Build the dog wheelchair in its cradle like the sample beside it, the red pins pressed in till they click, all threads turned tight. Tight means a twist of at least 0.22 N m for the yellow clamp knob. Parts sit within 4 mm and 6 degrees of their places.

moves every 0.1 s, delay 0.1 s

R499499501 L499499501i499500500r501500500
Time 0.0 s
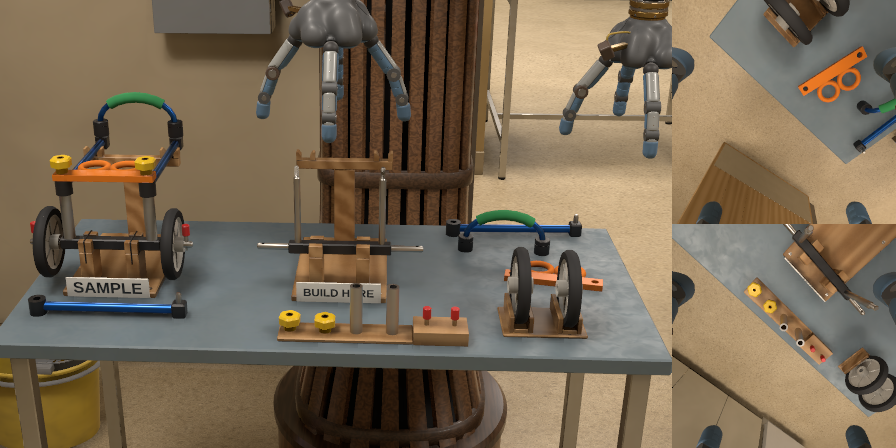C523 R501611611500600500600500495195t500390679i609500679m500609679r391500679e412555665 L625624629500600500400500505196t500610679i610500679m500390679r390500679e697564704

R505503501500505500500t500506500i494500500m500494500r506500500 L501502504500505500500t500494500i494500500m500506500r506500500
R513508502500512500500t500512500i489500500m500489500r511500500 L505508508500513500500t500488500i488500500m500512500r512500500
R521513502500519500500t500511500i489500500m500489500r511500500 L511515513500523500500t500489500i488500500m500512500r512500500
R527516501500524500500t500509500i489500500m500489500r511500500e520505487 L516520517500532500500t500491500i489500500m500511500r511500500e509516518
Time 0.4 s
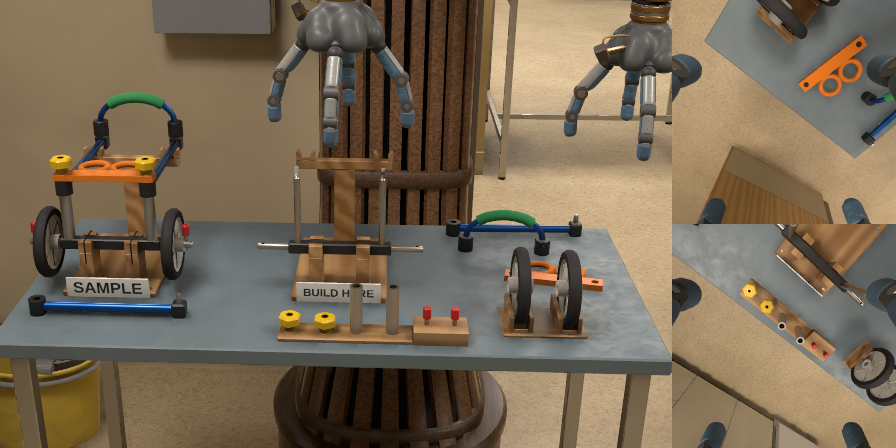C523 R507615611500600501597500477179t500401679i599500679m500599679r401500679e416556662 L627628632500600500403500526178t500599679i599500679m500401679r401500679e699568708

R530517502499525500500t500506500i489500500m500489500r511500500e523504486 L517523519500535500500t500494500i489500500m500511500r511500500e509516522
R530517502499526500500t500505500i489500500m500489500r511500500e523505487 L516522518500534500500t500495500i489500500m500511500r511500500e508516523
R529517502500526499500t500505500i489500500m500489500r511500500e524507487 L512517515500527500500t500495500i489500500m500511500r511500500e506512518
R528518501500526499500t500507500i489500500m500489500r511500500e523509488 L507510510500518500500t500493500i489500500m500511500r511500500
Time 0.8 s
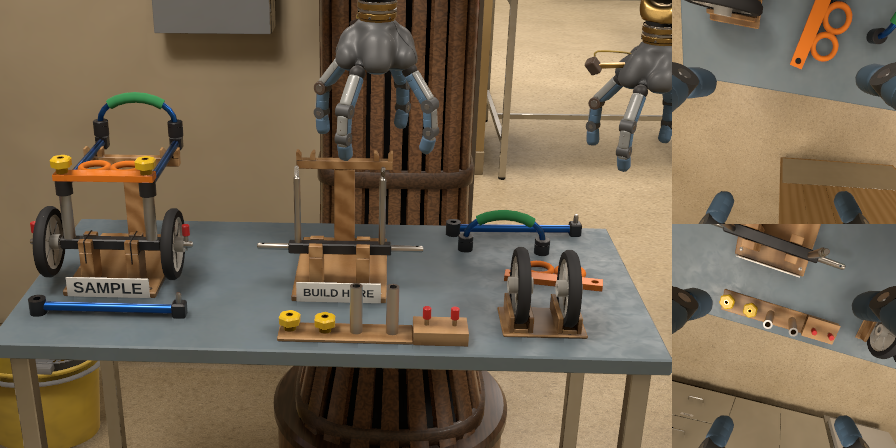C523 R519622612499600500583501445161t500408679i588500679m500588679r412500679e424557658 L634637638500600500425500566161t500592679i587500679m500413679r413500679e702573716

R528518501499526499500t500508500i489500500m500489500r511500500e525508488 L503505505500510500500t500492500i489500500m500511500r511500500
R529518501499526499500t500508500i489500500m500489500r511500500 Lt500491500i488500500m500511500r511500500
R530517501500526499500t500508500i489500500m500489500r511500500 Lt500491500i488500500m500511500r512500500
R529517502500526500500t500509500i489500500m500489500r511500500 Lt500491500i488500500m500512500r512500500
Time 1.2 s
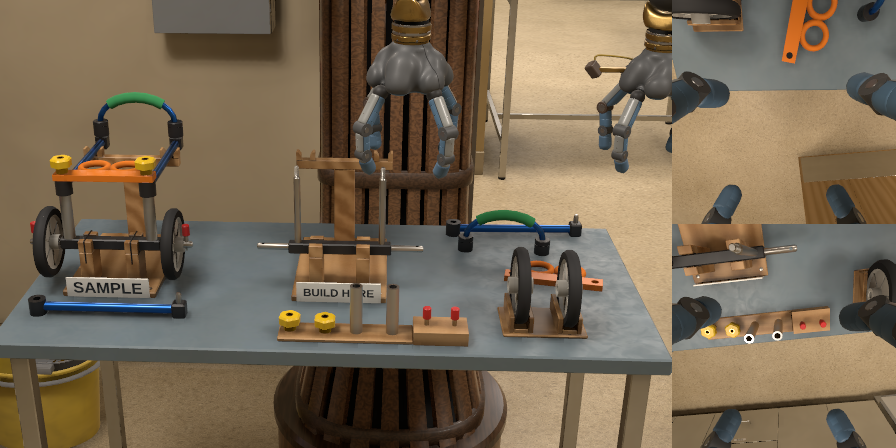C523 R532630611500600500554500416138t500417679i575500679m500575679r425500679e434560653 L636639640500600500434500575138t500583679i574500679m500425679r426500679e703575720

R529518502499526500500t500509500i488500500m500488500r512500500e527507491 L499499502t500491500i488500500m500512500r512500500
R530517502499526499500t500509500i488500500m500488500r512500500 Lt500491500i488500500m500512500r512500500
R529517502500526499500t500509500i488500500m500488500r512500500 Lt500490500i488500500m500512500r512500500
R529517501500526499500t500511500i487500500m500487500r513500500 Lt500488500i488500500m500512500r512500500
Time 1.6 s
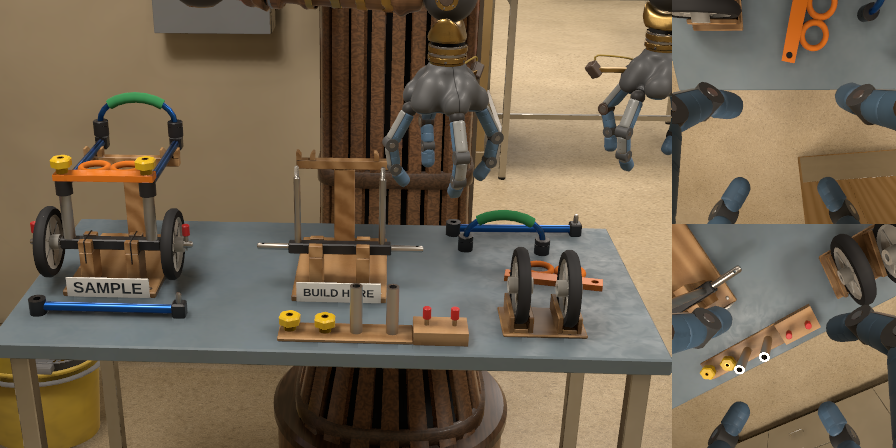C523 R546638612500600500516501401113t500428679i561500679m500561679r439500679e447564648 L636639640500600500434500575112t500571679i560500679m500439679r440500679e703575720

R529517501499526500500t500512500i487500500m500487500r513500500e530508494 Lt500488500i487500500m500513500r513500500
R529518502499526500500t500512500i487500500m500487500r513500500e530509494 Lt500488500i487500500m500513500r513500500
R529517502499526499500t500513500i487500500m500487500r513500500e530510495 Lt500487500i487500500m500513500r513500500
R529517501499526499500t500513499i487500499m500487499r513500499 Lt500487500i488500500m500513500r512500500
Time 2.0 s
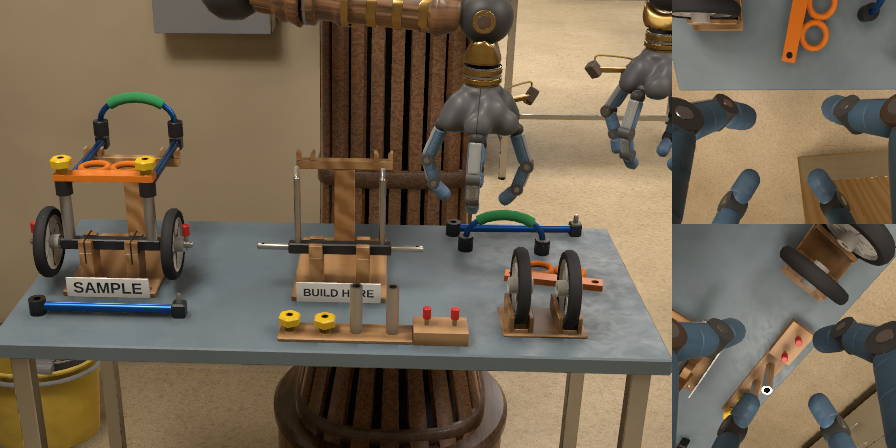C523 R560647612499600501475500403084t500443679i546500679m500546679r454500679e460569646 L636639640500600500434500575083t500556679i545500679m500454679r455500679e703575720

R529518501499526499500t500513499i494500499m500494499r506500499 Lt500487500i494500500m500506500r506500500
R529517502500526499500t500513500i494500500m500494500r506500500 Lt500487500i495500500m500505500r505500500
R527519502500524500500t500512500i497500500m500497500r503500500e532511500 Lt500498499i496500499m500504499r504500499
R524521501499521500500t500500499i496500499m500496499r504500499 Lt500495497i489500496m500511496r511500496
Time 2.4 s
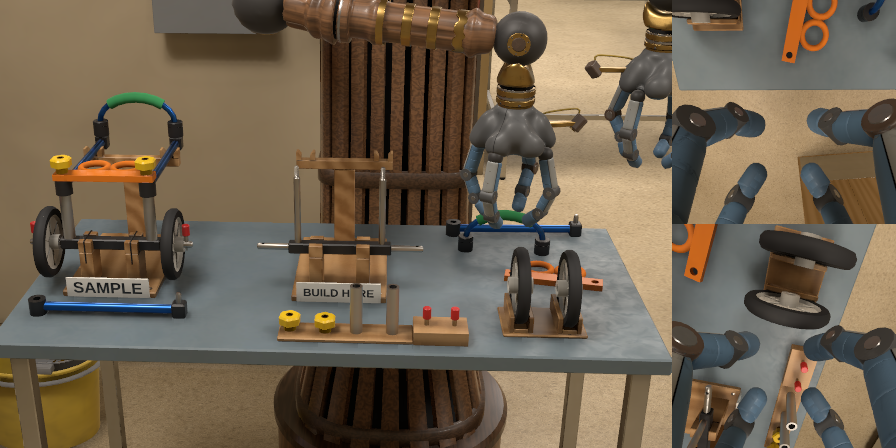C523 R573655612500600501439501421058t500459679i537500679m500537679r463500679e473574645 L636639640500600500434500575057t500540679i536500679m500463679r464500679e703575720

R517520501499515499500t500504498i489500496m500489496r511500496 Lt500495500i499500500m500501500r501500500
R507517502499507499500t500501500i499500500m500499500r501500500 Lt500494499i496500498m500505498r505500498
R500510502t500508499i494500498m500494498r506500498 Lt500492498i492500496m500509496r509500496
Rt500510497i490500496m500490496r510500496 Lt500499501i504500501m500497501r497500501
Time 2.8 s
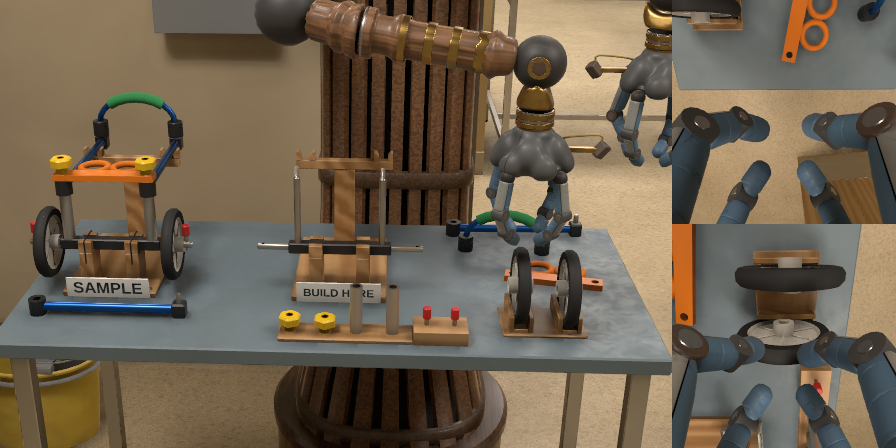C523 R580664612500600500425500434047t500463678i530500677m500530677r470500677e481579645 L636639640500600500434500575046t500535678i530500677m500469677r470500677e703575720

R499499501t500500501i504500502m500504502r496500502
Rt500497502i507500503
hold
Rm500504501r496500501 L499499501
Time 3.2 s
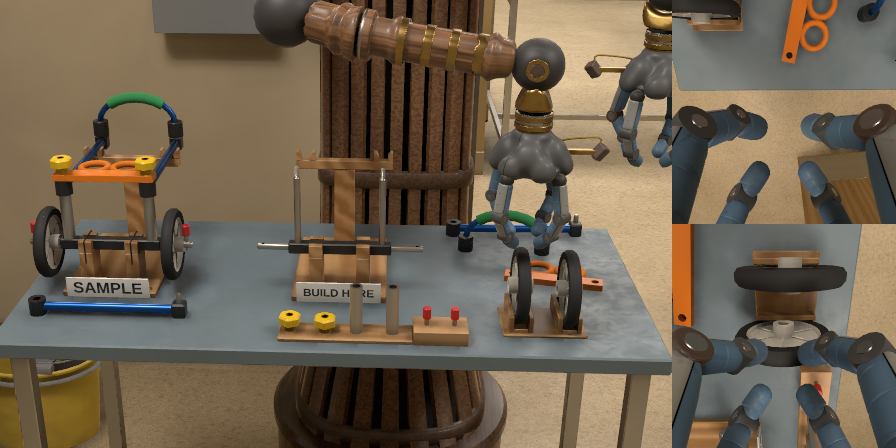C523 R580664612500600500425500434047t500466678i532500678m500532679r468500679e481580645 L636639640500600500434500575049t500535679i534500679m500466679r467500679e703575720

Ri502500500 Lr499500500
R497498502 L497498502
hold
hold
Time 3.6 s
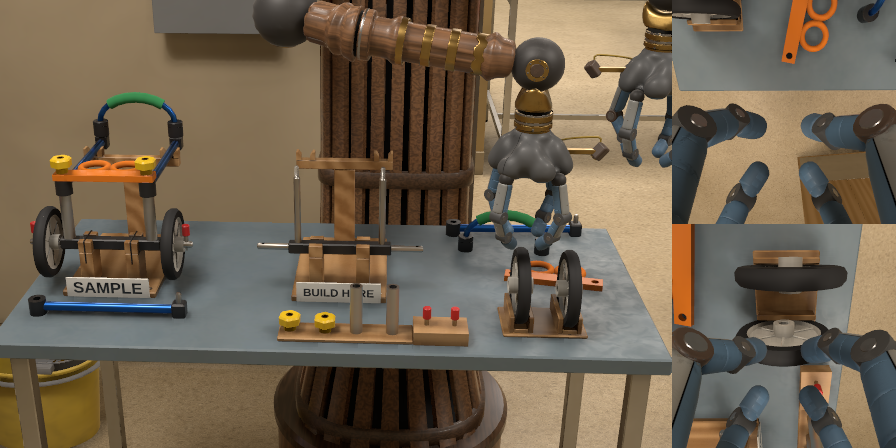C523 R580664612500600500425500433050t500465679i535500679m500534679r466500679e481579645 L635639640500600500434500575049t500535679i535500679m500466679r466500679e703575720

hold
R500505502
R500512502
R499515501
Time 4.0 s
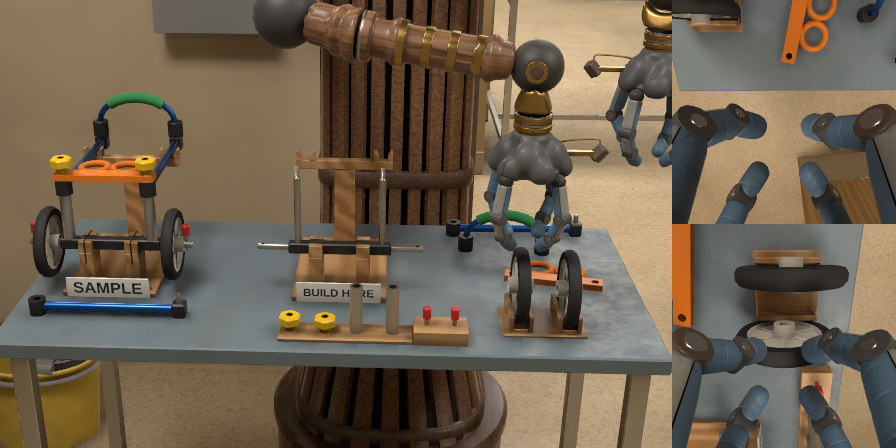C523 R580666612500600500425500433050t500465679i535500679m500534679r466500679e481580645 L635639640500600500434500575049t500535679i535500679m500466679r465500679e703575720

R499515501t500503500i498500500m500497500r503500500e506507501
R499513501t500508500i492500500m500491500r509500500
R499509501t500512500i488500500m500488500r512500500
R499504502t500512500i488500500m500488500r512500500
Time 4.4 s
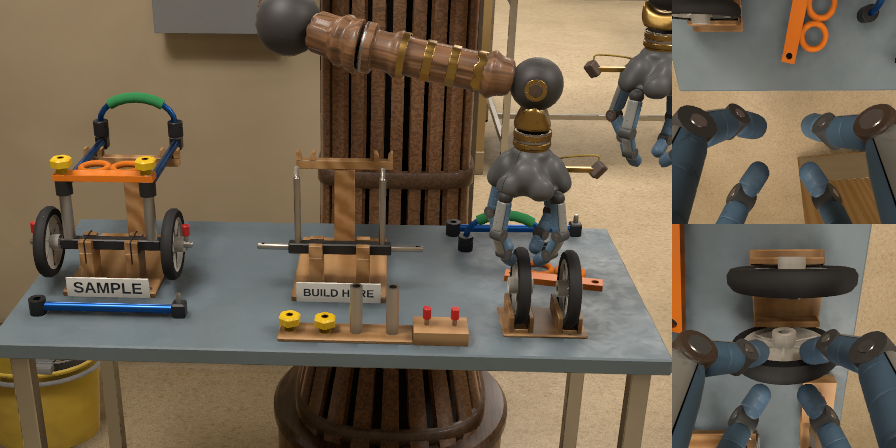C523 R580672612500600500425500433040t500470679i531500679m500530679r470500679e482583646 L635639640500600500434500575049t500535679i535500679m500466679r465500679e703575720

Rt500503500i494500500m500494500r503500500
Rt500503497i496501497m501494496r506499496
Rt500507495i489501493m501487492r513498492
Rt500513493i483502490m502481489r520498489
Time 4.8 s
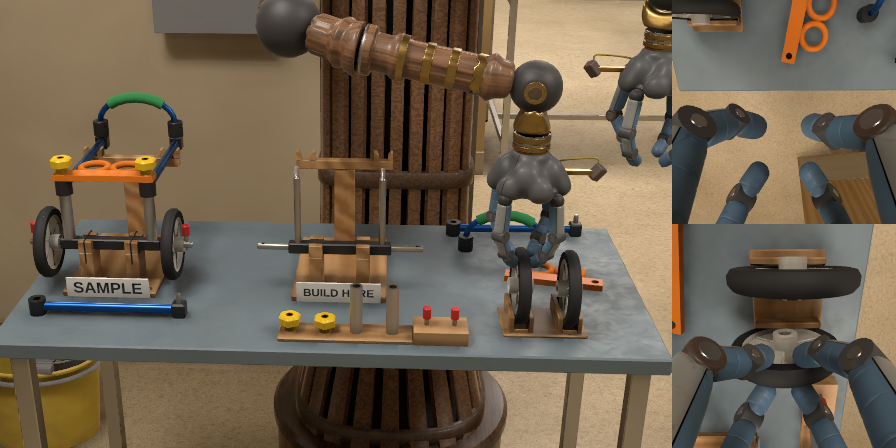C523 R580673612500600500425500433031t500474679i526499679m499525680r475501679e482584646 L635639640500600500434500575049t500535679i535500679m500466679r465500679e703575720

R499497501t500513493i482502490r519497490
R499492501i484503491m503484491r517496491
R499486501i485504492r516494491 L499498502
R499479501i486505493m504484491
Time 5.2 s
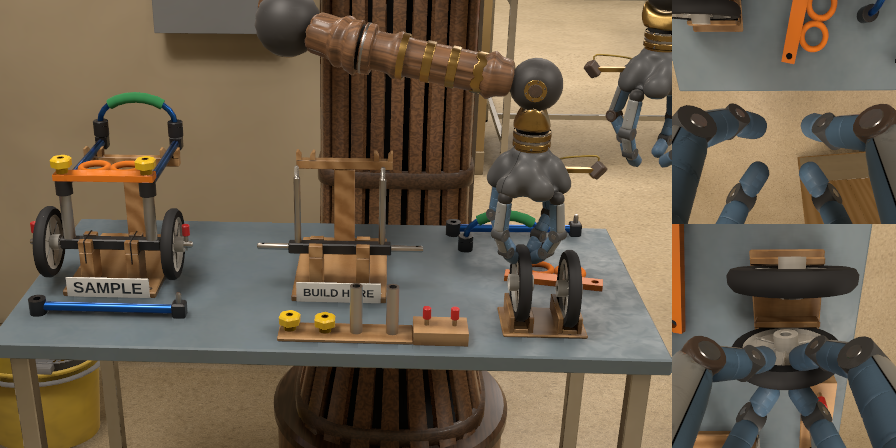C523 R580671612500600500425500434026t500476678i523497677m498522678r477503678e482584646 L635639640500600500434500575049t500535679i535500679m500466679r465500679e703575720

R499473501i486506493m505485492r516493491
R499475502e502487499
R499482502i486507493r516492492e504488499
R499490501e503495500
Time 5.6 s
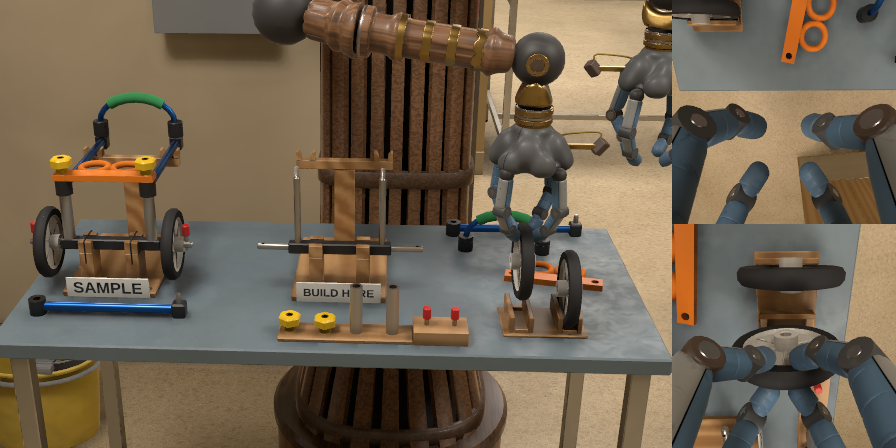C523 R580661612500600500425500433026t500476678i523497677m498522678r478503678e481578645 L635639641500600500434500575049t500535679i535500679m500466679r465500679e703575720

Rm506485492r516491492
hold
Ri486508493r516490491
R497498501
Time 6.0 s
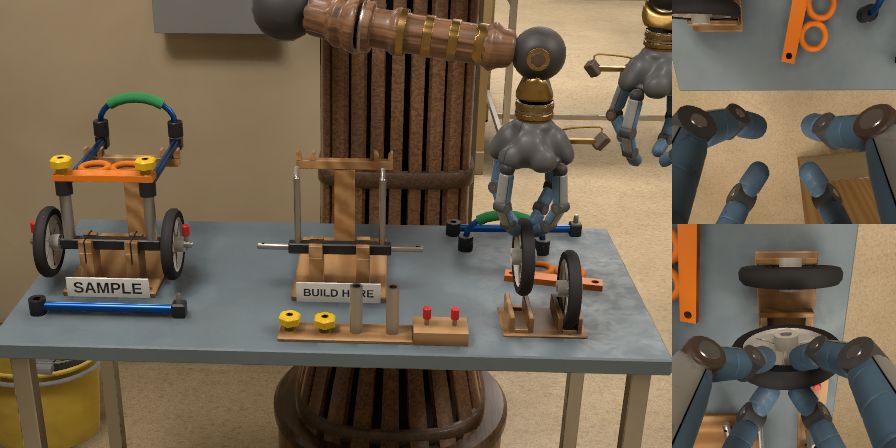C523 R580660612500600500425500433026t500476678i523497677m498522678r477503678e481577645 L635639640500600500434500575049t500535679i535500679m500466679r465500679e703575720

R487495501i486509493m507485492r516489491
R474492501 L498500500
R459488500e465495500 L490503494
R448485500m508485492r516488491e455491502 L482507487
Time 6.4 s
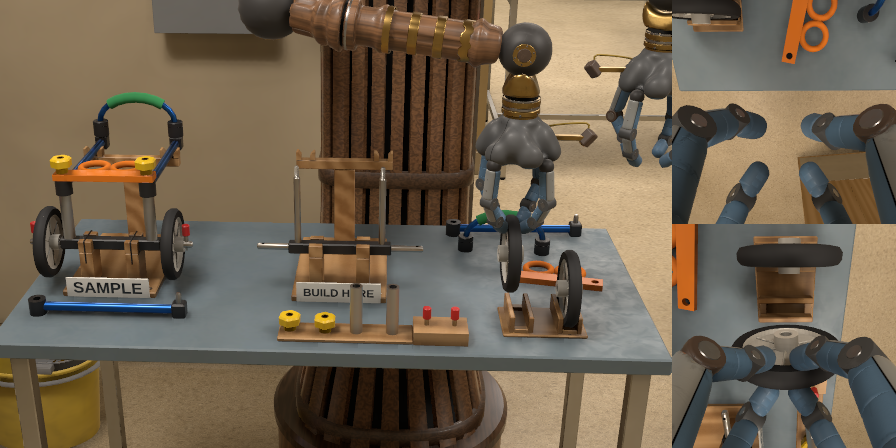C523 R572658612500600500425500433026t500476678i523498677m498522678r477502678e475576645 L635639640499600500434499575049t500535679i535500679m500466679r465500679e703575720

R441483499e449491505 L473513478
R439483499i486510493e451491507 L465518472
R439484500501501501500e451489510 L461520468
R440483500e452491513 L460520466
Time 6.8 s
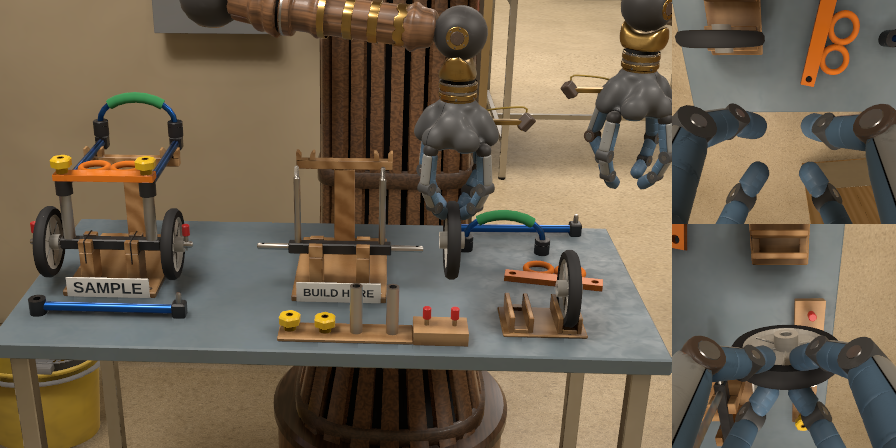C523 R546651611500600499425500434027t500476678i523498677m498522678r477502678e451572647 L622646629500600501434499575049t500535679i535500679m500466679r465500679e697579705

R440486500t499512494i486511493m509485492e453492516 L460521467
R438490500 L460522468
R437493500e453497522 L466521473
R437496500501501501500t499512494m510485492e455498524 L474521480
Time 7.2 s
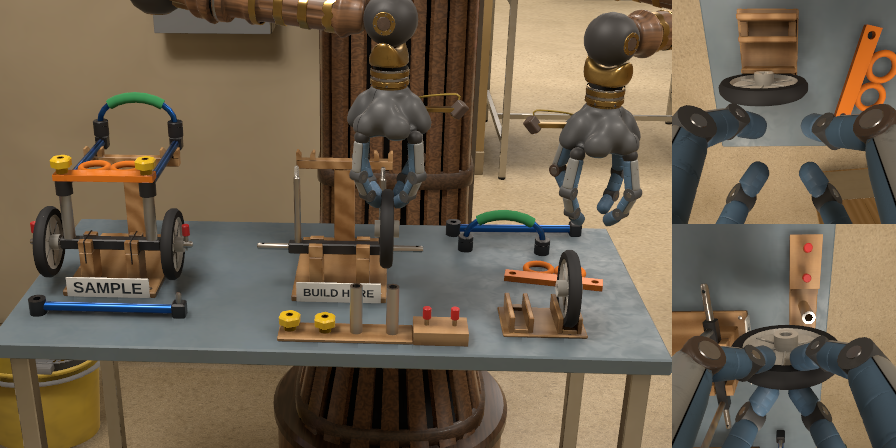C523 R519646610500600499425500434027t500476678i523498678m498522678r477502678e428568655 L605656613500600501434499575049t500535679i535500679m500466679r465500679e685584685

R438500501e460500524 L486519489
R439503500t499512493i486512492m511485491e461503526 L495514496
R439504500e464503527 L499507501
R439505500e466503528
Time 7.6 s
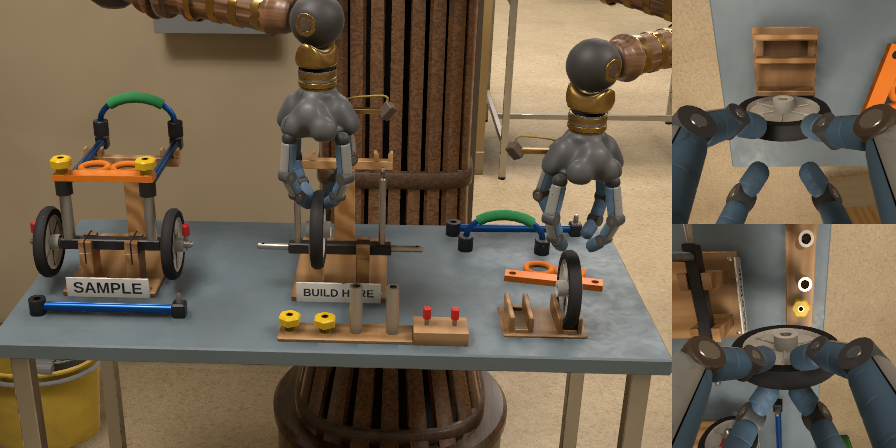C523 R492647610500600500424500435027t500476678i523498678m498522678r478502678e408567667 L599664609500600501434499575049t500535679i535500679m500466679r465500679e678589678

R443505500500501500500e470503527
R451503499e477502522
R464503500e486501515
R478501500
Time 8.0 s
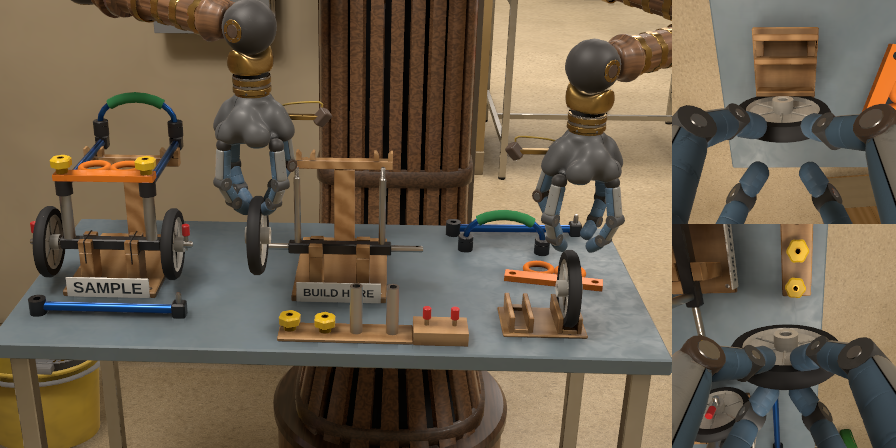C523 R467649609501600500424500435027t500476678i523498677m498522678r477502678e391568682 L599664609500600500434500575049t500535679i535500679m500466679r465500679e679589678

R490499501
R498498501500500501500
hold
hold
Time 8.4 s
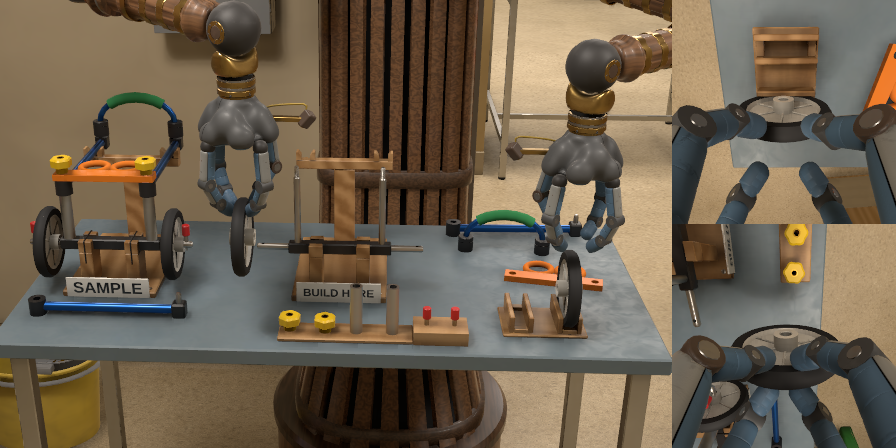C523 R464649609500600500424500435027t500476678i523498677m498522678r477502678e390568683 L599664609500600500434500575049t500535679i535500679m500466679r465500679e679589678

Rt499512494m512485491
hold
L501499501
R501500501t499512494
Rt499512494
Rt499512494
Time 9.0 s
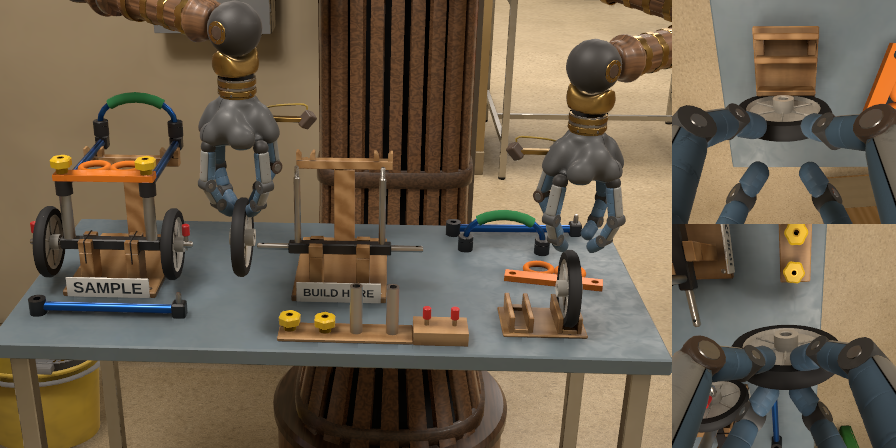C523 R464650609500600500424500435027t500476678i523498677m498522678r478502678e391568683 L600664609500600500434500575049t500535679i535500679m500466679r465500679e679589678

Rt499512494
Rt499512494
Rt499513494 L500505501
Rt499513494 L499514501
Rt499513493 L499519501t500493499i495500500m500505500r505500500
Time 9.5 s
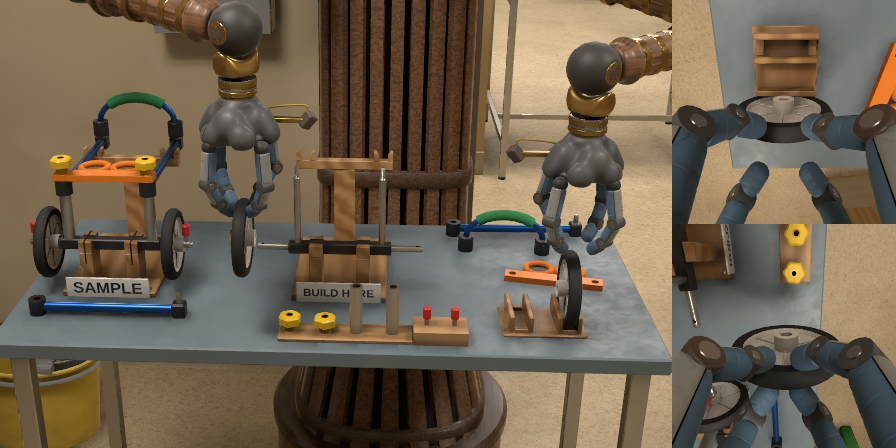C523 R464650609500600500424500435027t500476678i523498677m498522678r478502678e391568683 L600666609500600500434500575049t500535679i535500679m500466679r465500679e679589678

Rt499512493 L500519501t500488499i489500500m500511500r511500500
Rt499512493 L500513501t500488500i488500500m500512500r512500500
Rt499512493 L500505501t500496500m500508500
Rt499512493 Lt500498498i497500497m501504497r504501497
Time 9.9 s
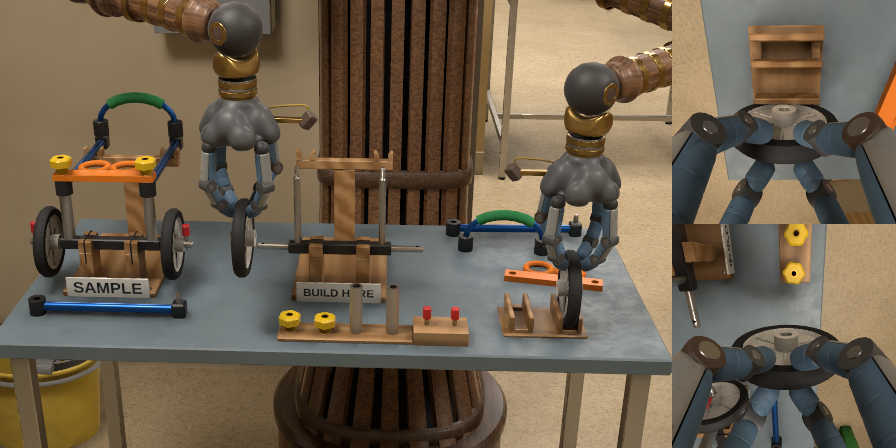C523 R464650609500600500424500435027t500476678i523498677m498522678r478502678e391568683 L599673609500600500434500575032t500525680i526500679m499474680r473499680e678594678

Rt498512493 Lt500493495i491499494m501510493r510501493
Rt498513494 Lt500488492i485498490m502516489r516502489
Rt498513494 Lt500489494i486498492m502515492r515502491
Rt498513494 L500495501m503513493r513504493e498495496
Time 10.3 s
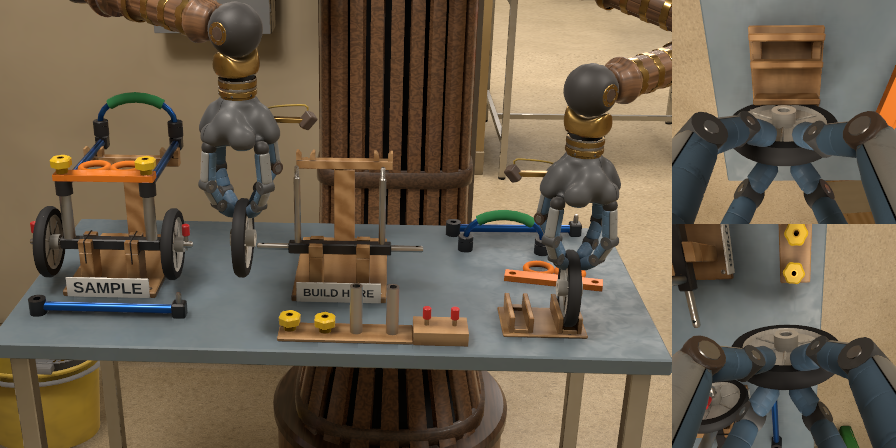C523 R464650609500600500424500435027t500476678i523498677m498522678r478502678e391568683 L599673609500600500434500575028t500524677i523502676m498477677r476498677e678595679

Rt498513493 L500489502i489497495
Rt498513493 L500482502m504512494r512506494
Rt498513493 L500475501
Rt498513493 L500473501
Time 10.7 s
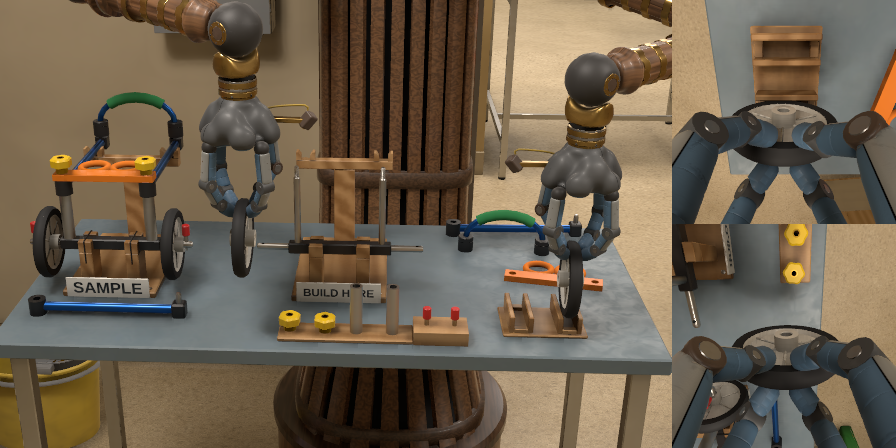C523 R464650609500600500424500435027t500476678i523498677m498522678r478502678e391568683 L600668609500600500433500575027t500524677i523502676m498477677r476498677e678592678

Rt498513493 L500478501i489495495m505512494r512507494
Rt498513493 L500486501500500499500e498490495
Rt498513493
Rt498513493 Li489495494r512509494
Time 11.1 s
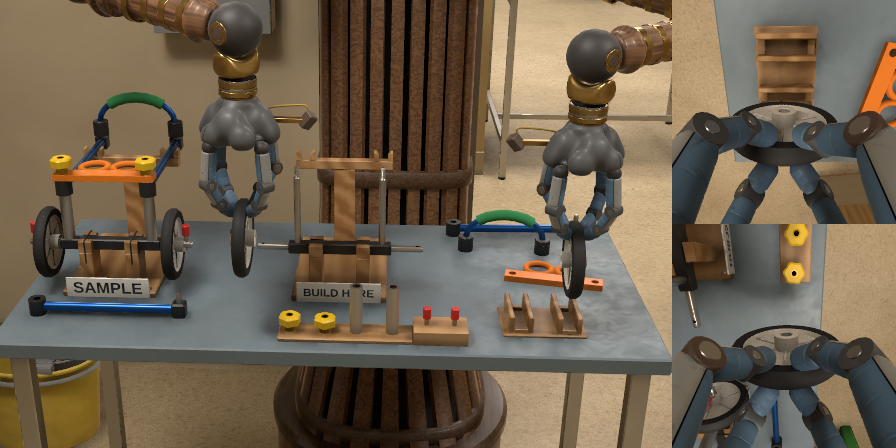C523 R464650609500600500424500435027t500476678i523498677m498522678r478502678e391568683 L600660609500600500434500575028t500524677i523502677m498477677r476498677e679587678

Rt498513493 L500499501
Rt498513493
Rt498513493 L494497500
Rt498513493 L482496498t500490494i490494494m506512494r512510493
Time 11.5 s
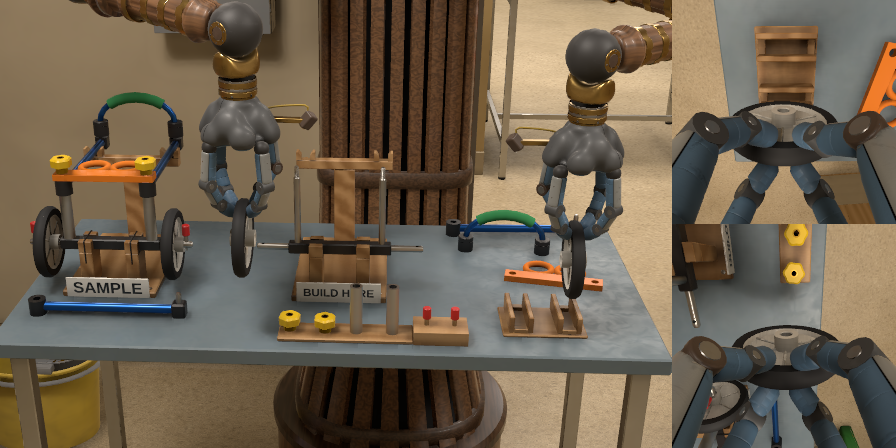C523 R464650609500600500424500435027t500476678i523498677m498522678r478502678e391568683 L599660609500600500434500575028t500524677i523502676m498477677r476498677e679586677

Rt498513493m512485492 L468494495
Rt498513493 L454491492500499500500e469497469
Rt498513493 L448490492e464497467
Rt498513493 L449490493500499501500i490493495m507511494r512511494e463496469
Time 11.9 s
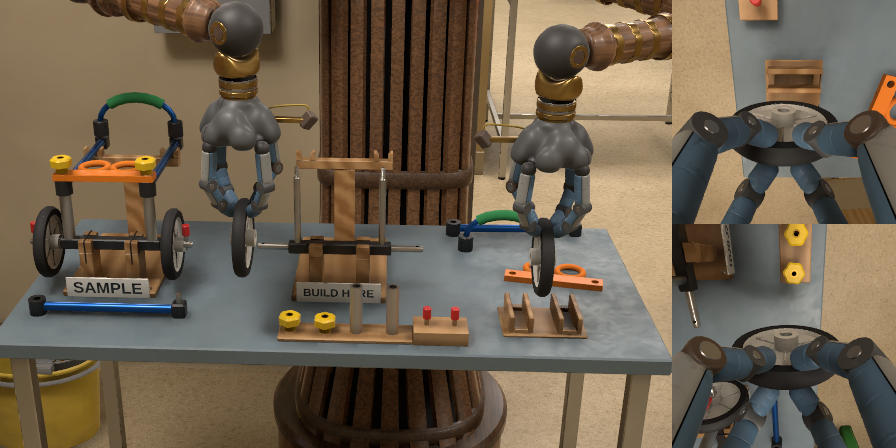C523 R464650609499600500424500435027t500476678i523498677m498523678r478502678e391568683 L583657605500600500433500574028t500524677i523502676m498477677r476499676e670586669

Rt498513493 L459492494
Rt498513493 L473494496499499500500
Rt498513493 L486496499
Rt498513493
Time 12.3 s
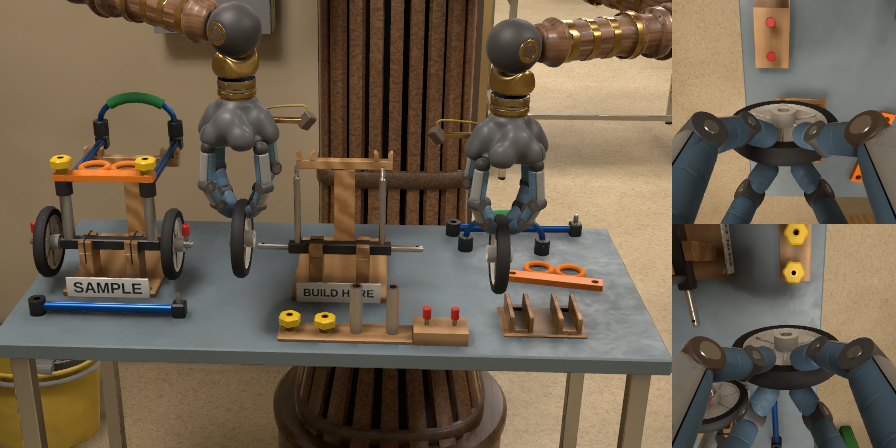C523 R464650609500600500424500435027t500476678i523498677m498523678r478502678e391568683 L567655603500600500432500573028t500524677i523502676m498477676r476499677e657585658

Rt498513493 L500499501
Rt498513493 L501499501500500501500
Rt498513493 Lt499489494i490492495m508511494
Rt498513493 B496499500
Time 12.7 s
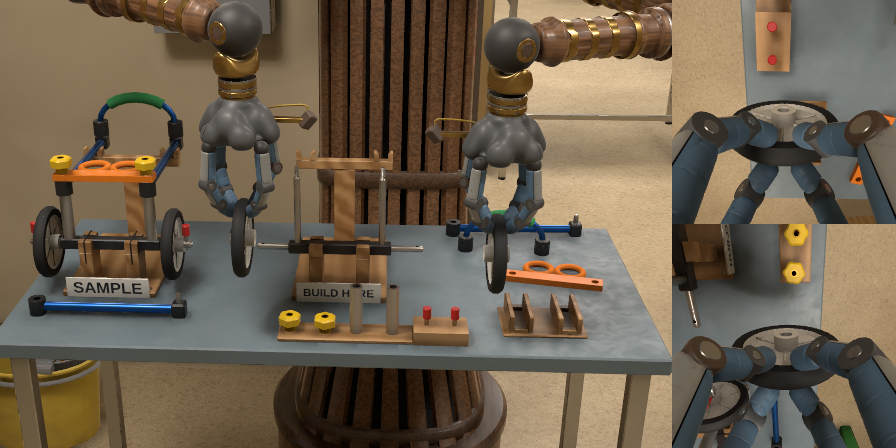C523 R464650609500600500424500435027t500476678i523498677m498523678r478502678e391568683 L567654602500600500432500573028t500524677i523502676m498477676r476499677e656585657

Rt498513493 L500499502 B486494500
Rt498513493 B472489500
Rt498513493 B460484500
Rt498513493 B451481500
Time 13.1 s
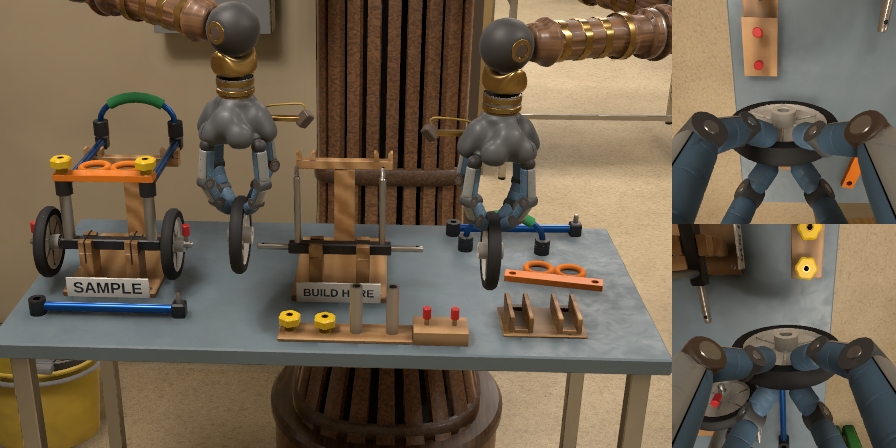C523 R462650616499600501424500435027t500476678i523498677m498523678r478502678e388568689 L564655610499600501432499573028t500524677i523502676m498477676r476499677e655585664

Rt498513493 Lt499488494i490491495m509511494r512511493 B449479500
Rt498513493 B452481500
Rt498513493 B460484500
Rt498513493 B473489500
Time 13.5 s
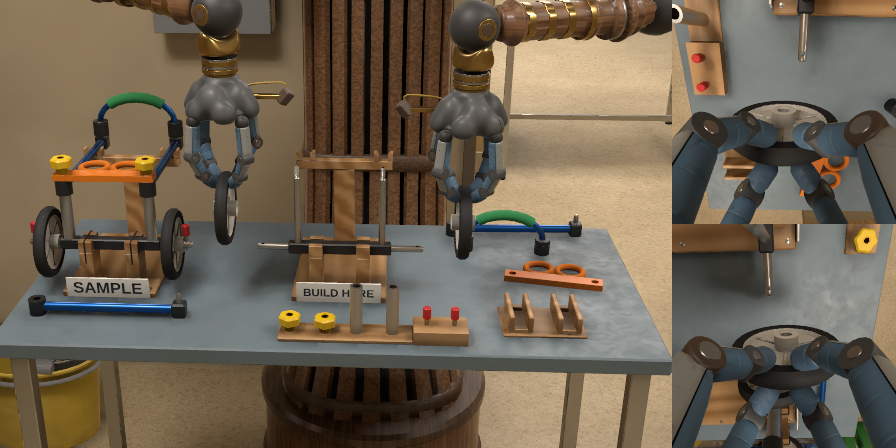C523 R453649641500600500424500435027t500476678i523498677m498523678r478502678e381568712 L556653635500600500432500573028t500524677i523502676m499477677r476499676e647585686

Rt498513493 B488495500
Rt498513493
Rt498513493 Lt499489494i490491495m510511494
Rt498513492
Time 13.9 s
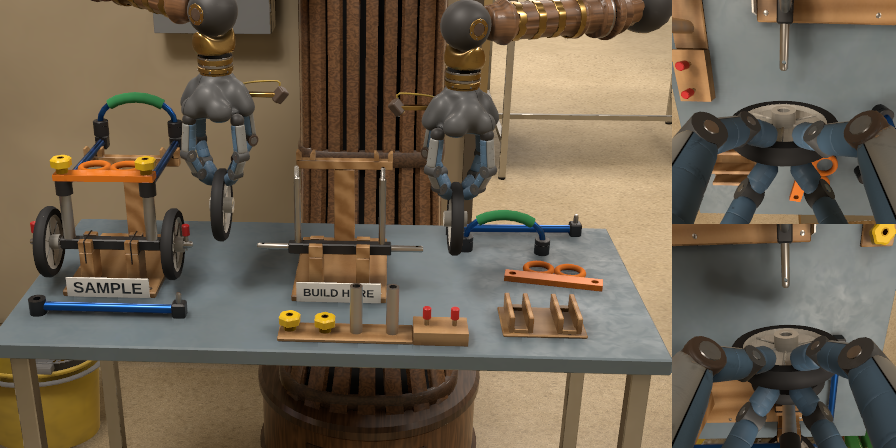C523 R452650645500600500424500435027t500476678i523498677m498523678r478502678e379569718 L554655638500600500432500573028t500524677i523502676m499477677r476499676e644585694

Rt498513492
Rt498513493m512484491
Rt498513493
Rt498513493
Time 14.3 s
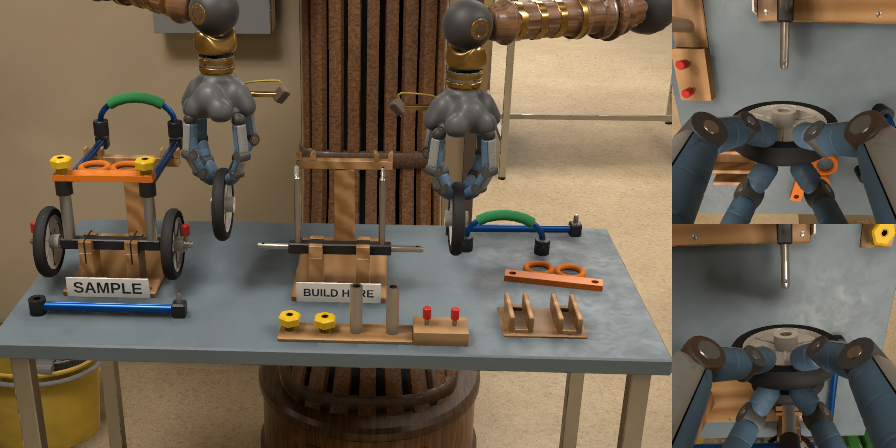C523 R452649645500600500424500435027t500476678i523498677m498523678r478503678e378568719 L555654639499600500432500573028t500524677i524502676m499477677r476499676e645585694

Rt498513493 Lt499488494i490490495m511511494
Rt498513493
Rt498513493
R502505502t498513493
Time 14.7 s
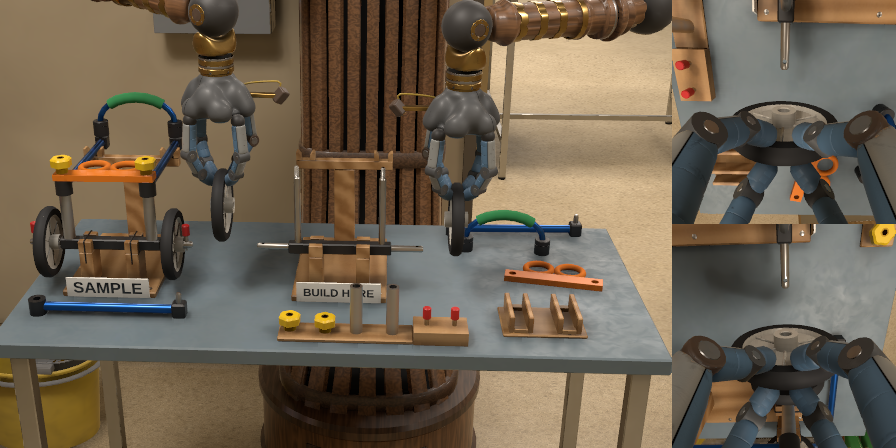C523 R452650645500600500424500435027t500476678i523498677m498523678r478503678e378568719 L555655638500600500432499573028t500524677i524501677m499477677r476499676e644585694

R504514501t498513493
R507523500t498513493
R510529499t498513493e510518490
R511529499t498513493e510515490
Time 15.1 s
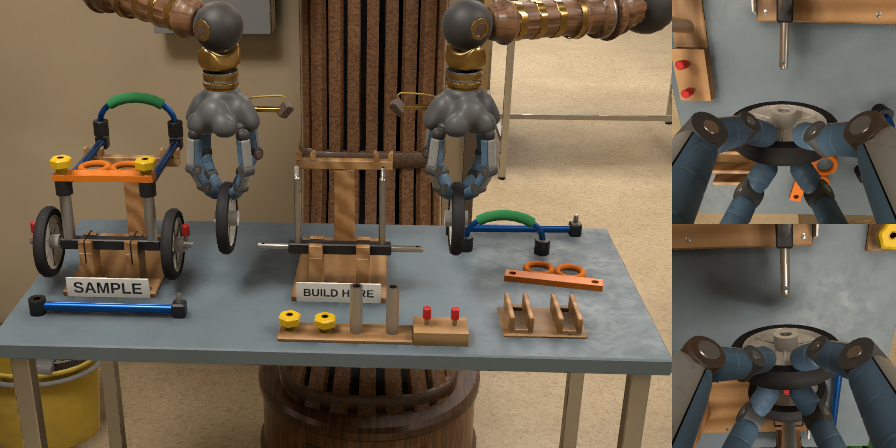C523 R454658645500600500424500435027t500476678i523498677m498523678r478503678e380572717 L555654639500600500432500573028t500524677i524501677m499477677r476499676e644585694

R510523500t498513493
R508517501t498513493
R507512501t498513493
R505507502t498513493
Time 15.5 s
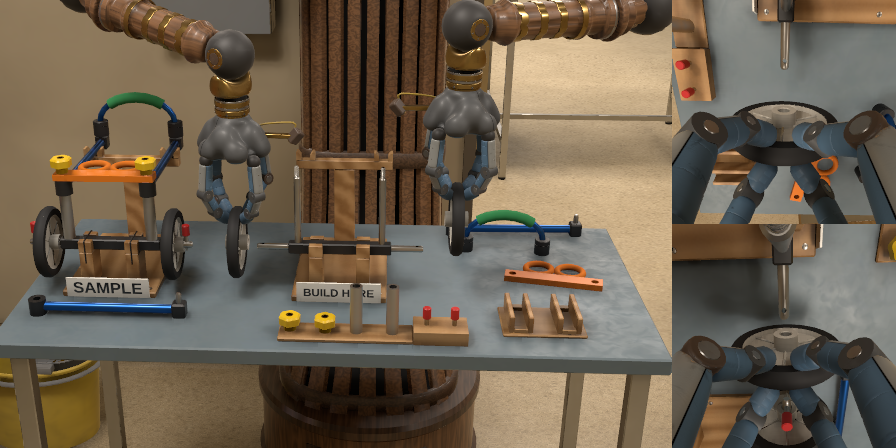C523 R459669644499600500424500435027t500476678i523498677m498523678r478503678e383579714 L555654639500600500432500573028t500524677i524501677m499477677r476499676e644585694

Rt498513493
Rt498513493 Lt499488493i490489495r512511494
Rt498513493
Rt498513493
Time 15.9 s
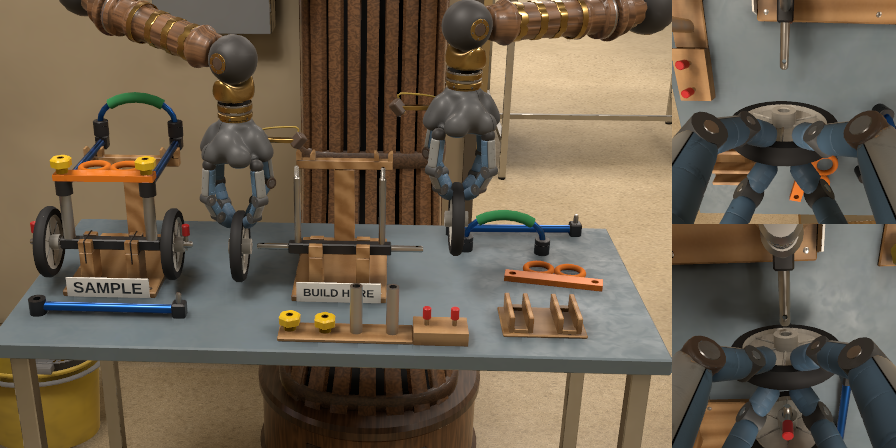C523 R459670644500600500424500435027t500476678i523498677m498523678r478503678e383580714 L555654639500600500432500573028t500524677i524501677m499476677r476499676e644585694

Rt498513493
R501498502t498513493
R504498502t498513493
R506499501t498513493
R508499501t498513493
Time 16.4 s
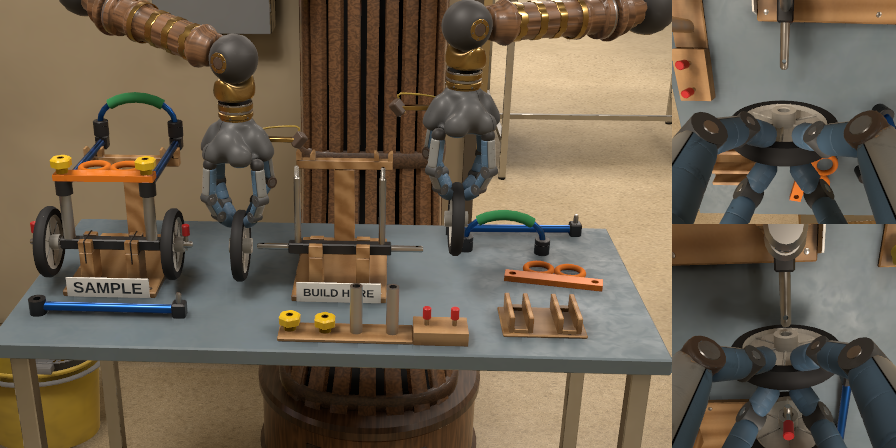C523 R460669644500600500424500435027t500476678i523498677m498523678r478503678e384580714 L555654639500600500432500573028t500524677i524501677m499476677r476498677e644585694

R508499501t498513493
R507499501t498513493
R507498501t498513493
R506499501t498513493
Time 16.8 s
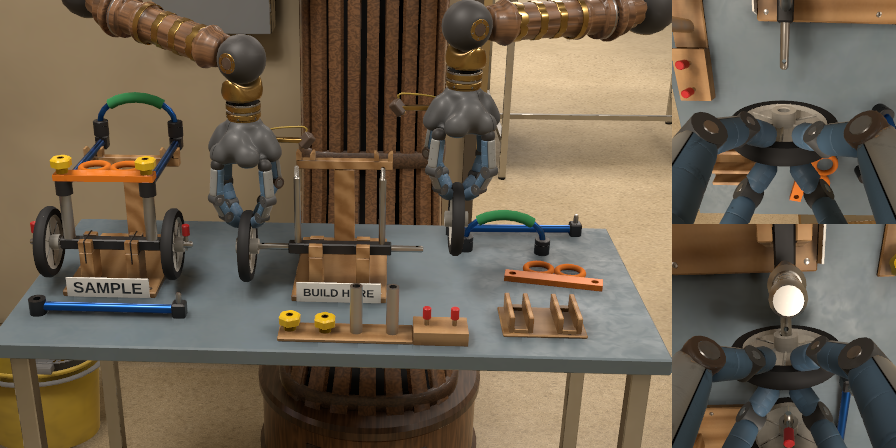C523 R463669644499600500424500435027t500476678i523498677m498523678r478503678e385580712 L555654639500600500432500573028t500524677i524501677m499476677r476498677e644585694

Rt498513493
Rt498513493
Rt498512493
Rt498512493
R505498501t498513494 L498507501
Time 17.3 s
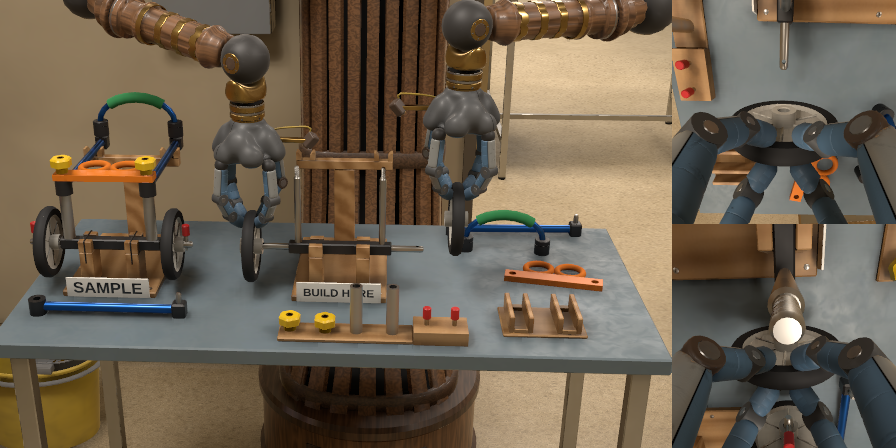C523 R464670644500600500424500435027t500476678i523498677m498523678r478503678e386581711 L555654639499600500432500573028t500524677i524501677m499476677r476498677e644585694

R513498500t498513494e511499490 L495518501
R518499500t498513494e515500487 L492524501
R519499500t498513493e513502489 L491525501
R517499501t498513493e512503490 L491522502
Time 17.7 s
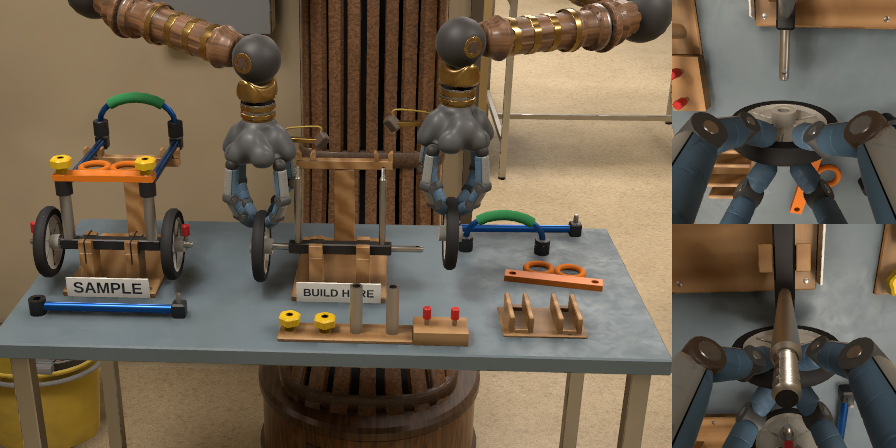C523 R470669644499600500424500435027t500476678i523498677m498523678r478503678e389580709 L552663639500600500432499573028t500524677i524501677m499476677r476498677e642589693

R512499501t498513493e511502491 L492516502
R510499501t498513493 L495508502
R508499501t498511494i486506493m506485492r515493492 L498502502
R505499501t499505497i494504497m504493497r507496497
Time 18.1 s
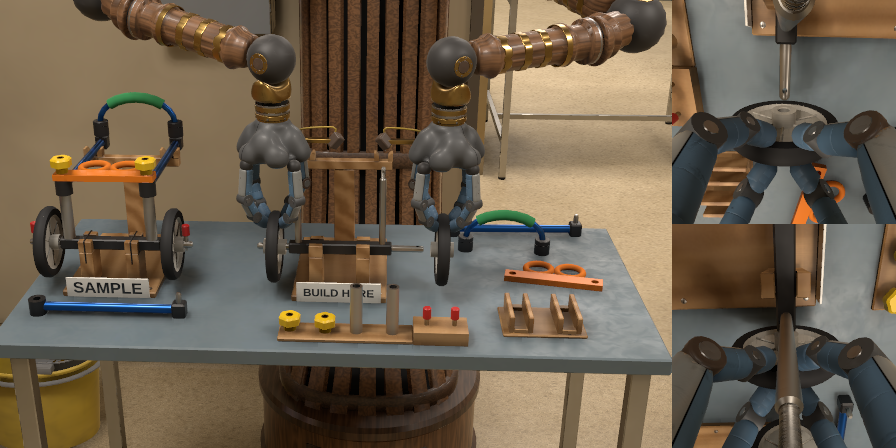C523 R475669644499600500424500435027t500476678i523498677m498523678r478503678e393580706 L549669639500600500432500573028t500524677i524501677m499476677r476498677e639593692

Rt500499500i501500500m501500500r500499500 L500499501
R501499501m500501500r499499500
Rt500498500i502501500m501502500r498499500
Rt500498500i502501500m501502500r498499500
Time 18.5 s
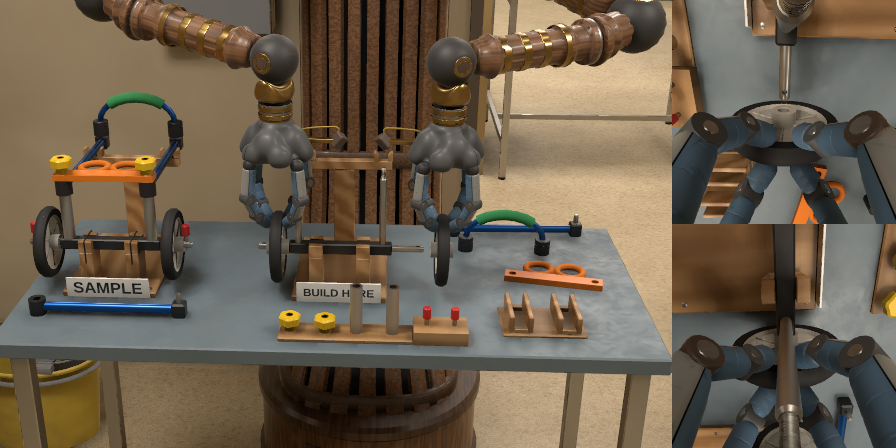C523 R476669644499600500424500435030t500475678i524497678m497524678r476504678e394581705 L549670639500600500432500573028t500524677i524501677m499476677r476498677e639593692

Rt500496500i504501500m501504500r496499500
Rt500495500i507502501m502507500r493497500
Ri506502501
Ri503502501
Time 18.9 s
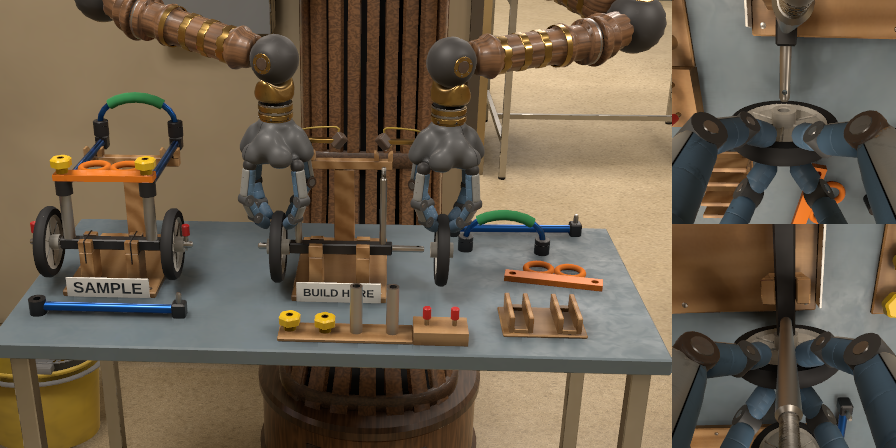C523 R476669644500600500424500435040t500470678i529499678m499529678r471502678e394581705 L549669639499600500432500573028t500524677i524501677m499476677r476498677e639593692

Rr499499501
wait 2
R500499501m501500501
hold
R499494501i501500500
R498487501i499500500m500499500r502500500
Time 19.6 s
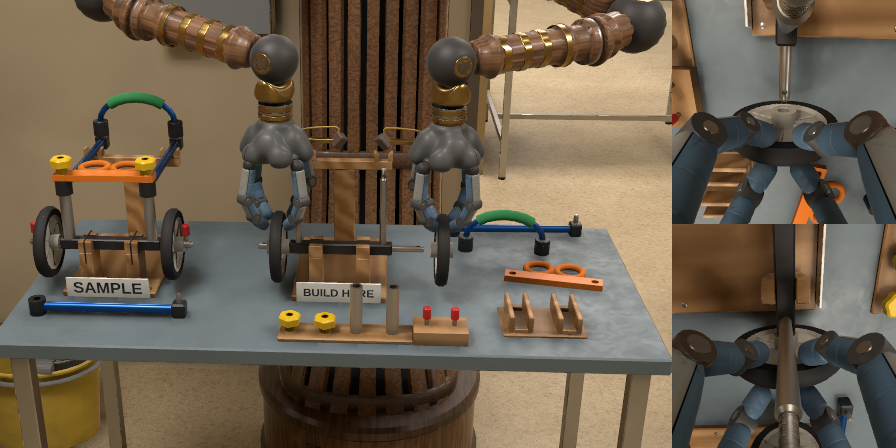C523 R476669644500600500424500435044t500469678i531500679m500532679r469500679e394581705 L549669639499600500432500573028t500524677i524501677m499476677r476498677e639593692

R495480501500498500500t500504501i495500500m500494500r506500500
R492475500500496500500t500500501i501500500m500500499r499500500
R488478493501488500500i501500500e500486499
R485485483502476500500m500503500 L500499501500500499500
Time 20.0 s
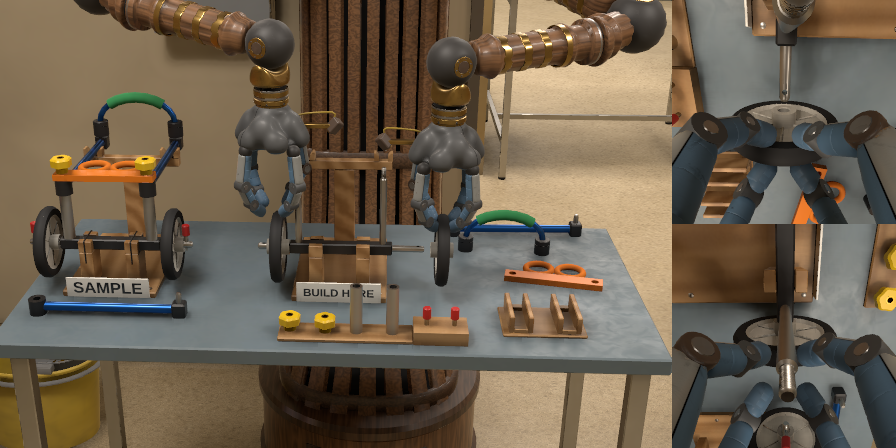C523 R474661643500600500426500433039t500471679i529500679m500529679r472500679e392577706 L549669639499600500432500573028t500524677i524501677m499476677r476498677e639593692

R484492478503468500500
R484496476503465501500t500502500i499500500m500500501r502500500e510498492
R485496478502468501500t500506500i495500500m500495500r506500500e512497491 Le498500499
R487495482502473500500e511499492 L501498502
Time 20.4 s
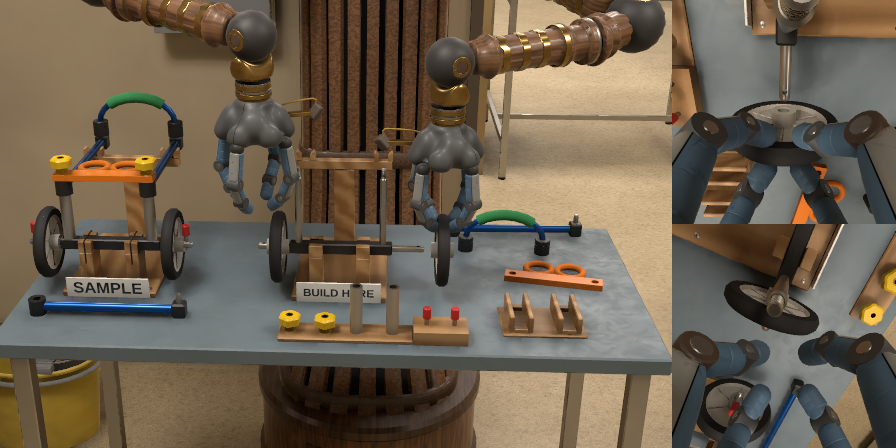C523 R467657634499600504462503407043t500469679i531500679m500532679r468500679e394573705 L549670639500600500432500573028t500524677i524501677m499476677r476498677e639594692

R491497488501480500500t500505500i495500500m500494500r506500500e509499493
R494500493500487501500t500502499i498500499m500497499r503500499
R497498496500493501500t500506497i492500496m500492496r508500496
R499497499500497500500t500501500i498500500m500498500r501500500
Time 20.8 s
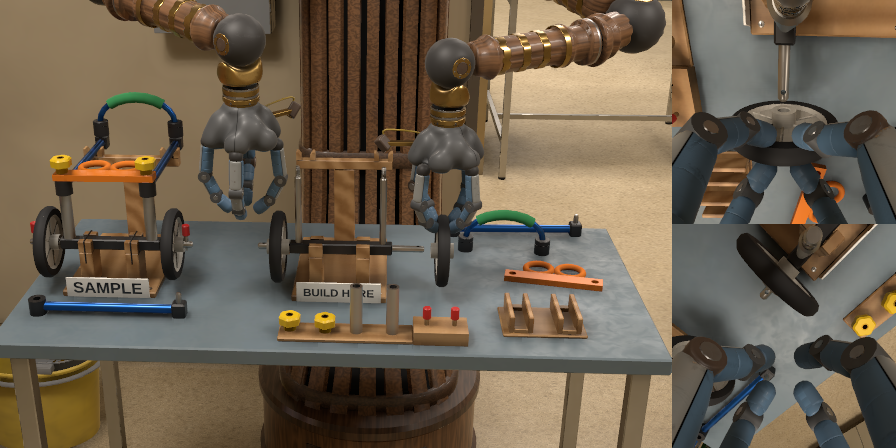C523 R463657628497600506494505400031t500475679i526500679m500526679r475500679e396573703 L549670639500600500432500573028t500524677i524501677m499476677r476498677e639593692

Rm500499501
hold
hold
Rt500493503i510500504m500507503r490500504
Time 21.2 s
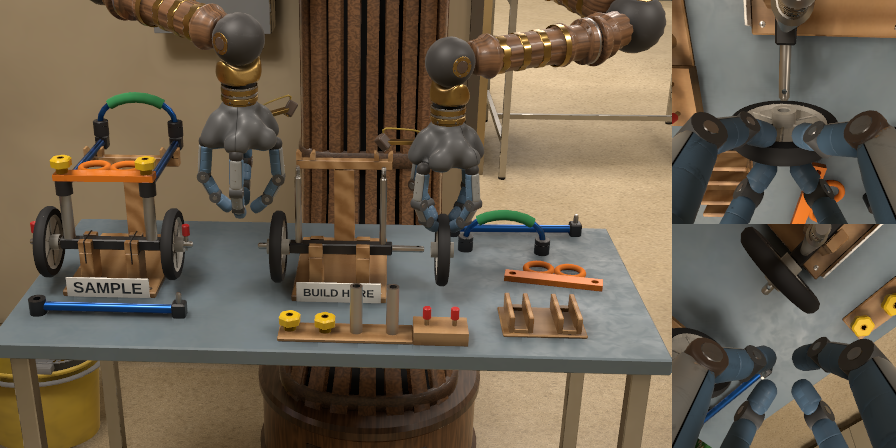C523 R462656627497600506496506400028t500476679i524500679m500524679r476500679e396572702 L549669639500600500432500573028t500524677i524501677m499476677r476498677e639593692

Rt500472507i538500508m500531507r463500509
Rt500440507i581500502m500555507r419500502
Rt500429499i603500481m500569499r397500481
Rt500446493i582500473m500556494r417500472
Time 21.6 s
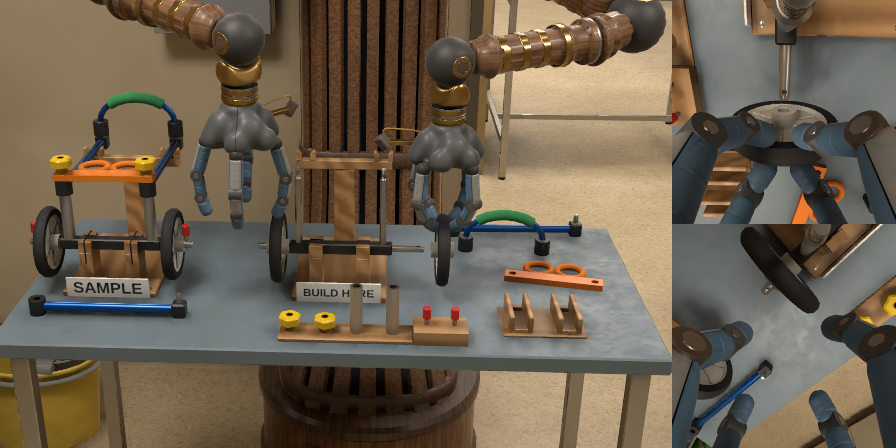C523 R462656627497600506496505400108t500434688i578500688m500561687r423500688e396572702 L549669639500600500432500573028t500524677i524501677m499476677r476498677e639593692

Rt500471492i546500476m500537492
Rt500488496i520500486r482500487
R500499501t500496499i509500493r490500492
Rt500497499
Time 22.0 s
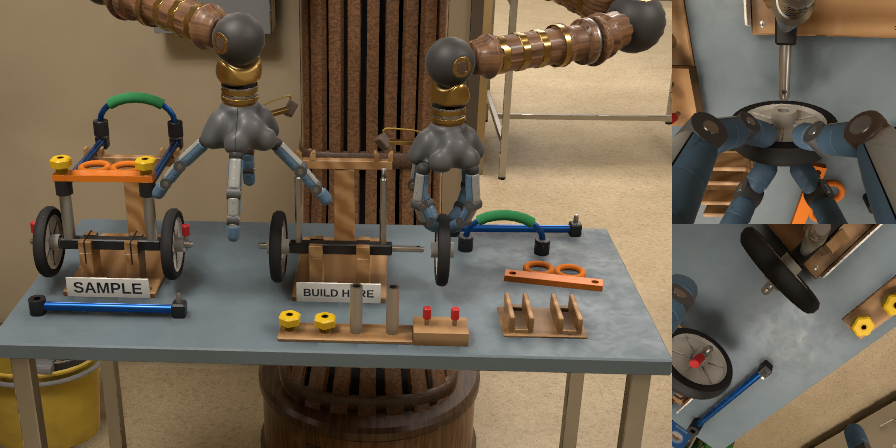C523 R462656627497600506496505400195t500392680i643500660m500608680r358500661e396572702 L549669639500600500432500573028t500524677i524501677m499476677r476498677e639593692

Rt500502499m500500499
Rt500511500i502500498m500494500r499500499
Rt500513500m500488500 L499498501
Rt500511500m500488500 L497498501
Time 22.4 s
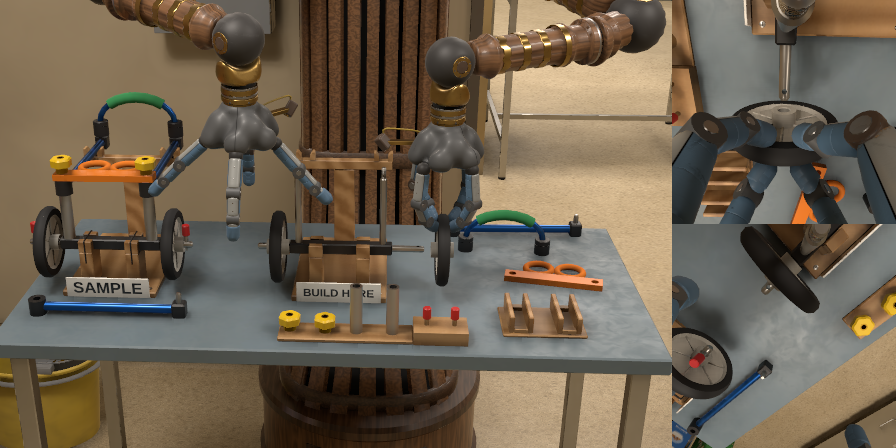C523 R462656627497600506496505400188t500398679i643500660m500605679r354500657e396572702 L549669639500600500432500573028t500524677i524501677m499476677r476498677e639593692

Rt500506500m500489500 L494498501
Rt500504500m500489500 L493499502
Rt500504500m500489500 L493499502
Rt500506500m500489500 L493499502
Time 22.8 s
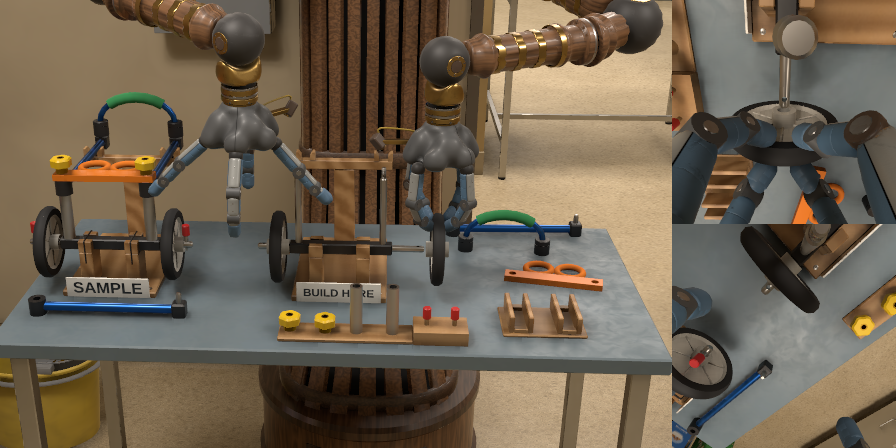C523 R462656627497600506496505400164t500407679i643500660m500590679r354500657e396572702 L546669639500600500432500573028t500524677i524501677m499476677r476498677e637593691

Rt500507500m500489500 L493499502
Rt500508500m500496500 L496499501
Rt500508500m500496500
Rt500508500m500497500
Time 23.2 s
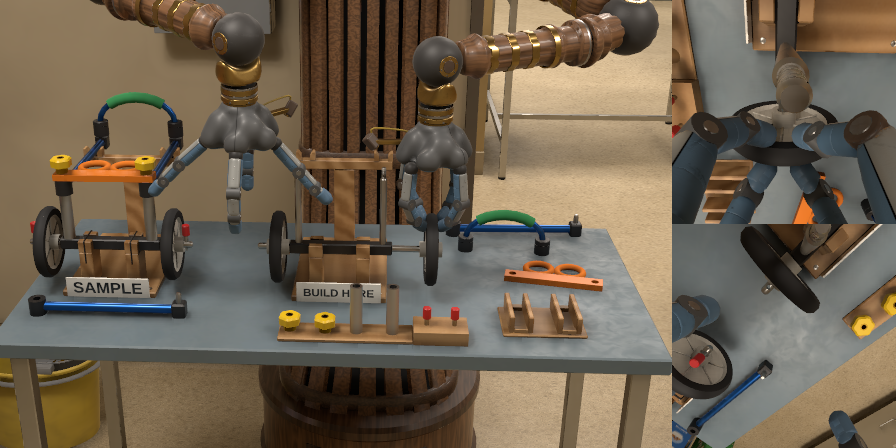C523 R462656627497600506496505400145t500416679i643500660m500580679r354500657e396572702 L544669639500600500432500573028t500524677i524501677m499476677r476498677e635594690

Rt500497500m500496500r501500501
Rt500496500m500499500r500499500
Rt500502500
Rt500507500m500499500
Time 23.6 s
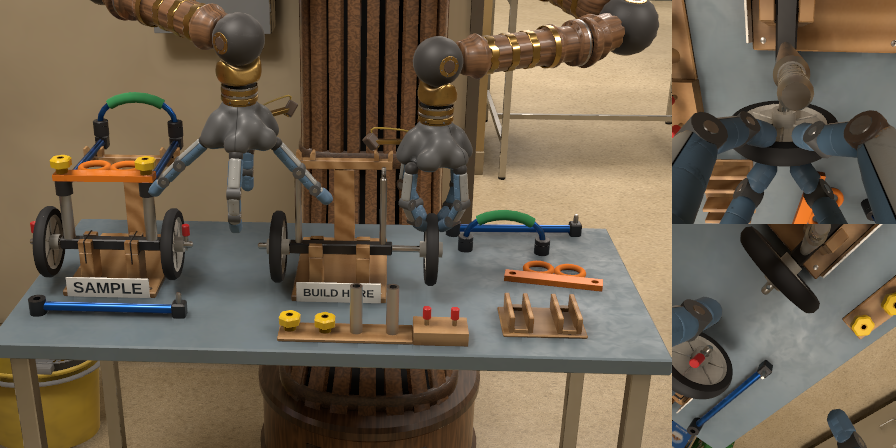C523 R462656627497600506496505400142t500416679i643500660m500577679r354500658e396572702 L544669639500600500432500573028t500524677i524501677m499476677r476498677e635594690

Rt500512500m500493500 L494499502e494498497
Rt500511500m500489500r500501500 L487499502t499488493i489489494m511513493e488498494
Rm500488500 L482499502e484500492
Rt500508500m500488500 L481499503
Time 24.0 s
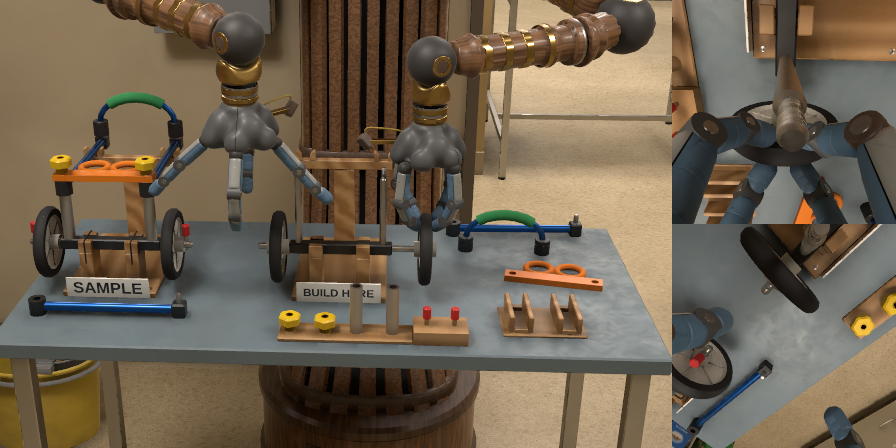C523 R462656627497600506496505400121t500429679i643500660m500570679r354500657e396572702 L540669639500600500432500573028t500524676i524501677m499476677r476498677e633593689

Rt500511500m500488500 L484498502
Rt500512500m500488500 L488498502
Rt500513499m500487499 L491499502
Rt500513499m500487499 L492499502t499489494i490496495m505512494r511506494
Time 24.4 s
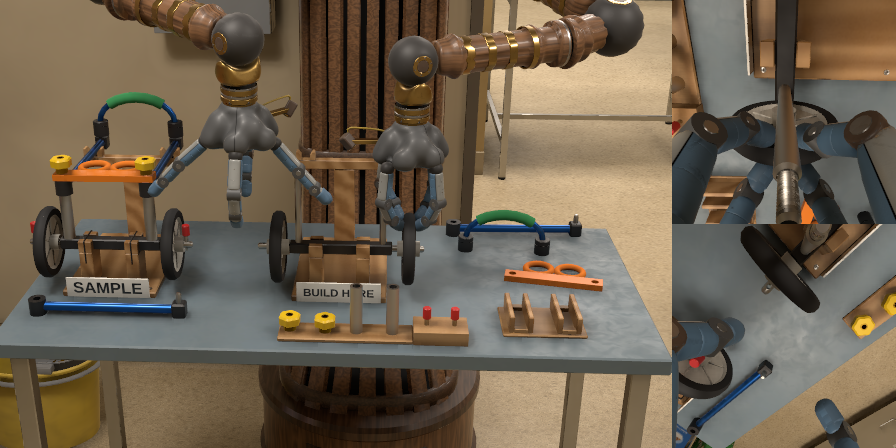C523 R462656627497600506496505400095t500442679i643500660m500556679r354500657e396572702 L533669640501600500432500573028t500523676i524501677m499476677r476498677e628593686

Rt500513500m500487500 L495499501t500495498i495496498m504505498r505504498
Rt500512500m500488500 Lt500501500i500499500m500499500r500501500
Rt500512500m500489500 Li501499500r499501500
Rt500513500m500488500 Lt500502500i502499500m501498500r498501500
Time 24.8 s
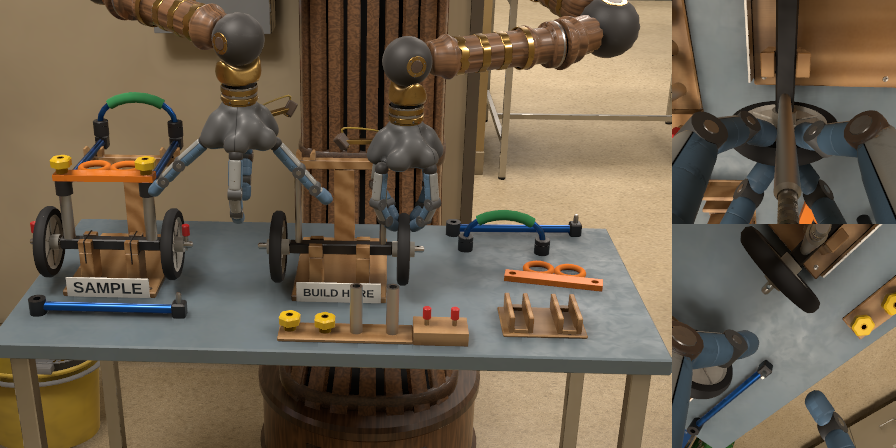C523 R462656627497600506496505400064t500458679i643500660m500541679r354500657e396572702 L532669640501600500432500573030t500525677i524502677m498475677r475497677e626594685

Rt500512500m500488500 Lt500502500i503499500m501498500r498501500
Rt500512500m500488500 Lt500504500i504499500m501496500r496501500
Rt500503499i502500498m500495498r501500501 Li504499500m501496500r496501500
Rt500501500i503500497m500499500r500499500
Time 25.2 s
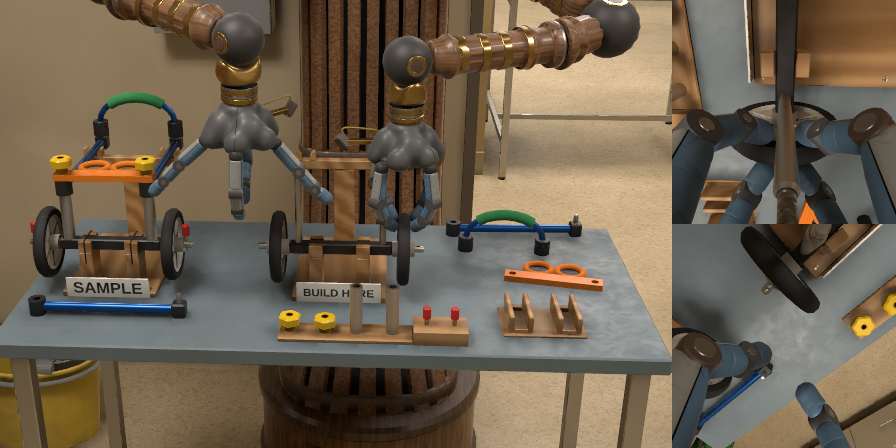C523 R462656627497600506496505400036t500473679i643500660m500528679r354500657e396572702 L532669640500600500432500573036t500528677i528501677m499472677r472498677e626594685

Rt500501500m500499500 Lt500502501i503500501m501497501r497501501
Rt500507498i502500498m500492498r502500502 Lt500503501i503500501m501497501r497502501
R506500499500495501500t500501500m500499500r501500501 Lt500504501i504499501m501497501r497502501
R514502496500487501500t500501500i504500497m500499500r500501500 Lt500503501i503499501m500497501r497501501
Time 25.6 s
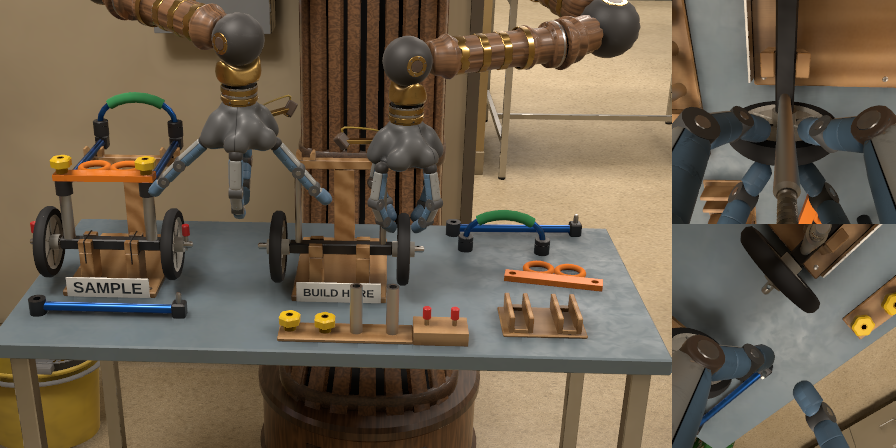C523 R462656627497600506497505400028t500476678i642500661m500524678r355500658e396572702 L532669640500600500432500573043t500531678i531501678m500469678r469499678e626594685

R524504493500478502500t500504498i503500498m500494497r502500502 Lt500502501
R531506491501470502500t500499500i504500496m500501500r499500499e532503480 L501499501i501500501
R537508489501465503500t500504498i500500499m500494497r501500501e540503477 L502494501
R539508487501462503500t500507497i496500503m500490495r504500504e542503478 L503486501t500499500m500501500
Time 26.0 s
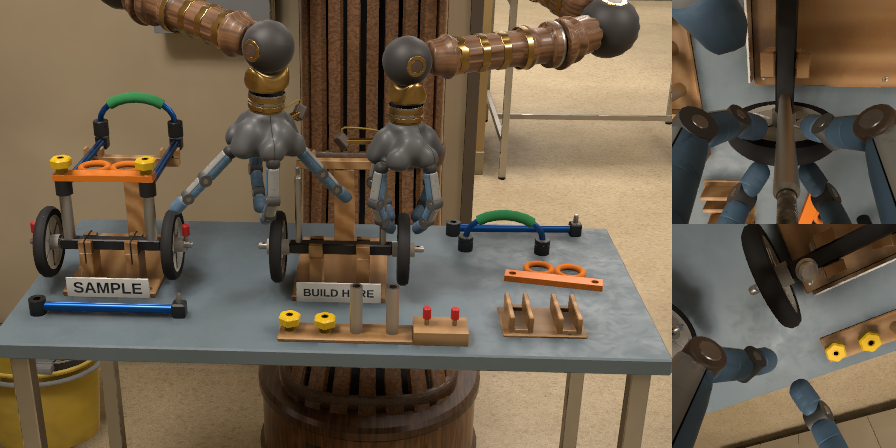C523 R473659623493600505535507407026t500477677i644500660m500522677r356500659e405573696 L532669640500600500432500573048t500534679i534500679m500466679r467500678e626594685

R540508488501461503500t500511495i494500505m500484492r507500506e543503480 L507479503t500493500i494500500m500506500r506500500e506490500
R540509488501461503500i494500505m500488494r509500507e543506482 L512474506t500501500i496500500m500503500r503500501e511487502
R540507488500460503500t500493504i509500492m500510506r495500495e542504485 L522474515t500502500i501500500m500498500r499500500e521488508
R540510489500460503500t500490506r493500494e540506487 L532484527500501500500e533495516
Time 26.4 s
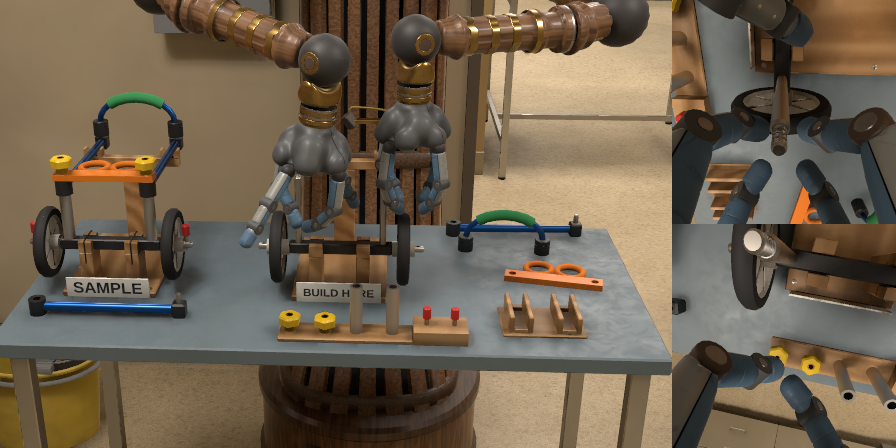C523 R491663617486599501582512444002t500487673i635500667m500508670r364500666e423574688 L536659641500600500432500573042t500532679i530500679m500470679r470500679e629589686

R540508489499461503500r491500492e539505489 L533491528501509500500
R540509488499461502500i508500493m500506503e536505492 L526496523502521499500t500499500i499500500m500501500r501500500
R538509487498461502500i503500497 L518499518503531499500t500495500i495500500m500507500r506500500
R537510487497461502500i505500496 L514500515504536499500m500510500r509500500
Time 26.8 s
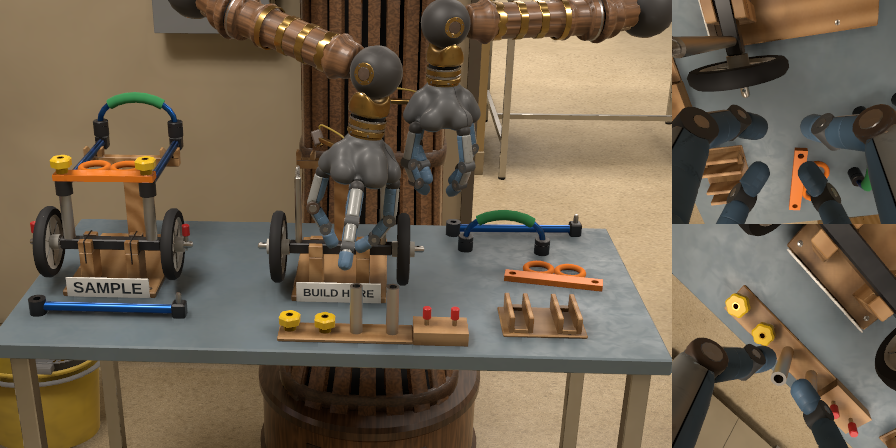C523 R509667611484598492599516501027t500477679i643500660m500523679r355500658e440575683 L549656652501600501450500586047t500533679i533500679m500467679r467500679e643586693

R537511489497460502500 L512500513504537498500t500495500i495500500m500505500r505500500e506495503
R536511489497460502500 L512499513504537498500t500495500i494500500m500505500r505500500e505492502
R535513489497461501500 L511499512503534499500t500495500e504494502
R535515489497461500500 L510499511503529499500t500497499i495500498m500506498r505500498e504495502
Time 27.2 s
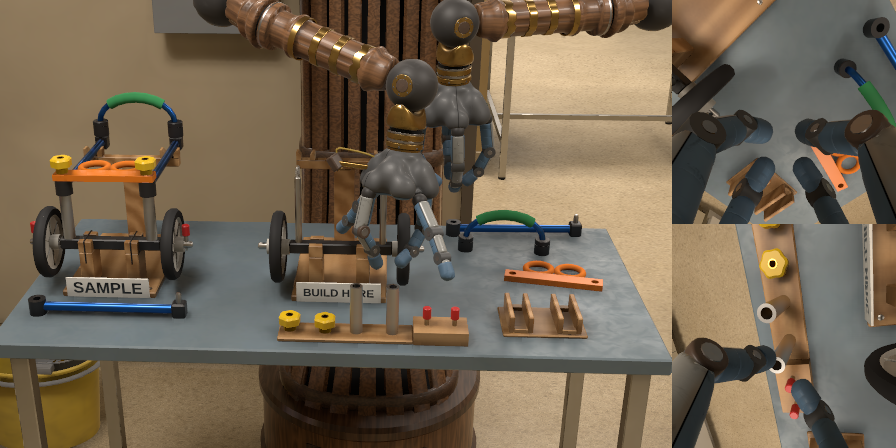C523 R526673604489598480579520558028t500476679i644500659m500523679r354500657e452578682 L555656658504600505504495600033t500527679i526500679m500475679r474500679e648583696

R530517490497466500500 L508499509502521499500t500499500i499500500m500501500r501500500e502496501
R523518493497473499500 L504499506501514499500t500499500i499500500
R513518496498483499500 L501499504501508499500
R504516499498493499500e508511501 L499499502
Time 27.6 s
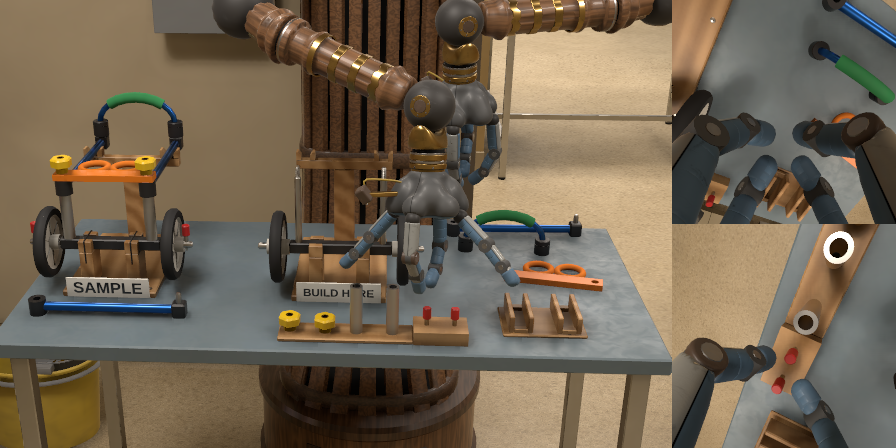C523 R539681600500597475544522587028t500476679i645500659m500523679r354500657e460584682 L559656661507600506533493594028t500524679i524500679m500477679r476500679e650581697

R499509500
R498502502
hold
R499499501
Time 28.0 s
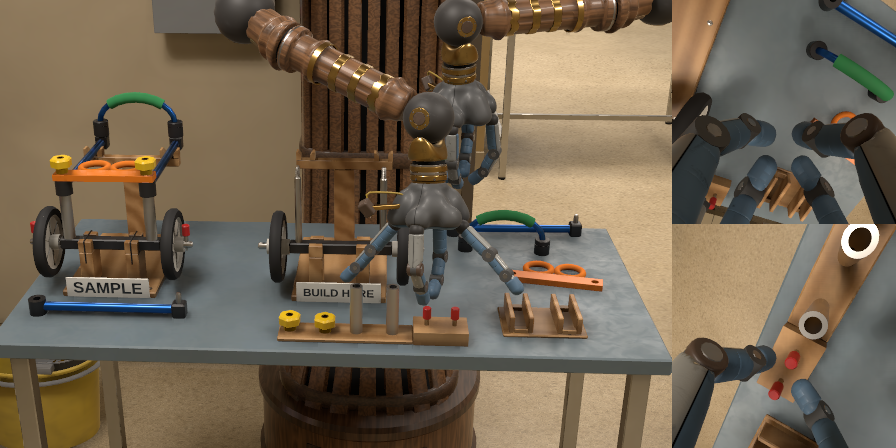C523 R540685600501597474541523588028t500476679i645500659m500523679r354500657e461586682 L558656661507600506534492594028t500524679i524500679m500477679r476500679e650581697

hold
hold
hold
R498499502
L498499501
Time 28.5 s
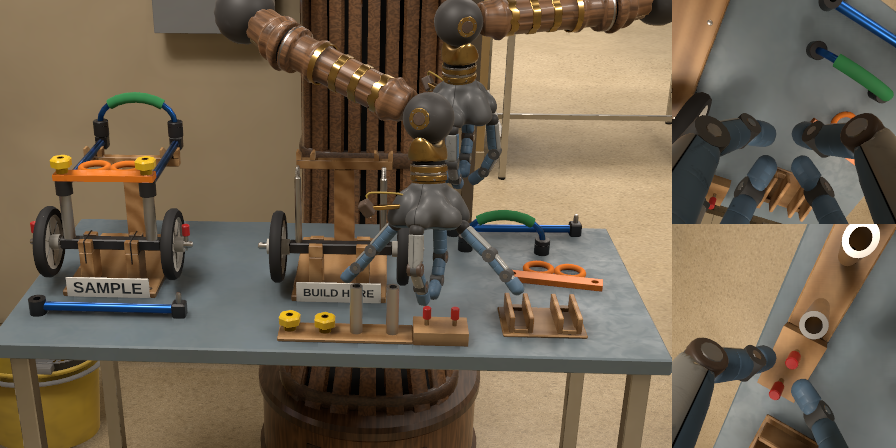C523 R540685599501597474541523588028t500476679i645500659m500523679r354500657e461586682 L559656661507600506534492594028t500524679i524500679m500476679r476500679e650581697

R498498502
hold
L499499502
hold
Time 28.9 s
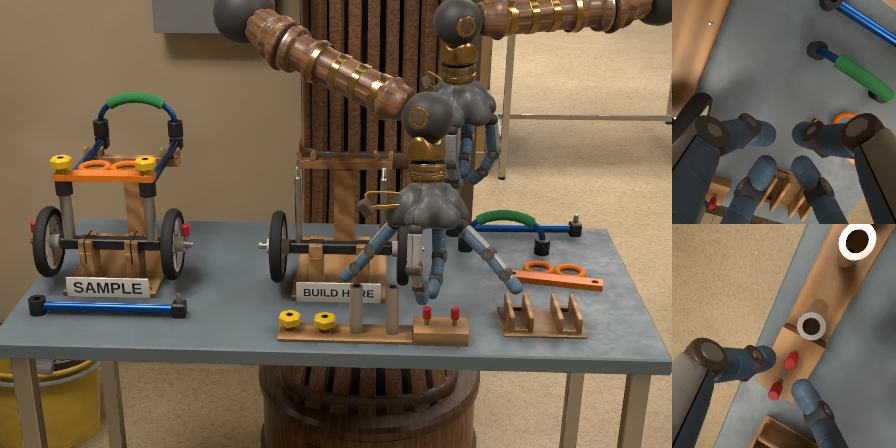C523 R539684600501597474541523588028t500476679i645500659m500523679r354500657e461586682 L558656661507600506534492594028t500524679i524500679m500476679r476500679e649581697

Lt500502501i503500501m500498501r498500501
Lt500517505i517500506m500483505r476500507
Lt500539508i560500508m500461508r432500506
Lt500561505i604500488m500439505r407500494
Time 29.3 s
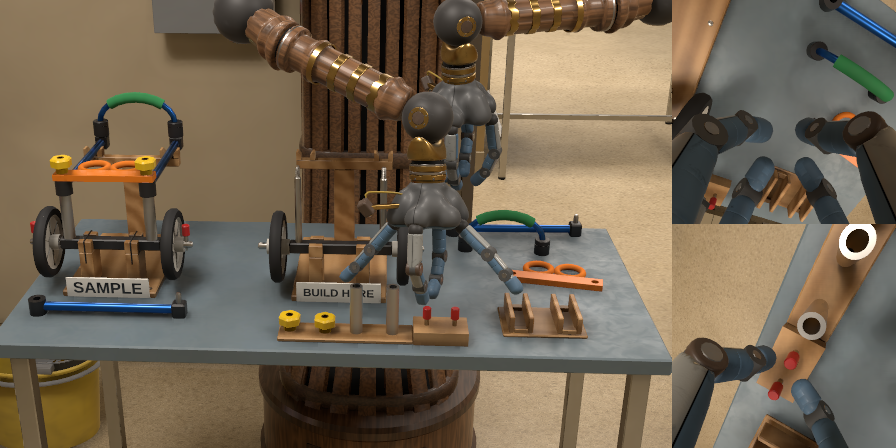C523 R540684600501597474541523588028t500476679i645500659m500523679r354500657e461586682 L558656661507600506534492594046t500533682i533500683m500468682r464500683e650581697

Lt500560498i593500480m500438498r413500480
Lt500542494m500456495r444500477
Lt500526493i523500487m500470492r472500484
Lt500514496i516500488r484500489
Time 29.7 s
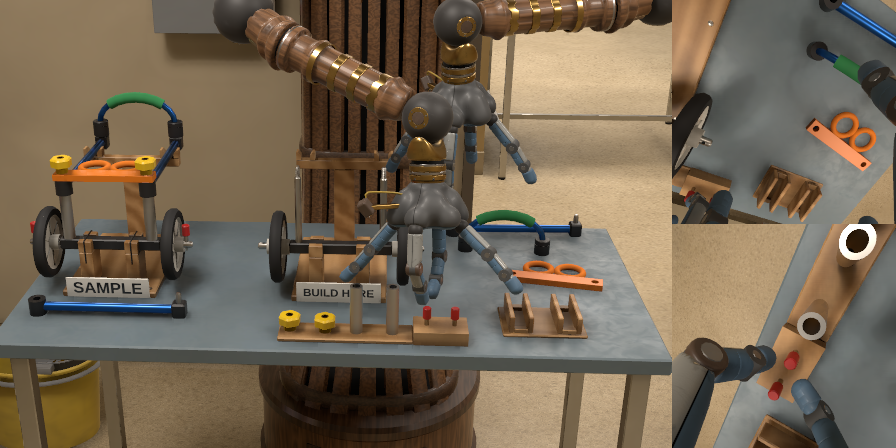C523 R539684600501597474541523588028t500476679i645500659m500523679r354500657e461586682 L558656661507600506534492594178t500600682i632500668m500402683r368500668e650581697

Lt500508497i512500491r489500491
hold
R499502501 Lt500490499m500503499
R499510501 Lt500484500m500509500
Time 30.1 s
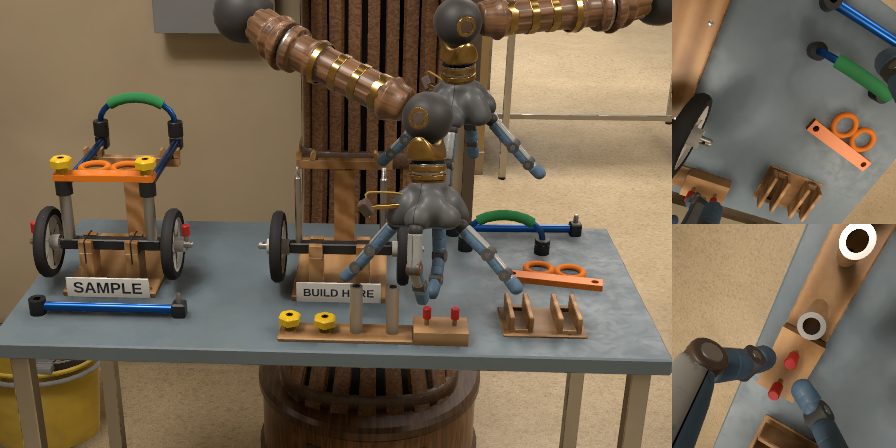C523 R539685600501597474541523588028t500476679i645500659m500523679r354500657e461586682 L558656661507600506534492594196t500610679i645500658m500391679r357500660e650581697

R499516502t500505500m500496500 Lt500487500m500512500
R499517502t500506500m500495500 Lt500492500m500512500
R499513501500500500500t500506500m500495500 Lt500496500m500511500
R499506502t500506500m500494500 Lt500496500m500511500
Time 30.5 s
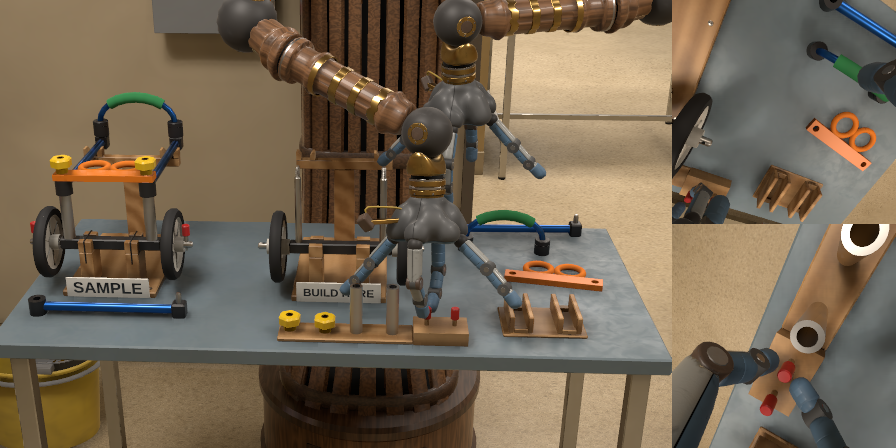C523 R539692600501597474541523588020t500481679i645500659m500520679r354500657e462590683 L558656661507600506534492594170t500594679i645500659m500405679r356500660e650581697

R500501502t500506500m500494500 Lt500495500m500511500
Rt500506500m500494500 Lt500494500m500511500
Rt500502499m500497498 Lt500493500m500511500
Rt500508495i499500500m500488493r503500503 Lt500492500m500512500
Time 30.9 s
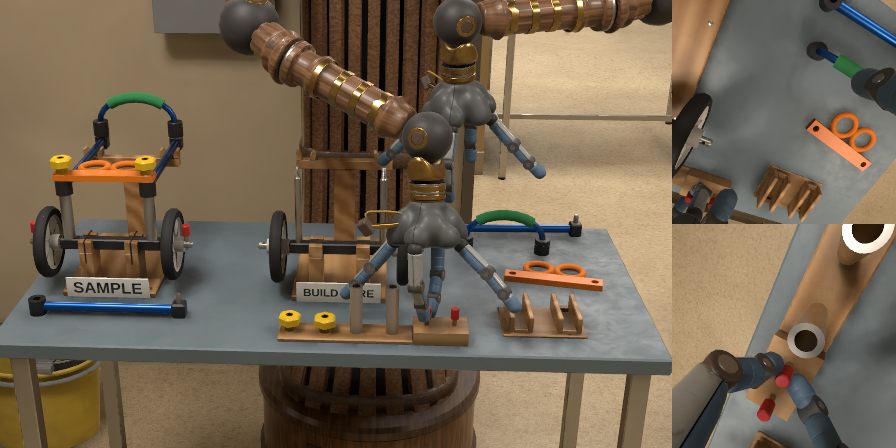C523 R540693600501597474541523588011t500486680i645500659m500516680r354500657e463591683 L558656661507600506534492594150t500588679i645500659m500418679r356500660e650581697

R499498501t500513491i495500504m500480487r507500506 Lt500492500m500512500
R499493502t500516489i492500506m500476484r508500506 Lt500492500m500512500
R499487502i493500505r508500506 Lt500492500m500512500
R499482501t500515491i495500503m500476485r508500506e501491499 Lt500492500m500512500
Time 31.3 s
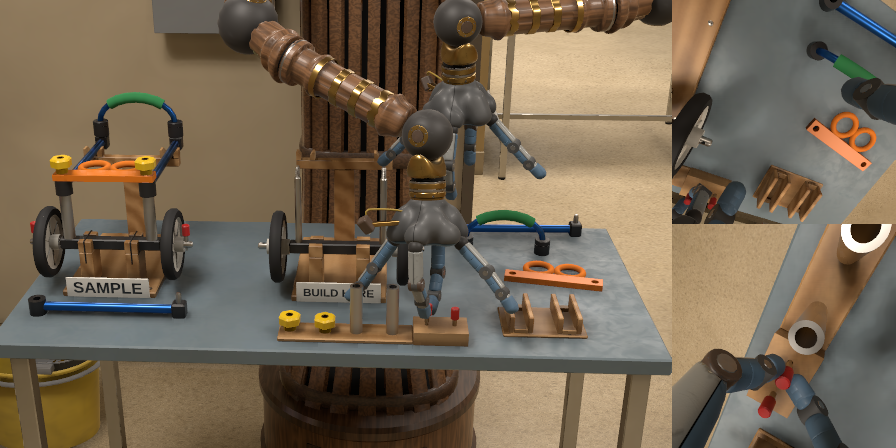C523 R540691600501597474541523588008t500488678i634500667m500515679r361500663e462591683 L558656661507600506534492594126t500578679i645500659m500432679r356500660e650581697

R498481501i498500501r508500505e502490498 Lt500492500m500505500
R499483501i501500499r508500505e502493499 Lt500490500m500505500
R499488501i503500498r508500505e502497500 Lt500488500m500504500
Rr508500505 Lt500488500
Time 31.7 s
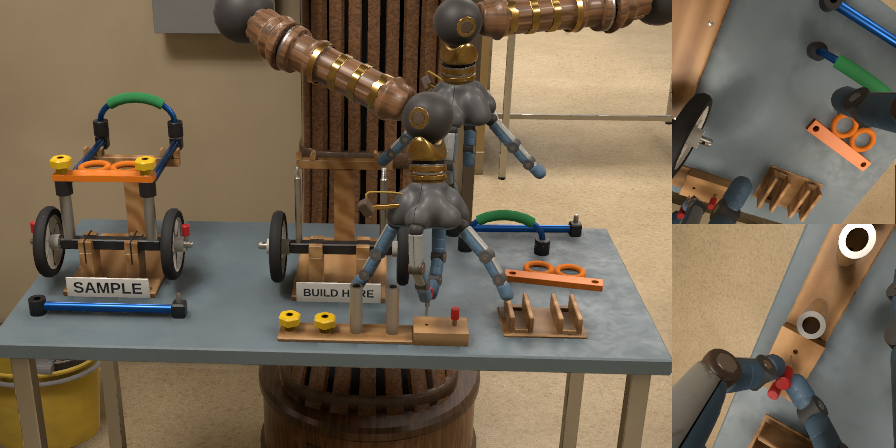C523 R540684600501597474541523588008t500488678i625500674m500515679r371500669e461586682 L558656661507600506534492594106t500566679i645500659m500441679r356500660e650581697

R499498501r508500505 Lt500497499i500500499m500506499r498500498
Rr509500504 Lt500499500i501500499m500501500
Rr508500504 Lt500498499m500503499
R496496503 Lt500500501m501500500
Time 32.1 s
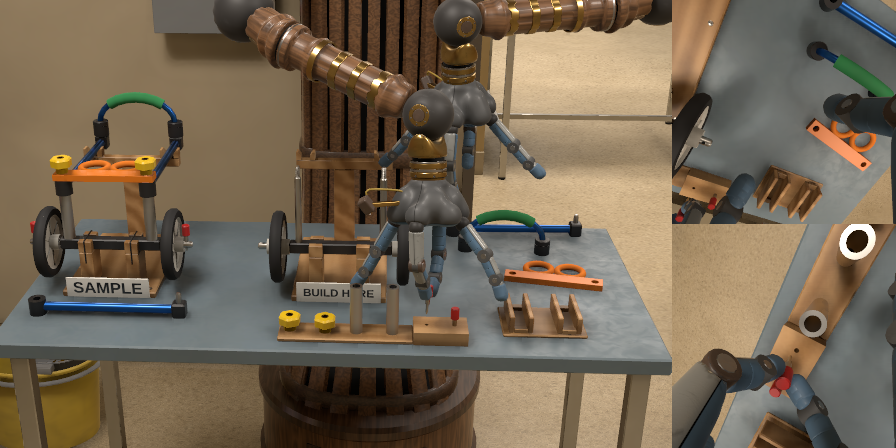C523 R540683600501597474541523588008t500488678i626500673m500515679r381500675e461585682 L558656661507600506534492594095t500560679i643500661m500445679r357500660e650581697

R489489508500498500500 Lt500495500m500506500
R481481514501496500500 L498500498500502500500t500490500m500511500
R472472521502495500500 L497503491500510499500t500487500m500511501
R466465526502494500500e455476504 L496507481500519498500t500488500m500512500
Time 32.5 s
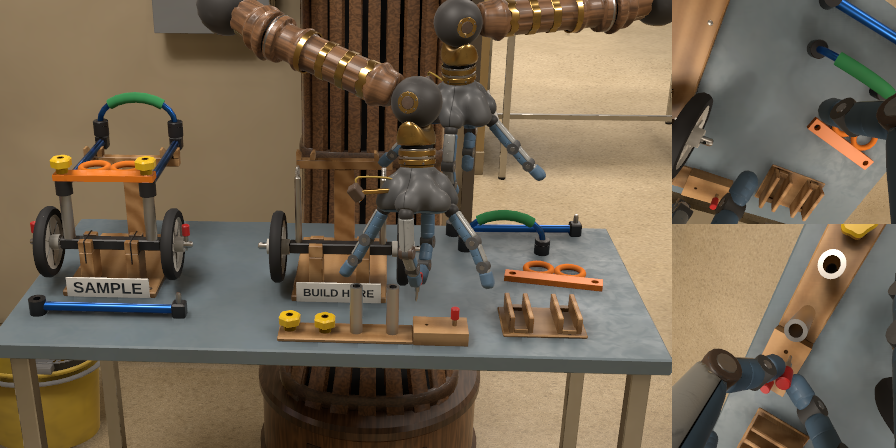C523 R534677604502597475538523590008t500488678i626500673m500515679r384500677e453582682 L558657660507600506537492593080t500552679i644500659m500452679r357500660e649581697

R462461528503493500500e453473507 L494510470500528497500t500488500m500512500
R461460530504492500500e452476511 L493513462500535497500t500488500m500513500e474496483
R461460529504492500500e453477514 L494515458500539497500t500488500m500512500e472496483
R461460529503492500500e456476516 L494516457500541496500t500488500m500512500e472497484
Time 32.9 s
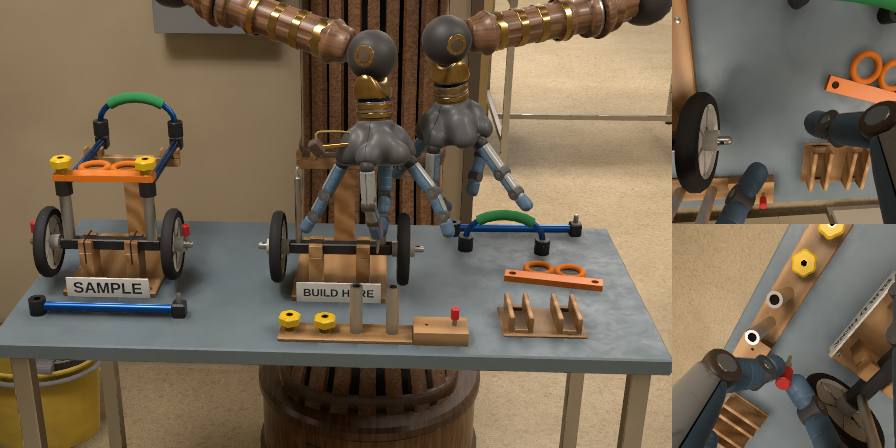C523 R518661616505597478527520594008t500488678i626500673m500515679r384500677e430570685 L556662645513599503574489566051t500537679i644500659m500466679r357500660e641580691

R461460530503492500500e458477519 L494516457499542496500t500489500m500506500e473499486
R461459530504493500500e460478521 L494515456497542497500t500494500m500505500e476499488
R461459530504493501500e462479523 L495516456497542497500t500498499m500505498e478501490
R460461530504492501500e463481525 L495516456496542497500t500499500m500502500r496500496e481503492
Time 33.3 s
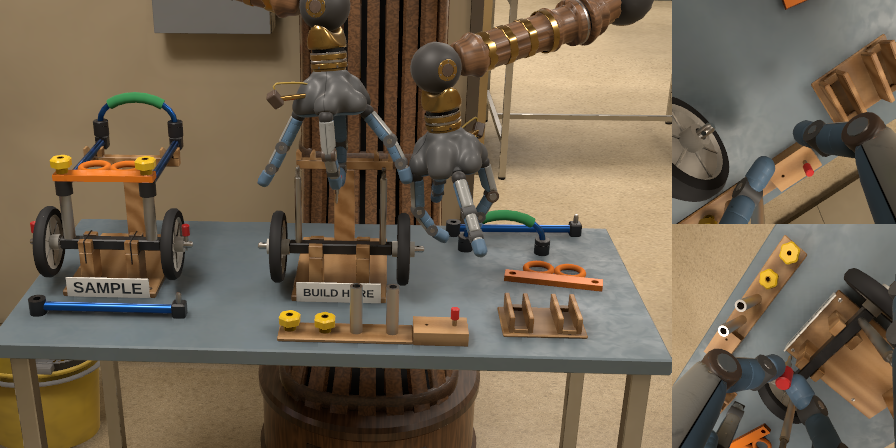C523 R500643629507598482516517597008t500488678i626500673m500515679r384500677e410559695 L554670624517598493598484508031t500525679i644500659m500475679r357500660e630579685

R459468531504491500500e463485528 L494516456496542498500m500501500e483505494
R458480532504491500500e464492529 L495516458496539498500e486507496
R459503531504490501500e467504526 L496517465496533498500t500499500r495500496e486510495
R463525528504490501500t500514492i503500498m501475484e472516522 L498518474496525499500r497500497
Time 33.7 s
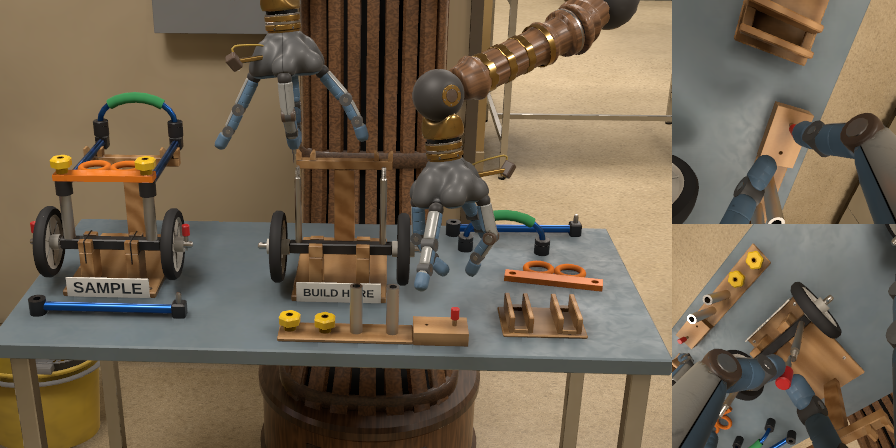C523 R482632642508599487503513599008t500488678i626500673m500515679r384500677e392551708 L551677605512597480584479450029t500524679i644500659m500476679r357500660e623580682

R469542523503491501500e479525516 L499518486497514500500r497500497
R476549517503493501500e486529510 L500514495498505500500r499500499
R484549508502494501500e495530502 L501507500
R491543497501496501500e501528496
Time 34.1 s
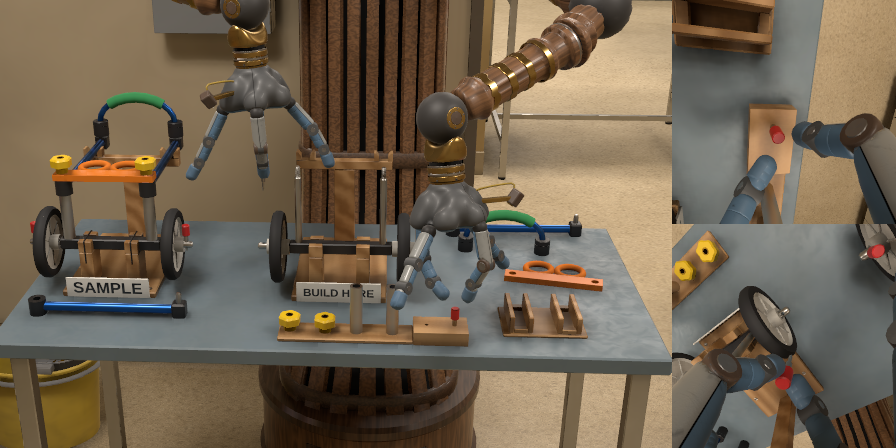C523 R469652651508599492490509599008t500488678i626500673m500515679r384500677e381560717 L550684599509597476573477436028t500524679i644500659m500476679r354500657e620584681

R499534486e511524487 L501499501
R505527481e515519483
R506520485500500500500
R505513492
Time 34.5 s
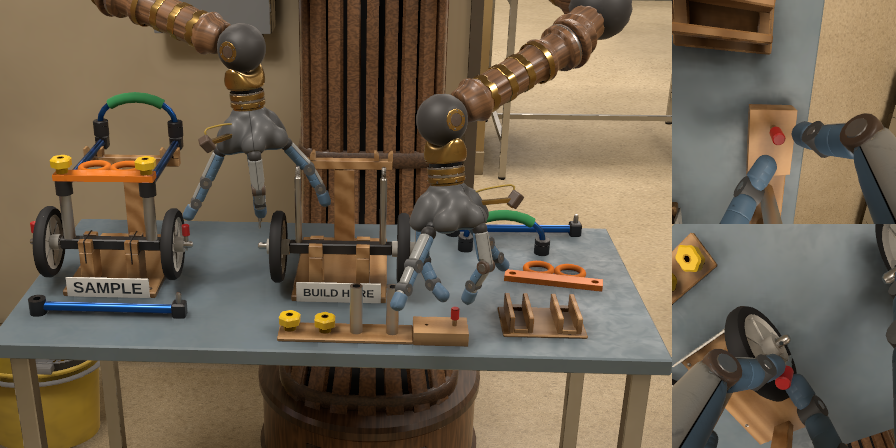C523 R469667645508599494487507599008t500488678i626500673m500515679r384500677e383570714 L550685599509597476573477436028t500524679i644500659m500476679r354500657e620585681

R502505498
hold
hold
hold
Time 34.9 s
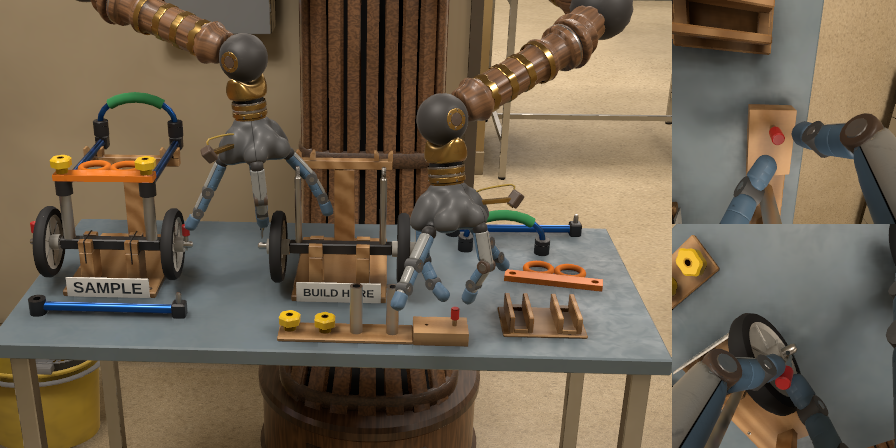C523 R469669643508599493487508599008t500488678i626500673m500515679r384500677e385573712 L550684599509597476573477436028t500524679i644500659m500476679r354500657e620584681

hold
hold
R502499501 L502499501
R503499501
L502499501
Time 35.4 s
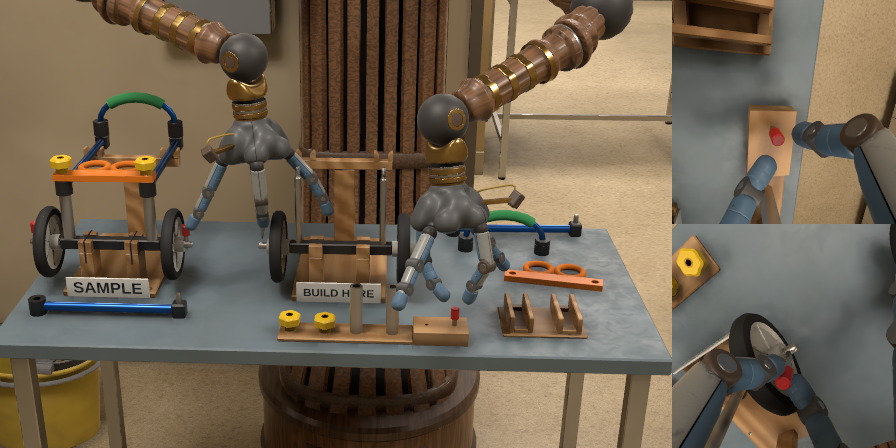C523 R470669643508599493487508599008t500488678i626500673m500515679r384500677e385573712 L551685599509597476573477436028t500524679i644500659m500476679r354500657e620585682

hold
hold
L500501501
L500508501
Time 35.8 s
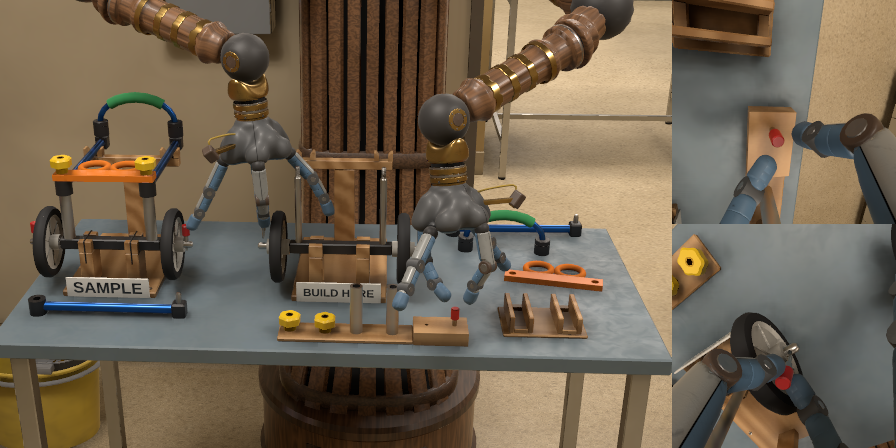C523 R470669643508599493487508599008t500488678i626500673m500515679r384500677e385573712 L551685599509597476573477436028t500524679i644500659m500476679r354500657e621585682

L499515502t500497500m500503500
L499517501t500495500m500506500
L500515501t500495500
L500508502t500495500m500506500
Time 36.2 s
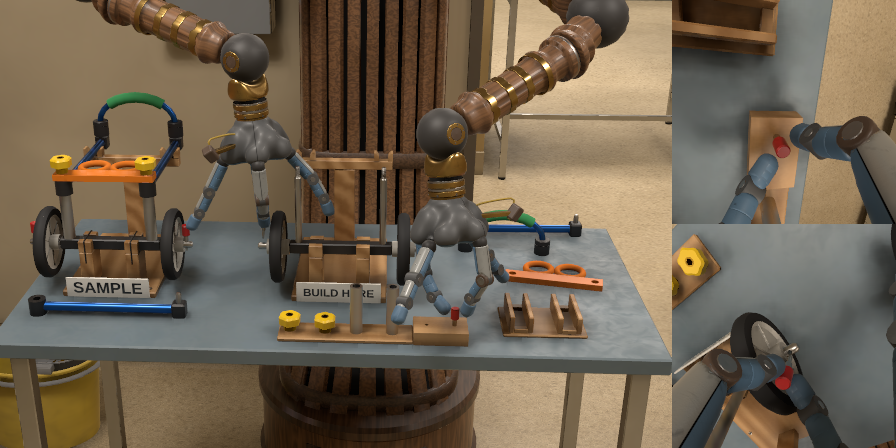C523 R470669643508599493487508599008t500488678i626500673m500515679r384500677e385573712 L550691599509597476573477436021t500520679i644500659m500480679r354500657e619588682

R500499501 Lt500495500m500506500
Lt500495500m500506500
Lt500494500m500507499
Lt500496498m500507496r501500501
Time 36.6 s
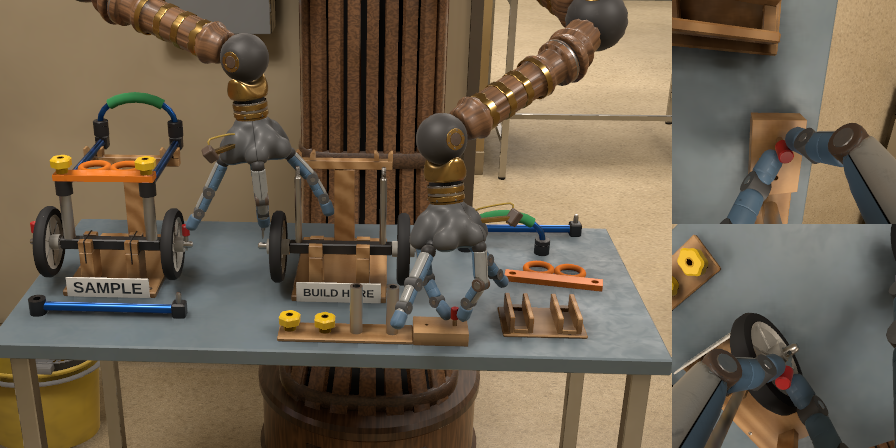C523 R470669643508599493487508599008t500488678i626500673m500515679r384500677e385573712 L550693599509597476573477436012t500515680i644500659m500484680r354500657e619590682

L501498501t500491494i498500501m500516490r506500505
L501495501t500485489i494500505m500524484r507500506
L501490501t500484490i492500507m500524484r508500506e498494499
L501484501t500484490i493500505m501524484r508500506e498490498
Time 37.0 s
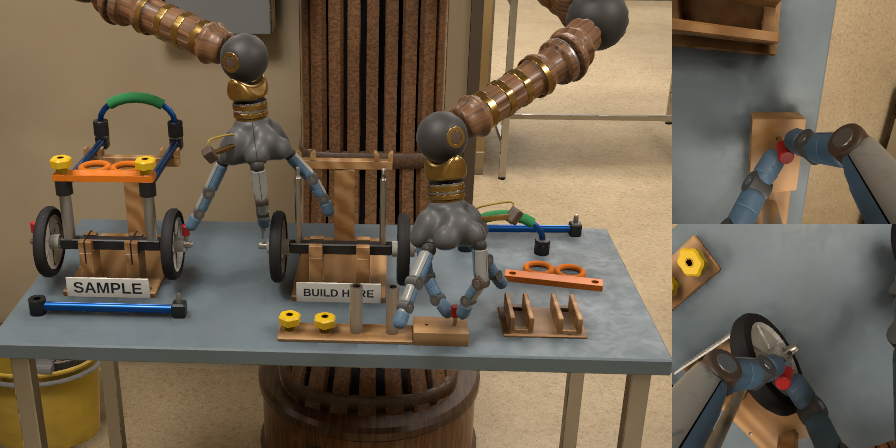C523 R470670643508599493487508599008t500488678i626500673m500515679r384500677e385573712 L550691599509597476573477436008t500514678i638500665m500486679r359500662e619589682

L501480500i494500504r508500506
L500483501i495500503r508500505
L500487501i493500504r508500505
L501492501i493500504r508500505
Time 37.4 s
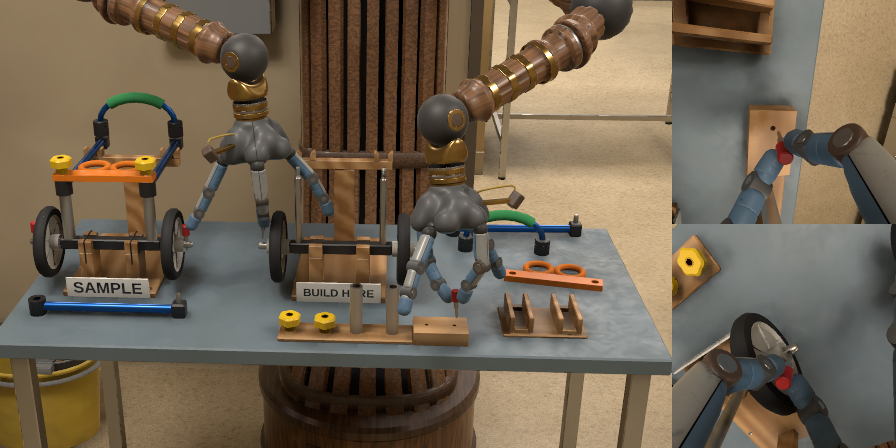C523 R470669643508599493487508599008t500488678i626500673m500515679r384500677e385572712 L550684599509597476573477436008t500514678i630500670m500486679r369500669e620585682

Li493500504r508500505
Li493500504r509500505
Li494500503r508500504
L500498503500501500500
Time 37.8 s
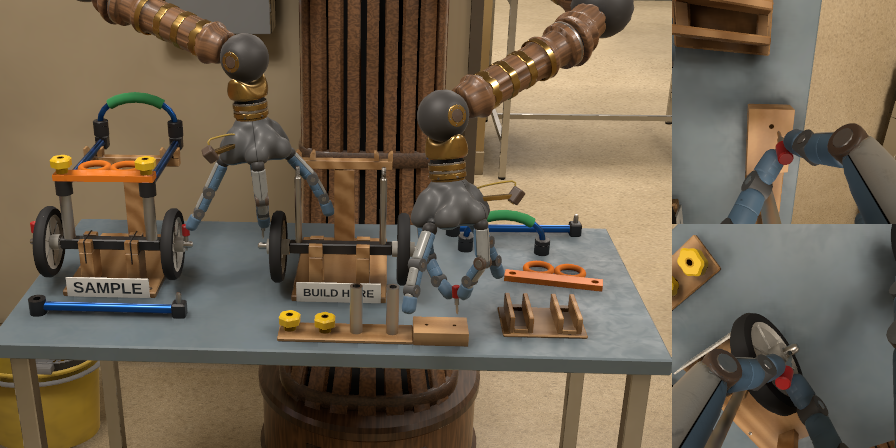C523 R470669643508599493487508599008t500488678i626500673m500515679r384500677e385572712 L551683599509597476573477436008t500514678i622500675m500486679r378500674e621584682

L499493510501506500500t500485491i497500501r505500502
L498485519501511500500i497500501
L497476530501517501500e520485506
L496470538503522501500e525479509
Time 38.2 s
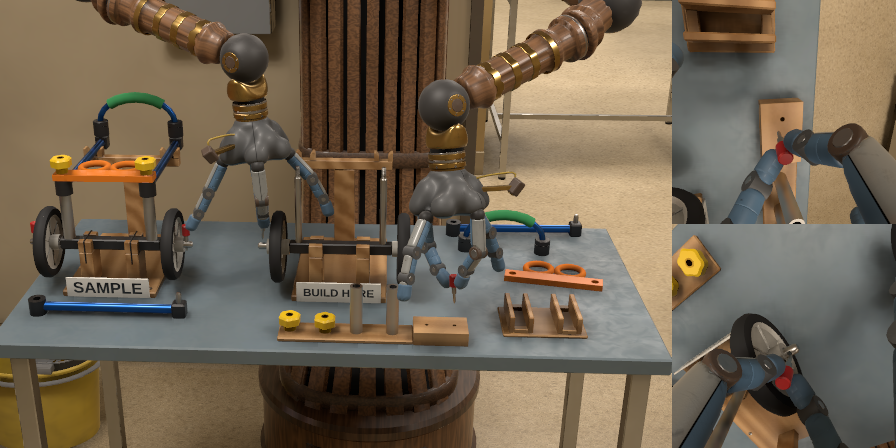C523 R470670643508599493487508599008t500488678i626500673m500515679r384500677e385572712 L549679605506597476565478427008t500514678i617500676m500486679r384500677e624582683

L496466543504525501500e526480511
Re503500497 L494464545504527501500e525480512
Re503500497 L494463546504528501500e523479512
L494466547504528501500
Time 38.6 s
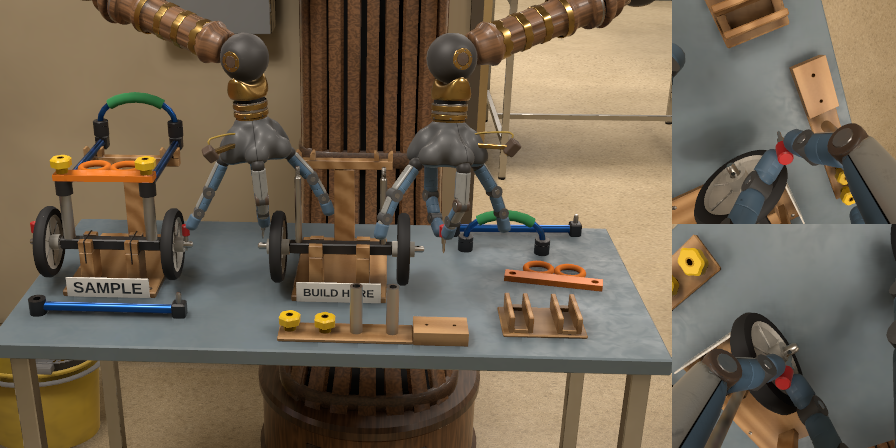C523 R470670643508599493487508599008t500488678i626500673m500515679r384500677e385572712 L547664624496598479532481407008t500514678i617500677m500486679r384500677e637571688

L493473548504529501500
L493486547504528500500e512493508
L492506532504522500500e502503501
L490522513503516500500
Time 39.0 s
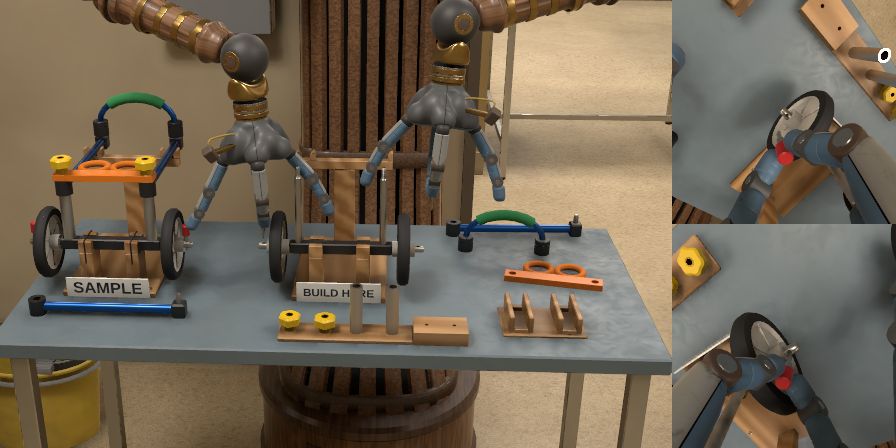C523 R470669643508599493487508599008t500488678i626500673m500515679r384500677e385572712 L544655644489598486491485402008t500514678i617500677m500486679r384500677e646564693

L490528495502508500500
L491525485
L494519487
L496513493500500500500
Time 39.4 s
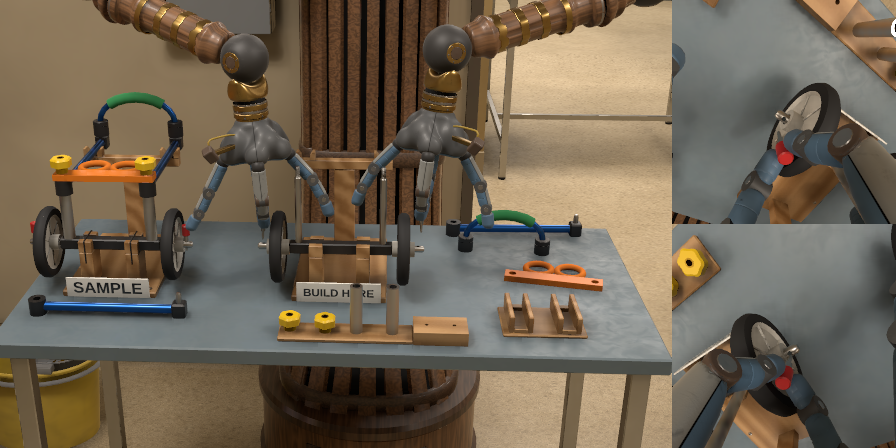C523 R470670643508599493487508599008t500488678i626500673m500515679r384500677e386572711 L539667641488599491480488403008t500514678i617500677m500486679r384500677e641572691

L499506498
L500501501
hold
hold
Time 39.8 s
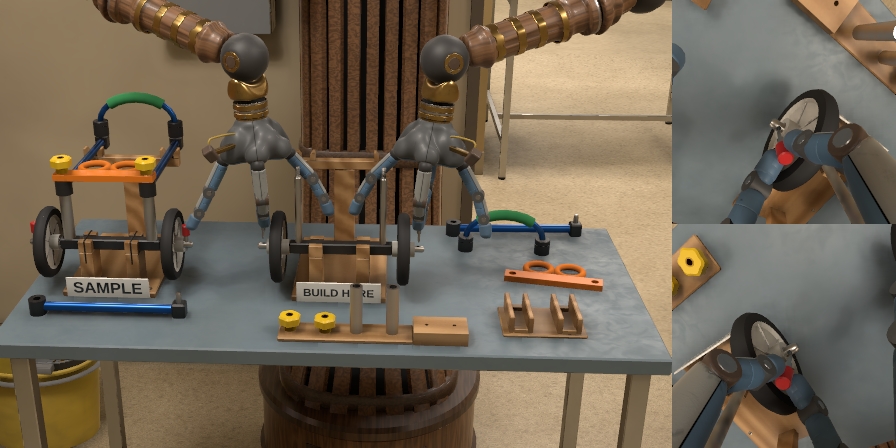C523 R470669643508599493487508599008t500488678i626500673m500515679r384500677e385572712 L539669640488599491480488403008t500514678i617500677m500486679r384500677e639574690

R500500501499500498500 L500500501
R499500501498500495500 L499501501
R499499502498500495500 L499503501
R499498502498500496500 L500505501
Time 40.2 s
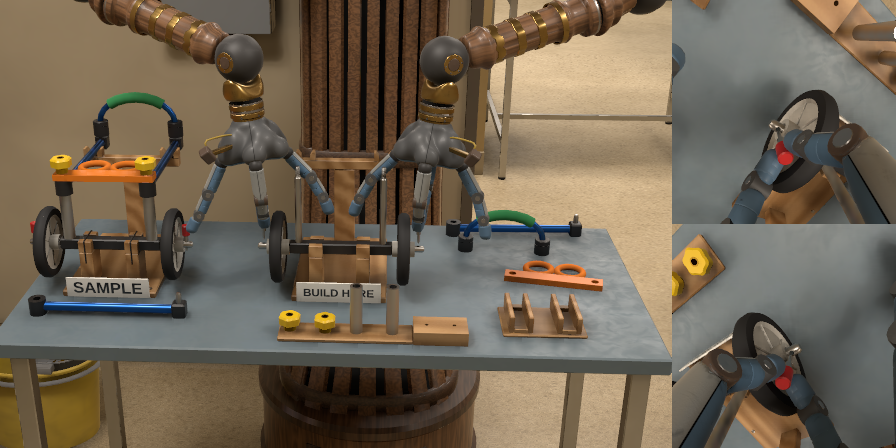C523 R470670643513599492488510599008t500488678i626500673m500515679r384500677e383573714 L538670639488599491480488403008t500514678i617500677m500486679r384500677e639575689

L501506501e498504499
R500499501t500513492m500474483 L501506501e498504499
L501503501e498503499
Le498502499
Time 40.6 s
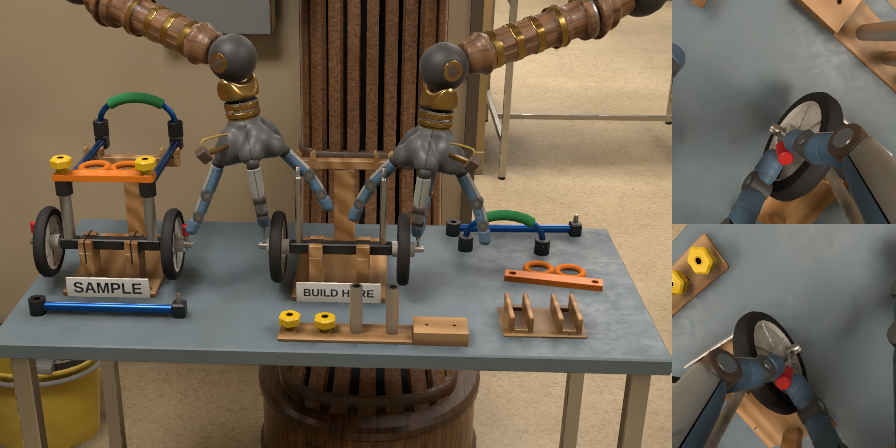C523 R470669643515598490488512599008t500488678i626500673m500515679r384500677e381575716 L538673639488599491480488403008t500514678i617500677m500486679r384500677e639576689

hold
hold
R500500501500499500500
R500502502499498500500
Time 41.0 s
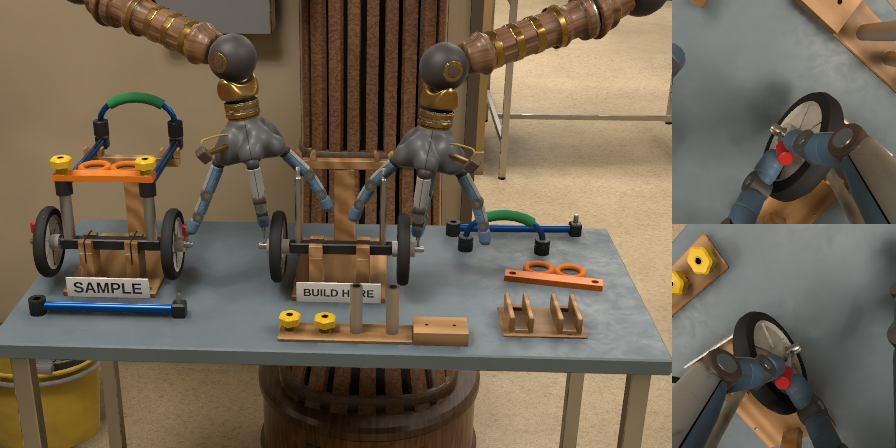C523 R469669643515598490487512599008t500487678i626500673m500515679r384500677e381575716 L538673640488599491480488403008t500514678i617500677m500486679r384500677e639576689

R501504502
R501505501
R501506500500500501500
R500506501
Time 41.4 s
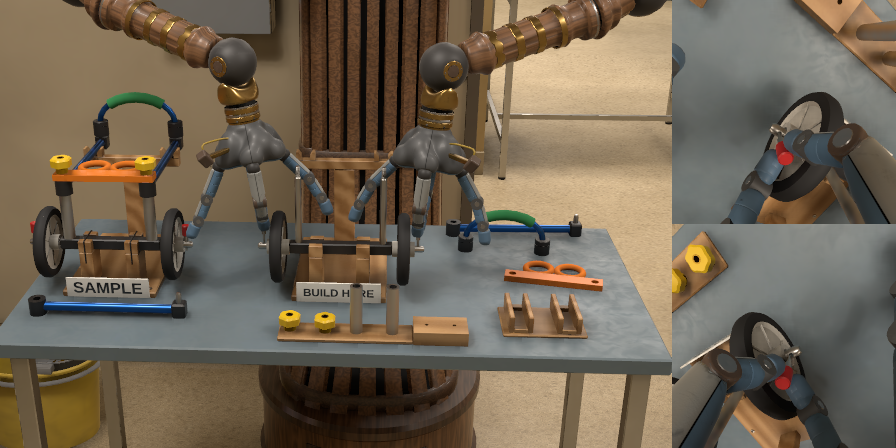C523 R469672643515598490486512598008t500487678i626500673m500515679r384500677e381576716 L538673640488599491480488403008t500514678i617500677m500486679r384500677e639576689

hold
R500501502 Li499500500m502525484
hold
hold
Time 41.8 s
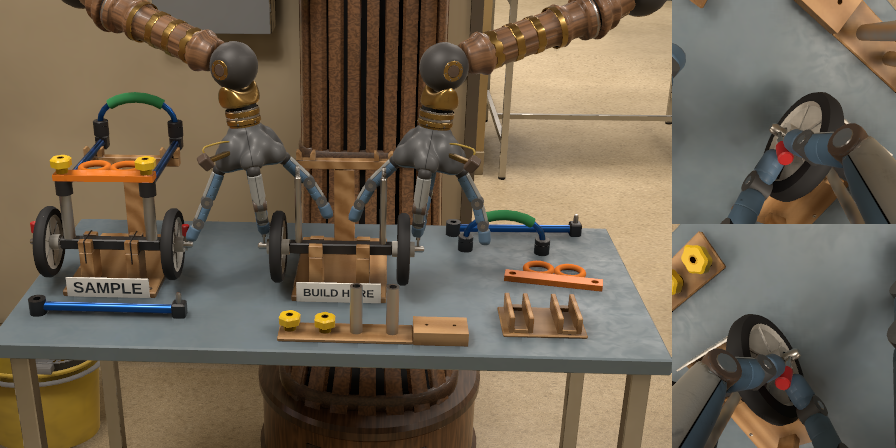C523 R469673643515598490486512598008t500488678i626500673m500515678r384500677e382577716 L538673640488599491480488403008t500514678i616500677m500486679r384500677e639576689

Rt500516491i503500498m501471480 L500501501t500482489m502529480
R501502501t500521487m501465474 L500503501t499478486m501535475
R501504501t500521486m501464473 L500504501t499477485m501535473
R500506501 L500505501m501536473
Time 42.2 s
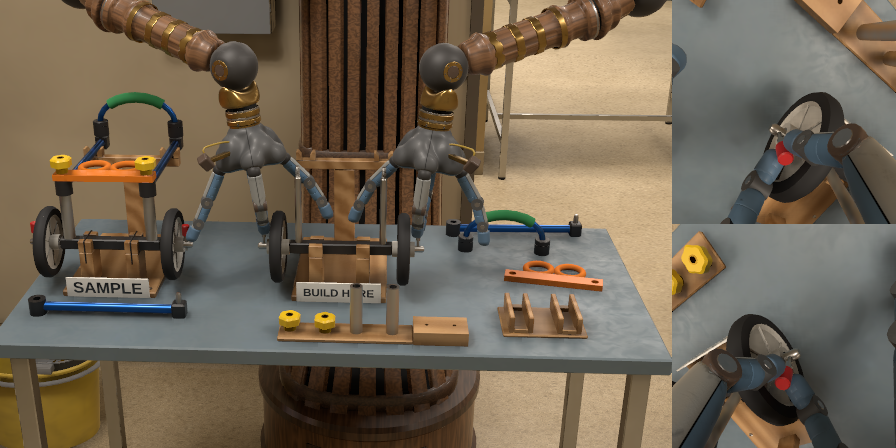C523 R470673643515598490486512598007t500488678i626500673m500514678r384500677e382577716 L538673640488599491480488403007t500513678i615500677m500487679r384500677e639576689

R500507501m501464473 L501507501
R500507501 L500506500
R500505501 L501505501
R500507501 L501507501
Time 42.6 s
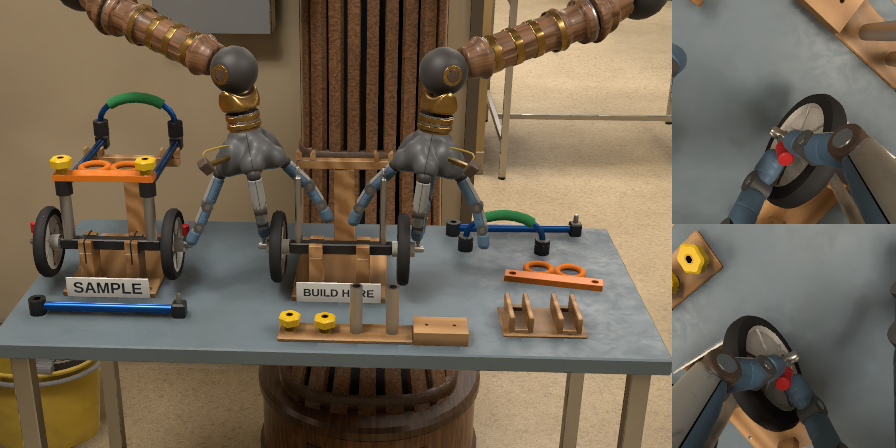C523 R469675643515598490486512598007t500488678i627500673m500514678r384500677e382578716 L538675639488599491480488403007t500513678i615500677m500487679r384500677e638577689

R501509500 L501508501
R501509499 L500510501500500500500
R500508499t500524485m501469478 L500509500m502533475
R500508500m501473481 L500508500
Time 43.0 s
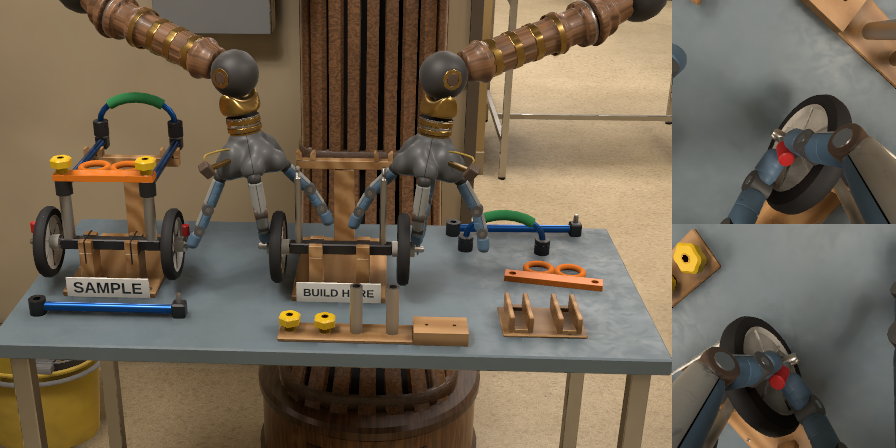C523 R470676643515598490486512598006t500483680i627500673m499509674r384500677e382579715 L538677640487599490480488403007t500514679i615500677m500488677r384500677e638579689

R500509500t500528482m502476483 L500509500t500476484m500533476
R500510500 L501511500
R500509500t500530480m502476484 L501512500
R500507499t500524484 L501513500
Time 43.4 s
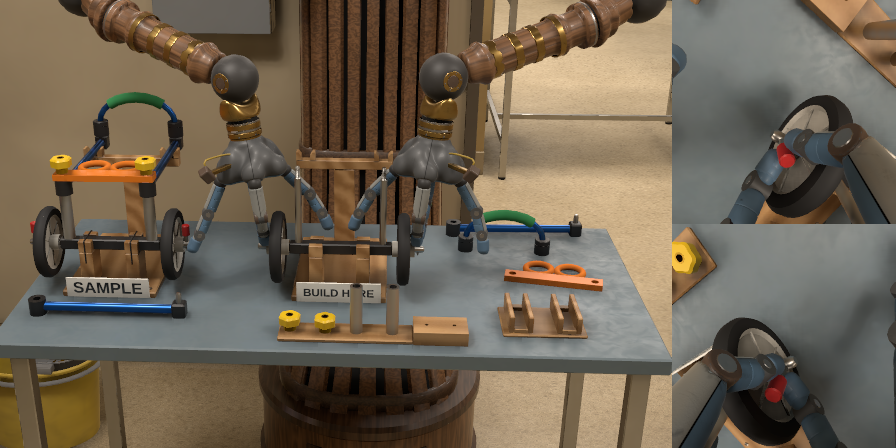C523 R470679644515598490486512598001t500487679i627500673m500507673r384500677e382581715 L538677640487599490480488403006t500514679i615500677m500489677r384500677e638579689

R500508499 L500514500500500500500
R500507499m501475482 L500512499
R500506499 L501508499e497500498
Le497500498
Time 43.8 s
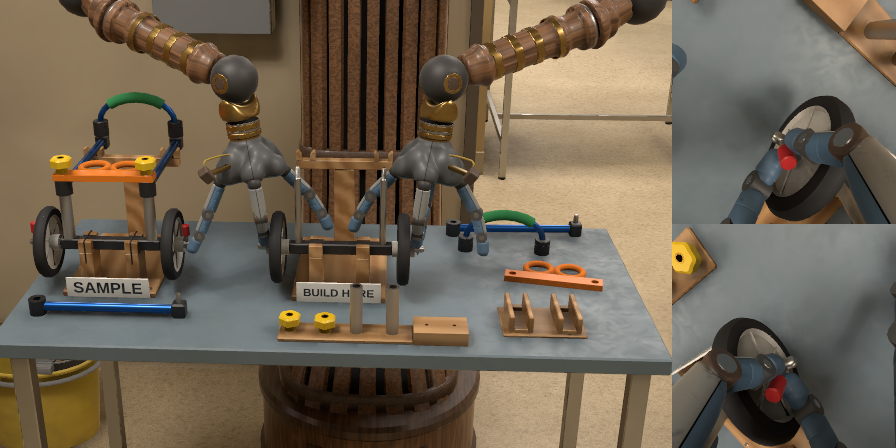C523 R469679644515598490486512598000t500487679i627500673m499507673r384500677e382581715 L538678640487599490480488403006t500515679i615500677m500489676r384500677e638580689

hold
hold
hold
hold
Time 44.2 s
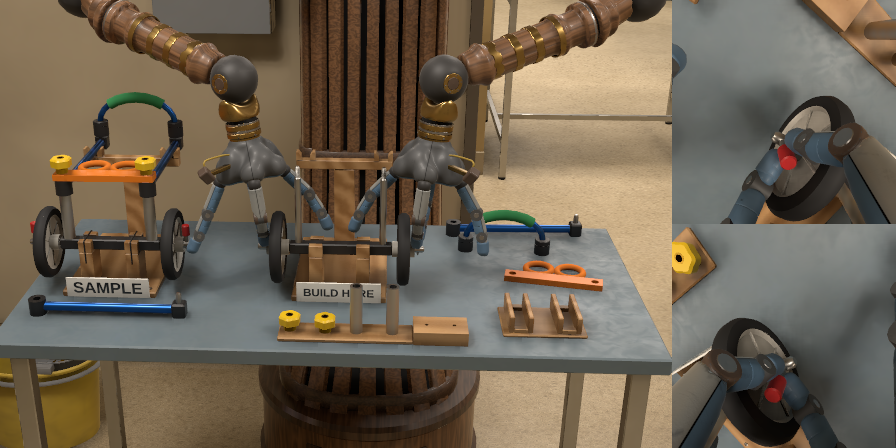C523 R469679644515598490486512598000t500487679i627500673m499507673r384500677e382581715 L538678640487599490480488403006t500515679i615500677m500489676r384500677e638579689

R501507499 L500510499
R501509499 L500512500
R500511499 L500514500
R500513499 L500515499
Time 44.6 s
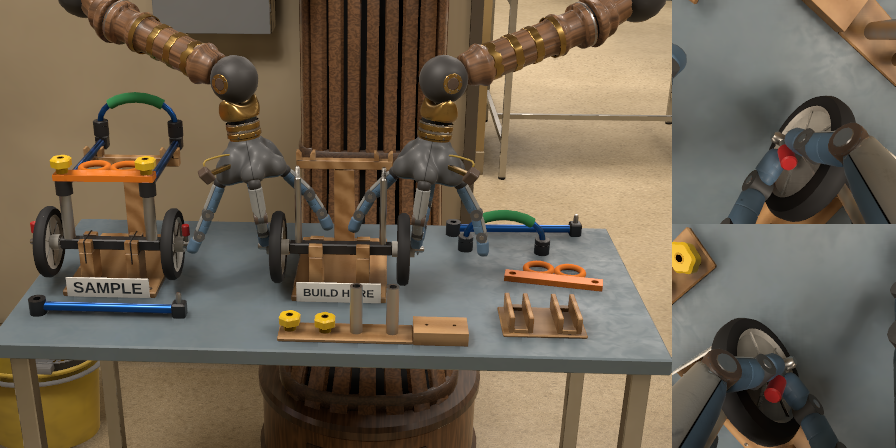C523 R469679644515598490486513598000t500487679i627500673m499507673r384500677e382582715 L538678640487599490480487403006t500515679i615500677m500489676r384500677e638579689

R501514499 L500513498
R501516500 L499512500
R501518499 L498513500
R502519499 L498515499
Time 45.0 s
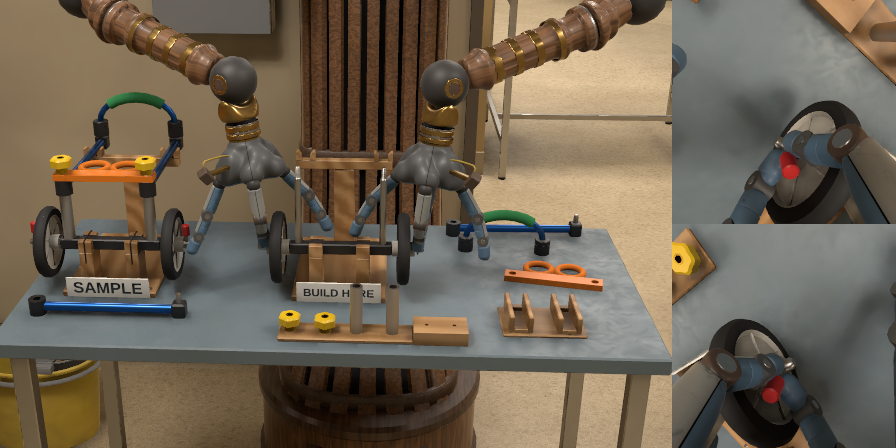C523 R469679644515598489486513598000t500486679i627500673m497505671r384500677e382582716 L539680640487599490481487403002t500513678i615500677m498491675r384500677e638581689

R503520499t500525483m503479487 L498517499
R504518498m505483492e506506495 L497517500
R504519498 L497518500
R505520497 L497519499
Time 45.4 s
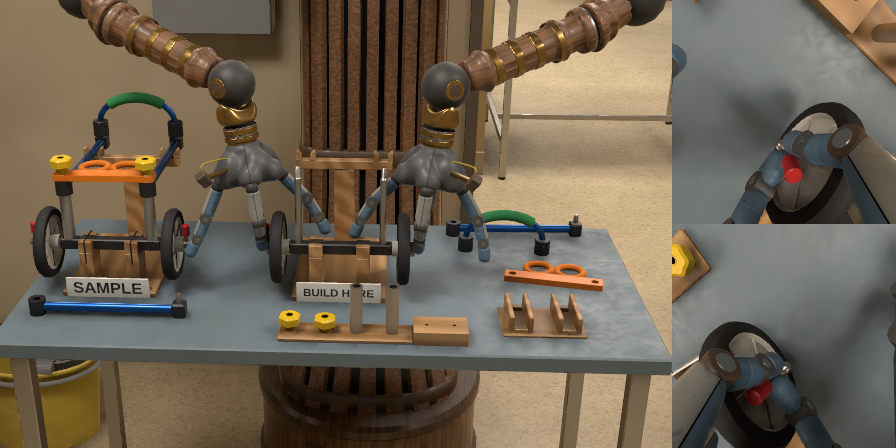C523 R468681644515598488487514598000t500486679i627500673m495500665r384500677e382583716 L539681640487599489481487403001t500513678i615500677m498492675r383500676e638582689

R505522497 L497521499
R505524497 L496522499
R505526497 L496524499
R500502496501500500500 L500503496501500500500t500478486m503527482
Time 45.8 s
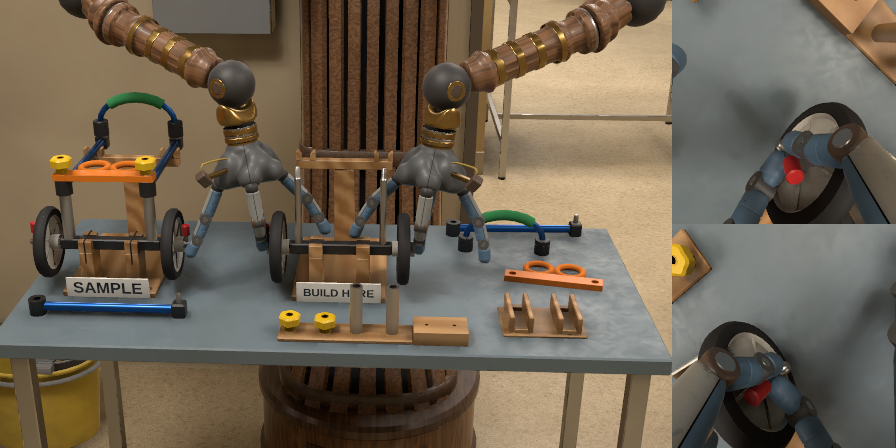C523 R468681644516598487486515598000t500485679i627500673m495500665r384500677e382583716 L539681640486598489481486403000t500512677i615500677m497492674r383500676e638582690

R500502496 Lt500482489i501500500m503522486r501499501
Li503500499m503523484r498500500
Rt500514491i503500498m509488494r499500500 L499504499t500482488m503525483r497500499
Rt500509494i504500497m509492497r497500498
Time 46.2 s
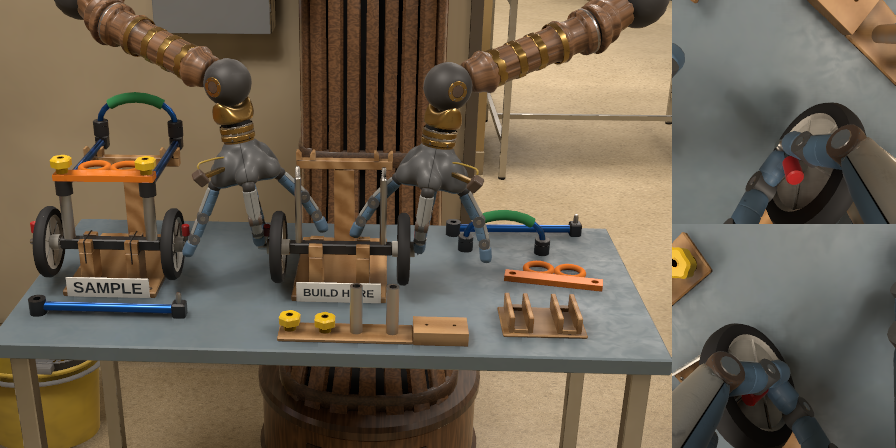C523 R467680644516598488486514598000t500495674i627500673m491501669r384500677e380583718 L539681640486599490481488402000t500511677i617500676m497492675r382500676e639582690

Rt500503498i506500496m509497500r494500497 Lt500480487m503526482
R504506499t500499500i508500495m509502503r491500495 L499503498t500480486m503527481r501500500
R504504499t500496502i509500493m509507506r489500494 L499501498499500500500t500479486i499500500m503528480
R504503499i508500494r488500493 L499500498t500478485m503529479r502500501
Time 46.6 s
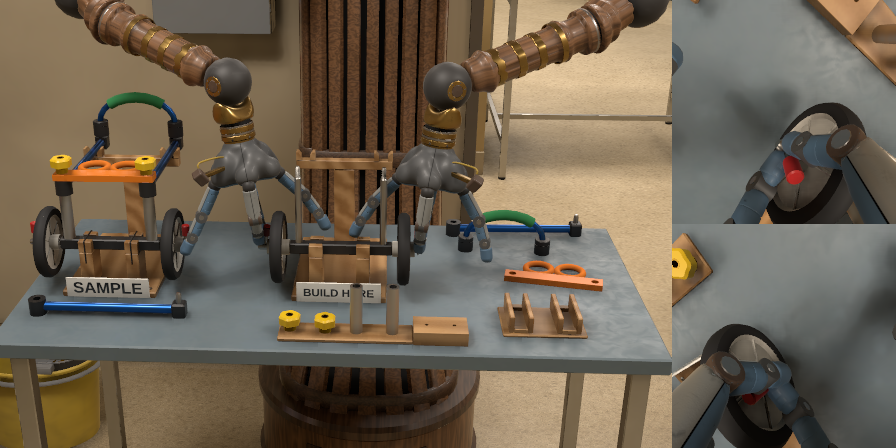C523 R467680644516598488486514598000t500495674i631500670m491501670r377500673e380582718 L539681640486599490481488402000t500511677i618500676m497492675r382500676e639582690

Ri508500494r490500494
Rr492500495 Lt500479485i499500501r502500501
Ri506500495m506503503
Rr497500498
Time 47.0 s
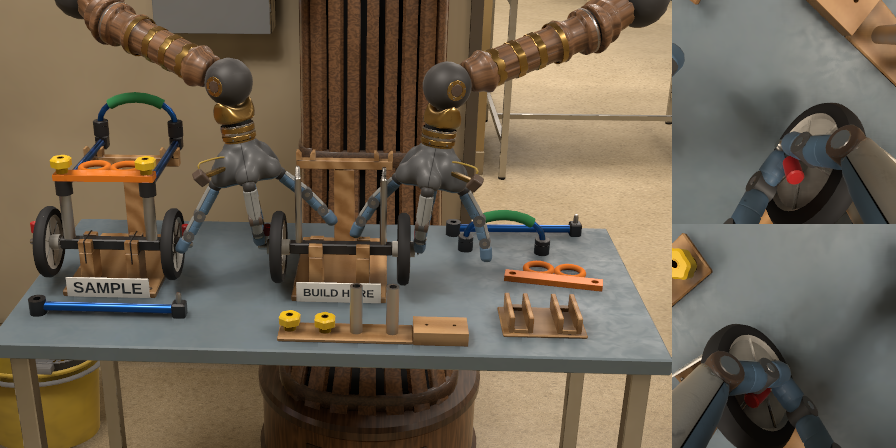C523 R467680643516598489487514598000t500494674i638500664m494504672r365500666e381582717 L539681639487599490481488402000t500511677i617500676m497491675r383500677e639581690

R502502499500498498500i502500498
R499501498499495493500
R498497498499495490500
R498493499500496491500t500499501r499500499
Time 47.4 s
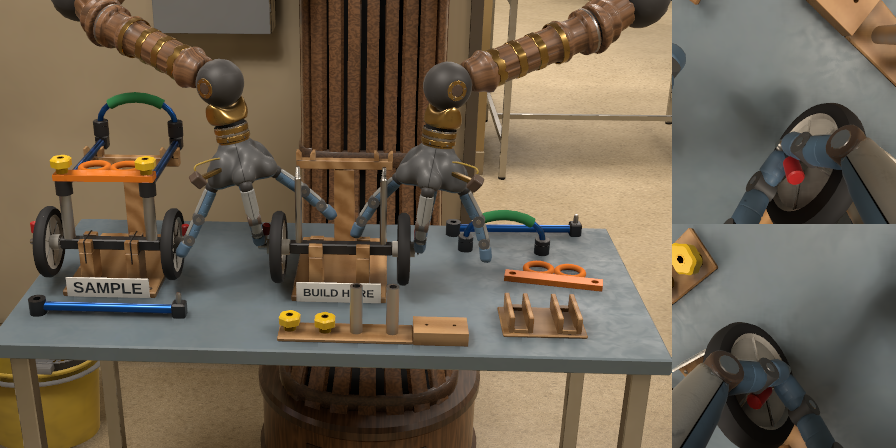C523 R467679643523597489483515597000t500492675i637500666m497506674r364500665e379584720 L540681639486599490481488402000t500511677i616500677m497492675r384500677e639581690

R498488500500498494500t500501500m501500500e495499506
R500483501t500502499i504500497m500498498r501500500e498492501
R502482501501500503500t500503499i503500497m500496498r502500501
R504486501502499508500t500504498i502500498m500495497r503500503
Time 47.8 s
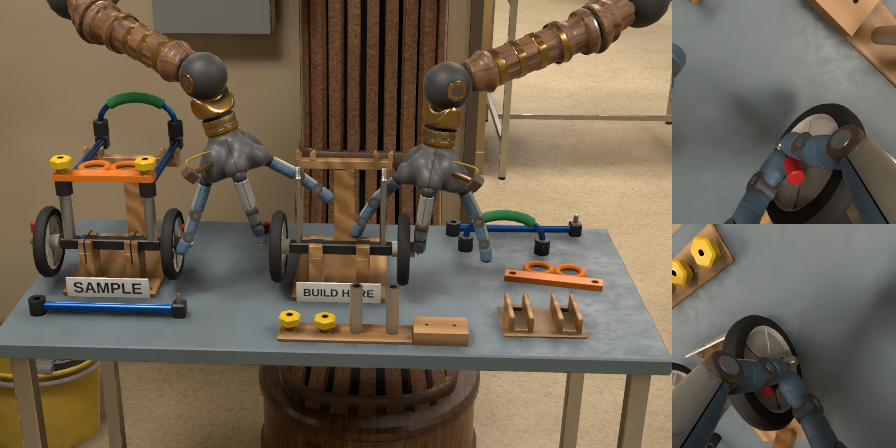C523 R467674643529595490482516597000t500492676i637500665m500508675r364500665e376584724 L540681639486599490481488403000t500511677i616500677m497492676r384500677e639581690

R507490500503498510500t500505498i499500501m500494497r504500503
R509494499504498510500t500506497i494500505m500492496r506500504
R510497499503499509500t500501500i506500495m500499500r490500492
R508499500502500506500i506500495r490500493
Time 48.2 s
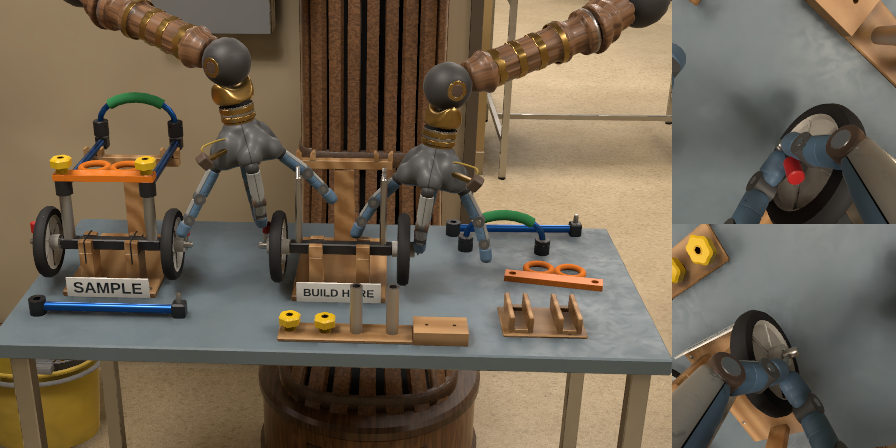C523 R469670642515599495478508597000t500492676i636500666m501508676r369500669e382576715 L540681639486599490481488403000t500511677i616500677m497492676r384500677e639581690

R505500501501500503500i508500493m499498499r489500491 Lt500480486i499500500m504530477
Ri503500497r498500499
Ri501500499r502500501
R502501501i500500499r504500503
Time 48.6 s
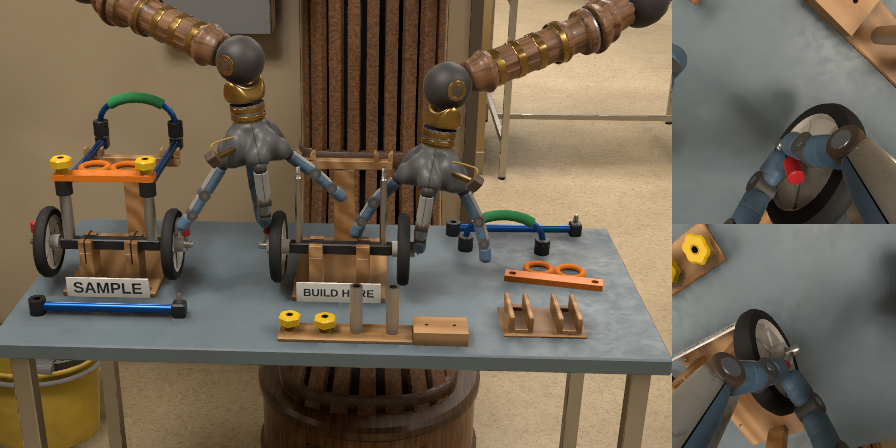C523 R470670642511599496478506597000t500492677i641500662m502509676r357500660e386574711 L539681639486599490481488403000t500511677i615500677m497492675r384500677e639581690

Ri502500499
R501500501t500502499m498496498r502500502
R500498501t500503498i502500498m498495497r503500502
R500496501t500502499i499500501m498496498r503500502
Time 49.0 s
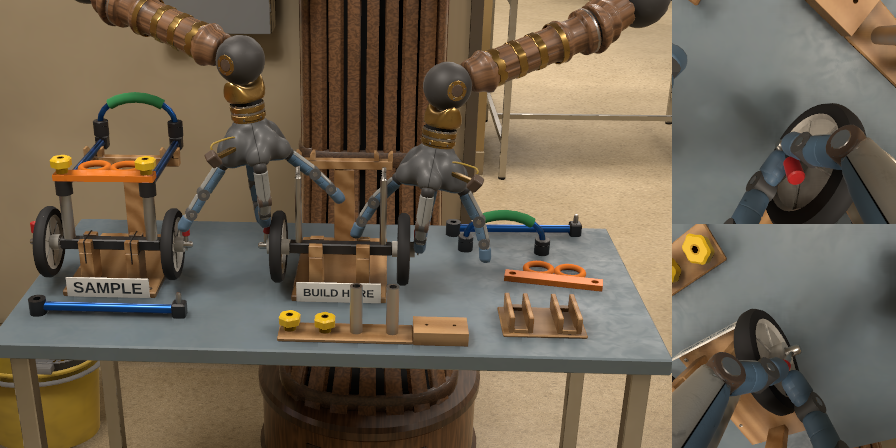C523 R470669642511599496478506597000t500492677i640500662m502509676r361500663e386573711 L539681639486599490481488403000t500511677i615500677m497492675r384500677e639581690

R501494501i497500503m498497498r502500501
R501494501t500502499m499496498
Rt500503498i500500499m499495497r500500501
Rt500504498i501500499m499494497r501500501
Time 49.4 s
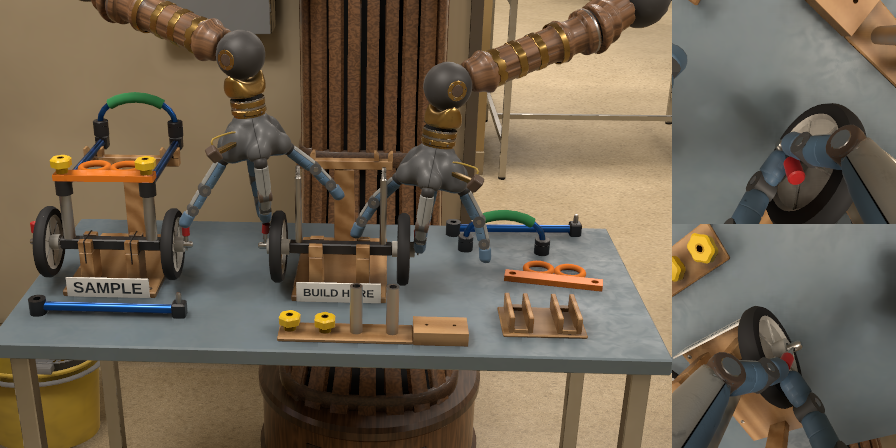C523 R470667642511599496477506597000t500492677i638500664m501508676r364500665e385573712 L540681639486599490481488403000t500511677i615500677m497492675r384500677e639581690

Rt500505497i499500500m499493496r503500502
Rt500505497i495500504m499492495r501500500
Rt500506496i494500504m499491494r502500501 L500499501500500500500
R500499501t500507496i495500504m499490494r502500502
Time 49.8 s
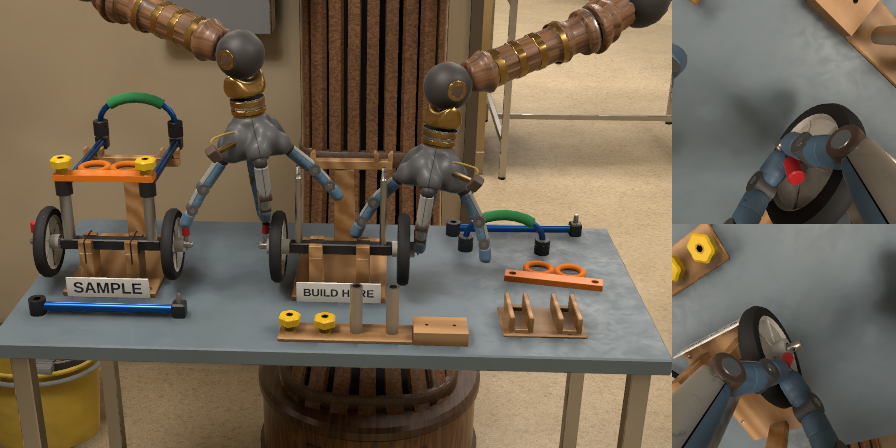C523 R470667642511599496477506597000t500493677i636500666m501508676r366500666e385573712 L540681639486599490481488403000t500511677i615500677m497492675r384500677e639581690

Ri496500502m499490494r503500502
Rt500507495i497500502m499489493r503500502
Rt500508495i497500502m499488492r503500502
R500500501499501500500t500503497i492500505m499494496r508500505
R501502501497506498500t500497501i492500505m499503501r508500505
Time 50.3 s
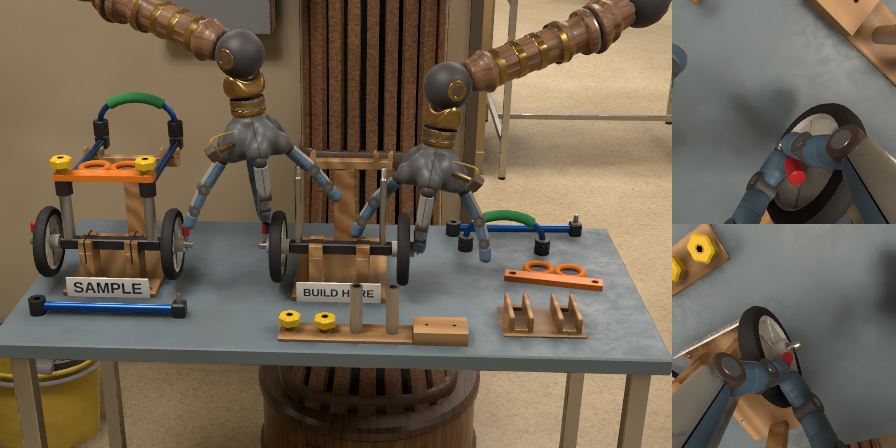C523 R470667642511599496478506597000t500493676i631500669m501507675r369500669e385572712 L540681639486599490481488402000t500511677i615500677m497492675r384500677e639581690

R501504502495509497500t500497501i494500503m499504501r506500503
R500504502i500500499r500500499
R500503501499501499500t500500499i505500497m499500500r495500497
R501503501t500503498i508500495m500495498r492500495
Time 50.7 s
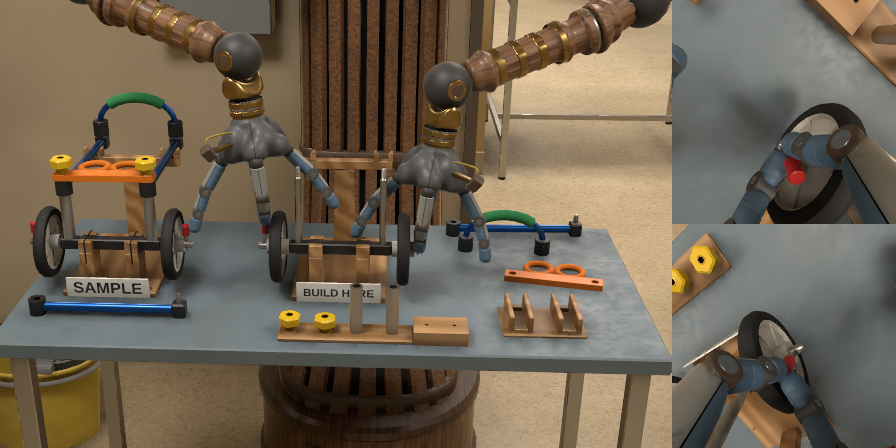C523 R470669642513599491486511598001t500490677i623500673m500510676r377500673e383574714 L540681639486599490482488402000t500511677i615500677m497492675r384500677e639581690

R500503502t500504498i508500496m500494497r493500496
R499502502t500504498i505500497m500494497r495500497
R498502502t500506498m500494497
R498503503t500506497m500493496 Lt500484489m504526481r502500501
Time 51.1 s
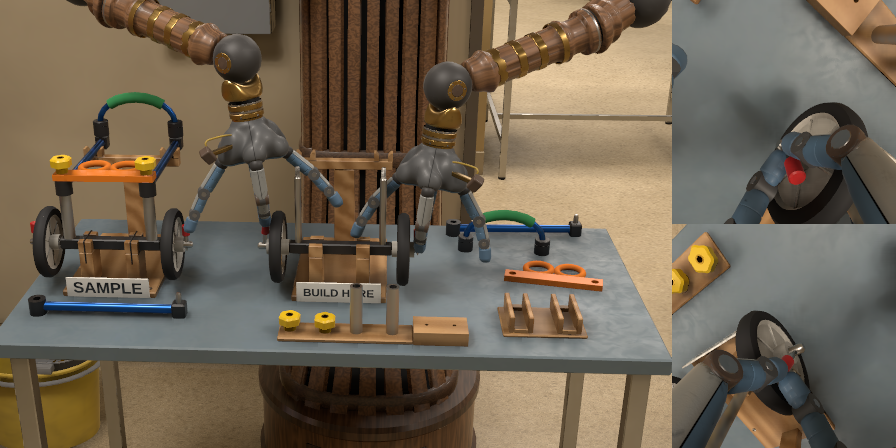C523 R470670643514599491486511598000t500491676i633500668m500507675r368500668e382575715 L540681639486599490482488402000t500511677i615500677m497492675r384500677e639581690

R498503503t500507497m500492496r501500500 Lt500489494i497500501m505519488r504500501
Rt500508496i499500501m501490495r501500501 Lt500493496i498500501m505514492r503500501
R499501502t500509495i498500501m501489494r502500501 Lt500490494i499500500m504517489r501500500
Rt500510494r502500501 Lt500486492i501500500m504521486r499500500
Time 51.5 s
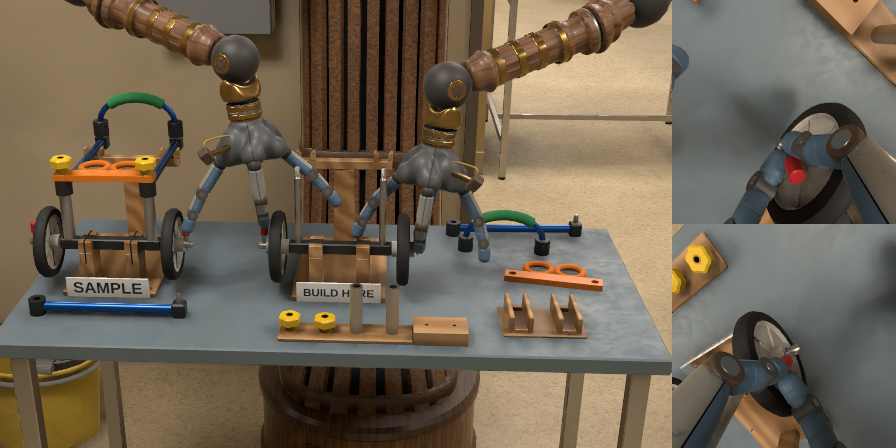C523 R470670643514599490486511598000t500491677i633500668m499507675r368500668e382575715 L539681639486599490481488402000t500512678i613500678m497492676r386500678e639581690

Ri497500502m500488492r503500502 Lt500484490m504524483
Rt500511493m500487491 Lt500481487i502500500m504527479r499500500
Rt500512492i497500502m500485490r502500502 Lt500479485m504530476
Rt500513492r503500502
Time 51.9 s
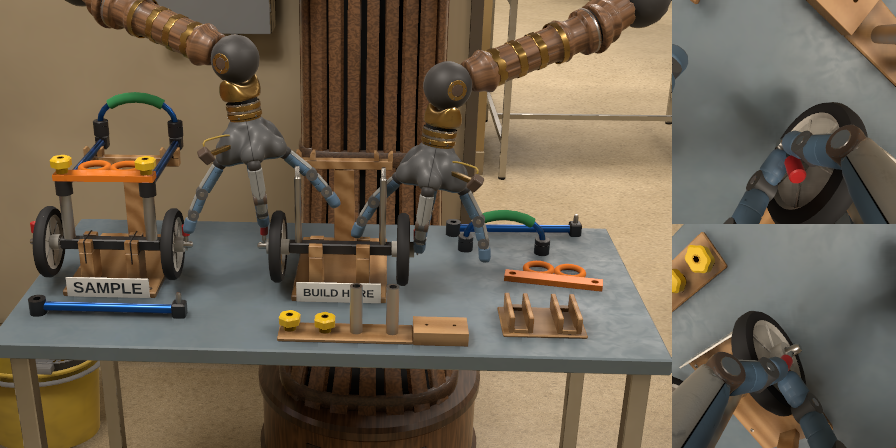C523 R469670643514599490486511598000t500491677i630500670m500507675r370500670e382575715 L539681639486599490481488402000t500512678i615500677m497492676r385500677e639581690

R500503502i497500502m500483489r503500502 L500500500t500480486
R499504503t500514491i497500502m500482488 L500501500
R498505504t500515490i497500502m501482487r503500501
R499506503t500516489m501481486 L500502500
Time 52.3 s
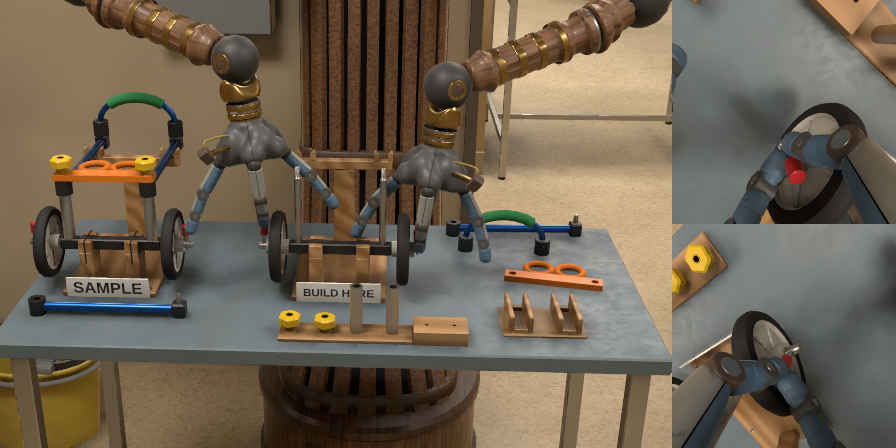C523 R469670644514599490486512598000t500491677i627500672m499506675r373500672e381576716 L539681639486599490482488402000t500511677i616500677m497492675r385500677e639581690

R500507502t500517489i498500501m501480485r503500501
R500509502i498500501m501479485r503500501 L500503500
R500510502t500518488i498500501m501478484r503500502 L500504500
R499511503t500519487i497500501m501477483r503500502
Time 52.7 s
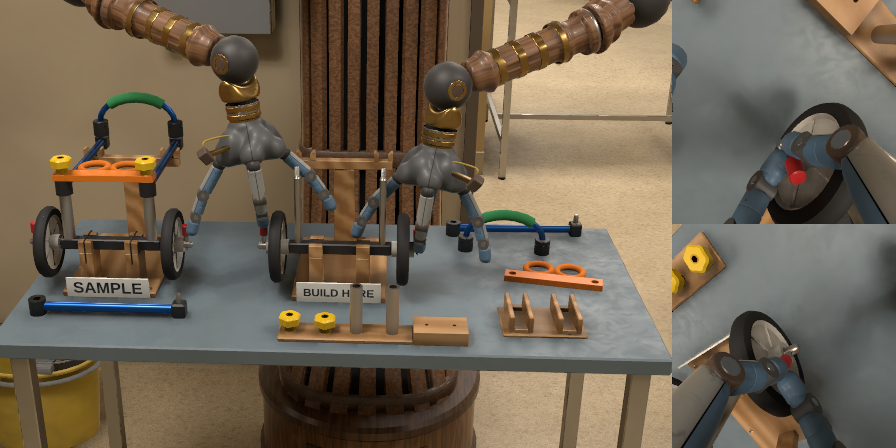C523 R469671644514598490486512598000t500491677i624500673m499506675r377500673e381576716 L539681639486599490482488402000t500511677i616500678m497493675r385500677e639582690

R499513503 L500505500
R499514502t500521486i496500502m501475481r503500502
R500512501 L500506500t500479486m503528479
R500514501t500522485i496500502m501473479r503500501e504503496
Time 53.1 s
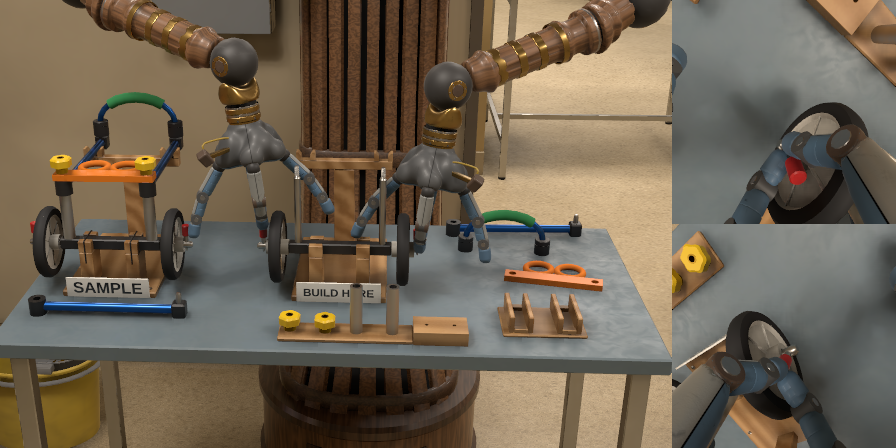C523 R469672644514598490486512598000t500491677i621500675m499506675r380500675e381577716 L539681640486599490482487403000t500511677i616500678m497493675r385500677e639582690

R500516501e504504496 L500507500
Ri497500501r503500501e504510497
R500517501
R500516501
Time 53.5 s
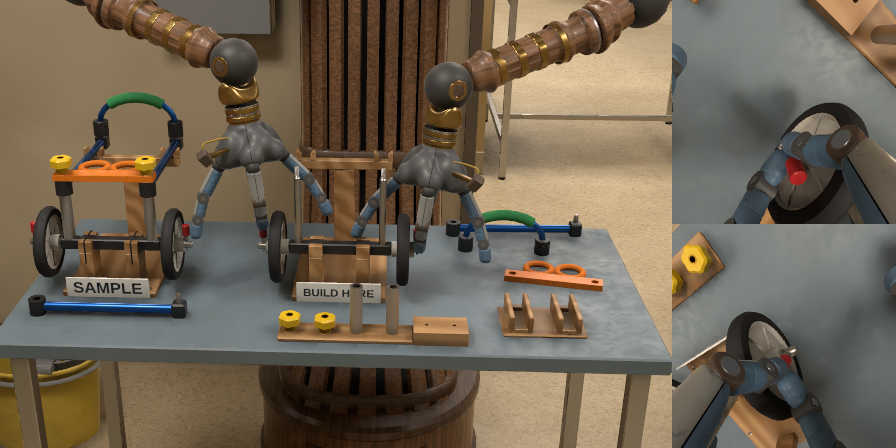C523 R469672644514598489486513598000t500491677i617500676m499506675r383500676e381576716 L540681639486598490482487403000t500511677i616500678m497493675r385500677e639582690

R500501500500500500500 L500501499500500500500
R500501500501500500500 L500500500
hold
L500501500
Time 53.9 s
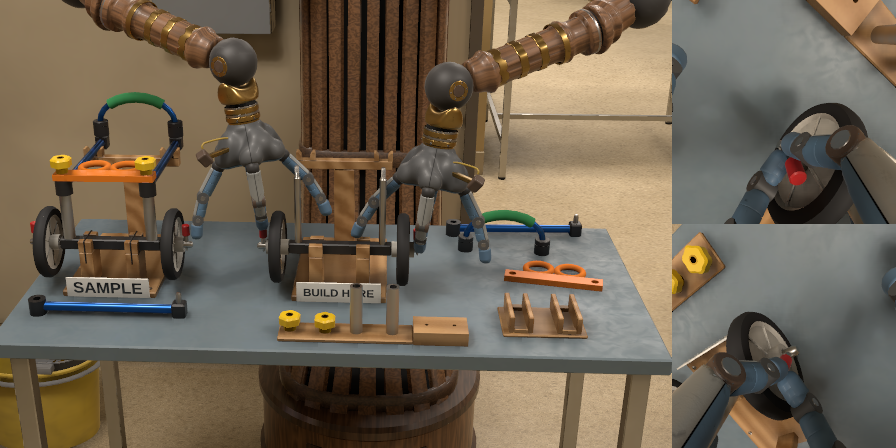C523 R469671644514598490486512598000t500491677i616500677m499506675r384500677e381577716 L540681639486598490482488402000t500511677i616500678m497492676r385500677e640582690

hold
hold
R501496502501500501500 L500499500
R501492502 L500497500
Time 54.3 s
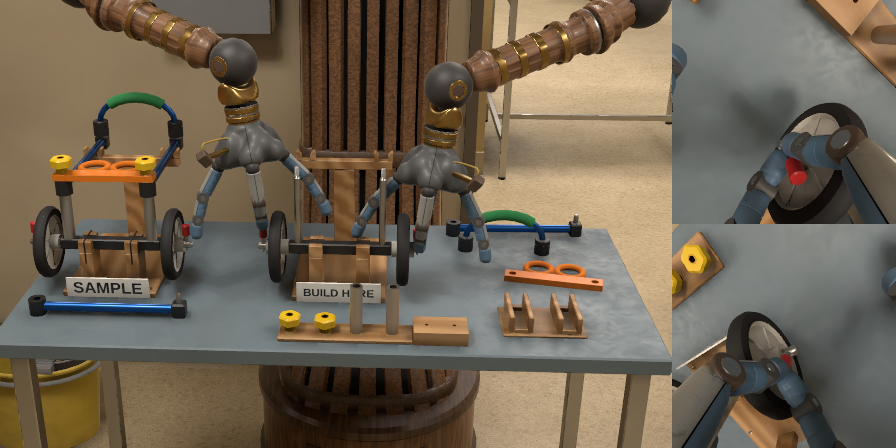C523 R469671644514599490486512598000t500491677i616500677m499506675r384500677e381577716 L540681639486598490482488403000t500511677i616500678m497492676r385500677e640582690

R501492501 Lm504529477
Lt500484489m504531476
Lt500485488m504529477
hold
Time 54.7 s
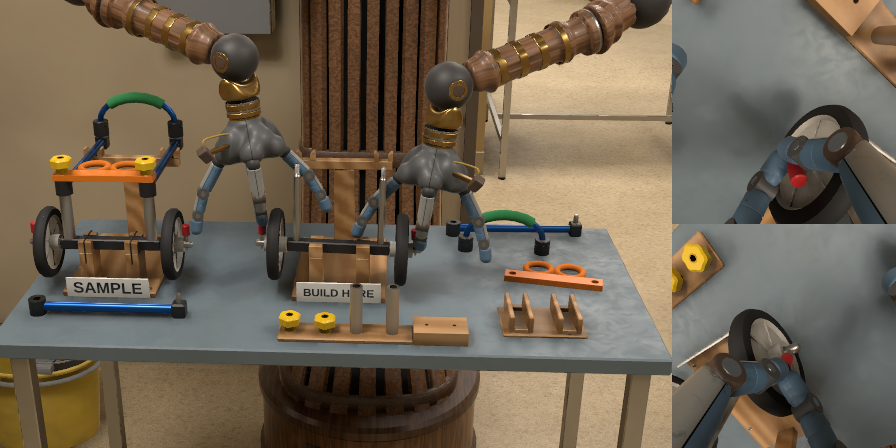C523 R469670644513599491486511598000t500492677i616500677m500507676r384500677e381575716 L540681639486599490482488402000t500506675i616500678m496492676r385500677e640581690

hold
hold
hold
hold
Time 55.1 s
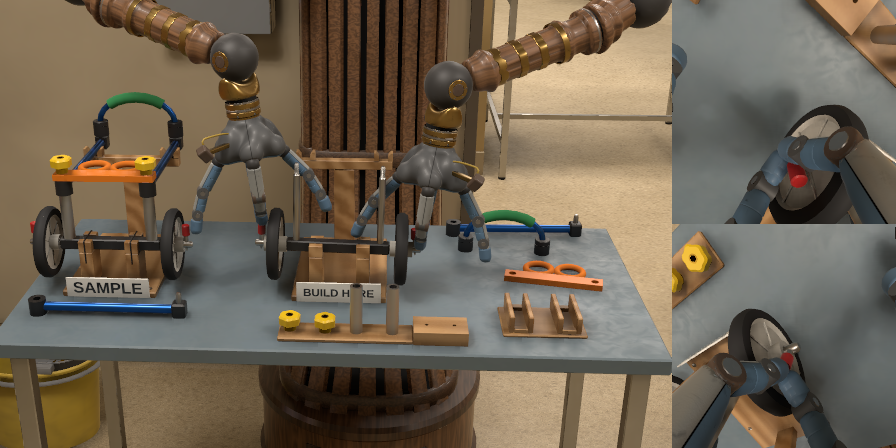C523 R469669644513599491486511598000t500492677i616500677m500507676r384500677e381575716 L539680639486599490482488402000t500506674i616500678m496492676r385500677e640581690

hold
hold
hold
hold
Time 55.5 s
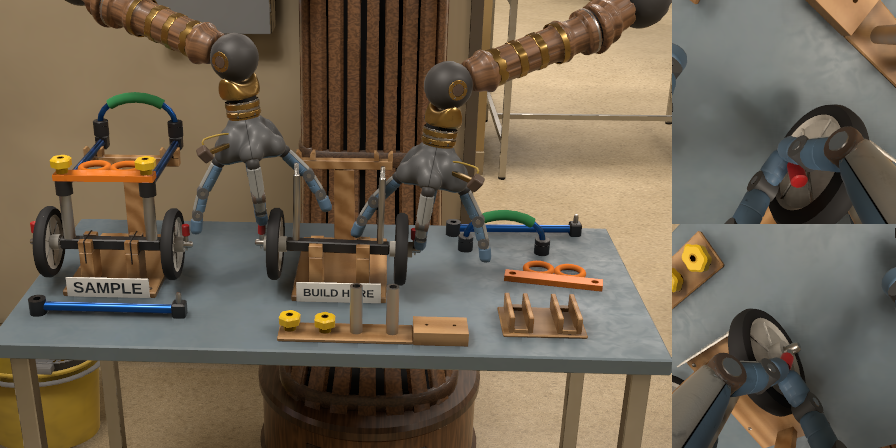C523 R469669644513599491486511598000t500492677i616500677m500507676r384500677e381575716 L539680639486599490482488402000t500506674i616500678m496492676r385500677e640581690

hold
hold
hold
hold
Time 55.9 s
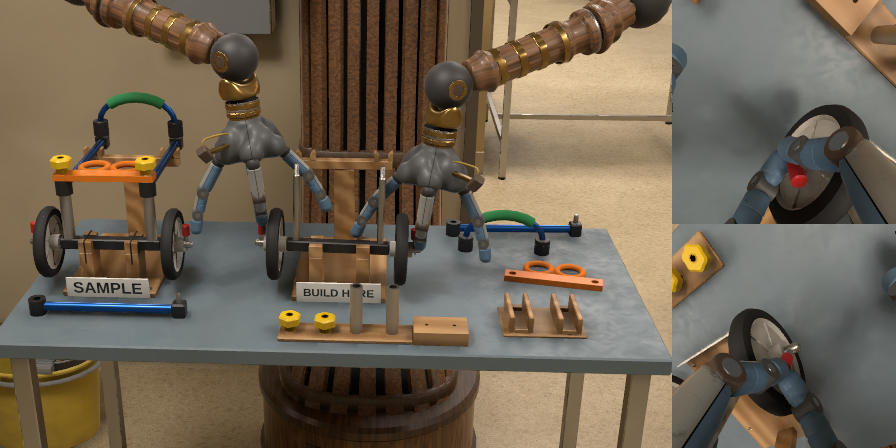C523 R469669644513599491486511598000t500492677i616500677m500507676r384500677e381575716 L539680639486599490482488402000t500506674i616500678m496492676r385500677e640581690

hold
hold
hold
hold
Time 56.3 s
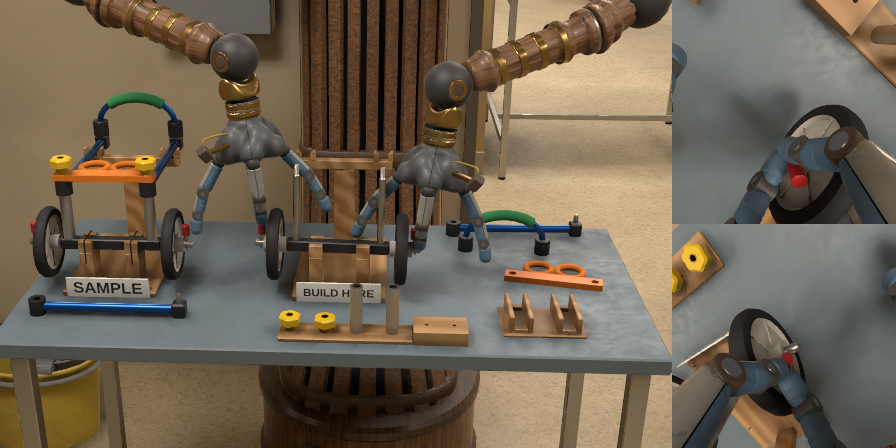C523 R469670644513599491486511598000t500492677i616500677m500507676r384500677e381575716 L539681639486599490482488402000t500506674i616500678m496492676r385500677e640581690

hold
hold
hold
hold
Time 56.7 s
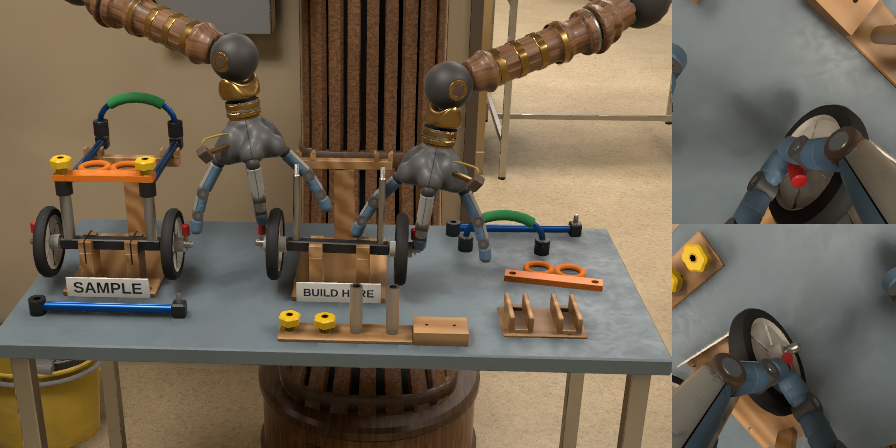C523 R469670644513599491486511598000t500492677i616500677m500507676r384500677e381575716 L539681639486599490482488402000t500506674i616500678m496492676r385500677e640581690

hold
hold
hold
hold
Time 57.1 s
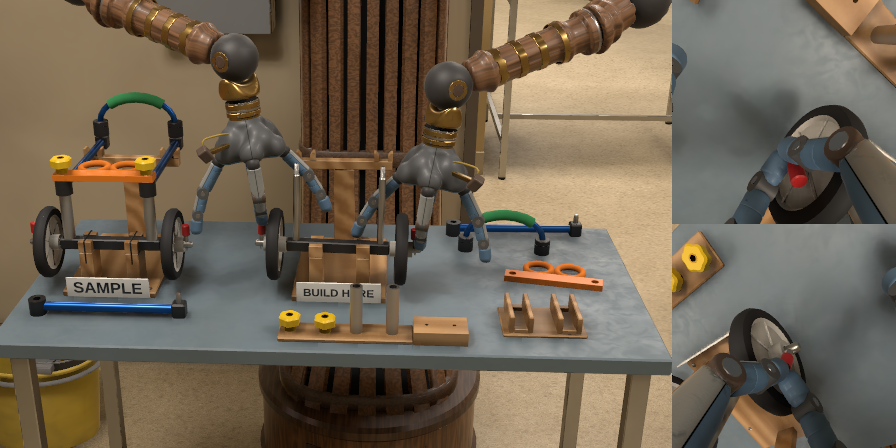C523 R469670644513599491486511598000t500492677i616500677m500507676r384500677e381575716 L539681639486599490482488402000t500506674i616500678m496492676r385500677e640581690

hold
hold
hold
hold
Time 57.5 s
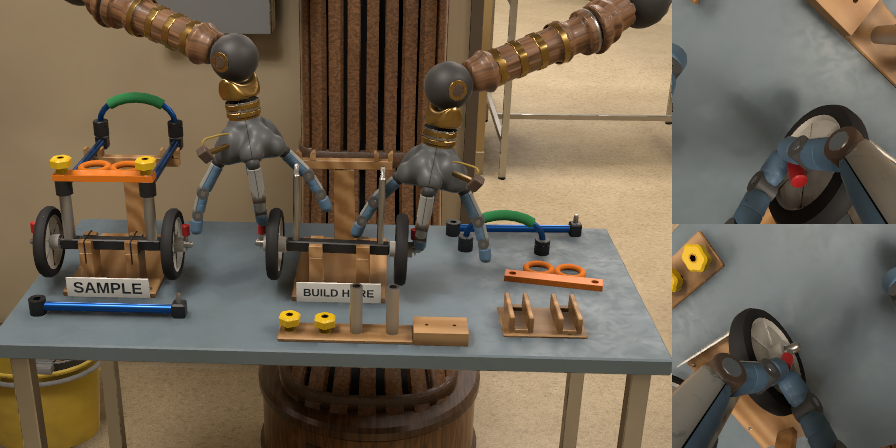C523 R469670644513599491486511598000t500492677i616500677m500507676r384500677e381575716 L539681639486599490482488402000t500506674i616500678m496492676r385500677e640581690

hold
hold
hold
hold
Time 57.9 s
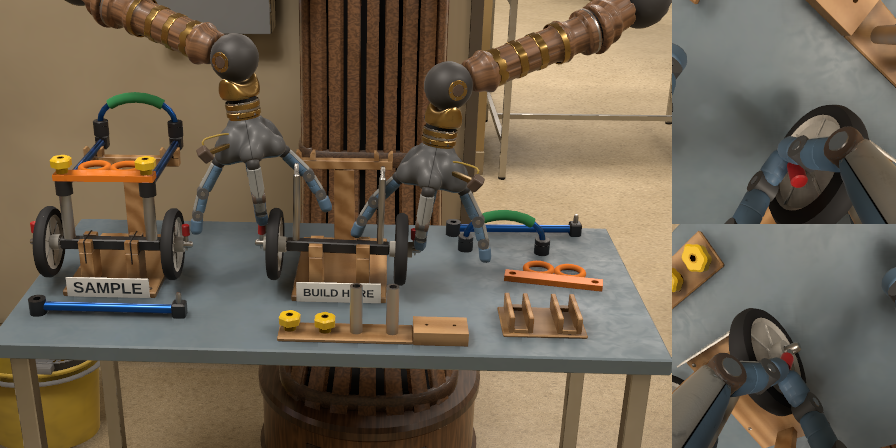C523 R469670644513599491486511598000t500492677i616500677m500507676r384500677e381575716 L539681639486599490482488402000t500506674i616500678m496492676r385500677e640581690

hold
hold
hold
hold
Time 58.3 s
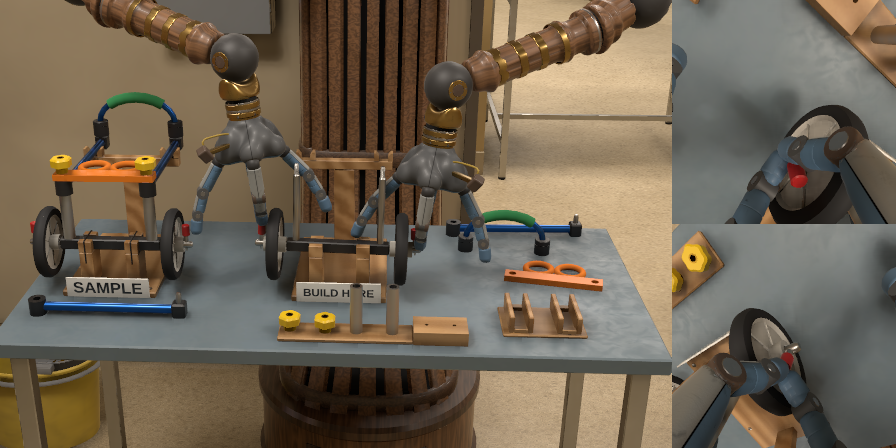C523 R469670644513599491486511598000t500492677i616500677m500507676r384500677e381575716 L539681639486599490482488402000t500506674i616500678m496492676r385500677e640581690

hold
hold
hold
hold
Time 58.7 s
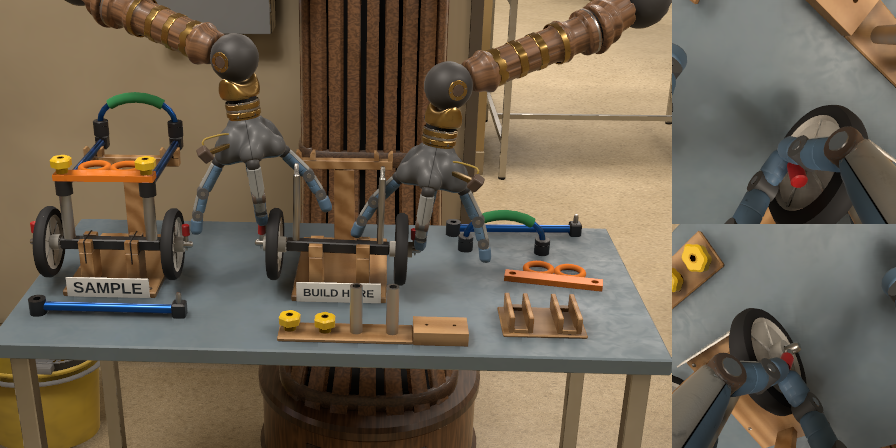C523 R469670644513599491486511598000t500492677i616500677m500507676r384500677e381575716 L539681639486599490482488402000t500506674i616500678m496492676r385500677e640581690

hold
hold
hold
hold
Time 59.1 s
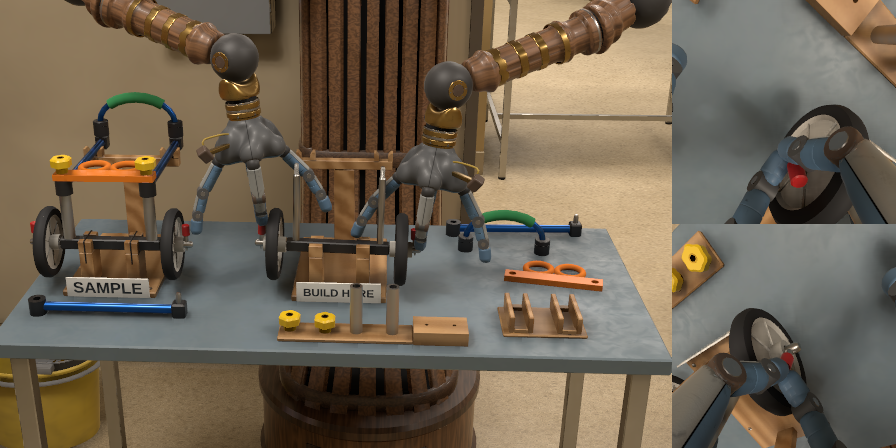C523 R469670644513599491486511598000t500492677i616500677m500507676r384500677e381575716 L539681639486599490482488402000t500506674i616500678m496492676r385500677e640581690

hold
hold
hold
hold
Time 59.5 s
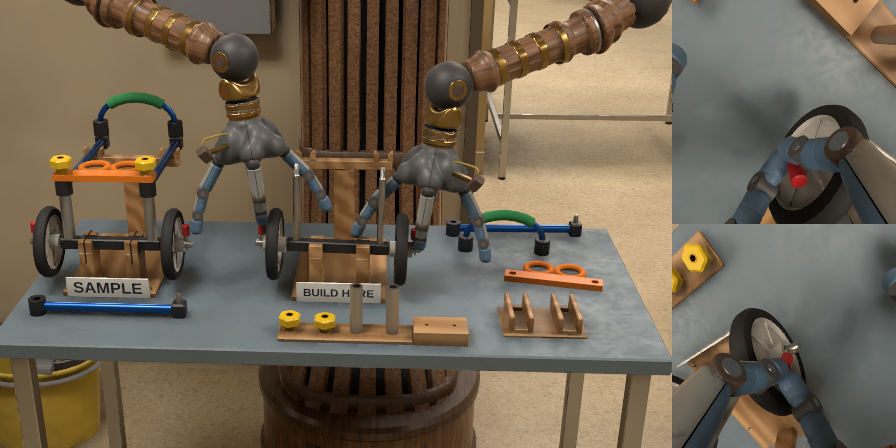C523 R469670644513599491486511598000t500492677i616500677m500507676r384500677e381575716 L539681639486599490482488402000t500506674i616500678m496492676r385500677e640581690

hold
hold
hold
hold
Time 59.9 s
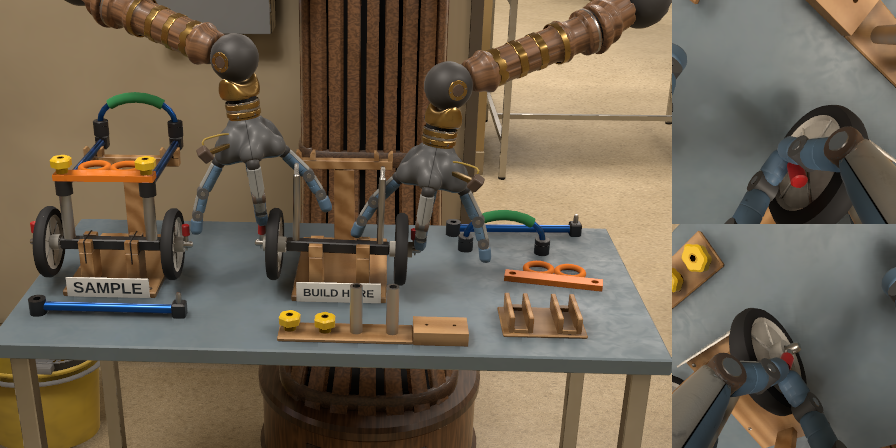C523 R469670644513599491486511598000t500492677i616500677m500507676r384500677e381575716 L539681639486599490482488402000t500506674i616500678m496492676r385500677e640581690

hold
hold
hold
hold
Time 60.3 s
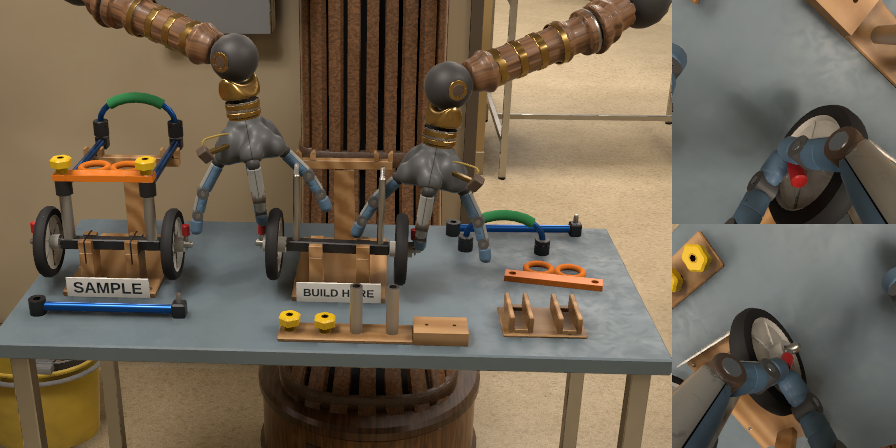C523 R469670644513599491486511598000t500492677i616500677m500507676r384500677e381575716 L539681639486599490482488402000t500506674i616500678m496492676r385500677e640581690

hold
hold
hold
hold
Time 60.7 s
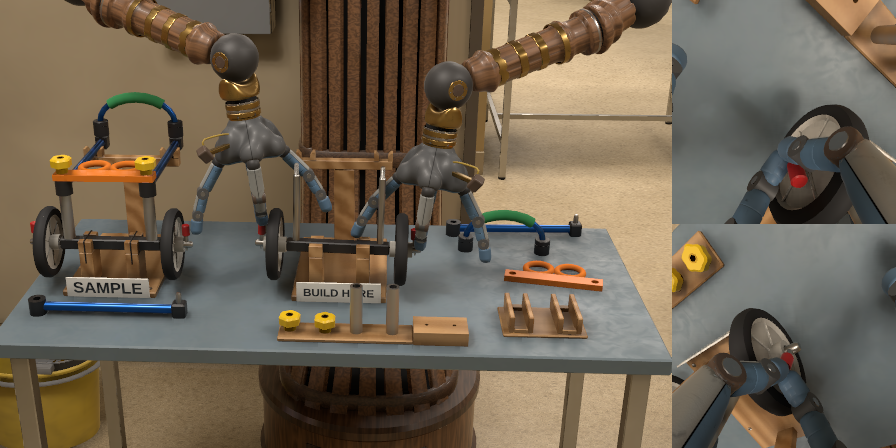C523 R469670644513599491486511598000t500492677i616500677m500507676r384500677e381575716 L539681639486599490482488402000t500506674i616500678m496492676r385500677e640581690

hold
hold
hold
hold
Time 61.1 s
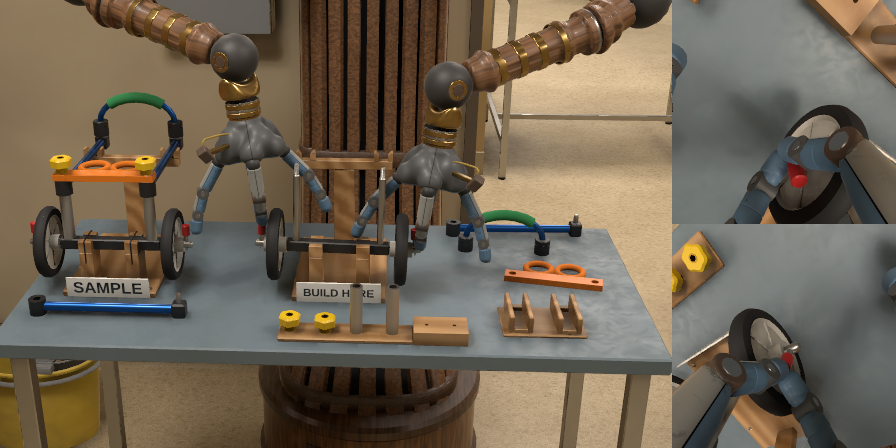C523 R469670644513599491486511598000t500492677i616500677m500507676r384500677e381575716 L539681639486599490482488402000t500506674i616500678m496492676r385500677e640581690

hold
hold
hold
hold
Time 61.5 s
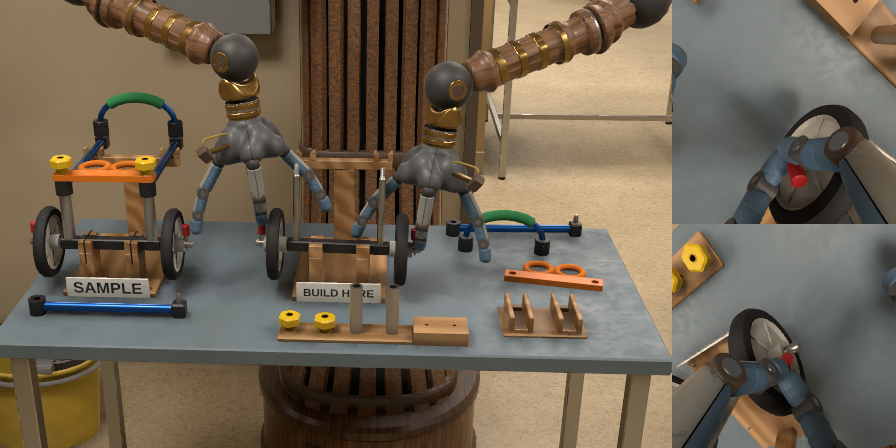C523 R469670644513599491486511598000t500492677i616500677m500507676r384500677e381575716 L539681639486599490482488402000t500506674i616500678m496492676r385500677e640581690

hold
hold
hold
hold
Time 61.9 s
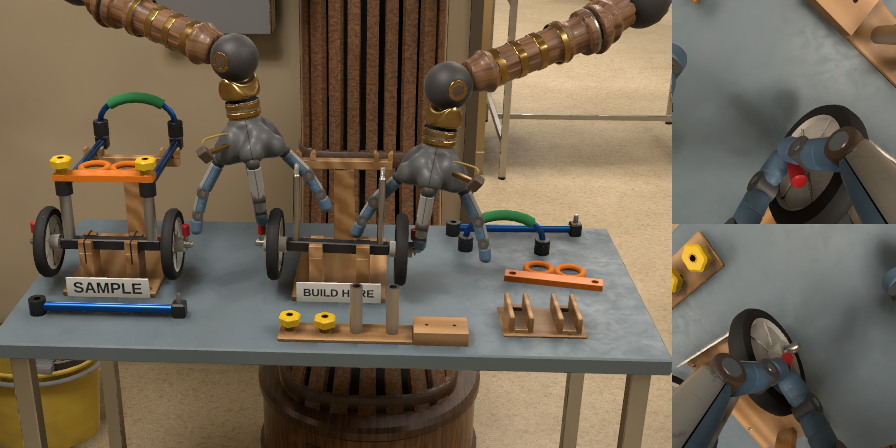C523 R469670644513599491486511598000t500492677i616500677m500507676r384500677e381575716 L539681639486599490482488402000t500506674i616500678m496492676r385500677e640581690

hold
hold
hold
hold
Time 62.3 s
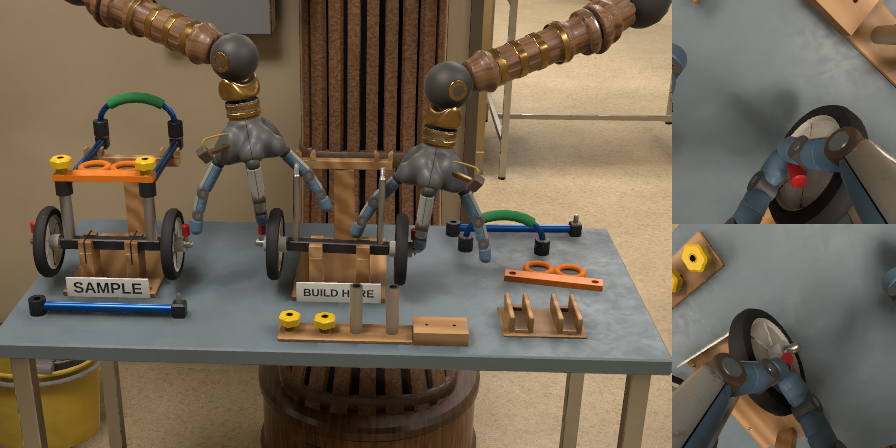C523 R469670644513599491486511598000t500492677i616500677m500507676r384500677e381575716 L539681639486599490482488402000t500506674i616500678m496492676r385500677e640581690

hold
hold
hold
hold
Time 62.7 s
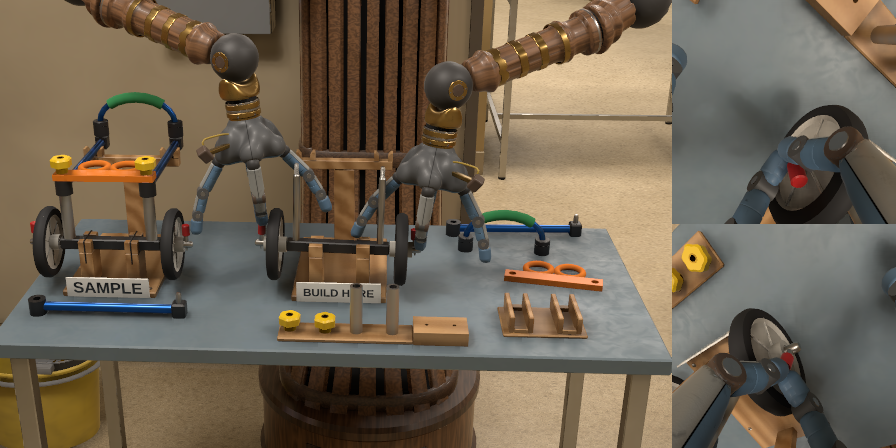C523 R469670644513599491486511598000t500492677i616500677m500507676r384500677e381575716 L539681639486599490482488402000t500506674i616500678m496492676r385500677e640581690

hold
Lt500485489
Lt500489492i505500497m504524482r495500498
Lt500501499i516500491m504507494r483500491
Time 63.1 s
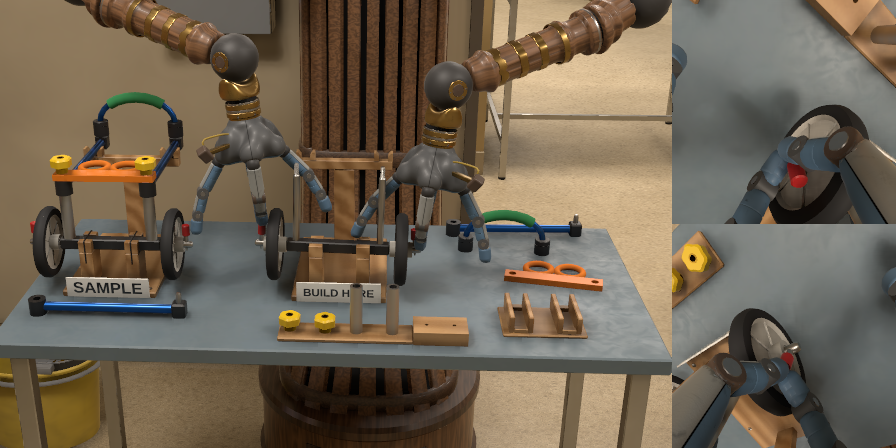C523 R469670644513599491486511598000t500492677i616500677m500507676r384500677e381575716 L539681639486599490482488402000t500506674i616500677m496492676r385500677e640581690

Lt500512503i523500486m504491501r483500491
Lt500515505i517500490m504486503r475500483
Lt500515505i516500488m502483505
Lt500507502i510500492m500490503r489500491
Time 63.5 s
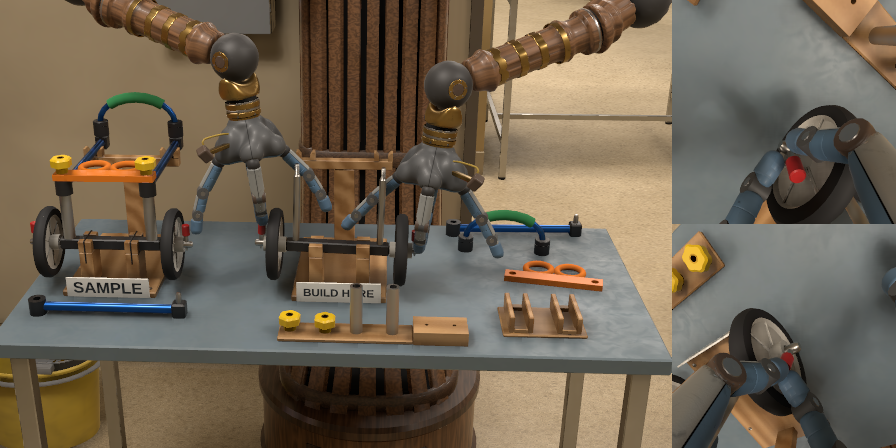C523 R469669644513599491486511598000t500492677i616500677m500507676r384500677e381575716 L539680639486598490482487403016t500519678i637500665m500484677r362500664e640581690

L501499502t500502500m500497501r496500496
Lt500499500
Lt500499500i501500499
Lt500499500r499500499
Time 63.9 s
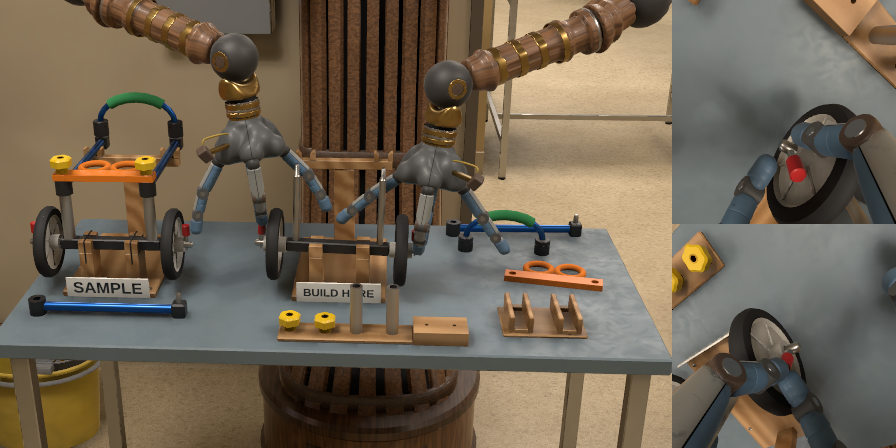C523 R469669644513599491486511598000t500492677i616500677m500507676r384500677e381575716 L539680639486598490482487403026t500523679i646500658m500478679r355500658e640581690

hold
L501498501
L500494501
L499488501
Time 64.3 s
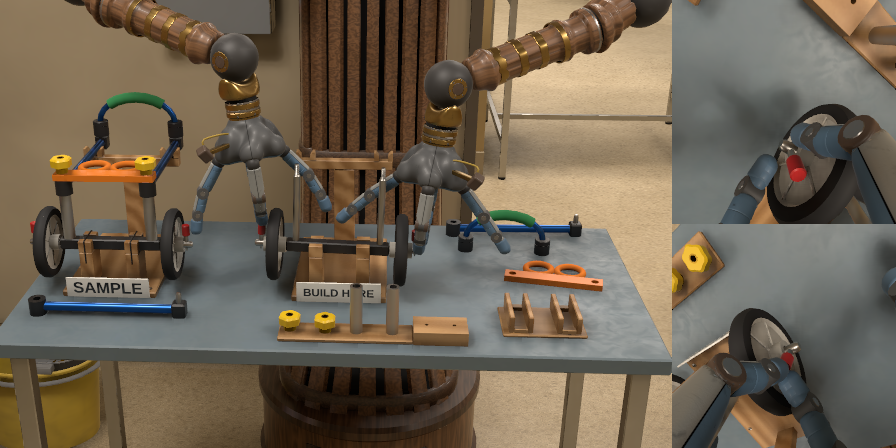C523 R469669644513599491486511598000t500492677i616500677m500507676r384500677e381575716 L539680639486598490482487403025t500522679i646500658m500478679r354500658e640581690

L499481501
L499476502
L499477502
L500483501e496489497
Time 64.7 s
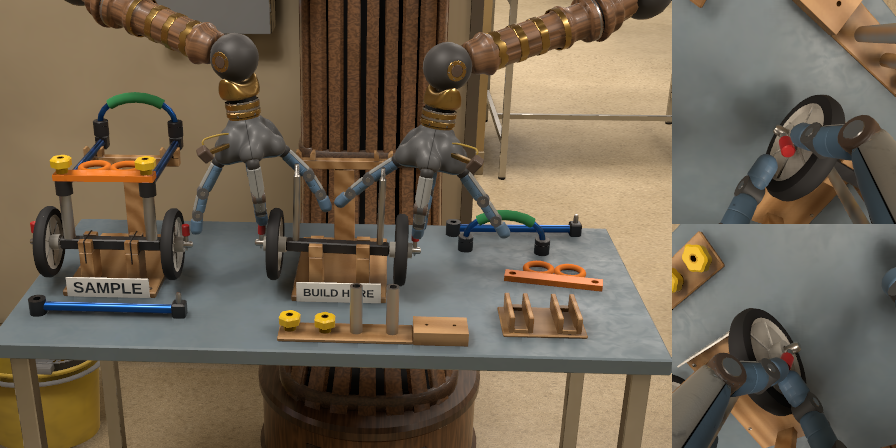C523 R469669644513599491486511598000t500492677i616500677m500507676r384500677e381575716 L539671639486598490482487403025t500522679i646500658m500478679r354500658e641577690

L500490501e495493497
hold
L501499501
L501500501
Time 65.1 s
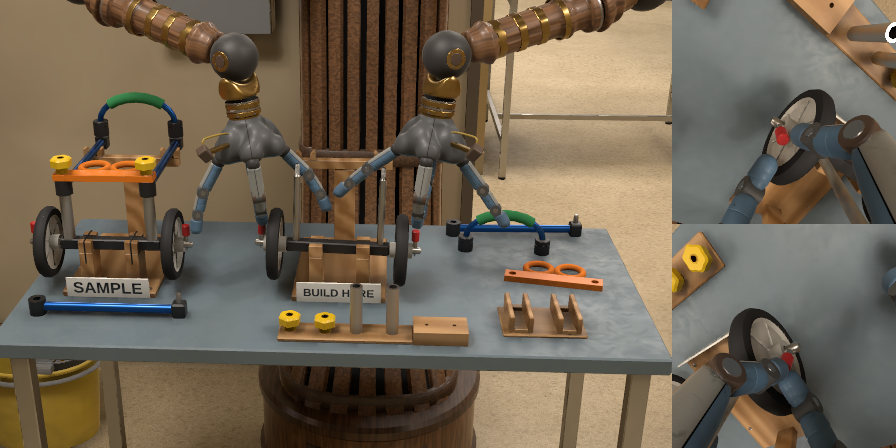C523 R469669644513599491486511598000t500492677i616500677m500507676r384500677e381574716 L538668639486599490482487403025t500522679i646500658m500478679r354500658e640574690

hold
hold
Rt500519486m500475480 L499502501
R501500501t500518487m500476481 L498506500
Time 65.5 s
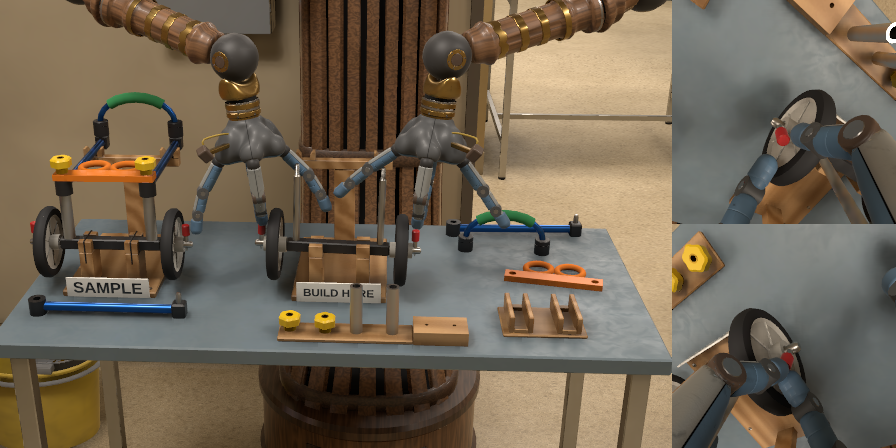C523 R469669644513599491486511598000t500492677i616500677m500507676r384500677e381575716 L538668639486598490482487403025t500522679i646500658m500478679r354500658e641574690

Rm500476482 L498508500
R500501501t500517488m500477483 L499508501
R500501502 L500509501
R500500502 L501509501t500499500m500501500
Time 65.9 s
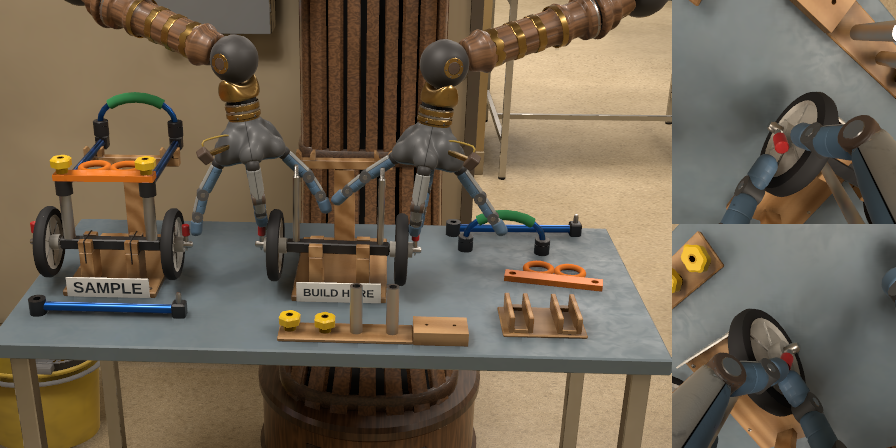C523 R469670644513599491486511598000t500492677i616500677m500507676r384500677e381575716 L537672639486599490482487403025t500522679i646500658m500478679r354500658e639576690

L501506501t500495500m500505500
R501499501 L500503501t500495500
Rt500517489m500478484 Lt500495500m500506500
Lt500495500m500506500
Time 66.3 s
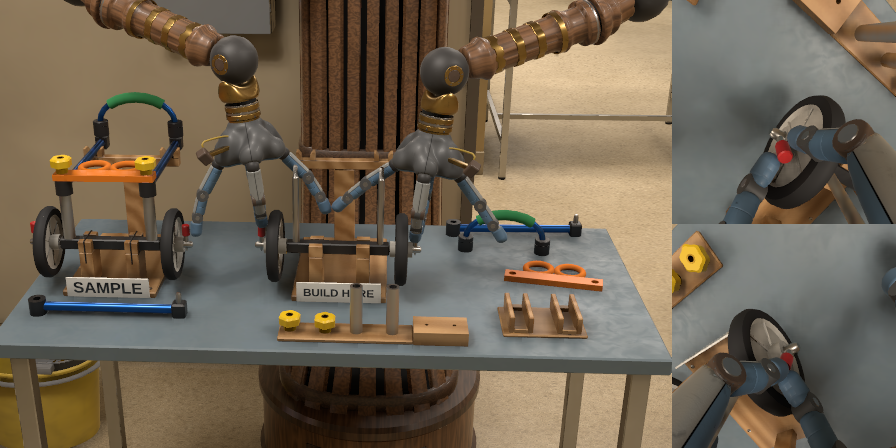C523 R469671644513599491486511598000t500492677i616500677m500507676r384500677e381575716 L537675639486598490482487403017t500518679i646500658m500482679r354500658e639578690

Lt500495500m500506500
R501499501 Lt500495500m500501499
R501500501t500497502i508500496m500506503r492500496 L501500501t500495497i499500501m500509495r501500501
R501502501t500504497i527500483m500495497r473500483 L501502501t500488492i495500504m500520488r505500505
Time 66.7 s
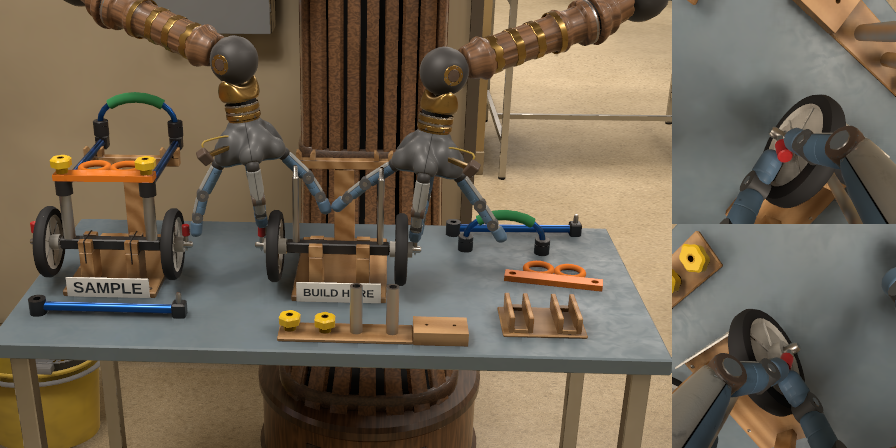C523 R469671644513599491486511598000t500492677i616500677m500507676r384500677e381575716 L537674639486598490482487403011t500514680i646500658m500483680r354500658e639578690

R501502501t500511493i520500489m500485490r480500489 L501503501t500482487i493500506m500530480r508500506
R500503501t500517488i505500497m500476483r491499495 L500503501t500481487i492500506m500530480r508500506
Ri492500505r502499501 Li492500506r508500506
R500503501r508500505 Li492500506r508500505
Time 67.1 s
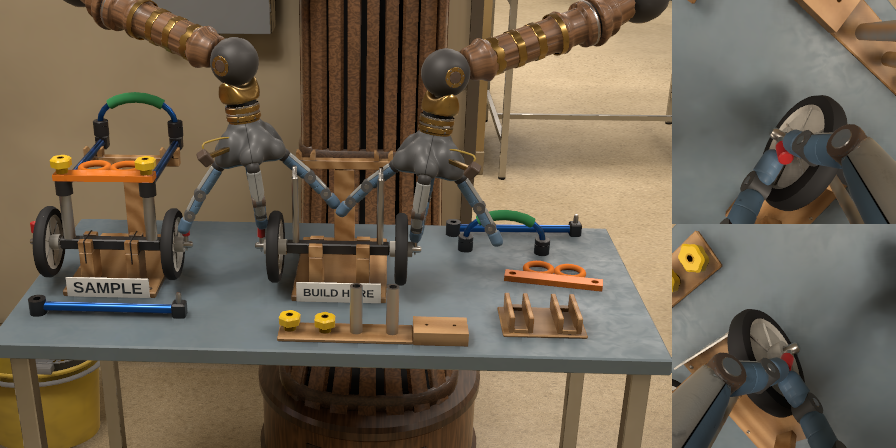C523 R469671644513599491486511598000t500492677i634500667m500507676r368500668e381576716 L538675639485598490482487403007t500513678i638500664m500486678r363500665e639579690

R500502501i492500505r508500505 Li492500505r508500505
R501500501i492500505r508500504 L501500501i492500505r508500505
R501498501i491500505r506500503 L501498501i492500505r508500505
R502497501i492500504r505500502 L501497500i492500505r508500505
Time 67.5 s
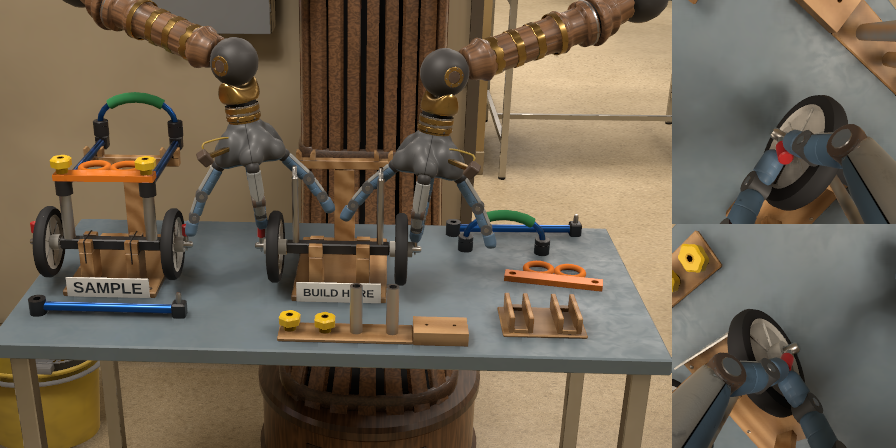C523 R469671644513599491486511598000t500492677i623500673m500507676r379500675e381576716 L538675639486598490482487403007t500513678i629500670m500486679r373500671e639579690

R502496501r504500502 L502497500i491500505r509500504
R503496501i496500502 L503497501
Rr503500501 Li494500503r505500502
hold
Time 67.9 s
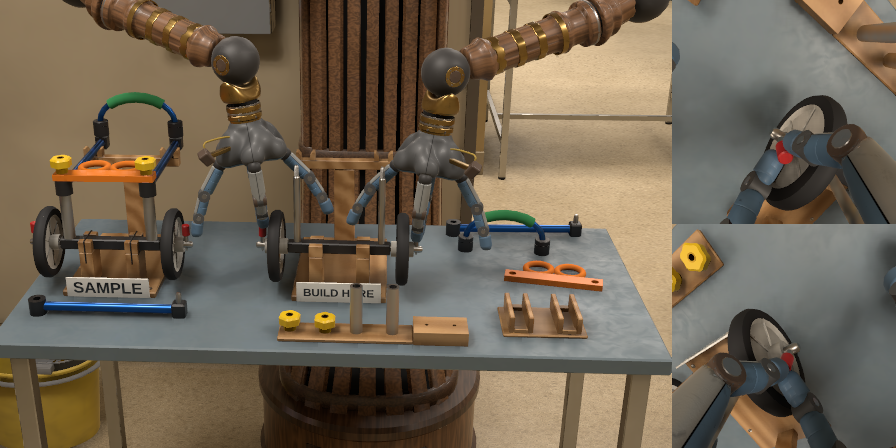C523 R469671644514599491486511598000t500492677i617500677m500507676r383500677e382576716 L538675639486599490482488402007t500513678i620500675m500486679r383500676e640579690

Li496500501r502500501
hold
Lt500483489m500526483
R501491501t500512492i504500498m500483488r495500498 Lt500492496i501500500m500512494
R501480500t500498497i517500491m500500496r485500492 L501498501t500501500i502500500m499500500r499500500
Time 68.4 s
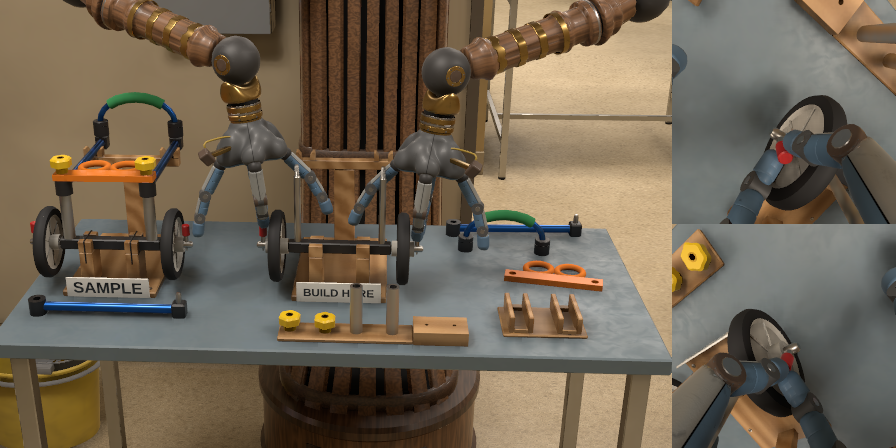C523 R470670644514599491486511598000t500492677i616500677m500507676r385500677e382576715 L538675639486599490482488402008t500513678i615500677m500486679r384500677e640579690

R504468498500502501500t500484501i524500485m500516502r475500485e504482495 Lm500499500e499501499
R507459495501504501500t500481502i521500486m500521504e509476490 Lt500501499m500499499e499501499
R511452491501505502500t500485503i515500489r485500490e514473487 Lt500501499m500499499
R513448488501506502500i510500492r491500493e517471485 Lt500503499m500497499e497499498
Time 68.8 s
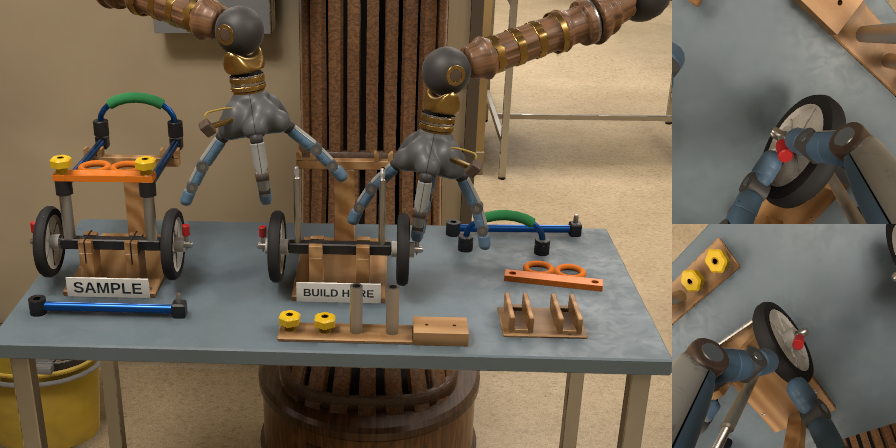C523 R471655642512599491490510599025t500477678i639500663m500521677r361500663e383568714 L538674639486598490482487403012t500515679i617500677m500484679r383500677e640578690

R517452485502506502500t500498501e523474481 L501494501t500504500m500496500
R520460480503507503500e530480476 L502485501t500502500i502500499m500498500r499500499
R526481474503508503500e539492470 L505475501500498499500t500506500i515500492m500494500r485500492
R531503469502508502500r499500499e546504466 L508465500501495498500t500508500i520500488m500492500r483500490
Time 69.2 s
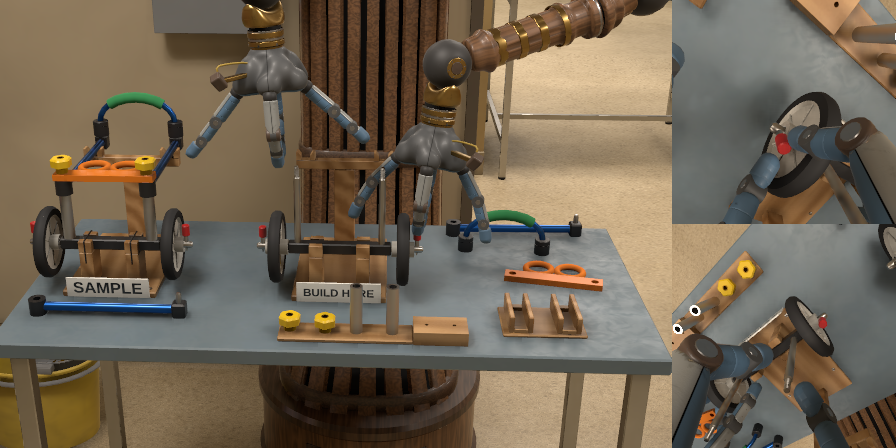C523 R479636634507599493500507600035t500473679i645500659m500527679r355500658e392556707 L539670639486598490482487402019t500519678i618500676m500480679r383500676e640576690

R532521468502507502500e546516468 L510456500503490497500t500508501i520500486r483500490
R530532469501506502500e547523470 L513449500504485496500i513500490r484500489
R529538469501506502500e549526473 L524457500505482496500i510500492r488500491
R529539470501506502500e553527475 L537474499506481496500i507500495r492500493
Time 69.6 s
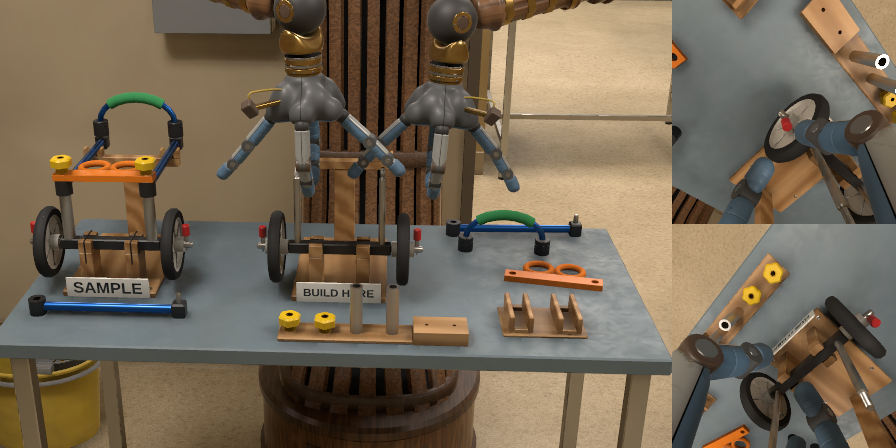C523 R493646619504600497511503599035t500473679i644500659m500527679r354500658e411560694 L545650638492599492499492400035t500527679i640500662m500473679r360500663e642563691

R530539470500506502500e554528478 L539498498505483496500r497500497
R530539470500506502500e556530483 L531518499505486497500r497500497
R524537474500505502500e554528487 L520523499504489497500r497500497
R517536481500504502500e547527492 L511520500502493498500
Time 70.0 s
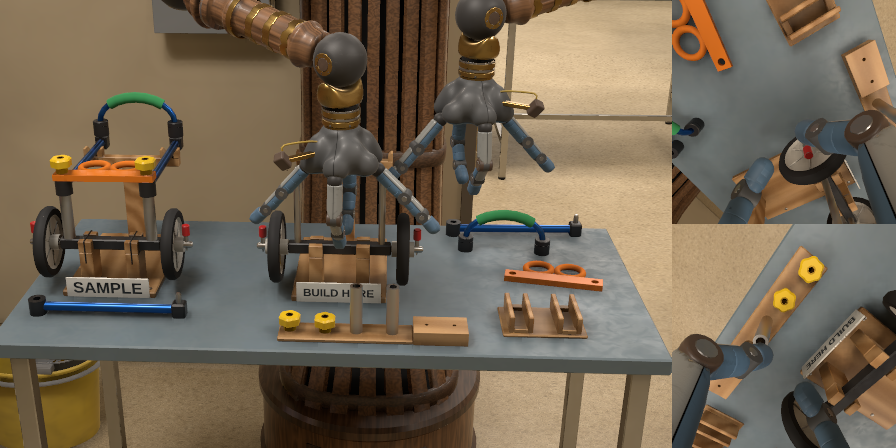C523 R507663605501600500520500598035t500473679i644500659m500527679r354500657e435571684 L560652638498600498524499403035t500527679i646500658m500473679r359500662e647560695

R509528489e531522497 L503510501501497499500r497500497
R503520496e518516499 L500502502i500500499r494500494
R499511500
Li501500499
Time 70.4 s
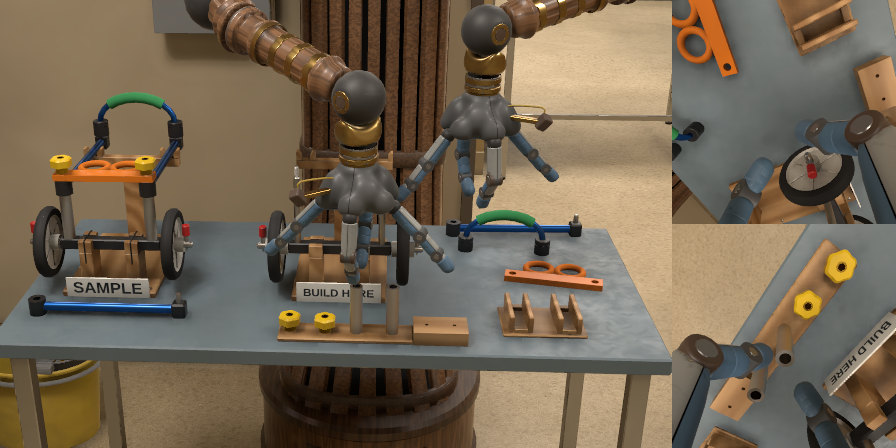C523 R511674601500600501523499597035t500473679i644500659m500527679r354500657e448580682 L562656638500600500528500404035t500527679i644500659m500473679r361500663e648563695

Li505500496
Li505500496
Li503500497
hold
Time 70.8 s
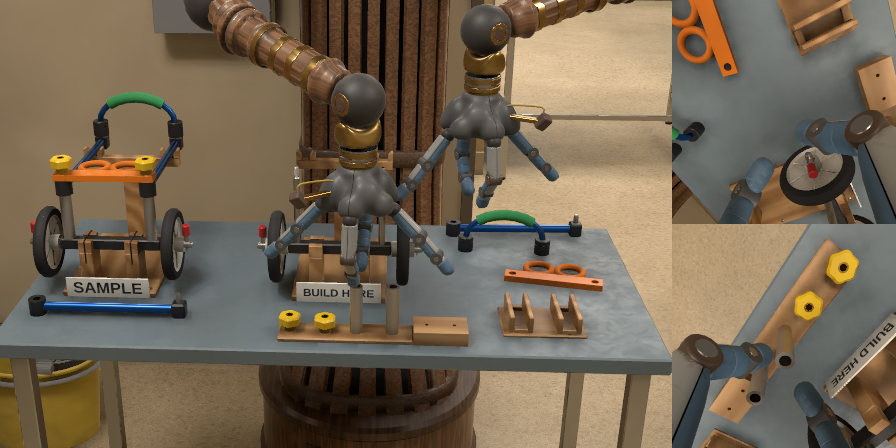C523 R511675601500600500523500597035t500473679i644500659m500527679r354500657e448580682 L562656638500600500528500404035t500527679i646500657m500473679r360500663e648563695

R498499502 L498498501
R497499502 L497498501i503500497
R497499502
hold
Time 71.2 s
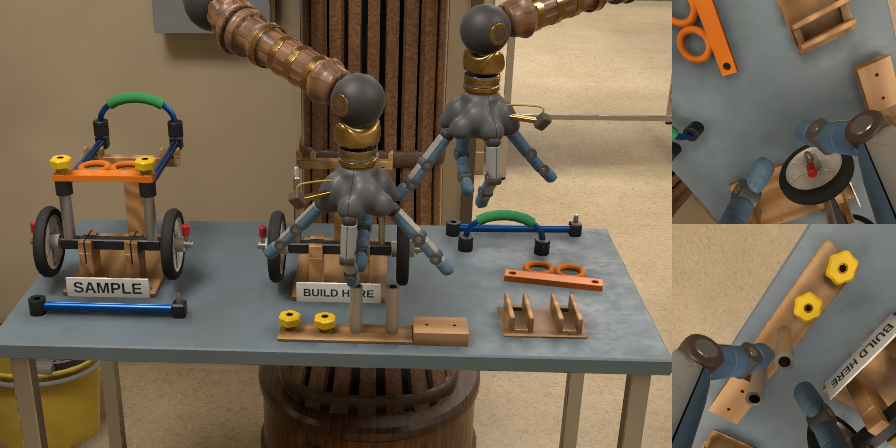C523 R510675601500600500523500597035t500473679i644500659m500527679r354500657e448580682 L562656638500600500528500404035t500527679i643500660m500473679r360500663e647563695

hold
R500508502
R500517502t500503500m500497500
R500519502t500509500m500492500
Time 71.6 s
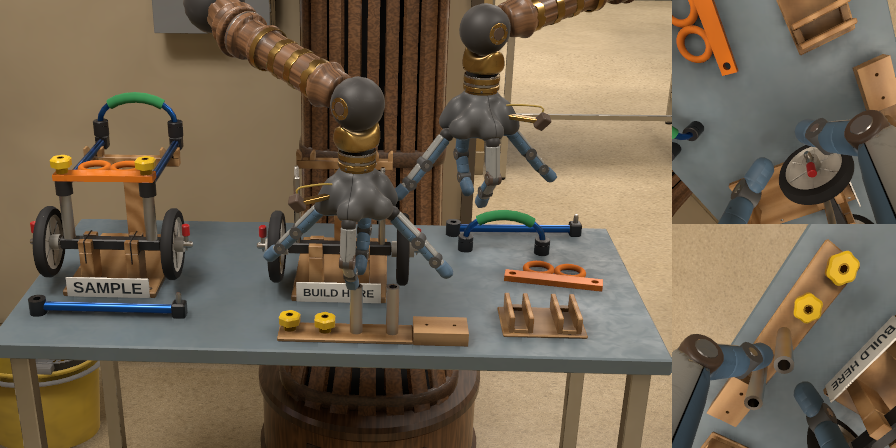C523 R510678601500600500523500597035t500473679i644500659m500527679r354500657e448581682 L562656638500600500528500404035t500527679i644500660m500473679r360500663e647563695

R500516502t500512500m500488500
R499508501t500502499m500498499
Rt500506497i499500500m500491496r503500503
Rt500510494i496500503m500485492r507500506
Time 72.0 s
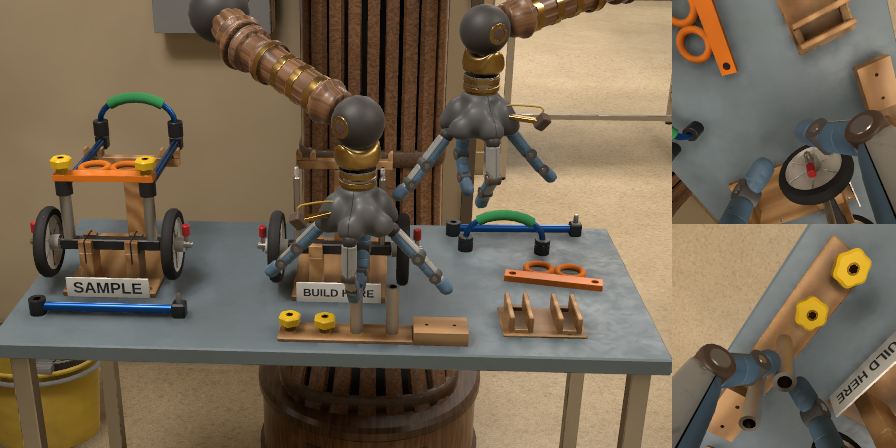C523 R510683601500600500523500597019t500481679i644500659m500520679r354500658e450586683 L562656637500600500528500404035t500527679i644500660m500473679r360500663e647563695

Rt500514493i493500506m500480490r507500506
Ri493500505r508500506
R499498502i495500504r508500506
R499495502i495500503m500483490r508500506
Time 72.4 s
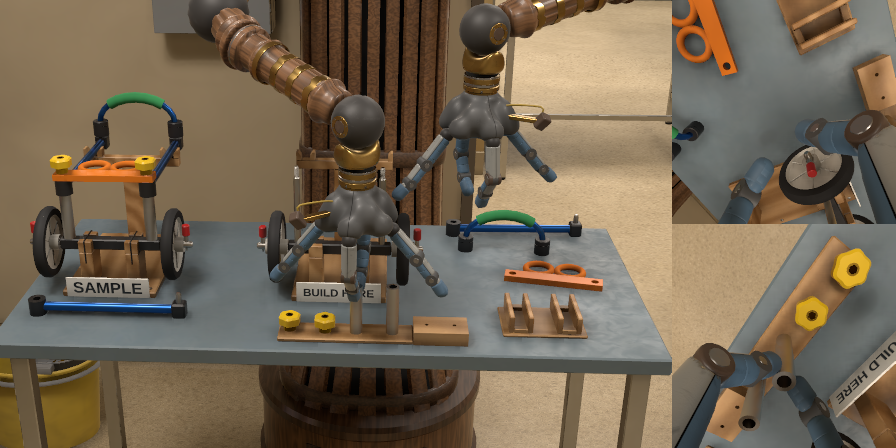C523 R510683601500600500523500597014t500483678i634500667m500517678r362500665e450586683 L562656637500600500528500404035t500527679i644500660m500473679r360500663e647563695

R499490502i494500504r508500505
R499485502r508500505
R499483501i494500504r508500505e503491499
R499484501r508500505
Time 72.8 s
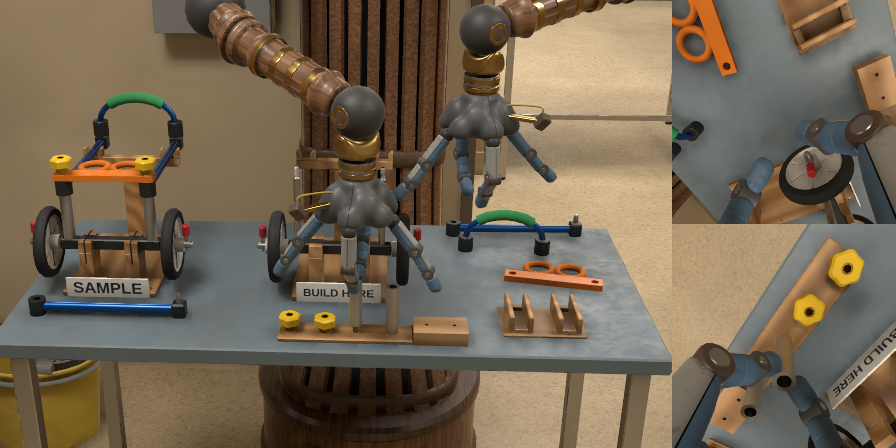C523 R510679601500600500523500597014t500483678i628500671m500517678r372500671e448584683 L562656637500600500528500404035t500527679i644500660m500473679r360500663e647563695

R499487501
R499493501
hold
Ri501500499
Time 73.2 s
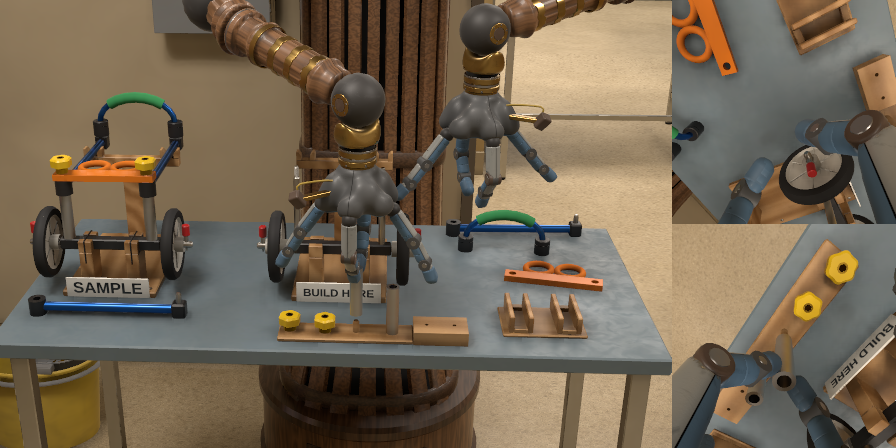C523 R510675601500600500523500597014t500483678i625500674m500517678r379500675e448580682 L562656637500600500528500404035t500527679i644500660m500473679r360500663e647563695

hold
R498497503
R495490508500499500500i498500501
R492482514500497500500
R487472521500495500500i496500502
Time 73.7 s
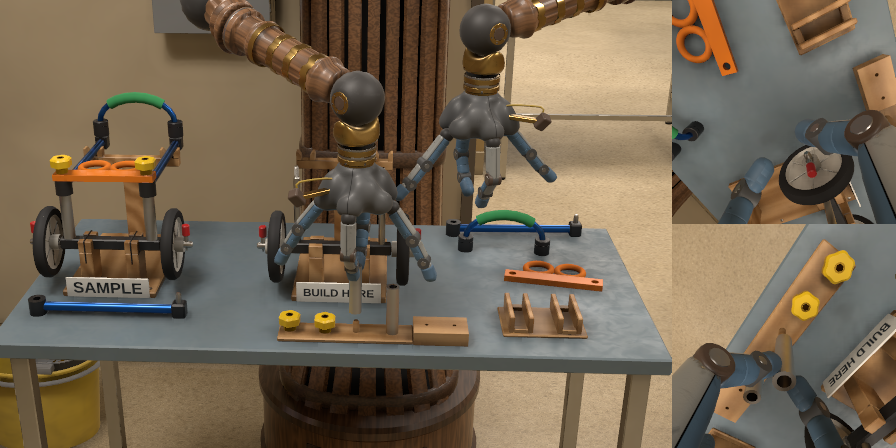C523 R510673602500600500522500598014t500483678i625500673m500517678r379500675e445579683 L562656637500600500528500404035t500527679i644500660m500473679r360500663e647563695

R484464527500494499500e467478506
R482458530500494499500e465473508
R481457533501493500500i497500501m499483490e467474510 Le497502498
R480456533502492500500e469475512
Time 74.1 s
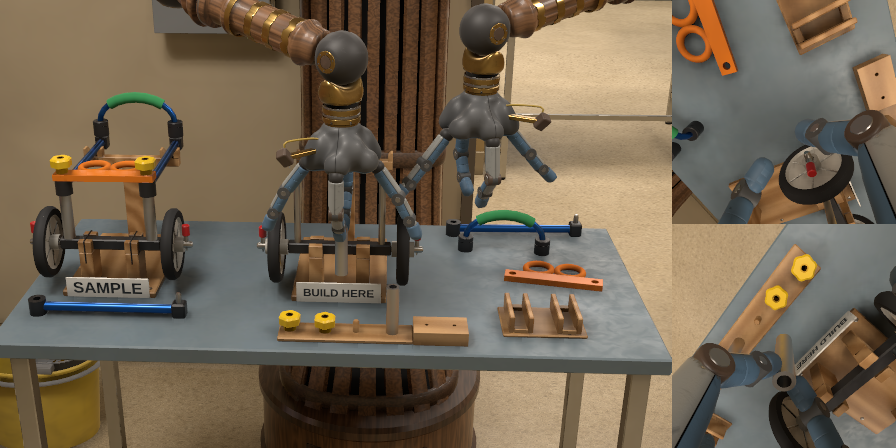C523 R503659612500600498514502599014t500483678i621500675m500517678r379500675e429569686 L562656638500600500528500404035t500527679i644500660m500473679r360500663e647563695

R480456533502492500500e470475514 L498500500500499500500
R481455532501493500500i497500501e472476515 L491502493500497500500
R481456533501493500500e475477515 L483505484500495499500
R480456533502492500500e475478517 L473509474500493499500
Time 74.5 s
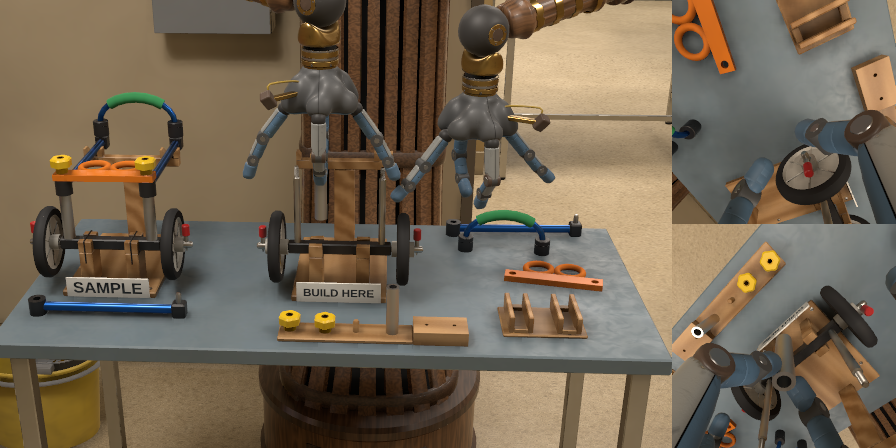C523 R495640627500600498502502600014t500483678i618500676m500517678r379500675e413556693 L560656636499600500530500405035t500527679i644500660m500473679r360500663e646563693

R481458532502492500500e477477518 L465512467499491500500
R484469526502494500500 L461514462499490500500
R488481520501496500500 L459514460499489500500
R494495512501497500500 L459515460499489500500e438518478
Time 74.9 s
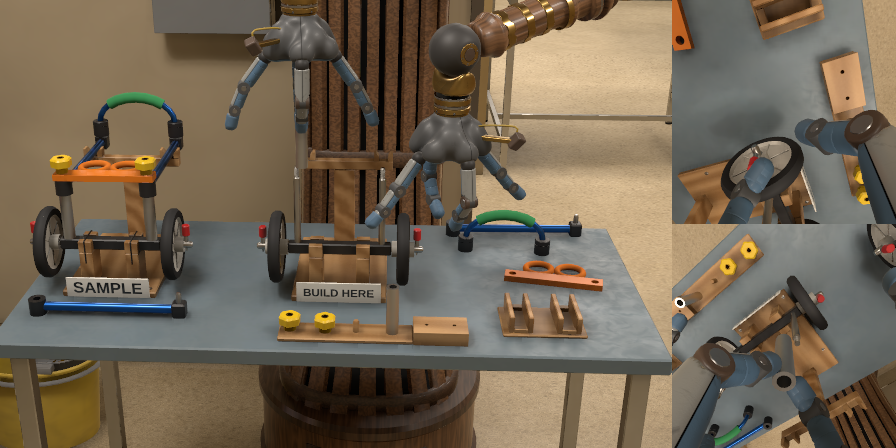C523 R487623640500600499491501600014t500483678i616500677m500517678r379500675e402546702 L546662621500600501542501409035t500527679i644500660m500473679r360500663e628569684

R498504506 L461515461499489500500e436516482
R500505502 L467516466498491500500
L474517474498493500500
L486517486498496500500
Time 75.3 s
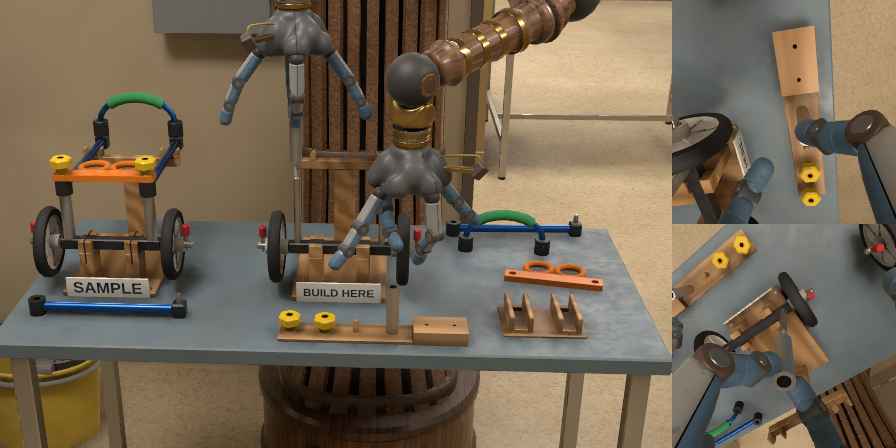C523 R485623643500600499489501599014t500483678i616500677m500517678r379500675e399546703 L529669604500600502556501417035t500527679i644500660m500473679r360500663e602576676

L495514496498498500500
L501507500
L501501501
hold
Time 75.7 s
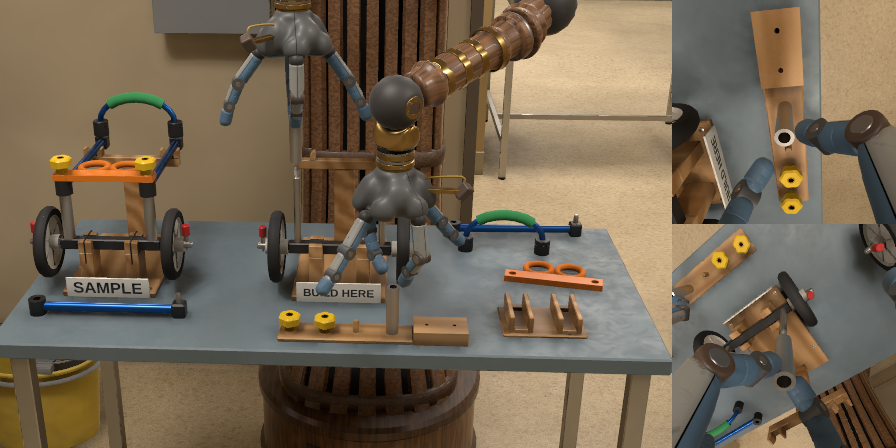C523 R485623643500600500489500599014t500483678i616500677m500517678r379500675e399546703 L525675600500600501560500420035t500527679i644500660m500473679r360500663e594581675

hold
hold
hold
R502499502 L502499502
L503499502
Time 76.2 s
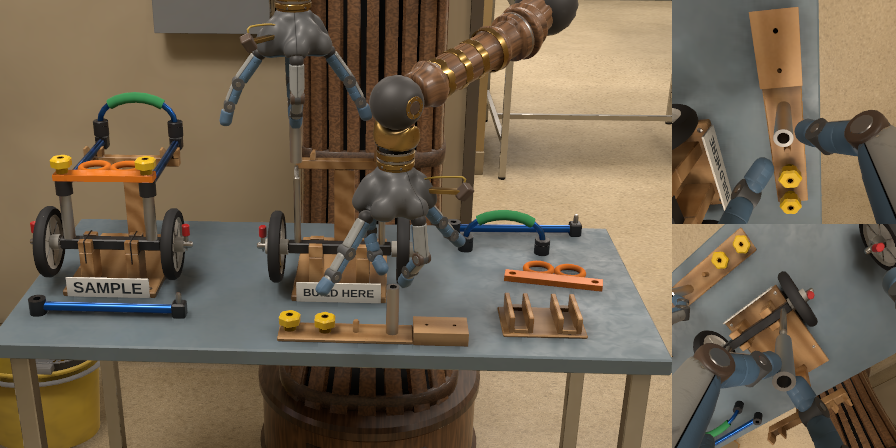C523 R485623643500600500489500599014t500483678i616500677m500517678r379500675e400546703 L525675600500600500560500420035t500527679i644500660m500473679r360500663e594581675

R502499501
hold
hold
hold
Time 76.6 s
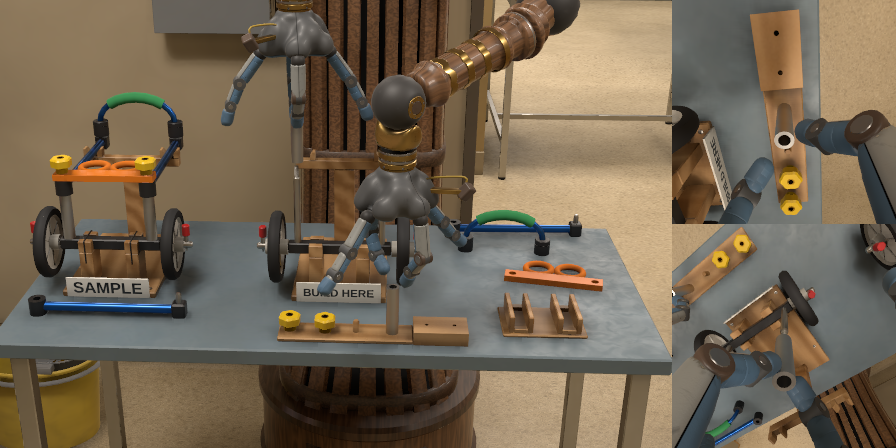C523 R485623643500600500489500599014t500483678i616500677m500517678r379500675e400546703 L525675600500600500560500420035t500527679i644500660m500473679r360500663e595581675

hold
R500501501
R500505501
R501510501
R501512501e503507496
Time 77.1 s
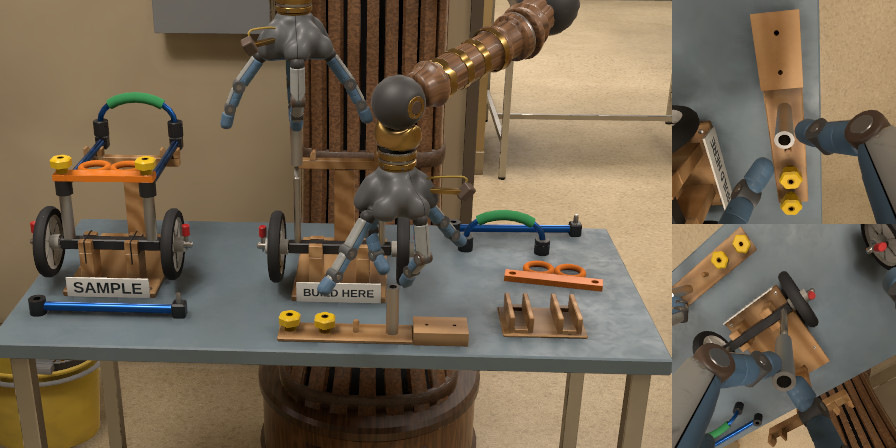C523 R485625643500600500489500599014t500483678i616500677m500517678r379500675e400547703 L525675600500600500560500420035t500527679i644500660m500473679r360500663e595581675

R501511501e504505496
R501510501
R501510502
hold
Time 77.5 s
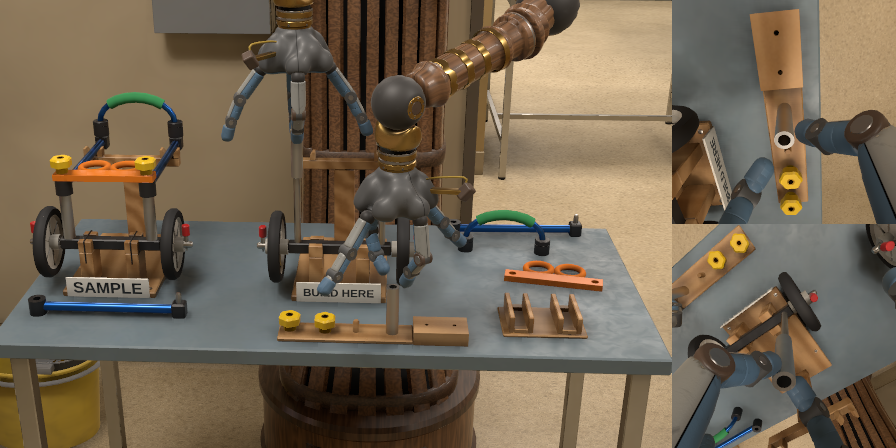C523 R485630642500600500489500599014t500483678i616500677m500517678r379500675e400549702 L525675600500600500560500420035t500527679i644500660m500473679r360500663e595581675

R501501501
hold
hold
hold
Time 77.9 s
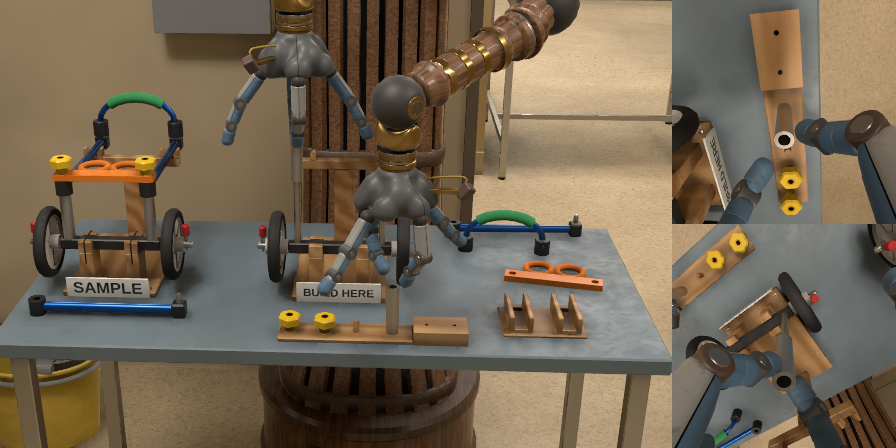C523 R485632642500600500489500599014t500483678i616500677m500517678r379500675e400550702 L525675600500600500560500420035t500527679i644500660m500473679r360500663e595581675

hold
R500510502 L500508501
R500522502 L500517502t500497500i502500498m500502500
R501531501e504518494 L500519502t500491500m500508500e490511501
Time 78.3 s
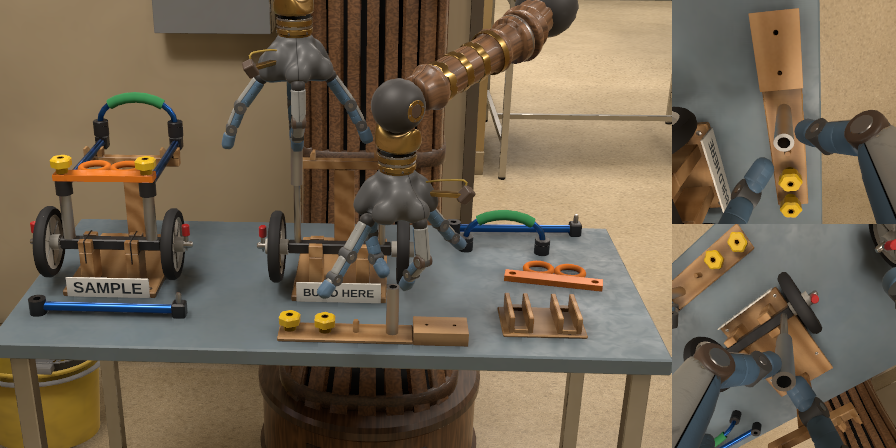C523 R485635643500600500489500599014t500483678i616500677m500517678r379500675e400551702 L525678600500600500560500420035t500527679i644500660m500473679r360500663e595582676

R501534500t500511494i499500500m501482490e505518494 L501514501t500488500m500512500
R501535501e505521494 L501507501t500494500i503500497m500506500
R501534502e504522495 Lt500495498i502500498m500507497r495500496
R501528502 Lt500491494i499500501m500513492r498500499
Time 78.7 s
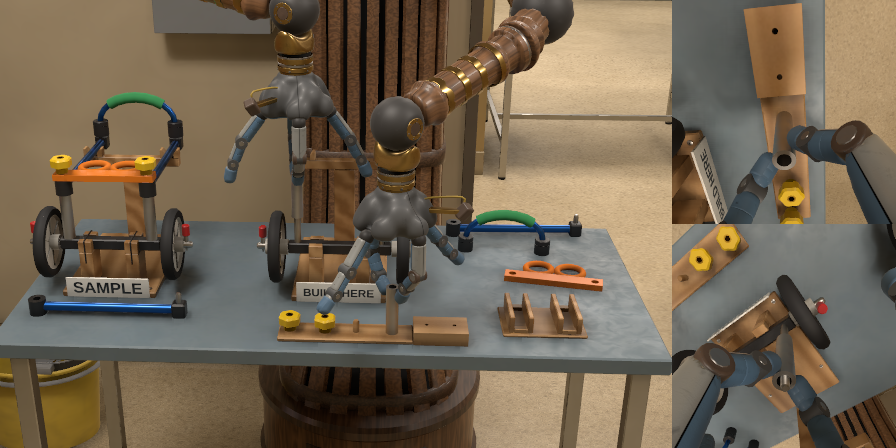C523 R485651642500600500489500599014t500483678i615500677m501516678r379500675e400559700 L525683600500600500560500420018t500518680i642500661m500480680r360500663e593585676

R501522502 Lt500486492i495500504m500519489r503500502
R500516501t500512494m498483490 Lt500488493i493500506r508500506
R500511501t500509495m499487492 L501498501i492500506r508500506
R501505501t500503499m500495498 L501494501i493500505r508500506
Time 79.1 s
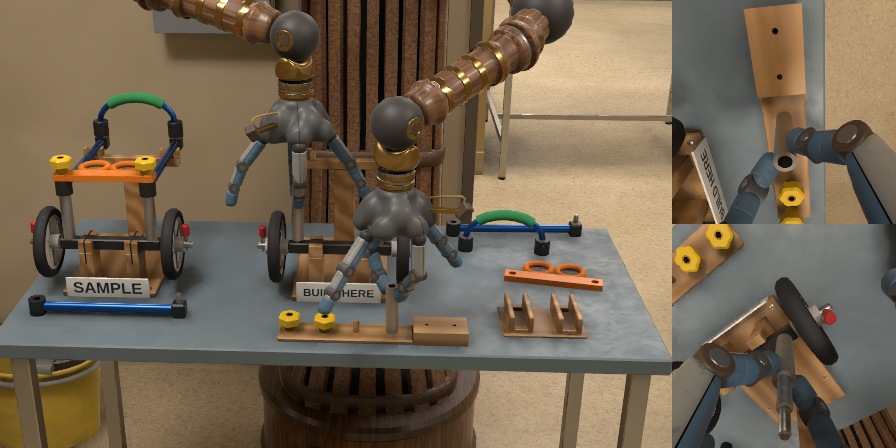C523 R485660643500600500489500599014t500483678i615500677m500516678r379500675e401566700 L525683600500600500560500420014t500516678i637500665m500482678r363500665e593585676

R501500501t500499500m501500500 L500490502i495500503r508500505
Rt500498500m501501500 L500485502i498500501r508500505
Rt500498499m500502499 L501483501r507500504
Rt500498499m500502499 L501484500r507500504
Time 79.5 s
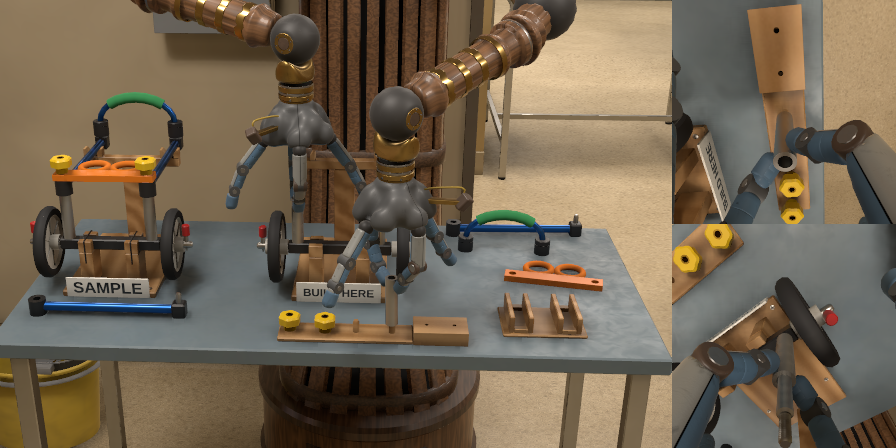C523 R485661643500600500489500599018t500481679i615500677m501518678r379500675e401567699 L525679600500600500560500420014t500516678i625500674m500482678r373500672e594583676

R500497501t500495500i507500497m500506500r494500497 L501488501
R500490501t500495501i519500490m499506501r486500491 L501493502r505500502
R501481501t500496501i520500489m499505501r486500491e502490499
R501469501i516500490m499503501r489500492e503483499 Lr504500501
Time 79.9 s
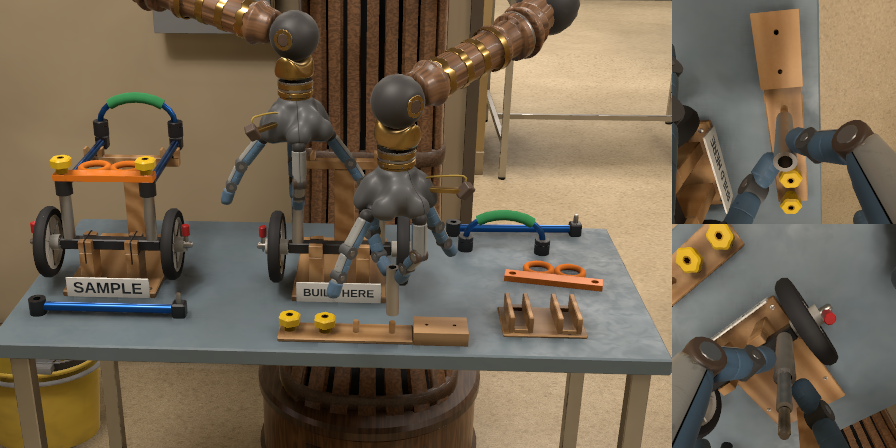C523 R485658642500600500489500599028t500476679i627500671m501523678r371500671e400566700 L525675600500600500560500420014t500516678i624500674m500482678r380500675e595581675

R501461502500501500500t500497500i514500490m500504501r489500491e501481501 Lr504500502
R498460502501504500500t500493500i510500492m500508500r490500492e500482502
R494467502501509500500i507500494m500507500r492500493e500484502
R484489502500522500500e493493506
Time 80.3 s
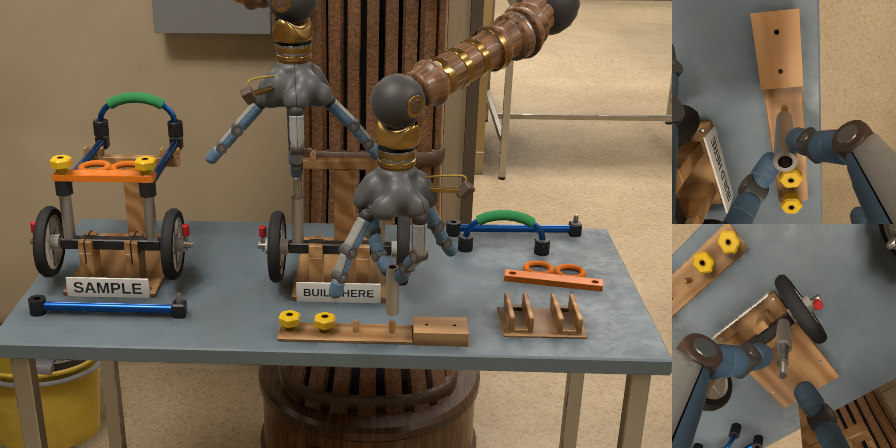C523 R484642642500600500494500600039t500471679i643500660m500529678r357500660e399557701 L525675600500600500560500420014t500516678i624500674m500482678r384500677e595581675

R474512503500534500500i503500497r499500499e488506508
R469524503500539500500i503500497e483512511
R469525503500540500500r497500497e485513510
R473523503500537500500r496500496e486512510
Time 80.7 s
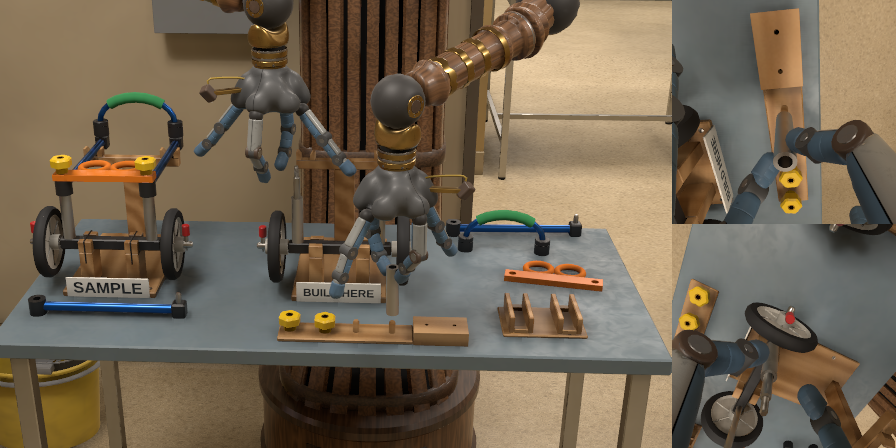C523 R473648643500600500544500590044t500468679i641500662m500532679r357500660e393556706 L525675600500600500560500420014t500516678i624500674m500482678r384500677e595581675

R478520503500532500500i503500497e489511508
R484514503500523500500i503500497
R490508502500514501500i506500494
R496503501500506501500 Lm502517491
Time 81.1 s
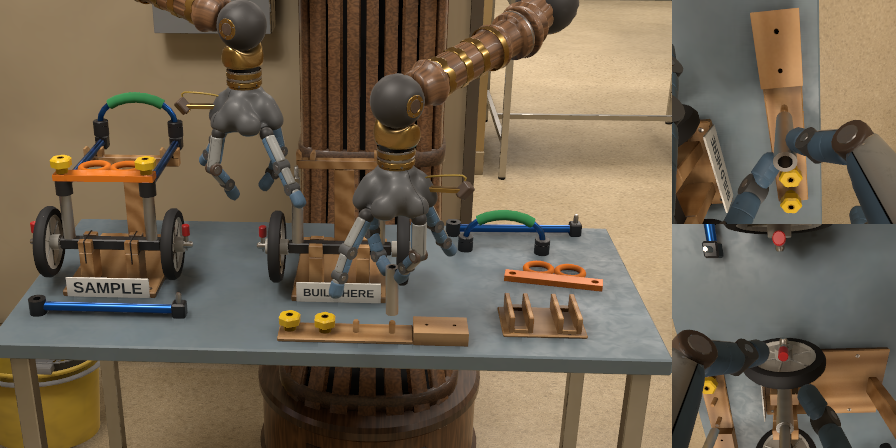C523 R463656644500600500578500563044t500468679i639500664m500532679r358500661e387560711 L525675600500600500560500420014t500516678i624500674m500482678r384500677e595581675

hold
R502499501500500500500
hold
Rt500499500i505500496r497500497
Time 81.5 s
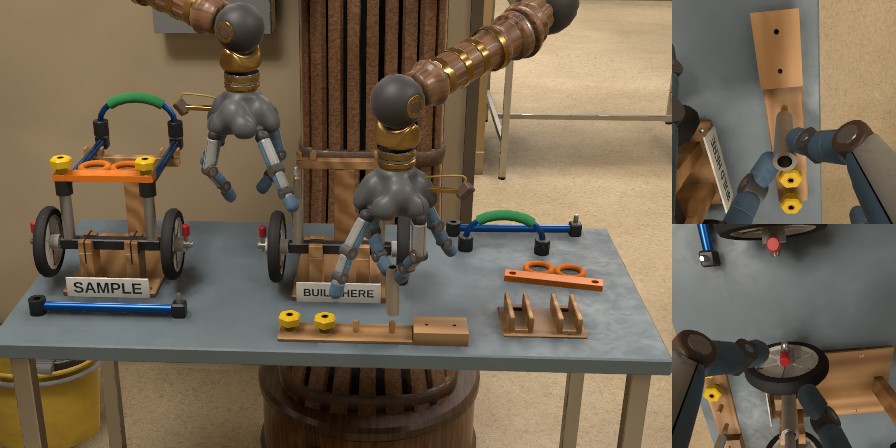C523 R463656644500600501580500560044t500468679i640500663m500532679r358500661e386561711 L525675600500600500560500420014t500516678i624500674m501482678r384500677e595581675

Rt500488504i500500499m500511504r502500501
Rt500464508i489500508m500536508r513500509
Rt500443504i476500514m500561504r524500514
Rt500441497i474500513m500565496r525500512
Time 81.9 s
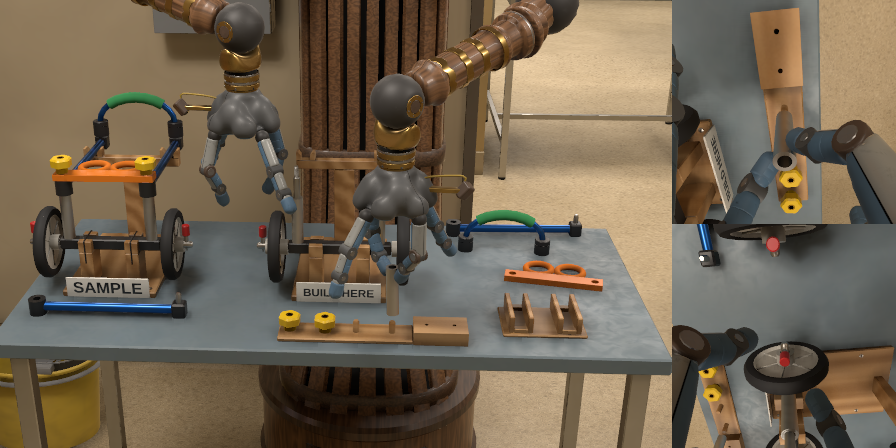C523 R463656644500600501580500560089t500445685i632500669m500553685r369500669e386561711 L525675600500600500560500420014t500516678i624500674m501482678r384500677e595581675

Rt500455492m500546492r518500507
Ri491500503
hold
Lm500517490
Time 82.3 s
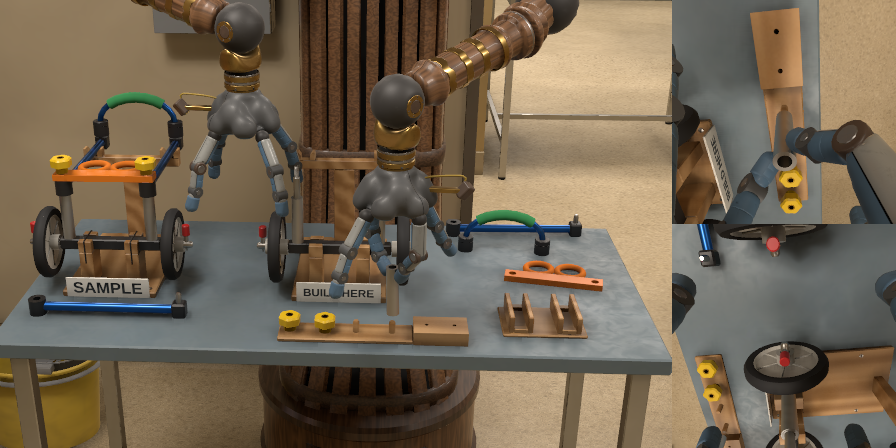C523 R463656644500600501580500560195t500390679i611500679m500608679r390500679e386561711 L525675600500600500560500420014t500516678i624500674m501482678r384500677e595581675

Rt500501500m500501500
R500497501t500508500i497500500m500497500r503500500 L501497502
R494489499t500514500i491500500m500491500r509500500 L501489508500503500500
R487479496500501500500t500512500i489500500m500488500r512500500 L500479516500506501500
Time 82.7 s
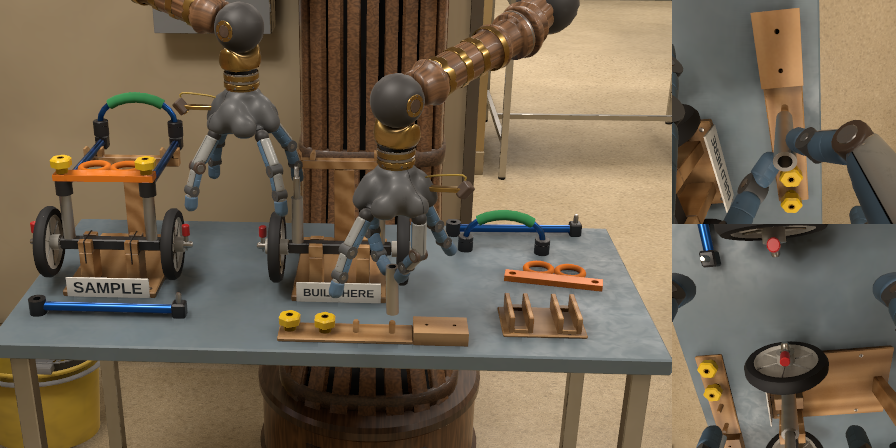C523 R462656644500600501580500560194t500394679i608500679m500608679r392500679e386560711 L525674600500600500559500419014t500516678i624500674m500482678r384500677e595581675

R480469494500506500500t500509500i489500500m500488500r511500500e495484507 L499466525500509501500e519479501
R476463492500513500500t500505500i490500499m500488500r511500500e495480508 L500457531500511500500e521473501
R478465492500525500500t500504500i490500500m500488500r511500500e497482507 L500451535500512500500e521473502
R481472493500535500500t500504500i489500500m500488500r511500500e499485505 L499449536501513501500e519473504
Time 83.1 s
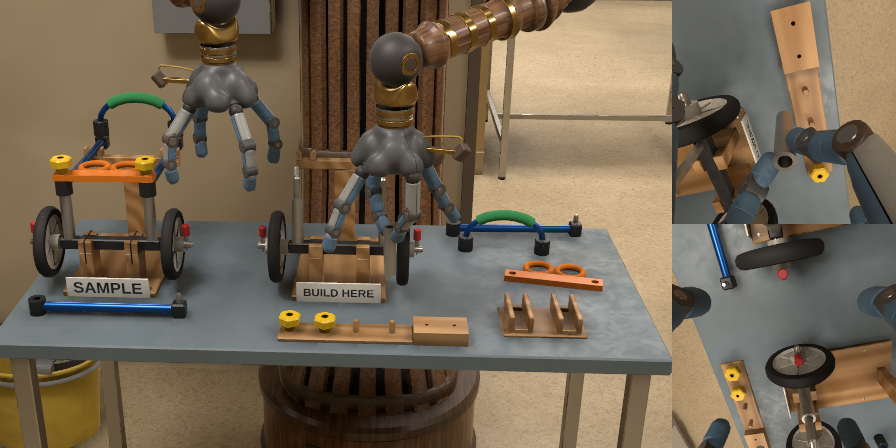C523 R453642640500600500588499547166t500406679i593500679m500592679r407500679e383553715 L524659612500600499547499412014t500516678i624500674m500482678r384500677e605571676

R483481493500540501500t500506500i488500500m500488500r511500500e500489503 L499449536502513501500e516473505
R483487493500542501500t500507500i489500500m500488500r511500500e501492501 L499449536502513501500e513474505
R481493493500543500500t500508500i489500500m500488500r512500500e500494502 L499449536501513501500e513475506
R479497493500542500500t500508500i489500500m500488500r512500500e500496502 L499451536501513500500e510476506
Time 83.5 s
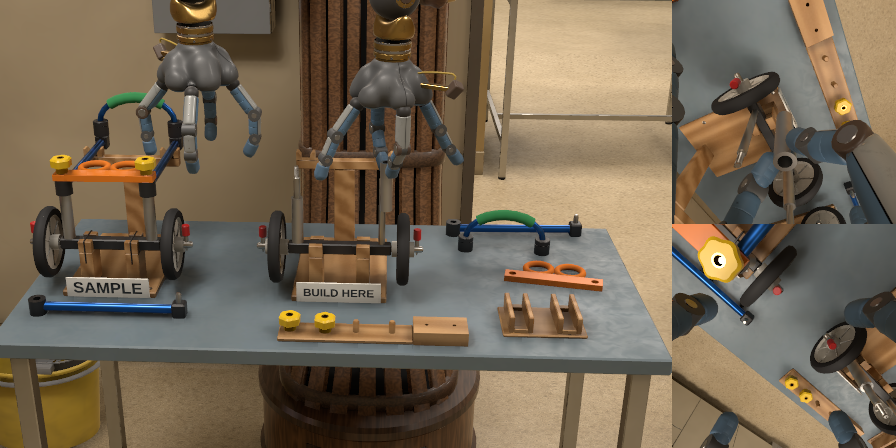C523 R444634637500600500599500486144t500414679i580500679m500578679r420500679e382547719 L523636627498600499528500404014t500516678i624500674m500482678r384500677e615558679

R478499493500542501500t500509500i488500500m500488500r512500500e500497501 L499460532502512500500e505481505
R478499493500542500500t500509500i488500500m500488500r512500500e501497500 L499472525502509500500
R478499492499542500500t500509500i488500500m500488500r512500500e501498499 L500490515501505500500
R478499491499542501500t500509500i488500500m500488500r512500500e501498499 L501504506501502500500
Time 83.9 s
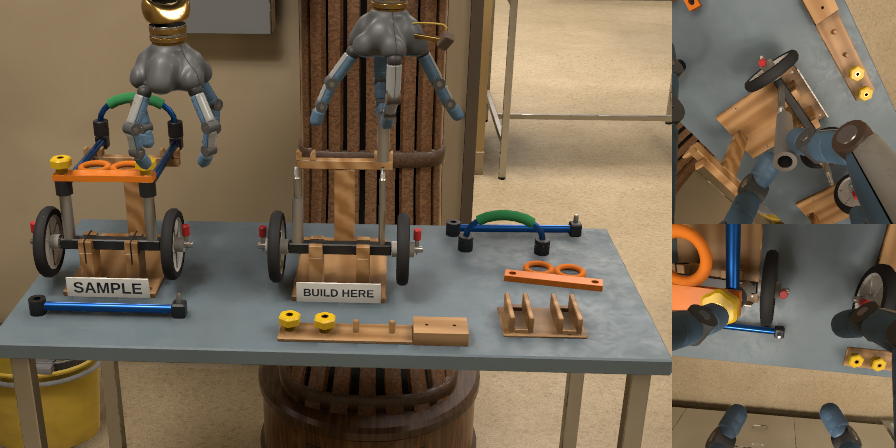C523 R434634633501600500570500428119t500425679i566500679m500563679r434500679e381544721 L522621640498600500513500401014t500516678i624500674m500482678r384500677e619548683

R479499491500542500500t500511500i488500500m500488500r512500500e502499498 L501506502
R479499492500542500500t500512500i488500500m500488500r512500500e502498499
R478499494500542501500t500512500i487500500m500488500r513500500e503497498
R479499494499542501500t500512500i487500500m500488500r513500500e503498497
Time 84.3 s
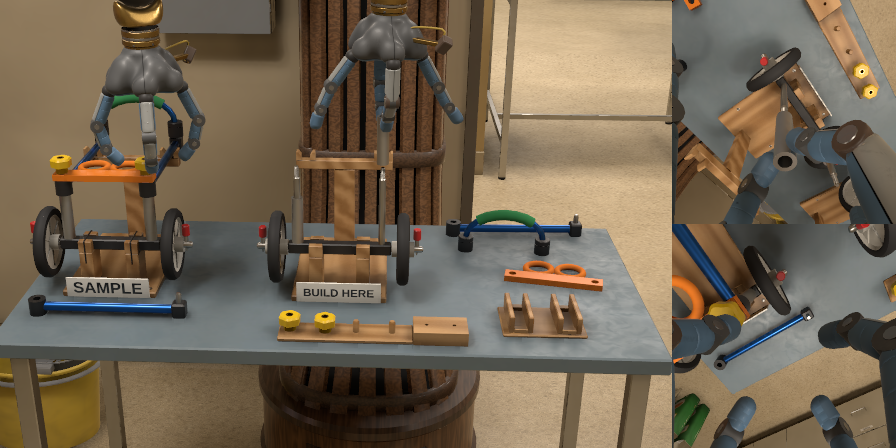C523 R424635628500600500511500401092t500438679i552500679m500549679r448500679e380542722 L522624640498600501512501401014t500516678i624500674m500482678r384500677e620549682

R481504494499542500500t500512500i487500500m500487500r513500500e503502496
R484510495500542500500t500512500i487500500m500488500r513500500e504505494
R488516496500543500500t500512500i494500500m500494500r506500500e505506492
R490519496499543500500t500512500i494500500m500496500r506500500e505507491
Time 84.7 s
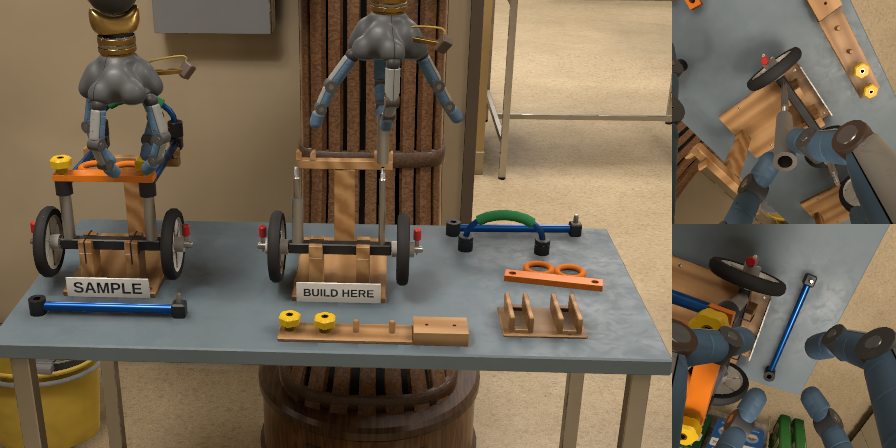C523 R415638626500600500447500415062t500453679i537500679m500535679r463500679e381541722 L522623640498600501512501401014t500516678i624500674m500482678r384500677e620549682

R491520497499542501500t500512500e505508491
R491520497500542500500t500502499i494500498m500494498r506500498e505510491
R490520497500542500500t500505497i488500495m500489495r511500495e505511491
R490521497499542500500t500501500i499500500m500499500r501500500e505510491
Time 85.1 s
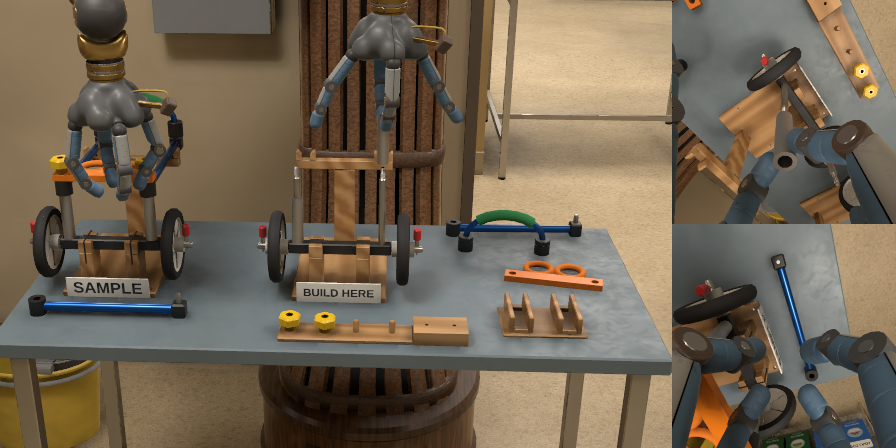C523 R411648623500600500406501466048t500464679i532500679m500531678r469500678e382543720 L522624640498600501512501401014t500516678i624500674m500482678r384500677e620549682

R491521497499542501500t500506499i495500498m500496498r505500498e506510491
R491520498500543501500t500509497i491500496m500491496r509500496e506512490
R491520497500543500500t500500501i504500502m500504502r496500502e506512491
R491520497499541500500t500498502i507500503m500507503r493500503e506513490
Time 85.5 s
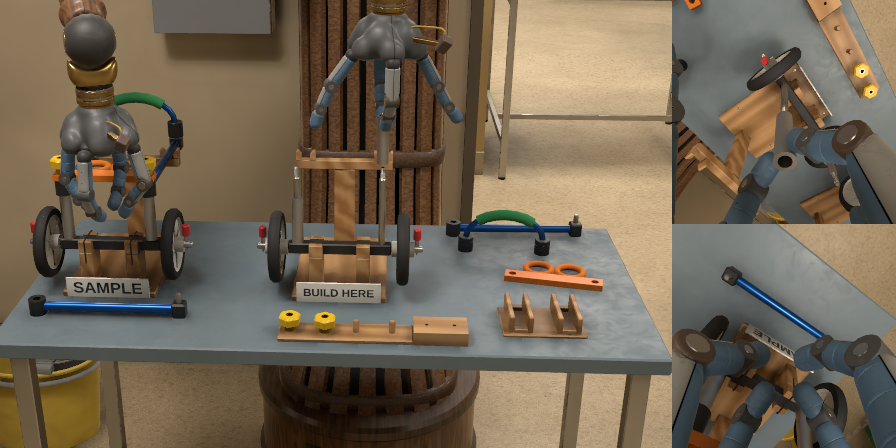C523 R406657621500600501405500531032t500471676i523500675m500523675r477500675e383546717 L522623640498600501512501401014t500516678i624500674m500482678r384500677e620549682

R492521498499536501500e506513491
R493520499499528501500e506514490
R497518500499516500500e505515491
R500516501500507500500
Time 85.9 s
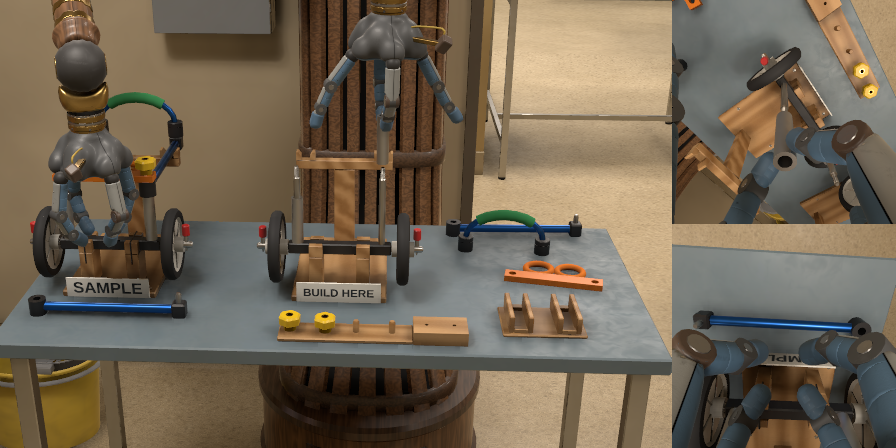C523 R402667620500600500431500573044t500467679i532500679m500532679r469500679e385550714 L522624640498600501512501401014t500516678i624500674m500482678r384500677e620548682

R501508501
hold
hold
hold
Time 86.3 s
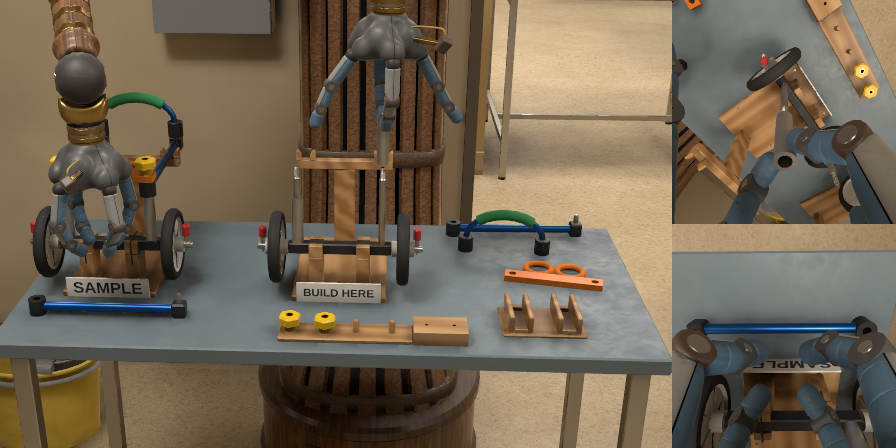C523 R402671620500600500434500575045t500467679i532500679m500532679r468500679e385553713 L522624640498600501512501401014t500516678i624500674m500482678r384500677e620549682

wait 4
L502499501
hold
hold
hold
L501500501
L502501500
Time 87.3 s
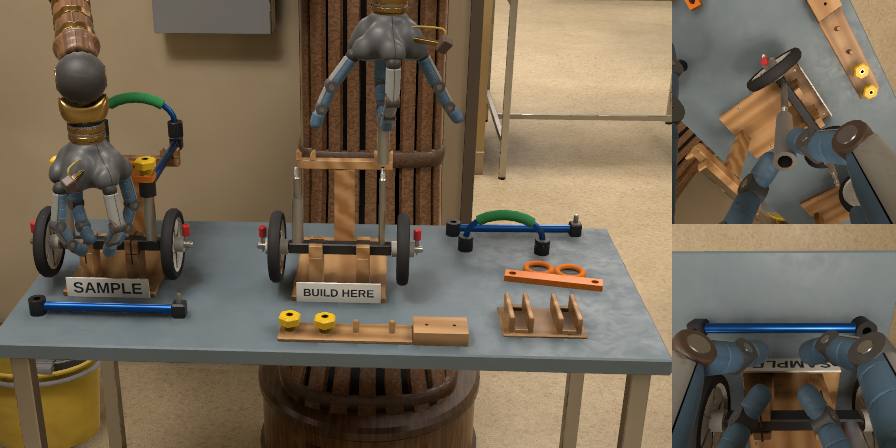C523 R402671620500600500434500575045t500467679i532500679m500532679r468500679e385553713 L523624640498600501512501401014t500516678i624500674m500482678r384500677e620549682

L502505501
L501510501
L501512501
L502511501
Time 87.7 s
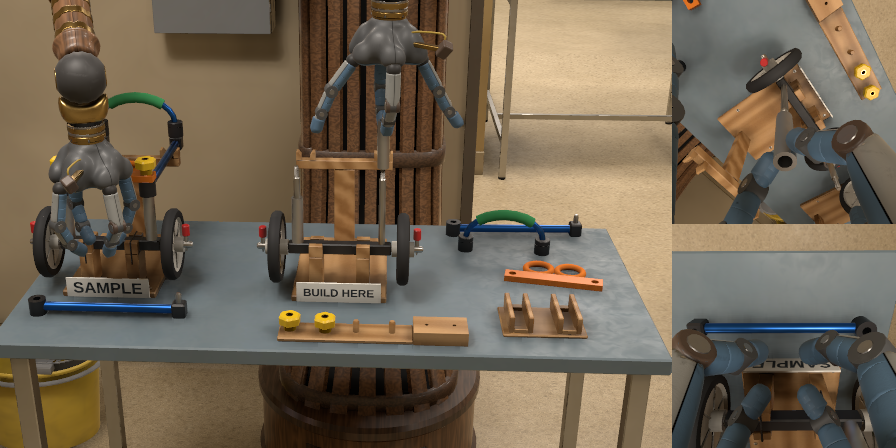C523 R402671620500600500434500575045t500467679i532500679m500532679r468500679e385553713 L523627640498600501512501401014t500516678i624500674m500482678r384500677e620551682

L501510502
L501509502
L501505501
hold
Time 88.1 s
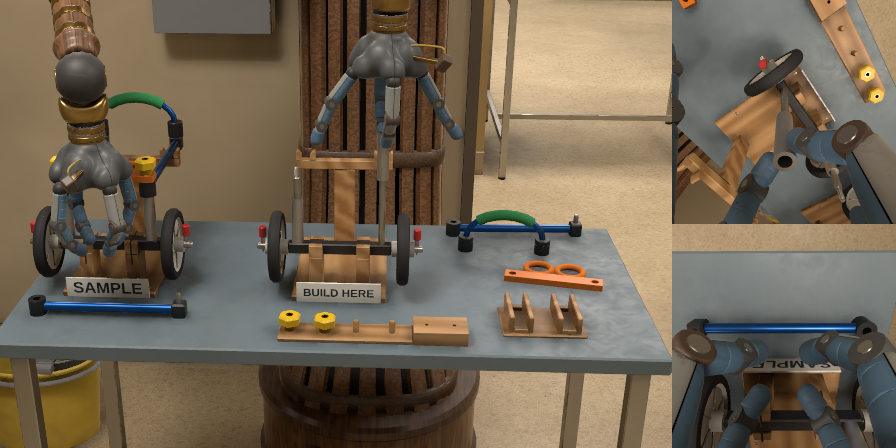C523 R402671620500600500434500575045t500467679i532500679m500532679r468500679e385553713 L523631640498600501512501401014t500516678i624500674m500482678r384500677e620554682

hold
hold
hold
hold
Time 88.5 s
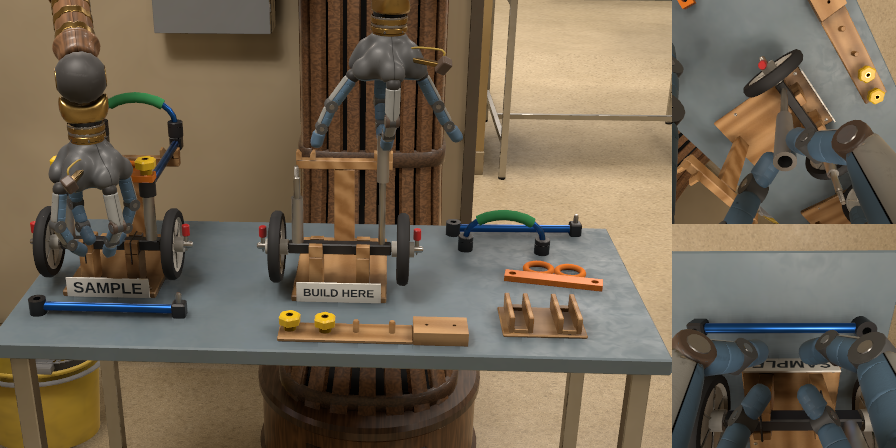C523 R402671620500600500434500575045t500467679i532500679m500532679r468500679e385553713 L523632640498600501512501401014t500516678i624500674m500482678r384500677e620554682

hold
R502509501 L501511501e497506498
R502521501 L501523501e496512497
R501532501 L501531501e497518497
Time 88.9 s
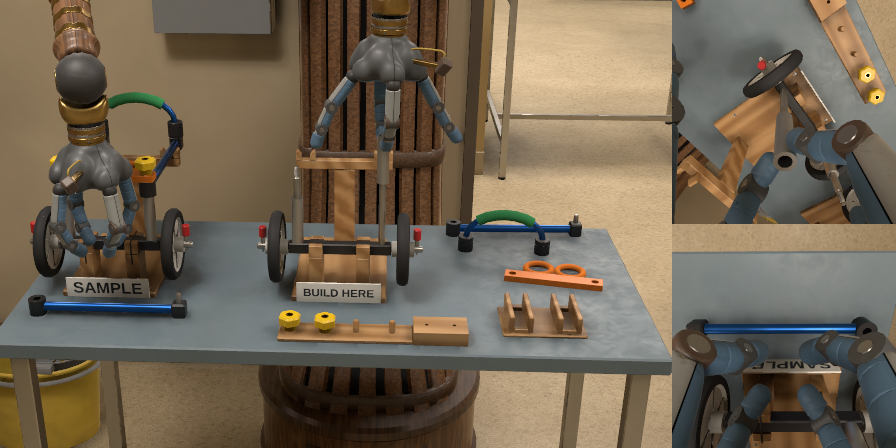C523 R402672620500600500434500575045t500467679i532500679m500532679r468500679e386554713 L523634640498600500512501401014t500516678i624500674m500483678r384500677e620555681

R501538500 L501534501e497521497
R502536501 L502535502e497523497
R501530501 L501534502e498522498
R501524501 L501529502e496517498
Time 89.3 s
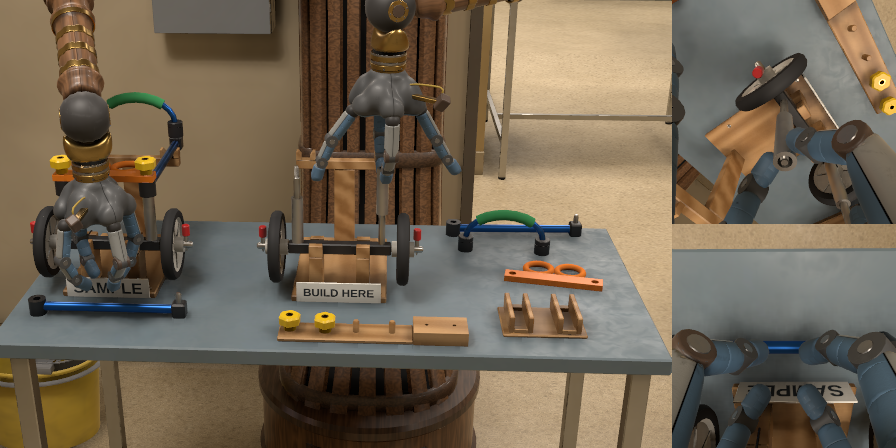C523 R402689620500600501434500575045t500467679i532500679m500532679r468500679e387565710 L523649640499600501512501401014t500516678i624500674m500482678r384500677e619563680

R501521502t500503500i497500500m500498500r503500500 L501523502
R501516502t500509500i492500500m500492500r508500500 L501515501
R501512501t500512500i488500500m500488500r512500500 L502511501t500491495i504500497m501513493
R501507501t500512500i488500500m500488500r511500500 L502506501t500497499i502500499m500504498
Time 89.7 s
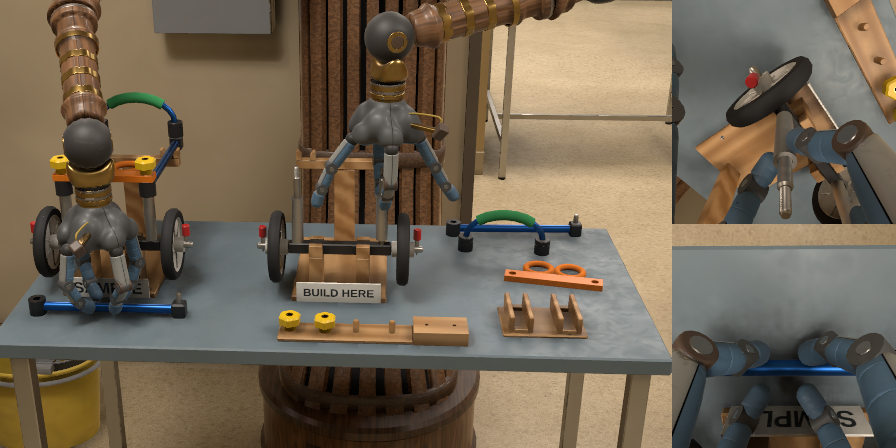C523 R402699620500600500434500575040t500471679i530500679m500530679r471500679e389572709 L523660640498600501512501401014t500516678i624500674m500483678r384500677e619569680

Rt500503499i494500498m500495498r506500498 Lt500501500i501500500m500499500
Rt500505496i492500494m501492494r509499494 Lm500499500
Rt500507494i489501492m501488492r513498492 Lt500502500m500499500
Rm501489494r511498493 Lt500502500i499500500m500498500
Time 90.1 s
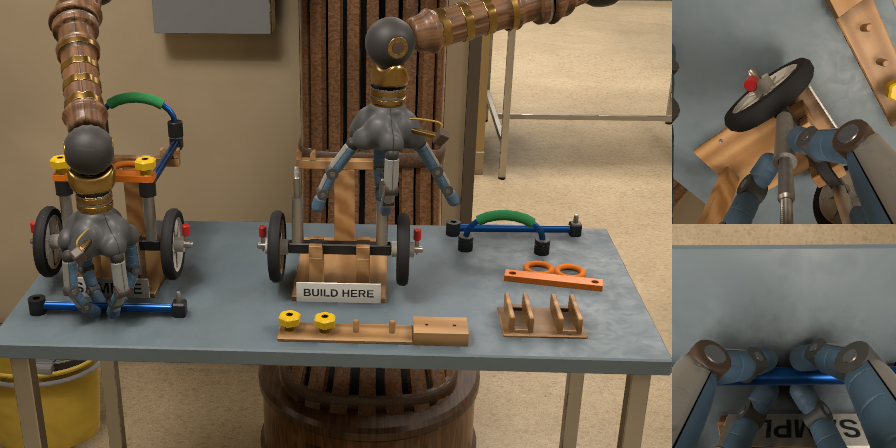C523 R402701620500600500434500575024t500478679i521499679m499522678r478501679e389574708 L523662640498600501512501401018t500518678i624500674m500481679r384500677e619570680

Ri491503495m502491495 Lt500507500i508500495m500494500r490500495
Rt500506497i492504496m503492496r509495495 Li515500490m500494500r483500491
Rr509494495 Lt500505500i518500487m500496500r481500489
Rt500506497i491505496m504492496r510494495 Lr484500489
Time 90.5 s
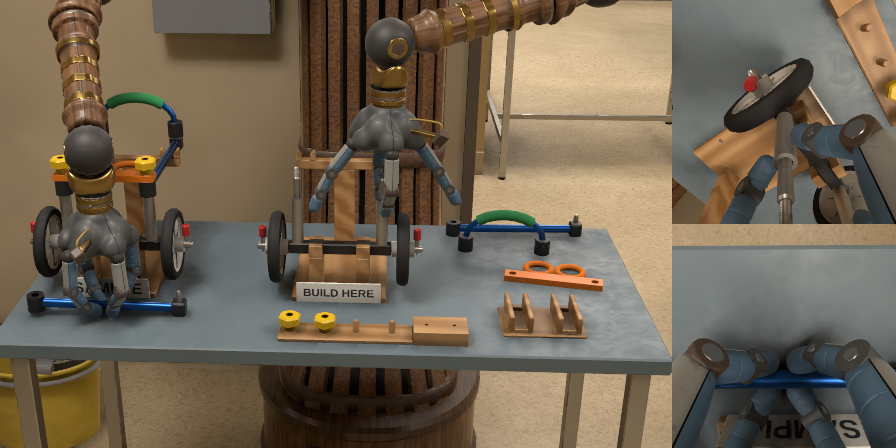C523 R402701620500600500434500575019t500480677i519498676m498519676r481503676e389574708 L523662640498600501512501401028t500523678i630500670m500476678r376500673e619570680

Rr510493495 Li509500493r487500490
Rt500507496m504491495 Li505500496r490500492
Ri491506495m505491495r511493494 Li505500496r493500494
Rt500508496r511492494 Li503500497
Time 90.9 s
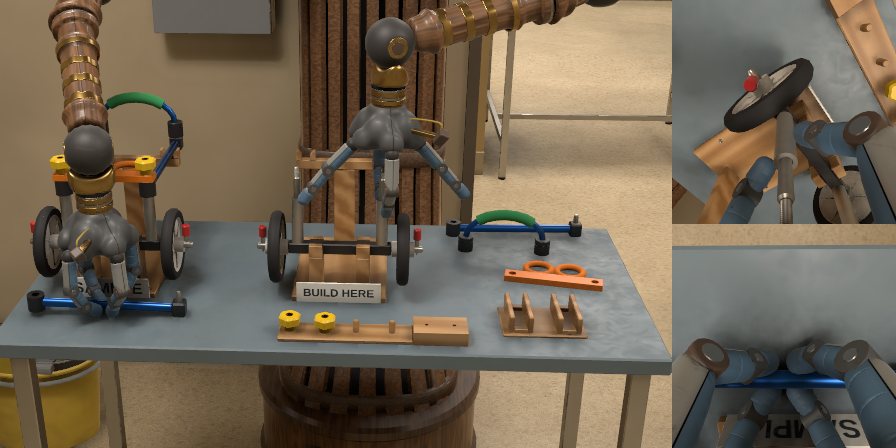C523 R402701620500600500434500575020t500480677i519498676m498519676r481502677e389574708 L523662640498600501512501401031t500525678i643500661m500475678r358500661e619570680

R501497501i490506495m505490495r512492494 L501497501i502500498r498500498
R501493501 L501491501i503500497
R501487502t500509495i490507494r512491493 L501482502
R501481502i489507494m506490494r513491492e502490498 L501471502e499486500
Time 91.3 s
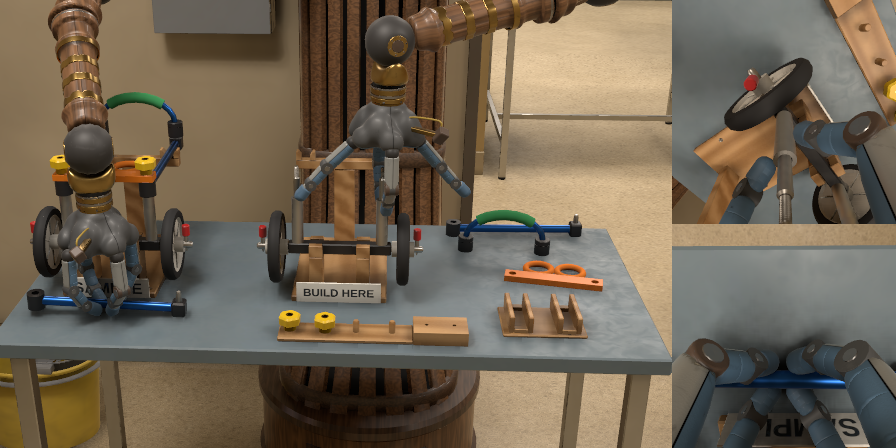C523 R402700620500600500434500575019t500480677i519498676m498519676r481502677e389574709 L523660640498600501512501401031t500525678i643500660m500475678r355500658e619569680

R502476502m506489494 L502462502500501500500t500504500m500496500e501481501
R501478501r513490492 L505459503500503500500t500507500m500493500e502479502
R501484501i489508494 L510462506500507500500e507482504
R501491501 L525475515500518500500e523489510
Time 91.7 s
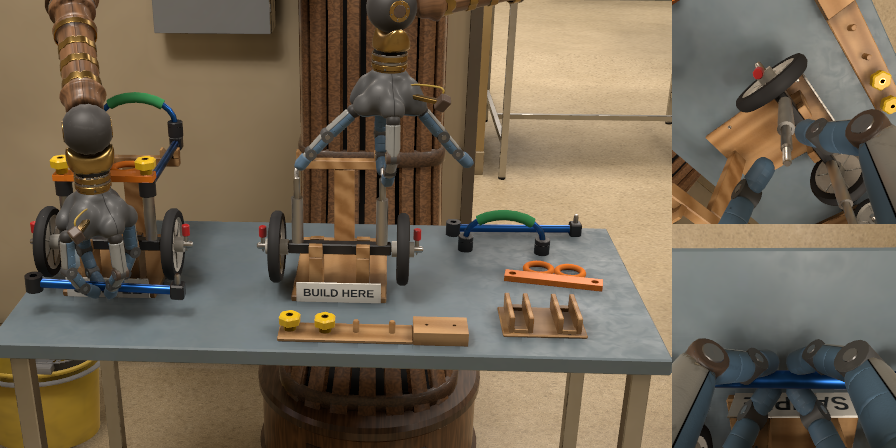C523 R402691620500600500434500575019t500480677i519498676m498519676r481502676e388566710 L523645640498600500510500400037t500529678i643500660m500472678r354500658e621560681

L541489524500530500500e537497516
Rm507489495r513489493 L550498528500536499500e544501521
R502497501 L551500529500537499500e545503524
L546501528500534500500e539502524
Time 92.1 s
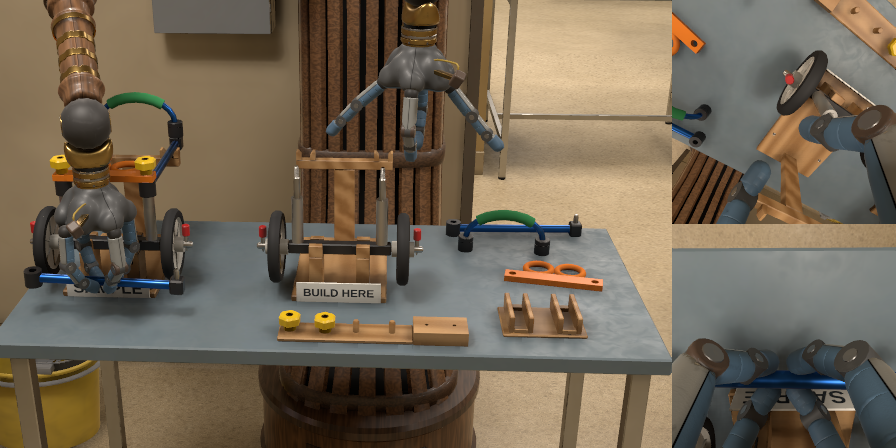C523 R402690620500600500434500575019t500480677i519498676m498519676r481502676e387565710 L539638649499600500470499405045t500532678i643500660m500468678r354500657e636556689

Rt499510495i489509494m508489494r513489492 L539501524500530500500
L529501518500522499500
L518501511501513499500
L508501505501506499500
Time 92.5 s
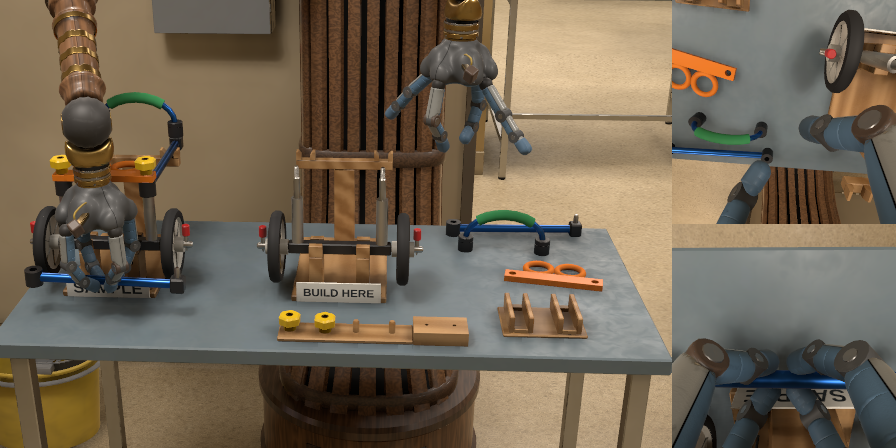C523 R402689620500600500434500575019t500480677i519498676m498519676r481501677e387565710 L556639659499600499431499428045t500532678i643500660m500468678r354500657e653557700

L503500502
hold
Rt499510494i489510494m509489494
hold
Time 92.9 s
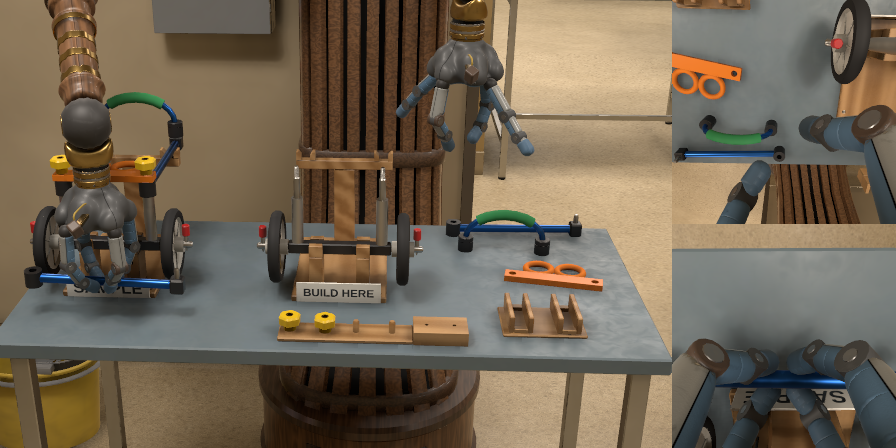C523 R402690620500600500434500575019t500480677i519498676m498519676r481501677e387565710 L558639660500600500427500432045t500532678i643500660m500468678r354500657e654557701

hold
R501498501
hold
Rt499510495m510489494
Rt499510495i489511494
Rt499510495
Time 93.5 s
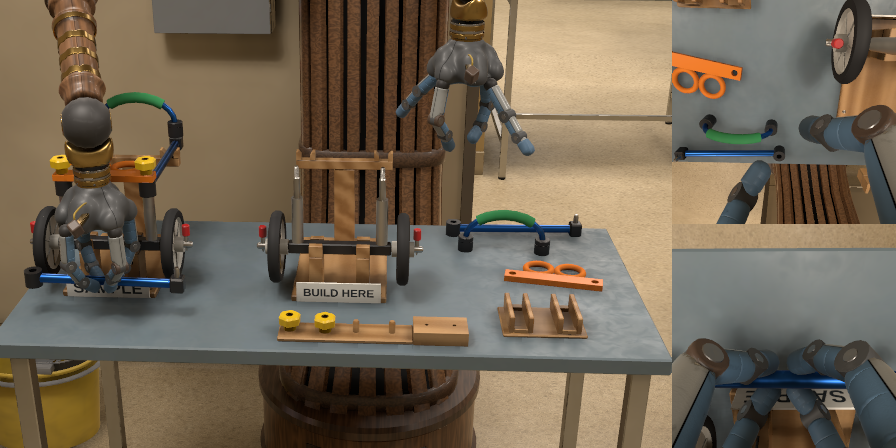C523 R402689620500600500434500575019t500480677i519499676m498519676r481502676e387565710 L558639660500600500427500431045t500532678i643500660m500468678r354500657e654557701

Rt499510494m510489493
Rt499510494 Lt500504502i502500498m500496502r501500502
Rt499510494m511489493 Lt500522507i494500505m500477506r510500508
Rt499509495 Lt500546507i480500513m500450507r523500516
Rt499509495 Lt500561501i471500516m500434500r532500519
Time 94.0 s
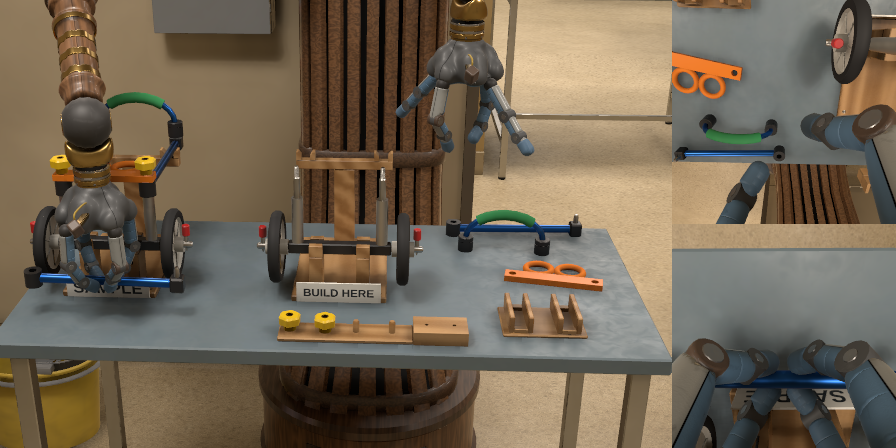C523 R402689620500600500434500575019t500480677i519499677m499519676r481502676e387565710 L558639660500600500427500431057t500539681i641500662m500462681r356500659e654557701

Rt499509495 Lt500554494i475500512m500443494r525500512
Rt499510495 Lt500534492i485500505
Rt499510495 Lt500515495
Rt499510495
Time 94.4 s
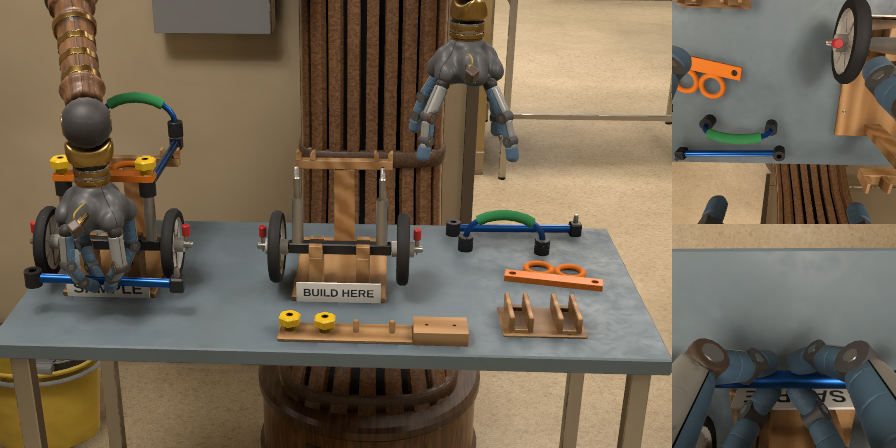C523 R402689620500600500434500575019t500480677i519499677m499519676r481502676e387565710 L558639660500600500427500431191t500605680i611500679m500395681r390500679e654557701

Rt499510494
Rt499510494
R501497501t498510494 L501500502t500496501i498500500m500502500r501500500
R501489501500497500500t498510495 L505503507t500488500i493500500m500507500r507500499
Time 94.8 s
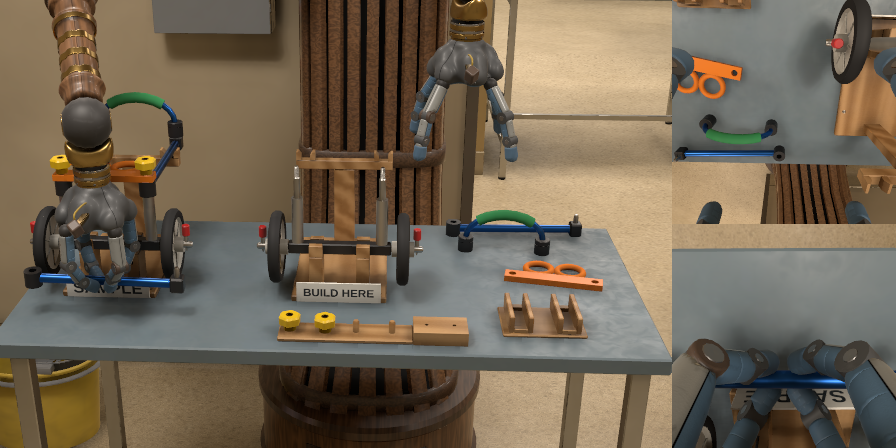C523 R402689620500600500434500575019t500480677i519499677m499519676r481502676e387565710 L558639660500600500427500431196t500610678i610500679m500390679r391500679e654557701

R501477501500494500500t498510495 L510506514t500487500i488500500m500512500r511500499
R501462502499490500500t498510495 L514509518t500490500i488500500m500511500r510500500e512503510
R501450502500486500500t498510494 L515510519t500494500i489500500m500511500r511500500
R500443502500484499500t498510494e498473506 L516509519t500495500i489500500m500511500r512500500
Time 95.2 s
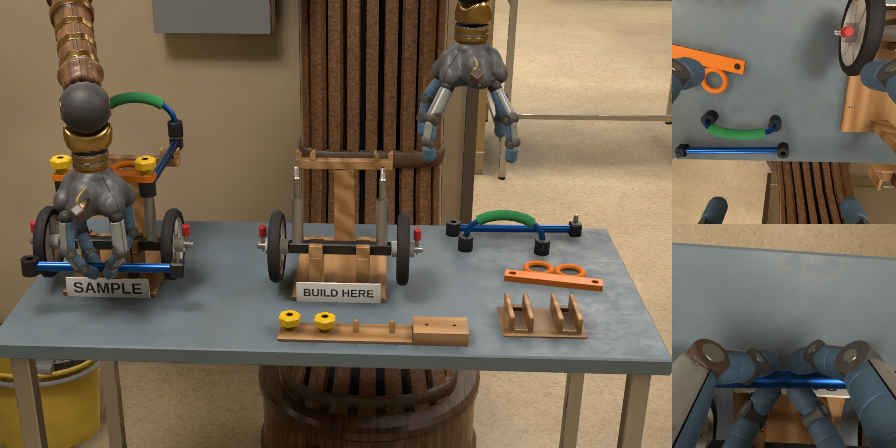C523 R402680620500600499427500568019t500480677i519499677m499519676r481502676e386559712 L561642665500600500427500431175t500596679i598500679m500402679r401500679e658558704

R501441501500483499500t498510494e499473506 L516510519t500496500i489500500m500511500r511500500
R503440502500482499500t498510495e500472507 L515511519t500495500i489500500m500511500r511500500
R508441505501481499500t498510495 L514511519t500493500i489500500m500511500r512500500
R518447512501480499500t498510495 L515510519t500492500i488500500m500511500r511500500
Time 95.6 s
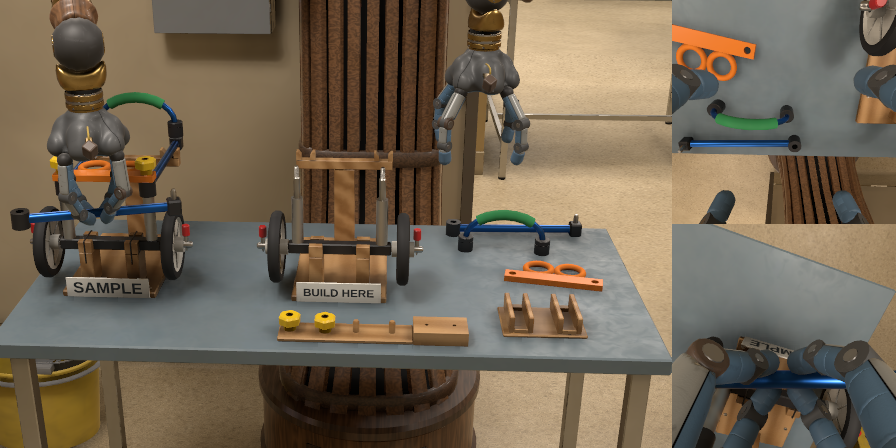C523 R403655620501600499412501547019t500480677i519499677m499519676r481502676e383545717 L568647673500600500427500431156t500590679i585500679m500415679r414500679e665560710

R530456520500478499500t498510494 L515510519t500492500i488500500m500511500r512500500
R540470526500478499500t498510494e496489509 L515510520t500492500i488500500m500511500r512500500
R547483529501480500500t498510494e497497505 L515510520t500491500i488500500m500511500r512500500
R550494531501482499500t498510494e499501501 L515510519t500491500i488500500m500512500r512500500
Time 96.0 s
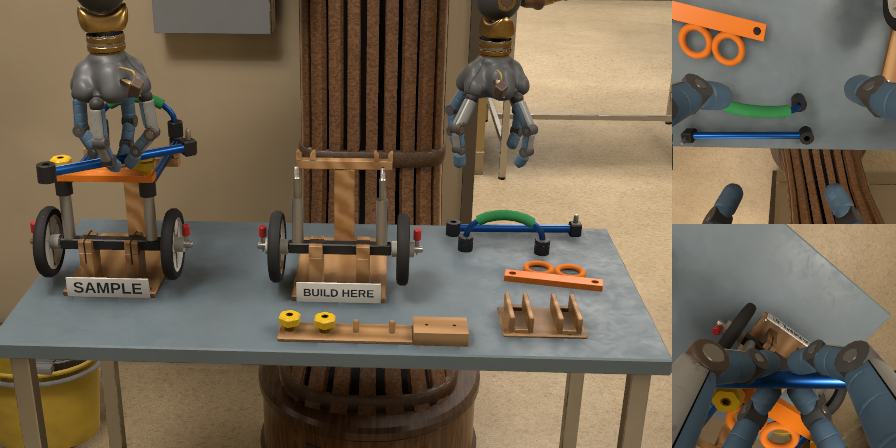C523 R415635628502600499401502516019t500480677i519499677m499519676r481502676e381534724 L575651681500600500427500431133t500581679i571500679m500428679r428500679e671562718

R552499532501482499500t498510494e496511499 L515510518t500491500i488500500m500512500r512500500
R552500532501483499500t498510494 L515511519t500489500i488500500m500512500r512500500
R551500532501483499500t498510494 L514511519t500488500i488500500m500513500r512500500
R551499532501483499500t498510494 L514510519t500488500i487500500m500513500r513500500
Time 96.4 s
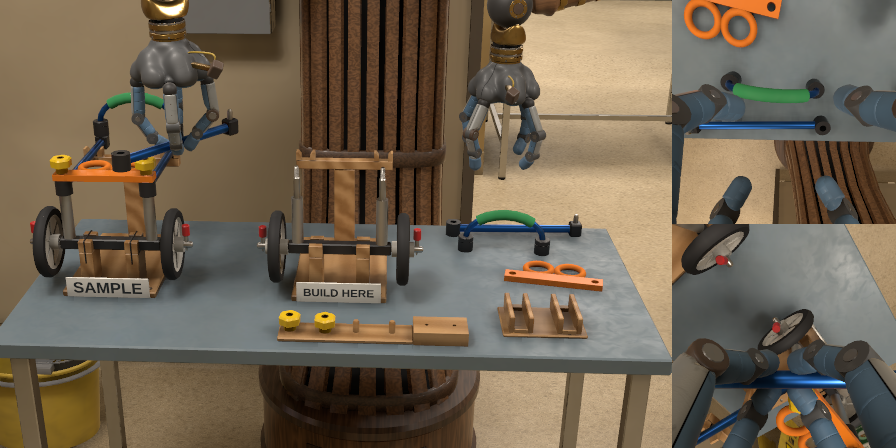C523 R437634642502600500401502488019t500480676i519499677m499519676r481502676e380535726 L581656689500600500427500431108t500569679i557500679m500441679r443500679e677565726

R551499532501483499500t498510494e511498488 L515510519t500488500i487500500m500513500r513500500
R551500533501483499500t498510494e514497486 L515510519t500488500i487500500m500513500r513500500
R551500532501483499500t498510494e515500484 L514510519t500487500i487500500m500513500r513500500e510501517
R551500532501483499500t498510495i488511493e511519480 L513513518t500487500i494500500m500508500r506500500
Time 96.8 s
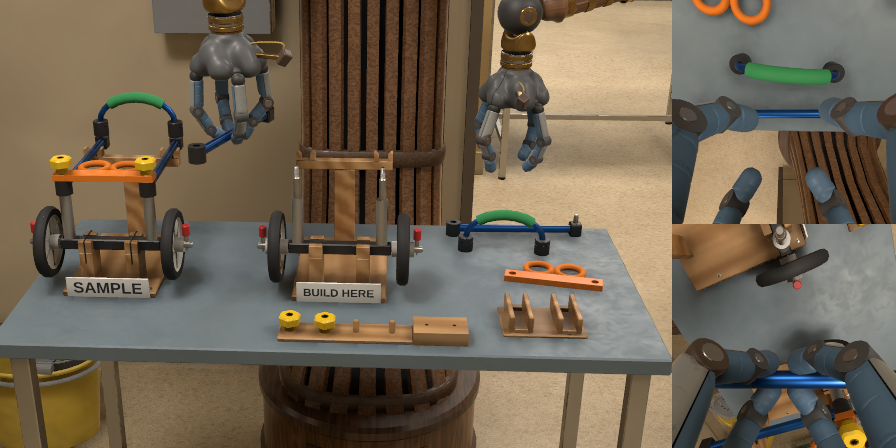C523 R460634656502600501408502462019t500480676i519499677m499519676r481502676e384533722 L588661698500600500427500431077t500553679i542500679m500457679r458500679e683567735

R549499532501483499500t498510495e510523479 L511515516t500487500i494500500m500507500r506500500
R543503528501485499500t498510495e515514479 L507516510t500487500
R535506522501488499500t498510494e517507481 L503515505t500498499i493500498m500507498r507500498
R522510514501493499500t498510494 L500510502t500498499i498500499m500502499r502500499
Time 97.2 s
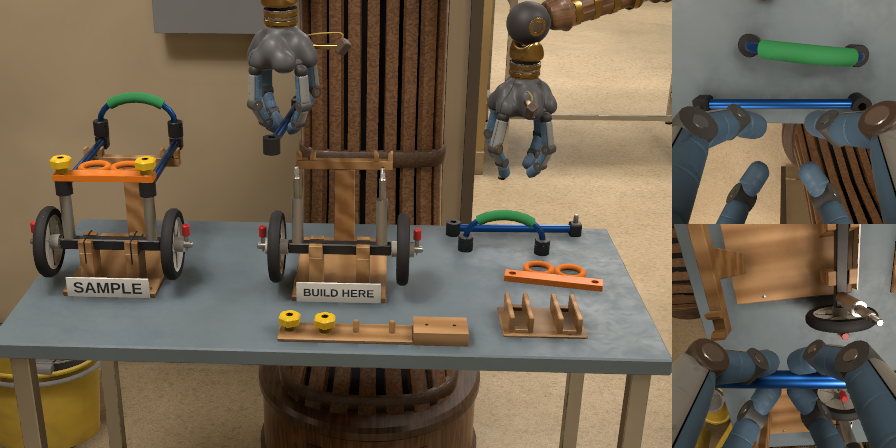C523 R481635669502600502420503440019t500480677i519499677m499519676r481502676e390538713 L593668704500600500427500431051t500537679i534500679m500466680r466500679e686569742

R509512507t498510494 L499503501t500498500
R500508503t498510494
R498502502500500499500t498510494
Rt498510494 Lt500499500
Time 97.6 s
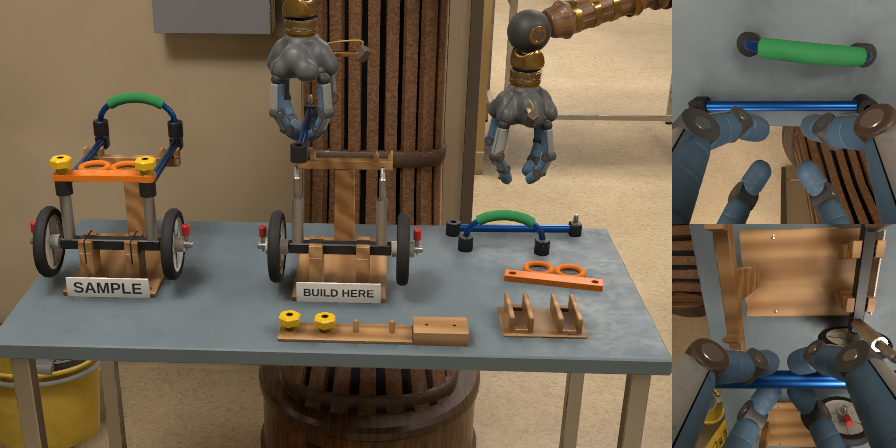C523 R488639673502600503424504435019t500480676i519499677m499519676r481502676e393541709 L593671704500600500427500431046t500534679i532500678m500469679r468500678e686571742

Rt498510494
Rt498510495
Rt498510495
R498500501t498510495
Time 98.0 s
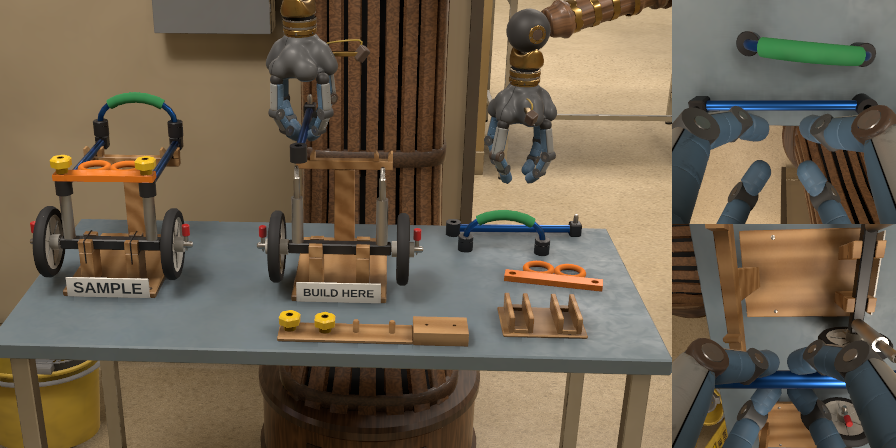C523 R488639673503600503424504435019t500480676i519499676m499519676r481502676e393541710 L593671704500600500427500431045t500533679i532500678m500468679r468500678e686571742

R497500501t498510494 L498499501
Rt498510494
Rt498510494
Rt498510494r512488493
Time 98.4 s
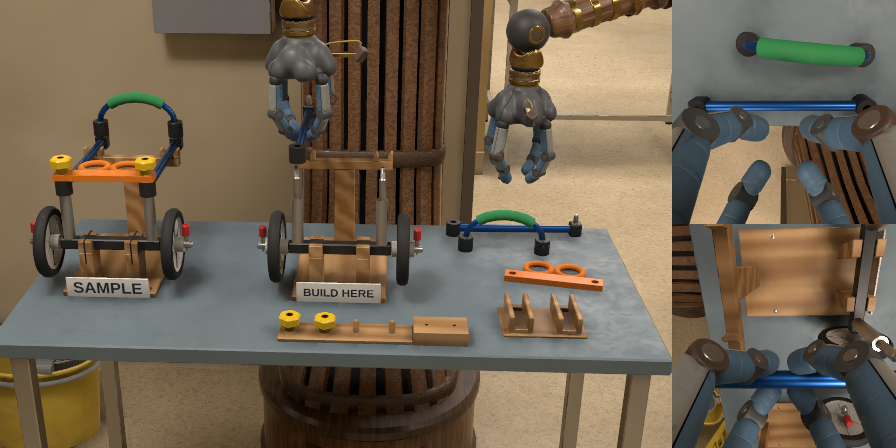C523 R487640673503600503424504435019t500480676i519499677m499519676r481502676e392542710 L593671704500600500427500431045t500533679i532500678m500468679r468500678e686571742

Rt498510494
R499500501t498510494
R498500501t498510495
R498502501t498510495
R498507502t498510495
R499511502t498510494
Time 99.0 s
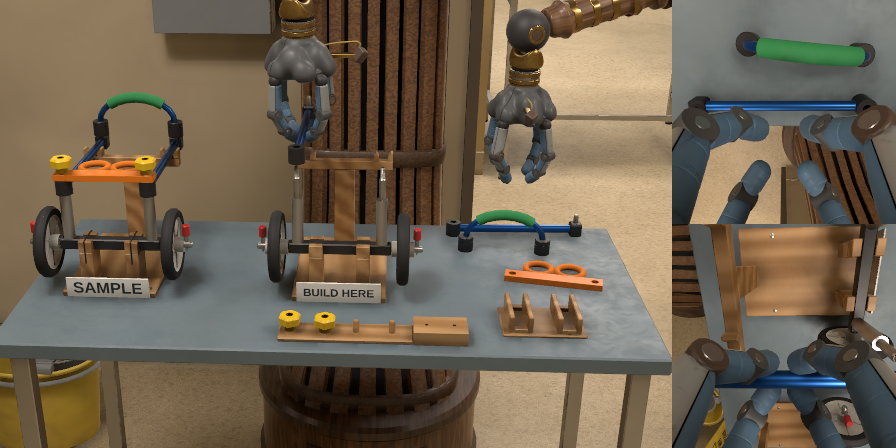C523 R487640673503600503424504435019t500480677i519499677m499519676r481502676e392542710 L593671704500600500427500431045t500533679i532500678m500468679r468500678e686571742

R499512501t498510494
R499512501t498510494e503506496
R499511501t498510494
R500508501t498510494
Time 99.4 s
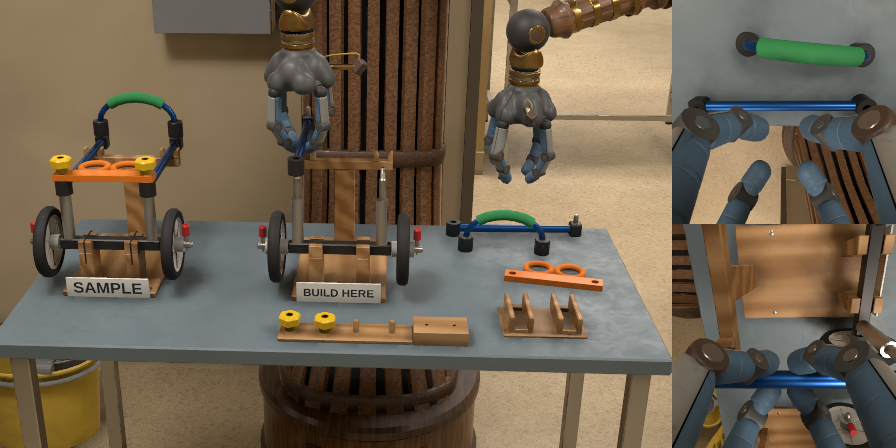C523 R487646673502600504424504435019t500480676i519499676m499519676r481502676e392545709 L593671704500600500427500431045t500533679i532500678m500468679r468500678e686571742

Rt498510494
R499500502t498510494
Rt498510494m511489494
Rt498510494
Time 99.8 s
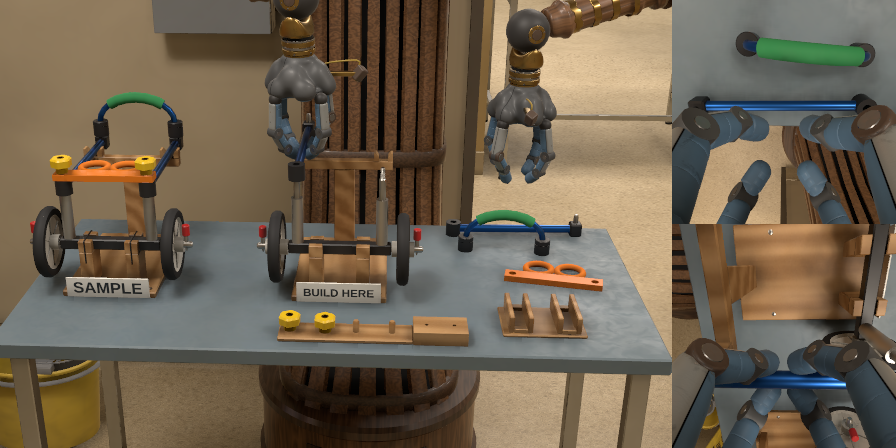C523 R487648673503600503424504435019t500480676i519499676m499519676r481502676e393546708 L593671704500600500427500431045t500533679i532500678m500468679r468500678e686571742

Rt498510495
Rt498510495
Rt498510495
R499504501t498510494 L499506501
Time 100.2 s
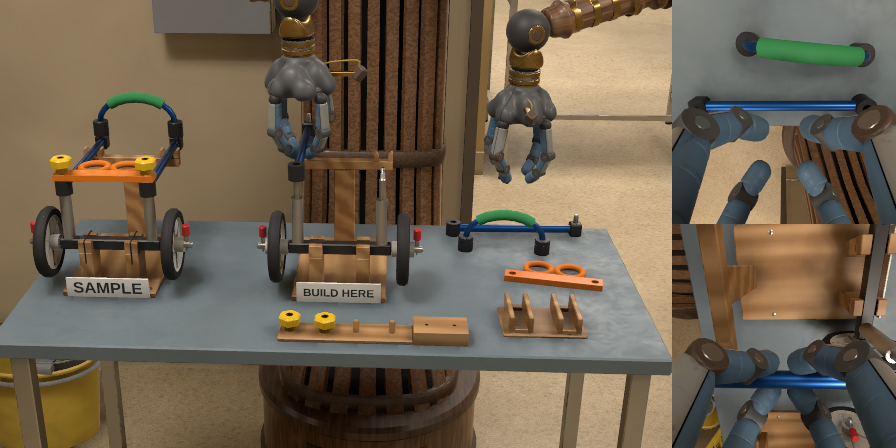C523 R487648673503600503424504435019t500480676i519499676m499519676r481502676e393546708 L593671704500600500427500431045t500533679i532500678m500468679r468500678e686571742

R499510501t498510494 L499516501
R500513501t498510494 L499527501
R500513501t498510495 L499536501
R499511501t498510495 L500538502
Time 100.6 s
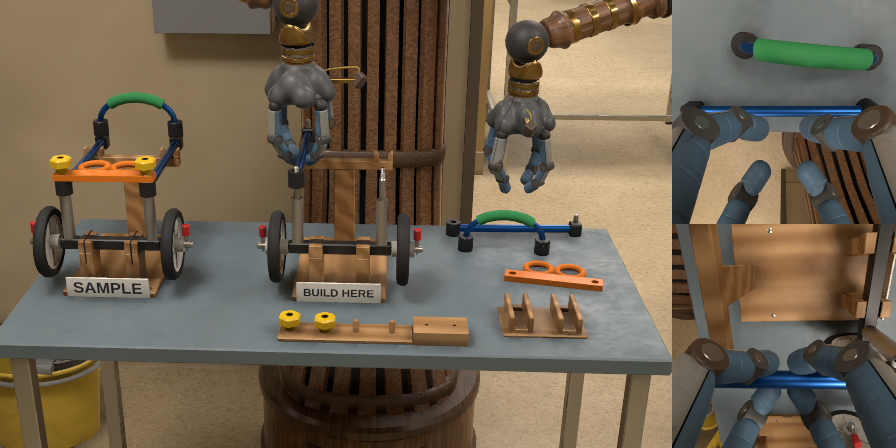C523 R487652673503600503424504435019t500480676i519499676m499519676r481502676e393549707 L593678704500600500427500431045t500533679i532500678m500468679r468500678e685576741

R499509501t498509495i488508493m508489494r512491493 L500533502
R499505502t499505497i495504497m504495497r506496497 L499527502
R499502502t500500499i500501500m501500500r500499500 L499522502t500499500
R499500501t500499500i501500500m500501500r499500500 L499518501t500494500i495500500m500506500r505500500e497516500
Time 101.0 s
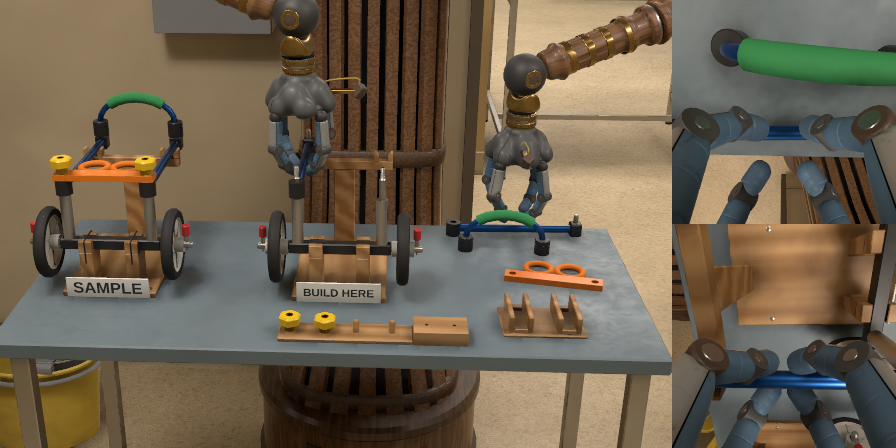C523 R487656673503600503424504435020t500480677i519499676m499519676r481502676e393552707 L593695704500600500427500431045t500533679i532500678m500468679r468500678e683588740

Rt500498500i502501500m501502500r498499500e502497499 L499515501t500488500i489500500m500511500r511500500
Rt500498500i502501500m501502500r498499500 L499510501t500488500i489500500m500512500r511500500
Rt500497500i504501500m501503500r497499500 Lt500497500i495500500m500505500r505500500
R499494502t500493501i508501501m501507501r493498501 Lt500496498i494500497m500507497r506500497
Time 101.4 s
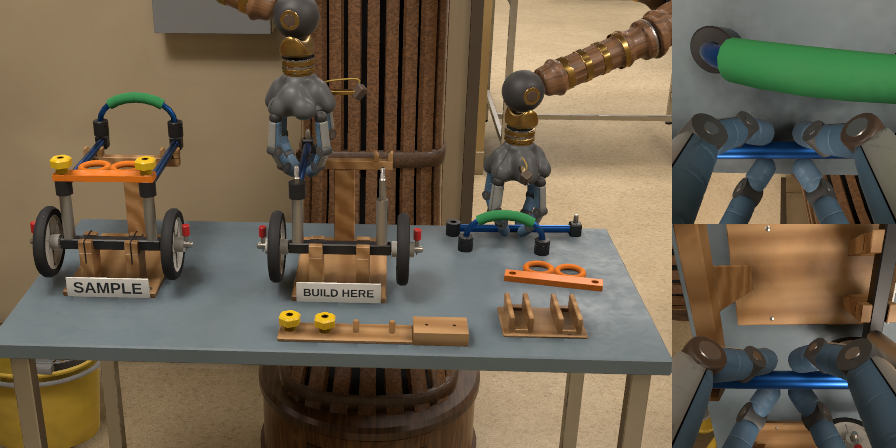C523 R487657673503600503424504435024t500478677i521498677m498522677r478503677e393551707 L593701704500600500427500431027t500523679i524500679m500476679r476500679e683592740

R499486502t500496501i505501501m501504501r495498501 Lt500491494i488500493m501513492r512501493
R499475501500496500500t500492501i508501501m501508501r492498501 Lt500487492i483499490m501518489r517501490
R499464501499491500500t500495501i506501501m501506501r494499501 Li486498492m502516491r515502492
R500462497500481500500m501506501e501482504 L500496501i490496494m504512493r512505493
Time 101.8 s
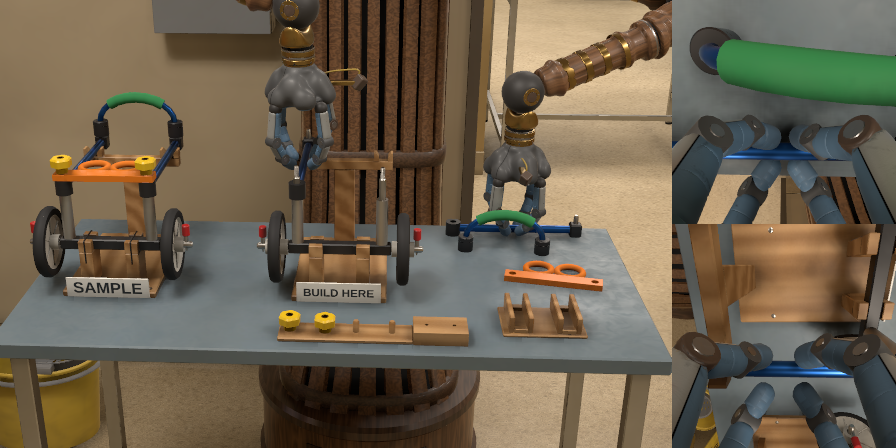C523 R487650673502600503426504433036t500472678i528500678m499527677r472501678e393548708 L593701704500600500427500431019t500520677i518502676m497482676r481497676e683592740

R499465489500468501500t500498501i503500501r497500501e504487500 L500491501t500491495i492495495m506511494r510507494
R498475476500462501500e507500494 L500485501i492494496
R497489463500462500500e511510488 L499480501i492493496r510508495
R497498456500463500500e514514485 L499479501m507510495r510509495
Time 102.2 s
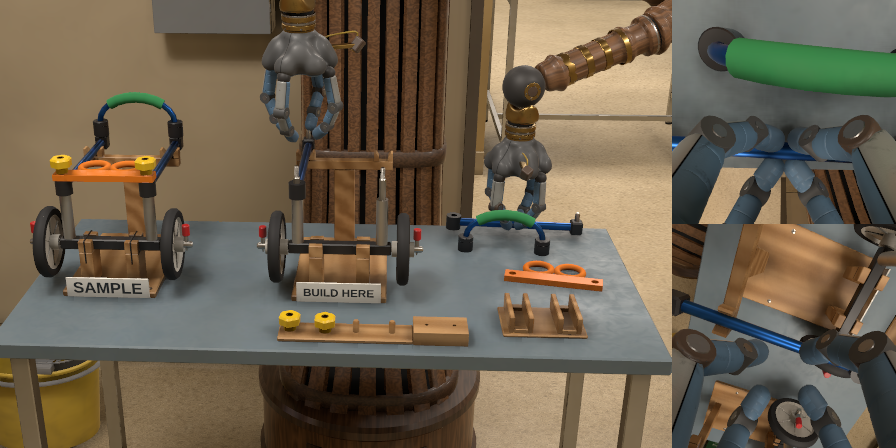C523 R486636667501600503461503408046t500467679i533500679m500533678r467500679e394542709 L593697704500600500427500431016t500518676i516503675m497483675r483496675e683589741

R496501455499463500500e516515484 L499483501
R497500456499463500500e515527483 L499488501i492492495r510511494
R497499456498463500500e515532483 L500493501
R496501456498463500500e518523484 Li492491495m508510494r510512494
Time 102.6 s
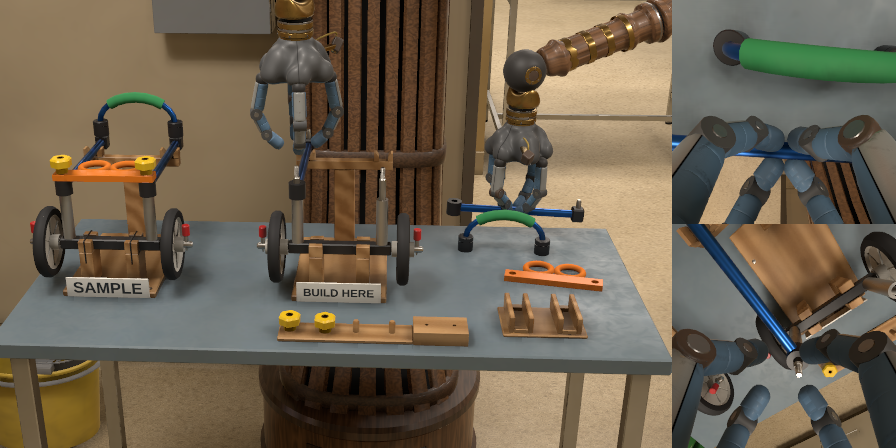C523 R485635647500600504517504402046t500467679i533500679m500533678r467500679e399551702 L593690704500600500427500431016t500518676i517503675m497483676r483497675e684585741

R496501457498464501500e521513485
R496502459498464501500e523510485
R497515466499463500500e520516487 Lt499491495i492490496r510513494
R498533474499461500500e517523489
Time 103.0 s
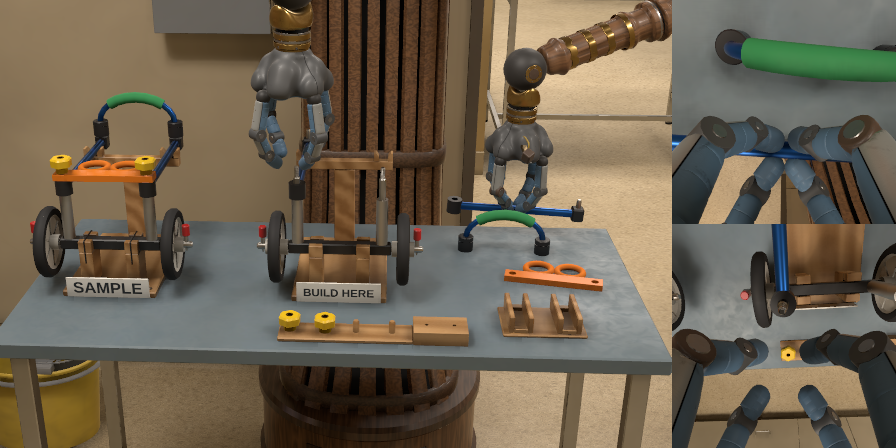C523 R484636627498600502568503426046t500467679i533500679m500533678r467500679e407558696 L593689704500600500427500431015t500519676i516503675m497484675r483497676e684584741

R497544479498460499500e514529491 Lt499490495i492489496m509509495e499500498
R497546481498459499500e513529492
R498546482498460499500e516529492
R498546483499461500500e518531493
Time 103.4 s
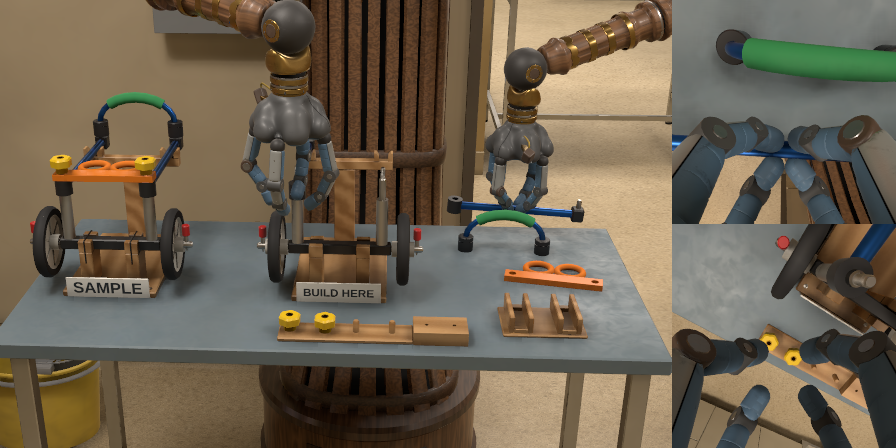C523 R483653616499600501598501479046t500467679i533500679m500533678r467500679e413569692 L593689704500600500427500431015t500519677i516503675m497484675r483498676e684584741

R498545483499461500500e520529493 Lt499490494i492488495m510509494
R498546483498461500500e520528494
R498542483498465499500e520525495 L499498501
R498539486499471499500
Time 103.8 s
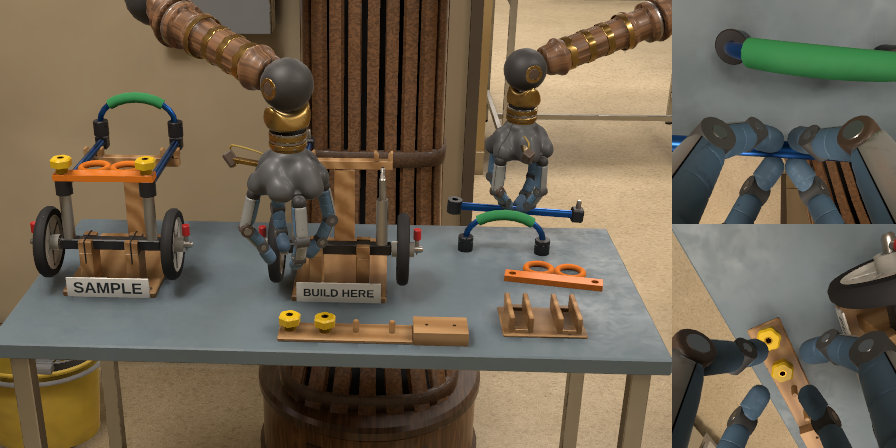C523 R483673608499600501592500539046t500467679i533500679m500533678r467500679e421581689 L593689704500600500427500431016t500519677i516502675m497484675r483498676e684584741

R498533492499480500500 Lt499490494m511510494
R499524497498490500500 Lt499491495
R499514500
R499506501
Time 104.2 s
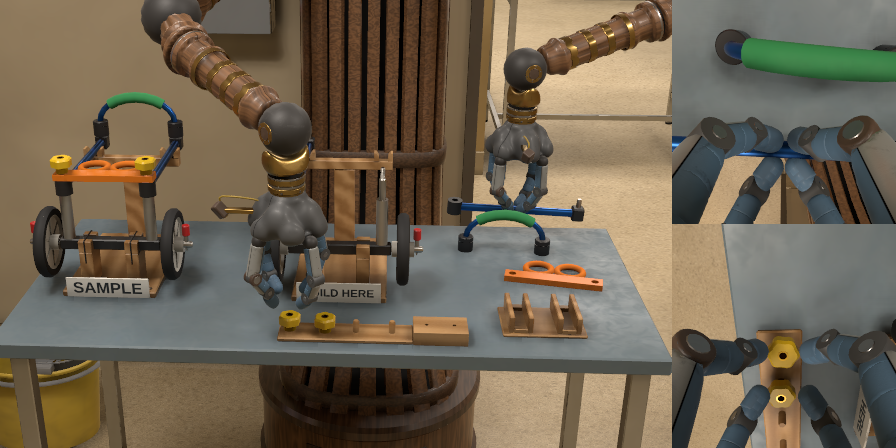C523 R483688603500600501575499566046t500467679i533500679m500533678r467500679e427590688 L593689704500600500427500431015t500518676i517502675m498483676r483498676e684584741

hold
R499499502 Lt499491495m512510494
hold
hold
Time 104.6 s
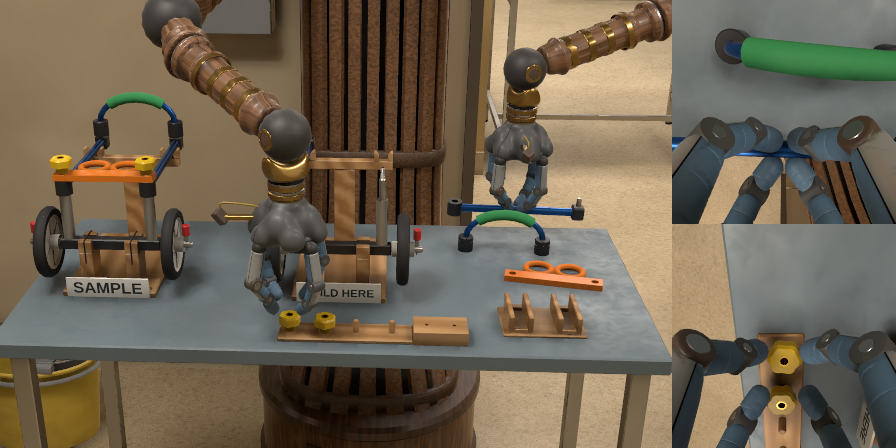C523 R483689603500600500575500566046t500467679i533500679m500533678r467500679e427591689 L593689704500600500427500431015t500518676i517502676m498483676r483498676e684584741

R499499501 Lt499491495i491489494
R499500501 L498498500500499500500t499491495
R499508501 L491491497500494500500t499491495
R500516501t500503500i498500500m500498500r503500500 L481484493500488499500t499491495
R500518501t500509500i492500500m500493500r508500500e512509498 L470475487499482499500t499492495
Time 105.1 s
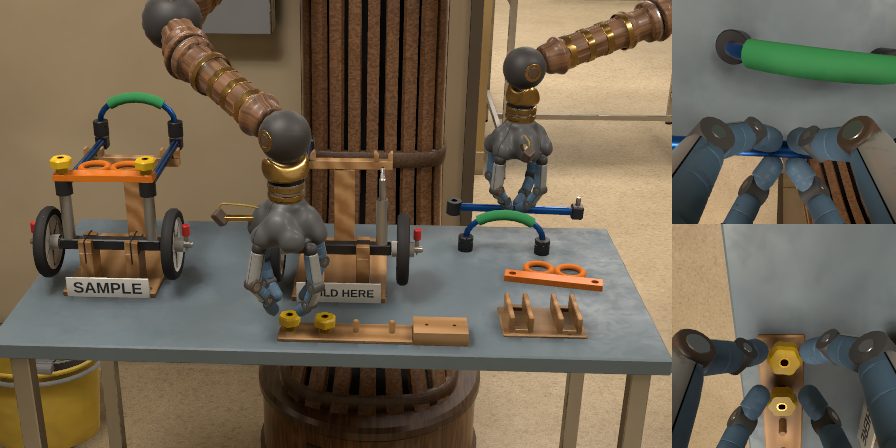C523 R483691603500600500575500566046t500467679i533500679m500533678r467500679e428592689 L592688703500600500430500428015t500518676i517502676m498483676r483498676e684585740

R499515501t500511500i489500500m500489500r511500500 L462468483499477499500t499492495
R499507501t500502499i497500499m500498499r503500499 L459465481499473499500t499492495
Rt500505497i492500496m500492496r509500496 L457463480499472499500t499493497i489489494
Rt500509494i486500492m500486492r514500492 L456462480500472498500t500494497i488499493m501512493r511502493
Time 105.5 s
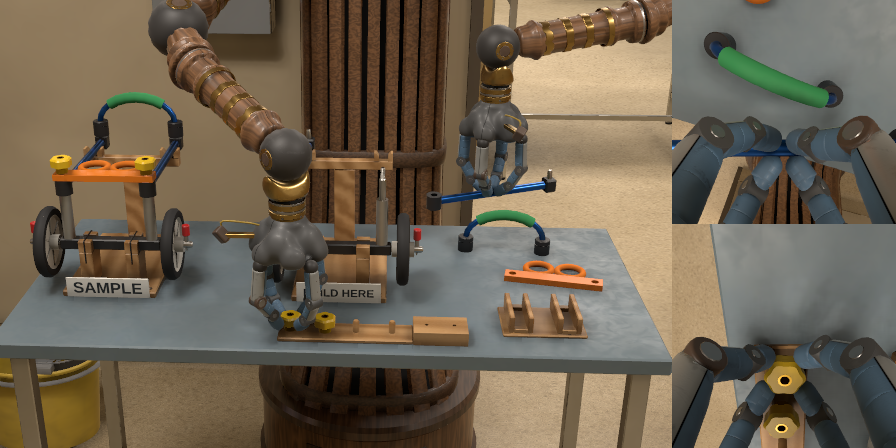C523 R483697603500600500575500566032t500475679i526500679m500527679r474500679e430594689 L577675696501600499458500409014t500517675i518501676m499483676r482498676e675588725

R499498502t500513494i482500491m500482491r519500490 L455463480500471498500
R499494501 L455463480499471499500
R499489501t500511495r517500491 L456462480499472499500
R500485502 L456462480499472499500e456486462
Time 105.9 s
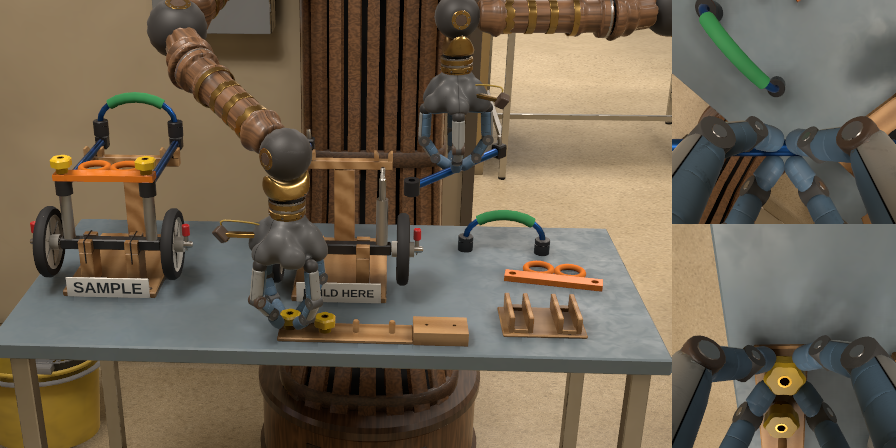C523 R483697603500600500575500566029t500476678i525500678m500525677r476500678e430594689 L557658686504600500502500400013t500516675i516503675m497484675r483497675e657588704

R500483502 L456463480499471499500e454482465
R499484502 L456464480499471498500e453482468
R499487502 L456466480499472499500e452479472
R500492501 L461474482500476499500e459469478
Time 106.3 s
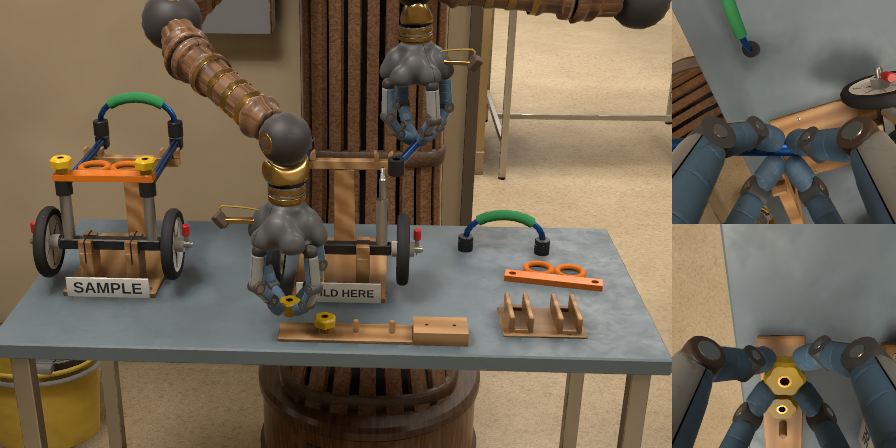C523 R483690603500600500575500566029t500476678i525500677m500525677r476500678e427590689 L538642677506600501544498410012t500516675i516504675m497484675r483497675e637581688

L469484486500481499500e469470485
L482497492499489500500e482488492
L494507498499496501500
hold
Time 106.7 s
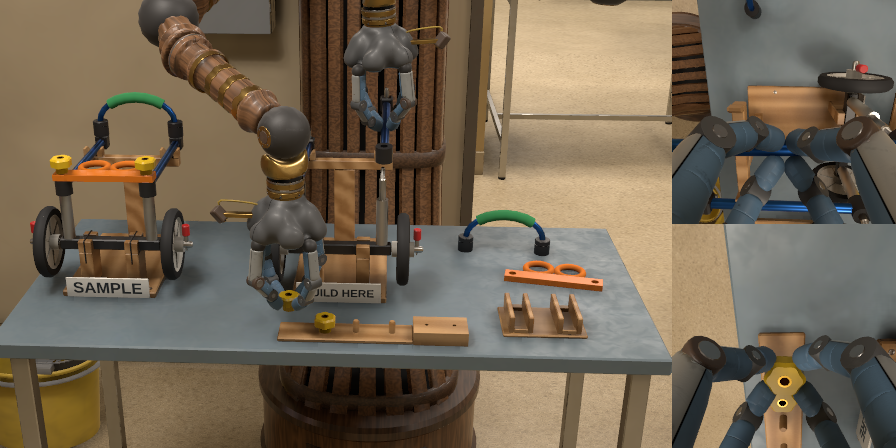C523 R482688603500600500575500566029t500476678i525500677m500525677r476500678e427590688 L524635670507600502568497427012t500516675i516504675m497484675r483497675e622570681

L502501501
hold
L500500501500500500500
hold
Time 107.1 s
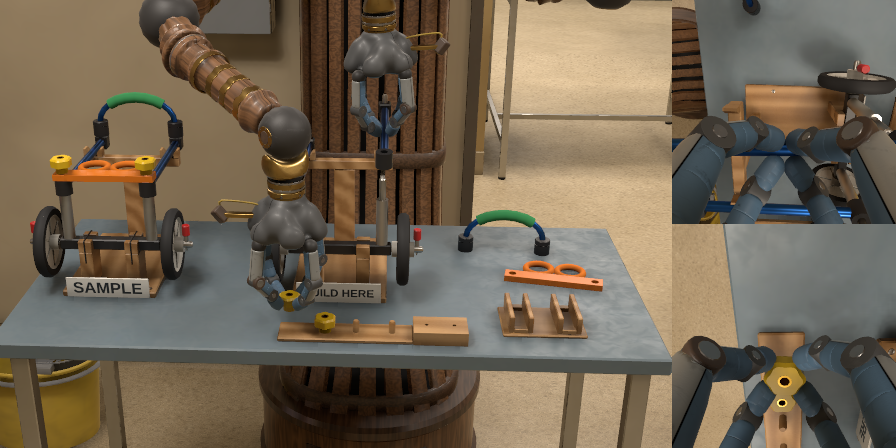C523 R483688603500600500575500566029t500476678i525500677m500525677r476500678e427590688 L524637670506600502569497427012t500516675i516504675m497484675r483497675e623571681

L500499503497500501500
L500500504494500501500
L501505503
L501510502
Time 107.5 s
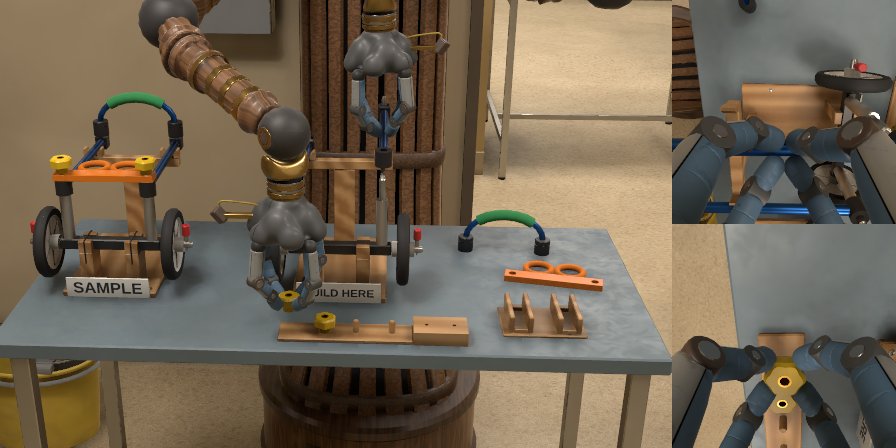C523 R482689603500600500575500566029t500476678i525500678m500525677r476500678e427590688 L524637670506600498569495428012t500516675i516504675m497484675r483497675e623571682

L500511500
L500511500
L500511501
L500509502
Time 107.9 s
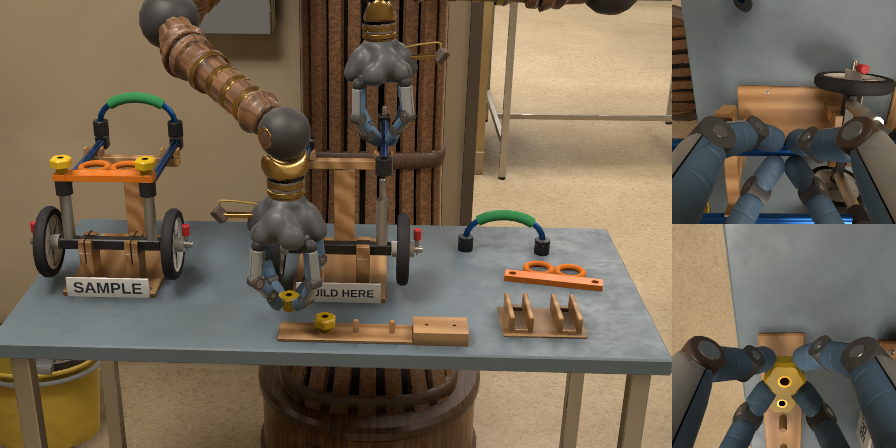C523 R482688603500600500575500566029t500476678i525500677m500525677r476500678e427590688 L524642670506600497569494428012t500516675i516504675m497484675r483497675e624574682

Ri483501491m499484492 L500505502
hold
hold
hold
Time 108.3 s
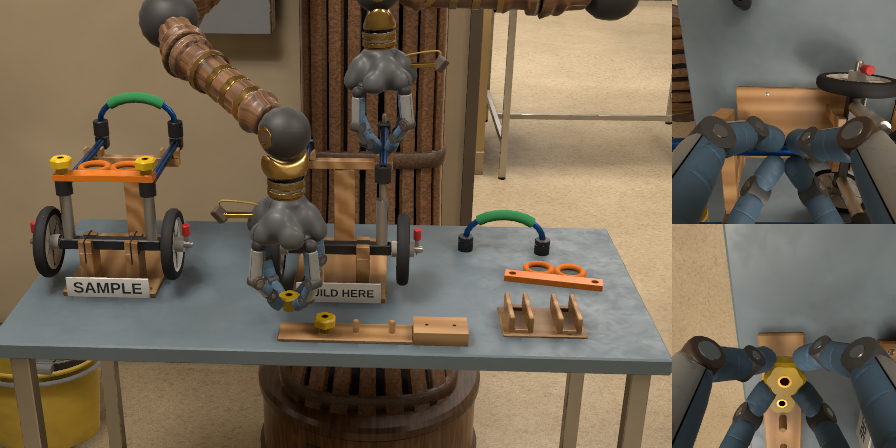C523 R482688603500600500575500566029t500476678i525500677m500525677r476500678e427590688 L524645670506600497569494428012t500516675i516504675m497484675r483497675e624576682

hold
hold
L501499502
hold
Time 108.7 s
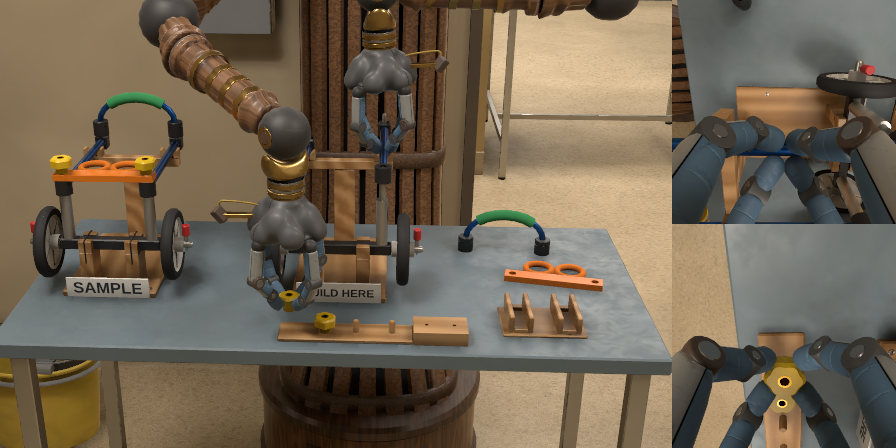C523 R482688603500600500575500566029t500476678i525500677m500525677r476500678e427590688 L524645670506600497569494428012t500516675i516504675m497484675r483497675e624576682

hold
hold
hold
hold
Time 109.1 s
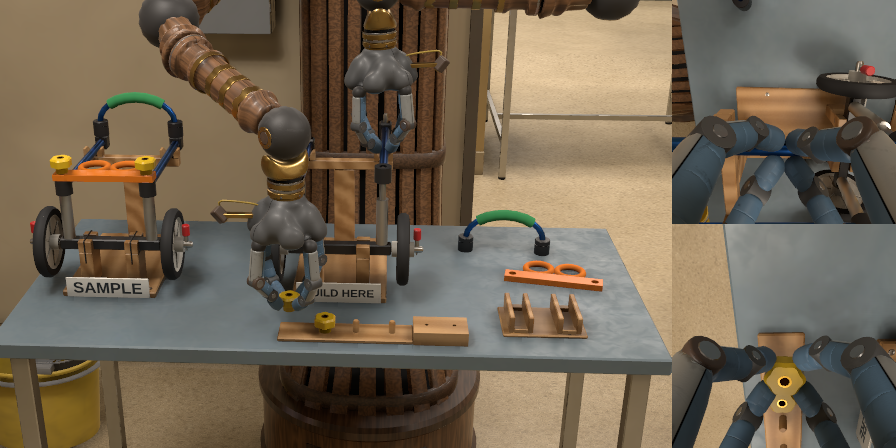C523 R482688603500600500575500566029t500476678i525500677m500525677r476500678e427590688 L524645671506600497569494428012t500516675i516504675m497485675r483497675e624576682

hold
R496494502500492500500 L500505501
R491487502500482500500 L500512501e499506500
R486480502500473500500 L500514502e499506500
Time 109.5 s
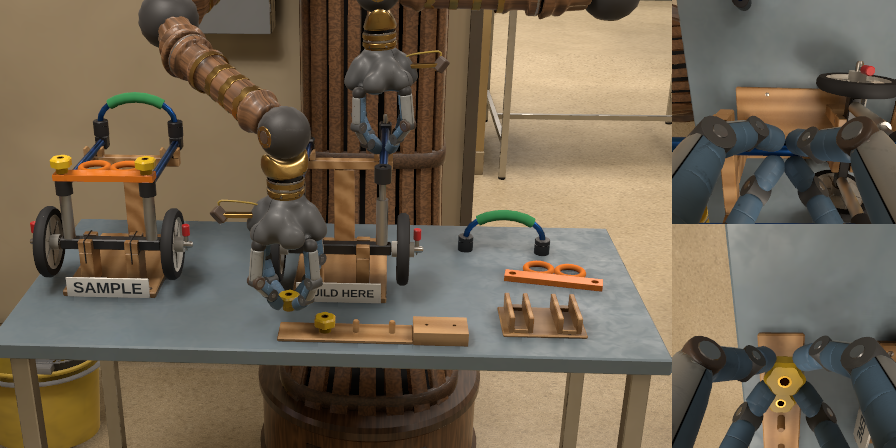C523 R482688603500600500572500569029t500477678i525500677m500525677r476500678e426590689 L524646670506600497569494428012t500516675i516504675m497485675r483497675e624577682

R484476502500466500500 L500512502
R483476502500466500500e491489502 L500510502
R485479503500469500500e492490502 L500508501i490496494r510503494
R488483502500476500500e496492500 L500504501t500499499i495496497m503505497r505503497
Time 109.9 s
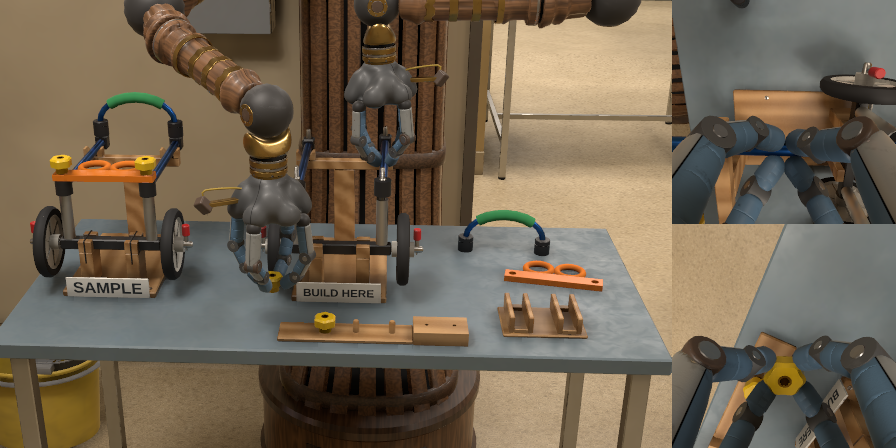C523 R475679604500600500532500595029t500477678i525500677m500525677r476500678e419585690 L524652671506600497569494428012t500516675i516504675m497485675r483497675e624579682

R493489502500485500500 Lt500507502i505496501m503494501r495503501
R497494501500493501500 Lt500513504i512496504m503487504r488503504
Lt500513504i514496504m503486504r487503504
hold
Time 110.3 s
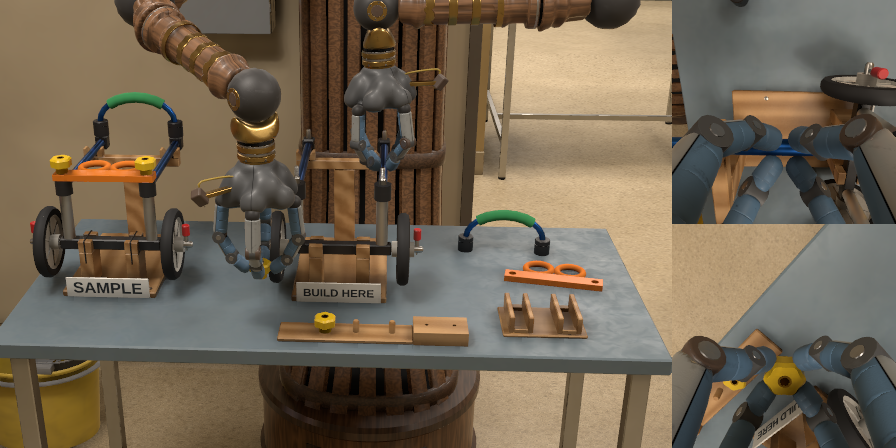C523 R471674604500600500507500600029t500477678i525500677m500525677r476500678e416581691 L524653671506600497569494428023t500522677i520501676m499480676r479499676e624580682

L501498501i504500501r496501501
L501491501m500499500
L502483502t500502500i502500500m500497500r498500500
L509477503500495501500t500505500i505500500m500495500r495500500
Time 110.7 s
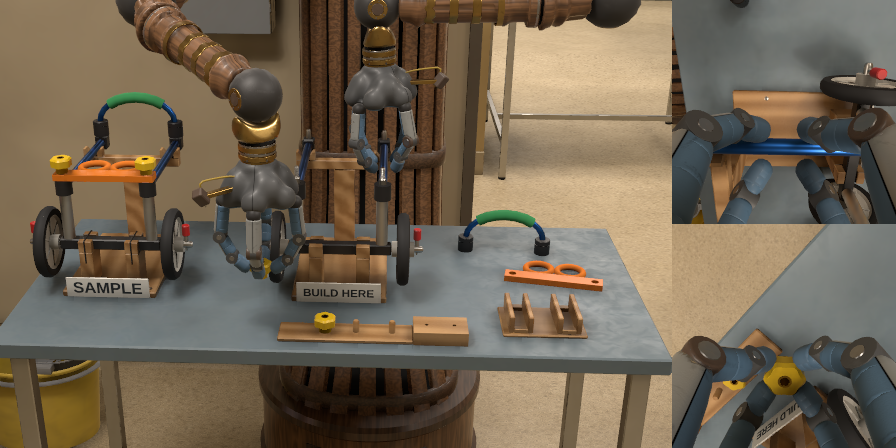C523 R471674604499600500507500600029t500477678i525500677m500525677r476500678e417581691 L524652670506600497569494428040t500530679i530500679m500470679r470500679e624579682

L519478505500487501500
L537490509500476501500e535498516
L552505512500467501500e547506525
L557516513500463502500e553517533
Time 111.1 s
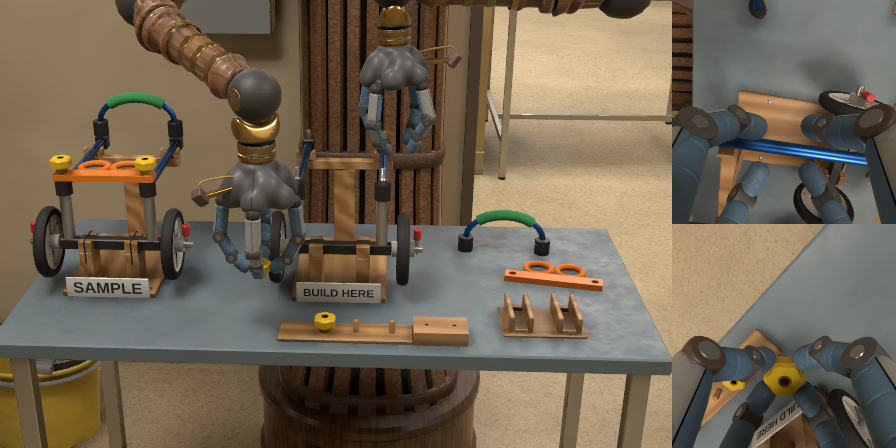C523 R471674604500600500507500600029t500477678i525500677m500525677r476500678e417581691 L533644673505600498582495444049t500535679i534500679m500466679r466500679e633576686

L555523513500462502500e551522537
L553525513500462501500e546521539
L553525513500463501500e545520544
L553524512500463501500
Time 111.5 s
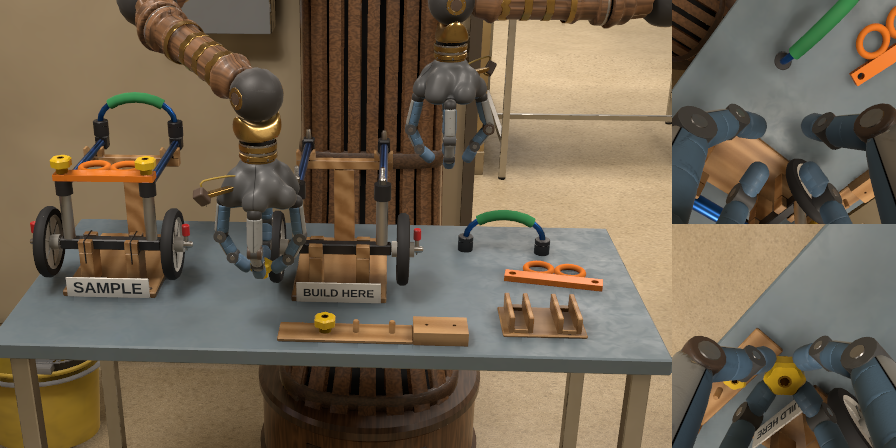C523 R472674604499600500507500600029t500477678i525500677m500525677r476500678e417581691 L558654678502600499600498499050t500535679i535500679m500466679r466500679e657584703

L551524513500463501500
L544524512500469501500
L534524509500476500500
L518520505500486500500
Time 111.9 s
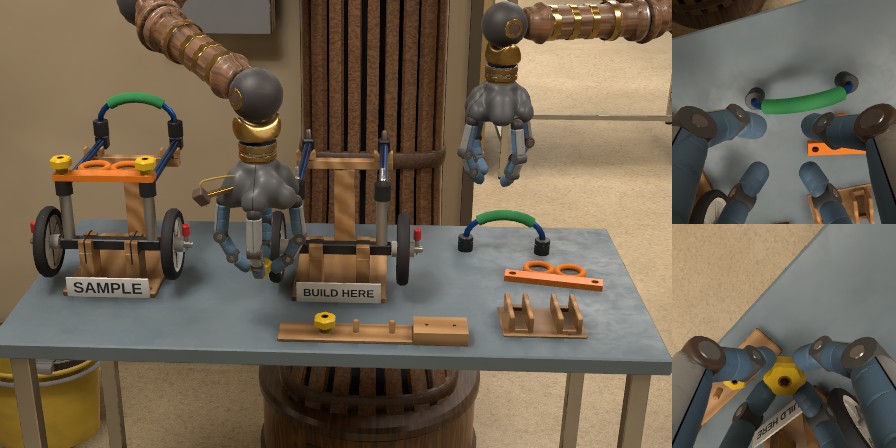C523 R472673604499600500507500600029t500477678i525500677m500525677r476500678e417581691 L580665683499600500586501551050t500535679i535500679m500466679r466500679e675594727

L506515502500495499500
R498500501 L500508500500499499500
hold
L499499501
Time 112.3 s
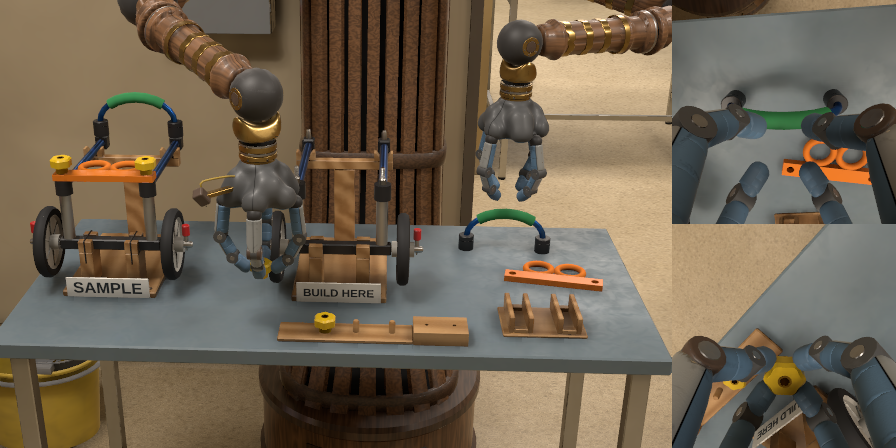C523 R471674604499600500507500600029t500477678i525500677m500525677r476500678e417581691 L585672684500600500579500562050t500535679i535500679m500466679r466500679e678599733

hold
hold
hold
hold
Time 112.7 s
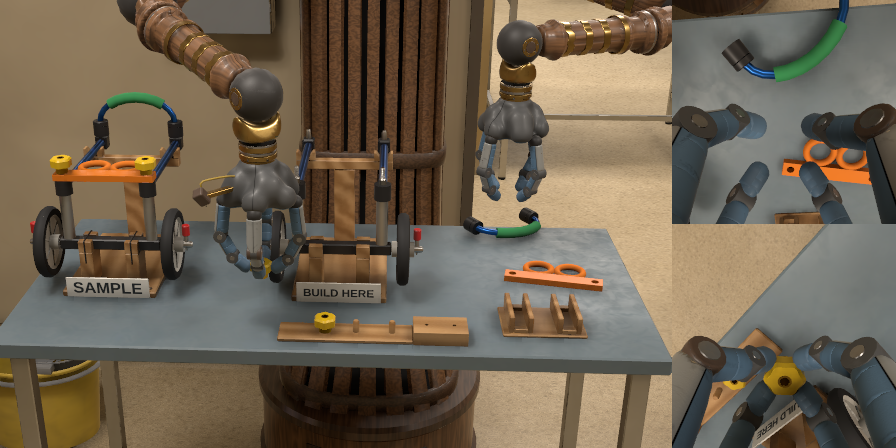C523 R472674604499600500507500600029t500477678i525500677m500525677r476500678e417581691 L585672684500600500579500562050t500535679i535500679m500466679r466500679e678599733

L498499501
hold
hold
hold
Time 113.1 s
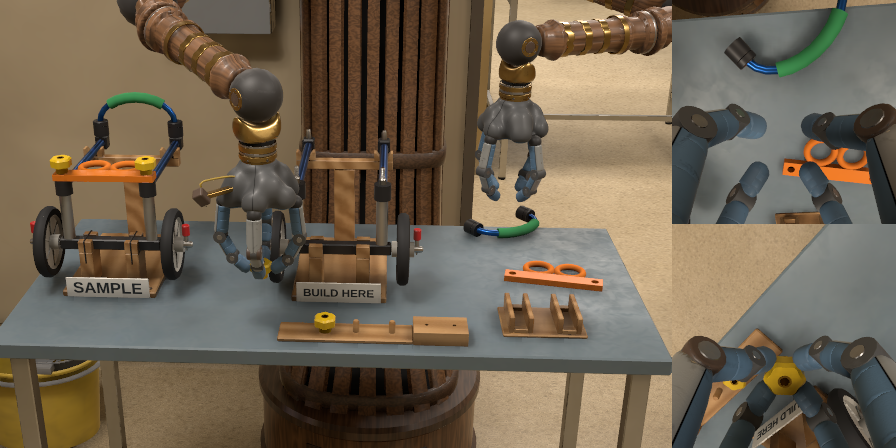C523 R471674604499600500507500600029t500477678i525500677m500525677r476500678e417581691 L585672684500600500579500562050t500535679i535500679m500466679r466500679e678599733

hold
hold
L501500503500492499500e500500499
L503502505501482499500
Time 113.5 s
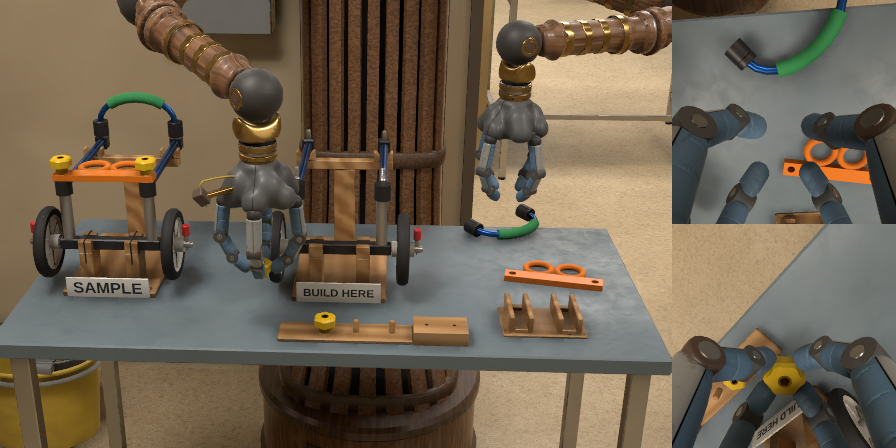C523 R472674604499600500507500600029t500477678i525500677m500525677r476500678e417581691 L585672684500600500579500562050t500535679i535500679m500466679r466500679e678599733

L505504507501473499500
L506506509501465498500
Rt500512494i484501492m500484492r517501492 L507507510501460497500
L507507510501459497500e497520509
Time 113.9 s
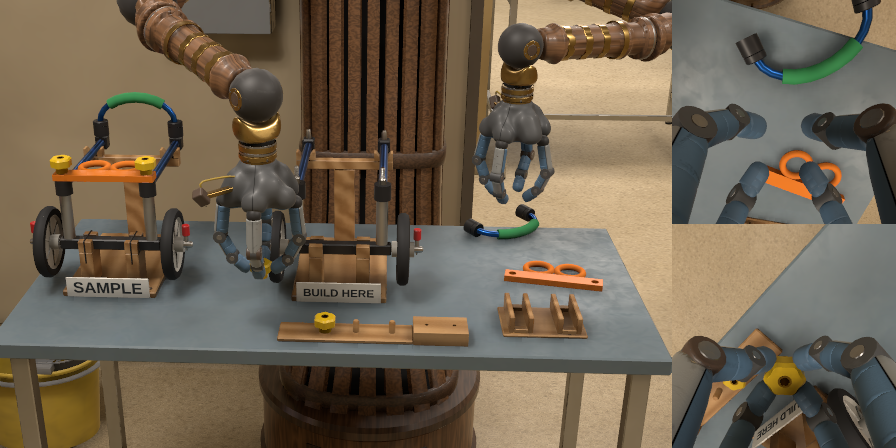C523 R471674604499600500507500600029t500477678i525500677m500525677r476500678e417581691 L587674687501600501548498588050t500535679i535500679m500466679r465500679e678604736

L508507510502458498500e497519511
L508507510502458498500e501509509
L507507510502458498500e504501508
L508506510502458499500e501508513
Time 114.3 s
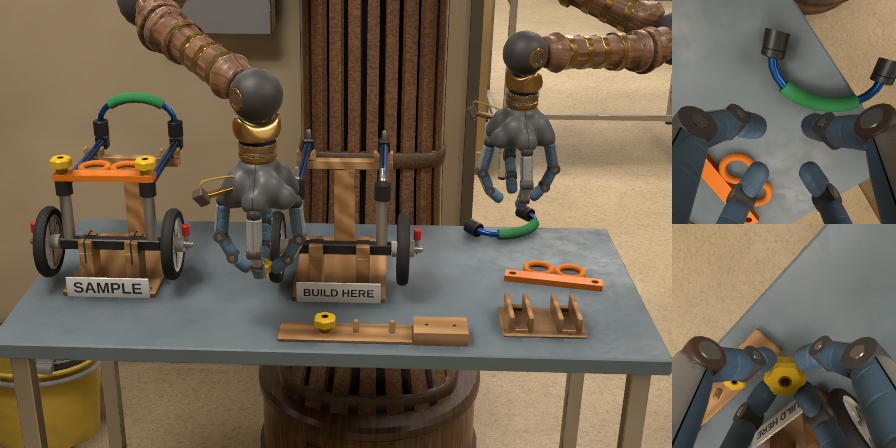C523 R472674604499600500507500600029t500477678i525500677m500526677r476501678e417581691 L591678691503600505485495599050t500535679i535500679m500466679r465500679e678611742

L508506510503458499500e500518519
L509507510503458500500e503506516
L509507510503458500500e506503518
L508507509503459500500e501514523
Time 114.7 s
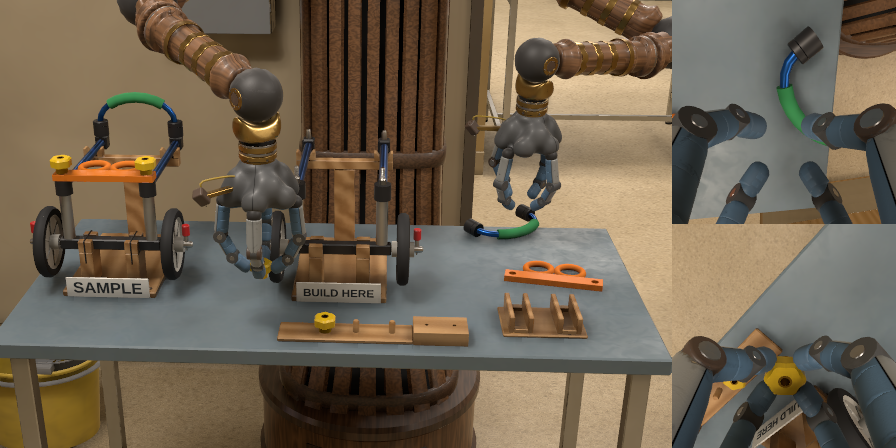C523 R471674604499600500507500600029t500477678i525500677m500526677r476501678e417581691 L595681695498599510428492569050t500535679i535500679m500466679r465500679e680615750

L506509509502465500500e497521525
L504512509501473500500e496519521
L502514506501484500500
L500513504501494500500
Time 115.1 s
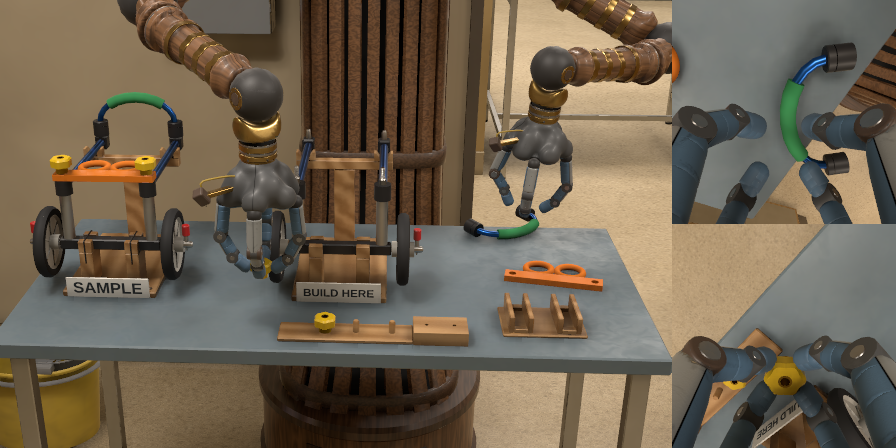C523 R472674604499600500507500600029t500477678i525500677m500526677r476501678e417581691 L598686699492599511403490522050t500535679i535500679m500466679r465500679e680622762

L498508502500499499500
hold
hold
hold
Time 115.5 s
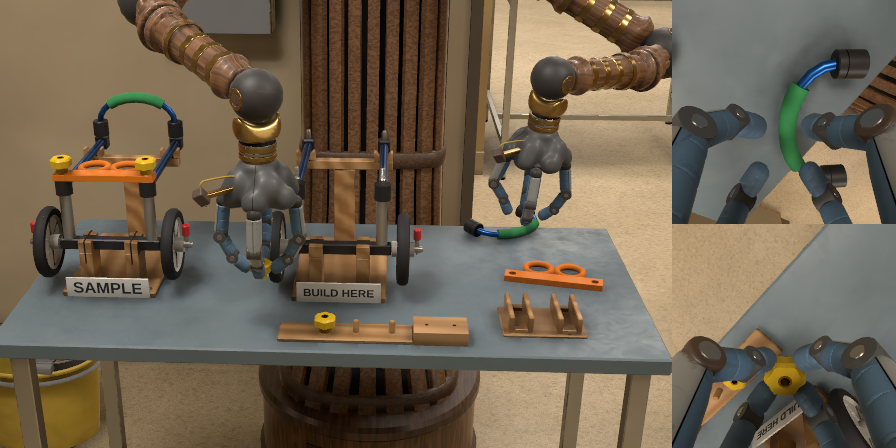C523 R471674604499600500507500600029t500477678i525500677m500526677r476501678e417581691 L598690699492599511402490516050t500535679i535500679m500466679r465500679e679625764

L499506505500501500500
L498514508500502500500
L498517507
L498517505t500497500i497500500m500503500r503500500
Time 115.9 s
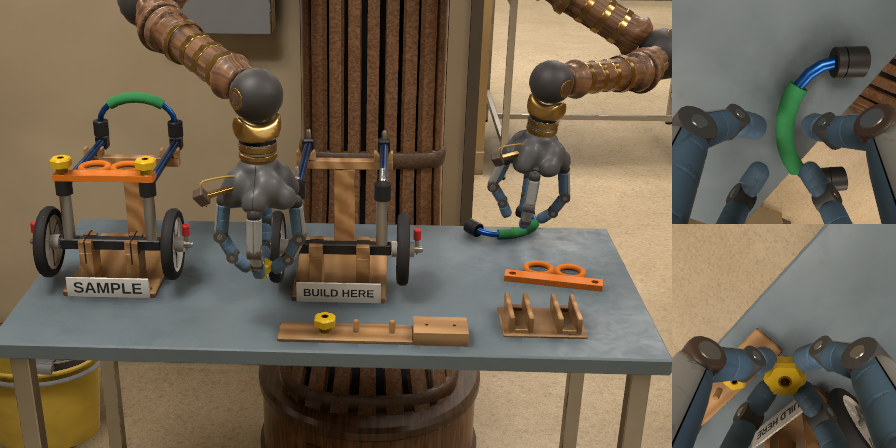C523 R472674604499600500507500600029t500477678i525500677m500526677r476501678e417581691 L598693701492599512402490517050t500535679i535500679m500466679r466500679e678626765

L498516503t500491500i491500500m500509500r508500500
L497513502t500487500i488500500m500512500r512500500
L498508502t500491500i491500500m500509500r509500500
Lt500496498i493500497m500506497r506500497
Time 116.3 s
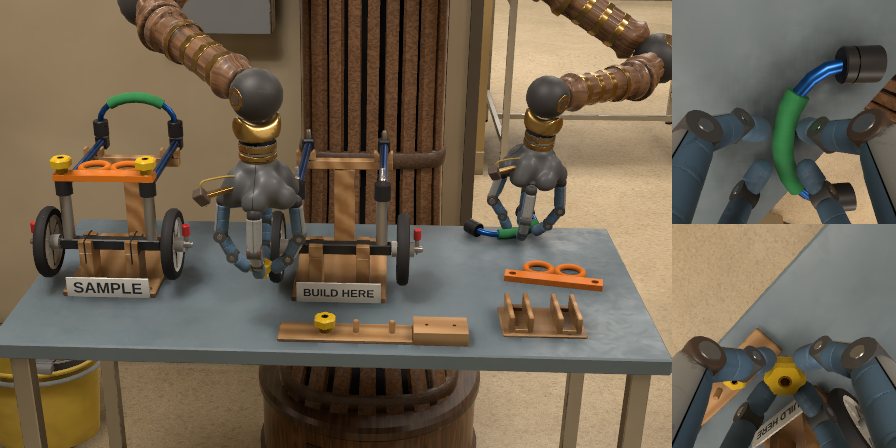C523 R472674604499600500507500600029t500477678i525500677m500526677r476501678e417581691 L597700702492599512402490518036t500527679i528500679m500472679r472500679e677629767

Lt500494495i489501494m500511494r510499494
Lt500489493i482501490m500517490r516499491
Rt500511494m500483492r517499491 L499500501i482502490m499517490r516498491
Li485503492m497514493r514497493
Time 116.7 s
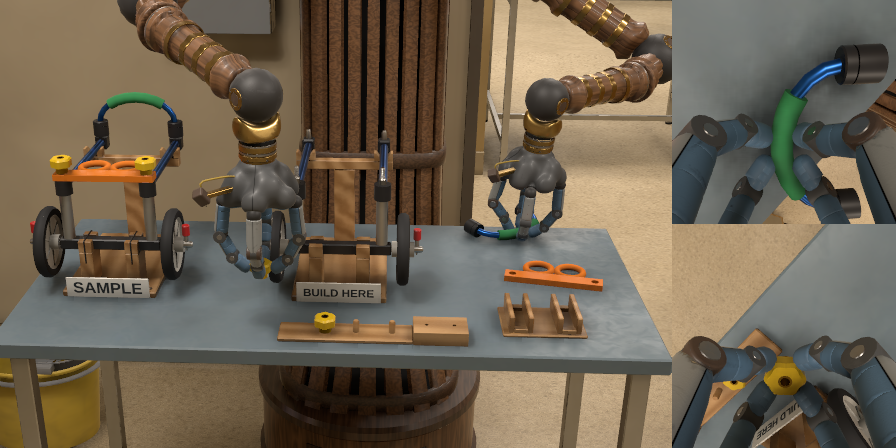C523 R471674604499600500507500600029t500477678i525500677m500526677r476501678e417581691 L597701702492599511402490518025t500523677i523497677m502478677r478502677e677629768

L499496501t500491495i489506494m495510495r510495494
L499490501r510494495
L499482501i491508495m494509495
L499476501e504490493
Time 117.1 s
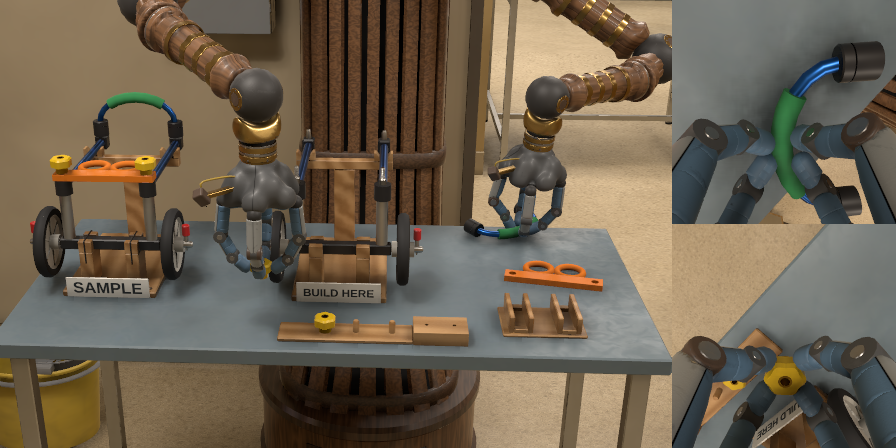C523 R472674604499600500507500600029t500477678i525500678m500526678r476500678e417581691 L597699702492599512402490518020t500521676i519495675m504481675r481504675e677629767

L500478501i490509495m493509495r510493495e504490493
L499483501e503494494
L499490501i490510495r510492494
hold
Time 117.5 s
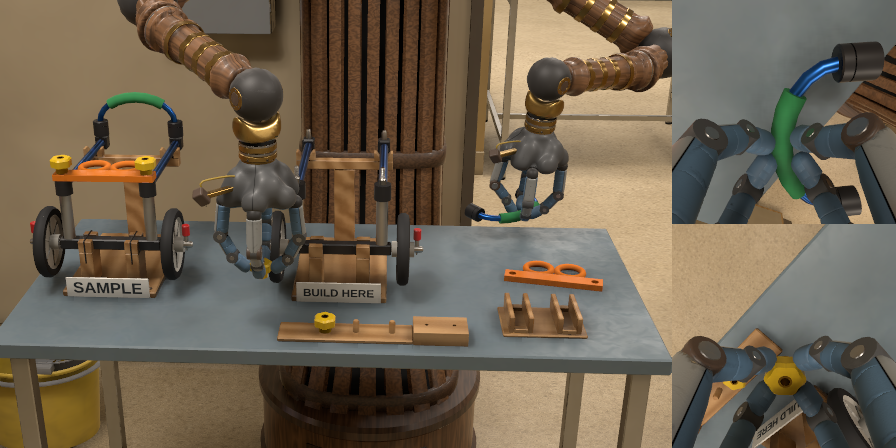C523 R472674604499600500507500600029t500477678i525500678m500526678r476500678e417581691 L597690702492599511402490518020t500521676i519495676m504481675r481504675e679625766

Li490511495m492509495r510491494
hold
Li490512494m491509495
L498496501500504500500
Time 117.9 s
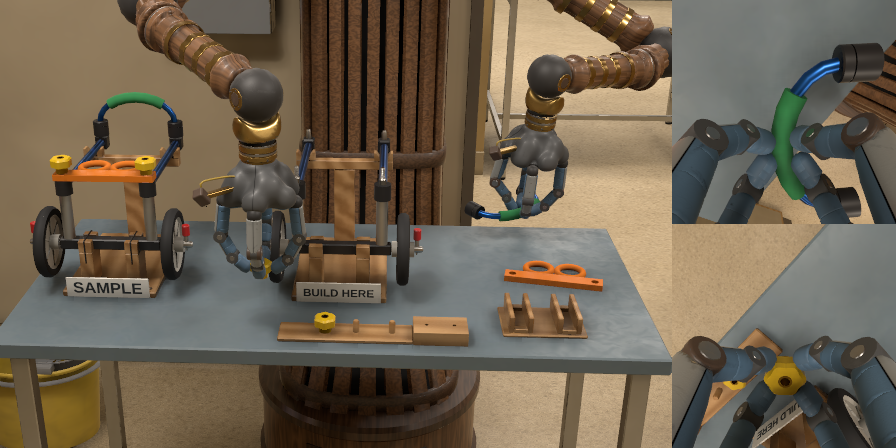C523 R472674604499600500507500600029t500477678i525500678m500526678r476500678e417581691 L597690702492599512402490518020t500521676i519496676m504481675r481504675e679625765

L498493500500508500500i490513494m490509495r511490494
L497492499500514500500
L495491498500521500500
L494491497500528500500
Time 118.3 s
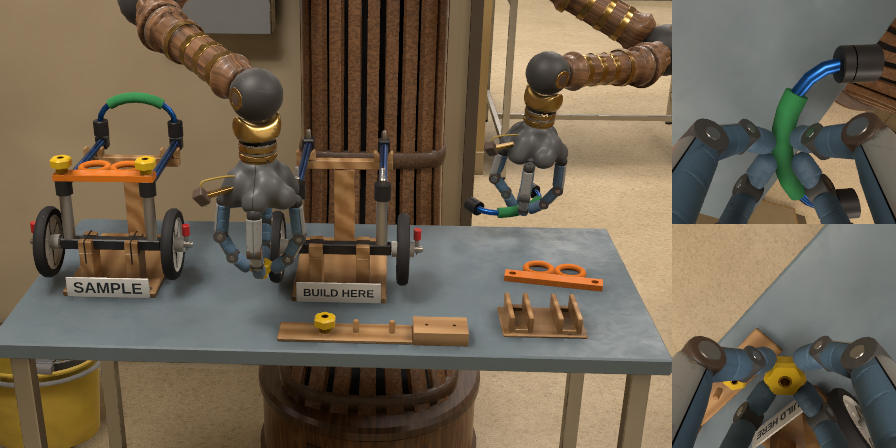C523 R472674604499600500507500600029t500477678i525500678m500526678r476500678e417581691 L597687702494599512405490530020t500521676i519496676m504481675r481504676e680622762

L493491496500532500500i490514494m489509495r511489493e500479468
L492491496500536500500e499476465
L491491495500540500500e496476464
L490491495500542500500e494477465
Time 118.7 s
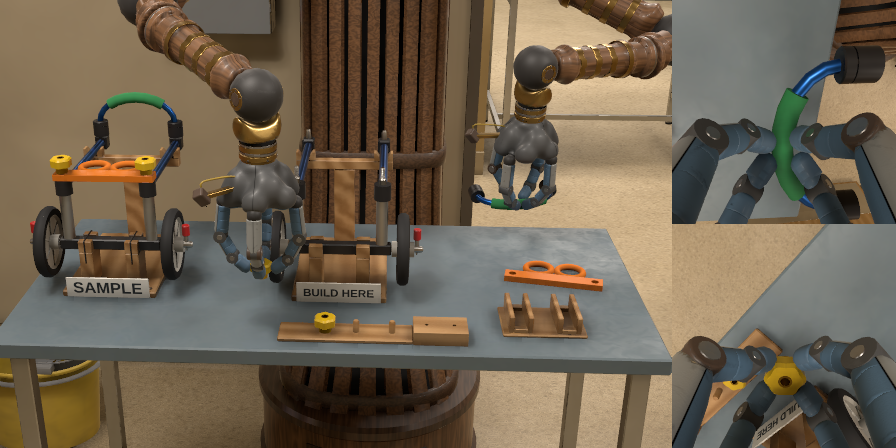C523 R472674604499600500507500600029t500477678i525500678m500526678r476500678e417581691 L594684700500599514431490571020t500521676i520496676m504481675r481504675e680613749

L489492494499543501500m488509495r512488493e493476467
L489492494497544502500e495476474
L489492494496544504500e499480485
L490493495494543509500m487509494r512487492e506484503
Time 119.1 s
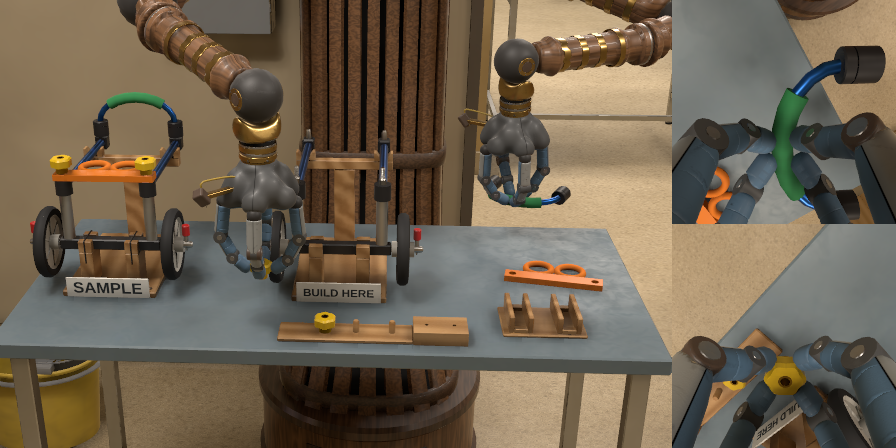C523 R472674604499600500507500600029t500477678i525500678m500526678r476500678e417581691 L590681696507599509490492599020t500521676i520496676m504481676r481504675e678602736

L491493494492541513500e513486518
L492494494492535516500e516490528
L493495494494530519500e516489531
L494496494497526521500
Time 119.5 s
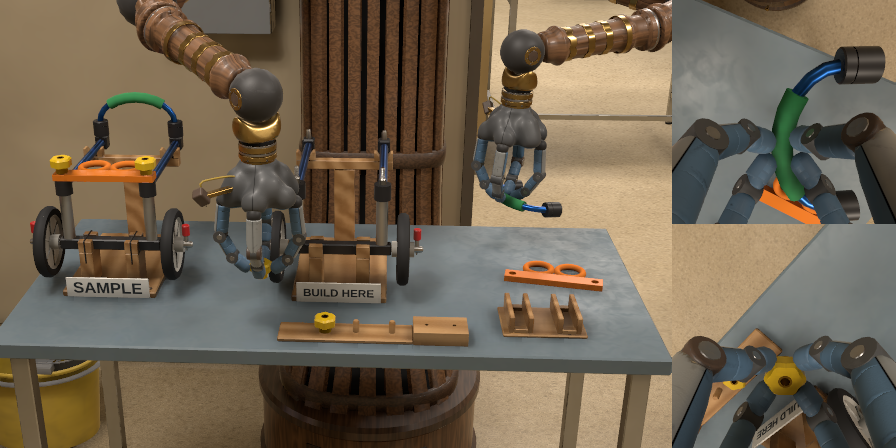C523 R471674604499600500507500600029t500477678i525500678m500526678r476500678e417581691 L585678693488599498555508583020t500520676i520496676m504481675r481504675e685594746

L494497493499521523500
L493498492500517526500
Ri484502492m499482491r517500490 L493499492501513529500
L493500492502508531500
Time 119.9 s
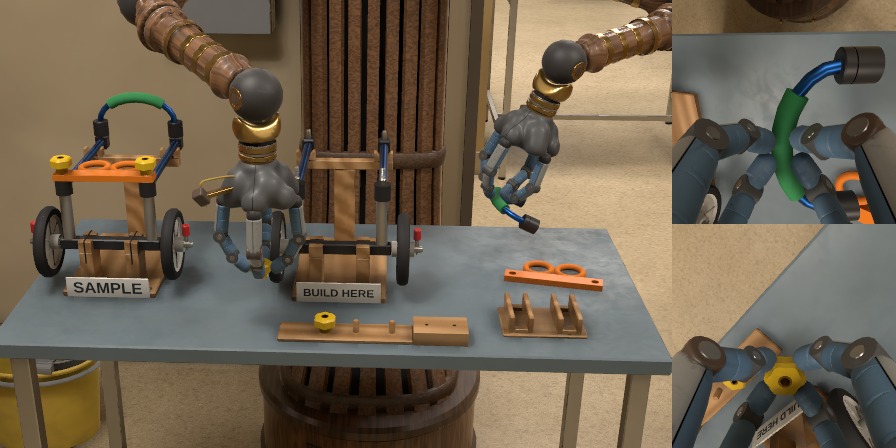C523 R471674604499600500507500600029t500477678i525500678m500526678r476500678e417581691 L581677690458591504571529564020t500520676i520496676m504481675r481504675e687599757

L492501492503504531500
L492502493503502531500
L492503493503501529500
L493504494503501527500e472548506
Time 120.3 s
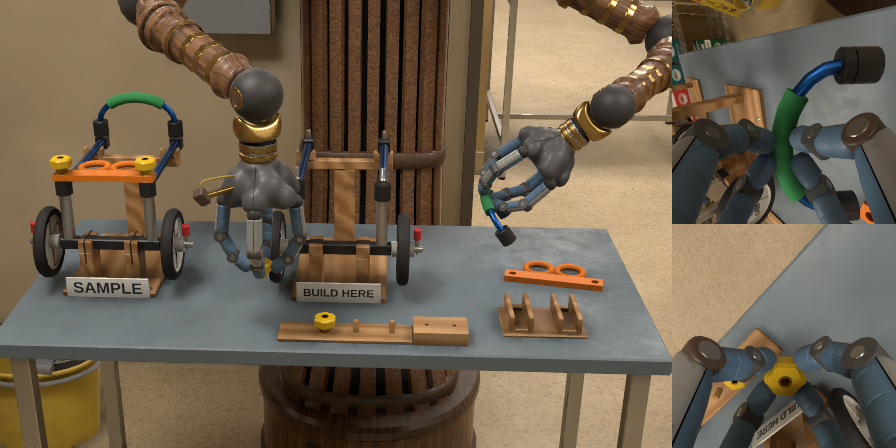C523 R472674604499600500507500600029t500477677i525501678m500526678r476500677e417581691 L577677686422561512555557561020t500520676i520496676m504481675r481504675e681622769

L493505496503501525500e471542500
L493505497503501523500e471537497
L494505497503501519500
L496506498502501515500
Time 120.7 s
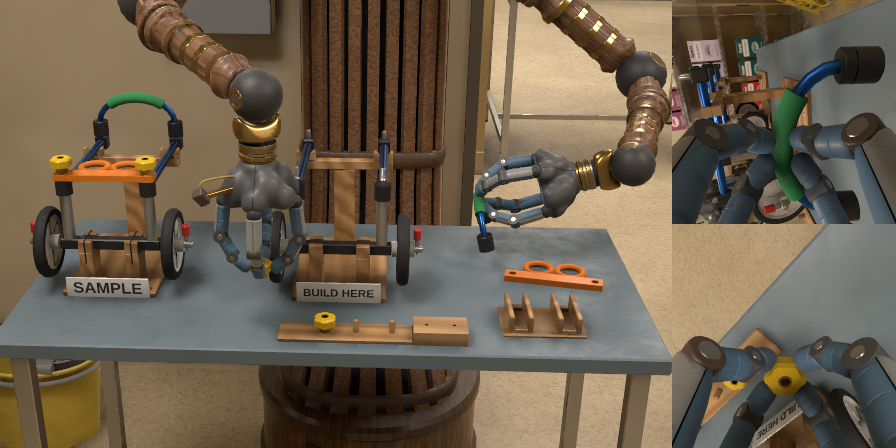C523 R471674604499600500507500600029t500477677i525501678m500526678r476500677e417581691 L574677684405526516530571564020t500520676i520496676m504481675r481504675e669641772

L497506499501500510500
L497505500501500506500
hold
hold
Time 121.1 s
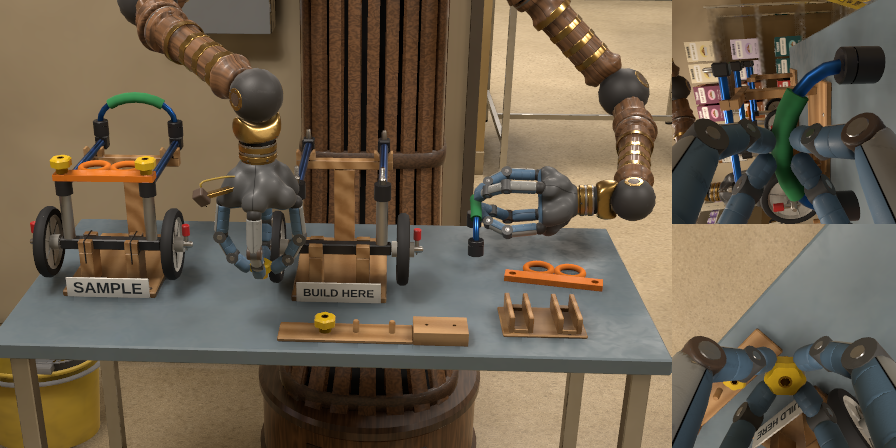C523 R472674604499600500507500600029t500477677i525501678m500526678r476500677e417581691 L573680683402508517517574565020t500520676i520496676m504481675r481504675e661649771

Ri484501493m500482491r517501492
hold
L499501501
L499507500501500500500
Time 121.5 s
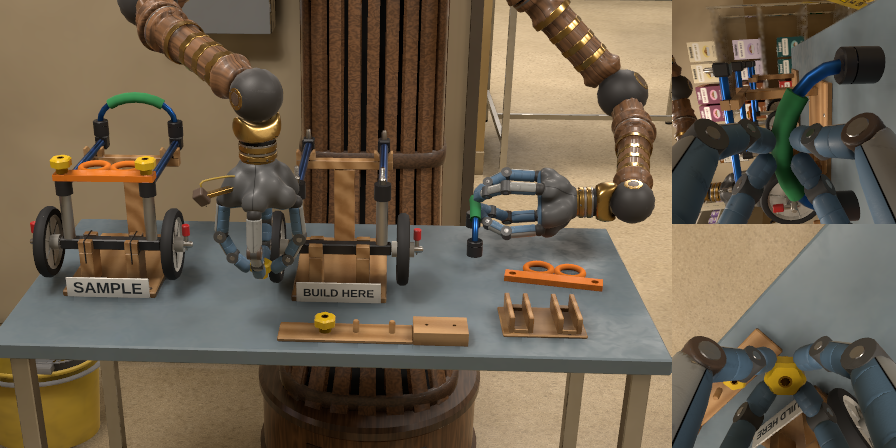C523 R472674604499600500507500600029t500477677i525501678m500526678r476501678e417581691 L573680683402508517517574565020t500520676i520496676m504481675r481504675e661649771

L499512500502500501500
L499511500
L499509500501500500500e498500492
L499506501
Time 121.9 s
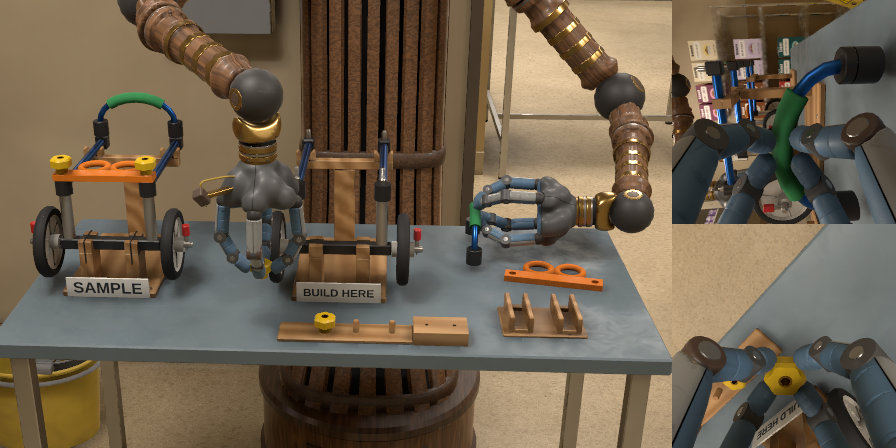C523 R472674604499600500507500600029t500477677i525501678m500526678r476501678e417581691 L573684682402507517517573567020t500520676i520496676m504481675r481504675e659651770

L500504501
L500502501
L499501501t501495498i493505496m496507497r508496496
L499500501t500499499i498502499m498502499r502498499
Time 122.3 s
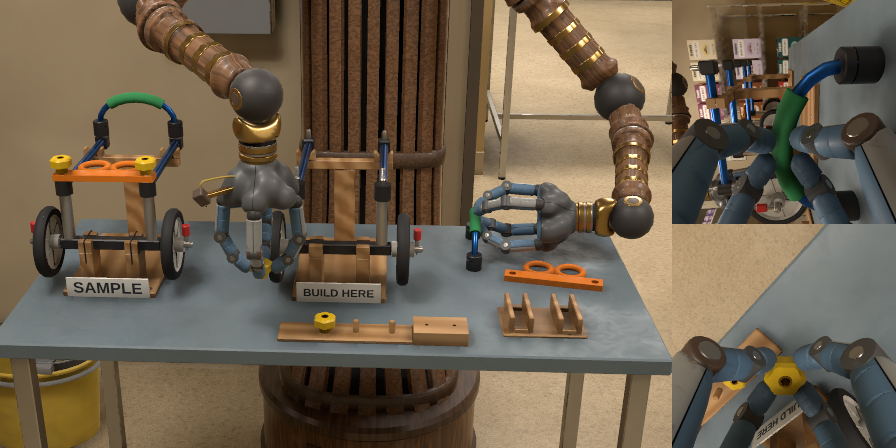C523 R472674604499600500507500600029t500477677i525501678m500526678r476501678e417581691 L573687682402507517517572567020t500520676i520496676m504481675r481504675e659651769

Lt500501500i501500500m500499500r499500500
Lt500502500i502500500m500498500r498500500
Lt500503500i502501500m500497500r497500500
Lt500503500i503501500m500497500r497500500
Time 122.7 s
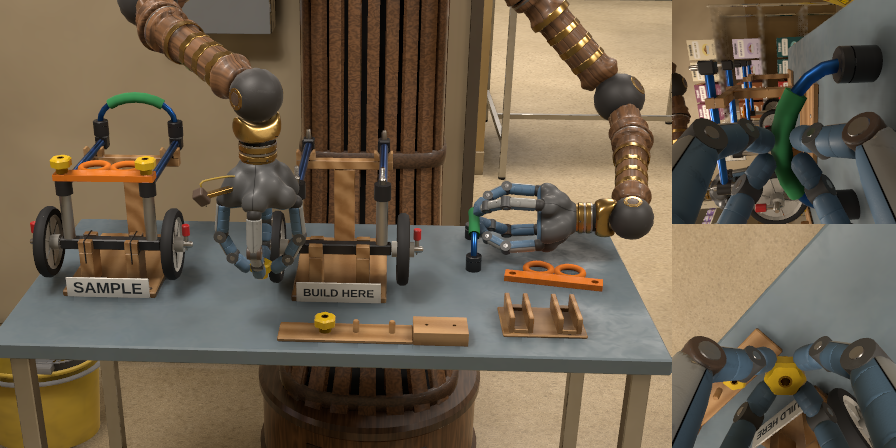C523 R472674604499600500507500600029t500477677i525501678m500526678r476501678e417581691 L573687682402507517517572567022t500521676i521496676m504480676r480504675e659651769

Lt500508501i509501501m499492501r491499501
Lt500510502i512502502m498489502r489498502
Rt500510495i484501491r517500491 Lt500509502i511503502m497489503r489497503
Lt500506502
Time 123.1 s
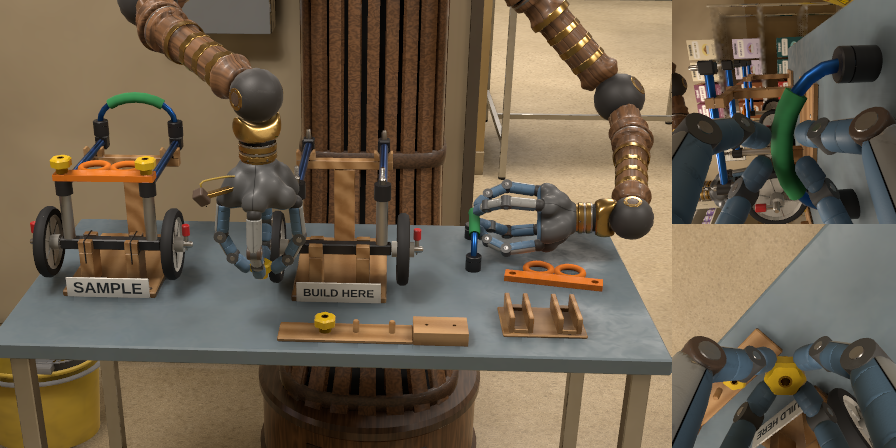C523 R472674604499600500507500600029t500477677i525501678m500526678r476501678e417581691 L573687682402507517517572567037t500529677i528497677m503473676r473503676e659651769

L500499501m498496501r496498502
Lt500502501i502501501m499498501r497499501
L500499501
L500499501
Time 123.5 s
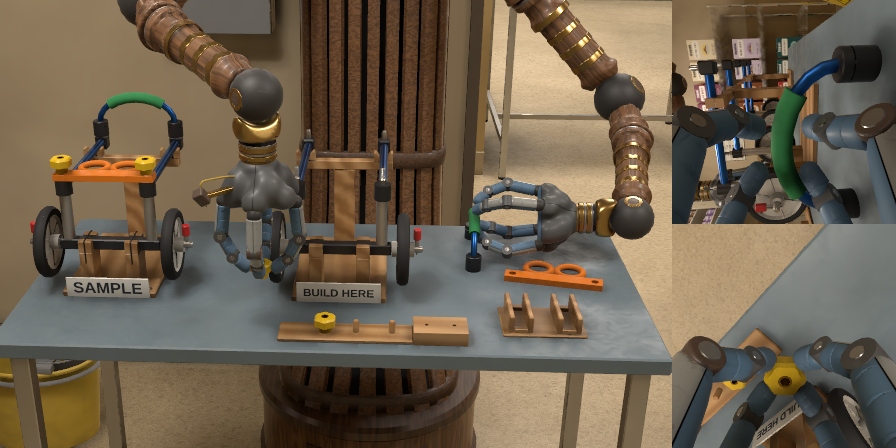C523 R472674604499600500507500600029t500477678i525500678m500526678r476501678e417581691 L573687682402507517517572567051t500535679i535500679m500465679r465500679e659651769

L501499501m500499500
L502498501
L504498500
L508499500
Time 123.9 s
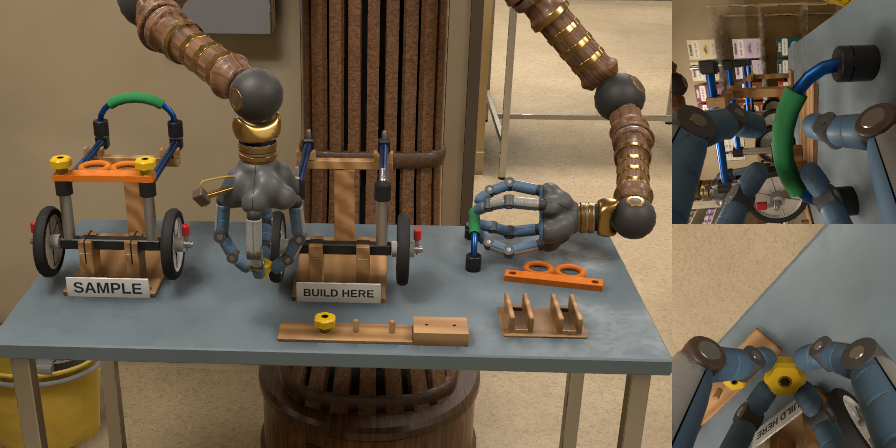C523 R472674604499600500507500600029t500477678i525500678m500526678r476501678e417581691 L574687682402507517517572567052t500535679i536500679m500464679r464500679e659651769

L510498500498500498500
L508495499492501494500
L506492499485502489500e515485498
L506489500480503486500e520480499
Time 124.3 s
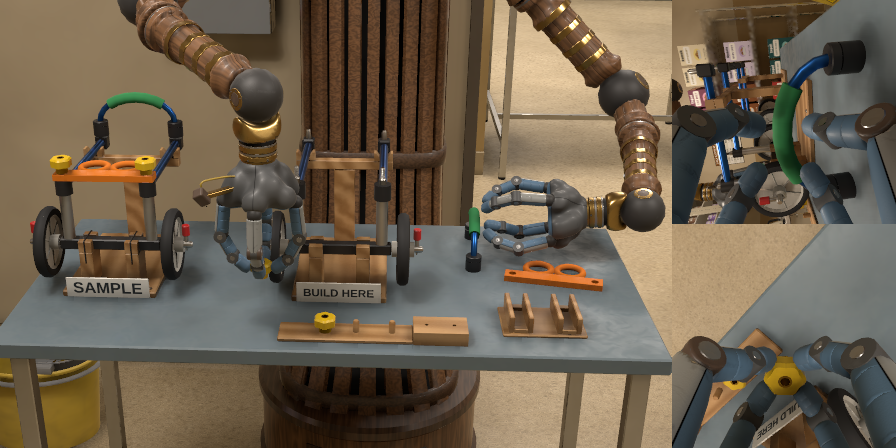C523 R472674604499600500507500600029t500477678i525500678m500526678r476501678e417581691 L578686681403514517522576561052t500536679i536500679m500464679r464500679e661649769

L506487500478505484500
L505484500476507482500
L503482500475510480500
L500481501475513479500e522465487
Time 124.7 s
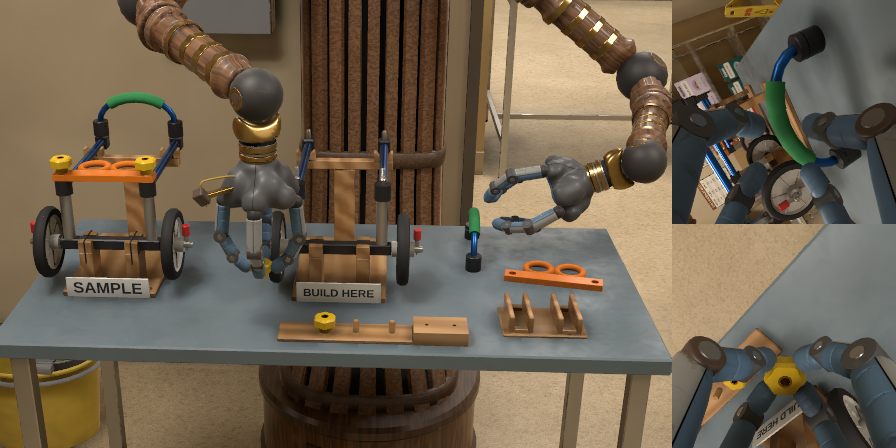C523 R472674604499600500507500600029t500477678i525500678m500526678r476501678e417581691 L581681681412545516547583528052t500536679i536500679m500464679r464500679e670639770

L497480501475515478500t500499500i499500500m500501500r501500500e521462481
L494481502476517478500e517461475
L490482503479518478500
L487484503481520478500
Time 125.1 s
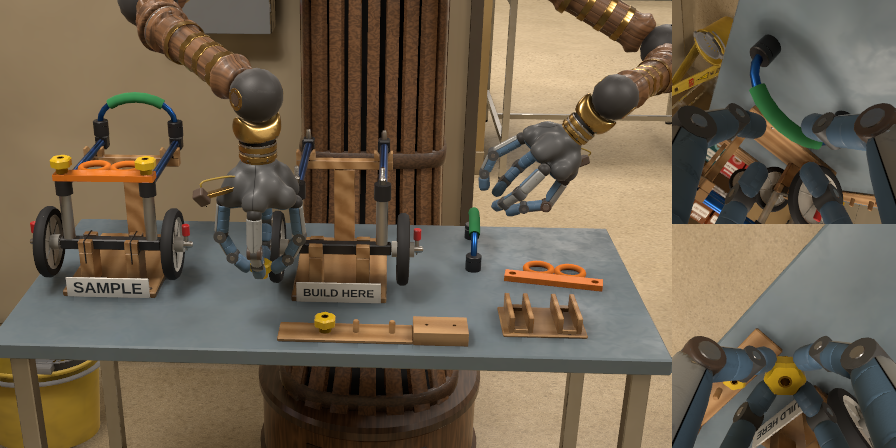C523 R472674604499600500507500600029t500477678i525500678m500526678r476501678e417581691 L581674681436576512575565484051t500535679i535500679m500465679r465500679e680623763

L485487503483521478500
L483491504485521478500
L483495504488520479500
L484497504491519481500
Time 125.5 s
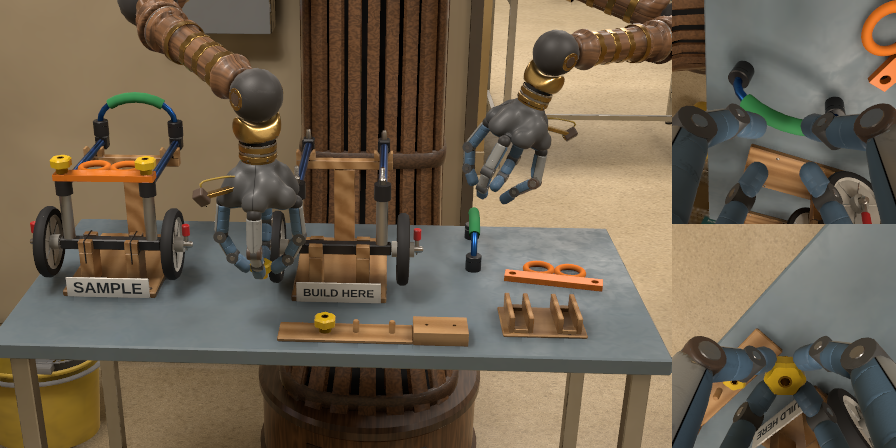C523 R472674604499600500507500600029t500477678i525500678m500526678r476501678e417581691 L575670681469595505579529446050t500535679i535500679m500465679r465500679e681606744

L486499504494517483500
L488501503496514486500e478478456
L491503503497512489500
L494503502498508492500
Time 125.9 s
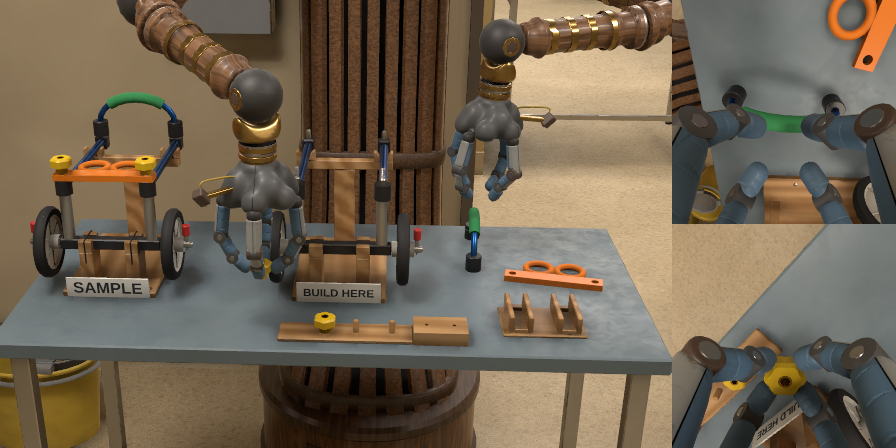C523 R471674604499600500507500600029t500477678i525500678m500526678r476501678e417581691 L571671682494600501567505426050t500535679i535500679m500465679r465500679e673594723

Ri484500492m499481490r517501491 L496503502499505495500
L499502502
hold
hold
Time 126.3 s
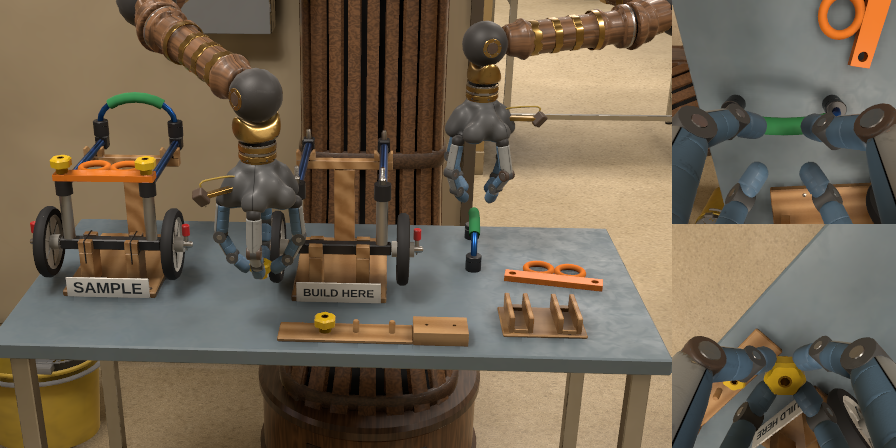C523 R471674604499600500507500600029t500477678i525500678m500526678r476501678e417581691 L570672682500600500562500422050t500535679i535500679m500465679r465500679e668591716

L499508502
L499517502
L500521501
L500521501t500497500i497500500m500503500r503500500
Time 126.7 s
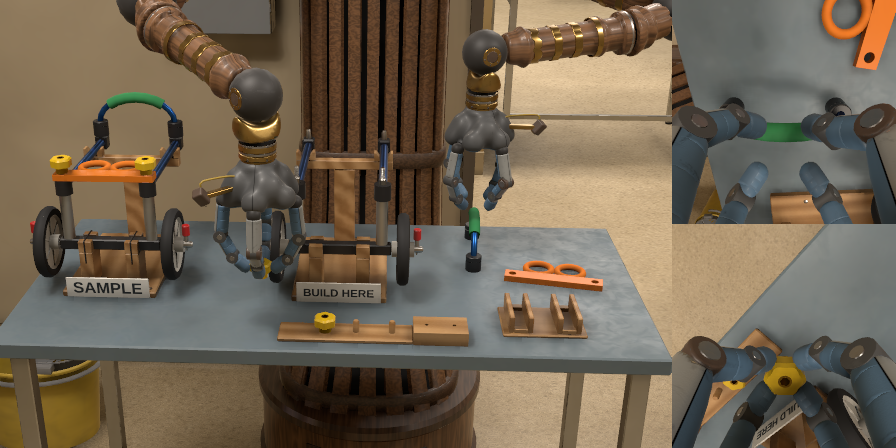C523 R471674604499600500507500600029t500477678i525500678m500526678r476501678e417581691 L570677682500600500562500422050t500535679i535500679m500465679r465500679e668593716

L499518501t500492500i491500500m500508500r508500500
L499514501t500488500i488500500m500512500r512500500
L500508501t500489500i488500500m500512500r512500500
Lt500497499i495500498m500505498r505500498
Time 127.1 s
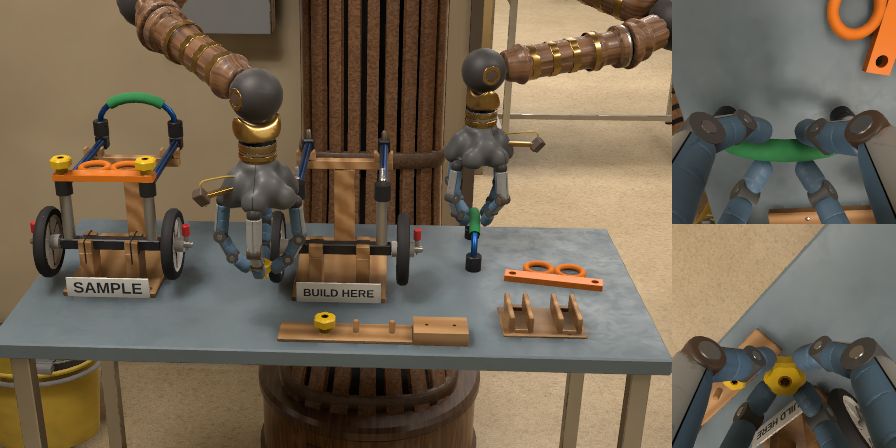C523 R471674604499600500507500600029t500477678i525500678m500526678r476501678e417581691 L570685682500600500562500422034t500526679i526500680m500473679r473500679e667598717

Lt500495495i491499493m501510493r510501493
Lt500490493i485499490m502517489r517502489
Lt500489494i484498491
L499498501t500490495i486496493m503513493r514504493
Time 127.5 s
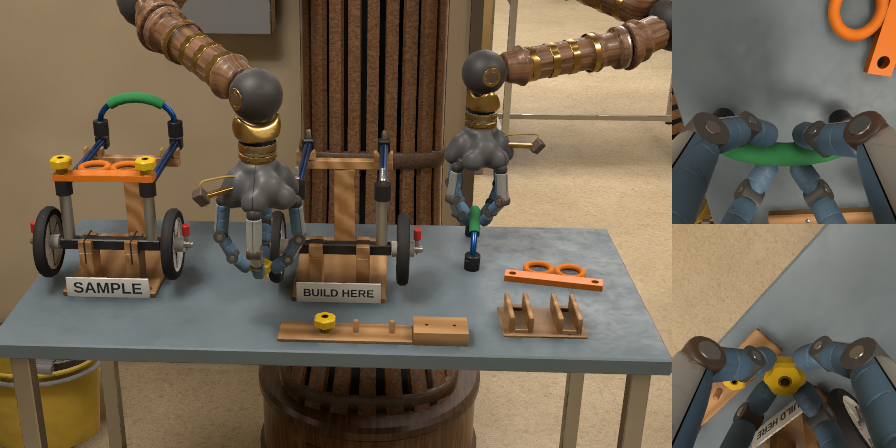C523 R471674604499600500507500600029t500477678i525500678m500526678r476501678e417581691 L570685682500600500562500422027t500524677i523503677m498477676r477497677e667599717

L499494501i488494494r513506494
L499489502m505512494r513507493
L500484502r513508493
L500480501
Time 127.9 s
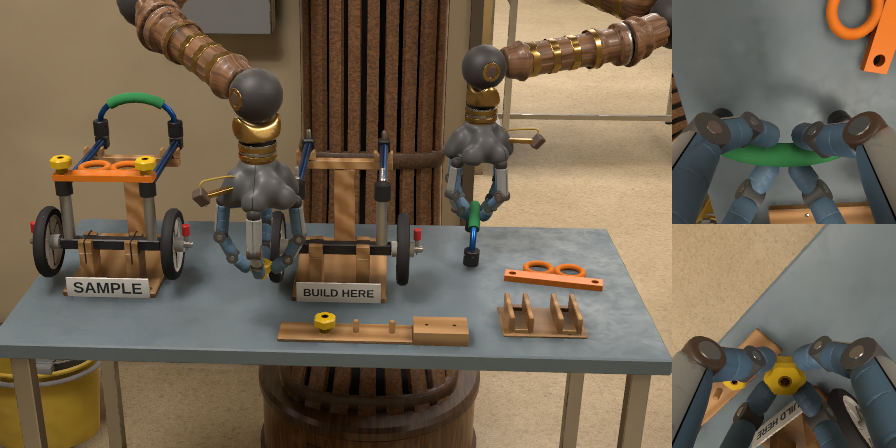C523 R471674604499600500507500600029t500477678i525500678m500526678r476501678e417581691 L570682683500600500562500422027t500523677i522503676m498477676r477497677e667597717

L499481501i488493494m506512494r513509493
L499486501
L500492501i488492494r513510493
L500497501
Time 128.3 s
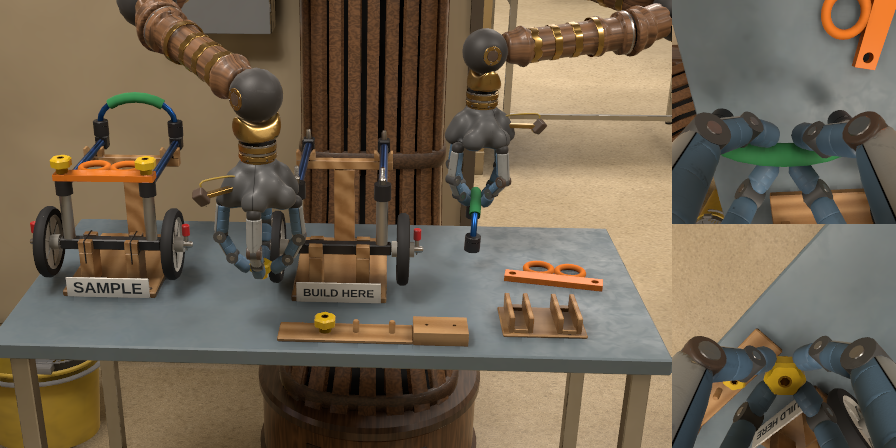C523 R471674604499600500507500600029t500477678i525500678m500526678r476501678e417581691 L570675682500600500562500422027t500523677i522503676m498477676r477497677e668594717

Li488491494m507511494r513511493
hold
Ri484502492r517500491 L499498502500499500500i488490494m508511494r513512493
L496489502500495500500e497495495
L493477503500490500500e495491492
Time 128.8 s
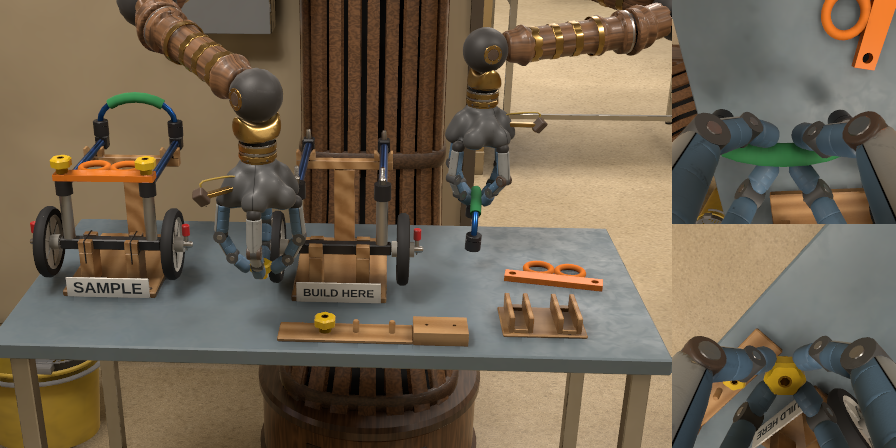C523 R471674604499600500507500600029t500477678i525500678m500526678r476501678e417581691 L570675683500600500563500422027t500523677i522502677m498477676r477498677e668593717

L489465504500484499500e493488488
L486455506500480499500e491484485
L484449506500477499500t499490495i488489493m509511494r513512493
L483446507500475499500
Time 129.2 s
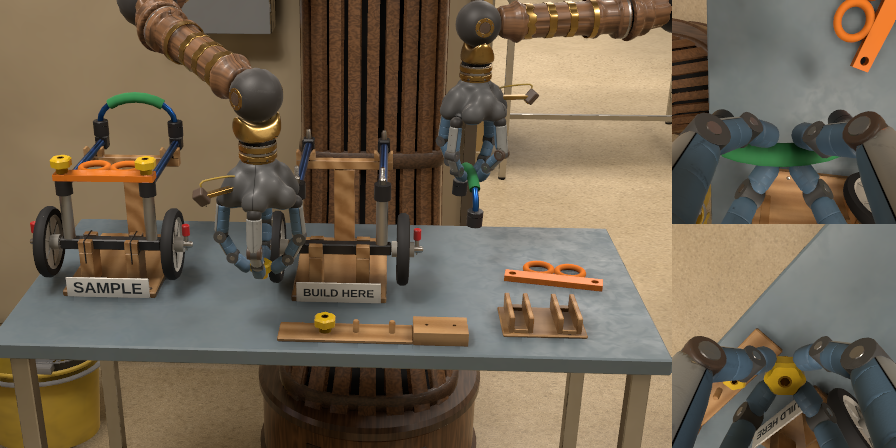C523 R471674604499600500507500600029t500477678i524501678m500526678r476500678e417581691 L566660684500600500579499439027t500523677i522502677m498477676r477498677e666588712

L483445507500474499500
L481446507500474499500i488489493m510512494e482469479
L475450509500473499500e475465475
Re504504499 L468455512501471499500e468468473
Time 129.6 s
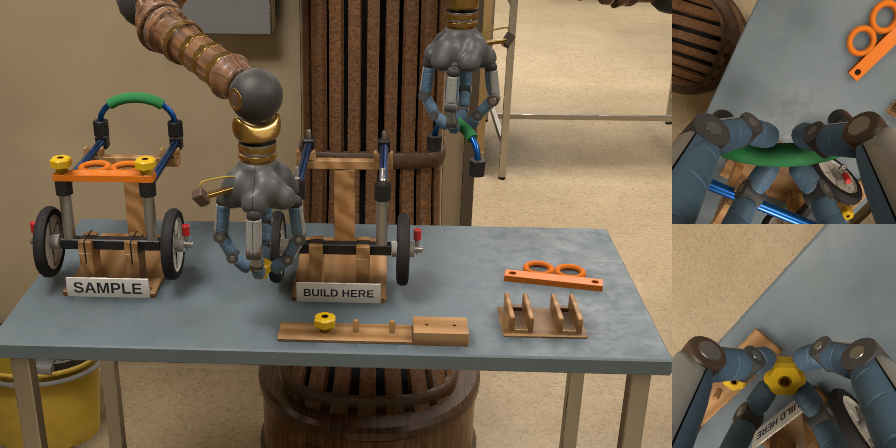C523 R471674604499600500507500600029t500477678i524501678m500526678r476500678e417581691 L558637686502600499597498474027t500523677i522502677m498477676r477498677e659576704

L457468515501470499500t499490494i488488493m511512494e460473469
L449480517501471499500e450476467
L446491519501473499500
L445497519500474500500
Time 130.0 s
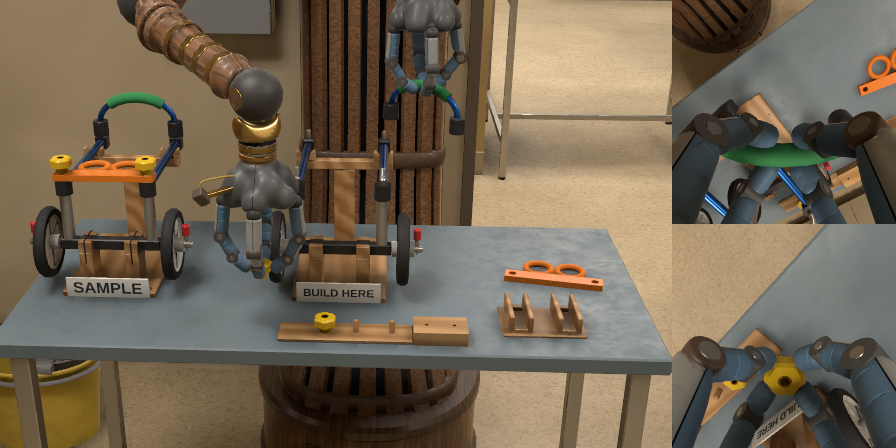C523 R471674604499600500507500600029t500477678i524501678m500526678r476500678e417582691 L541622692504600501598496519027t500523677i522502677m498477677r477497677e641562691

L445499519500474500500
L447499519501475500500e444490481
L456503517501479501500
L467507513500484501500
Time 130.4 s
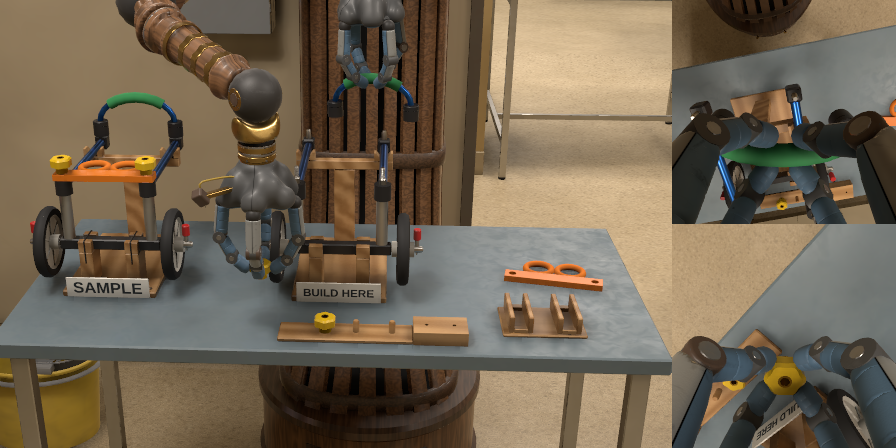C523 R471674604499600500507500600029t500477678i524501678m500526678r476500678e417582691 L517621700505600503583494556027t500523677i522502677m498477677r477497677e615556680

L482510508500491501500
Rt500509495i484500492m501481490r517501491 L494512504
L500507501
L502502501500500501500
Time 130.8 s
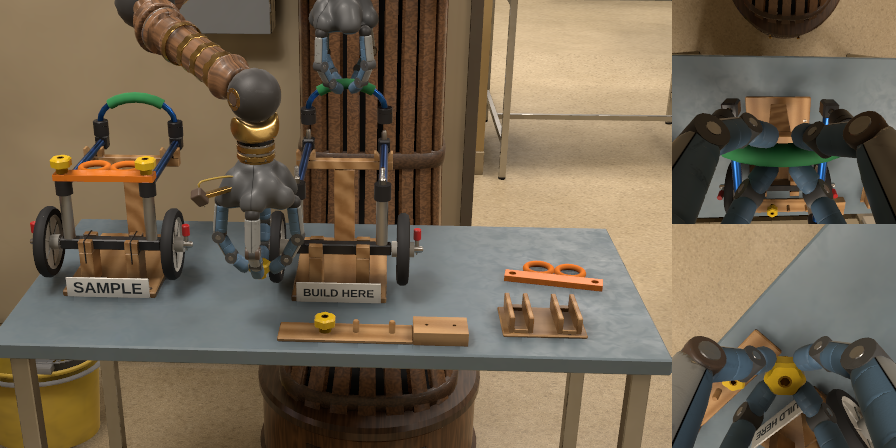C523 R471674604500600500507500600029t500477678i525500678m500526678r476500678e416582691 L507626704504600504573494568027t500523677i522502677m498477677r477497677e605557677

hold
hold
hold
hold
hold
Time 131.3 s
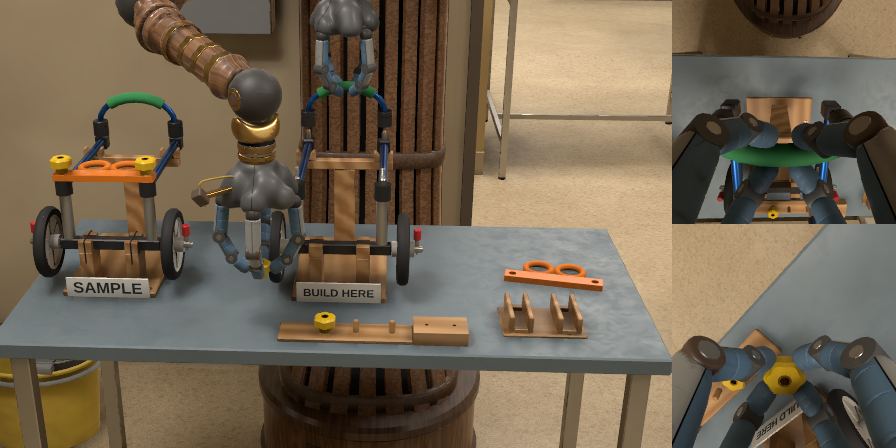C523 R471674604499600500507500600029t500476678i525500678m501525677r476500678e416582691 L507627704504600504573495568027t500523677i522502677m498477677r477497677e606558677

L502499501t499490495m512513493
Lt499490495
Lt499490495
Lt499490495
Ri484502491m499482490r517500491 Lt499490495
Lt499490494
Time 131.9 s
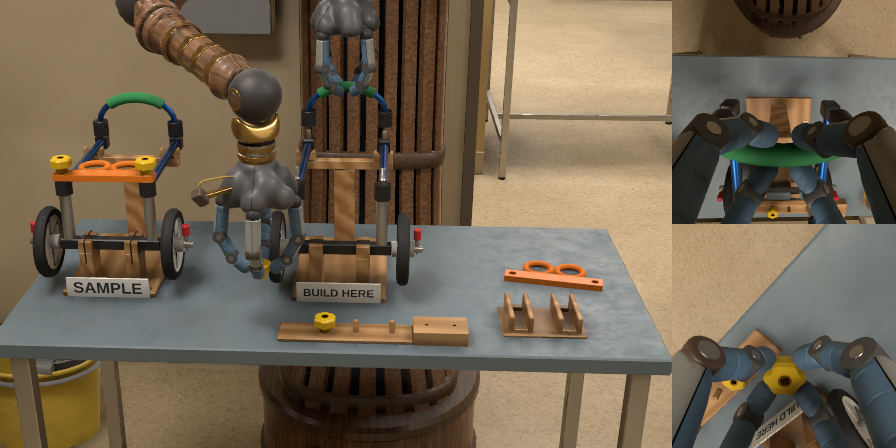C523 R471674604499600500507500600029t500476678i525500678m501525677r476500678e416582691 L507626704503600504573495568027t500523677i522502677m498477677r477497677e606558677

L500500502t499490494
L500503502t499490494
L501506502t499490495
L501507501t499490495
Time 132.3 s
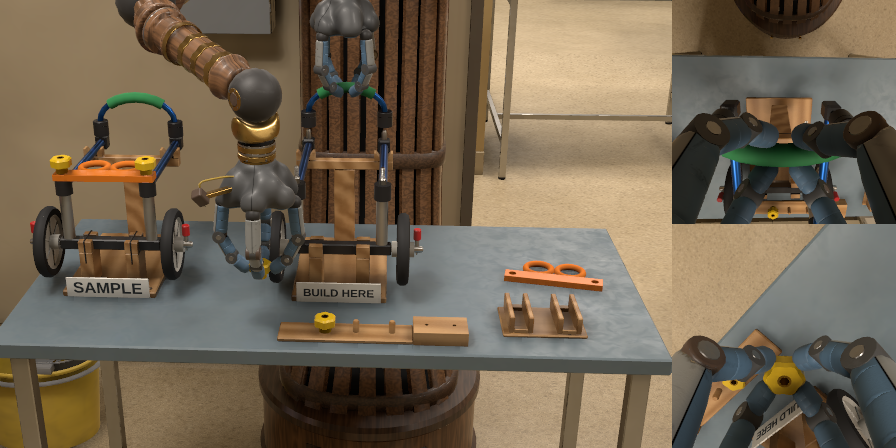C523 R471674604499600500507500600029t500476678i525500677m500525677r476500678e416582691 L507627704504600504573495568027t500523677i522502677m498477677r477497677e606559677

L501507501t499490495
L501505501t498490495
Lt498490494
Lt498490494
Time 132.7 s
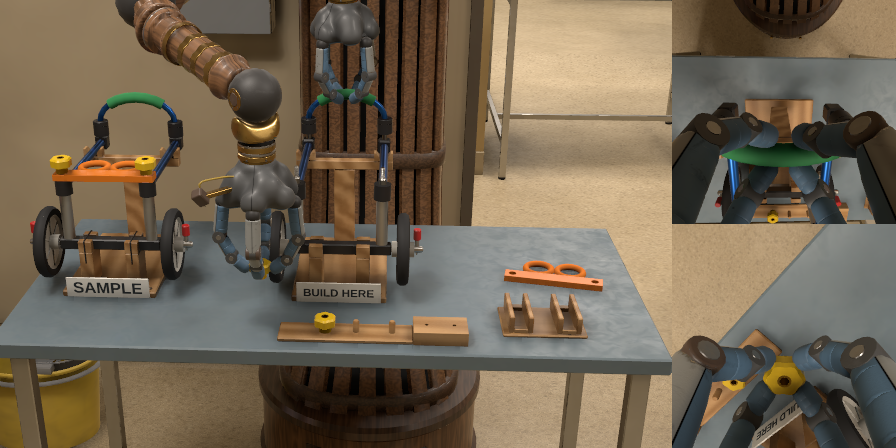C523 R471674604499600500507500600029t500476678i525500677m500525677r476500678e416582691 L507630704504600504573495568027t500523677i522502677m498477677r477497677e606561677

Lt498490494
Lt498490495
Lt498490495
Lt498490495
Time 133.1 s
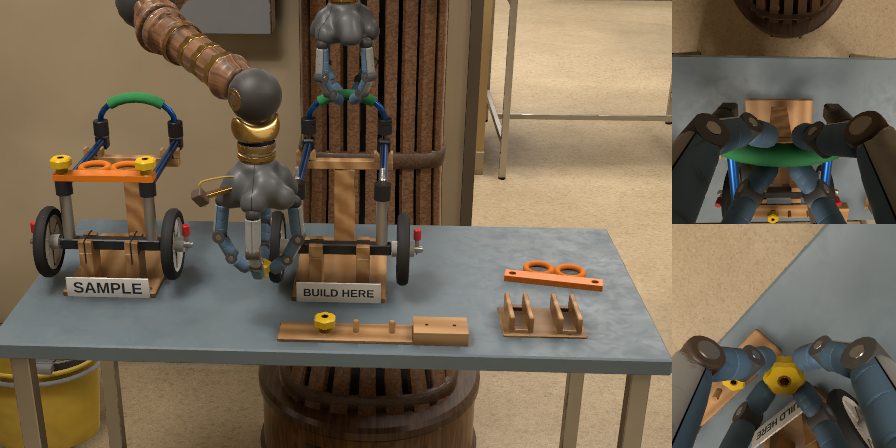C523 R471674604499600500507500600029t500476678i525500677m500525677r476500678e416582691 L507631704503600504573495568027t500523677i522502677m498477677r477497677e606561677

L501500502t498489494
L501503502t498489494
L501505501t498490494
L501505501t498490494e501502500
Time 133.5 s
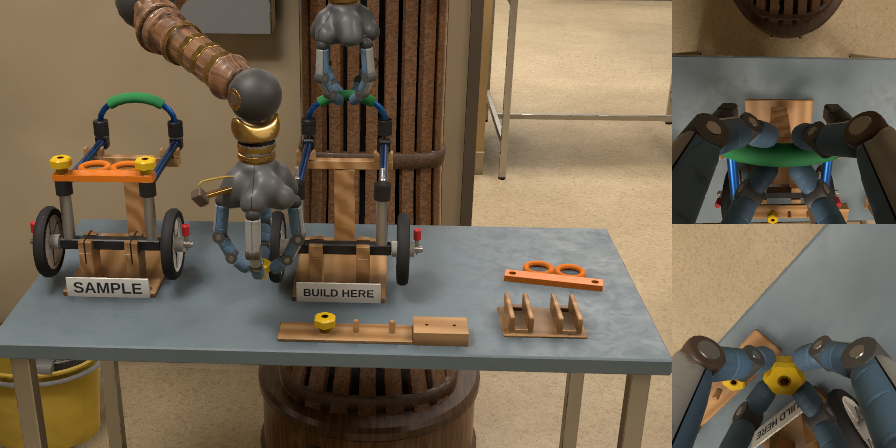C523 R471674604499600500507500600029t500476678i525500677m500525677r476500678e416582691 L507631704503600504573495568027t500523677i522502677m498477677r477497677e606561677

L502505501t499492496i490494495m506511495r511507495
Lt499497498i496496498m504504498r504504498
Lt500501500i501500500m500499500r499500500
Lt500501500
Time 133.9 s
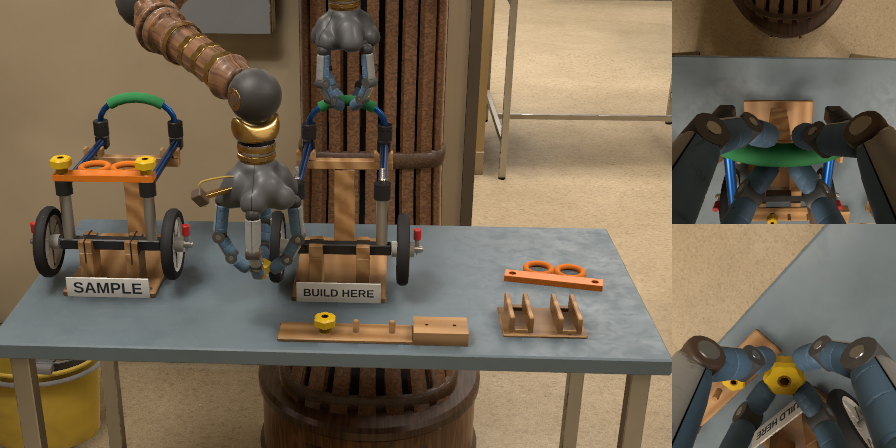C523 R471674604499600500507500600029t500476678i525500677m500525677r476500678e417582691 L507633704503600504573495568027t500524677i522502677m498477677r477497677e606562677

Lt500502500i502499500m501498500r498501500
Lt500502500i503499500m501498500r498501500
Lt500505500i506499500m501495500r495502500
Lt500507501i509498501m502493501r493503501
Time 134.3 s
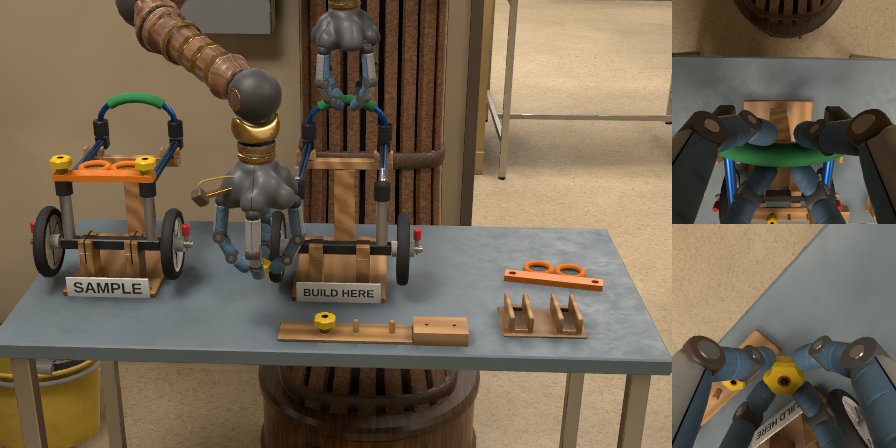C523 R471674604499600500507500600029t500476678i525500677m500525677r476500678e417582691 L508633704504600504573495568033t500527677i525502677m498474677r474497677e606562677

hold
Li505498502m501496502r496502502
Lt500501501m501498501r498501501
hold
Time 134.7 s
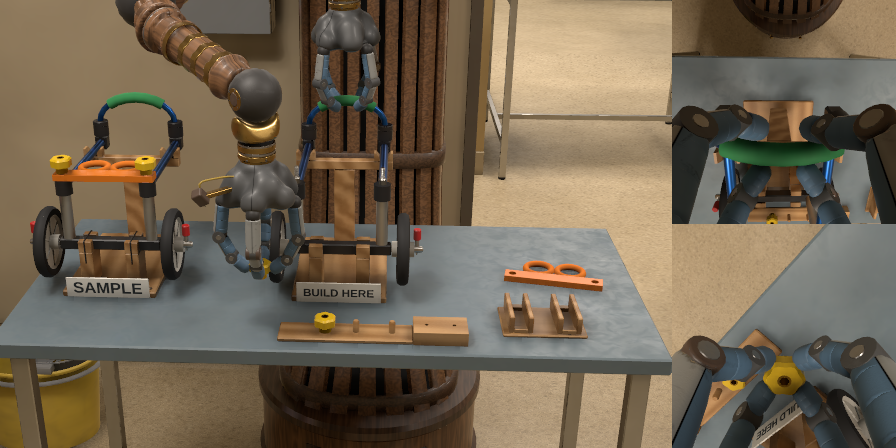C523 R471674604499600500507500600029t500476678i525500677m500525677r476500678e417582691 L508633704504600504573495568046t500533678i533501678m499468678r468499678e606562677

Lr499500500
hold
L500498501
L500492501
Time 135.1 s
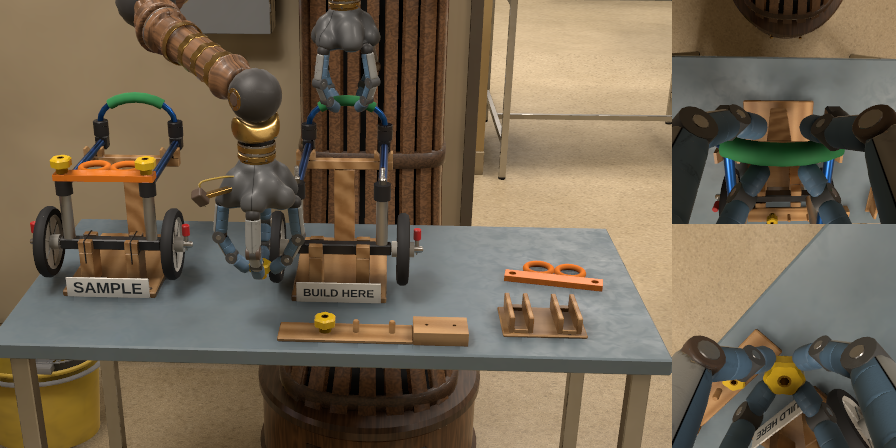C523 R471674604499600500507500600029t500476678i525500677m500525677r476500678e417582691 L508633704504600504573495568047t500533679i534500679m500467679r467500679e606562677

L502484501t500503500i502500500m500497500r498500500
Rt500511495i484501492m500483491 L508477498t500508500i508500500m500492500r492500500
L516473493499501500500t500512500i512500500m500488500r488500500
L530477484499502501500i510500500e536491511
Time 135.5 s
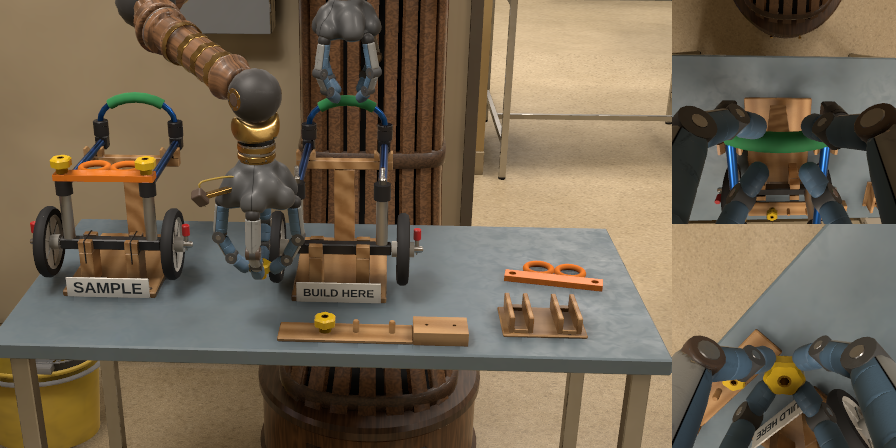C523 R471674604500600500507500600029t500476678i525500677m500525677r476500678e417582691 L509627703503600504573495568052t500536679i536500679m500464679r464500679e608558678

L544486477500502501500e550499516
L551500473500503500500e556509519
L551514474500503500500e551515521
L546526476499503500500e546522521
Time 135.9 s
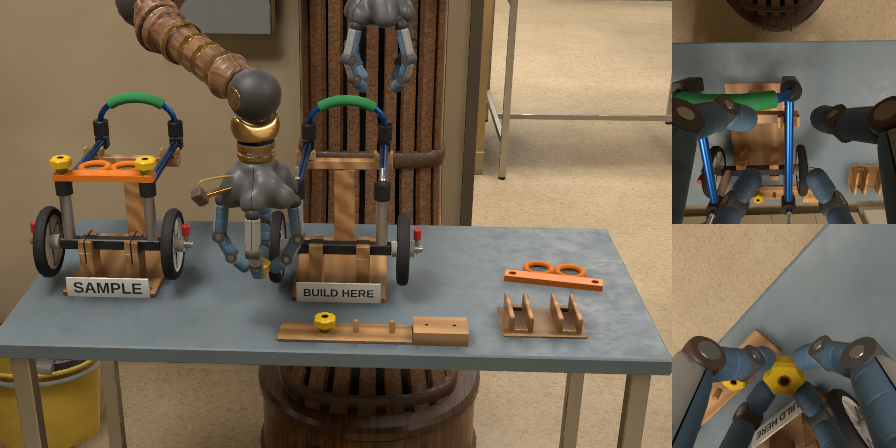C523 R471674604500600500507500600029t500476678i525500678m500525677r476500678e417581691 L526621694502600503576496565071t500545679i546500679m500455679r455500679e628557684

L542533477499503500500e540526521
L540536479499502500500e536526522
L540537479499502500500e534523523
L540537478499503500500e531522524
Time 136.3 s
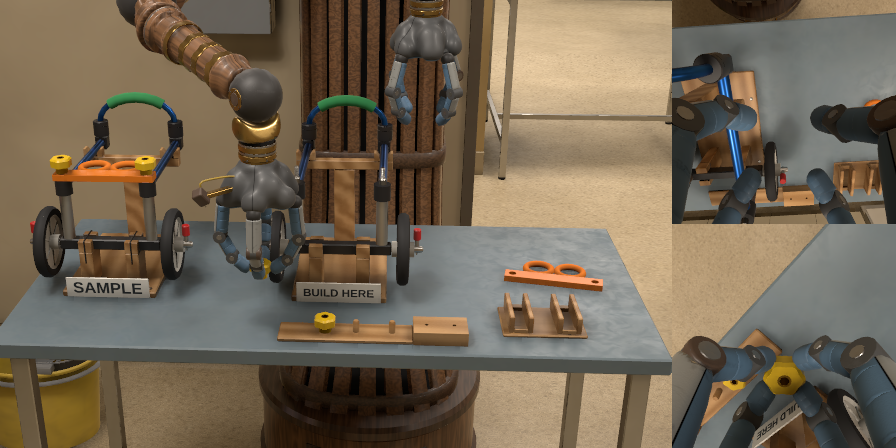C523 R471674604499600500507500600029t500476678i525500678m500525677r476500678e417581691 L545635683501600503579497562071t500546679i546500679m500455679r454500679e648568695

L540536478499503500500e526522523
L540536478499502500500e524520523
L540536478498502500500e522518523
L540537479498503500500e519518522
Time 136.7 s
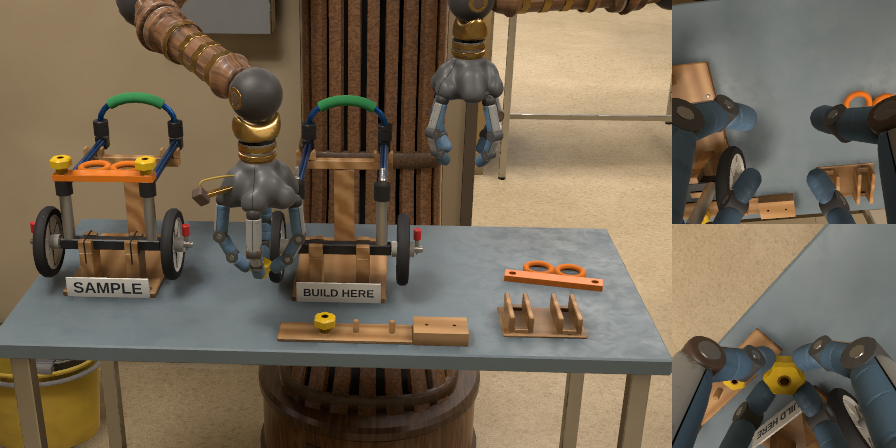C523 R471673604499600500507500600029t500476678i525500678m500525677r476500678e417581691 L563652672501600502581498558071t500546679i546500679m500455679r454500679e661577706

L539536479e516516520
L540536478499502500500
L540536478499503500500
L539536477498503500500
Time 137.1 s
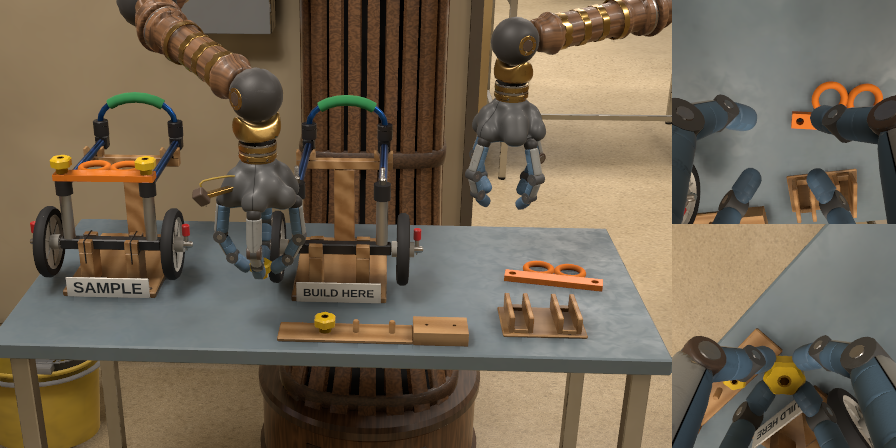C523 R471674604499600500507500600029t500476678i525500678m500525677r476500678e417581691 L582668662500600502583499555071t500546679i546500679m500455679r454500679e670585716

L538536478498502500500e505513510
L533534482499502499500
L526531486499502499500
L514524492
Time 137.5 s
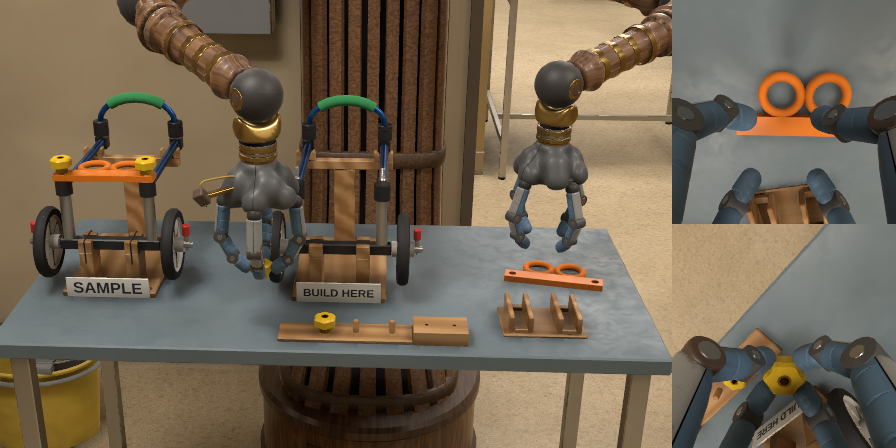C523 R472674604499600500507500600029t500476678i525500678m500525677r476500678e417582691 L599685652500600501586500551071t500546679i546500679m500455679r454500679e673591723

L504517498
L499509500
L498502501499500500500
hold
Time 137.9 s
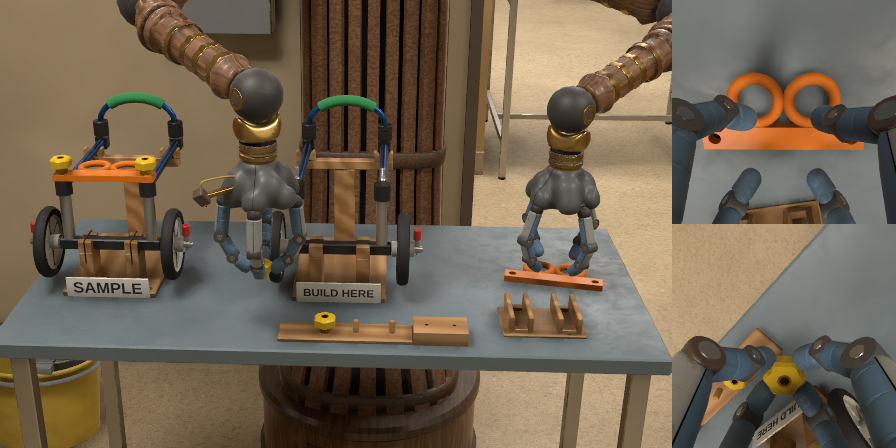C523 R472674604499600500507500600029t500476678i525500678m500525677r476500678e417582691 L603694650500600501586500551072t500546679i546500679m500455679r454500679e673596724

L499498501
hold
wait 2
L498498501
hold
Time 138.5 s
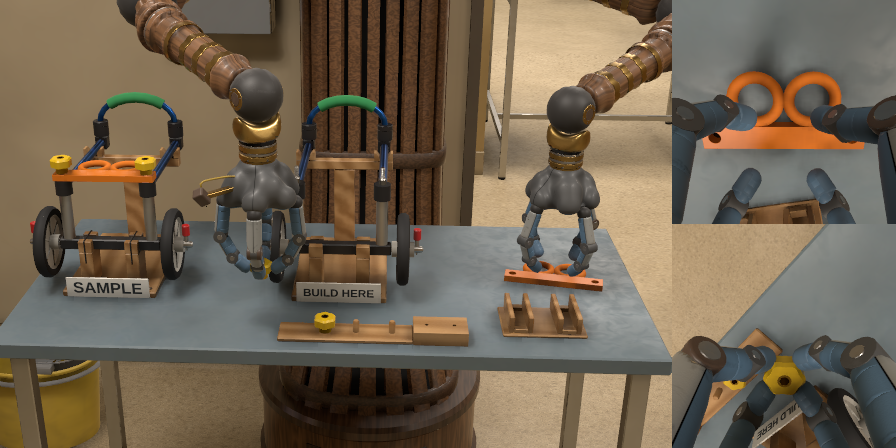C523 R472674604499600500507500600029t500476678i525500678m500525677r476500678e417582691 L603693650500600500586500551072t500546679i546500679m500455679r454500679e673596724

L498498501
hold
L499499501
L499503501
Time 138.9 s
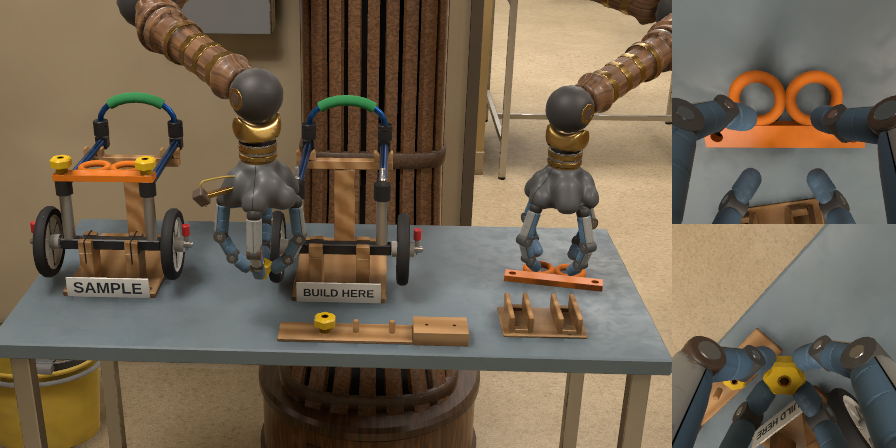C523 R472674604499600500507500600029t500476678i525500678m500525677r476500678e417582691 L602693650500600500586500551072t500546679i546500679m500455679r454500679e673596724

Rt501512494m499484492 L499512501
L499518501t500495500i495500500m500505500r505500500
L499517501t500490500i489500500m500510500r510500500e494509496
L499512501t500499499i497500499m500502499r502500499e495505496
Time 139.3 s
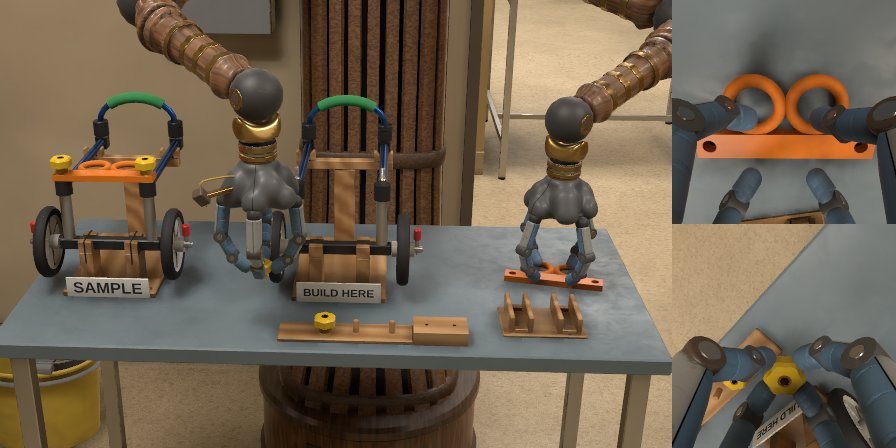C523 R472674604499600500507500600029t500476678i525500678m500525677r476500678e417582691 L602699650500600500586500551067t500543679i544500679m500457679r456500679e672599724

Lt500494498i490500497m500509497r509500497
Lt500490496i485500494m500515494r515500494
Lt500486495i481500492m500519493r519500493
L499497501i484499494
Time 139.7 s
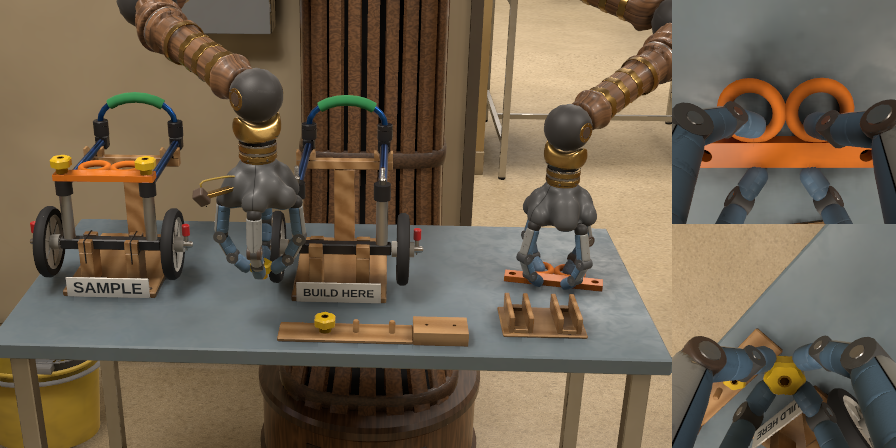C523 R472674604499600500507500600029t500476678i525500678m500525677r476500678e417581691 L602701650500600500586500551053t500537677i536501677m498465677r465498677e671600723

L499493501m504513495r512504496
L500488502t500489496i484499494m506508497r508506498
L500482501m508508497r507507497
L499479501r507508497
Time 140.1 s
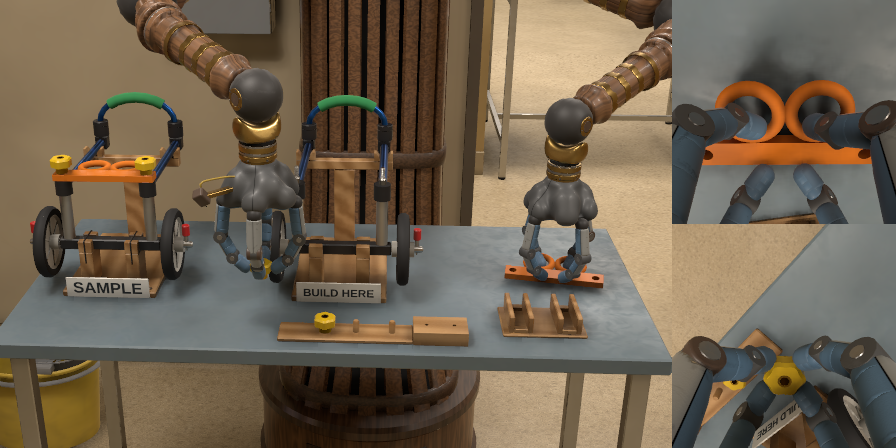C523 R472674604499600500507500600029t500476678i525500678m500525677r476500678e417581691 L603698650500600500586500551047t500536677i535500677m496469676r470496676e672598724

L498482501i485500493m509509496r507509496
L499488501
L499494501m511508496r507510496
hold
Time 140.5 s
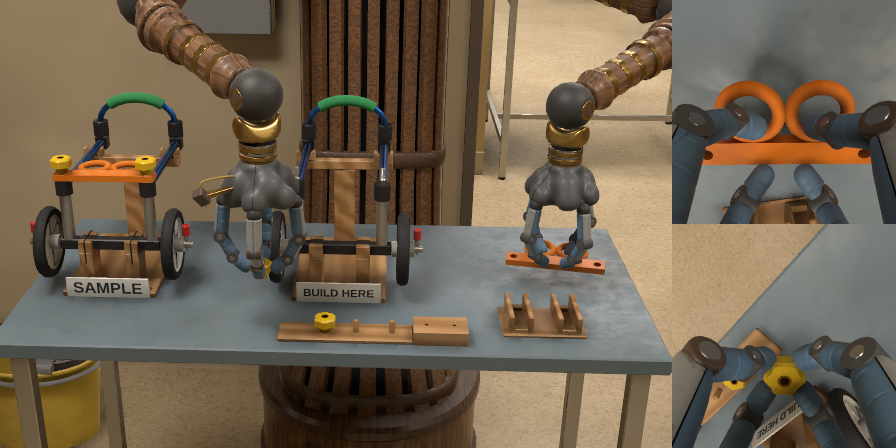C523 R471674604499600500507500600029t500476678i525500678m500525677r476500678e417581691 L603691650500600500586500551047t500536677i535500677m496469676r469497676e673595724

hold
L491490501t500489495i483498493m510508496r508510496
L482479500499499500500e494491488
L473468499498498500500e491486483
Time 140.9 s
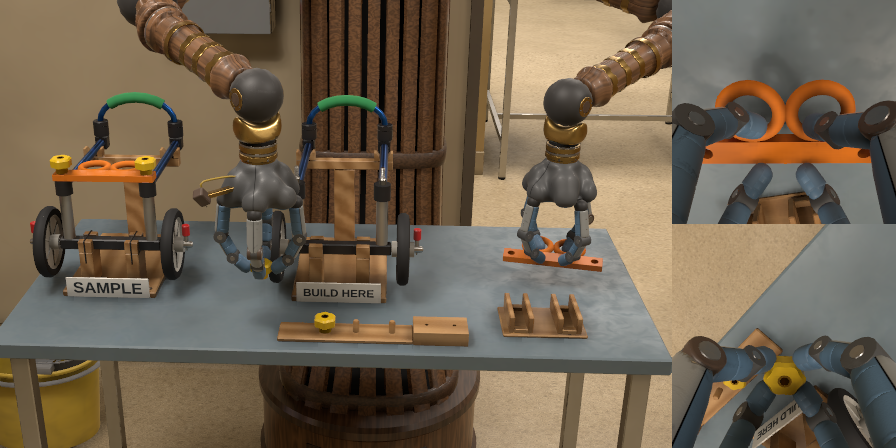C523 R472674604499600500507500600029t500476678i525500678m500525677r476500678e417581691 L600689650499600500586501551049t500536677i535501677m498468676r468498676e672594723

L466460499498498500500e488485480
L462456499498498500500t500488495m511509496e485483477
L460454499498497500500e483480475
L460453498498497501500e480480474
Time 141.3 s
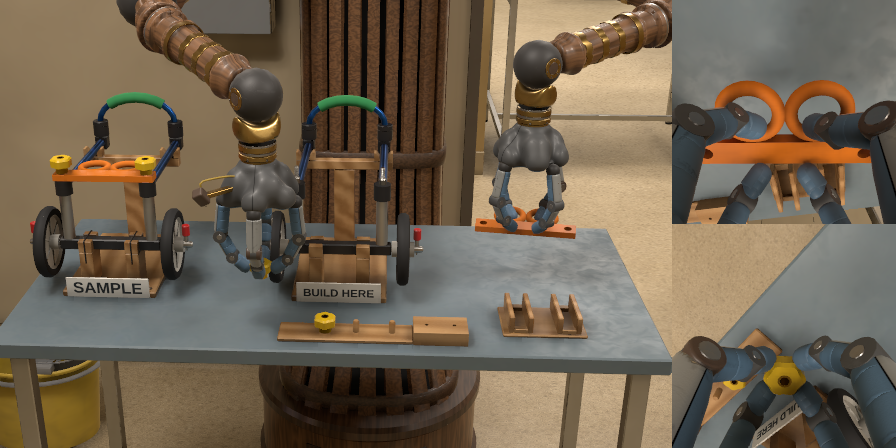C523 R471674604499600500507500600029t500476678i525500678m500525677r476500678e417581691 L585671649500600496584502554049t500536677i535501677m499467677r467499676e669587716

L460454498499498501500t500490496i485499494m501513494r512501495e478481474
L459454498498498501500e477481475
L458454498498498500500e474481474
Ri485500493m500483492e505502498 L456459499498498500500i485500494m504511494r511504495e469481472
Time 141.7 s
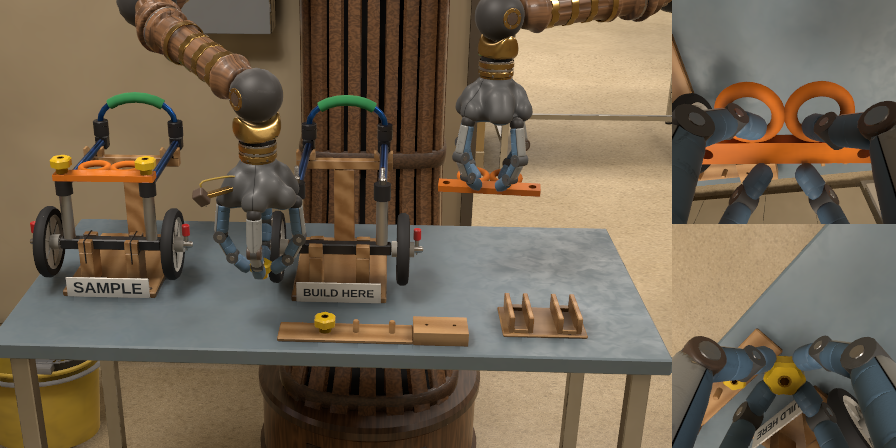C523 R471674604499600500507500600029t500476678i525500678m500525677r476500678e417581691 L567651647499600493582505557048t500535677i535500677m496468677r469496676e660577705

L452464498498497501500m506510495r509506495e465482471
L447471497498497501500m508509496e460487471
L443478497498498500500e454490470
L441487498497498500500e451492472
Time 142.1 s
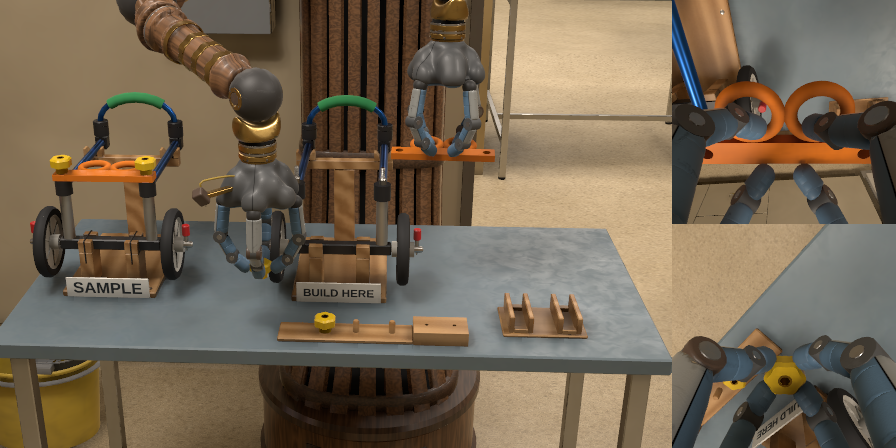C523 R471674604499600500507500600029t500477678i525500678m501525678r476500678e417581691 L545636646499600490579507560047t500536677i535500677m496469676r470496676e645569693

L440493498497497501500i485500493m509509496r509508496e450496475
L440496497498497501500e447501477
L442497497497498501500e446501480
L449503499497498500500i484500493m510508496r508509496e452503485
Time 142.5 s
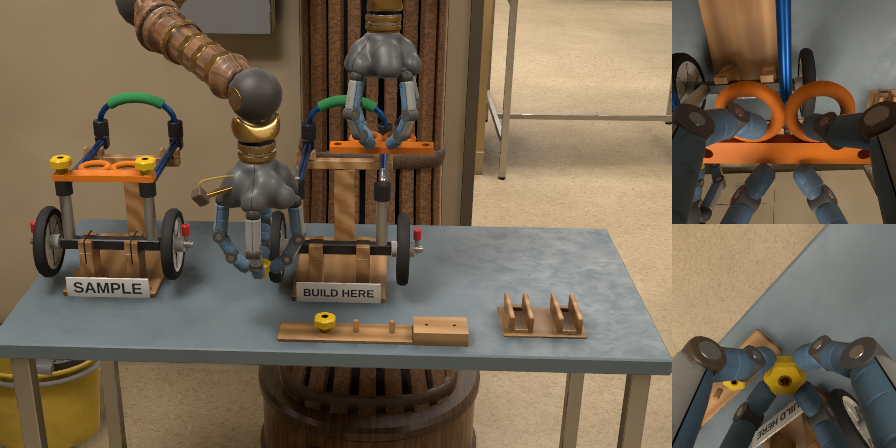C523 R471674604499600500507500600029t500477678i525500678m501525678r476500678e416581691 L518633643500599487577509564047t500536677i535500677m496470676r470496676e622566681

L460506499e462504490
L478510499i484499493m511508496r508510496
L493511500499500501500
L500507501t500489495m512507496r507511496
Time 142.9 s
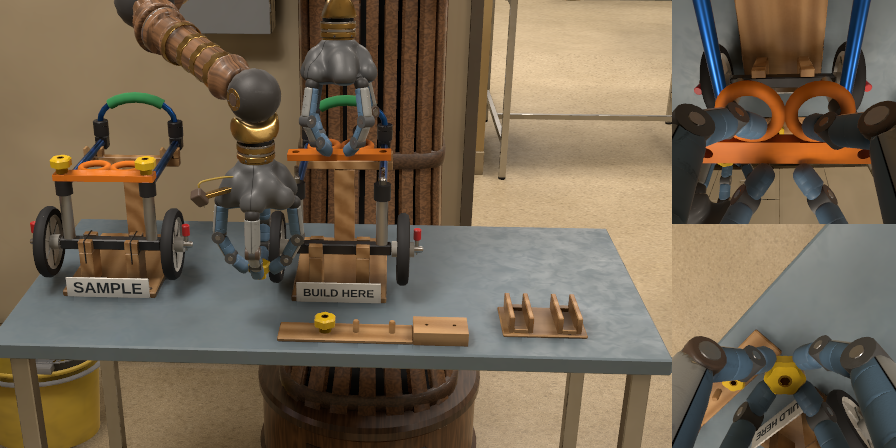C523 R471674604500600500507500600029t500477678i525500678m501525678r476500678e416581691 L503637643500599485576509565047t500536677i535501677m496470676r470496676e605566677

Rt501511494i484501492m499483491
hold
hold
L501500501
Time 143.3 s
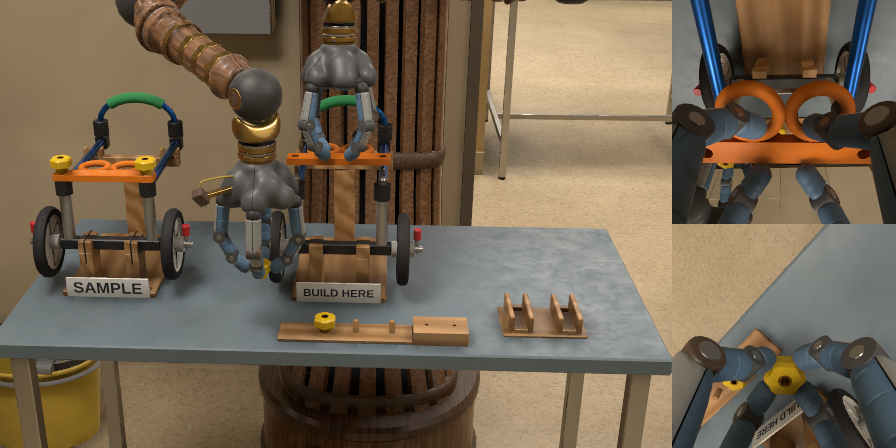C523 R471674604499600500507500600029t500477678i525500678m500525678r476500678e416581691 L503638643500599485576510565049t500536677i535501677m498467676r468498676e605568676

hold
L502500502
L503500502
hold
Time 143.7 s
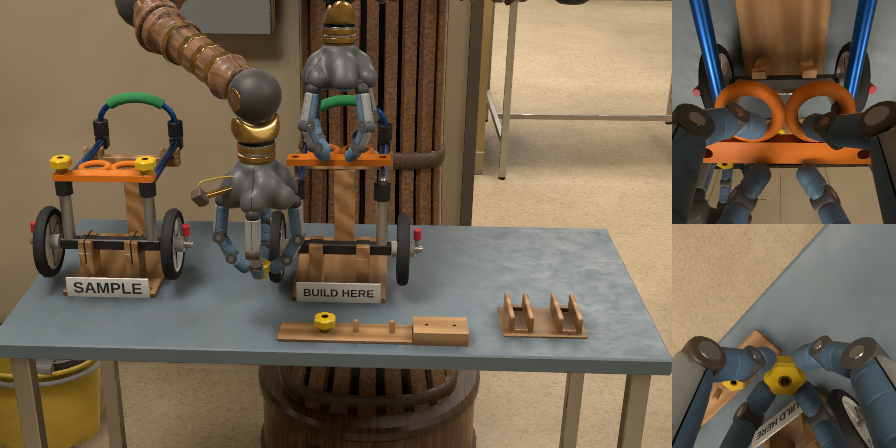C523 R471674604500600500507500600029t500477678i525500678m500525678r476500678e416581691 L503639643500599485576510565049t500536677i535501677m499467677r468498676e605568677

Li483498492r510509495
hold
hold
L501499502499499501500t500491497i485499494m501513495r512502495
L501501502498499502500
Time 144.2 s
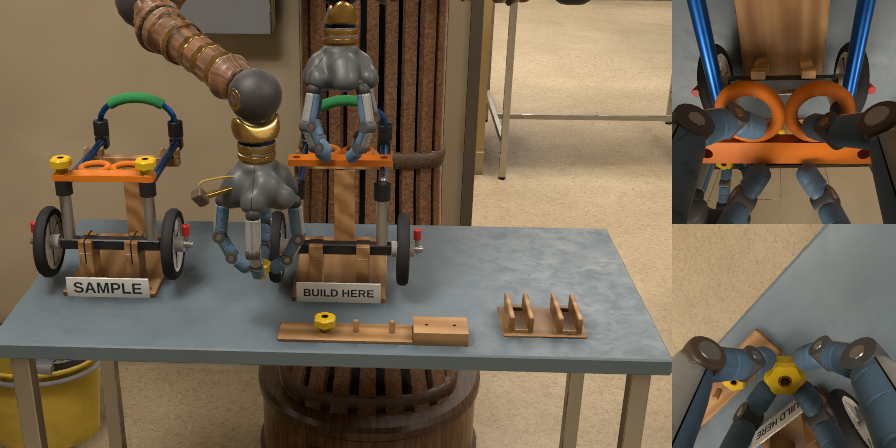C523 R471674604499600500507500600029t500477678i525500678m500525678r476500678e416581691 L503639643500599485576510565049t500536677i535500677m499467677r468498676e606568677

L501505502498499502500
L501509501t500490496i486500494m504511495r511503495
L501511501m507509496r509505496
L501511501
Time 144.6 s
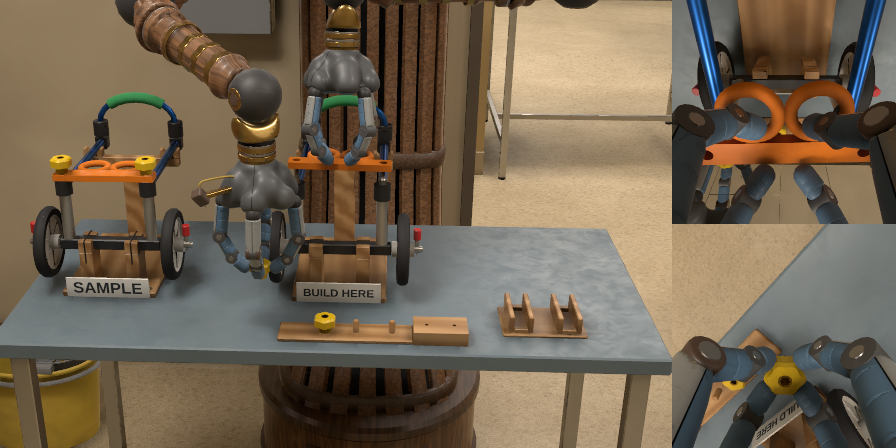C523 R471674604499600500507500600029t500477678i525500678m500525678r476500678e416581691 L503641643498598482574514565047t500536678i534500677m495470676r469496676e607570677

L500510501e496505499
L500509501i485500494m508509496r509507496
L501504502
Li486500494m510509495
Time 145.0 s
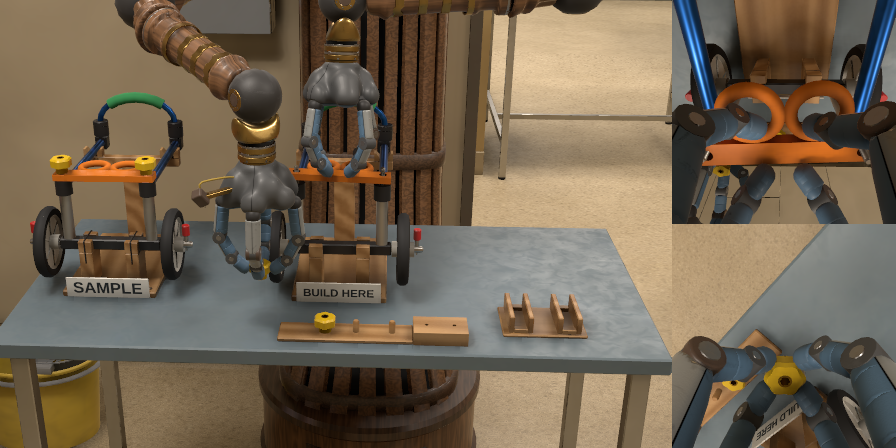C523 R471674604499600500507500600029t500477678i525500678m500525678r476500678e416582691 L503646643498598482574514565047t500536678i534500677m495470676r469496676e607573677

hold
Lt500489495r509508495
hold
hold
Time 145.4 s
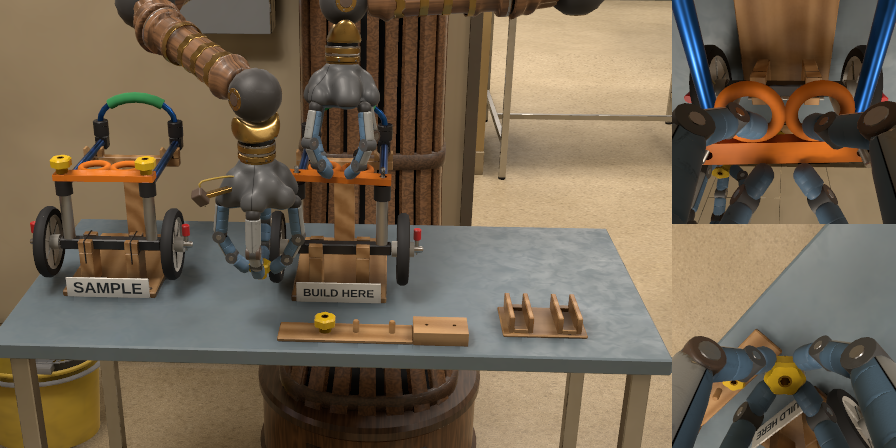C523 R471674604499600500507500600029t500477678i525500678m500525678r476500678e416582691 L503647643497598482574514565047t500536678i535501677m497469676r470496676e607573677

L501502501i485499494m510509496r508509496
L501505501t500492496i489499495m507507497r506504497
Lt500497499i496500499m502502499r502502499
L500500501t500501500i500500499m499500500r499500500
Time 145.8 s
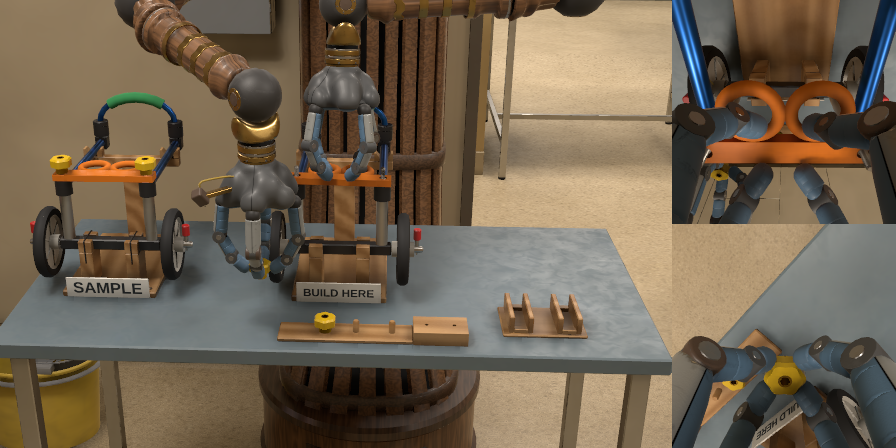C523 R471674604499600500507500600029t500477678i525500678m500525678r476500678e416582691 L503648643498598482574513565048t500536677i535501677m497469676r469496676e607574677

Lt500502501i501500500m499499500
Lt500502500i502500500m500498500r498500500
Lt500503500i502500500m500497500r497500500
Lt500506500i507500500m501492500r492501501
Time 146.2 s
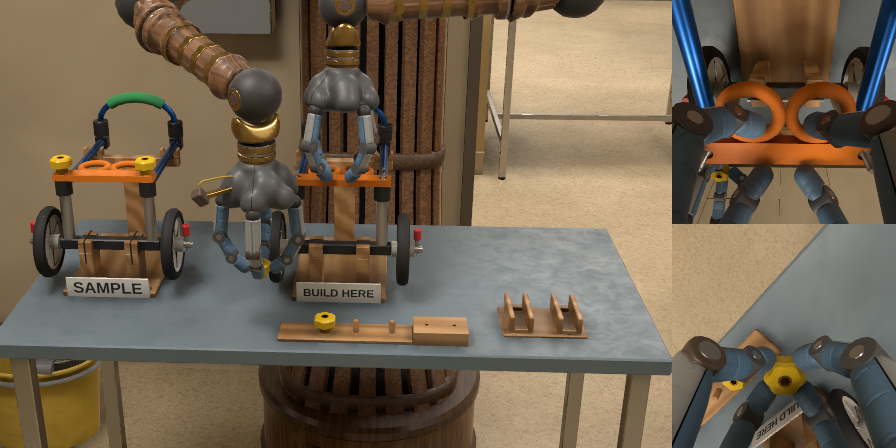C523 R471674604499600500507500600029t500477678i525500678m500525678r476500678e416582691 L503648643498598482574513565051t500538678i536501677m496468676r468496676e607574677

Lt500507501i508500501m502490502r490502502
L501499501t500505501i507499501m503490502r490503502
hold
Li502499501m501496501r496502501
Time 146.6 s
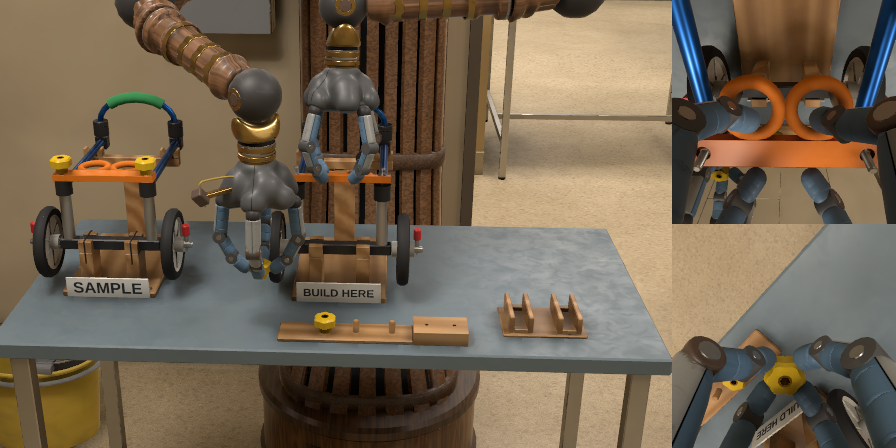C523 R471674604499600500507500600029t500477678i525500678m500525678r476500678e416582691 L503648643498598482574513565067t500545679i544501678m498459678r459498677e607574677

hold
Lr498501501
Lm501499500
L501498501
L501491501
Rt501511494i484502492m499482491 L501483501t500497500i498500500m500502500r503500500
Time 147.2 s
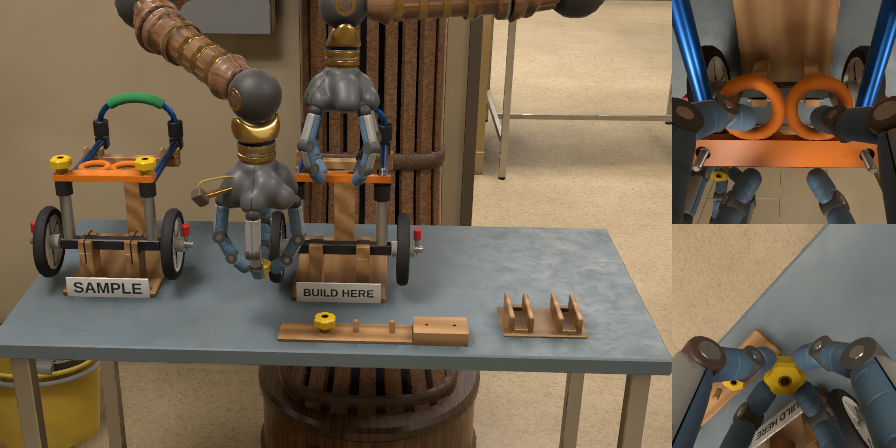C523 R471674604499600500507500600029t500477678i525500678m500525678r476500678e416582691 L503648643498598482574513565071t500545679i546500679m500455679r454500679e607574677

L502476499500498500500t500492500i492500500m500508500r508500500
L505472494500493500500t500501500i501500500m500499500r499500500e499486500
L514480480501481500500i502500500m500498500r497500500e498488500
L522491466502470500500e498497500
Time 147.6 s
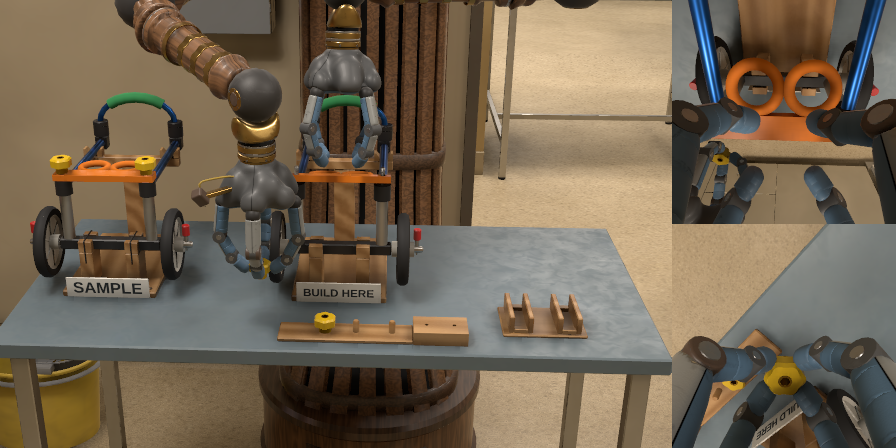C523 R471674604499600500507500600029t500477678i525500678m500525678r476500678e416582691 L504638641498598482571514569062t500540679i542500679m500459679r459500679e608569677

L526499458503464501500e496504499
L527503458503462501500t500497500i497500500m500503500r503500500e493506498
L524517464502461500500t500491500i491500500m500509500r509500500e490511498
Re505504498 L519531471501461501500t500488500i488500500m500512500r512500500e488520497
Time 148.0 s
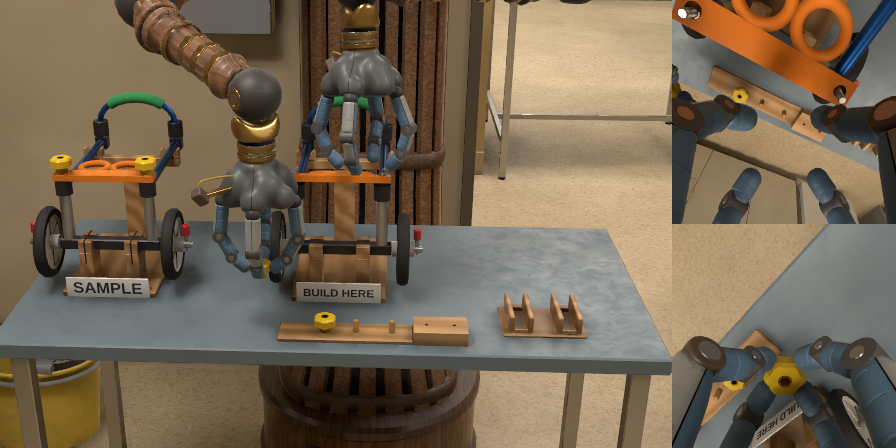C523 R471674604500600500507500600029t500477678i525500678m500525678r476500678e416582691 L515637624505599488527510596071t500545679i545500679m500455679r455500679e607568677

L516538475500462502500t500497499i494500498m500505498r506500498e489527498
R501497502500499500500 L517541476500462502500t500499500i499500500m500501500r502500500e488528498
R503492508500496500500 L517544477500462502500t500499500i499500500m500501500r501500500e487528499
R505484515500492500500 L516543477500463502500t500493498i492500498m500509498r508500498e487528501
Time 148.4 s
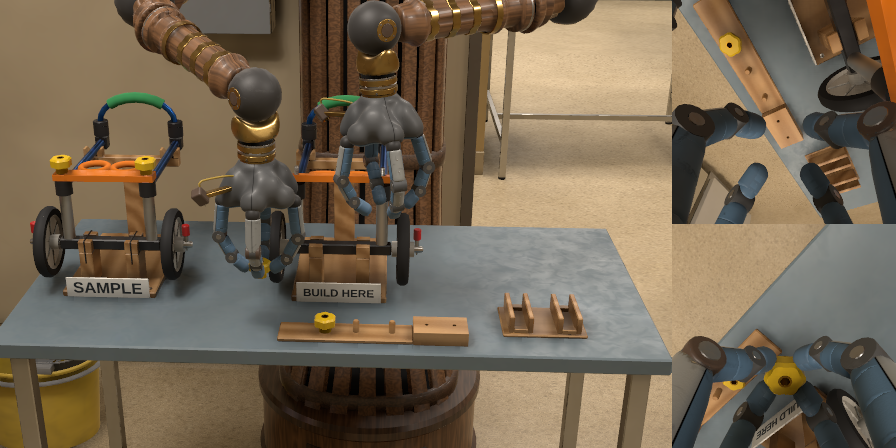C523 R471673604499600500506500600029t500477678i525500678m500525678r476500678e416582691 L523653611508600496467507594054t500537678i536500678m500464678r464500678e603578676

R509473523500487500500 L513537480499467502500t500499500i499500500m500501500r501500500e484526500
R511467530501483500500 L512532484499472501500t500499500i499500500m500501500r502500500e485522501
R512462534501480499500 L509523489499480501500t500496499i494500498m500506498r507500498e486516500
R513461536502479499500 L505514494499487501500t500501500i500500501m500500501r501500500e489511500
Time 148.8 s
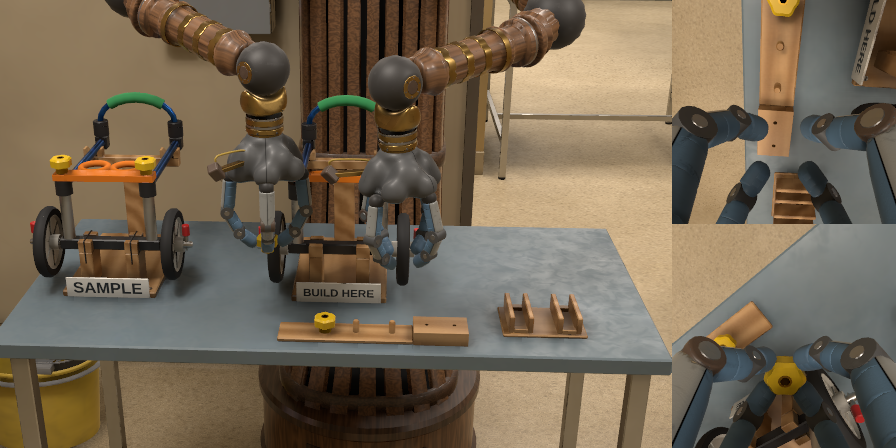C523 R475663613499600499488501599029t500477678i525500678m500525678r476500678e409575694 L530670601507600501424505565048t500534678i533500678m500467678r467500678e598588676

R514460536502479500500 L502506498t500496498i493500497m500507497r507500497e492506500
R514459536502478500500 L501502500499499500500t500502502i503500502m500497502r496500502e495502501
R514459536501478500500
R513462536502479500500
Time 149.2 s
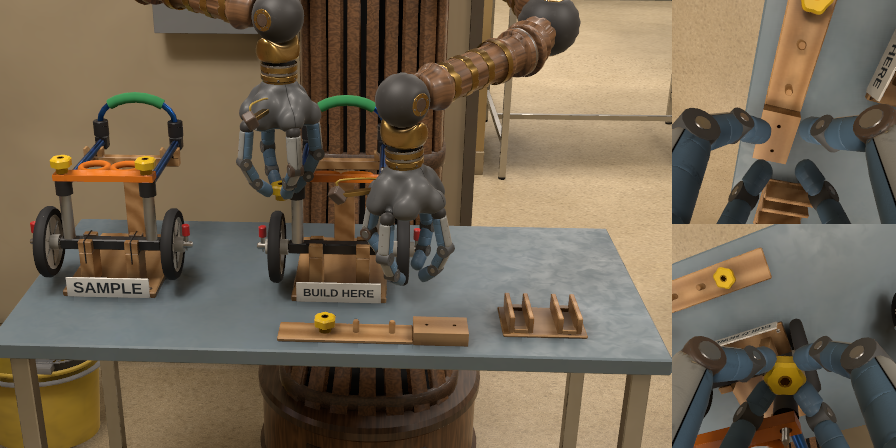C523 R480646629500600500456500590029t500477678i525500678m500525678r476500678e402565699 L531674599506600501417504556041t500531677i529500677m500471677r472500677e597590677

R511472529502483500500 Lm500498501
R509485521502488500500e500493501
R505498512501493500500
R503505505501497500500
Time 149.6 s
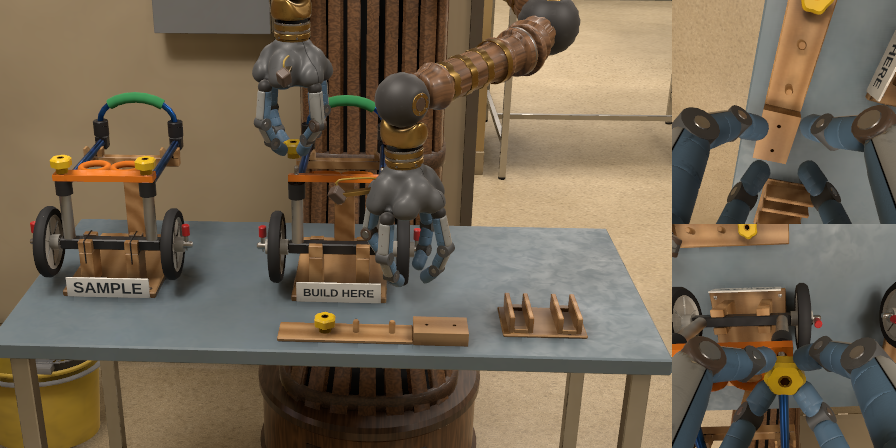C523 R484634641499600501434499575029t500477678i525500678m500525678r476500678e400558701 L531674599506600501417504556047t500533679i533500679m500468679r467500679e596590676

R501505502
hold
hold
hold
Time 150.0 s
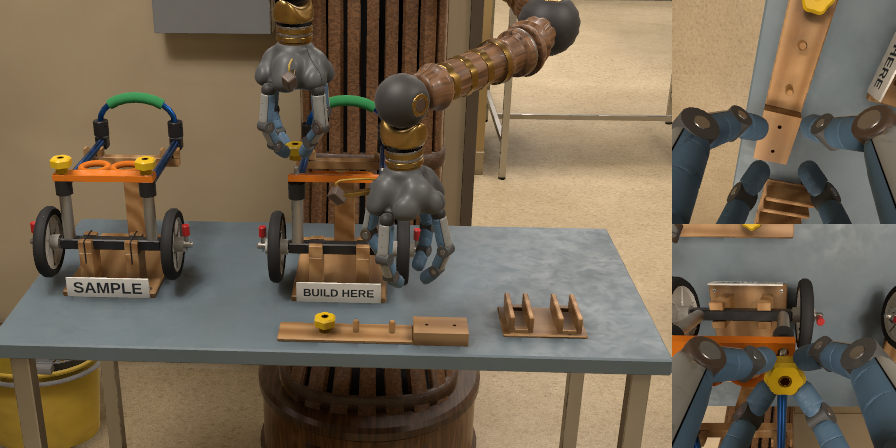C523 R485636642499600502432498574029t500477678i525500678m500525678r476500678e400559701 L531674599506600501417504556047t500533679i533500679m500467679r467500679e596590676

hold
hold
R502499501 L500498502
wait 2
Rt501510495i484500492m500481490r516500492
hold
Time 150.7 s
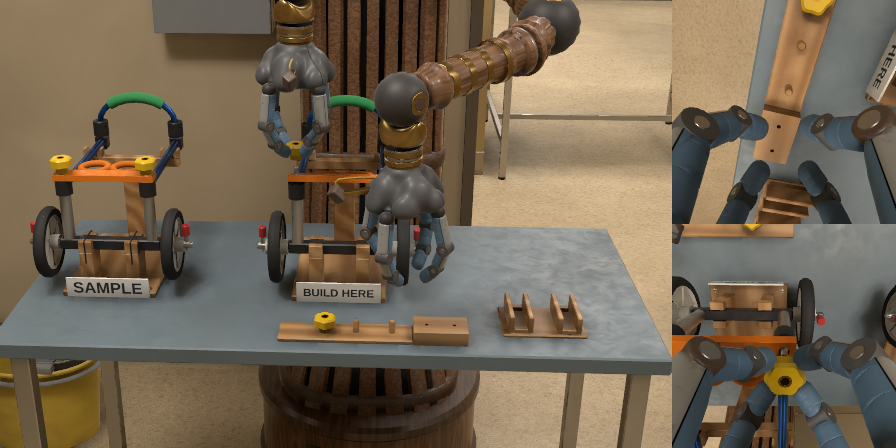C523 R485636642499600502432498574029t500477678i525500678m500525678r476500678e400559701 L531674599506600501417504556047t500533679i533500679m500467679r467500679e597590676

R501499501500499500500
R501500501500495500500
R501501501500491500500
R501503502500493500500
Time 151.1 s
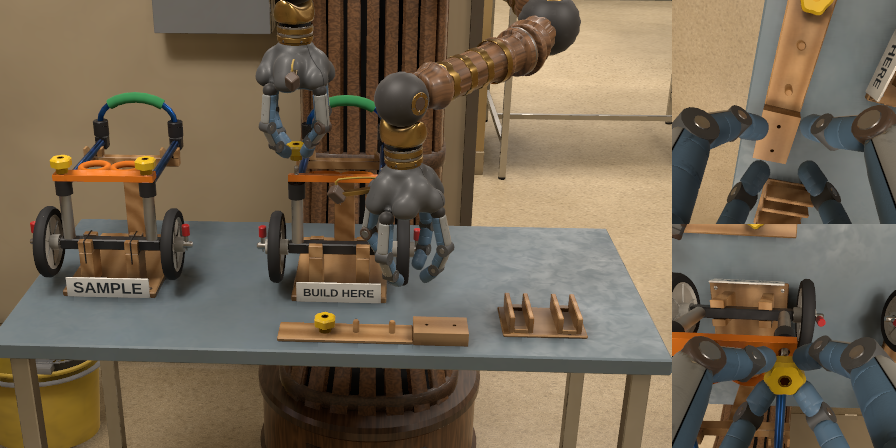C523 R485636642499600502429498570029t500477678i525500678m500525678r476500678e400560701 L531674599506600501417504556047t500533679i533500679m500467679r467500679e597590676

R501504502
R501505501
R501506501t501511494m500482490
R501506501
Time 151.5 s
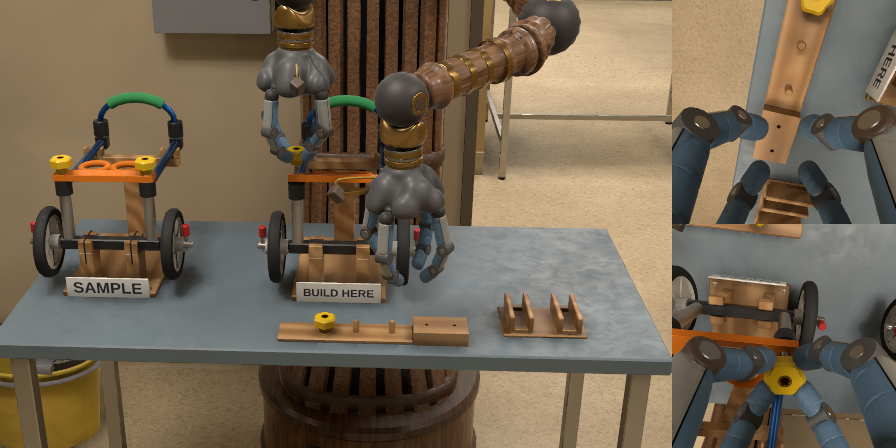C523 R485639642499600502426498567029t500477678i525500678m500525678r476500678e400561701 L531674599506600501417504556047t500533679i533500679m500467679r467500679e597590676

R501505501
R501503502
hold
hold
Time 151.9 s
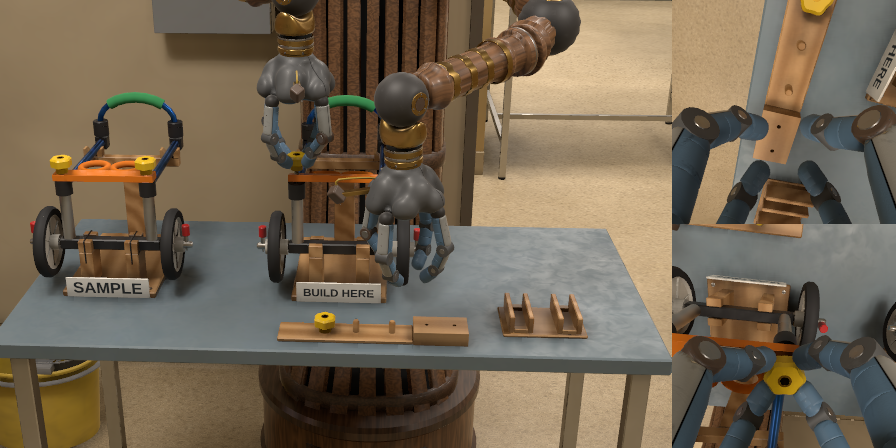C523 R485641642499600502426498567029t500476678i525500678m501525677r476500678e400563700 L530674599506600501417504556047t500533679i533500679m500467679r467500679e597590676

hold
hold
hold
R501501501t501513493i480502490m499479489r519500490e503500498
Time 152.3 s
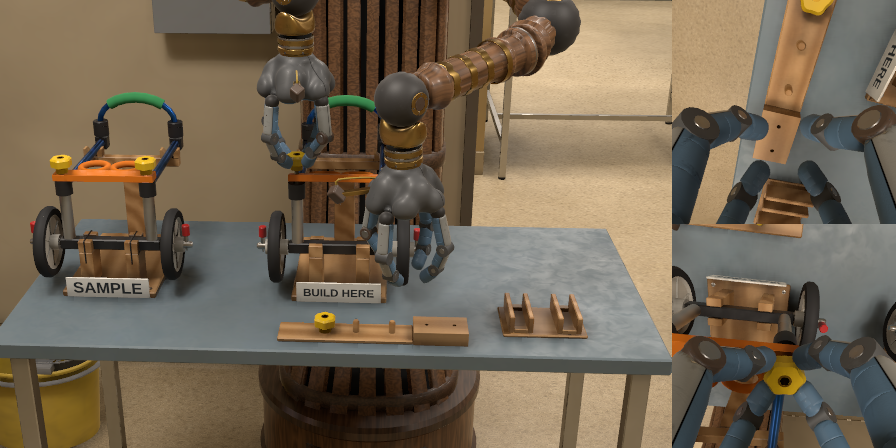C523 R485641643499600502426498567029t500476678i525500678m501525677r476500678e400563700 L531674599506600501417504556047t500533679i533500679m500467679r467500679e597590676

R501503501t501514492i480502489m499478488r520500489
R501504501t501514492
R501504501500503500500t501514493i480501489
R501503501500520500500t501513493
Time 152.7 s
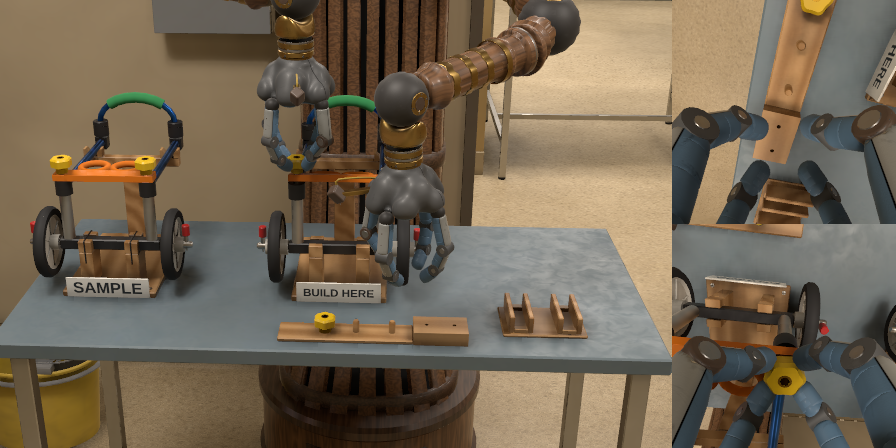C523 R485642642499600502426498567029t500477677i524500678m500525677r476500678e400563700 L531674599506600501417504556047t500533679i533500679m500467679r467500679e597590676

R501500502500538500500t501513493e503500498
R501500502500545500500
R501500502500546500500e502497499
R501500502500546500500
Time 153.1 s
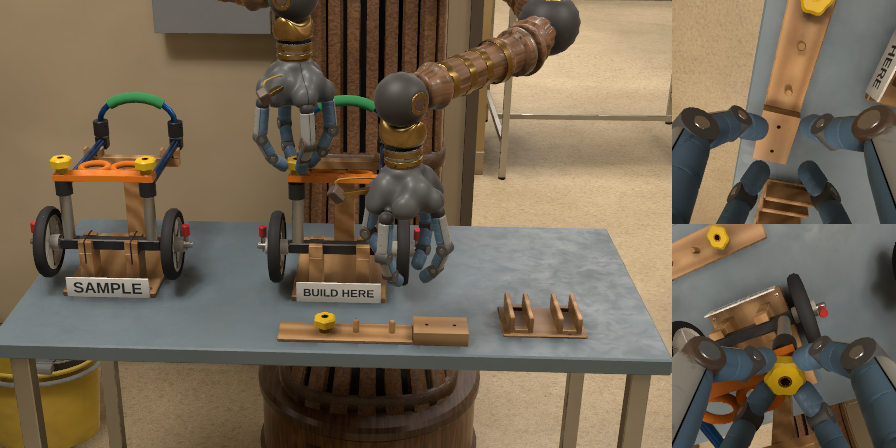C523 R485643642500600502473498596029t500477677i525500678m501525677r476501678e400563701 L530674599506600501417504556047t500533679i533500679m500467679r467500679e597590676

R501500502500547500500e503499498
R501500502500546500500
R502500502500546500500e503499498
R502500502500546499500
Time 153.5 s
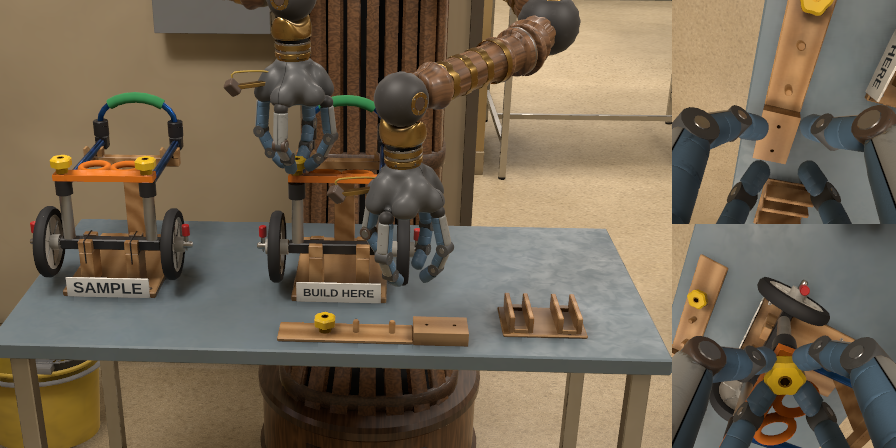C523 R485643642501600501543499590029t500477678i525500678m501525677r476501678e399561701 L530674599506600501417504556047t500533679i533500679m500467679r467500679e597590676

R502500502500546499500e502498499
R502500502500546499500
R502500502500546500500e502496499
R502500501500546500500
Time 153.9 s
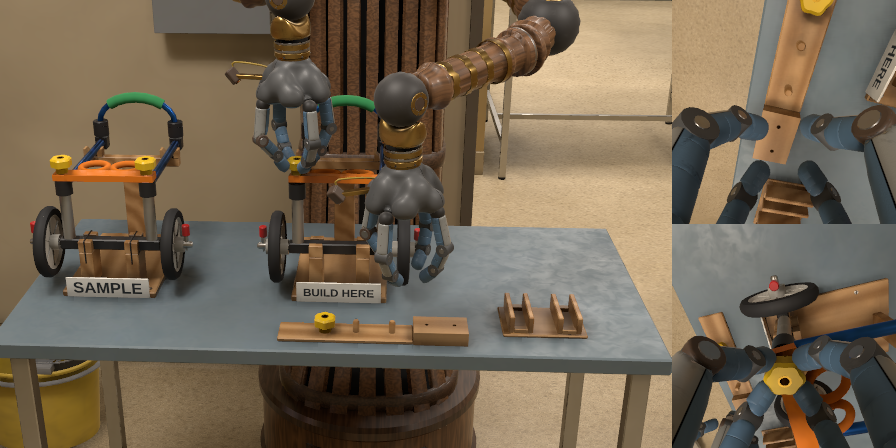C523 R485643642502600499592499540029t500477678i524500678m501525677r476500678e398559702 L530674599506600501417505556047t500533679i533500679m500467679r467500679e597590676

R502500501500546499500e504496498
R502500501500546499500
R502500501500546500500t501514493i480503489e505497497
R502500501500546500500
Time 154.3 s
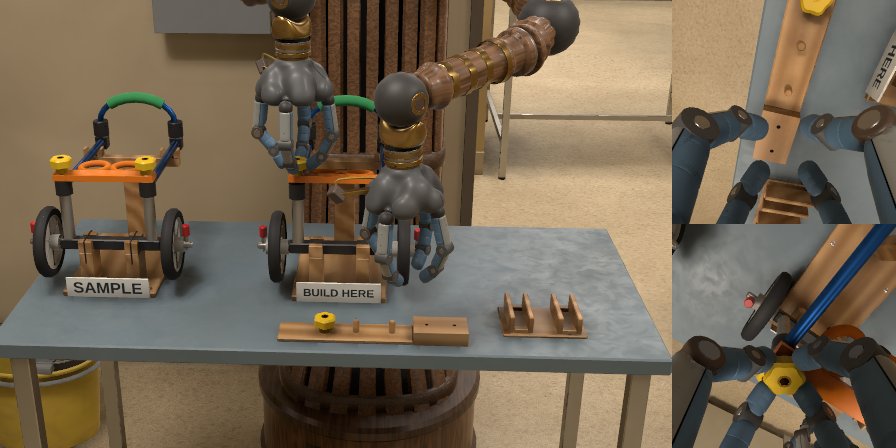C523 R485643643501600498595499470029t500476678i524499678m500525677r476500678e399556702 L530674599506600501417505556047t500533679i533500679m500467679r467500679e596590676

R502500501500546499500t501514493e504496498
R502500501499546499500t501514493
R502500501499546500500t501514493e506495497
R502500501500546500500t501514493
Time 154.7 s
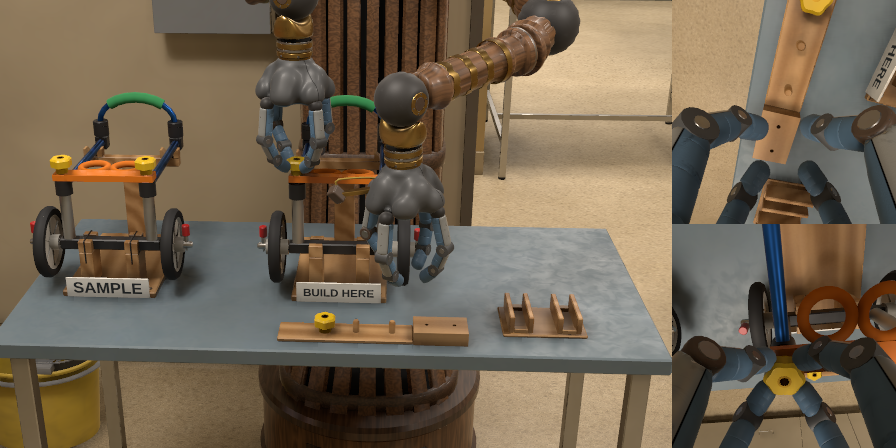C523 R485643643500600498552498415029t500477678i524500677m500525677r476500678e400552702 L530674600506600501417505556047t500533679i533500679m500467679r467500679e596590676

R502500500500546499500t501514493e506495497
R501500500499546499500t501514493i480502490 L501499501
R501500501499546500500t501514493e507494497
R501500501500547500500t501514493
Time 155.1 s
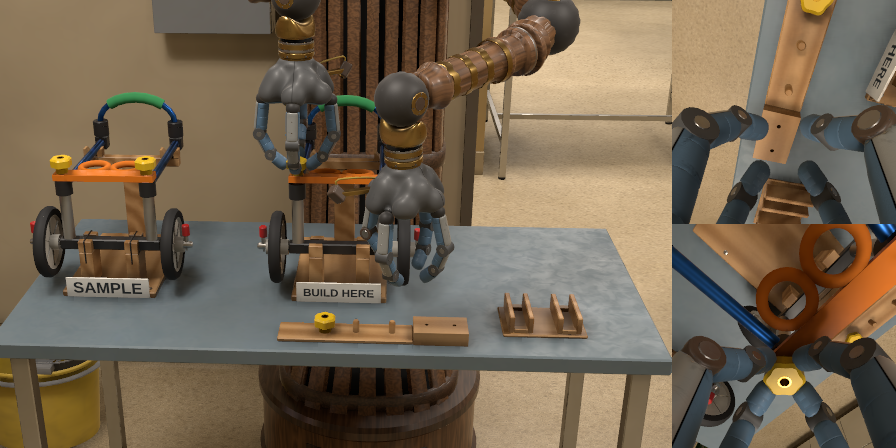C523 R485643643499600498484498401029t500477678i524500678m500525677r476500678e402549701 L531674599506600501417504556047t500533679i533500679m500467679r467500679e596590676

R501500501500547500500t501513492e508496496
R501500501499547500500t501513493i480501489
R501500501499548500500e507495497
R500500501500548500500
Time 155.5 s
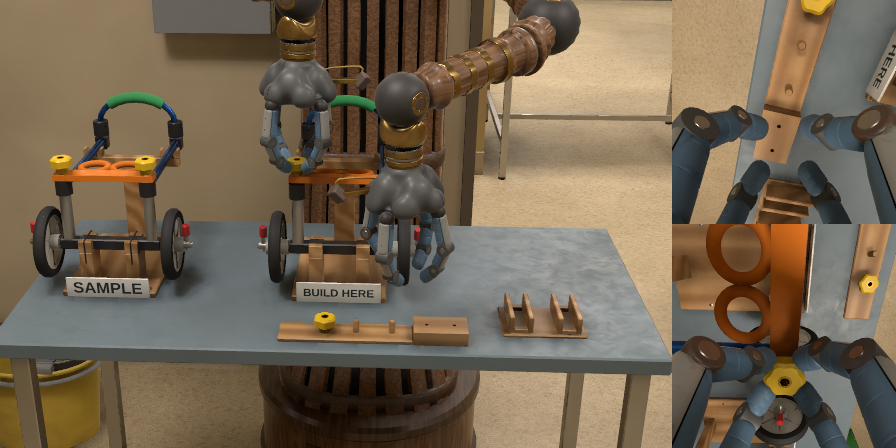C523 R485643642498600499422498438029t500477677i524500678m500525678r476500678e404545701 L531674599506600501417504556047t500533679i533500679m500467679r467500679e596590676

R500500501500548500500e508494497
R500500501500548500500
R500500501500547500500t501511494i483501491m499481489r517500491e507493498
R500500502500532500500t500505498i493501497m500492496r507500497
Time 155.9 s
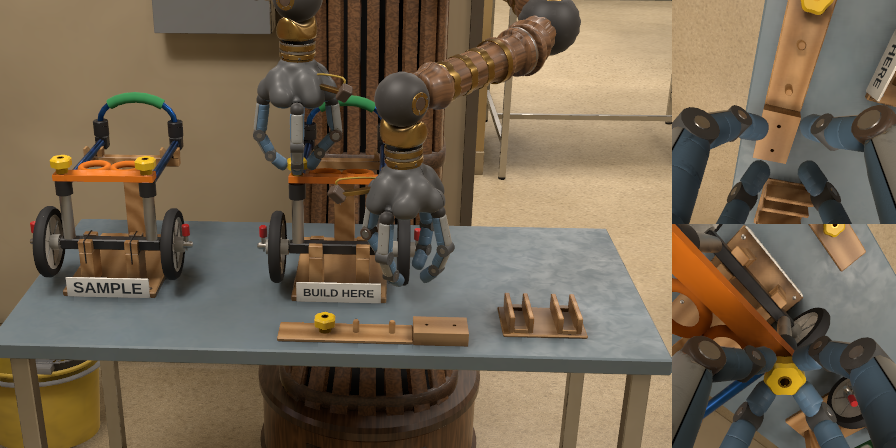C523 R486643642498600501400498507029t500477677i524500678m500525677r476500678e406542701 L531674599506600501417504556047t500533679i533500679m500467679r467500679e596590676

Rt500499500i501500500m500501500r499500500
R500500502500486501500
R500500501500464501500t500498500i501500500m500501500r498500500
R500500501500453500500t500498500i502500500m500502500r498500500e498513497
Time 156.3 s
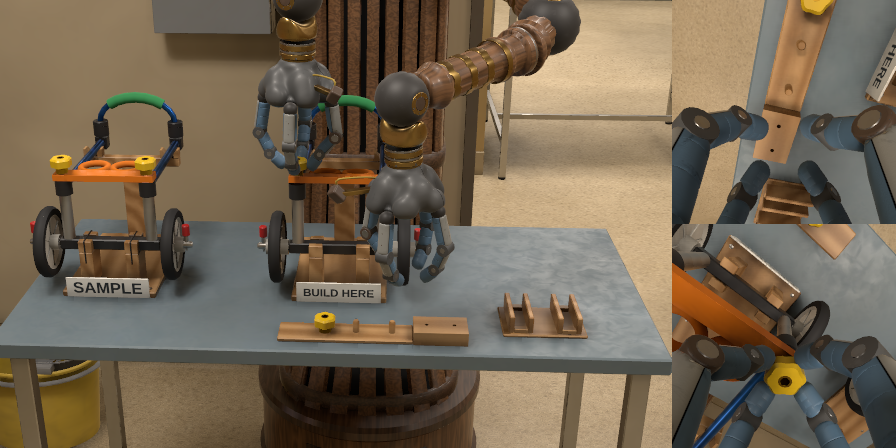C523 R486643643498600501400498509033t500475678i526500678m500527678r474500678e407540701 L531674599506600501417504556047t500533679i533500679m500467679r467500679e597590676

R500500501500451500500t500496500i503500500m500503500r496500500
R500499501500452500500i503499499m500503499e497512498
R501499502500453500500m500501500
R501499502500453500500t500498500i502500500m500501500r498500500e498511498
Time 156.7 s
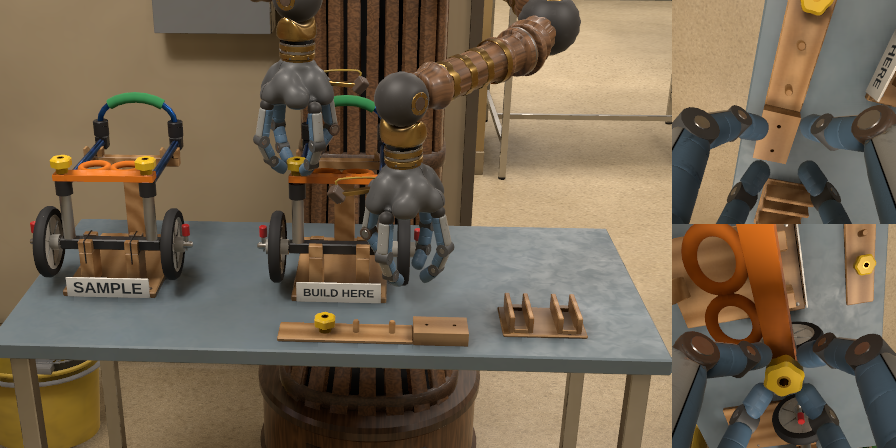C523 R485643642498600500420498439039t500471678i529500678m500530678r471500678e404544701 L531673599506600501417504556047t500533679i533500679m500467679r467500679e597590676

R501499502500454500500i502500501m500501501
R501499501500454500500t500498501m500502501r498500500e499510498
R500499501500454501500
R500499501500454501500i501500501r499500501
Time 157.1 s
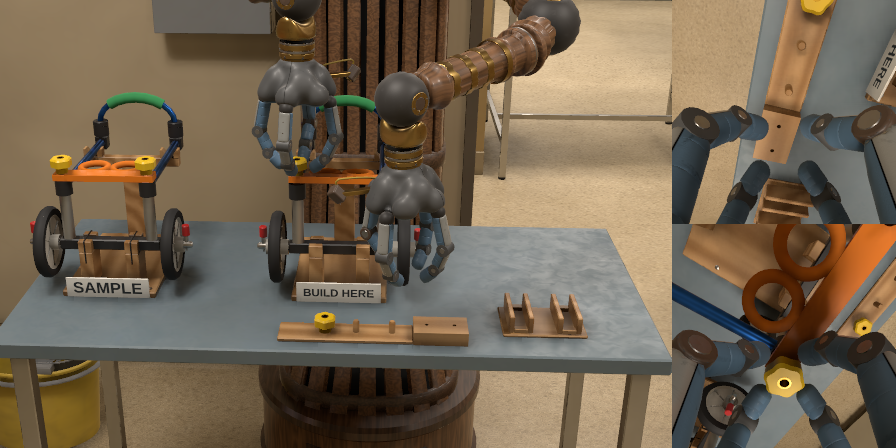C523 R485643643499600498481498402043t500469678i531500678m500531678r469500678e402548701 L531674599506600501417504556047t500533679i533500679m500467679r467500679e597590676

R501499501500454500500t500499500e498510499
R501499501500454500500
R501499501500454500500e500509498
R501500501500454500500
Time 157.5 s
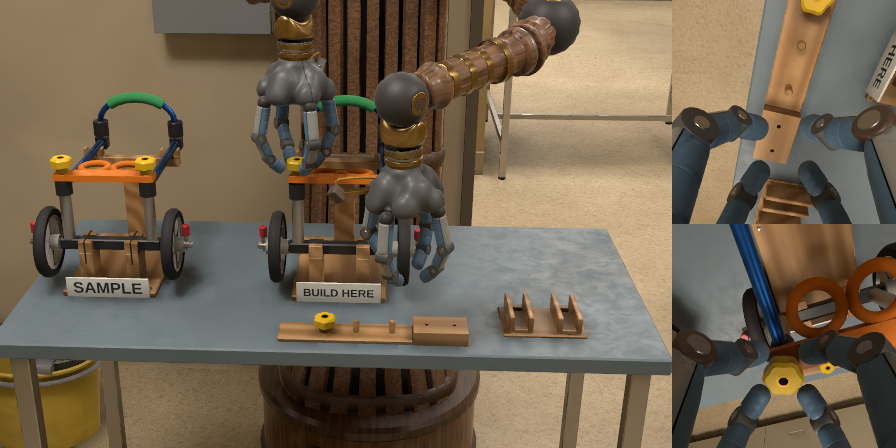C523 R485643643500600498550498413044t500468679i532500679m500532679r468500679e401552702 L531674599506600501417504556047t500533679i533500679m500467679r467500679e597590676

R500499501500454500500e500510498
R500500501500454500500
R500499501500454500500e502509497
R500499501500454501500
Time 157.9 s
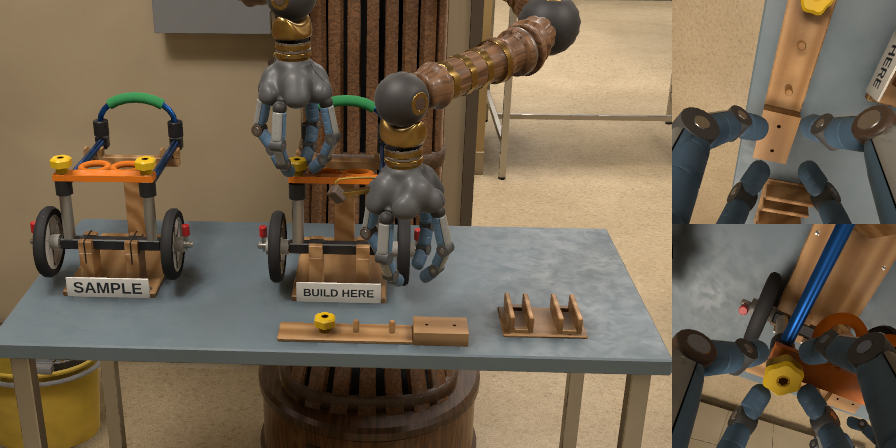C523 R485643642502600499595498467044t500468679i532500679m500532679r468500679e399555702 L531674599506600501417504556047t500533679i533500679m500467679r467500679e597590676

R501499501500454501500e502509497
R501500502500454500500
R501499501500454500500e501508498
R501499501500454500500
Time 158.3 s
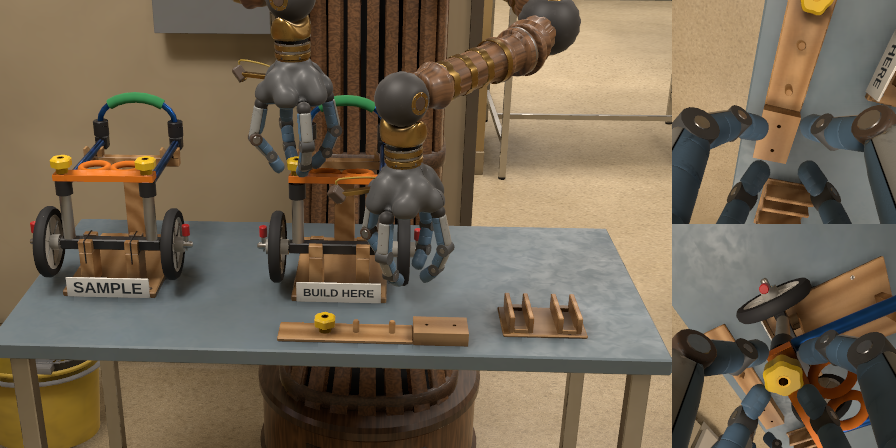C523 R485643643502600500593498538044t500468679i532500679m500532679r468500679e399559702 L531674599506600501417504556047t500533679i533500679m500467679r467500679e597590676

R501499501500454500500e503506497
R501500501499454500500
R501499501499454500500e505506496
R501499502500454500500
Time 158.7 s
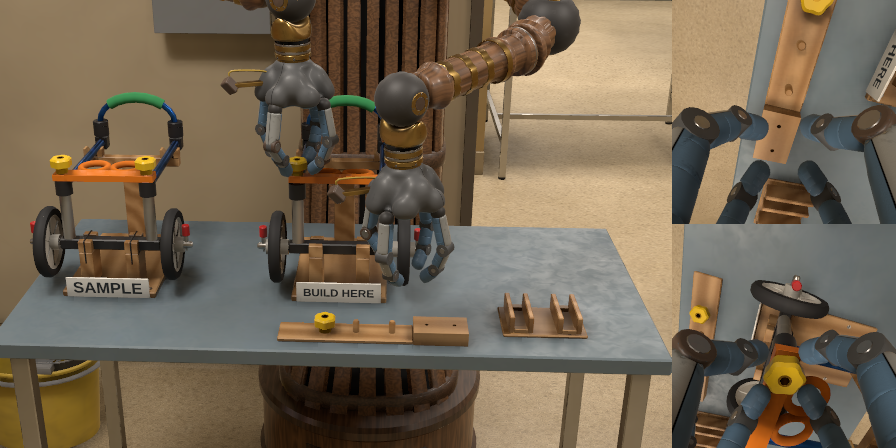C523 R485643642502600501545498589044t500468679i532500679m500532679r468500679e399561701 L531674599506600501417504556047t500533679i533500679m500467679r467500679e596590676

R501498501500454500500e505505496
R500499501500455500500
R500499502500455500500t500502500i496500499m500498500r504500499e505505496
R501500502500454500500t500508500i494500499m500492500r506500499
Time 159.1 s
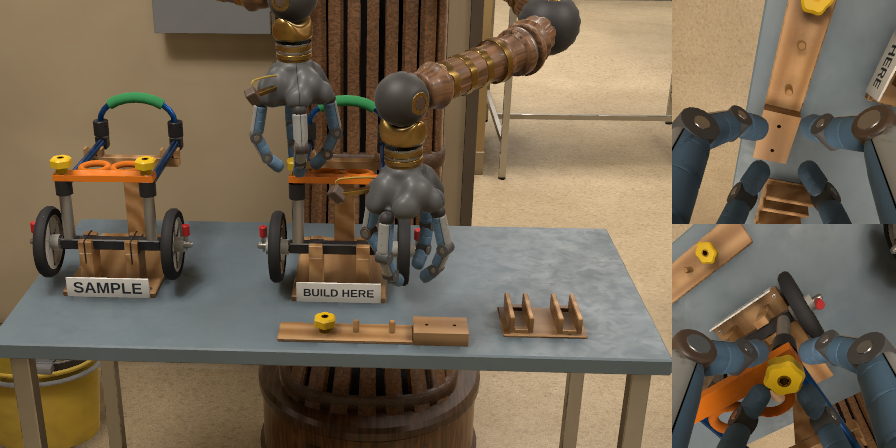C523 R485643642501600503476498597044t500468679i532500679m500532679r468500679e399563701 L531674599506600501417504556047t500533679i533500679m500467679r467500679e597590676

R502499501499454500500t500510500i495500500m500490500r505500500e505506496
R501499501500464500500t500505500i496500500m500495500r504500500
R500499501500482501500t500499500i501500500m500499500r504500500
Ri501500500m501500499r505500500
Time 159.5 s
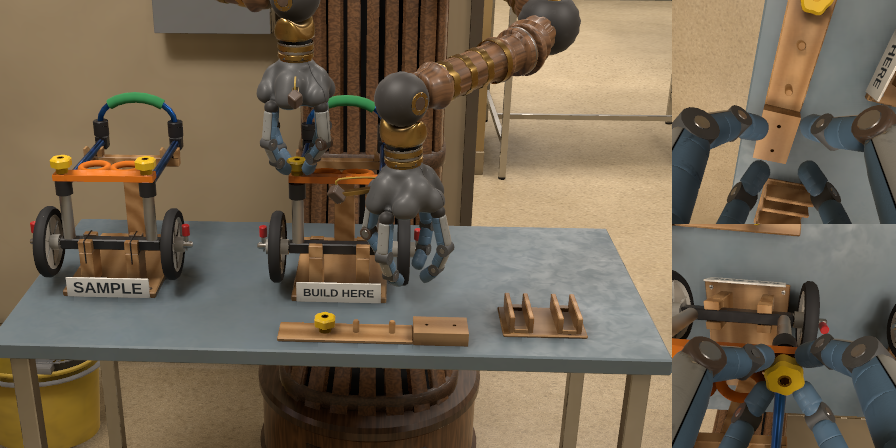C523 R485643642499600502426498567033t500474679i527500679m499526680r473500679e400564700 L531674599506600501417504556047t500533679i533500679m500467679r467500679e597590676

R501499501500501500500t500508497i492500497m501490496r507500497
R501499501t500513495i484500493m501483492r514500493
Rm500483492r513500492
Rt500512494i484500492m500482491r515500491
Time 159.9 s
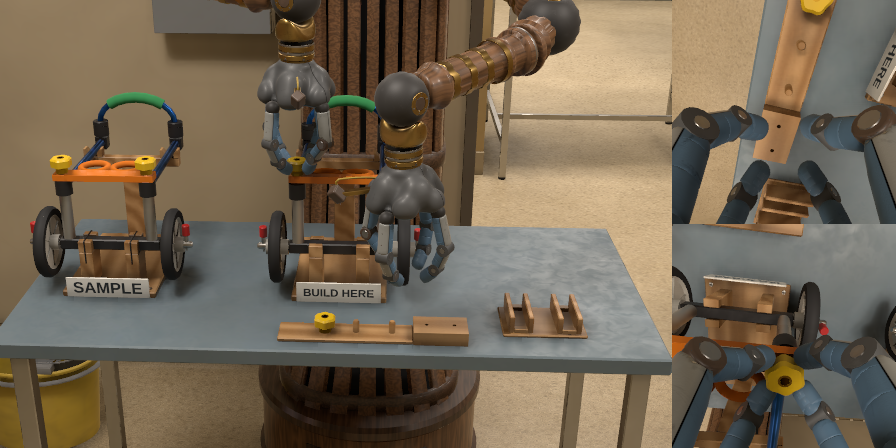C523 R485643642499600503425498567030t500476679i526500678m500525679r476500679e400564700 L531674599506600501417504556047t500533679i533500679m500467679r467500679e597590676

hold
Rt500512494i484500492m500481491
Ri483500492m500481490
R500499501500501500500t500513493i483500491m500480489r516500491
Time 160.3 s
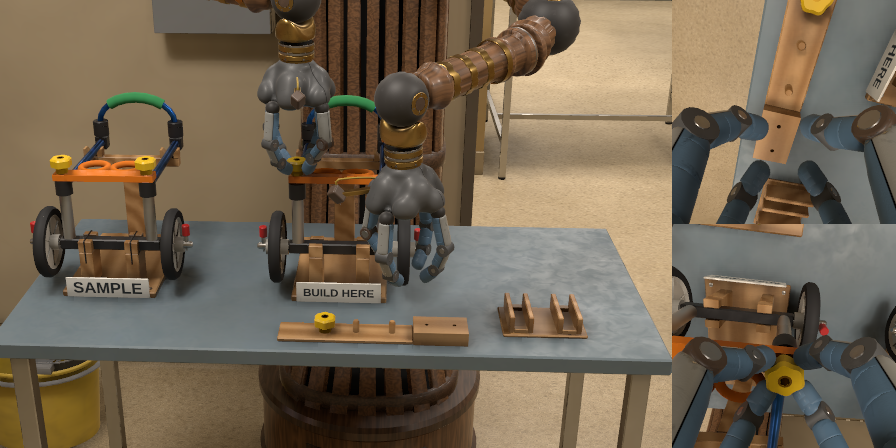C523 R485643642499600502426498567029t500476679i525500678m500525679r476500678e400564700 L531674599506600501417504556047t500533679i533500679m500467679r467500679e597590676

R500499501500515500500i482500491e502498499
R500499501500533500500t500514493m500479489r517500491
R500499501500543500500t500515493i480500490m500478488r519500490e500500500
R500499501500546500500t500516491i478500488m500475486r521500488
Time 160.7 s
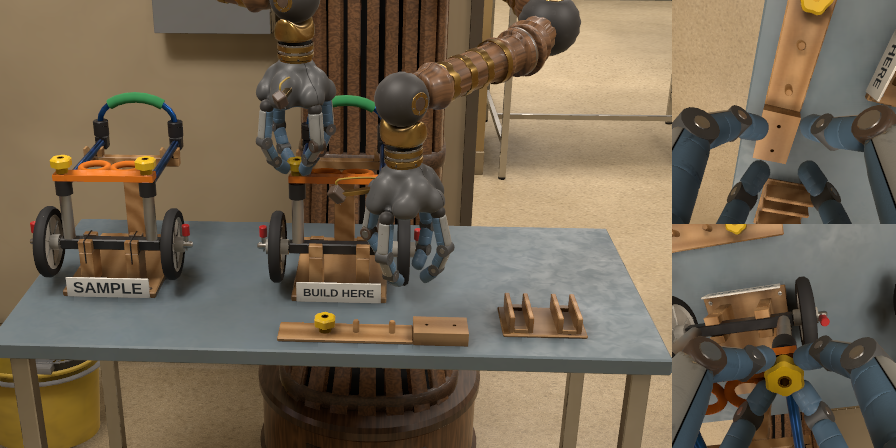C523 R485643642500600502452498588029t500476679i525500678m500525679r476500678e400563700 L531674599506600501417504556047t500533679i533500679m500467679r467500679e597590676

R500499501500547500500e500499500
R500499501500546500500
R500499501500546500500e502497499
R500499502500546500500
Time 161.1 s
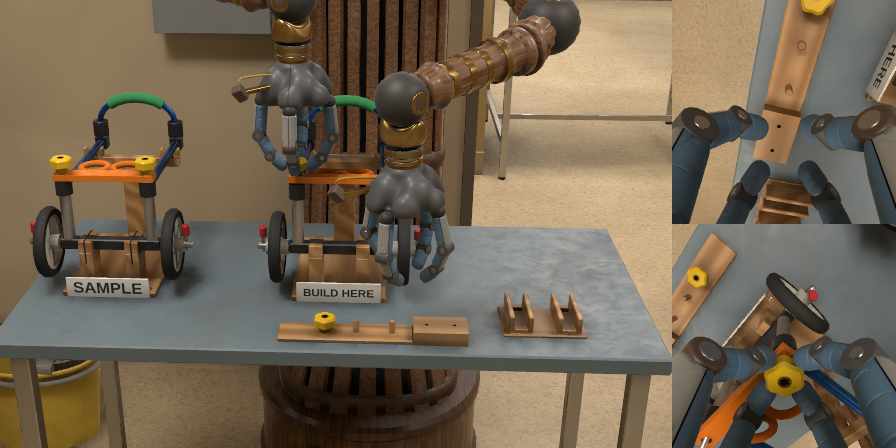C523 R485643642501600502521498598029t500476678i525500678m499524679r476500678e399562701 L531674599506600501417504556047t500533679i533500679m500467679r467500679e597590676

R500499501499546500500e502497499
R500499501499546500500
R501499502500546500500e502497499
R501499502500546500500
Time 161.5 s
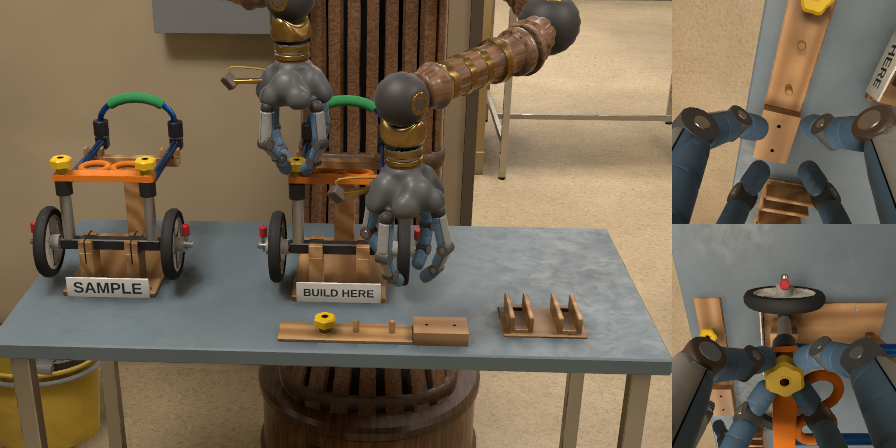C523 R485643642502600500580498560029t500476678i525500678m499524679r476500678e398560702 L531674599506600501417504556047t500533679i533500679m500467679r467500679e597590676

R501499501500546500500e502497499
R501498501500546499500e504495498
R501499501500546500500
R501499501500546500500e504496498
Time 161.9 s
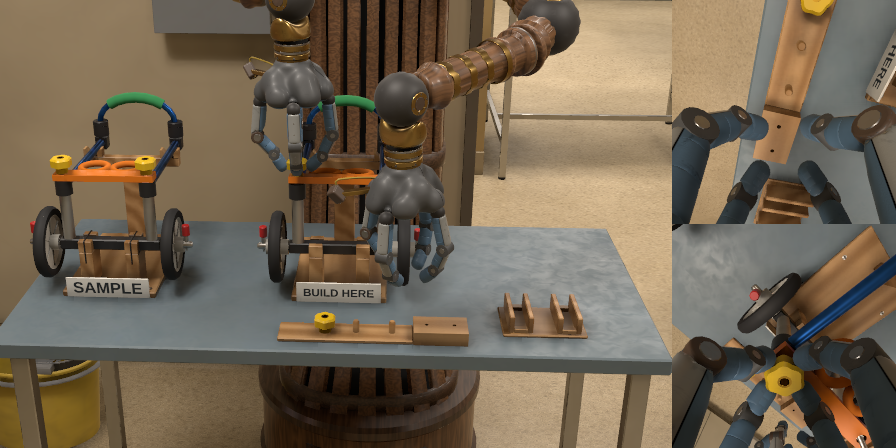C523 R485643642502600499600498493029t500476678i525500678m499524679r476500678e399557702 L530674599506600501417504556047t500533679i533500679m500467679r467500679e596590676

R501499501500546500500r520501489
R501499501500546500500e504495498
R501499501499547500500
R501499501499547500500e506495497
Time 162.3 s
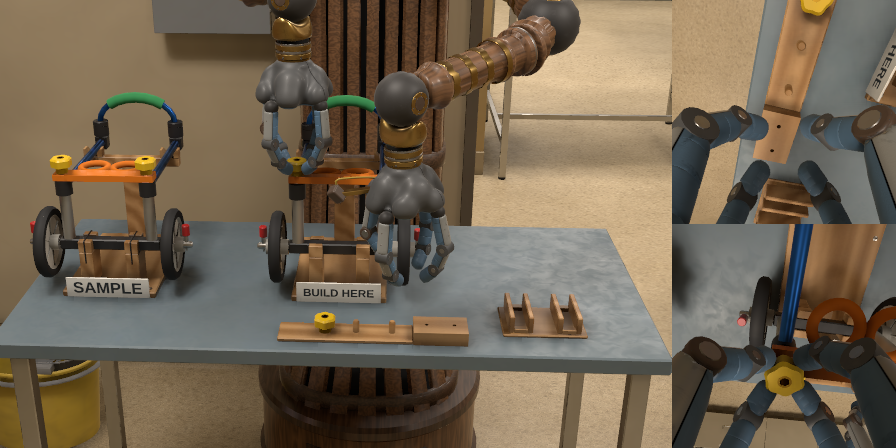C523 R485644642501600498570498429029t500476678i525500678m499524679r476500678e399554702 L530673599506600501417504556047t500533679i533500679m500467679r467500679e597590676

R501499501500546500500
R501499501500546500500e506495497
R501499501500546500500
R501499501500546500500e506495497
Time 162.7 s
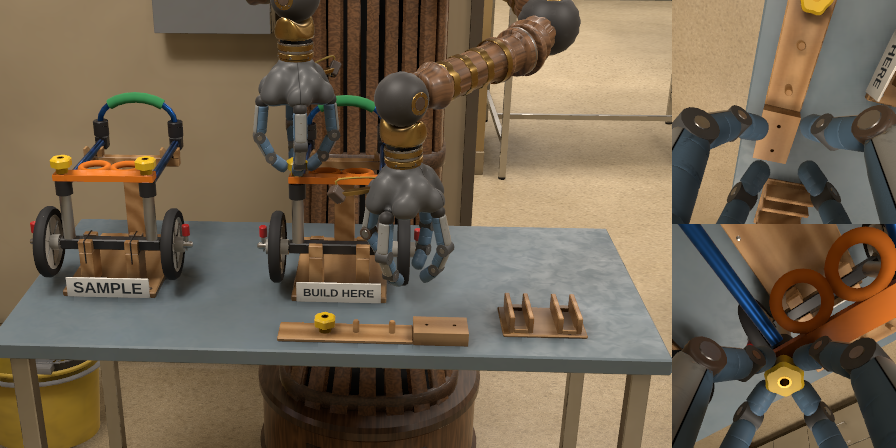C523 R485644642499600498506498400029t500476678i525500678m499524679r476500678e401551702 L531673599506600501417504556047t500533679i533500679m500467679r467500679e597590676

R501499501500546500500
R501499501499546500500e507494497
R501499501499547500500
R501499501500548500500e507494497
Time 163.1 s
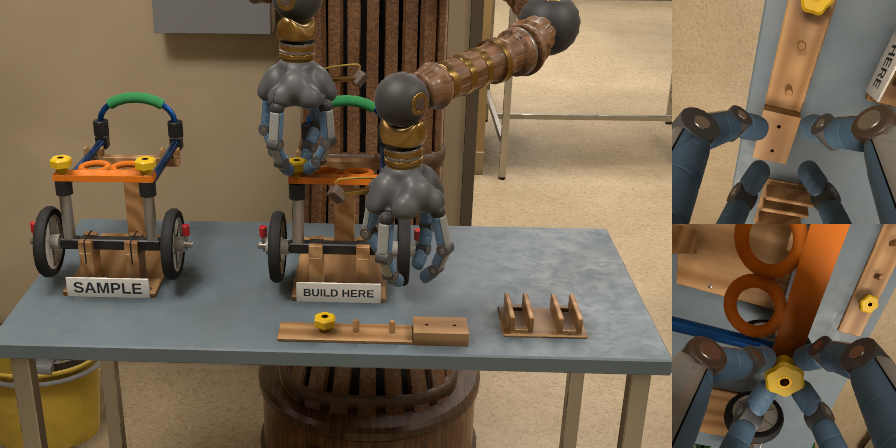C523 R485644642498600499439498421029t500476678i525500678m499524679r476500678e403547701 L531674599506600501417504556047t500533679i533500679m500467679r467500679e596590676

R501499501500548500500
R501499501500548500500e506494498
R500499501500548500500
R500499501500548500500e506495498
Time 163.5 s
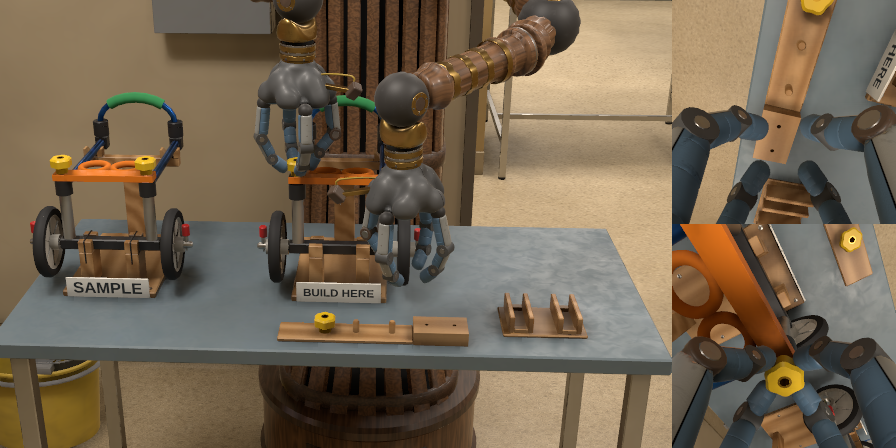C523 R485644642498600501401498483029t500476678i525500678m499524679r476500678e405544701 L531674599506600501417504556047t500533679i533500679m500467679r467500679e596590676

R500499501499537500500t500508496i489500495m500487494r510500495
R500499501499518500500t500501500i499500500m500499500r501500500
R500499502500494500500t500499500i501500500m500501500r499500500
R500499502500470500500t500499500i501500500m500502500r499500500e500509497
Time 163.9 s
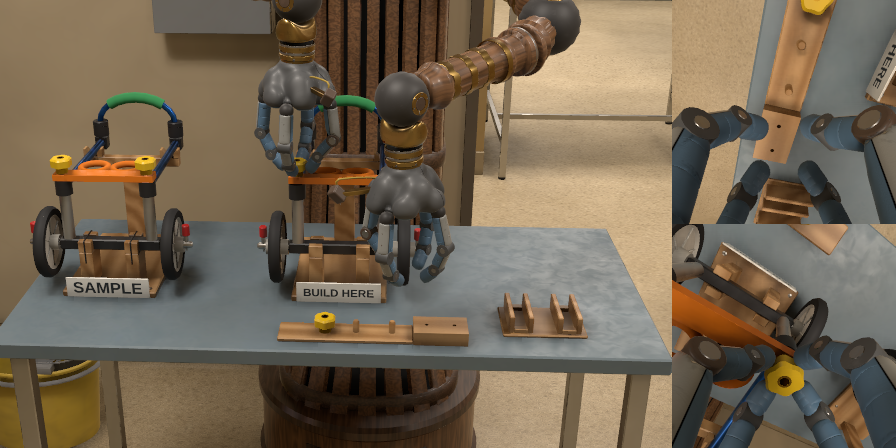C523 R485643642498600501403498525031t500475679i526500679m499525679r475500679e406541701 L531674599506600501417504556047t500533679i533500679m500467679r467500679e597590676

R501499501500456500500t500498499i502500499m501502499r498501499
R501499501500452500500t500498499i503500499m501502499r498501499e499512497
R500500501500451500500t500495500i506499500m501505500r495501500
R501499502500452500500i504499500e498511498
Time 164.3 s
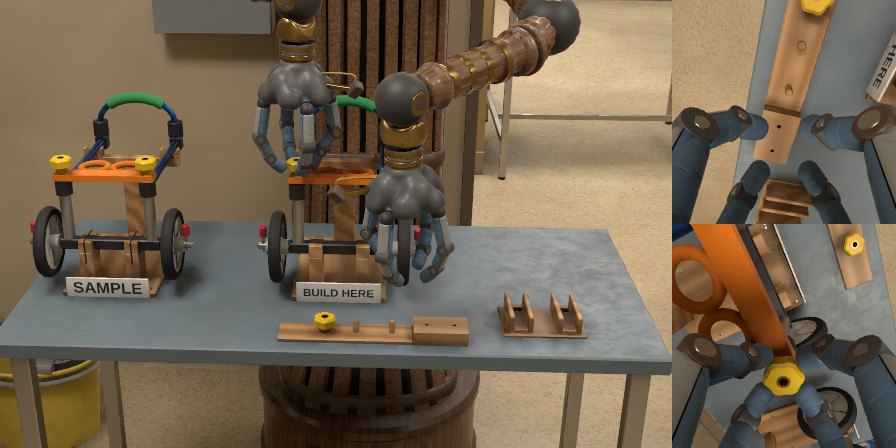C523 R485643642498600500408498460036t500472678i528501678m500528678r472500678e405544701 L531674599506600501417504556047t500533679i533500679m500467679r467500679e597590676

R501499502500453501500i502499501r497500501
R501499501500454501500e499510498
R500500501500454500500i500500501
R500499501500454500500e498509499
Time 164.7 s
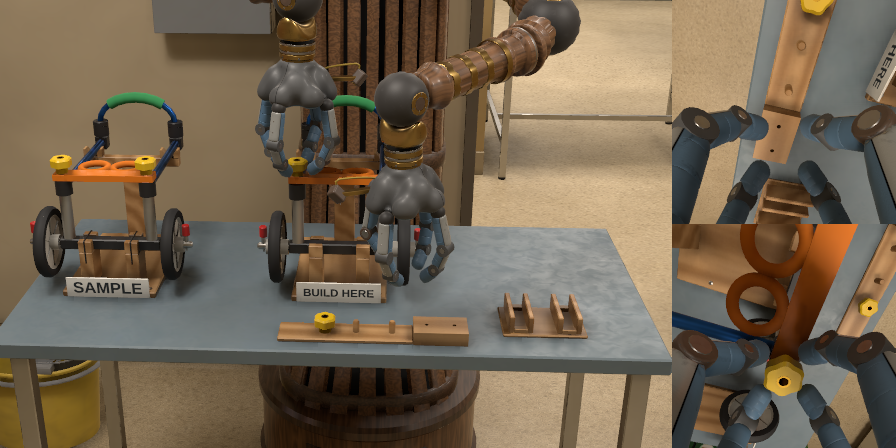C523 R485644642498600498458498409044t500468679i531500679m500532679r469501679e403548701 L531674599506600501417504556047t500533679i533500679m500467679r467500679e597590676

R500499501500454500500
R501499501500454500500e498510499
R501500502500454500500
R501499501500454501500e500509498
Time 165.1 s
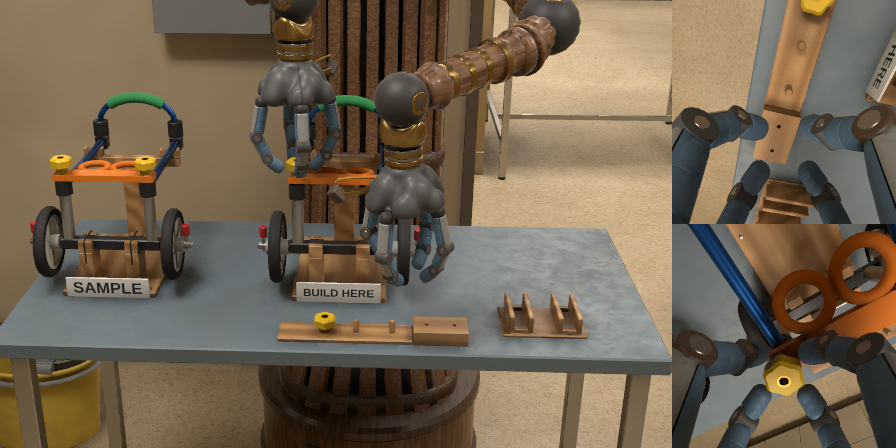C523 R485644642500600498529498404044t500468679i532500679m500532679r469501679e401551702 L531674599506600501417504556047t500533679i533500679m500467679r467500679e597590676

R501499501500454501500
R501499501500454500500e500510498
R500499501500454500500
R500499501500454500500e499509499
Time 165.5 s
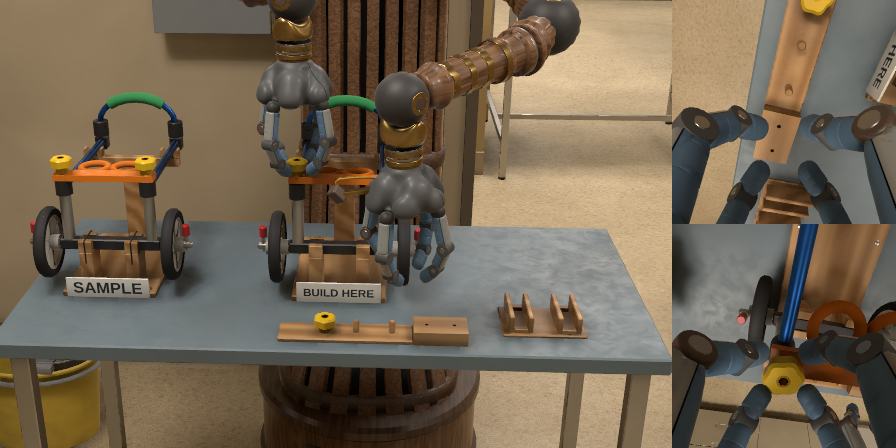C523 R485644642501600498585498447044t500468679i532500679m500532679r469501679e399555702 L531674599506600501417504556047t500533679i533500679m500467679r467500679e597590676

R500500501500455500500
R501499501500455500500e501508498
R501499501500454500500
R501499501499454501500e503506497
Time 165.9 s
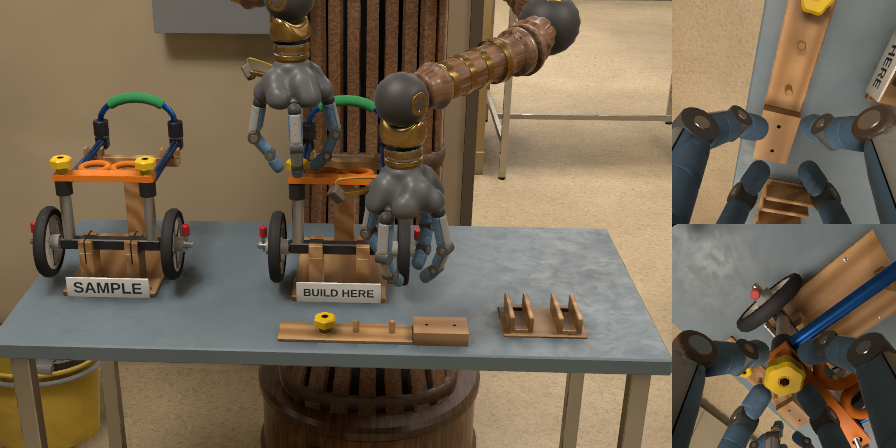C523 R485643642503600500599497514044t500468679i532500679m500532679r469501679e398558702 L531674599506600501417504556047t500533679i533500679m500467679r467500679e597590676

R501499502499454501500
R501499502500454500500e504508496
R501499501500454500500
R501499501500454500500e503507497
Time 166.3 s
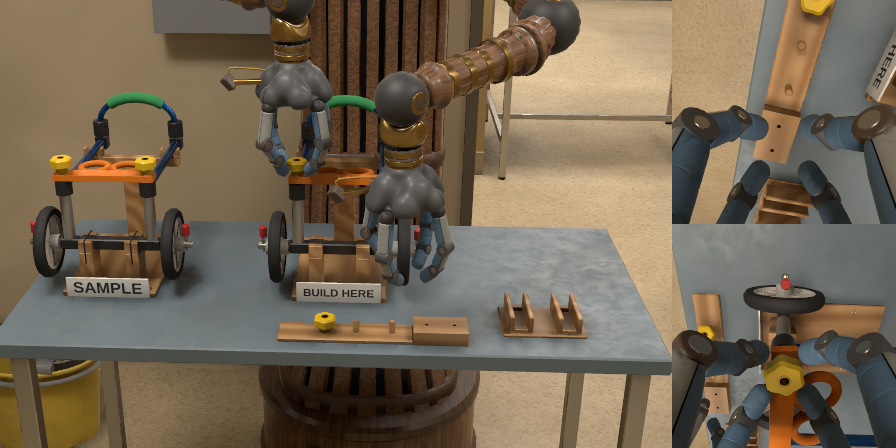C523 R485643642502600501565498576044t500468679i532500679m500532679r469501679e399560702 L531673599506600501417504556047t500533679i533500679m500467679r467500679e597590676

R501500501500454500500
R501499501500454500500e505505496
R501499501500454500500
R501499501499454500500t500501500i498500500m500498500r501499500e504504497
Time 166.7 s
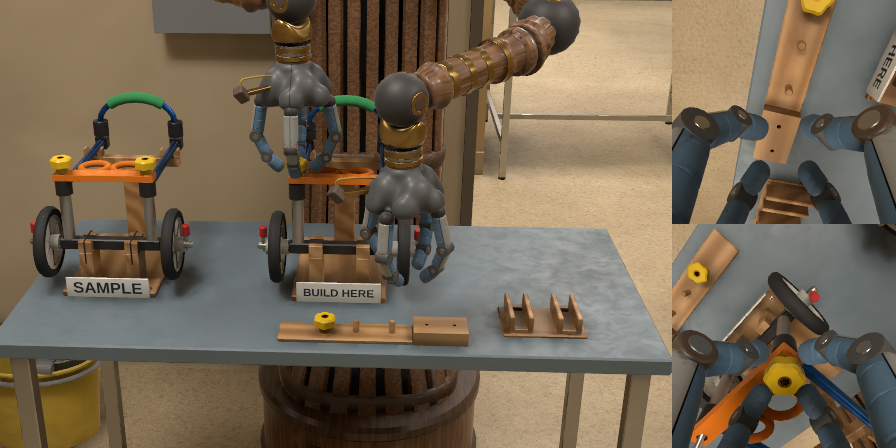C523 R485643642501600502499498600044t500468679i532500679m500532679r469501679e399562701 L531674599506600501417504556047t500533679i533500679m500467679r467500679e596590676

R501499502499454500500t500505500i494500500m500494500r505499500
R501499502500454501500e504503497
R501499501500460501500t500505500i494500500m500494500r505500500
R500499501500477500500t500505500i494500500m500494500r505500500
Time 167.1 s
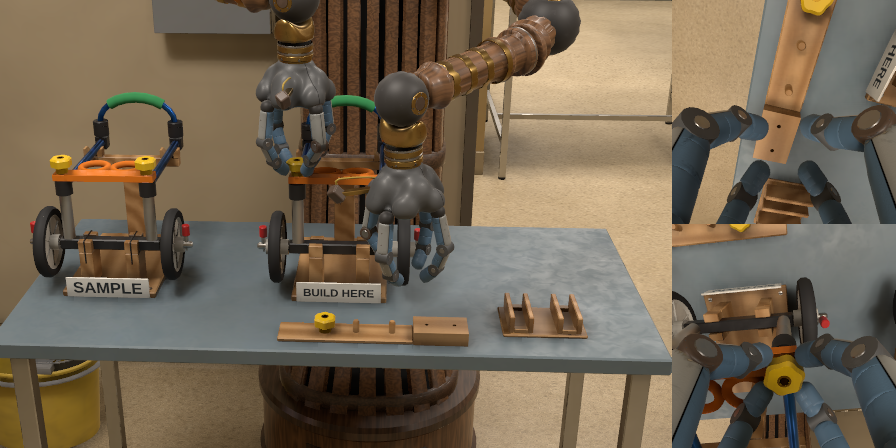C523 R485643642499600502435498576035t500473679i527500679m500527679r472500679e400563700 L531673599506600501417504556047t500533679i533500679m500467679r467500679e597590676

Rt500503500i498500499m500498499
Rt500506496i489500494m500489494r510500495
R501500501t500512492i481500489m501481489r518501489
Rt500511494i483500491m501483491r516501491
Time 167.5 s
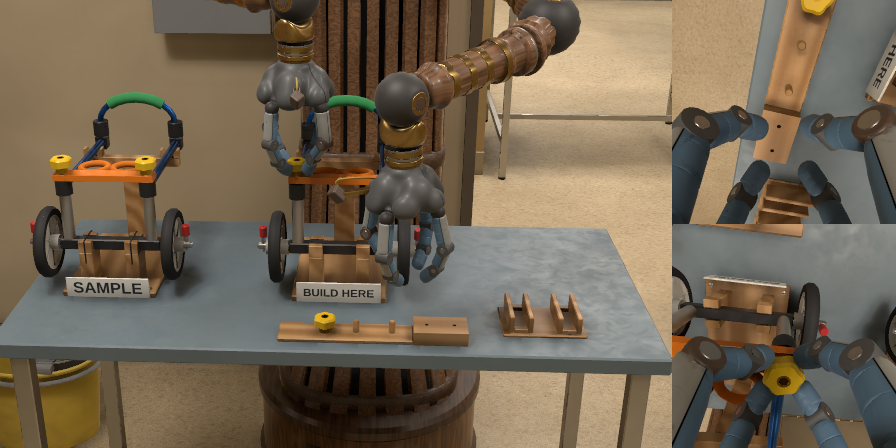C523 R485644642499600502425498567031t500475679i525500679m499525679r475499679e400564700 L531674599506600501417504556047t500533679i533500679m500467679r467500679e597590676

hold
hold
R501498501500520500500r515500492e503500498
R500498501500540500500
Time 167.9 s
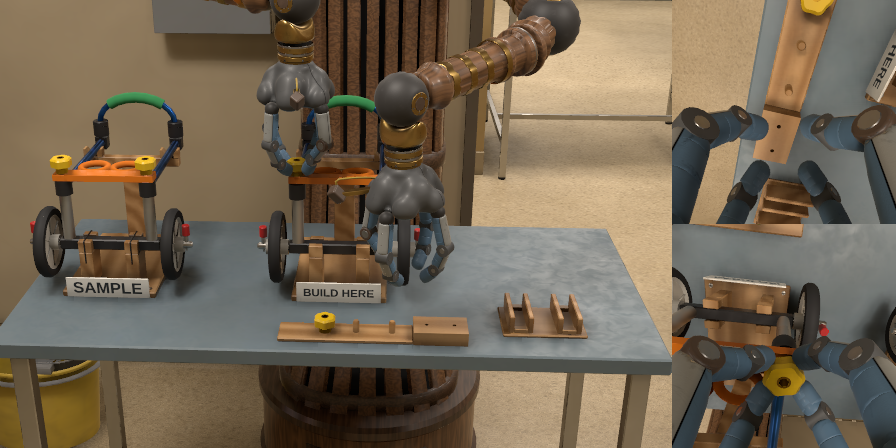C523 R485644642499600502429498570030t500475678i524500679m500525679r475500678e400564700 L531674599506600501417504556047t500533679i533500679m500467679r467500679e597590676

R500498501500546500500i483500491m500483491r516500491e502497499
R500498501500546500500t500512494i481500490m500481490r519500490
R501498501499546500500t500514492i479500488m500479488r521500488
R501498501499546500500t500515492i477500488m500478488r522500488e500498500
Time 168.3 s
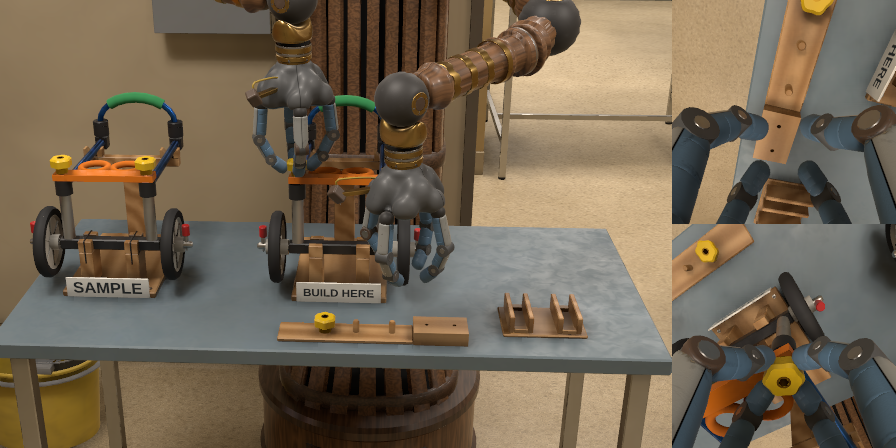C523 R485644642501600502491498600029t500475678i524500679m500524678r475500678e399563701 L531674599506600501417504556047t500533679i533500679m500467679r467500679e597590676

R501498501500546500500
R501498501500546500500e502497499
R501498501500546500500
R501498502500546500500e501495500
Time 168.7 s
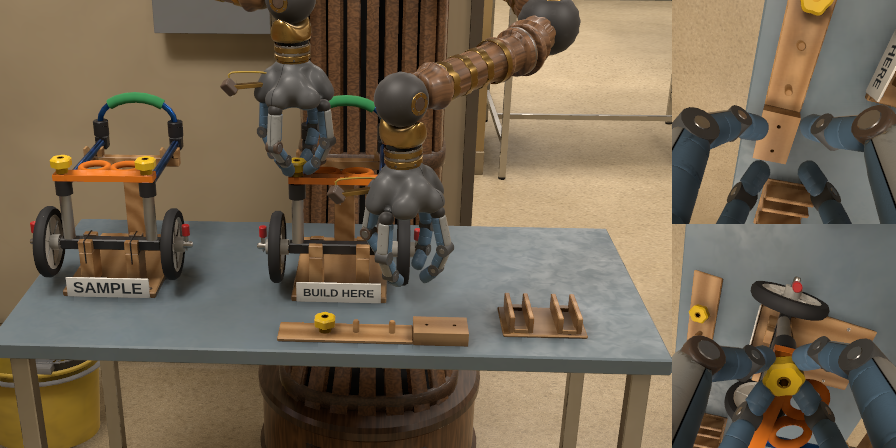C523 R485644642502600501558498581029t500476678i524500679m500524678r475500678e399561701 L530674599506600501417504556047t500533679i533500679m500467679r467500679e597590676

R501498502500547499500
R501498501500547500500e502497499
R501498501500546500500
R501498501499546500500e504495498
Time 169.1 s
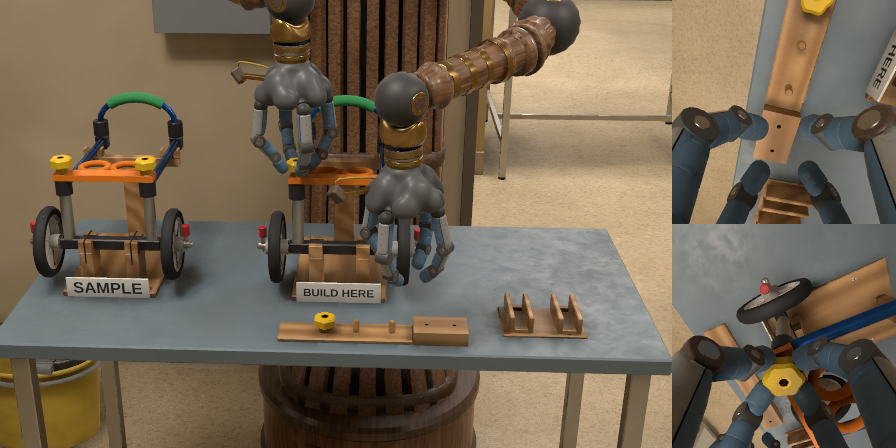C523 R485644642502600500597498522029t500476678i524500679m500524678r475500678e399559702 L530674599506600501417504556047t500533679i533500679m500467679r467500679e597590676

R501498501499546500500
R501498501500546500500e504495498
R501498501500546499500
R501498501499546500500e504495498
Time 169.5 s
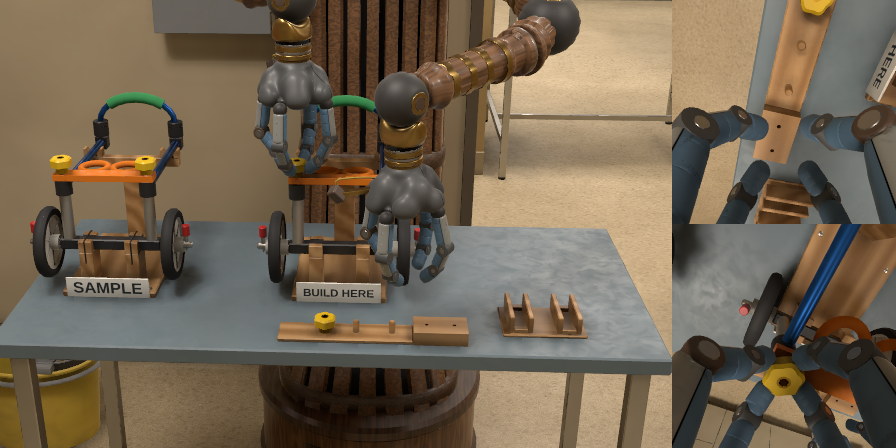C523 R485644642501600498588498453029t500476678i524500679m500524678r475500678e399556702 L531674599506600501417504556047t500533679i533500679m500467679r467500679e597590676

R501498501500546500500e506494497
R501498501500546500500
R501498501500546500500e506495497
R501498501499546500500
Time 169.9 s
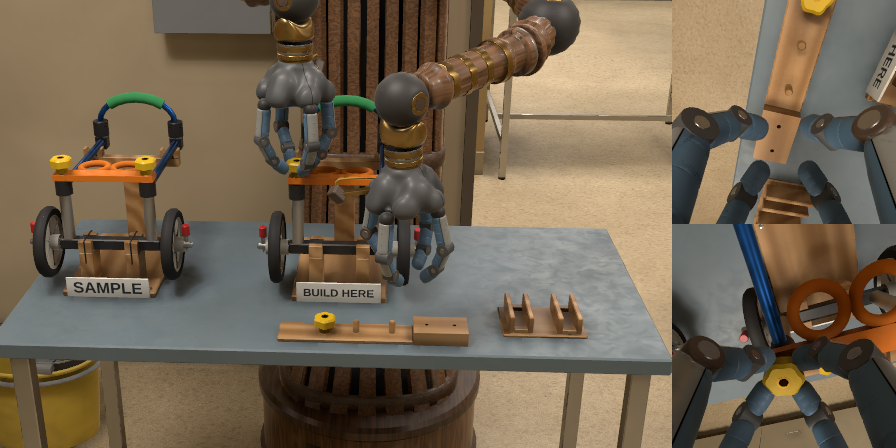C523 R485644642500600498536498407029t500476678i524500679m500524678r475500678e400553702 L531674599506600501417504556047t500533679i533500679m500467679r467500679e597590676

R501498501499546500500e505494498
R500498502500546500500
R500498501500546500500e508495496
R500498501500547500500
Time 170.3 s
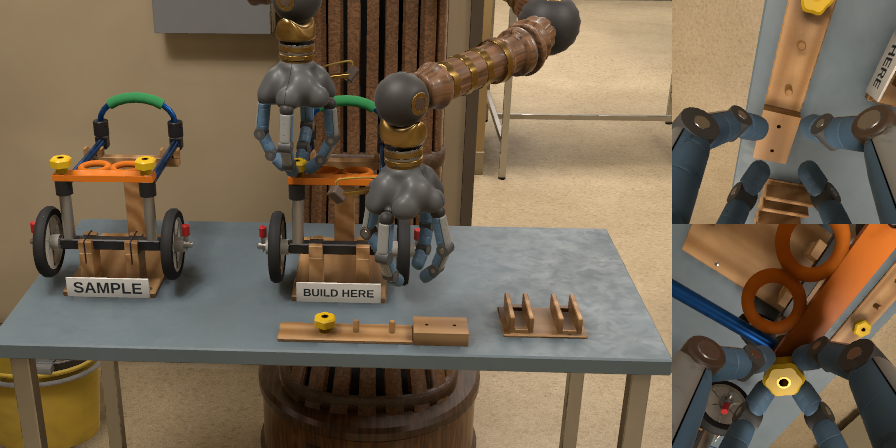C523 R485644642498600499466498406029t500476678i524500679m500524678r475500678e402550701 L531674599506600501417504556047t500533679i533500679m500467679r467500679e597590676

R501498502500548500500e507494497
R501498502499548500500
R501498501499548500500e507495497
R500498501500548500500
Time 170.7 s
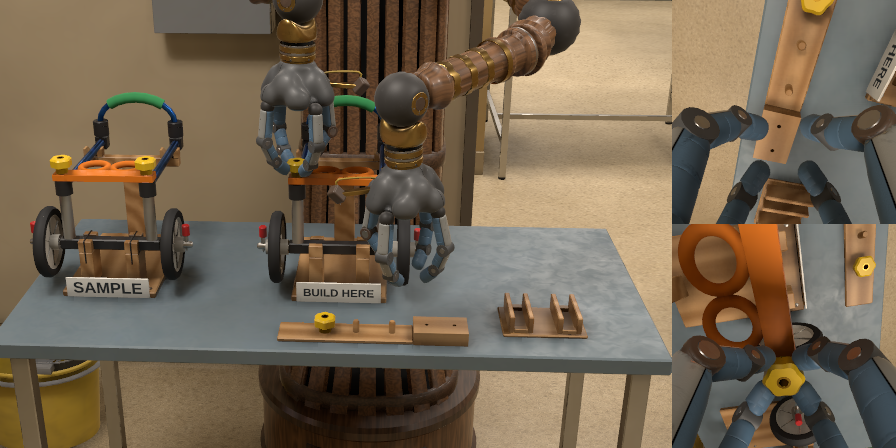C523 R485644642498600500411498454029t500476678i524500679m500524678r475500678e404546701 L531674599506600501417504556047t500533679i533500679m500467679r467500679e597590676

R501498501500548500500e508493497
R501498501500546500500t500512494i481500490m501482491r519500490
R501498502500531500500t500505497i492500496m500492496r508500496
Rt500499500i501500500m500501500r499500500
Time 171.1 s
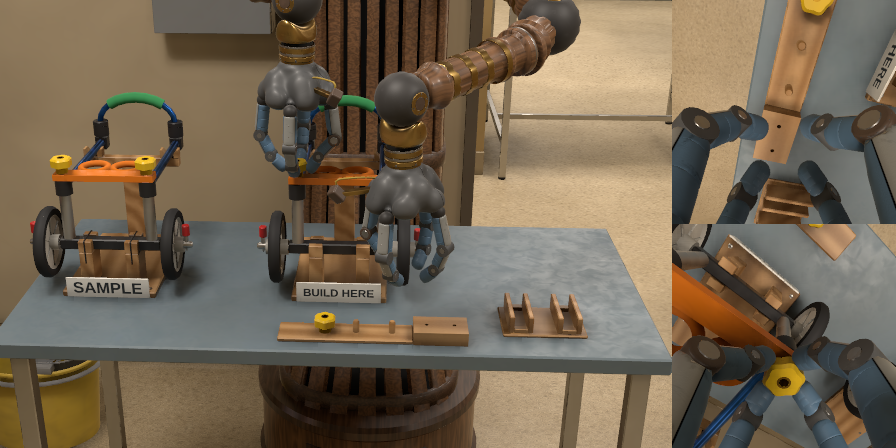C523 R485644642498600501402498521029t500476678i524500679m500525678r475500678e406542701 L531674599506600501417504556047t500533679i533500679m500467679r467500679e596590676

R500498501500486500500t500499500e502504498
R501498501500464500500t500498500i501500500m500501500r498500500
R501499501500454500500t500498500i502500500m500502500e499512497
R500500501500452500500t500496500i505499500m501504500r496500500
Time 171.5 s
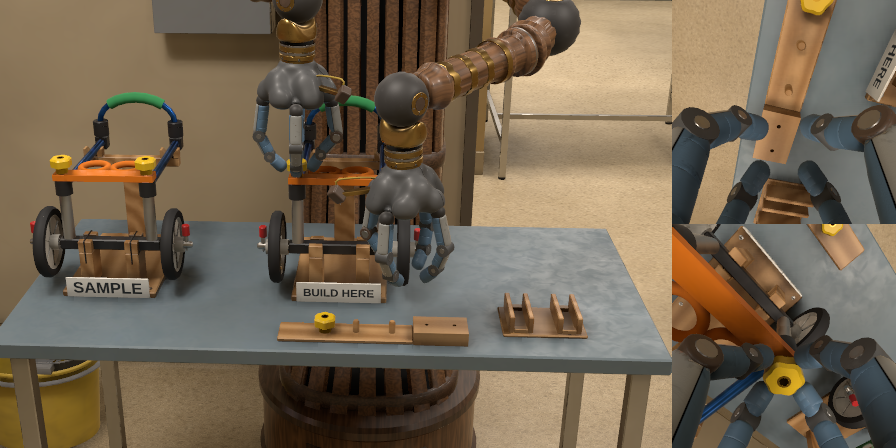C523 R485644642498600501401498490034t500473678i526500679m499527679r473499679e405543701 L531674599506600501417504556047t500533679i533500679m500467679r467500679e597590676

R500500502500452500500t500496500i506500499m501505499r496501499e499512497
R501499502500453500500i504500500m501504500r496500500
R501499502500454501500m500502500r498500500e499510498
R500500501500454501500
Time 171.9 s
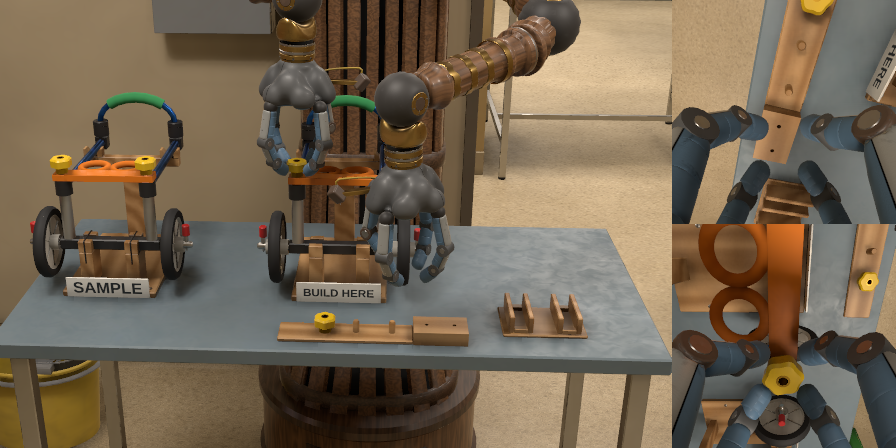C523 R485644642498600499433498426043t500469678i531500679m500531678r469500678e403547701 L531674599506600501417504556047t500533679i533500679m500467679r467500679e597590676

R501499501500454500500e497511499
R501499501500454500500
R500499501500454500500e498510499
R500499501500454500500
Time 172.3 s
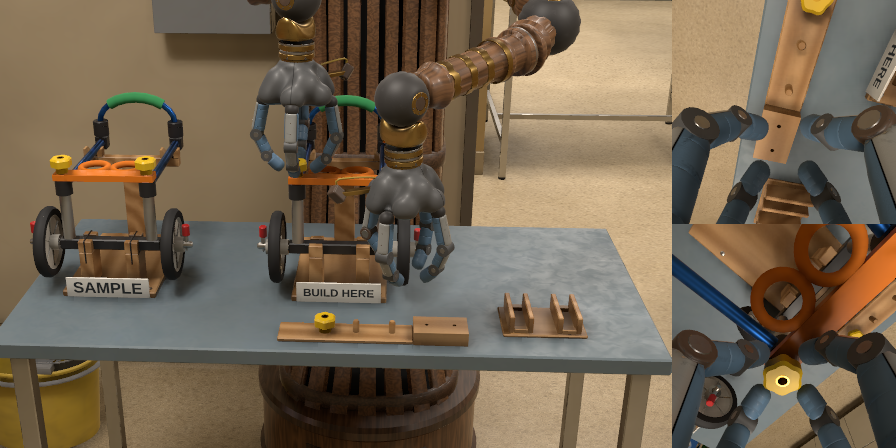C523 R485644642499600498498498400043t500469678i532500679m500532679r468500678e402551701 L531674599506600501417504556047t500533679i533500679m500467679r467500679e597590676

R501499501500454500500e499508499
R501500502500454501500
R501499501500454501500e500509498
R501499501500454500500
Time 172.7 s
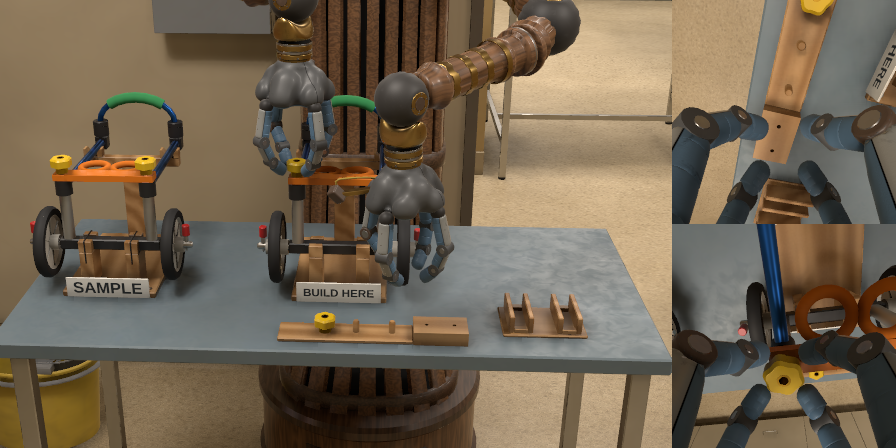C523 R485644642500600498564498423043t500469678i532500679m500532679r468500678e400554702 L531674599506600501417504556047t500533679i533500679m500467679r467500679e597590676

R500499501500454500500e499509499
R500499501500454500500
R500499501500454500500e501508498
R501500501500454500500
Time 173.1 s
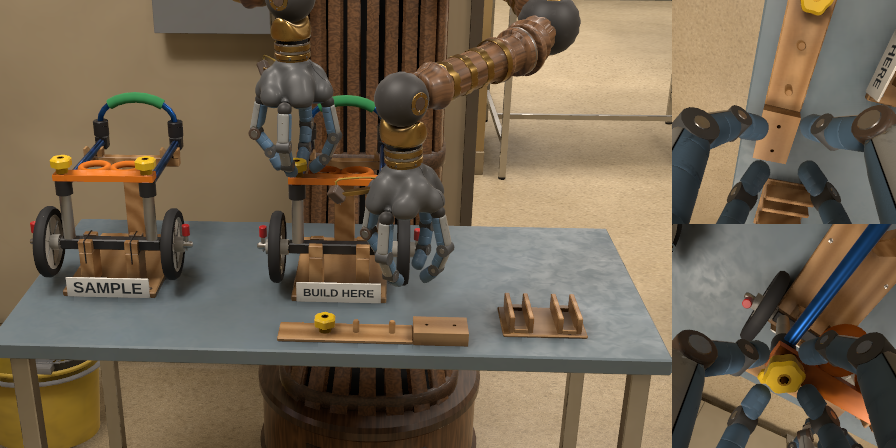C523 R485644642502600499599498485043t500469678i532500679m500532679r468500678e399557702 L531674599506600501417504556047t500533679i533500679m500467679r467500679e597590676

R501499501499454501500e503507497
R501499502499454501500
R501499502500454500500e503507497
R501499501500454500500
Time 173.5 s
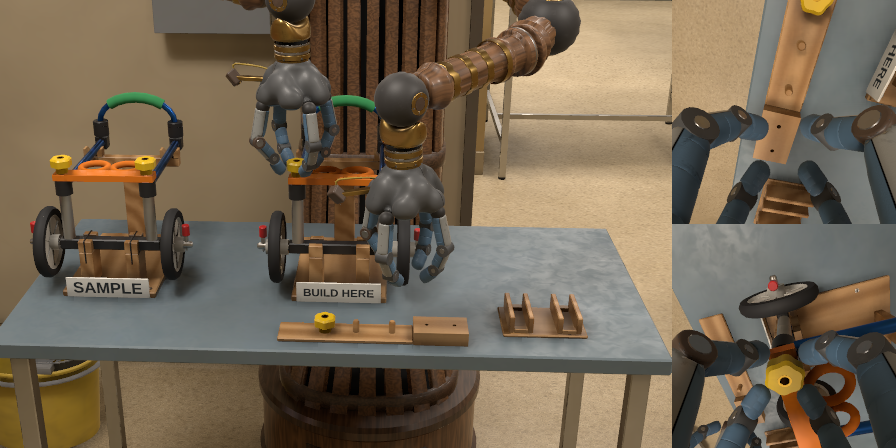C523 R485644642502600500585498553043t500469678i532500679m500532679r468500678e398560702 L531674599506600501417504556047t500533679i533500679m500467679r467500679e597590676

R501499501500454500500e503506497
R500499501500454500500
R500499501500454501500e505505496
R501500501500455501500
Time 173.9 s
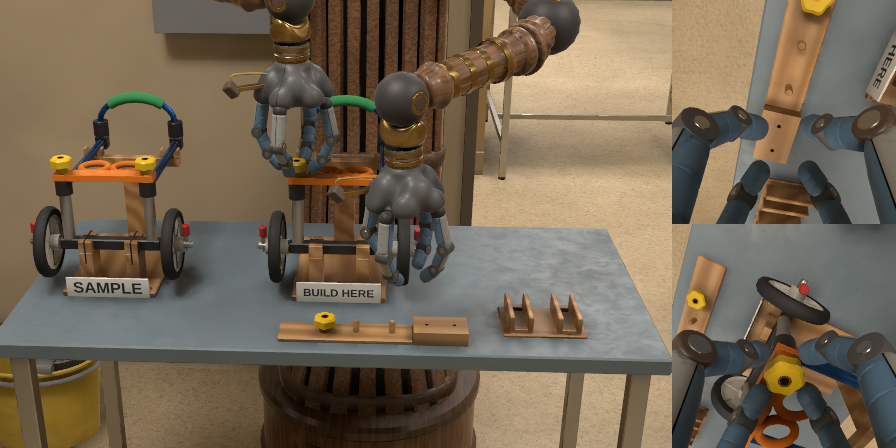C523 R485644642501600502520498598043t500469678i532500679m500532679r468500678e399562701 L531674599506600501417504556047t500533679i533500679m500467679r467500679e597590676

R502499501500455500500e505505496
R501499501500454500500t500502501i497500500m500498501r502500501
R501499502499454500500t500507501i495500500m500492501r507500501e504504497
R501499502500454500500t500504500i495500500m500495500r510500500
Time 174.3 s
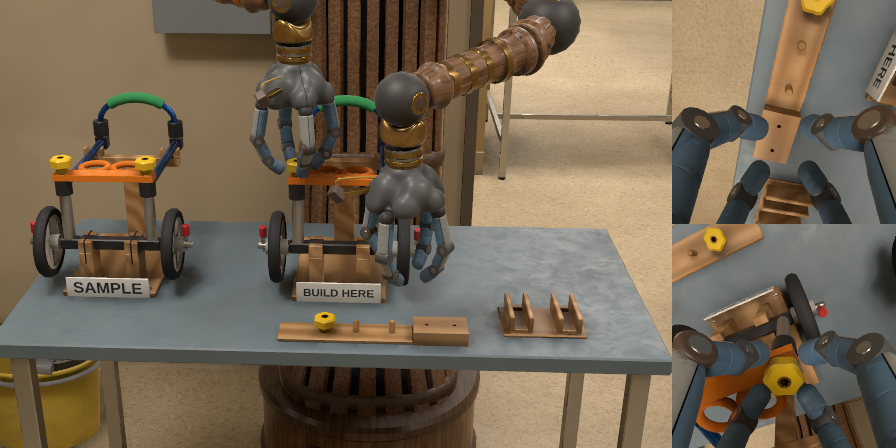C523 R485644642500600502459498591042t500470679i530500679m500531679r469500679e400563700 L531674599506600501417504556047t500533679i533500679m500467679r467500679e596590676

R500499501500464500500t500506500i494500500m500493500r506500500
R501499501500483500500t500501499i494500500m500498499r502500499
Rt500503498i495500498m500494497r506501497
Rt500509495i488500493m501485492r515501492
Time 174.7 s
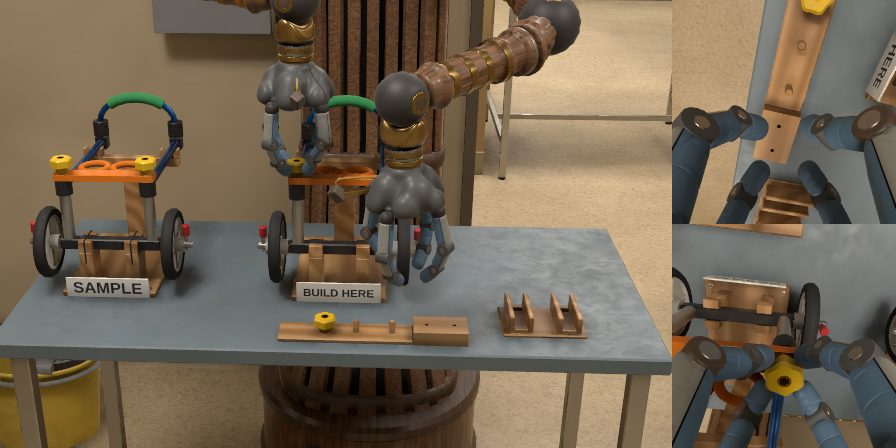C523 R485644642499600502425498567033t500474679i526500680m499526680r474499680e400565700 L531674599506600501417504556047t500533679i533500679m500467679r467500679e597590676

Rt500512494i484500490m501482490r519501490
Rt500511495
Ri485500492
hold
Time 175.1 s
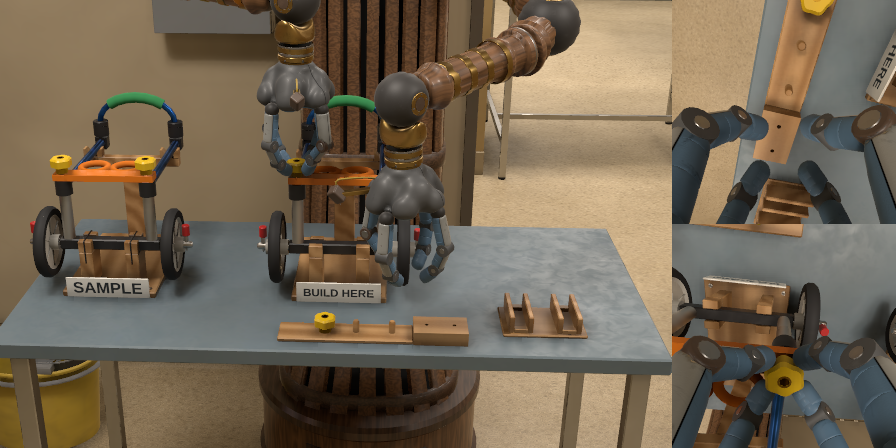C523 R485644642499600502426498567029t500476678i525500678m500525679r476499679e400565700 L531674599506600501417504556047t500533679i533500679m500467679r467500679e597590676

hold
Rm500483492
hold
hold
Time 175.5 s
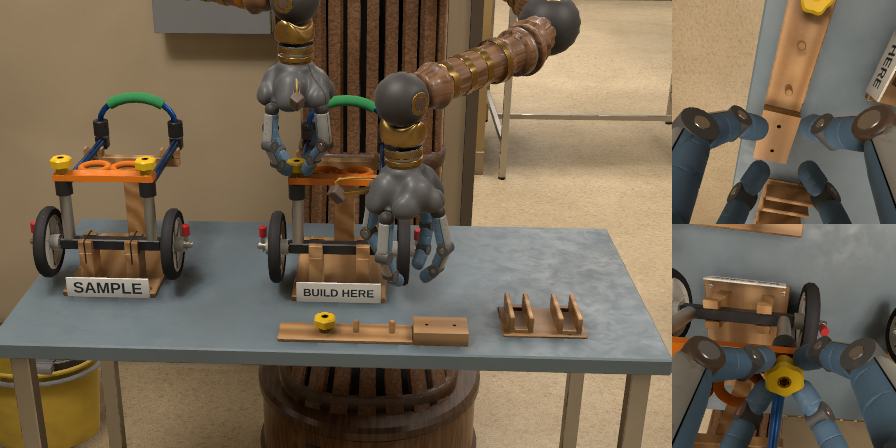C523 R485644642499600502426498567029t500476678i525500678m500525679r476499679e400565700 L531674599506600501417504556047t500533679i533500679m500467679r467500679e597590676

R500497501
Re503498498
Ri484500492m499482491r518501491
Rt500512493i482500490m499480489r521501489
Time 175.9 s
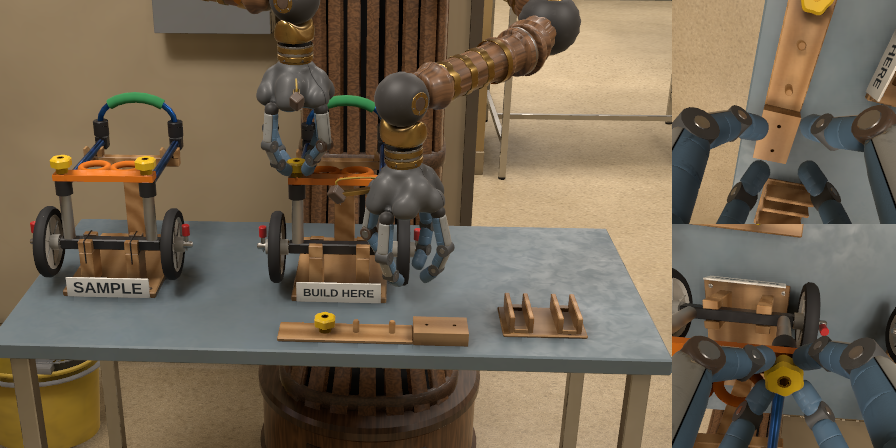C523 R485644642499600502426498567029t500476678i525500678m500525679r476499679e400564700 L531674599506600501417504556047t500533679i533500679m500467679r467500679e597590676

Rt500514493i480500489m499478488r523501488
Rt500510495i485500492m499484491r517501491
R501498501500506500500t500512494i482500490m499481489r520501489
R501498501500524500500m499480489r521501489e503500498
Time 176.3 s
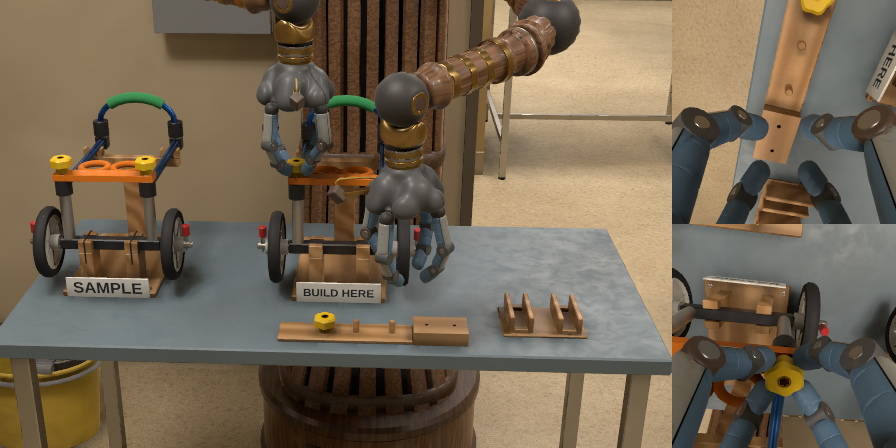C523 R485644642499600502427498568029t500476678i525500678m500525679r476499679e400564700 L531674599506600501417504556047t500533679i533500679m500467679r467500679e597590677

R500498502499540500500t500510495i485500492m499484492r517501492
R500498502499545500500t500511494i483500491m499482490r519501490e500500500
R501498501500546500500t500513493i481500489m499480489r521501488e502497499
R501498501500547500500t500515493i479500488m499477488r523501487
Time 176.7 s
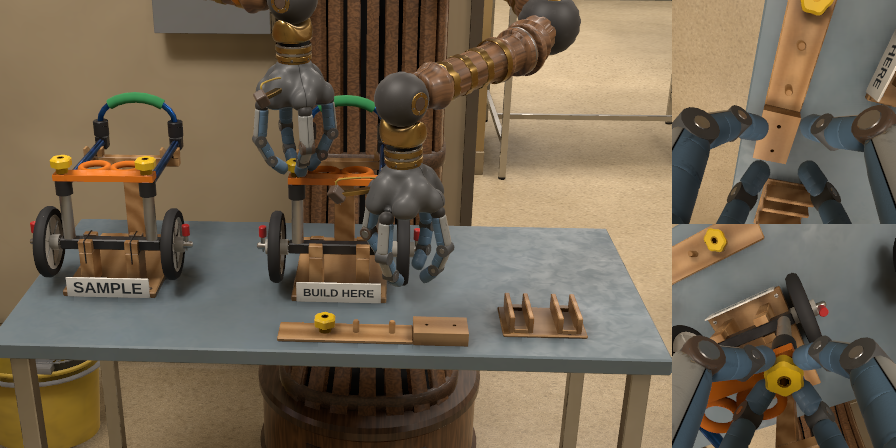C523 R485644642501600502477498597029t500476678i525500678m500525678r476499679e399564701 L531674599506600501417504556047t500533679i533500679m500467679r467500679e597590676

R501497501500546500500i478500488r524501487e502498499
R500498501500546500500m499477487
R500498502500546500500t500514492e502497499
R501498502500546500500
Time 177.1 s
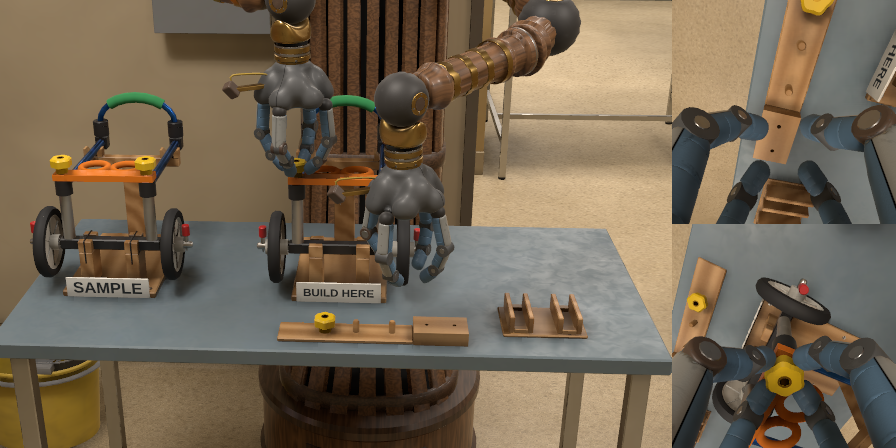C523 R485644642502600501547498588029t500476678i525500678m500525679r476500679e399562701 L531674599506600501417504556047t500533679i533500679m500467679r467500679e597590676

R501498502500546500500e502496499
R501498501500546500500
R501498501500546500500e502496499
R501498502500546500500
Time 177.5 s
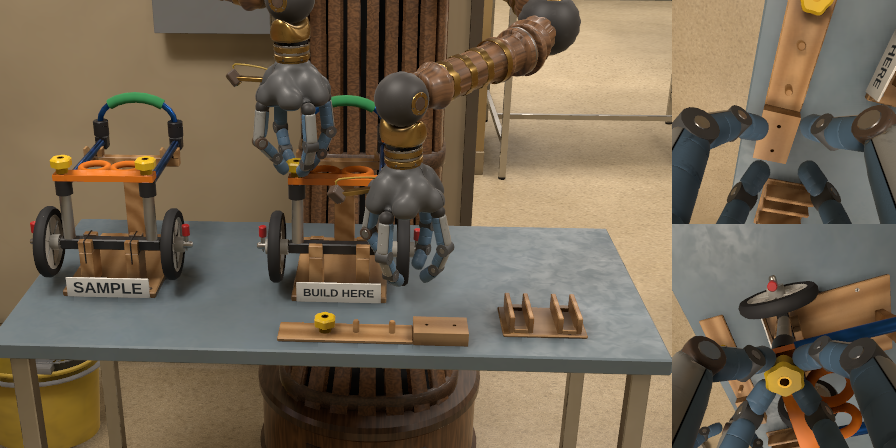C523 R485644642502600499593498536029t500476678i525500678m500524679r476500679e398560702 L531674599506600501417504556047t500533679i533500679m500467679r467500679e597590676

R501498502500546500500e504495498
R501498501500546500500
R501498501500546500500e504495498
R501498501500546499500
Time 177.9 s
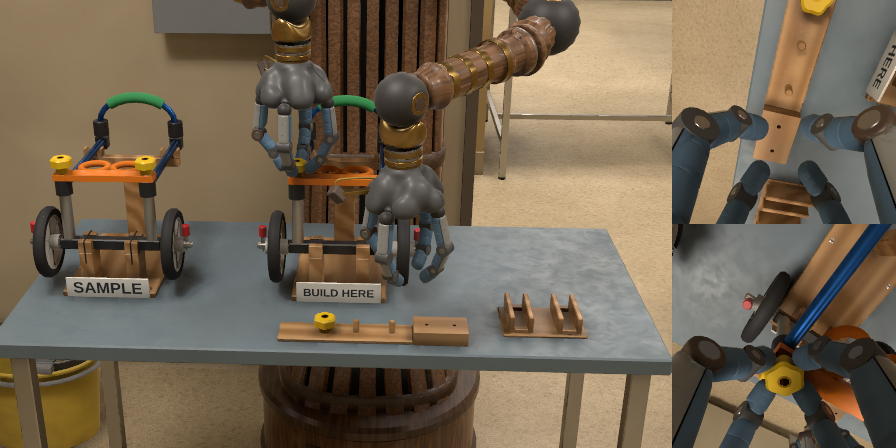C523 R485644642501600498594498466029t500476678i525500678m500524679r476500679e399557702 L530674599506600501417504556047t500533679i533500679m500467679r467500679e597590676

R501498501500546499500e504496498
R501498501500546500500
R502497501500546500500e506494497
R501498501499546500500i478501488m498477487r523500487
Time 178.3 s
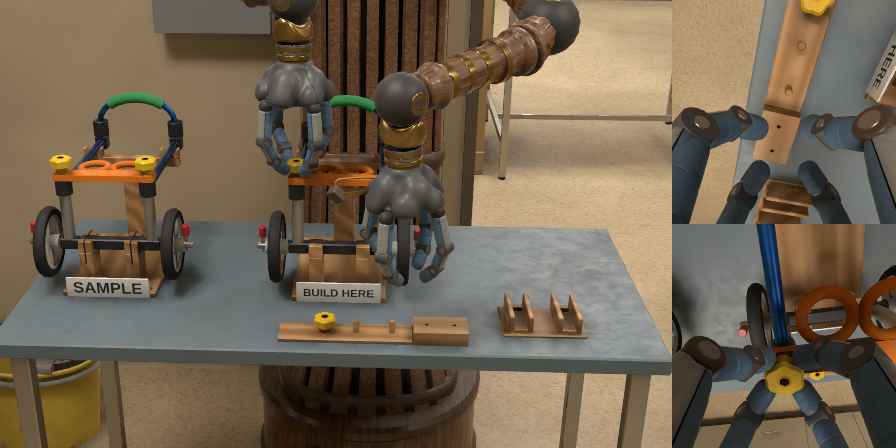C523 R485644642500600498549498413029t500476678i525500678m500524679r476500679e400554702 L530674599506600501417504556047t500533679i533500679m500467679r467500679e597590676

R501498501499546500500e506495497
R501498501500546500500
R501498501500547500500e506496497
R501498501500547499500e507494497
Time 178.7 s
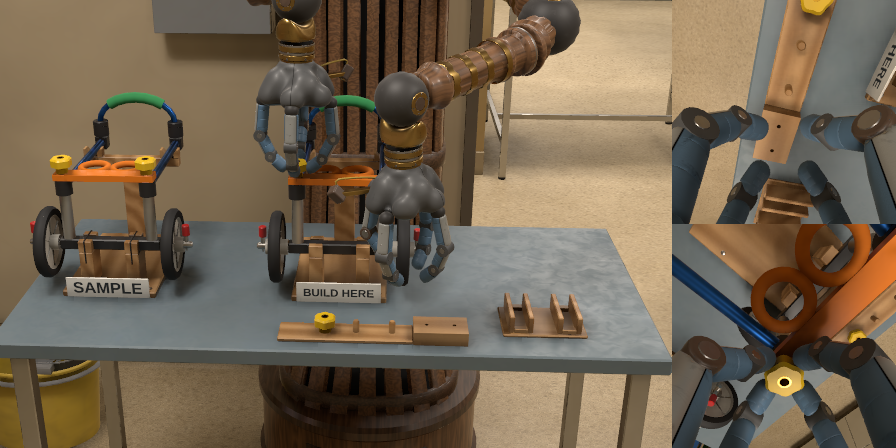C523 R485644642498600498480498402029t500476678i524500678m500524679r476499679e402551701 L531674599506600501417504556047t500533679i533500679m500467679r467500679e597590676

R501498501499547500500
R501498501499547500500e505495498
R501498501500548500500
R501498501500548500500e507495497
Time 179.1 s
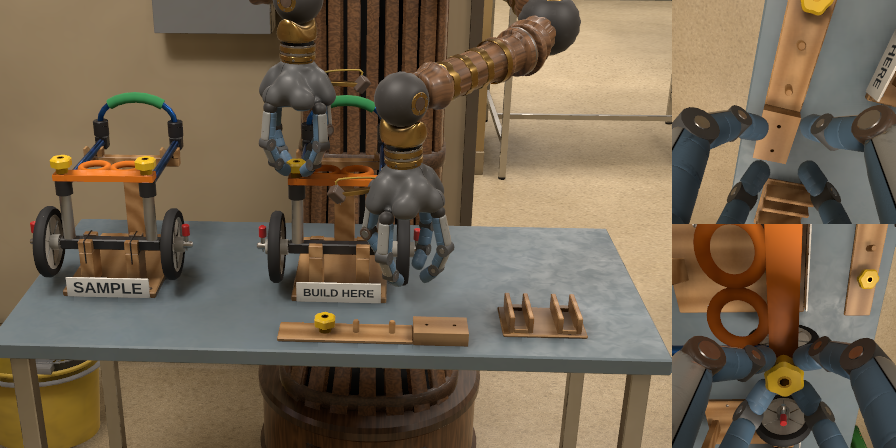C523 R485644642497600500419498441029t500476678i524500678m499524679r476499679e404547701 L531674599506600501417504556047t500533679i533500679m500467679r467500679e597590676

R501498501499548500500
R501497501499548500500e505493499
R500498502499545500500t500511495i483500491m499482491r518500491
R500498502500528500500t500504498i494500497m500494497r506500497
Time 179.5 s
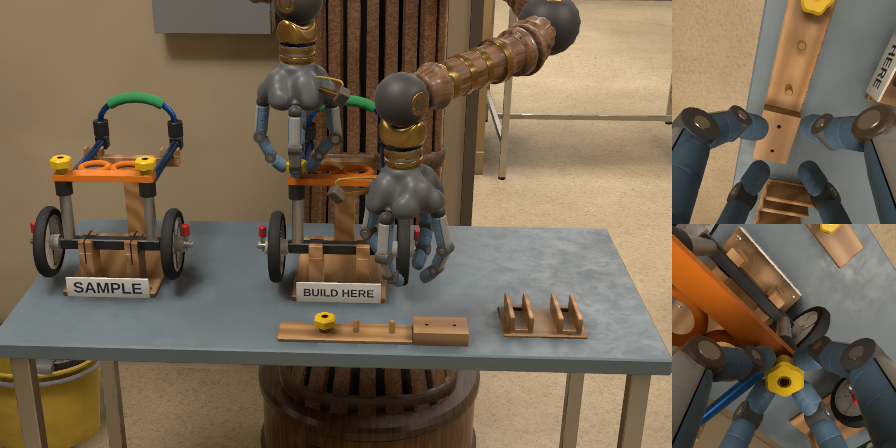C523 R485644642498600501401498511029t500476678i525500678m499525679r476499679e406543701 L531674599506600501417504556047t500533679i533500679m500467679r467500679e597590676

R500497501500506500500t500499500i501500500m500501500r499500500
R501498501500481500500t500499500i501500500m500501500r499500500e501504498
R501498501500461500500t500498500i502500500m500501500r499500500
R501499501500453500500t500498499i502500499m500502499r498500499e498511498
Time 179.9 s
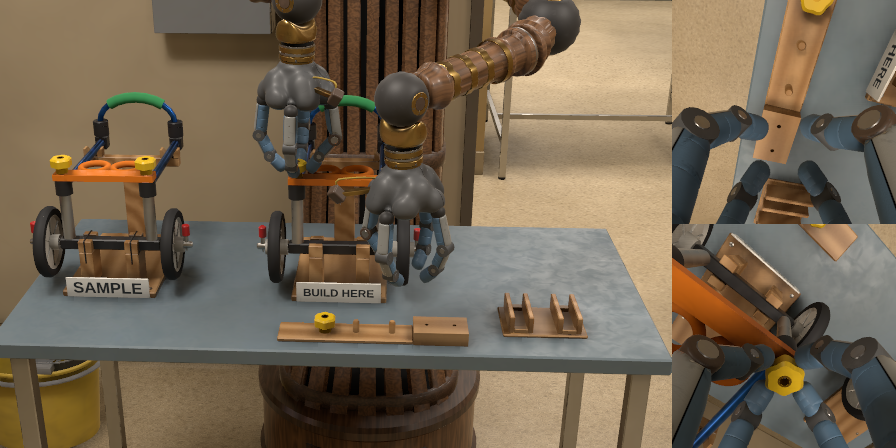C523 R485644642498600501400498505033t500474678i527501679m499527679r474499679e406543701 L531674599506600501417504556047t500533679i533500679m500467679r467500679e597590676

R500500502500452500500t500495499i504500499m501504499r495501499
R500499502500452500500t500496500i504500500m501505499r494501499e498511498
R501499501500453500500m501504500r496501500
R501500501500454500500t500499501e499511498
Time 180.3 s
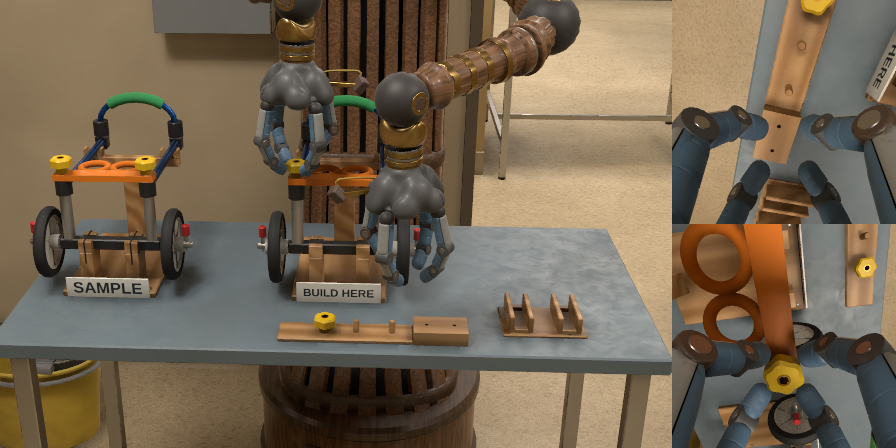C523 R485643642498600500423498436042t500470678i530501678m500531678r469500678e404546701 L531674599506600501417504556047t500533679i533500679m500467679r467500679e597590676

R501500502500454500500t500499501
R501498501500454500500e498509499
R500499501500454500500
R500500502500454501500e498510499
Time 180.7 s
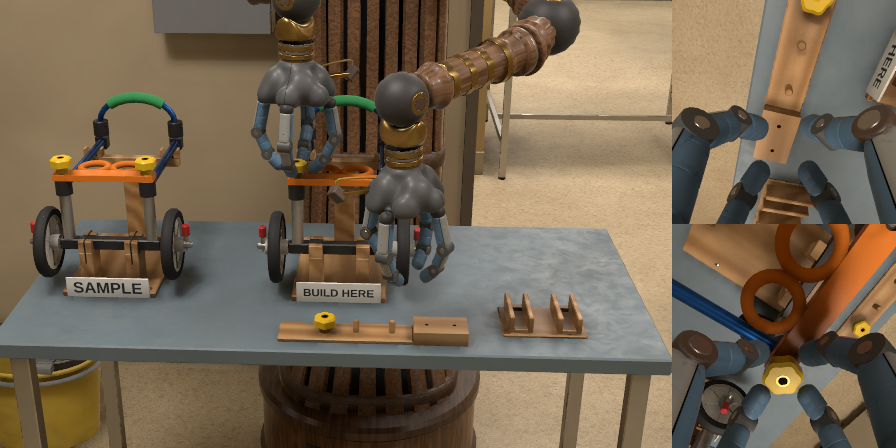C523 R485643642499600498484498401044t500468679i531501678m500532678r468500679e402550701 L531673599506600501417504556047t500533679i533500679m500467679r467500679e597590676

R500500502499454501500i501499501
R501498501500454500500e499508499
R501499501500454500500
R501499501500454500500e500509498
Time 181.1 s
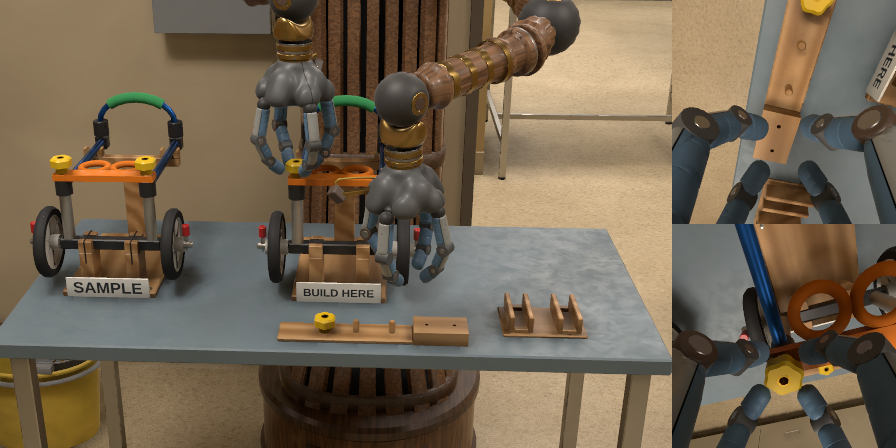C523 R485644642500600497553498415044t500468679i532500679m500532678r468500679e400553702 L531674599506600501417504556047t500533679i533500679m500467679r467500679e597590676

R501500501500454500500
R500499501500454501500e501508498
R500499501500454501500
R501499501500454500500e501508498
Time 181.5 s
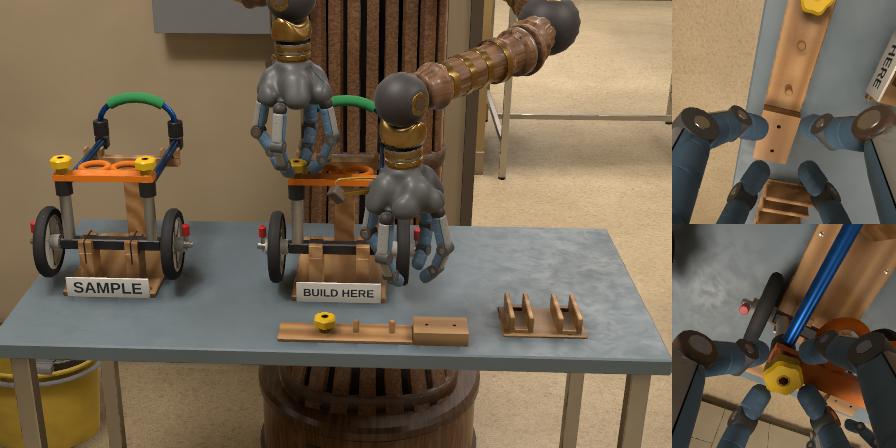C523 R485644642501600498596498471044t500468679i532500679m500532678r468500679e399556702 L530674599506600501417504556047t500533679i533500679m500467679r467500679e597590676

R501500501500454500500
R501499501500454500500e501508498
R501499501500454500500
R501499501500454501500e503507497
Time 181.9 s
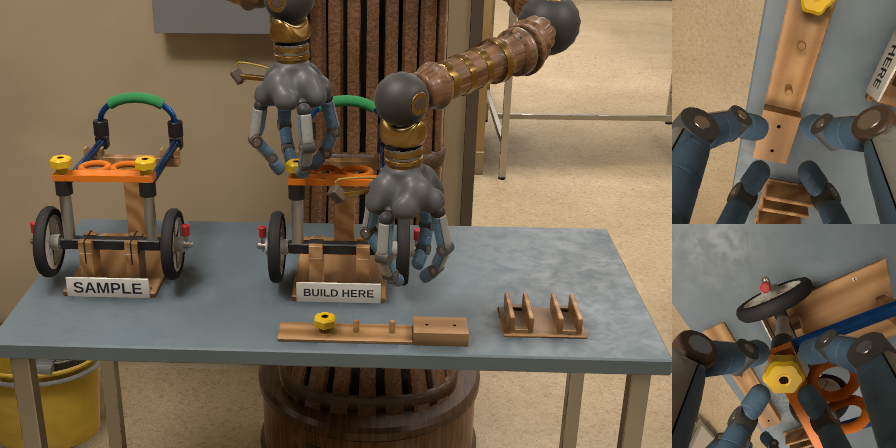C523 R485644642503600500591498540044t500468679i532500679m500532678r468500679e398559702 L531674599506600501417504556047t500533679i533500679m500467679r467500679e597590676

R501499501499454500500
R501499501500454500500e503507497
R500499502500454501500
R501499501500454500500e505505496
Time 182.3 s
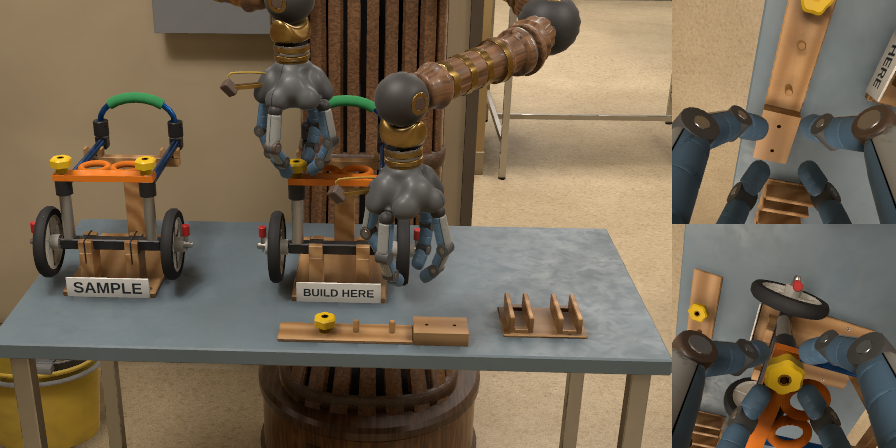C523 R485644642502600502542498591044t500468679i532500679m500532678r468500679e399562701 L531673599506600501417504556047t500533679i533500679m500467679r467500679e597590676

R501500501500454500500
R501499501499454500500e504504497
R501499502500454500500t500504500i495500500m500497501r503500501
R501499502500454500500t500505500i494500500m500492501r509500501e504504497
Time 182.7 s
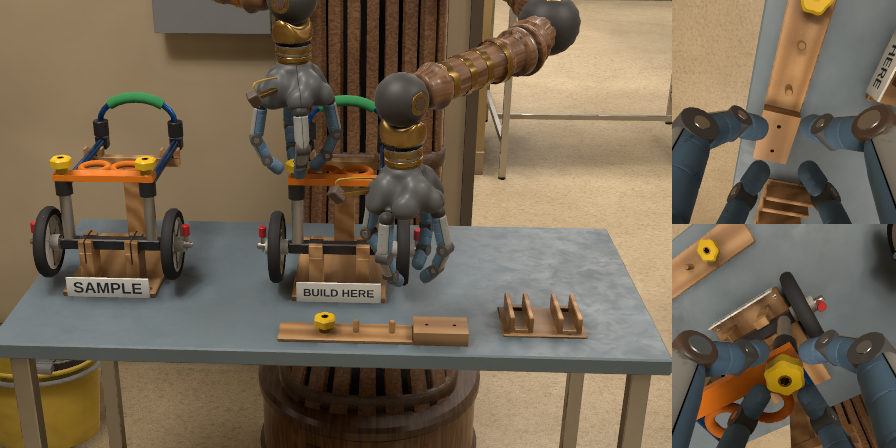C523 R485644642501600502472498596044t500468679i532500679m500532678r468500679e399563701 L531674599506600501417504556047t500533679i533500679m500467679r467500679e597590676

R501499501500455500500t500505500i494500500m500490500r507500500
R501499501500468501500t500505499i494500499m500494499r507500499
R501499501500486500500t500505500i494500499m500498499r505500499
Rt500505498i492500496m501492496r509500496
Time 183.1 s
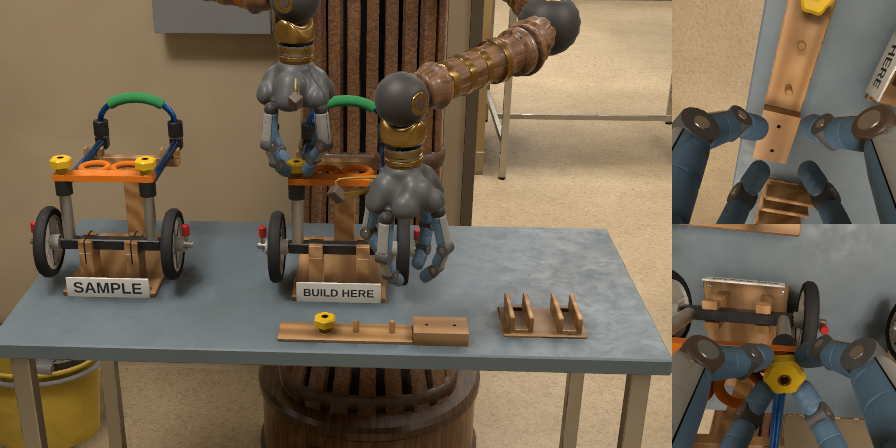C523 R485644642499600503426497567032t500474679i527500680m499526680r475500679e400565700 L531674599506600501417504556047t500533679i533500679m500467679r467500679e597590676

R500499501499501500500t500510495i483499491m501482491r517500491
Rt500512492i480499488m501478488r521501488
R501499501500501500500t500510494i483499491m501482491r517501491
hold
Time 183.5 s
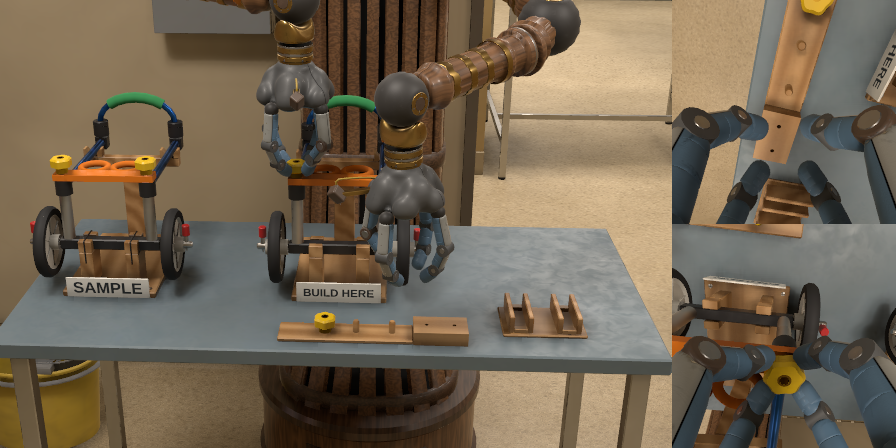C523 R485644642499600502426498567029t500475678i525500679m500524679r476500679e400565700 L531674599506600501417504556047t500533679i533500679m500467679r467500679e597590676

Ri484500492m500483492
hold
hold
R501498501500521500500e503498498
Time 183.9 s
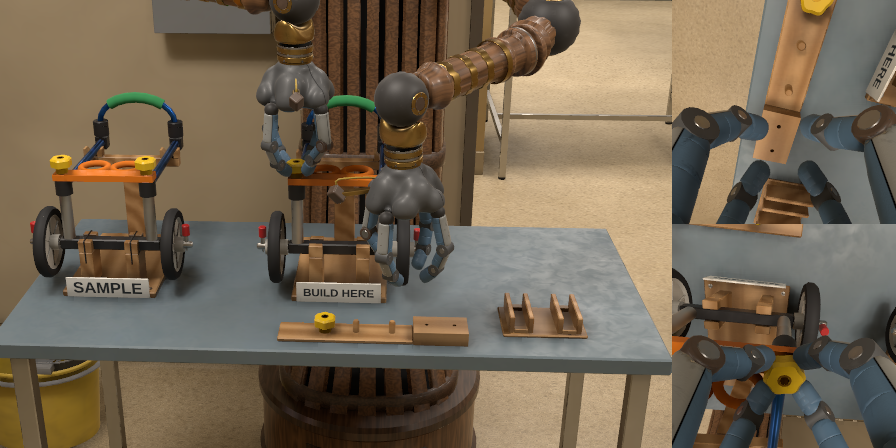C523 R485644642499600502426498567029t500475678i525500679m500524679r476500679e400565700 L530674599506600501417504556047t500533679i533500679m500467679r467500679e597590676

R501499501500541500500
R501499501499546500500t500511494i481500490m500481490r519501490e502497499
R501499501499546500500t500513493i479500488m500479488r521501488
R501499501500546500500t500514492i477500487m500477487r523501487e500499500
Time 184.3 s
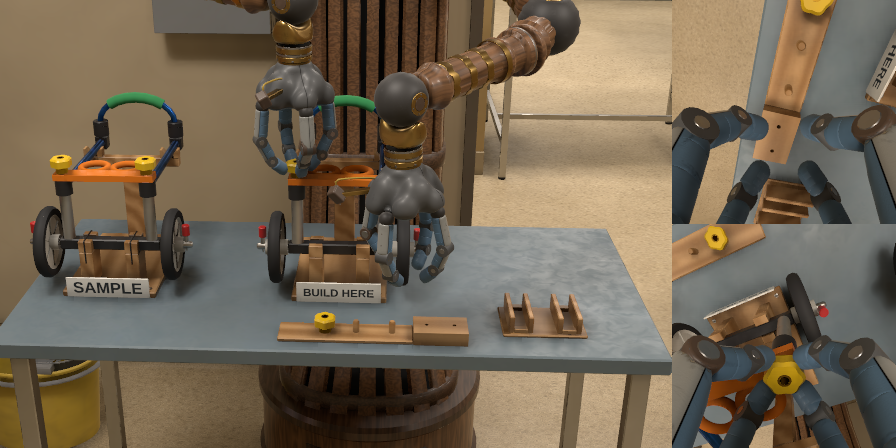C523 R485644642500600502474498597029t500475678i525500679m500524679r476500679e400563700 L530674599506600501417504556047t500533679i533500679m500467679r467500679e597590676

R501499501500546500500
R501499501500546500500i477501487e500499500
R500498502500545500500m499477487
R501499502500545500500e502497499
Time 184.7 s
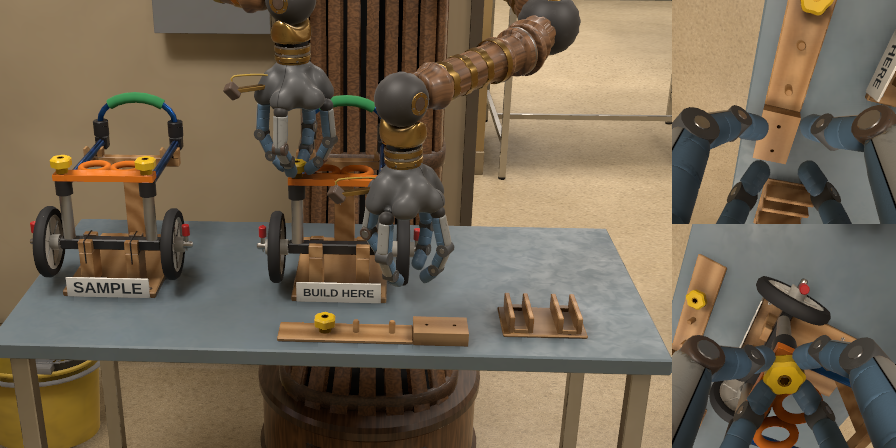C523 R485644642502600501544498590029t500476678i525500679m500524679r477500678e399562701 L531674599506600501417504556047t500533679i533500679m500467679r467500679e596590676

R501499501499546500500
R501498501499546500500e502497499
R501498502500545500500
R501499502500545500500e502497499
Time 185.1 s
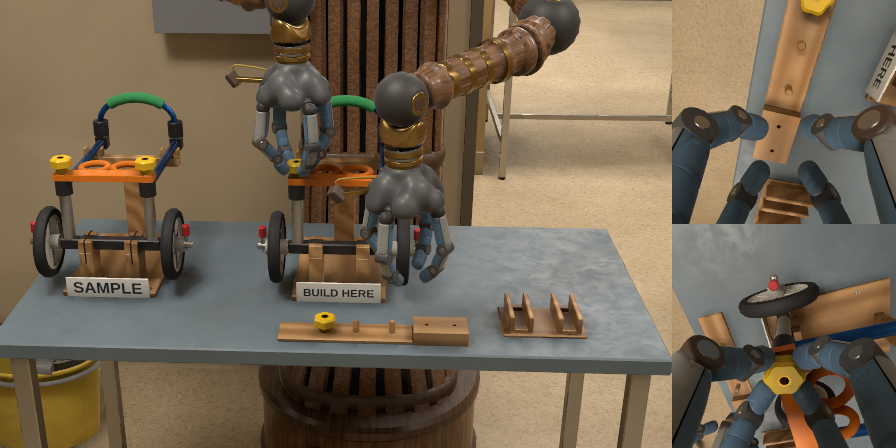C523 R485644642502600499592498540029t500475678i525500679m500524678r477500678e398560702 L530674599506600501417504556047t500533679i533500679m500467679r467500679e597590676

R501498501500546500500e503493499
R501498501500546500500
R501499501500544500500e505497497
R501499501500539500500
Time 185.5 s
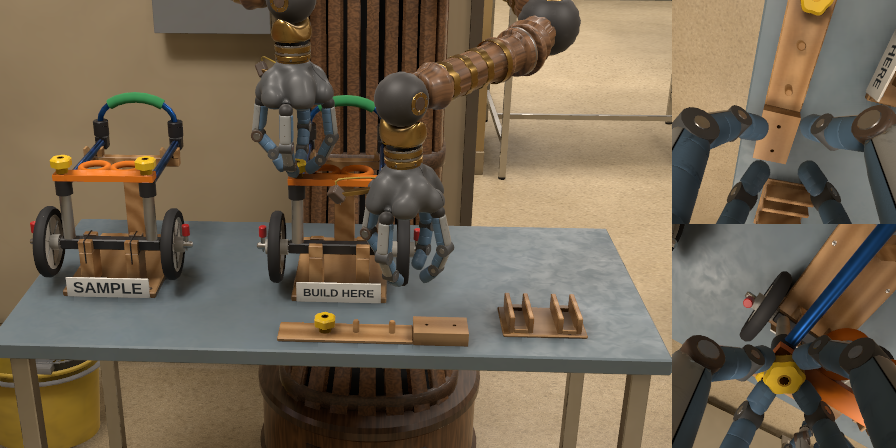C523 R485644642501600498596498471029t500475678i525499679m500524678r477500678e399557702 L531674599506600501417504556047t500533679i533500679m500467679r467500679e597590676

R501498501499534500500
R501498501499532500500e504496498
R501499501500532500500t500512494i480502490m499481490r519500490
R501498501500532500500t500510495i484502492m498484492r516500492
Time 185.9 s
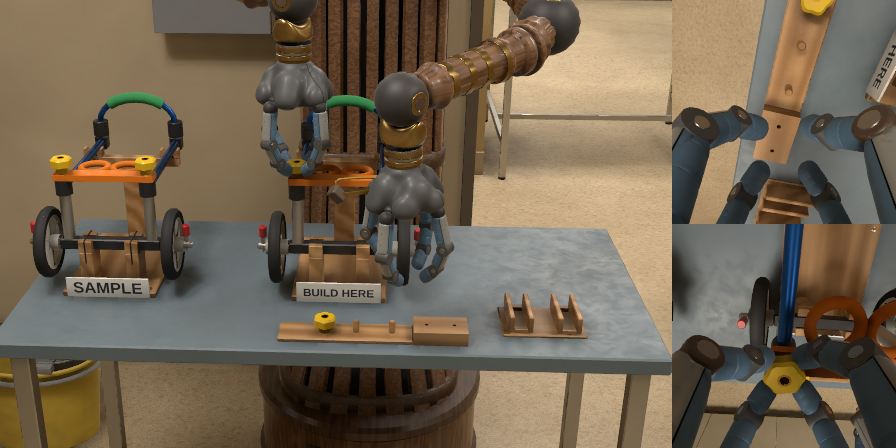C523 R485644642500600497568498426029t500475678i525499679m501524678r477500678e399555702 L530674599506600501417504556047t500533679i533500679m500467679r467500679e597590676

R501498501500531500500e505498497
R501499501500531500500
R501499501499532500500t500512494i481503490m497482490r518499490e505497497
R501499501499532500500t500513493i478504488m497480489r520498489
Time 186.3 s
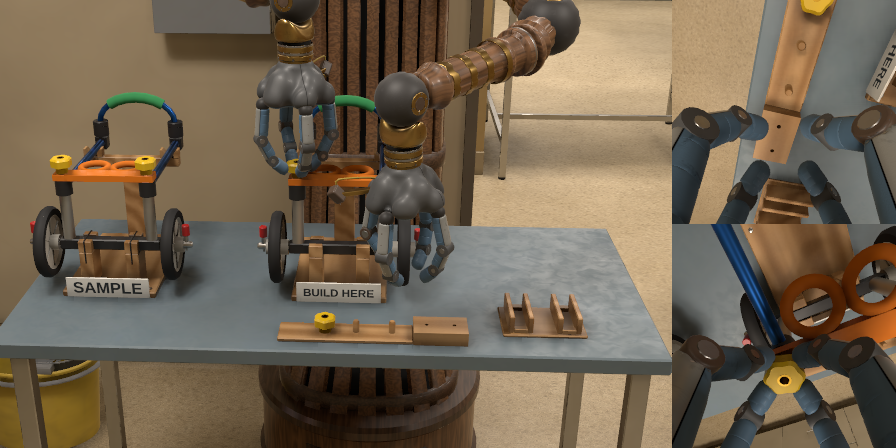C523 R485644642499600498526498403029t500475678i526498679m502524679r477501679e401553701 L531674599506600501417504556047t500533679i533500679m500467679r467500679e597590676

R501499501500532500500t500515492i476504486m496477487r522498487e504497498
R501499501500532500500
R501499501500531500500i476505487
R501498501500523500500m495478487r522497487e505498497
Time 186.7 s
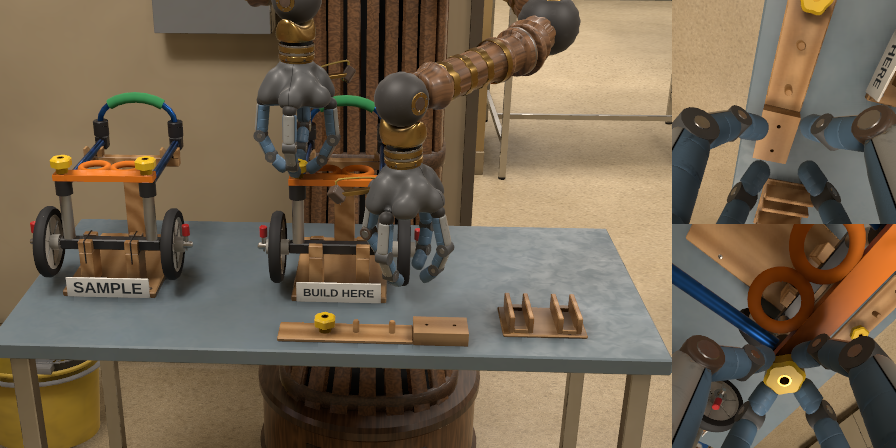C523 R485644642498600498478498403029t500475678i525497678m502524678r477502678e402551701 L531674599506600501417504556047t500533679i533500679m500467679r467500679e596590676

R501498501500515500500
R501499501499512500500i476508487m493478488r522494488
R501499501500498500500
Ri477510487m491478488r522492488
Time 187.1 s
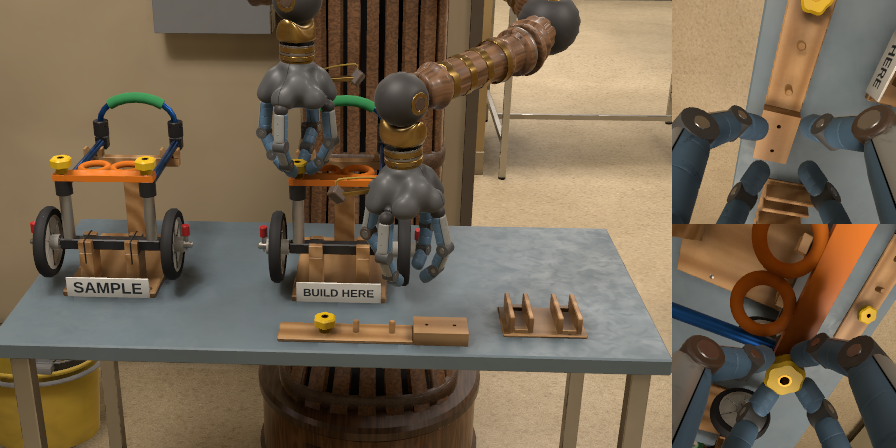C523 R485644642498600498459498409029t500475678i525497679m504524678r477503678e402550701 L530674599506600501417504556047t500533679i533500679m500467679r467500679e596590676

hold
hold
hold
Rt500511494i482504491m496483491r517496491 L491502502500492500500
Rt500504498i494502497m498494497r506498497 L480505503499484501500
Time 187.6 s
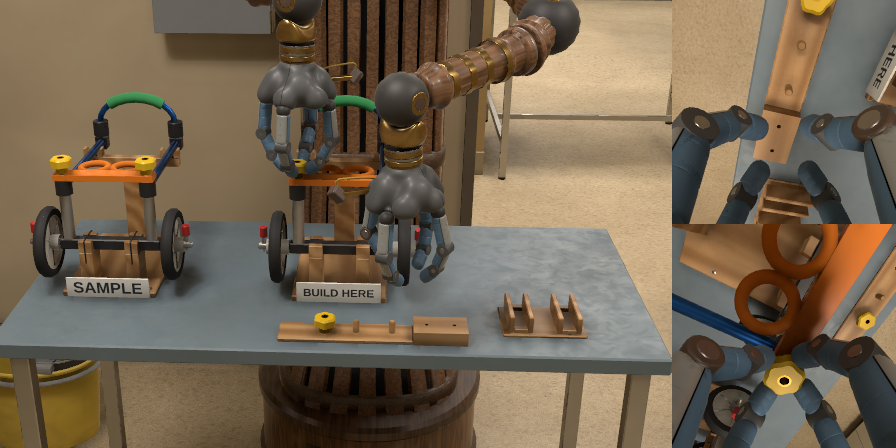C523 R485644642498600499464498407029t500475678i525498678m502524678r477502679e402551701 L530674599506600501416504554047t500533679i533500679m500467679r467500679e596590676

Rt500499500i501500500m500501500r499500500 L468509504499476501500
Rt500499500r499500500 L460511503498468502500
Rt500498500i502501500m499502500r498500500 L453514504498463502500e454509502
R500498502t500498500i502501500m499502500r498499500 L452515505498462502500e452507504
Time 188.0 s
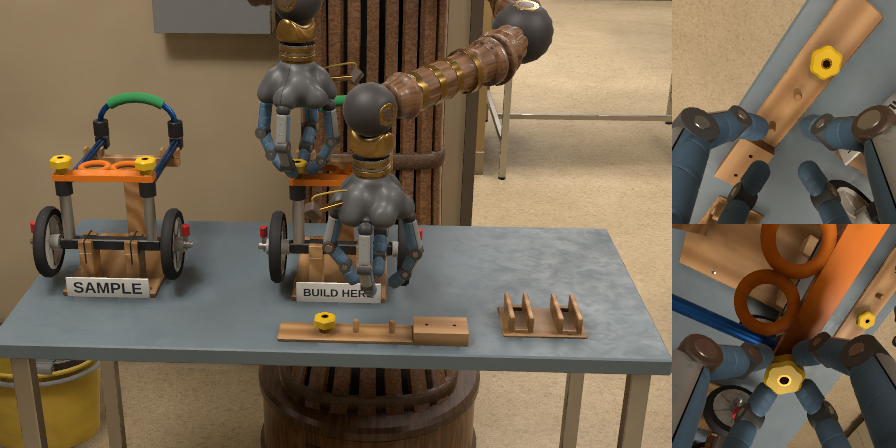C523 R485644642498600499464498407033t500473679i527497679m503526679r475502679e402550701 L514679600503600502401503515047t500533679i533500679m500467679r467500679e585594676

R500492502t500495500i505501500m499507500r493499500 L459515505498468502500
R500484502t500497500i503501500m499504500r496499500 L471517504498477501500
R497476502t500493500i507502500m499508500r492499500e499488504 L485516503498487501500
R490471502t500491500i509502500m499509500r490499500e495484508 L495513502499495501500
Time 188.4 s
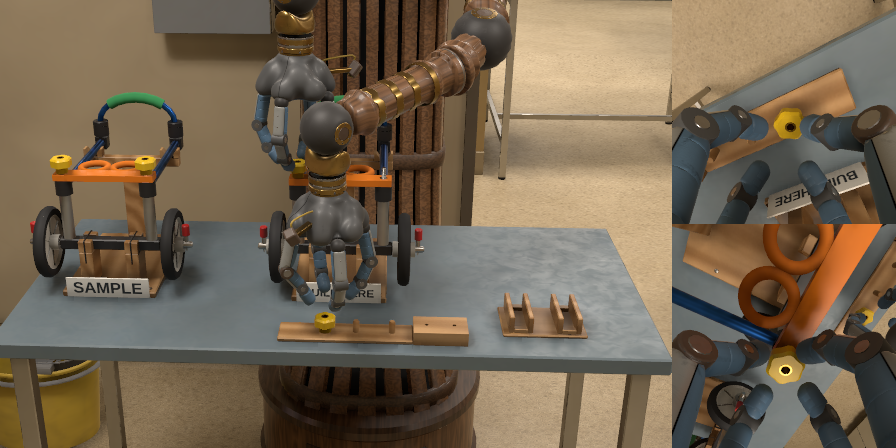C523 R485640642498600499463498407043t500469679i531498679m502531679r470501679e402549702 L498686601501600501404501472047t500533679i533500679m500467679r467500679e568597678

R476468503m499508500e485486515 L501507502
R464469504e478487521
R462473504
R468477504
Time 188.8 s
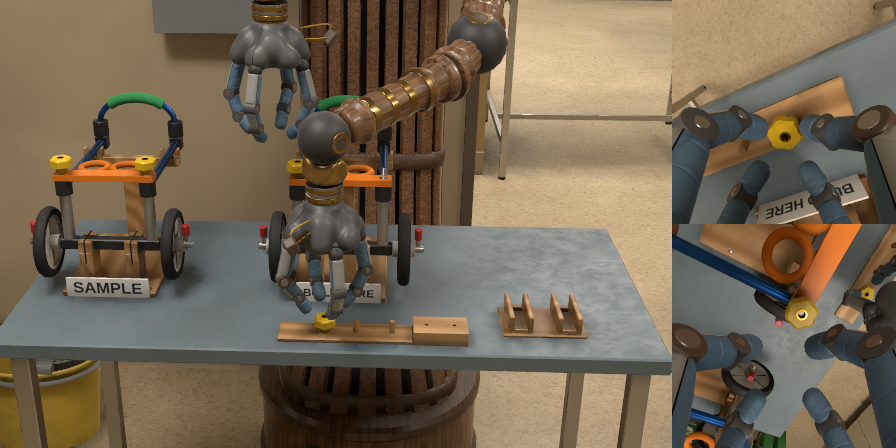C523 R472626643498600498463498407059t500460679i539500679m501539679r461501679e395541709 L497689602500600501405501470047t500533679i533500679m500467679r467500679e565599679

R478484503
R488490502
R495495501
hold
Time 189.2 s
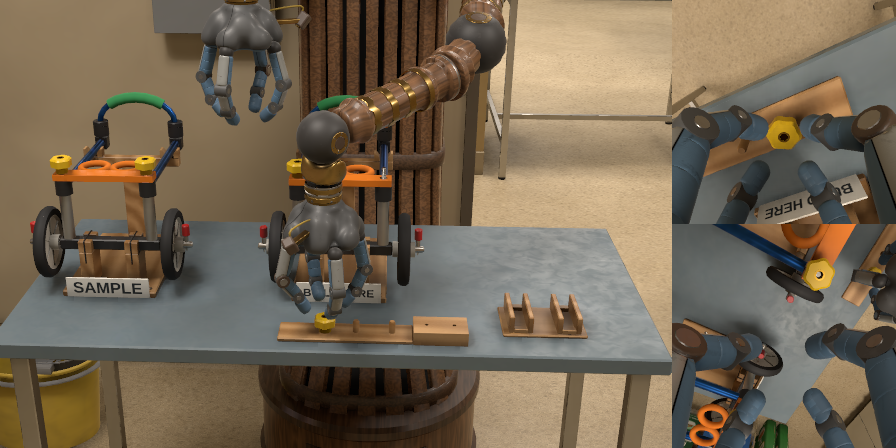C523 R463620644498600499463498407060t500460679i540500679m501539679r460501679e388538716 L497689601500600500405500470047t500533679i533500679m500467679r467500679e566599679

hold
hold
hold
hold
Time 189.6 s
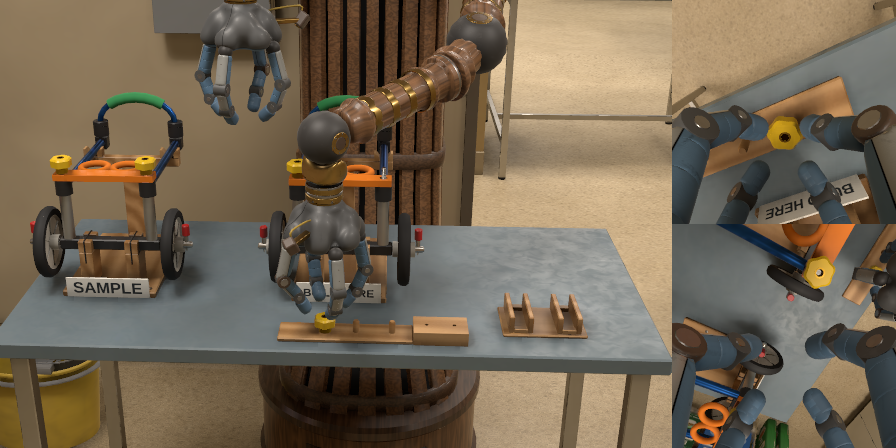C523 R463620644498600499463498407060t500460679i540500679m501539679r460501679e388538716 L497689601500600500405500470047t500533679i533500679m500467679r467500679e566599679

hold
R502500501
hold
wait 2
L501507501
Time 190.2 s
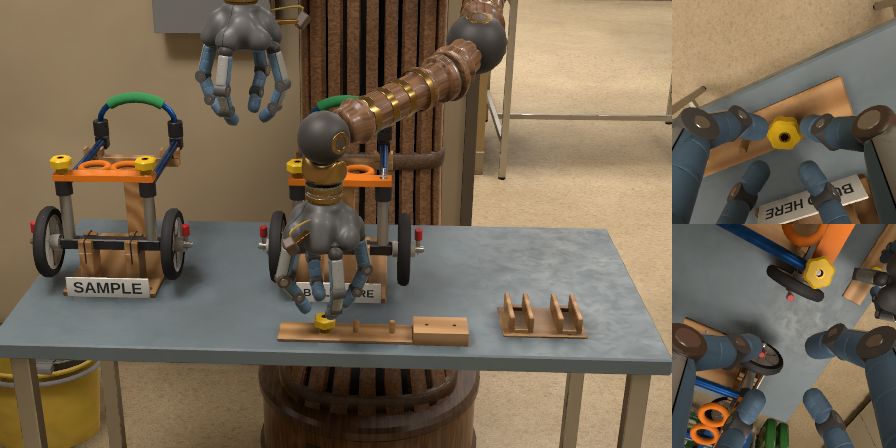C523 R463620644498600499463498407060t500460679i540500679m501539679r460501679e388538716 L497689601500600500405500470047t500533679i533500679m500467679r467500679e566599679

L501516501t500496500i497500500m500503500r503500500
L501518502t500490500i492500500m500509500r508500500
L501513502t500495499i497500499m500503499r503500499
L502507502t500495497i492500497m500508497r508500497
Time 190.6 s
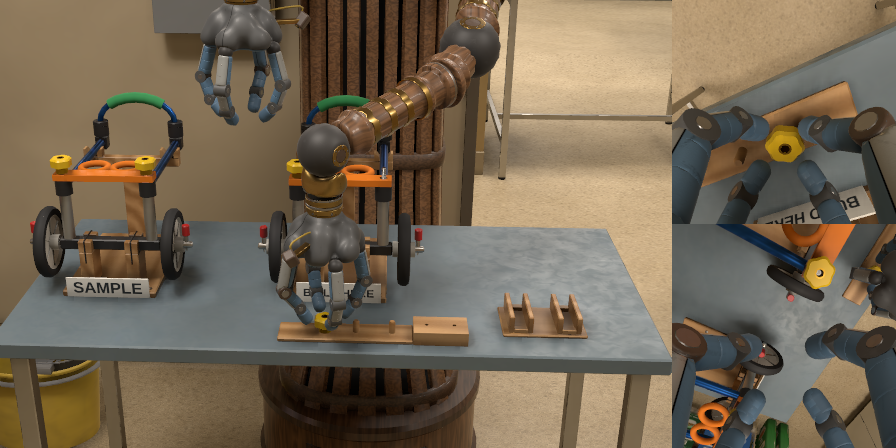C523 R463620644498600499463498407060t500460679i540500679m501539679r460501679e388538716 L497695601500600501405501470040t500529679i530500679m500470679r470500679e562602680

Lt500497500i498500500m500503500r502500500
Li497500501m500500501r503500501
L501497503t500499499i499500499m500502499r502500499
L501494503t500495496i491500495m500510494r509500495
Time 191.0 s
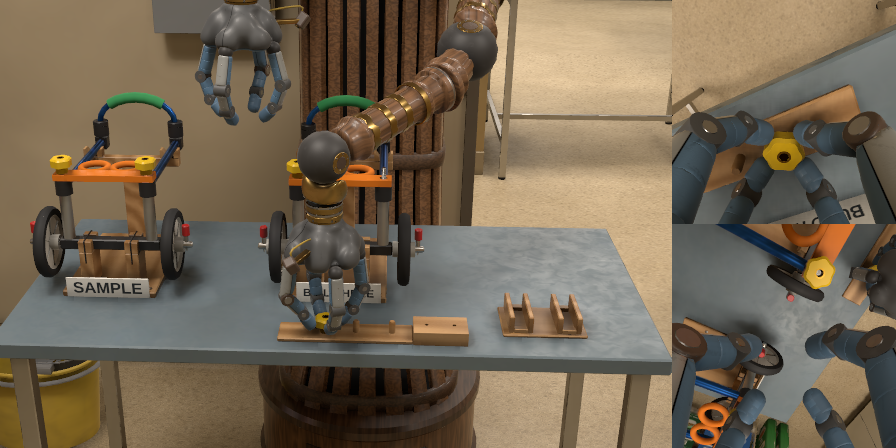C523 R463620644498600499463498407060t500460679i540500679m501539679r460501679e388538716 L497697601500600500405500470032t500525679i526500679m500473679r473500679e562603681

L501490502t500490493i484500491m500518490r516500491
L502485501r516500491
L501482502
L501483502e497491499
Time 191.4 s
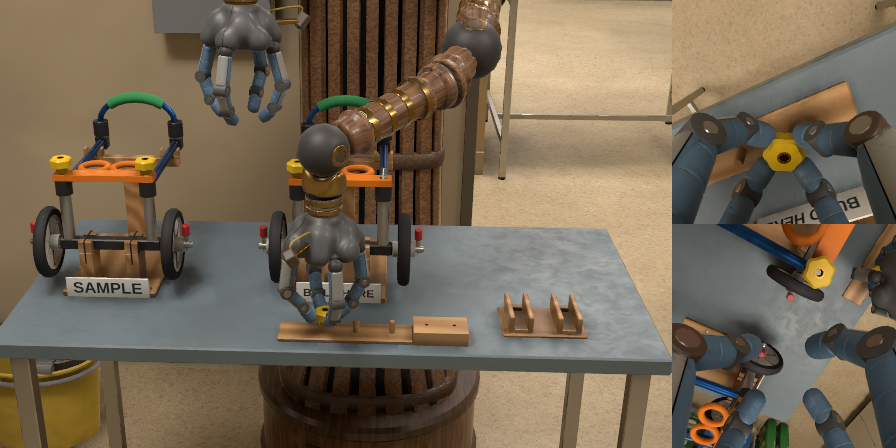C523 R463620644498600499463498407060t500460679i540500679m501539679r460501679e388538716 L497694601500600500405500470030t500524677i524500677m500475677r475500677e564602680

L501487502e496492499
L502492501e494496501
Le492500502
hold
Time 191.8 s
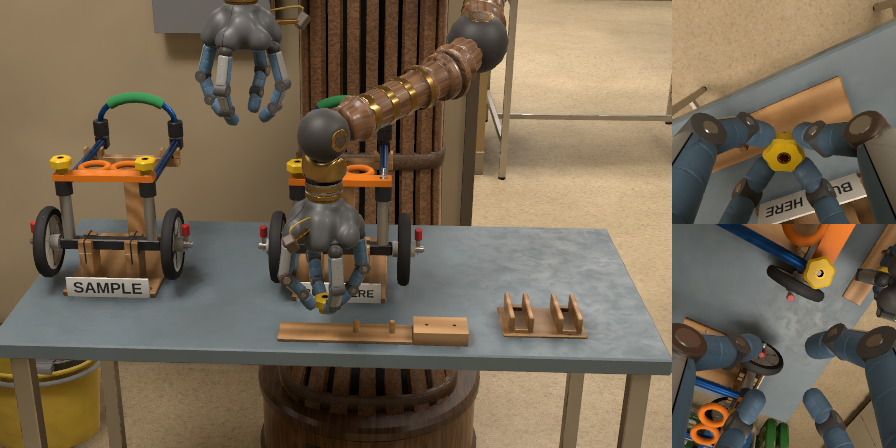C523 R463620644498600499463498407060t500460679i540500679m501539679r460501679e388538716 L497688601500600500405500470030t500524677i524500677m500475677r475500677e566599679

hold
L504489506500501500500
L507477511500503500500
L511465515500505500500
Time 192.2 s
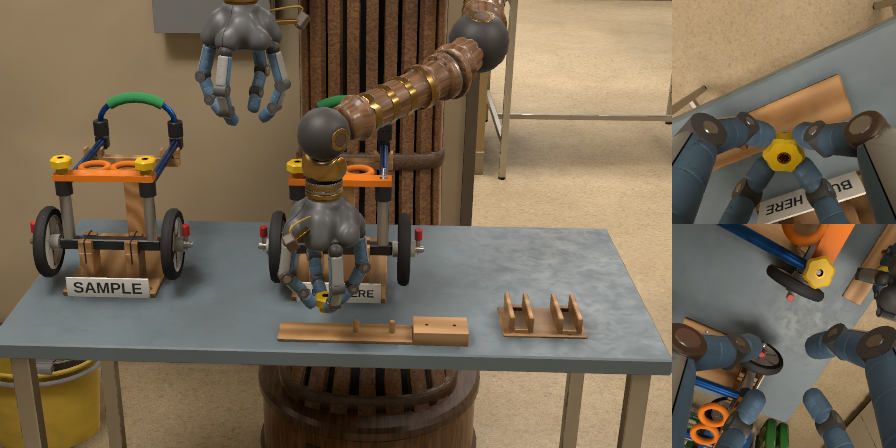C523 R463620644498600499463498407060t500460679i540500679m501539679r460501679e388538716 L497687602500600500404501471030t500524677i524500677m500475677r475500677e568598678

L513456518501506500500e528482495
L514450520501506500500e528477495
L514447522502507500500e525476496
L514447523502507500500e523477497
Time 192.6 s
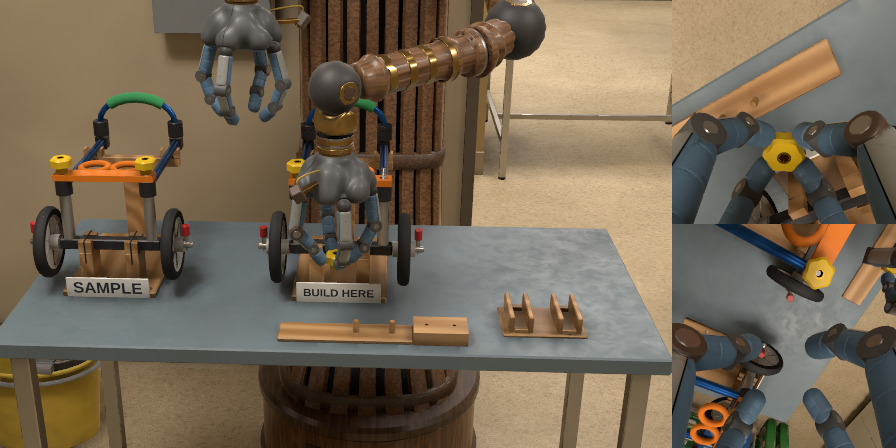C523 R463620644498600499463498407060t500460679i540500679m501539679r460501679e388538716 L502669609500600500402500479030t500524677i524500677m500475677r475500677e584591676

L515447523502507499500e520476498
L518450526502508499500e522480500
L521454531502508500500e527483502
L525462537502507500500e532485504
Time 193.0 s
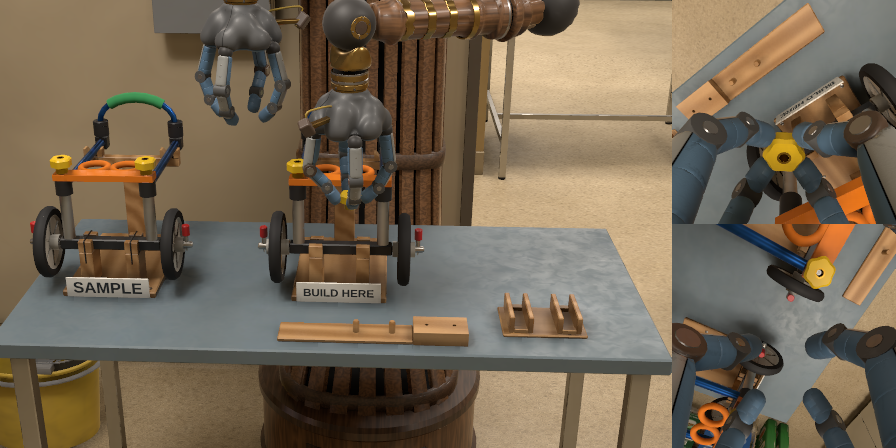C523 R463620644498600499463498407060t500460679i540500679m501539679r460501679e388538716 L509647620501600501400501490030t500524677i524500677m500475677r475500677e597580675

Re503501497 L527470541502507499500
L524481537502506499500
L519490528502505499500
L511502517
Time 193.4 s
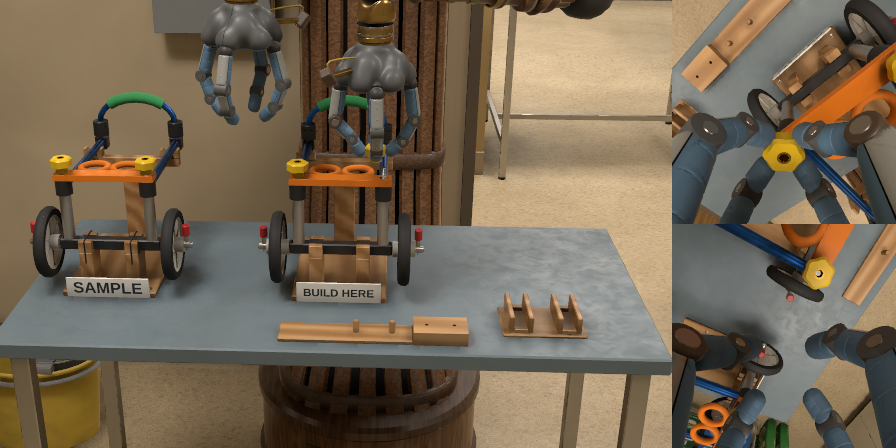C523 R463620644498600499463498407060t500460679i540500679m501539679r460501679e388537716 L519633636502600501400502501030t500524677i524500677m500475677r475500677e613575678

L504508507
L501507503
L501502502501500500500
hold
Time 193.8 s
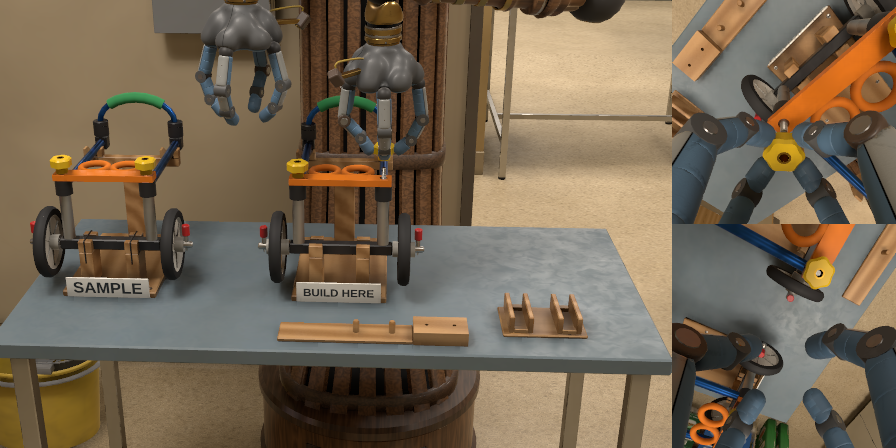C523 R463620644498600499463498407060t500460679i540500679m501539679r460501679e388537716 L522636640503600503400503503030t500524677i524500677m500475677r475500677e616577679

hold
L501499501500496500500
L501501501500492500500
L501503501500494500500
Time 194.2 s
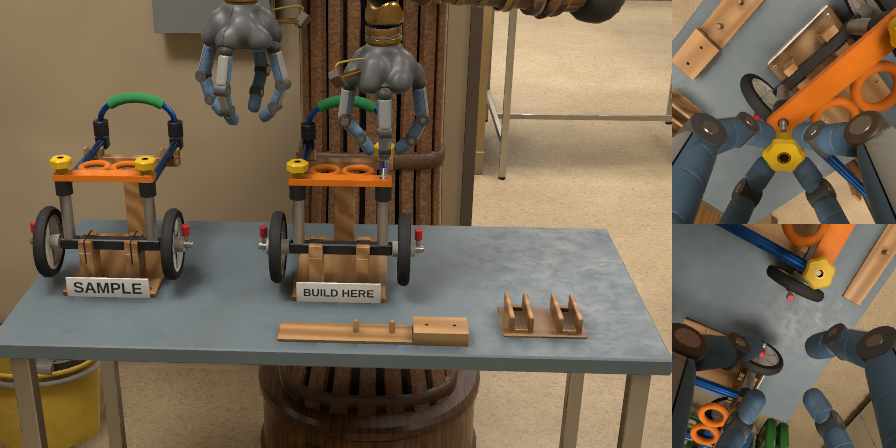C523 R463620644498600499463498407060t500460679i540500679m501539679r460501679e388537716 L522636640503600503400503500030t500524677i524500677m500475677r475500677e616577679

L501505501
L501506502
L501506502
L501505501
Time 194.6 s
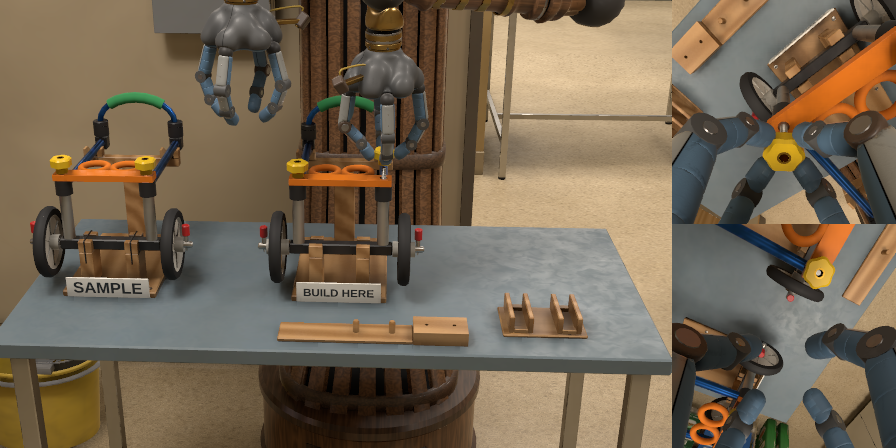C523 R463620644498600499463498407060t500460679i540500679m501539679r460501679e388537716 L522638640502600504400503495030t500524677i524500677m500475677r475500677e616579679

L501504501
L501502501
hold
hold
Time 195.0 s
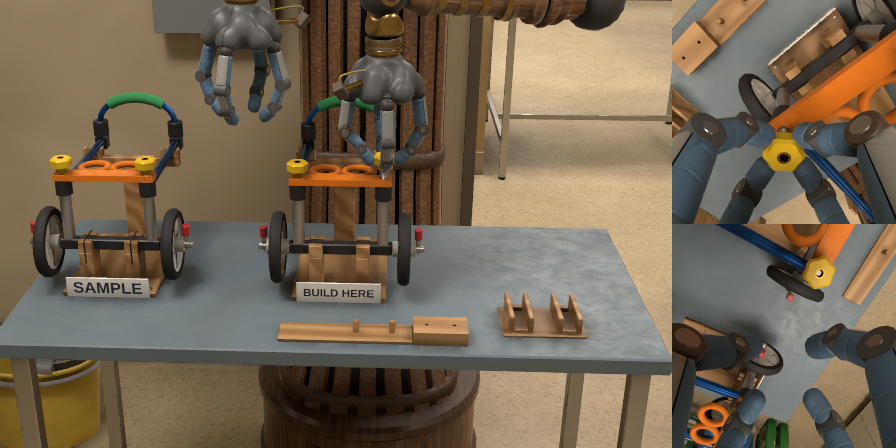C523 R463620644498600499463498407060t500460679i540500679m501539679r460501679e388537716 L522640640502600503400503495030t500524677i524500677m500475677r475500677e616580680

L501502502t500489494i483500490m499517491r516499491
L501505502t500488494i481500490m499519490r518499491
L501505501
L501504501500504500500r519499490
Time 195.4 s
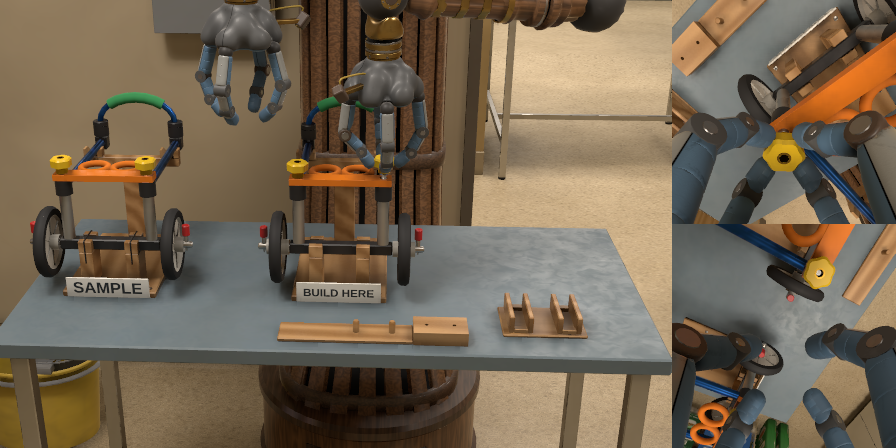C523 R463620644498600499463498407060t500460679i540500679m501539679r460501679e388537716 L522642640502600503400503495029t500524677i524500677m500475677r475500677e616581680

L500502502500521500500e495497498
L500500502500539500500i482500490
L501499502500546500500e498495499
L501499502500548500500
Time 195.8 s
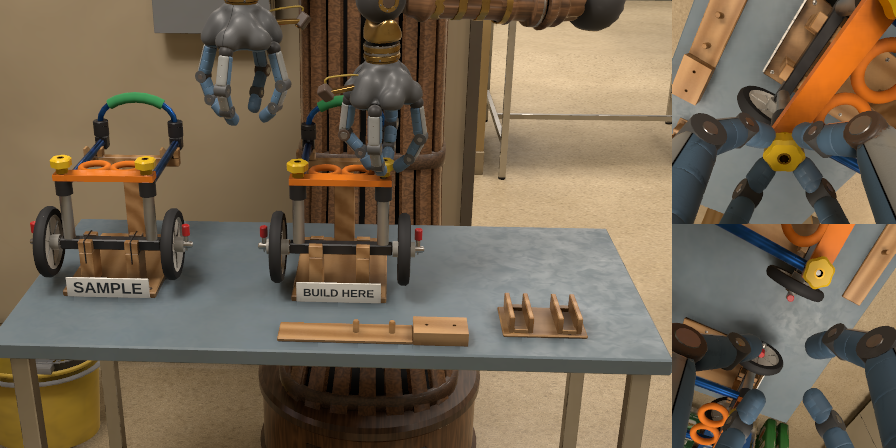C523 R463620644498600499463498407060t500460679i540500679m501539679r460501679e388537716 L522643640504600502406503535029t500524677i524499677m500475677r475500677e616580679

L501499502500548500500e497498499
L501499501500548500500
L501499501500548500500e501495500
L501499501500547500500
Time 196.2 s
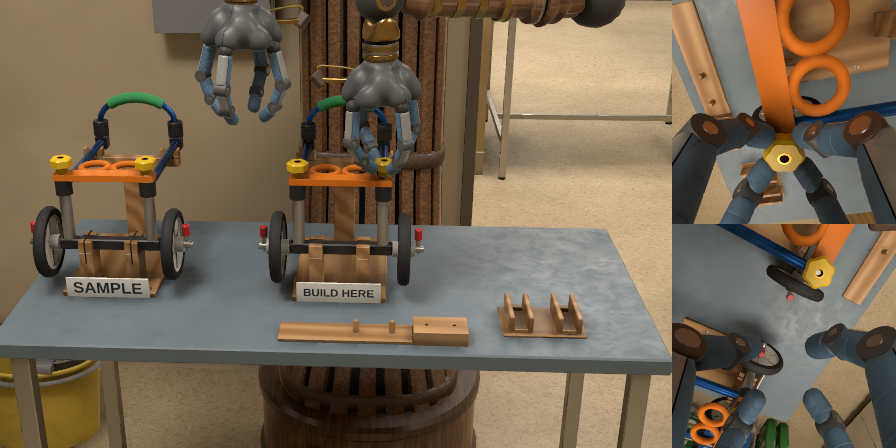C523 R463620644498600499463498407060t500460679i540500679m501539679r460501679e388537716 L522643640504600499455503589029t500524677i524499677m499475677r475500677e616579680

L501499501500546500500m501520489r519498489e500499500
L501499501500546500500
L501500501499546500500e503498501
L501499501499546500500
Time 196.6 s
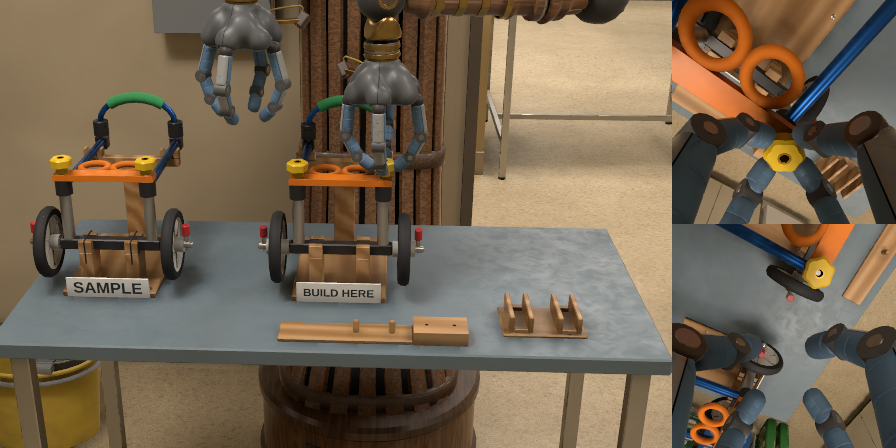C523 R463620644498600499463498407060t500460679i540500679m501539679r460501679e388537716 L522643640503600497525503597029t500524677i524500677m499475677r475500677e618577680

L501499501500546500500e503499501
L501499500500546500500
L501499500500546500500e503500501
L501499500500545500500
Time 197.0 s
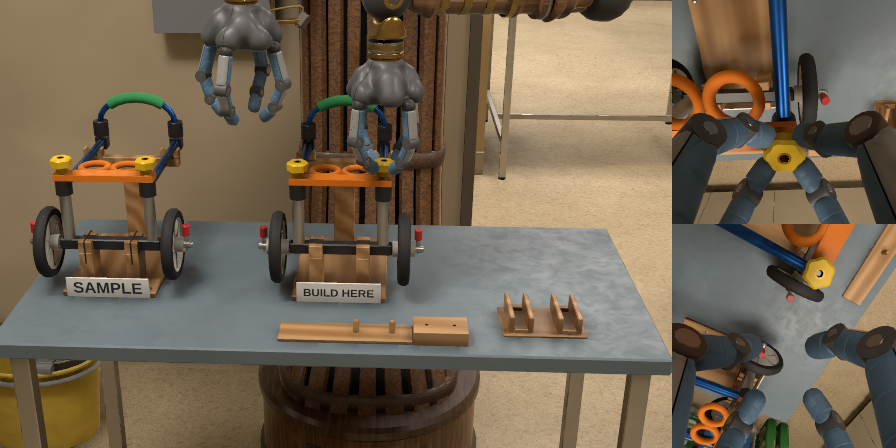C523 R463620644498600499463498407060t500460679i540500679m501539679r460501679e388537716 L522643640500600496582503556029t500524677i524500677m500476677r475500677e620576681

L501499500499544500500e503499501
L501499501499544501500
L500499501500544501500e500501500
L500499500500544500500
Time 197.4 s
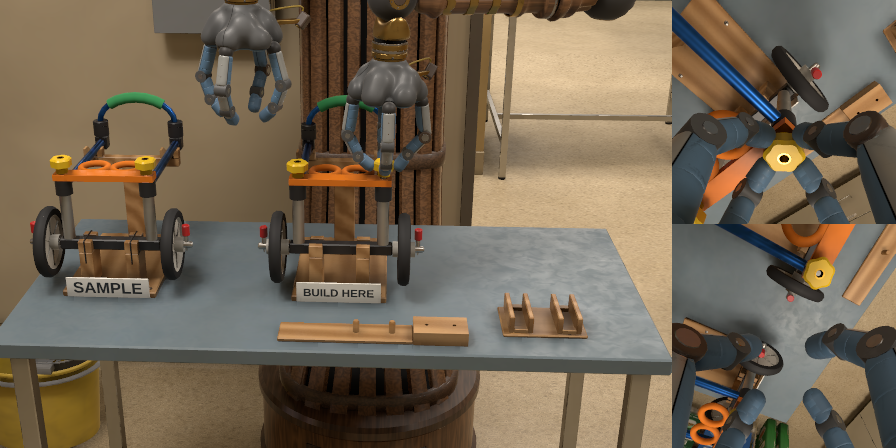C523 R463620644498600499463498407060t500460679i540500679m501539679r460501679e388537716 L523643640497600497600503491029t500524677i524500677m500475677r475500677e622576681

L500499500499545500500e497501499
L500499501499545501500
L500499501500544501500e498499499
L500499501500544500500
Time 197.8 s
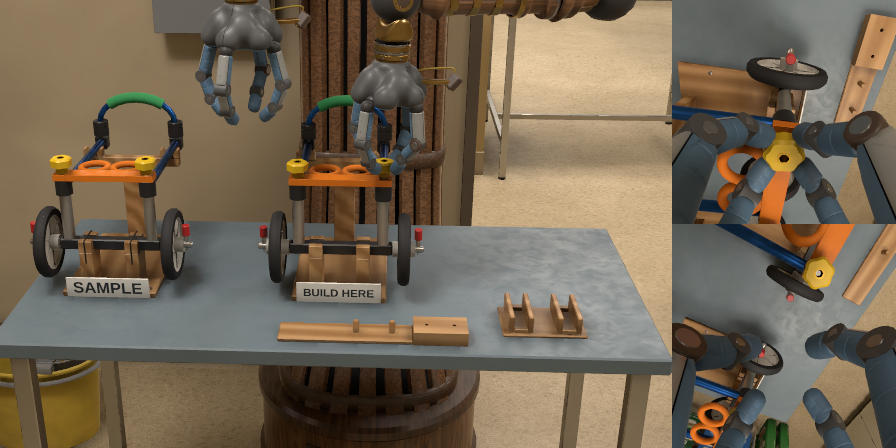C523 R463620644498600499463498407060t500460679i540500679m501539679r460501679e388537716 L523643640495600500571503430029t500524677i524500677m500475677r475500677e622576681

L499499501499545500500
L499499501500545501500e494503498
L500499501500545501500
L500500501500546501500e494501498
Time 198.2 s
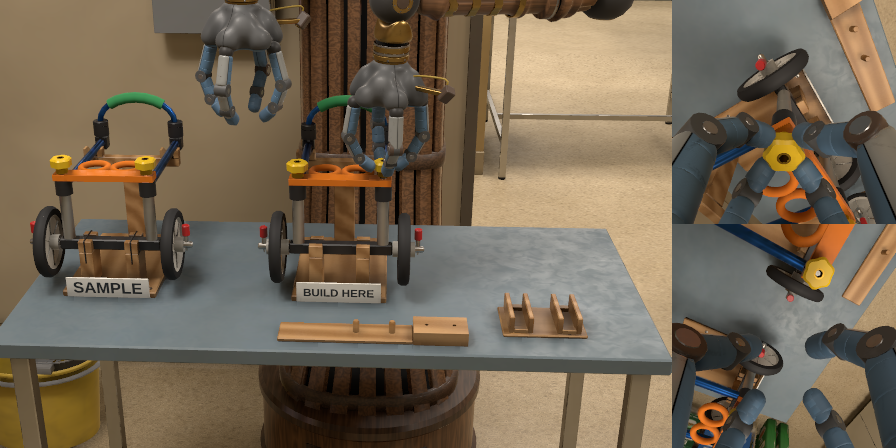C523 R463620644498600499463498407060t500460679i540500679m501539679r460501679e388538716 L523643640496600503510503401029t500524677i524500677m500475677r475500677e621576681

L500499502500546500500
L500499502500546500500e494499498
L500499502500546500500
L500499502500546500500e494499498
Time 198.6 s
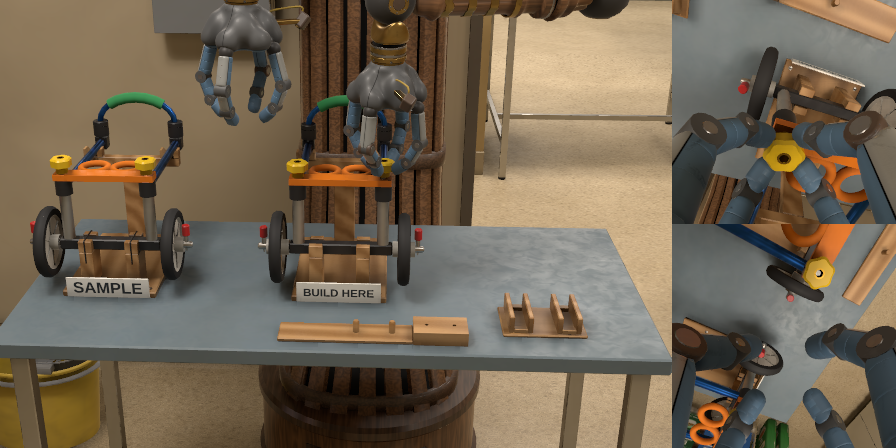C523 R463620644498600499463498407060t500460679i540500679m501539679r460501679e388537716 L522643640500600504435503424029t500524677i524500677m500475677r475500677e618575680

L500499502500538501500t500493497i490501495m501511495r511499495
L500499502500520501500t500499500i499500500m500501500r501500500
L501499502500497500500t500501500i501500500m500499500r499500500
L501500502500473500500t500502500i501500500m500499500r498500500e500500500
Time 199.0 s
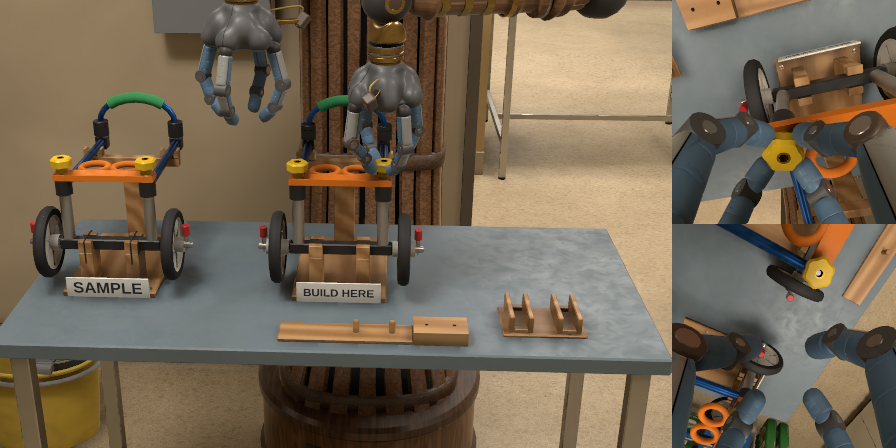C523 R463620644498600499463498407060t500460679i540500679m501539679r460501679e388538717 L522643640500600504413502450031t500525678i525500677m501474678r474500678e618575680

L501500501501458500500t500502499i501500499m499498499r498500499
L501500501501453500500t500502499i502499499m499498499r497500499
L501500502500453500500t500504499i503499499m499496499r497500499e502504501
L501499502500454500500t500503500m500497500r498500500
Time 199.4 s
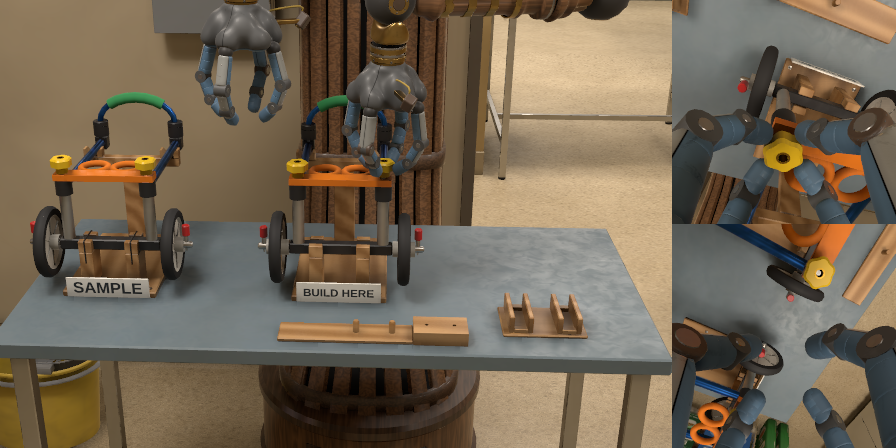C523 R463620644498600499463498407060t500460679i540500679m501539679r460501679e388538716 L522643640498600504459503409036t500527677i528500677m500472677r472500677e619576680

L501499501500455500500e503500501
L501500501500456500500t500502501i502500501m500498501r498500501
L501498501500456500500t500503502i503500502m500498502r497500502
L501499502500456500500i503500502m500497502r497500502e500500500
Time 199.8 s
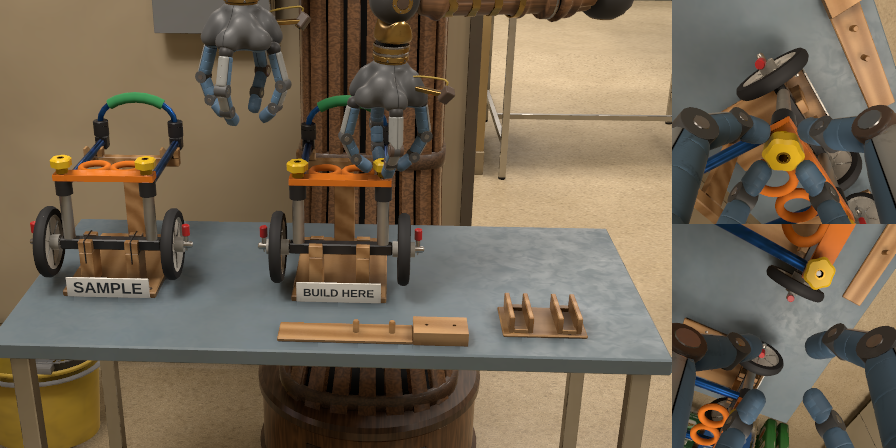C523 R463620644498600499463498407060t500460679i540500679m501539679r460501679e388538716 L522643640496600502527503404042t500531677i530500677m500469678r470500677e621576681

L501500501500456500500t500502501m500498501r497500501
L501499501500455500500i502500501
L501499502500455500500t500501500e497502499
L500499502500456500500
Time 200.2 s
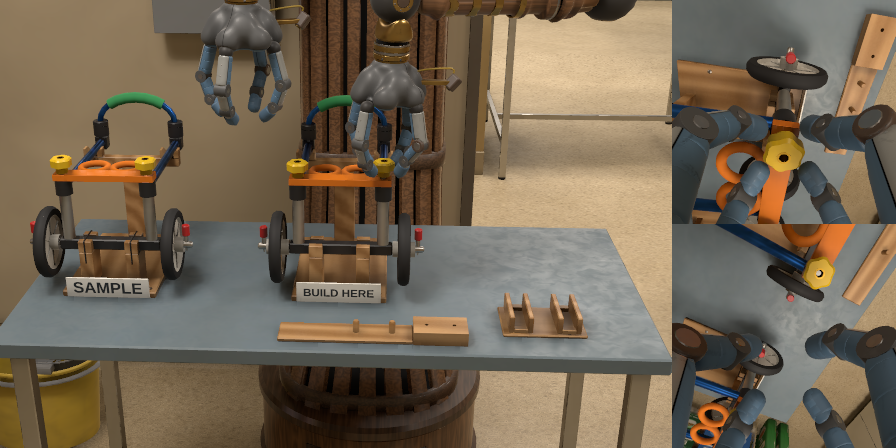C523 R463620644498600499463498407060t500460679i540500679m501539679r460501679e388538716 L522643640495600499583503444047t500533679i533500679m500467679r467500678e622576681

L500499501500456500500e497500499
L501500501500456500500
L501499501500456500500e495498498
L500499502500456500500
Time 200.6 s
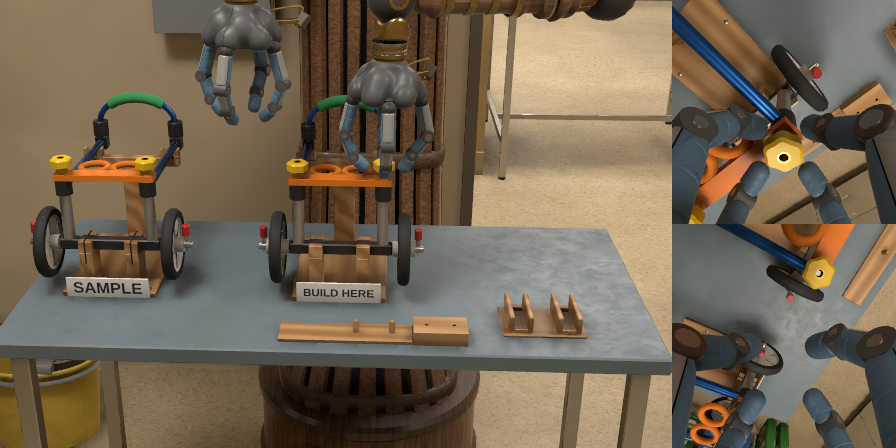C523 R463620644498600499463498407060t500460679i540500679m501539679r460501679e388537716 L522643640497600496600503509048t500534679i534500679m500467679r466500678e622576681

L500498501500456500500
L501499501500455500500e494502498
L501500501500454500500
L500499501500454500500e494501498
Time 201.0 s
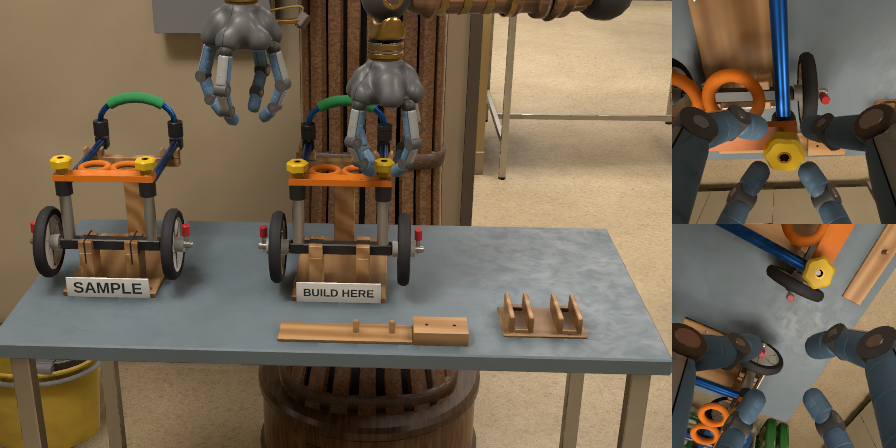C523 R463620644498600499463498407060t500460679i540500679m501539679r460501679e388537716 L522643640501600495571503571048t500534679i534500679m500467679r466500678e620576681

L500500501500454500500
L501499501500454500500e493504498
L501499502500454501500
L501499501500454500500e496503499
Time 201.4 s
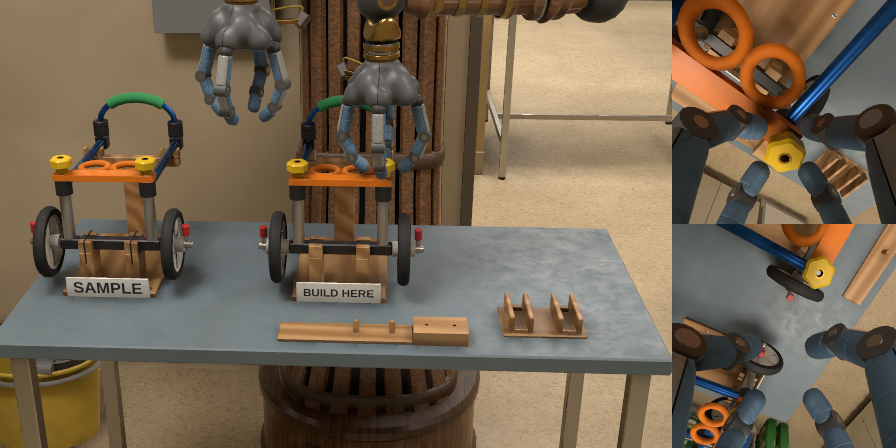C523 R463620644498600499463498407060t500460679i540500679m501539679r460501679e388537716 L522643640504600497507503600048t500534679i534500679m500467679r466500678e618577680

L501500501500453500500
L501499501500452500500e496504499
L501499501500452500500
L501499501500452500500e496505499
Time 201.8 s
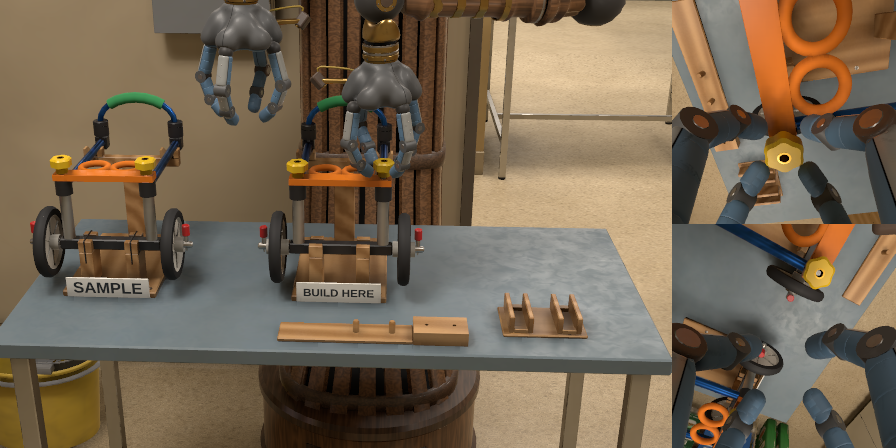C523 R463620644498600499463498407060t500460679i540500679m501539679r460501679e388537716 L522643640505600500438503578048t500534679i534500679m500467679r466500678e616578679

L501500501500452500500t500497500i497500500m500504500r502500500
L501499501500453500500t500491500i491500500m500509500r508500500e498506500
L500499501500453500500t500489500i488500500m500511500r511500500
L501499501500466500500t500495500i494500500m500506500r510500500e499503500
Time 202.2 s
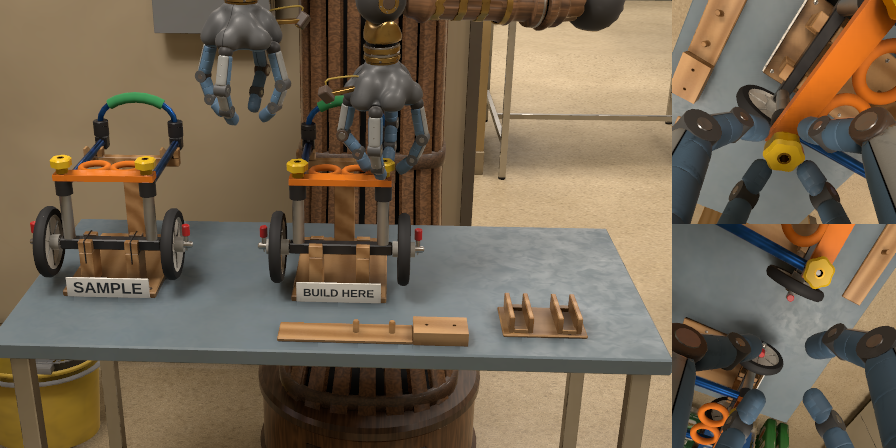C523 R463620644498600499463498407060t500460679i540500679m501539679r460501679e388537716 L522643640503600503401503516037t500528679i529500679m500471679r470500679e616580679

L501500502500486500500i495500499m500501499r505500500
Lt500495498i492500496m499508496r505501497
Lt500489495i484499492m499516492r512501493
Lt500487494i481499490m499519491r515501491
L501499501500501500500m500518491r515501492
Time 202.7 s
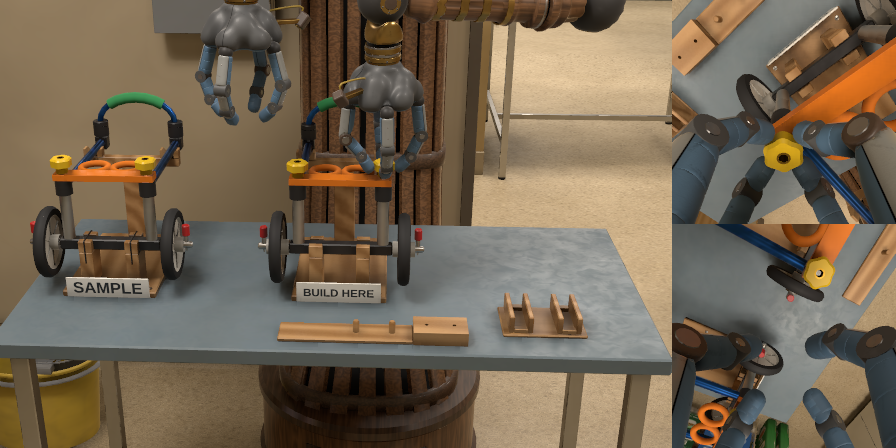C523 R463620644498600499463498407060t500460679i540500679m501539679r460501679e388537716 L522643640503600504400503494030t500525679i525500679m500475679r475500679e616581680

Lt500488494m500518491r516501492
hold
L501499502499501500500
L501499502499515500500
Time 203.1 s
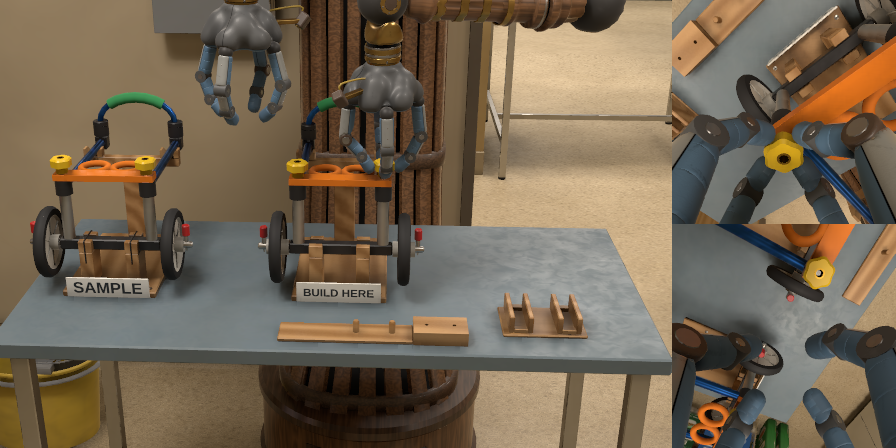C523 R463620644498600499463498407060t500460679i540500679m501539679r460501679e388537716 L522643640503600504400503495029t500524679i524500679m500475679r475500678e616581680

L501499501500535500500
L501498501500545500500t500487493i481500489m501519490r517500491e495496498
L501498501500547500500t500486492i479500488m501521489r519500490
L501499501500548500500t500484491i477500487m502523487r521500488e498495499
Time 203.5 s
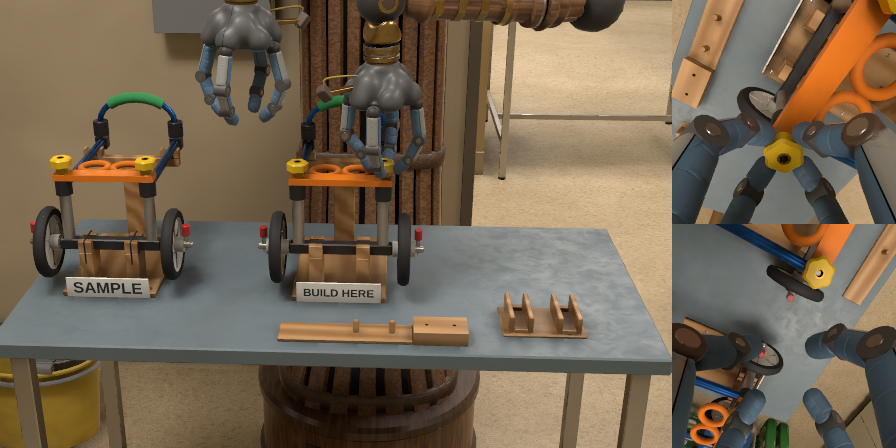C523 R463620644498600499463498407060t500460679i540500679m501539679r460501679e388537716 L522643640504600502408503539029t500524679i524500679m500475679r475500678e616580679

L501498501500548500500
L501498501500548500500e501494500
L501498501500548500500
L501498501500547500500
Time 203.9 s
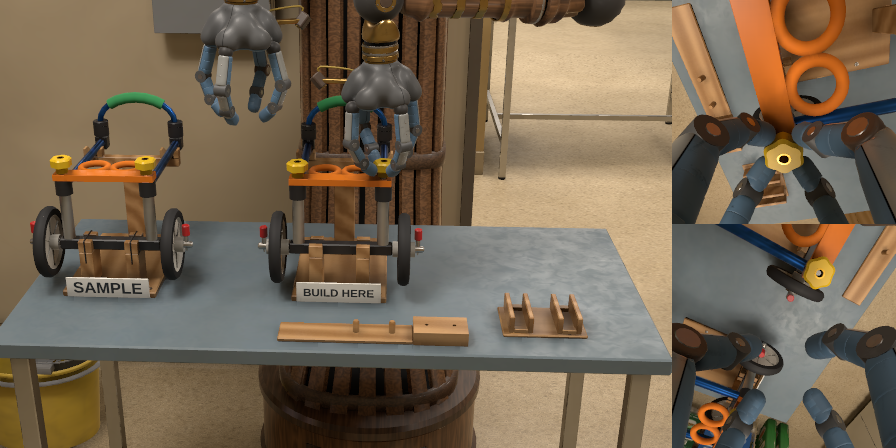C523 R463620644498600499463498407060t500460679i540500679m501539679r460501679e388537716 L522643640505600499458503591029t500524678i524500679m500476679r476500678e617578680

L501498501500546500500e503499501
L501498501500546500500
L501498501500546500500e503498501
L501498501500546501500
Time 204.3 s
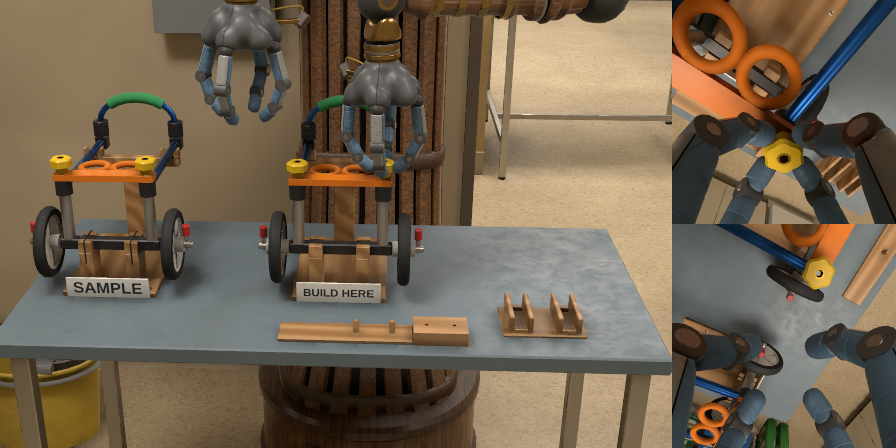C523 R463620644498600499463498407060t500460679i540500679m501539679r460501679e388537716 L522643640503600496537503593029t500524678i524500679m500476678r476500678e619577680

L501498501500546501500e503498501
L501498501499546500500
L501498501499545500500e503499501
L501498501500545500500
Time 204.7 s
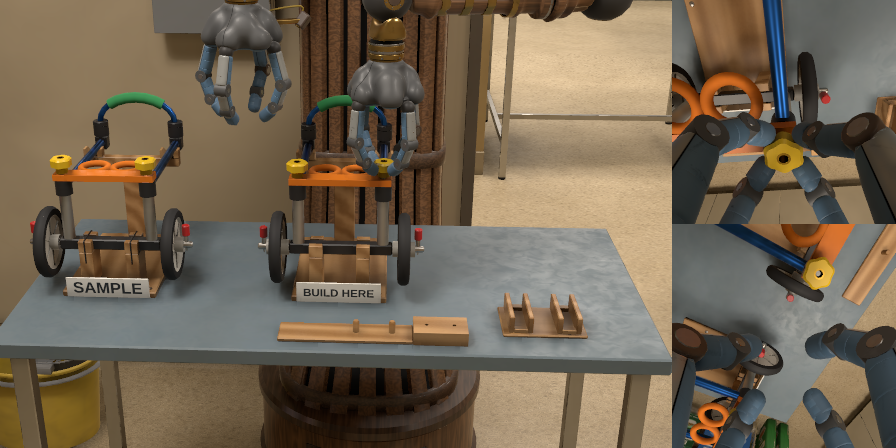C523 R463620644498600499463498407060t500460679i540500679m501539679r460501679e388537716 L522643640499600495585503553029t500524678i524500679m500476679r476500678e621576681

L501498500500545500500e500500500
L500498501500544500500
L500498501499544500500e500501500
L500498501499544501500
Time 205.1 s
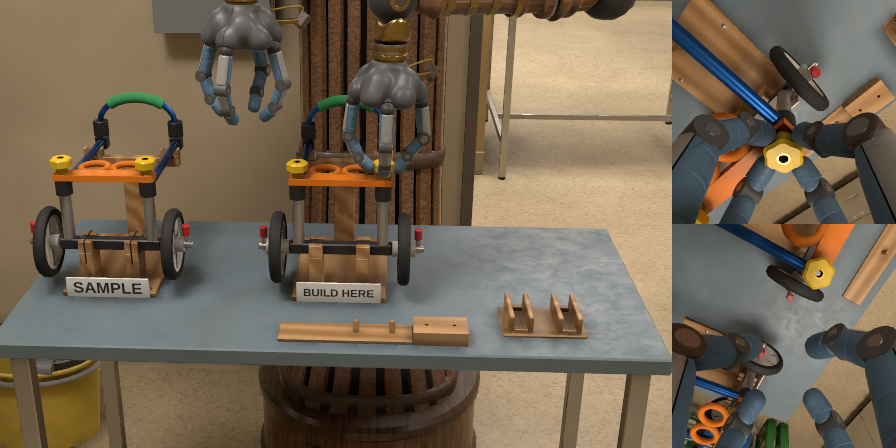C523 R463620644498600499463498407060t500460679i540500679m501539679r460501679e388537716 L522643640497600497599503487029t500524678i524500679m500476679r476500678e622576681

L500498501500544500500e497501499
L500499501500544500500e495498498
L500499501500545500500
L501498501500545500500e497502499
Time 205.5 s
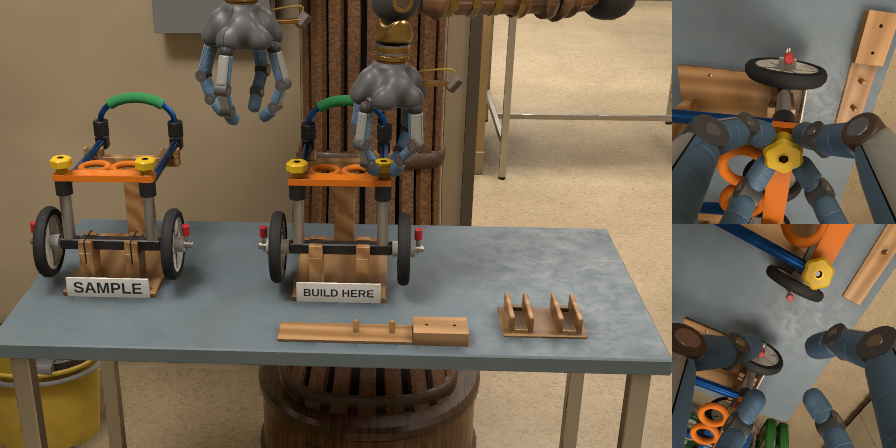C523 R463620644498600499463498407060t500460679i540500679m501539679r460501679e388537716 L522644640495600500569503427029t500524678i524500679m500475679r476500678e622576681

L500498501500544501500
L500498501499544501500e495499498
L500498501499544500500
L500498501500545500500e494500498
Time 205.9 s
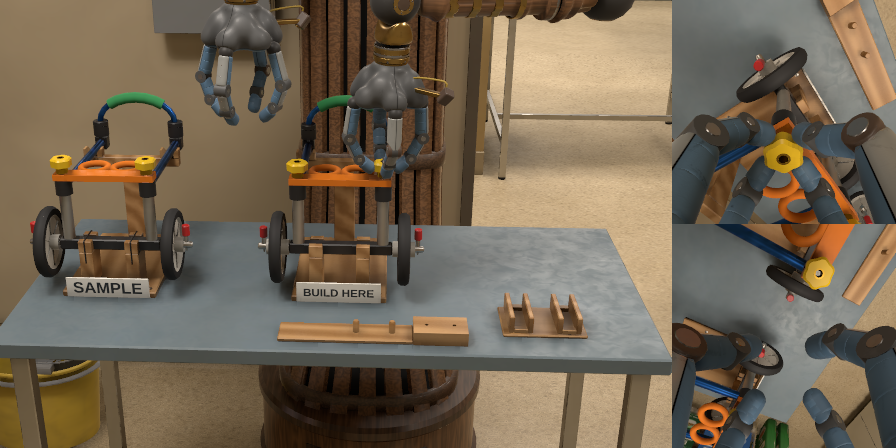C523 R463620644498600499463498407060t500460679i540500679m501539679r460501679e388538716 L522644640496600503507503400029t500524678i524500679m500475679r476500678e621576681

L500498501500546500500
L500498502500546500500i476499487m502523488e493501498
L500498502500546500500
L501499502500543501500t500488494i482499491m501517492r516501492e494499498
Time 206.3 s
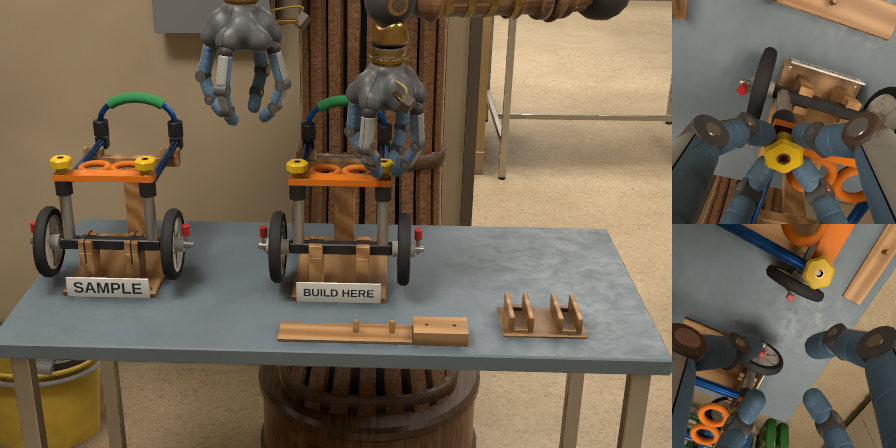C523 R463620644498600499463498407060t500460679i540500679m501539679r460501679e388537716 L522644640499600505441503420029t500524678i524500679m500475679r476500678e619575680

L501499502500527501500t500496498i494500497m500506497r505500497
L501498501500507500500t500501500i501500500m500499500r499500500
L501498501500482500500t500501500i501500500r499500500
L501499501500462500500t500502500i501500500m500499500r499500500e503501501
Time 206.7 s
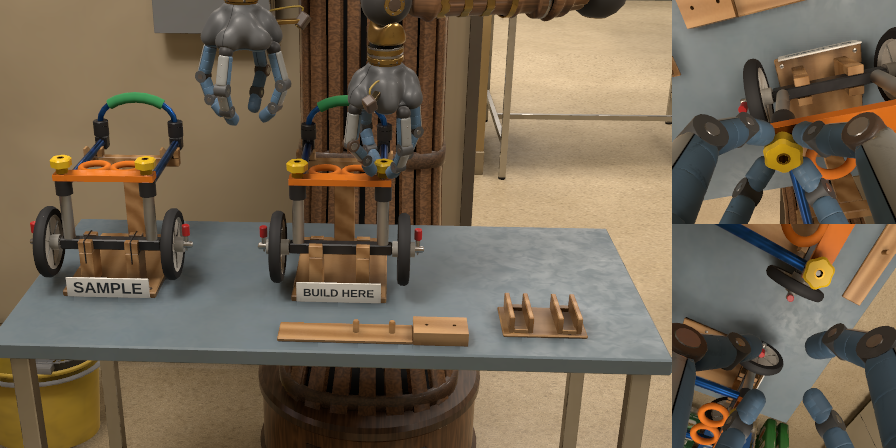C523 R463620644498600499463498407060t500460679i540500679m501539679r460501679e388537716 L522643640501600505413503450031t500525679i525500679m500474679r474500678e618575680

L502499502500455500500t500502499i502500499m499499499r498500499
L502499502500454500500t500505499i505500499m499495499r495500499
L501499501500453500500t500505500i506500499r494501500e502503501
L501500501500454500500i504500500r496501501
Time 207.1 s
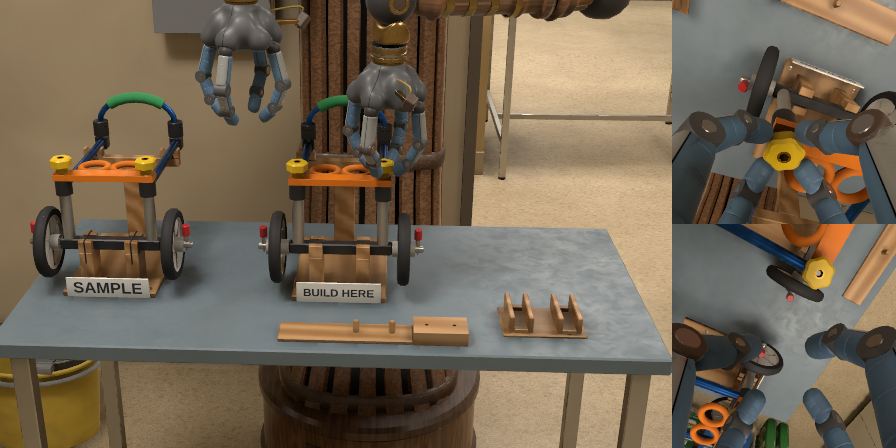C523 R463620644498600499463498407060t500460679i540500679m501539679r460501679e388538716 L522643640498600504460503408036t500528678i528500679m500472679r472499678e620576680

L501500501500456500500e503500501
L501500502500456500500
L501498501500455500500
L501498501500456500500e500500500
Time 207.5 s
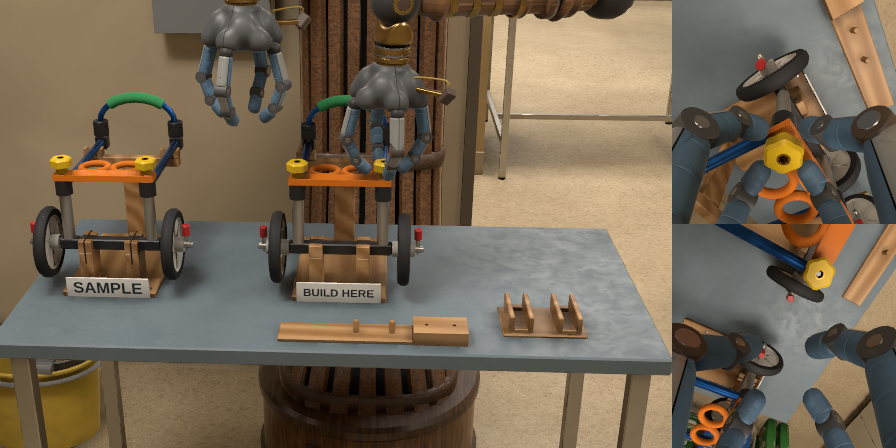C523 R463621644498600499463498407060t500460679i540500679m501539679r460501679e388538716 L522644640496600502529503404044t500532679i532500678m500468678r468500679e622576681

L500500502500456500500
L500499502500456500500e500500500
L501500502500456500500
L501499501500456500500
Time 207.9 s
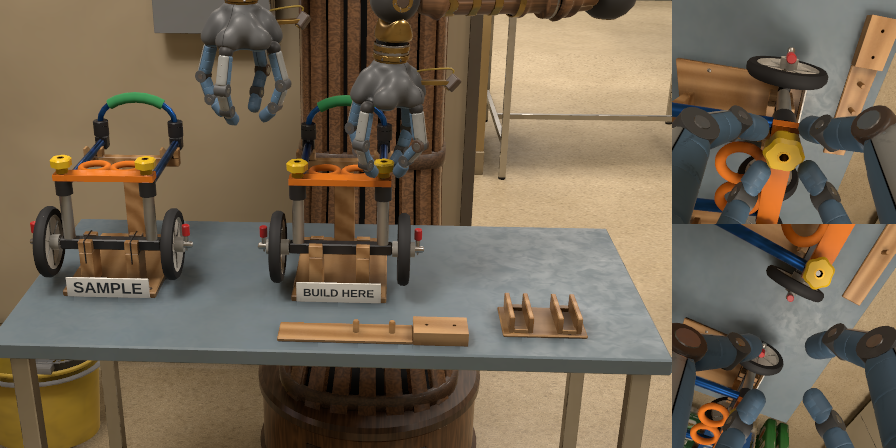C523 R463620644498600499463498407060t500460679i540500679m501539679r460501679e388538716 L522643640495600498583503445044t500532679i532500678m500468678r468500679e623575681

L500499501500456500500e497500499
L500499501500455500500
L500499502500455500500e494502498
L501500502500456501500
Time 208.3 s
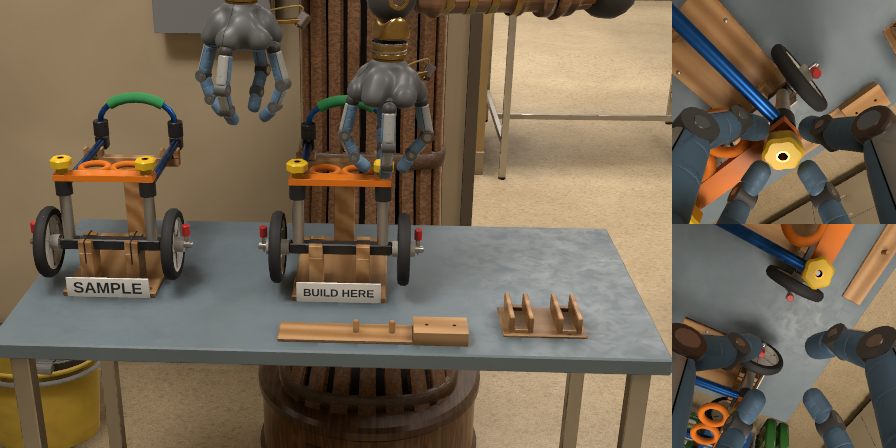C523 R463620644498600499463498407060t500460679i540500679m501539679r460501679e388537716 L522643640498600495599503510044t500532679i532500678m500468678r468500679e622575681

L501499501500455501500e494502498
L501499501501454500500
L501499501500454500500e492499497
L500500501500454500500
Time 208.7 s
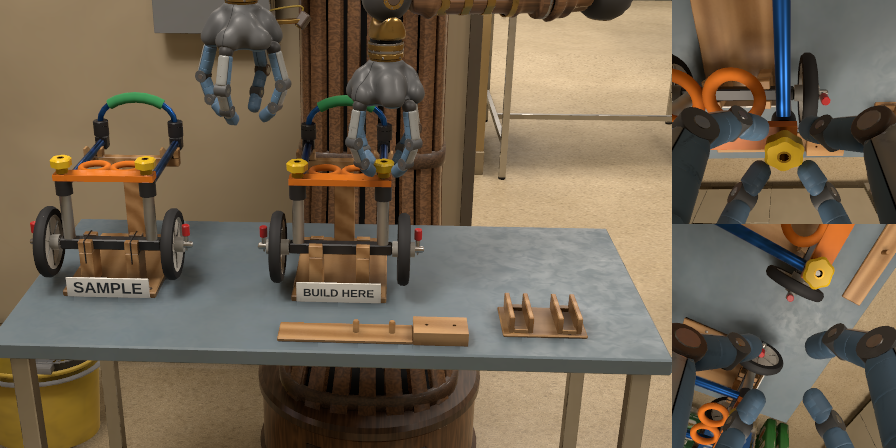C523 R463620644498600499463498407060t500460679i540500679m501539679r460501679e388537716 L522643640501600495569503572044t500532679i532500678m500468678r468500679e620576681

L500498501500454500500
L500499501500454500500e493503498
L501499501500455500500
L501499501500454500500e493504498
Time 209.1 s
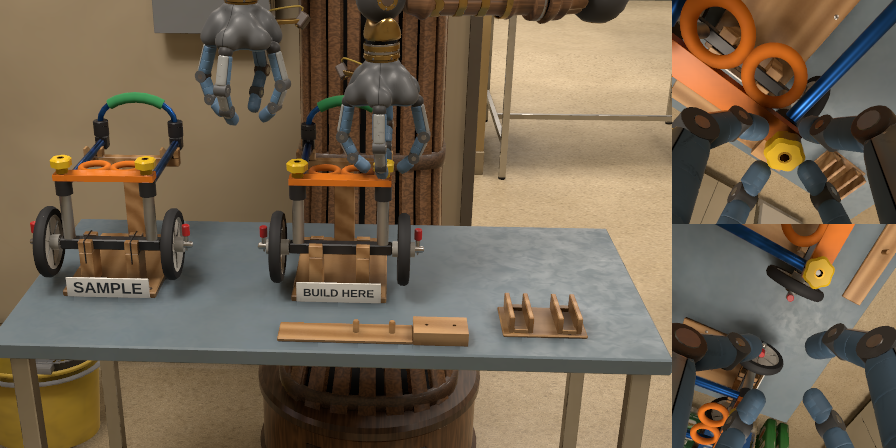C523 R463620644498600499463498407060t500460679i540500679m501539679r460501679e388538716 L522643640504600497505503600044t500532679i532500678m500468678r468500679e618577680

L501500501500453500500
L501499501500452500500e496503499
L501499501500452500500
L501499501500452500500t500499500
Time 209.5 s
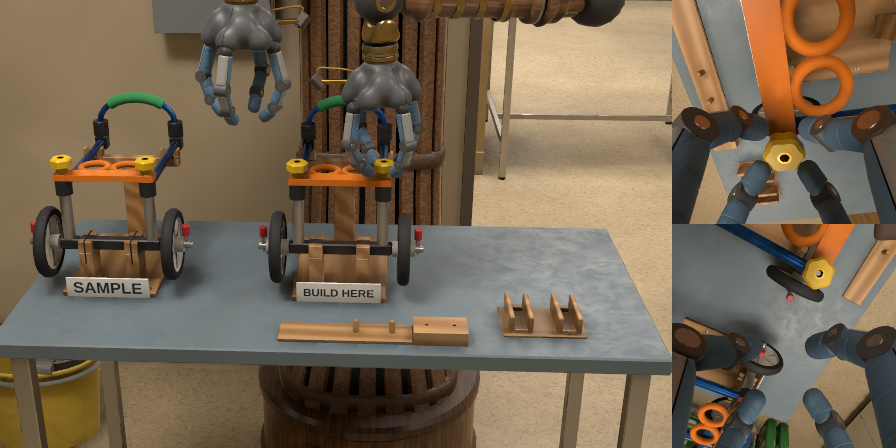C523 R463620644498600499463498407060t500460679i540500679m501539679r460501679e388537716 L522643640505600500437503578044t500532679i532500678m500468678r468500679e616578679

L501500501500452500500t500494500i494500500m500506500r506500500e498507500
L501499501499452500500t500492500i492500500m500508500r508500500
L501499501499460500500t500496498i493500497m500507497r507500497e499504500
L501499502500478500500t500501500i498500500m500502500r502500500
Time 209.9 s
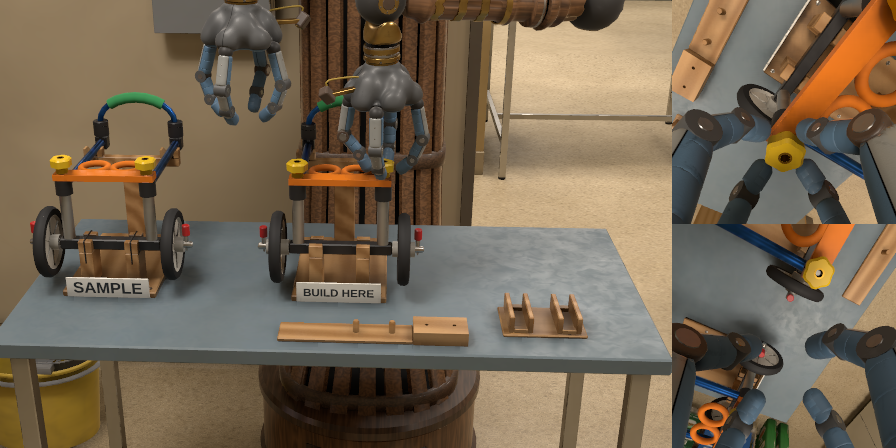C523 R463620644498600499463498407060t500460679i540500679m501539679r460501679e388537716 L522643640504600503401503514036t500527679i528500679m500472679r472500679e616581679

Lt500498499i498500499m500503499r503500499
Lt500491497i489500496m500511496r512500495
Lt500487495i484500492m500516492r517500492
L501500501500501500500
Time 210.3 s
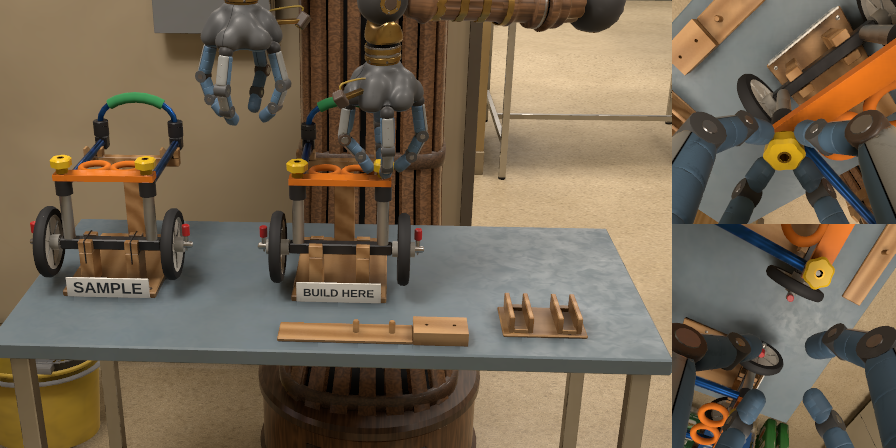C523 R463620644498600499463498407060t500460679i540500679m501539679r460501679e388537716 L522643640503600504400503494031t500526678i526500678m500475678r474500678e616581680

hold
L501499501
hold
L501499501500508500500
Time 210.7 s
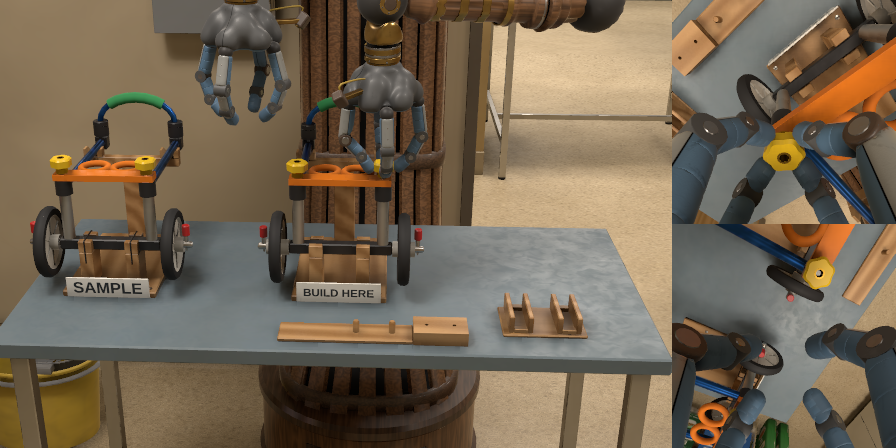C523 R463620644498600499463498407060t500460679i540500679m501539679r460501679e388537716 L522643640503600504400503495030t500525678i525500678m500475678r475500678e616581680

L501499501500527500500e497498499
L501499501499542500500
L501499501499548500500t500488494i484500492m500517492r517500491e498495499
L501499501500548500500t500487493i481500490m500519490r519500489
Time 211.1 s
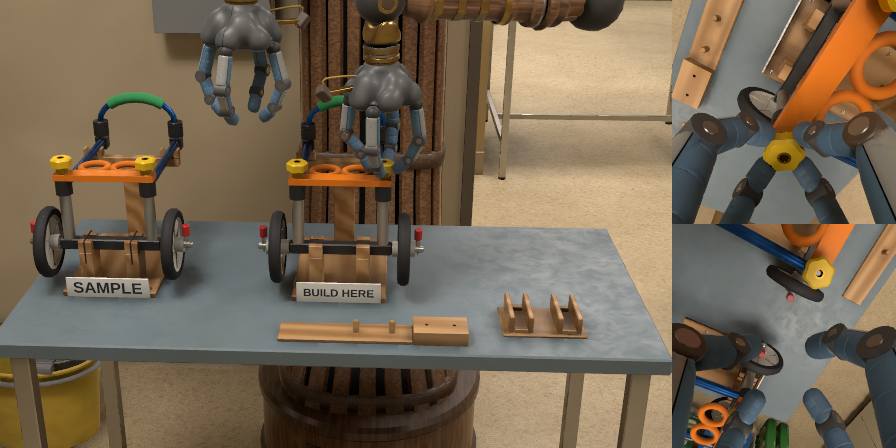C523 R463620644498600499463498407060t500460679i540500679m501539679r460501679e388537716 L522643640504600502408503540030t500525678i525500678m500475678r475500678e616580679

L501499501500548500500t500485492i479500489m500521489r522500488e498496499
L501499501500548500500
L501499501500548500500e501495500
L501499501500547500500
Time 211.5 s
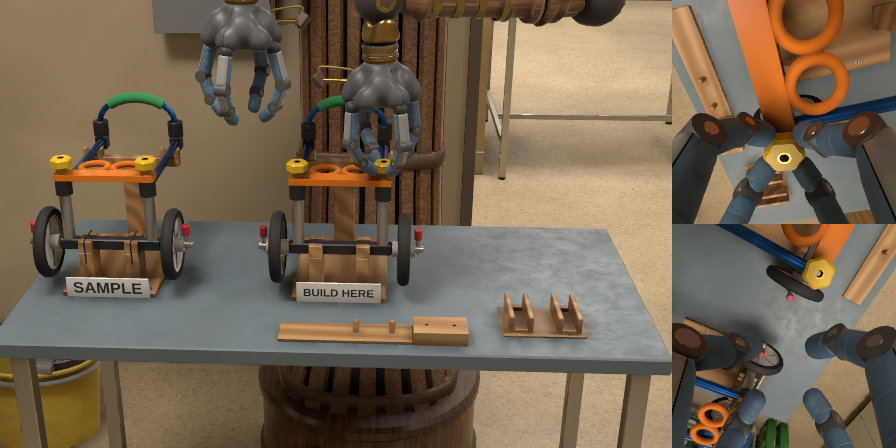C523 R463620644498600499463498407060t500460679i540500679m501539679r460501679e388538716 L522643640505600499460503592029t500524678i524500677m500476678r476500678e616578679

L501499501500546500500
L501499501500546500500e503498501
L501499501500546500500
L501499501500546500500e503499501
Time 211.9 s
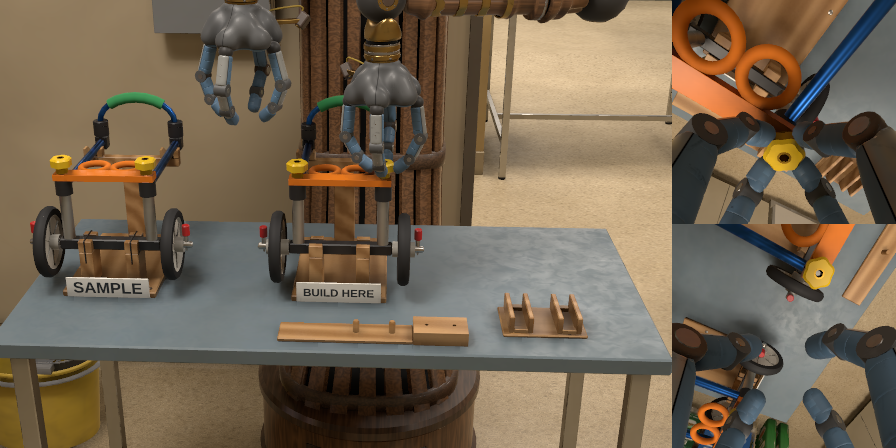C523 R463620644498600499463498407060t500460679i540500679m501539679r460501679e388537716 L522643640503600496530503595029t500525678i524500678m500476678r476500678e618577680

L501499501500546501500
L501499501499546500500e503500501
L501499501499546500500
L501499501500545500500e503498501
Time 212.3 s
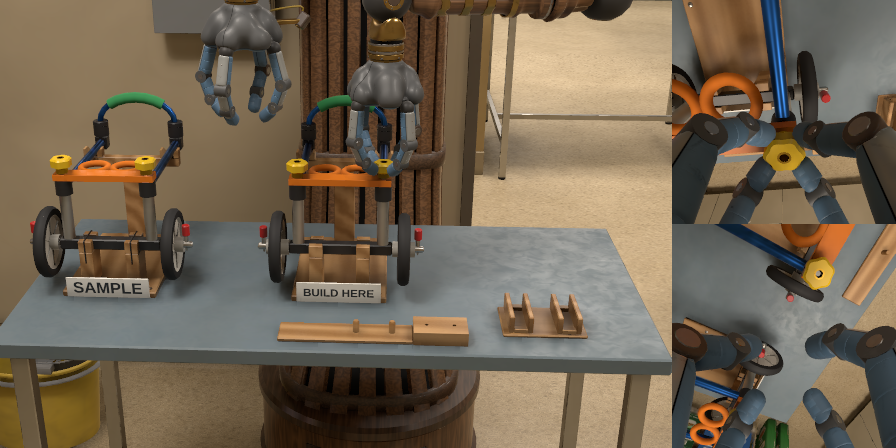C523 R463620644498600499463498407060t500460679i540500679m501539679r460501679e388537716 L522644640499600495585503552029t500525678i524500678m500476678r476500678e621576681

L501499500500544500500
L501499500500544500500
L501499501500544500500r520499489e500500500
L501499501499545501500
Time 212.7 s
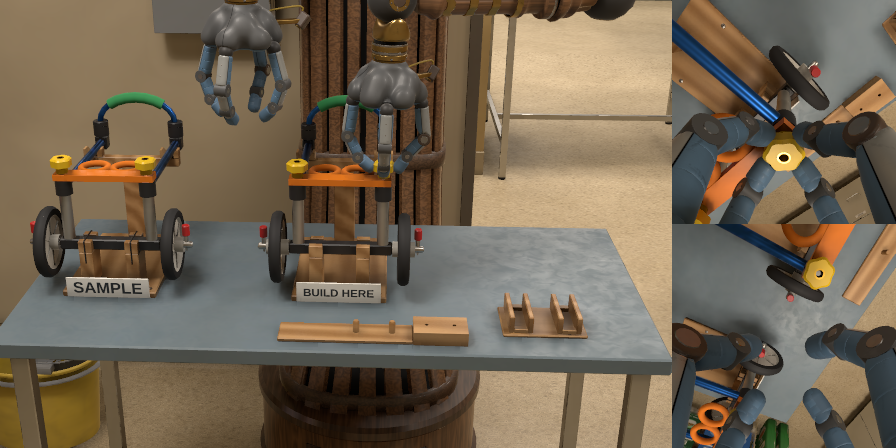C523 R463620644498600499463498407060t500460679i540500679m501539679r460501679e388537716 L522644640497600497599503486029t500524678i524500678m500476678r476500678e622576681

L501499501499545501500
L501499501500544500500e497502499
L500499500500544500500
L500499501499544500500e495498498
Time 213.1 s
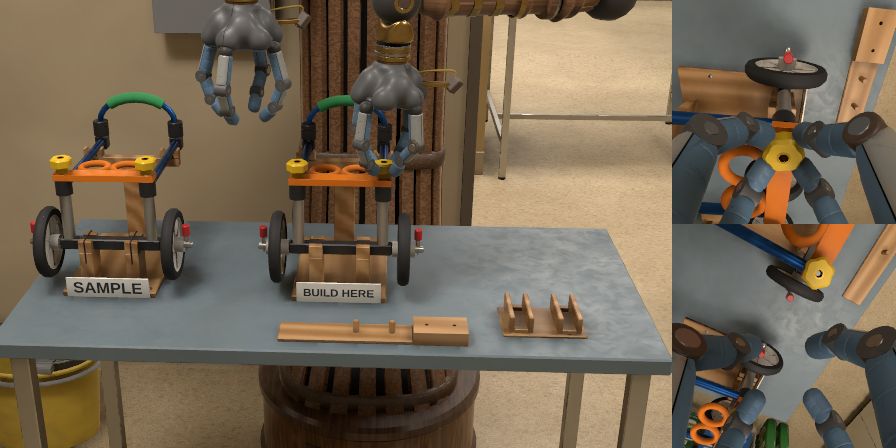C523 R463620644498600499463498407060t500460679i540500679m501539679r460501679e388537716 L522644640495600500567503426029t500524678i524500678m500476678r476499678e622576681

L500499501499544500500
L500499501500544500500
L500499501500545500500e494501498
L500499501499545501500
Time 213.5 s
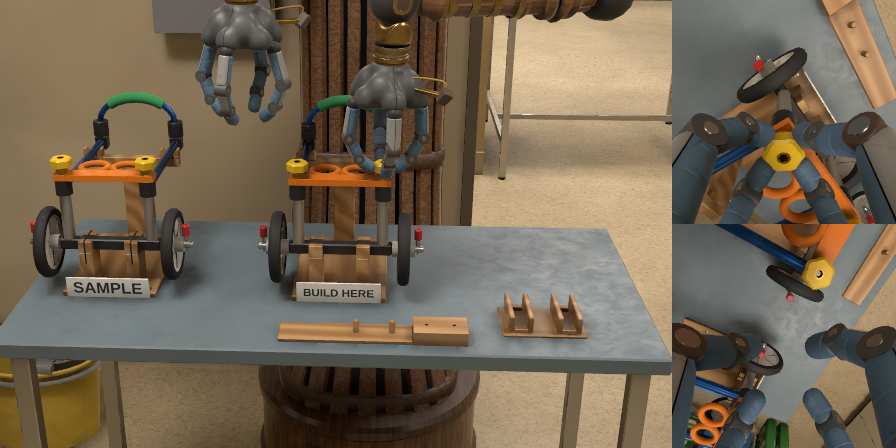C523 R463620644498600499463498407060t500460679i540500679m501539679r460501679e388538716 L522644640496600503505503400029t500524678i524500678m500476678r476499678e621576681

L500499501500545501500e494500498
L501499501500546500500
L500499501499546500500e491500497
L500499501499546500500i481500490r520500490
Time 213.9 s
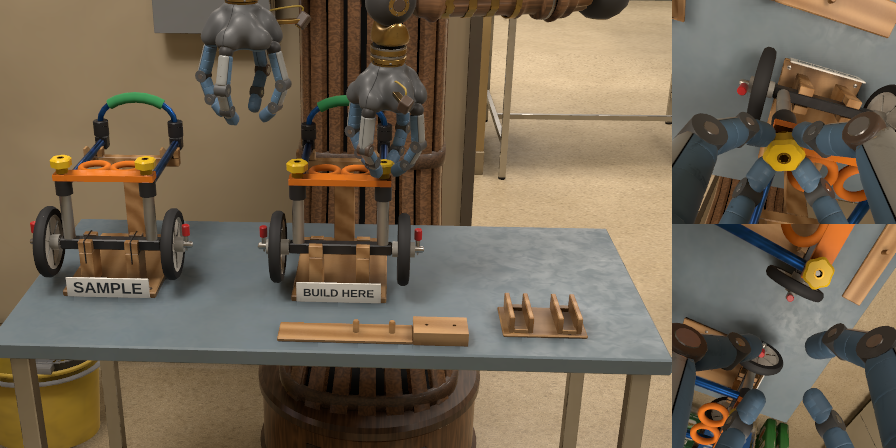C523 R463620644498600499463498407060t500460679i540500679m501539679r460501679e388537716 L522644640499600505439503421029t500524678i524500678m500476678r476499678e619575680

L501499501500534500500t500493496i490500495m500510495r510500495e494500498
L501499501500515500500t500501500i500501500m500501500r500501500
L501499501500492500500t500501500i501500500m500499500r499500500
L501499501500469501500t500502500i502500500m500499500r499500500e503502501
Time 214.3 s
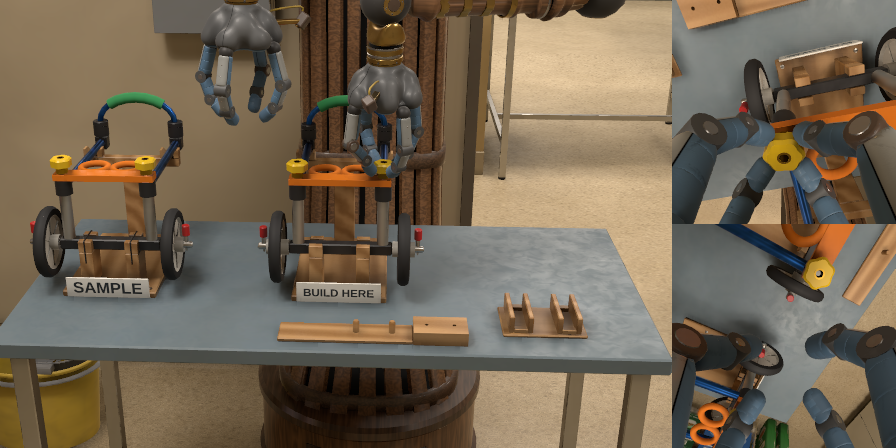C523 R463620644498600499463498407060t500460679i540500679m501539679r460501679e388537716 L522644640501600505414503449032t500525678i525500678m500474678r474500678e617575680

L501500501500456501500t500502500i502500500m500498500r498500500
L501500502500454500500t500503500i503500500m499497500r497500500e503501501
L501499502500454500500t500504500i504500500m499496499r496500499
L501499501500454500500
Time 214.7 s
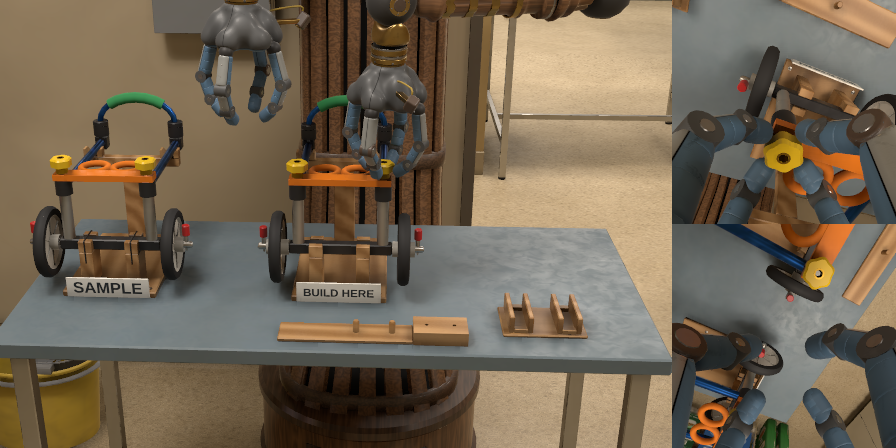C523 R463620644498600499463498407060t500460679i540500679m501539679r460501679e388538716 L522644640498600504462503407037t500528678i528500678m500472679r472499678e619575680

L501499501500455500500m500497500r497501500e502503501
L501499502500456500500t500502501i502500501
L501499502500456500500e500501500
L501500501500456500500r499500501e500501500
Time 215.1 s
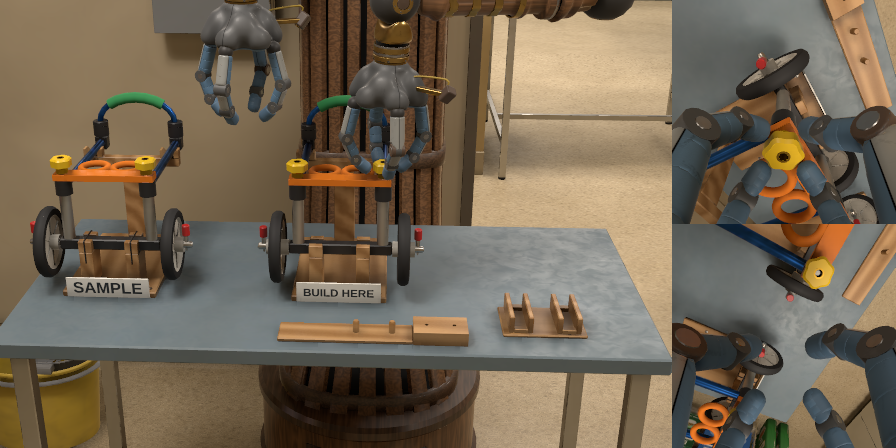C523 R463620644498600499463498407060t500460679i540500679m501539679r460501679e388537716 L522644640495600501530503405044t500532679i531500678m500468678r469500678e621576681

L501499501500455500500m500499501e500500500
L501499502500455500500
L501499502500456500500e500501500
L500499501500456501500
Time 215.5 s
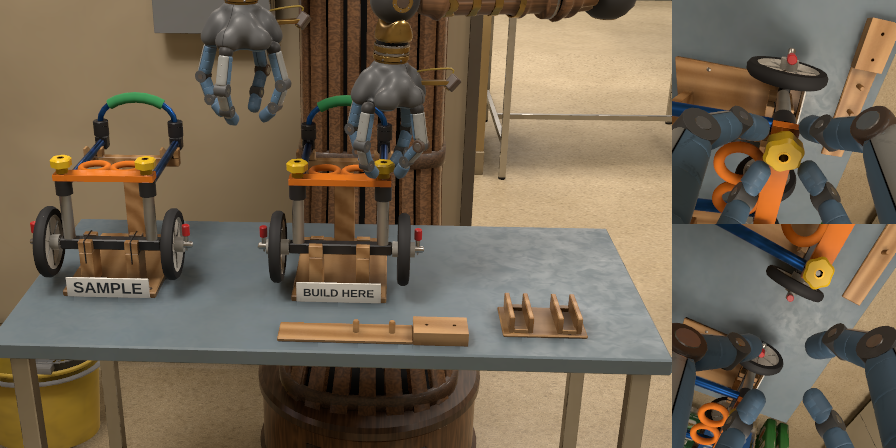C523 R463620644498600499463498407060t500460679i540500679m501539679r460501679e388537716 L522644640496600498584503446045t500532679i532500679m500467679r468500679e622576681

L500499501500456500500e497501499
L500500501501456500500
L500499501500456500500e495499498
L501500501500456500500
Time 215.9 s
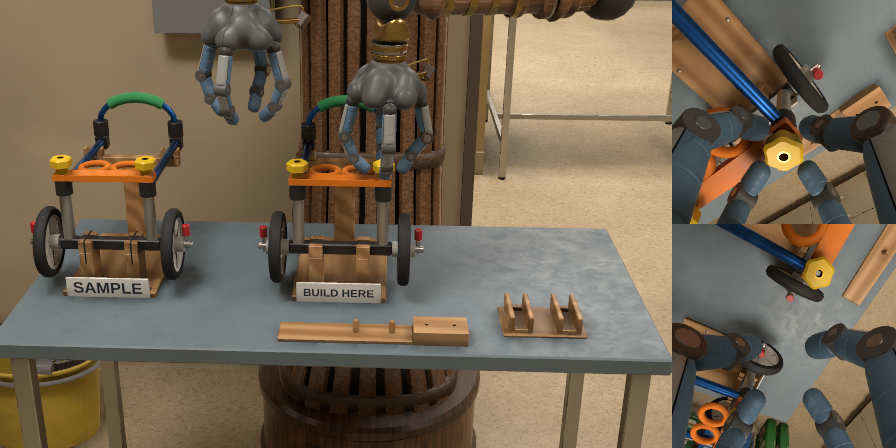C523 R463620644498600499463498407060t500460679i540500679m501539679r460501679e388537716 L522644640497600496599503512046t500532679i532500679m500467679r468500679e622576681

L501499501500455500500e494502498
L500499502500454501500
L501499502500454500500e494501498
L501500501500454500500
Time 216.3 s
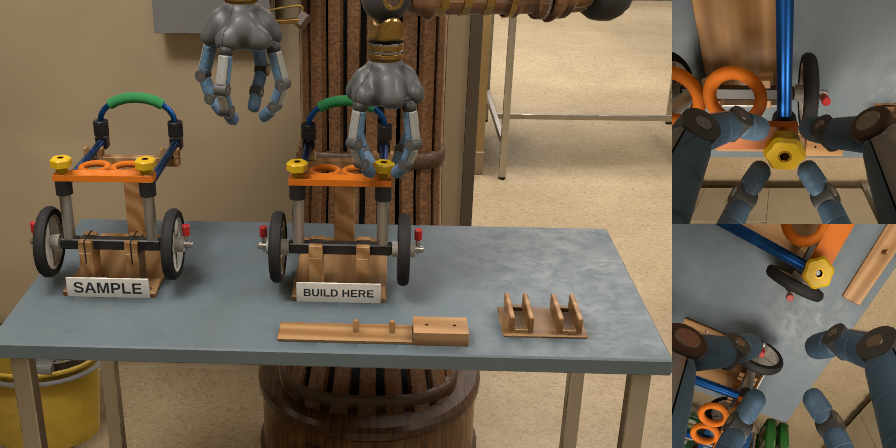C523 R463620644498600499463498407060t500460679i540500679m501539679r460501679e388537716 L522644640500600495568504573046t500532679i532500679m500467679r468500679e620576681

L500499500500454500500e491502497
L500499501500454500500
L501499502500454500500e493504498
L501499502500454501500
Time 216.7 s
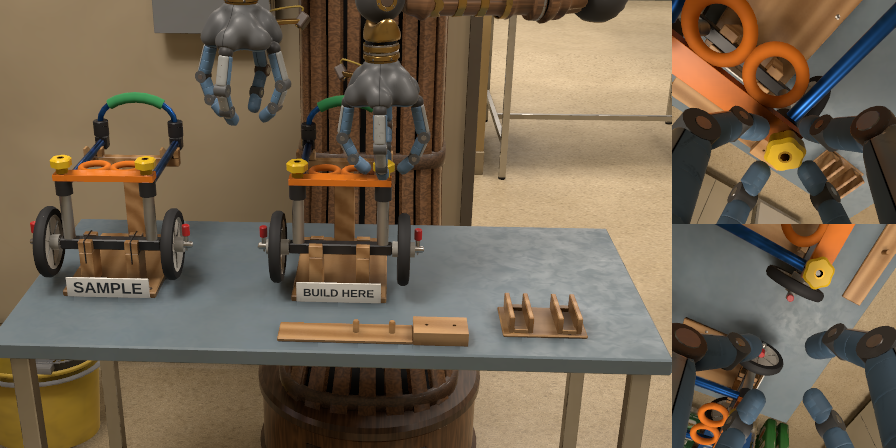C523 R463620644498600499463498407060t500460679i540500679m501539679r460501679e388538716 L522644640504600497503503600046t500532679i532500679m500467679r468500679e618577680

L501499501500454501500e496504499
L501500501500453500500
L501499500500452500500e496504499
L500499501500452500500
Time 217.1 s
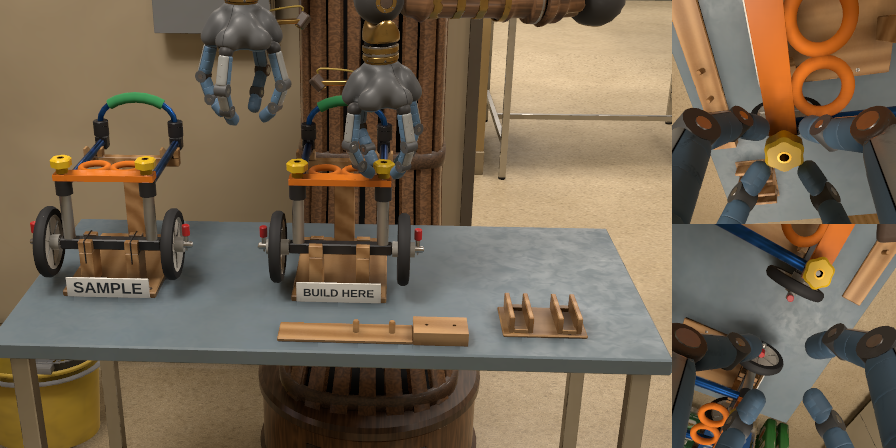C523 R463620644498600499463498407060t500460679i540500679m501539679r460501679e388537716 L522644640505600500436503576046t500532679i532500679m500467679r468500679e616578679

L501499501500452500500t500495500i495500500m500505500r505500500e496505499
L501500501500452500500t500494500m500511500r510500500
L501499501500454500500t500494500i495500500m500506500r505500500e499504500
L501499502500470500500t500494500i494500500m500506500r506500500
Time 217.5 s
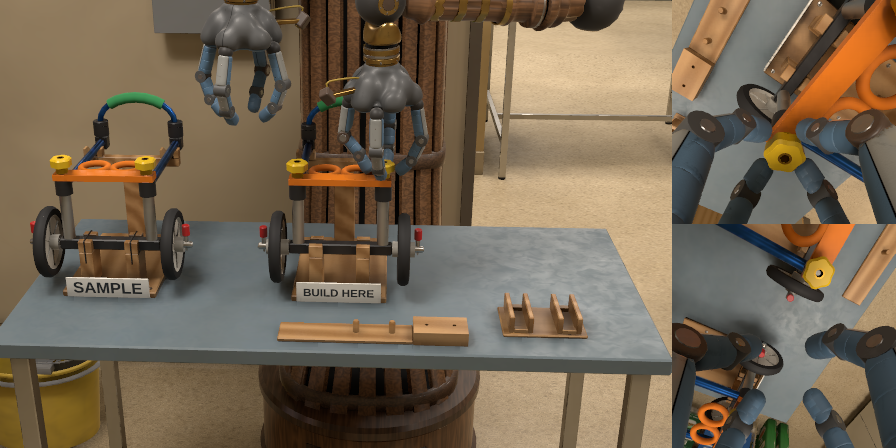C523 R463620644498600499463498407060t500460679i540500679m501539679r460501679e388537716 L522644640504600503401503513035t500528679i528500679m500473680r473500679e616580679

L501499501500489500500t500495500i495500500m500501499r500500499
L501499501t500494497i493500496m500510496r509500496
L501499501499501500500t500489493i485499491m500518490r517500491
Lt500488492i483500490m500520489r519500490
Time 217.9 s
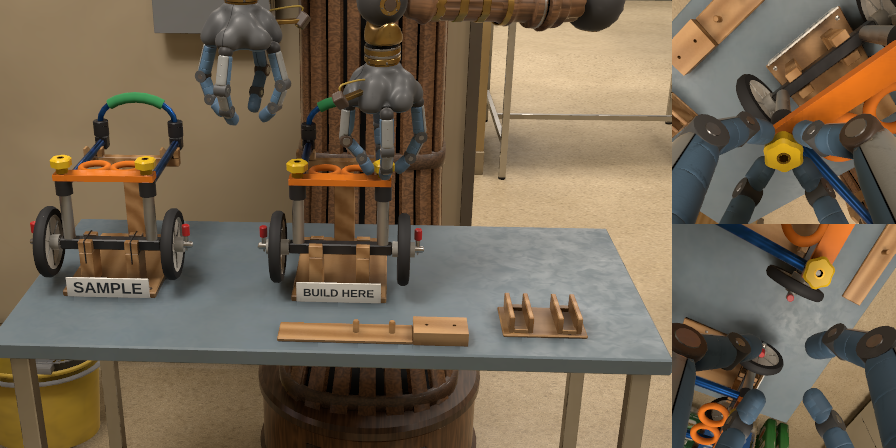C523 R463620644498600499463498407060t500460679i540500679m501539679r460501679e388537716 L522644640503600504400503494031t500525680i525500679m500475680r475500679e616581679

L501498501500501500500t500489494i485500492m500518491r517500492
L501498501m500518491
Li484499492r517500492
Lt500488494m500519490r517500491
Li483499491r518499491
hold
L501497501t500487493m500520489r519499490
Li482500490
Lm500521489
Lt500486493i481500490r520499490
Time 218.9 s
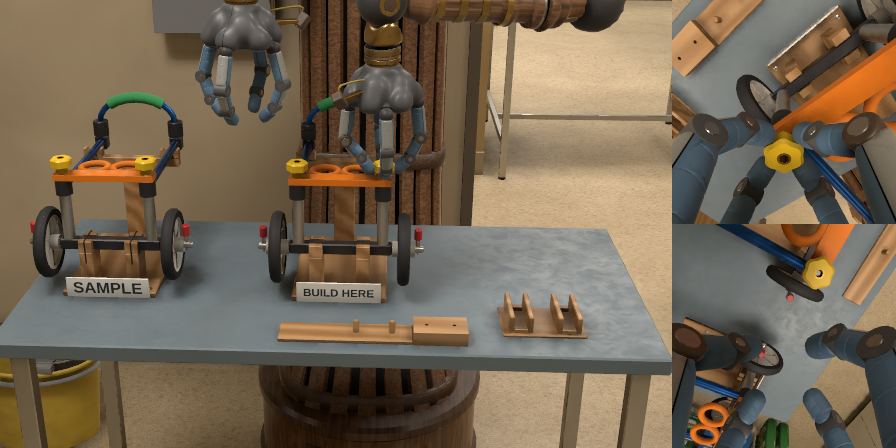C523 R463620644498600499463498407060t500460679i540500679m501539679r460501679e388537716 L522644640503600504400503495029t500525678i525500678m500476679r476500678e616581680

Lm500522488r520499489
L501497501500509501500t500486492i480500489r521499489
L501497501500529501500t500485492m500523488r521499488
L501497501499544500500m500523487r522499488e497496499
L501497501499548500500i479499488
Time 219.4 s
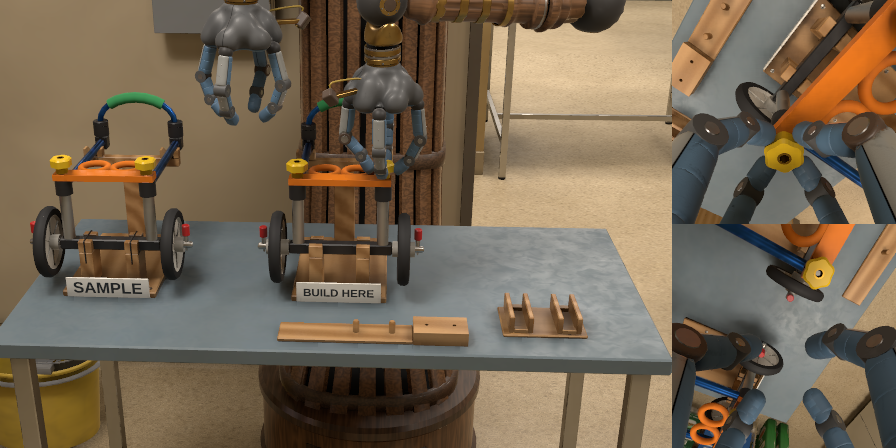C523 R463620644498600499463498407060t500460679i540500679m501539679r460501679e388537716 L522644640503600503403503525029t500525678i524501678m500476679r476500678e616581680

L501497501499548500500e499492499
L502497501500548500500
L502497501500548500500
L501497501500548500500e500497500
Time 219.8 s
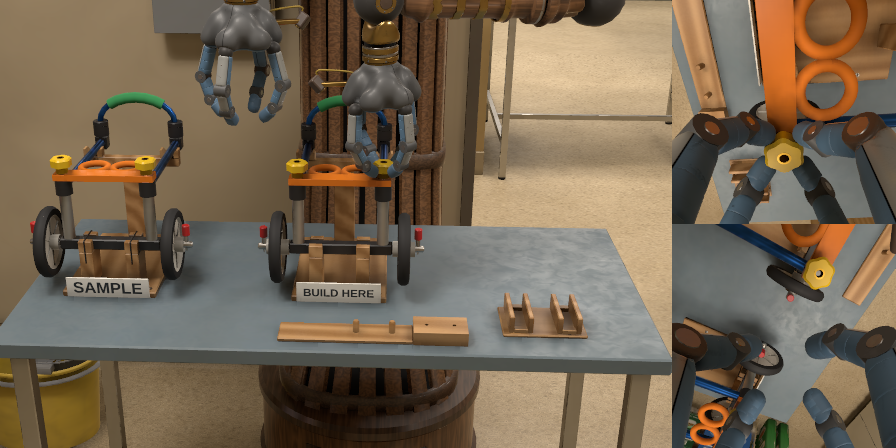C523 R463620644498600499463498407060t500460679i540500679m501539679r460501679e388538716 L522644640505600500445503584029t500525679i525501678m500476679r476500678e616578679

L501497501499547500500
L502497501499546500500e504495501
L502498501500546500500
L502498500500546500500e503499501
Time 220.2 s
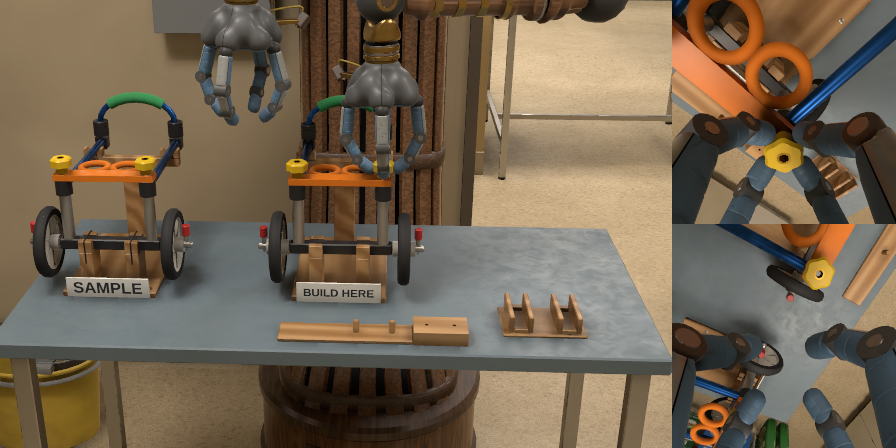C523 R463620644498600499463498407060t500460679i540500679m501539679r460501679e388537716 L522644640503600496515504599029t500525678i525501678m500476679r476500678e618577680

L502497500500546501500
L502497501500546500500e503499501
L501497501500546500500
L501497500500545500500e503499501
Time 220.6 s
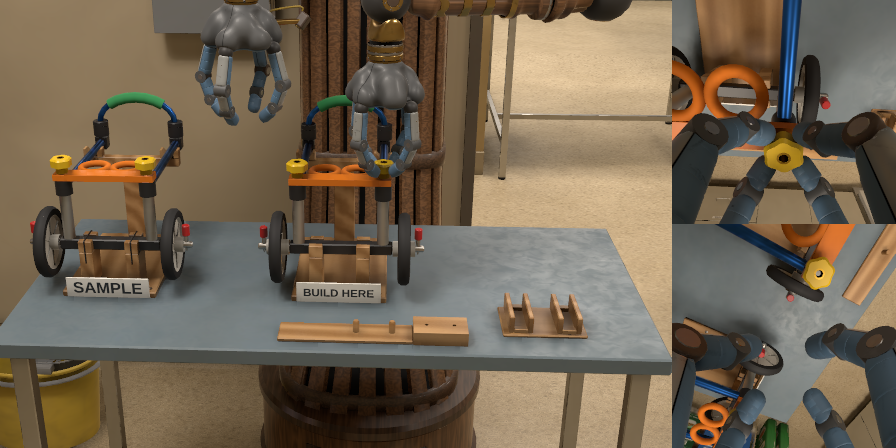C523 R463620644498600499463498407060t500460679i540500679m501539679r460501679e388537716 L522644640500600495576503565029t500525678i525501678m500476679r476500678e620576681

L502498500499545500500
L502498501499545500500e503498501
L502497500500544500500
L501497500500544500500e500500500
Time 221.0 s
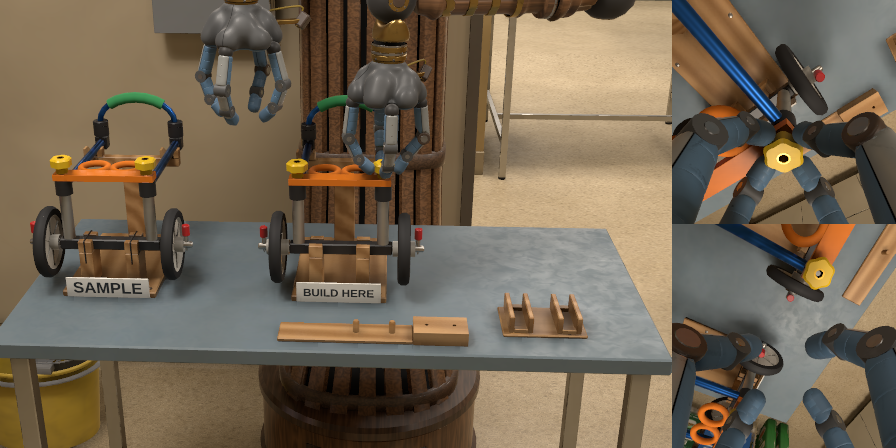C523 R463620644498600499463498407060t500460679i540500679m501539679r460501679e388537716 L522644640497600496600503501029t500524678i525500678m500476679r476500678e622576681

L501498501500544500500
L501498500500544500500e500499500
L501498500500544500500
L501497501500544500500
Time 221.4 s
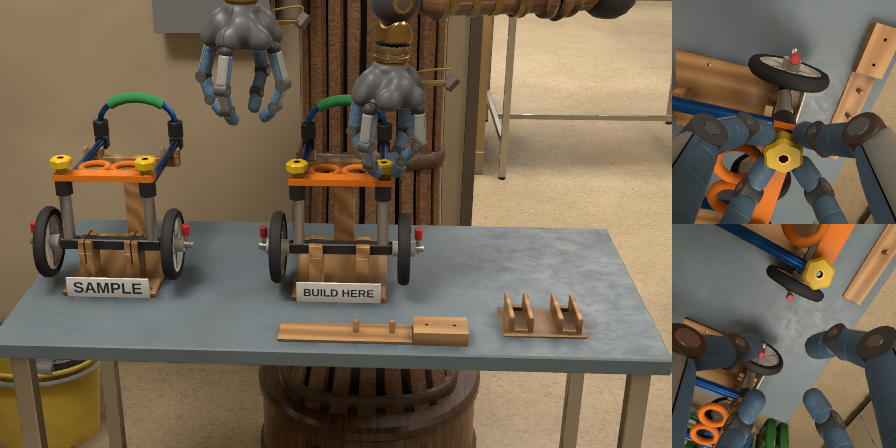C523 R463620644498600499463498407060t500460679i540500679m501539679r460501679e388538716 L522644640495600499578503437029t500524678i525500678m500476679r476500678e622575681

L501497501499544501500e497502499
L501498500499544501500
L502498501500545500500e494500498
L501498501500545500500
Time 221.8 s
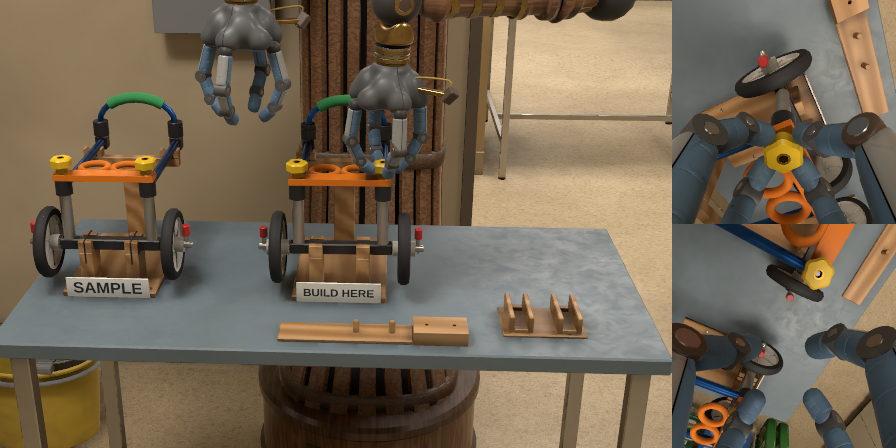C523 R463620644498600499463498407060t500460679i540500679m501539679r460501679e388537716 L522644640495600502520503402029t500524678i525500678m500476679r476500678e622576681

L501498500499545500500e492499497
L501498501499545500500
L501498501499546500500e492497497
L501498500500546500500
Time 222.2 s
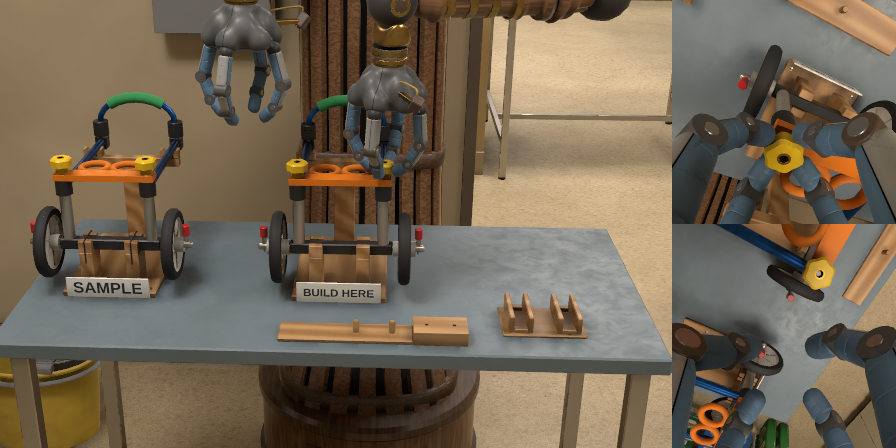C523 R463620644498600499463498407060t500460679i540500679m501539679r460501679e388537716 L522644640498600505445503417029t500524678i524500678m500476679r476500678e619575680

L501497501500545500500t500486492i481500489m500522488r520499489e491499497
L501497501499532500500t500494497i491500496m500510496r509499496
L501498501499513500500t500501500i500499500m500499500r500499500
L501498501500489500500i501500500r499500500
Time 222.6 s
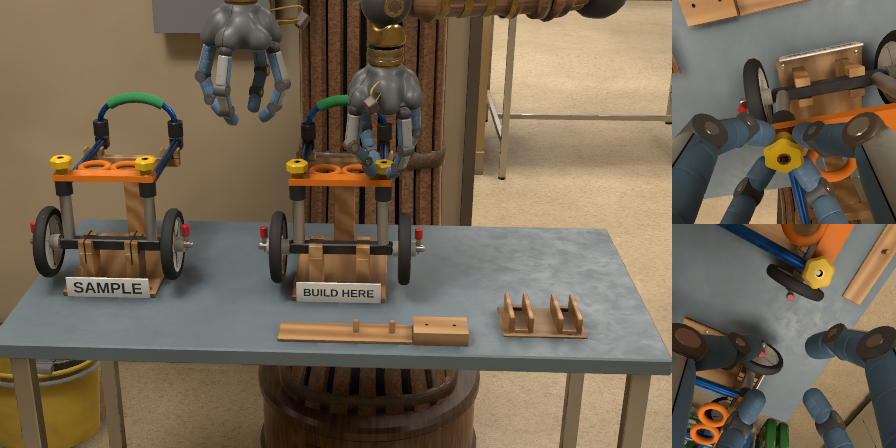C523 R463620644498600499463498407060t500460679i540500679m501539679r460501679e388537716 L522644640501600505413503450030t500525679i525500678m499475679r475500679e618575680

L501498501500467501500t500502500i502500500m500499500r499500500e501500500
L501499501500456501500t500502500i502500499m500499499r499501499
L501499501500454500500t500504500i504500499m499497499r497501499
L501499501500454500500t500504500i505500500m499495499r495501499e502503501
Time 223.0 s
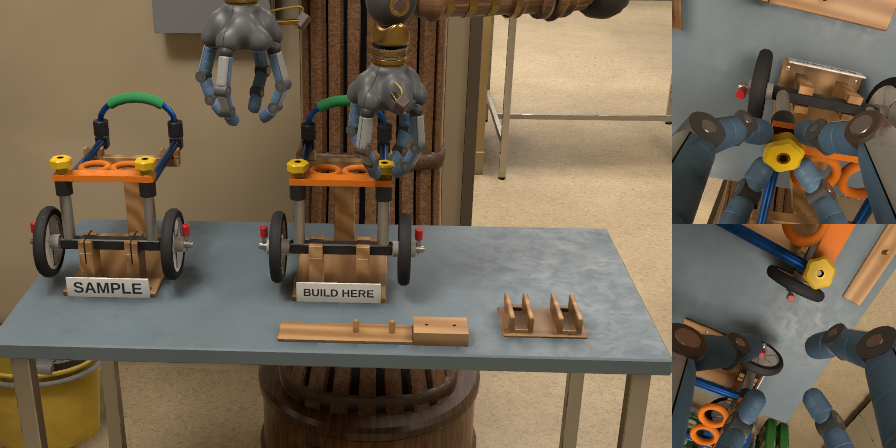C523 R463620644498600499463498407060t500460679i540500679m501539679r460501679e388538716 L523644640498600504448503415036t500527679i527500678m500472680r473499679e619575680

L501500502500454500500t500504500i504500501
L501500502500455500500m500498500r497500501e503499501
L501500502500456500500
L501498501500456500500
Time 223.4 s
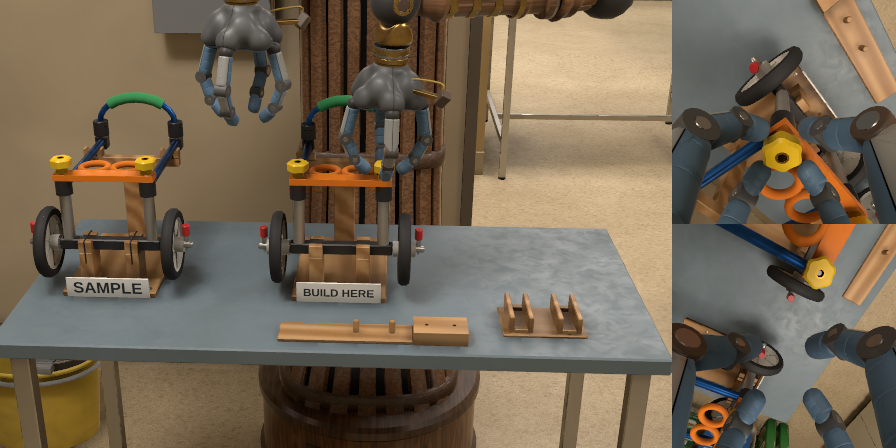C523 R463621644498600499463498407060t500460679i540500679m501539679r460501679e388537716 L522644640496600502516503401044t500531679i531500679m499468679r468500679e621575681

L501498501501456500500e500501500
L501499502501456500500
L501499502500456500500
L500500501500456500500e499502500
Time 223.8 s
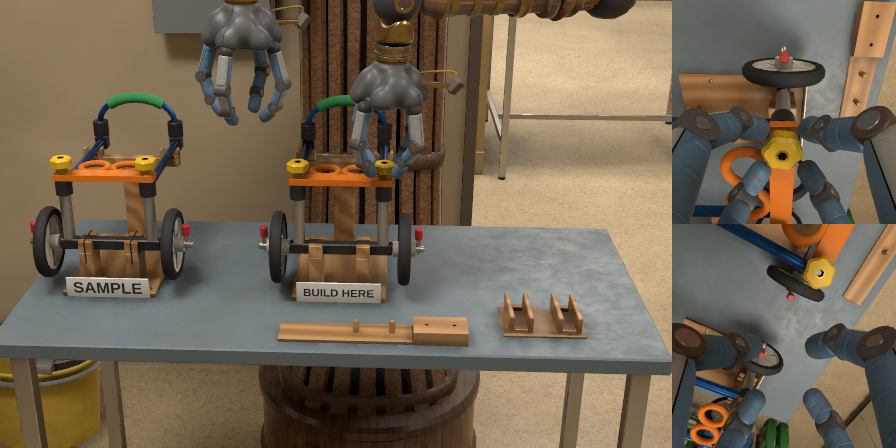C523 R463620644498600499463498407060t500460679i540500679m501539679r460501679e388538716 L523644640495600499575503434044t500532679i532500679m500468679r468500679e622575681

L500500502500455500500
L500499502500455500500e497500499
L501500501500456500500
L501498500500456500500e495500498
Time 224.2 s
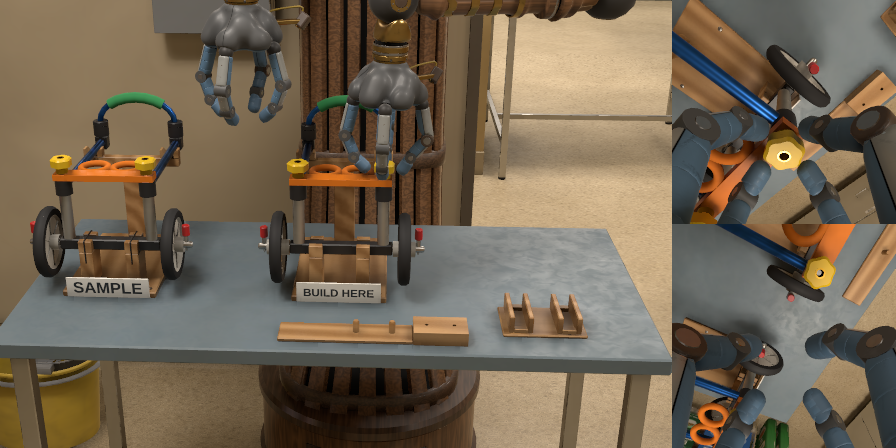C523 R463620644498600499463498407060t500460679i540500679m501539679r460501679e388537716 L522644640497600496600503497044t500532679i532500679m500468679r468500679e622576681

L500499501500456500500
L500499502500455500500e495499498
L501499502500454501500
L501499501500454500500
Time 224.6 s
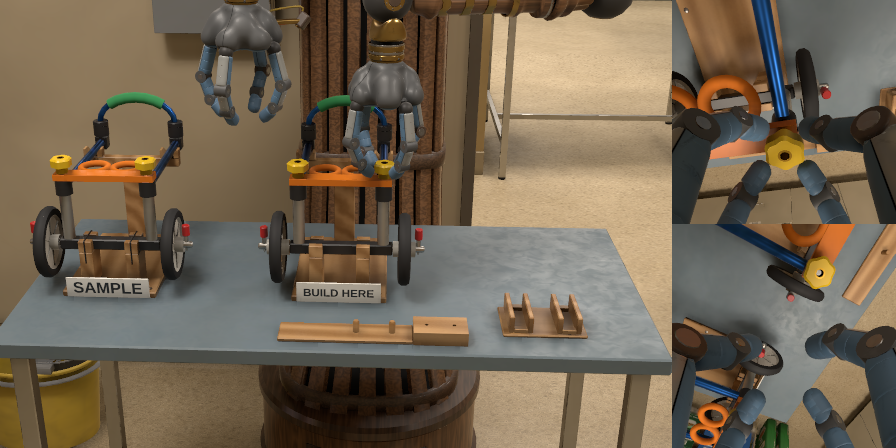C523 R463621644498600499463498407060t500460679i540500679m501539679r460501679e388537716 L522644640500600495579504562044t500532679i532500679m500468679r468500679e621575681

L501499501501454500500e491501497
L500500501500454500500
L500499501500454500500
L501499501500455501500e494503498
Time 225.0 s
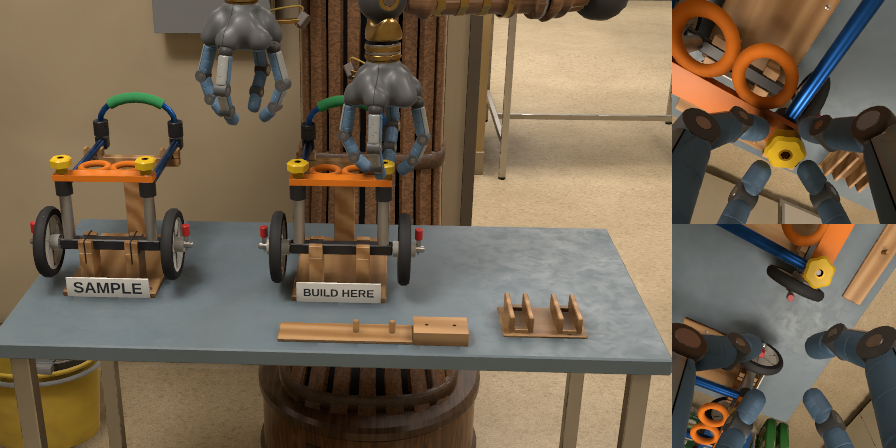C523 R463620644498600499463498407060t500460679i540500679m501539679r460501679e388537716 L522644640503600496519503598044t500532679i532500679m500468679r468500679e619576680

L501499501500454500500
L501499501500453500500
L501499501500452500500e495506499
L501499501500452500500
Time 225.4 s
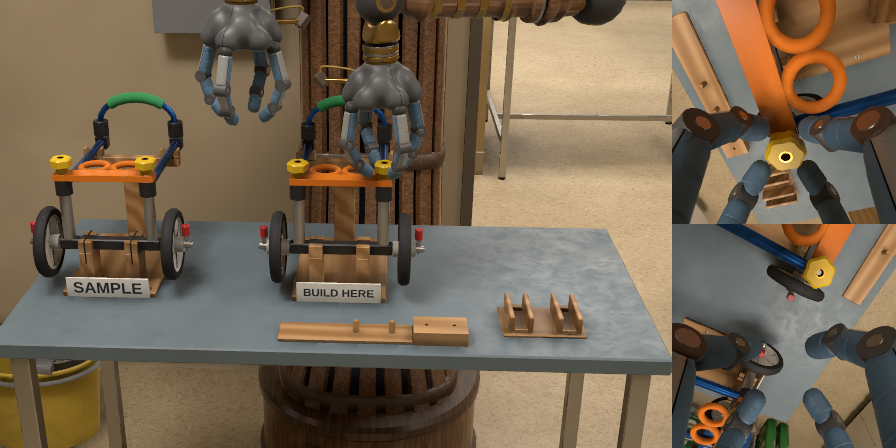C523 R463620644498600499463498407060t500460679i540500679m501539679r460501679e388538716 L523644640505600499449503586044t500532679i532500679m500468679r468500679e617578679

L500500501500452500500e496503499
L501500501500452500500t500495500i495500500m500505500r506500500
L501498501500453500500t500490500i490500500m500510500
L501499502500456500500t500495500i495500500m500505500r506500499e499504500
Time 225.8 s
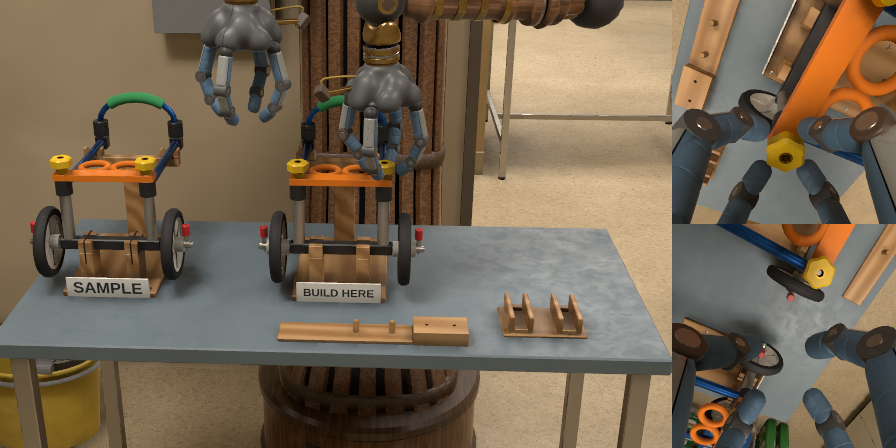C523 R463620644498600499463498407060t500460679i540500679m501539679r460501679e388538716 L522644640504600503404503528040t500529679i530500679m500470679r470500679e616579679

L501499501500472500500t500495500i495500500m500506500r503500499
L501499501499490500500t500497498i495500497m500506497r506500497
Lt500491495i487500493m500514492r514500493
L501499501500501500500t500489493i484500491m499518490r518501491
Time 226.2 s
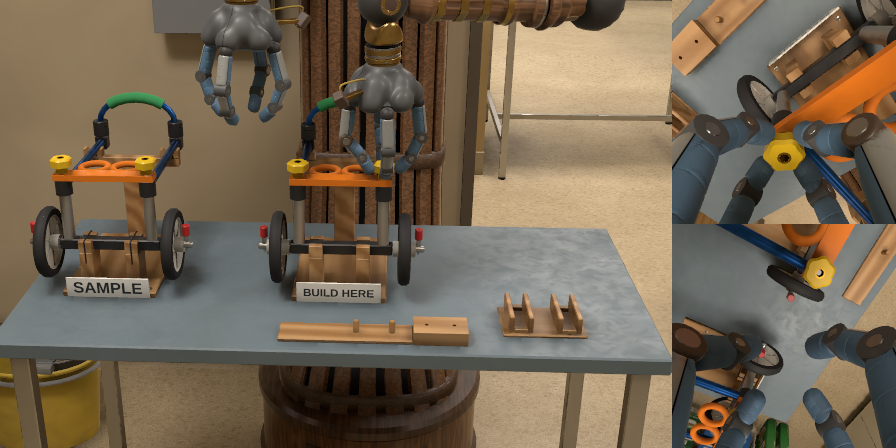C523 R463620644498600499463498407060t500460679i540500679m501539679r460501679e388537716 L522644640503600504400503494031t500525679i525500679m500474680r473499679e616580680

Lt500489494i485499492m499517491r516501492
hold
hold
L501498501500521500500
L500498502500541500500e497497499
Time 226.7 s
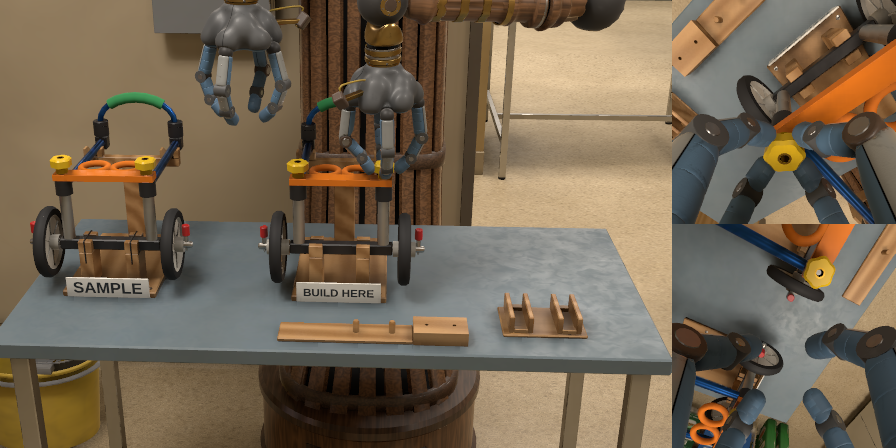C523 R463620644498600499463498407060t500460679i540500679m501539679r460501679e388537716 L522644640503600504400503495030t500524678i524500678m500475679r474500678e616580680

L500499502499547500500t500488494i484500491m500518490r518500491
L501499502499548500500t500487493i481500490m500521489r520500490e498495499
L501498501500548500500t500485492i480500489m500523487r522500488
L501498501500548500500e500498500
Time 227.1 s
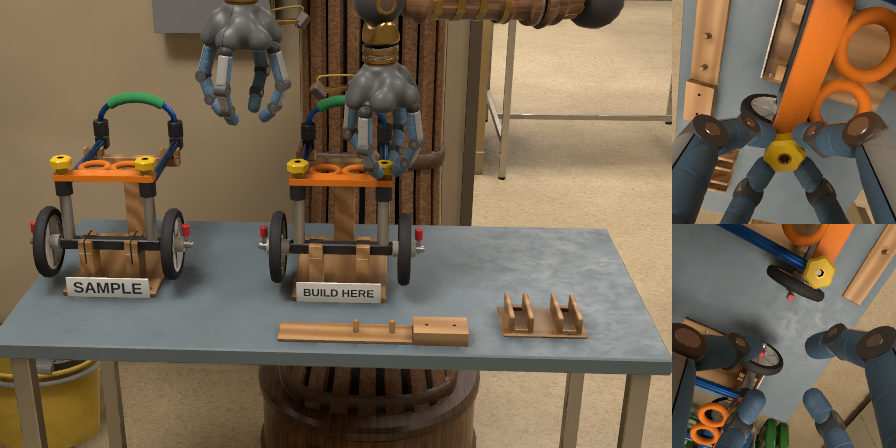C523 R463620644498600499463498407060t500460679i540500679m501539679r460501679e388537716 L522644640505600501419504559029t500524678i523500678m500475678r475500678e616578679

L501498501500548500500
L501498501500547500500e501496500
L502498501500547501500
L502498501500547500500e503499501
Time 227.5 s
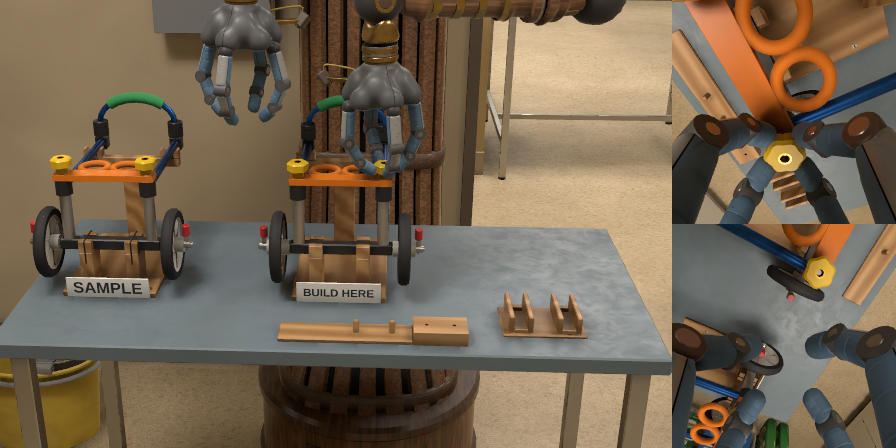C523 R463620644498600499463498407060t500460679i540500679m501539679r460501679e388537716 L522644640504600498480503598029t500524678i523500678m500476678r475500678e617577680

L501498500499546500500e503497501
L501498500499545500500
L502498501500545500500e503499501
L501498500500545500500
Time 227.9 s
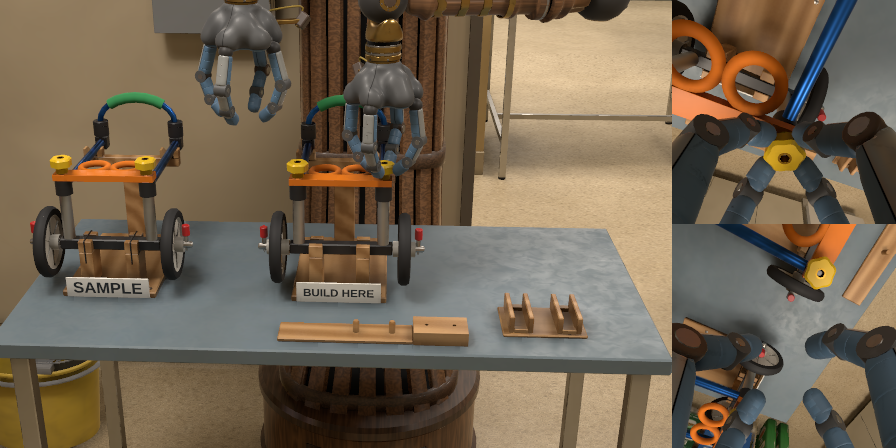C523 R463620644498600499463498407060t500460679i540500679m501539679r460501679e388537716 L522644640502600495550503587029t500524678i523500678m500476678r475500678e619576680

L501498500500545500500e503499501
L501498500499543501500
L501498500499538501500e503500501
L501498500500534500500i480500489r521499489
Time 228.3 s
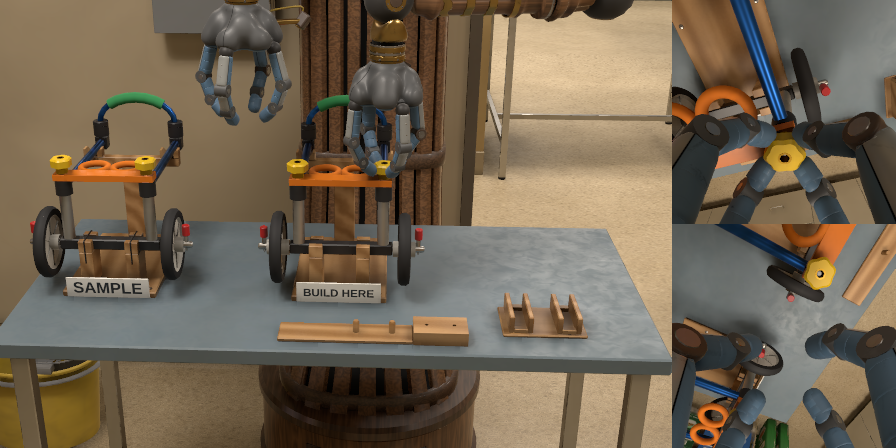C523 R463620644498600499463498407060t500460679i540500679m501539679r460501679e388537716 L523644640498600495596504529029t500524678i523500678m500476678r475501678e622576681

L500498500500532500500
L500498500499531500500e500500500
L500498500499531501500
L500499500500531500500e500499500
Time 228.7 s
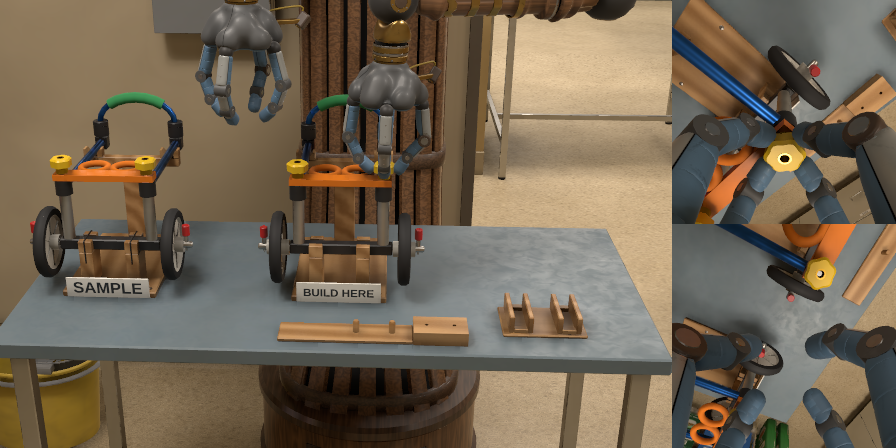C523 R463620644498600499463498407060t500460679i540500679m501539679r460501679e388537716 L523644640496600496599503486029t500524678i523500678m499476678r475501678e622576681

L500499500500532500500
L500498500500532500500i480502489r521498489
L500498500500532501500e497502499
L499499501500532501500
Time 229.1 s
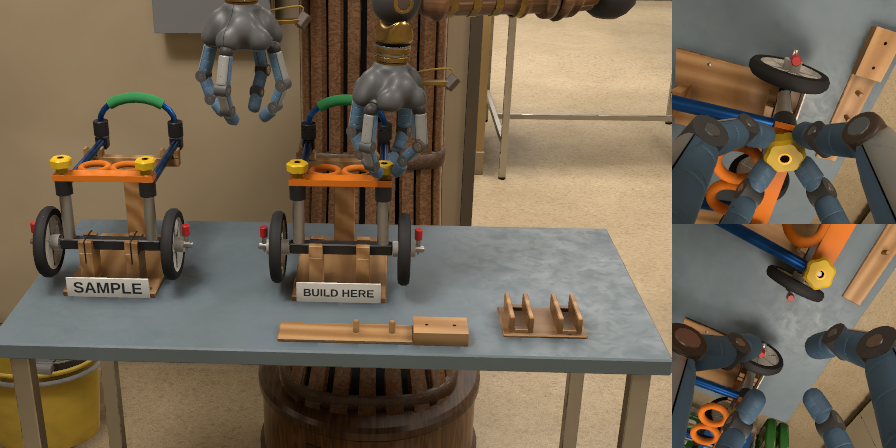C523 R463620644498600499463498407060t500460679i540500679m501539679r460501679e388538716 L523644640495600499581503441029t500524678i523499678m498475678r475501678e623576681

L499499501499532500500i480504489m502523487r522496489
L499498501499532500500e495499498
L499499500500532500500
L499499500500529500500i481506490m505523487r522494488
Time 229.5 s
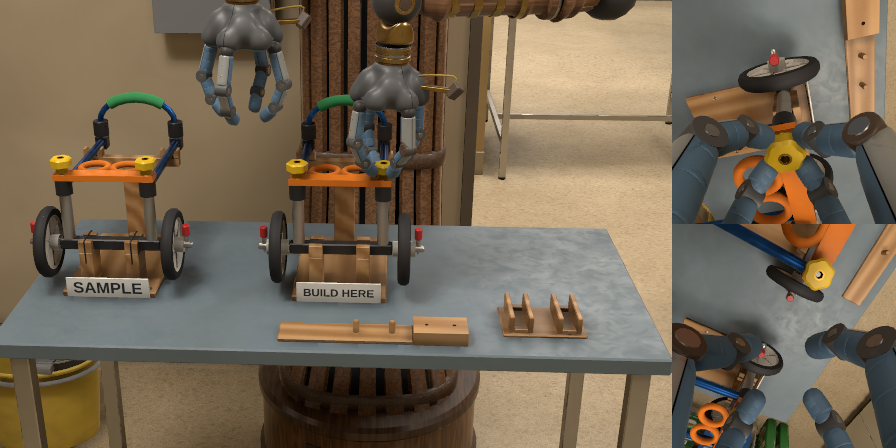C523 R463620644498600499463498407060t500460679i540500679m501539679r460501679e388537716 L523644640495600501544503410029t500524678i523498678m496475678r474502678e622575681

L499499501500521501500
L500499501500514500500i480510489m508523487r521490489e497499499
L500499501500512500500i479512488m509523487r520488489
L500499501500511500500i479514488m511524486r520486489
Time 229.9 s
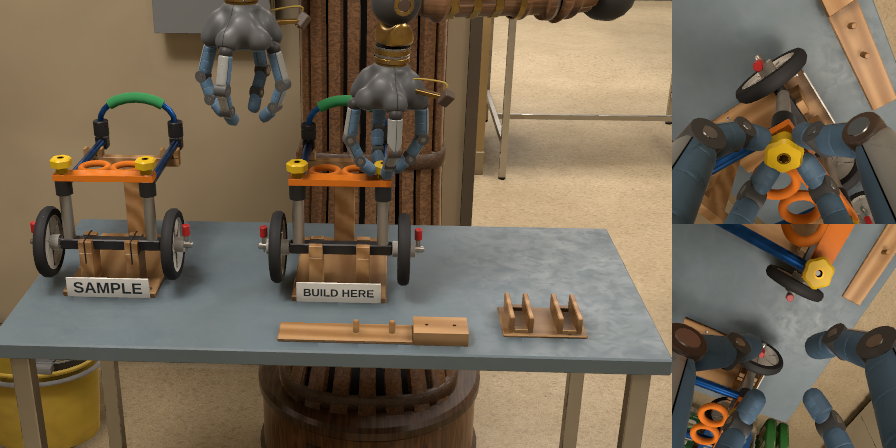C523 R463620644498600499463498407060t500460679i540500679m501539679r460501679e388537716 L523644640496600502513503401029t500524678i524494678m494475678r476505678e621576681

L500499501500511501500
L500498502500512501500m512524486r520485489
L501499502500512500500
L501499501500496500500i479512487m513524486r520489489
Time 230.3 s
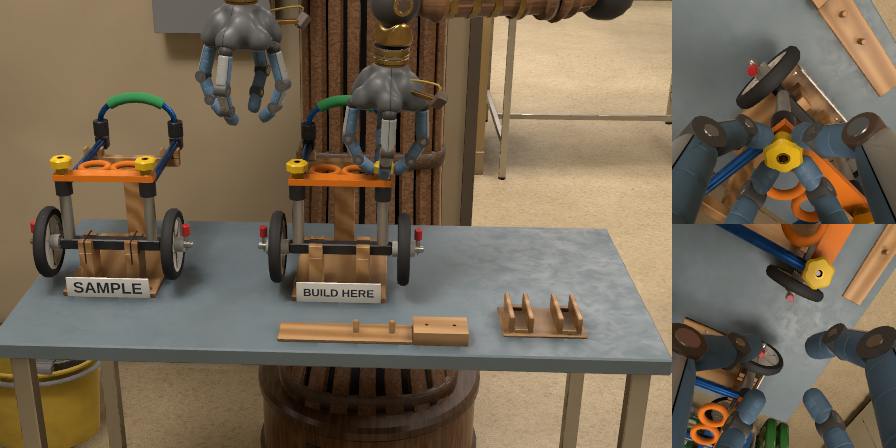C523 R463620644498600499463498407060t500460679i540500679m501539679r460501679e388537716 L522644640496600503497503400029t500523678i524497678m495475678r476502678e621576681

hold
hold
Lt499485492i478510487r519493490
hold
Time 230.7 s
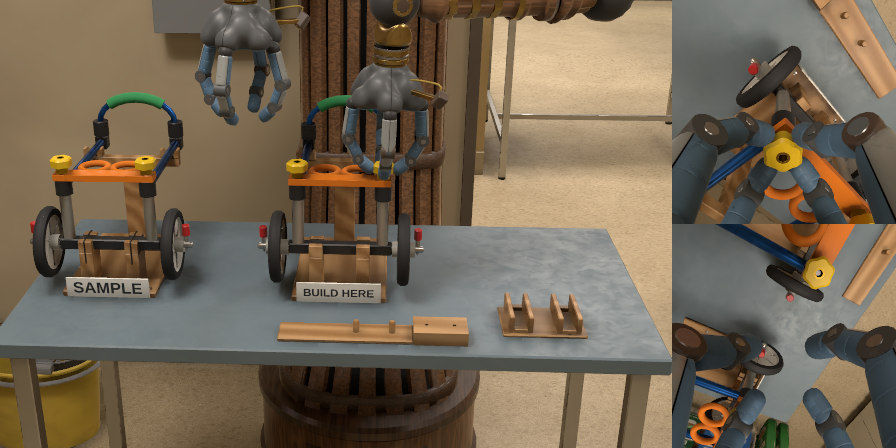C523 R463620644498600499463498407060t500460679i540500679m501539679r460501679e388537716 L522644640496600503502503400029t500523678i525500678m499475678r476498678e621576681

Lt500492496i487504494m504514493r511496495
Lt500499500i499500500m500501500r501500500
Lt500501500i501500500m500499500r499500500
Lt500502500i502500500m501499500r499500500
Lt500502499i502501499m501499499r499499499
Lt500503499i502501499m501498499r498499499
Lt500505500i505501500m501495499r494500499
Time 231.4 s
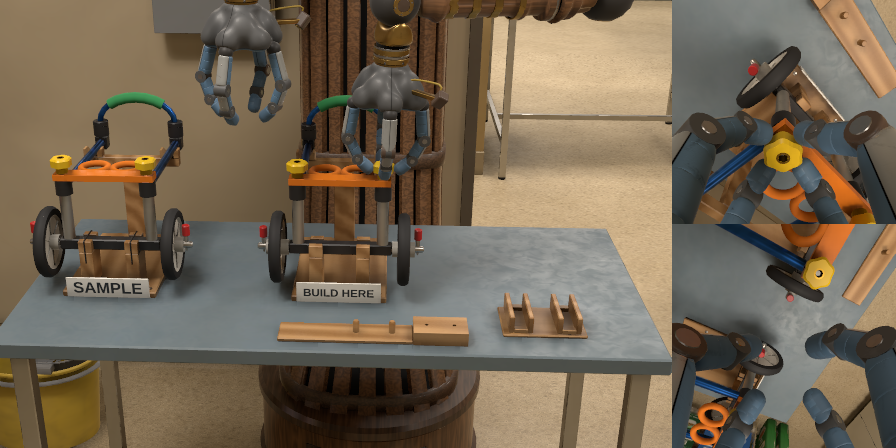C523 R463620644498600499463498407060t500460679i540500679m501539679r460501679e388537716 L522644640496600503501503400034t500526678i527499678m498472679r474499679e621576681

Lt500505501m502494500r494501500
Lt500504501i504500501m501496501
Lr498501501
hold
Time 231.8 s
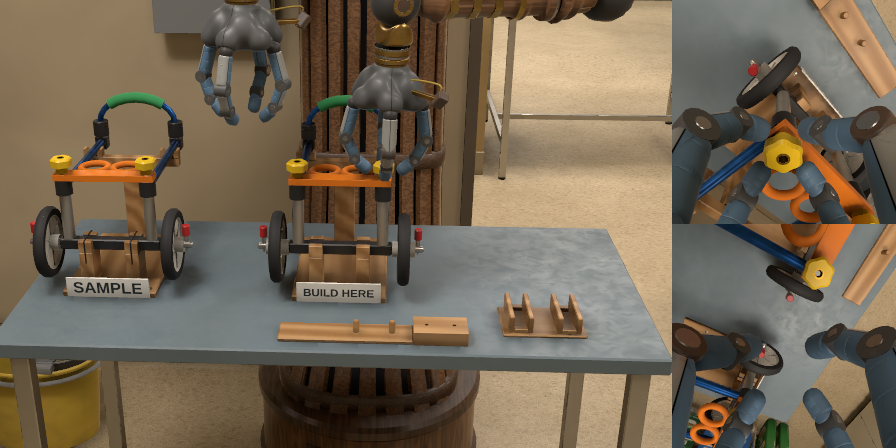C523 R463620644498600499463498407060t500460679i540500679m501539679r460501679e388537716 L523644640496600503501503400044t500531678i531500678m499467678r468499678e621576681

Lm501500500
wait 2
L501495501
L501488501
L504479502t500506500i506500500m500495500r495500500e501488500
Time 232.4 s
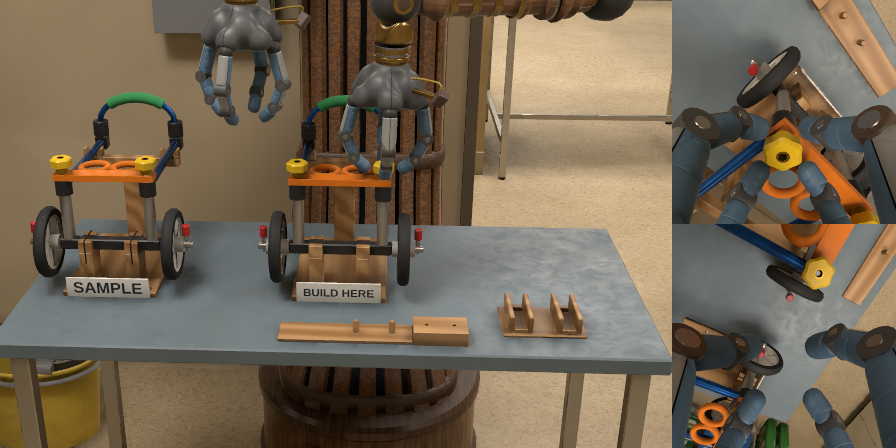C523 R463620644498600499463498407060t500460679i540500679m501539679r460501679e388537716 L523643640496600503501503400046t500532679i532500679m500467679r467500679e621576681

L510470503t500511500i511500500m500490500r489500500e506484501
L521463504t500511500i512500500m500489500r489500500e515483506
L533460506t500507500e523480510
L539461507e527481513
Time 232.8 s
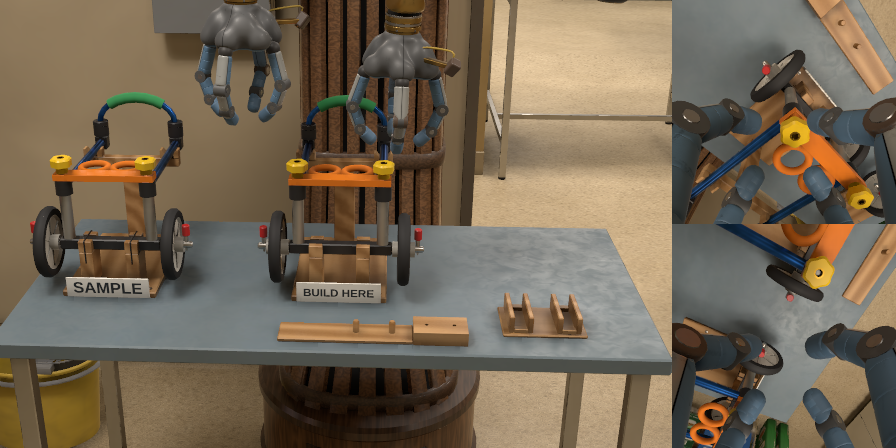C523 R463620644498600499463498407060t500460679i540500679m501539679r460501679e388537716 L529629641496600503501503400066t500543679i542500679m500458679r458500679e625569682

L537464507
L530471506
L520480504
L511489502
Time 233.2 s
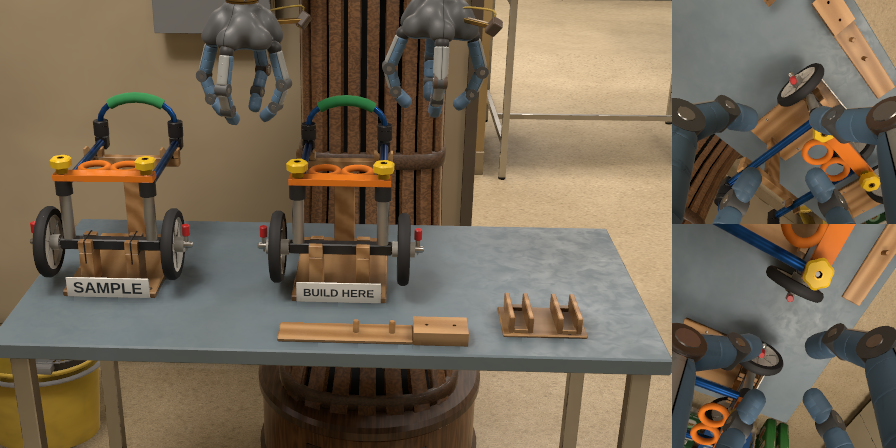C523 R463620644498600499463498407060t500460679i540500679m501539679r460501679e388537716 L544615643495600502501502400070t500544679i545500679m500455679r456500679e638562689

L504495501
hold
hold
hold
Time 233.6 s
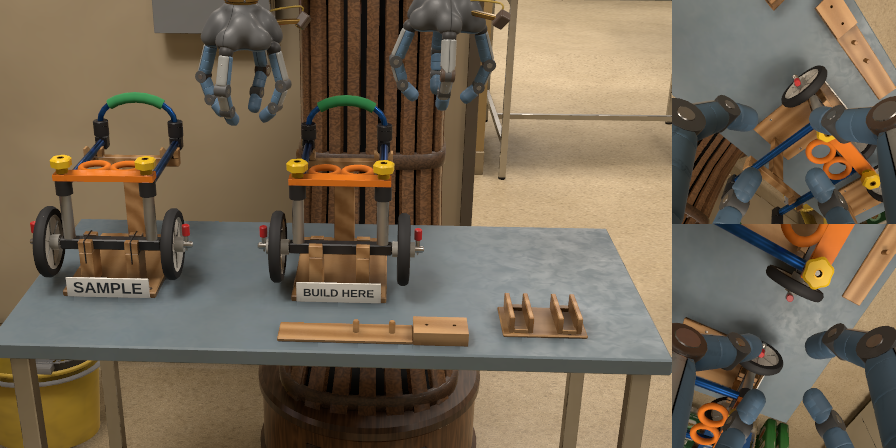C523 R463620644498600499463498407060t500460679i540500679m501539679r460501679e388537716 L545613643496600503501503400070t500544679i545500679m500455679r456500679e639561690

hold
hold
L500501502
hold
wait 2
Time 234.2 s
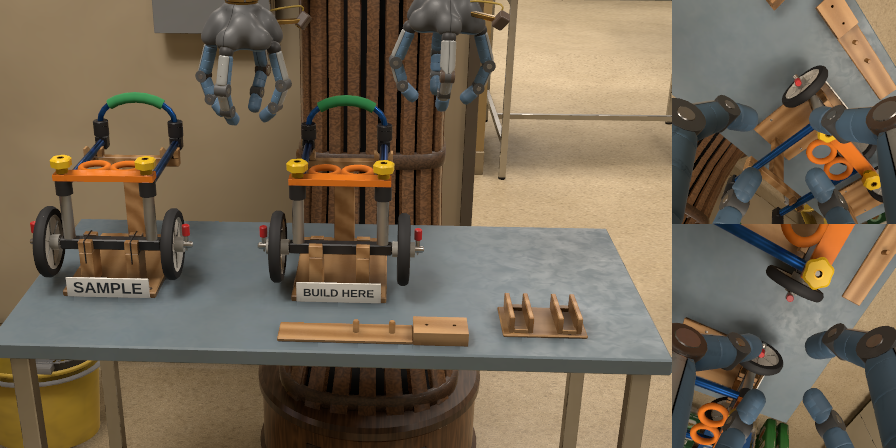C523 R463620644498600499463498407060t500460679i540500679m501539679r460501679e388537716 L545613643496600503501503400070t500544679i545500679m500455679r456500679e639561690

hold
hold
hold
hold
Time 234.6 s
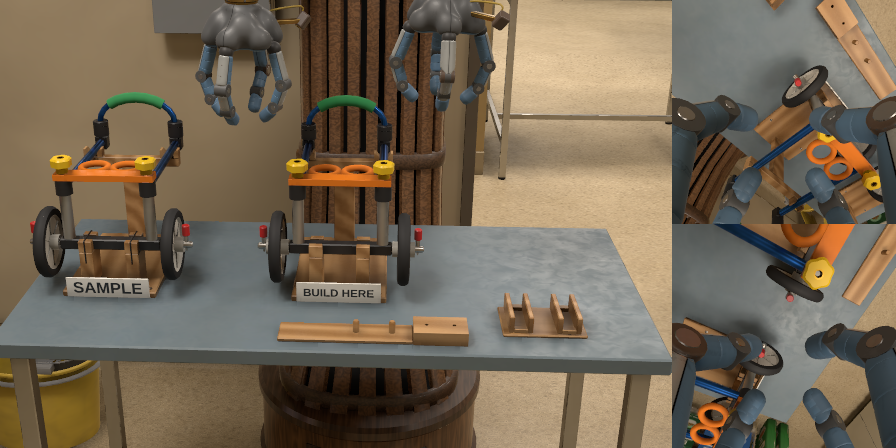C523 R463620644498600499463498407060t500460679i540500679m501539679r460501679e388537716 L545613643496600503501503400070t500544679i545500679m500455679r456500679e639561690

hold
hold
hold
hold
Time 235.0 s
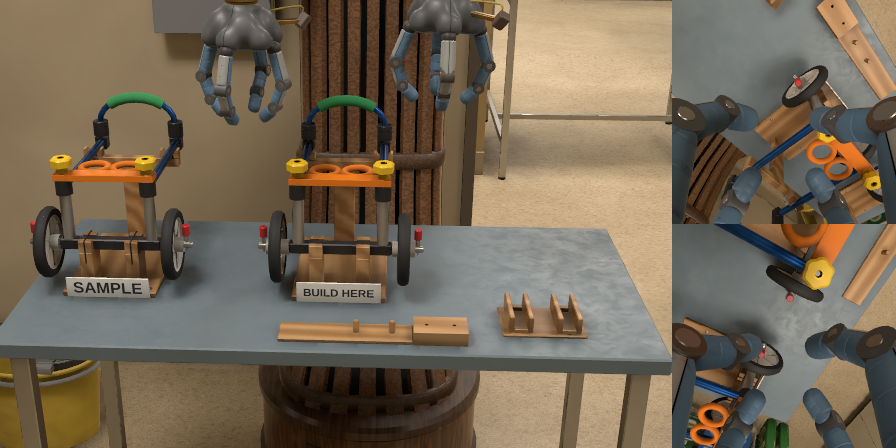C523 R463620644498600499463498407060t500460679i540500679m501539679r460501679e388537716 L545613643496600503501503400070t500544679i545500679m500455679r456500679e639561690

done
